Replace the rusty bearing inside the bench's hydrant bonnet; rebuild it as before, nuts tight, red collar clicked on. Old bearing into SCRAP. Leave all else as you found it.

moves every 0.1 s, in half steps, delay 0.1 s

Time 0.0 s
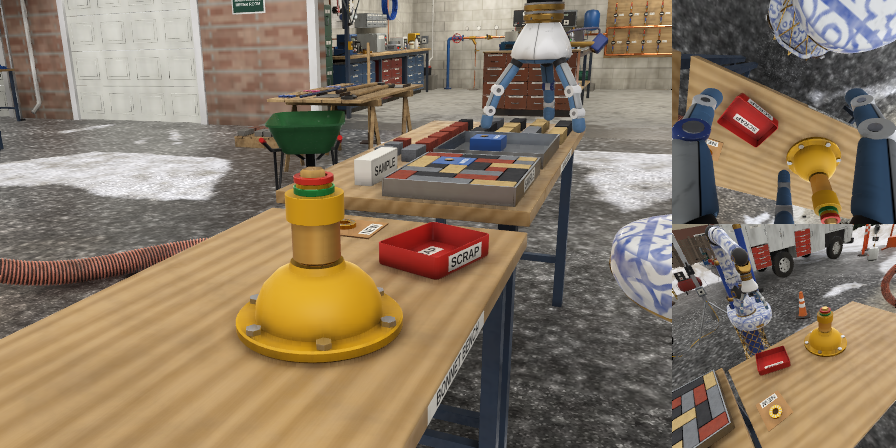C517 R581539510500600500450500413142t500418647i571541647m429541647e652450481

hold
B503501500
B509505500
B518510500
B527515500
B535518499
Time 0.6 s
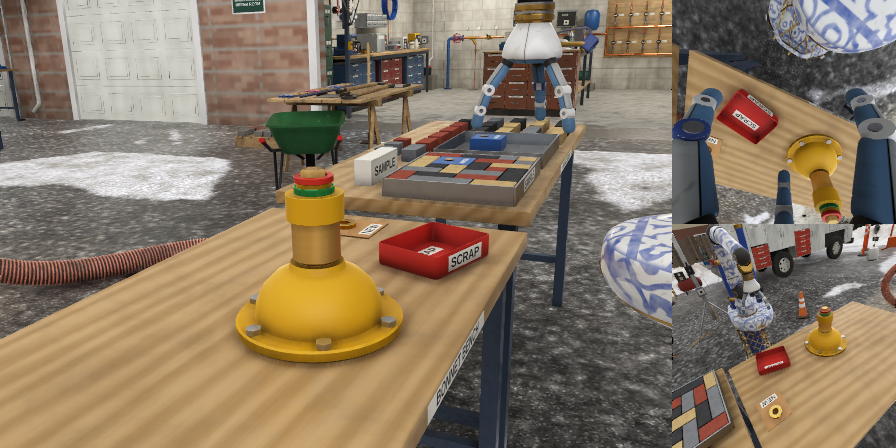C517 R573539510500600500450500413142t500418647i571541647m429541647e645450481

B541521499
B544523499
B545524500
B544523500
B541522500
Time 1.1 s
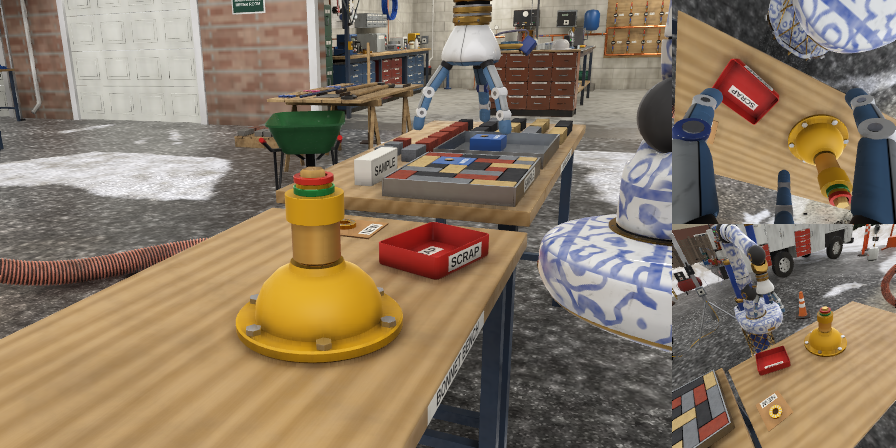C517 R548539511500600500450500413142t500418647i571541647m429541647e620450482

B536519499
B529515500
B521511500
B512506500
hold
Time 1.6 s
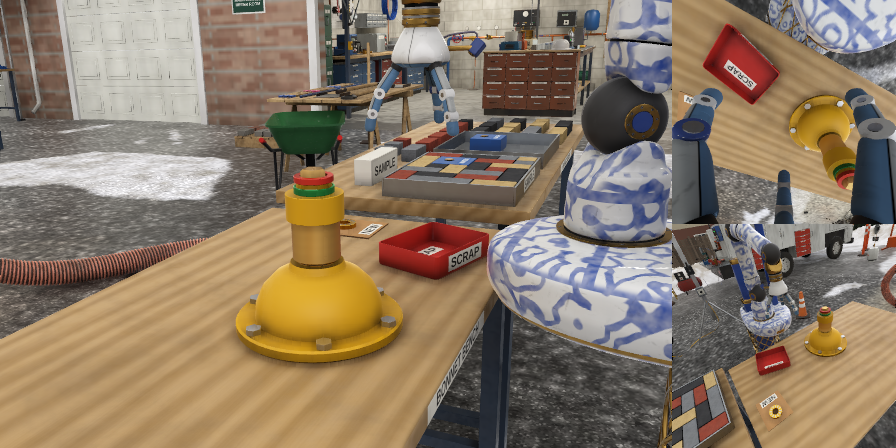C517 R532539512501600500450500413142t500418647i571541647m429541647e604450483

hold
hold
hold
hold
hold
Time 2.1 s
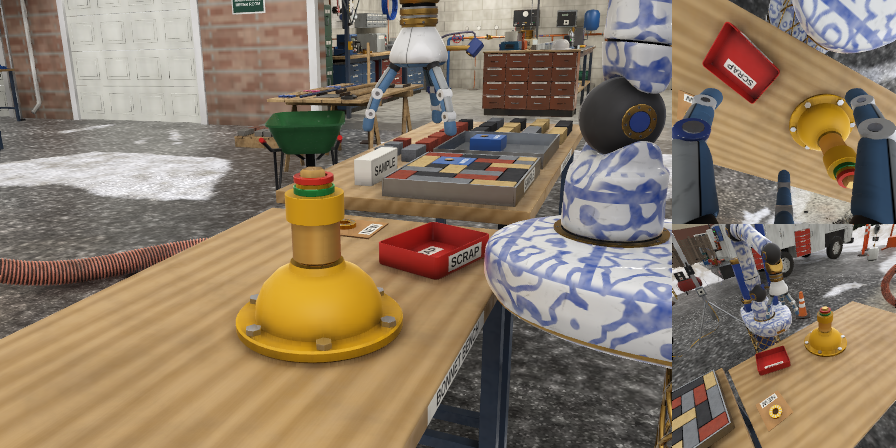C517 R533539512500600500450500413142t500418647i571541647m429541647e604450483

R485494486500508500500t500503500i498499500m502499500
R468488472500516500500t500508500i493496500m507496500
R447486453500526500500t500512500i490494500m510494500
R432490439500534502500t500510500i491495500m509495500
R424494431500540502500t500508500i491495500m509495500
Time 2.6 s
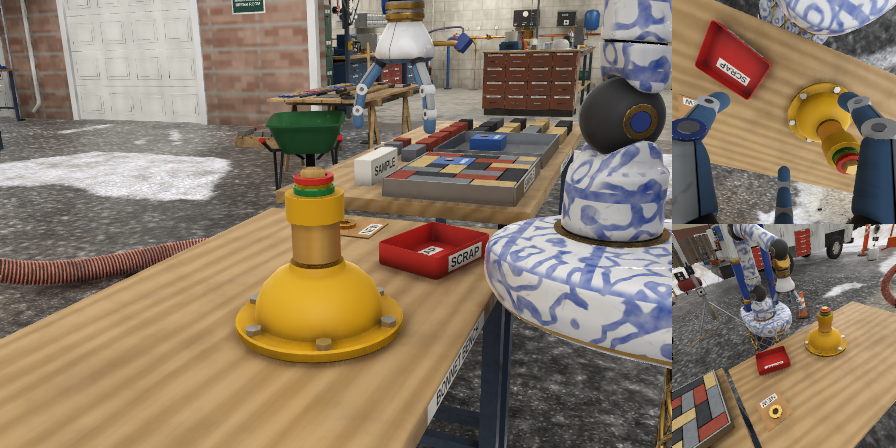C517 R523537503500600500436500423124t500430647i561535647m439535647e598450482

R420496430498540500500t500506500i491495500m509495500
R420498430498540500500t500505500i491495500m509495500
R420500430500540502500t500506500i491495500m509495500
R422502429500540502500t500507500i491495500m509495500
R424506431500540502500t500507500i491494500m509494500
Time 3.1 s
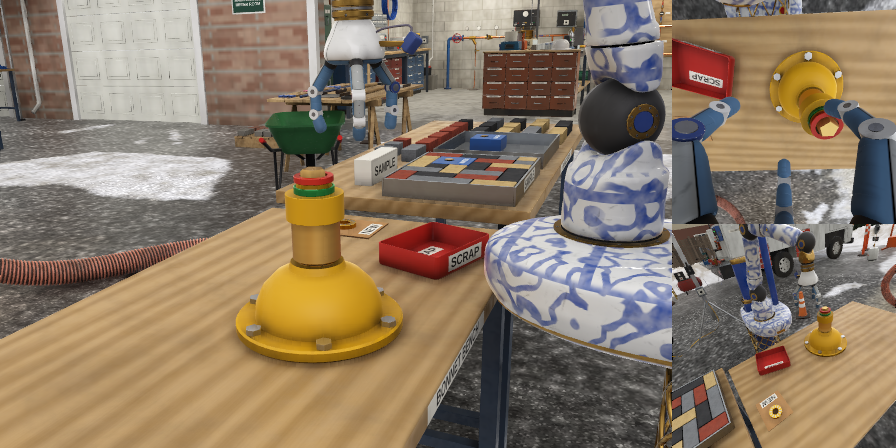C517 R503536484501600501413501451098t500440647i548528647m452528647e581452478

R432512441498540501500t500508500i491494500m509494500
R447514455498540501500t500508500i496498500m504498500
R469514472500532502500t500508500i496498500m504498500
R485512486500522502500t500508500
R495506497t500502499i494497499m506497499
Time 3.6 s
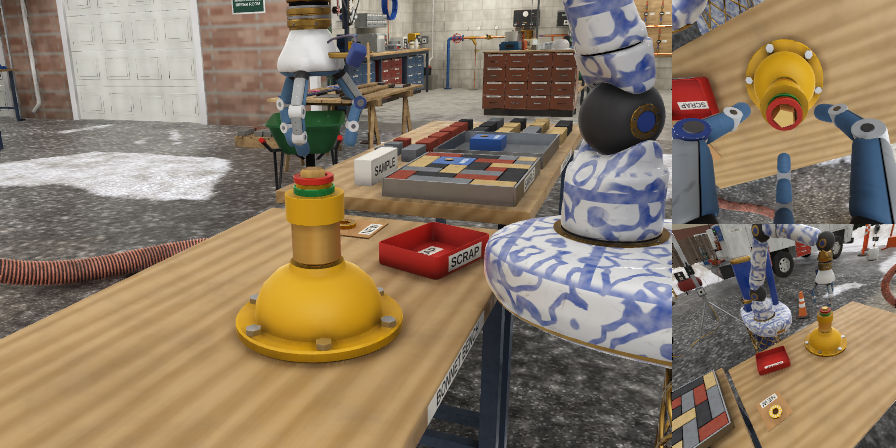C517 R492539474501600500402501480077t500452647i540523647m460523647e570456474

R498502500t500516497i477487494m523487494
Rt500501500i498499500m502499500
Rt500500501i505503501m495503501
Rt500495501
hold
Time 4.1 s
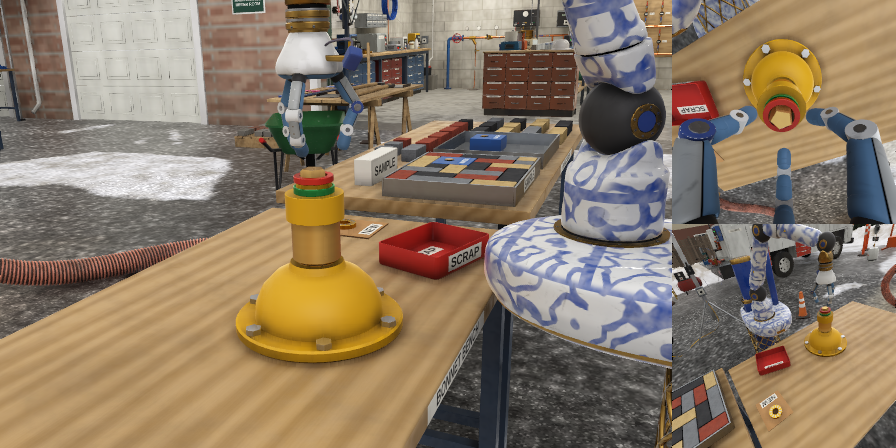C517 R491540473500600500402500481068t500456647i536521647m464521647e570456474

hold
hold
R499518506500508500500
R499536512500516500500
R500548510500526500500
R501548506500534500500t500503500i497498500m503498500
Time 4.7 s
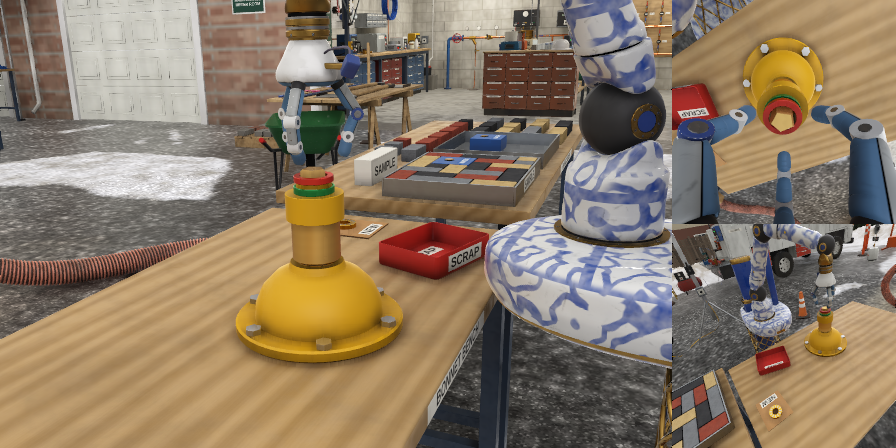C517 R491545475500600500401500488071t500456647i538522647m462522647e568457473

R500536502502532500500t500505500i496497500m504497500
R500522502500522500500t500505500i496497500m504497500
R500510500500510500500t500505500i495497500m505497500
Rt500505500i495497500m505498500
Rt500505500i495497500m505498500
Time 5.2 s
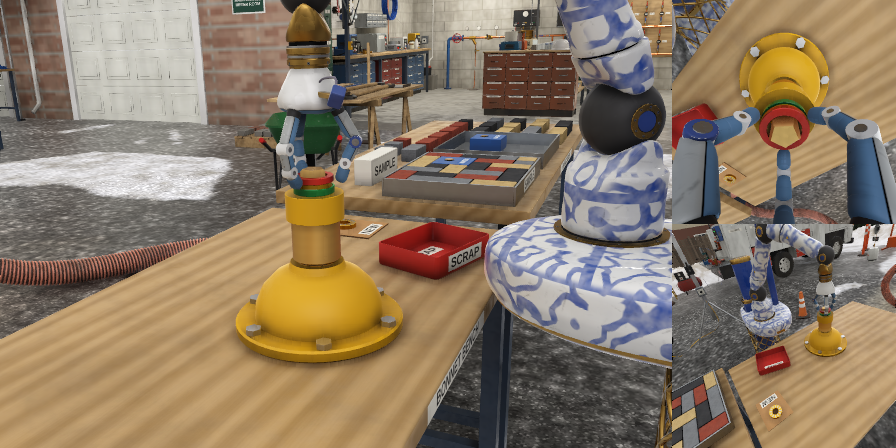C517 R491552475500600500400500508059t500462647i533519647m467518647e566458473

Rt500505500i495497500m505497500
Rt500500499i500500499m505497500
Rt500501499i498499499m501499499
Rt500516495i480489492m518490492
Rt500530489i464479481m533481481
Rt500538481i456474469m542475469
hold
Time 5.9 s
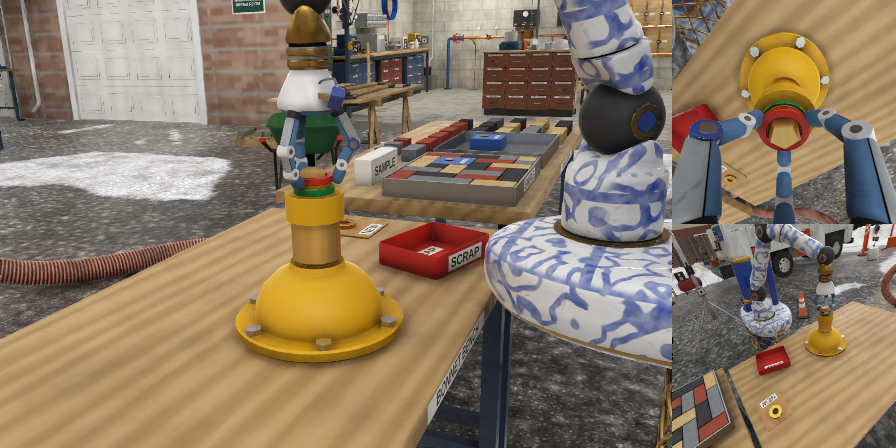C517 R491552475501600500400501508049t500467646i528517646m473516646e566458473

Rm542476470
hold
hold
R500496502
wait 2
R500492500
R500488500
R500484500
R500486500
R500484500
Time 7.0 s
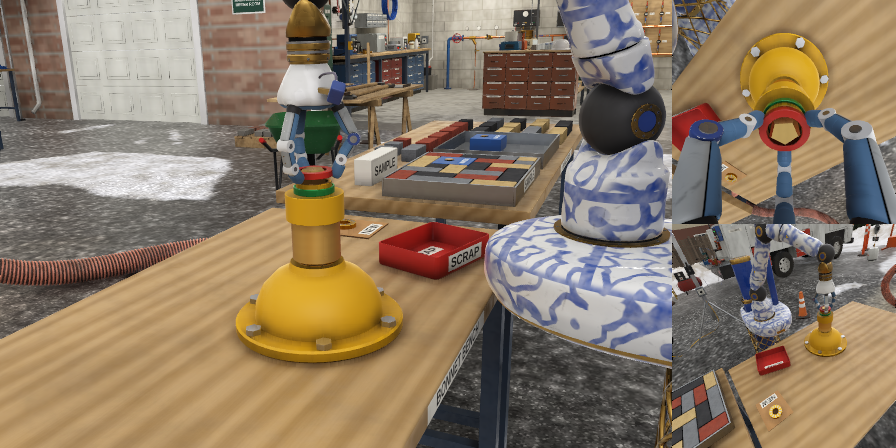C517 R491549475500600500400500508049t500468646i529517646m473516646e567457473

R500482500
R500484500
R500488500
hold
hold
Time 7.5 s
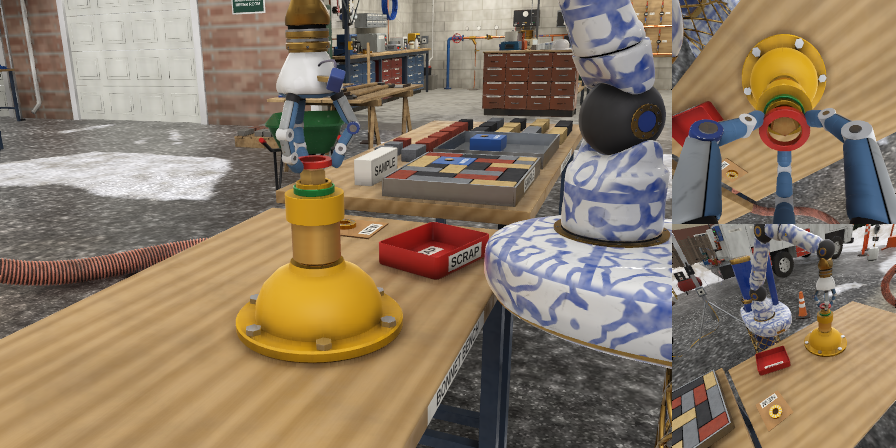C517 R491546475500600500400500508049t500468646i529517646m473516646e568457473

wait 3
Rt500535482i458473469m542476470
R500500500
hold
hold
R501484494500506502500t500530486i462477476m536479477
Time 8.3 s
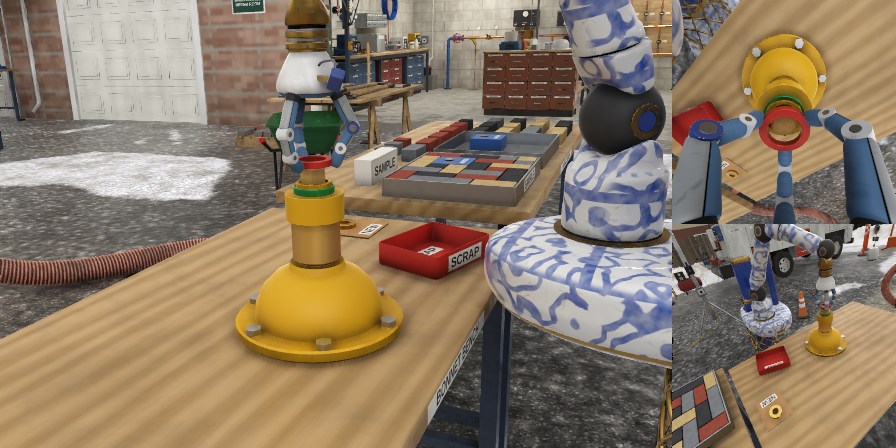C517 R491546475500600500400500508049t500467646i529517646m474517646e568457473

R504468484500516502500t500526489i467479482m531481482
R508460459500528502500t500523491i471481485m528483485
R512466429498536500500t500521493i473483487m525485488
R516480405498538500500t500519493i475484488m523486489
R519498393500540500500t500518494i476485489m522487490e512500468
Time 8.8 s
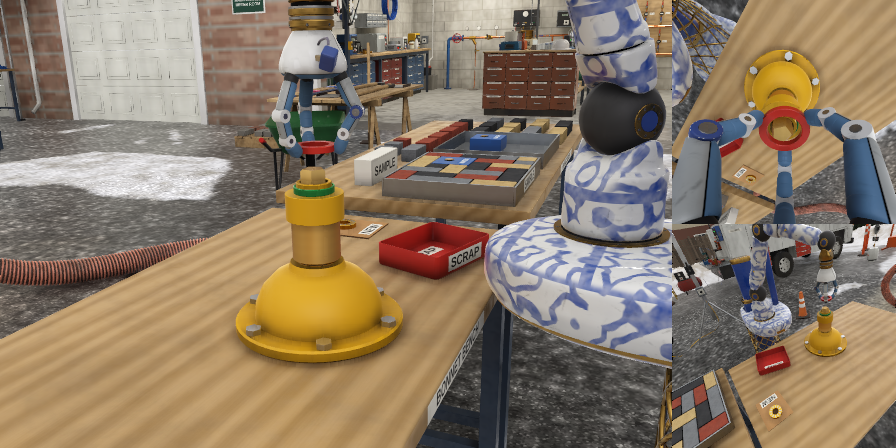C517 R494539462499600500405500532050t500466646i530516646m473516646e572455470

R519520391500540500500t500518494i477486490m521488491
R518538395498540500500t500517494i478486490m520488491
R517558409498540500500t500517495i478487491m519488492
R515574419498540500500i479487491
R512588431498542500500t500516495m519489492
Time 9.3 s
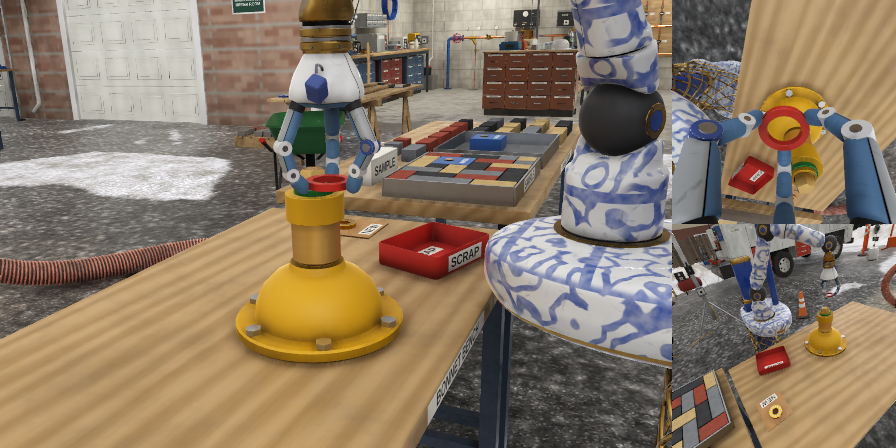C517 R499550437500600500423499563050t500466646i530516646m473516646e571458461

R509596443498542500500
R508602457498540500500
R506606464498540501500
R504610474500540502500i479488492m518489493
R503612480500540502500
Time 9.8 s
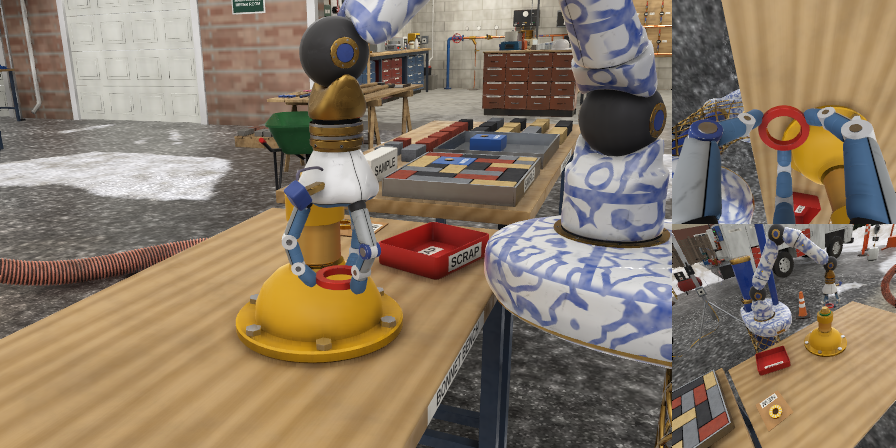C517 R501577425500600500451500587050t500466646i530516646m473516646e562466449

R501612486498540500500e460550450
R502610492498540500500e460554452
R499596496500540502500e463550463
R500580500500538502500e469544472
R500554500500532502500
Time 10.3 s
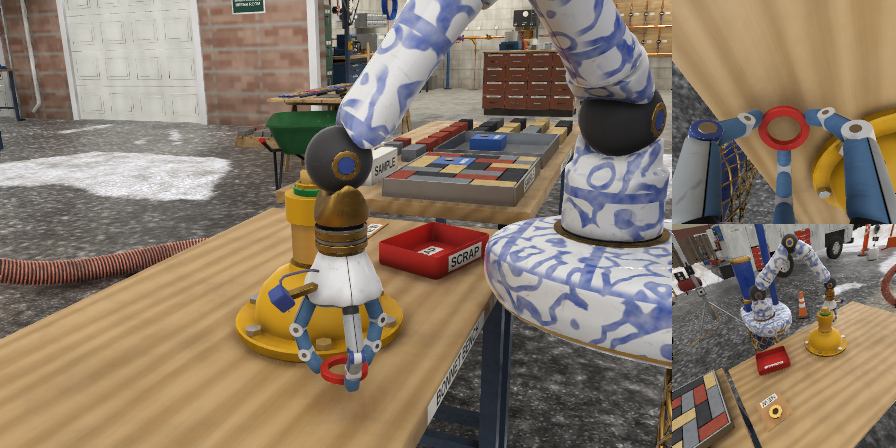C517 R501603423500600500485500599050t500466646i530516646m473516646e552479438

R500532500500522502500
R500512500500512502500
R500506500498504500500
R500506500
hold
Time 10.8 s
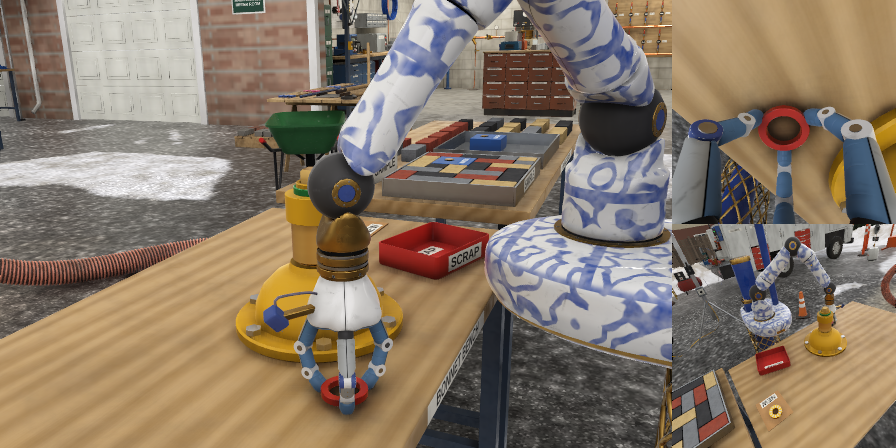C517 R501607423500600500496500600050t500466646i530516646m473516646e551481436

Rt500513496i485491495m513492495
R500502500t500504499i495497499m505497499
R500500500500498500500t500499500i501500500m499500500
R500498500t500499500i501500500m499501500
Rt500499500i501501500m498501500
Rt500498500i501501500m498501500
Rt500495500i504503500m494504500
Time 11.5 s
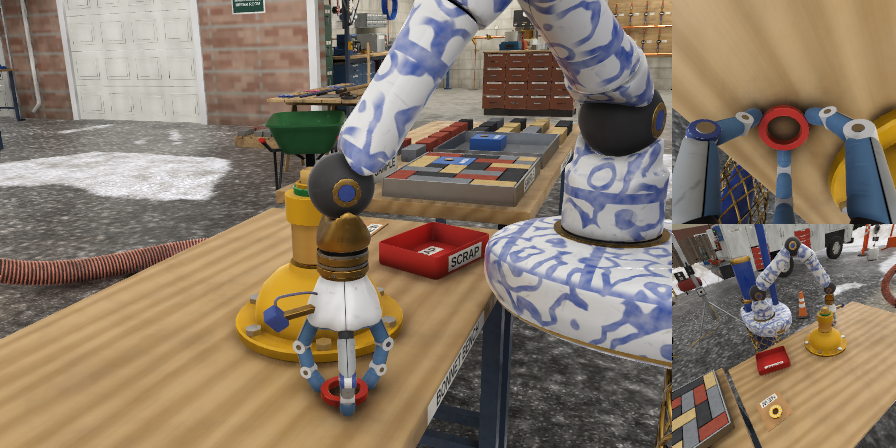C517 R501607423500600500495500600056t500463647i532517647m471517646e551481436

Rt500492500i507505500m491505500
Rt500495500i506504500
Rt500499500i501501500m498501500
R500482500500506500500t500496500i504502500m496502500
R500460500500512500500t500491500i508505500m491505500
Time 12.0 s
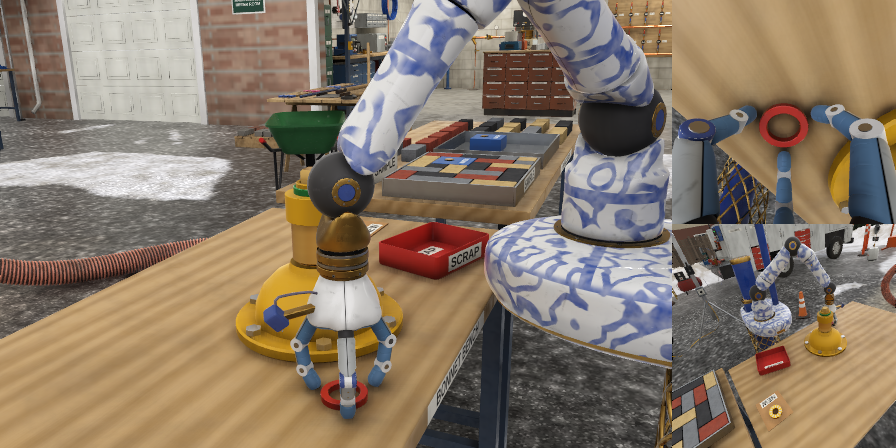C517 R501605423500600500496500600070t500456647i538521647m463522646e552480436

R501432502500522500500t500486500i513508500m487507500
R501408504500532500500t500489500
R501396506500538500500
R500394510500540500500
R496394516500540498500
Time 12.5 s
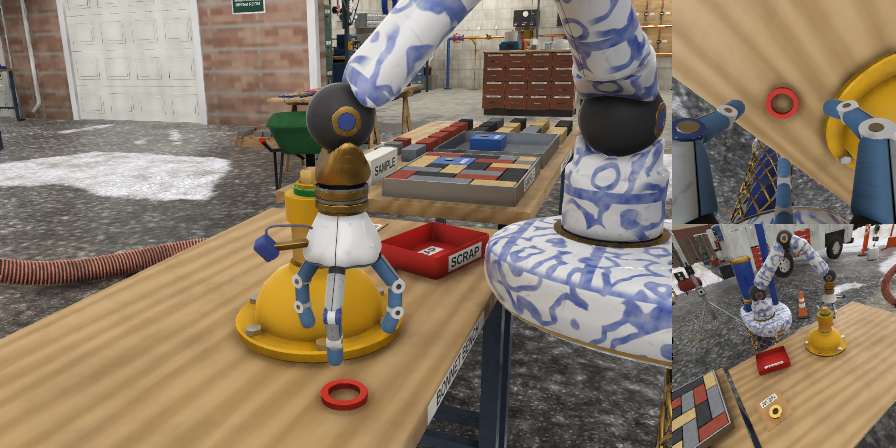C517 R501583424499600500524501597099t500442647i550529647m451528646e563469440

R497394520500540498500
R496396528500538498500
R494398536500538498500
R492402545500538498500
R491408555500540500500
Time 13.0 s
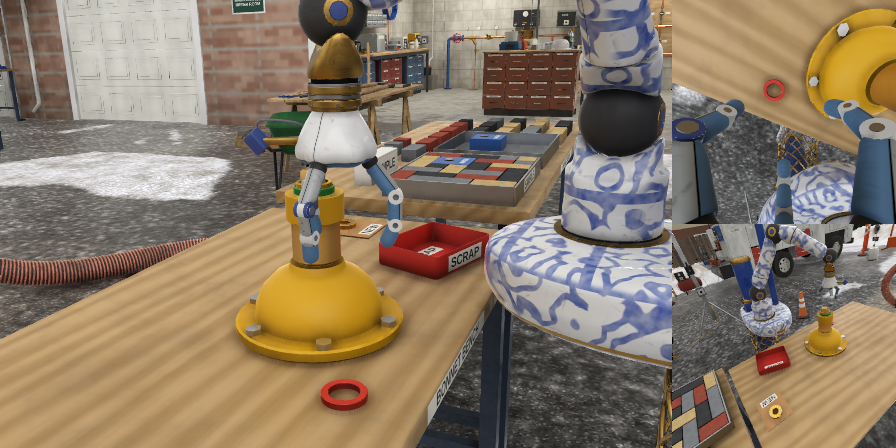C517 R500556432500600499556501583099t500442647i550529647m450529646e573461449

R489418567502540500500
R486428579502538499500
R484446589500538498500
R483462599500538500500
R482482603500538500500
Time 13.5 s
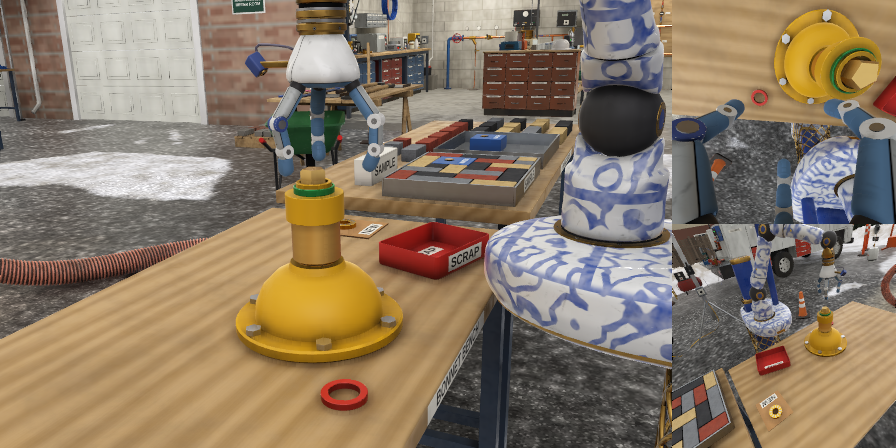C517 R496539453499600499581501558099t500442647i550529647m450529646e575457458

R482500603500540498500
R485514591502540499500
R487520573502538500500
R491518547502530500500
R496516528500522500500
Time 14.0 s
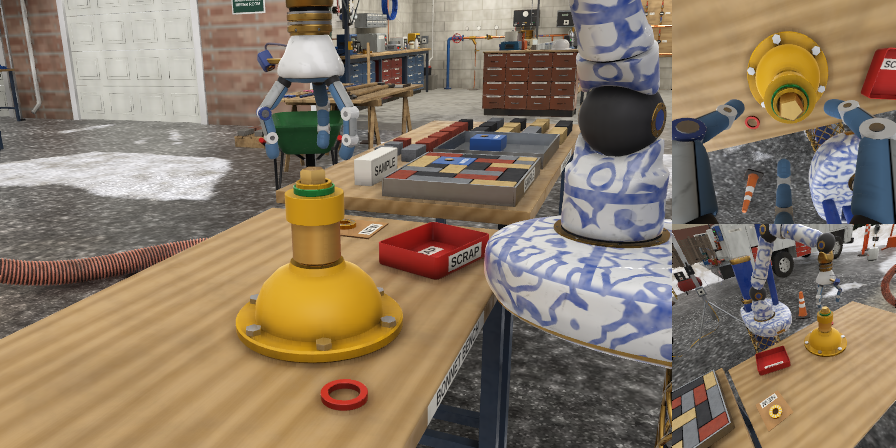C517 R491542474500600500596500528099t500442647i550529647m450529646e569459460

R497510512500514500500
R501504504
Re500502492
R500500500
R500500500500498500500
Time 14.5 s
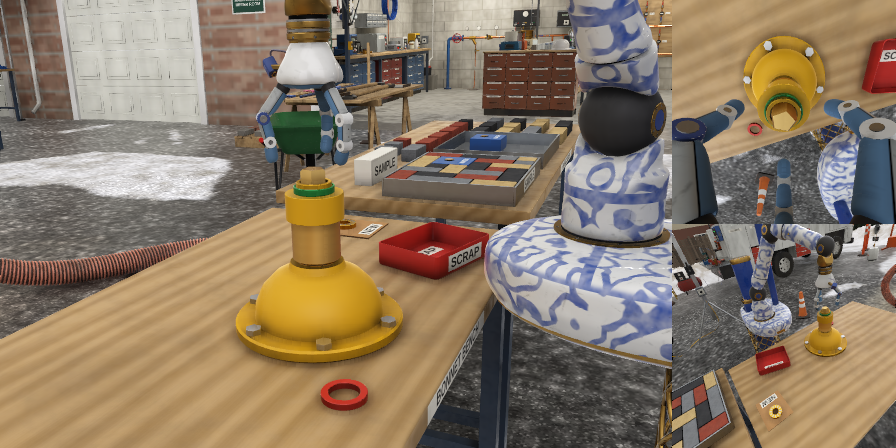C517 R491543475500600500597500522099t500442647i550529647m450529646e568459459

hold
hold
R499516498
R499536498
R500558498502500500500
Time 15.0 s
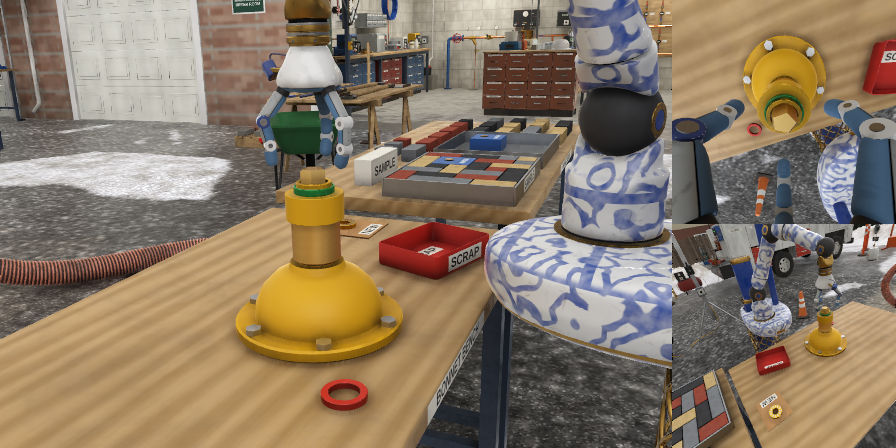C517 R491547475500600500597500523099t500442647i550529647m450529646e567460458

R500568500
R500566500
R500552500t500504500i498499500m503498500
R500534500t500506500i496498500m505497500
R500520500
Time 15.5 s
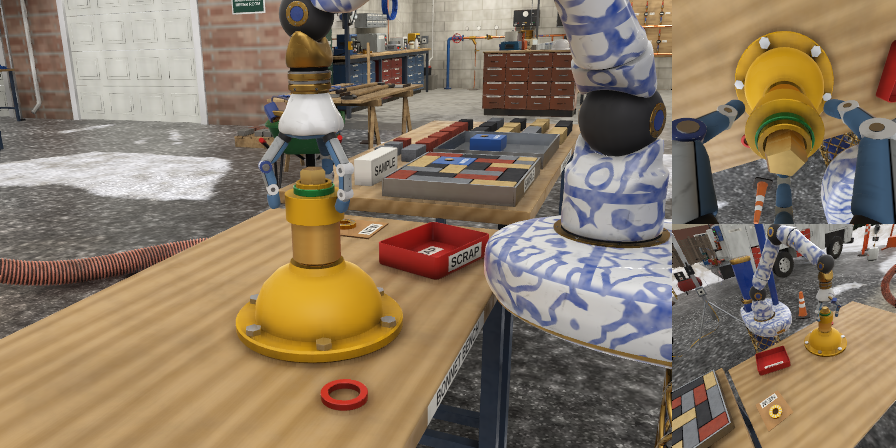C517 R491561475500600500597500523094t500445647i549528647m453527646e562463455

Ri496497500m505497500
R500502500i496497500m505497500
Ri496497500m505497500
Rt500504500i495498500m501500500
Ri499500500
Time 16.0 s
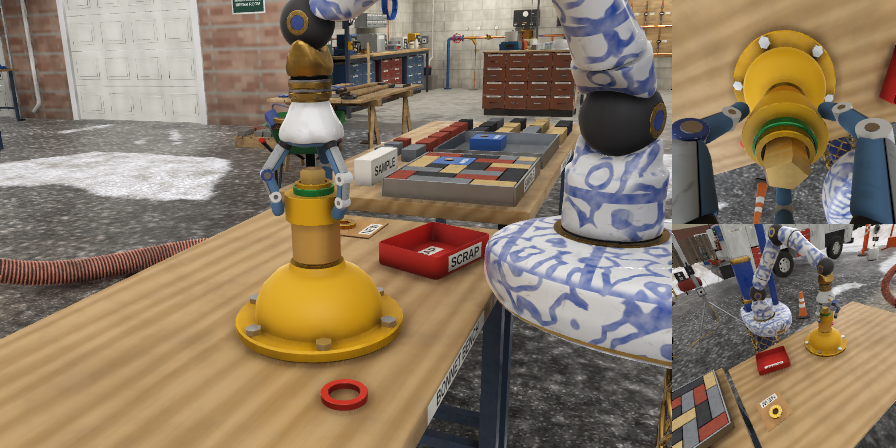C517 R491562475500600500597500523083t500451647i544525647m457525646e561464455

R500500500500498500500t500505500
Rt500505500
Rt500505499i491495499m508495499
Rt500511498i482490497m517490497
Rt500517497i476486495m524486495
R500494500
R502474500500502500500m522488495
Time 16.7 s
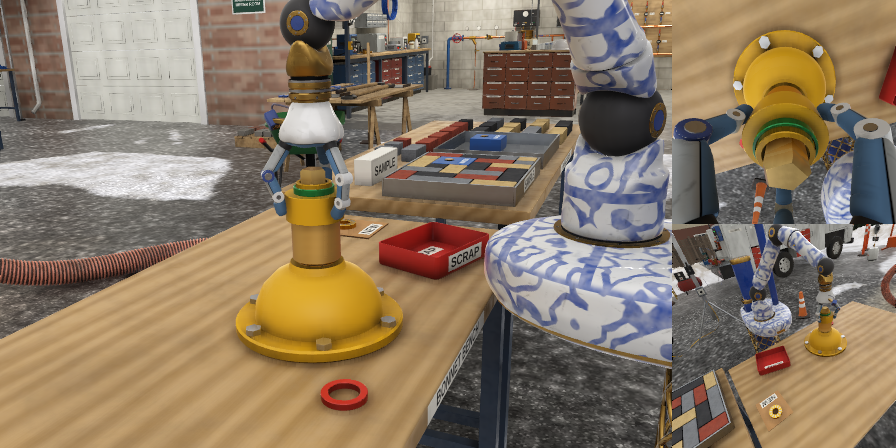C517 R491562475500600500597500524079t500453646i543524646m459523646e561464455

R502448500500504500500
R502420500500506500500
R498398501500508500500i477488495
R498398508500510500500
R494414519500510500500
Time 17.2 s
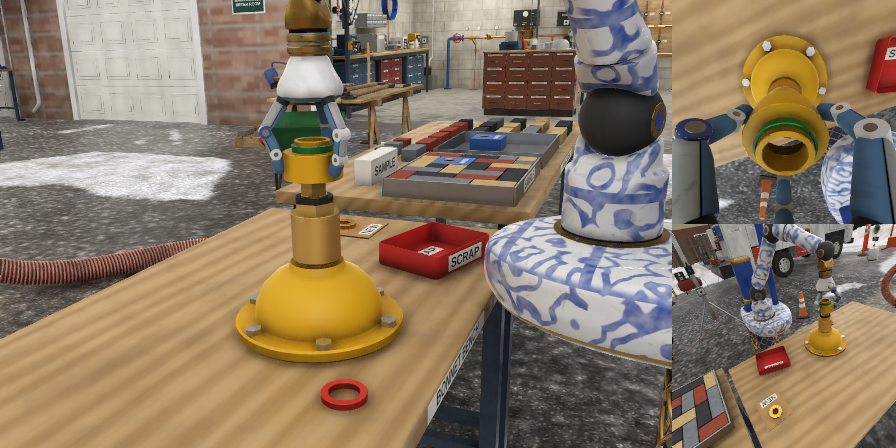C517 R491542475499600500598501518079t500453646i543524646m459523646e568459459

R484440542500510500500
R474464566500510500500
R468492587498508500500
R465516599498508500500
R463540598500510500500
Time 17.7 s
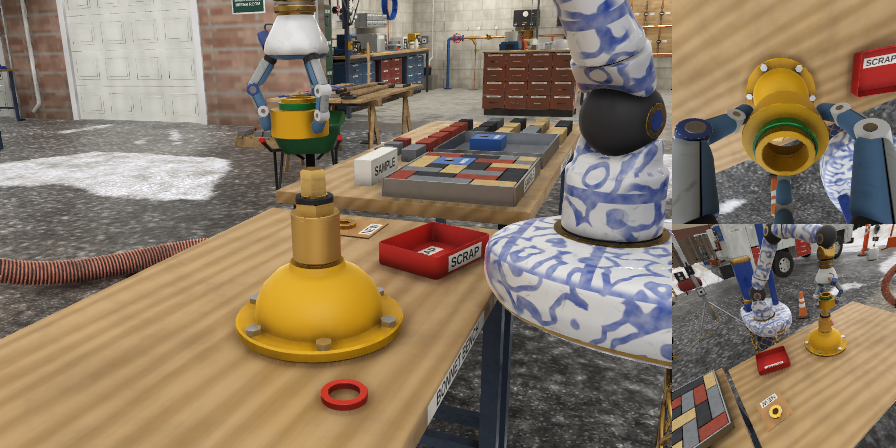C517 R484535493500600499600500510079t500453646i543524646m459523646e559463463

R466554593502510500500
R468568587502510500500m522489495
R471576580502508500500
R473586572501510502500
R477592562500510502500
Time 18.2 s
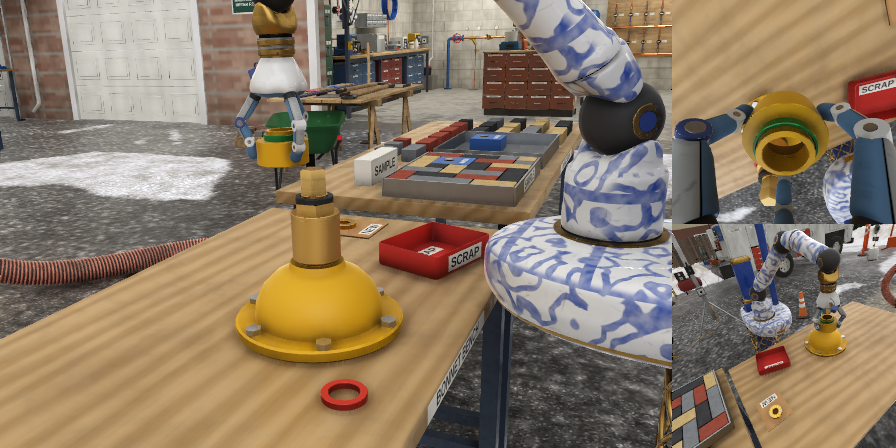C517 R475553514500600500600500501079t500453646i543524646m459524646e542474471

R479598555500510502500
R481602547501508502500e452556522
R485606538501510502500
R487608530502510500500
R491612522502510500500
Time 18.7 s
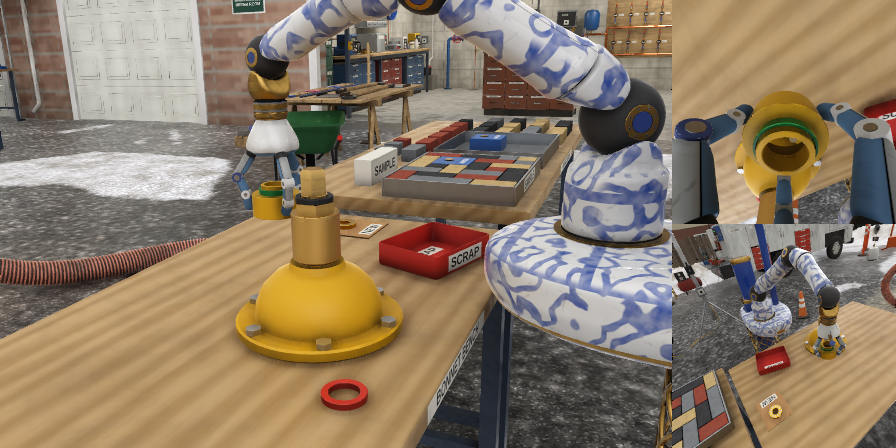C517 R470580526500600499600500492079t500453646i543524646m459524646e529489478

R494610515501508502500
R496598507501508502500
R499580504501510502500
R500556500500508500500
R500532498500506500500i476489495m523489495
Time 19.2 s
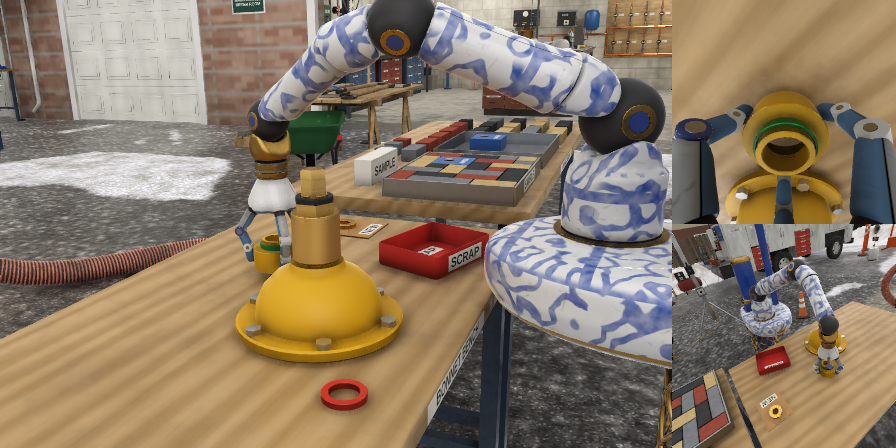C517 R469603528500600500599500485079t500453646i543524646m459524646e523502482

R500512498
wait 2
Rt500512498i482492497m517492497
Rt500504500i494497500m506497500
Rt500499500i501500500m499500500
R500500500500498500500t500499500i501500500m499501500
Rt500498500i501501500m499501500
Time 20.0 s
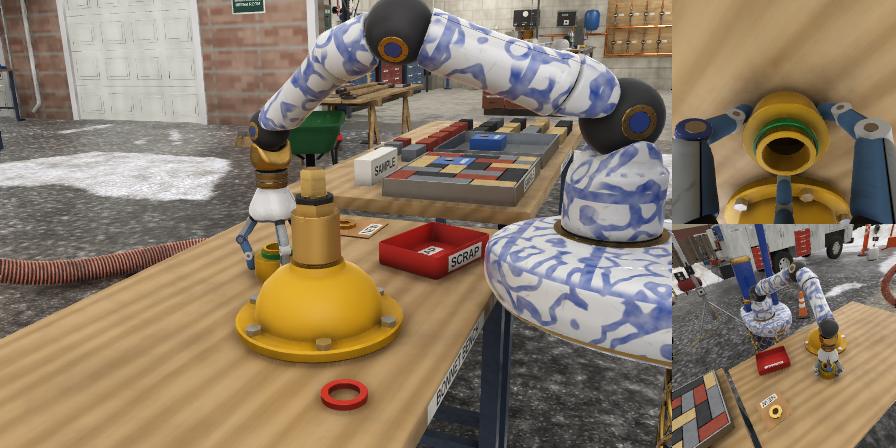C517 R469605528500600500599500483082t500452647i544525646m458524646e522503481

Rt500498500i501501500m498501500
Rt500494500i504503500m495503500
R500500500t500491500i508505500m493504500
Ri506503500
R500482500i502501500
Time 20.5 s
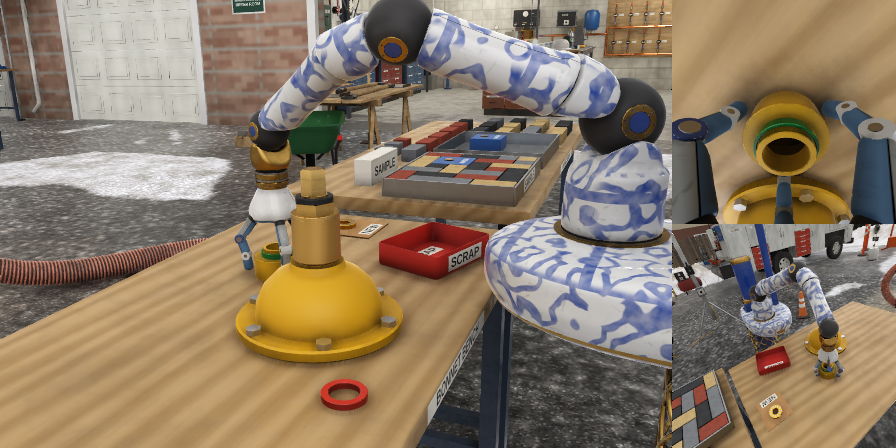C517 R469605528500600500599500484098t500443647i551529647m451528646e522503481

R500458500t500503500i498499500m502499500
R500428500500498500500t500506500i495498500m504497500
R502406500500496500500t500505500i495498500
R503394497t500498500i499500500m501500500
R504390493500496500500t500502500i495497500m506497500
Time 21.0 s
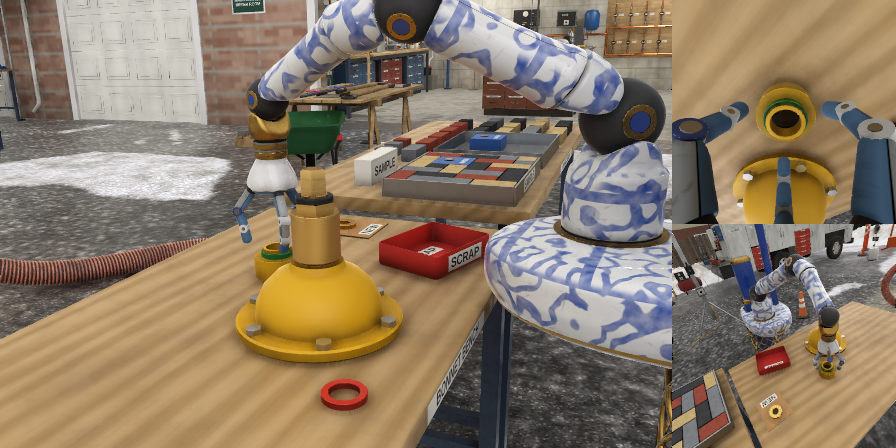C517 R469586528499600500599501486091t500447647i547528647m454526646e527492480

R505390487t500497500i499499500m501500500
R509392479500496500500t500499500i498499500m502499500e531454481
R512394468t500501500m498501500e533456473
R516398458499496498500
R520406447
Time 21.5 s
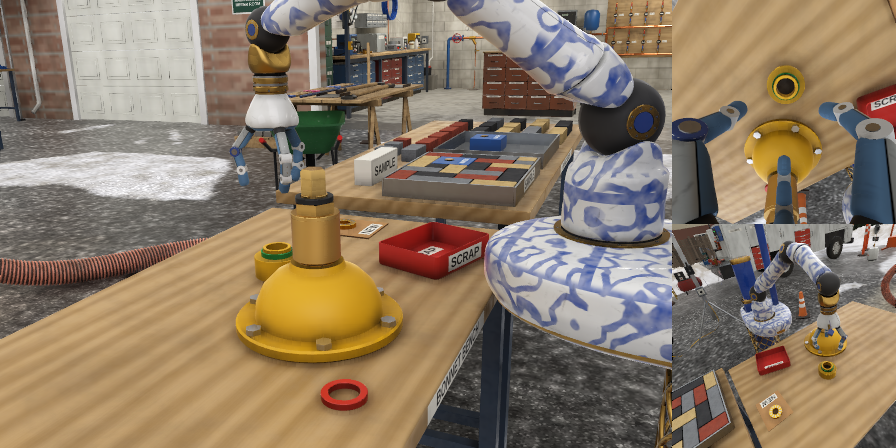C517 R472558521499600500599501489089t500447647i545526647m455526646e537480474

R525416438500496498500
R528428424
R531438413498496500500
R534454405
R537468402499496498500
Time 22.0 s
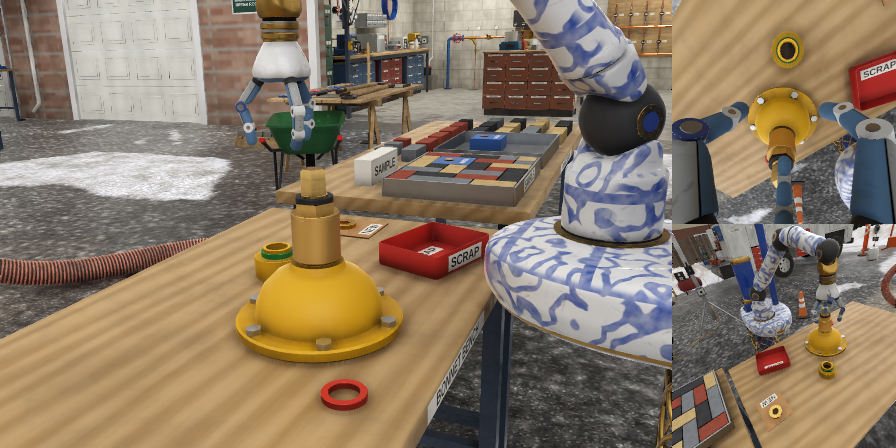C517 R480540502499600500600501492088t500448647i545526647m455526646e552467464

R538484398500496498500
R538498398500496498500
R533510409
R527518426499496498500
R517520453
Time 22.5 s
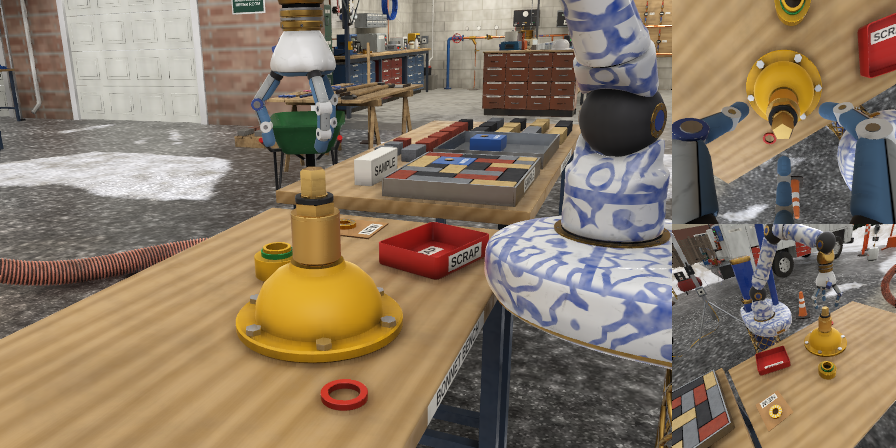C517 R490540478499600501600501495088t500448647i545526647m455526646e567461457

R510518476498498500500
R502512490
R501506496500498500500
hold
hold
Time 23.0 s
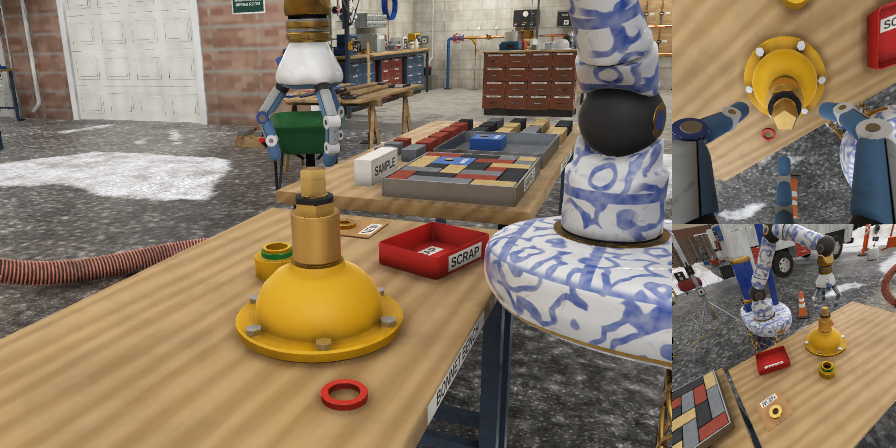C517 R491543475500600500600500497088t500448647i545526647m455526646e568460456

hold
R500520500
R500544500
R500572500
R500588500
R500584500
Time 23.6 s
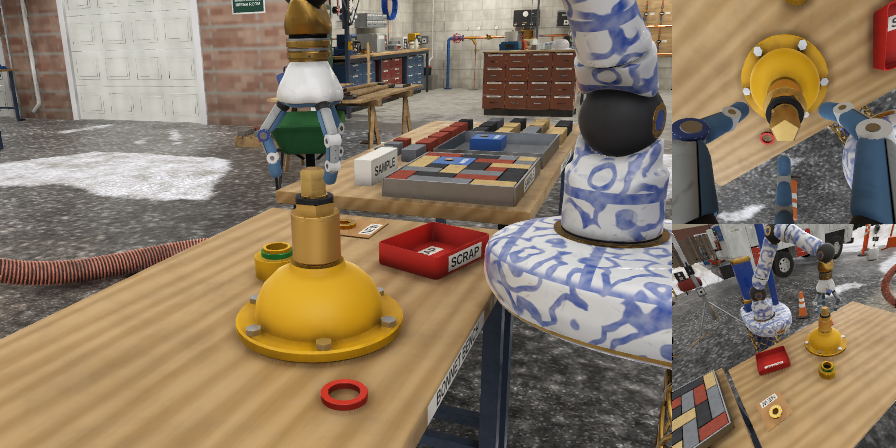C517 R491554475500600500600500497088t500448647i545526647m455526646e563463454

R500568500498502500500t500503500i498498500m503498500e471520483
R500546500t500505500i496497500m504497500
R500528500i496497500m504497500
R500512500t500505500i496498500m504497500
Rt500505500i496498500m505498500
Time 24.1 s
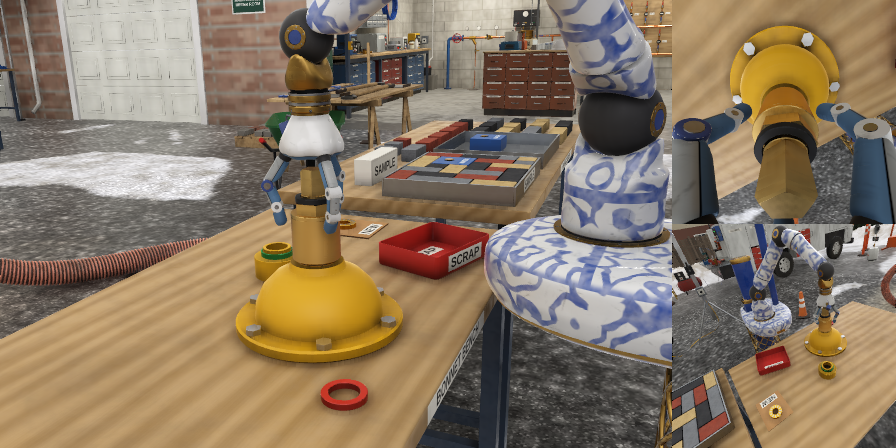C517 R491568475501600499600499496080t500452647i542524647m458524646e558467451

Rt500505500i496498500m504498500
R500498500500498500500t500505500i496497500m504498500
Rt500505500i496497500m504498500
Rt500502500i500500499m504498500
Rt500500499i501500500m504498500
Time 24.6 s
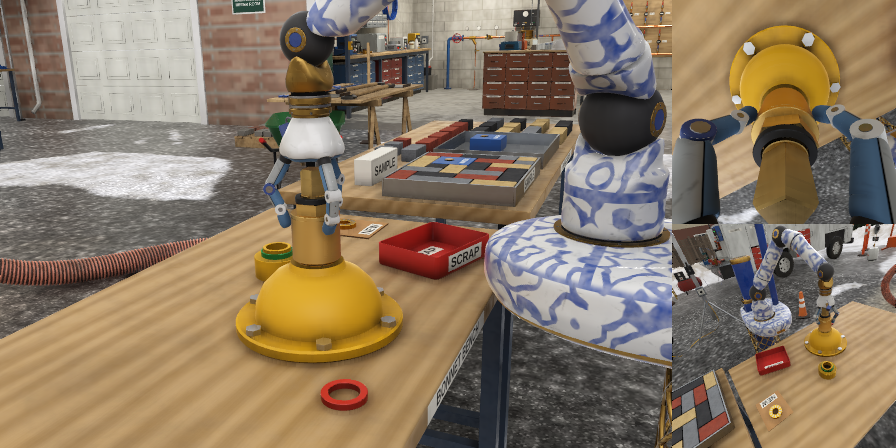C517 R491568475500600499600500497069t500458647i539522646m465521647e558467452

Rt500508498i491494498m508495498
Rt500524493i470483490m527484490
Rt500537485i455474476m541476476
R502498500500498502500t500540482i452472471m545474471
R502498500500490502500
R502498500500482500500
R500498500500468500500i454471471
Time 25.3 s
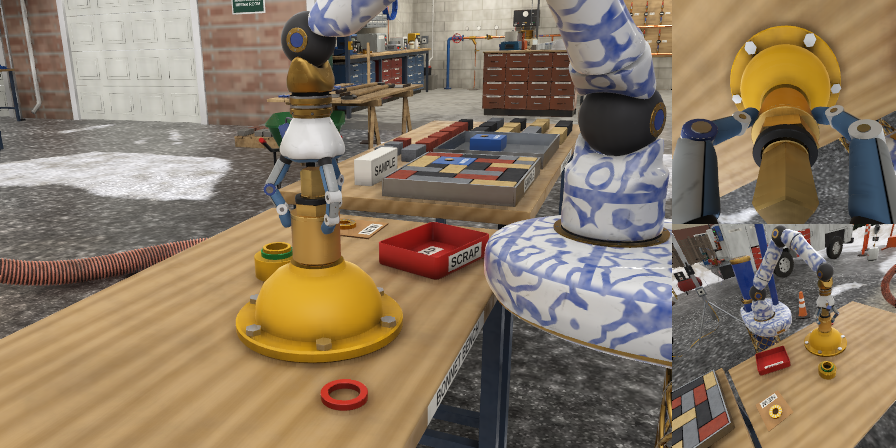C517 R491568475500600499600500501063t500461646i535522646m466518646e559466452

R500498498500454500500i456470471m547477471
R500498498500436500500
R500498500500420500500
R500498500500404502500i457468471m547478471
R500498500500394502500
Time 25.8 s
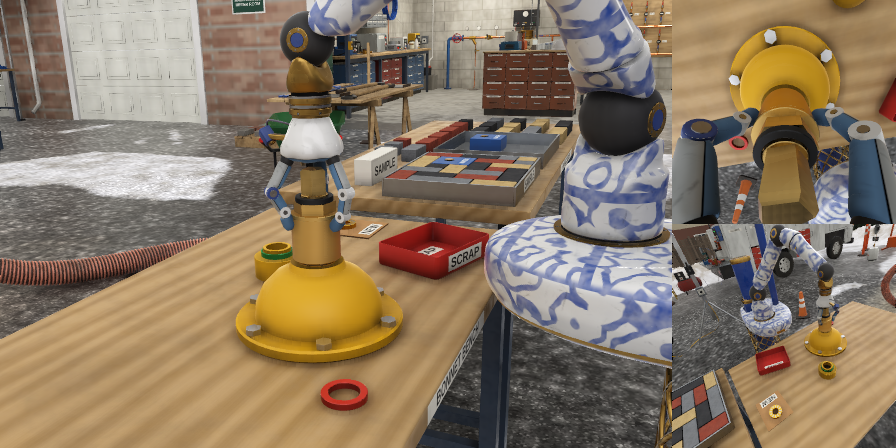C517 R491568475500600500586500551063t500461646i535523646m466518646e559464457

R500498500500388500500
R498498501500386500500
R498498500500388502500
R498496500500388502500
R496498499500388502500
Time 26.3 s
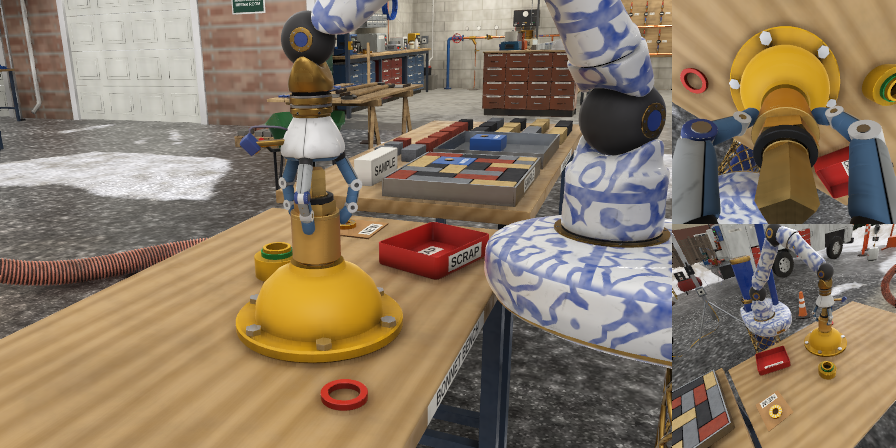C517 R492568475500600500503500600063t500461646i535522646m466519646e560462465

R496498499500388502500
R496496499500388502500
R496498499500388500500
R497498497500388500500e501498515
R497496497500388502500
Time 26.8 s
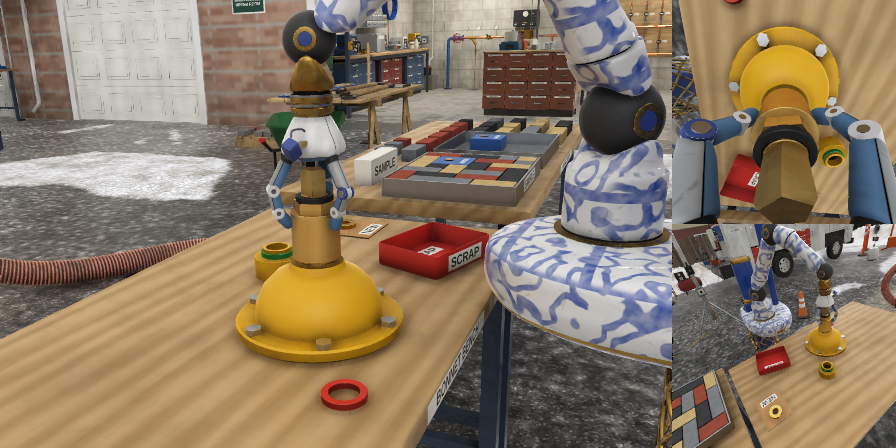C517 R491568475500600500417500556063t500461646i535522646m466519646e560461471

R497496497500386502500i457468471
R497498495500386500500
R497498495500388500500
R499496496500388500500
R499496496500388502500
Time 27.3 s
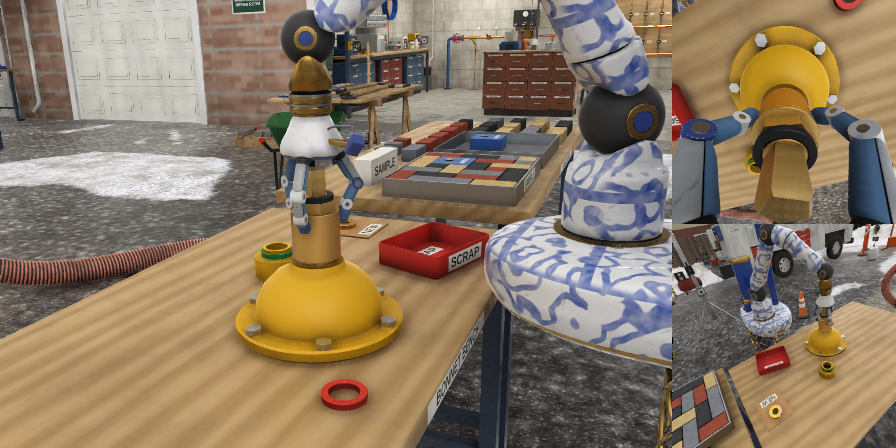C517 R491567475500600500408500460063t500461646i535521646m466519646e560461476

R499498496500388500500m547478471
R501498496500388500500
R501496496500388500500
R503496497500388500500
R503498497500388500500e501500513
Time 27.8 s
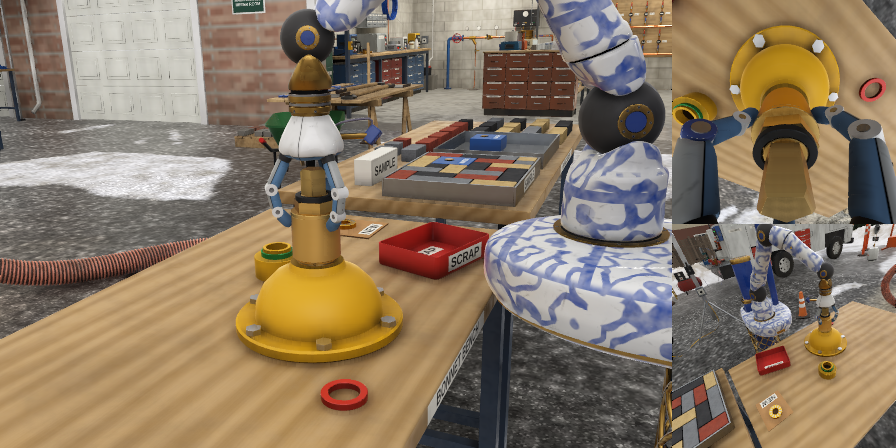C517 R491567475500600500485500401063t500461646i536521646m467519646e560461481

R502498499500388500500
R502496499500388500500
R502496500500388500500
R504496501500388500500
R504496501500388500500
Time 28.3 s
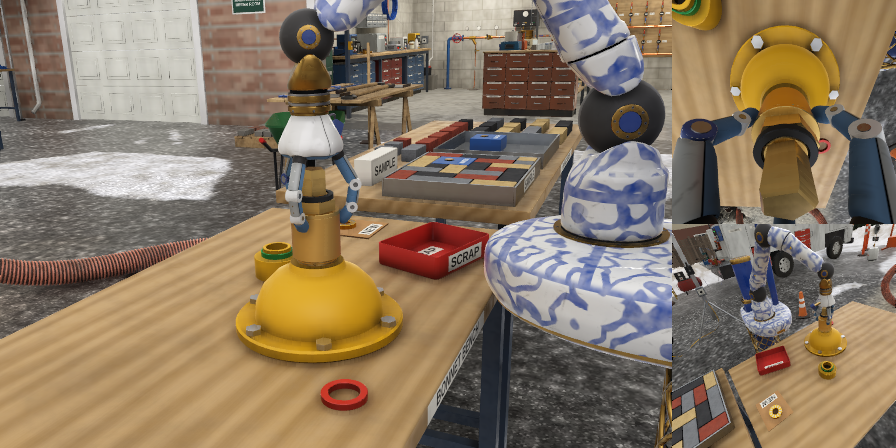C517 R491567475500600500576500434063t500461646i537521646m468520646e559461486

R503496503500392500500
R501496504500408500500
R501498504500430502500
R501496504500460502500
Rm544476472
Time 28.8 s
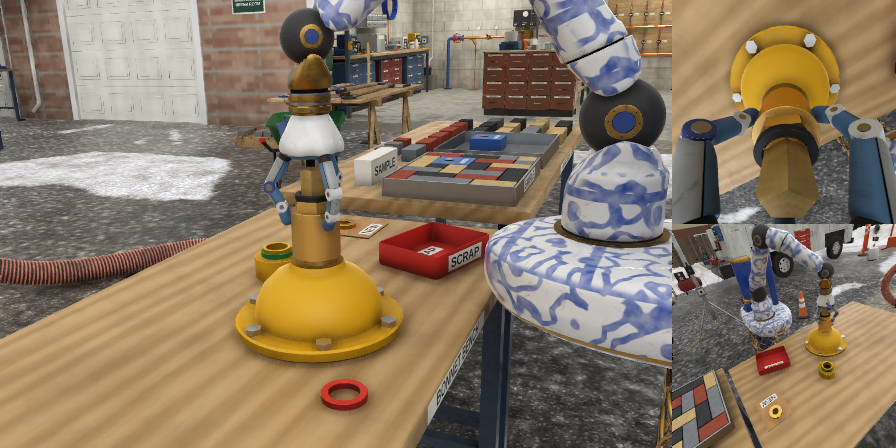C517 R491567474500600499600500509063t500461646i537521646m468520646e559462490

hold
hold
R500498502t500521494i474482491m526486490
R500498500t500501500i500500501m501500500e499502506
Rt500499500m499500500e500502510
R500500500500504500500t500499500i501500500m499501500
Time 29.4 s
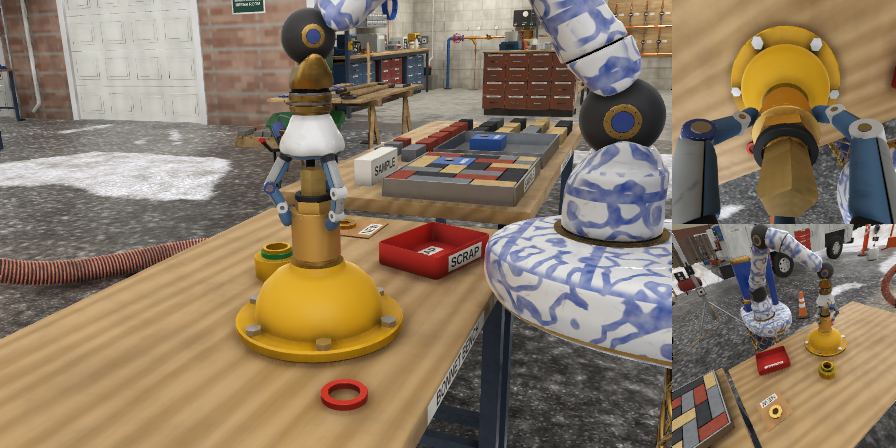C517 R491567474500600500599500512067t500459646i539522647m467521646e559462491

R500500500500524500500t500499500i501500500m499501500
R500500500500552500500t500498500m499501500
R500500500500580500500t500493500i504503499m492503500
R500500500500600500500m491503500
R500500500498610500500t500496500m494502500
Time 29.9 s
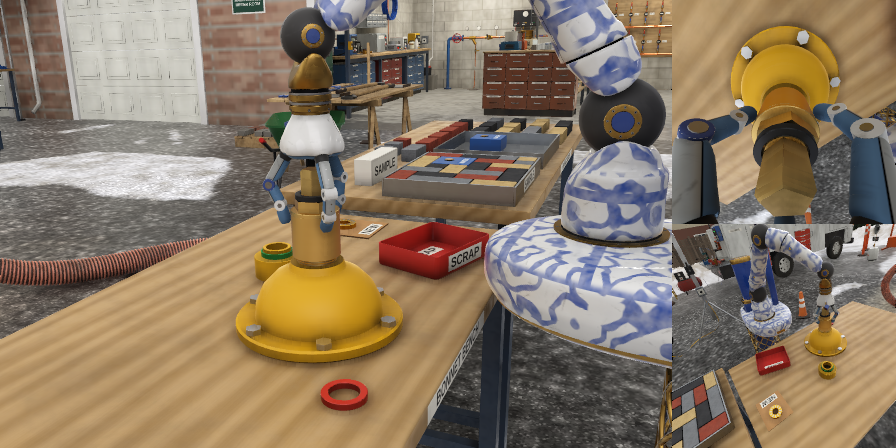C517 R491567474500600500595500469076t500454646i542523647m462523646e559461488

R502500500498612500500i500501500
R502500500500610500500
R500498500500610498500
R500498500500612500500
R500500500500612500500
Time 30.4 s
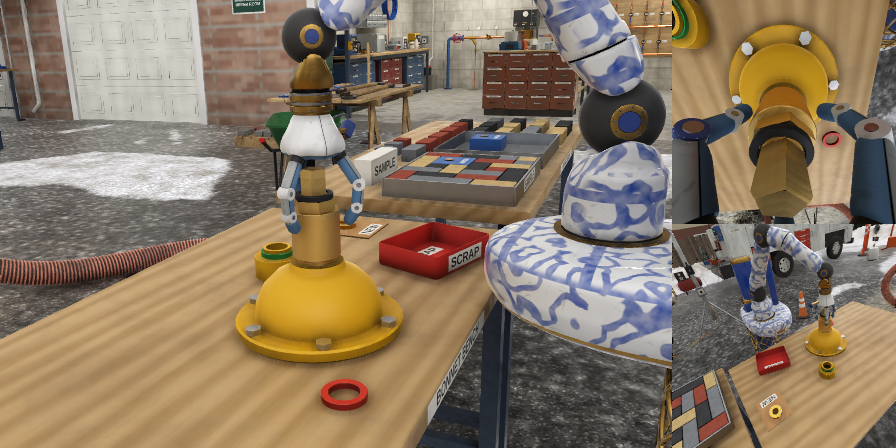C517 R491567474500600500526500403082t500452646i543525646m458525646e560461483

R500500500500612500500
R500500500498612500500
R500500502498610500500
R500500500498610500500
R500500500500610498500
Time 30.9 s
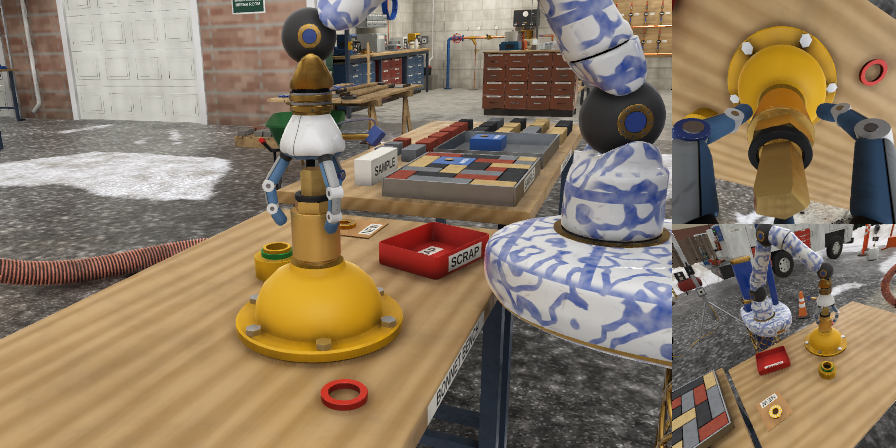C517 R491567474500600500433499426081t500452646i543525646m458525646e560460479

R500498500500612498500
R500498500500612500500
R500500502500612500500
R500500500498610500500
R500500500500610500500
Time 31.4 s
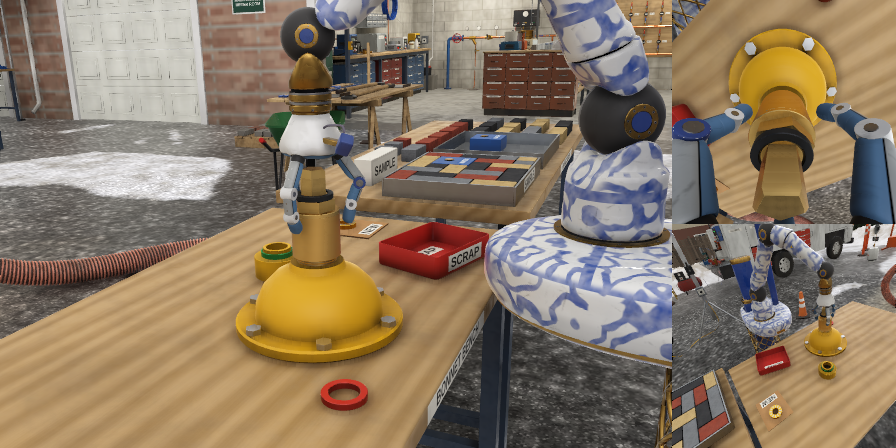C517 R491567474500600500401500517081t500452646i543525646m458525646e560461474

R502498500500610500500
R502500500500612500500
R500500502500612500500e500502473
R500500500500612500500
R500498500500610500500
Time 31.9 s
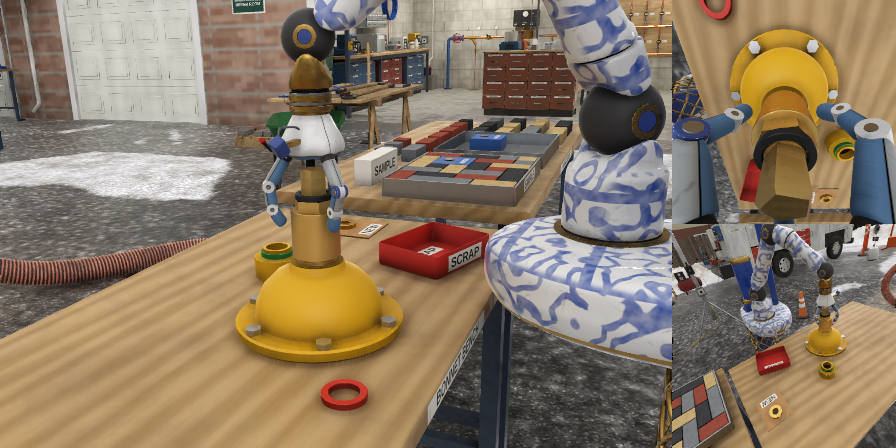C517 R491567475500600500461500592081t500452646i543525646m458525646e560461468

R502500500500610500500
R500500500500610500500
R500500500500612500500
R500500500500612500500
R500500500500610500500e499508469
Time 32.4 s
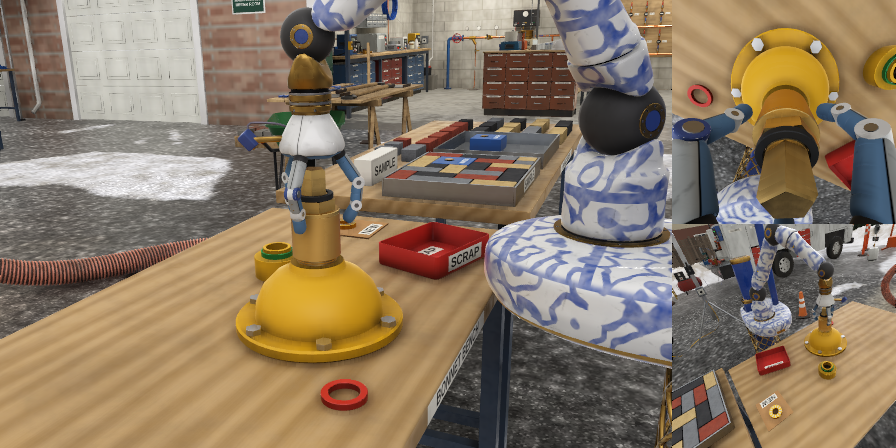C517 R491567475500600500557500582081t500452646i543525646m458525646e560462463

R500500500500610500500
R500498500500608500500t500503500i498498500m502498500e498510465
R502498500500592500500t500505500i496497500m504497500
R500500500500568500500i496497500
R500500500500538500500t500505500i496498500m504498500
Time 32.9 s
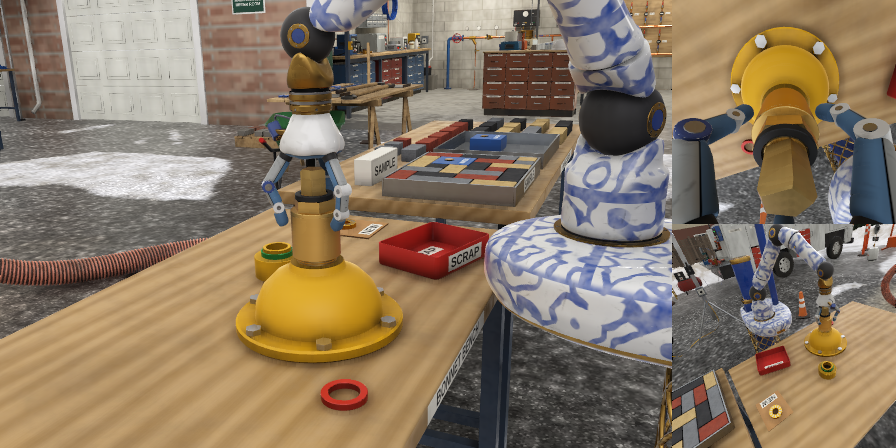C517 R491567474500600500600500506075t500455646i540523646m460523646e559464455

Rt500505500i496498500m504498500
Ri496498500m504498500
Rt500499500i500501500m504498500
R500500500500496500500t500499500m504498500
R500500500500476500500t500504499i495497499m504498499
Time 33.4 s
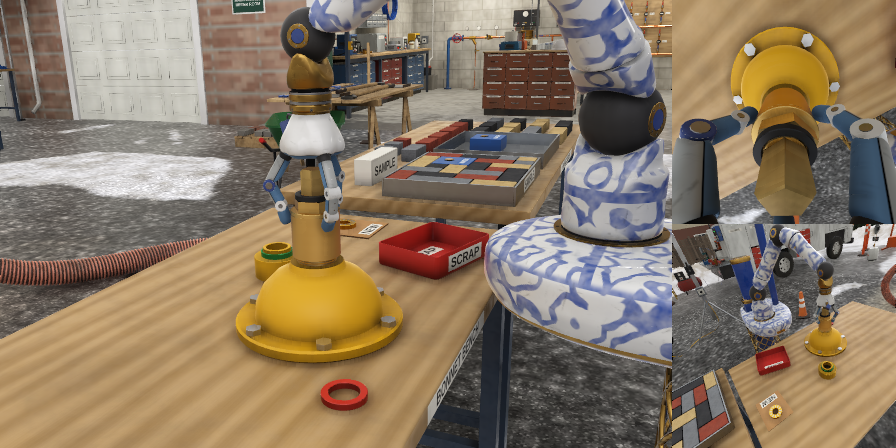C517 R491567475500600500600500496069t500458646i539522647m464520647e559465455

R500500500500450500500t500511498i486492497m512493497
R500500500500420500500t500517496i479488494m520490494
R500498500500400500500i479488494m521489493
R500498500500390500500
R500498502500390502500
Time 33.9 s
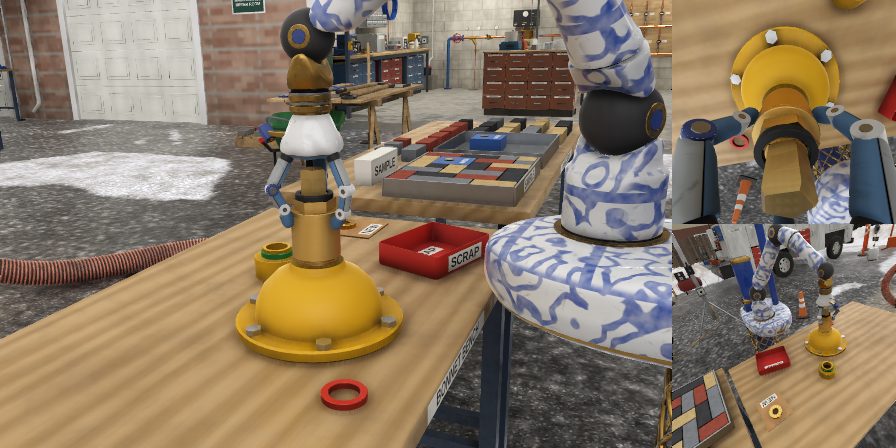C517 R491567474500600500584500554065t500461646i537522646m465519646e560463461

R500498500500390502500i480487495m521490494
R498498500500388500500
R498498500500388500500
R498498500500388502500
R496498499500388502500
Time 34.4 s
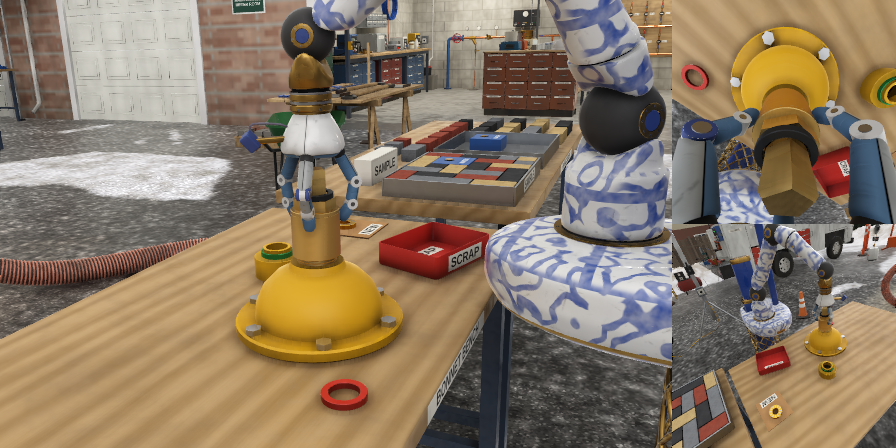C517 R492567475500600500500500600065t500461646i536522646m465519646e560461467

R497498497500388500500m522492494
R497498497500388500500
R497498497500388502500
R497498497500390502500e501500513
R497498495500390500500
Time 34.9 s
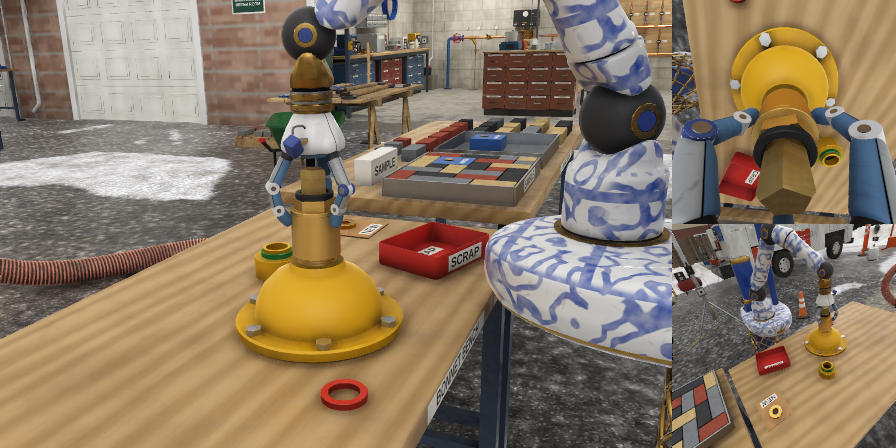C517 R491566475500600500416500554065t500461646i535522646m464519647e560460472

R497498495500388500500
R497498495498388500500i482487494m523493493
R497498495500388500500
R497500493500388500500m525493493
R499498494500388500500
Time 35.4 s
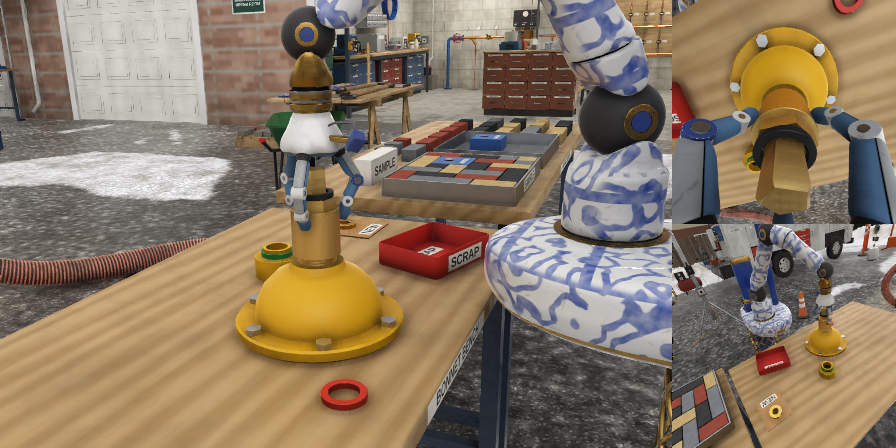C517 R491566475500600500409500458065t500460646i536521646m464518646e560460477

R499498494498388500500
R499498494498388500500
R501498494500388500500
R501500494500388500500i481490494m523494493
R501500494500390500500
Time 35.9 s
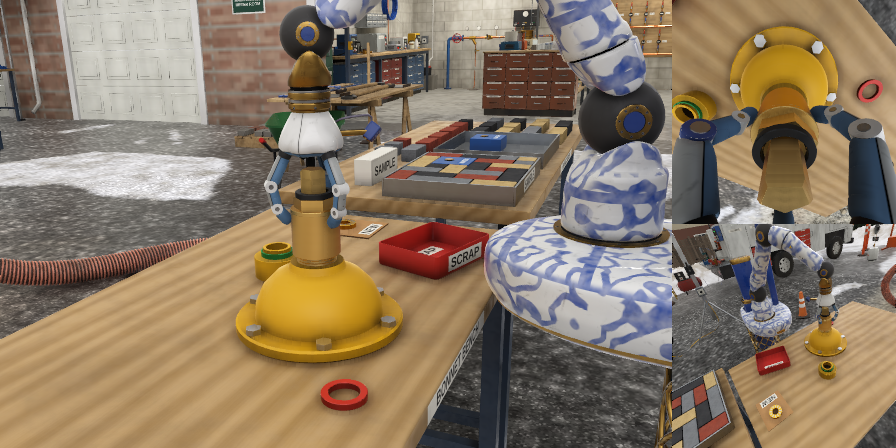C517 R491566475500600500487500401065t500459646i537520646m465519646e560461482

R503498495500390500500
R503498495500388500500
R503500497500388500500t500516496i479491494m521493493e501500515
R503498497500388500500
R503498497500388500500
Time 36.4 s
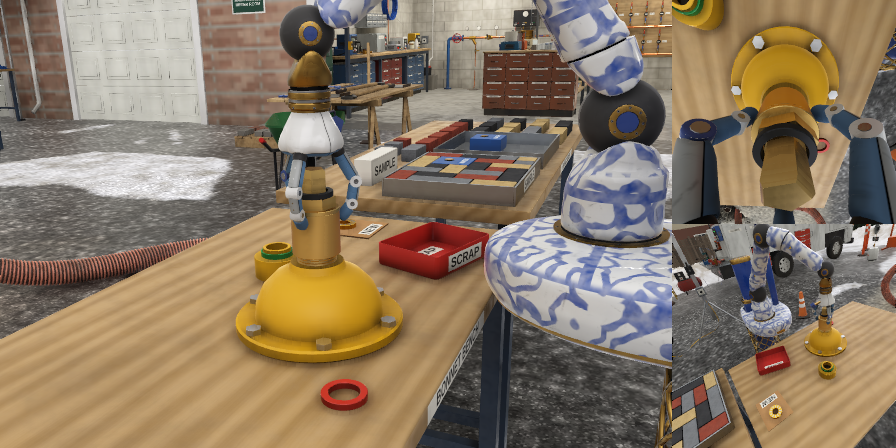C517 R491566475500600500576500435065t500459646i538520646m466519646e560461487

R502498499500392500500
R502498499500410500500
R500500498500432500500i478491494m520491494
R500500498498462500500
hold
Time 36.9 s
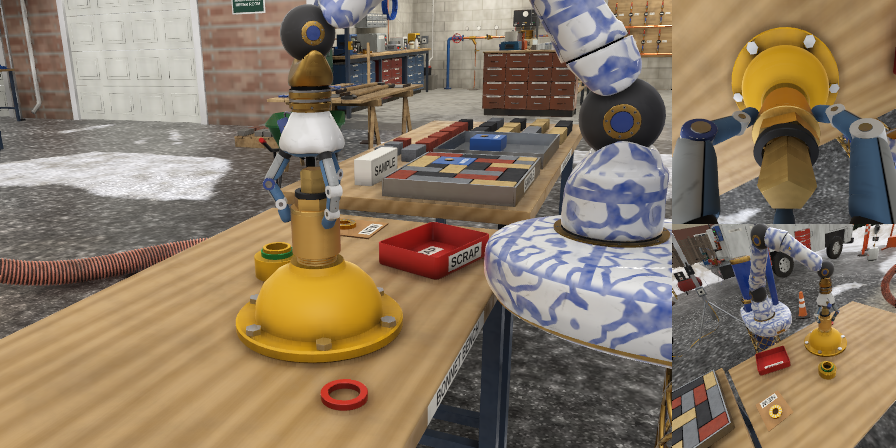C517 R491566474500600500600500508065t500460646i538521646m467520646e559462491

R500498500500498500500
hold
Rt500511498i483493496m515492496
Rt500504499i494497499m505497499
Rt500499500i501500500m500501500e500502510
Rt500499500m499501500
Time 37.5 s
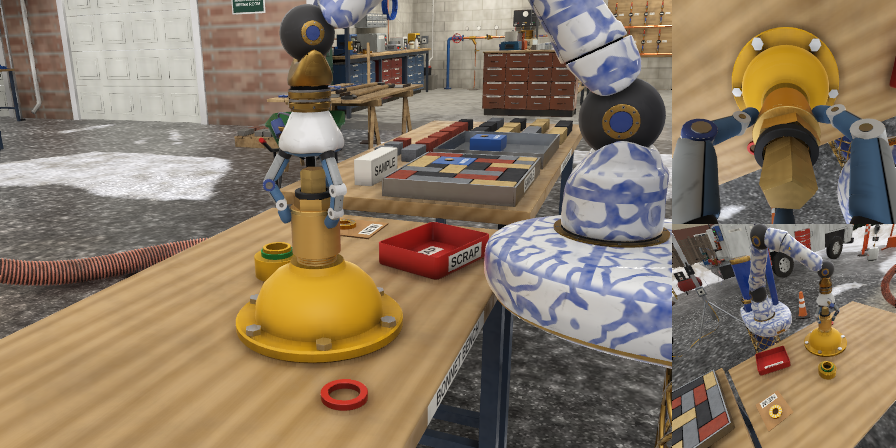C517 R491566474500600500599500511067t500460646i539522646m466521646e559462492

R500500500500502500500t500498500i501501500m499501500
R500500500500524500500t500498500i502501500m498501500e499502504
R500500500500550500500t500494500i505503500m494503500
R500500500498580500500t500494500i505503500
R500500498498600500500i502502500
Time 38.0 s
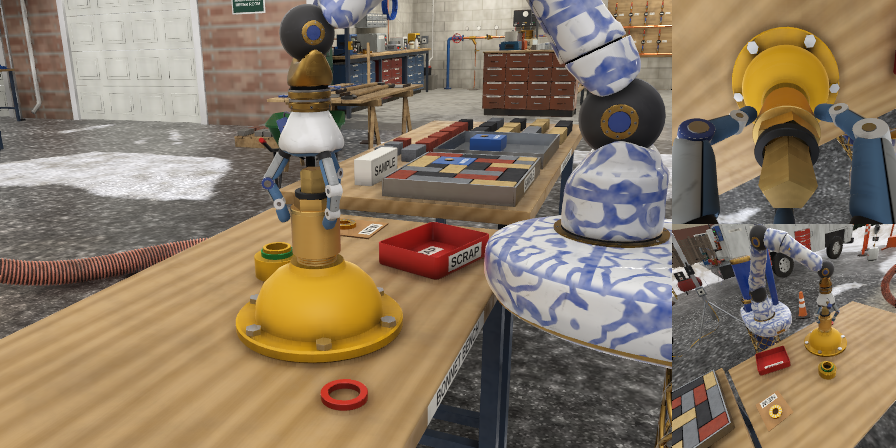C517 R491566474500600500599500487076t500455646i543524646m462523647e559462492

R500498500500610500500i499500500
R501498502500610500500i498499500
R500500500500610500500i498499500m499500500
R500500500500612500500
R500500500500612498500
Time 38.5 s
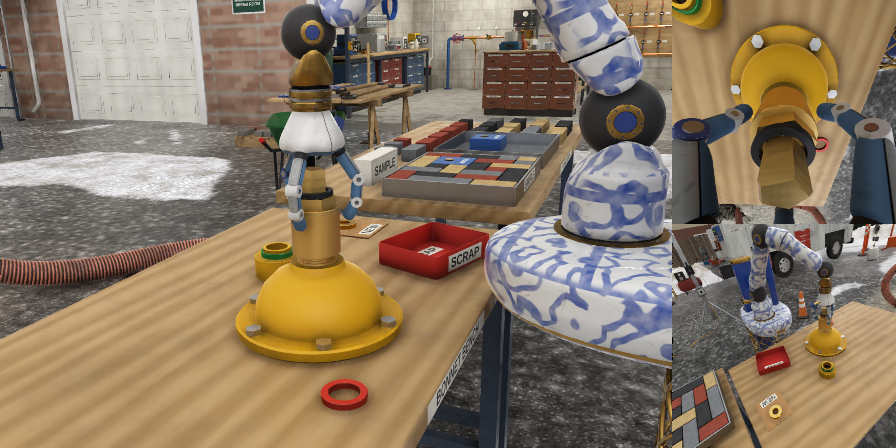C517 R491566474500600500545500410081t500452646i543525646m459524646e560461486

R502500500498610500500
R500500500498610500500
R500498502500612500500
R500498502500612498500
R500500500498612500500
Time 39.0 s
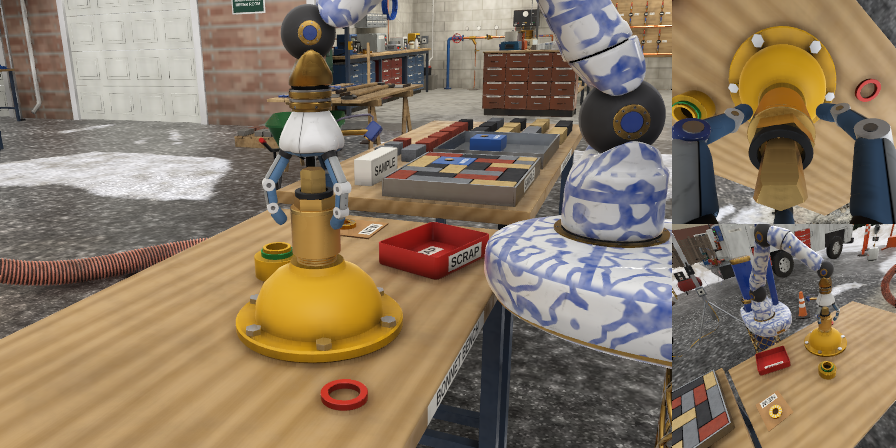C517 R491566474500600500448500414081t500452646i542524646m458524646e560460481

R500500500498610500500
R502500500500610500500
R502500500500612500500
R500500500500612500500
R500500500498612500500
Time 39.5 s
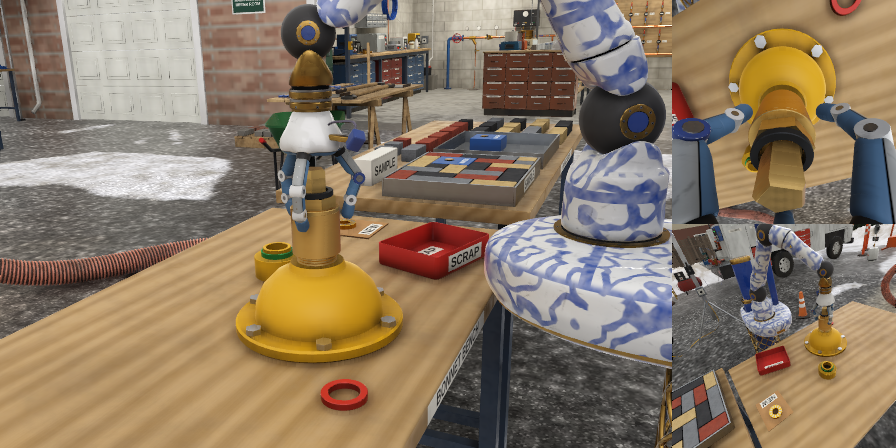C517 R491566474500600500400500497081t500452646i542524646m458524646e561460477

R500500500498610500500e500502475
R500498500500610500500
R500498500500610498500
R500500502500612500500
R500500502500612500500
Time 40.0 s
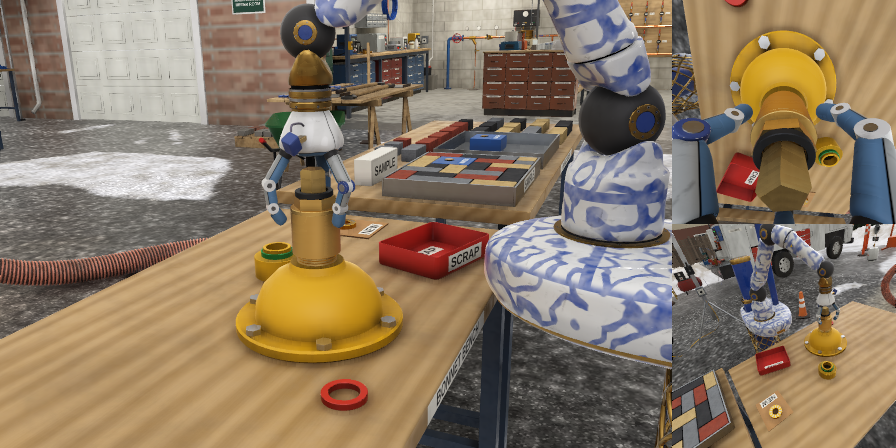C517 R491566474500600500443500582081t500452646i542524646m458524646e560461471

R502500500500612500500
R502500500498610500500
R500500500500610500500
R500498500500612500500
R500498500500612500500
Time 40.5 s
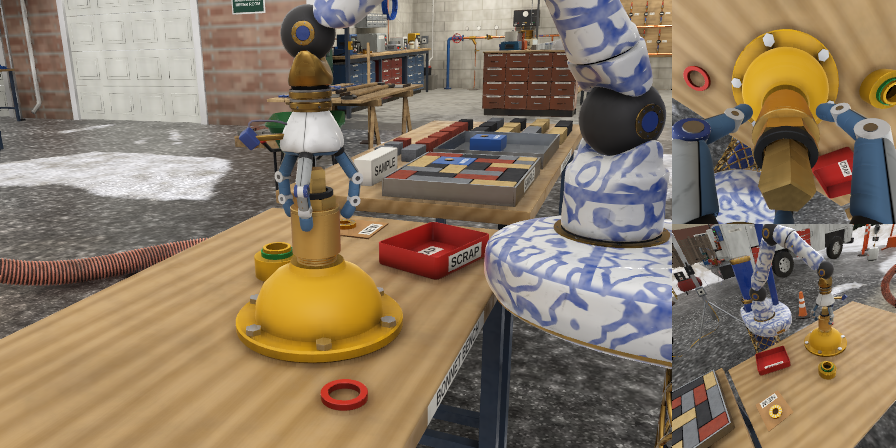C517 R491566475500600500539500592081t500452646i542524646m458524646e560461466

R500500500500610500500e499506469
R500500500500610500500
R500500500500608500500t500503500i498499500m502499500
R502500500500592500500t500505500i496497500m504497500
R500500500500568500500i496497500
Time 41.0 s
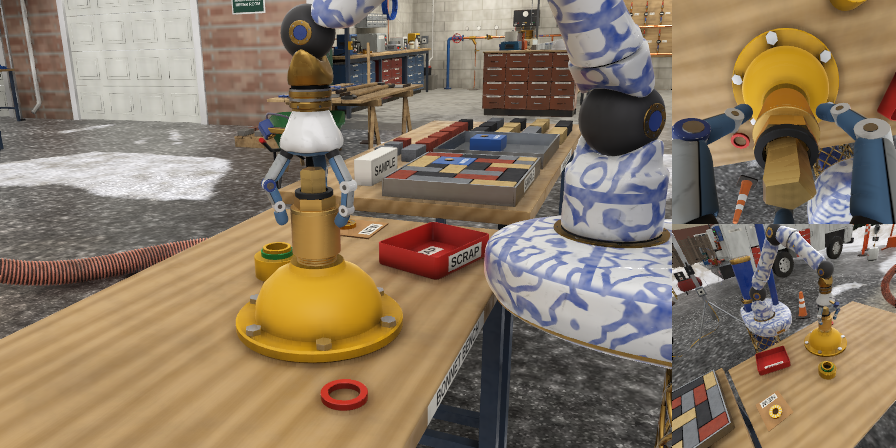C517 R491566475500600500598500519079t500453646i542524646m459524646e560463460

R500500500500538500500t500505500i496498500m504497500
R500500500t500504500i496498500m504498500
Rt500504500i500501500m504498500
Rt500499500m504498500
R500500500500496500500m501500500
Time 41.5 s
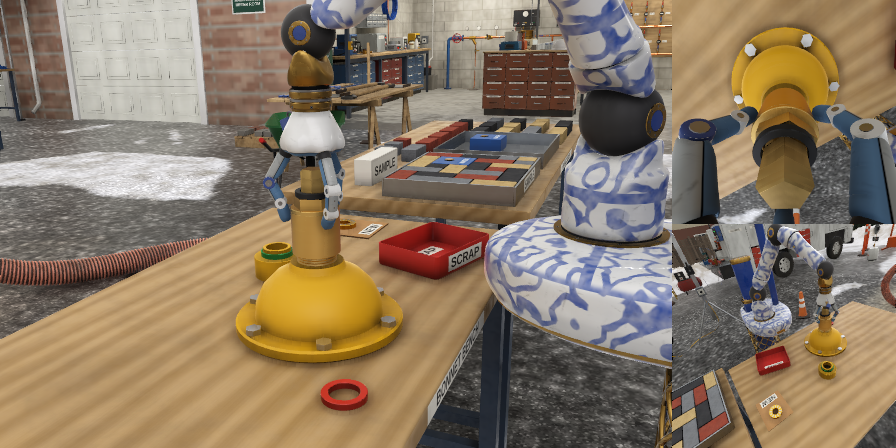C517 R491566475500600500600500495069t500459646i539522647m464520647e560463458

R500500500500476500500t500506499i491495499m507496499
R500498500500450500500t500513498i484490497m515492496
R500498500500420500500t500517496i478487494m521489493
R500498500500400500500
R500498500500392500500
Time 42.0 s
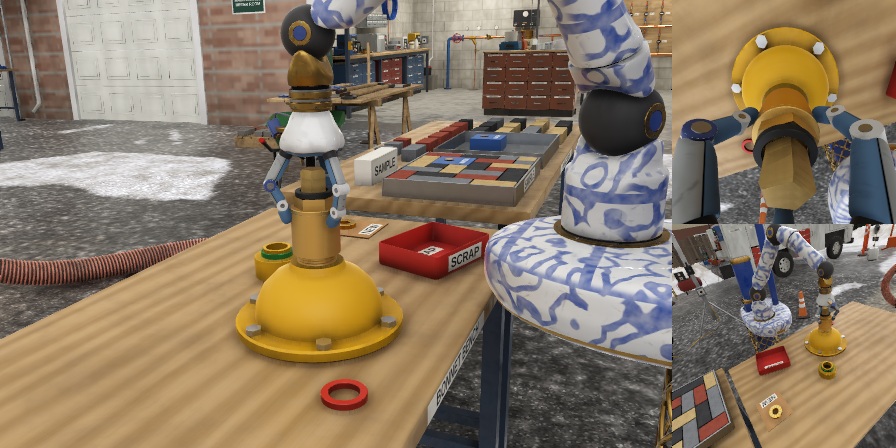C517 R491566474500600500593500537065t500461646i537522646m466519646e560462462

R500498500500390500500i480487494
R500498500500388500500
R498498500500388500500
R498498500500388502500
R498498500500388502500
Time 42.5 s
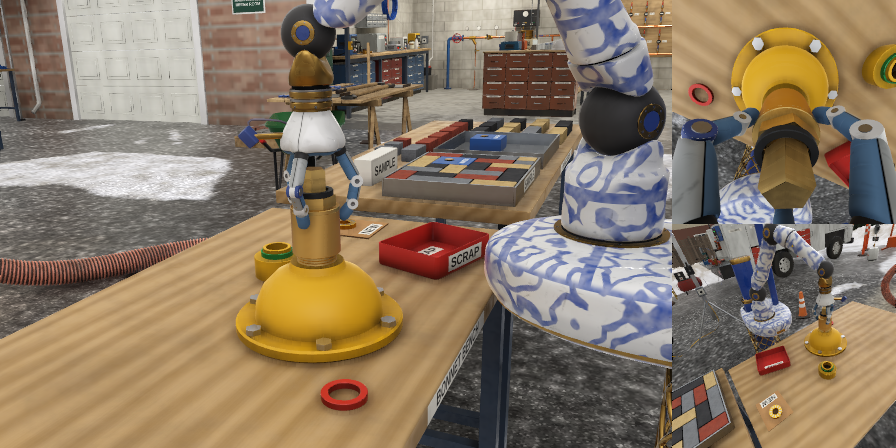C517 R491566475500600500520500598065t500461646i536523646m465519646e561461468

R496498499500388500500
R496498499500388500500m521491494
R497498497500388502500e501498513
R497498497500390502500
R497498497500388500500i483486495m523492494
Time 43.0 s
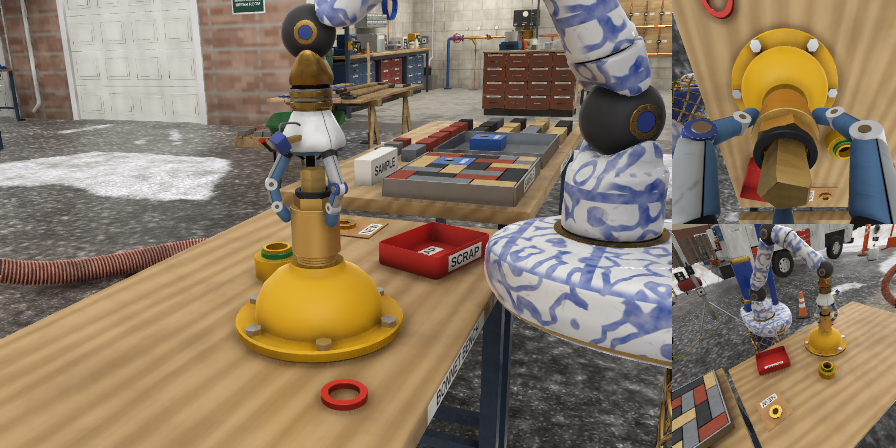C517 R492565475500600500428500569065t500461646i535523646m464519646e561460473

R497498497500388500500
R497498495500388502500
R497498495500388502500m524492493
R497498495500388500500
R497498493500388500500
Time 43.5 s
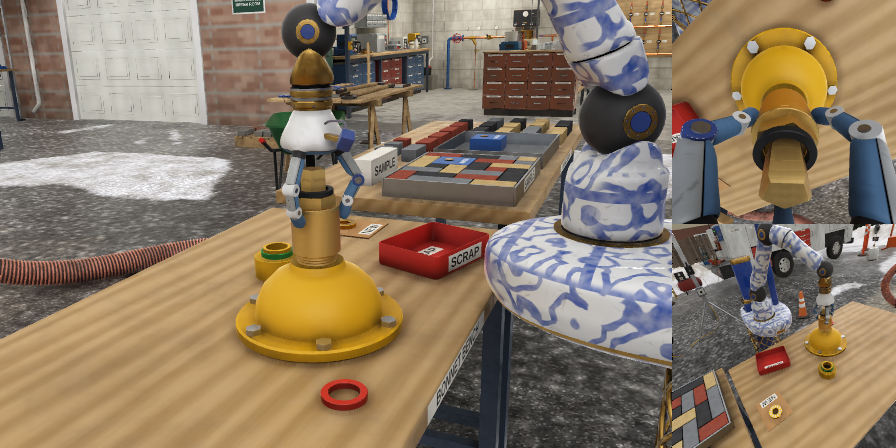C517 R491565475500600500403500477065t500460646i536522646m465518646e561460478

R497498493500390500500
R499498494500390502500
R499498494500388500500m523494493
R501498494500388500500
R501498494500388500500
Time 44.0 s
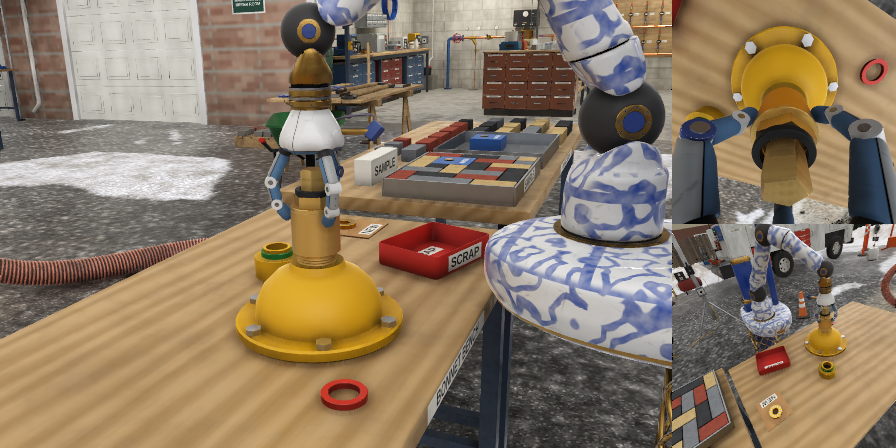C517 R491565475500600501467501406065t500459646i537521646m466518646e560460483

R501498494498388500500
R501498494500388500500i480490494m521493493
R503498497500388500500
R503498497500388500500e501500513
R503498497500390500500
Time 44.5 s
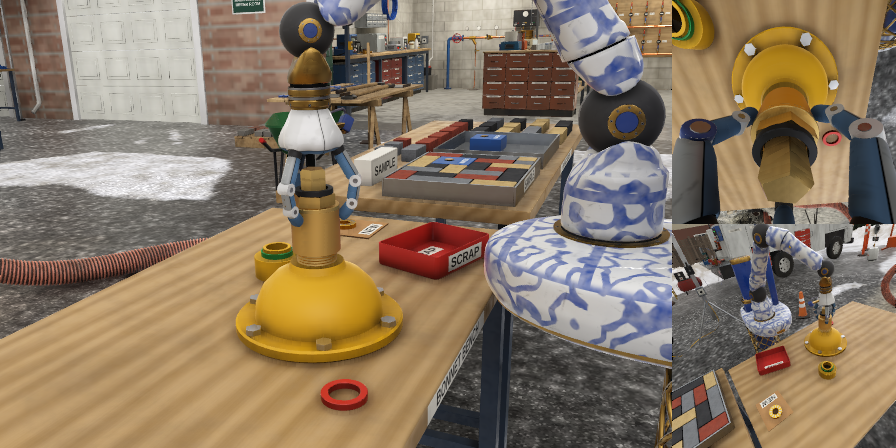C517 R491565475500600500562500421065t500460646i538521646m467519646e560461487

R503498497500390500500
R500498498500392500500
R500498498498408500500
R500498498498430500500
R500498500500462500500i478489494m519490494
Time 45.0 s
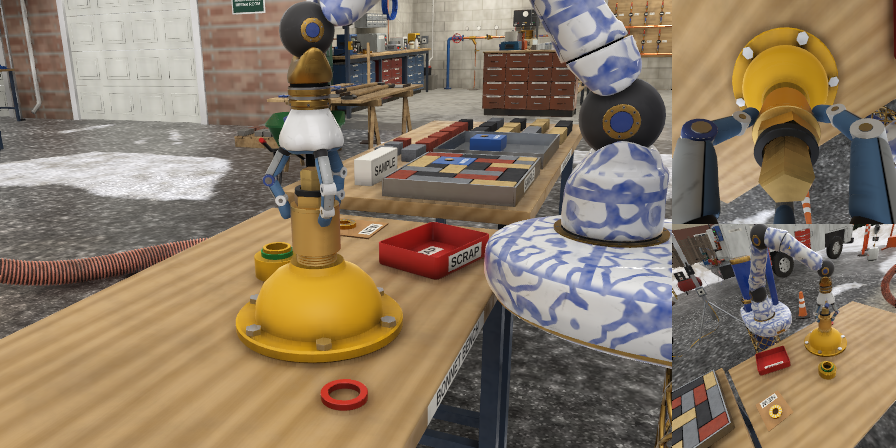C517 R491565474500600500600500500065t500461646i539521646m467520646e560462492

R500498500500486502500
hold
hold
Rt500510498i483492496m515493496
Rt500504499i494497499m505497499
Rt500499500i501500500m499500500
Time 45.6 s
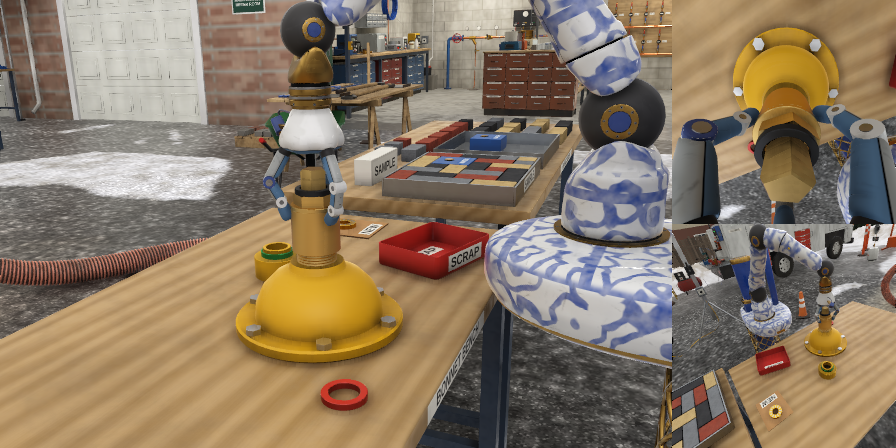C517 R491565474500600500599500511067t500460646i539523646m466521647e560462492

R500498500500504500500t500499500i501501500m499500500
R500500500500524500500t500498500i501501500m499501500e499502506
R500500500500550500500t500498500i501501500m498501500
R502500500498580500500t500494500i504502500m494503500
R502498500498600500500t500494500m494503500
R500500500500608498500i502501500m495502500
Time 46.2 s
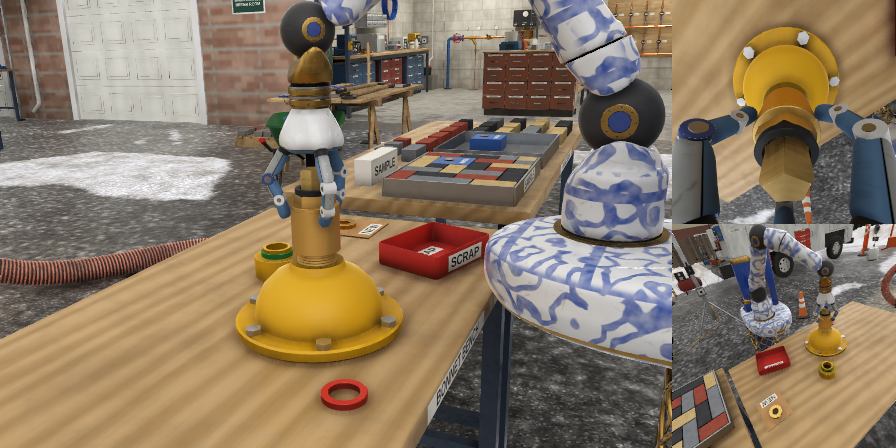C517 R491565474500600499595500469076t500455646i542524647m462523647e560461491

R500500500500610498500i499499500
R500500500500612500500
R502498500500612500500t500499501
R500498500498612500500i499500500
R498500500498610500500
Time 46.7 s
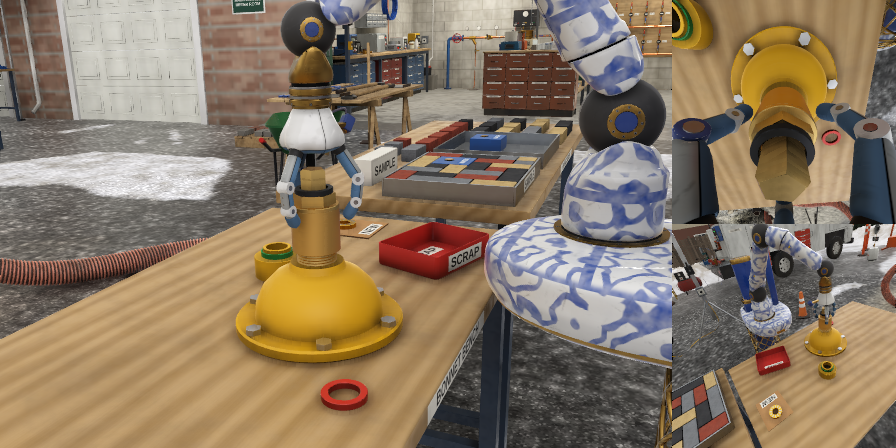C517 R491565474500600500526500403080t500452647i542524647m459524647e561460486

R500500500500610500500
R500500500500612498500
R500500500500612500500
R500500500500610500500
R502500500498610500500
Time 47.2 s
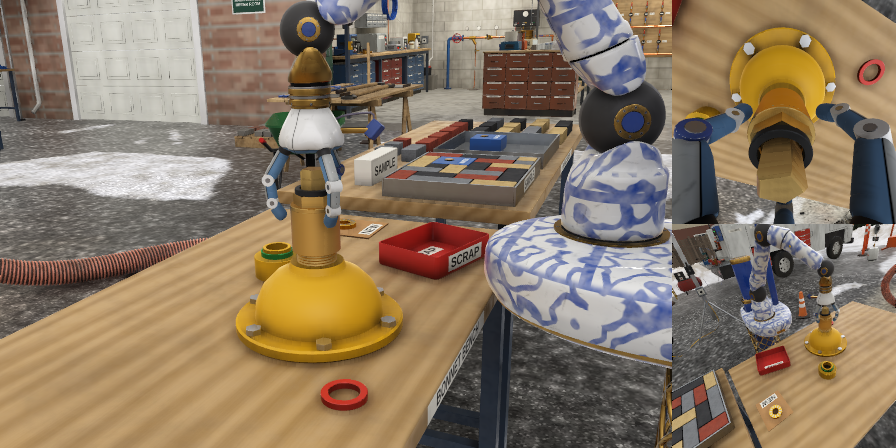C517 R491565474500600500432500426081t500452647i542525647m459524647e561460481

R500498500498612500500
R500498500500612500500
R500500500500610500500
R500500500500610500500
R500500500498612500500
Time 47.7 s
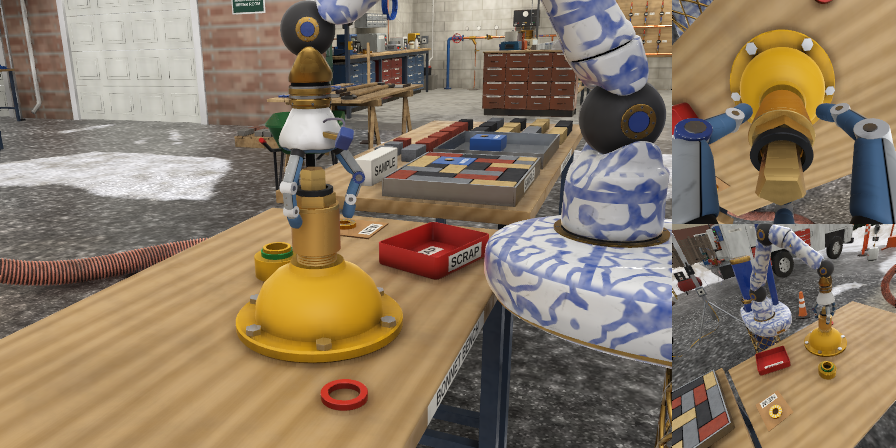C517 R491565474500600500401500517081t500452647i542525647m459524647e561460477

R502498500498612500500
R502500500500612500500
R500500500500610500500
R500500500500610500500
R500500500498612500500
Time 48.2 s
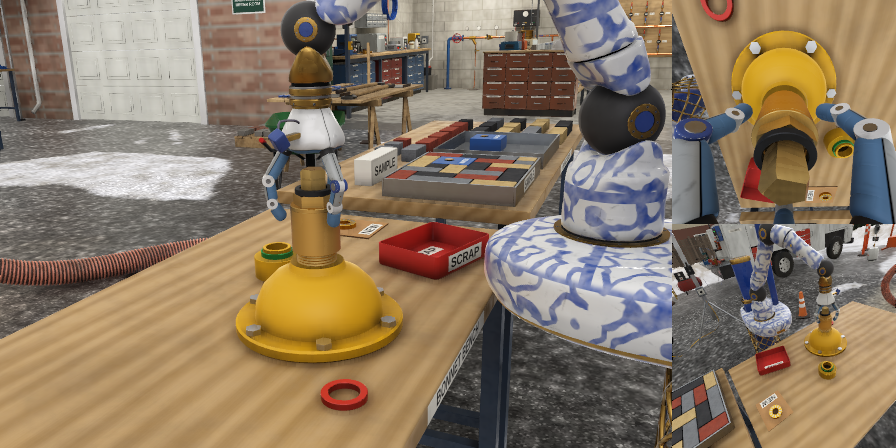C517 R491565474500600500461500592081t500452647i542525647m459524647e561460472

R500500500500612500500e500504475
R500500502500610500500
R500498500500610500500
R502498500498612500500
R500500500500612500500e499506471
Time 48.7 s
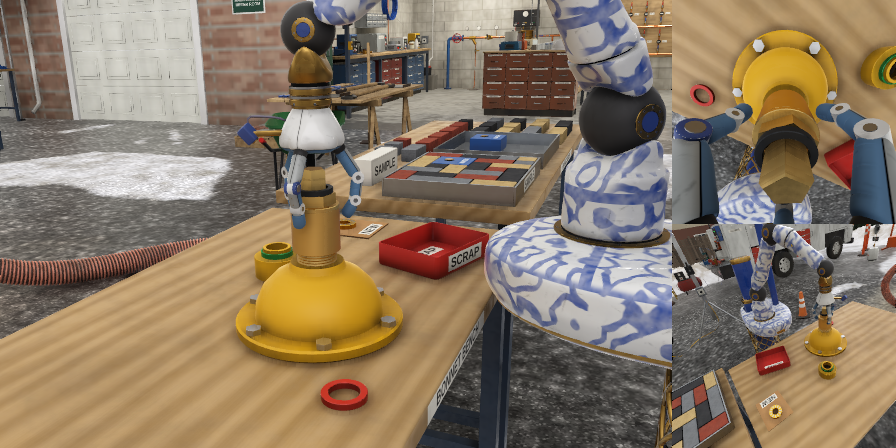C517 R491565475500600500556500583081t500452647i542525647m459524647e561461467

R500500500500610500500
R500500500500606500500t500503500i498498500m502498500
R502500500498592500500t500505500i496497500m504497500
R500500500500570500500t500505500i496497500
R500500500500538498500t500505500i496498500m504498500
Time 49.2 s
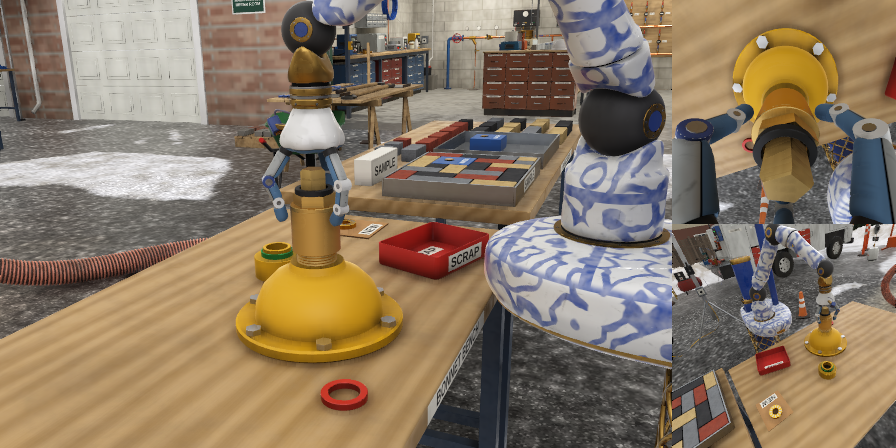C517 R491565475499600499600501506075t500455647i540523647m461522647e561462461

Rt500506500i496498500m504498500
R500500500500502500500t500506500i499500500m504498500
Rt500500499m504498500
Rt500505499i494497499m505497499
R502500500500494500500t500515496i481489495m516490495
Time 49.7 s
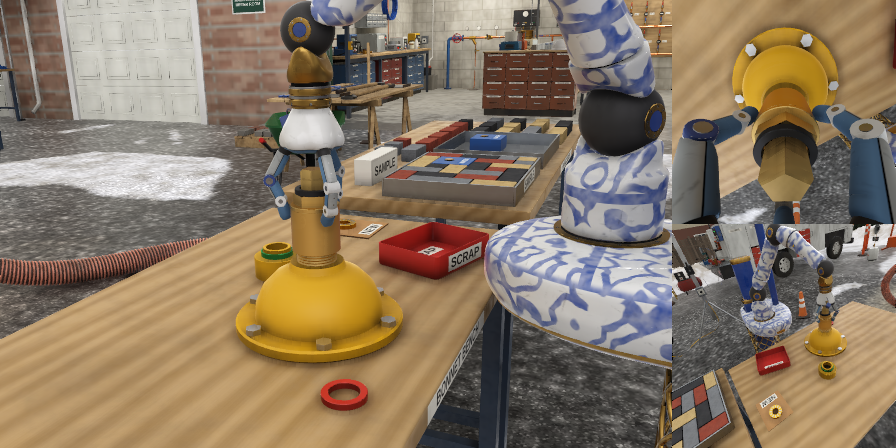C517 R491565474500600500600500495069t500458647i539522647m465520647e561463460

R500498500500474500500t500525493i471483490m527485490
R500498500500450500500t500527491i469481487m530483487
R500498500500422500500i470481488
R500496502500400500500
R500496502500390500500i470480488
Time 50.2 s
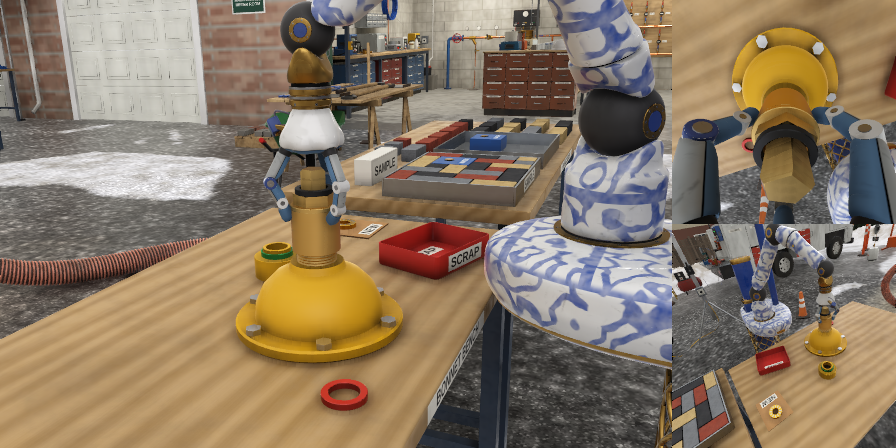C517 R491565474500600500593500537064t500461646i536522646m466519646e561462464

R500496502500388502500
R500496502500388502500
R498496501500388502500
R498494501500388500500
R498494501501388502500i472478488m531485488
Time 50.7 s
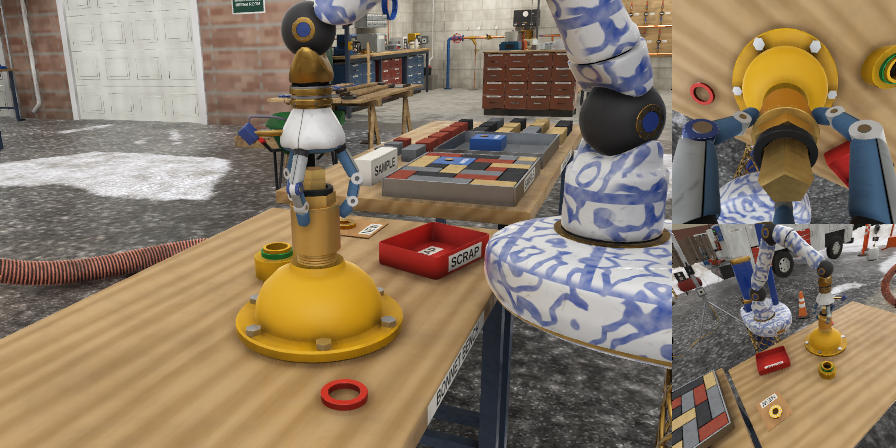C517 R491565475500600500519500598064t500461646i535523646m465519646e561461470

R496494501500388502500
R496494501500388502500e499498512
R496494501500388502500
R496494499500388502500
R496494499500388502500
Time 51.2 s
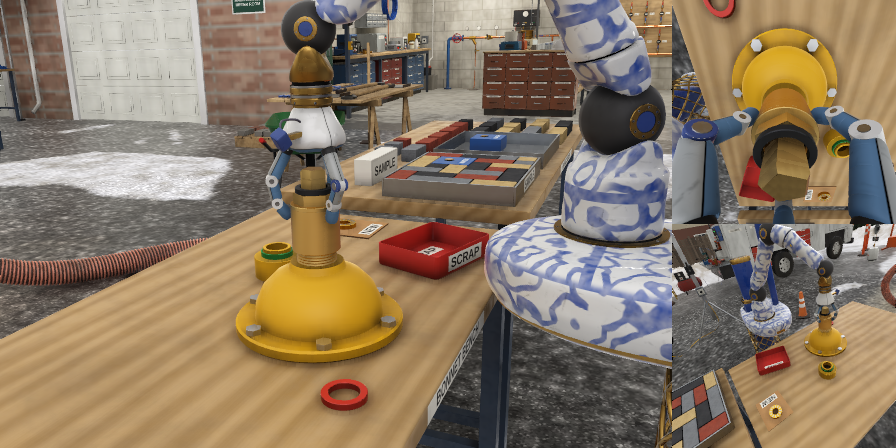C517 R492564475500600500427500569064t500460646i536522646m466519646e561460474

R496494499500392502500
R496494499500408502500
R496494499500430500500
R499490498500460500500
R499486498
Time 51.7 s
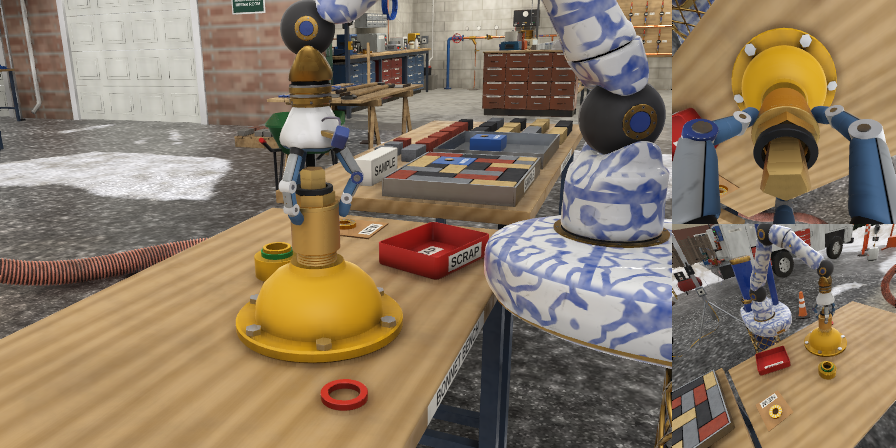C517 R491564475501600500400501495064t500460646i537521647m467519646e561460477

R499482498
R499482498
hold
hold
hold
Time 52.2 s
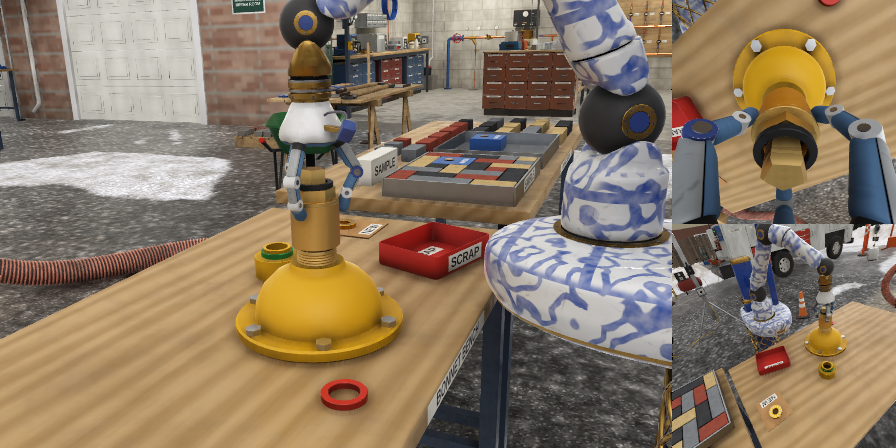C517 R491562475500600500400500493064t500460646i537521646m467519646e562460477

R499470498500508502500
R499444498500518502500
R500414498500530502500
R500394500500538500500
R500376500500540500500
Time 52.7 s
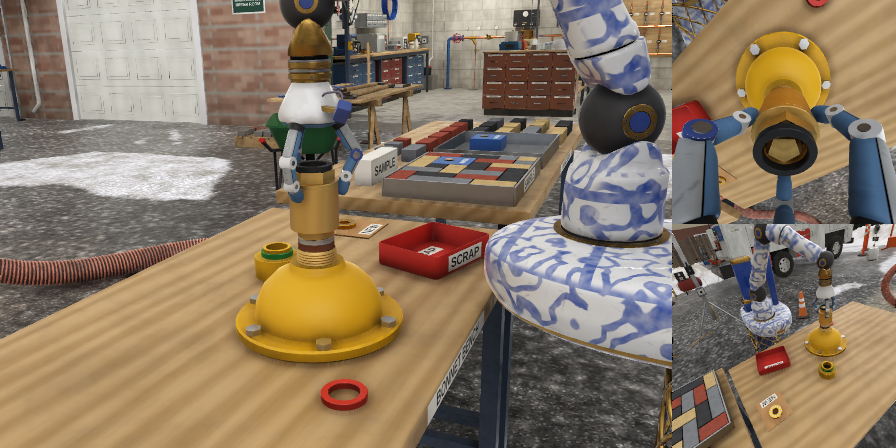C517 R491551475500600500400500507064t500460646i537521647m467520646e568457477

R500376500500542500500i470479487m528483488
R497394493500542500500
R490414481498542500500
R479442456498540500500
R469466437500540500500
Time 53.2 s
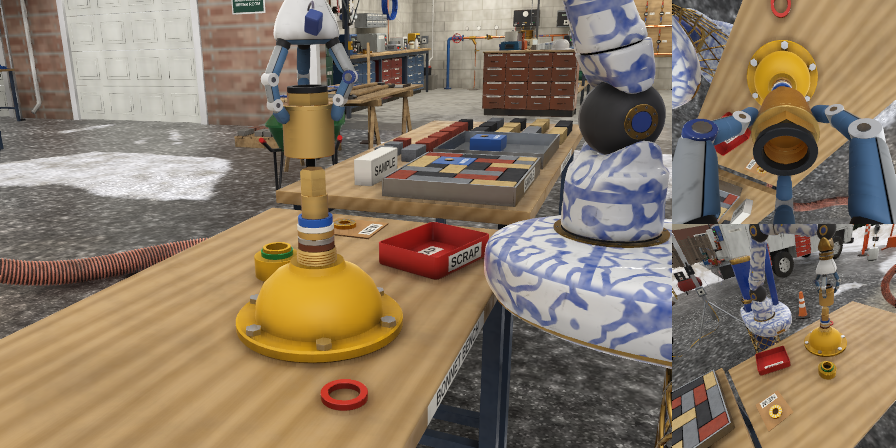C517 R489525472500600500409500542064t500460646i537520647m467520646e570456476

R461496419500540498500
R457520412500540500500
R459544412498540501500
R462556417498540501500
R464568426500540500500
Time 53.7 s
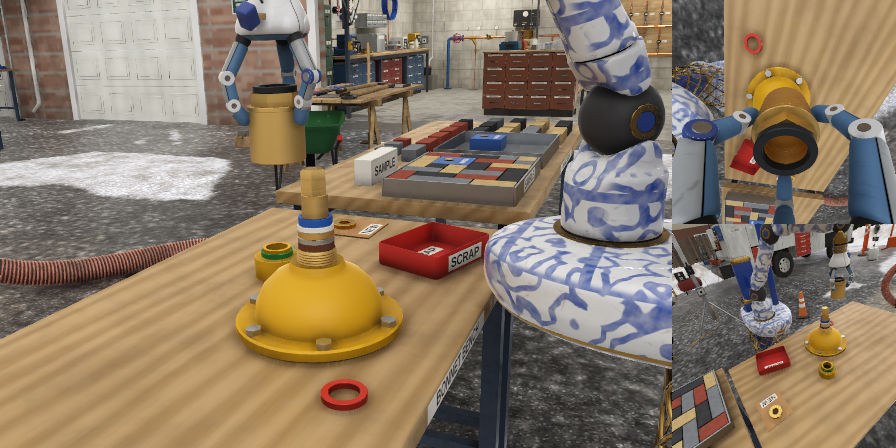C517 R480530451500600500430500572064t500460646i538520647m467520646e558463467

R466576433500540500500
R471584440500540502500
R477588449500540502500
R479594456498542501500m527482488
R482596463498540501500
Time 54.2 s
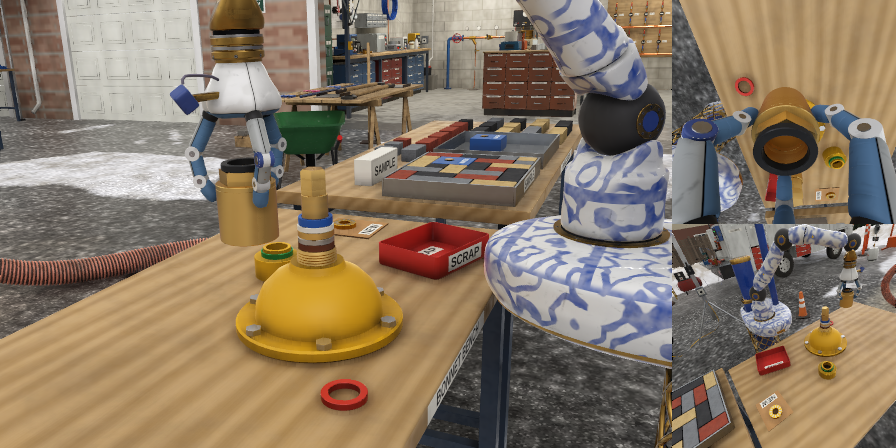C517 R472552435501600500461500592064t500460646i538520647m467520646e547473457

R484600472500540502500e472542463
R489602477500540502500
R492602482500540502500
R494600488500540502500
R497588495500540502500
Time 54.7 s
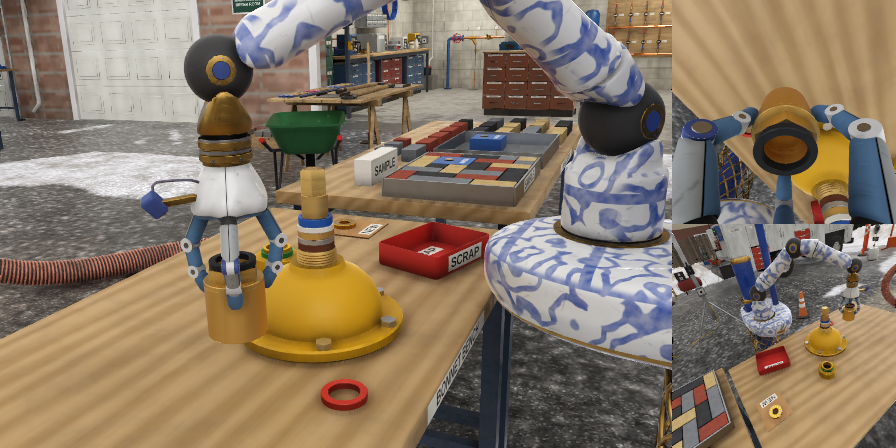C517 R469580427501600500496500600064t500460646i538520647m467519646e539485448

R500572500500540502500
R501544502500532502500
R501522502500522500500
R501506502500510500500
hold
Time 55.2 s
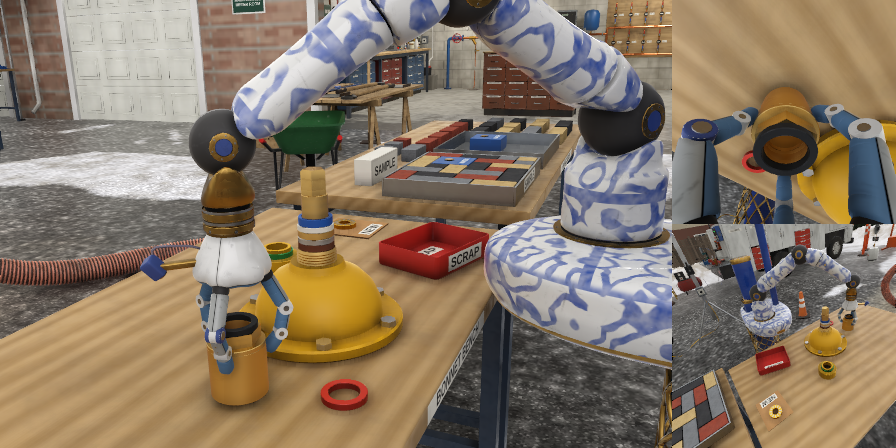C517 R469595427500600500524500597064t500460646i537520647m467519646e536491445

hold
R500500500t500520495i476484492m521486492
Rt500507499i491494498m507495498
Rt500499500i501500500m499500500
Rt500499500m499501500
Rt500498500i501501500m499501500
Rt500498500i502501500m499501500
Rt500495500i505503500m494503500
Rt500491500i508505500m489506500
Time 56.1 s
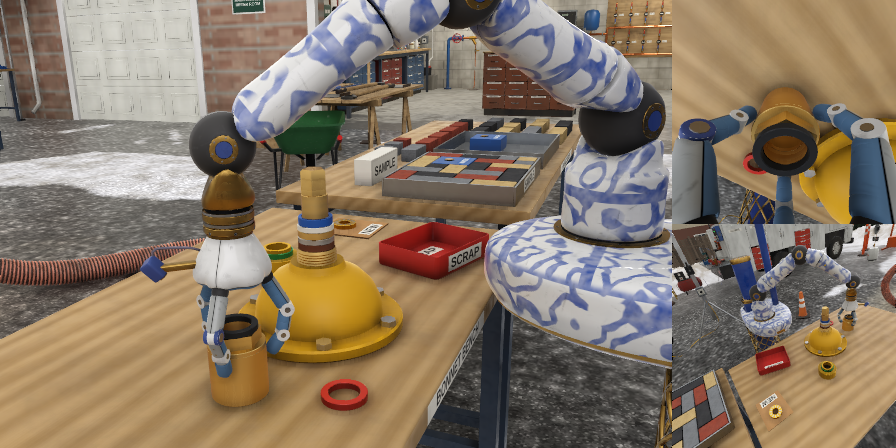C517 R469595427500600500524500597073t500456647i541523647m464521646e536491445

Ri506504500m491505500
R502482500500506500500i502502500
R502458500500514500500t500502500i498500500m502499500
R501428502500524500500t500509500i493497500m508495500
R500406502500534500500t500512500i490494500m510494500
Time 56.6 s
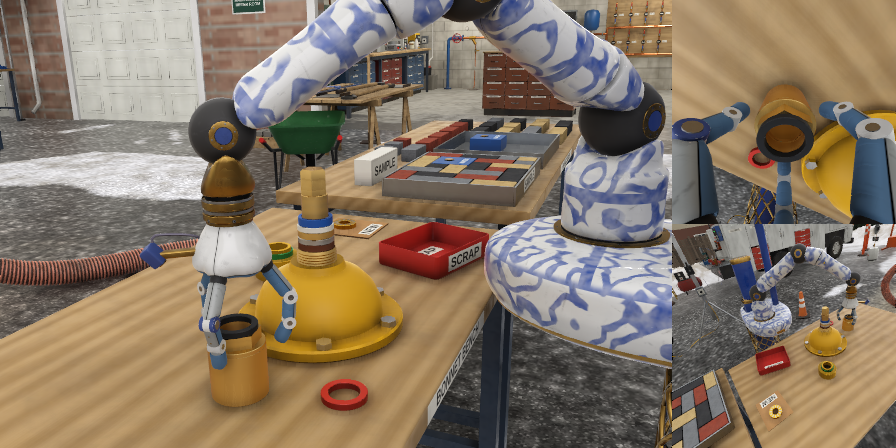C517 R469587427500600500533500594082t500452647i544525647m458524647e539487446

R501392504500538500500t500512500i490494500m510494500
R506390510500540500500t500505500i491494500m504497500
R512392521500540498500t500504500i495497500m504497500
R516394530500540498500i498499499m502499499
R521400542500540500500t500510497i491495497m511494497
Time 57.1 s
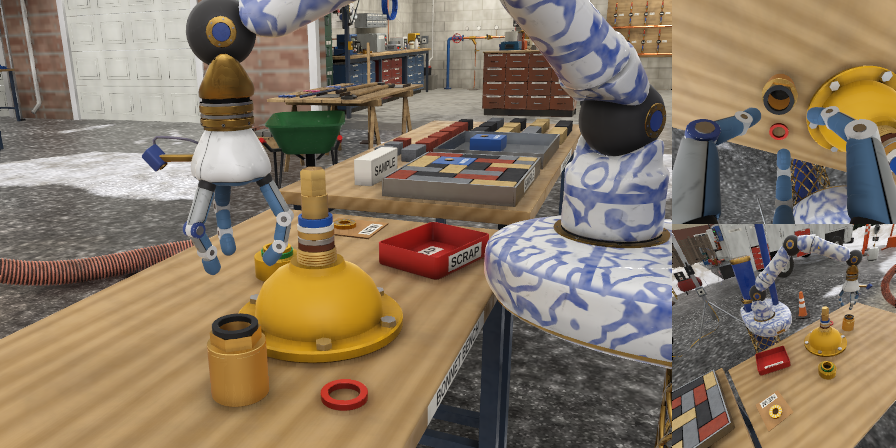C517 R471560431500600500564500577059t500463647i533519647m467519646e548476448

R526410555500540500500t500502500i498499500m502499500
R533422569500540498500t500499500
R539432579500540498500
R544448586500540498500
R547462591500540498500m499501500
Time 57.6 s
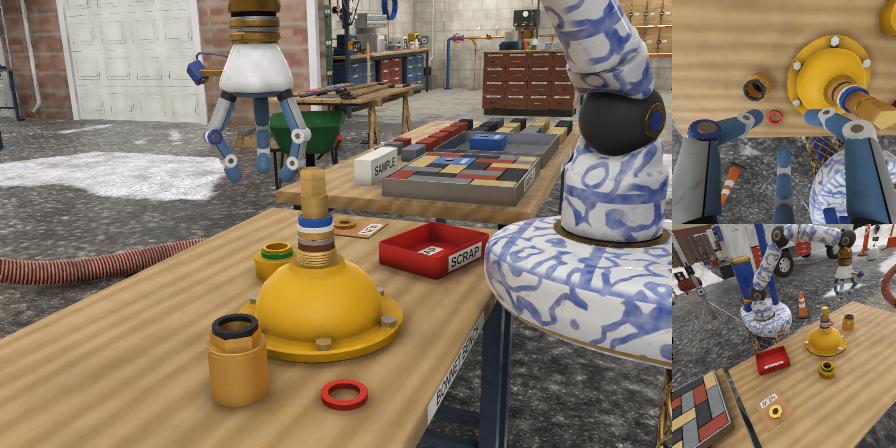C517 R479540449499600499587501549054t500464646i530517647m470517646e559464457

R548480595500540498500
R549494598500540498500
R543510588502540499500
R533522569502540499500
R522524540500532498500
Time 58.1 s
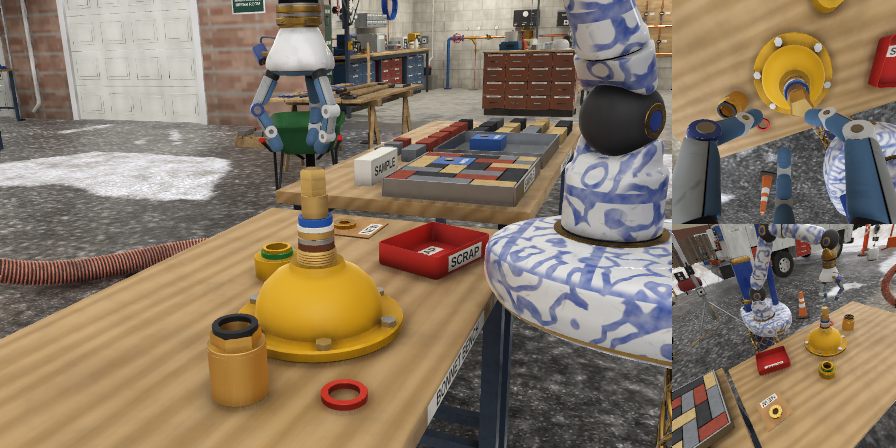C517 R490540472500600499599501514055t500464646i531517647m469518646e569458465

R510520519500524498500
R503512507
R500506502502504500500
hold
hold
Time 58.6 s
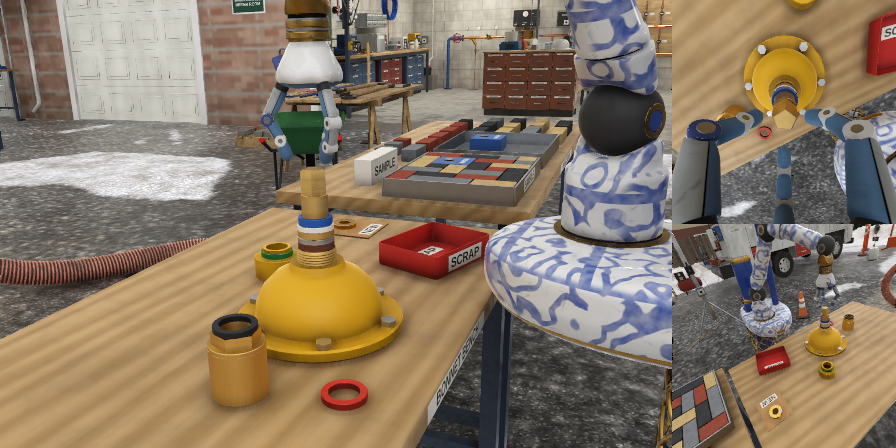C517 R491543475500600500600500503055t500464646i531517647m469518646e569458465

hold
R500518500
R500536500500502500500
R500558500500504500500
R500568500500506500500
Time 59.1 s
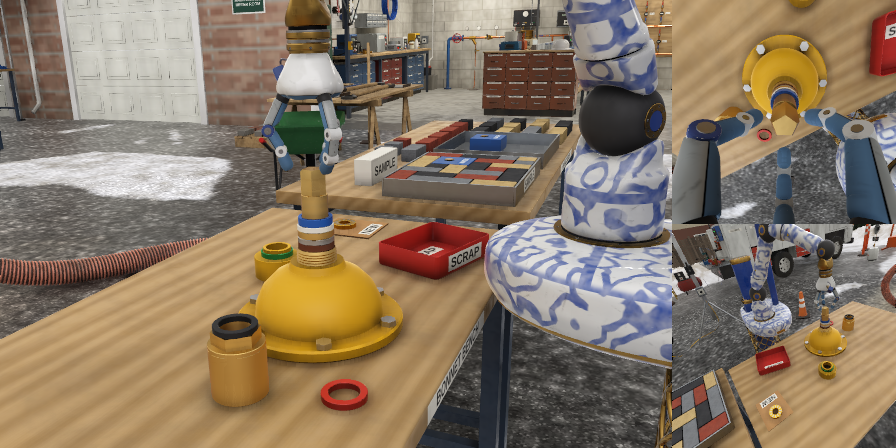C517 R491550475500600500600500502055t500464646i531517647m469518646e567459464

R500564500500508500500
R500550500500508500500t500502500i497499500m502499500
R502534500t500505500i496498500m504498500
R502520500500504502500i496498500
R500508500t500505500i496497500m504498500
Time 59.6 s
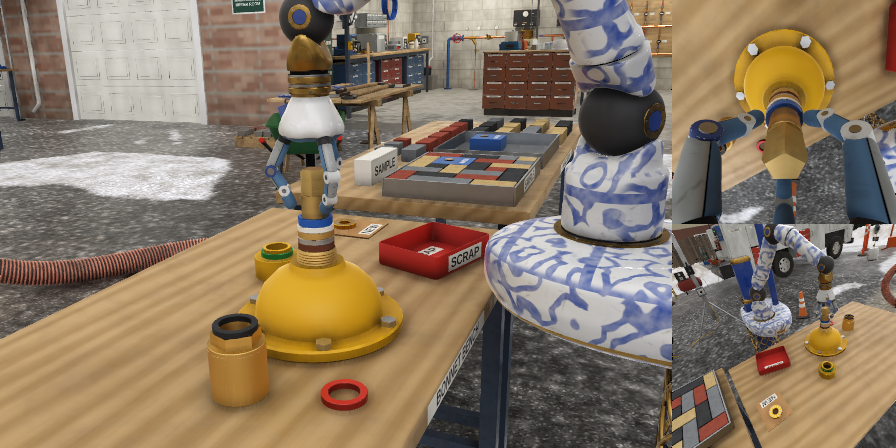C517 R491562475500600500600500497048t500468646i527516647m472516646e562461462

R500502500500500500500t500504500i496497500m504498500
Rt500504500i496497500m504498500
Rt500504500i496498500m504498500
Rt500504500i498499500m503498500
R500500500500498500500t500502500i500501500m503497500
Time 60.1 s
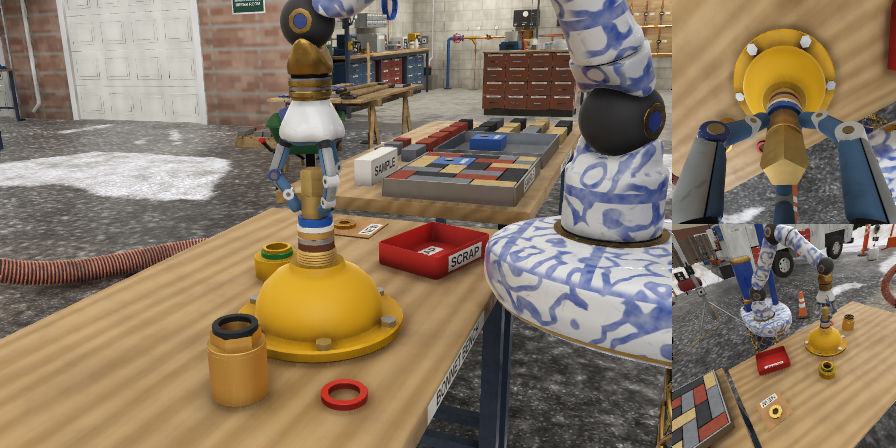C517 R491562475500600500600500497037t500474647i523513647m477514646e562461462

Rt500499500m503498500
Rm504498501
Rt500505499i494496498m504498499
Rt500514495i484490493m514492493
Ri484490493m514492492
R500498500500492500500t500515494i482489491m517490491
R500498500500480500500t500517493i479487489m520489489
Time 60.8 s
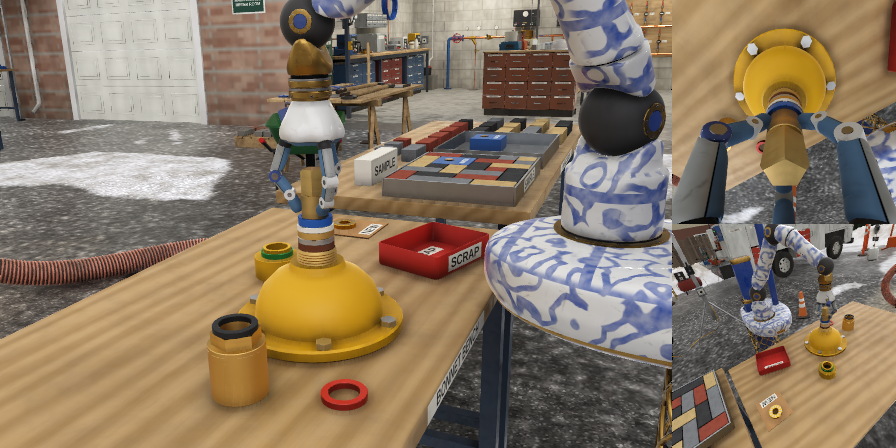C517 R491562475500600500600500498033t500475646i522513646m480511646e562461462

R500498500500466500500t500519491i476485486m523488486
R500498500500454500500t500521490i474483484m526487484
R500498500500438500500t500523488i473479481m529487481
R500496500500422500500t500524488i474476481m532489481
R500496500500404500500t500523488i476473480m533492481
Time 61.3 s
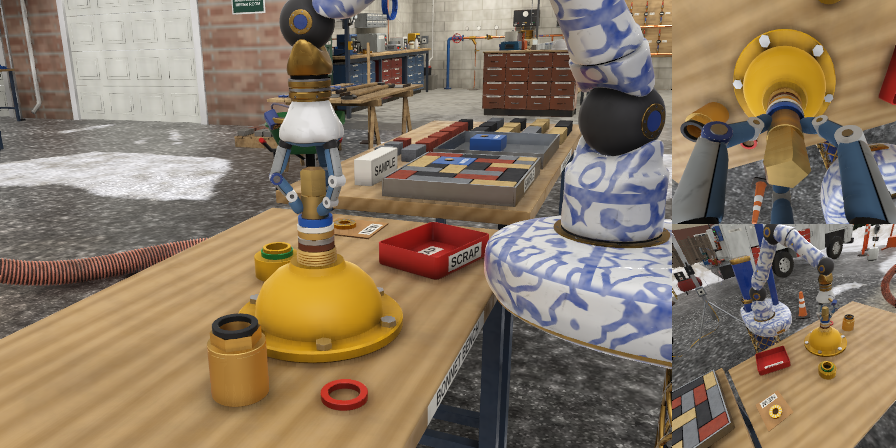C517 R491562475500600500593500537031t500477645i517519645m478505645e562461465

R500494500500392500500i478470481m534495481
R500494500500388500500
R498496500498388501500i477470481m534494481
R496496499498386501500
R494496499500386500500
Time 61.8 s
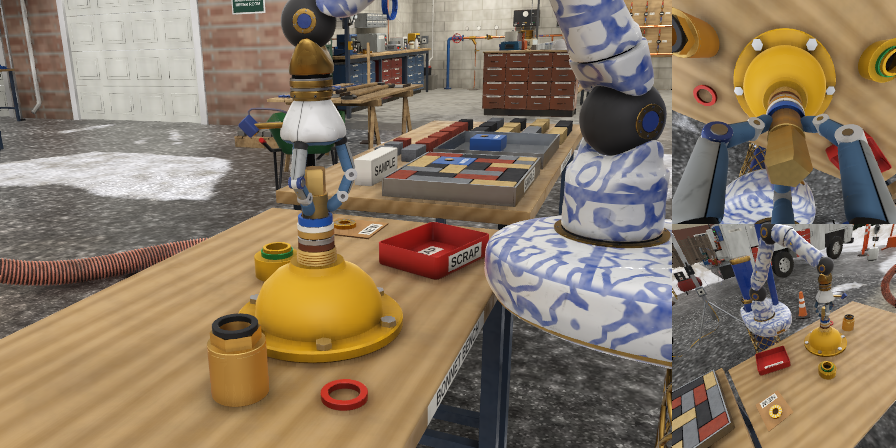C517 R492562475500600500523500597031t500477645i520517646m481509645e563460471

R494496499500388500500i474472479m532493481
R495496497500388502500
R493496496498386501500
R493496494500386500500
R494496492500388500500i474471479m532494482e496500507
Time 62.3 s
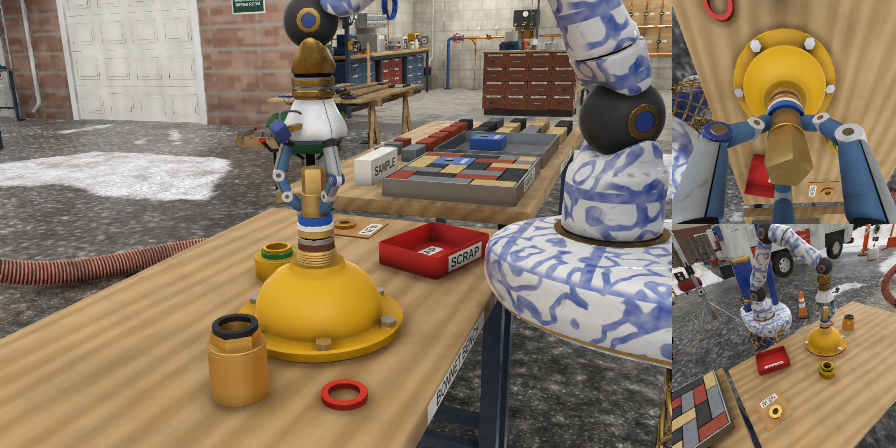C517 R492562476500600500430500571031t500477645i521516646m481509645e563459475

R494496490500388500500
R496496491500388500500
R496496489500386500500
R498496489500386500500
R499496487500386500500
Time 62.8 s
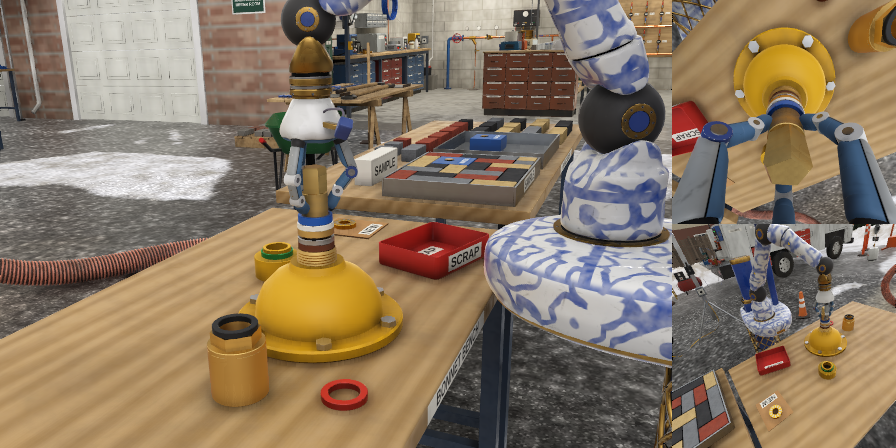C517 R491561476500600500402500479031t500477645i522515646m482510645e562459479

R501496488500388500500m532495482
R503496488500388500500
R505496489500388500500
R507496489500386498500
R509496490500386498500m530495483
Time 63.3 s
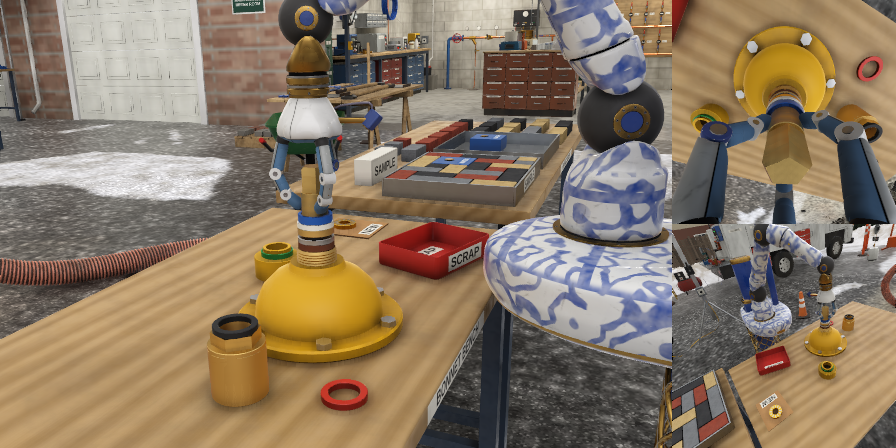C517 R490561475500600500466500406031t500476646i524513647m483510645e562460483

R508496492500388500500
R510496494500388500500
R509496496500388500500i470475478m528495484
R509496498500388500500
R508496500500388500500i468477478m525494485
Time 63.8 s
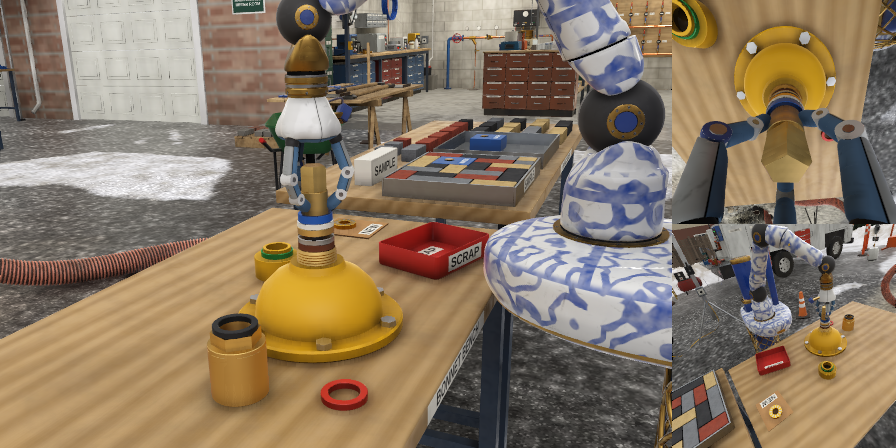C517 R490561474500600500561500421031t500476646i526511647m486512645e561460487

R508496502500388500500
R505496505500392500500e503500513
R503498505500408502500i466478478m523492486
R501498506500430502500
R499498506500460500500
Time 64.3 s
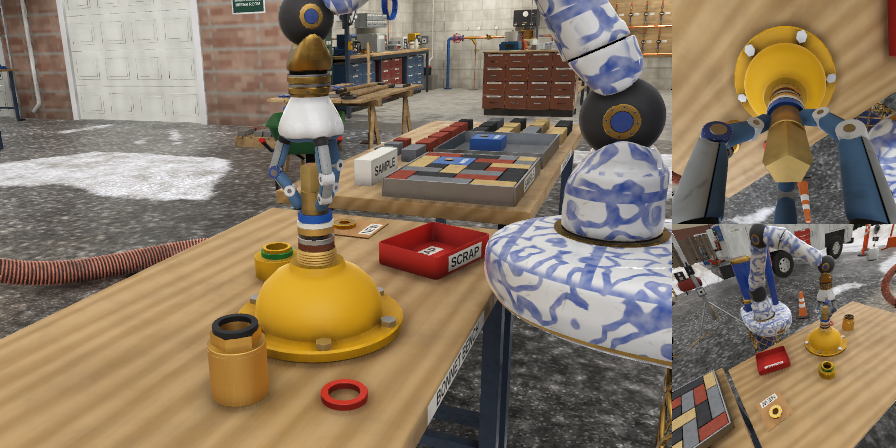C517 R491561473500600500600500500031t500477645i527512647m486512645e562461491

R499498506500486500500
hold
Ri466478478m523490486
Rt500517492i473483485m518493490
R499498504t500506498i490493497m506497498
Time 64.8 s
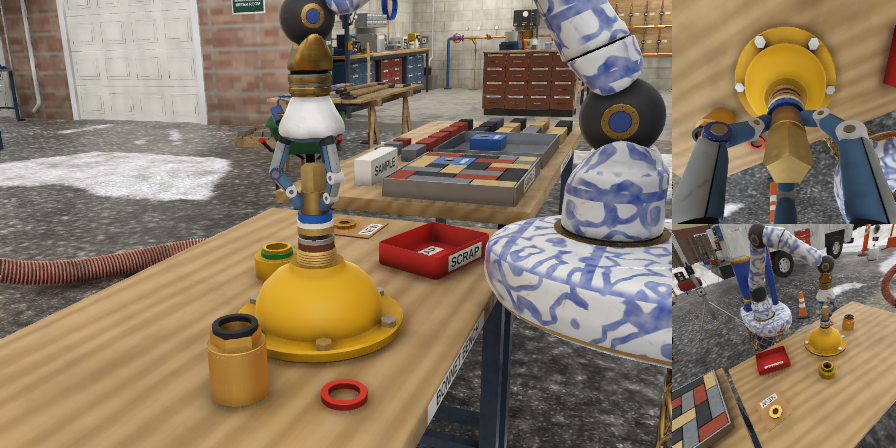C517 R491561473500600500599500512031t500477645i526513647m486512645e561461491

Rt500499500i501500500m500501500
Rt500499500i501500500m500501500
R499500504500504500500t500498500i501500500m499501500
R500500502500526500500t500498500i502500500m500501499
R500500500500552500500t500495500i504502500m495503499
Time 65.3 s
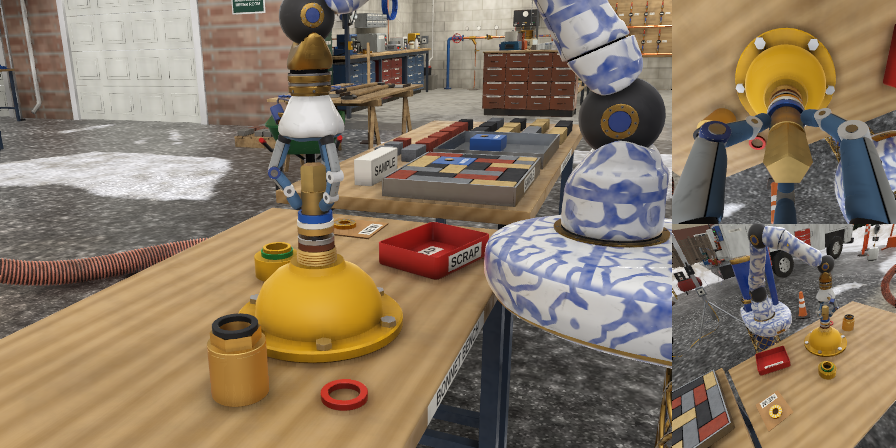C517 R491560474500600500600500505037t500474646i528514647m482514646e562460491

R500500500500580500500t500494500i503502500m490503500
R500500500500600500500t500496500i500501499
R500500500500610500500i498500499m494501501
R502500500498610500500m498500501
R501500502498610500500i498500500
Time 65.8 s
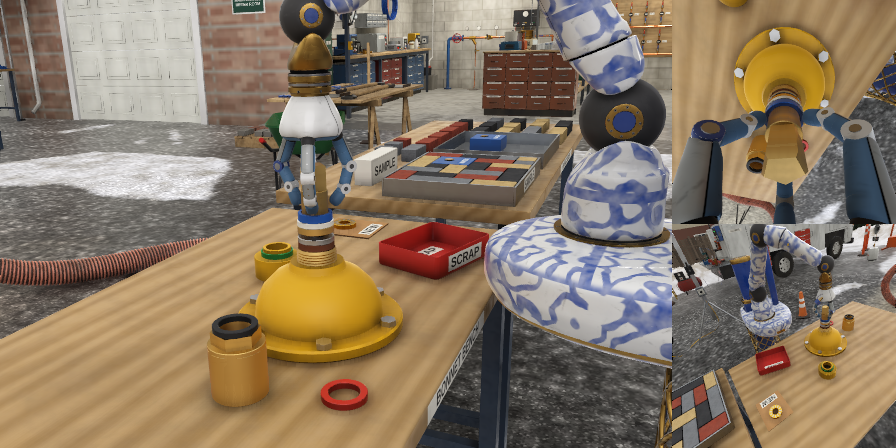C517 R491561474500600500569500428048t500469646i529516646m473517646e562460487

R500498500500612500500m499499500
R500498500500612498500t500499501
R500500500500612498500
R500500500500612500500
R500500500500610500500
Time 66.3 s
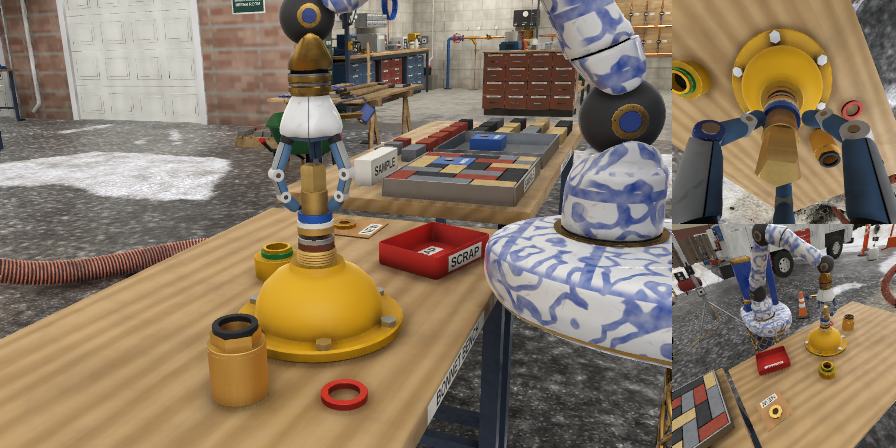C517 R491560474500600500476500403048t500468647i528516646m472516646e562459483

R500500500498610500500
R500500502498612500500
R500498500500612500500
R502498500500610498500
R500500500500610500500
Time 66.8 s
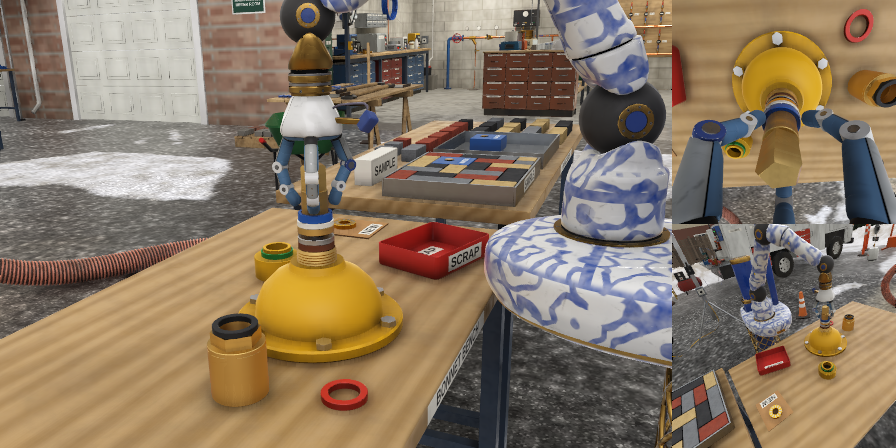C517 R491560474500600500406500467048t500468647i527516646m472516646e563459479

R500500502500612500500
R500500500500612500500
R500500500498612500500
R500500500498612500500
R502498500500610500500
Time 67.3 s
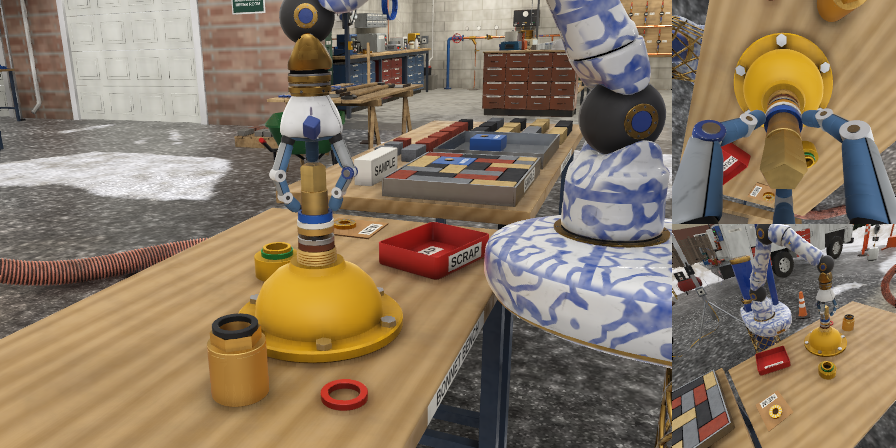C517 R491560474500600499421501562048t500468647i527516646m472516646e563459475

R501498502500610500500e501502478
R500500502500612500500
R500500500500612500500
R500500500500612500500
R502500500500610500500
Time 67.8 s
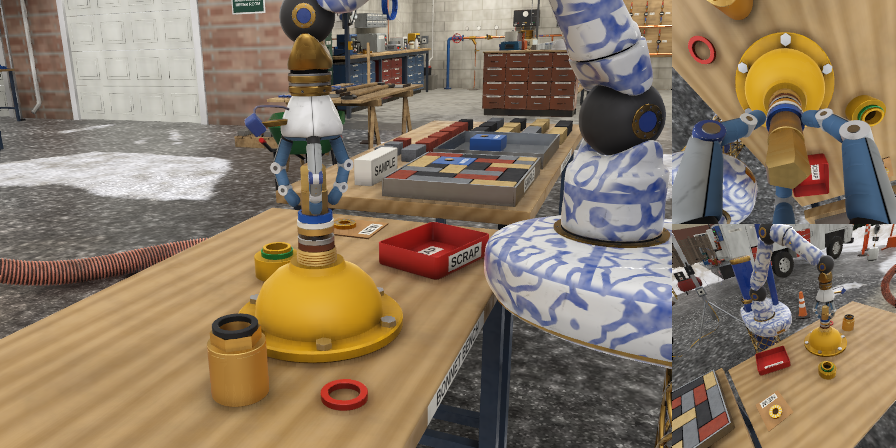C517 R491560474500600500509500600048t500468647i527516646m472516646e563459470

R500500500500610500500
R500498500500612500500
R500498500498612500500
R500500500498612500500
R500500502500608500500t500504500i498499500m502499500
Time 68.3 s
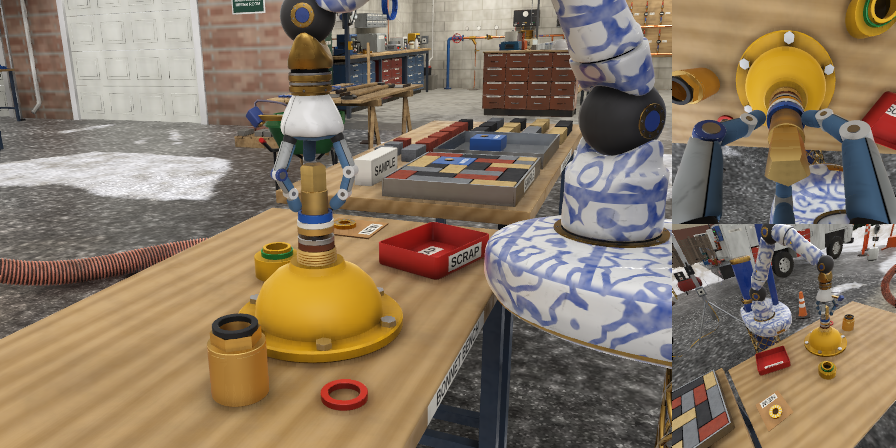C517 R491560474500600499589501546048t500468647i527516646m472516646e563460466

R500500502500590498500t500506500i496498500m504498500
R502500500500568498500t500506499i496498500m504498500
R500500500500538500500t500506500i496498500m504498500
R500500500500514500500t500506500i496498500m504498500
R500500500500502500500t500499500i499500500m504498500
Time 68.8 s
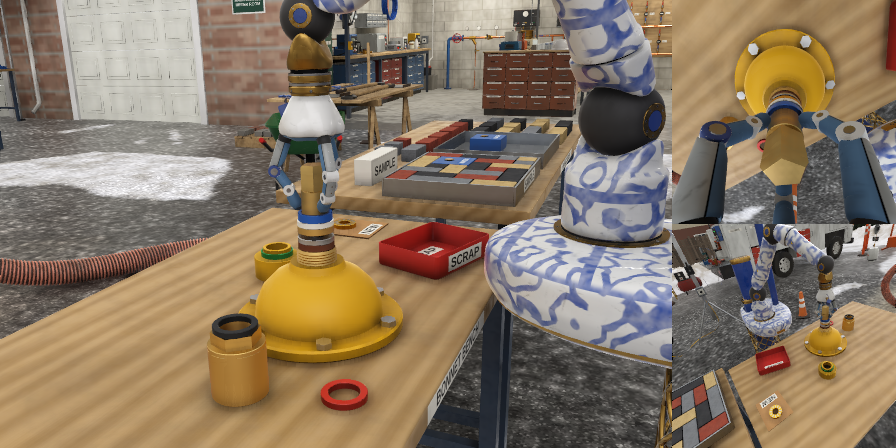C517 R491560475500600499600500496037t500475647i524514647m477513646e562461463

Rt500499499m504498500
R502500499500496500500m504498500
R500498500500476500500t500504499i496497499m503498499
R500498500500450500500t500511497i488493495m510495495
R500498500500420500500t500516494i481489491m516491491
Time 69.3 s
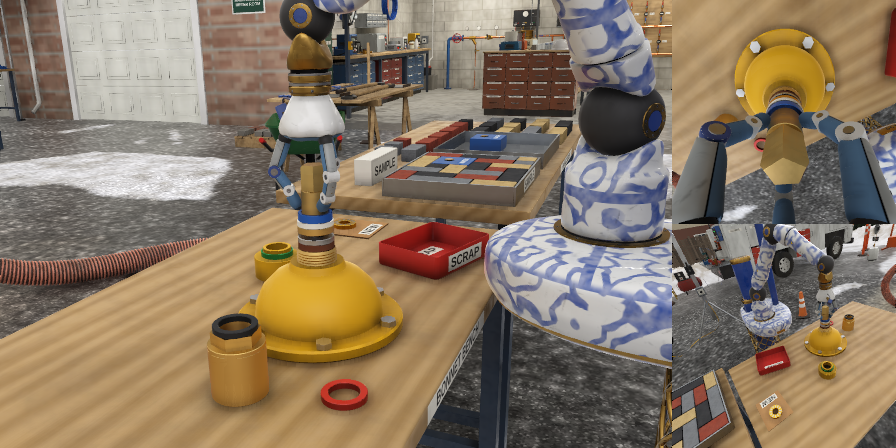C517 R491560474500600500599500513034t500475647i523514647m480511647e563461464

R500498500500400500500t500516493i480487490m519491490
R500498500500390502500i481487490
R500498500500388502500t500515494
R500498500500388500500
R498498500500388500500
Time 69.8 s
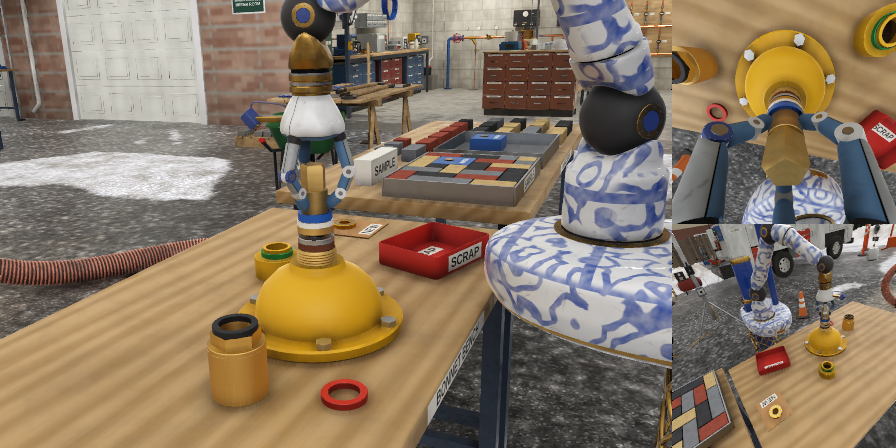C517 R491560475500600500547500588032t500477646i522514646m480511646e563460469

R498498500500388502500
R499498498500390502500
R499498498500388500500
R497498497500388500500i483485490m519492490
R497498497500388500500
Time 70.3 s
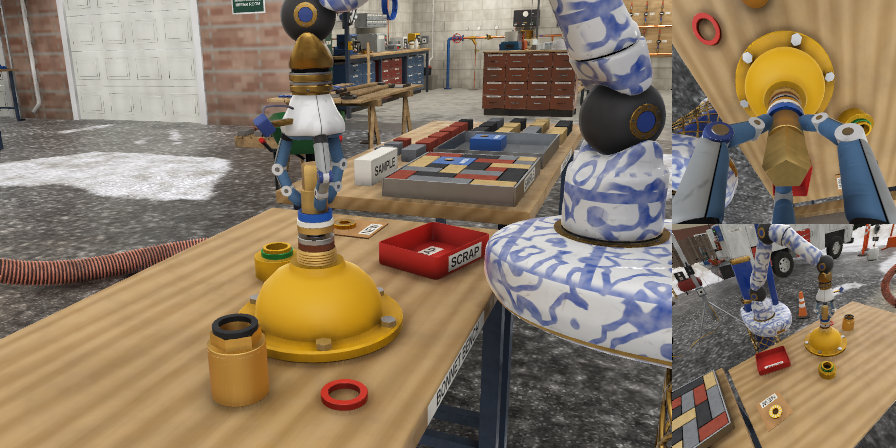C517 R492560475500600500451500587032t500477646i521515646m479511646e563459474

R497498497500388502500
R497498495500388502500m521492490
R497498495500388500500e501500506
R497498493500388500500
R497498493500388500500
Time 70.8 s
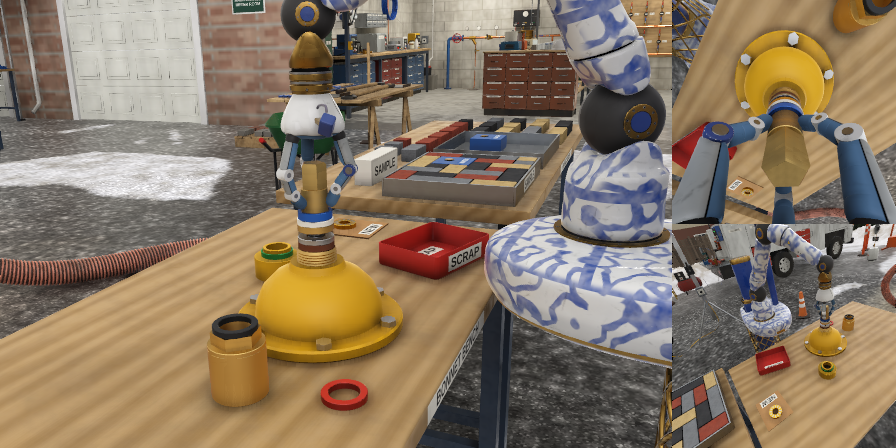C517 R491560475500600500400500506032t500477646i520515646m479511646e563459477

R497498493500388500500i485485492m521493491
R498498491500388500500i485485491m522493490
R500498492498388500500
R500498492498388500500
R500498492500388500500
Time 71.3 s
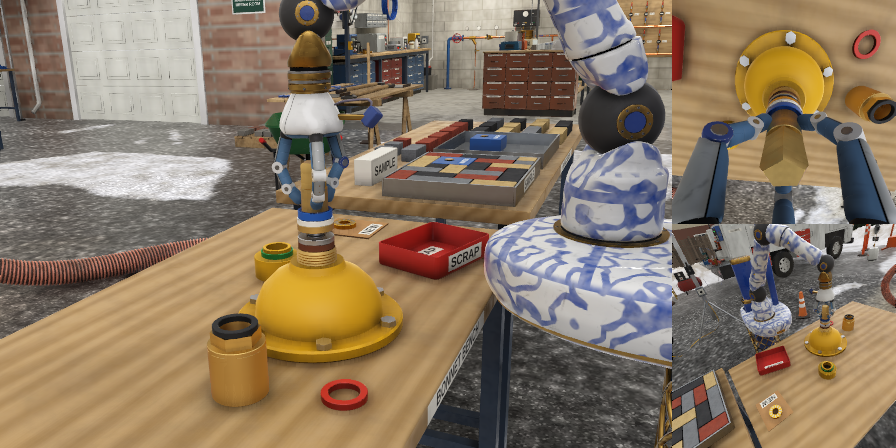C517 R491560475500600500441500419032t500476647i521513646m480511646e563459481

R502498492500388502500
R502498492498388500500m521495491
R504498493498388500500
R503498495500388500500t499517493i483489492m520495491
R503498495500388500500
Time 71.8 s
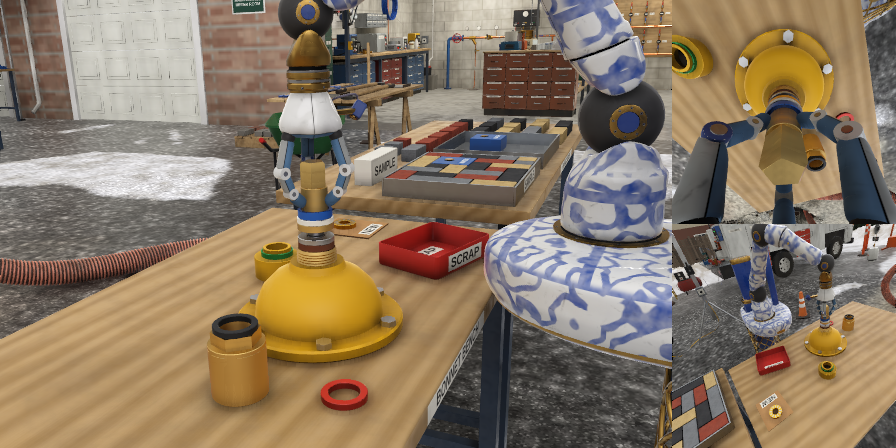C517 R491559475500600500536500407032t500475647i523511646m482511646e563459485

R503498495500388500500
R503498495498388500500i481490491m517494492
R503498497500388500500
R503498497500392500500
R503498497500410500500
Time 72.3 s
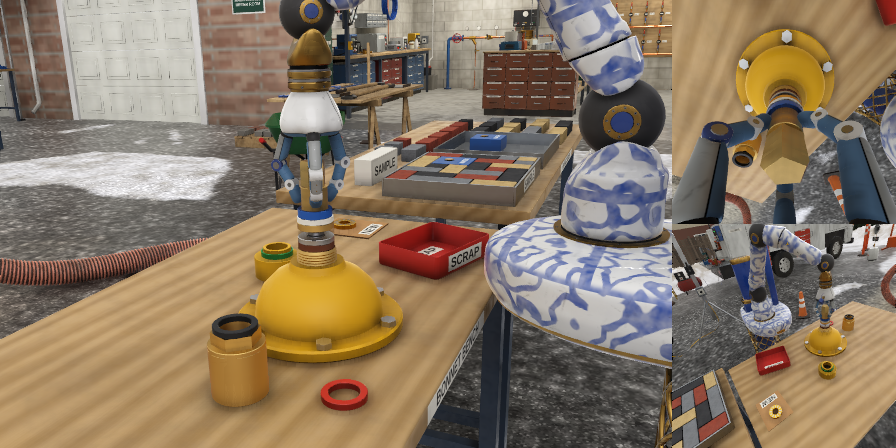C517 R491559474500600500598500479032t500476646i524512647m483512646e563460490

R500500498498432500500e499500506
R500500498498460500500i479489490m516491491
Rt500513494i482491492m513492493
Rt500514494i480490491m514491492
Rt500515493i479489490m516491491
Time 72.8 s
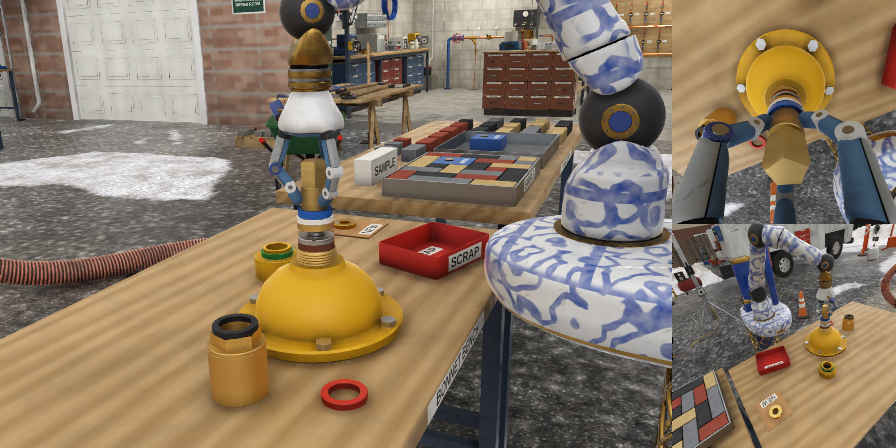C517 R491559474500600500599500512034t500476646i525514647m481513646e562460491

Rt500511495i483491493m512493494
Rt500504498i494497498m504497498
Rt500499500i501500500m499500500
R500500498500500500500t500499500i501501500m499501500
R500500498500504500500t500498500i501501500m498501500
R500500498500526500500t500498500i501501500m498501500
R502500500500552500500t500494500i504502500m494503500
R502500500500580500500i504503499m493503500
R500500500500600500500t500496500i502502499m494502500
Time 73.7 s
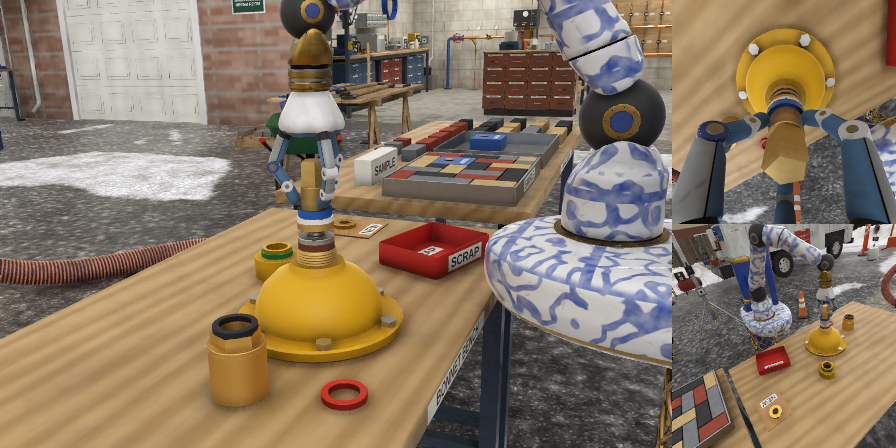C517 R491559474500600500598500479045t500470646i529516647m476516646e563460489

R500500500498610500500t500498500i499500499
R500498502498610500500i498499500
R500498502500610500500
R500500500500612498500
R500500500500612498500
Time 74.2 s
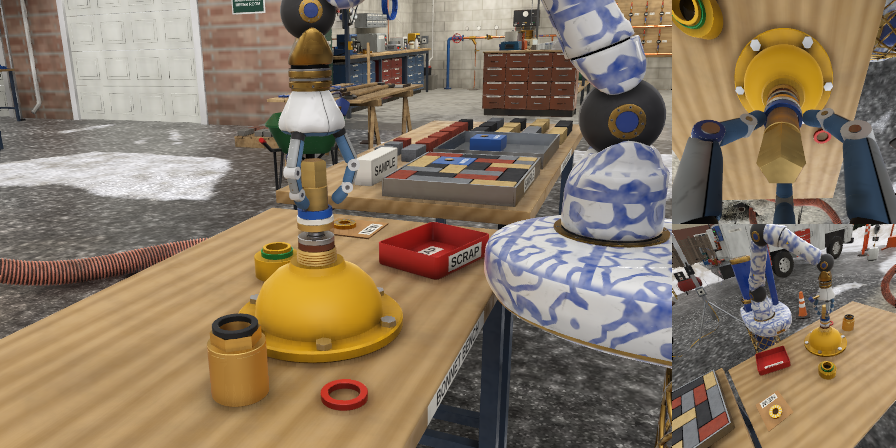C517 R491559474500600500536500407048t500468646i528516646m473516646e563459485

R500500502500612500500
R500498500500612500500
R500500500498610500500
R500500500498610500500
R500500500500612500500
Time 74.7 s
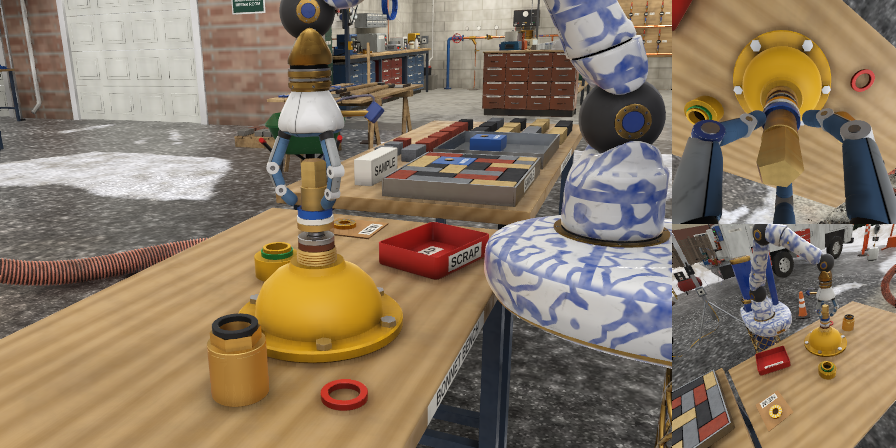C517 R491559474500600499441500419048t500468646i528516646m473516646e563459481

R500498500500612500500
R500498500500612500500
R501500502498612500500
R501500502500610500500
R500500500500610500500
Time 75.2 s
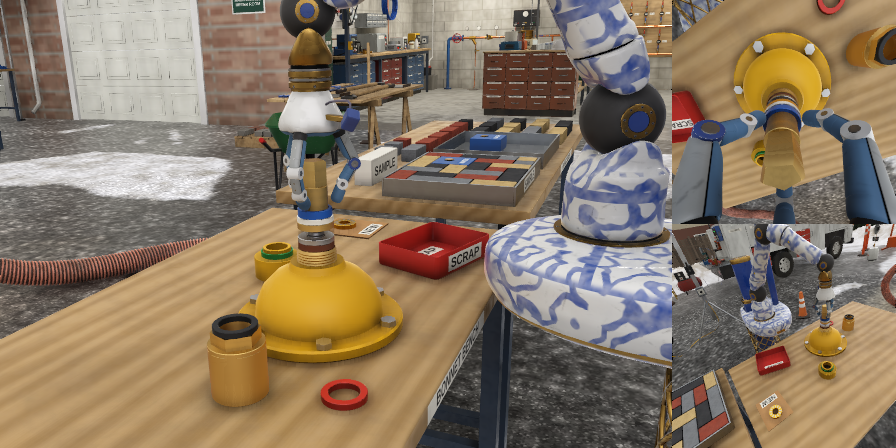C517 R491559474500600500400500506048t500468646i528516646m473516646e563459477

R500498500500612500500
R500500500498612500500
R500500500498612500500
R500500500500610500500
R500498500500610500500
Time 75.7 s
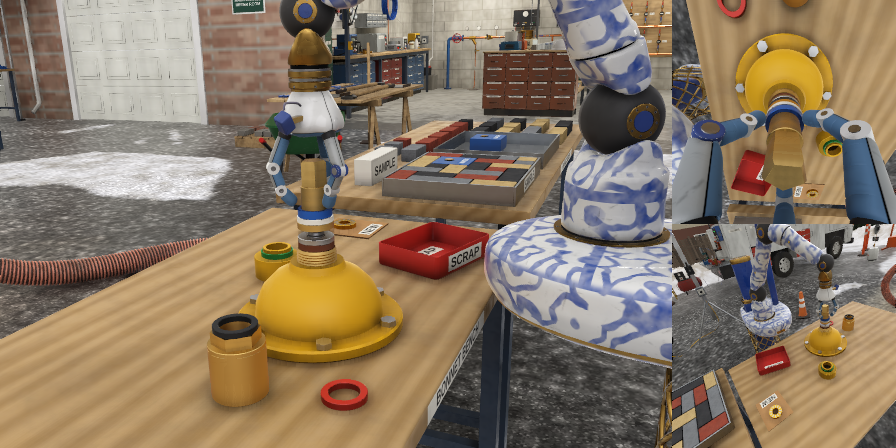C517 R491559474500600500451500587048t500468646i528516646m473516646e563459474

R502498500500612500500e499502477
R500500502498612500500
R500500500500610500500
R500500502500610500500
R502500500500612500500
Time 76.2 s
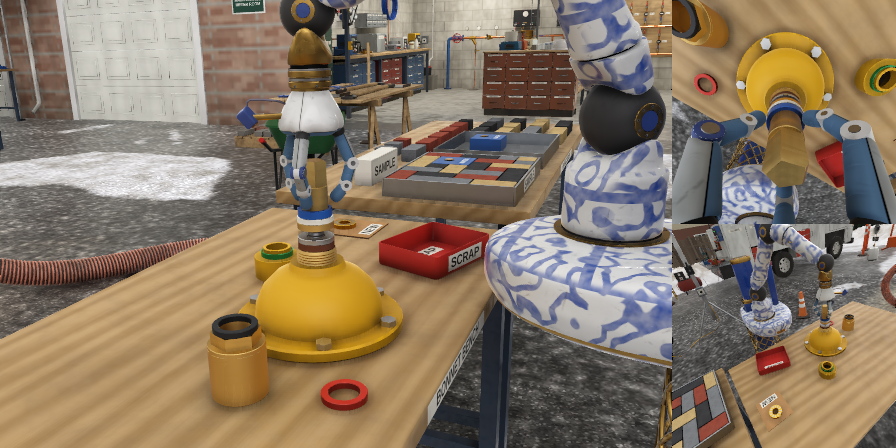C517 R491559474500600500547500588048t500468646i528516646m473516646e563459469

R500500500500612500500
R500500500500612500500
R500500500500608500500t500502500i498499500m501498500
R502500500498590500500t500505500i496498500m503497500
R500500500499568498500i496498500
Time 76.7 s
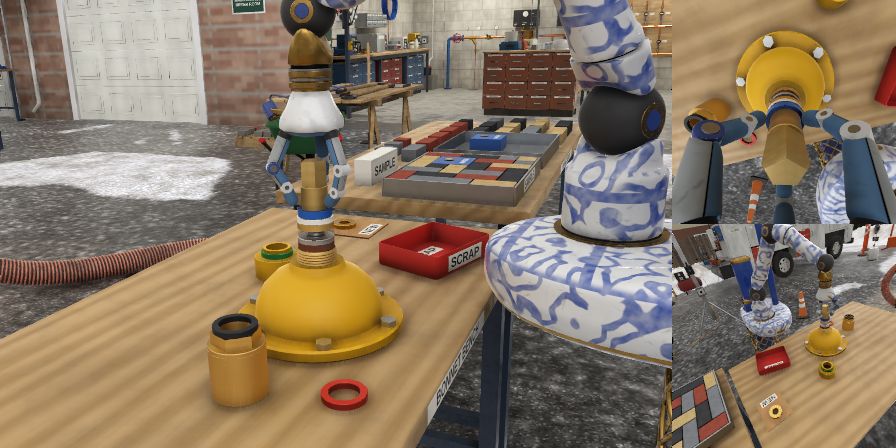C517 R491559474500600500599500513044t500470646i527515646m474515646e563460464

R500498500500538498500t500505500i496498500m504498500
R500498500t500505500i496498500m504498500
R500498500500502500500i499500500m504498500
R500500500t500499500m504498500
R500500500500496500500t500499500
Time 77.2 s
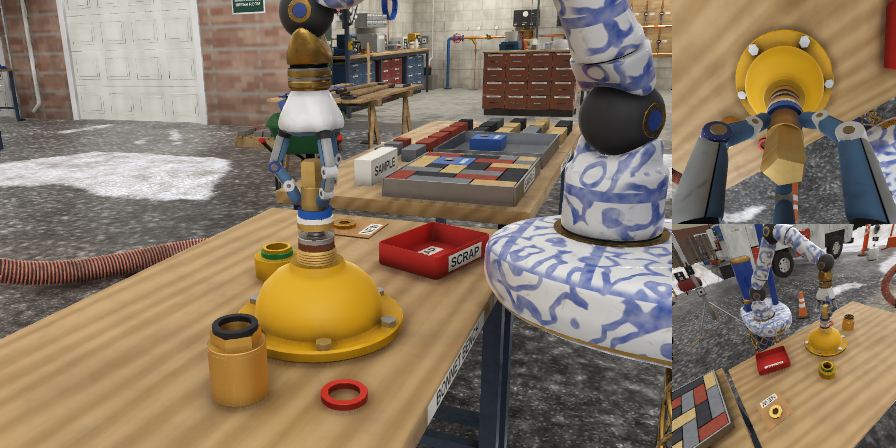C517 R491559474500600500600499496036t500475647i524514647m479512646e563460463

R502500500500476500500t500504499i494496498m503498499
R500500500500450502500t500511496i487492495m510494495
R500498500500420502500t500516494i481489491m517490491
R500498500500400500500t500516493i481488490m519490490
R500498500502392500500
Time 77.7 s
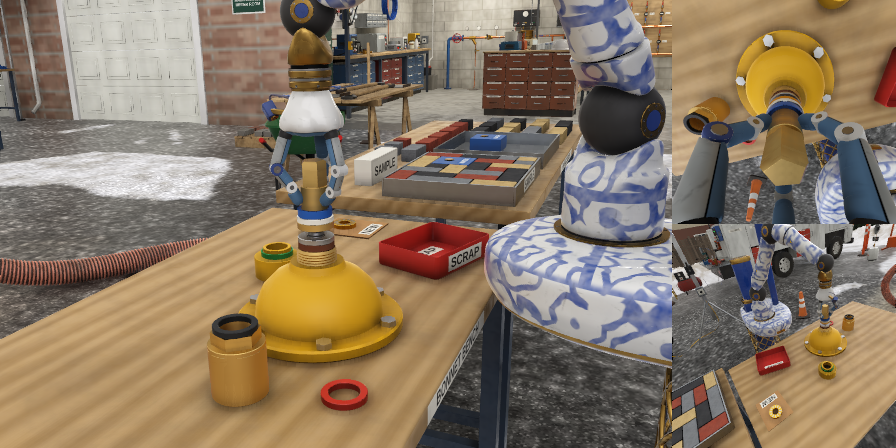C517 R491559475500600499589500546032t500477646i522514646m480511646e563460466

R500498498500388500500
R500498498500388500500i483487491
R499498498500388500500m519491491
R499498498500388502500
R499498498500388502500
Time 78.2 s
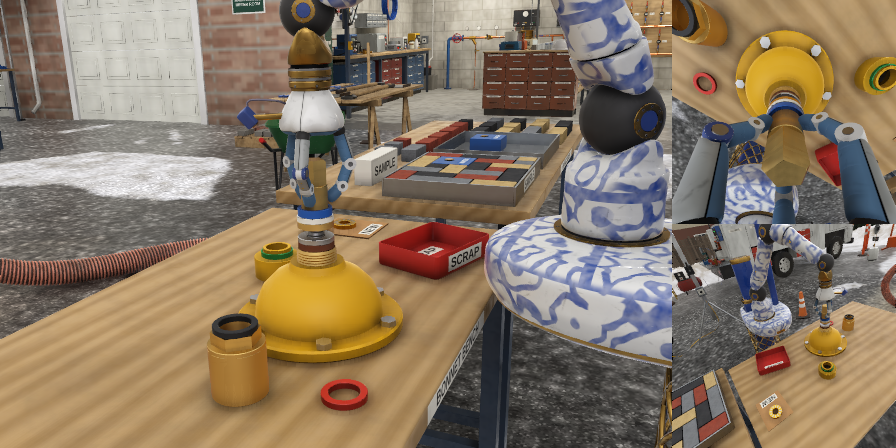C517 R491559475500600500509500600032t500477646i521515646m480512646e564459471

R499498498500388500500
R499498498500388500500
R497498497500388500500
R497498495500388502500i484485491m519491490
R497498495498388501500
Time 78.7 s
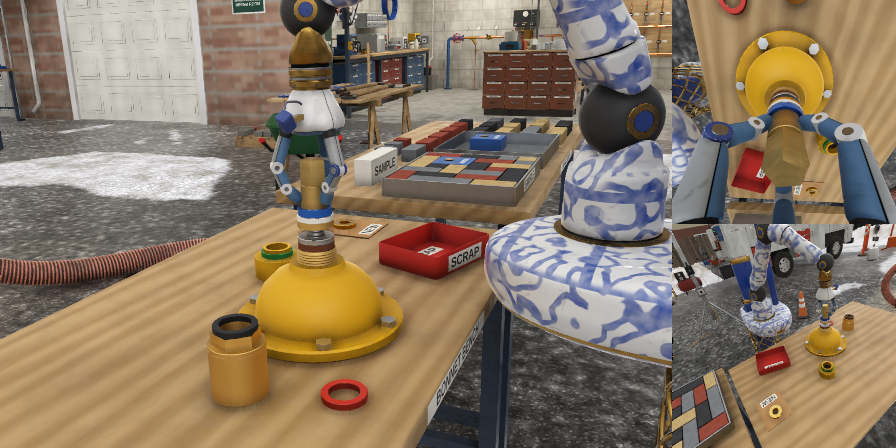C517 R491558475500600500421500562032t500477646i520515646m479511646e564458475

R497498495498388500500
R497498493500388500500t500514494m521492490
R499498494500388500500e501500506
R499498494500388500500i486486492m521494491
R499498494500388500500
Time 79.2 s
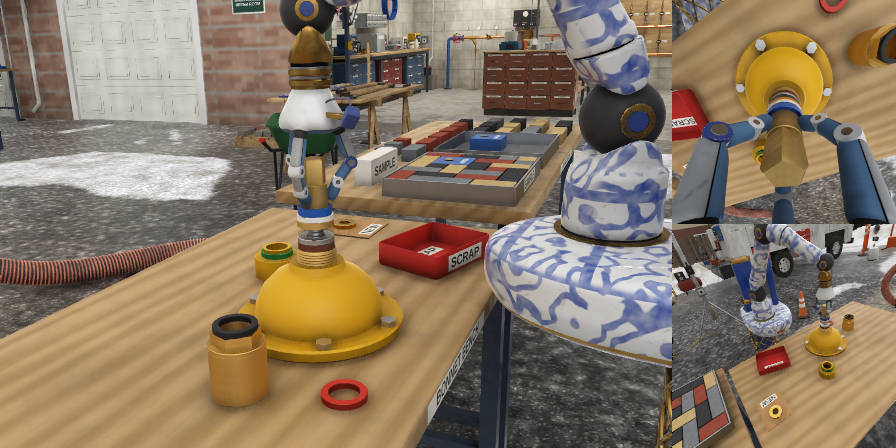C517 R491558475500600500406500467032t500476646i520514646m479511646e564459478

R499498494498388500500m522494490
R500498492498388500500
R502498492500388500500
R502498492500388502500
R502498492500388500500
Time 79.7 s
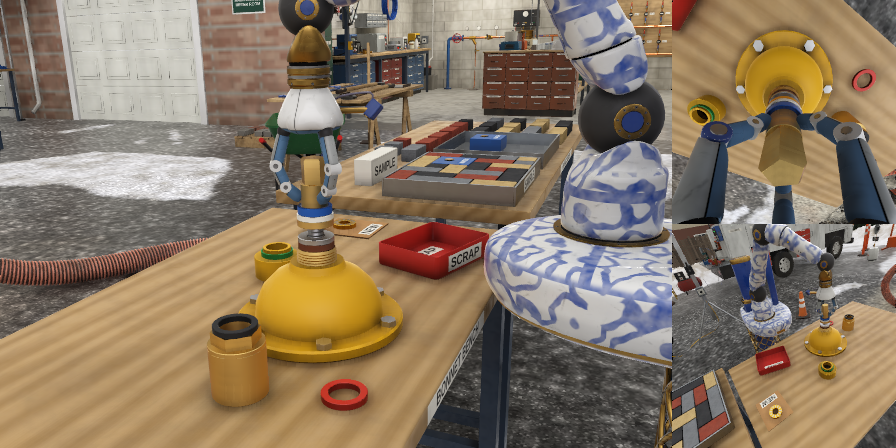C517 R491558475500600500477500403032t500475646i521512646m480510646e564459482

R503498495500388500500
R503498495500388500500
R503498495498388500500t499517493i483489491m519494491
R503498495500388500500
R503498497500390500500
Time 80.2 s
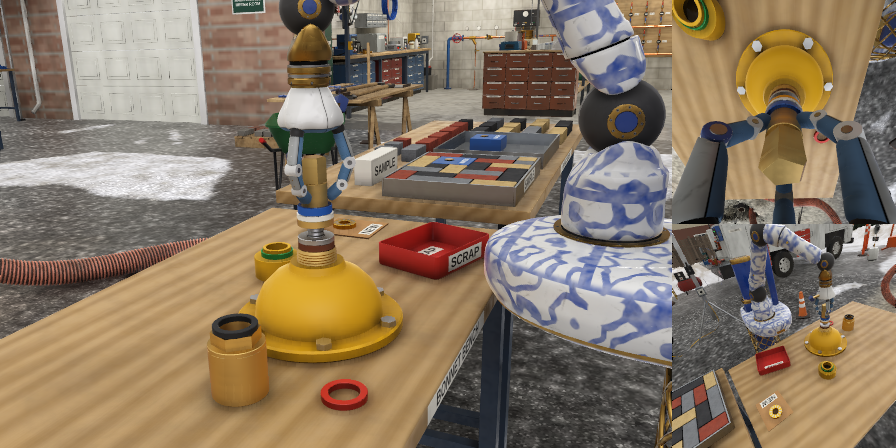C517 R491558474500600500570500428032t500475647i523511646m482511646e563459487

R503498497500390500500t499517493i481490491m517493491
R501498496500392500500
R501498496500408500500e498502508
R501498496500430500500
R501500496500460500500m516491491
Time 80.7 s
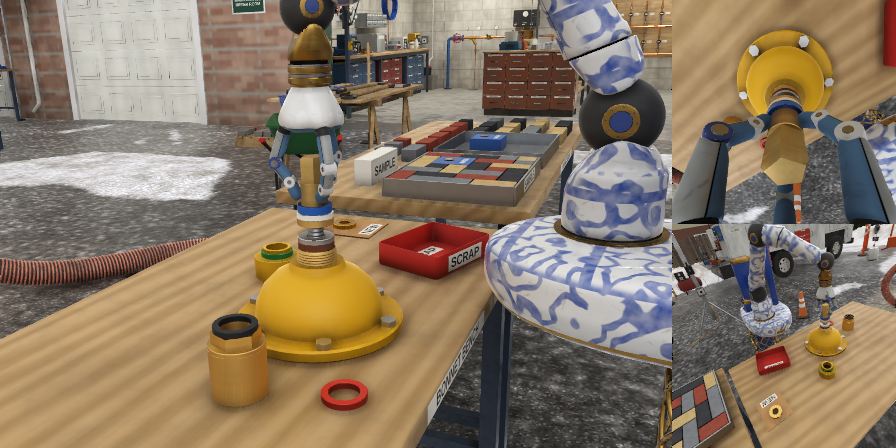C517 R491557474500600500600500505032t500477646i524513647m482512646e563460490

R500500498
Rt499515494i479489491
hold
Rt500511495i484492493m512492494
R500500498498500500500t500504498i495497498m504497498
Rt500499500i501500500m499500500
Rt500499500i501500500m499501500
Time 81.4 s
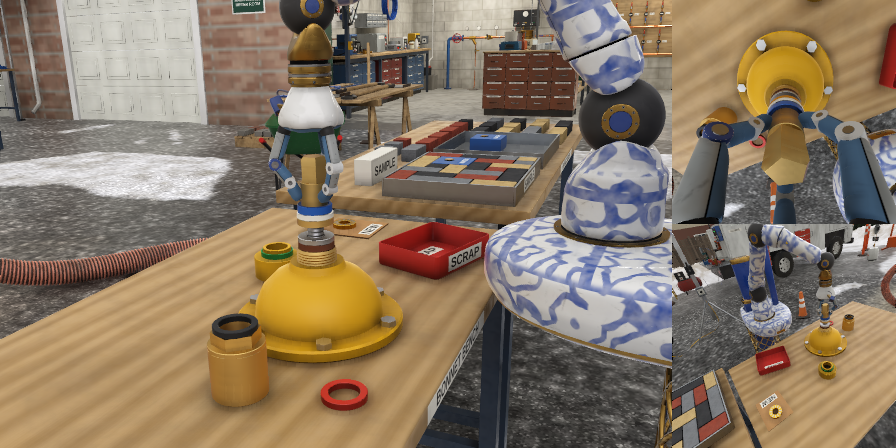C517 R491557474500600500599500512033t500476646i524514647m481513646e563460490

R500500498500504500500t500498500i501500500m499501500
R500500498500526500500t500498500i501501500m498501500
R500500500500552500500t500494500i504503500m494503500
R500500500500580500500m493503500
R502500500500600500500t500496500
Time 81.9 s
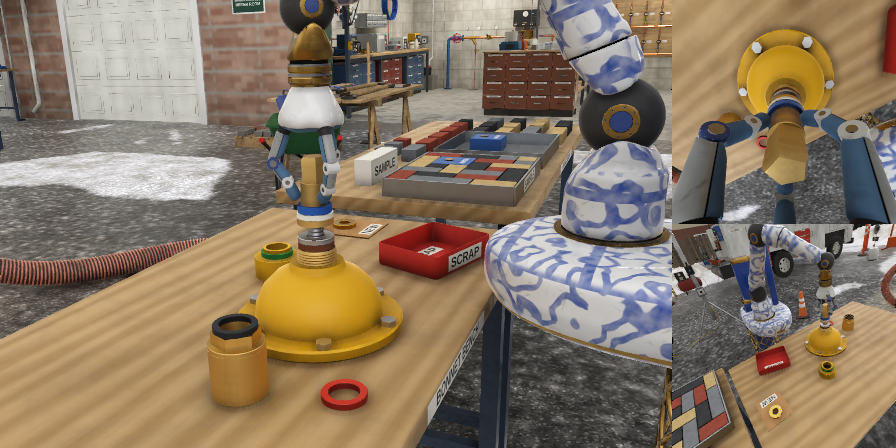C517 R491557474500600500599500487043t500471646i528516647m477515646e563459489

R502500500500610500500t500498500i499500500
R500498500498610500500m498500501
R500500500499610498500
R500500502499612498500
R500500502500612498500
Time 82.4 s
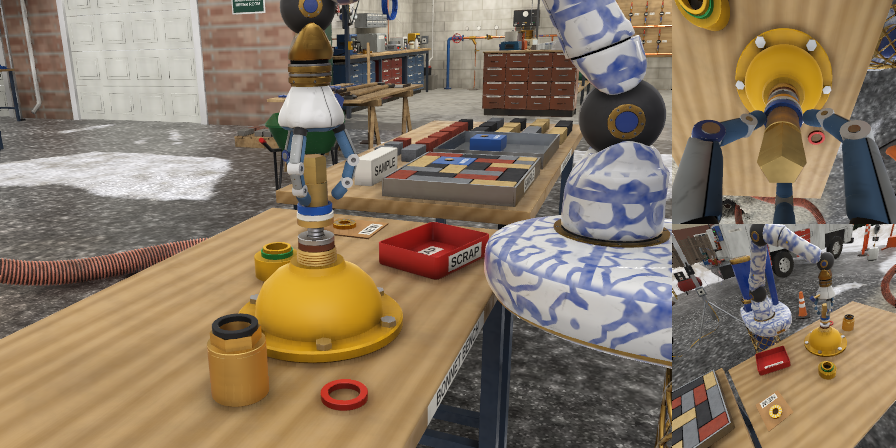C517 R491557474500600499545499411048t500468647i528516647m472516647e563459485

R500498500500612500500
R500500500500612500500
R500500500500610500500
R500500500500610500500
R500498500500612500500
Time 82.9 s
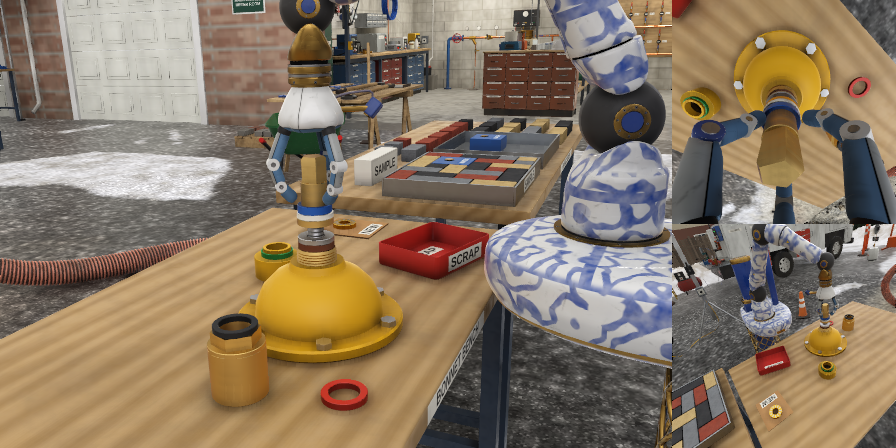C517 R491557474500600500449500414048t500468647i528516647m472516647e564458481

R502498500498612500500
R500500500498612500500
R500500500500612500500
R500500502500610498500
R500498500500610500500
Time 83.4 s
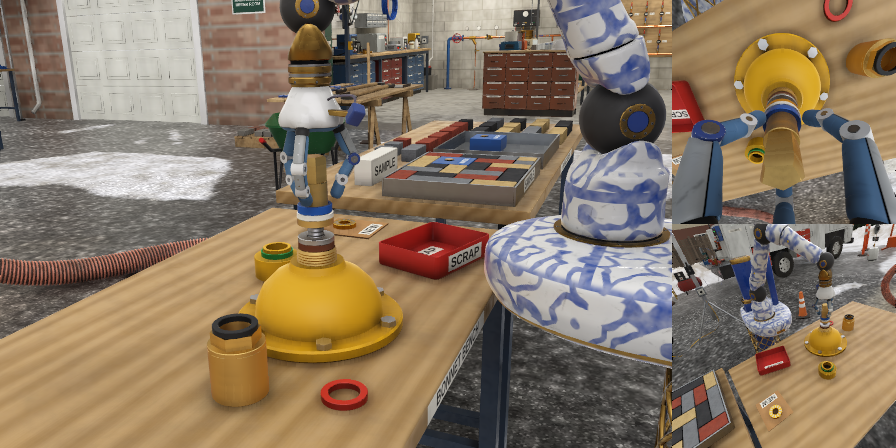C517 R491557474500600500400500497048t500468647i528516647m472516647e564458477

R500500500500612500500
R502500500500612500500
R501500502498612500500
R500498502498610500500
R500498500500610500500
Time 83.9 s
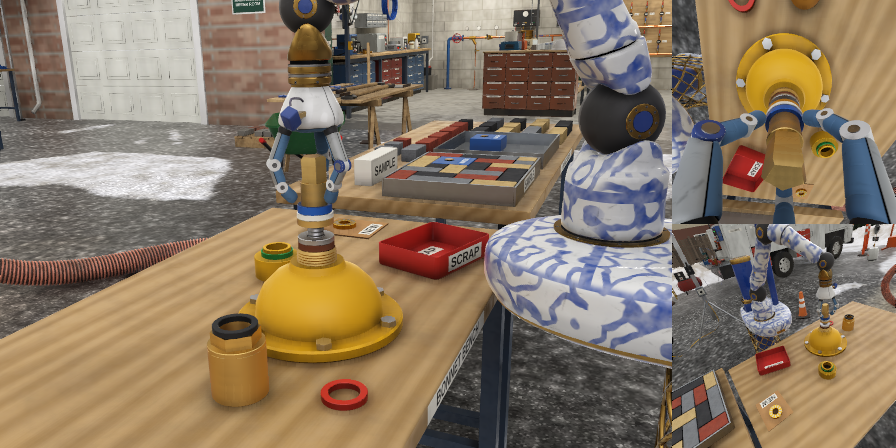C517 R491557474500600499443500582048t500468647i528516647m472516647e564458474

R500500500500612500500
R502500500500612500500
R500500500500612500500
R500500500500610500500
R500500500500610500500
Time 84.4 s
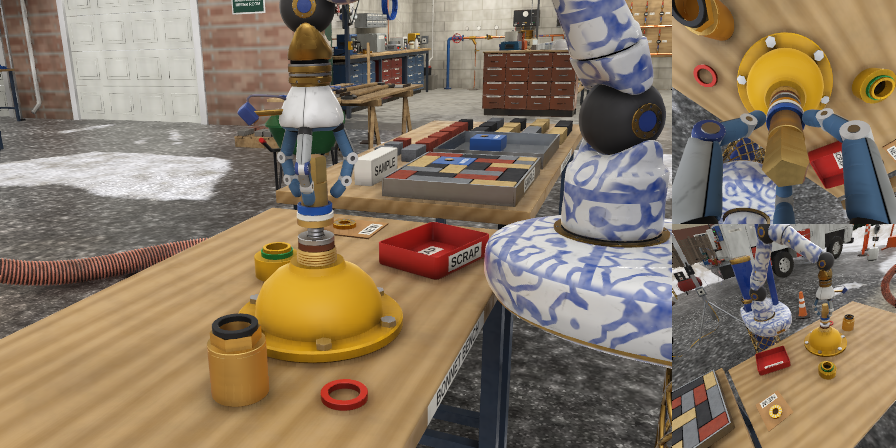C517 R491557474500600500538500592048t500468647i528516647m472516647e564459470

R501500502500612500500
R500500500500612500500e498504475
R500500500498608500500t500503500i497498500m503498500
R500498500498590500500t500505500i495497500m505497500
R500498502500570500500i495497500
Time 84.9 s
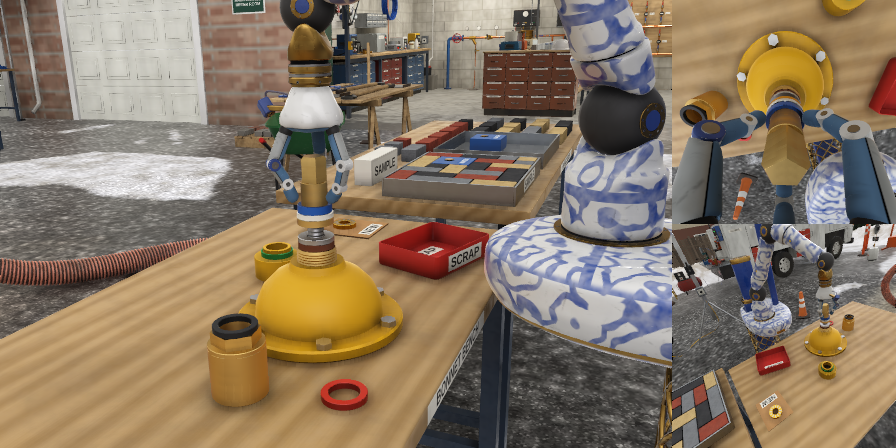C517 R491557474500600499598500520045t500470647i527515647m474516647e564459466

R500500500500538498500t500505500i495497500m505497500
R500500500500514498500t500505500i495497500m505497500
Rt500502500i499500499m505497500
Rt500503499i493497498m505497498
R500500498500496500500t500511496i484492493m514492493
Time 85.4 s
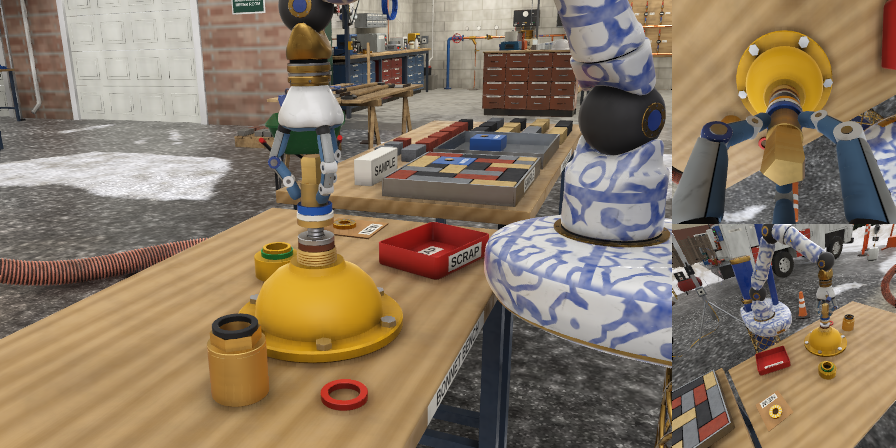C517 R491557475500600500600500496036t500474647i524513647m479512647e564460465

R500500500500476500500t500516493i478488489m520488489
R500500500500450502500
R500498500500422502500m519490490
R500498498500400500500i481487490
R500498498500390500500t500515493i480486489m521490489
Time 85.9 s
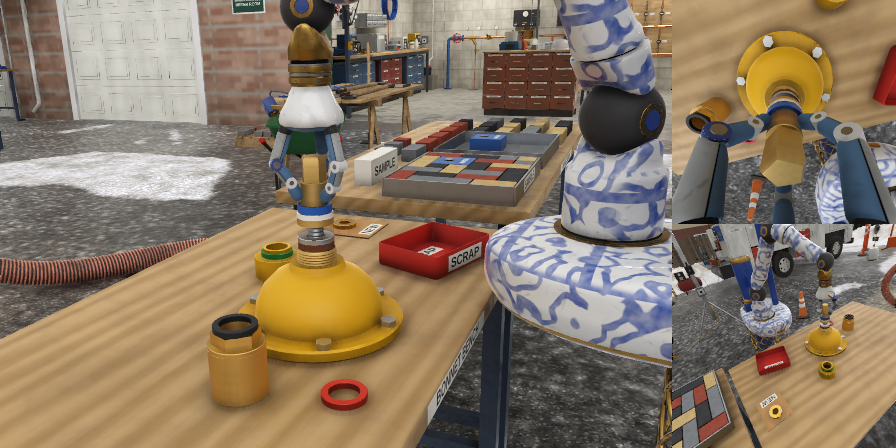C517 R491557475500600500589500546032t500476646i522514647m479511647e564459467

R500496498500388500500t500517492i477484487m524489487
R500496498500390502500t500519491i475483485m526487485
R499498498500390502500t500520491i474482484m527486484
R499496498500390502500
R499496498500388500500
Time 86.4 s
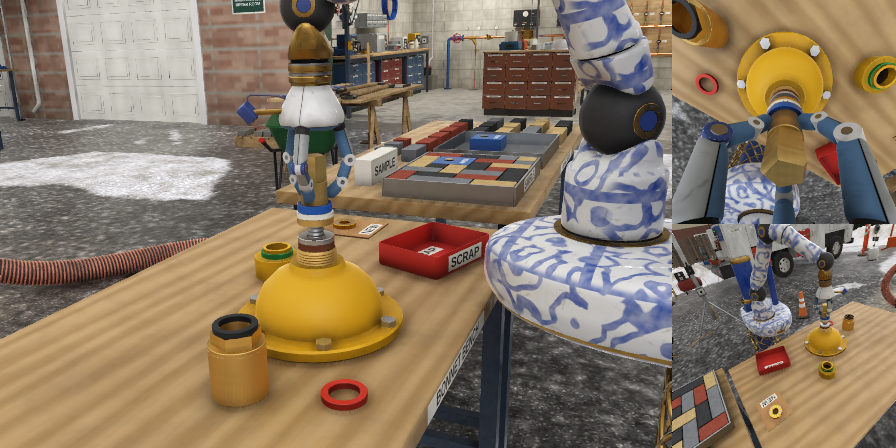C517 R491557475500600500511500599032t500477646i521514646m480512647e564459472

R499496498500388500500
R499496498500388502500
R499496496500390502500
R499496496500390500500
R499496496500388500500
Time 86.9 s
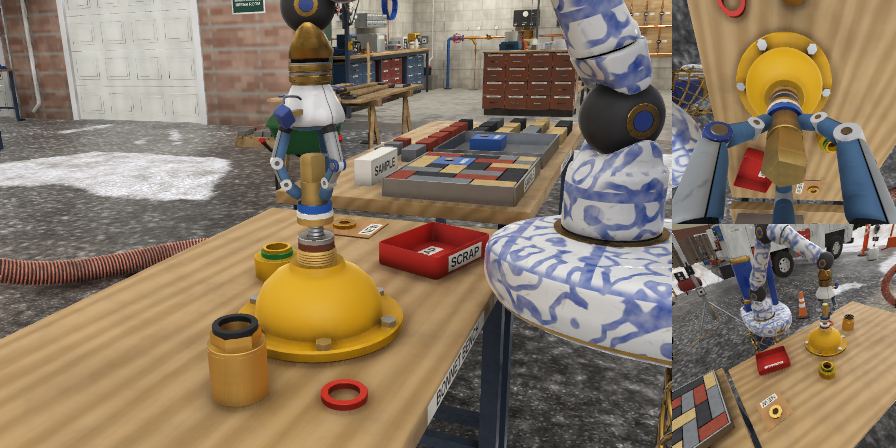C517 R491557475500600500423500563032t500477646i521514646m479511647e564458476

R499496496500388500500i476480484m528487483
R499496494498388500500
R499496494498390500500
R499496494500390502500
R499496494500388502500t500520490i477480485m530488483
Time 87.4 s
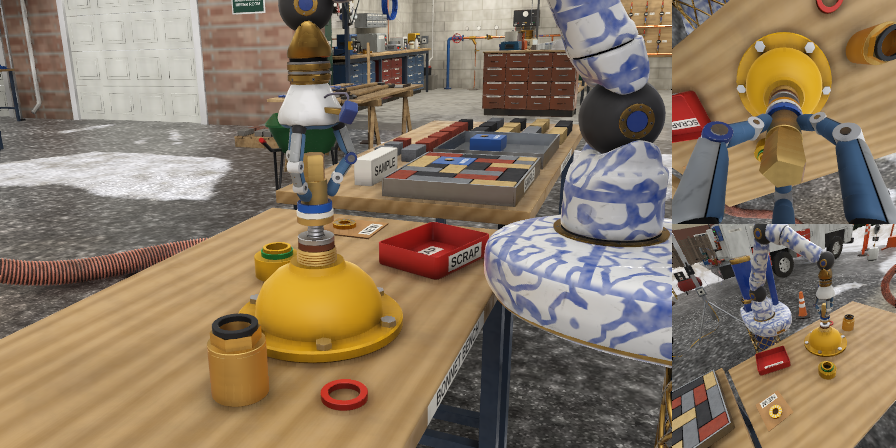C517 R491557475500600500405500470032t500476646i520513646m479511646e564458479

R499496494500388500500
R501496494500388500500
R501496494500390500500
R501496494500390500500i477482485m529490484e501500506
R501496494500390500500
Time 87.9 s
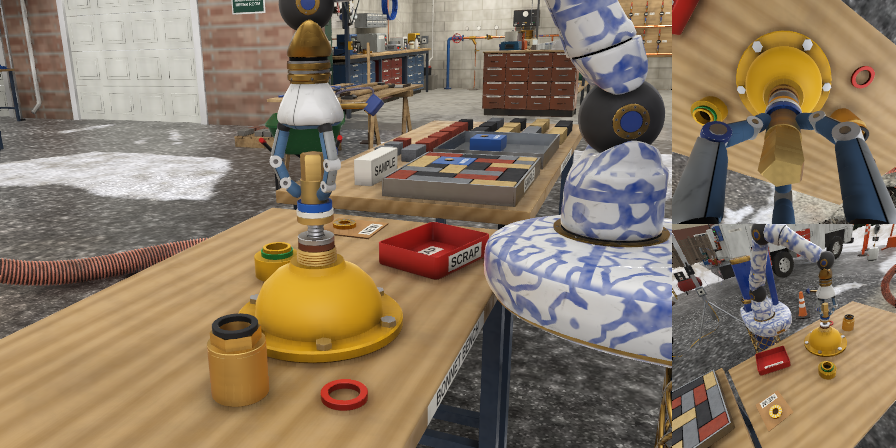C517 R491556475500600500474500404032t500475646i522511646m480510646e564458483

R503496495500388500500
R503496497498388500500
R503496497500388500500i475484485m526489484
R501496496500390500500
R501496496500390500500
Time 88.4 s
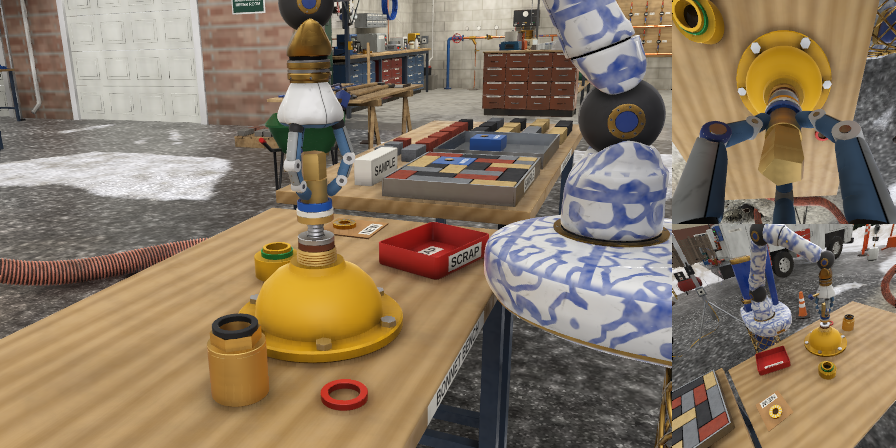C517 R491556474500600500567500425032t500475646i523510647m482511646e564459486

R501496496500390500500
R500496498500392500500t500522489i473485484m524488485
R500496498498408500500
R500494498498430500500t500522490i472485484m523486486
R500492498500462502500
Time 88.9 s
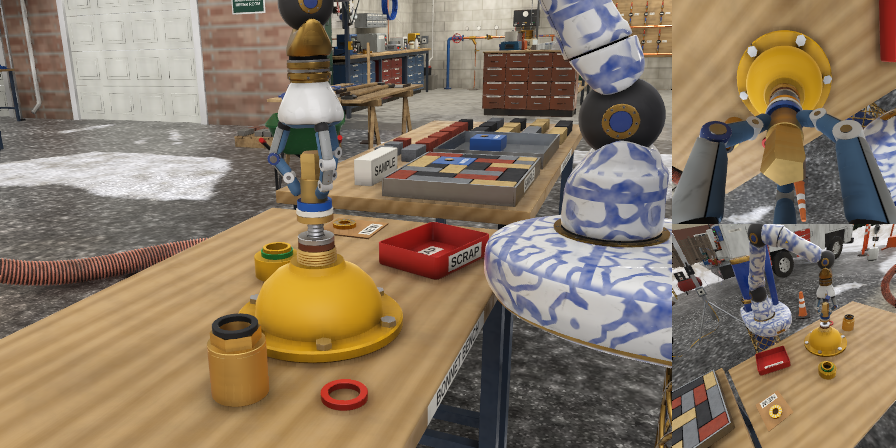C517 R491556474501600500600499501032t500476646i524510647m483513646e563459490

R500488498500486502500
R500484498t500521490m523485485
R499484498
hold
hold
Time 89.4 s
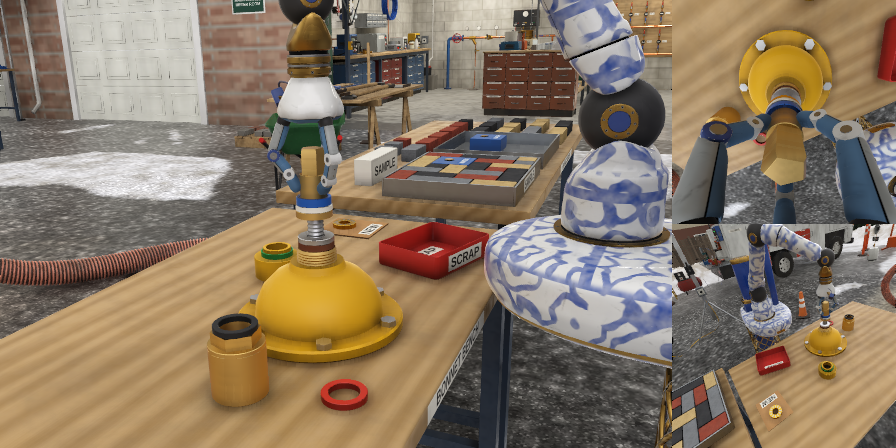C517 R491554474500600500600500508032t500476646i524511647m482512646e564459490

Ri472485483m523485485
hold
R501492502
R506480512500506500500
R511468525500514500500
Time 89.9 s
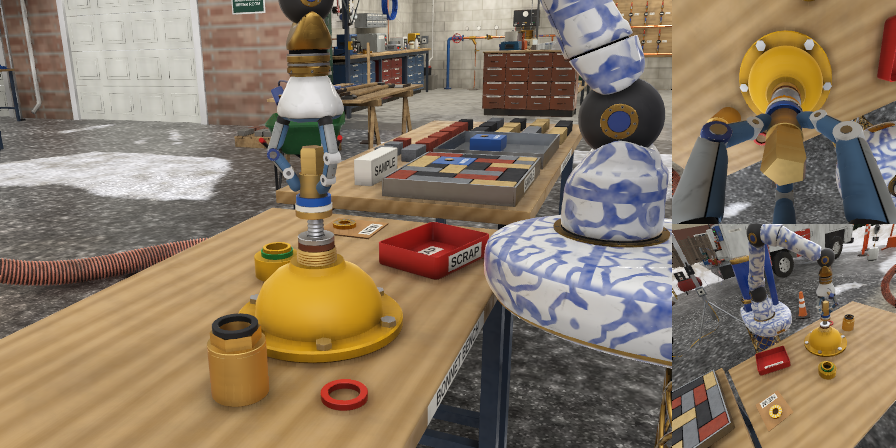C517 R491553475500600500600500506032t500476646i523512647m481512646e565459490

R520464554500522500500
R528476582500528500500
R535498598500532500500
R536520601500534498500
R533536596500532498500
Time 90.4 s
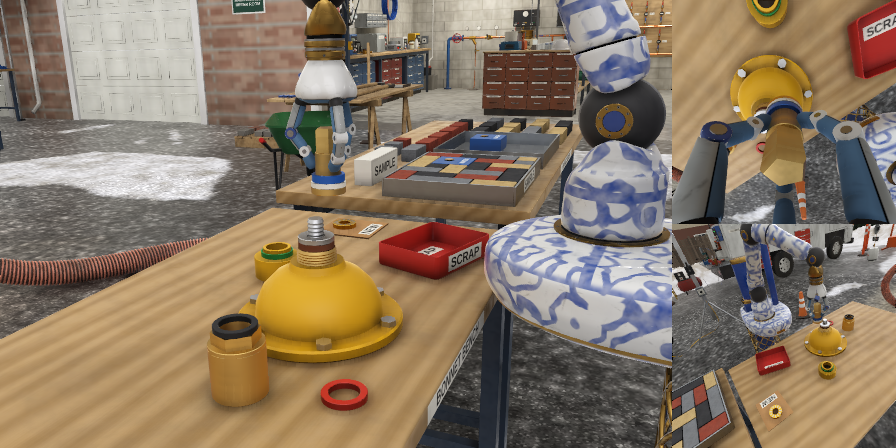C517 R498551495500600499598500481032t500476646i523512647m481512646e573456493

R530550591502532500500i473484484m524484484
R530564583502532500500
R526576572502532500500
R521586558500532500500e468522530
R518594547500534500500
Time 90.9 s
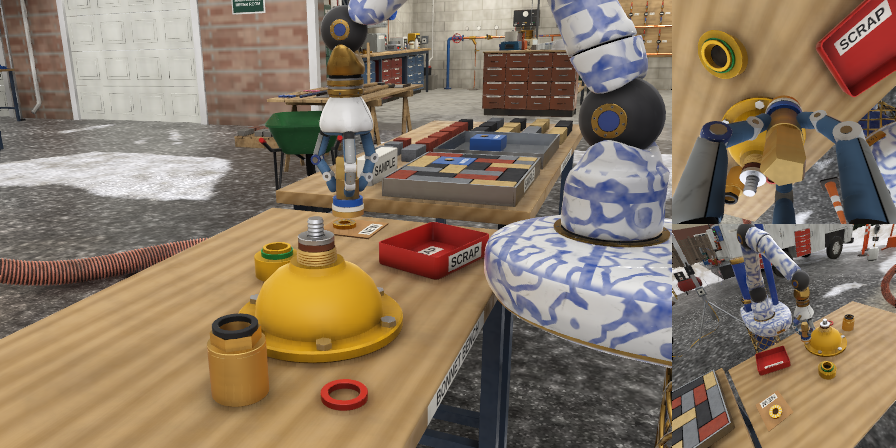C517 R504570515500600499589500454032t500476646i523512647m481511646e569459501

R513598534502534500500
R509600525502532500500
R506590512500532500500
R503572503500532500500
R500546500502526500500
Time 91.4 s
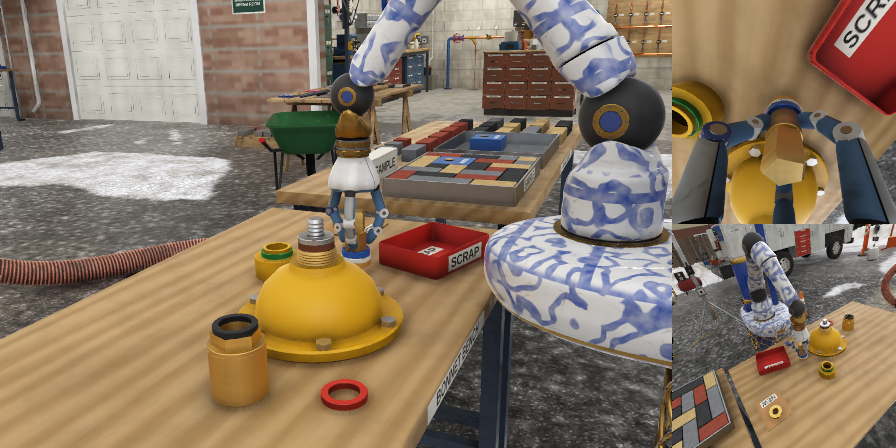C517 R506594521500600499571499430032t500476646i522512647m481511646e556469508

R500526498502516500500
R500508500502508500500
hold
hold
R500496500
hold
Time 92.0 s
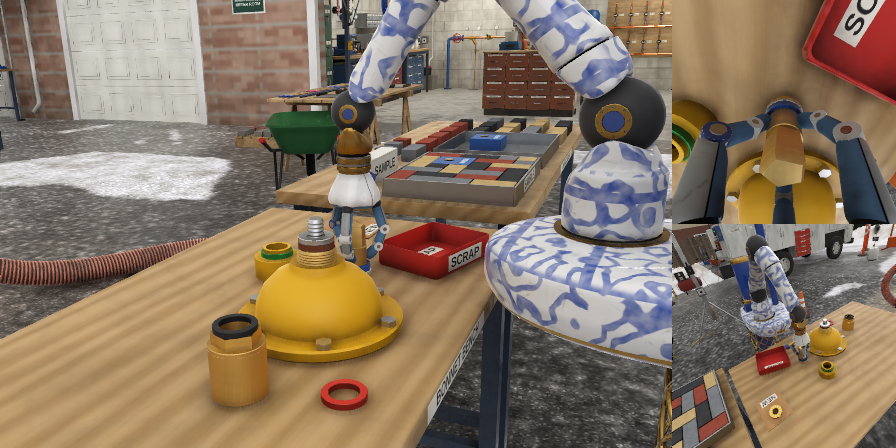C517 R506598521500600500565500424032t500476646i522512647m481511646e554470508

hold
hold
R500496500
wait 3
Rt501520491i475484486m523485486
R500502500t500510496i487492494m512493494
R500504498t500499500i499500500m501500500
Ri501500500m499500500
Rt500499500i501501500m499501500
Rt500499500i501501500m498501500
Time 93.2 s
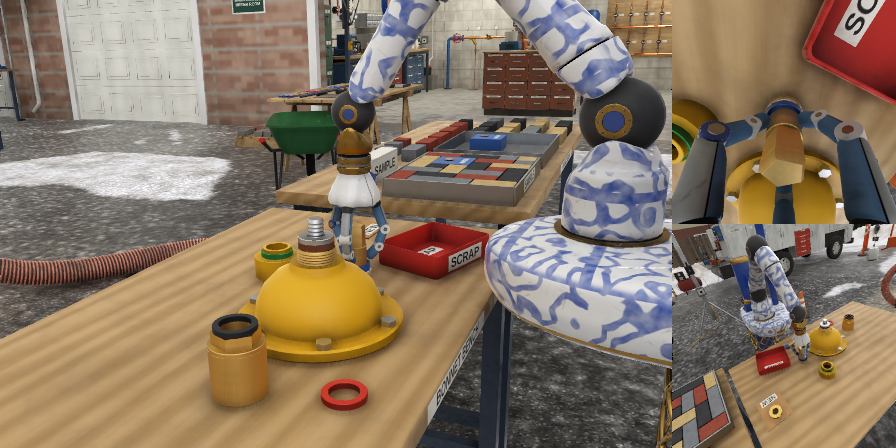C517 R506598521500600500565500424036t500473646i525513647m479512647e554470508

R502502500t500497500i502501500m497501500
Rt500490500i507505500m491505500
Rt500490500m491505500
Rt500494500
R500492500498498500500t500499500i502502499
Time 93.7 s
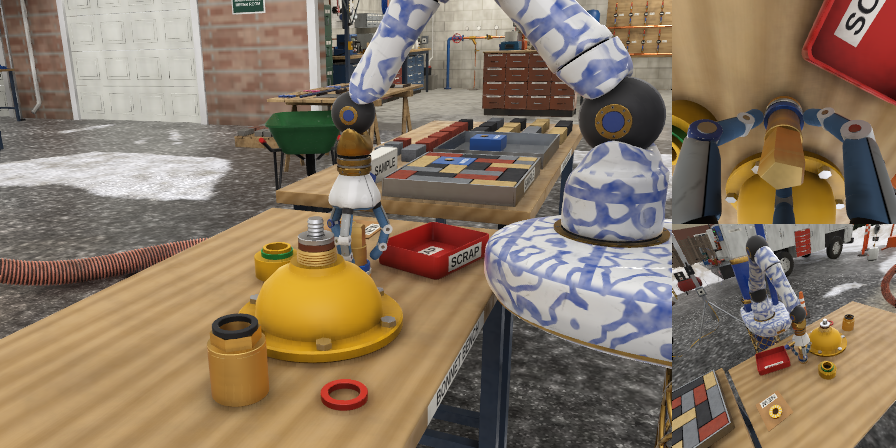C517 R506598521500600500565500424055t500463646i531517647m470517647e554471508

R500474500500496500500
R500450500500492500500
R500422498500488500500
R500404498500486500500t500496500i503502500m496503500
R496400491500484500500t500495500i504503500m495503500
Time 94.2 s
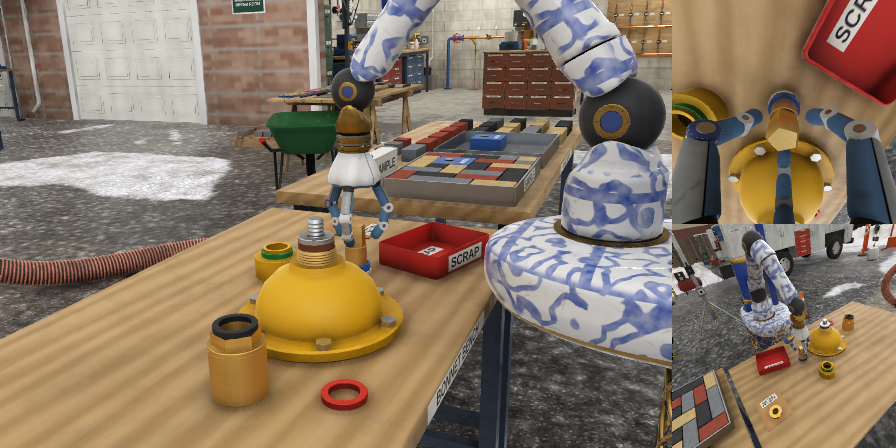C517 R506583521500600500571500430057t500463646i532518646m468518647e563464505

R491408477500484500500
R484418455499484498500
R477428433499484498500t500499500
R470440417498484500500
R468454408500484500500
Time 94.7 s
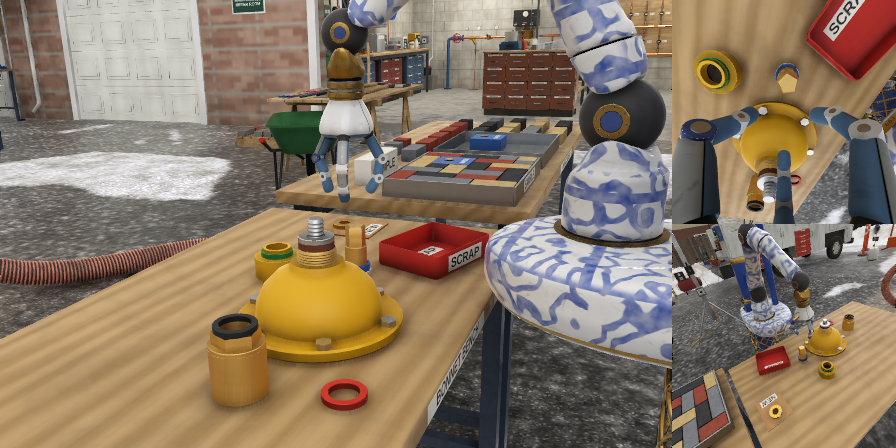C517 R502563508500600500581500441066t500459646i535521646m464521647e570458496

R467466404500484500500
R465476402498484500500
R465486402498484500500
R468496406498484500500
R471510419500484500500
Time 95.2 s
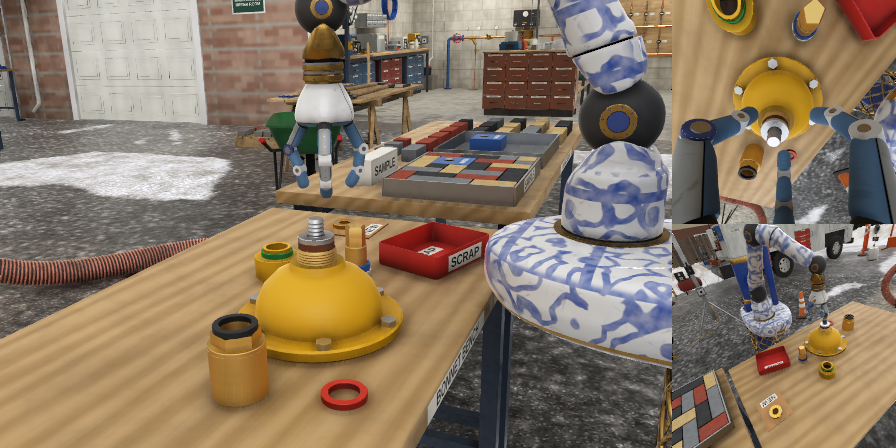C517 R494557482500600500588500453066t500459646i535521646m464521647e566458490

R479518440500484500500
R489520467498488501500
R497514487498492501500
R500508498
R500504500
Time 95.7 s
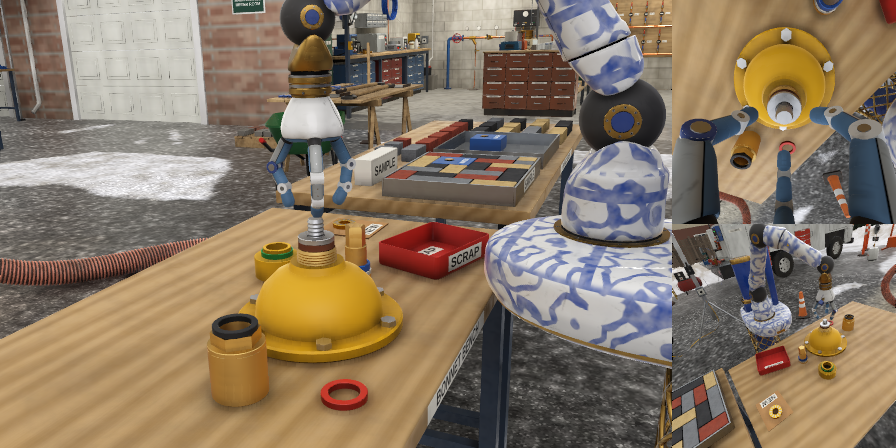C517 R491561474500600500592500462066t500459646i535521646m464521647e562460489

R500502500
hold
hold
R501518504502500500500
R501538506
R499552506
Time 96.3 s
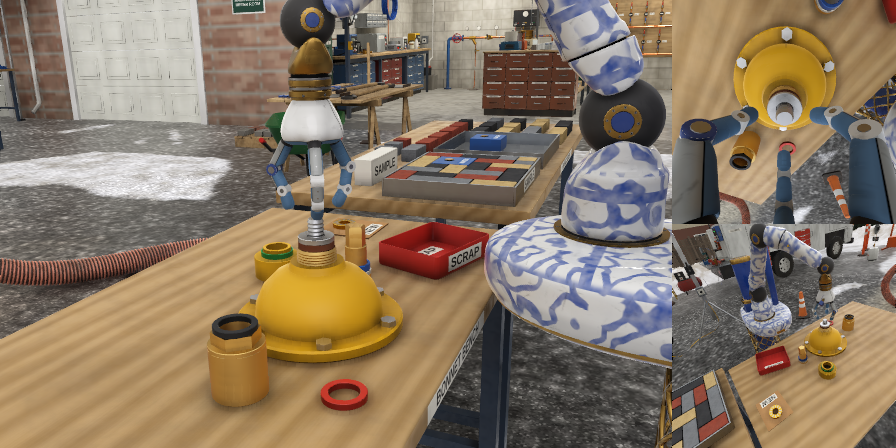C517 R491564474500600500592500462066t500459646i535521646m464521647e560461490

R500552502t500502500i498499500m502499500e476514498
R500540500500502500500t500505500i497497500m504498500
R500524500i497497500
R500510502t500505500i496498500m504497500
Rt500505500i496498500m504497500
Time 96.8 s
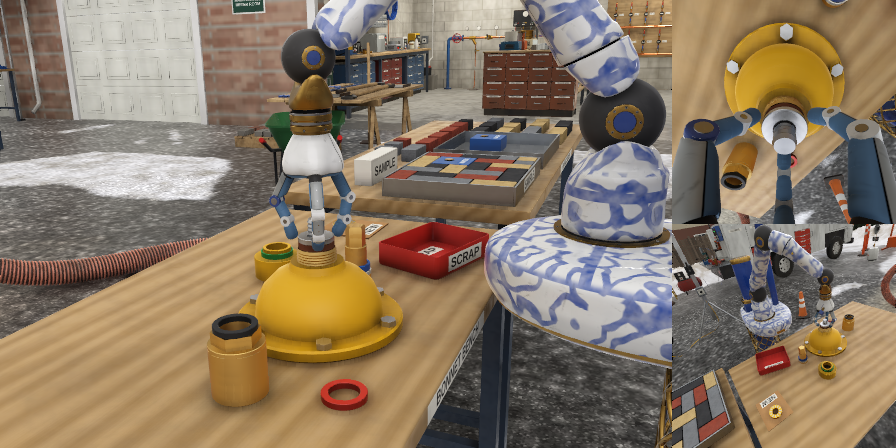C517 R491574475500600500592500461059t500463646i533519646m468519647e555464490

Rt500505500i496498500m504497500
R500500500500498500500t500505500i496498500m504498500
Rt500505500i497498500m505498500
Rt500501500i499499500m502499500
Rt500505498i493496498m508496497
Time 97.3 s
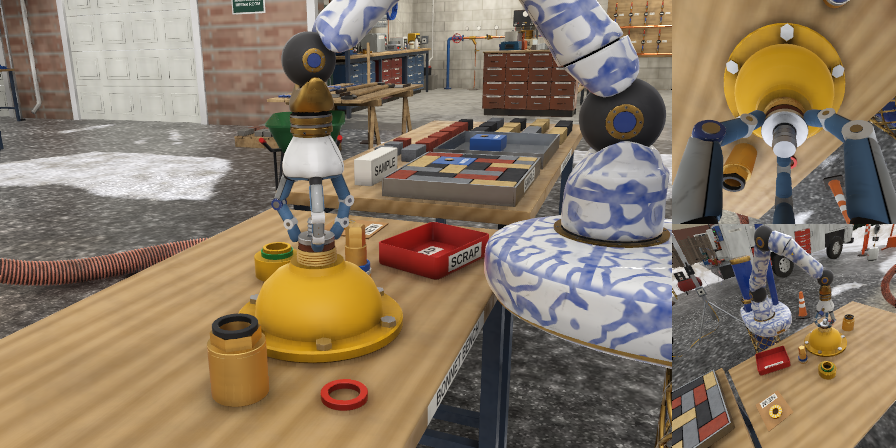C517 R491574475500600500592500462049t500469647i529517647m472516647e555464490

Rt500509497i487493496m512492495
Rt500511496i486492495m514492494
Rm513492495
R500494500
R500476500500502500500
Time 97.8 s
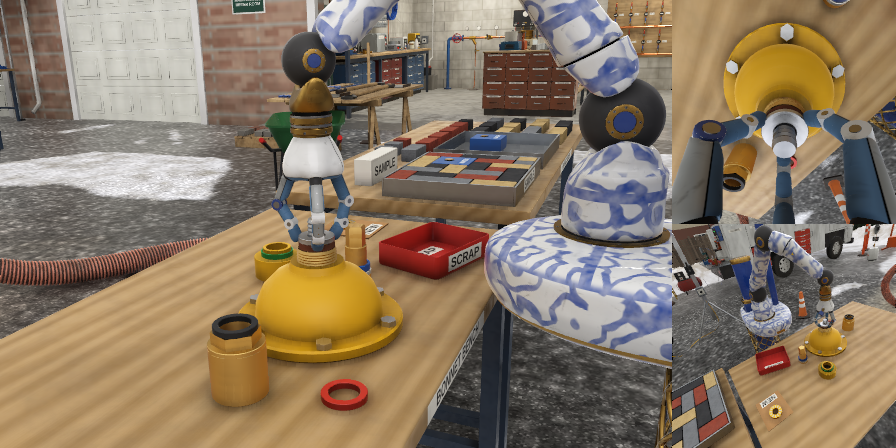C517 R491574475500600500592500462047t500470646i528516646m473515646e556464490

R500456500500504500500
R502436500500508500500
R499428504500512500500
R493438521500512500500
R484456542500512500500
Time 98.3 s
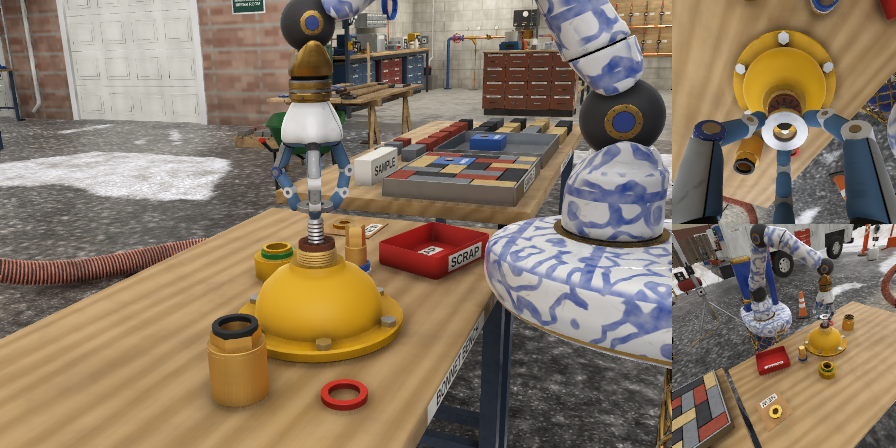C517 R491560476500600500589500455047t500470646i528516646m473515646e562460489

R474480568500512500500
R468496587500514500500
R463512596500514500500
R463522598500512500500
R463532596500512500500
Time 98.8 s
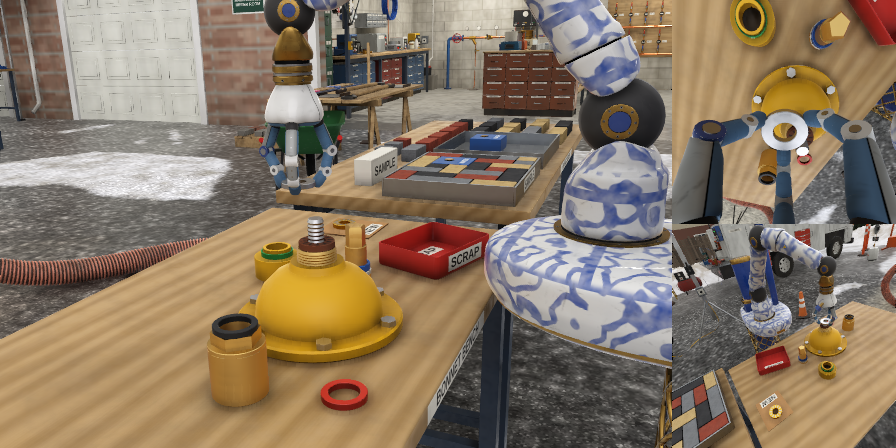C517 R482559498500600500583500445047t500470646i528516646m473515646e557465497

R466540595502512500500
R467546591501512502500
R468552587501512502500
R469562579500512500500
R474570570502514500500
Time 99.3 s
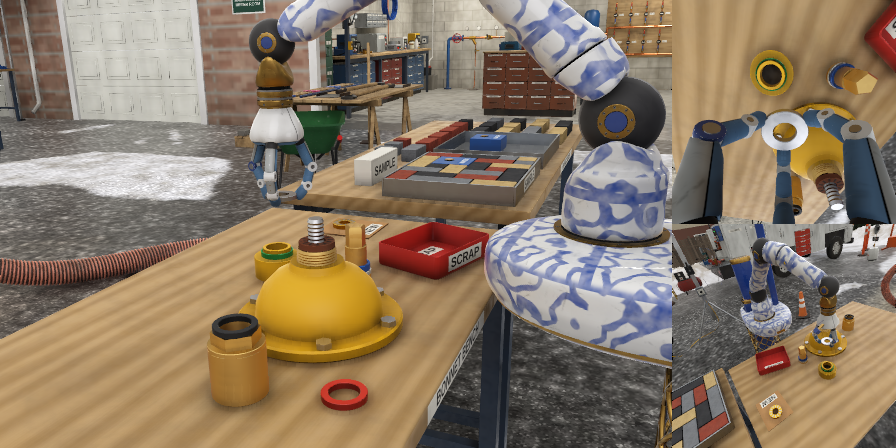C517 R472572520501600500577499436047t500470646i528516646m473515646e546477508

R480568551501514502500
R486560532501512502500
R494542515500510502500
R497524505
R500510500502504500500
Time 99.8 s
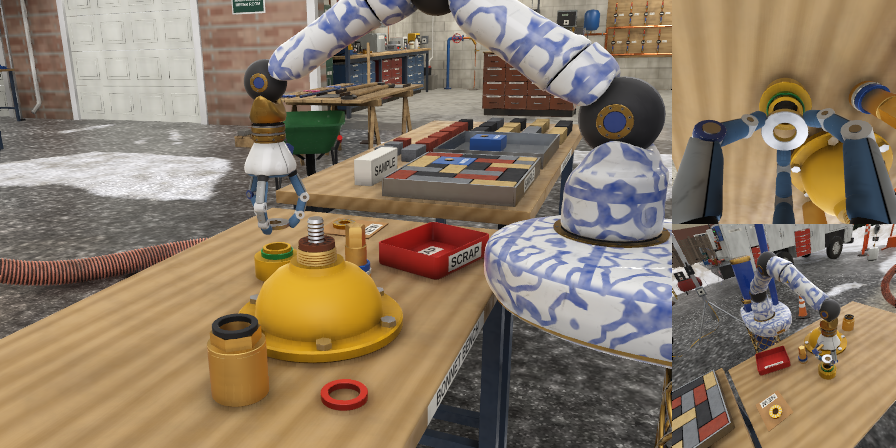C517 R469586528500600500570500429047t500470646i528516646m473515646e540486513

R500504498502502500500
hold
Ri486493495m514494495
R500498500500498500500
hold
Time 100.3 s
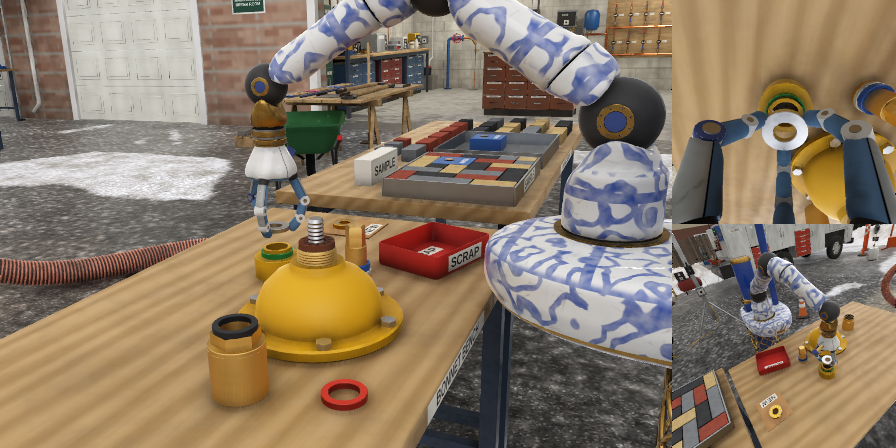C517 R469586528500600500570500429047t500470646i528516646m473516646e540486512

hold
R502512500
R504526501
R503534503
R501534502
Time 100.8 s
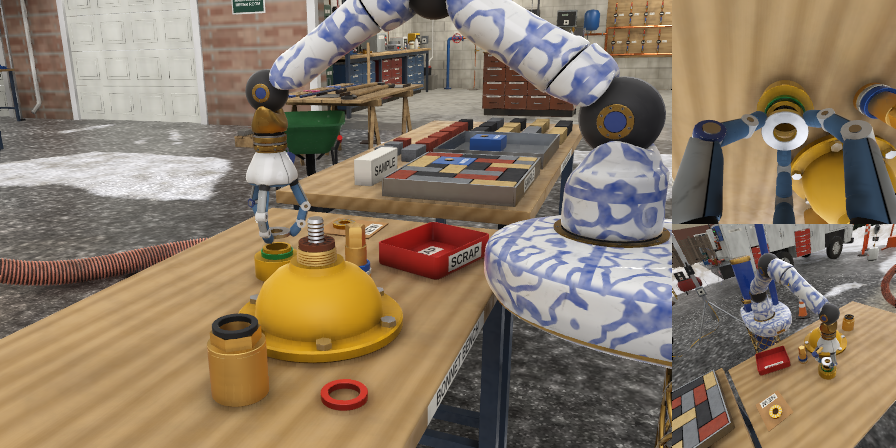C517 R469591528500600500570500429047t500470646i528516646m473516646e539488513

R502526500
R502516499
R500506500
hold
hold
hold
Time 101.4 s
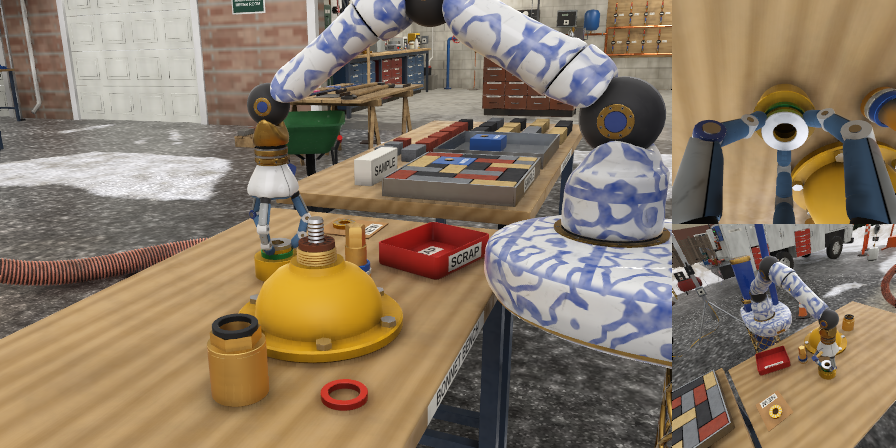C517 R470595529500600500570500429050t500468646i530517646m471517646e538490514

Rt500505499i493496498m507496498
Rt500501500i499500500m501500500
Rt500499500i501500500m499500500
Rt500498500i501501500m499501500
Rt500498500i502501500m498501500
Rt500497500i502501500m498501500
Rt500492500i506504500m494504500
Ri505503500
R500498500t500494500m495503500
R500480500500498500500
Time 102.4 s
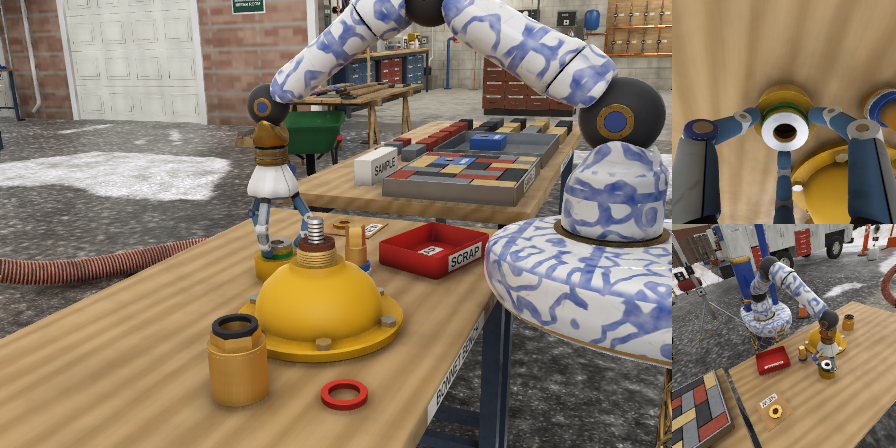C517 R470595529500600500570500429065t500460646i535520646m465520647e538490514

R500458498500494500500
R504432491500492500500e520464484
R508412481498488500500e528454478
R514404464498486500500e535446473
R519410447500486500500
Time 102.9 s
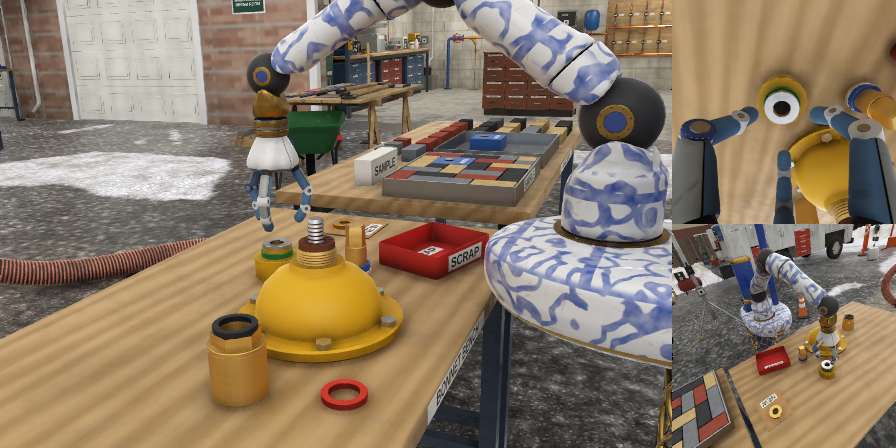C517 R471577525500600500576500435067t500459646i536521646m464521646e544480509

R525420430500486498500
R529432418500486498500
R532442413498488500500
R534452407498488500500
R535460403499486498500
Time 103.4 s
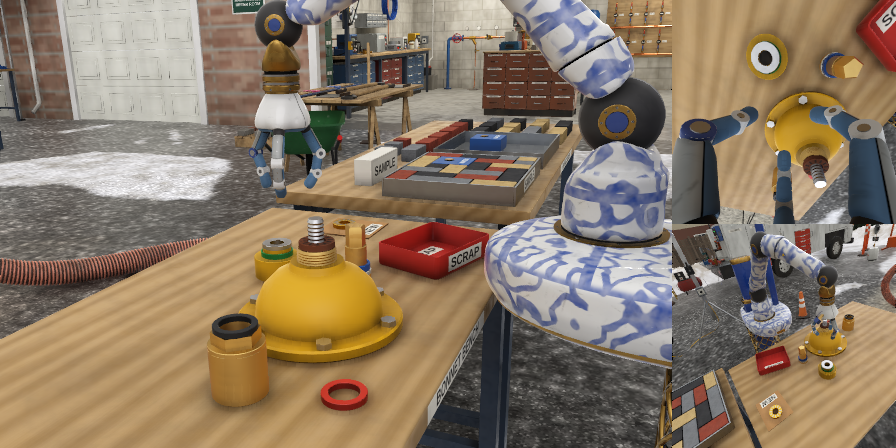C517 R479560504499600500583501444067t500459646i536521646m464521646e555466499

R535470401500486498500
R538482400500486498500
R538494400498486500500
R530510415498488500500
R523524436498488500500
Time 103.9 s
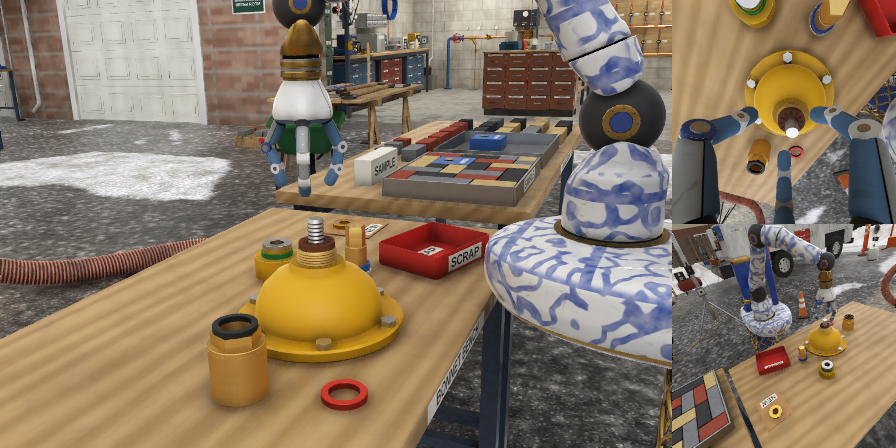C517 R489557479499600500589501455067t500459646i536521646m464521646e563460490

R513526462499490498500
R506522483499492498500
R501514496500494500500
hold
hold
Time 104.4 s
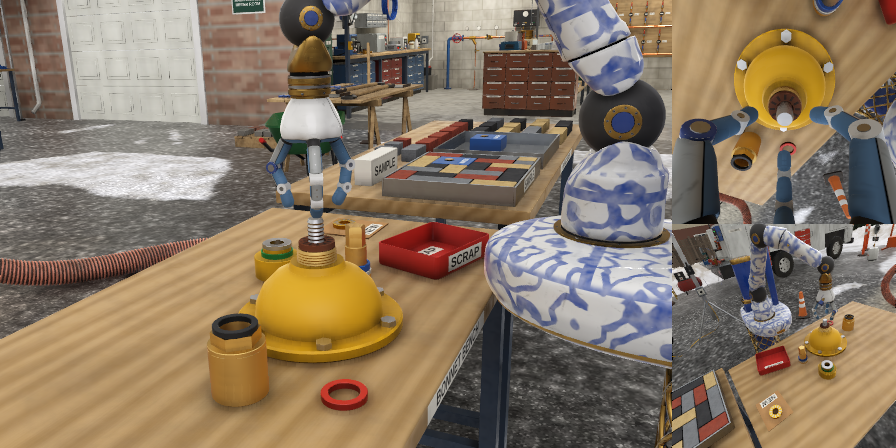C517 R491561474500600500592500461067t500459646i536521646m464521646e562460489

hold
hold
R502522500
R503546503
R501562502
R500562502t500502500i498499500m502498500
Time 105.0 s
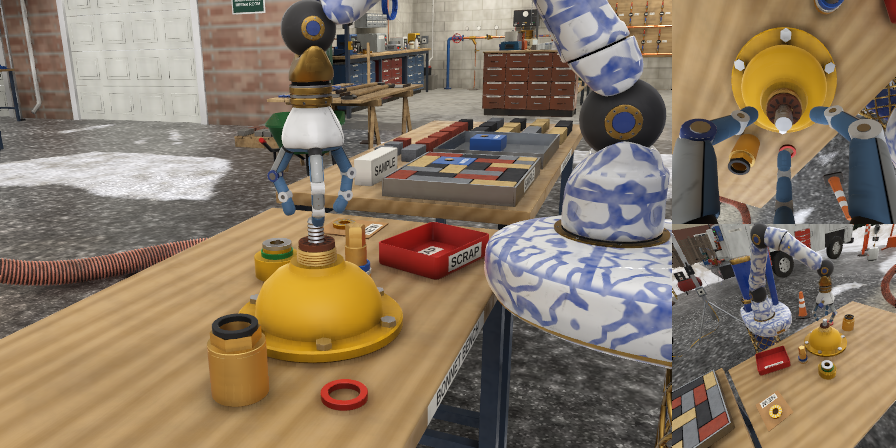C517 R491567475500600500592500461067t500459646i536521646m464521646e558462490

R500548500t500505500i496498500m504497500
R500530500
Rt500505500i496498500m504498500
R500504500t500505500i496498500m504498500
Rt500505500i496498500m504498500
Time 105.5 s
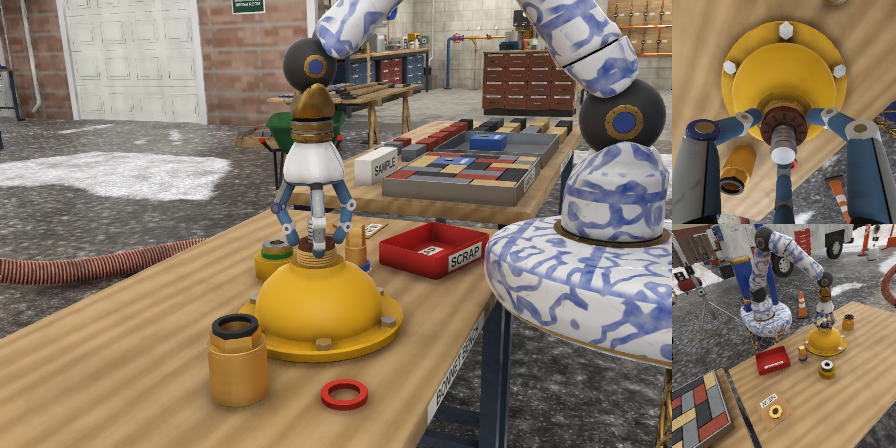C517 R491576475500600500592500461056t500464646i532519646m468518647e555465490

Rt500505500i496497500m504498500
Rt500499500i496497500m504498500
R502500500498498500500t500499500i501500500m504498500
Rt500505499i496497499m504498499
R500500500500500500500t500510498i490495497m509495497
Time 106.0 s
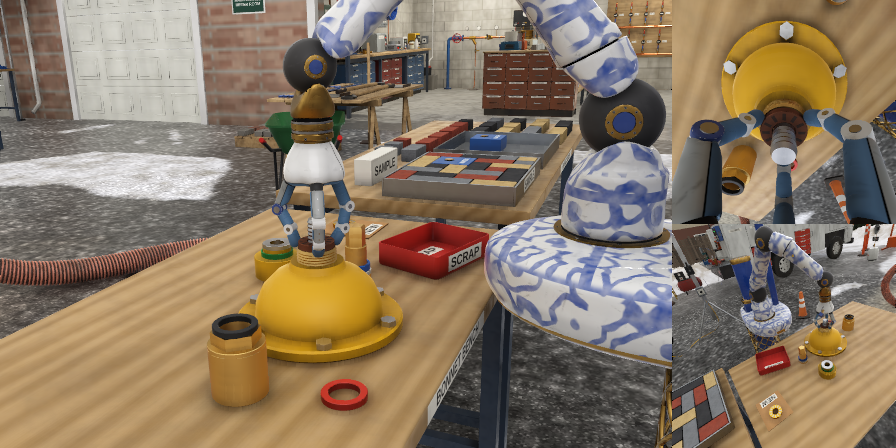C517 R491577475500600500592500462051t500466647i530517647m472516647e555465491

Rt500514496i485492495m513493495
hold
R502496500m513493495
R502476500500504500500t500511496
R502450500500510500500
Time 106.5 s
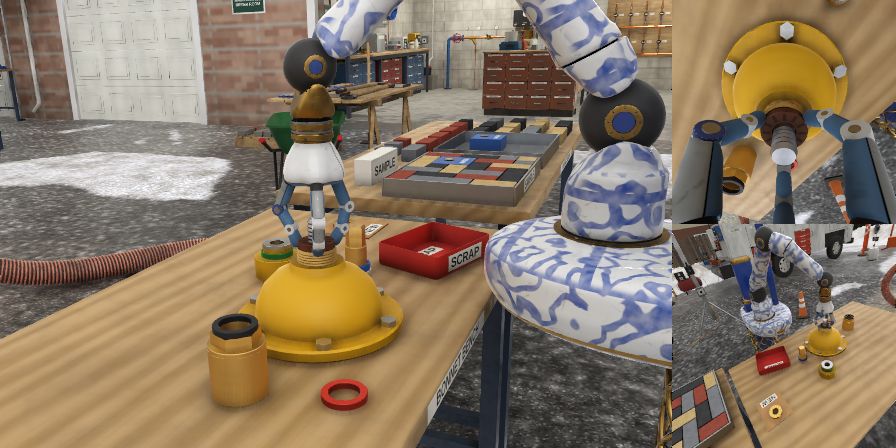C517 R491576475500600500592500461047t500469646i528516646m473515646e556464490

R502428500500516500500
R503420503500520500500
R514436518500524500500
R531458536500524500500
R550480561500524500500
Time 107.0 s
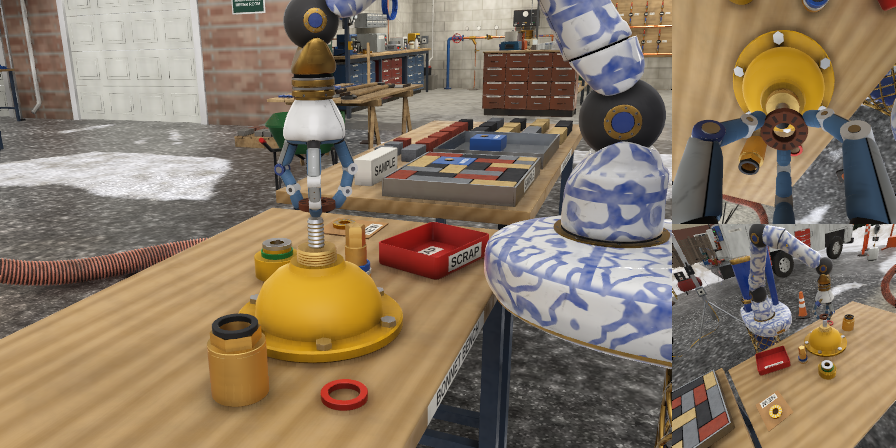C517 R493560477499600500584501446047t500469646i528516646m473515646e566458489

R564496578500524498500
R572510587499524498500
R572518589500524498500
R572524587500524500500
R572528587500524500500
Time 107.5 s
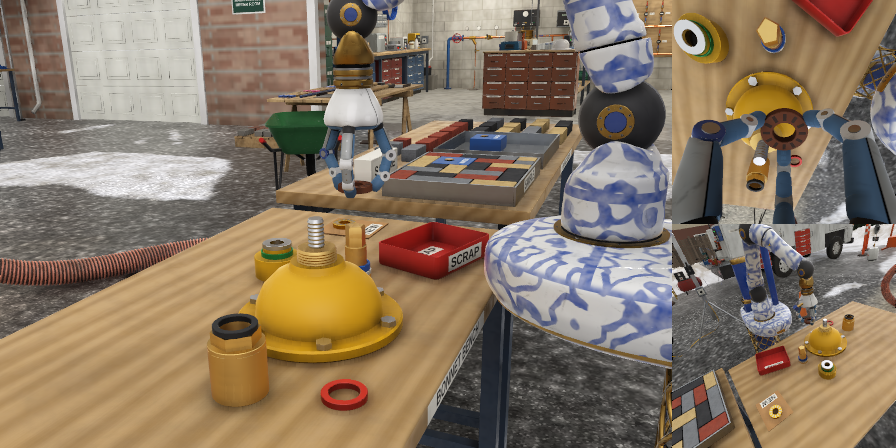C517 R510561498500600500571500429047t500469646i528516646m473515646e579454490

R570532586500524498500
R569534584502524499500
R569538584502524499500
R569542582500524498500
R567546581500524498500
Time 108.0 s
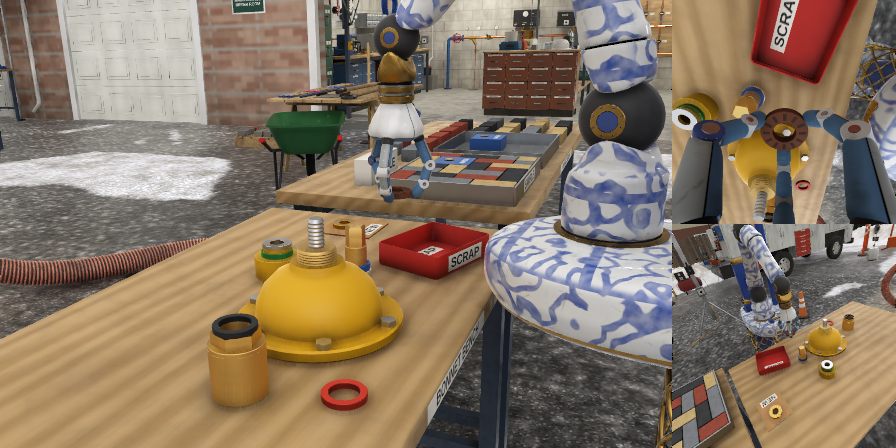C517 R527571521500600499554500416047t500469646i528516646m473515646e582454495

R566550579502524500500
R563556574502524500500
R554560566502522499500
R537554545502518499500
R521542525502514500500e477516530
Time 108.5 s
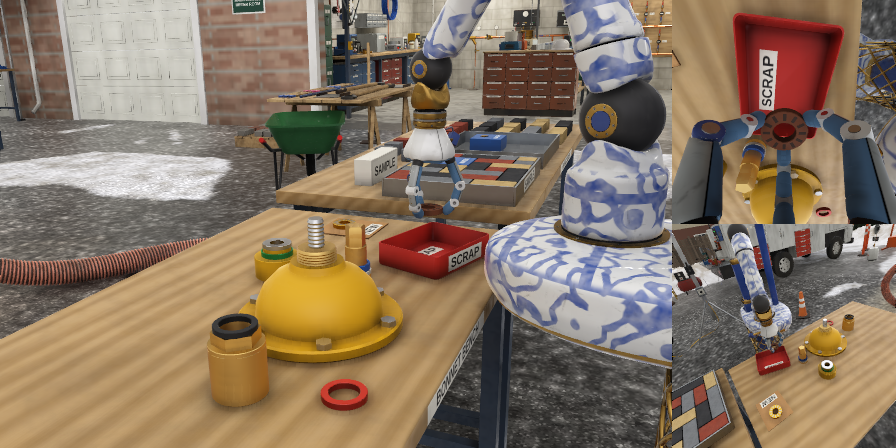C517 R543585540500600499535499406047t500469646i528516646m473515646e579458507

R508522510e482510514
R501508502
hold
hold
hold
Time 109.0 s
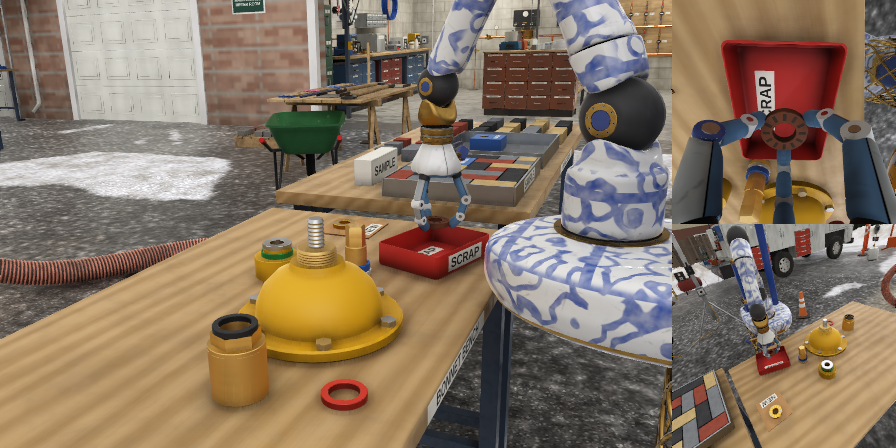C517 R544590542499600500531500405047t500469646i528516646m473515646e576459509

R501522504500500498500
R503546507
R503564507
R501566502
R502554500
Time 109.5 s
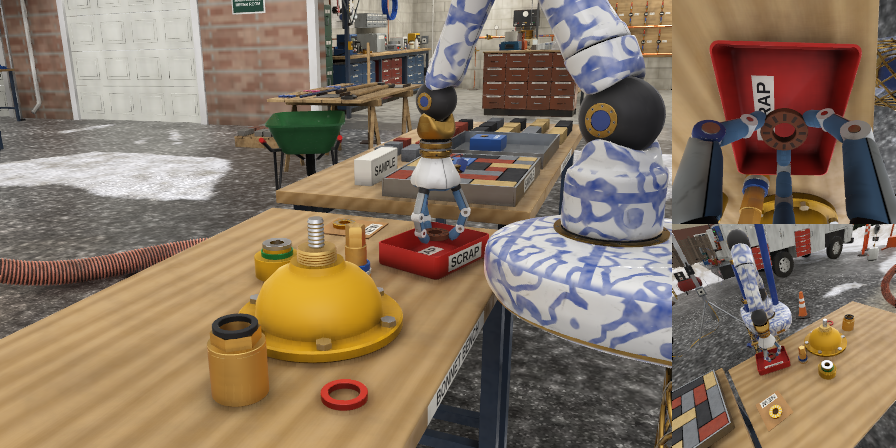C517 R545600543501600500531500405047t500469646i528516646m473515646e570466517

R500532500
R500512500
hold
hold
R500498500
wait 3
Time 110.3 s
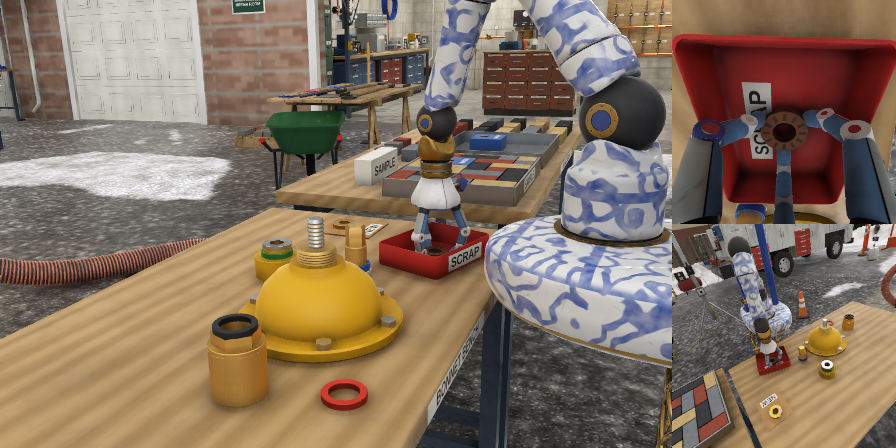C517 R545606543500600500531500405047t500469646i528516646m473515646e568468520

R500500500t500506498i491495497m508496497
Rt500501500i498499500m501499500
Rt500499500i501500500m499500500
R500500500500498500500t500499500i501501500m499501500
Rt500499500i502501500m499501500
Rt500498500i502501500m498502500
Rt500496500i504503500m495503500
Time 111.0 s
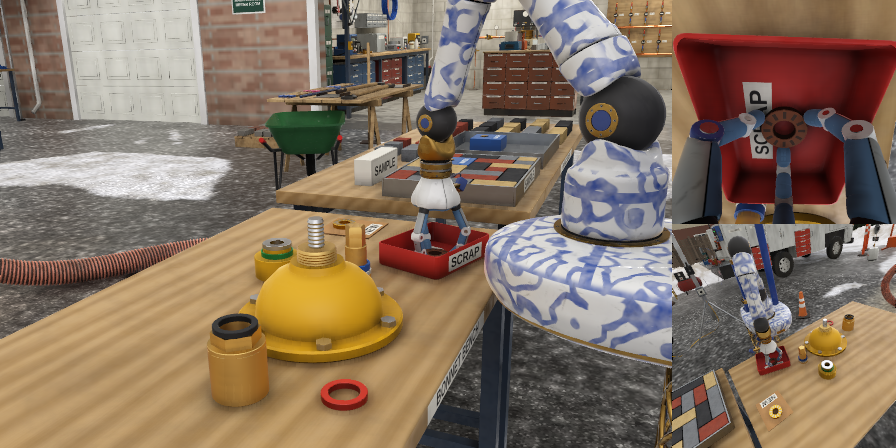C517 R545606543500600500532500405052t500466646i530517646m471516646e568468520

Rt500496500i505503500m495504500
Rt500497500i505503500m495503500
R500484500m496503500
R500462500t500498500i503502500m497502500
R500440500500502500500t500496500i502501500
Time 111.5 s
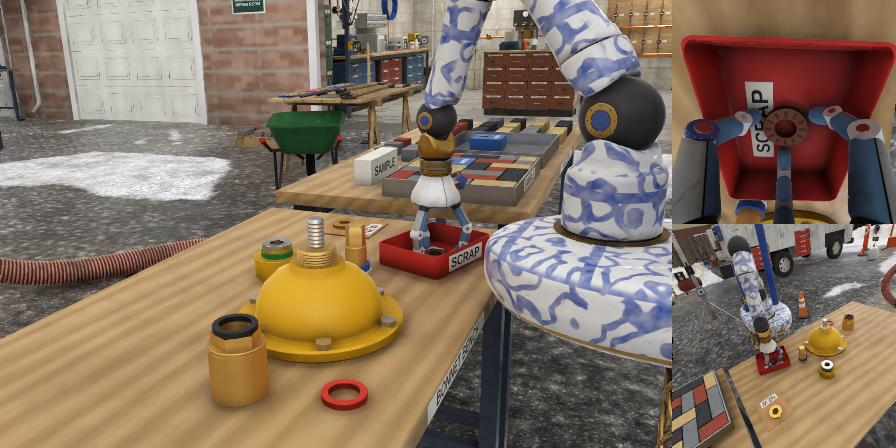C517 R545602543500600500532500405064t500462647i535521646m465521646e570466518

R498426501i501500500
R488428516498502500500t500498500
R473440537498502500500
R455458559
R442470575500502500500
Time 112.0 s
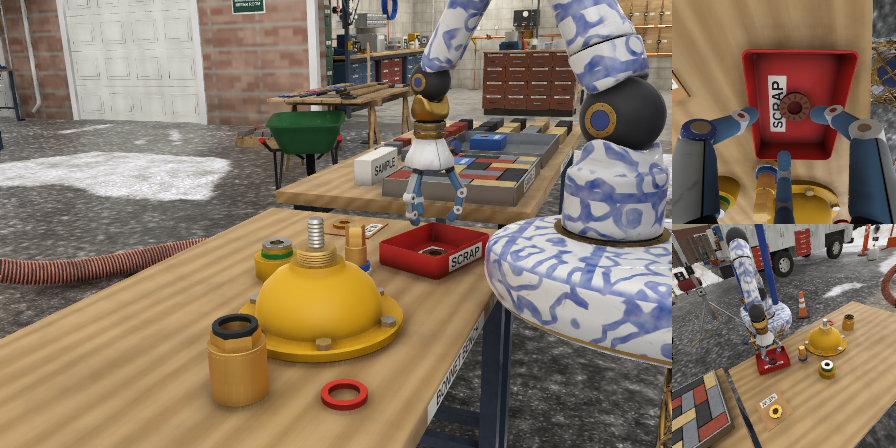C517 R539586549500600500530499405067t500459647i536521646m464521646e576461512

R435480586
R435488587500502500500
R433496587
R432500589502502500500e454554547
R432506589
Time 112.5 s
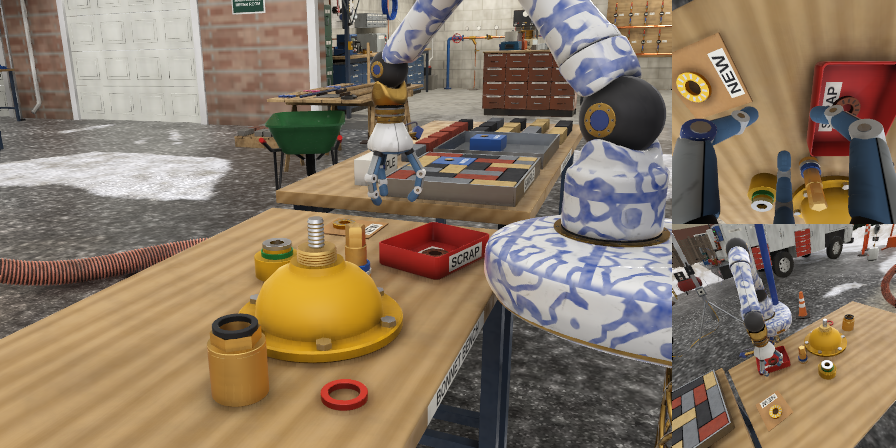C517 R522583571501600499528499404067t500459647i536521646m464521646e566472524

R433512587502502500500
R435522586501504502500
R437530584
R446536572
R458542556502502500500
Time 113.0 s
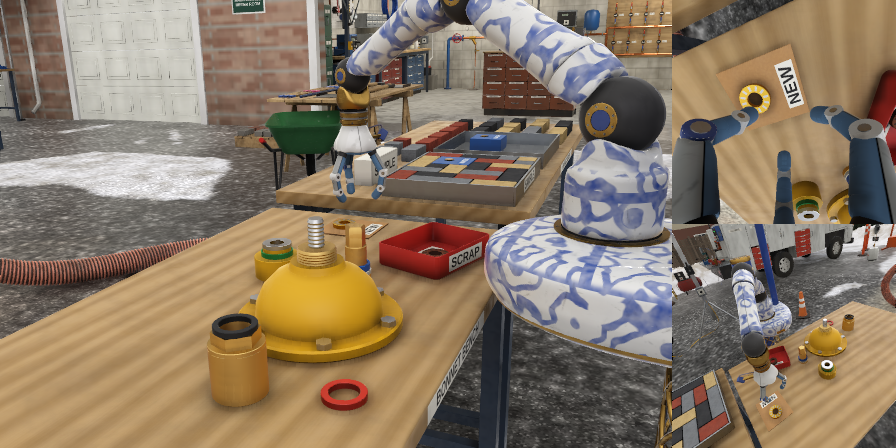C517 R505589592501600499527499404067t500459647i536521646m464521646e555494538

R473538535
R486530515
R495516505
hold
hold
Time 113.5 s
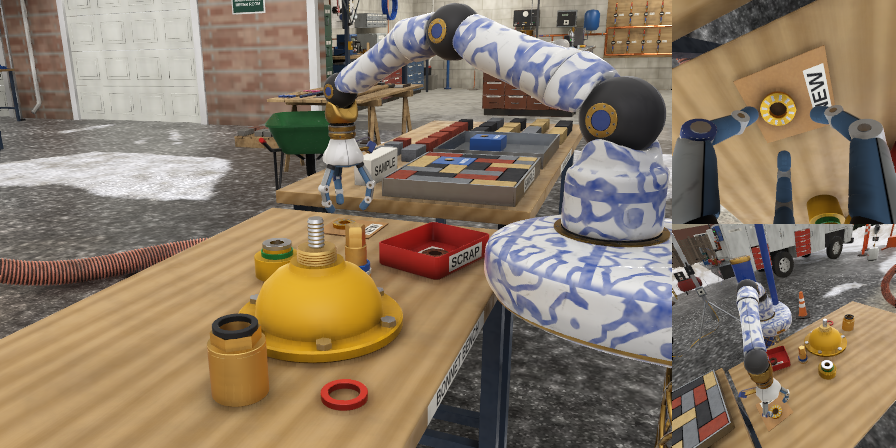C517 R501595597501600499526499403067t500459647i536521646m464521646e552504541

hold
hold
R499518506501500502500t500501500i499500500m501499500
R497534512i498499500
R497544512t500505499i493496499m506496499
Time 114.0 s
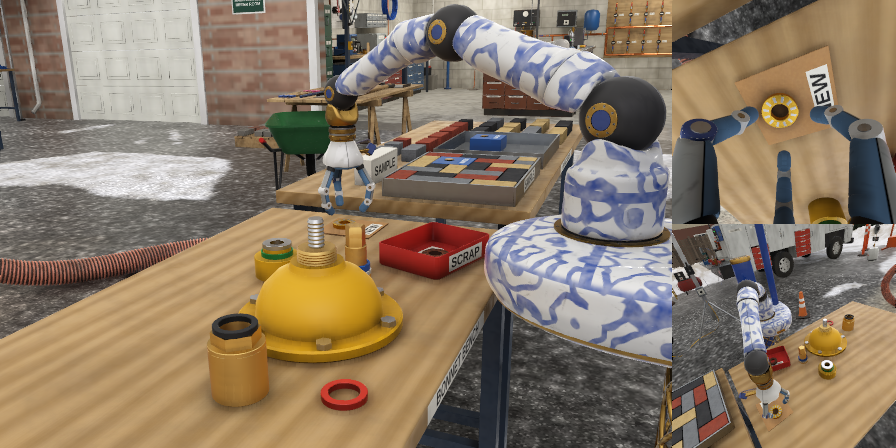C517 R501598598500600500526500403066t500459647i536521646m464521646e552506542

R498544508t500501500i499500500m500500501
R500534502t500505499i495497499m505497499
R500522502t500500501i501500501m500500501
hold
Ri502501501
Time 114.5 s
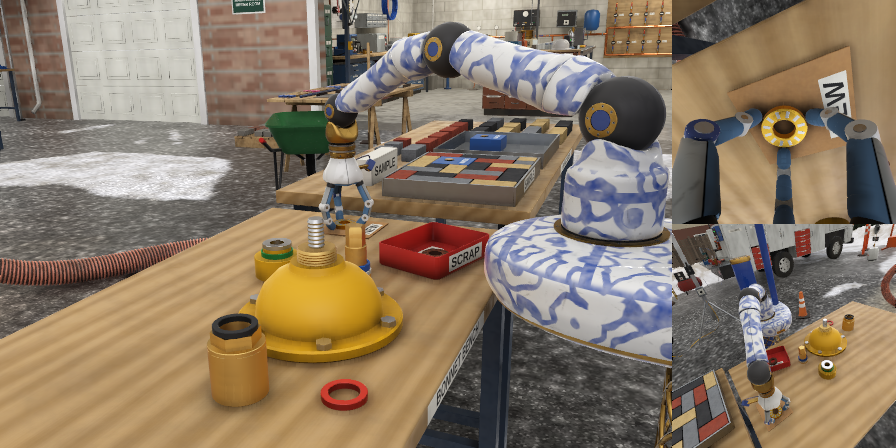C517 R500606599500600500526500403059t500462647i532519646m468519646e551512543

Rt500499500m498501500
hold
Rt500504499i499499500m502499500
Rt500505500i496498500m504498500
Rt500505500
Rt500504500m504498500
Rt500502500i496498500m504498500
Rt500499500m504498500
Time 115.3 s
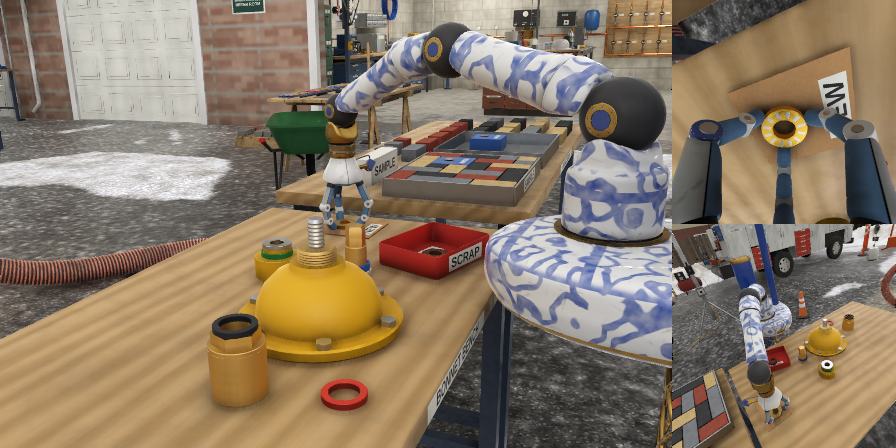C517 R500606599500600500526500403051t500467647i530518646m471517646e551512543

Rt500499500i496497500m504498500
Rt500502500i499499500m501499500
R500502500500498500500t500507498i493496498m507496498
Rt500512497i488493496m512493496
Rt500512496i486491495m514492494
Rm513492495
hold
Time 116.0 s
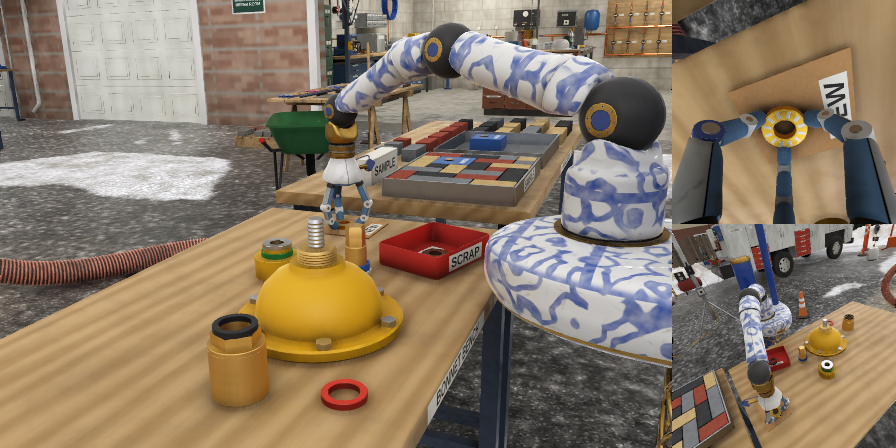C517 R500606599500600500527500404047t500469646i528517646m474515646e551512543

R500498498
R499482494500496502500
R498462483500492502500
R497442458500488500500
R493434431500484500500
R492434412500482500500
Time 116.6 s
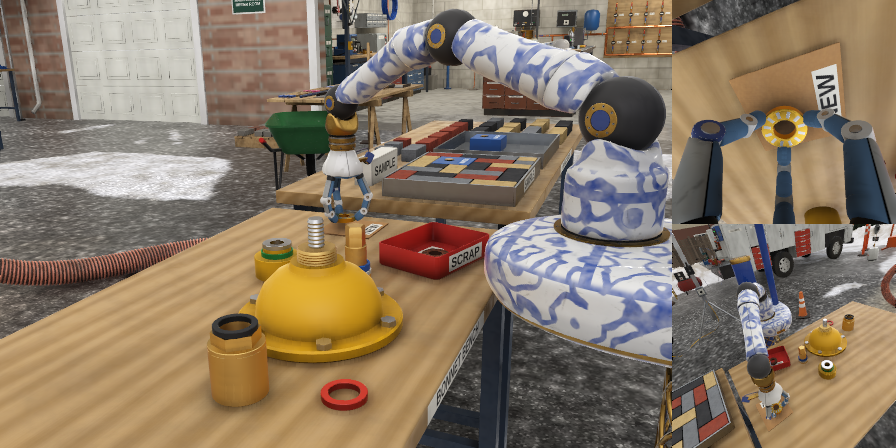C517 R500598593500600500533500406047t500468646i528517646m474515646e552499539

R491438406500480500500e505412442
R490444401500480498500
R489446399499480498500
R491450397498480500500
R491452397498480500500m513494495
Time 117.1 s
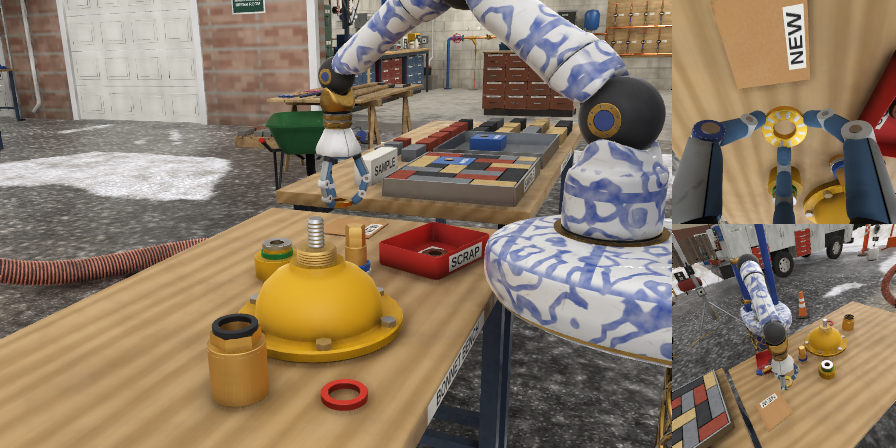C517 R498583568499600501549501413047t500468646i528517646m474515646e555478523

R491454397498480500500
R489456397499480498500
R489456397499480498500
R489458395498482500500
R489460395498482500500
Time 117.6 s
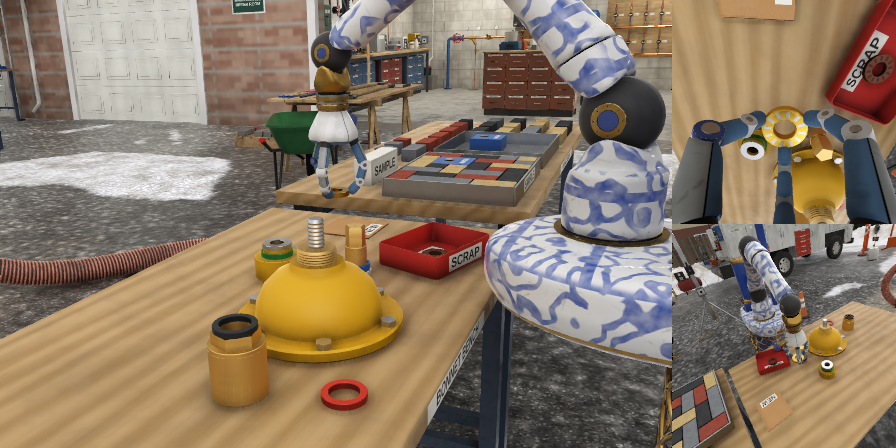C517 R496572542500600501564501423047t500469646i528517646m475516646e560467509

R489462395498480500500
R489464395500480500500
R490466393500480500500
R490468393498480500500
R490472393498482500500
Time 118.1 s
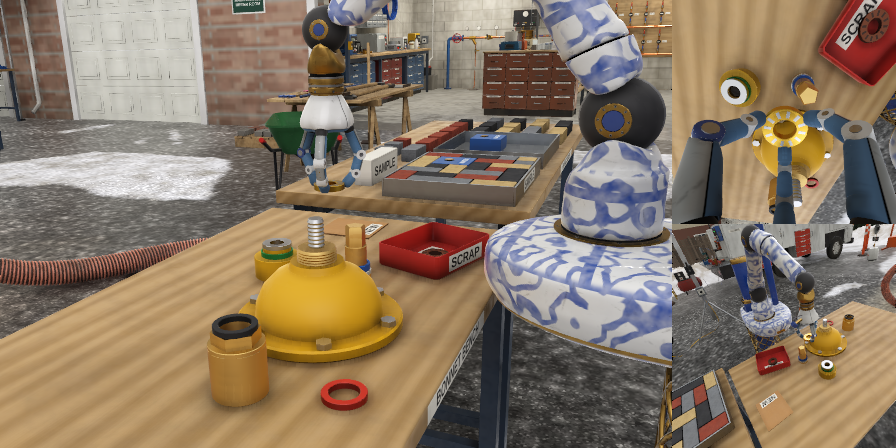C517 R495563514499600501576501435047t500469646i528517646m475516646e565460497

R488474393498482500500i486492495
R488478391498480500500
R490486391499480498500
R489496395500480500500
R492510412500480500500
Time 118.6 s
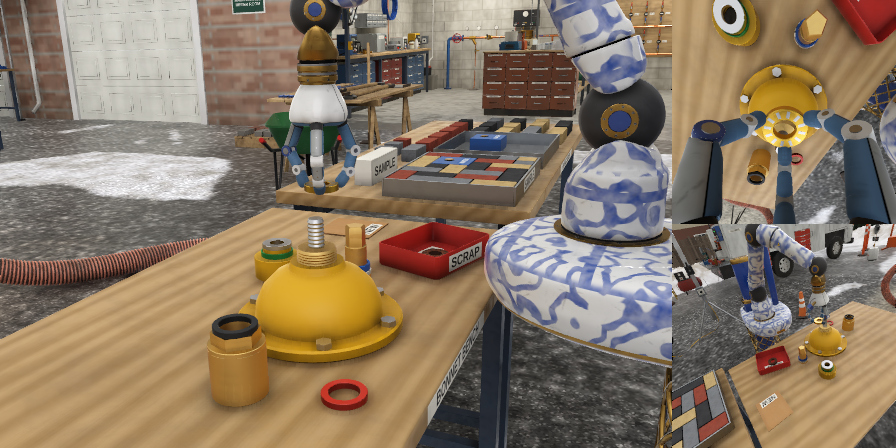C517 R493558486500600501586500449047t500469646i528517646m475516646e565458489

R494522437498482500500
R497524467498486500500
R499520487498490500500
R500510498500494500500
R500504502
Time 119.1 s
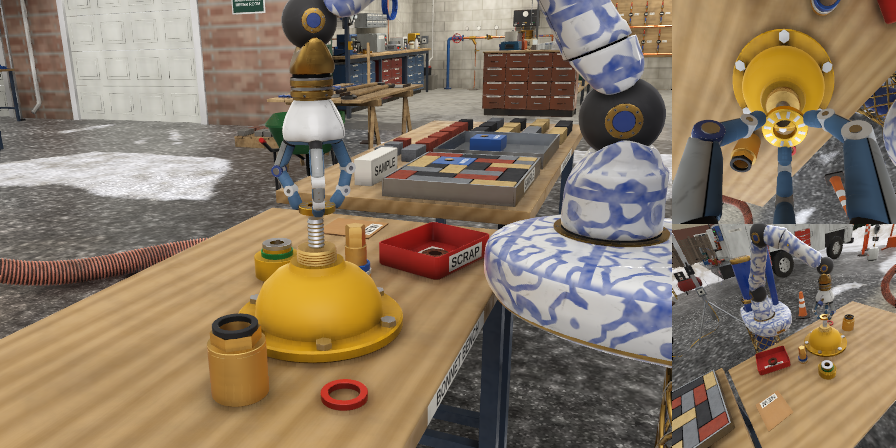C517 R492563474500600500592500461047t500469646i528517646m475516646e561460488

R500500500500500502500
hold
hold
hold
R500502502e497502493
R498506501500500498500
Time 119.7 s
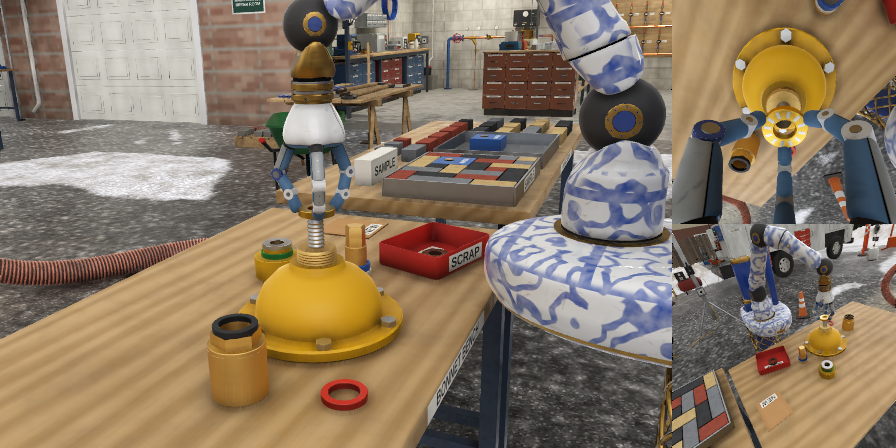C517 R492563474499600500592501461047t500469646i528517646m475516646e562460488

R496508501
R498510501
R500510502
R500510500
R500510500i485493495
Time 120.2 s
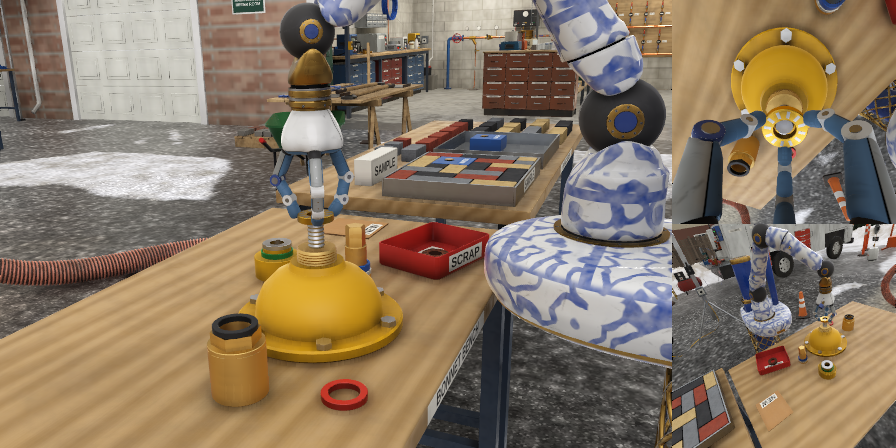C517 R491566475500600500592500461047t500469646i528517646m475516646e559461488

R500510500
R500510500
R500510500
R502510500
R502510500
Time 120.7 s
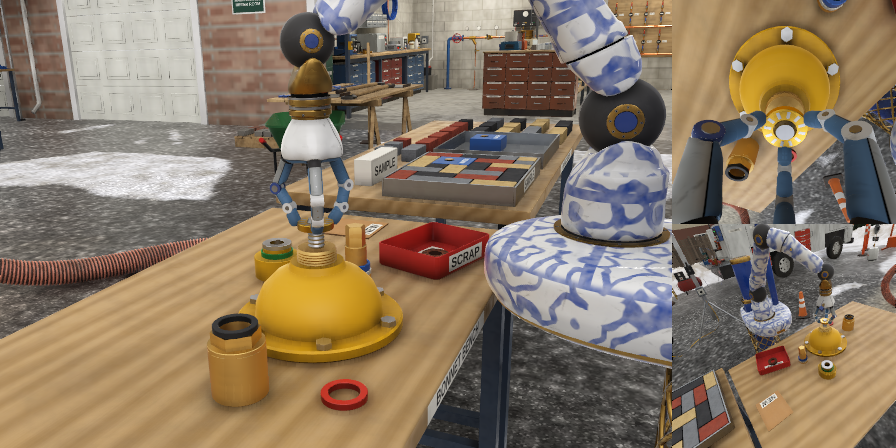C517 R491569475500600500592500461047t500469646i528518646m474516646e558462488

R500510500
R500510500
R500510500
R500510500
R500510500
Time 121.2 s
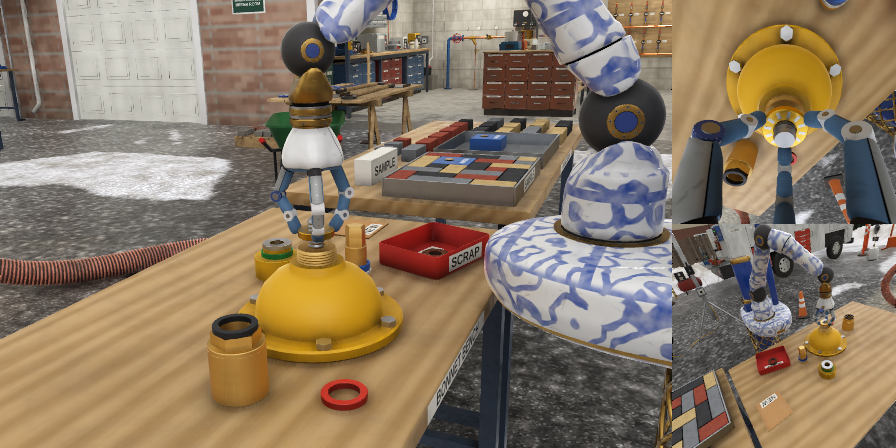C517 R491572475500600500592500461047t500469646i528518646m474516646e557463488

R500510500
R500510500
R500510500
R500510500
R500510500
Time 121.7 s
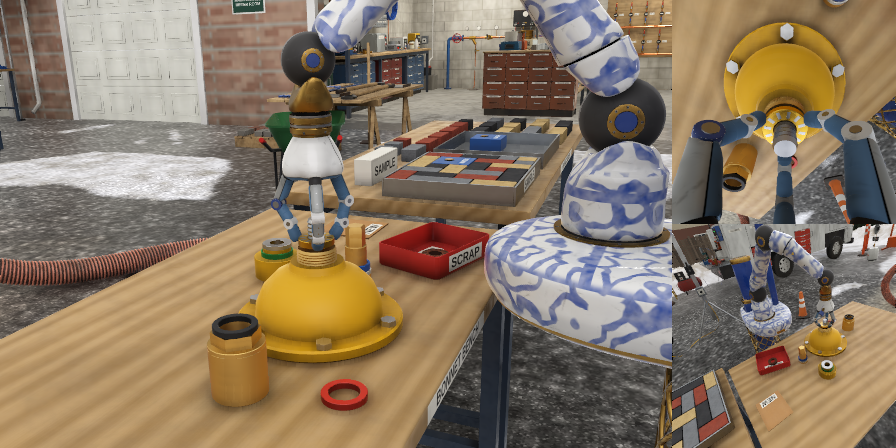C517 R491575475500600500592500461047t500469646i528518646m474516646e555464488

R500510500
R502512500
R500498500i487491495
hold
hold
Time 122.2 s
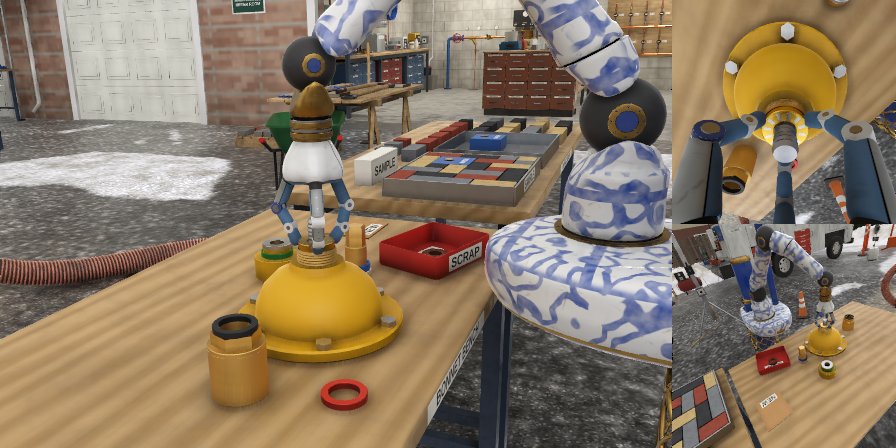C517 R491576475500600500592500461047t500469646i528517646m474516646e555464488

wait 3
R502500500t500506499i492495498m508496498
Rt500501500i499499500m501499500
Rt500499500i501500500m499500500
R500500500500498500500t500499500i501501500m499501500
Rt500498500i501501500m499501500
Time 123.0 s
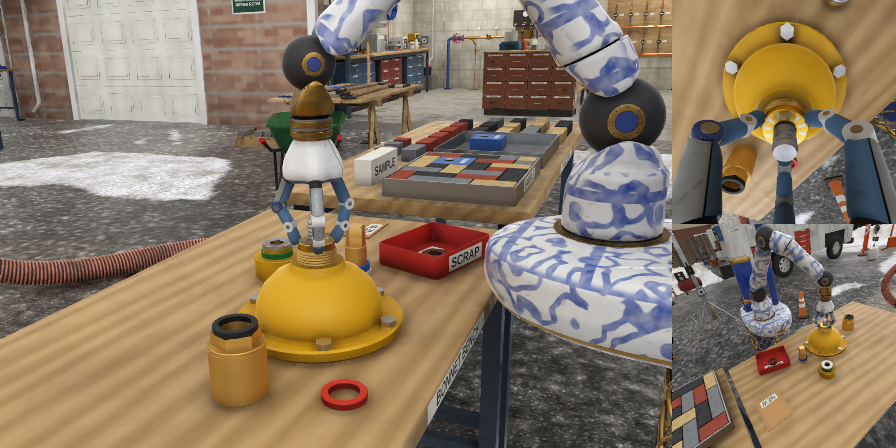C517 R491576475500600500592500462050t500467646i530518646m473516646e555464488

Rt500498500i502501500m498501500
Rt500493500i506503500m493504500
Rt500493500m493504500
Ri504501500m494503500
R500482500500502500500i502500500
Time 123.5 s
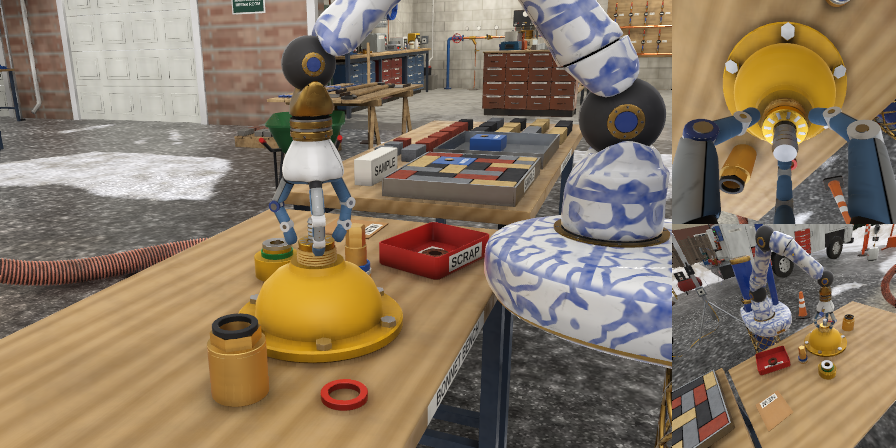C517 R491576475500600500593500462064t500459647i535521646m466520646e555464489

R500460500500504500500m498500500
R500438500500508500500
R500424502500512500500
R496430516500512500500
R488446532500512500500
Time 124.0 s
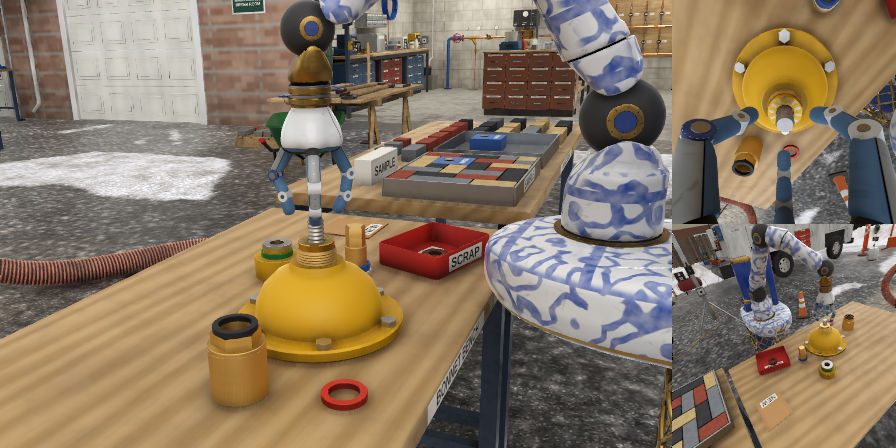C517 R491561476500600501589501455066t500459646i536521646m465520646e562460487

R479468557499512498500
R469484581499514498500
R465500597500514500500
R464512601502512500500
R465522599502512500500
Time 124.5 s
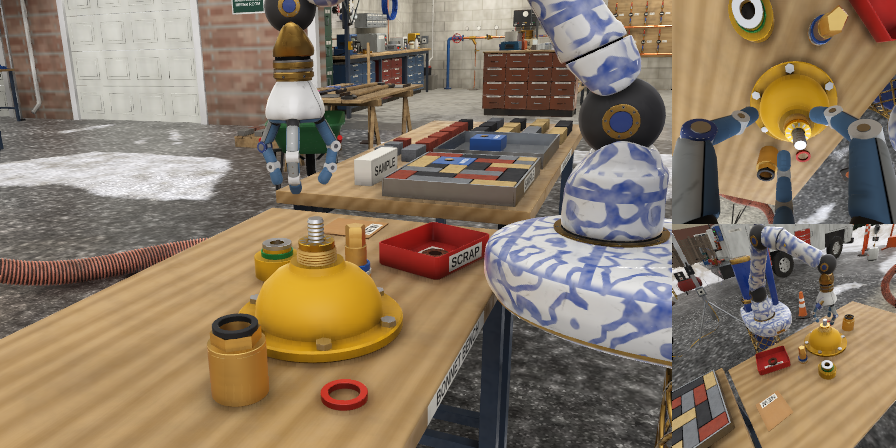C517 R483557496501600500584499445066t500459646i536521646m464520646e558463495

R463530596500512500500
R466538593500514500500
R469546591501514502500
R470556583501512502500
R472564578502512500500
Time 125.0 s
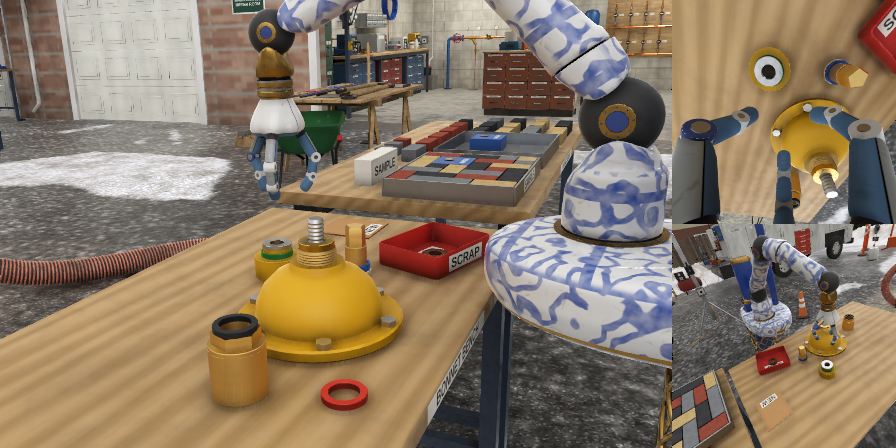C517 R473568519501600500577499436066t500459646i536521646m464520646e547475506

R478566559502512500500
R485562538501514502500
R494546519501512502500
R497528505
R500514500500504500500
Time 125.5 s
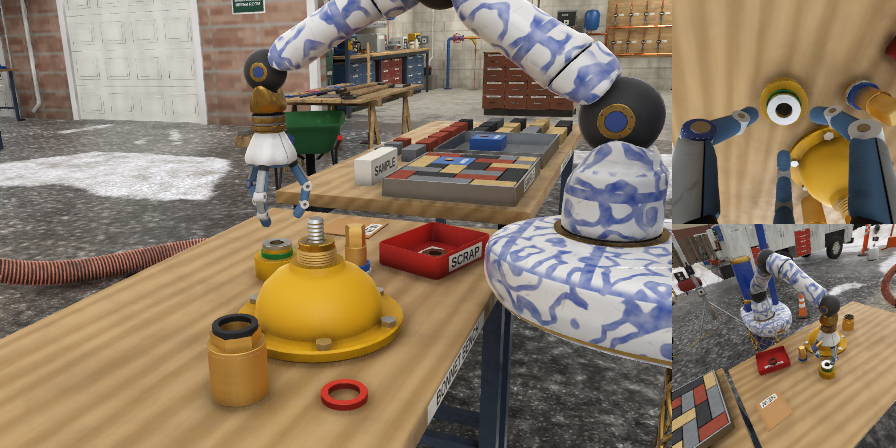C517 R469582528501600500570500429066t500459646i536521646m464520646e541484511

hold
R500502500500500502500
hold
hold
R500516500
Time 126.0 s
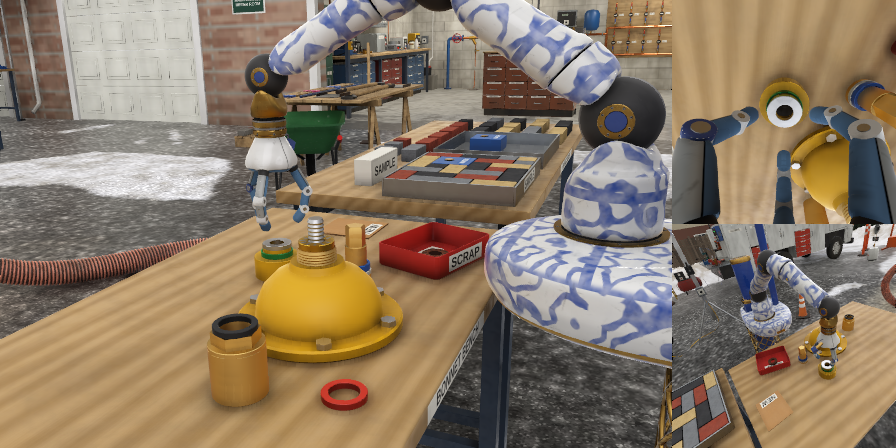C517 R470582528500600500570500428066t500459646i536521646m464520646e541484511

R500536500
R500548500
R500548500t500503500i498499500m502499500
R502538500t500505500i496498500m504498500
R500524500e489508493
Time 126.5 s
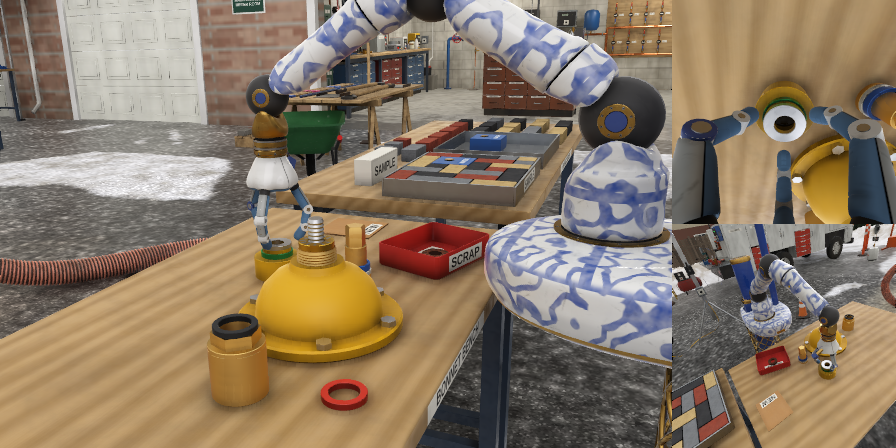C517 R470593528500600500570500428062t500461647i534520646m466520646e538489512

R500510500t500505500i496498500m504498500e494502492
Rt500505500i496498500m504498500e497500495
Rt500505500i496498500
Rt500505500i496498500m504498500
Rt500501500i501500500
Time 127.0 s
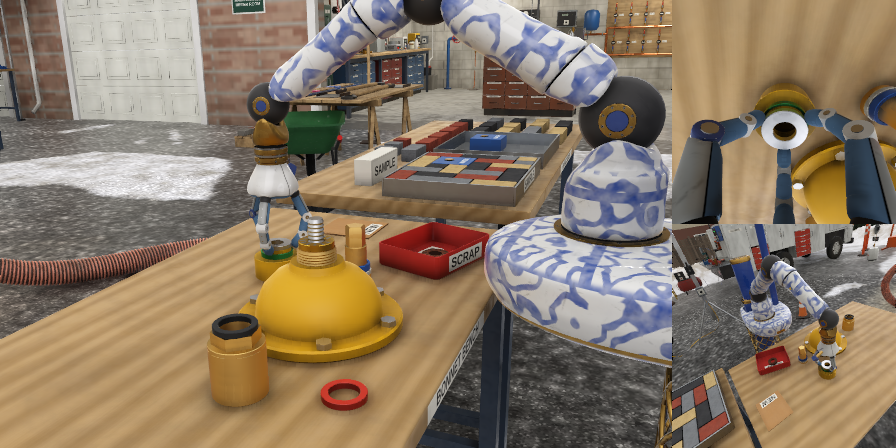C517 R470594528500600500570500428050t500468647i529518647m471517646e537489511

R500500500500498500500t500499500i501500500m504498500
Rt500504499i495496499m504498499
Rt500510497i489493497m508495497
Rt500513496i484491495m513492495
hold
R500494500i486492495
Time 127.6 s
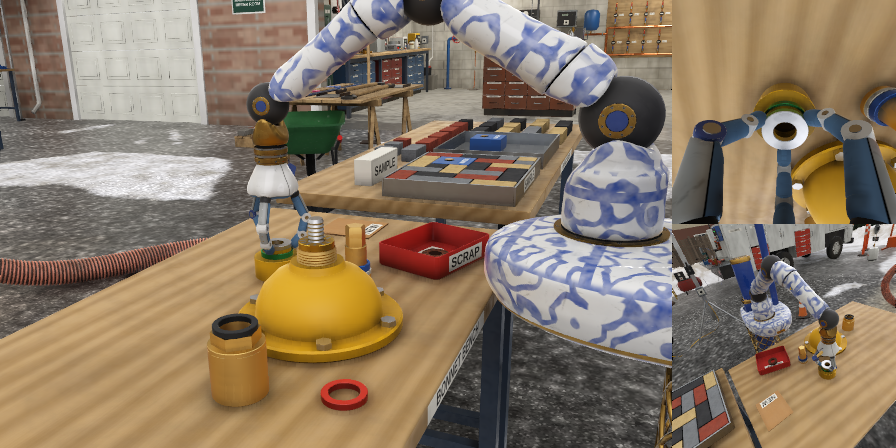C517 R469594528500600500570500429047t500470646i529517646m473516646e537489511

R500476498500498500500m513493495
R501452496500494500500
R508426485502490500500
R513408472500488500500
R518406451500488500500
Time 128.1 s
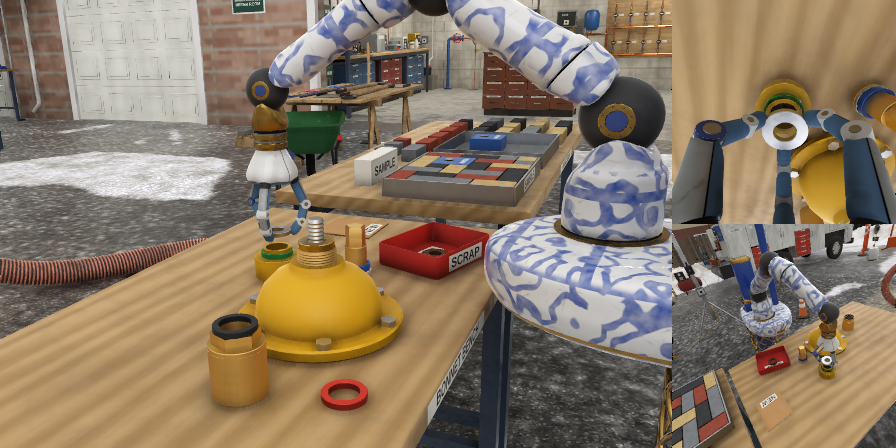C517 R470583526500600501574501433047t500470646i528517646m473515646e542481509

R523414436500486498500
R528424422500486498500
R532434415498486500500
R533446409498486500500
R535454403499486498500
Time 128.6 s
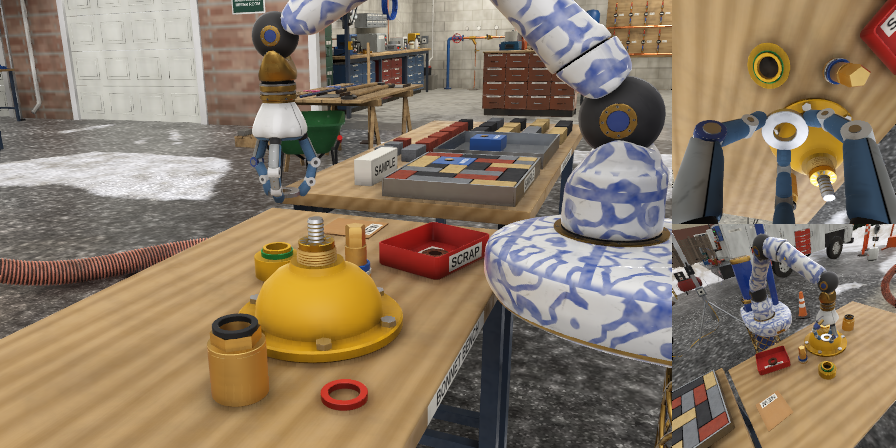C517 R478563508499600500581501442047t500470646i528517646m473515646e554467499

R536464399500486498500
R538474398499486498500
R538488400498486500500
R534504405498486500500
R527520428498486500500
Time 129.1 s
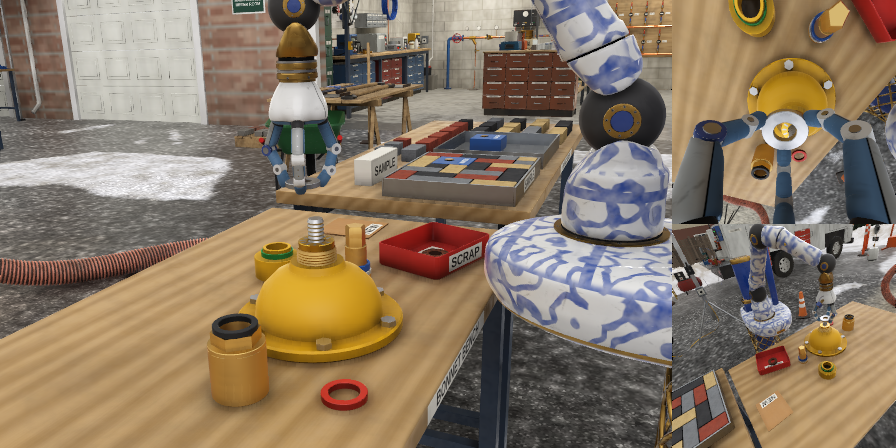C517 R488557483500600501588501453047t500470646i528517646m473515646e562460489

R517532455499488498500
R509532479500490498500
R502524492500492500500
R500512500
R500504502i485493495m514494496
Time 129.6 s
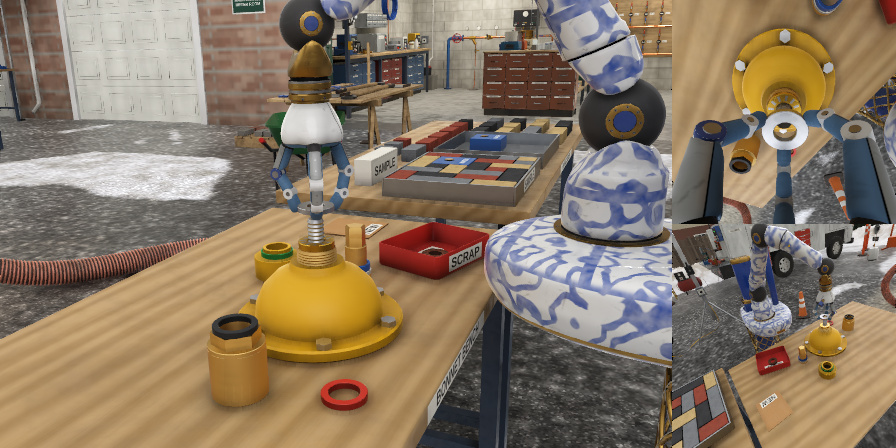C517 R491564474500600501592500461047t500470646i528517646m473515646e560461488

hold
hold
hold
R500500502
R500506502
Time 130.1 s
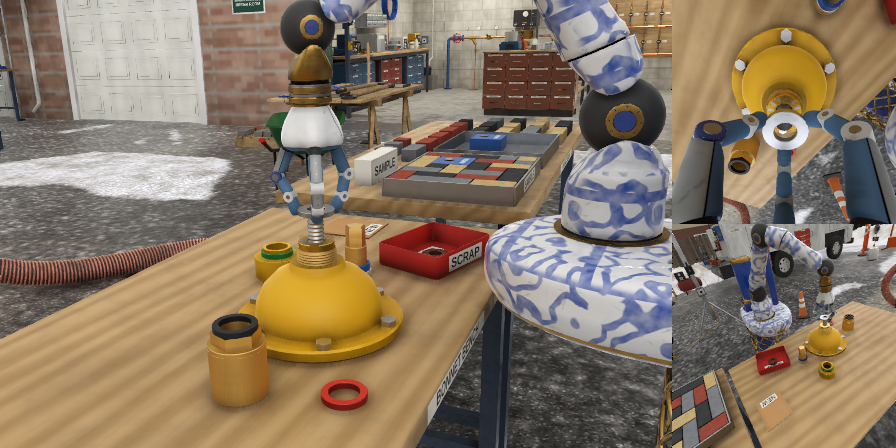C517 R491564475500600500592500461047t500470646i528517646m473516646e560461488

R500510502
R500510502
R500510500
R500510500
R500510500
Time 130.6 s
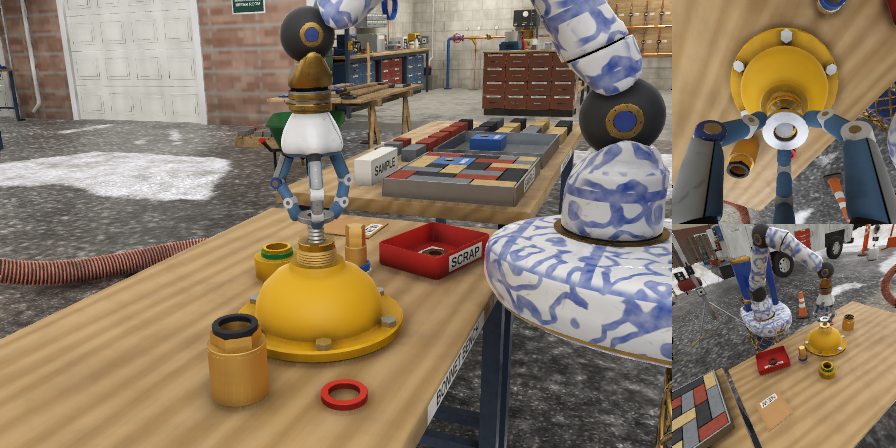C517 R491567475500600500592500461047t500470646i528517646m473516646e559461488

R500510500
R500510500
R500510500
R500508500
R502508500
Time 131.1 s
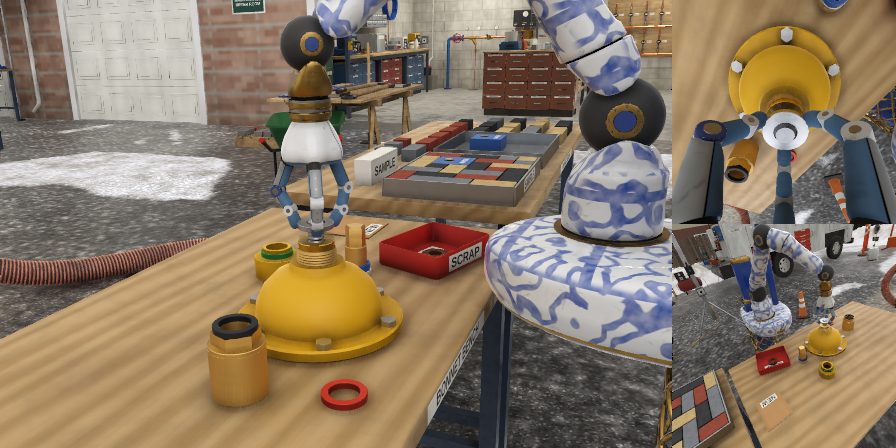C517 R491570475500600500592500461047t500470646i528517646m473516646e558462489

R502510500
R500510500
R500510500
R500510500
R500510500t499509497m515494495
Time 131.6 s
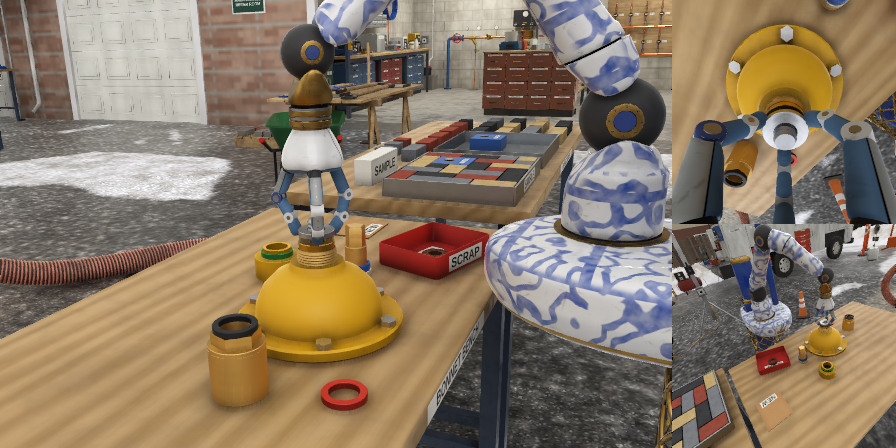C517 R491573475500600500592500461047t500470646i528517646m473516646e556463489

R500510500
R500510500
R502510500
R500510500
R500498500
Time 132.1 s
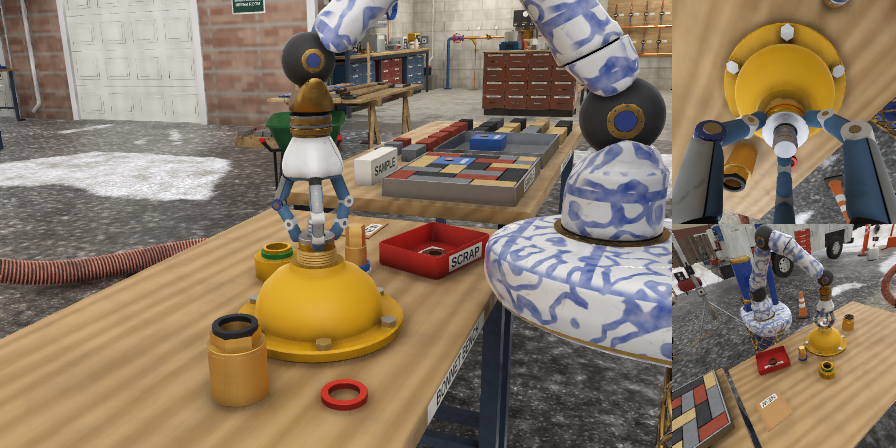C517 R491575475500600500592500461047t500470646i528517646m473516646e555464489

hold
hold
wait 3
Rt499507498i488494496m512495496
R502500500t500503499i495498499m505498499
Rt500499500i501500500m499500500
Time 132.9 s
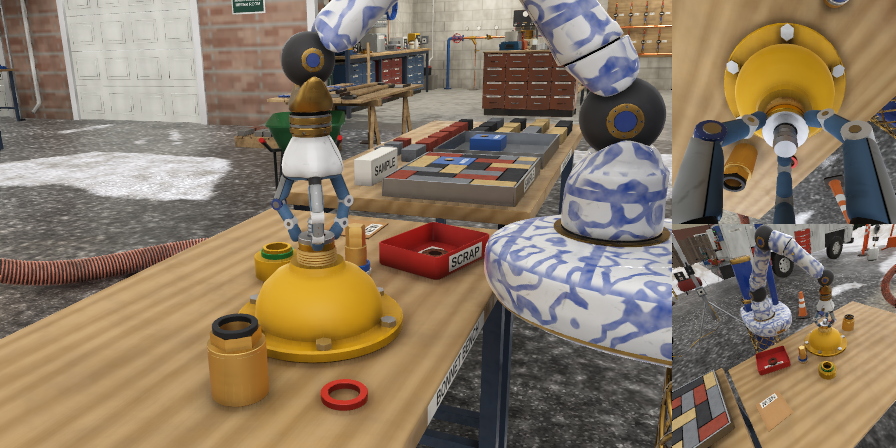C517 R491574475500600500592500461047t500470646i529517647m473516646e555464489

Rt500499500i501501500m499501500
R500500500500498500500t500499500i501501500m499501500
Rt500498500i501501500m498501500
Rt500494500i504502500m496503500
Rt500490500i507504500m493504500
R500500500t500493500i505502500
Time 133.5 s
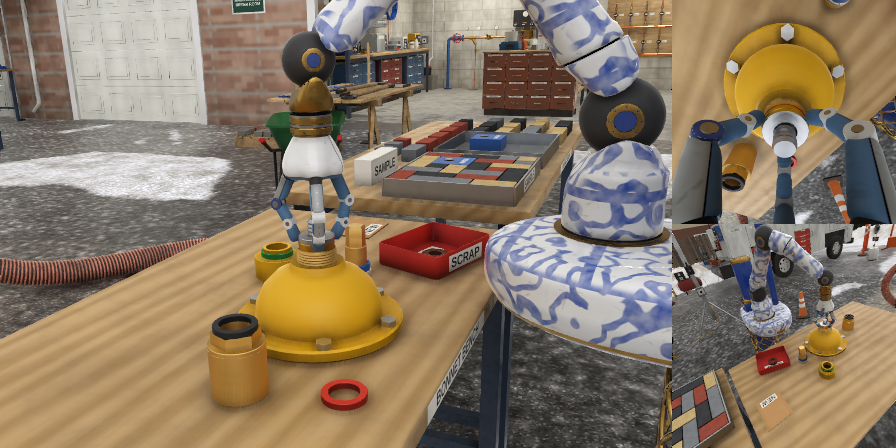C517 R491574475500600500593500462057t500464646i532519647m469519647e555464489

R500490500t500496500
R500470500500502500500
R500448500500504500500t500505500i495497500m504497500
R501430502500506500500t500505500m504497500
R506428512500508500500
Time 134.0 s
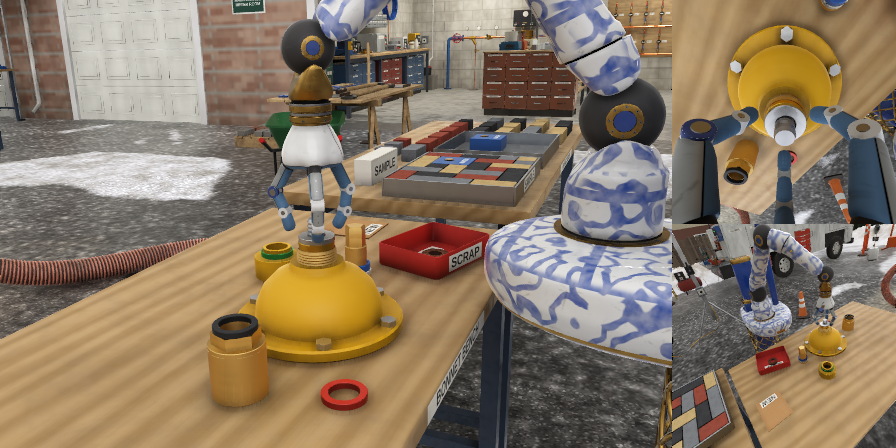C517 R491567475500600500592500460062t500461647i534520647m466520647e560461488

R511440531500508500500t500503499i495497499m505497499
R518460555500508500500t500501500i499500500m501499500
R527478578498508500500
R534494594500508500500
R536510601500508498500
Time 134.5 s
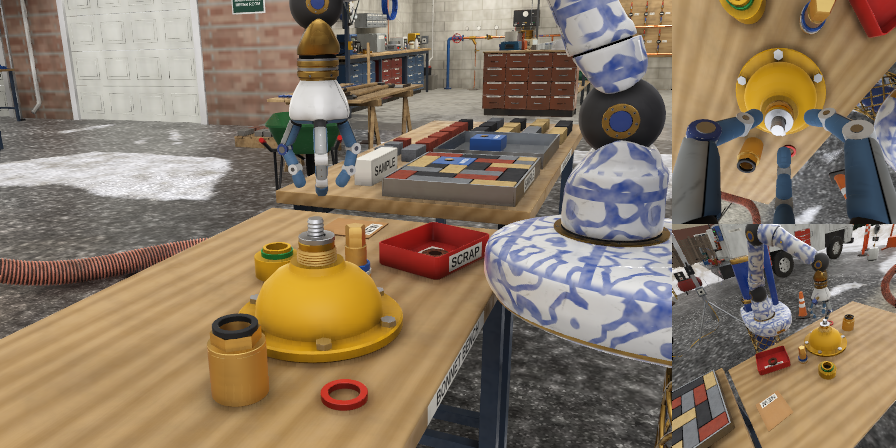C517 R495555488499600499589500454055t500464646i530518647m469518646e570457491

R535524598500508498500
R533536596500508500500
R533548590502508500500
R529560581502508500500
R523566567500508500500
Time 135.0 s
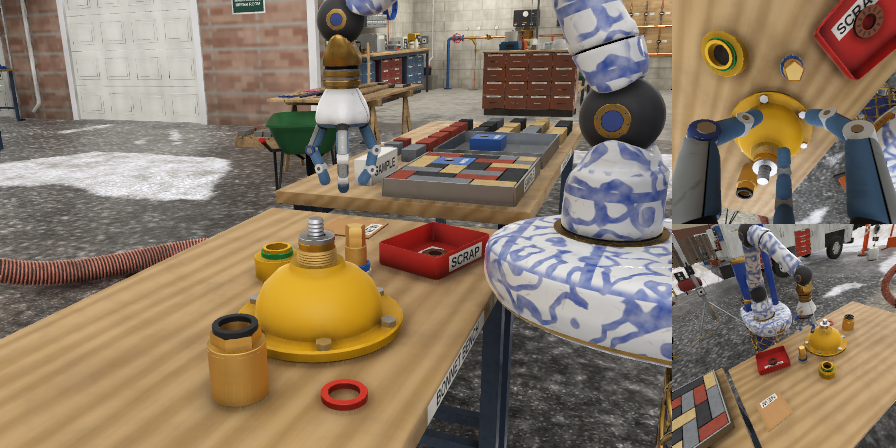C517 R503564513500600500585500447055t500464646i531518647m469518646e570458499

R516566547500508500500
R511554525502506500500
R504536509502504500500
R501518502
R500508500
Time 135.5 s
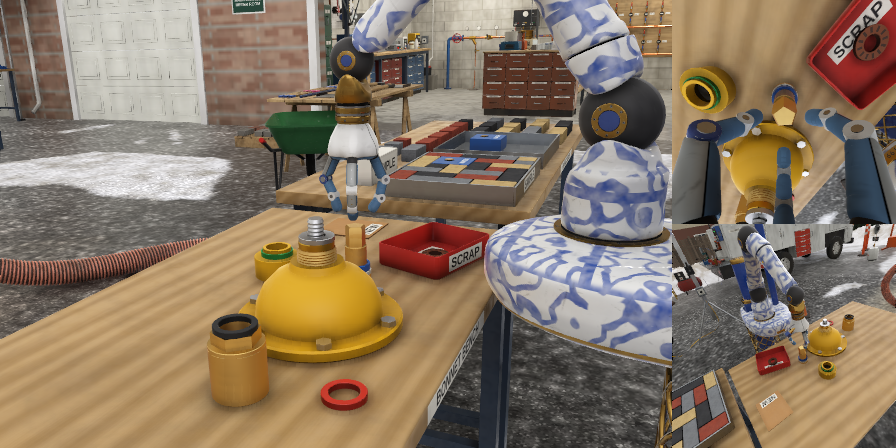C517 R506578521500600500582500443055t500464646i531518647m469518646e565462504

hold
hold
hold
hold
R502516500
R502536500500500498500
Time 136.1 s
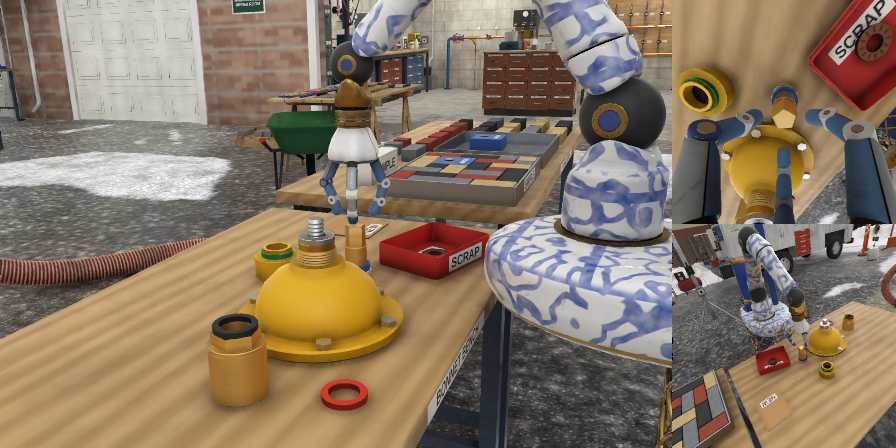C517 R506579521500600500582500443055t500464646i531518647m469518646e565462505

R500558502
R500570502500502500500
R502566500
R500552498t500503500i497498500m502499500
R500534498t500505500i496497500m504498500e477516501
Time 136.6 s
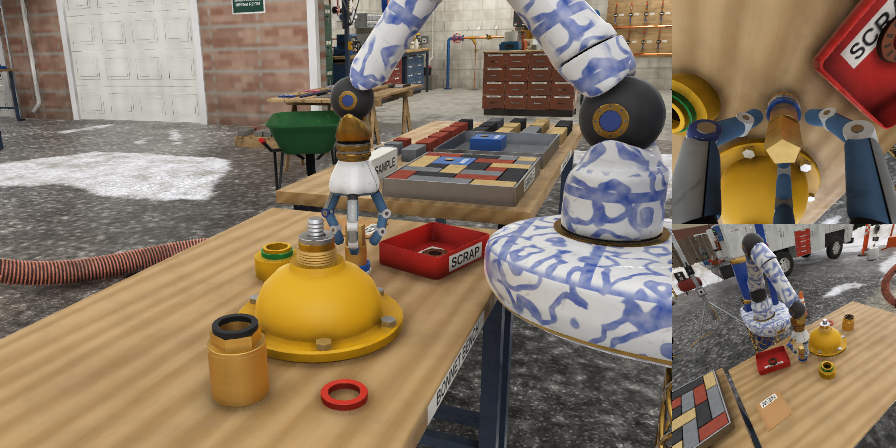C517 R506595521500600500582499442054t500465646i530518647m469517646e556469509

R500520500i496497500m504498500
R500508500t500505500i495497500m504498500
Rt500505500i495497500m504498500
Rt500505500i495497500m504498500
Rt500505500i495497500m504498500
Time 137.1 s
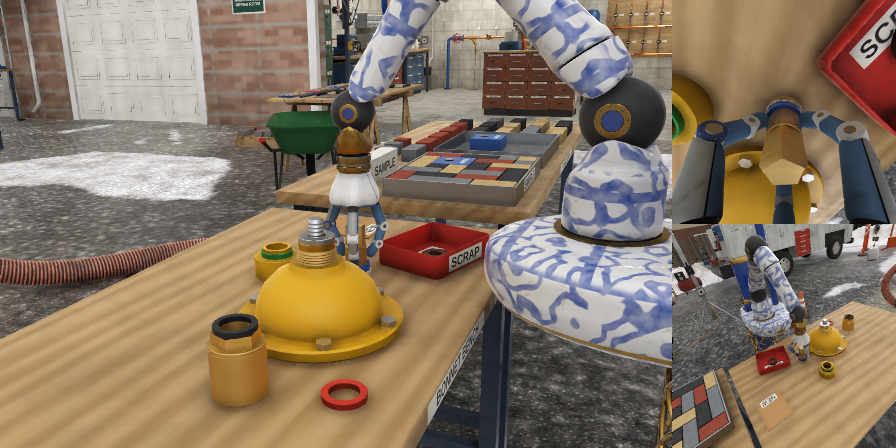C517 R506598521500600500582500442039t500473646i523513647m475514646e554470509

R500500500500498500500t500505500i498499500m504498500
Rt500499500i500500499m504498500
R500500500i500500499m504498500
Rt500502499i497498499m501499500
Rt500511496i488493495m510494495
Rt500515494i482490492m515491492
R500496500t500517493i479488490m519489490
R500476500500496500500
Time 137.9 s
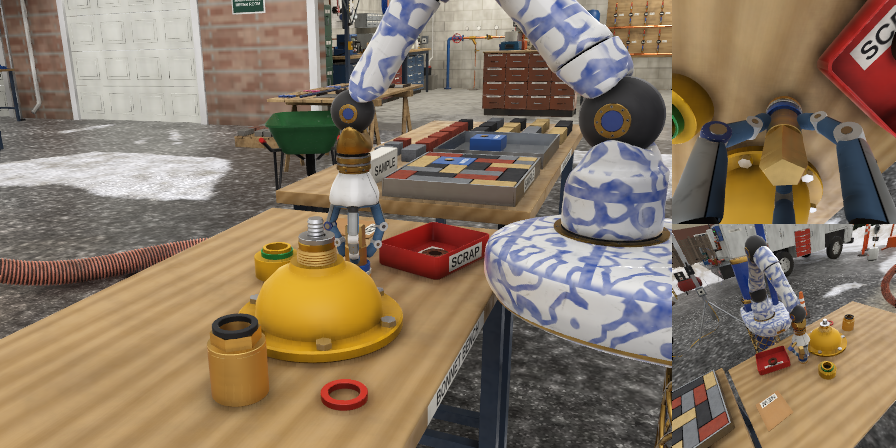C517 R506598521500600500582500443032t500475646i521513646m480512646e554470509

R500452498500490500500t500517493i479487489m520489489
R499420494500482500500t500519492i476485486m523487487e549464493
R497394487500478500500t500521490i474484484m525486485e559460485
R492386480500476500500t500521490i473484483
R489388469500474500500
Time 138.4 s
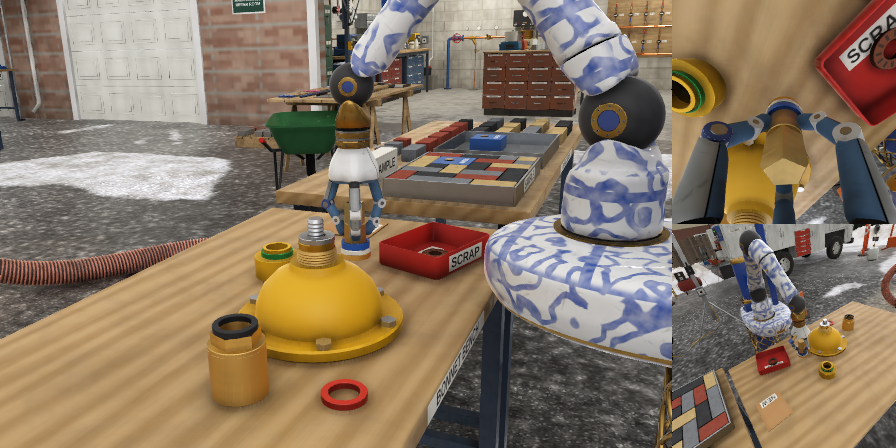C517 R506581520500600500589500454032t500476646i521513646m480512646e566462506

R484394455500474500500m525485485
R480402444500474500500
R475414431500474500500
R473424422498474500500
R469438413498474500500
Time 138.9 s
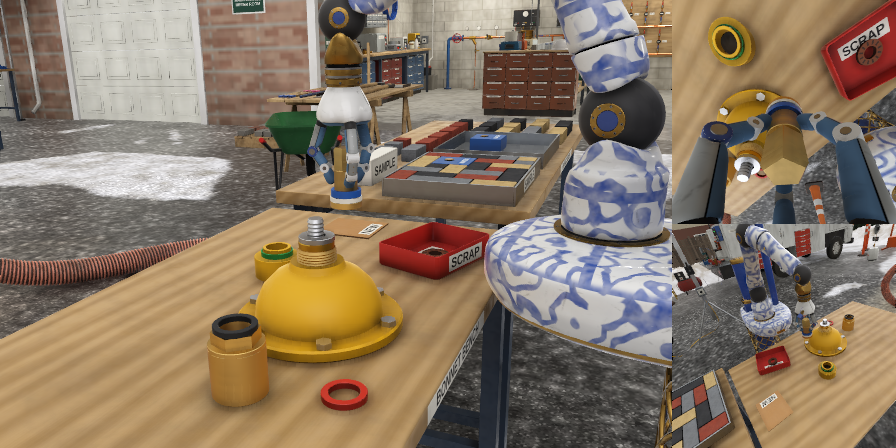C517 R501557506500600501597500476031t500476646i521513646m480512646e573456496

R468452406500476500500
R465468402500476500500
R465482402498474500500
R470502415498474500500
R478516435500476500500
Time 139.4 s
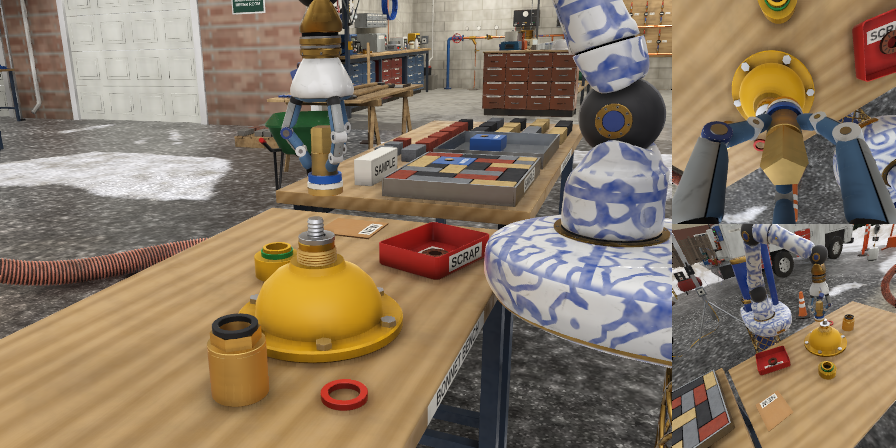C517 R493549481501600500600499499031t500476646i521513646m480512646e568458492

R488520462500480502500
R495516485498486501500
R500508498
R500500500500498500500
hold
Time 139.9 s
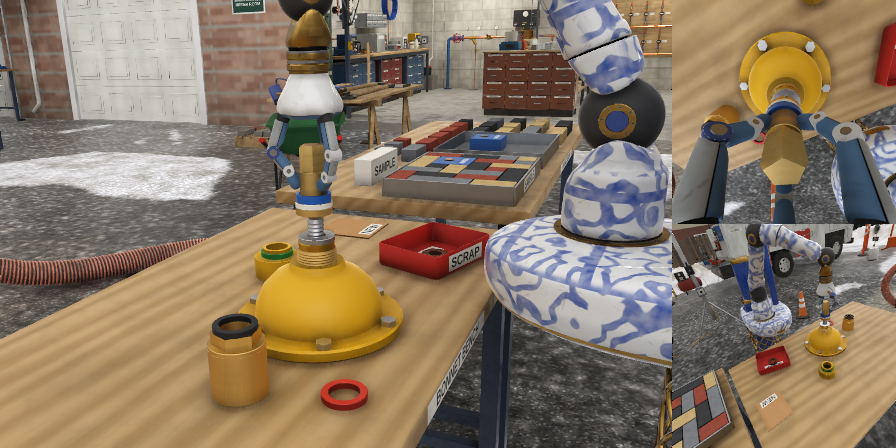C517 R491553474500600500599500512031t500476646i521513646m480512646e564459492

hold
hold
hold
R502496500
R503500503
R503504505m525487485
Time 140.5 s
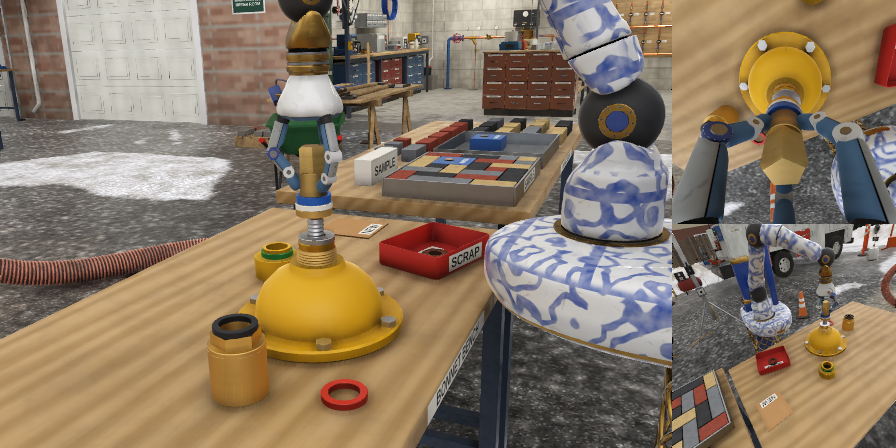C517 R491554474500600500599500512031t500476646i521513646m480512646e564459492

R501504504
R500504502
R500504500
R502506500
R502506500500500502500
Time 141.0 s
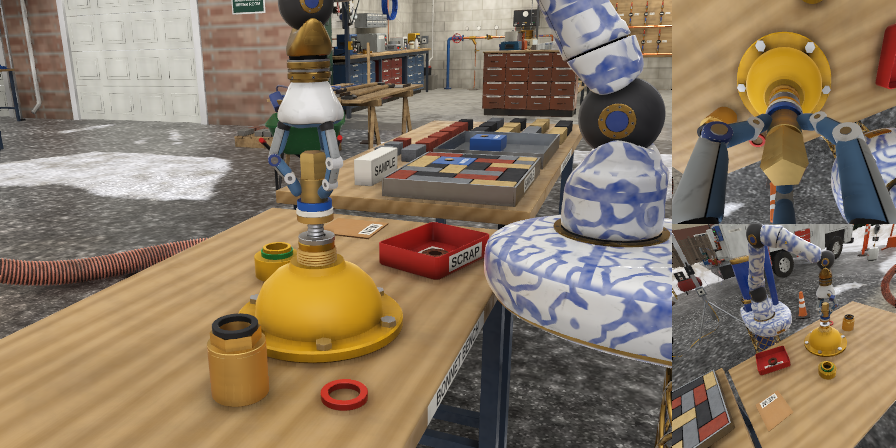C517 R491556475500600500599500512031t500476646i521513646m480512646e563460493

R500508500
R500494500
R500494500
hold
hold
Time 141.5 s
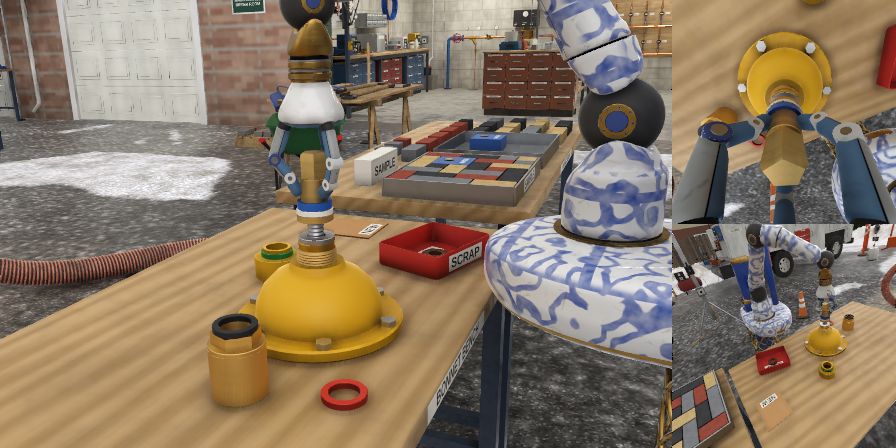C517 R491556475500600500599500512031t500476646i521513646m480512646e564460493

hold
Ri472485483
R500496500500510500500
R502496500500534500500
R502498500498562500500
R502498500498588500500
R502498500500604500500
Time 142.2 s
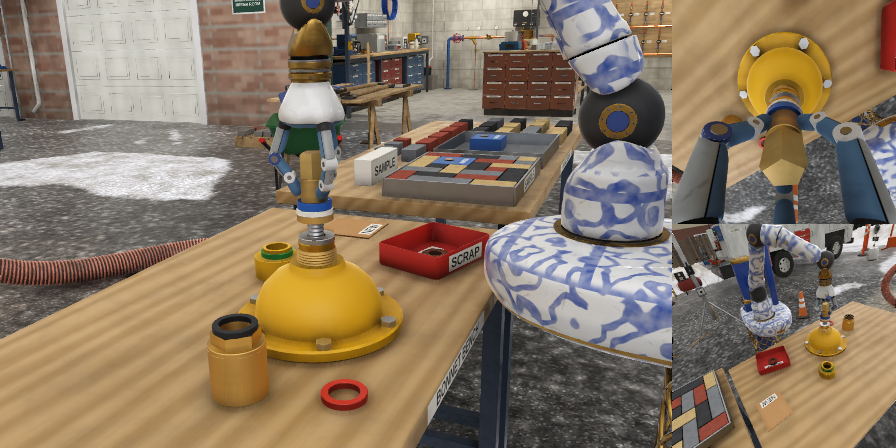C517 R491556475500600500598500481031t500476646i521513646m480512646e564459491

R504498501500610500500
R504498501500612500500
R504498499498612500500
R504498499498612500500
R504498499498612500500
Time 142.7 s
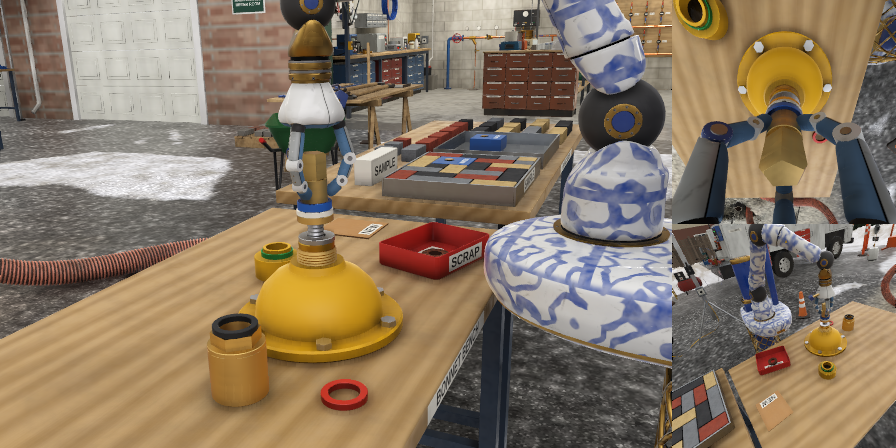C517 R491556475499600500538500408031t500476646i520513646m480512646e564458486

R502498499500612498500
R502498500500610498500
R502498500498610500500
R502498500498612500500
R502498500500612500500
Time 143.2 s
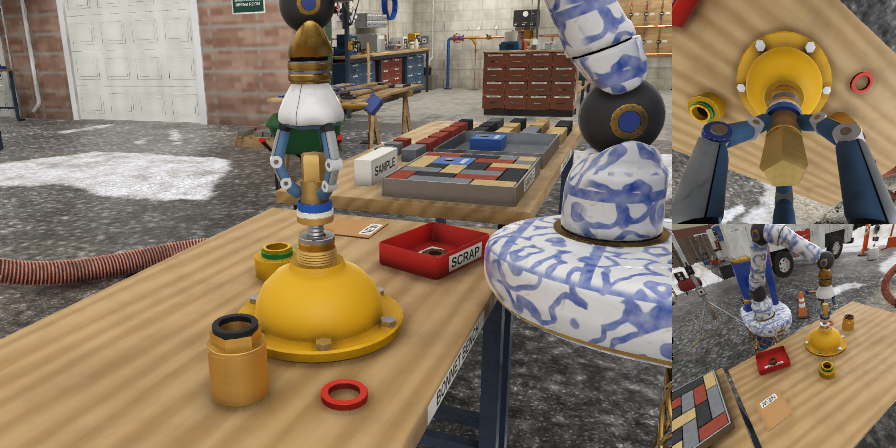C517 R491556475500600500443500418031t500477646i520513646m480512646e564458483

R502498500500612500500
R500498500500610500500
R500498500498610500500
R500498500500612500500
R500498500500612500500
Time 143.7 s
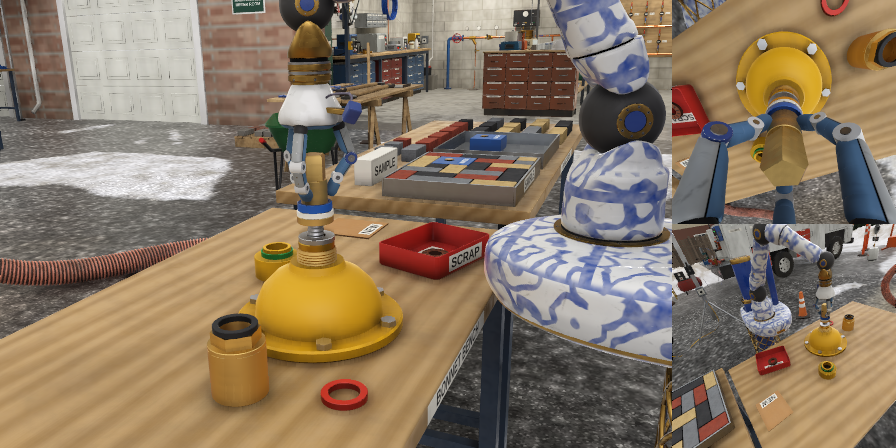C517 R491557475500600500400500503031t500476646i520513646m480512646e564458479

R498498500500612500500
R498498500500612502500
R498498500500612502500
R498498500500610500500
R498498500498610500500
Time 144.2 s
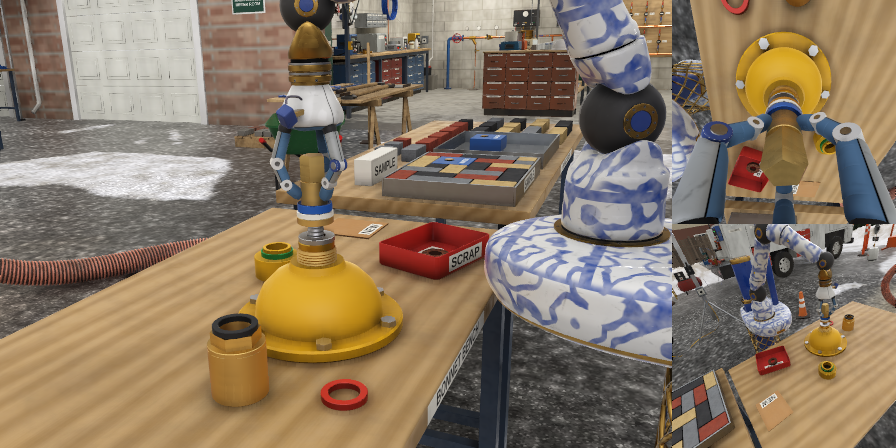C517 R491557475500600500449500586031t500476646i520513646m480512646e564458476

R498498500500612500500
R498498500500612500500
R500498500500612500500
R500498502500612502500e501502478
R500498502500610500500
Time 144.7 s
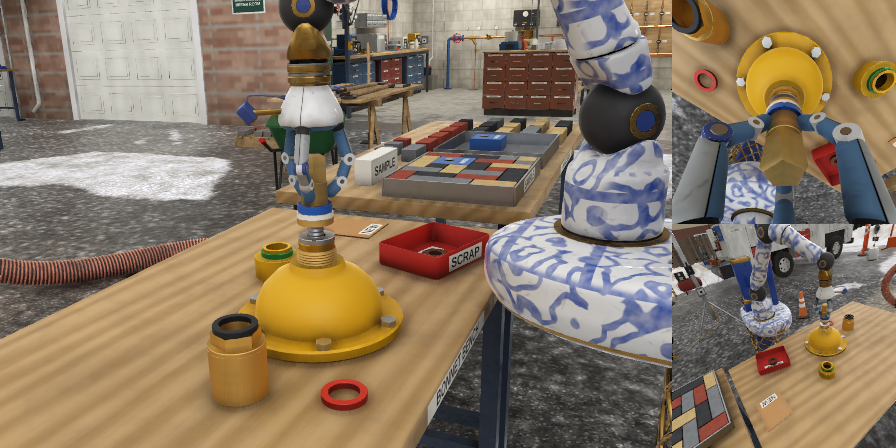C517 R491557475500600500544500590031t500476646i520513646m480512646e564459472

R500498502500610500500
R500498502500612500500
R502498500500604500500
R502498500500586500500
R502498500500560500500e498502481
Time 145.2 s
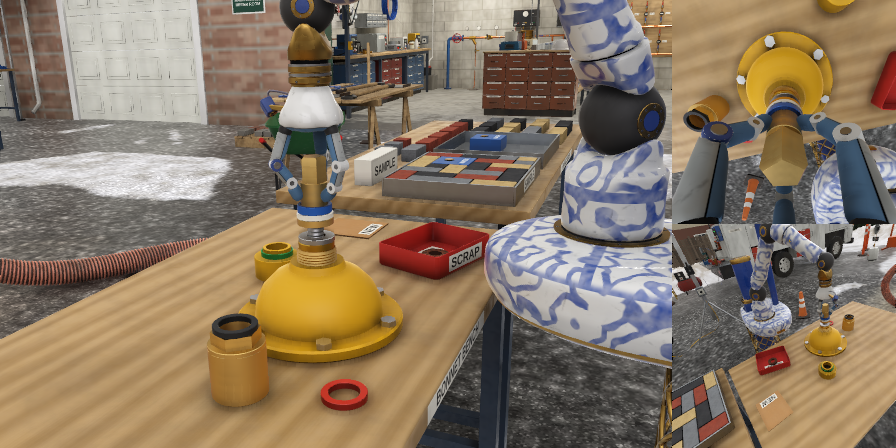C517 R491557475500600499599500516031t500476646i520513646m480512646e564459467

R502496500500530500500
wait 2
Rt499517492i477487487m521490489
R502500500t500507498i491495496m508496497
Rt500499500i501500500m499500500
R500500498500496500500t500499500i501501500m499501500
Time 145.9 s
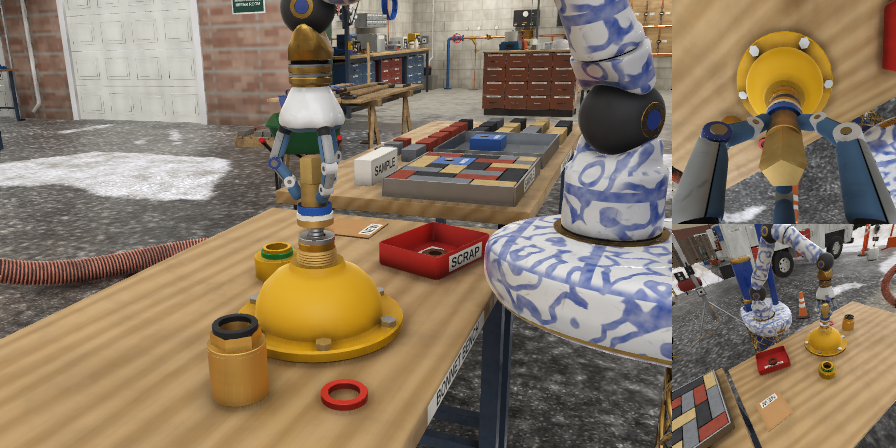C517 R491557475500600500600500496034t500475647i521513646m479512646e564459465

R500500498500476500500t500499500i501501500m499501500
R500500500500450500500t500499500i501501500m499501500
R500500500500422500500t500495500i504502500m496503500
R500500500502402500500t500494500i505502500m495503500
R500500500502390500500t500496500
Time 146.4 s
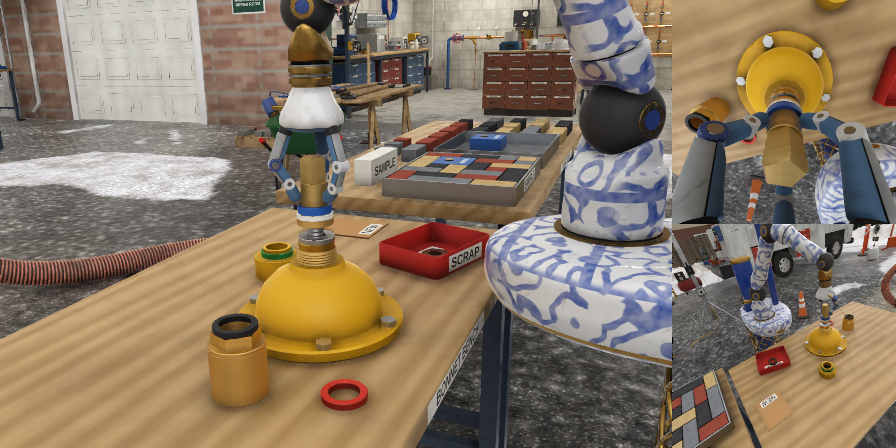C517 R491558475500600500589500546044t500470647i525516647m475515646e564459468

R500500500500388500500i502500500
R500498500500388500500
R500498500500390500500
R502500500500390500500
R500500500500388500500
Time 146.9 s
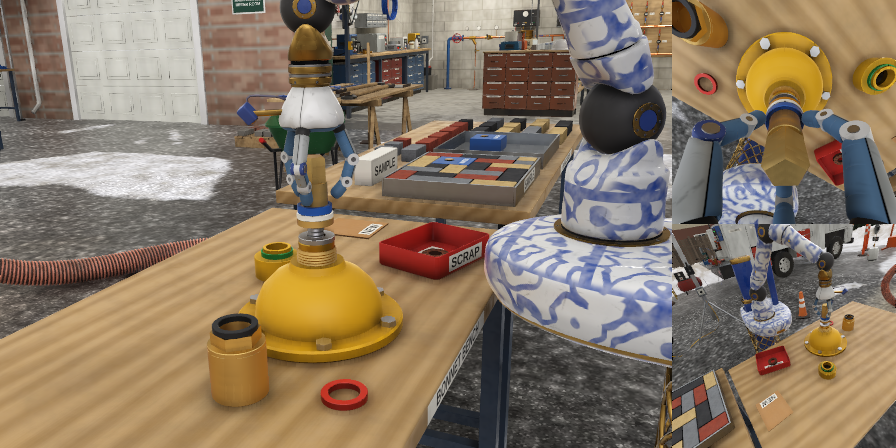C517 R491558475500600500510500600048t500468647i527516647m473516646e564458472

R500500500500388500500
R500498500500388500500
R500498500500388500500
R500500500500390500500
R500500500500390500500
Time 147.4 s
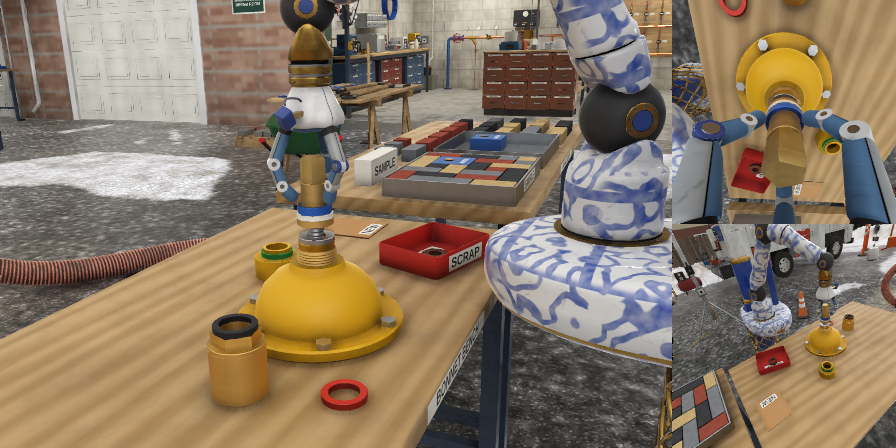C517 R491557475500600500421500562048t500468647i527516647m473516646e564458476

R500500500500388500500
R500498500500388500500
R500500500500388500500
R500500500500390500500
R500500500500390500500
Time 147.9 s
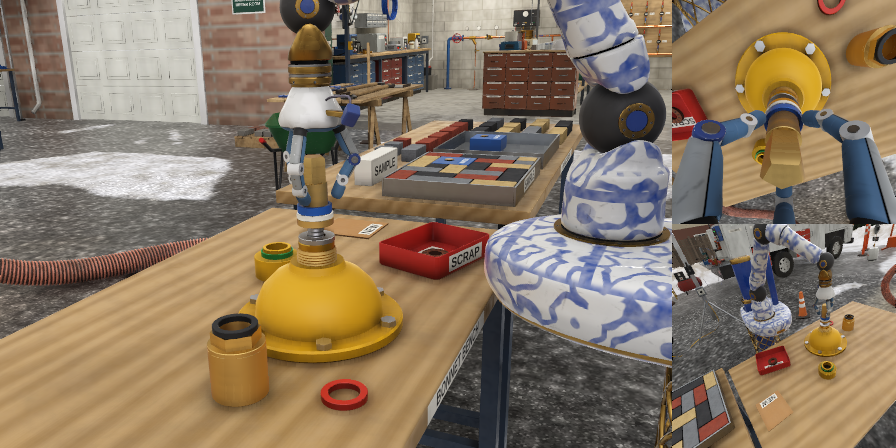C517 R491558475500600500406500467048t500468647i527516647m473516646e564458480

R500500500500388500500
R500500500502388500500
R500500500502388500500e503500507
R500498500500388500500
R500498498500390500500
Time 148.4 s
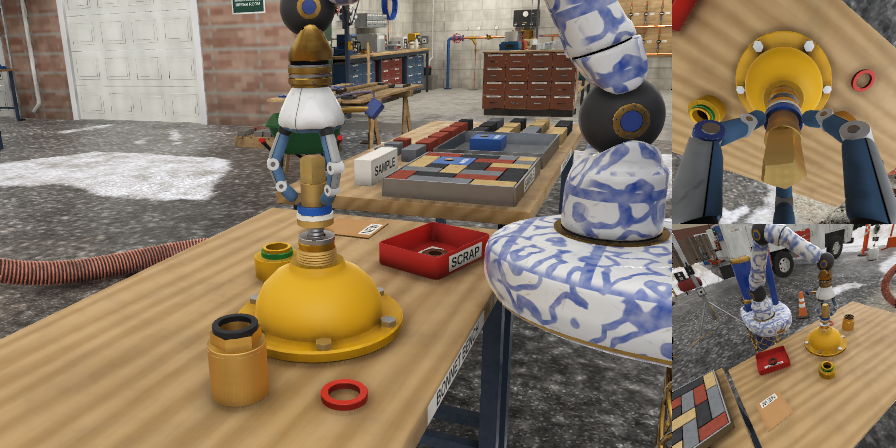C517 R491558474500600500477500403048t500468647i527516647m473516646e564459483

R500500500500390500500
R502500500500388500500
R500500500500388500500
R500500500500388500500
R500500500500390500500t500503500i498498500m502499500
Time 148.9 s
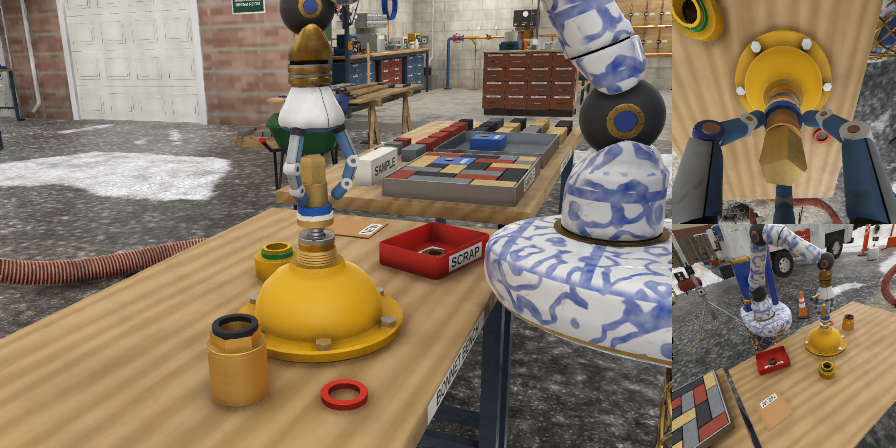C517 R491558474500600500569500428048t500468647i527516647m473516646e563459488

R500500500500390502500t500505500i496497500m504498500
R500500500500392502500t500505500i496497500
R500500500500408500500t500505500i495498500m504498500
R500498500502430500500t500505500i498499500m504497500
R500498500500462500500t500501500i500500499
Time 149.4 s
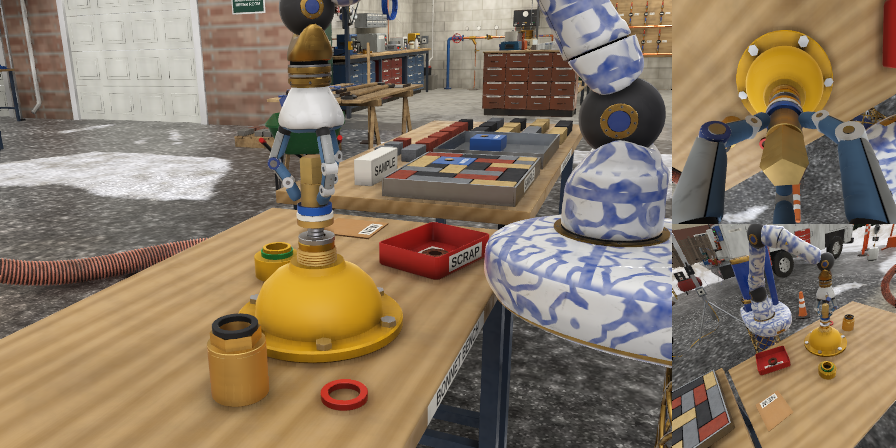C517 R491558475500600500600500505037t500474647i523514647m478513646e563460492

R500500500500486500500i501499499m504497500
Rm504498500
Rt500507498i492495498m506497498
R500500500500506500500t500511496i487492495m510495495
R500500500500526500500t500510497i488493496m509495496
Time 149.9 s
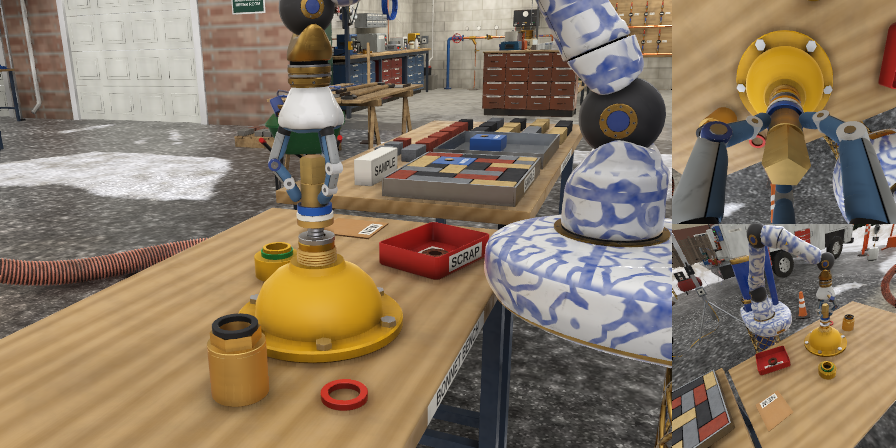C517 R491558474500600500599500510034t500475647i523514646m480512647e563460492

R502500500500550500500t500510496i487493495m510494495
R501500502500578500500t500511496i485492494m512493494
R501500502500598500500
R501500502500610500500t500513495i484491493m514493493
R501500502500612500500t500515494i483490492m516492492
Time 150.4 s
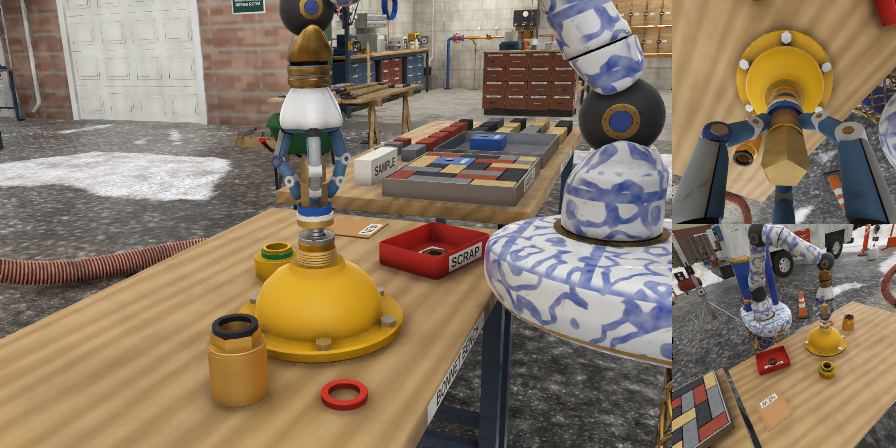C517 R491558475500600500583500443033t500475647i522514646m480511646e563459489

R504500501498612500500t500516493i481489491m518491491
R504500501498612500500
R504500501500612500500
R504500501500612500500i482488491
R504500501498612500500
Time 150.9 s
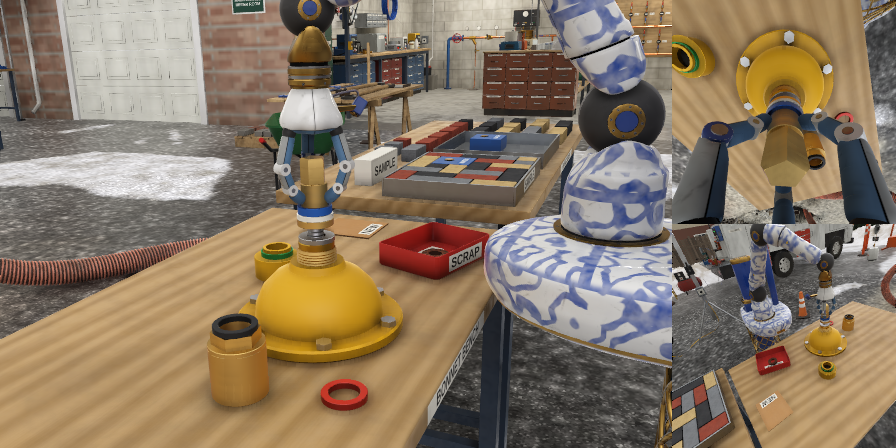C517 R491558475499600500497500400032t500476647i522514646m480511646e564459485

R504500501498612500500
R504500501499612498500
R502500500499612498500
R502500500500612500500
R502500499500612500500
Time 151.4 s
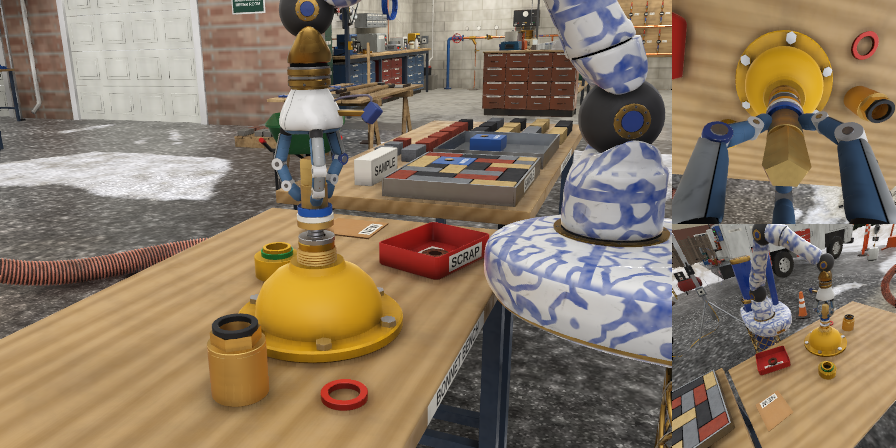C517 R491558476500600500415500448032t500476646i522514646m480511646e563458481

R502500499500612500500e501498478
R500500500498612500500
R500500498500612500500
R500500500500612500500
R498500500500610500500
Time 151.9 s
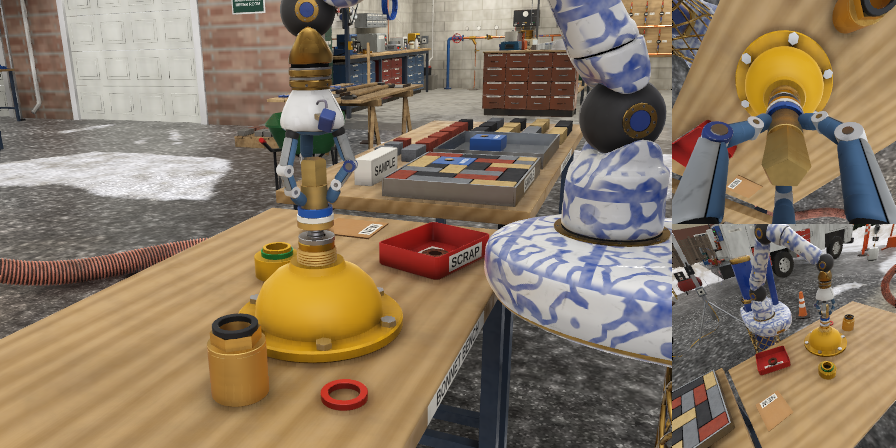C517 R491559475500600500410500544032t500476646i522514646m480511646e564458476

R499500498500610500500
R499500498500612500500i482487491m519492490
R499500498500612502500
R499500498500612502500
R496500499500610500500
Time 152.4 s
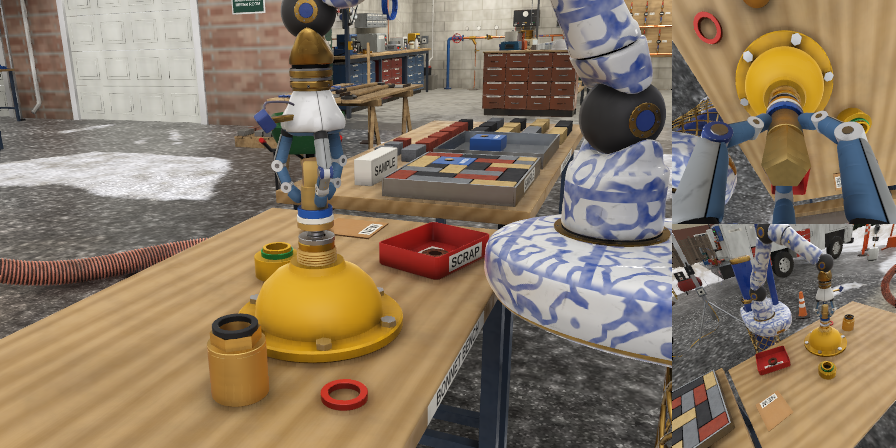C517 R492559475500600500488500599032t500476646i523513646m481512646e564458473

R496500499500610500500
R498500500500612500500
R498500501500612500500
R498500501500612500500i481489491m517490491
R498500501500612500500
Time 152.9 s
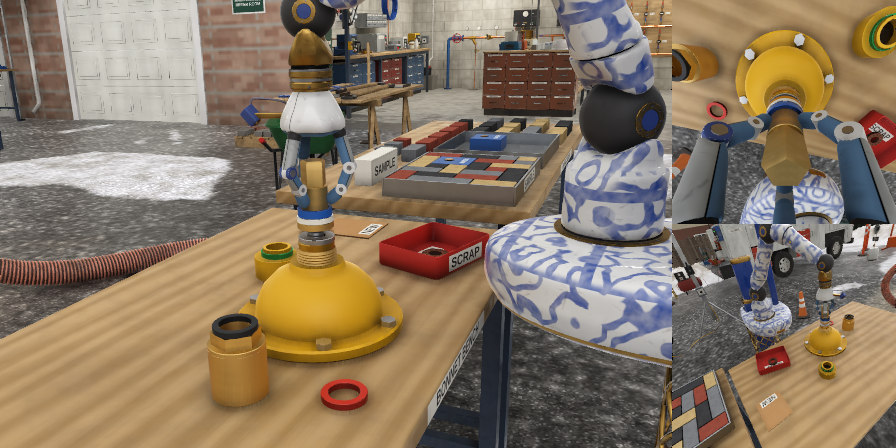C517 R491559474500600500577500564032t500476646i523513646m481512646e563459468

R500500502500608500500
R500500502500594500500
R501500502500572500500
R501500502500542500500
hold
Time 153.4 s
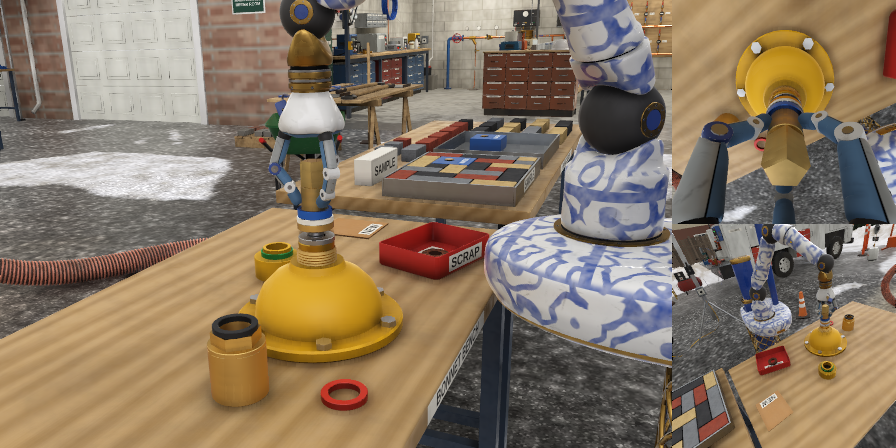C517 R491559474500600500600500497032t500476646i522513646m481511646e563460465

hold
hold
R500500500500500500500
hold
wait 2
R501498502t500509497i488493495m511494495
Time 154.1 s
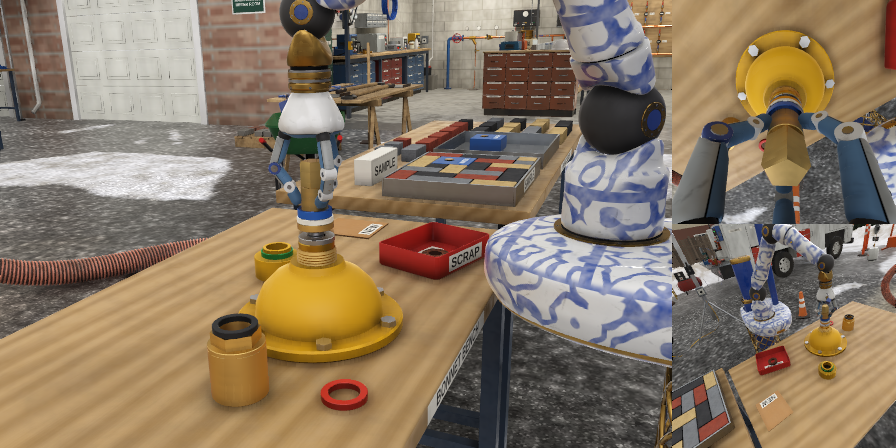C517 R491559474500600500600500495032t500476646i523514646m481511646e563460465

R503498503500498500500t500502499i498499499m502499499
Rt500499500i501500500m499500500
R501498502500494500500t500499500i501501500m499501500
R501500502500476500500t500499500i502501500m499501500
R501500502500452500500t500498500i502501500m499502500
R500500500500422500500t500495499i504502500m495504500
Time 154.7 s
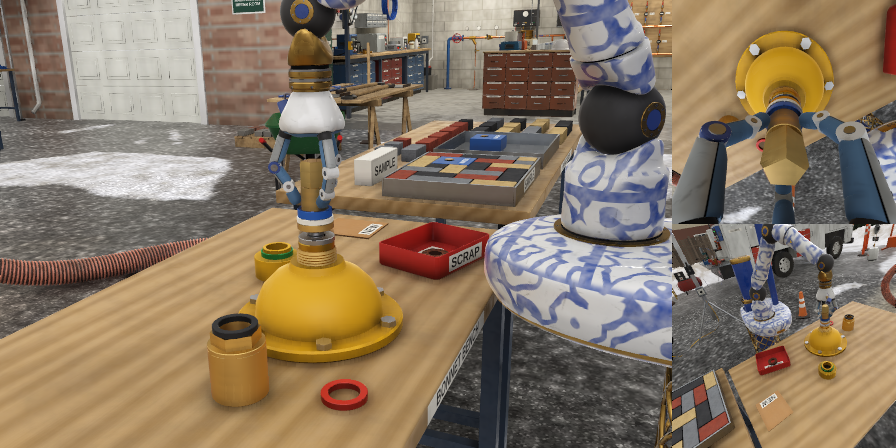C517 R491559475500600500600500507038t500473647i524515647m477512646e563459466

R500500500500400500500i503501500m495504500
R500498500500390500500t500497500
R500498500500390500500m498501500
R500498500500390500500
R500500500500388500500
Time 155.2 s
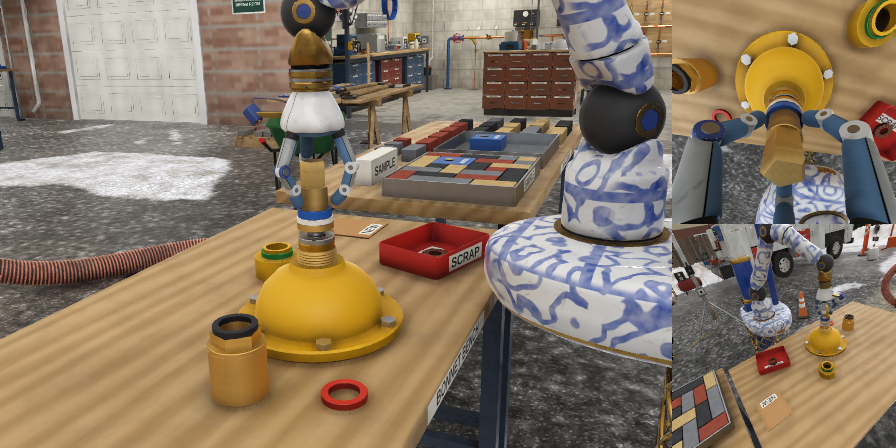C517 R491559475500600500556500583048t500468647i528516647m473516647e563459471

R500500500500388500500
R500500500500388500500
R500500500500388500500
R500500500500390500500
R500500500500390500500
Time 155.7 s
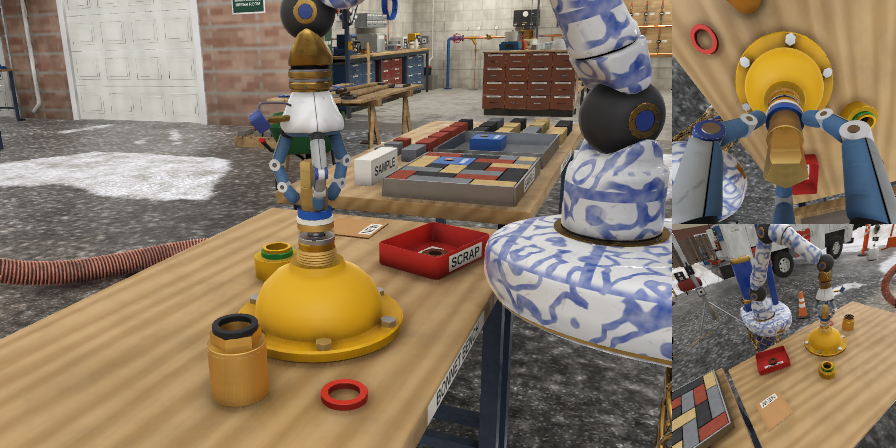C517 R491559475500600500460500592048t500468647i528516647m473516647e563458475

R500498500500388500500
R500498500500388500500
R500500500500390500500
R500500500500390500500
R500500500500388500500
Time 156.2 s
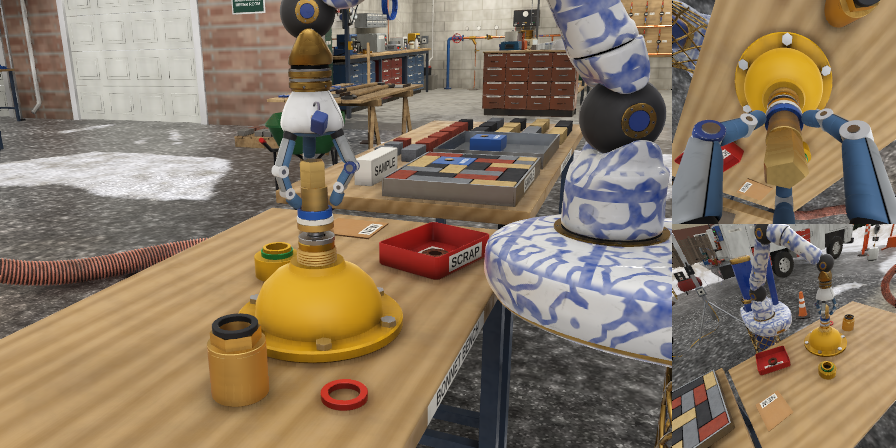C517 R491559475500600500401500517048t500468647i528516647m473516647e563458479

R500500500500388500500
R500500500500388500500
R500500500502388500500
R500500500500390500500
R500500500500390500500
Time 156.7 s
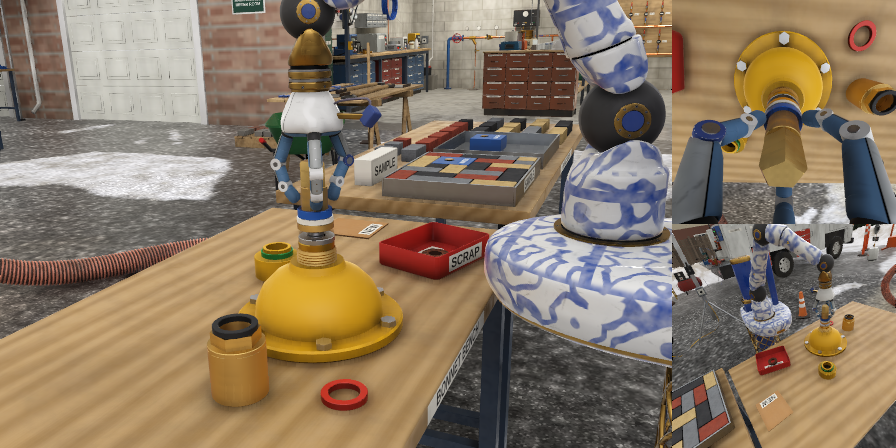C517 R491559475500600500433500426048t500468647i528516647m473516647e563459483

R500498500500388500500
R500498498502388500500
R500500498500388500500
R500500500500390500500e500500510
R500500500500390502500
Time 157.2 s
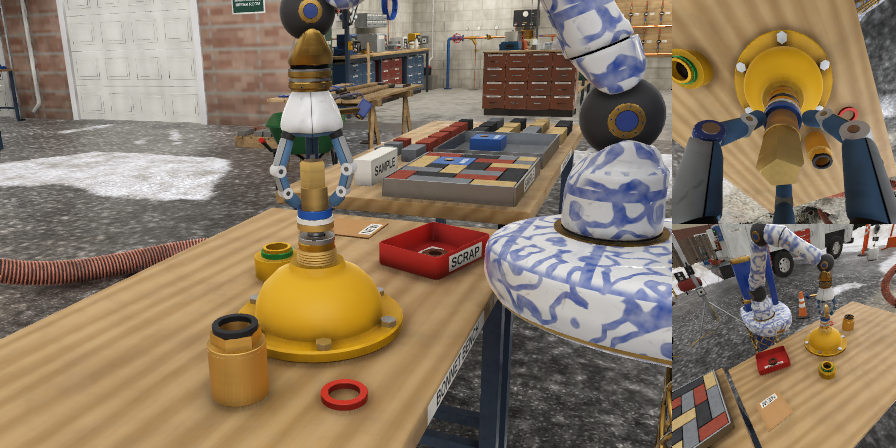C517 R491559474500600500526500404048t500468647i528516647m473516647e563459487

R500500500500388502500
R500500500500388500500t500503500i497499500m502499500
R500500500502388500500t500505500i496498500m504498500
R500500498502392500500t500505500i496498500
R502498500500410500500t500505500i496497500m504497500
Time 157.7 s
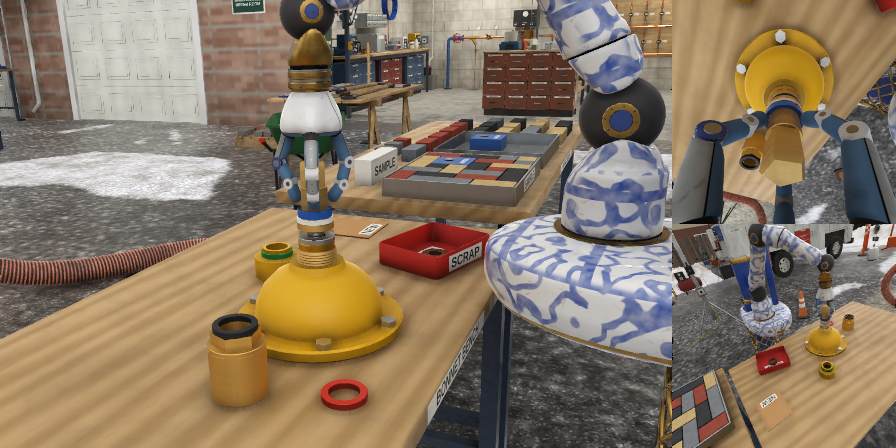C517 R491559474500600500595500470042t500472647i525515647m475515647e562460492

R500498502500432500500t500505500i496497500m504497500
R500500500500462500500t500500499i500499500m504497500
R500500498500486500500t500499499m504498500
Rt500504499i495497498m503499499
Rt500511497i487492495m510495495
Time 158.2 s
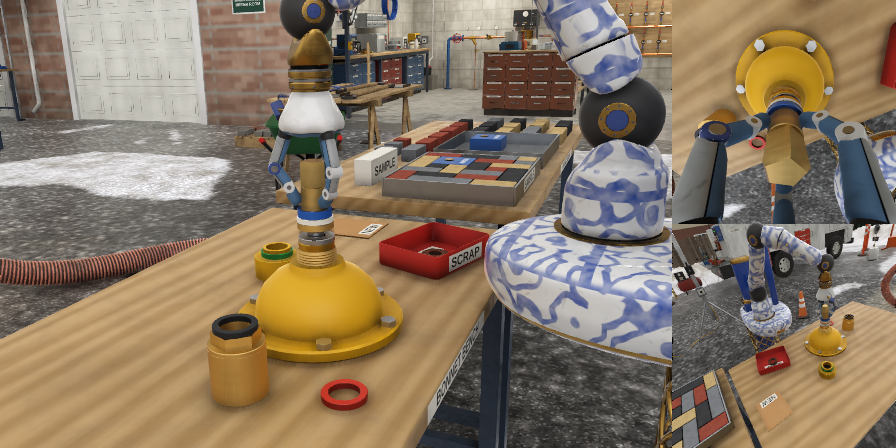C517 R491559474500600500599500511036t500474646i525514647m479512647e562460494

R500500500500504500500t500516494i480488490m517491491
R500500500500524500500t500516493i478487489m518490490
R501500502500550500500t500513495i481489492m515491493
R501500502500578500500t500511496i484491493m512493494
R501500502498600500500i485492494
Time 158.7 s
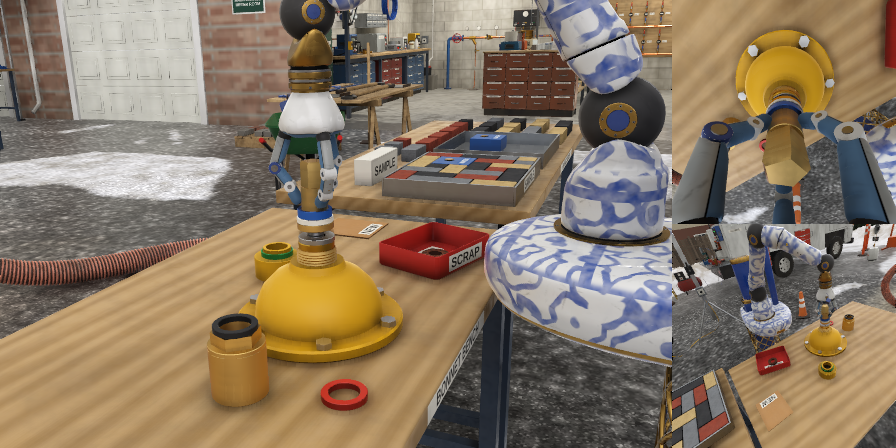C517 R491559475500600500598500479033t500476646i523513647m480511646e562460492

R501500502498610500500t500513495i484491493m514493493
R501500502500612500500t500515494i482489491m517492492
R502500500500612500500t500516493i480488490m519491490
R502500500500612500500
R504500501499612498500i481488490
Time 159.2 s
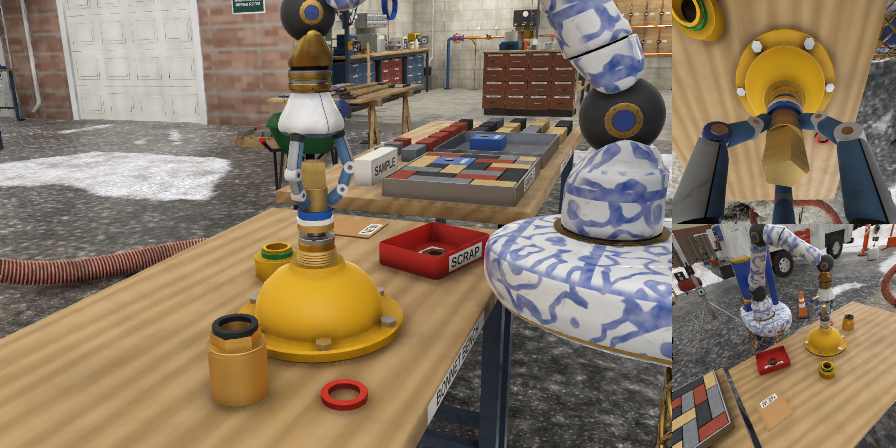C517 R491559475499600500536500407032t500476646i522514646m480511646e563459487

R504500501499612498500
R504500501498612500500
R504500501500610500500
R504500501500610500500
R502500500498612500500
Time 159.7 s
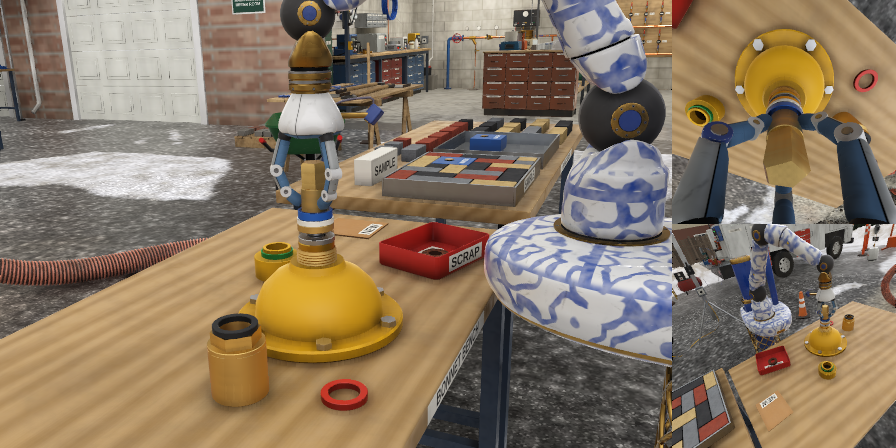C517 R491560475500600500442500419032t500477646i522514646m480511646e563459483

R502500500498612500500
R502500500498612500500
R502500500500612500500
R502500500500612500500
R500500500500610500500
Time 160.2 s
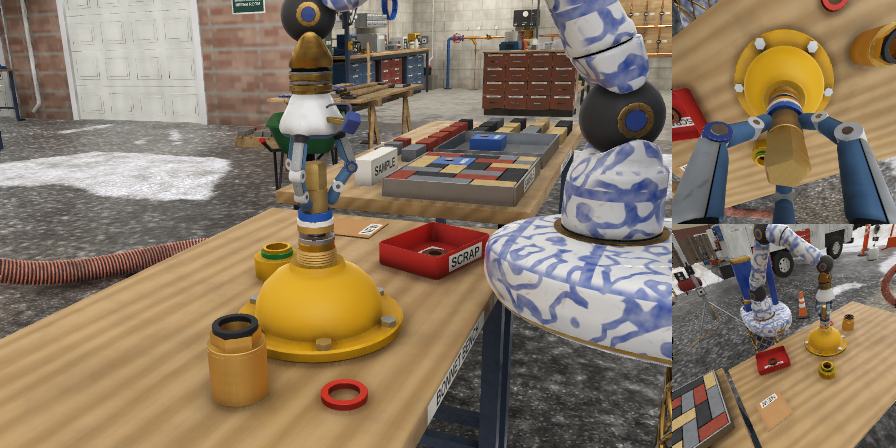C517 R491560475500600500400500506032t500477646i522514647m480511646e563458479

R500500500498610500500
R500500500498612500500
R498500500500612500500
R499500498500612500500m518491491
R499500498500612500500
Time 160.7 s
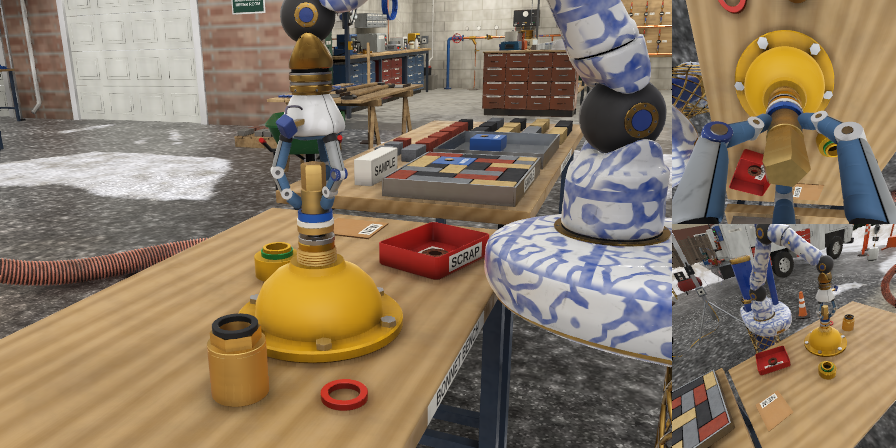C517 R492560475500600500451501587032t500476646i522514646m480511646e563459475

R499500498500610500500e502502476
R498500500500610500500
R498500500500612500500
R498500500500612500500
R498500500500612500500
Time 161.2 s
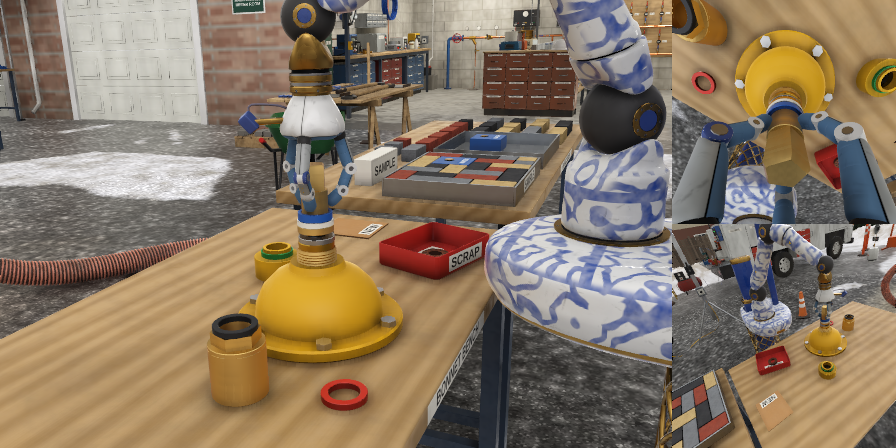C517 R491560475500600499546500589032t500477646i522514646m480511646e563459470

R500500502500612500500
R500500502500610500500
R500500502500608500500
R500500502500594500500
R501500502500574498500
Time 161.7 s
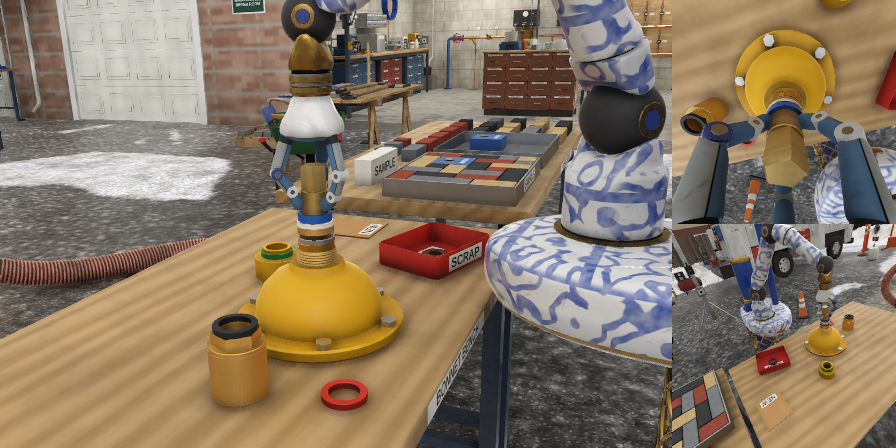C517 R491561475499600499599501514032t500477646i522514646m480511646e563460466

R501500502500542498500
hold
hold
hold
R500500500500500500500
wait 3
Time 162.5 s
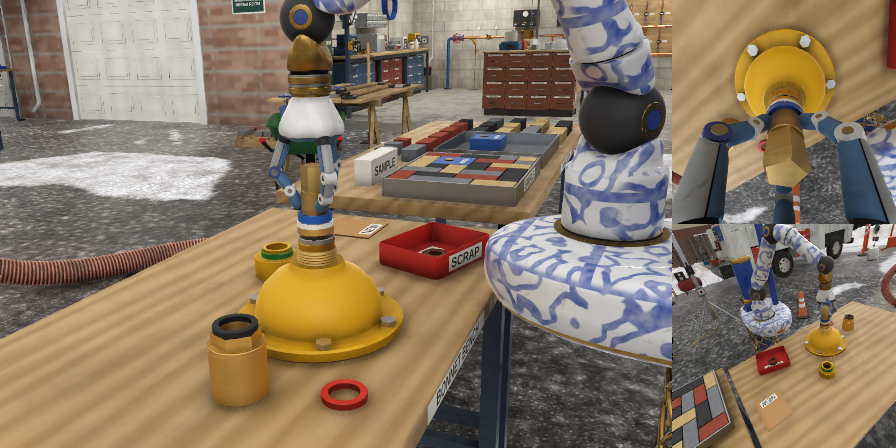C517 R491561475500600500600500495032t500477646i522514646m480511646e562460464

R501498502t500510496i488492495m511495496
R501498502500498500500t500502499i498499499m502499499
Rt500499500i501500500m499500500
R501500502500494500500t500499500i501501500m499501500
R502500500500476500500t500498500i502501500m499501500
R502500500500450500500t500498500i502501500m499501500
R502498500500422500500t500495500i504502500m496503500
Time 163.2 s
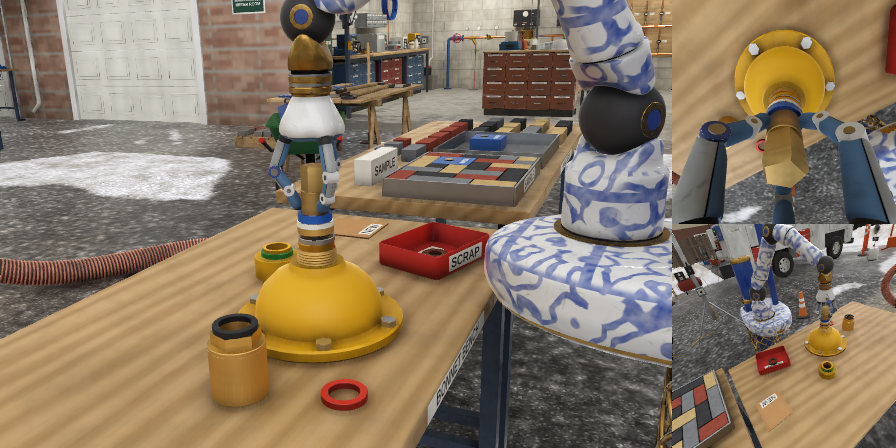C517 R491561475500600500600500507038t500473646i524515647m477512646e563460466

R500498500500402500500t500495500i503501500
R500500500500392500500m496503500
R500500500500388500500
R500500500500388502500
R500498500500388502500
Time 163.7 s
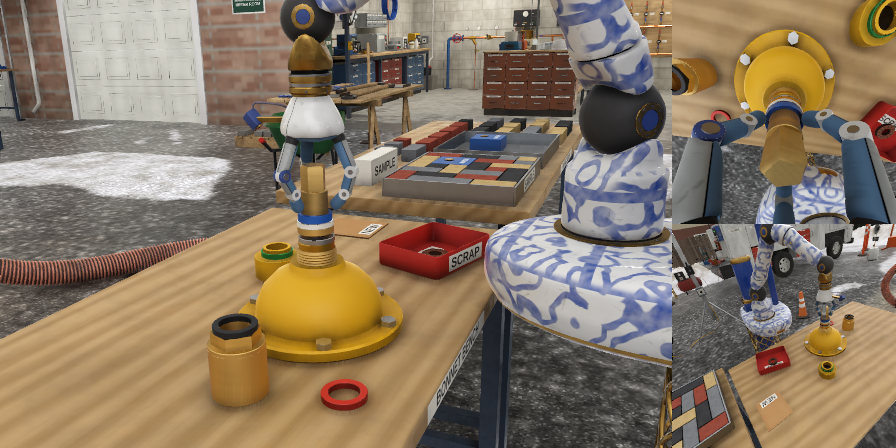C517 R491561475500600500556500583047t500468646i527516647m473516646e563459471

R500500500502390500500
R500500500502390500500
R500500500500388500500
R500498500500388500500
R500500500500388500500
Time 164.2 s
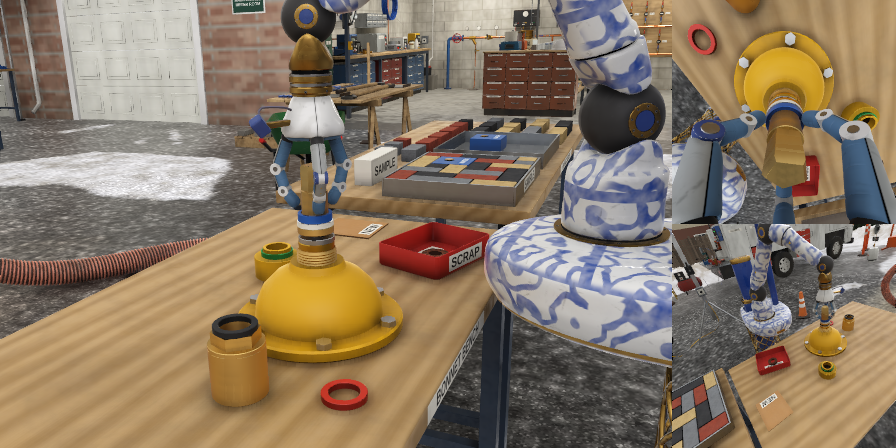C517 R491561475500600500460500592048t500468646i527516647m472516646e563459475

R500500500500390500500
R500500500500390500500
R500500500500390500500
R500500500500388500500
R500500500500388500500
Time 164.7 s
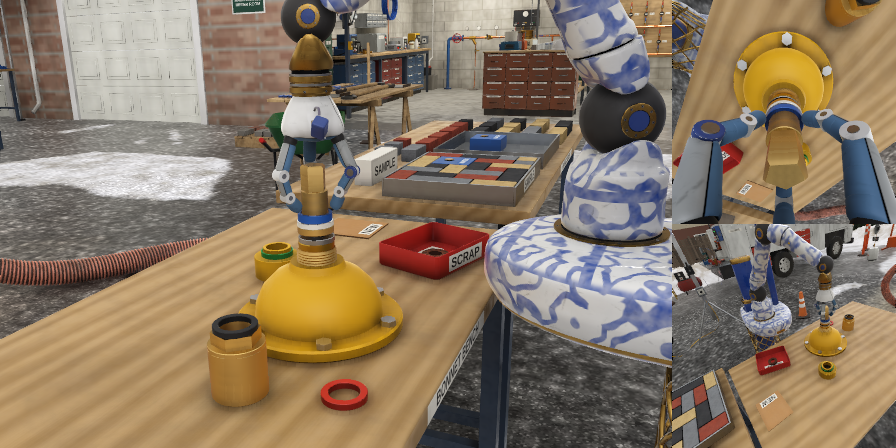C517 R491561475500600500401500517048t500468646i527516647m472516646e563459479

R500498500502388500500
R500500500502388500500
R500500500500390500500
R500500500500390500500
R500498500500388500500
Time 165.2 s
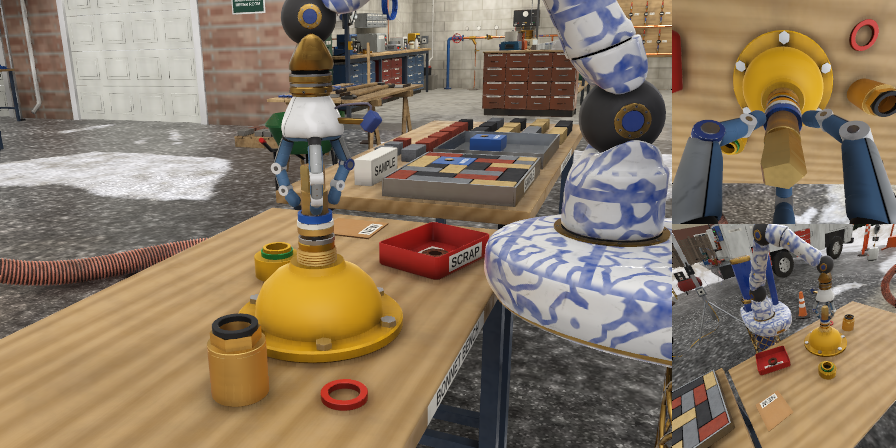C517 R491561475500600500433500426048t500468646i527516647m472516646e563459483

R500500500502388500500
R500500500502390500500
R500500500500390500500
R500498500500388500500
R500500500500388500500e499502512
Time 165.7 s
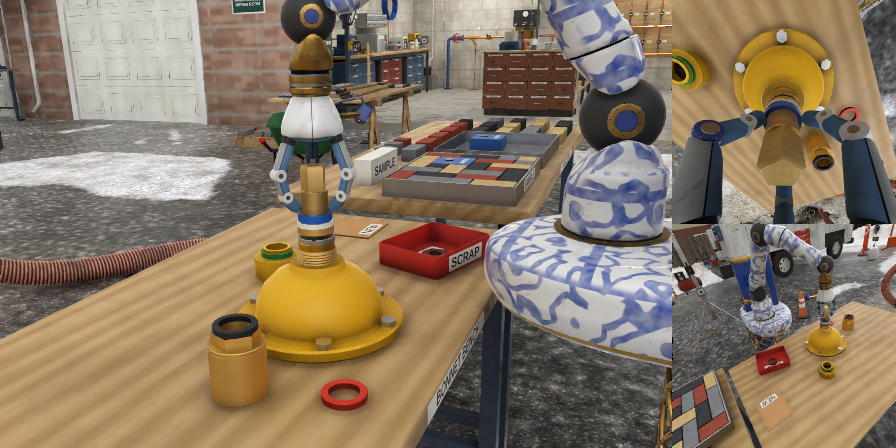C517 R491561475500600500526500403048t500468646i527516647m472516646e562460488

R502500499500388500500
R502500499500388500500t500502500i497498500m502499500
R500500500502390500500t500505500i496497500m504498500
R500500502502392500500i496497500
R500498500500408500500t500505500i495497500m504498500
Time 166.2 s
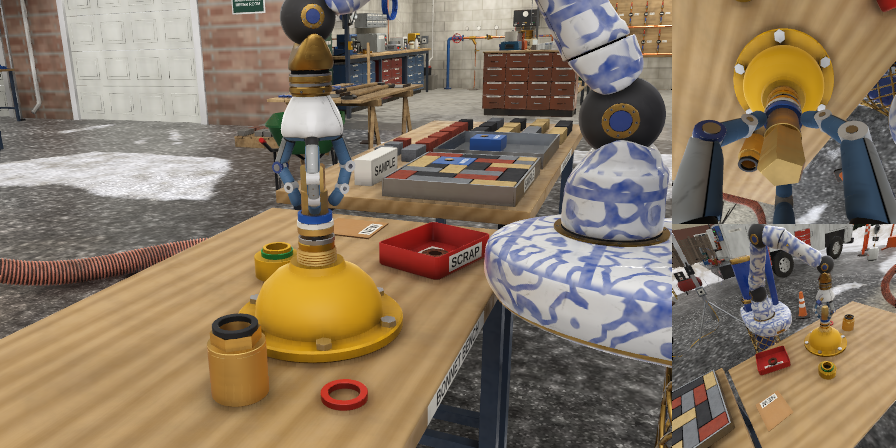C517 R491561474500600500595500470042t500471646i525514647m475515646e562461492

R500498500498432500500t500505500i498499500m504498500
R500500500500462502500t500505500i500500499m504497500
Rt500499500i500500499m504497500
R500500498500498500500m504497500
R500500500t500507497i492495497m506497497
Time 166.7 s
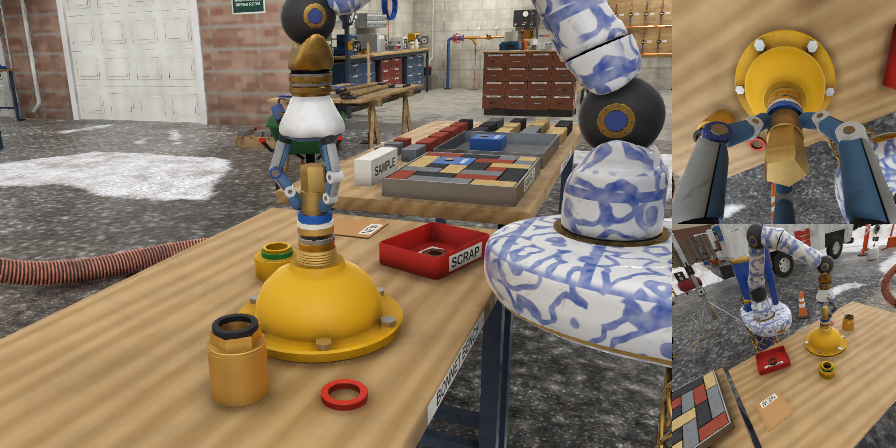C517 R491561474499600500599501511036t500474647i524514647m479512647e562461494

Rt500518493i480488491m517490490
R500500500500504500500t500526488i470482482m527484481
R500500500500526500500t500526487i468481480m529483480
R501500502500552500500
R501500502500580500500
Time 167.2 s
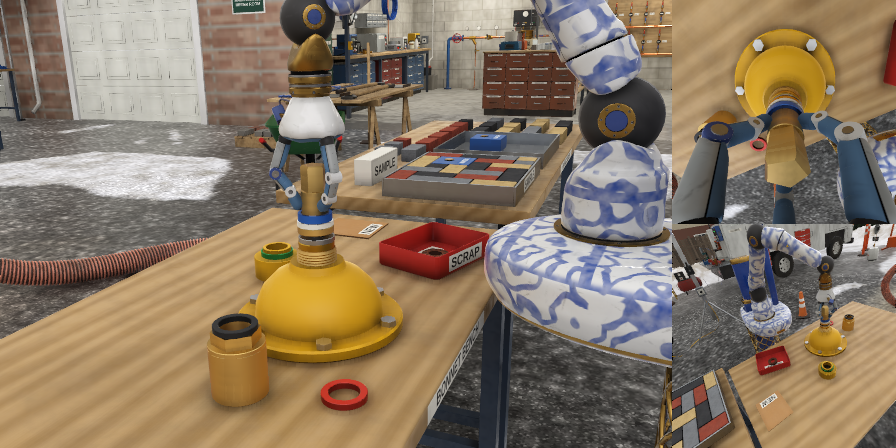C517 R491561474500600500600500499031t500477646i522513646m481511645e561461493

R501500502500602500500
R501500502498612500500i470482481
R501500502498614500500
R504500501498614500500
R504500501500616498500
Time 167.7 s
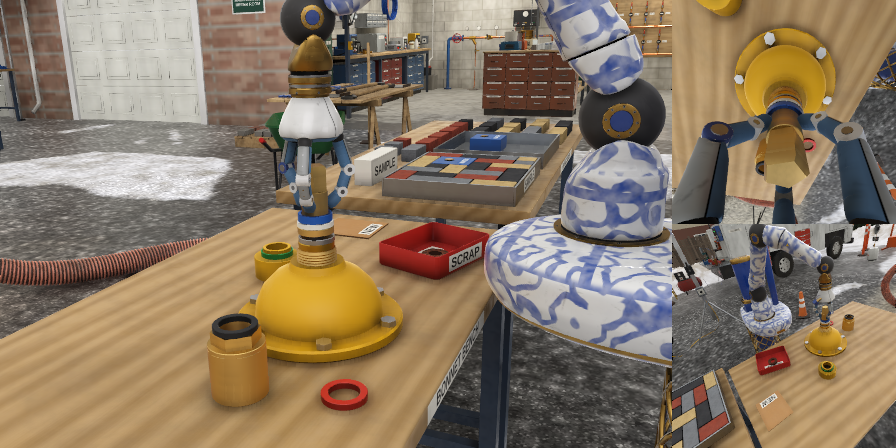C517 R491561475499600500560500420031t500477646i521513646m481511645e562460488

R504500501499616498500
R504500501498616500500
R504500501500614500500
R504500501500614500500
R504500501498614500500
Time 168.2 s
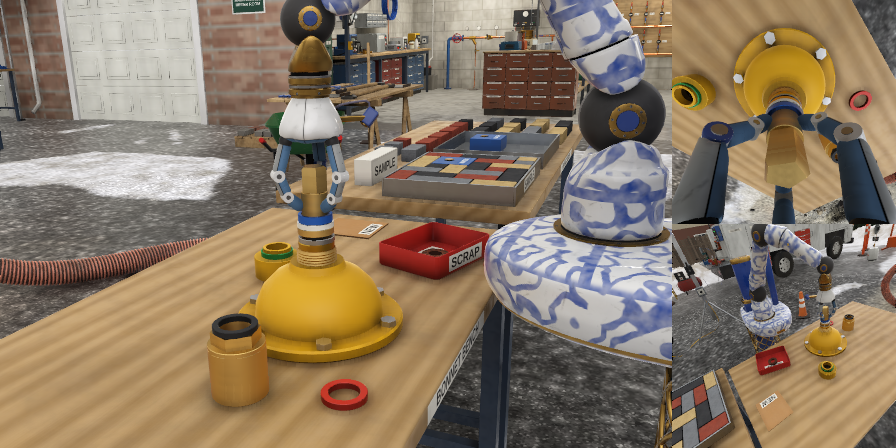C517 R491561475500600500463500407031t500477646i521514646m480511646e562459484

R504500501498614500500
R502500500498614500500m530484480
R502500500498616500500
R502500500500616500500
R500500500500614500500
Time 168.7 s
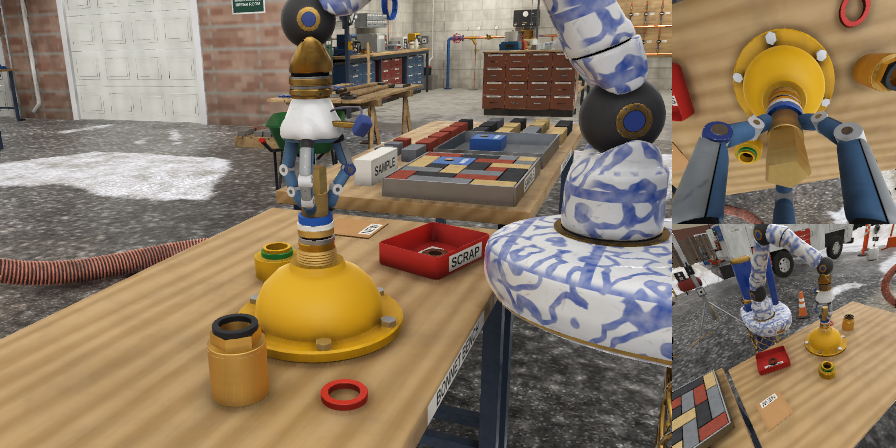C517 R491562476500600500401500483031t500477646i522513646m481511646e562459480

R500500500500614500500
R500500500498614500500
R499500498500614500500i469482480m529484481
R499500498500614500500
R499500498500614500500
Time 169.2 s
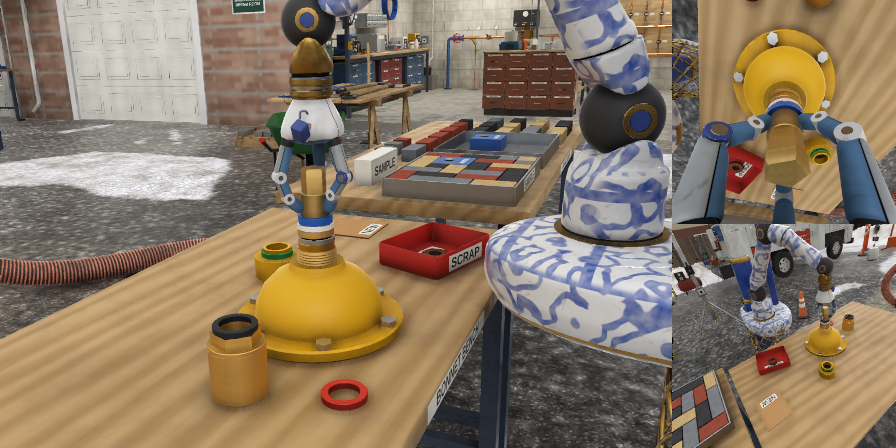C517 R492562475500600500434500575031t500477646i521513646m481511646e562459476

R498500500500614500500
R498500500500614500500
R498500500500610502500e502502476
R498500500500596502500
R498500500500578500500
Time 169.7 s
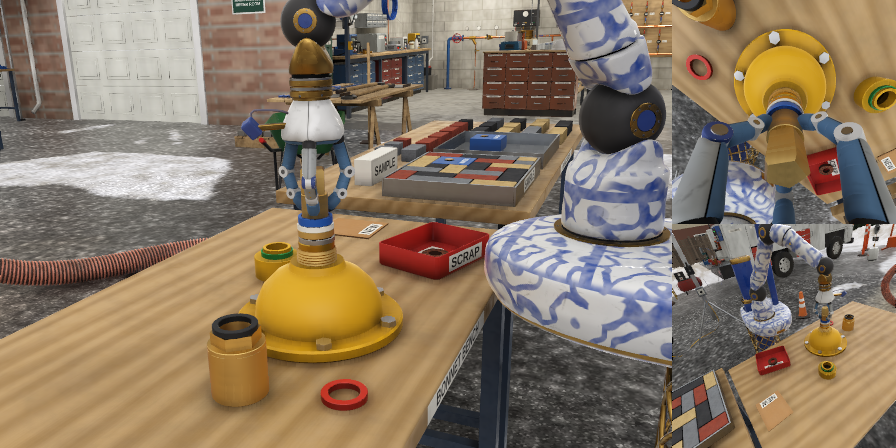C517 R492562475500600499528501596031t500477646i521514646m481511646e562459470

R498500501500558500500
R498500501500546500500
R500498502500540500500
R498500501500538500500
R498500501500538500500i468484479
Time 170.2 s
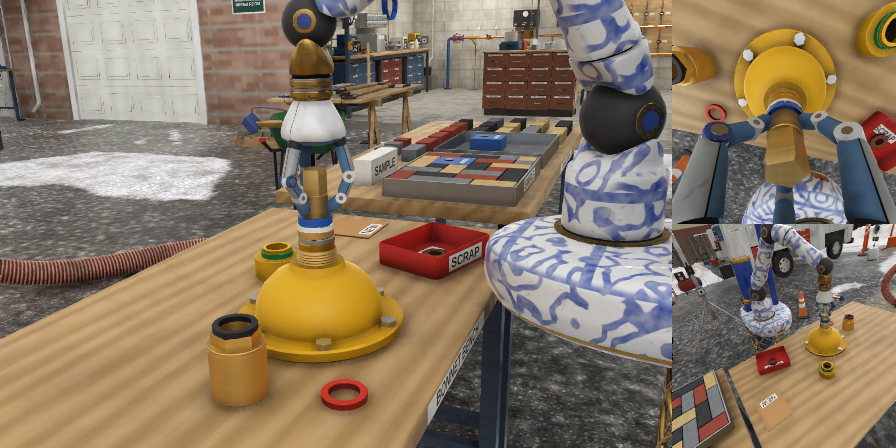C517 R491562475500600499569500573031t500477646i522513646m482512646e562460468

R500498502500540500500
R500500502500540500500
R499500504500540500500
R499500504500540500500i466487480m526481482
R499500504500538500500
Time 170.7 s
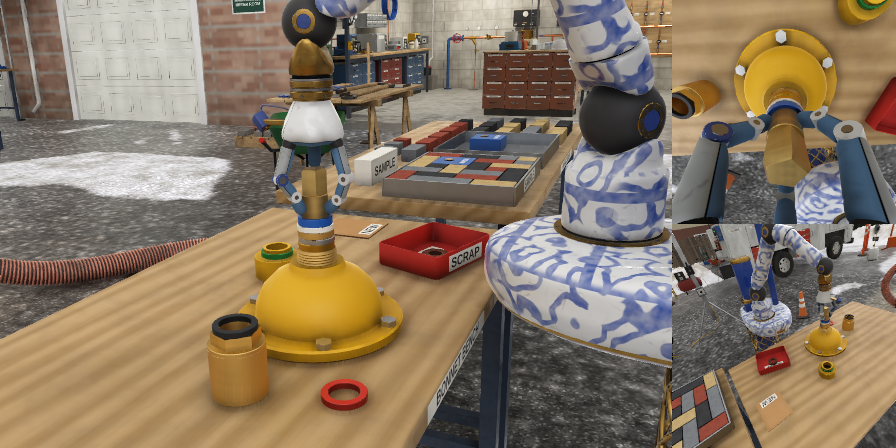C517 R491562474500600499589500545031t500477646i524510646m483514645e562460467

R499500504500530500500i465488479m525478481
R501500504500520500500
R501498504500516500500i464491479m524476481
R501498504500514498500
R501500504500514498500i463493480m523474481
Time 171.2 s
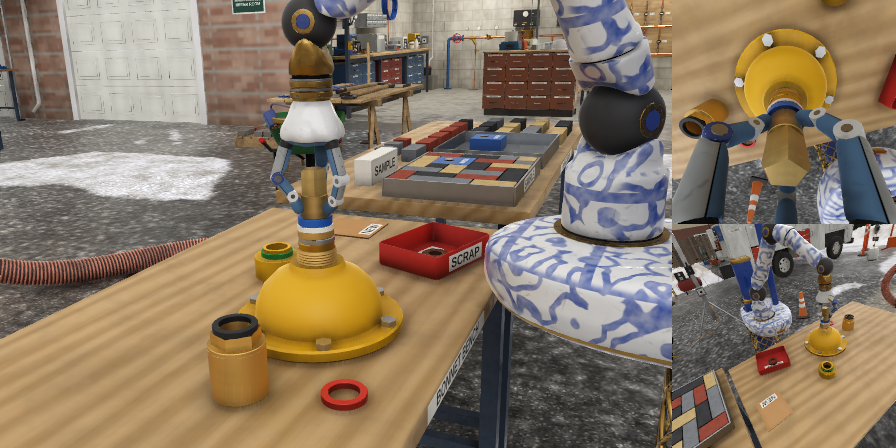C517 R491562474500600499597501526032t500477646i525509646m484516645e562460466

R501500504500516500500
R502500500500496500500i462495479m522472480
Ri462496480m520471482
hold
Ri463496480m521471481
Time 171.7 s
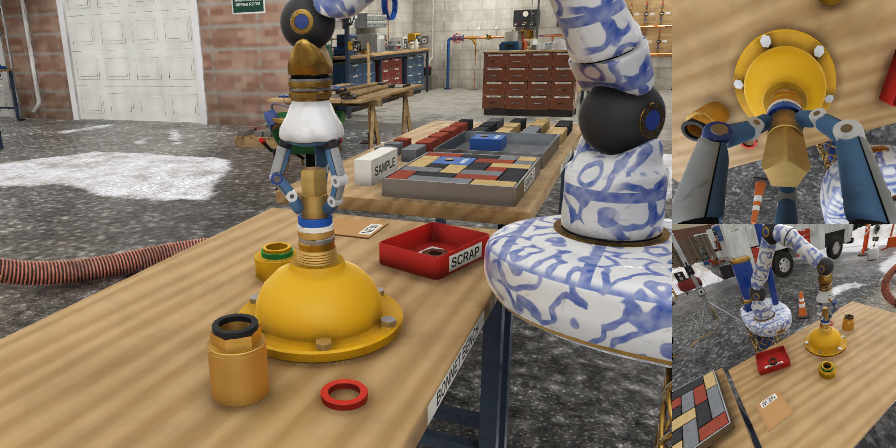C517 R491562475500600500597500526032t500477646i523510646m483516646e562460466

R502500500
Rt500514494i478494490m516486491
Rt500501500i498500500m502498500
Rt500499500i501500500m499500500
Rt500499500i501501500
Rt500499500i500502500m498500500
R500500500t500498500i501502500m498501500
Rt500492500i505506500m490503500
Rt500489499i508509499m489502500
Rt500492500i505506500m490500500
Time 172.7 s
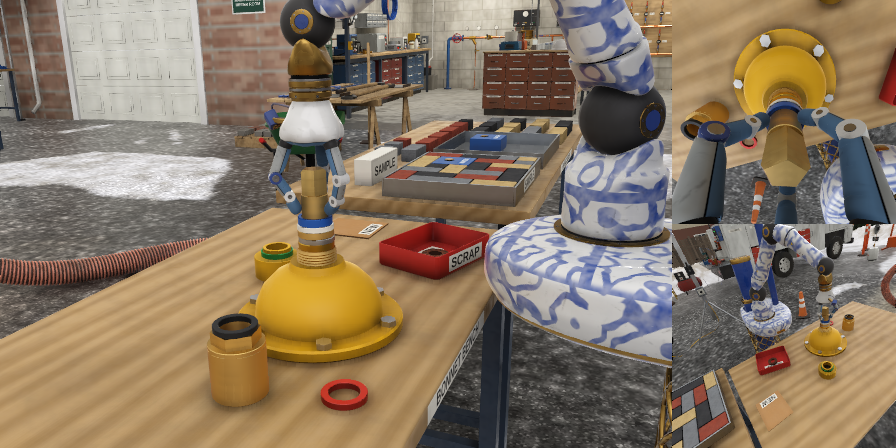C517 R491562475500600500597500525045t500469647i529513646m477519646e562460466

R500492500500496500500t500497500i501503500
R500472500500490500500
R502448500500482500500
R500420500500472500500
R499406498500464500500t500496500i504502500m496502500
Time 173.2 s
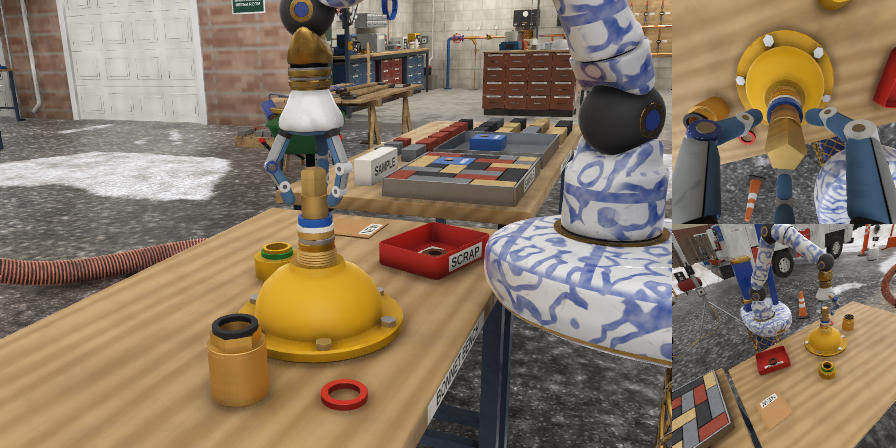C517 R491555475500600500594500534056t500464646i531518646m469518646e566458468

R496410491500460500500t500490500i509505500m491505500
R488426479500460500500t500485500i513508500m487507500
R477448456500460500500t500488500m489506500
R466472435500460498500
R457498418500458498500i503502500
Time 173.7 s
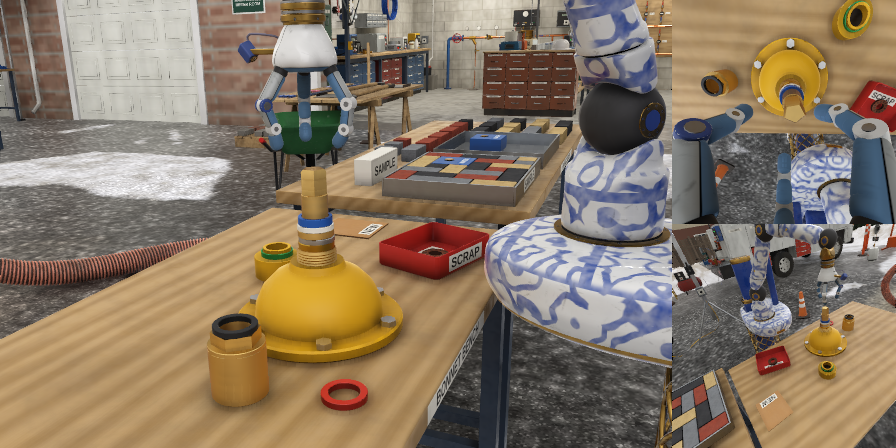C517 R488536468500600500577500564084t500449647i543525646m457525646e567458467

R453520409500460500500
R453538409500460502500
R454550413500460502500
R457562418498460501500
R462572425498460500500
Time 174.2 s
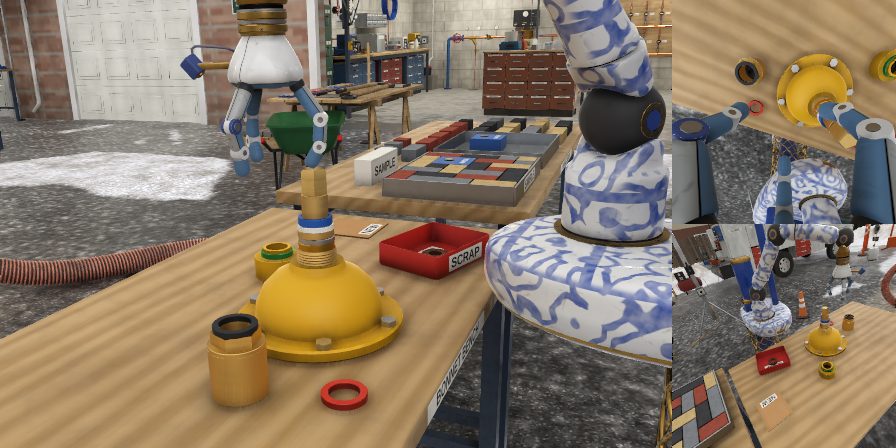C517 R477543445500600501548499588087t500448646i545526646m456526646e554467458

R466580433500460502500
R470588442500460502500
R476596451498460501500
R481596465498460501500
R488586479500460502500
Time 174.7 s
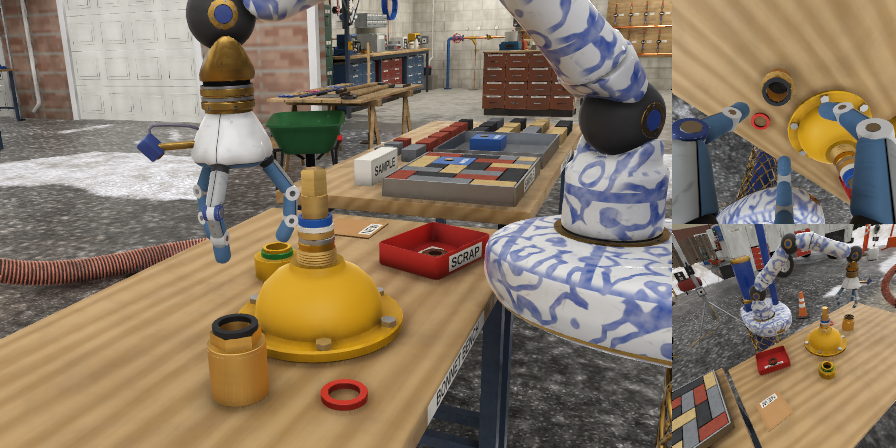C517 R470566429501600500514500599087t500448646i545526646m456526646e542479452

R494568488500462502500
R497546495500470502500
R500526500498480501500
R500510500
R500502502500498500500
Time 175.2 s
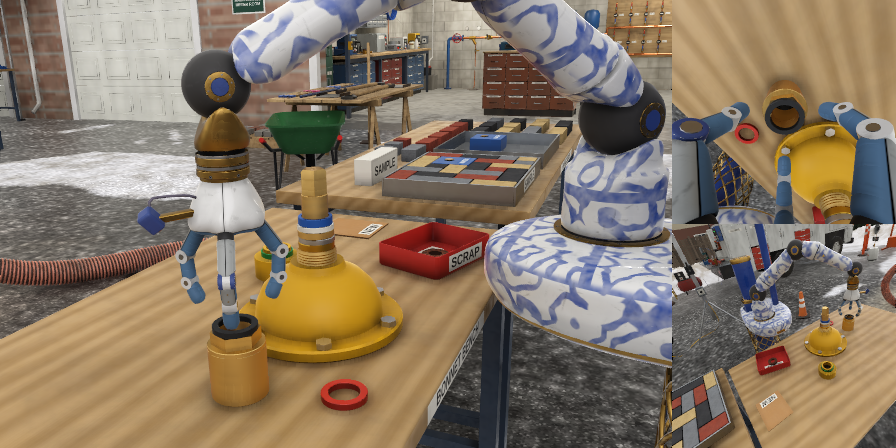C517 R469579427500600500487500599087t500448646i545526646m456526646e539484451

hold
hold
hold
R500522500500492502500
R500546502500484502500
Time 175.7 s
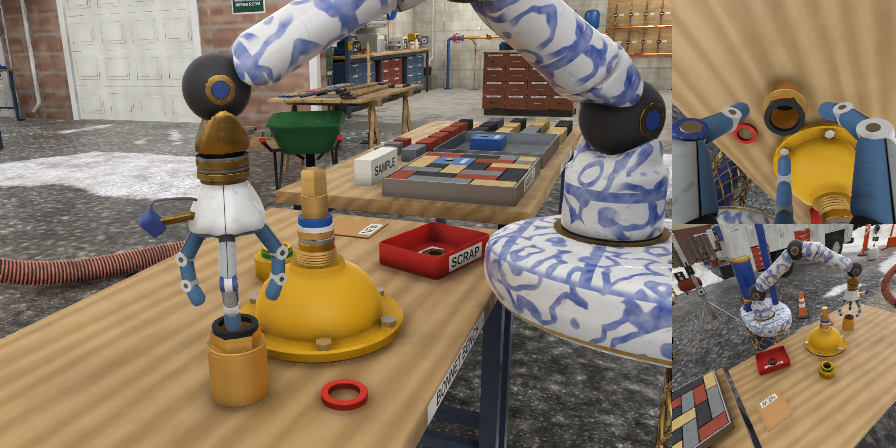C517 R468581427500600500485500599087t500448646i545526646m456526646e538484451

R501564502500472500500
R502566500500466500500
R500550500500470500500
R500530500500478500500t500503500i497498500m502498500
R500514500500488500500t500505500i496497500m504497500
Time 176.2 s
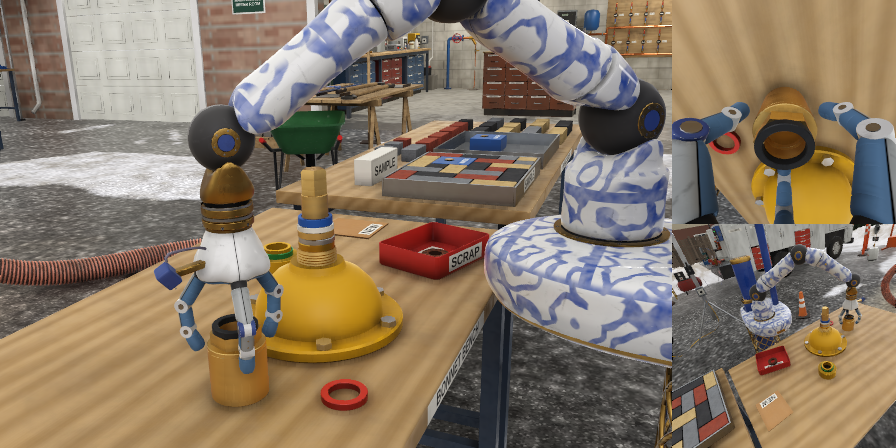C517 R468595427500600500462500592087t500449646i545526646m456526646e534490451

Rt500505500i496497500
R500498500500498502500t500505500i496498500m504498500
R500498500t500505500i495498500m504498500
Rt500505500i496498500m504498500
Rt500505500i496498500m504498500
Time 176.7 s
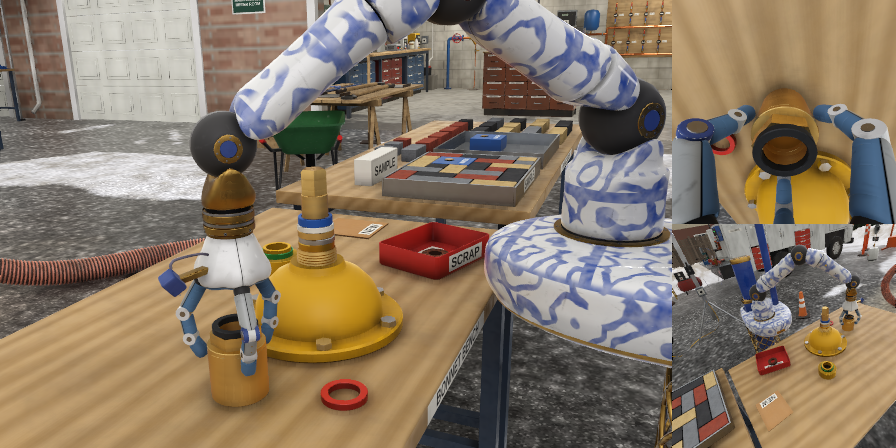C517 R468595427499600500459500591072t500457647i538522646m462522646e534490451

Rt500505500i496497500m504498500
Rt500499500i500500501m504498500
Rt500504499i495497499m505497499
Rt500514497i483490496m516490496
R500496500500498500500t500524493i472484489m526485490
R500476500500492500500t500526492i469482487m530483488
R501452502500484500500
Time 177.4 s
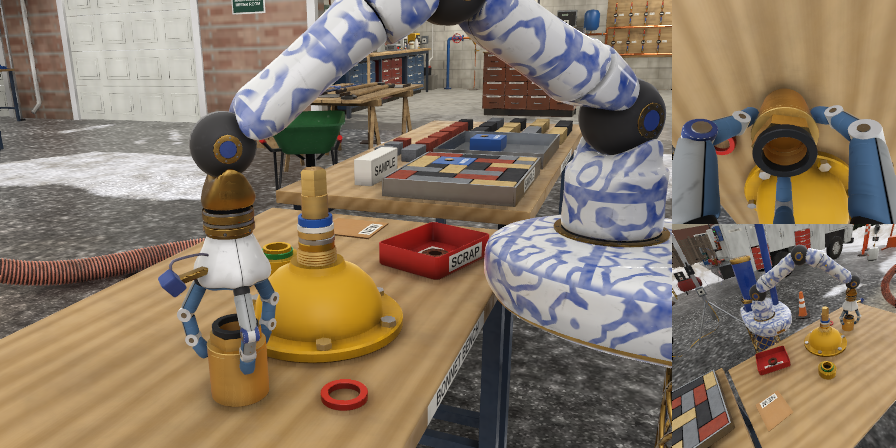C517 R468594427500600500457500590065t500460646i536521646m465520646e534490452

R503418505500474500500t500524492m530483488
R504390507500466500500
R505378513500460500500
R510380519500460500500
R513386526500460500500
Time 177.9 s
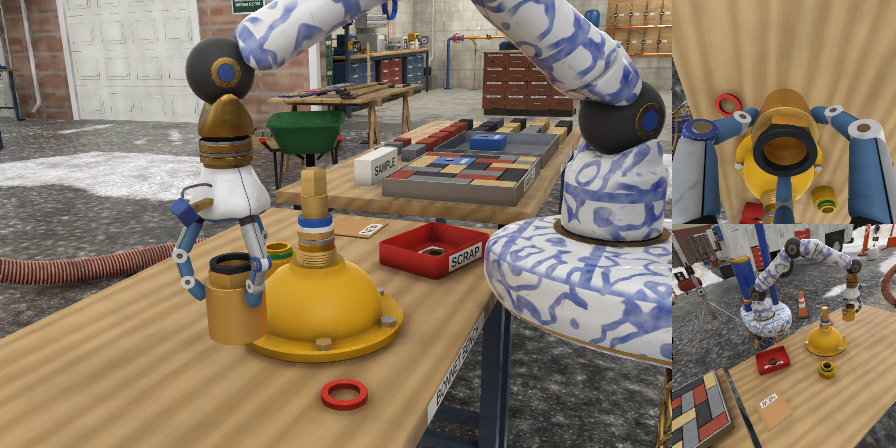C517 R470570430500600500432500574065t500461646i536521646m465520646e541478458

R516386528500460500500
R520390538500460500500
R523394544500460500500
R527400551502460500500
R530404558502460500500
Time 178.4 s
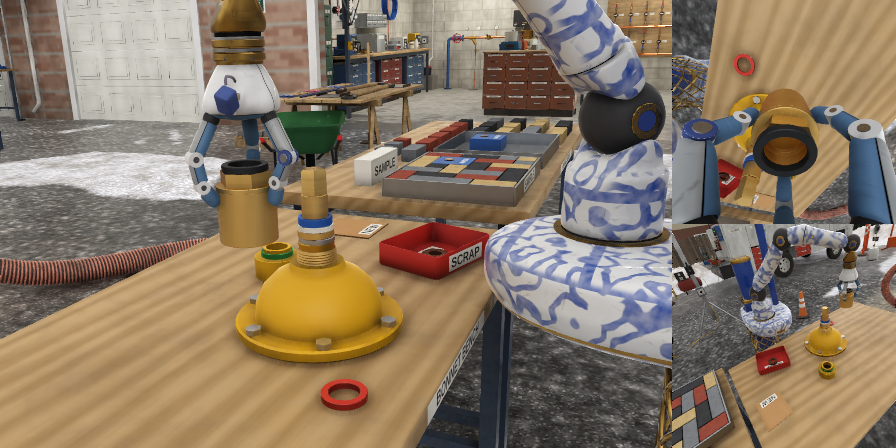C517 R474543440499600500411499545065t500461646i536521646m465520646e551467466

R534412565500460498500
R536420574500460498500
R541434581500460500500
R546446587502460500500
R547466589502460499500
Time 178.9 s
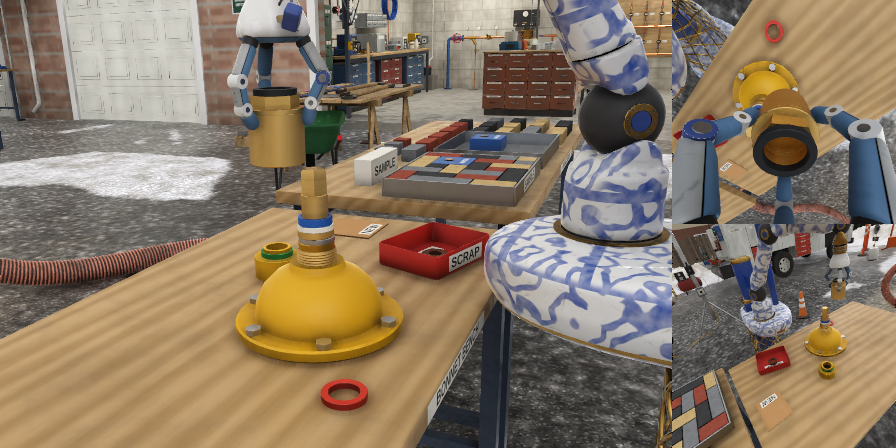C517 R484525460499600500400499510065t500461646i536521646m465520646e564458476

R542488584500460498500
R534516567500460500500
R524540549500460500500
R513566526502460499500
R504584509502460499500
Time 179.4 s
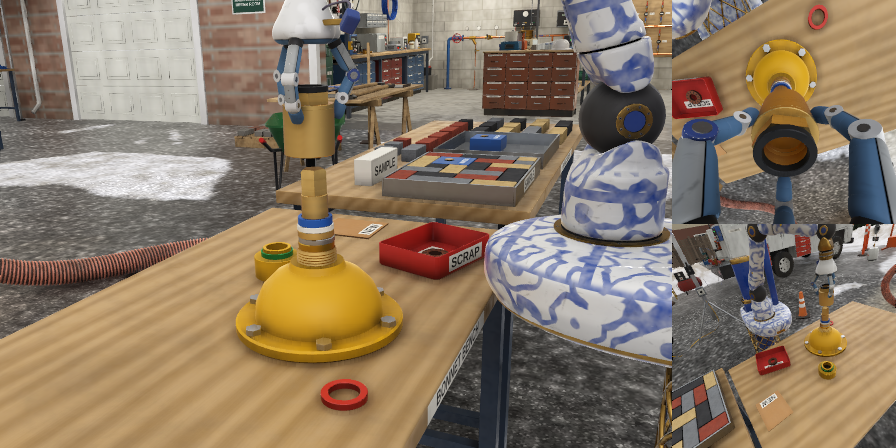C517 R491533475500600500404500474065t500461646i536521646m465520646e571455480

R502584500500460500500
R502568500500462500500
R502542500500468500500
R500522500500478502500
R500506500500488502500
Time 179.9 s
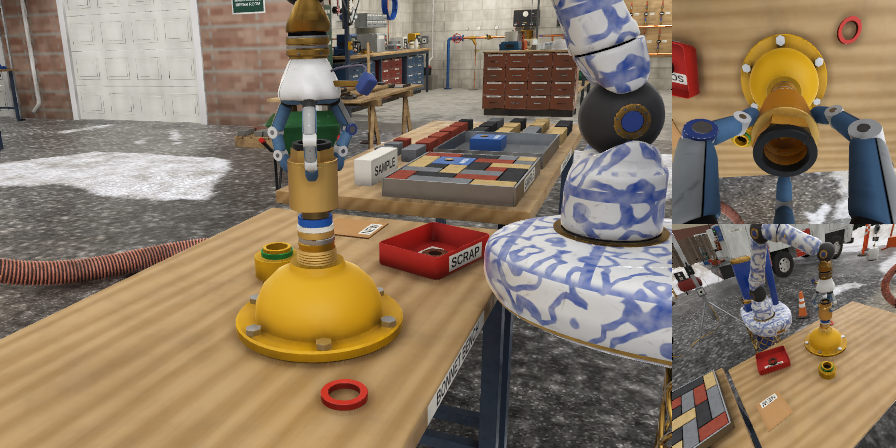C517 R491549475500600500416500446065t500461646i536521646m465520646e567457482

R502498500
hold
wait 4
R502492500
hold
hold
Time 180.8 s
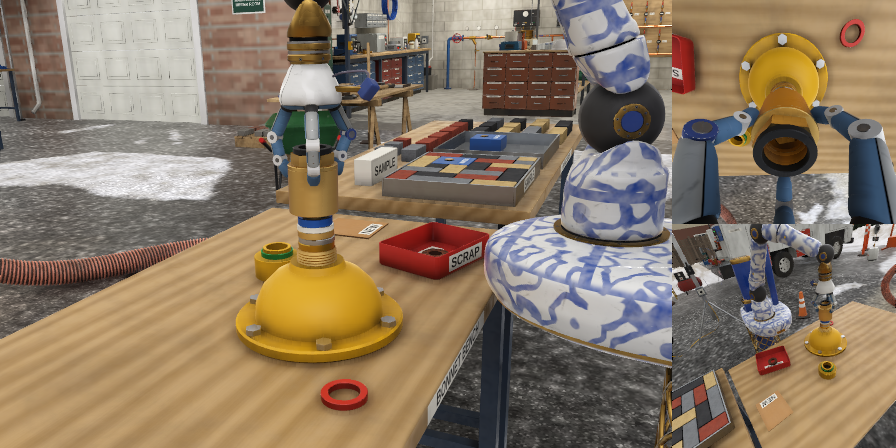C517 R491550475500600500417499444065t500461646i536521646m465520646e567457482

hold
R502496500
R502500499
R502504499502500499500
R502506500
R502506500500500500500
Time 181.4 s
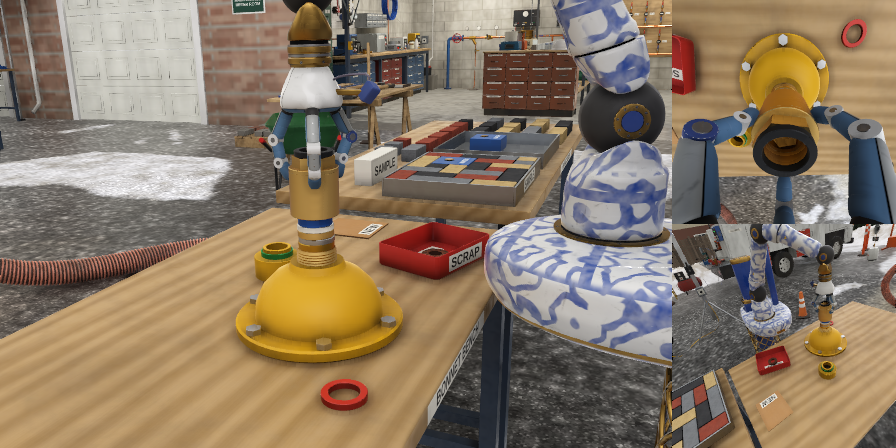C517 R491552475500600501417501444065t500461646i536521646m465520646e566457481

R502504500
R502504500
R500504500
R502506500
R502506500
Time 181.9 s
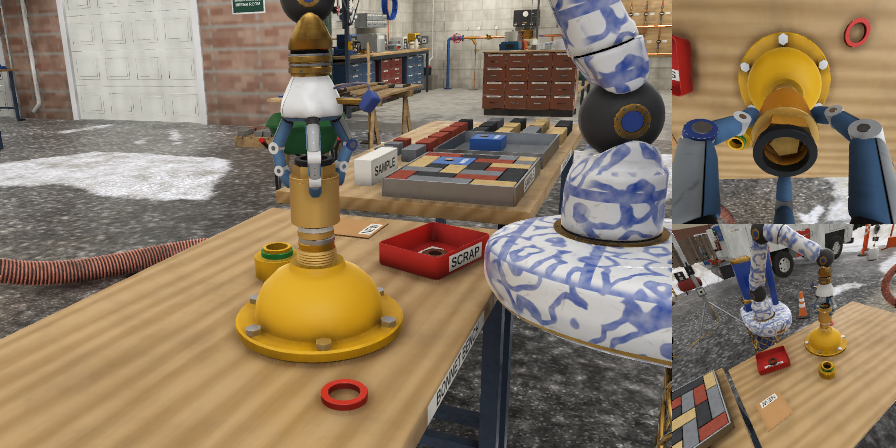C517 R491555475500600500417500444065t500461646i536521646m465520646e565458482

R502506500
R500506500
R500506500
R500504500
R502504500
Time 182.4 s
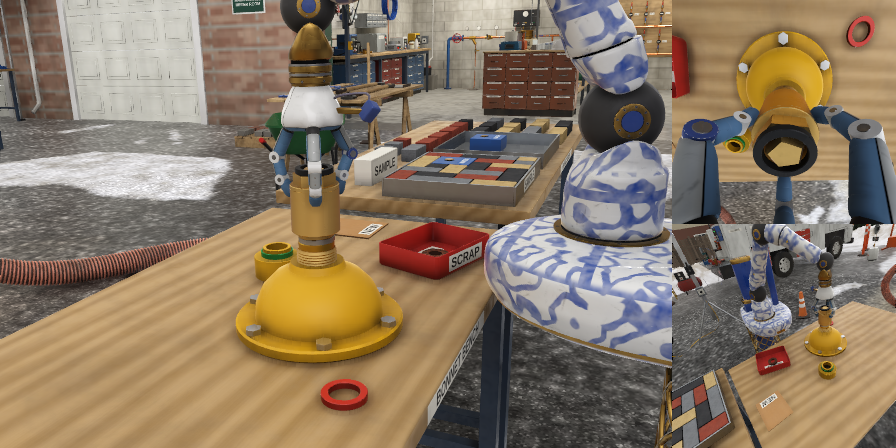C517 R491558475500600500417500444065t500461646i536521646m465520646e564458482

R502504500
R500506500
R500506500
R502506500i468483487
R502506500
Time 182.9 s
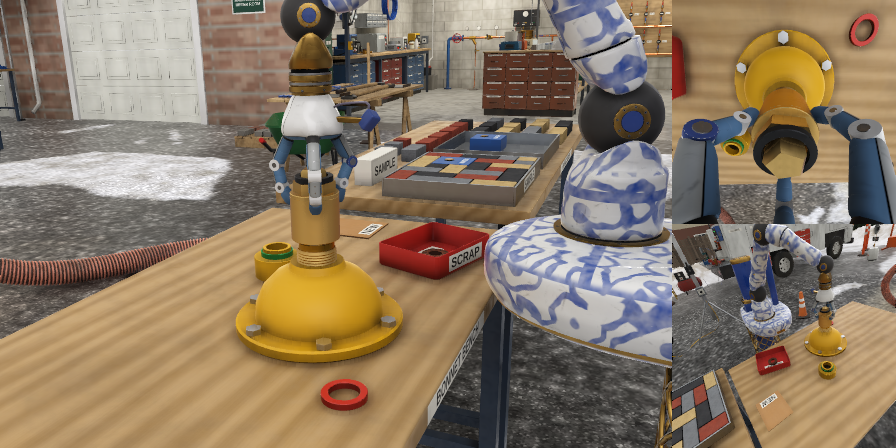C517 R491561475500600500417500444065t500461646i536521646m465520646e563459482

R502506500
R500506500
R502504500
R502504500
R500504500
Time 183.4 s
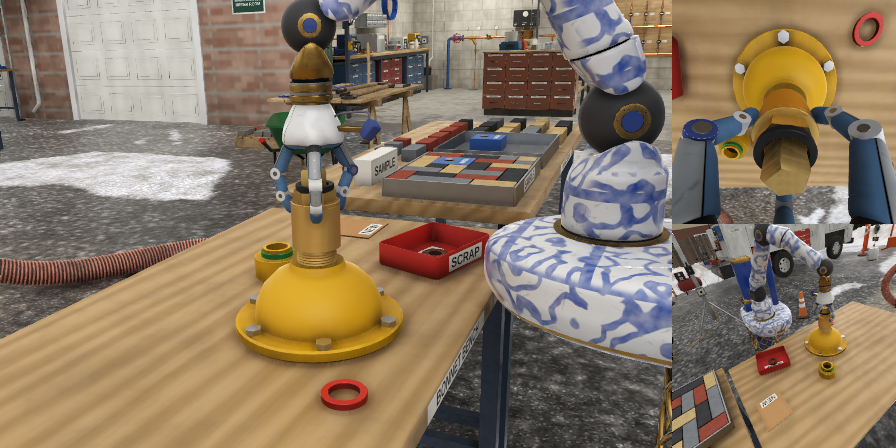C517 R491564475500600500417500444065t500461646i536521646m465520646e561460482

R500506500
R502508500
R500494500
hold
hold
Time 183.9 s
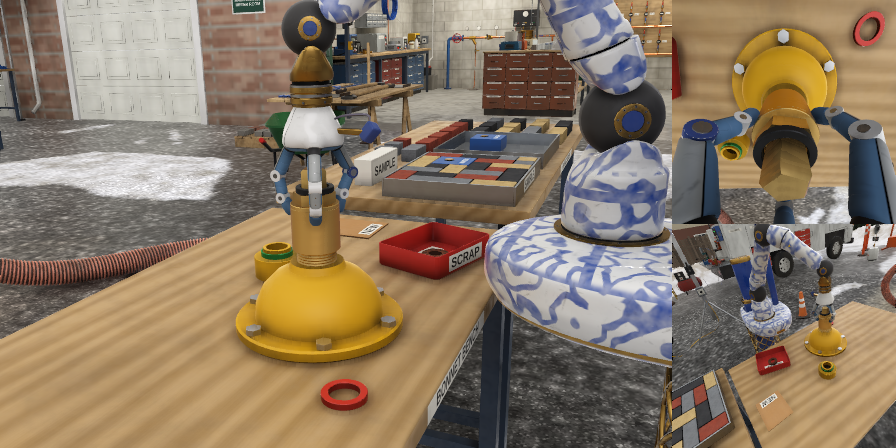C517 R491564475500600500417500444065t500461646i536521646m465521646e561460482

hold
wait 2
R502496499500526500500
R502496499500554500500
R500496498500582500500
R500496498500602500500i470482487m531483487
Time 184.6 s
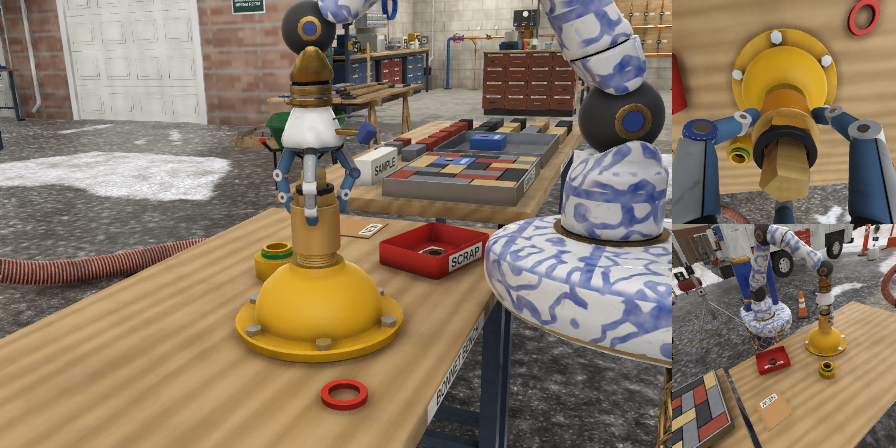C517 R491564475500600500406500467065t500461646i535522646m465521646e561460481

R500496498500614500500
R500496498500616500500
R499496498500616500500
R499496498500614502500
R499496498500614502500
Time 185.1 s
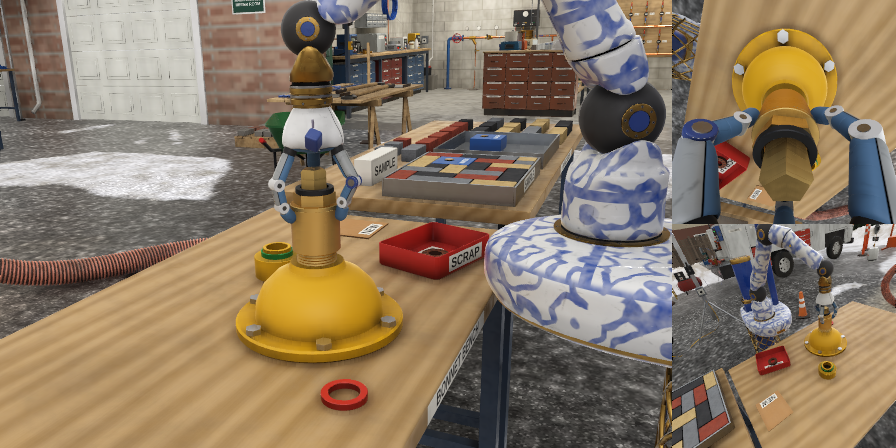C517 R492565475500600500422500562065t500461646i536521646m465521646e561460476

R499496498500616500500
R497496497500616500500
R497496497500614500500
R497496497500614500500
R496496499500616500500
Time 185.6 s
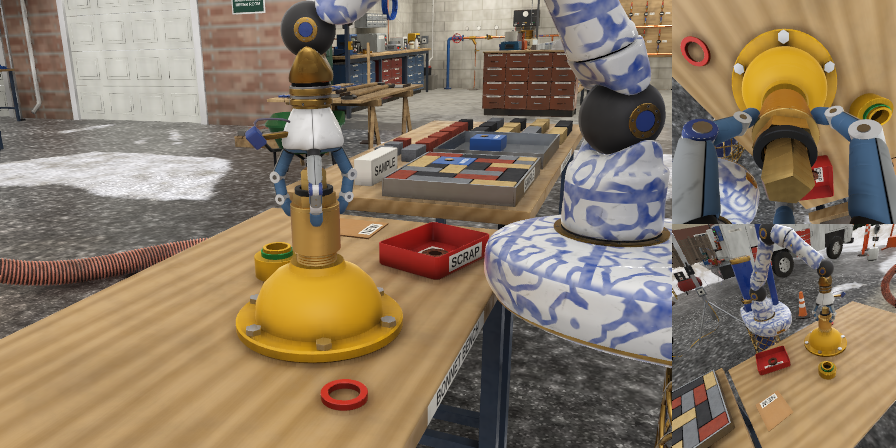C517 R491565475500600500513500599065t500461646i535521646m465521646e561460471

R498496500500616502500
R498496500500614502500
R498496501500614500500
R500496502500612500500
R500496502500596500500
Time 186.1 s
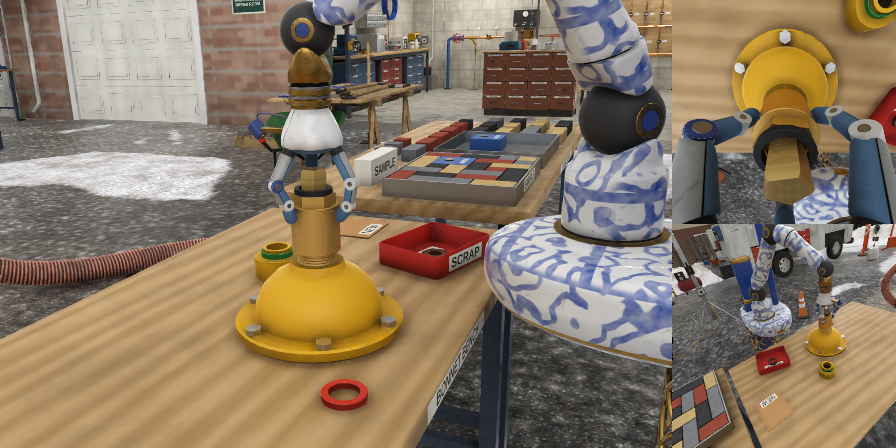C517 R491565475500600500592500540065t500462646i536521646m465521646e560461466

R500496502500576500500e497506470
R500496500500544500500
hold
hold
hold
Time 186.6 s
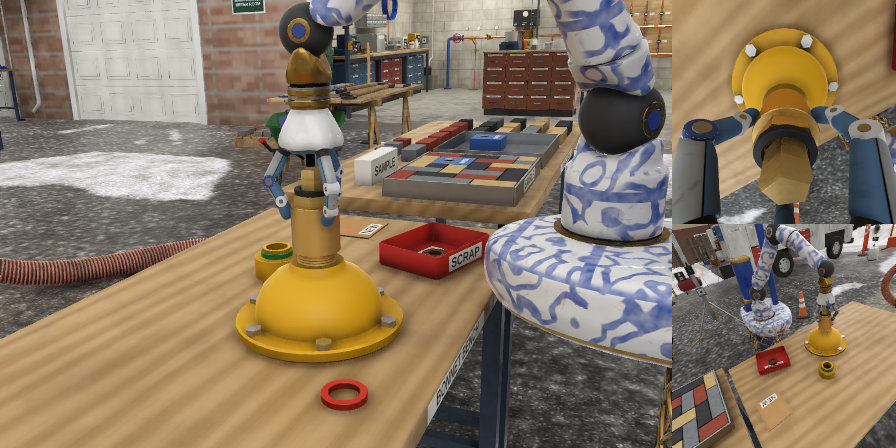C517 R491565475500600500600500495065t500461646i536521646m465521646e560462462

R502500500t500512497i483491495m516491495
R504500499t500499500i500499500m501500500
Ri501500500m499500500
R502500500500496500500t500499500i501501500m499501500
R502500500500476500500t500499500i501501500m498501500
R502500500500450500500t500499500i502502500m498502500
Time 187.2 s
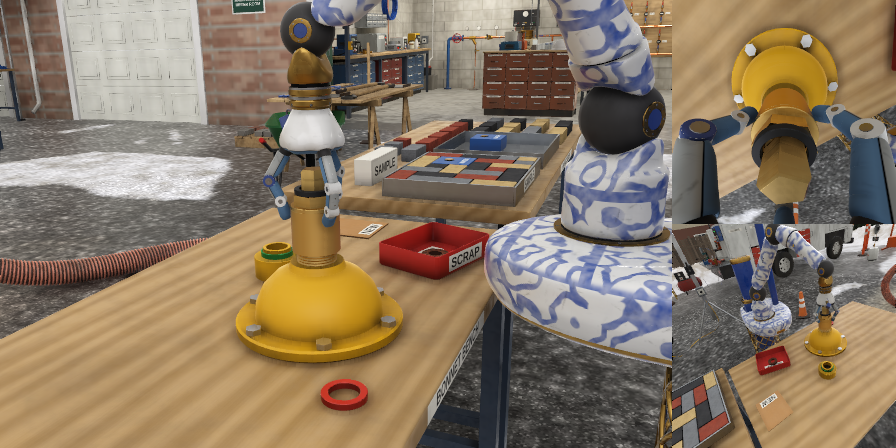C517 R491565475500600500600500498070t500458646i538522646m463522646e560462463

R500500500500422500500t500494500i505503500m495503500
R500500500500402500500t500493500i504502500
R500498500500390500500t500495500i502501500
R500498500500388500500m498500500
R500498500500388500500
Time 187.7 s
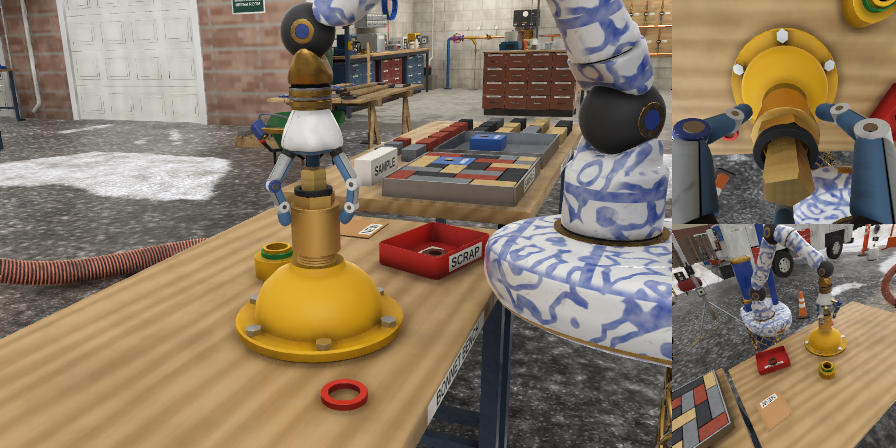C517 R491565475500600500571500570081t500451646i542524646m459525646e561461468

R500500500500390500500
R500500500500390500500
R500500500500390500500
R500498500500388500500
R500500500500388500500
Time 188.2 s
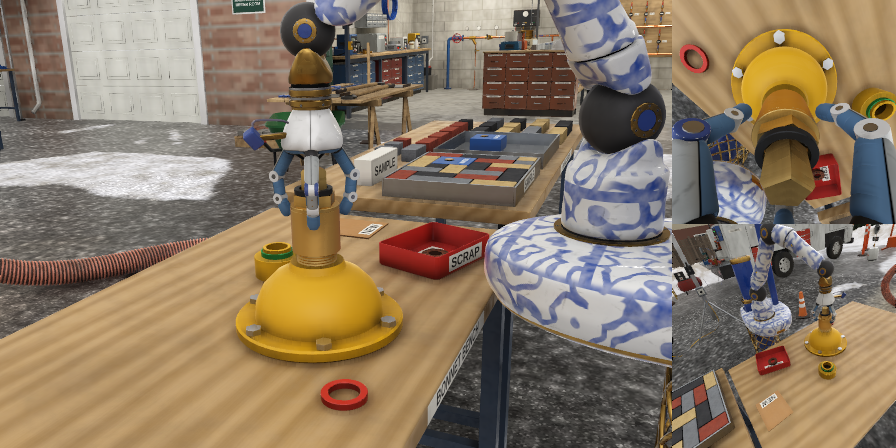C517 R491565475500600500480500598081t500451646i542524646m458524646e561460473

R500500500500390500500
R500500500500390500500
R500498500500388500500
R500500500500388500500
R500500500500388498500
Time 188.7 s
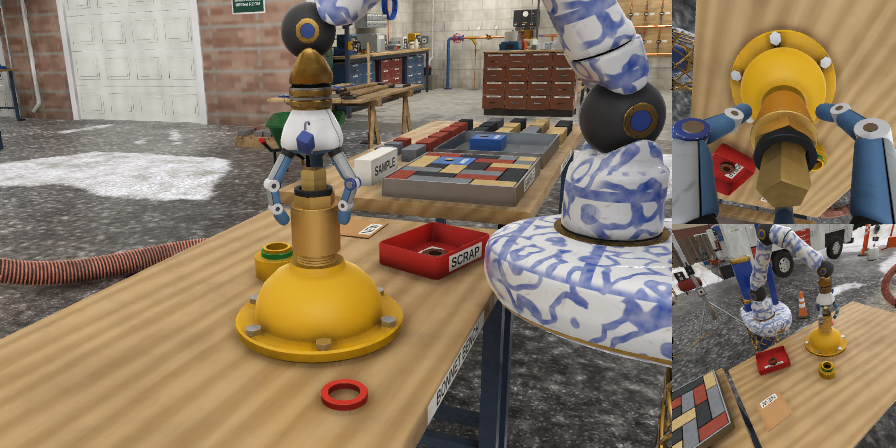C517 R491565474500600500407500536081t500451646i542524646m458524646e561460478

R502500500500390498500
R500498500500390500500
R500498500500390500500
R500500500500388500500
R500500500500388500500
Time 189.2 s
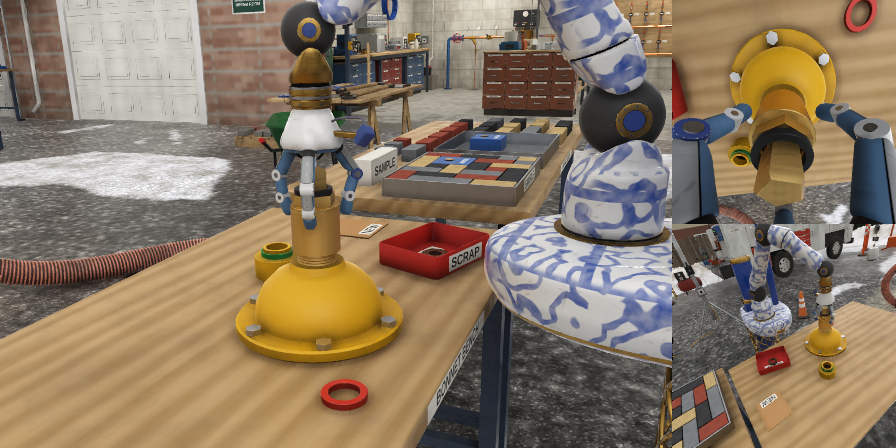C517 R491565474500600500419500441081t500451646i542524646m458524646e560460483

R500500500500388500500
R500500500502390500500
R500500500502390500500
R500500500500388500500e501502513
R500500500500388500500
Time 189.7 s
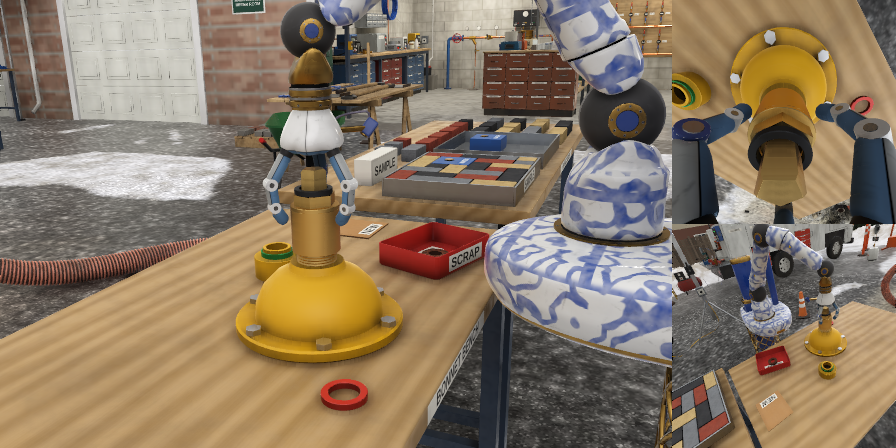C517 R491565474500600501506501400081t500451646i542524646m458524646e560461487

R500498500500390500500
R500498500500390500500
R500500500500388500500t500503500i497499500m503499500
R500500500500388500500t500505500i496498500m504498500
R502500500500392500500t500505500i496498500
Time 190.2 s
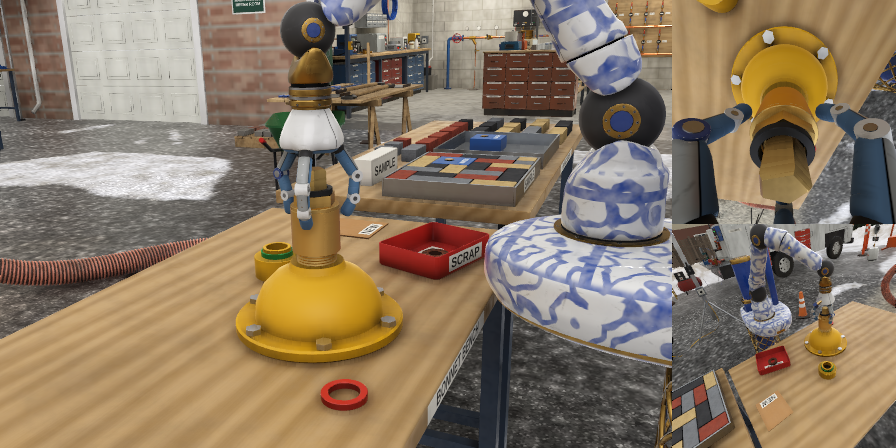C517 R491565474500600500588500452079t500452646i541524646m459524646e560462493

R502500500500410500500t500505500i496497500m504497500
R500500500500432500500t500505500i496497500m504497500
R499498498500462500500t500505500i501500500m504497500
R500498498500486500500t500499500i501500500m504498500
R500500498m504498500
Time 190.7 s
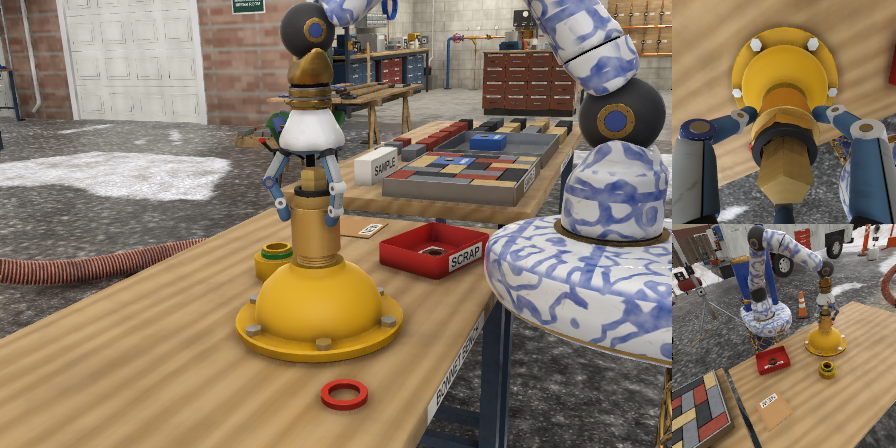C517 R491565474500600500599500511069t500459647i539523647m465520647e559463496

Rt500503500i497498500
Rt500511498i488493498m510495497
Rt500516496i481489495m517490494
R500500502t500517496i479488494m520489493
R500500502
hold
Rt500515496
Ri480487495
hold
R500500502500512500500
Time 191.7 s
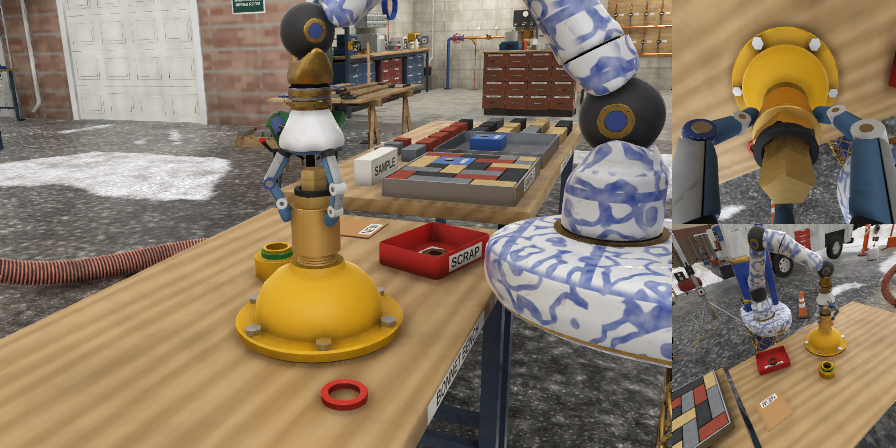C517 R491565474500600500599500511065t500460646i538523646m467519646e559463496

R500500502500536500500
R500502502500566500500
R499502504500590500500
R501500502500606500500
R501500502500610500500
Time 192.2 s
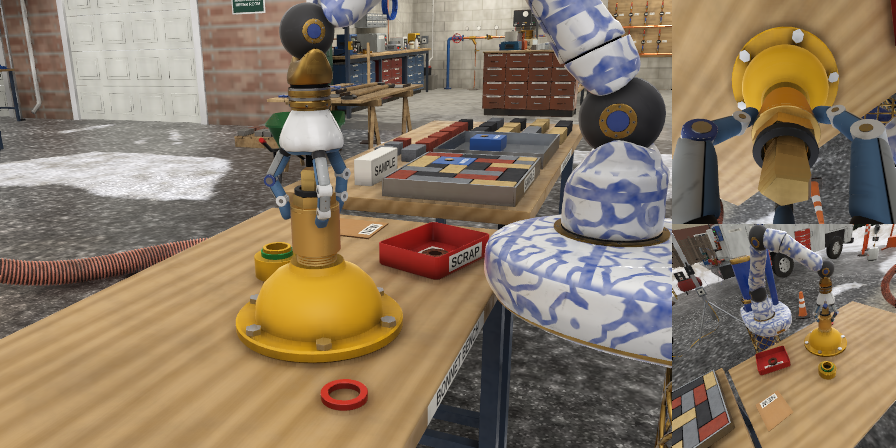C517 R491565474500600500592500461065t500460646i537522646m467519646e559462492

R501502502500612500500
R501502502500612500500
R504502501500612500500
R504502501500612500500
R504502501498612500500
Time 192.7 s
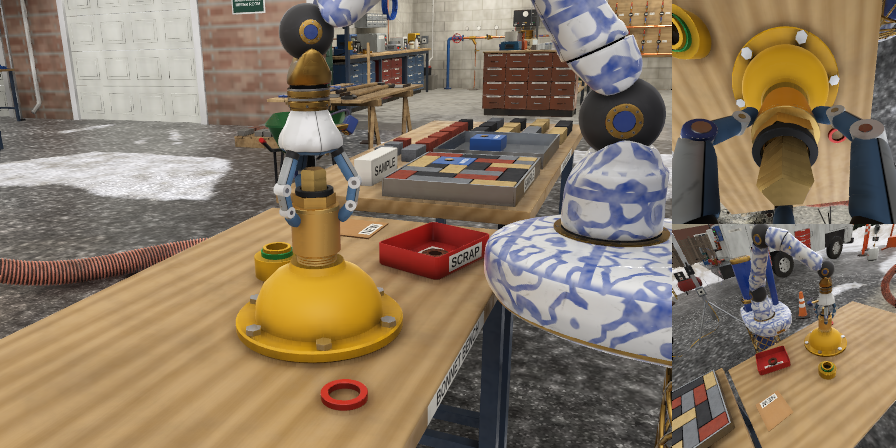C517 R490565475500600501517501401065t500460646i537522646m467518646e560461487

R504502501498612500500
R504502501500612500500
R504502501500610500500
R502502499500610500500
R502502499500612500500
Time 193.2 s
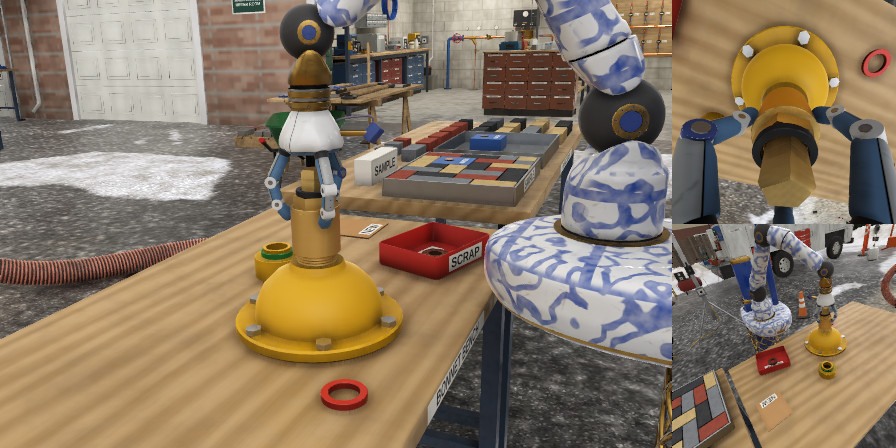C517 R491566476500600500426500432065t500460646i537522646m467518646e560460482

R502502499500612500500
R500502498500612502500t500516496i481488495m520491494
R500502498500610502500
R499502496500610500500
R497502497500612500500
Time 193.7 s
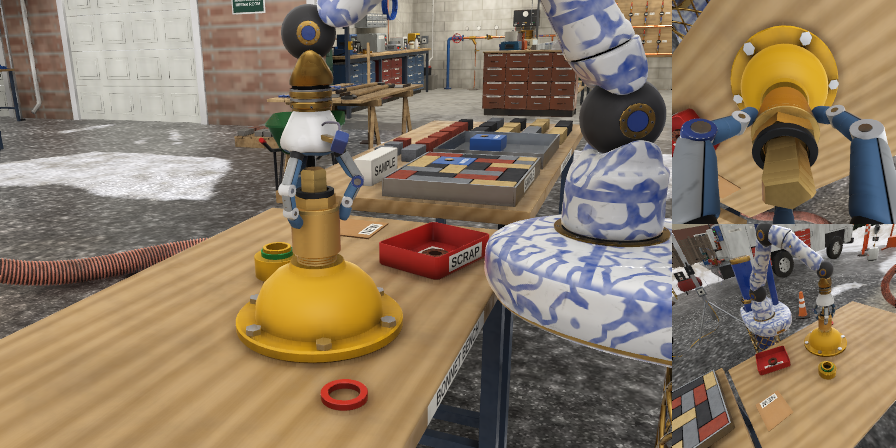C517 R491566476500600500403500525065t500460646i537522646m467518646e560460478

R497502497500612502500
R497502497500610502500
R495502495500610502500
R495502497500612500500
R495502497500612500500e499504471
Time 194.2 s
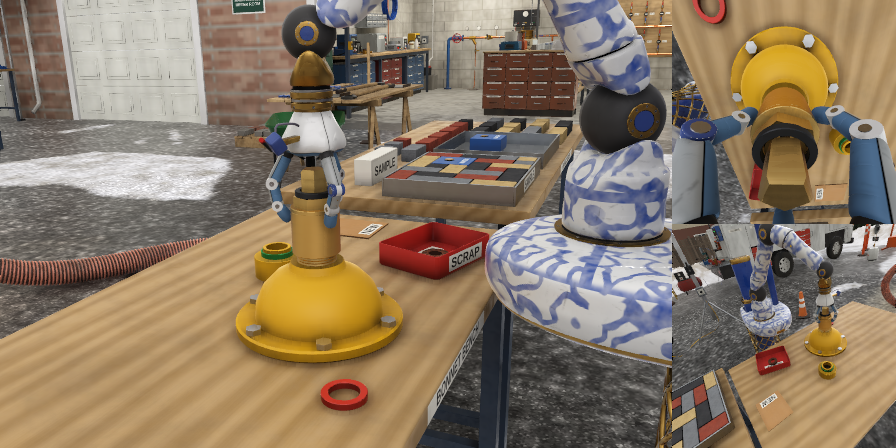C517 R492566475500600500469500595065t500460646i536522646m466518646e560460473

R495502497500610502500i483487495m522492494
R494502499501610502500
R496502499500612500500
R496502501500612500500
R496502501500610502500
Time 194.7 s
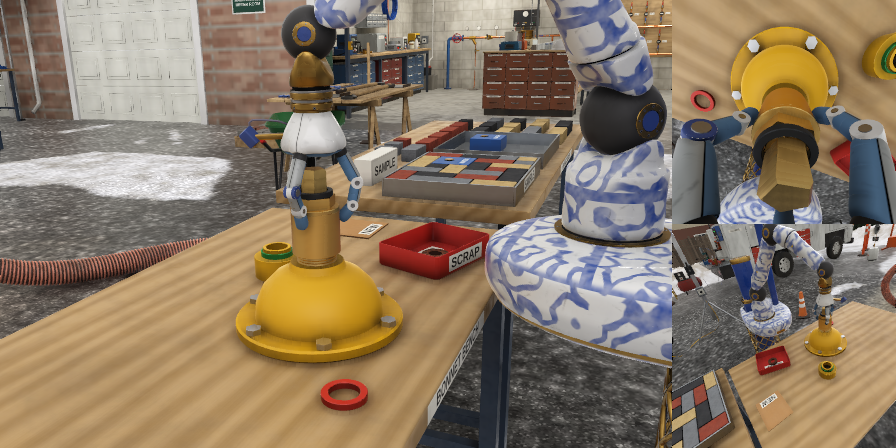C517 R492566474501600500563500578065t500460646i537522646m467519646e560461467

R495502503501610502500
R497502503500602500500
R497502503500586500500
R499502504500558500500
R499502504502526500500
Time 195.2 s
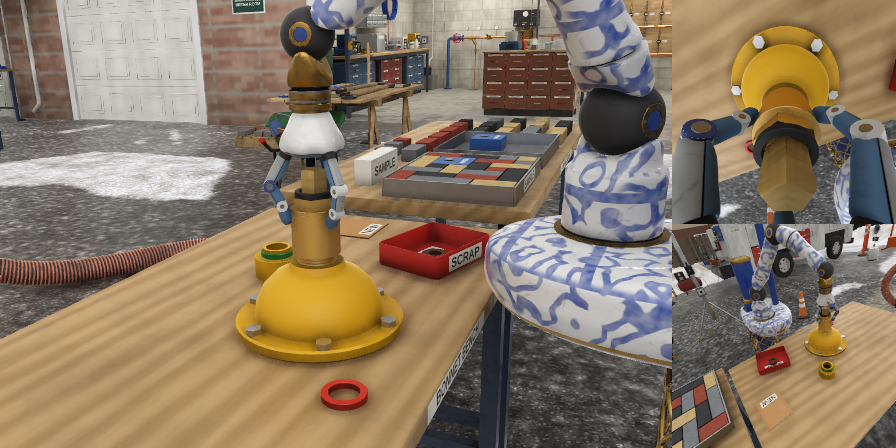C517 R491566474500600500600500502065t500460646i537522646m467519646e560462462

hold
R501502504500500500500
R501502504500500500500
R500500502
hold
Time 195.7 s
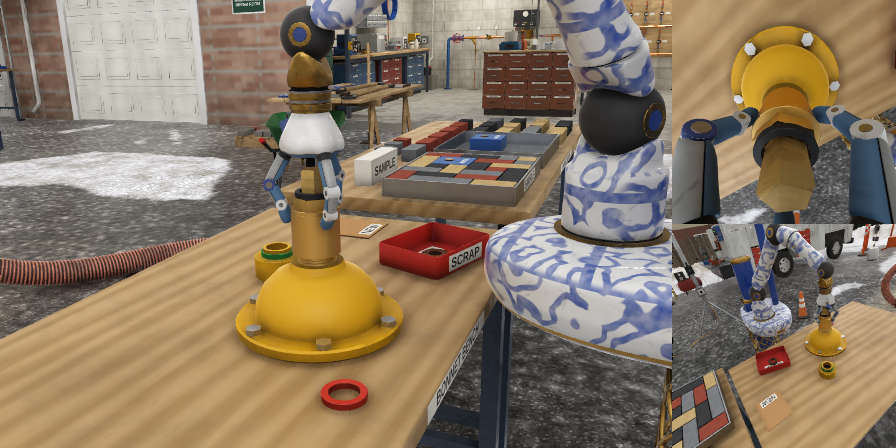C517 R491566474500600500600500495065t500460646i537522646m467519646e560463461

R500500502
hold
R500500500500500500500
hold
Ri480487494m519490493
hold
R500500502t500511498i486491497m513493496
R501500504500498500500t500503499i496497499m504498499
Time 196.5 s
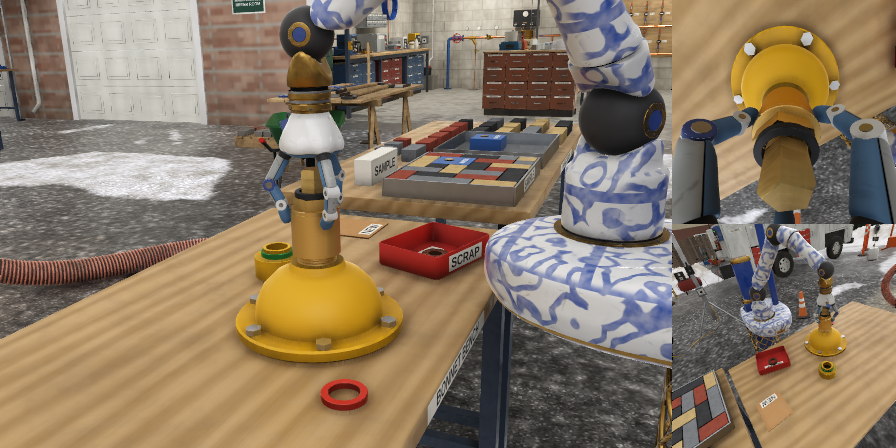C517 R491566474500600500600500494065t500460646i538522646m468519646e560463461

Rt500499500i501500500m500501500
R501500504500498500500t500499500i501500500m500501500
R501500504500492500500t500498500i502501500m499501500
R501500502500472500500t500498500i502501500m499501500
R500500500502448500500t500494500i505503500m494504500
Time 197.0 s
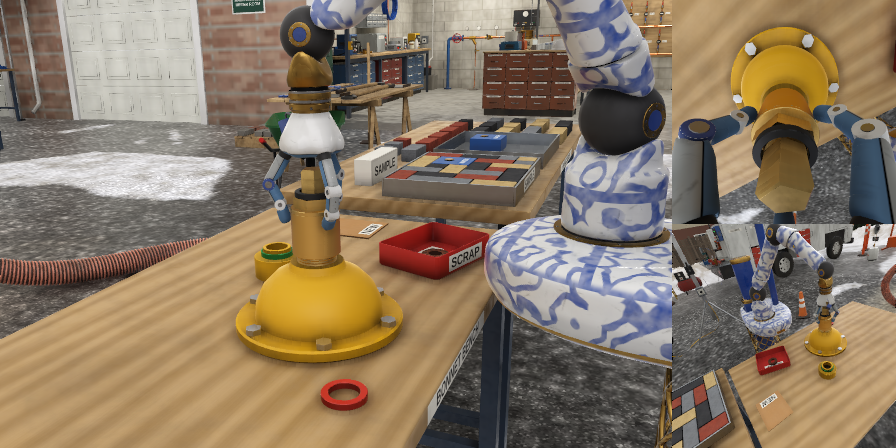C517 R491566475500600500600500504071t500457646i540523646m464521646e560462462

R500500500502420500500i504502500m493505500
R500500500500400500500i501501500m494504500
R500500500500392500500m497501500
R500498500500390500500i499499500
R500500500500388500500m500499500
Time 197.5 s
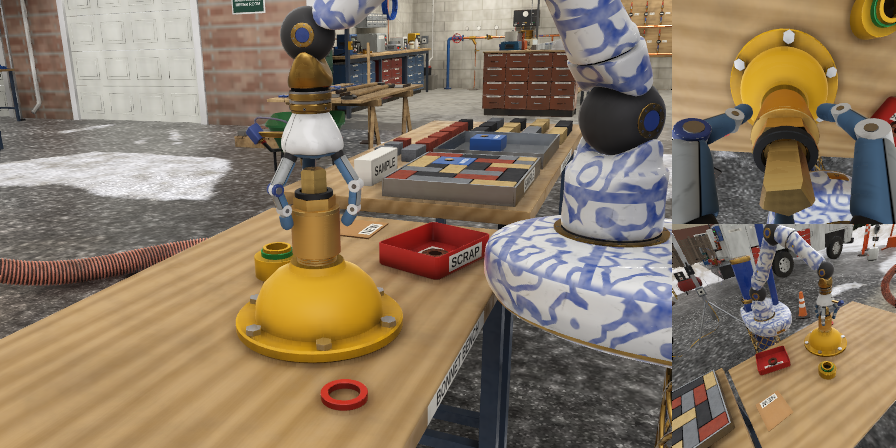C517 R491566475500600501563500578081t500452646i542525646m458525646e560461467

R500500500500388500500
R500500500500388500500
R500498498500390500500
R500498500500390498500
R500500500500388498500
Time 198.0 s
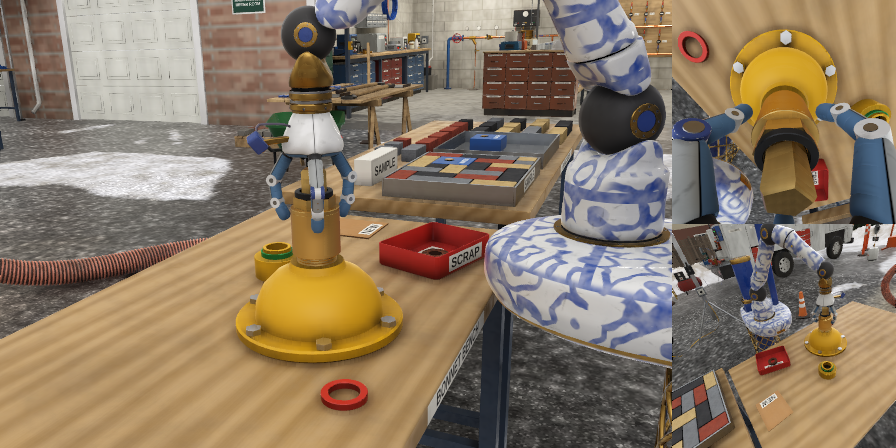C517 R491566475500600501468499595081t500452646i542524646m457524646e560460473

R500500500500388500500
R500500500500390500500
R500500500500390500500
R500500500500388498500
R500500502500388500500
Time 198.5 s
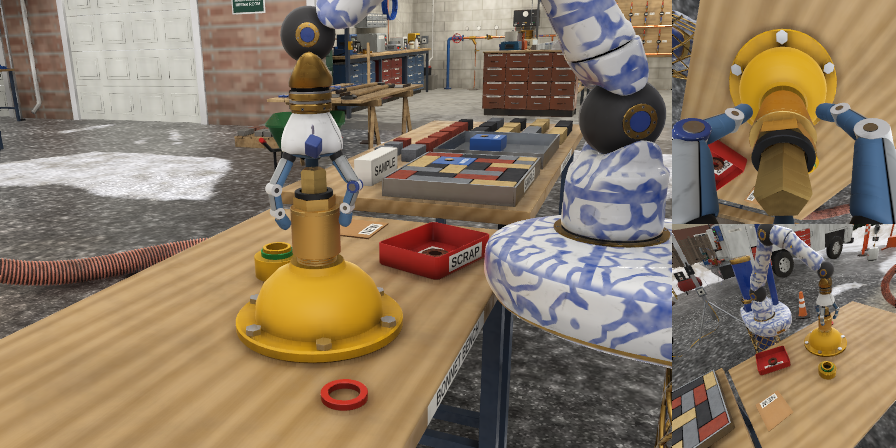C517 R491566474500600501403500524081t500452646i542524646m457524646e560460478

R500500500500390500500
R500500500500390500500
R500500500500388498500
R500500500500388498500
R500498500500388500500
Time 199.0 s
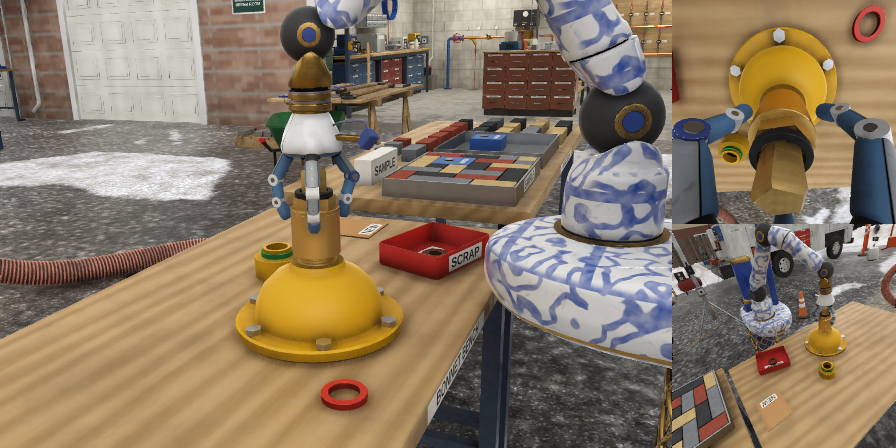C517 R491566475500600500427500431081t500452646i542524646m457524646e559461483

R500498500500390500500
R500500500500390500500
R500500500500388500500
R502500500500388500500
R502500500500390500500e501502513
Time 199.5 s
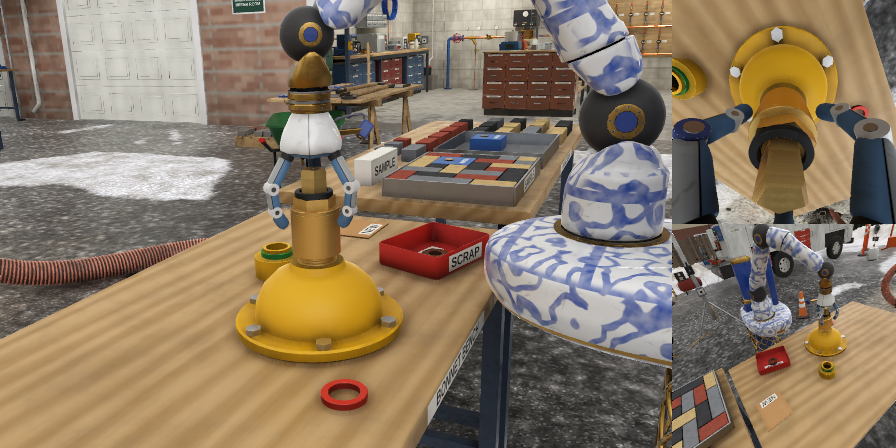C517 R491566475500600500519500402081t500452646i542524646m457524646e559461488

R500500500500390500500
R499498498500388500500
R500500500500388500500t500503500i497498500m503498500
R500500500500390500500t500505500i496498500m504498500
R500500500500394500500i495498500m504498500
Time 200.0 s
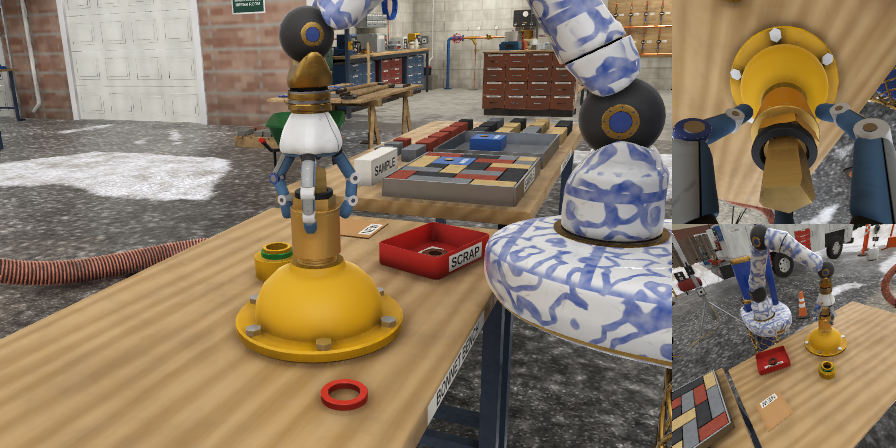C517 R491566474500600500593500462076t500454646i540523646m459523646e559463493

R500500500500410500500t500505500i496498500m504498500
R500500500500434502500t500505500i501500500m504498500
R500498500500464502500t500505500i501500500m504498500
Rt500500501m504498500
R500500498t500499500m504497500
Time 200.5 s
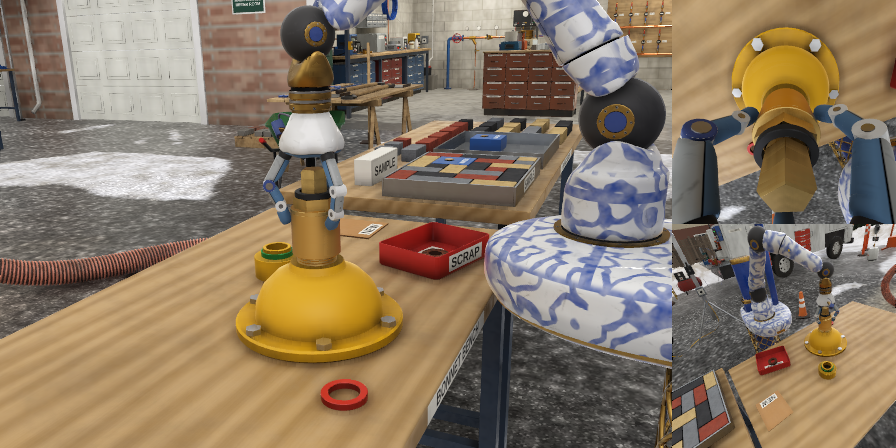C517 R491566474500600500599500512069t500459647i540523646m464521647e559463497

Rt500504499i496497499m504498499
R500500500500506500500t500511498i487493498m511493497
R500500502500528500500t500516496i480489495m518489494
R501500502500554500500t500516496i479488495m519488494
R501500502500582500500
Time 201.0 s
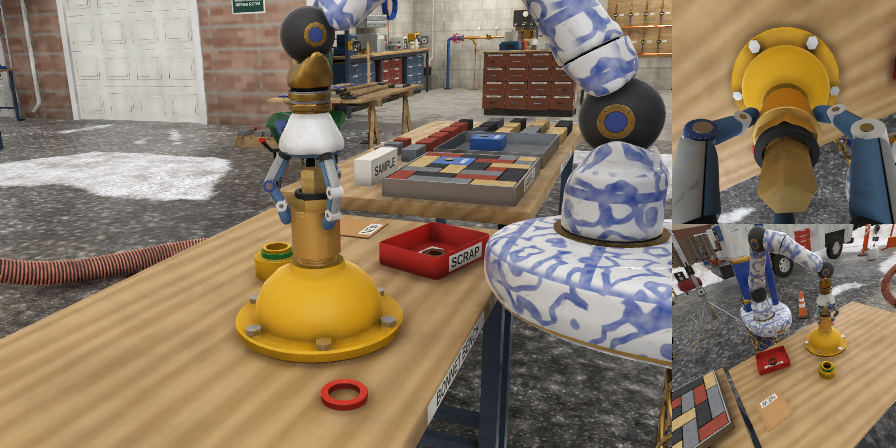C517 R491566474500600500600500492065t500461646i538522646m466519646e559463495

R501500502500600500500i480489495m519490494
R501500502500610500500
R502500500498612500500
R502500500498612500500
R504500501500612500500
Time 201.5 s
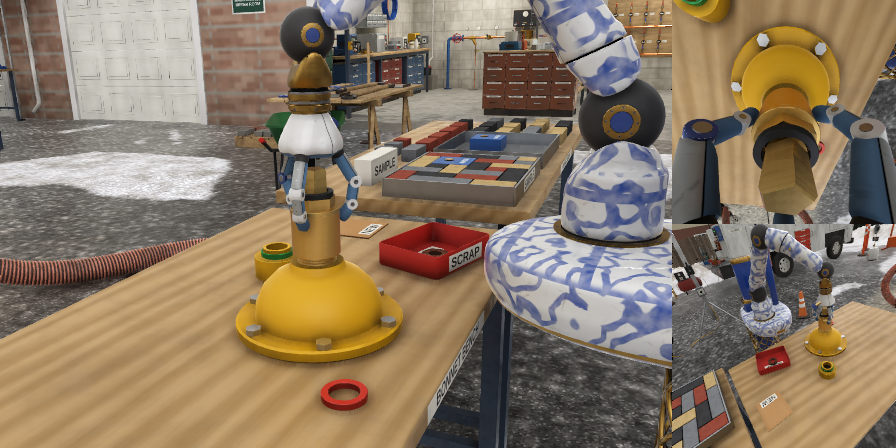C517 R491566475500600500552500415065t500461646i538521646m466519646e559462490

R504500499500612500500
R502500499498612500500
R502500500498610500500
R502500499500610500500
R502502499500612500500
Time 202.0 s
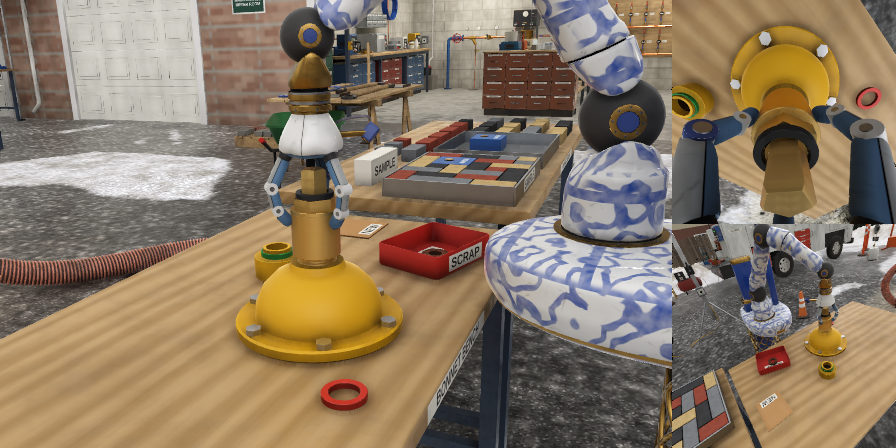C517 R491567475500600501457501410065t500460646i538521646m466519646e559461484

R502502499498612500500
R500500498498612501500
R500500498500612502500
R499500498500612500500
R499500498500612500500
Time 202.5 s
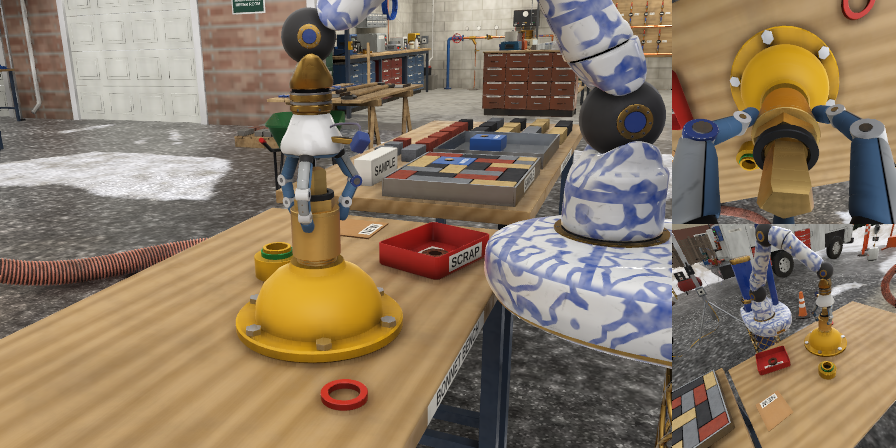C517 R491567476500600500401501488065t500460646i538521646m466518646e560461480

R499500498500610502500
R499500498500610502500
R497500497500612502500i481490495m520492494
R497500497500612502500
R497500497500612502500
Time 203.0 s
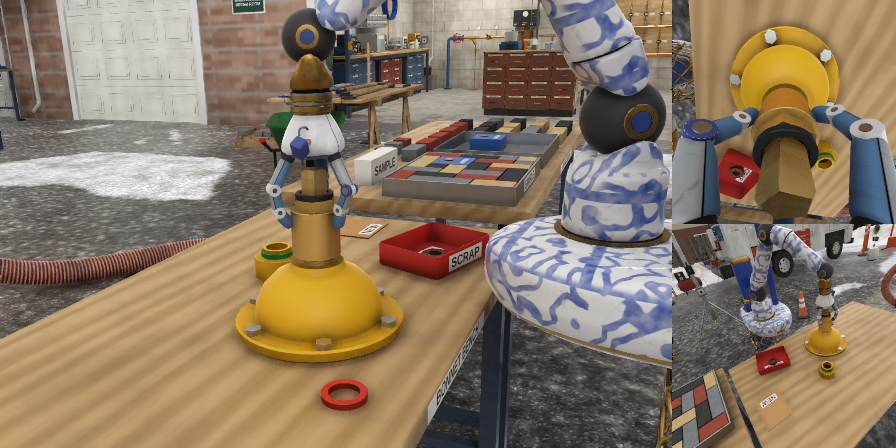C517 R492567475500600500436500577065t500460646i537521646m466519646e560461475

R494500499500612500500
R494500499500612500500
R494500499501612502500e499502471
R496500499501612502500
R496500501500610500500
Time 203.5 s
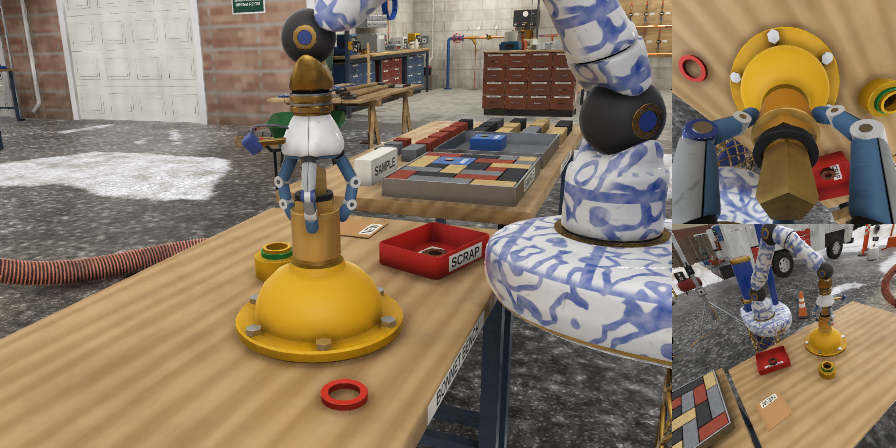C517 R491567474500600500530500596065t500461646i537522646m465519646e560461469

R498500501500612500500
R498500501502612500500
R498500501502612500500m522491494
R500500502500606500500
R500500502500592500500
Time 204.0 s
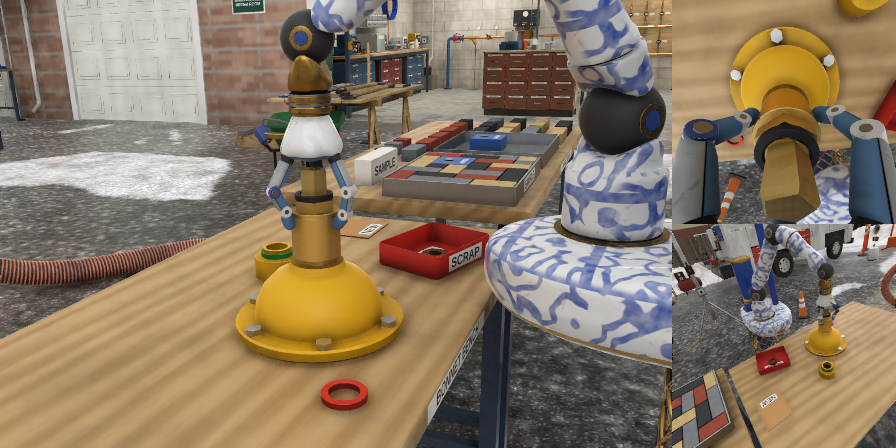C517 R491567474500600500596500528065t500461646i538522646m466519646e559462463

R501500502500570500500
R501500502500538500500
R501500502500514500500
hold
hold
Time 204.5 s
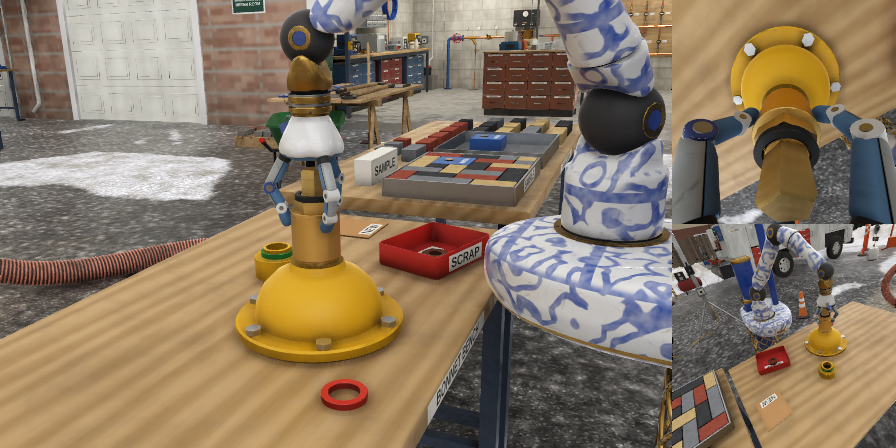C517 R491567474500600500600500495066t500460646i538522646m466520646e559463461

Rt500511497i486493497m515494496
Rt500503499i496498499m504498499
Rt500499500i501500500m499500500
R501500502502494500500t500499500i501501500m499501500
R501500502502474500500t500499500i501501500m499501500
R502500500500450500500t500498500i502501500m499502500
R502500500500422500500t500493500i505503500m495504500
R500500500500400500500t500492500i504502500m494504500
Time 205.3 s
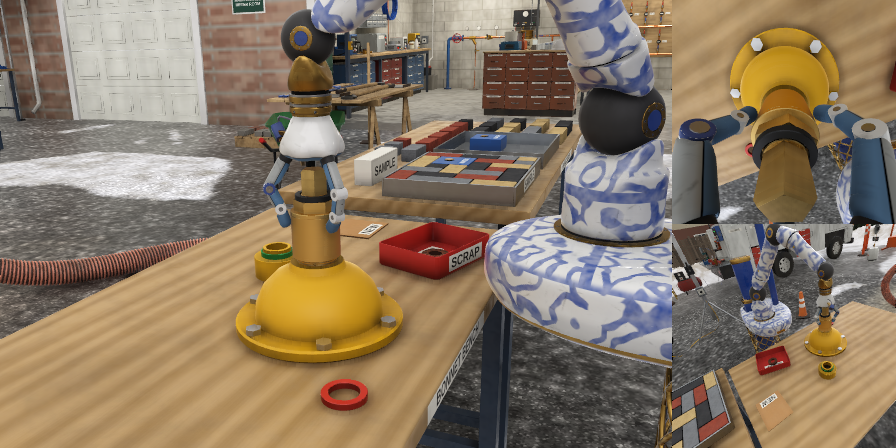C517 R491567475500600500596500528074t500456646i541523646m462522646e560462463

R500498500500390498500t500495500i502501500m495503500
R500498500500388498500i499500500m498501500
R500498500500388500500
R500500500500388500500
R500500500500390500500
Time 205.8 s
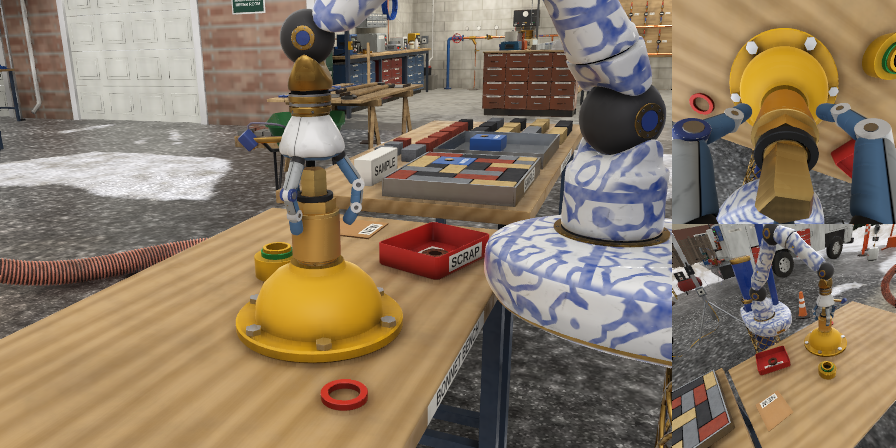C517 R491567475500600501529499596081t500451646i542524646m458524646e560461469

R500500498500390500500
R500500500500388500500
R500500500500388500500
R500498500500390500500
R500498500500390500500
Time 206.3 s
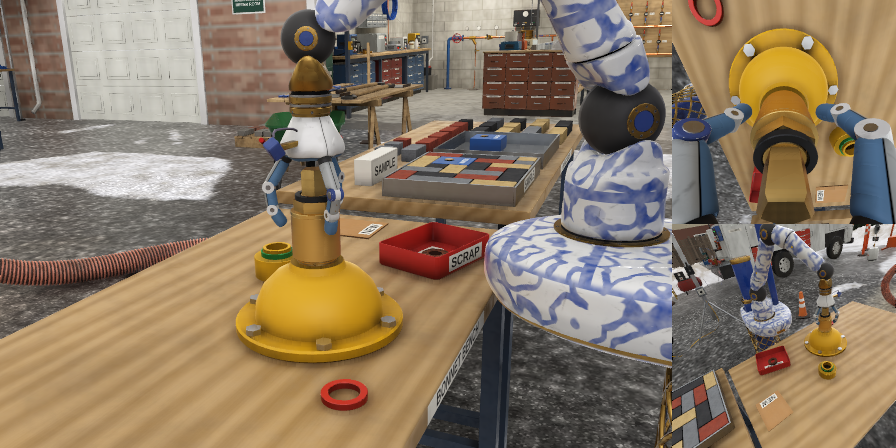C517 R491567475500600501435499576081t500451646i542524646m458524646e560460475

R500500500500388498500
R500500500500388498500
R500500500500390500500
R500500500500390500500
R500500500500388500500
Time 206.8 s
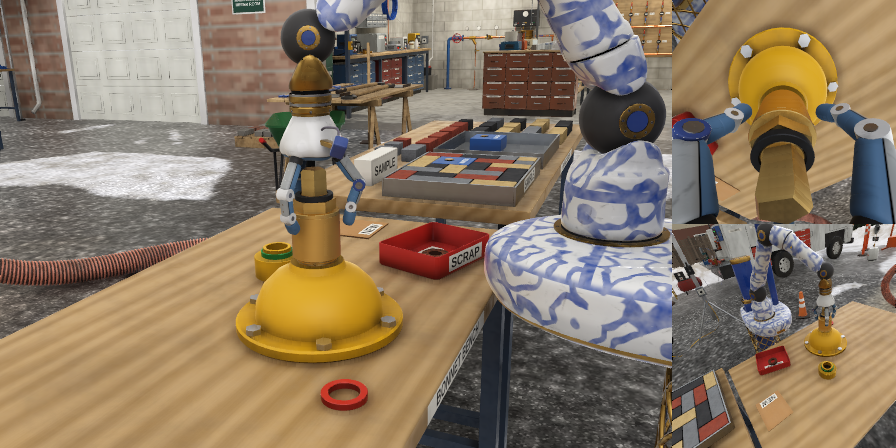C517 R491567474500600500401500487081t500451646i542524646m458524646e559461480

R500500500500388498500
R500500500500390500500
R500500500500390500500e499502512
R500498500500388500500
R500498500500388500500
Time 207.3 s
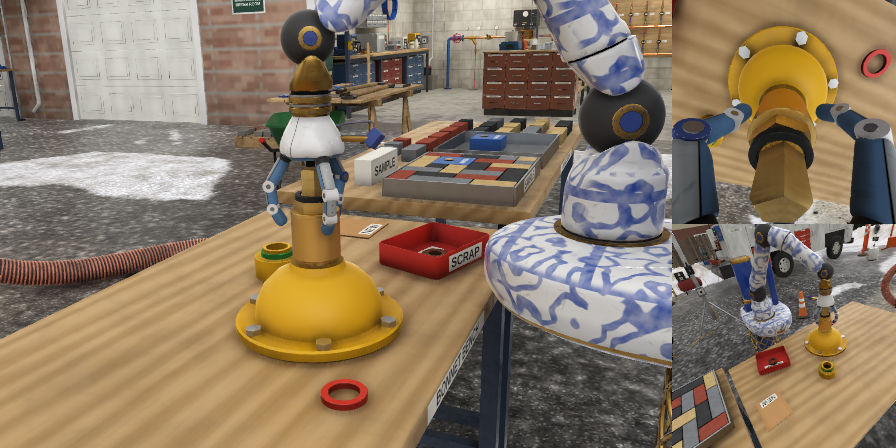C517 R491567474500600500458500409081t500451646i542524646m458524646e559461484

R500500500500390500500
R500500500502390500500
R500500500502388500500
R502500500500388500500
R502500500500390500500
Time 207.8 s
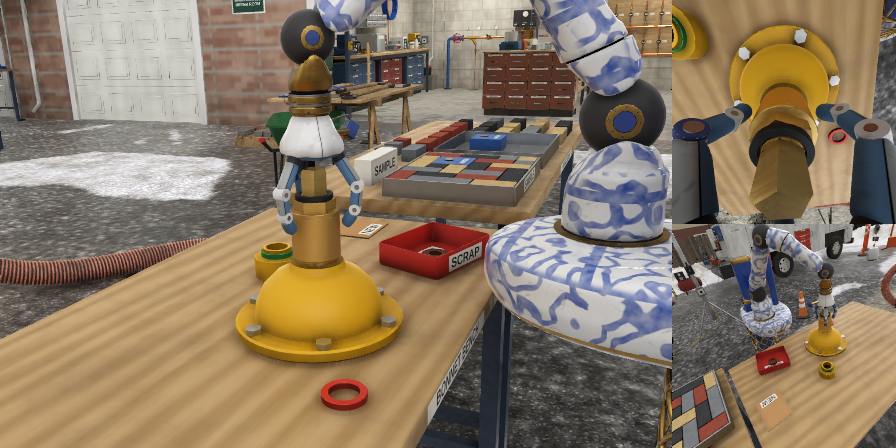C517 R491567474500600500554500416081t500451646i542524646m458524646e559462490

R500500500500390500500t500503500i498498500m502499500
R500500500500388500500t500505500i496497500m504498500
R500500500500392500500t500505500i496497500
R500498500500410500500t500505500i496498500m504498500
R500498500500432500500t500505500i500500501m504497500
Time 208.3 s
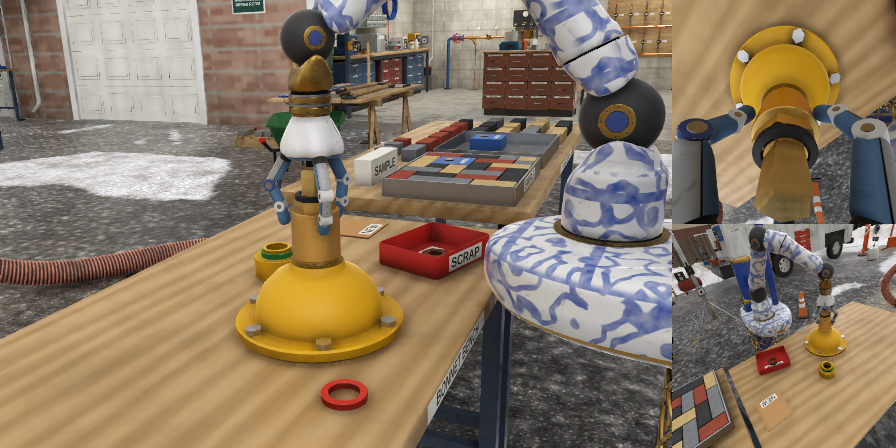C517 R491567474500600500600500494073t500456647i539523646m461522647e558464496

R500500500500462500500t500505500m504497500
R500500500500486500500t500501500m504497500
Ri499500500m501500500
Rt500516496i480488495m519490495
R500500500500504500500t500531489i462478483m536480483
R500500500500524500500t500541481i452472471m546474470
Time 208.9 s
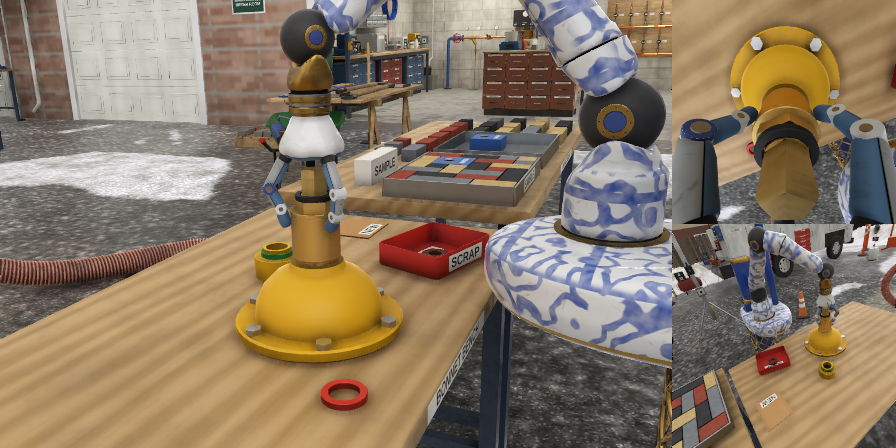C517 R491567474500600500599500511066t500460646i538522647m466520646e558464498

R500500500500550500500m545474471
R501500502500580500500t500539482
R501498502500600500500
R501498502500610500500i454472472
R502500500500614500500
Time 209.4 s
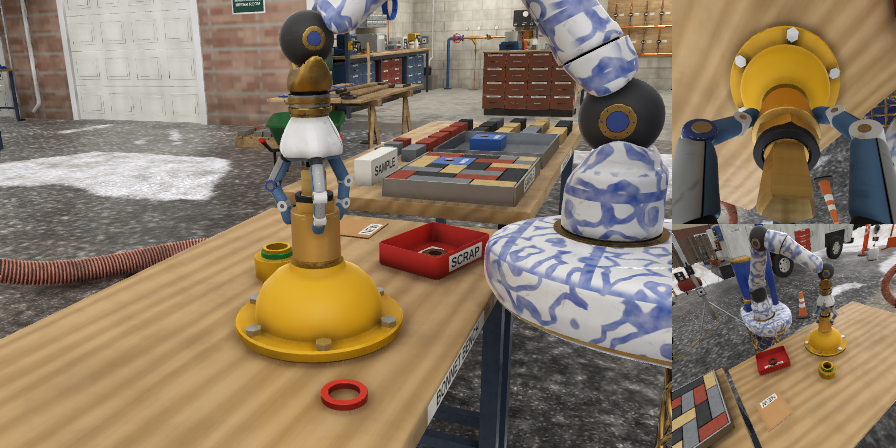C517 R491568475500600500587500451063t500462646i536522646m466518646e558463493

R504500501500614500500
R504498501500612500500
R504500501500612500500
R504500499500614500500
R504500499500614500500i455471473m545476472
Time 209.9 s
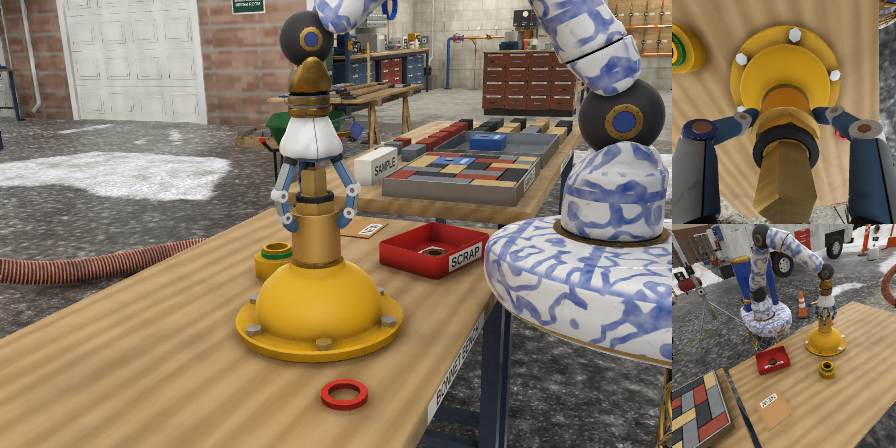C517 R491568475500600500505500400063t500462646i536522646m466518646e559462487

R502500500500612500500
R502500500500612500500
R502500499500612502500
R502500499500612502500
R500500498498612500500i456470473m546477472
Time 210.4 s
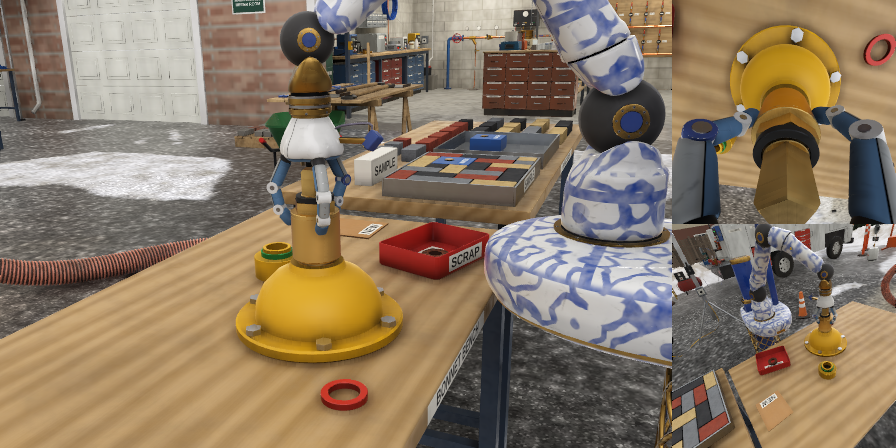C517 R491568476500600501418500443063t500462646i536522646m466518646e559461482

R500500498498612500500
R499498498500612500500
R499498498500612502500
R497500497500612502500
R497500497500612502500
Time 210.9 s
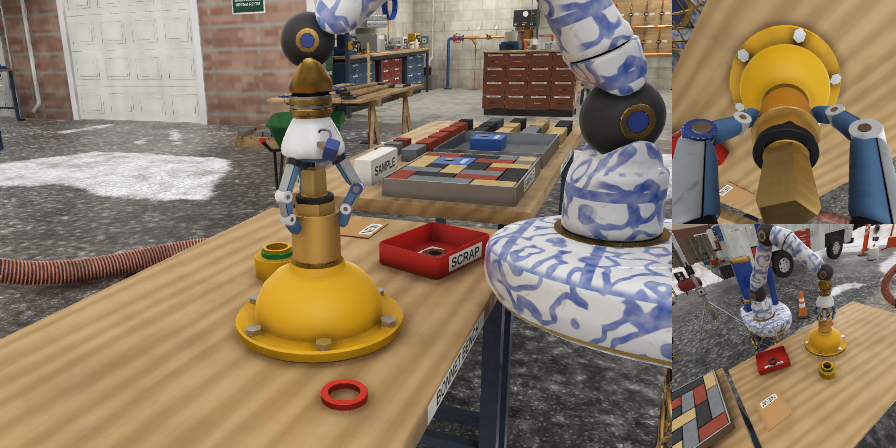C517 R492568476500600500408500539063t500461646i537521646m467518646e559461477

R495500497500612500500e499502471
R495500497500614500500
R495500497500610502500
R495500497501594502500
R494498499501576502500
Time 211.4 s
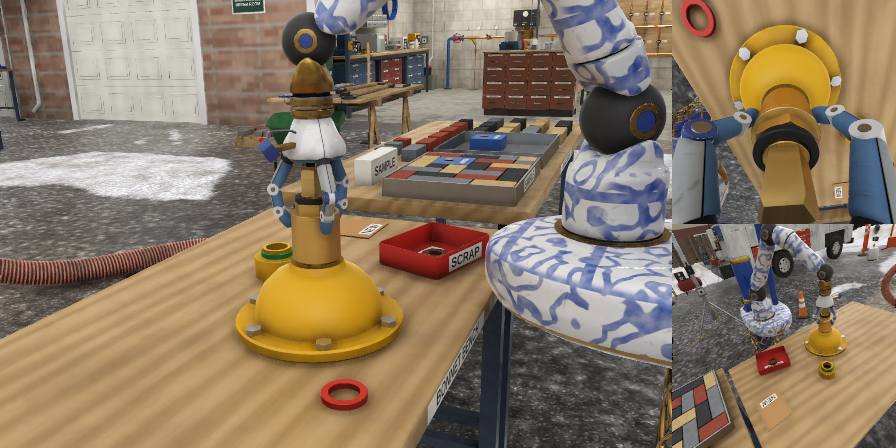C517 R492568475500600500482500598063t500462646i537521646m467518646e559461471

R494498499500558500500
R494498501500546502500
R494498501500540502500
R494498501501538502500
R494498501502538500500
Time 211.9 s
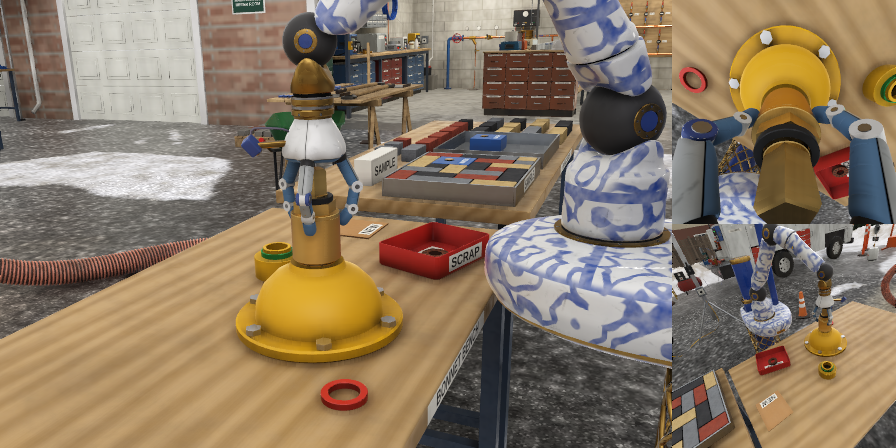C517 R492568475500600500529500596063t500462646i537521646m467519646e559461469

R493498503500540500500
R493500503500540502500
R495500503500540502500
R495498503500540500500i454471472m543474472
R493498504500540500500
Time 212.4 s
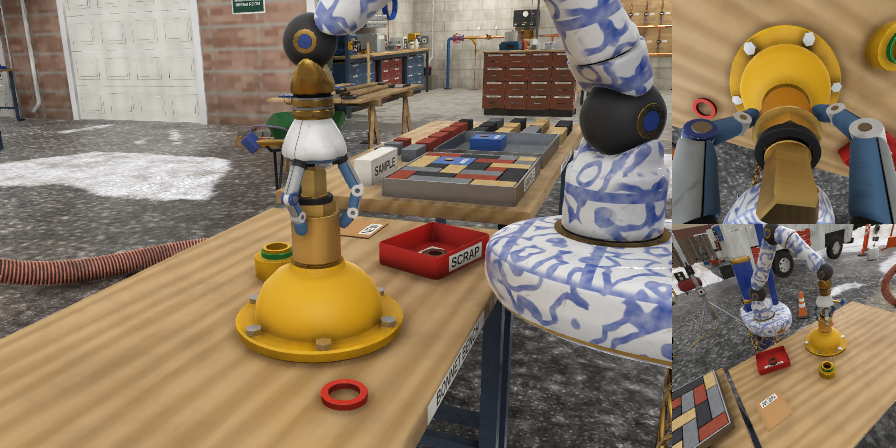C517 R492568474500600500559500581064t500462646i540518646m470523646e559462467

R495498505502530500500i450476472m539468472
R495498505501520502500i448480472m538466472
R495498505500516502500i447482472m536464472
R497498505500516500500t500537483i446484472m536462472
R500500502500498500500
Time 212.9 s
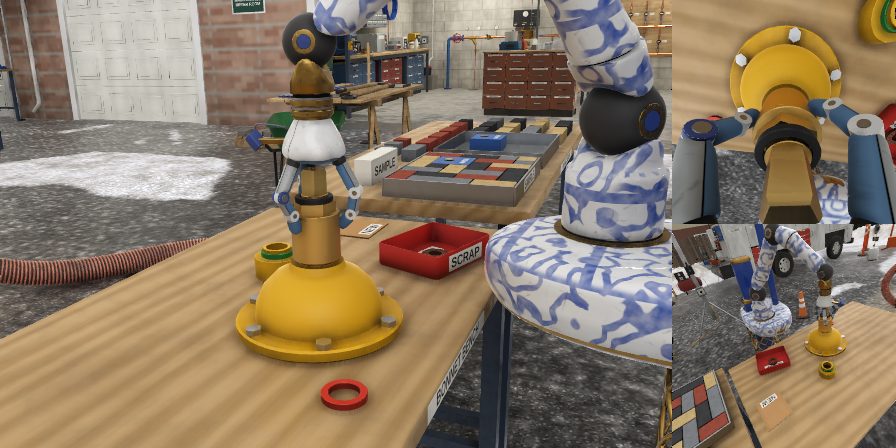C517 R491568474500600500574500568064t500462645i542512646m472526645e559462466

Ri445488472m535460471
hold
R500500500i446488472m536461471
Ri446488472m536460470
Rt500527490i456486481m534471480
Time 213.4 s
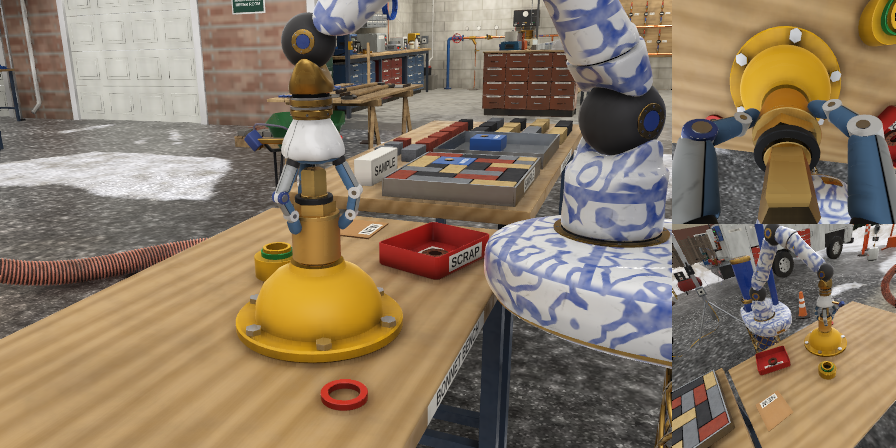C517 R491568474500600500571500570063t500462645i540514646m469523646e559462466

Rt500508498i487496498m510492497
Rt500499500i501500500m502503500
Rt500499500i501501500m501503500
R502500500500502500500t500498500i500501500m500502500
Rt500498500i500501500m499502500
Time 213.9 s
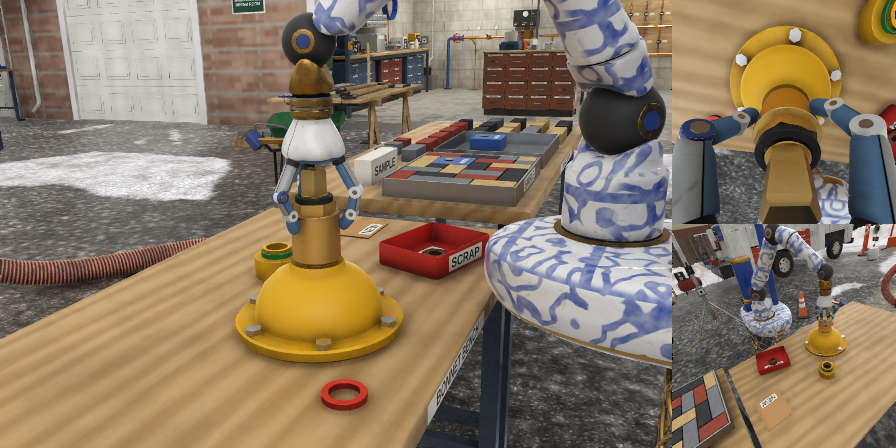C517 R491568474500600500572500569069t500459646i544515646m468525646e559462466

Rt500494500i503505500m493503500
R500500500t500488500i507509500m488503500
Rt500490501i504511501m489501501
R500496500i500507500
R500478500t500499501i497503500m497499500
R500452500
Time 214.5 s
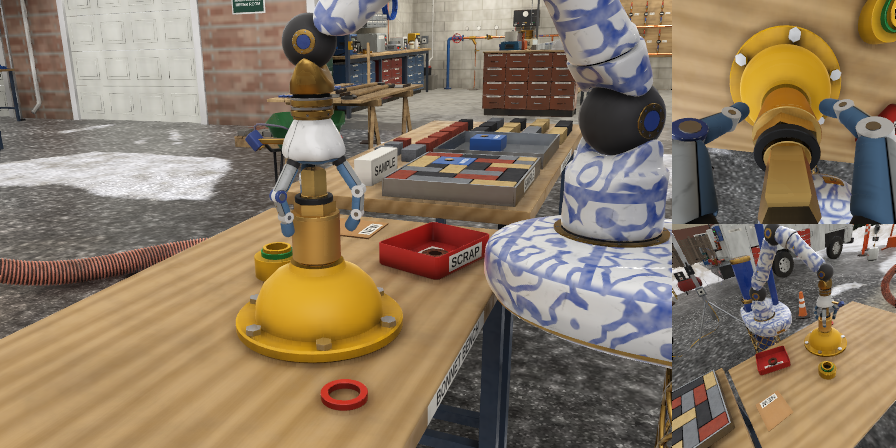C517 R492568474500600500572500569089t500448646i547526647m456527647e560461466

R500422500
R500400500t500498500i501501500m497501500
R500394502t500494500i505503500m494503500
R498400508
R492420527
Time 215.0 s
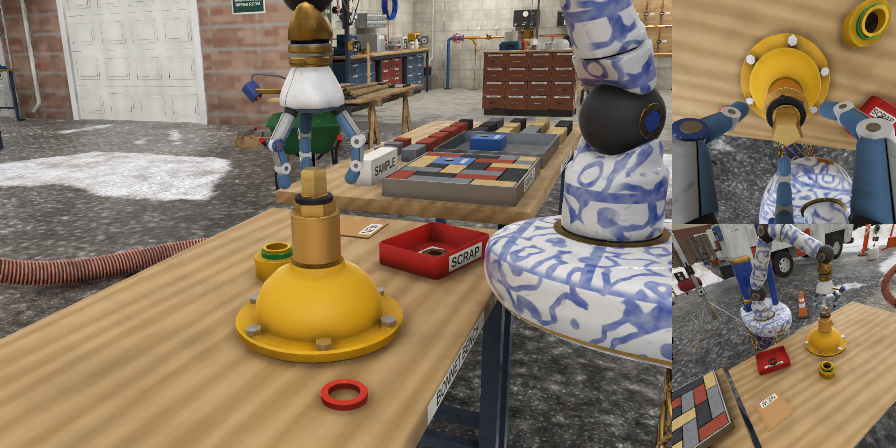C517 R491546474500600500572500569095t500444647i548527647m452528647e569457469

R482442549i501501500
R472472578
R465496597
R463520604
R464536602
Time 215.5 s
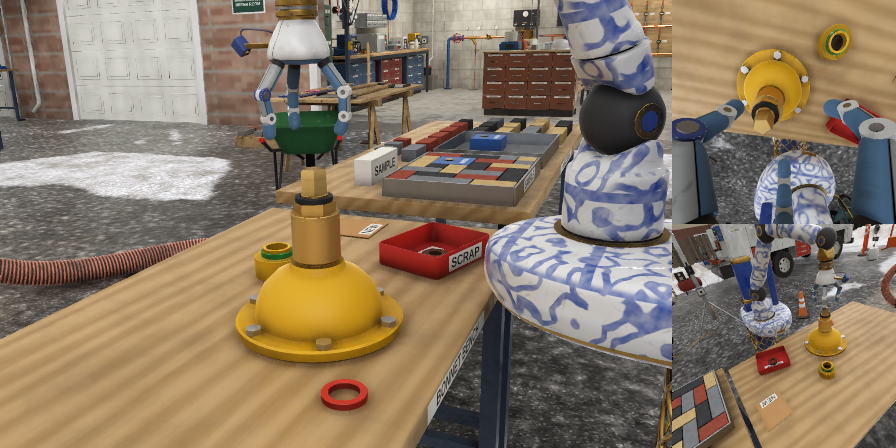C517 R485536492500600500572500569100t500442647i550529647m450529647e561460474

R467552597
R469564591
R470574583
R472582578
R476592566
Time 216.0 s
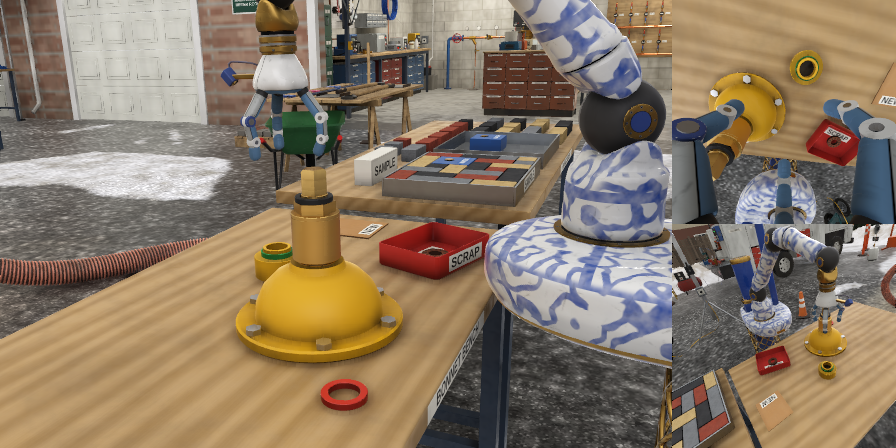C517 R476552515501600499572500569100t500442647i550529647m450529647e545471482

R481600557
R484604543
R488608534
R491600521
R495586511
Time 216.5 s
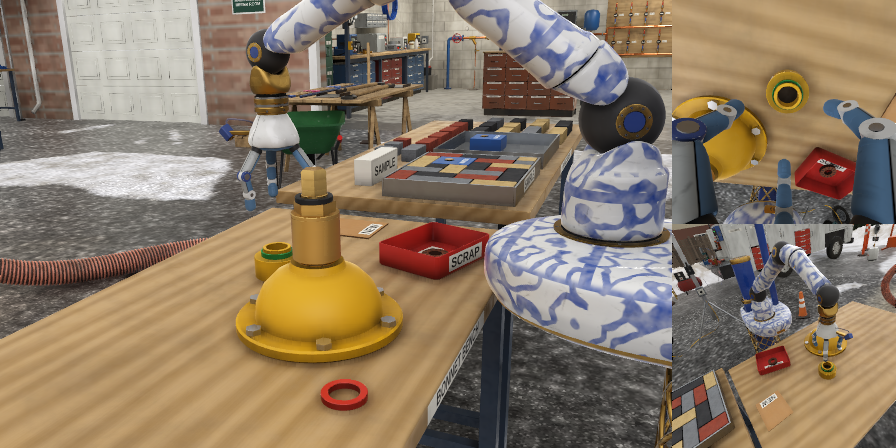C517 R471578528501600499572500569100t500442647i550529647m450529647e534484490

R499558504
R500534502
R500514500
R500506500
hold
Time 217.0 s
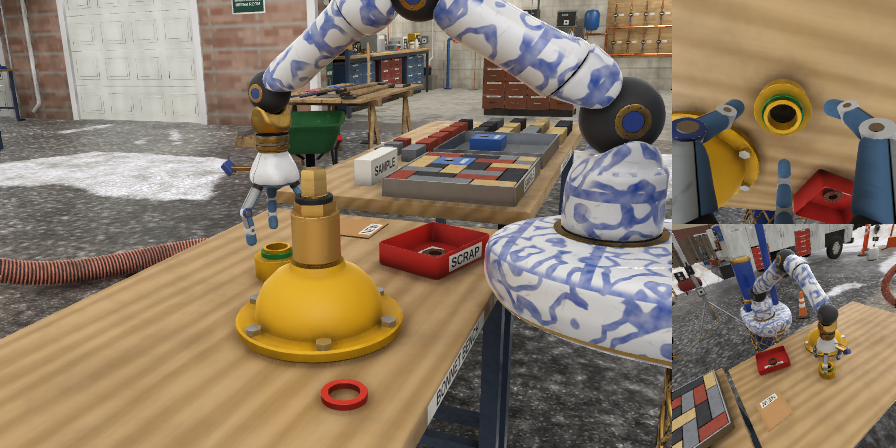C517 R471589529500600500572500569100t500442647i550529647m450529647e531488491

R500500500500498500500
hold
hold
R499520498
R495544495
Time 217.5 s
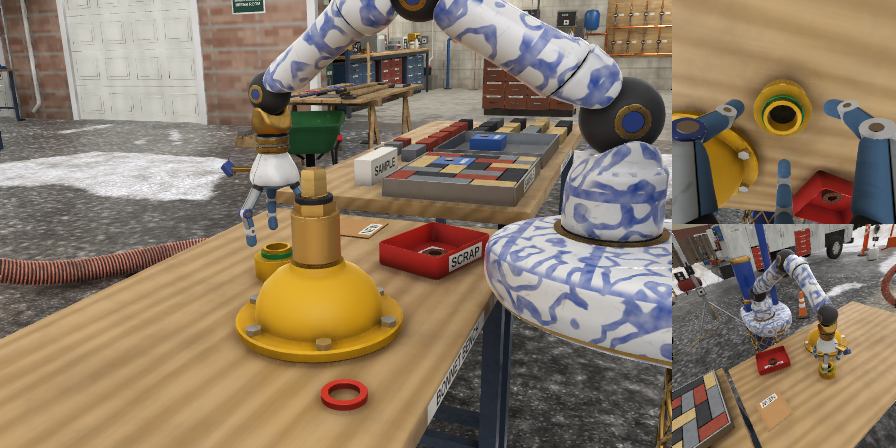C517 R470590529500600500572500570100t500442647i550529647m450529647e530489491

R495562497502500500500
R498564500t500503500i498499500m502498500
R500550500t500506500i496498500m504497500
R500530500t500505500i496498500m504497500
R500512500i496498500m505498500
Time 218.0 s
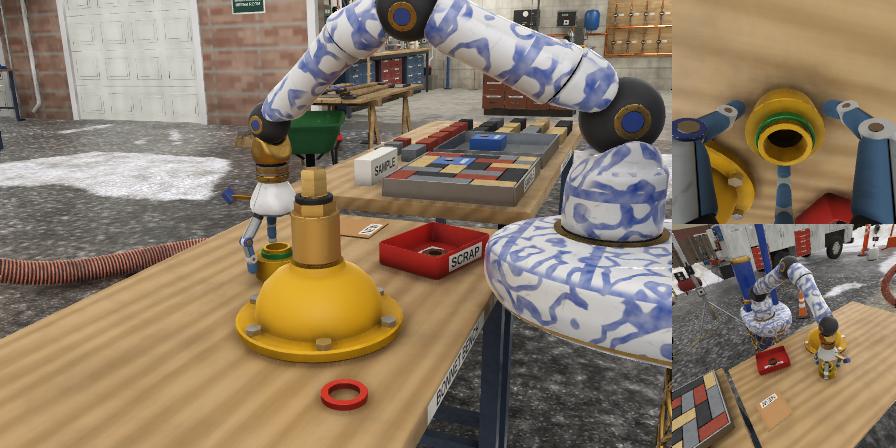C517 R470604528500600501572499570094t500446647i548527647m452527646e527496492

Ri496498500m505498500
Rt500501500i496498500m505498500
Rt500503500i496497500m504497500
R500500500500498500500t500504500i496497500m504497500
Rt500504500i500500499m500499500
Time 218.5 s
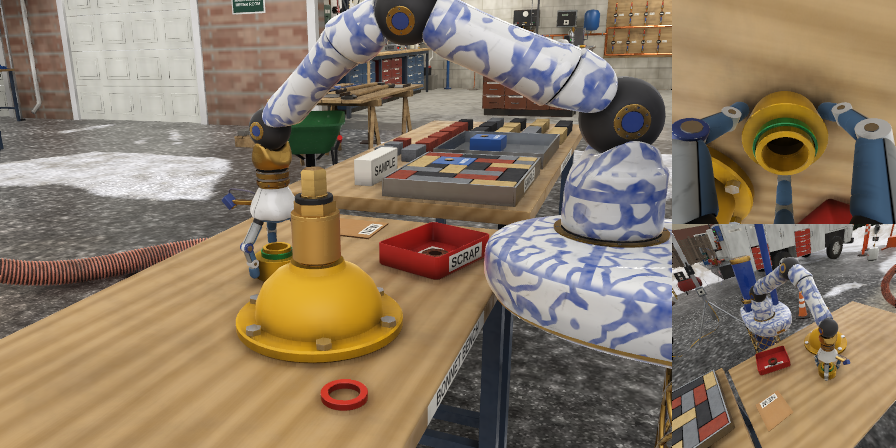C517 R470605528500600501571500570084t500449647i543525647m458525647e526496492

Rt500505500i500501500
Rt500504500i494497500m506497500
Rt500510499i485491498m515492498
Rt500516497i477486495m523487495
R500496500t500517496i477486494m523487494
R500474498t500517497i477487495
R500448498
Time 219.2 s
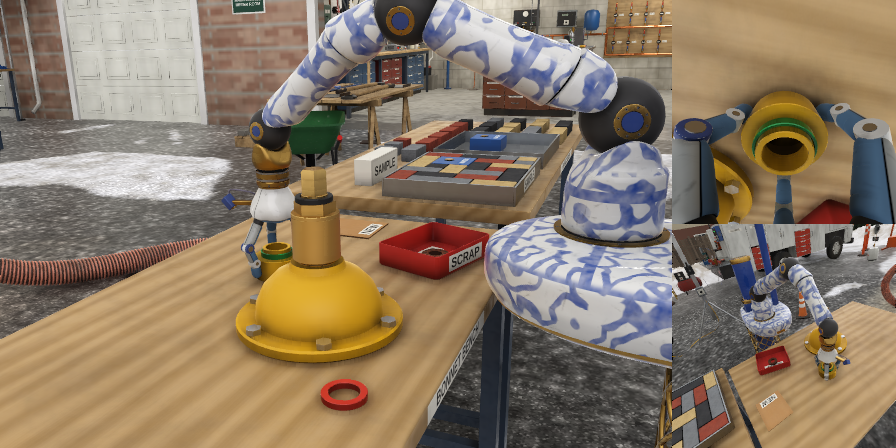C517 R470604528500600501571500570079t500452646i542524646m459523646e527495492

R503416495
R504394491
R506384485
R509384478
R511388470
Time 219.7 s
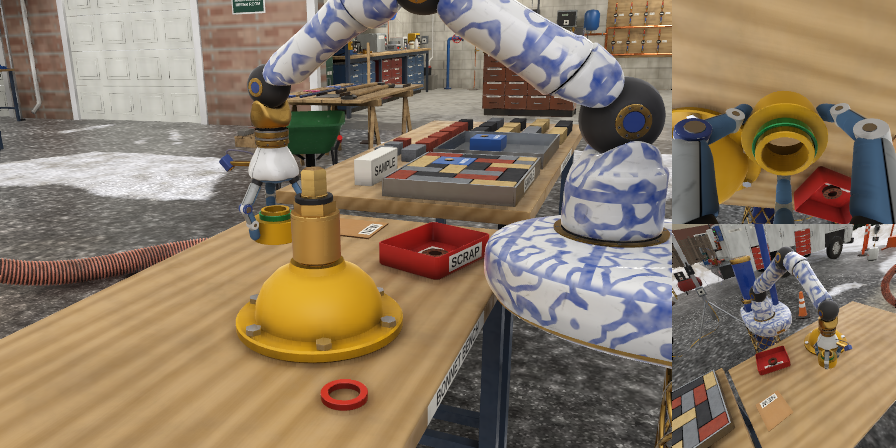C517 R471581526499600501571500571079t500452647i542524646m459523646e535481487

R515390462
R517394453
R521398445
R525404436m523489495
R527410428
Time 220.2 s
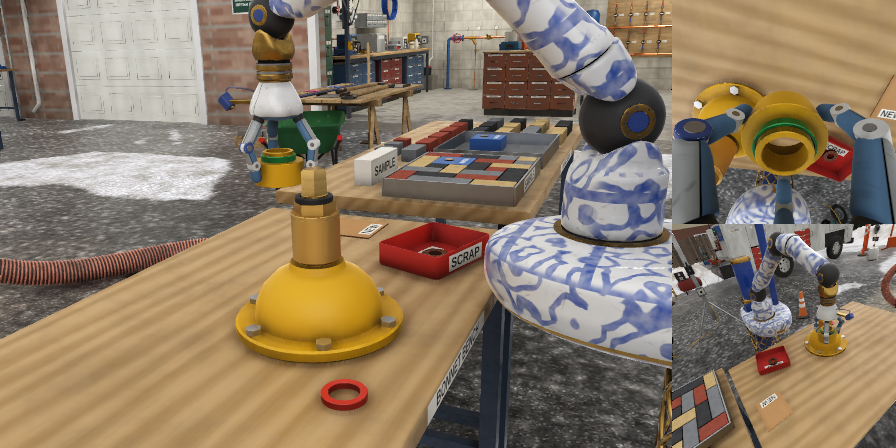C517 R475553514499600501571500570079t500452647i542524646m459523646e548468480

R529420418
R532430413
R534442405
R536456399498500500500
R536480399
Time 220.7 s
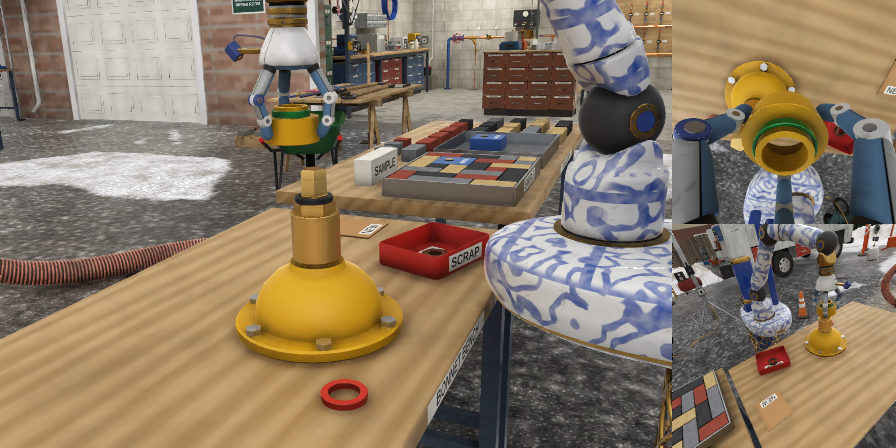C517 R484535492499600501571500570079t500453647i542524646m460524646e564459473

R533506409
R524534432
R516554457
R506568481
R503570495
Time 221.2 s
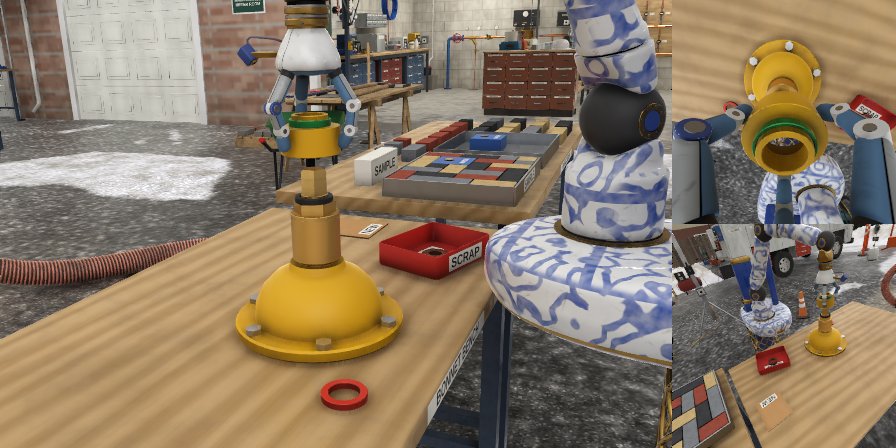C517 R491542475500600501571500570079t500453647i542524646m460524646e569457469

R500554500
R500532500
R500512500
R502504500
hold
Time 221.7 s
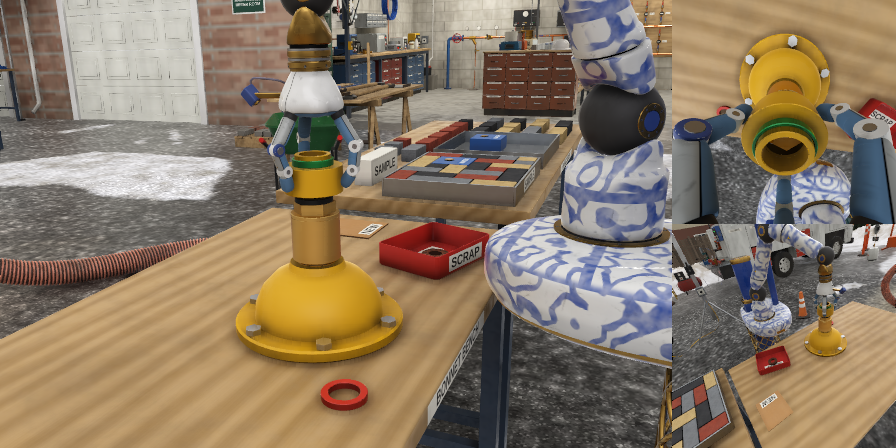C517 R491552474500600500571500570079t500453647i542524646m460524646e566458469

R500498500
hold
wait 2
R500502502
R499508504
R499510504
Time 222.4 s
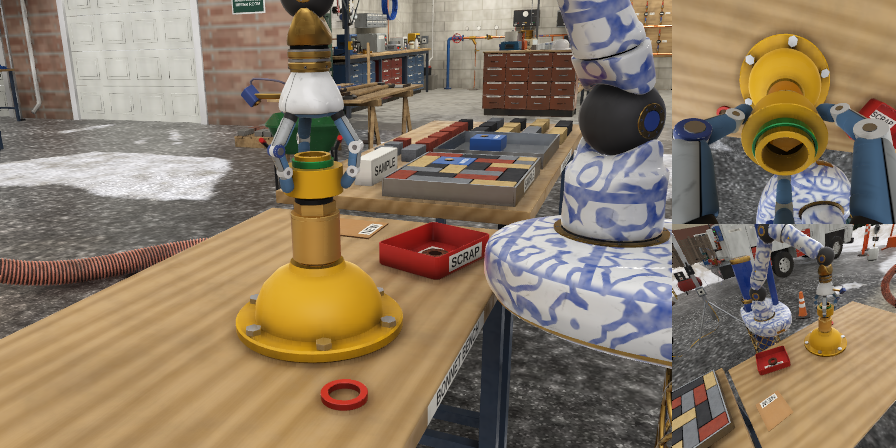C517 R491553475500600500571500570079t500453647i542524646m460524646e566458468

R500510502
R500510500
R502510500
R502510500e494504492
R500510500
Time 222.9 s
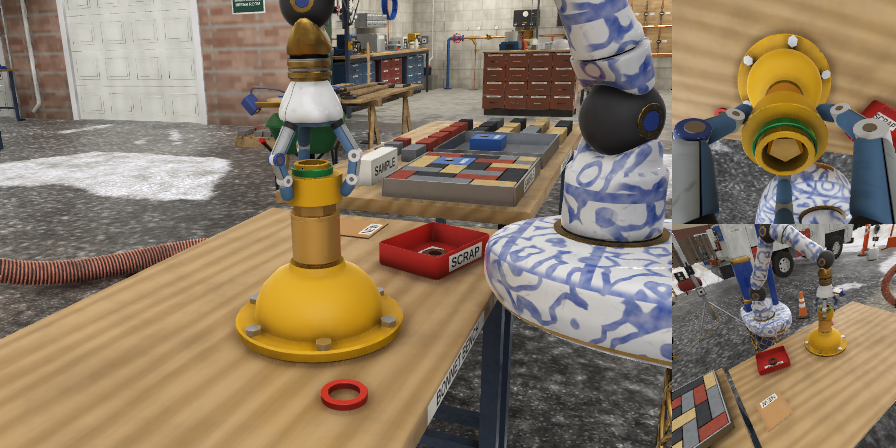C517 R491556475500600500571500570079t500453647i542524646m460524646e564459468

R500510500
R500510502
R500510500
R500510500
R500510500
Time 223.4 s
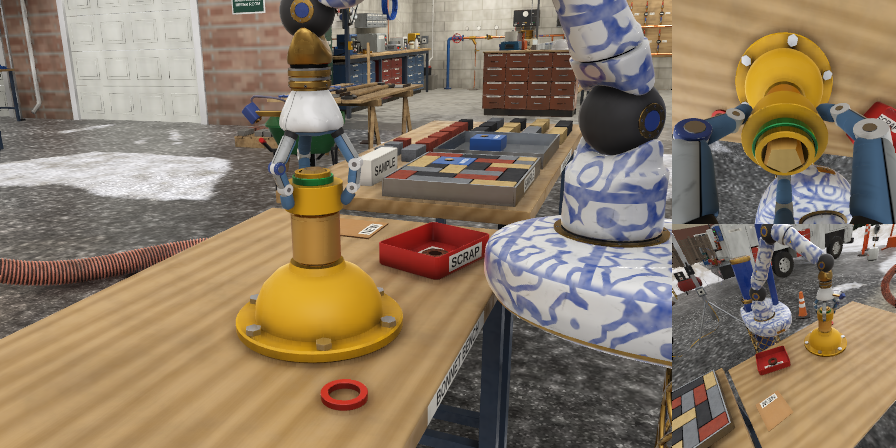C517 R491559475500600500571500570079t500453647i542524646m460524646e563460467

R502510500
R500510500
R500510500
R500510500
R500510500
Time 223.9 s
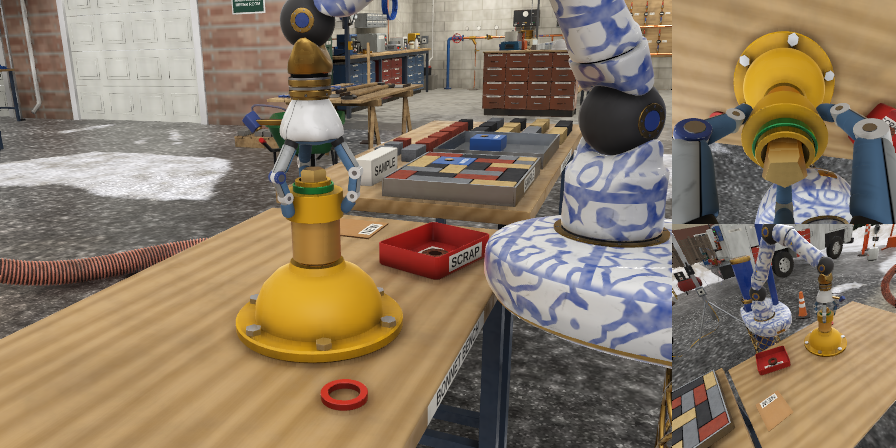C517 R491562475500600500571500570079t500453646i542524646m460524646e562460467

R500512500
R500498500
hold
hold
hold
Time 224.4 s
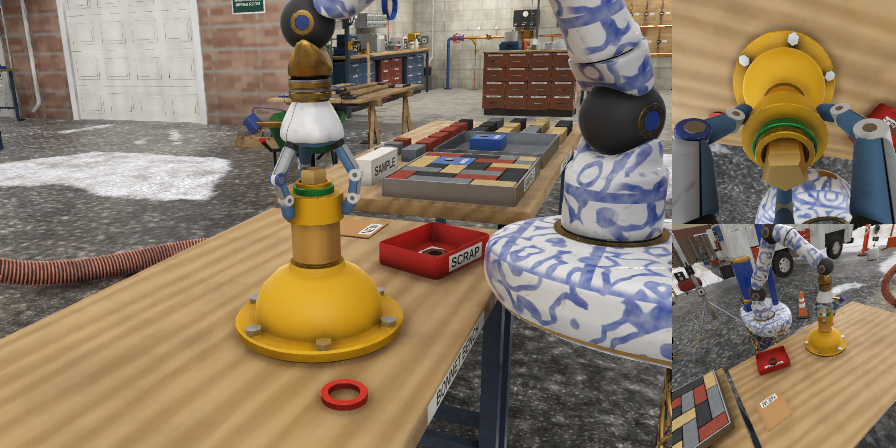C517 R491562475500600500571500570079t500453647i542524646m460524646e562460467

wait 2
R500500500t500511498i484491497m516492497
Rt500503500i495497500m505498500
R500500500498498500500t500499500i501500500m499500500
Rt500499500i501501500m499501500
Rt500498500i501501500m499501500
Rt500498500i502501500m498501500
Rt500494500i505503500m494503500
Rt500492500i507504500m492504500
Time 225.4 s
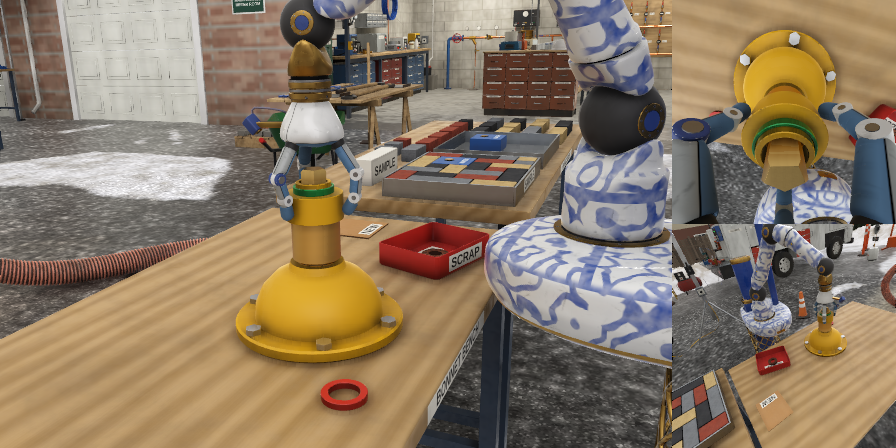C517 R491563475500600500570500571088t500448647i545526647m456526647e562460467

Ri505503500
R500480500t500497500m497502500
R500456500t500503500i498499500m502499500
R502426500t500509500i493496500m507496500
R500404500t500513500i490494500m510494500
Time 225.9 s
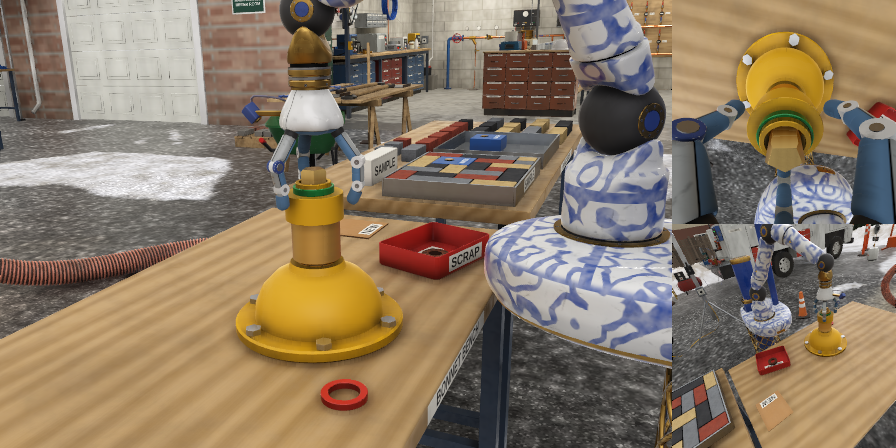C517 R491554475500600500570501571094t500446647i548528647m452527647e565459468

R502402492i490494500m509495500
R505412481t500504500i496497500m504498500
R507434454
R511458427t500506499i492496499m508495499
R515488407t500501500i498499500m502499500
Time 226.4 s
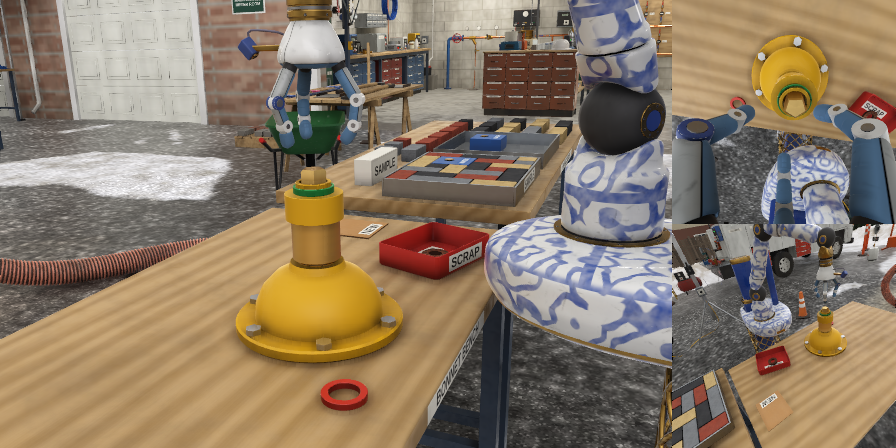C517 R493534466500600500570501571073t500456647i539522646m461522647e573455468

R518512395t500508499i490494499m510494499
R518536395t500498500i502501500m498501500
R516554403
R516570413
R514580421
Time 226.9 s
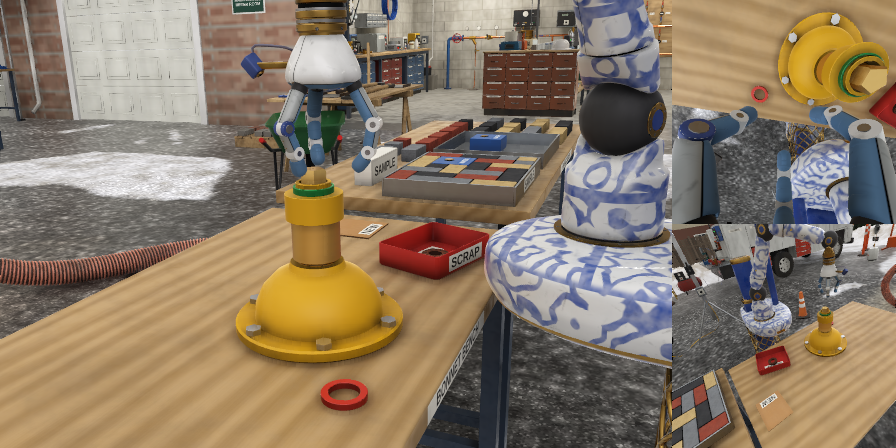C517 R498545441500600500570500571070t500457646i537521646m463521646e572457461

R511590433
R509598443
R509602453
R507606461
R505608470
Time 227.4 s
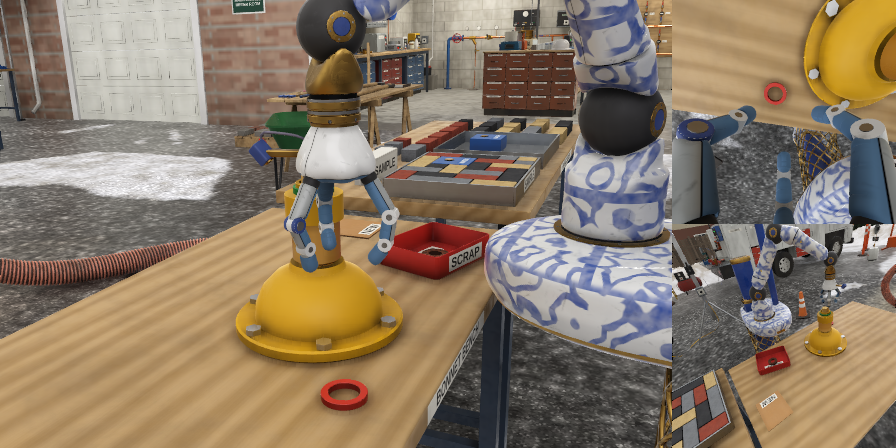C517 R500570426500600500570500571071t500456646i538522646m462522646e564464451

R505610481
R503600488
R501586494
R500558498
R500534500
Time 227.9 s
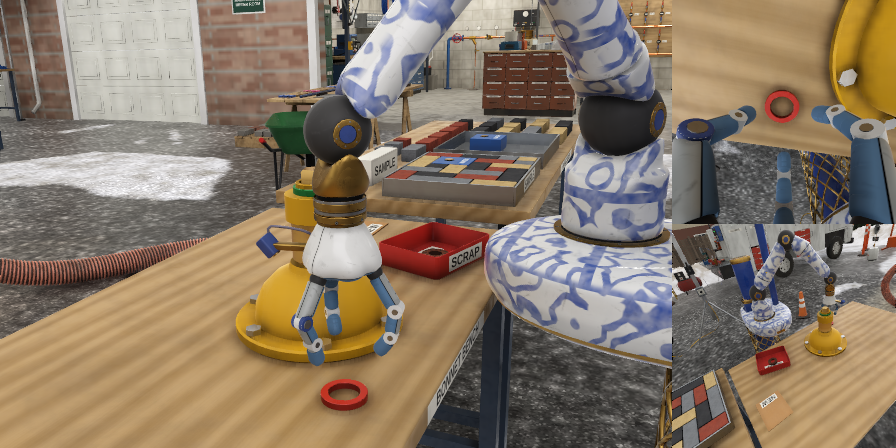C517 R501594423500600500570500571071t500456646i538522646m462522646e555473443

R500514500
R500506500
hold
hold
hold
R499516498t500503500i497499500m503499500
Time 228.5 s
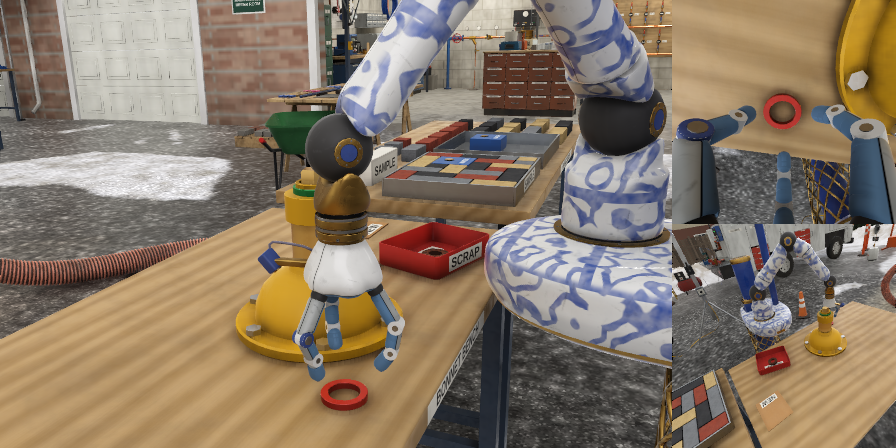C517 R501596423500600500570500571071t500456646i538522646m462522646e554474442

R499534496t500504500i495497500m505497500
R499544496t500502500i499499500m501499500
R500542498t500504500i496497500m504497500
R500532500500500500500t500501500i500500501m499500500
R500522500
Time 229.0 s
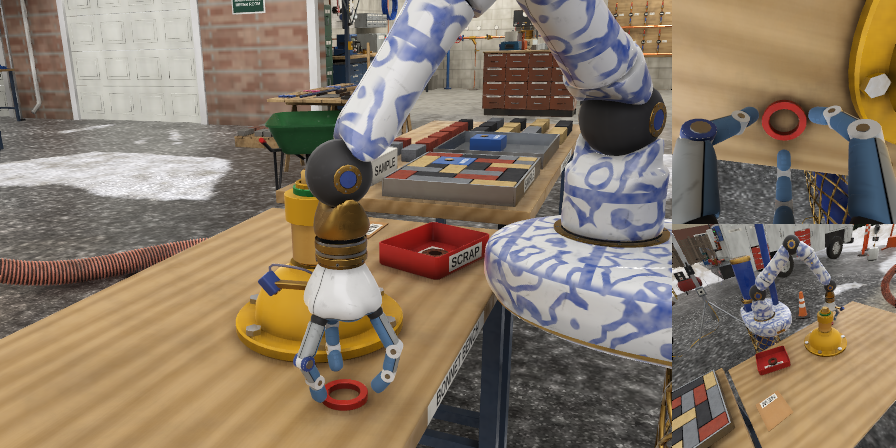C517 R501605422500600500570500571063t500460646i534519646m466519646e549480440

R500510500t500499500i501501500m499501500
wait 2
Ri501501500
Rt500502500i498499500m502499500
Rt500504500i496498500m504498500
R500502502500498500500t500504500
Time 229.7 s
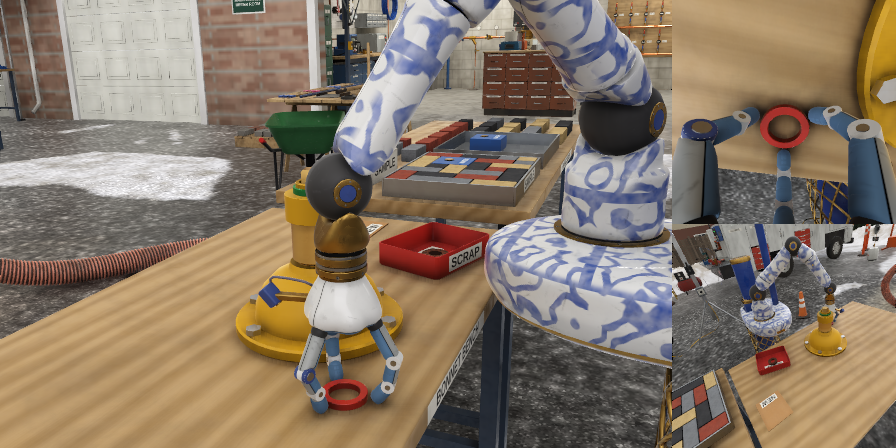C517 R501607422500600500570500571062t500462646i534520646m466519646e549481439

Rt500504500
R500502500t500504500i496498500m504498500
Rt500504500
Rt500499500i501500500m504498500
Rt500502500i498498500m502499500
Rt500507498i491495498m508495498
R500502502500498500500t500512497i485491496m513492496
Rt500512496i484490495m515491495
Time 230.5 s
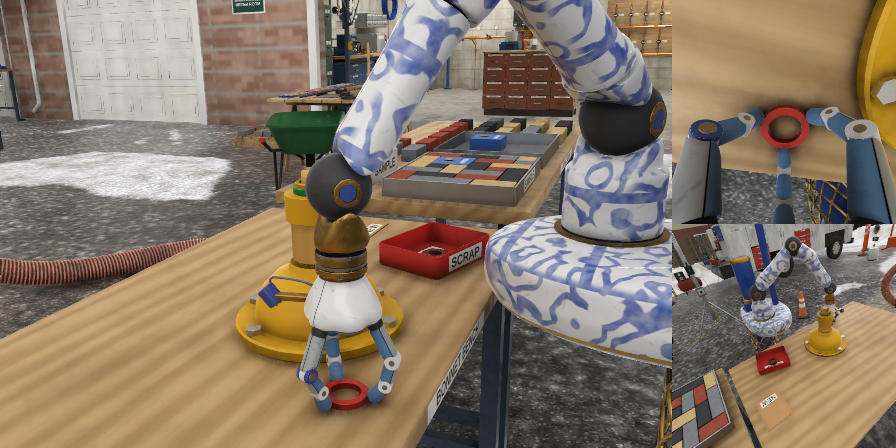C517 R501607422500600500570500572054t500467646i531519646m470517646e549481439

hold
hold
R502480500
R502454500m515493495
R500424502
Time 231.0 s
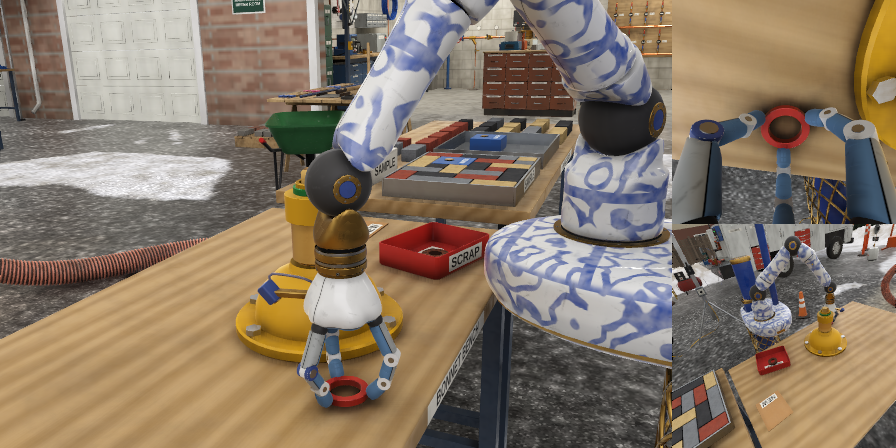C517 R501603422500600500569500572052t500467646i531518646m470517646e551478440

R499406504
R498394508
R497392512
R498394518
R497396524
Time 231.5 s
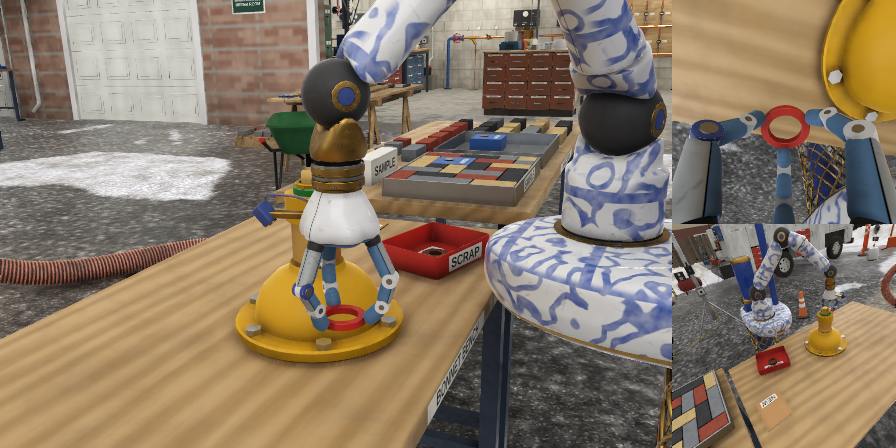C517 R501576425500600500569500572052t500468646i531518646m471517646e562466448

R495396532
R493398539
R491404547
R489412557
R488422571
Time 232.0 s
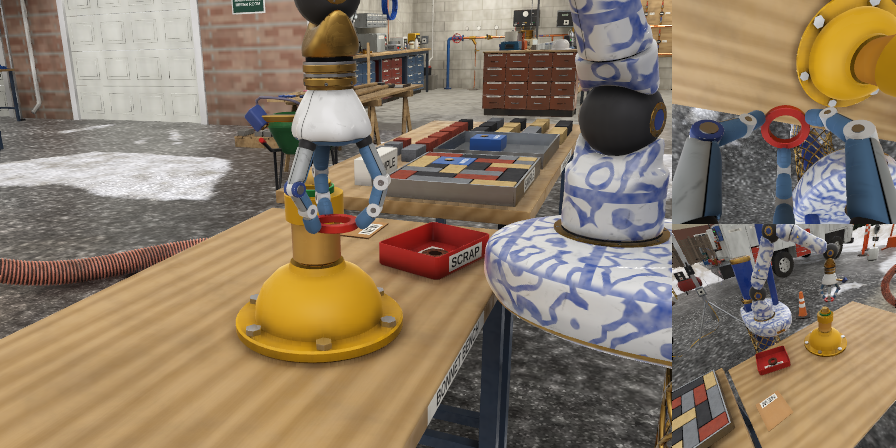C517 R498551436500600500569500572052t500468646i531518646m471517646e571458458

R487434583
R485450593
R483468599
R482488603
R482502603
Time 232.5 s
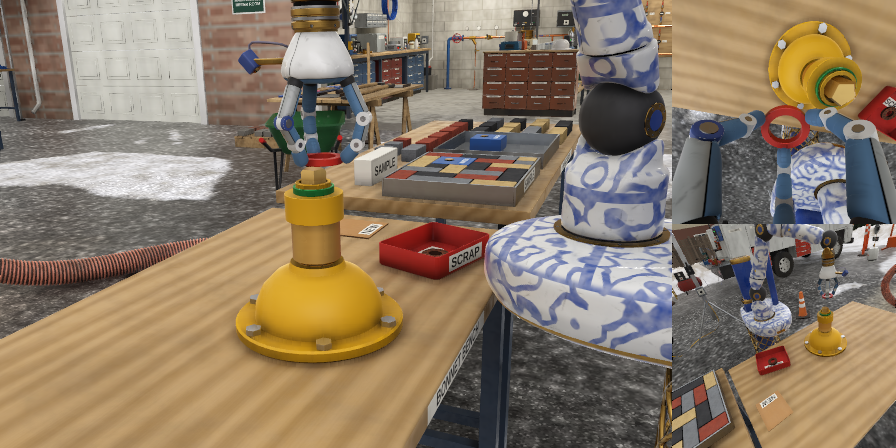C517 R494539460500600500569500572052t500468646i531518646m471517646e572456467

R486514587
R489520567
R494520542
R497516520
R499510504
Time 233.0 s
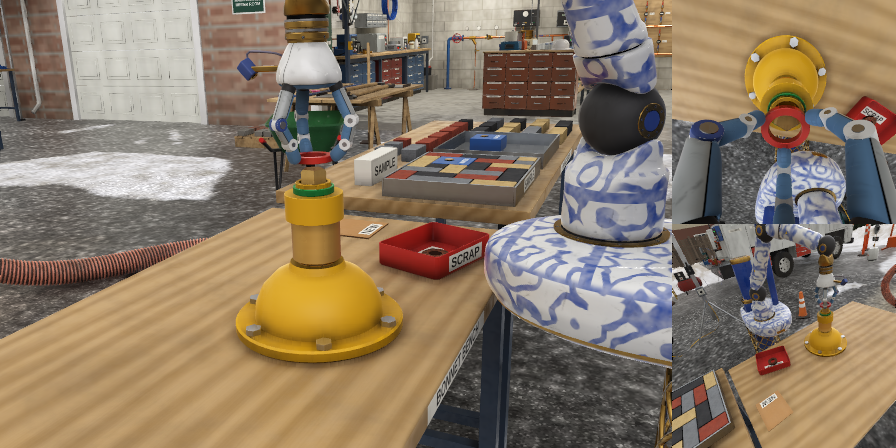C517 R491544475501600500569500572052t500468646i531518646m471517646e568457469

R500504500
hold
R500500500
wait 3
R500502500
R502506500i484492495
R502508499
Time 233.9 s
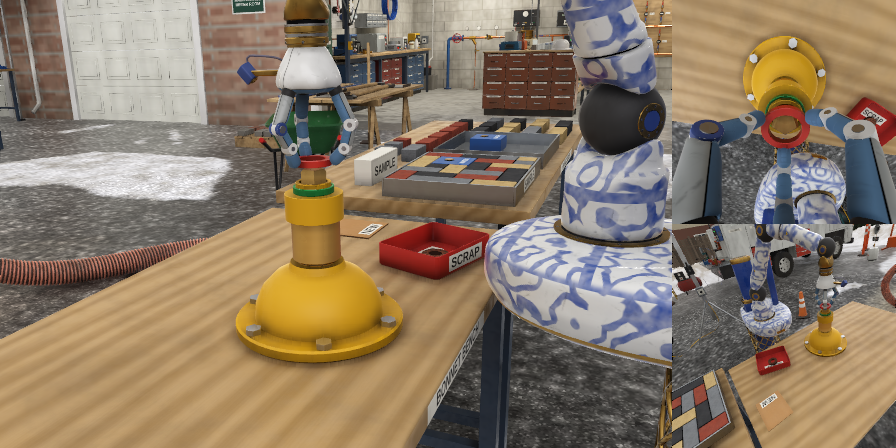C517 R491545475500600500569500572052t500468646i531518646m471517646e568457469

R500510498
R500510500
R500510502
R500510500
R500512500
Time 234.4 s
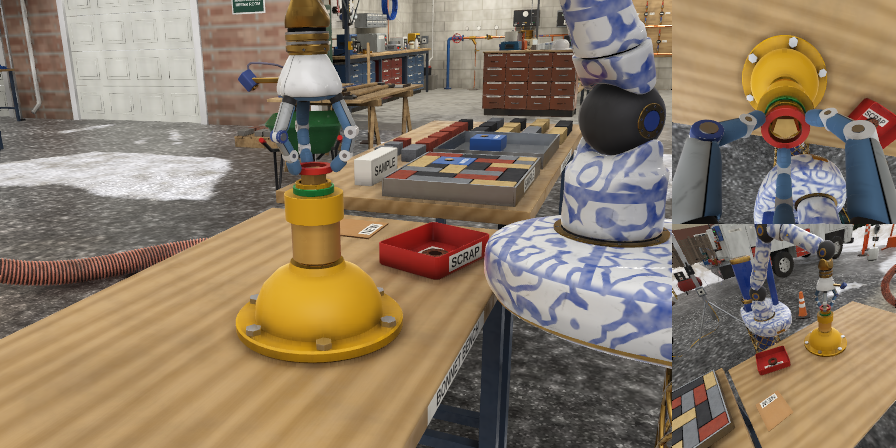C517 R491547475500600500569500572052t500468646i530518646m470517646e567458469

R500512500
R500510500500500502500
R500510500
R502510500
R500510500
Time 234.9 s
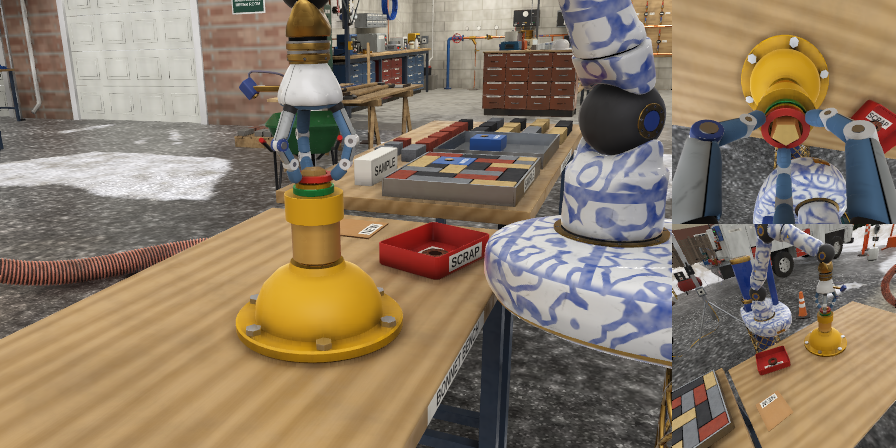C517 R491550475500600500569500572052t500468646i530518646m470517646e567458469

R500500500
R500498500
hold
Rt500510497m515494495
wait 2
Rt500512497i483489494m517493495
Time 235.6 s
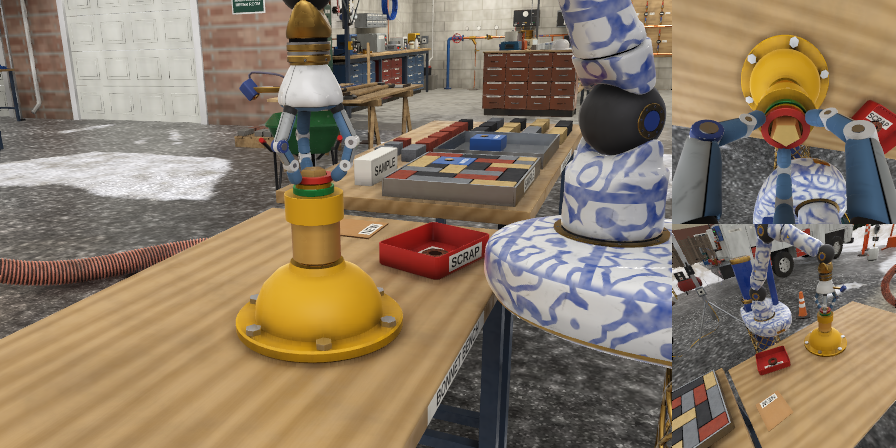C517 R491550474500600500569500572052t500468646i531518646m471517646e567458469

R500504500t500514496i480488492m520491493
R500510500
R500514500t500514495i479488492m521490492
R500516500
R500520500
R500524502
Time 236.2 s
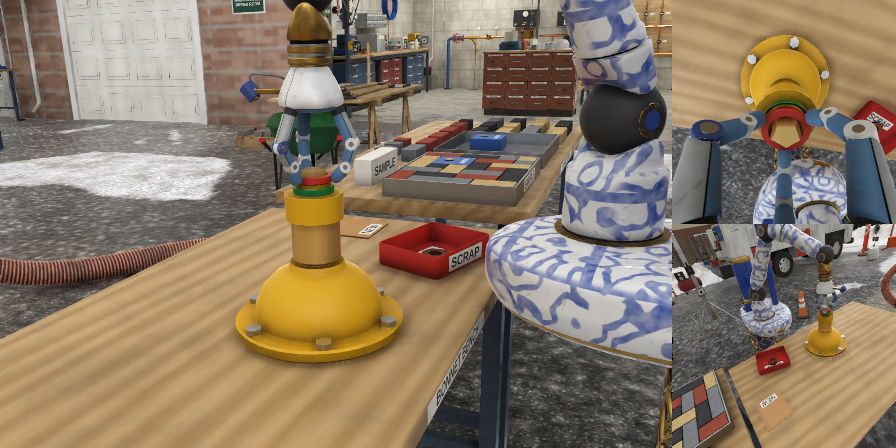C517 R491551474499600500569501572051t500468646i531518646m471517645e566458469

R500528502t500515495i480488493m519489493
R498500500500500500500
hold
hold
R500502502500500500500
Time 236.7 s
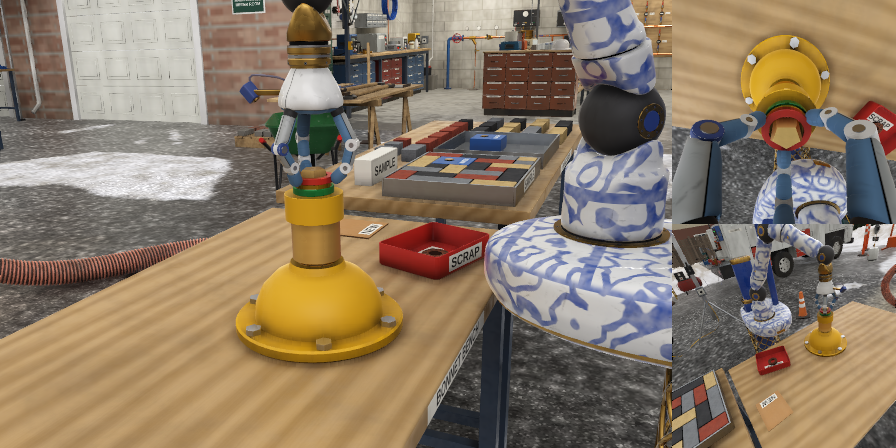C517 R491551474499600500569501572051t500469646i531518646m471517645e566458469

hold
hold
R500500500
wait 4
R500502502500500500500t500508498i488493497m511494497
Rt500501500i499499500m501499500
Rt500499500i501500500m499500500
Rt500499500i501501500m499501500
Rt500498500i502501500m499501500
Rt500498500i502501500m499501500
Rt500496500i503502500m497502500
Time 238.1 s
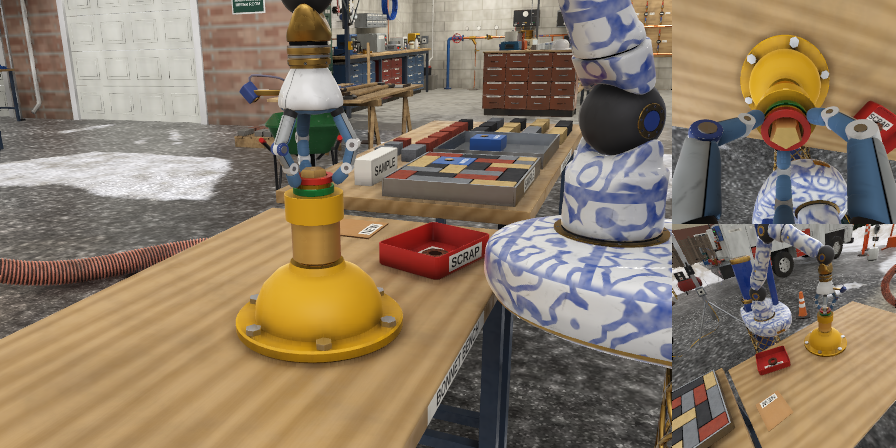C517 R491551475500600500569500573057t500465646i534519646m468518646e566458469

R500500500500498500500t500497500i501501500
Rt500497500
Rt500497500
R500496500m499501501
R500478500i501500500
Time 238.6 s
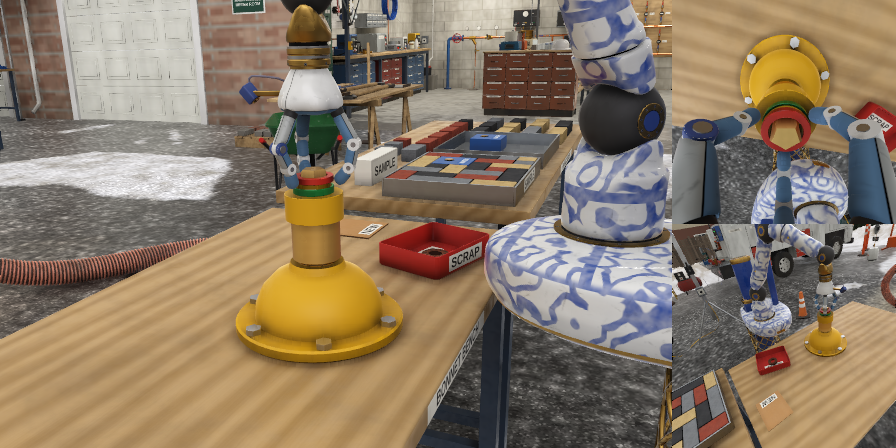C517 R491551475500600500568500573064t500460646i535520646m465520646e566458469

R502458500t500496501i503501501m497502501
R508438500i503502500
R518428500t500497500
R543432502
R567444503
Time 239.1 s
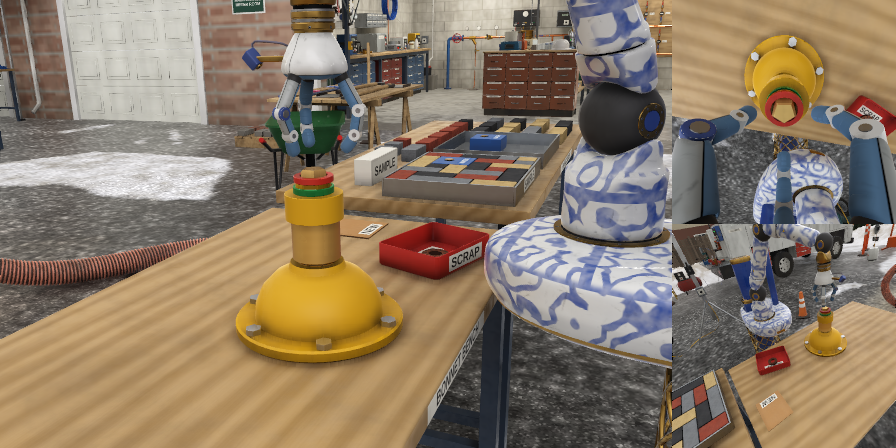C517 R495536475499600500568501573071t500456647i538522646m463521647e575454472

R587464504
R592480503
R576492501
R553498502
R527502500
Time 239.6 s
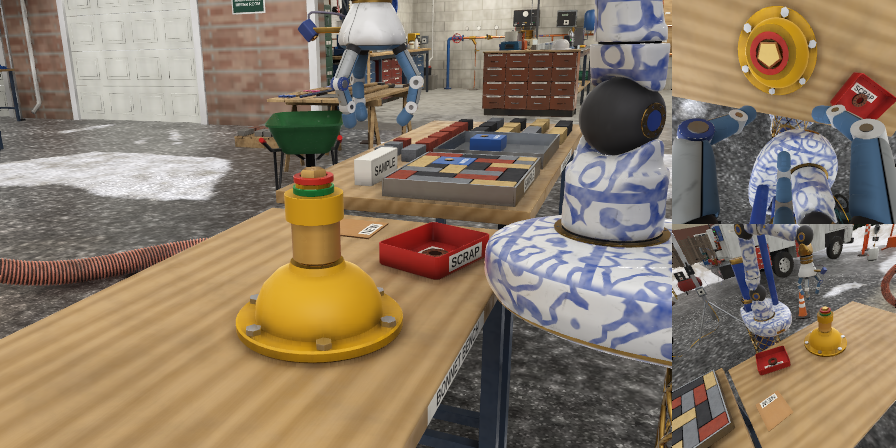C517 R515531476499600500568501573071t500456646i538522646m462522647e595450480

hold
hold
hold
hold
hold
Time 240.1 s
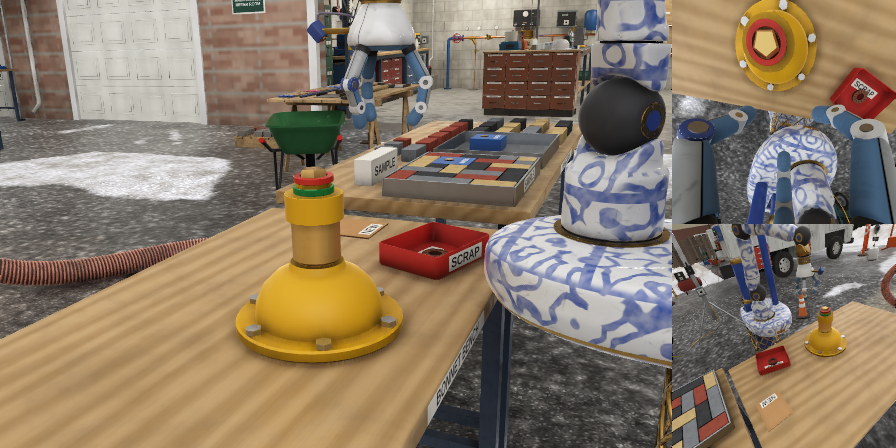C517 R516531476499600500568500573071t500456646i538522646m462522647e595450480

hold
hold
hold
hold
hold
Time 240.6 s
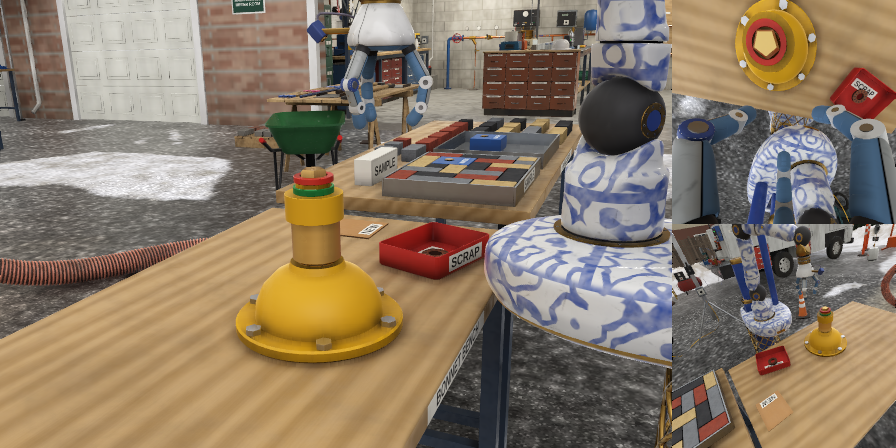C517 R516531476500600500568500573071t500456646i538522646m462522647e595450480

done
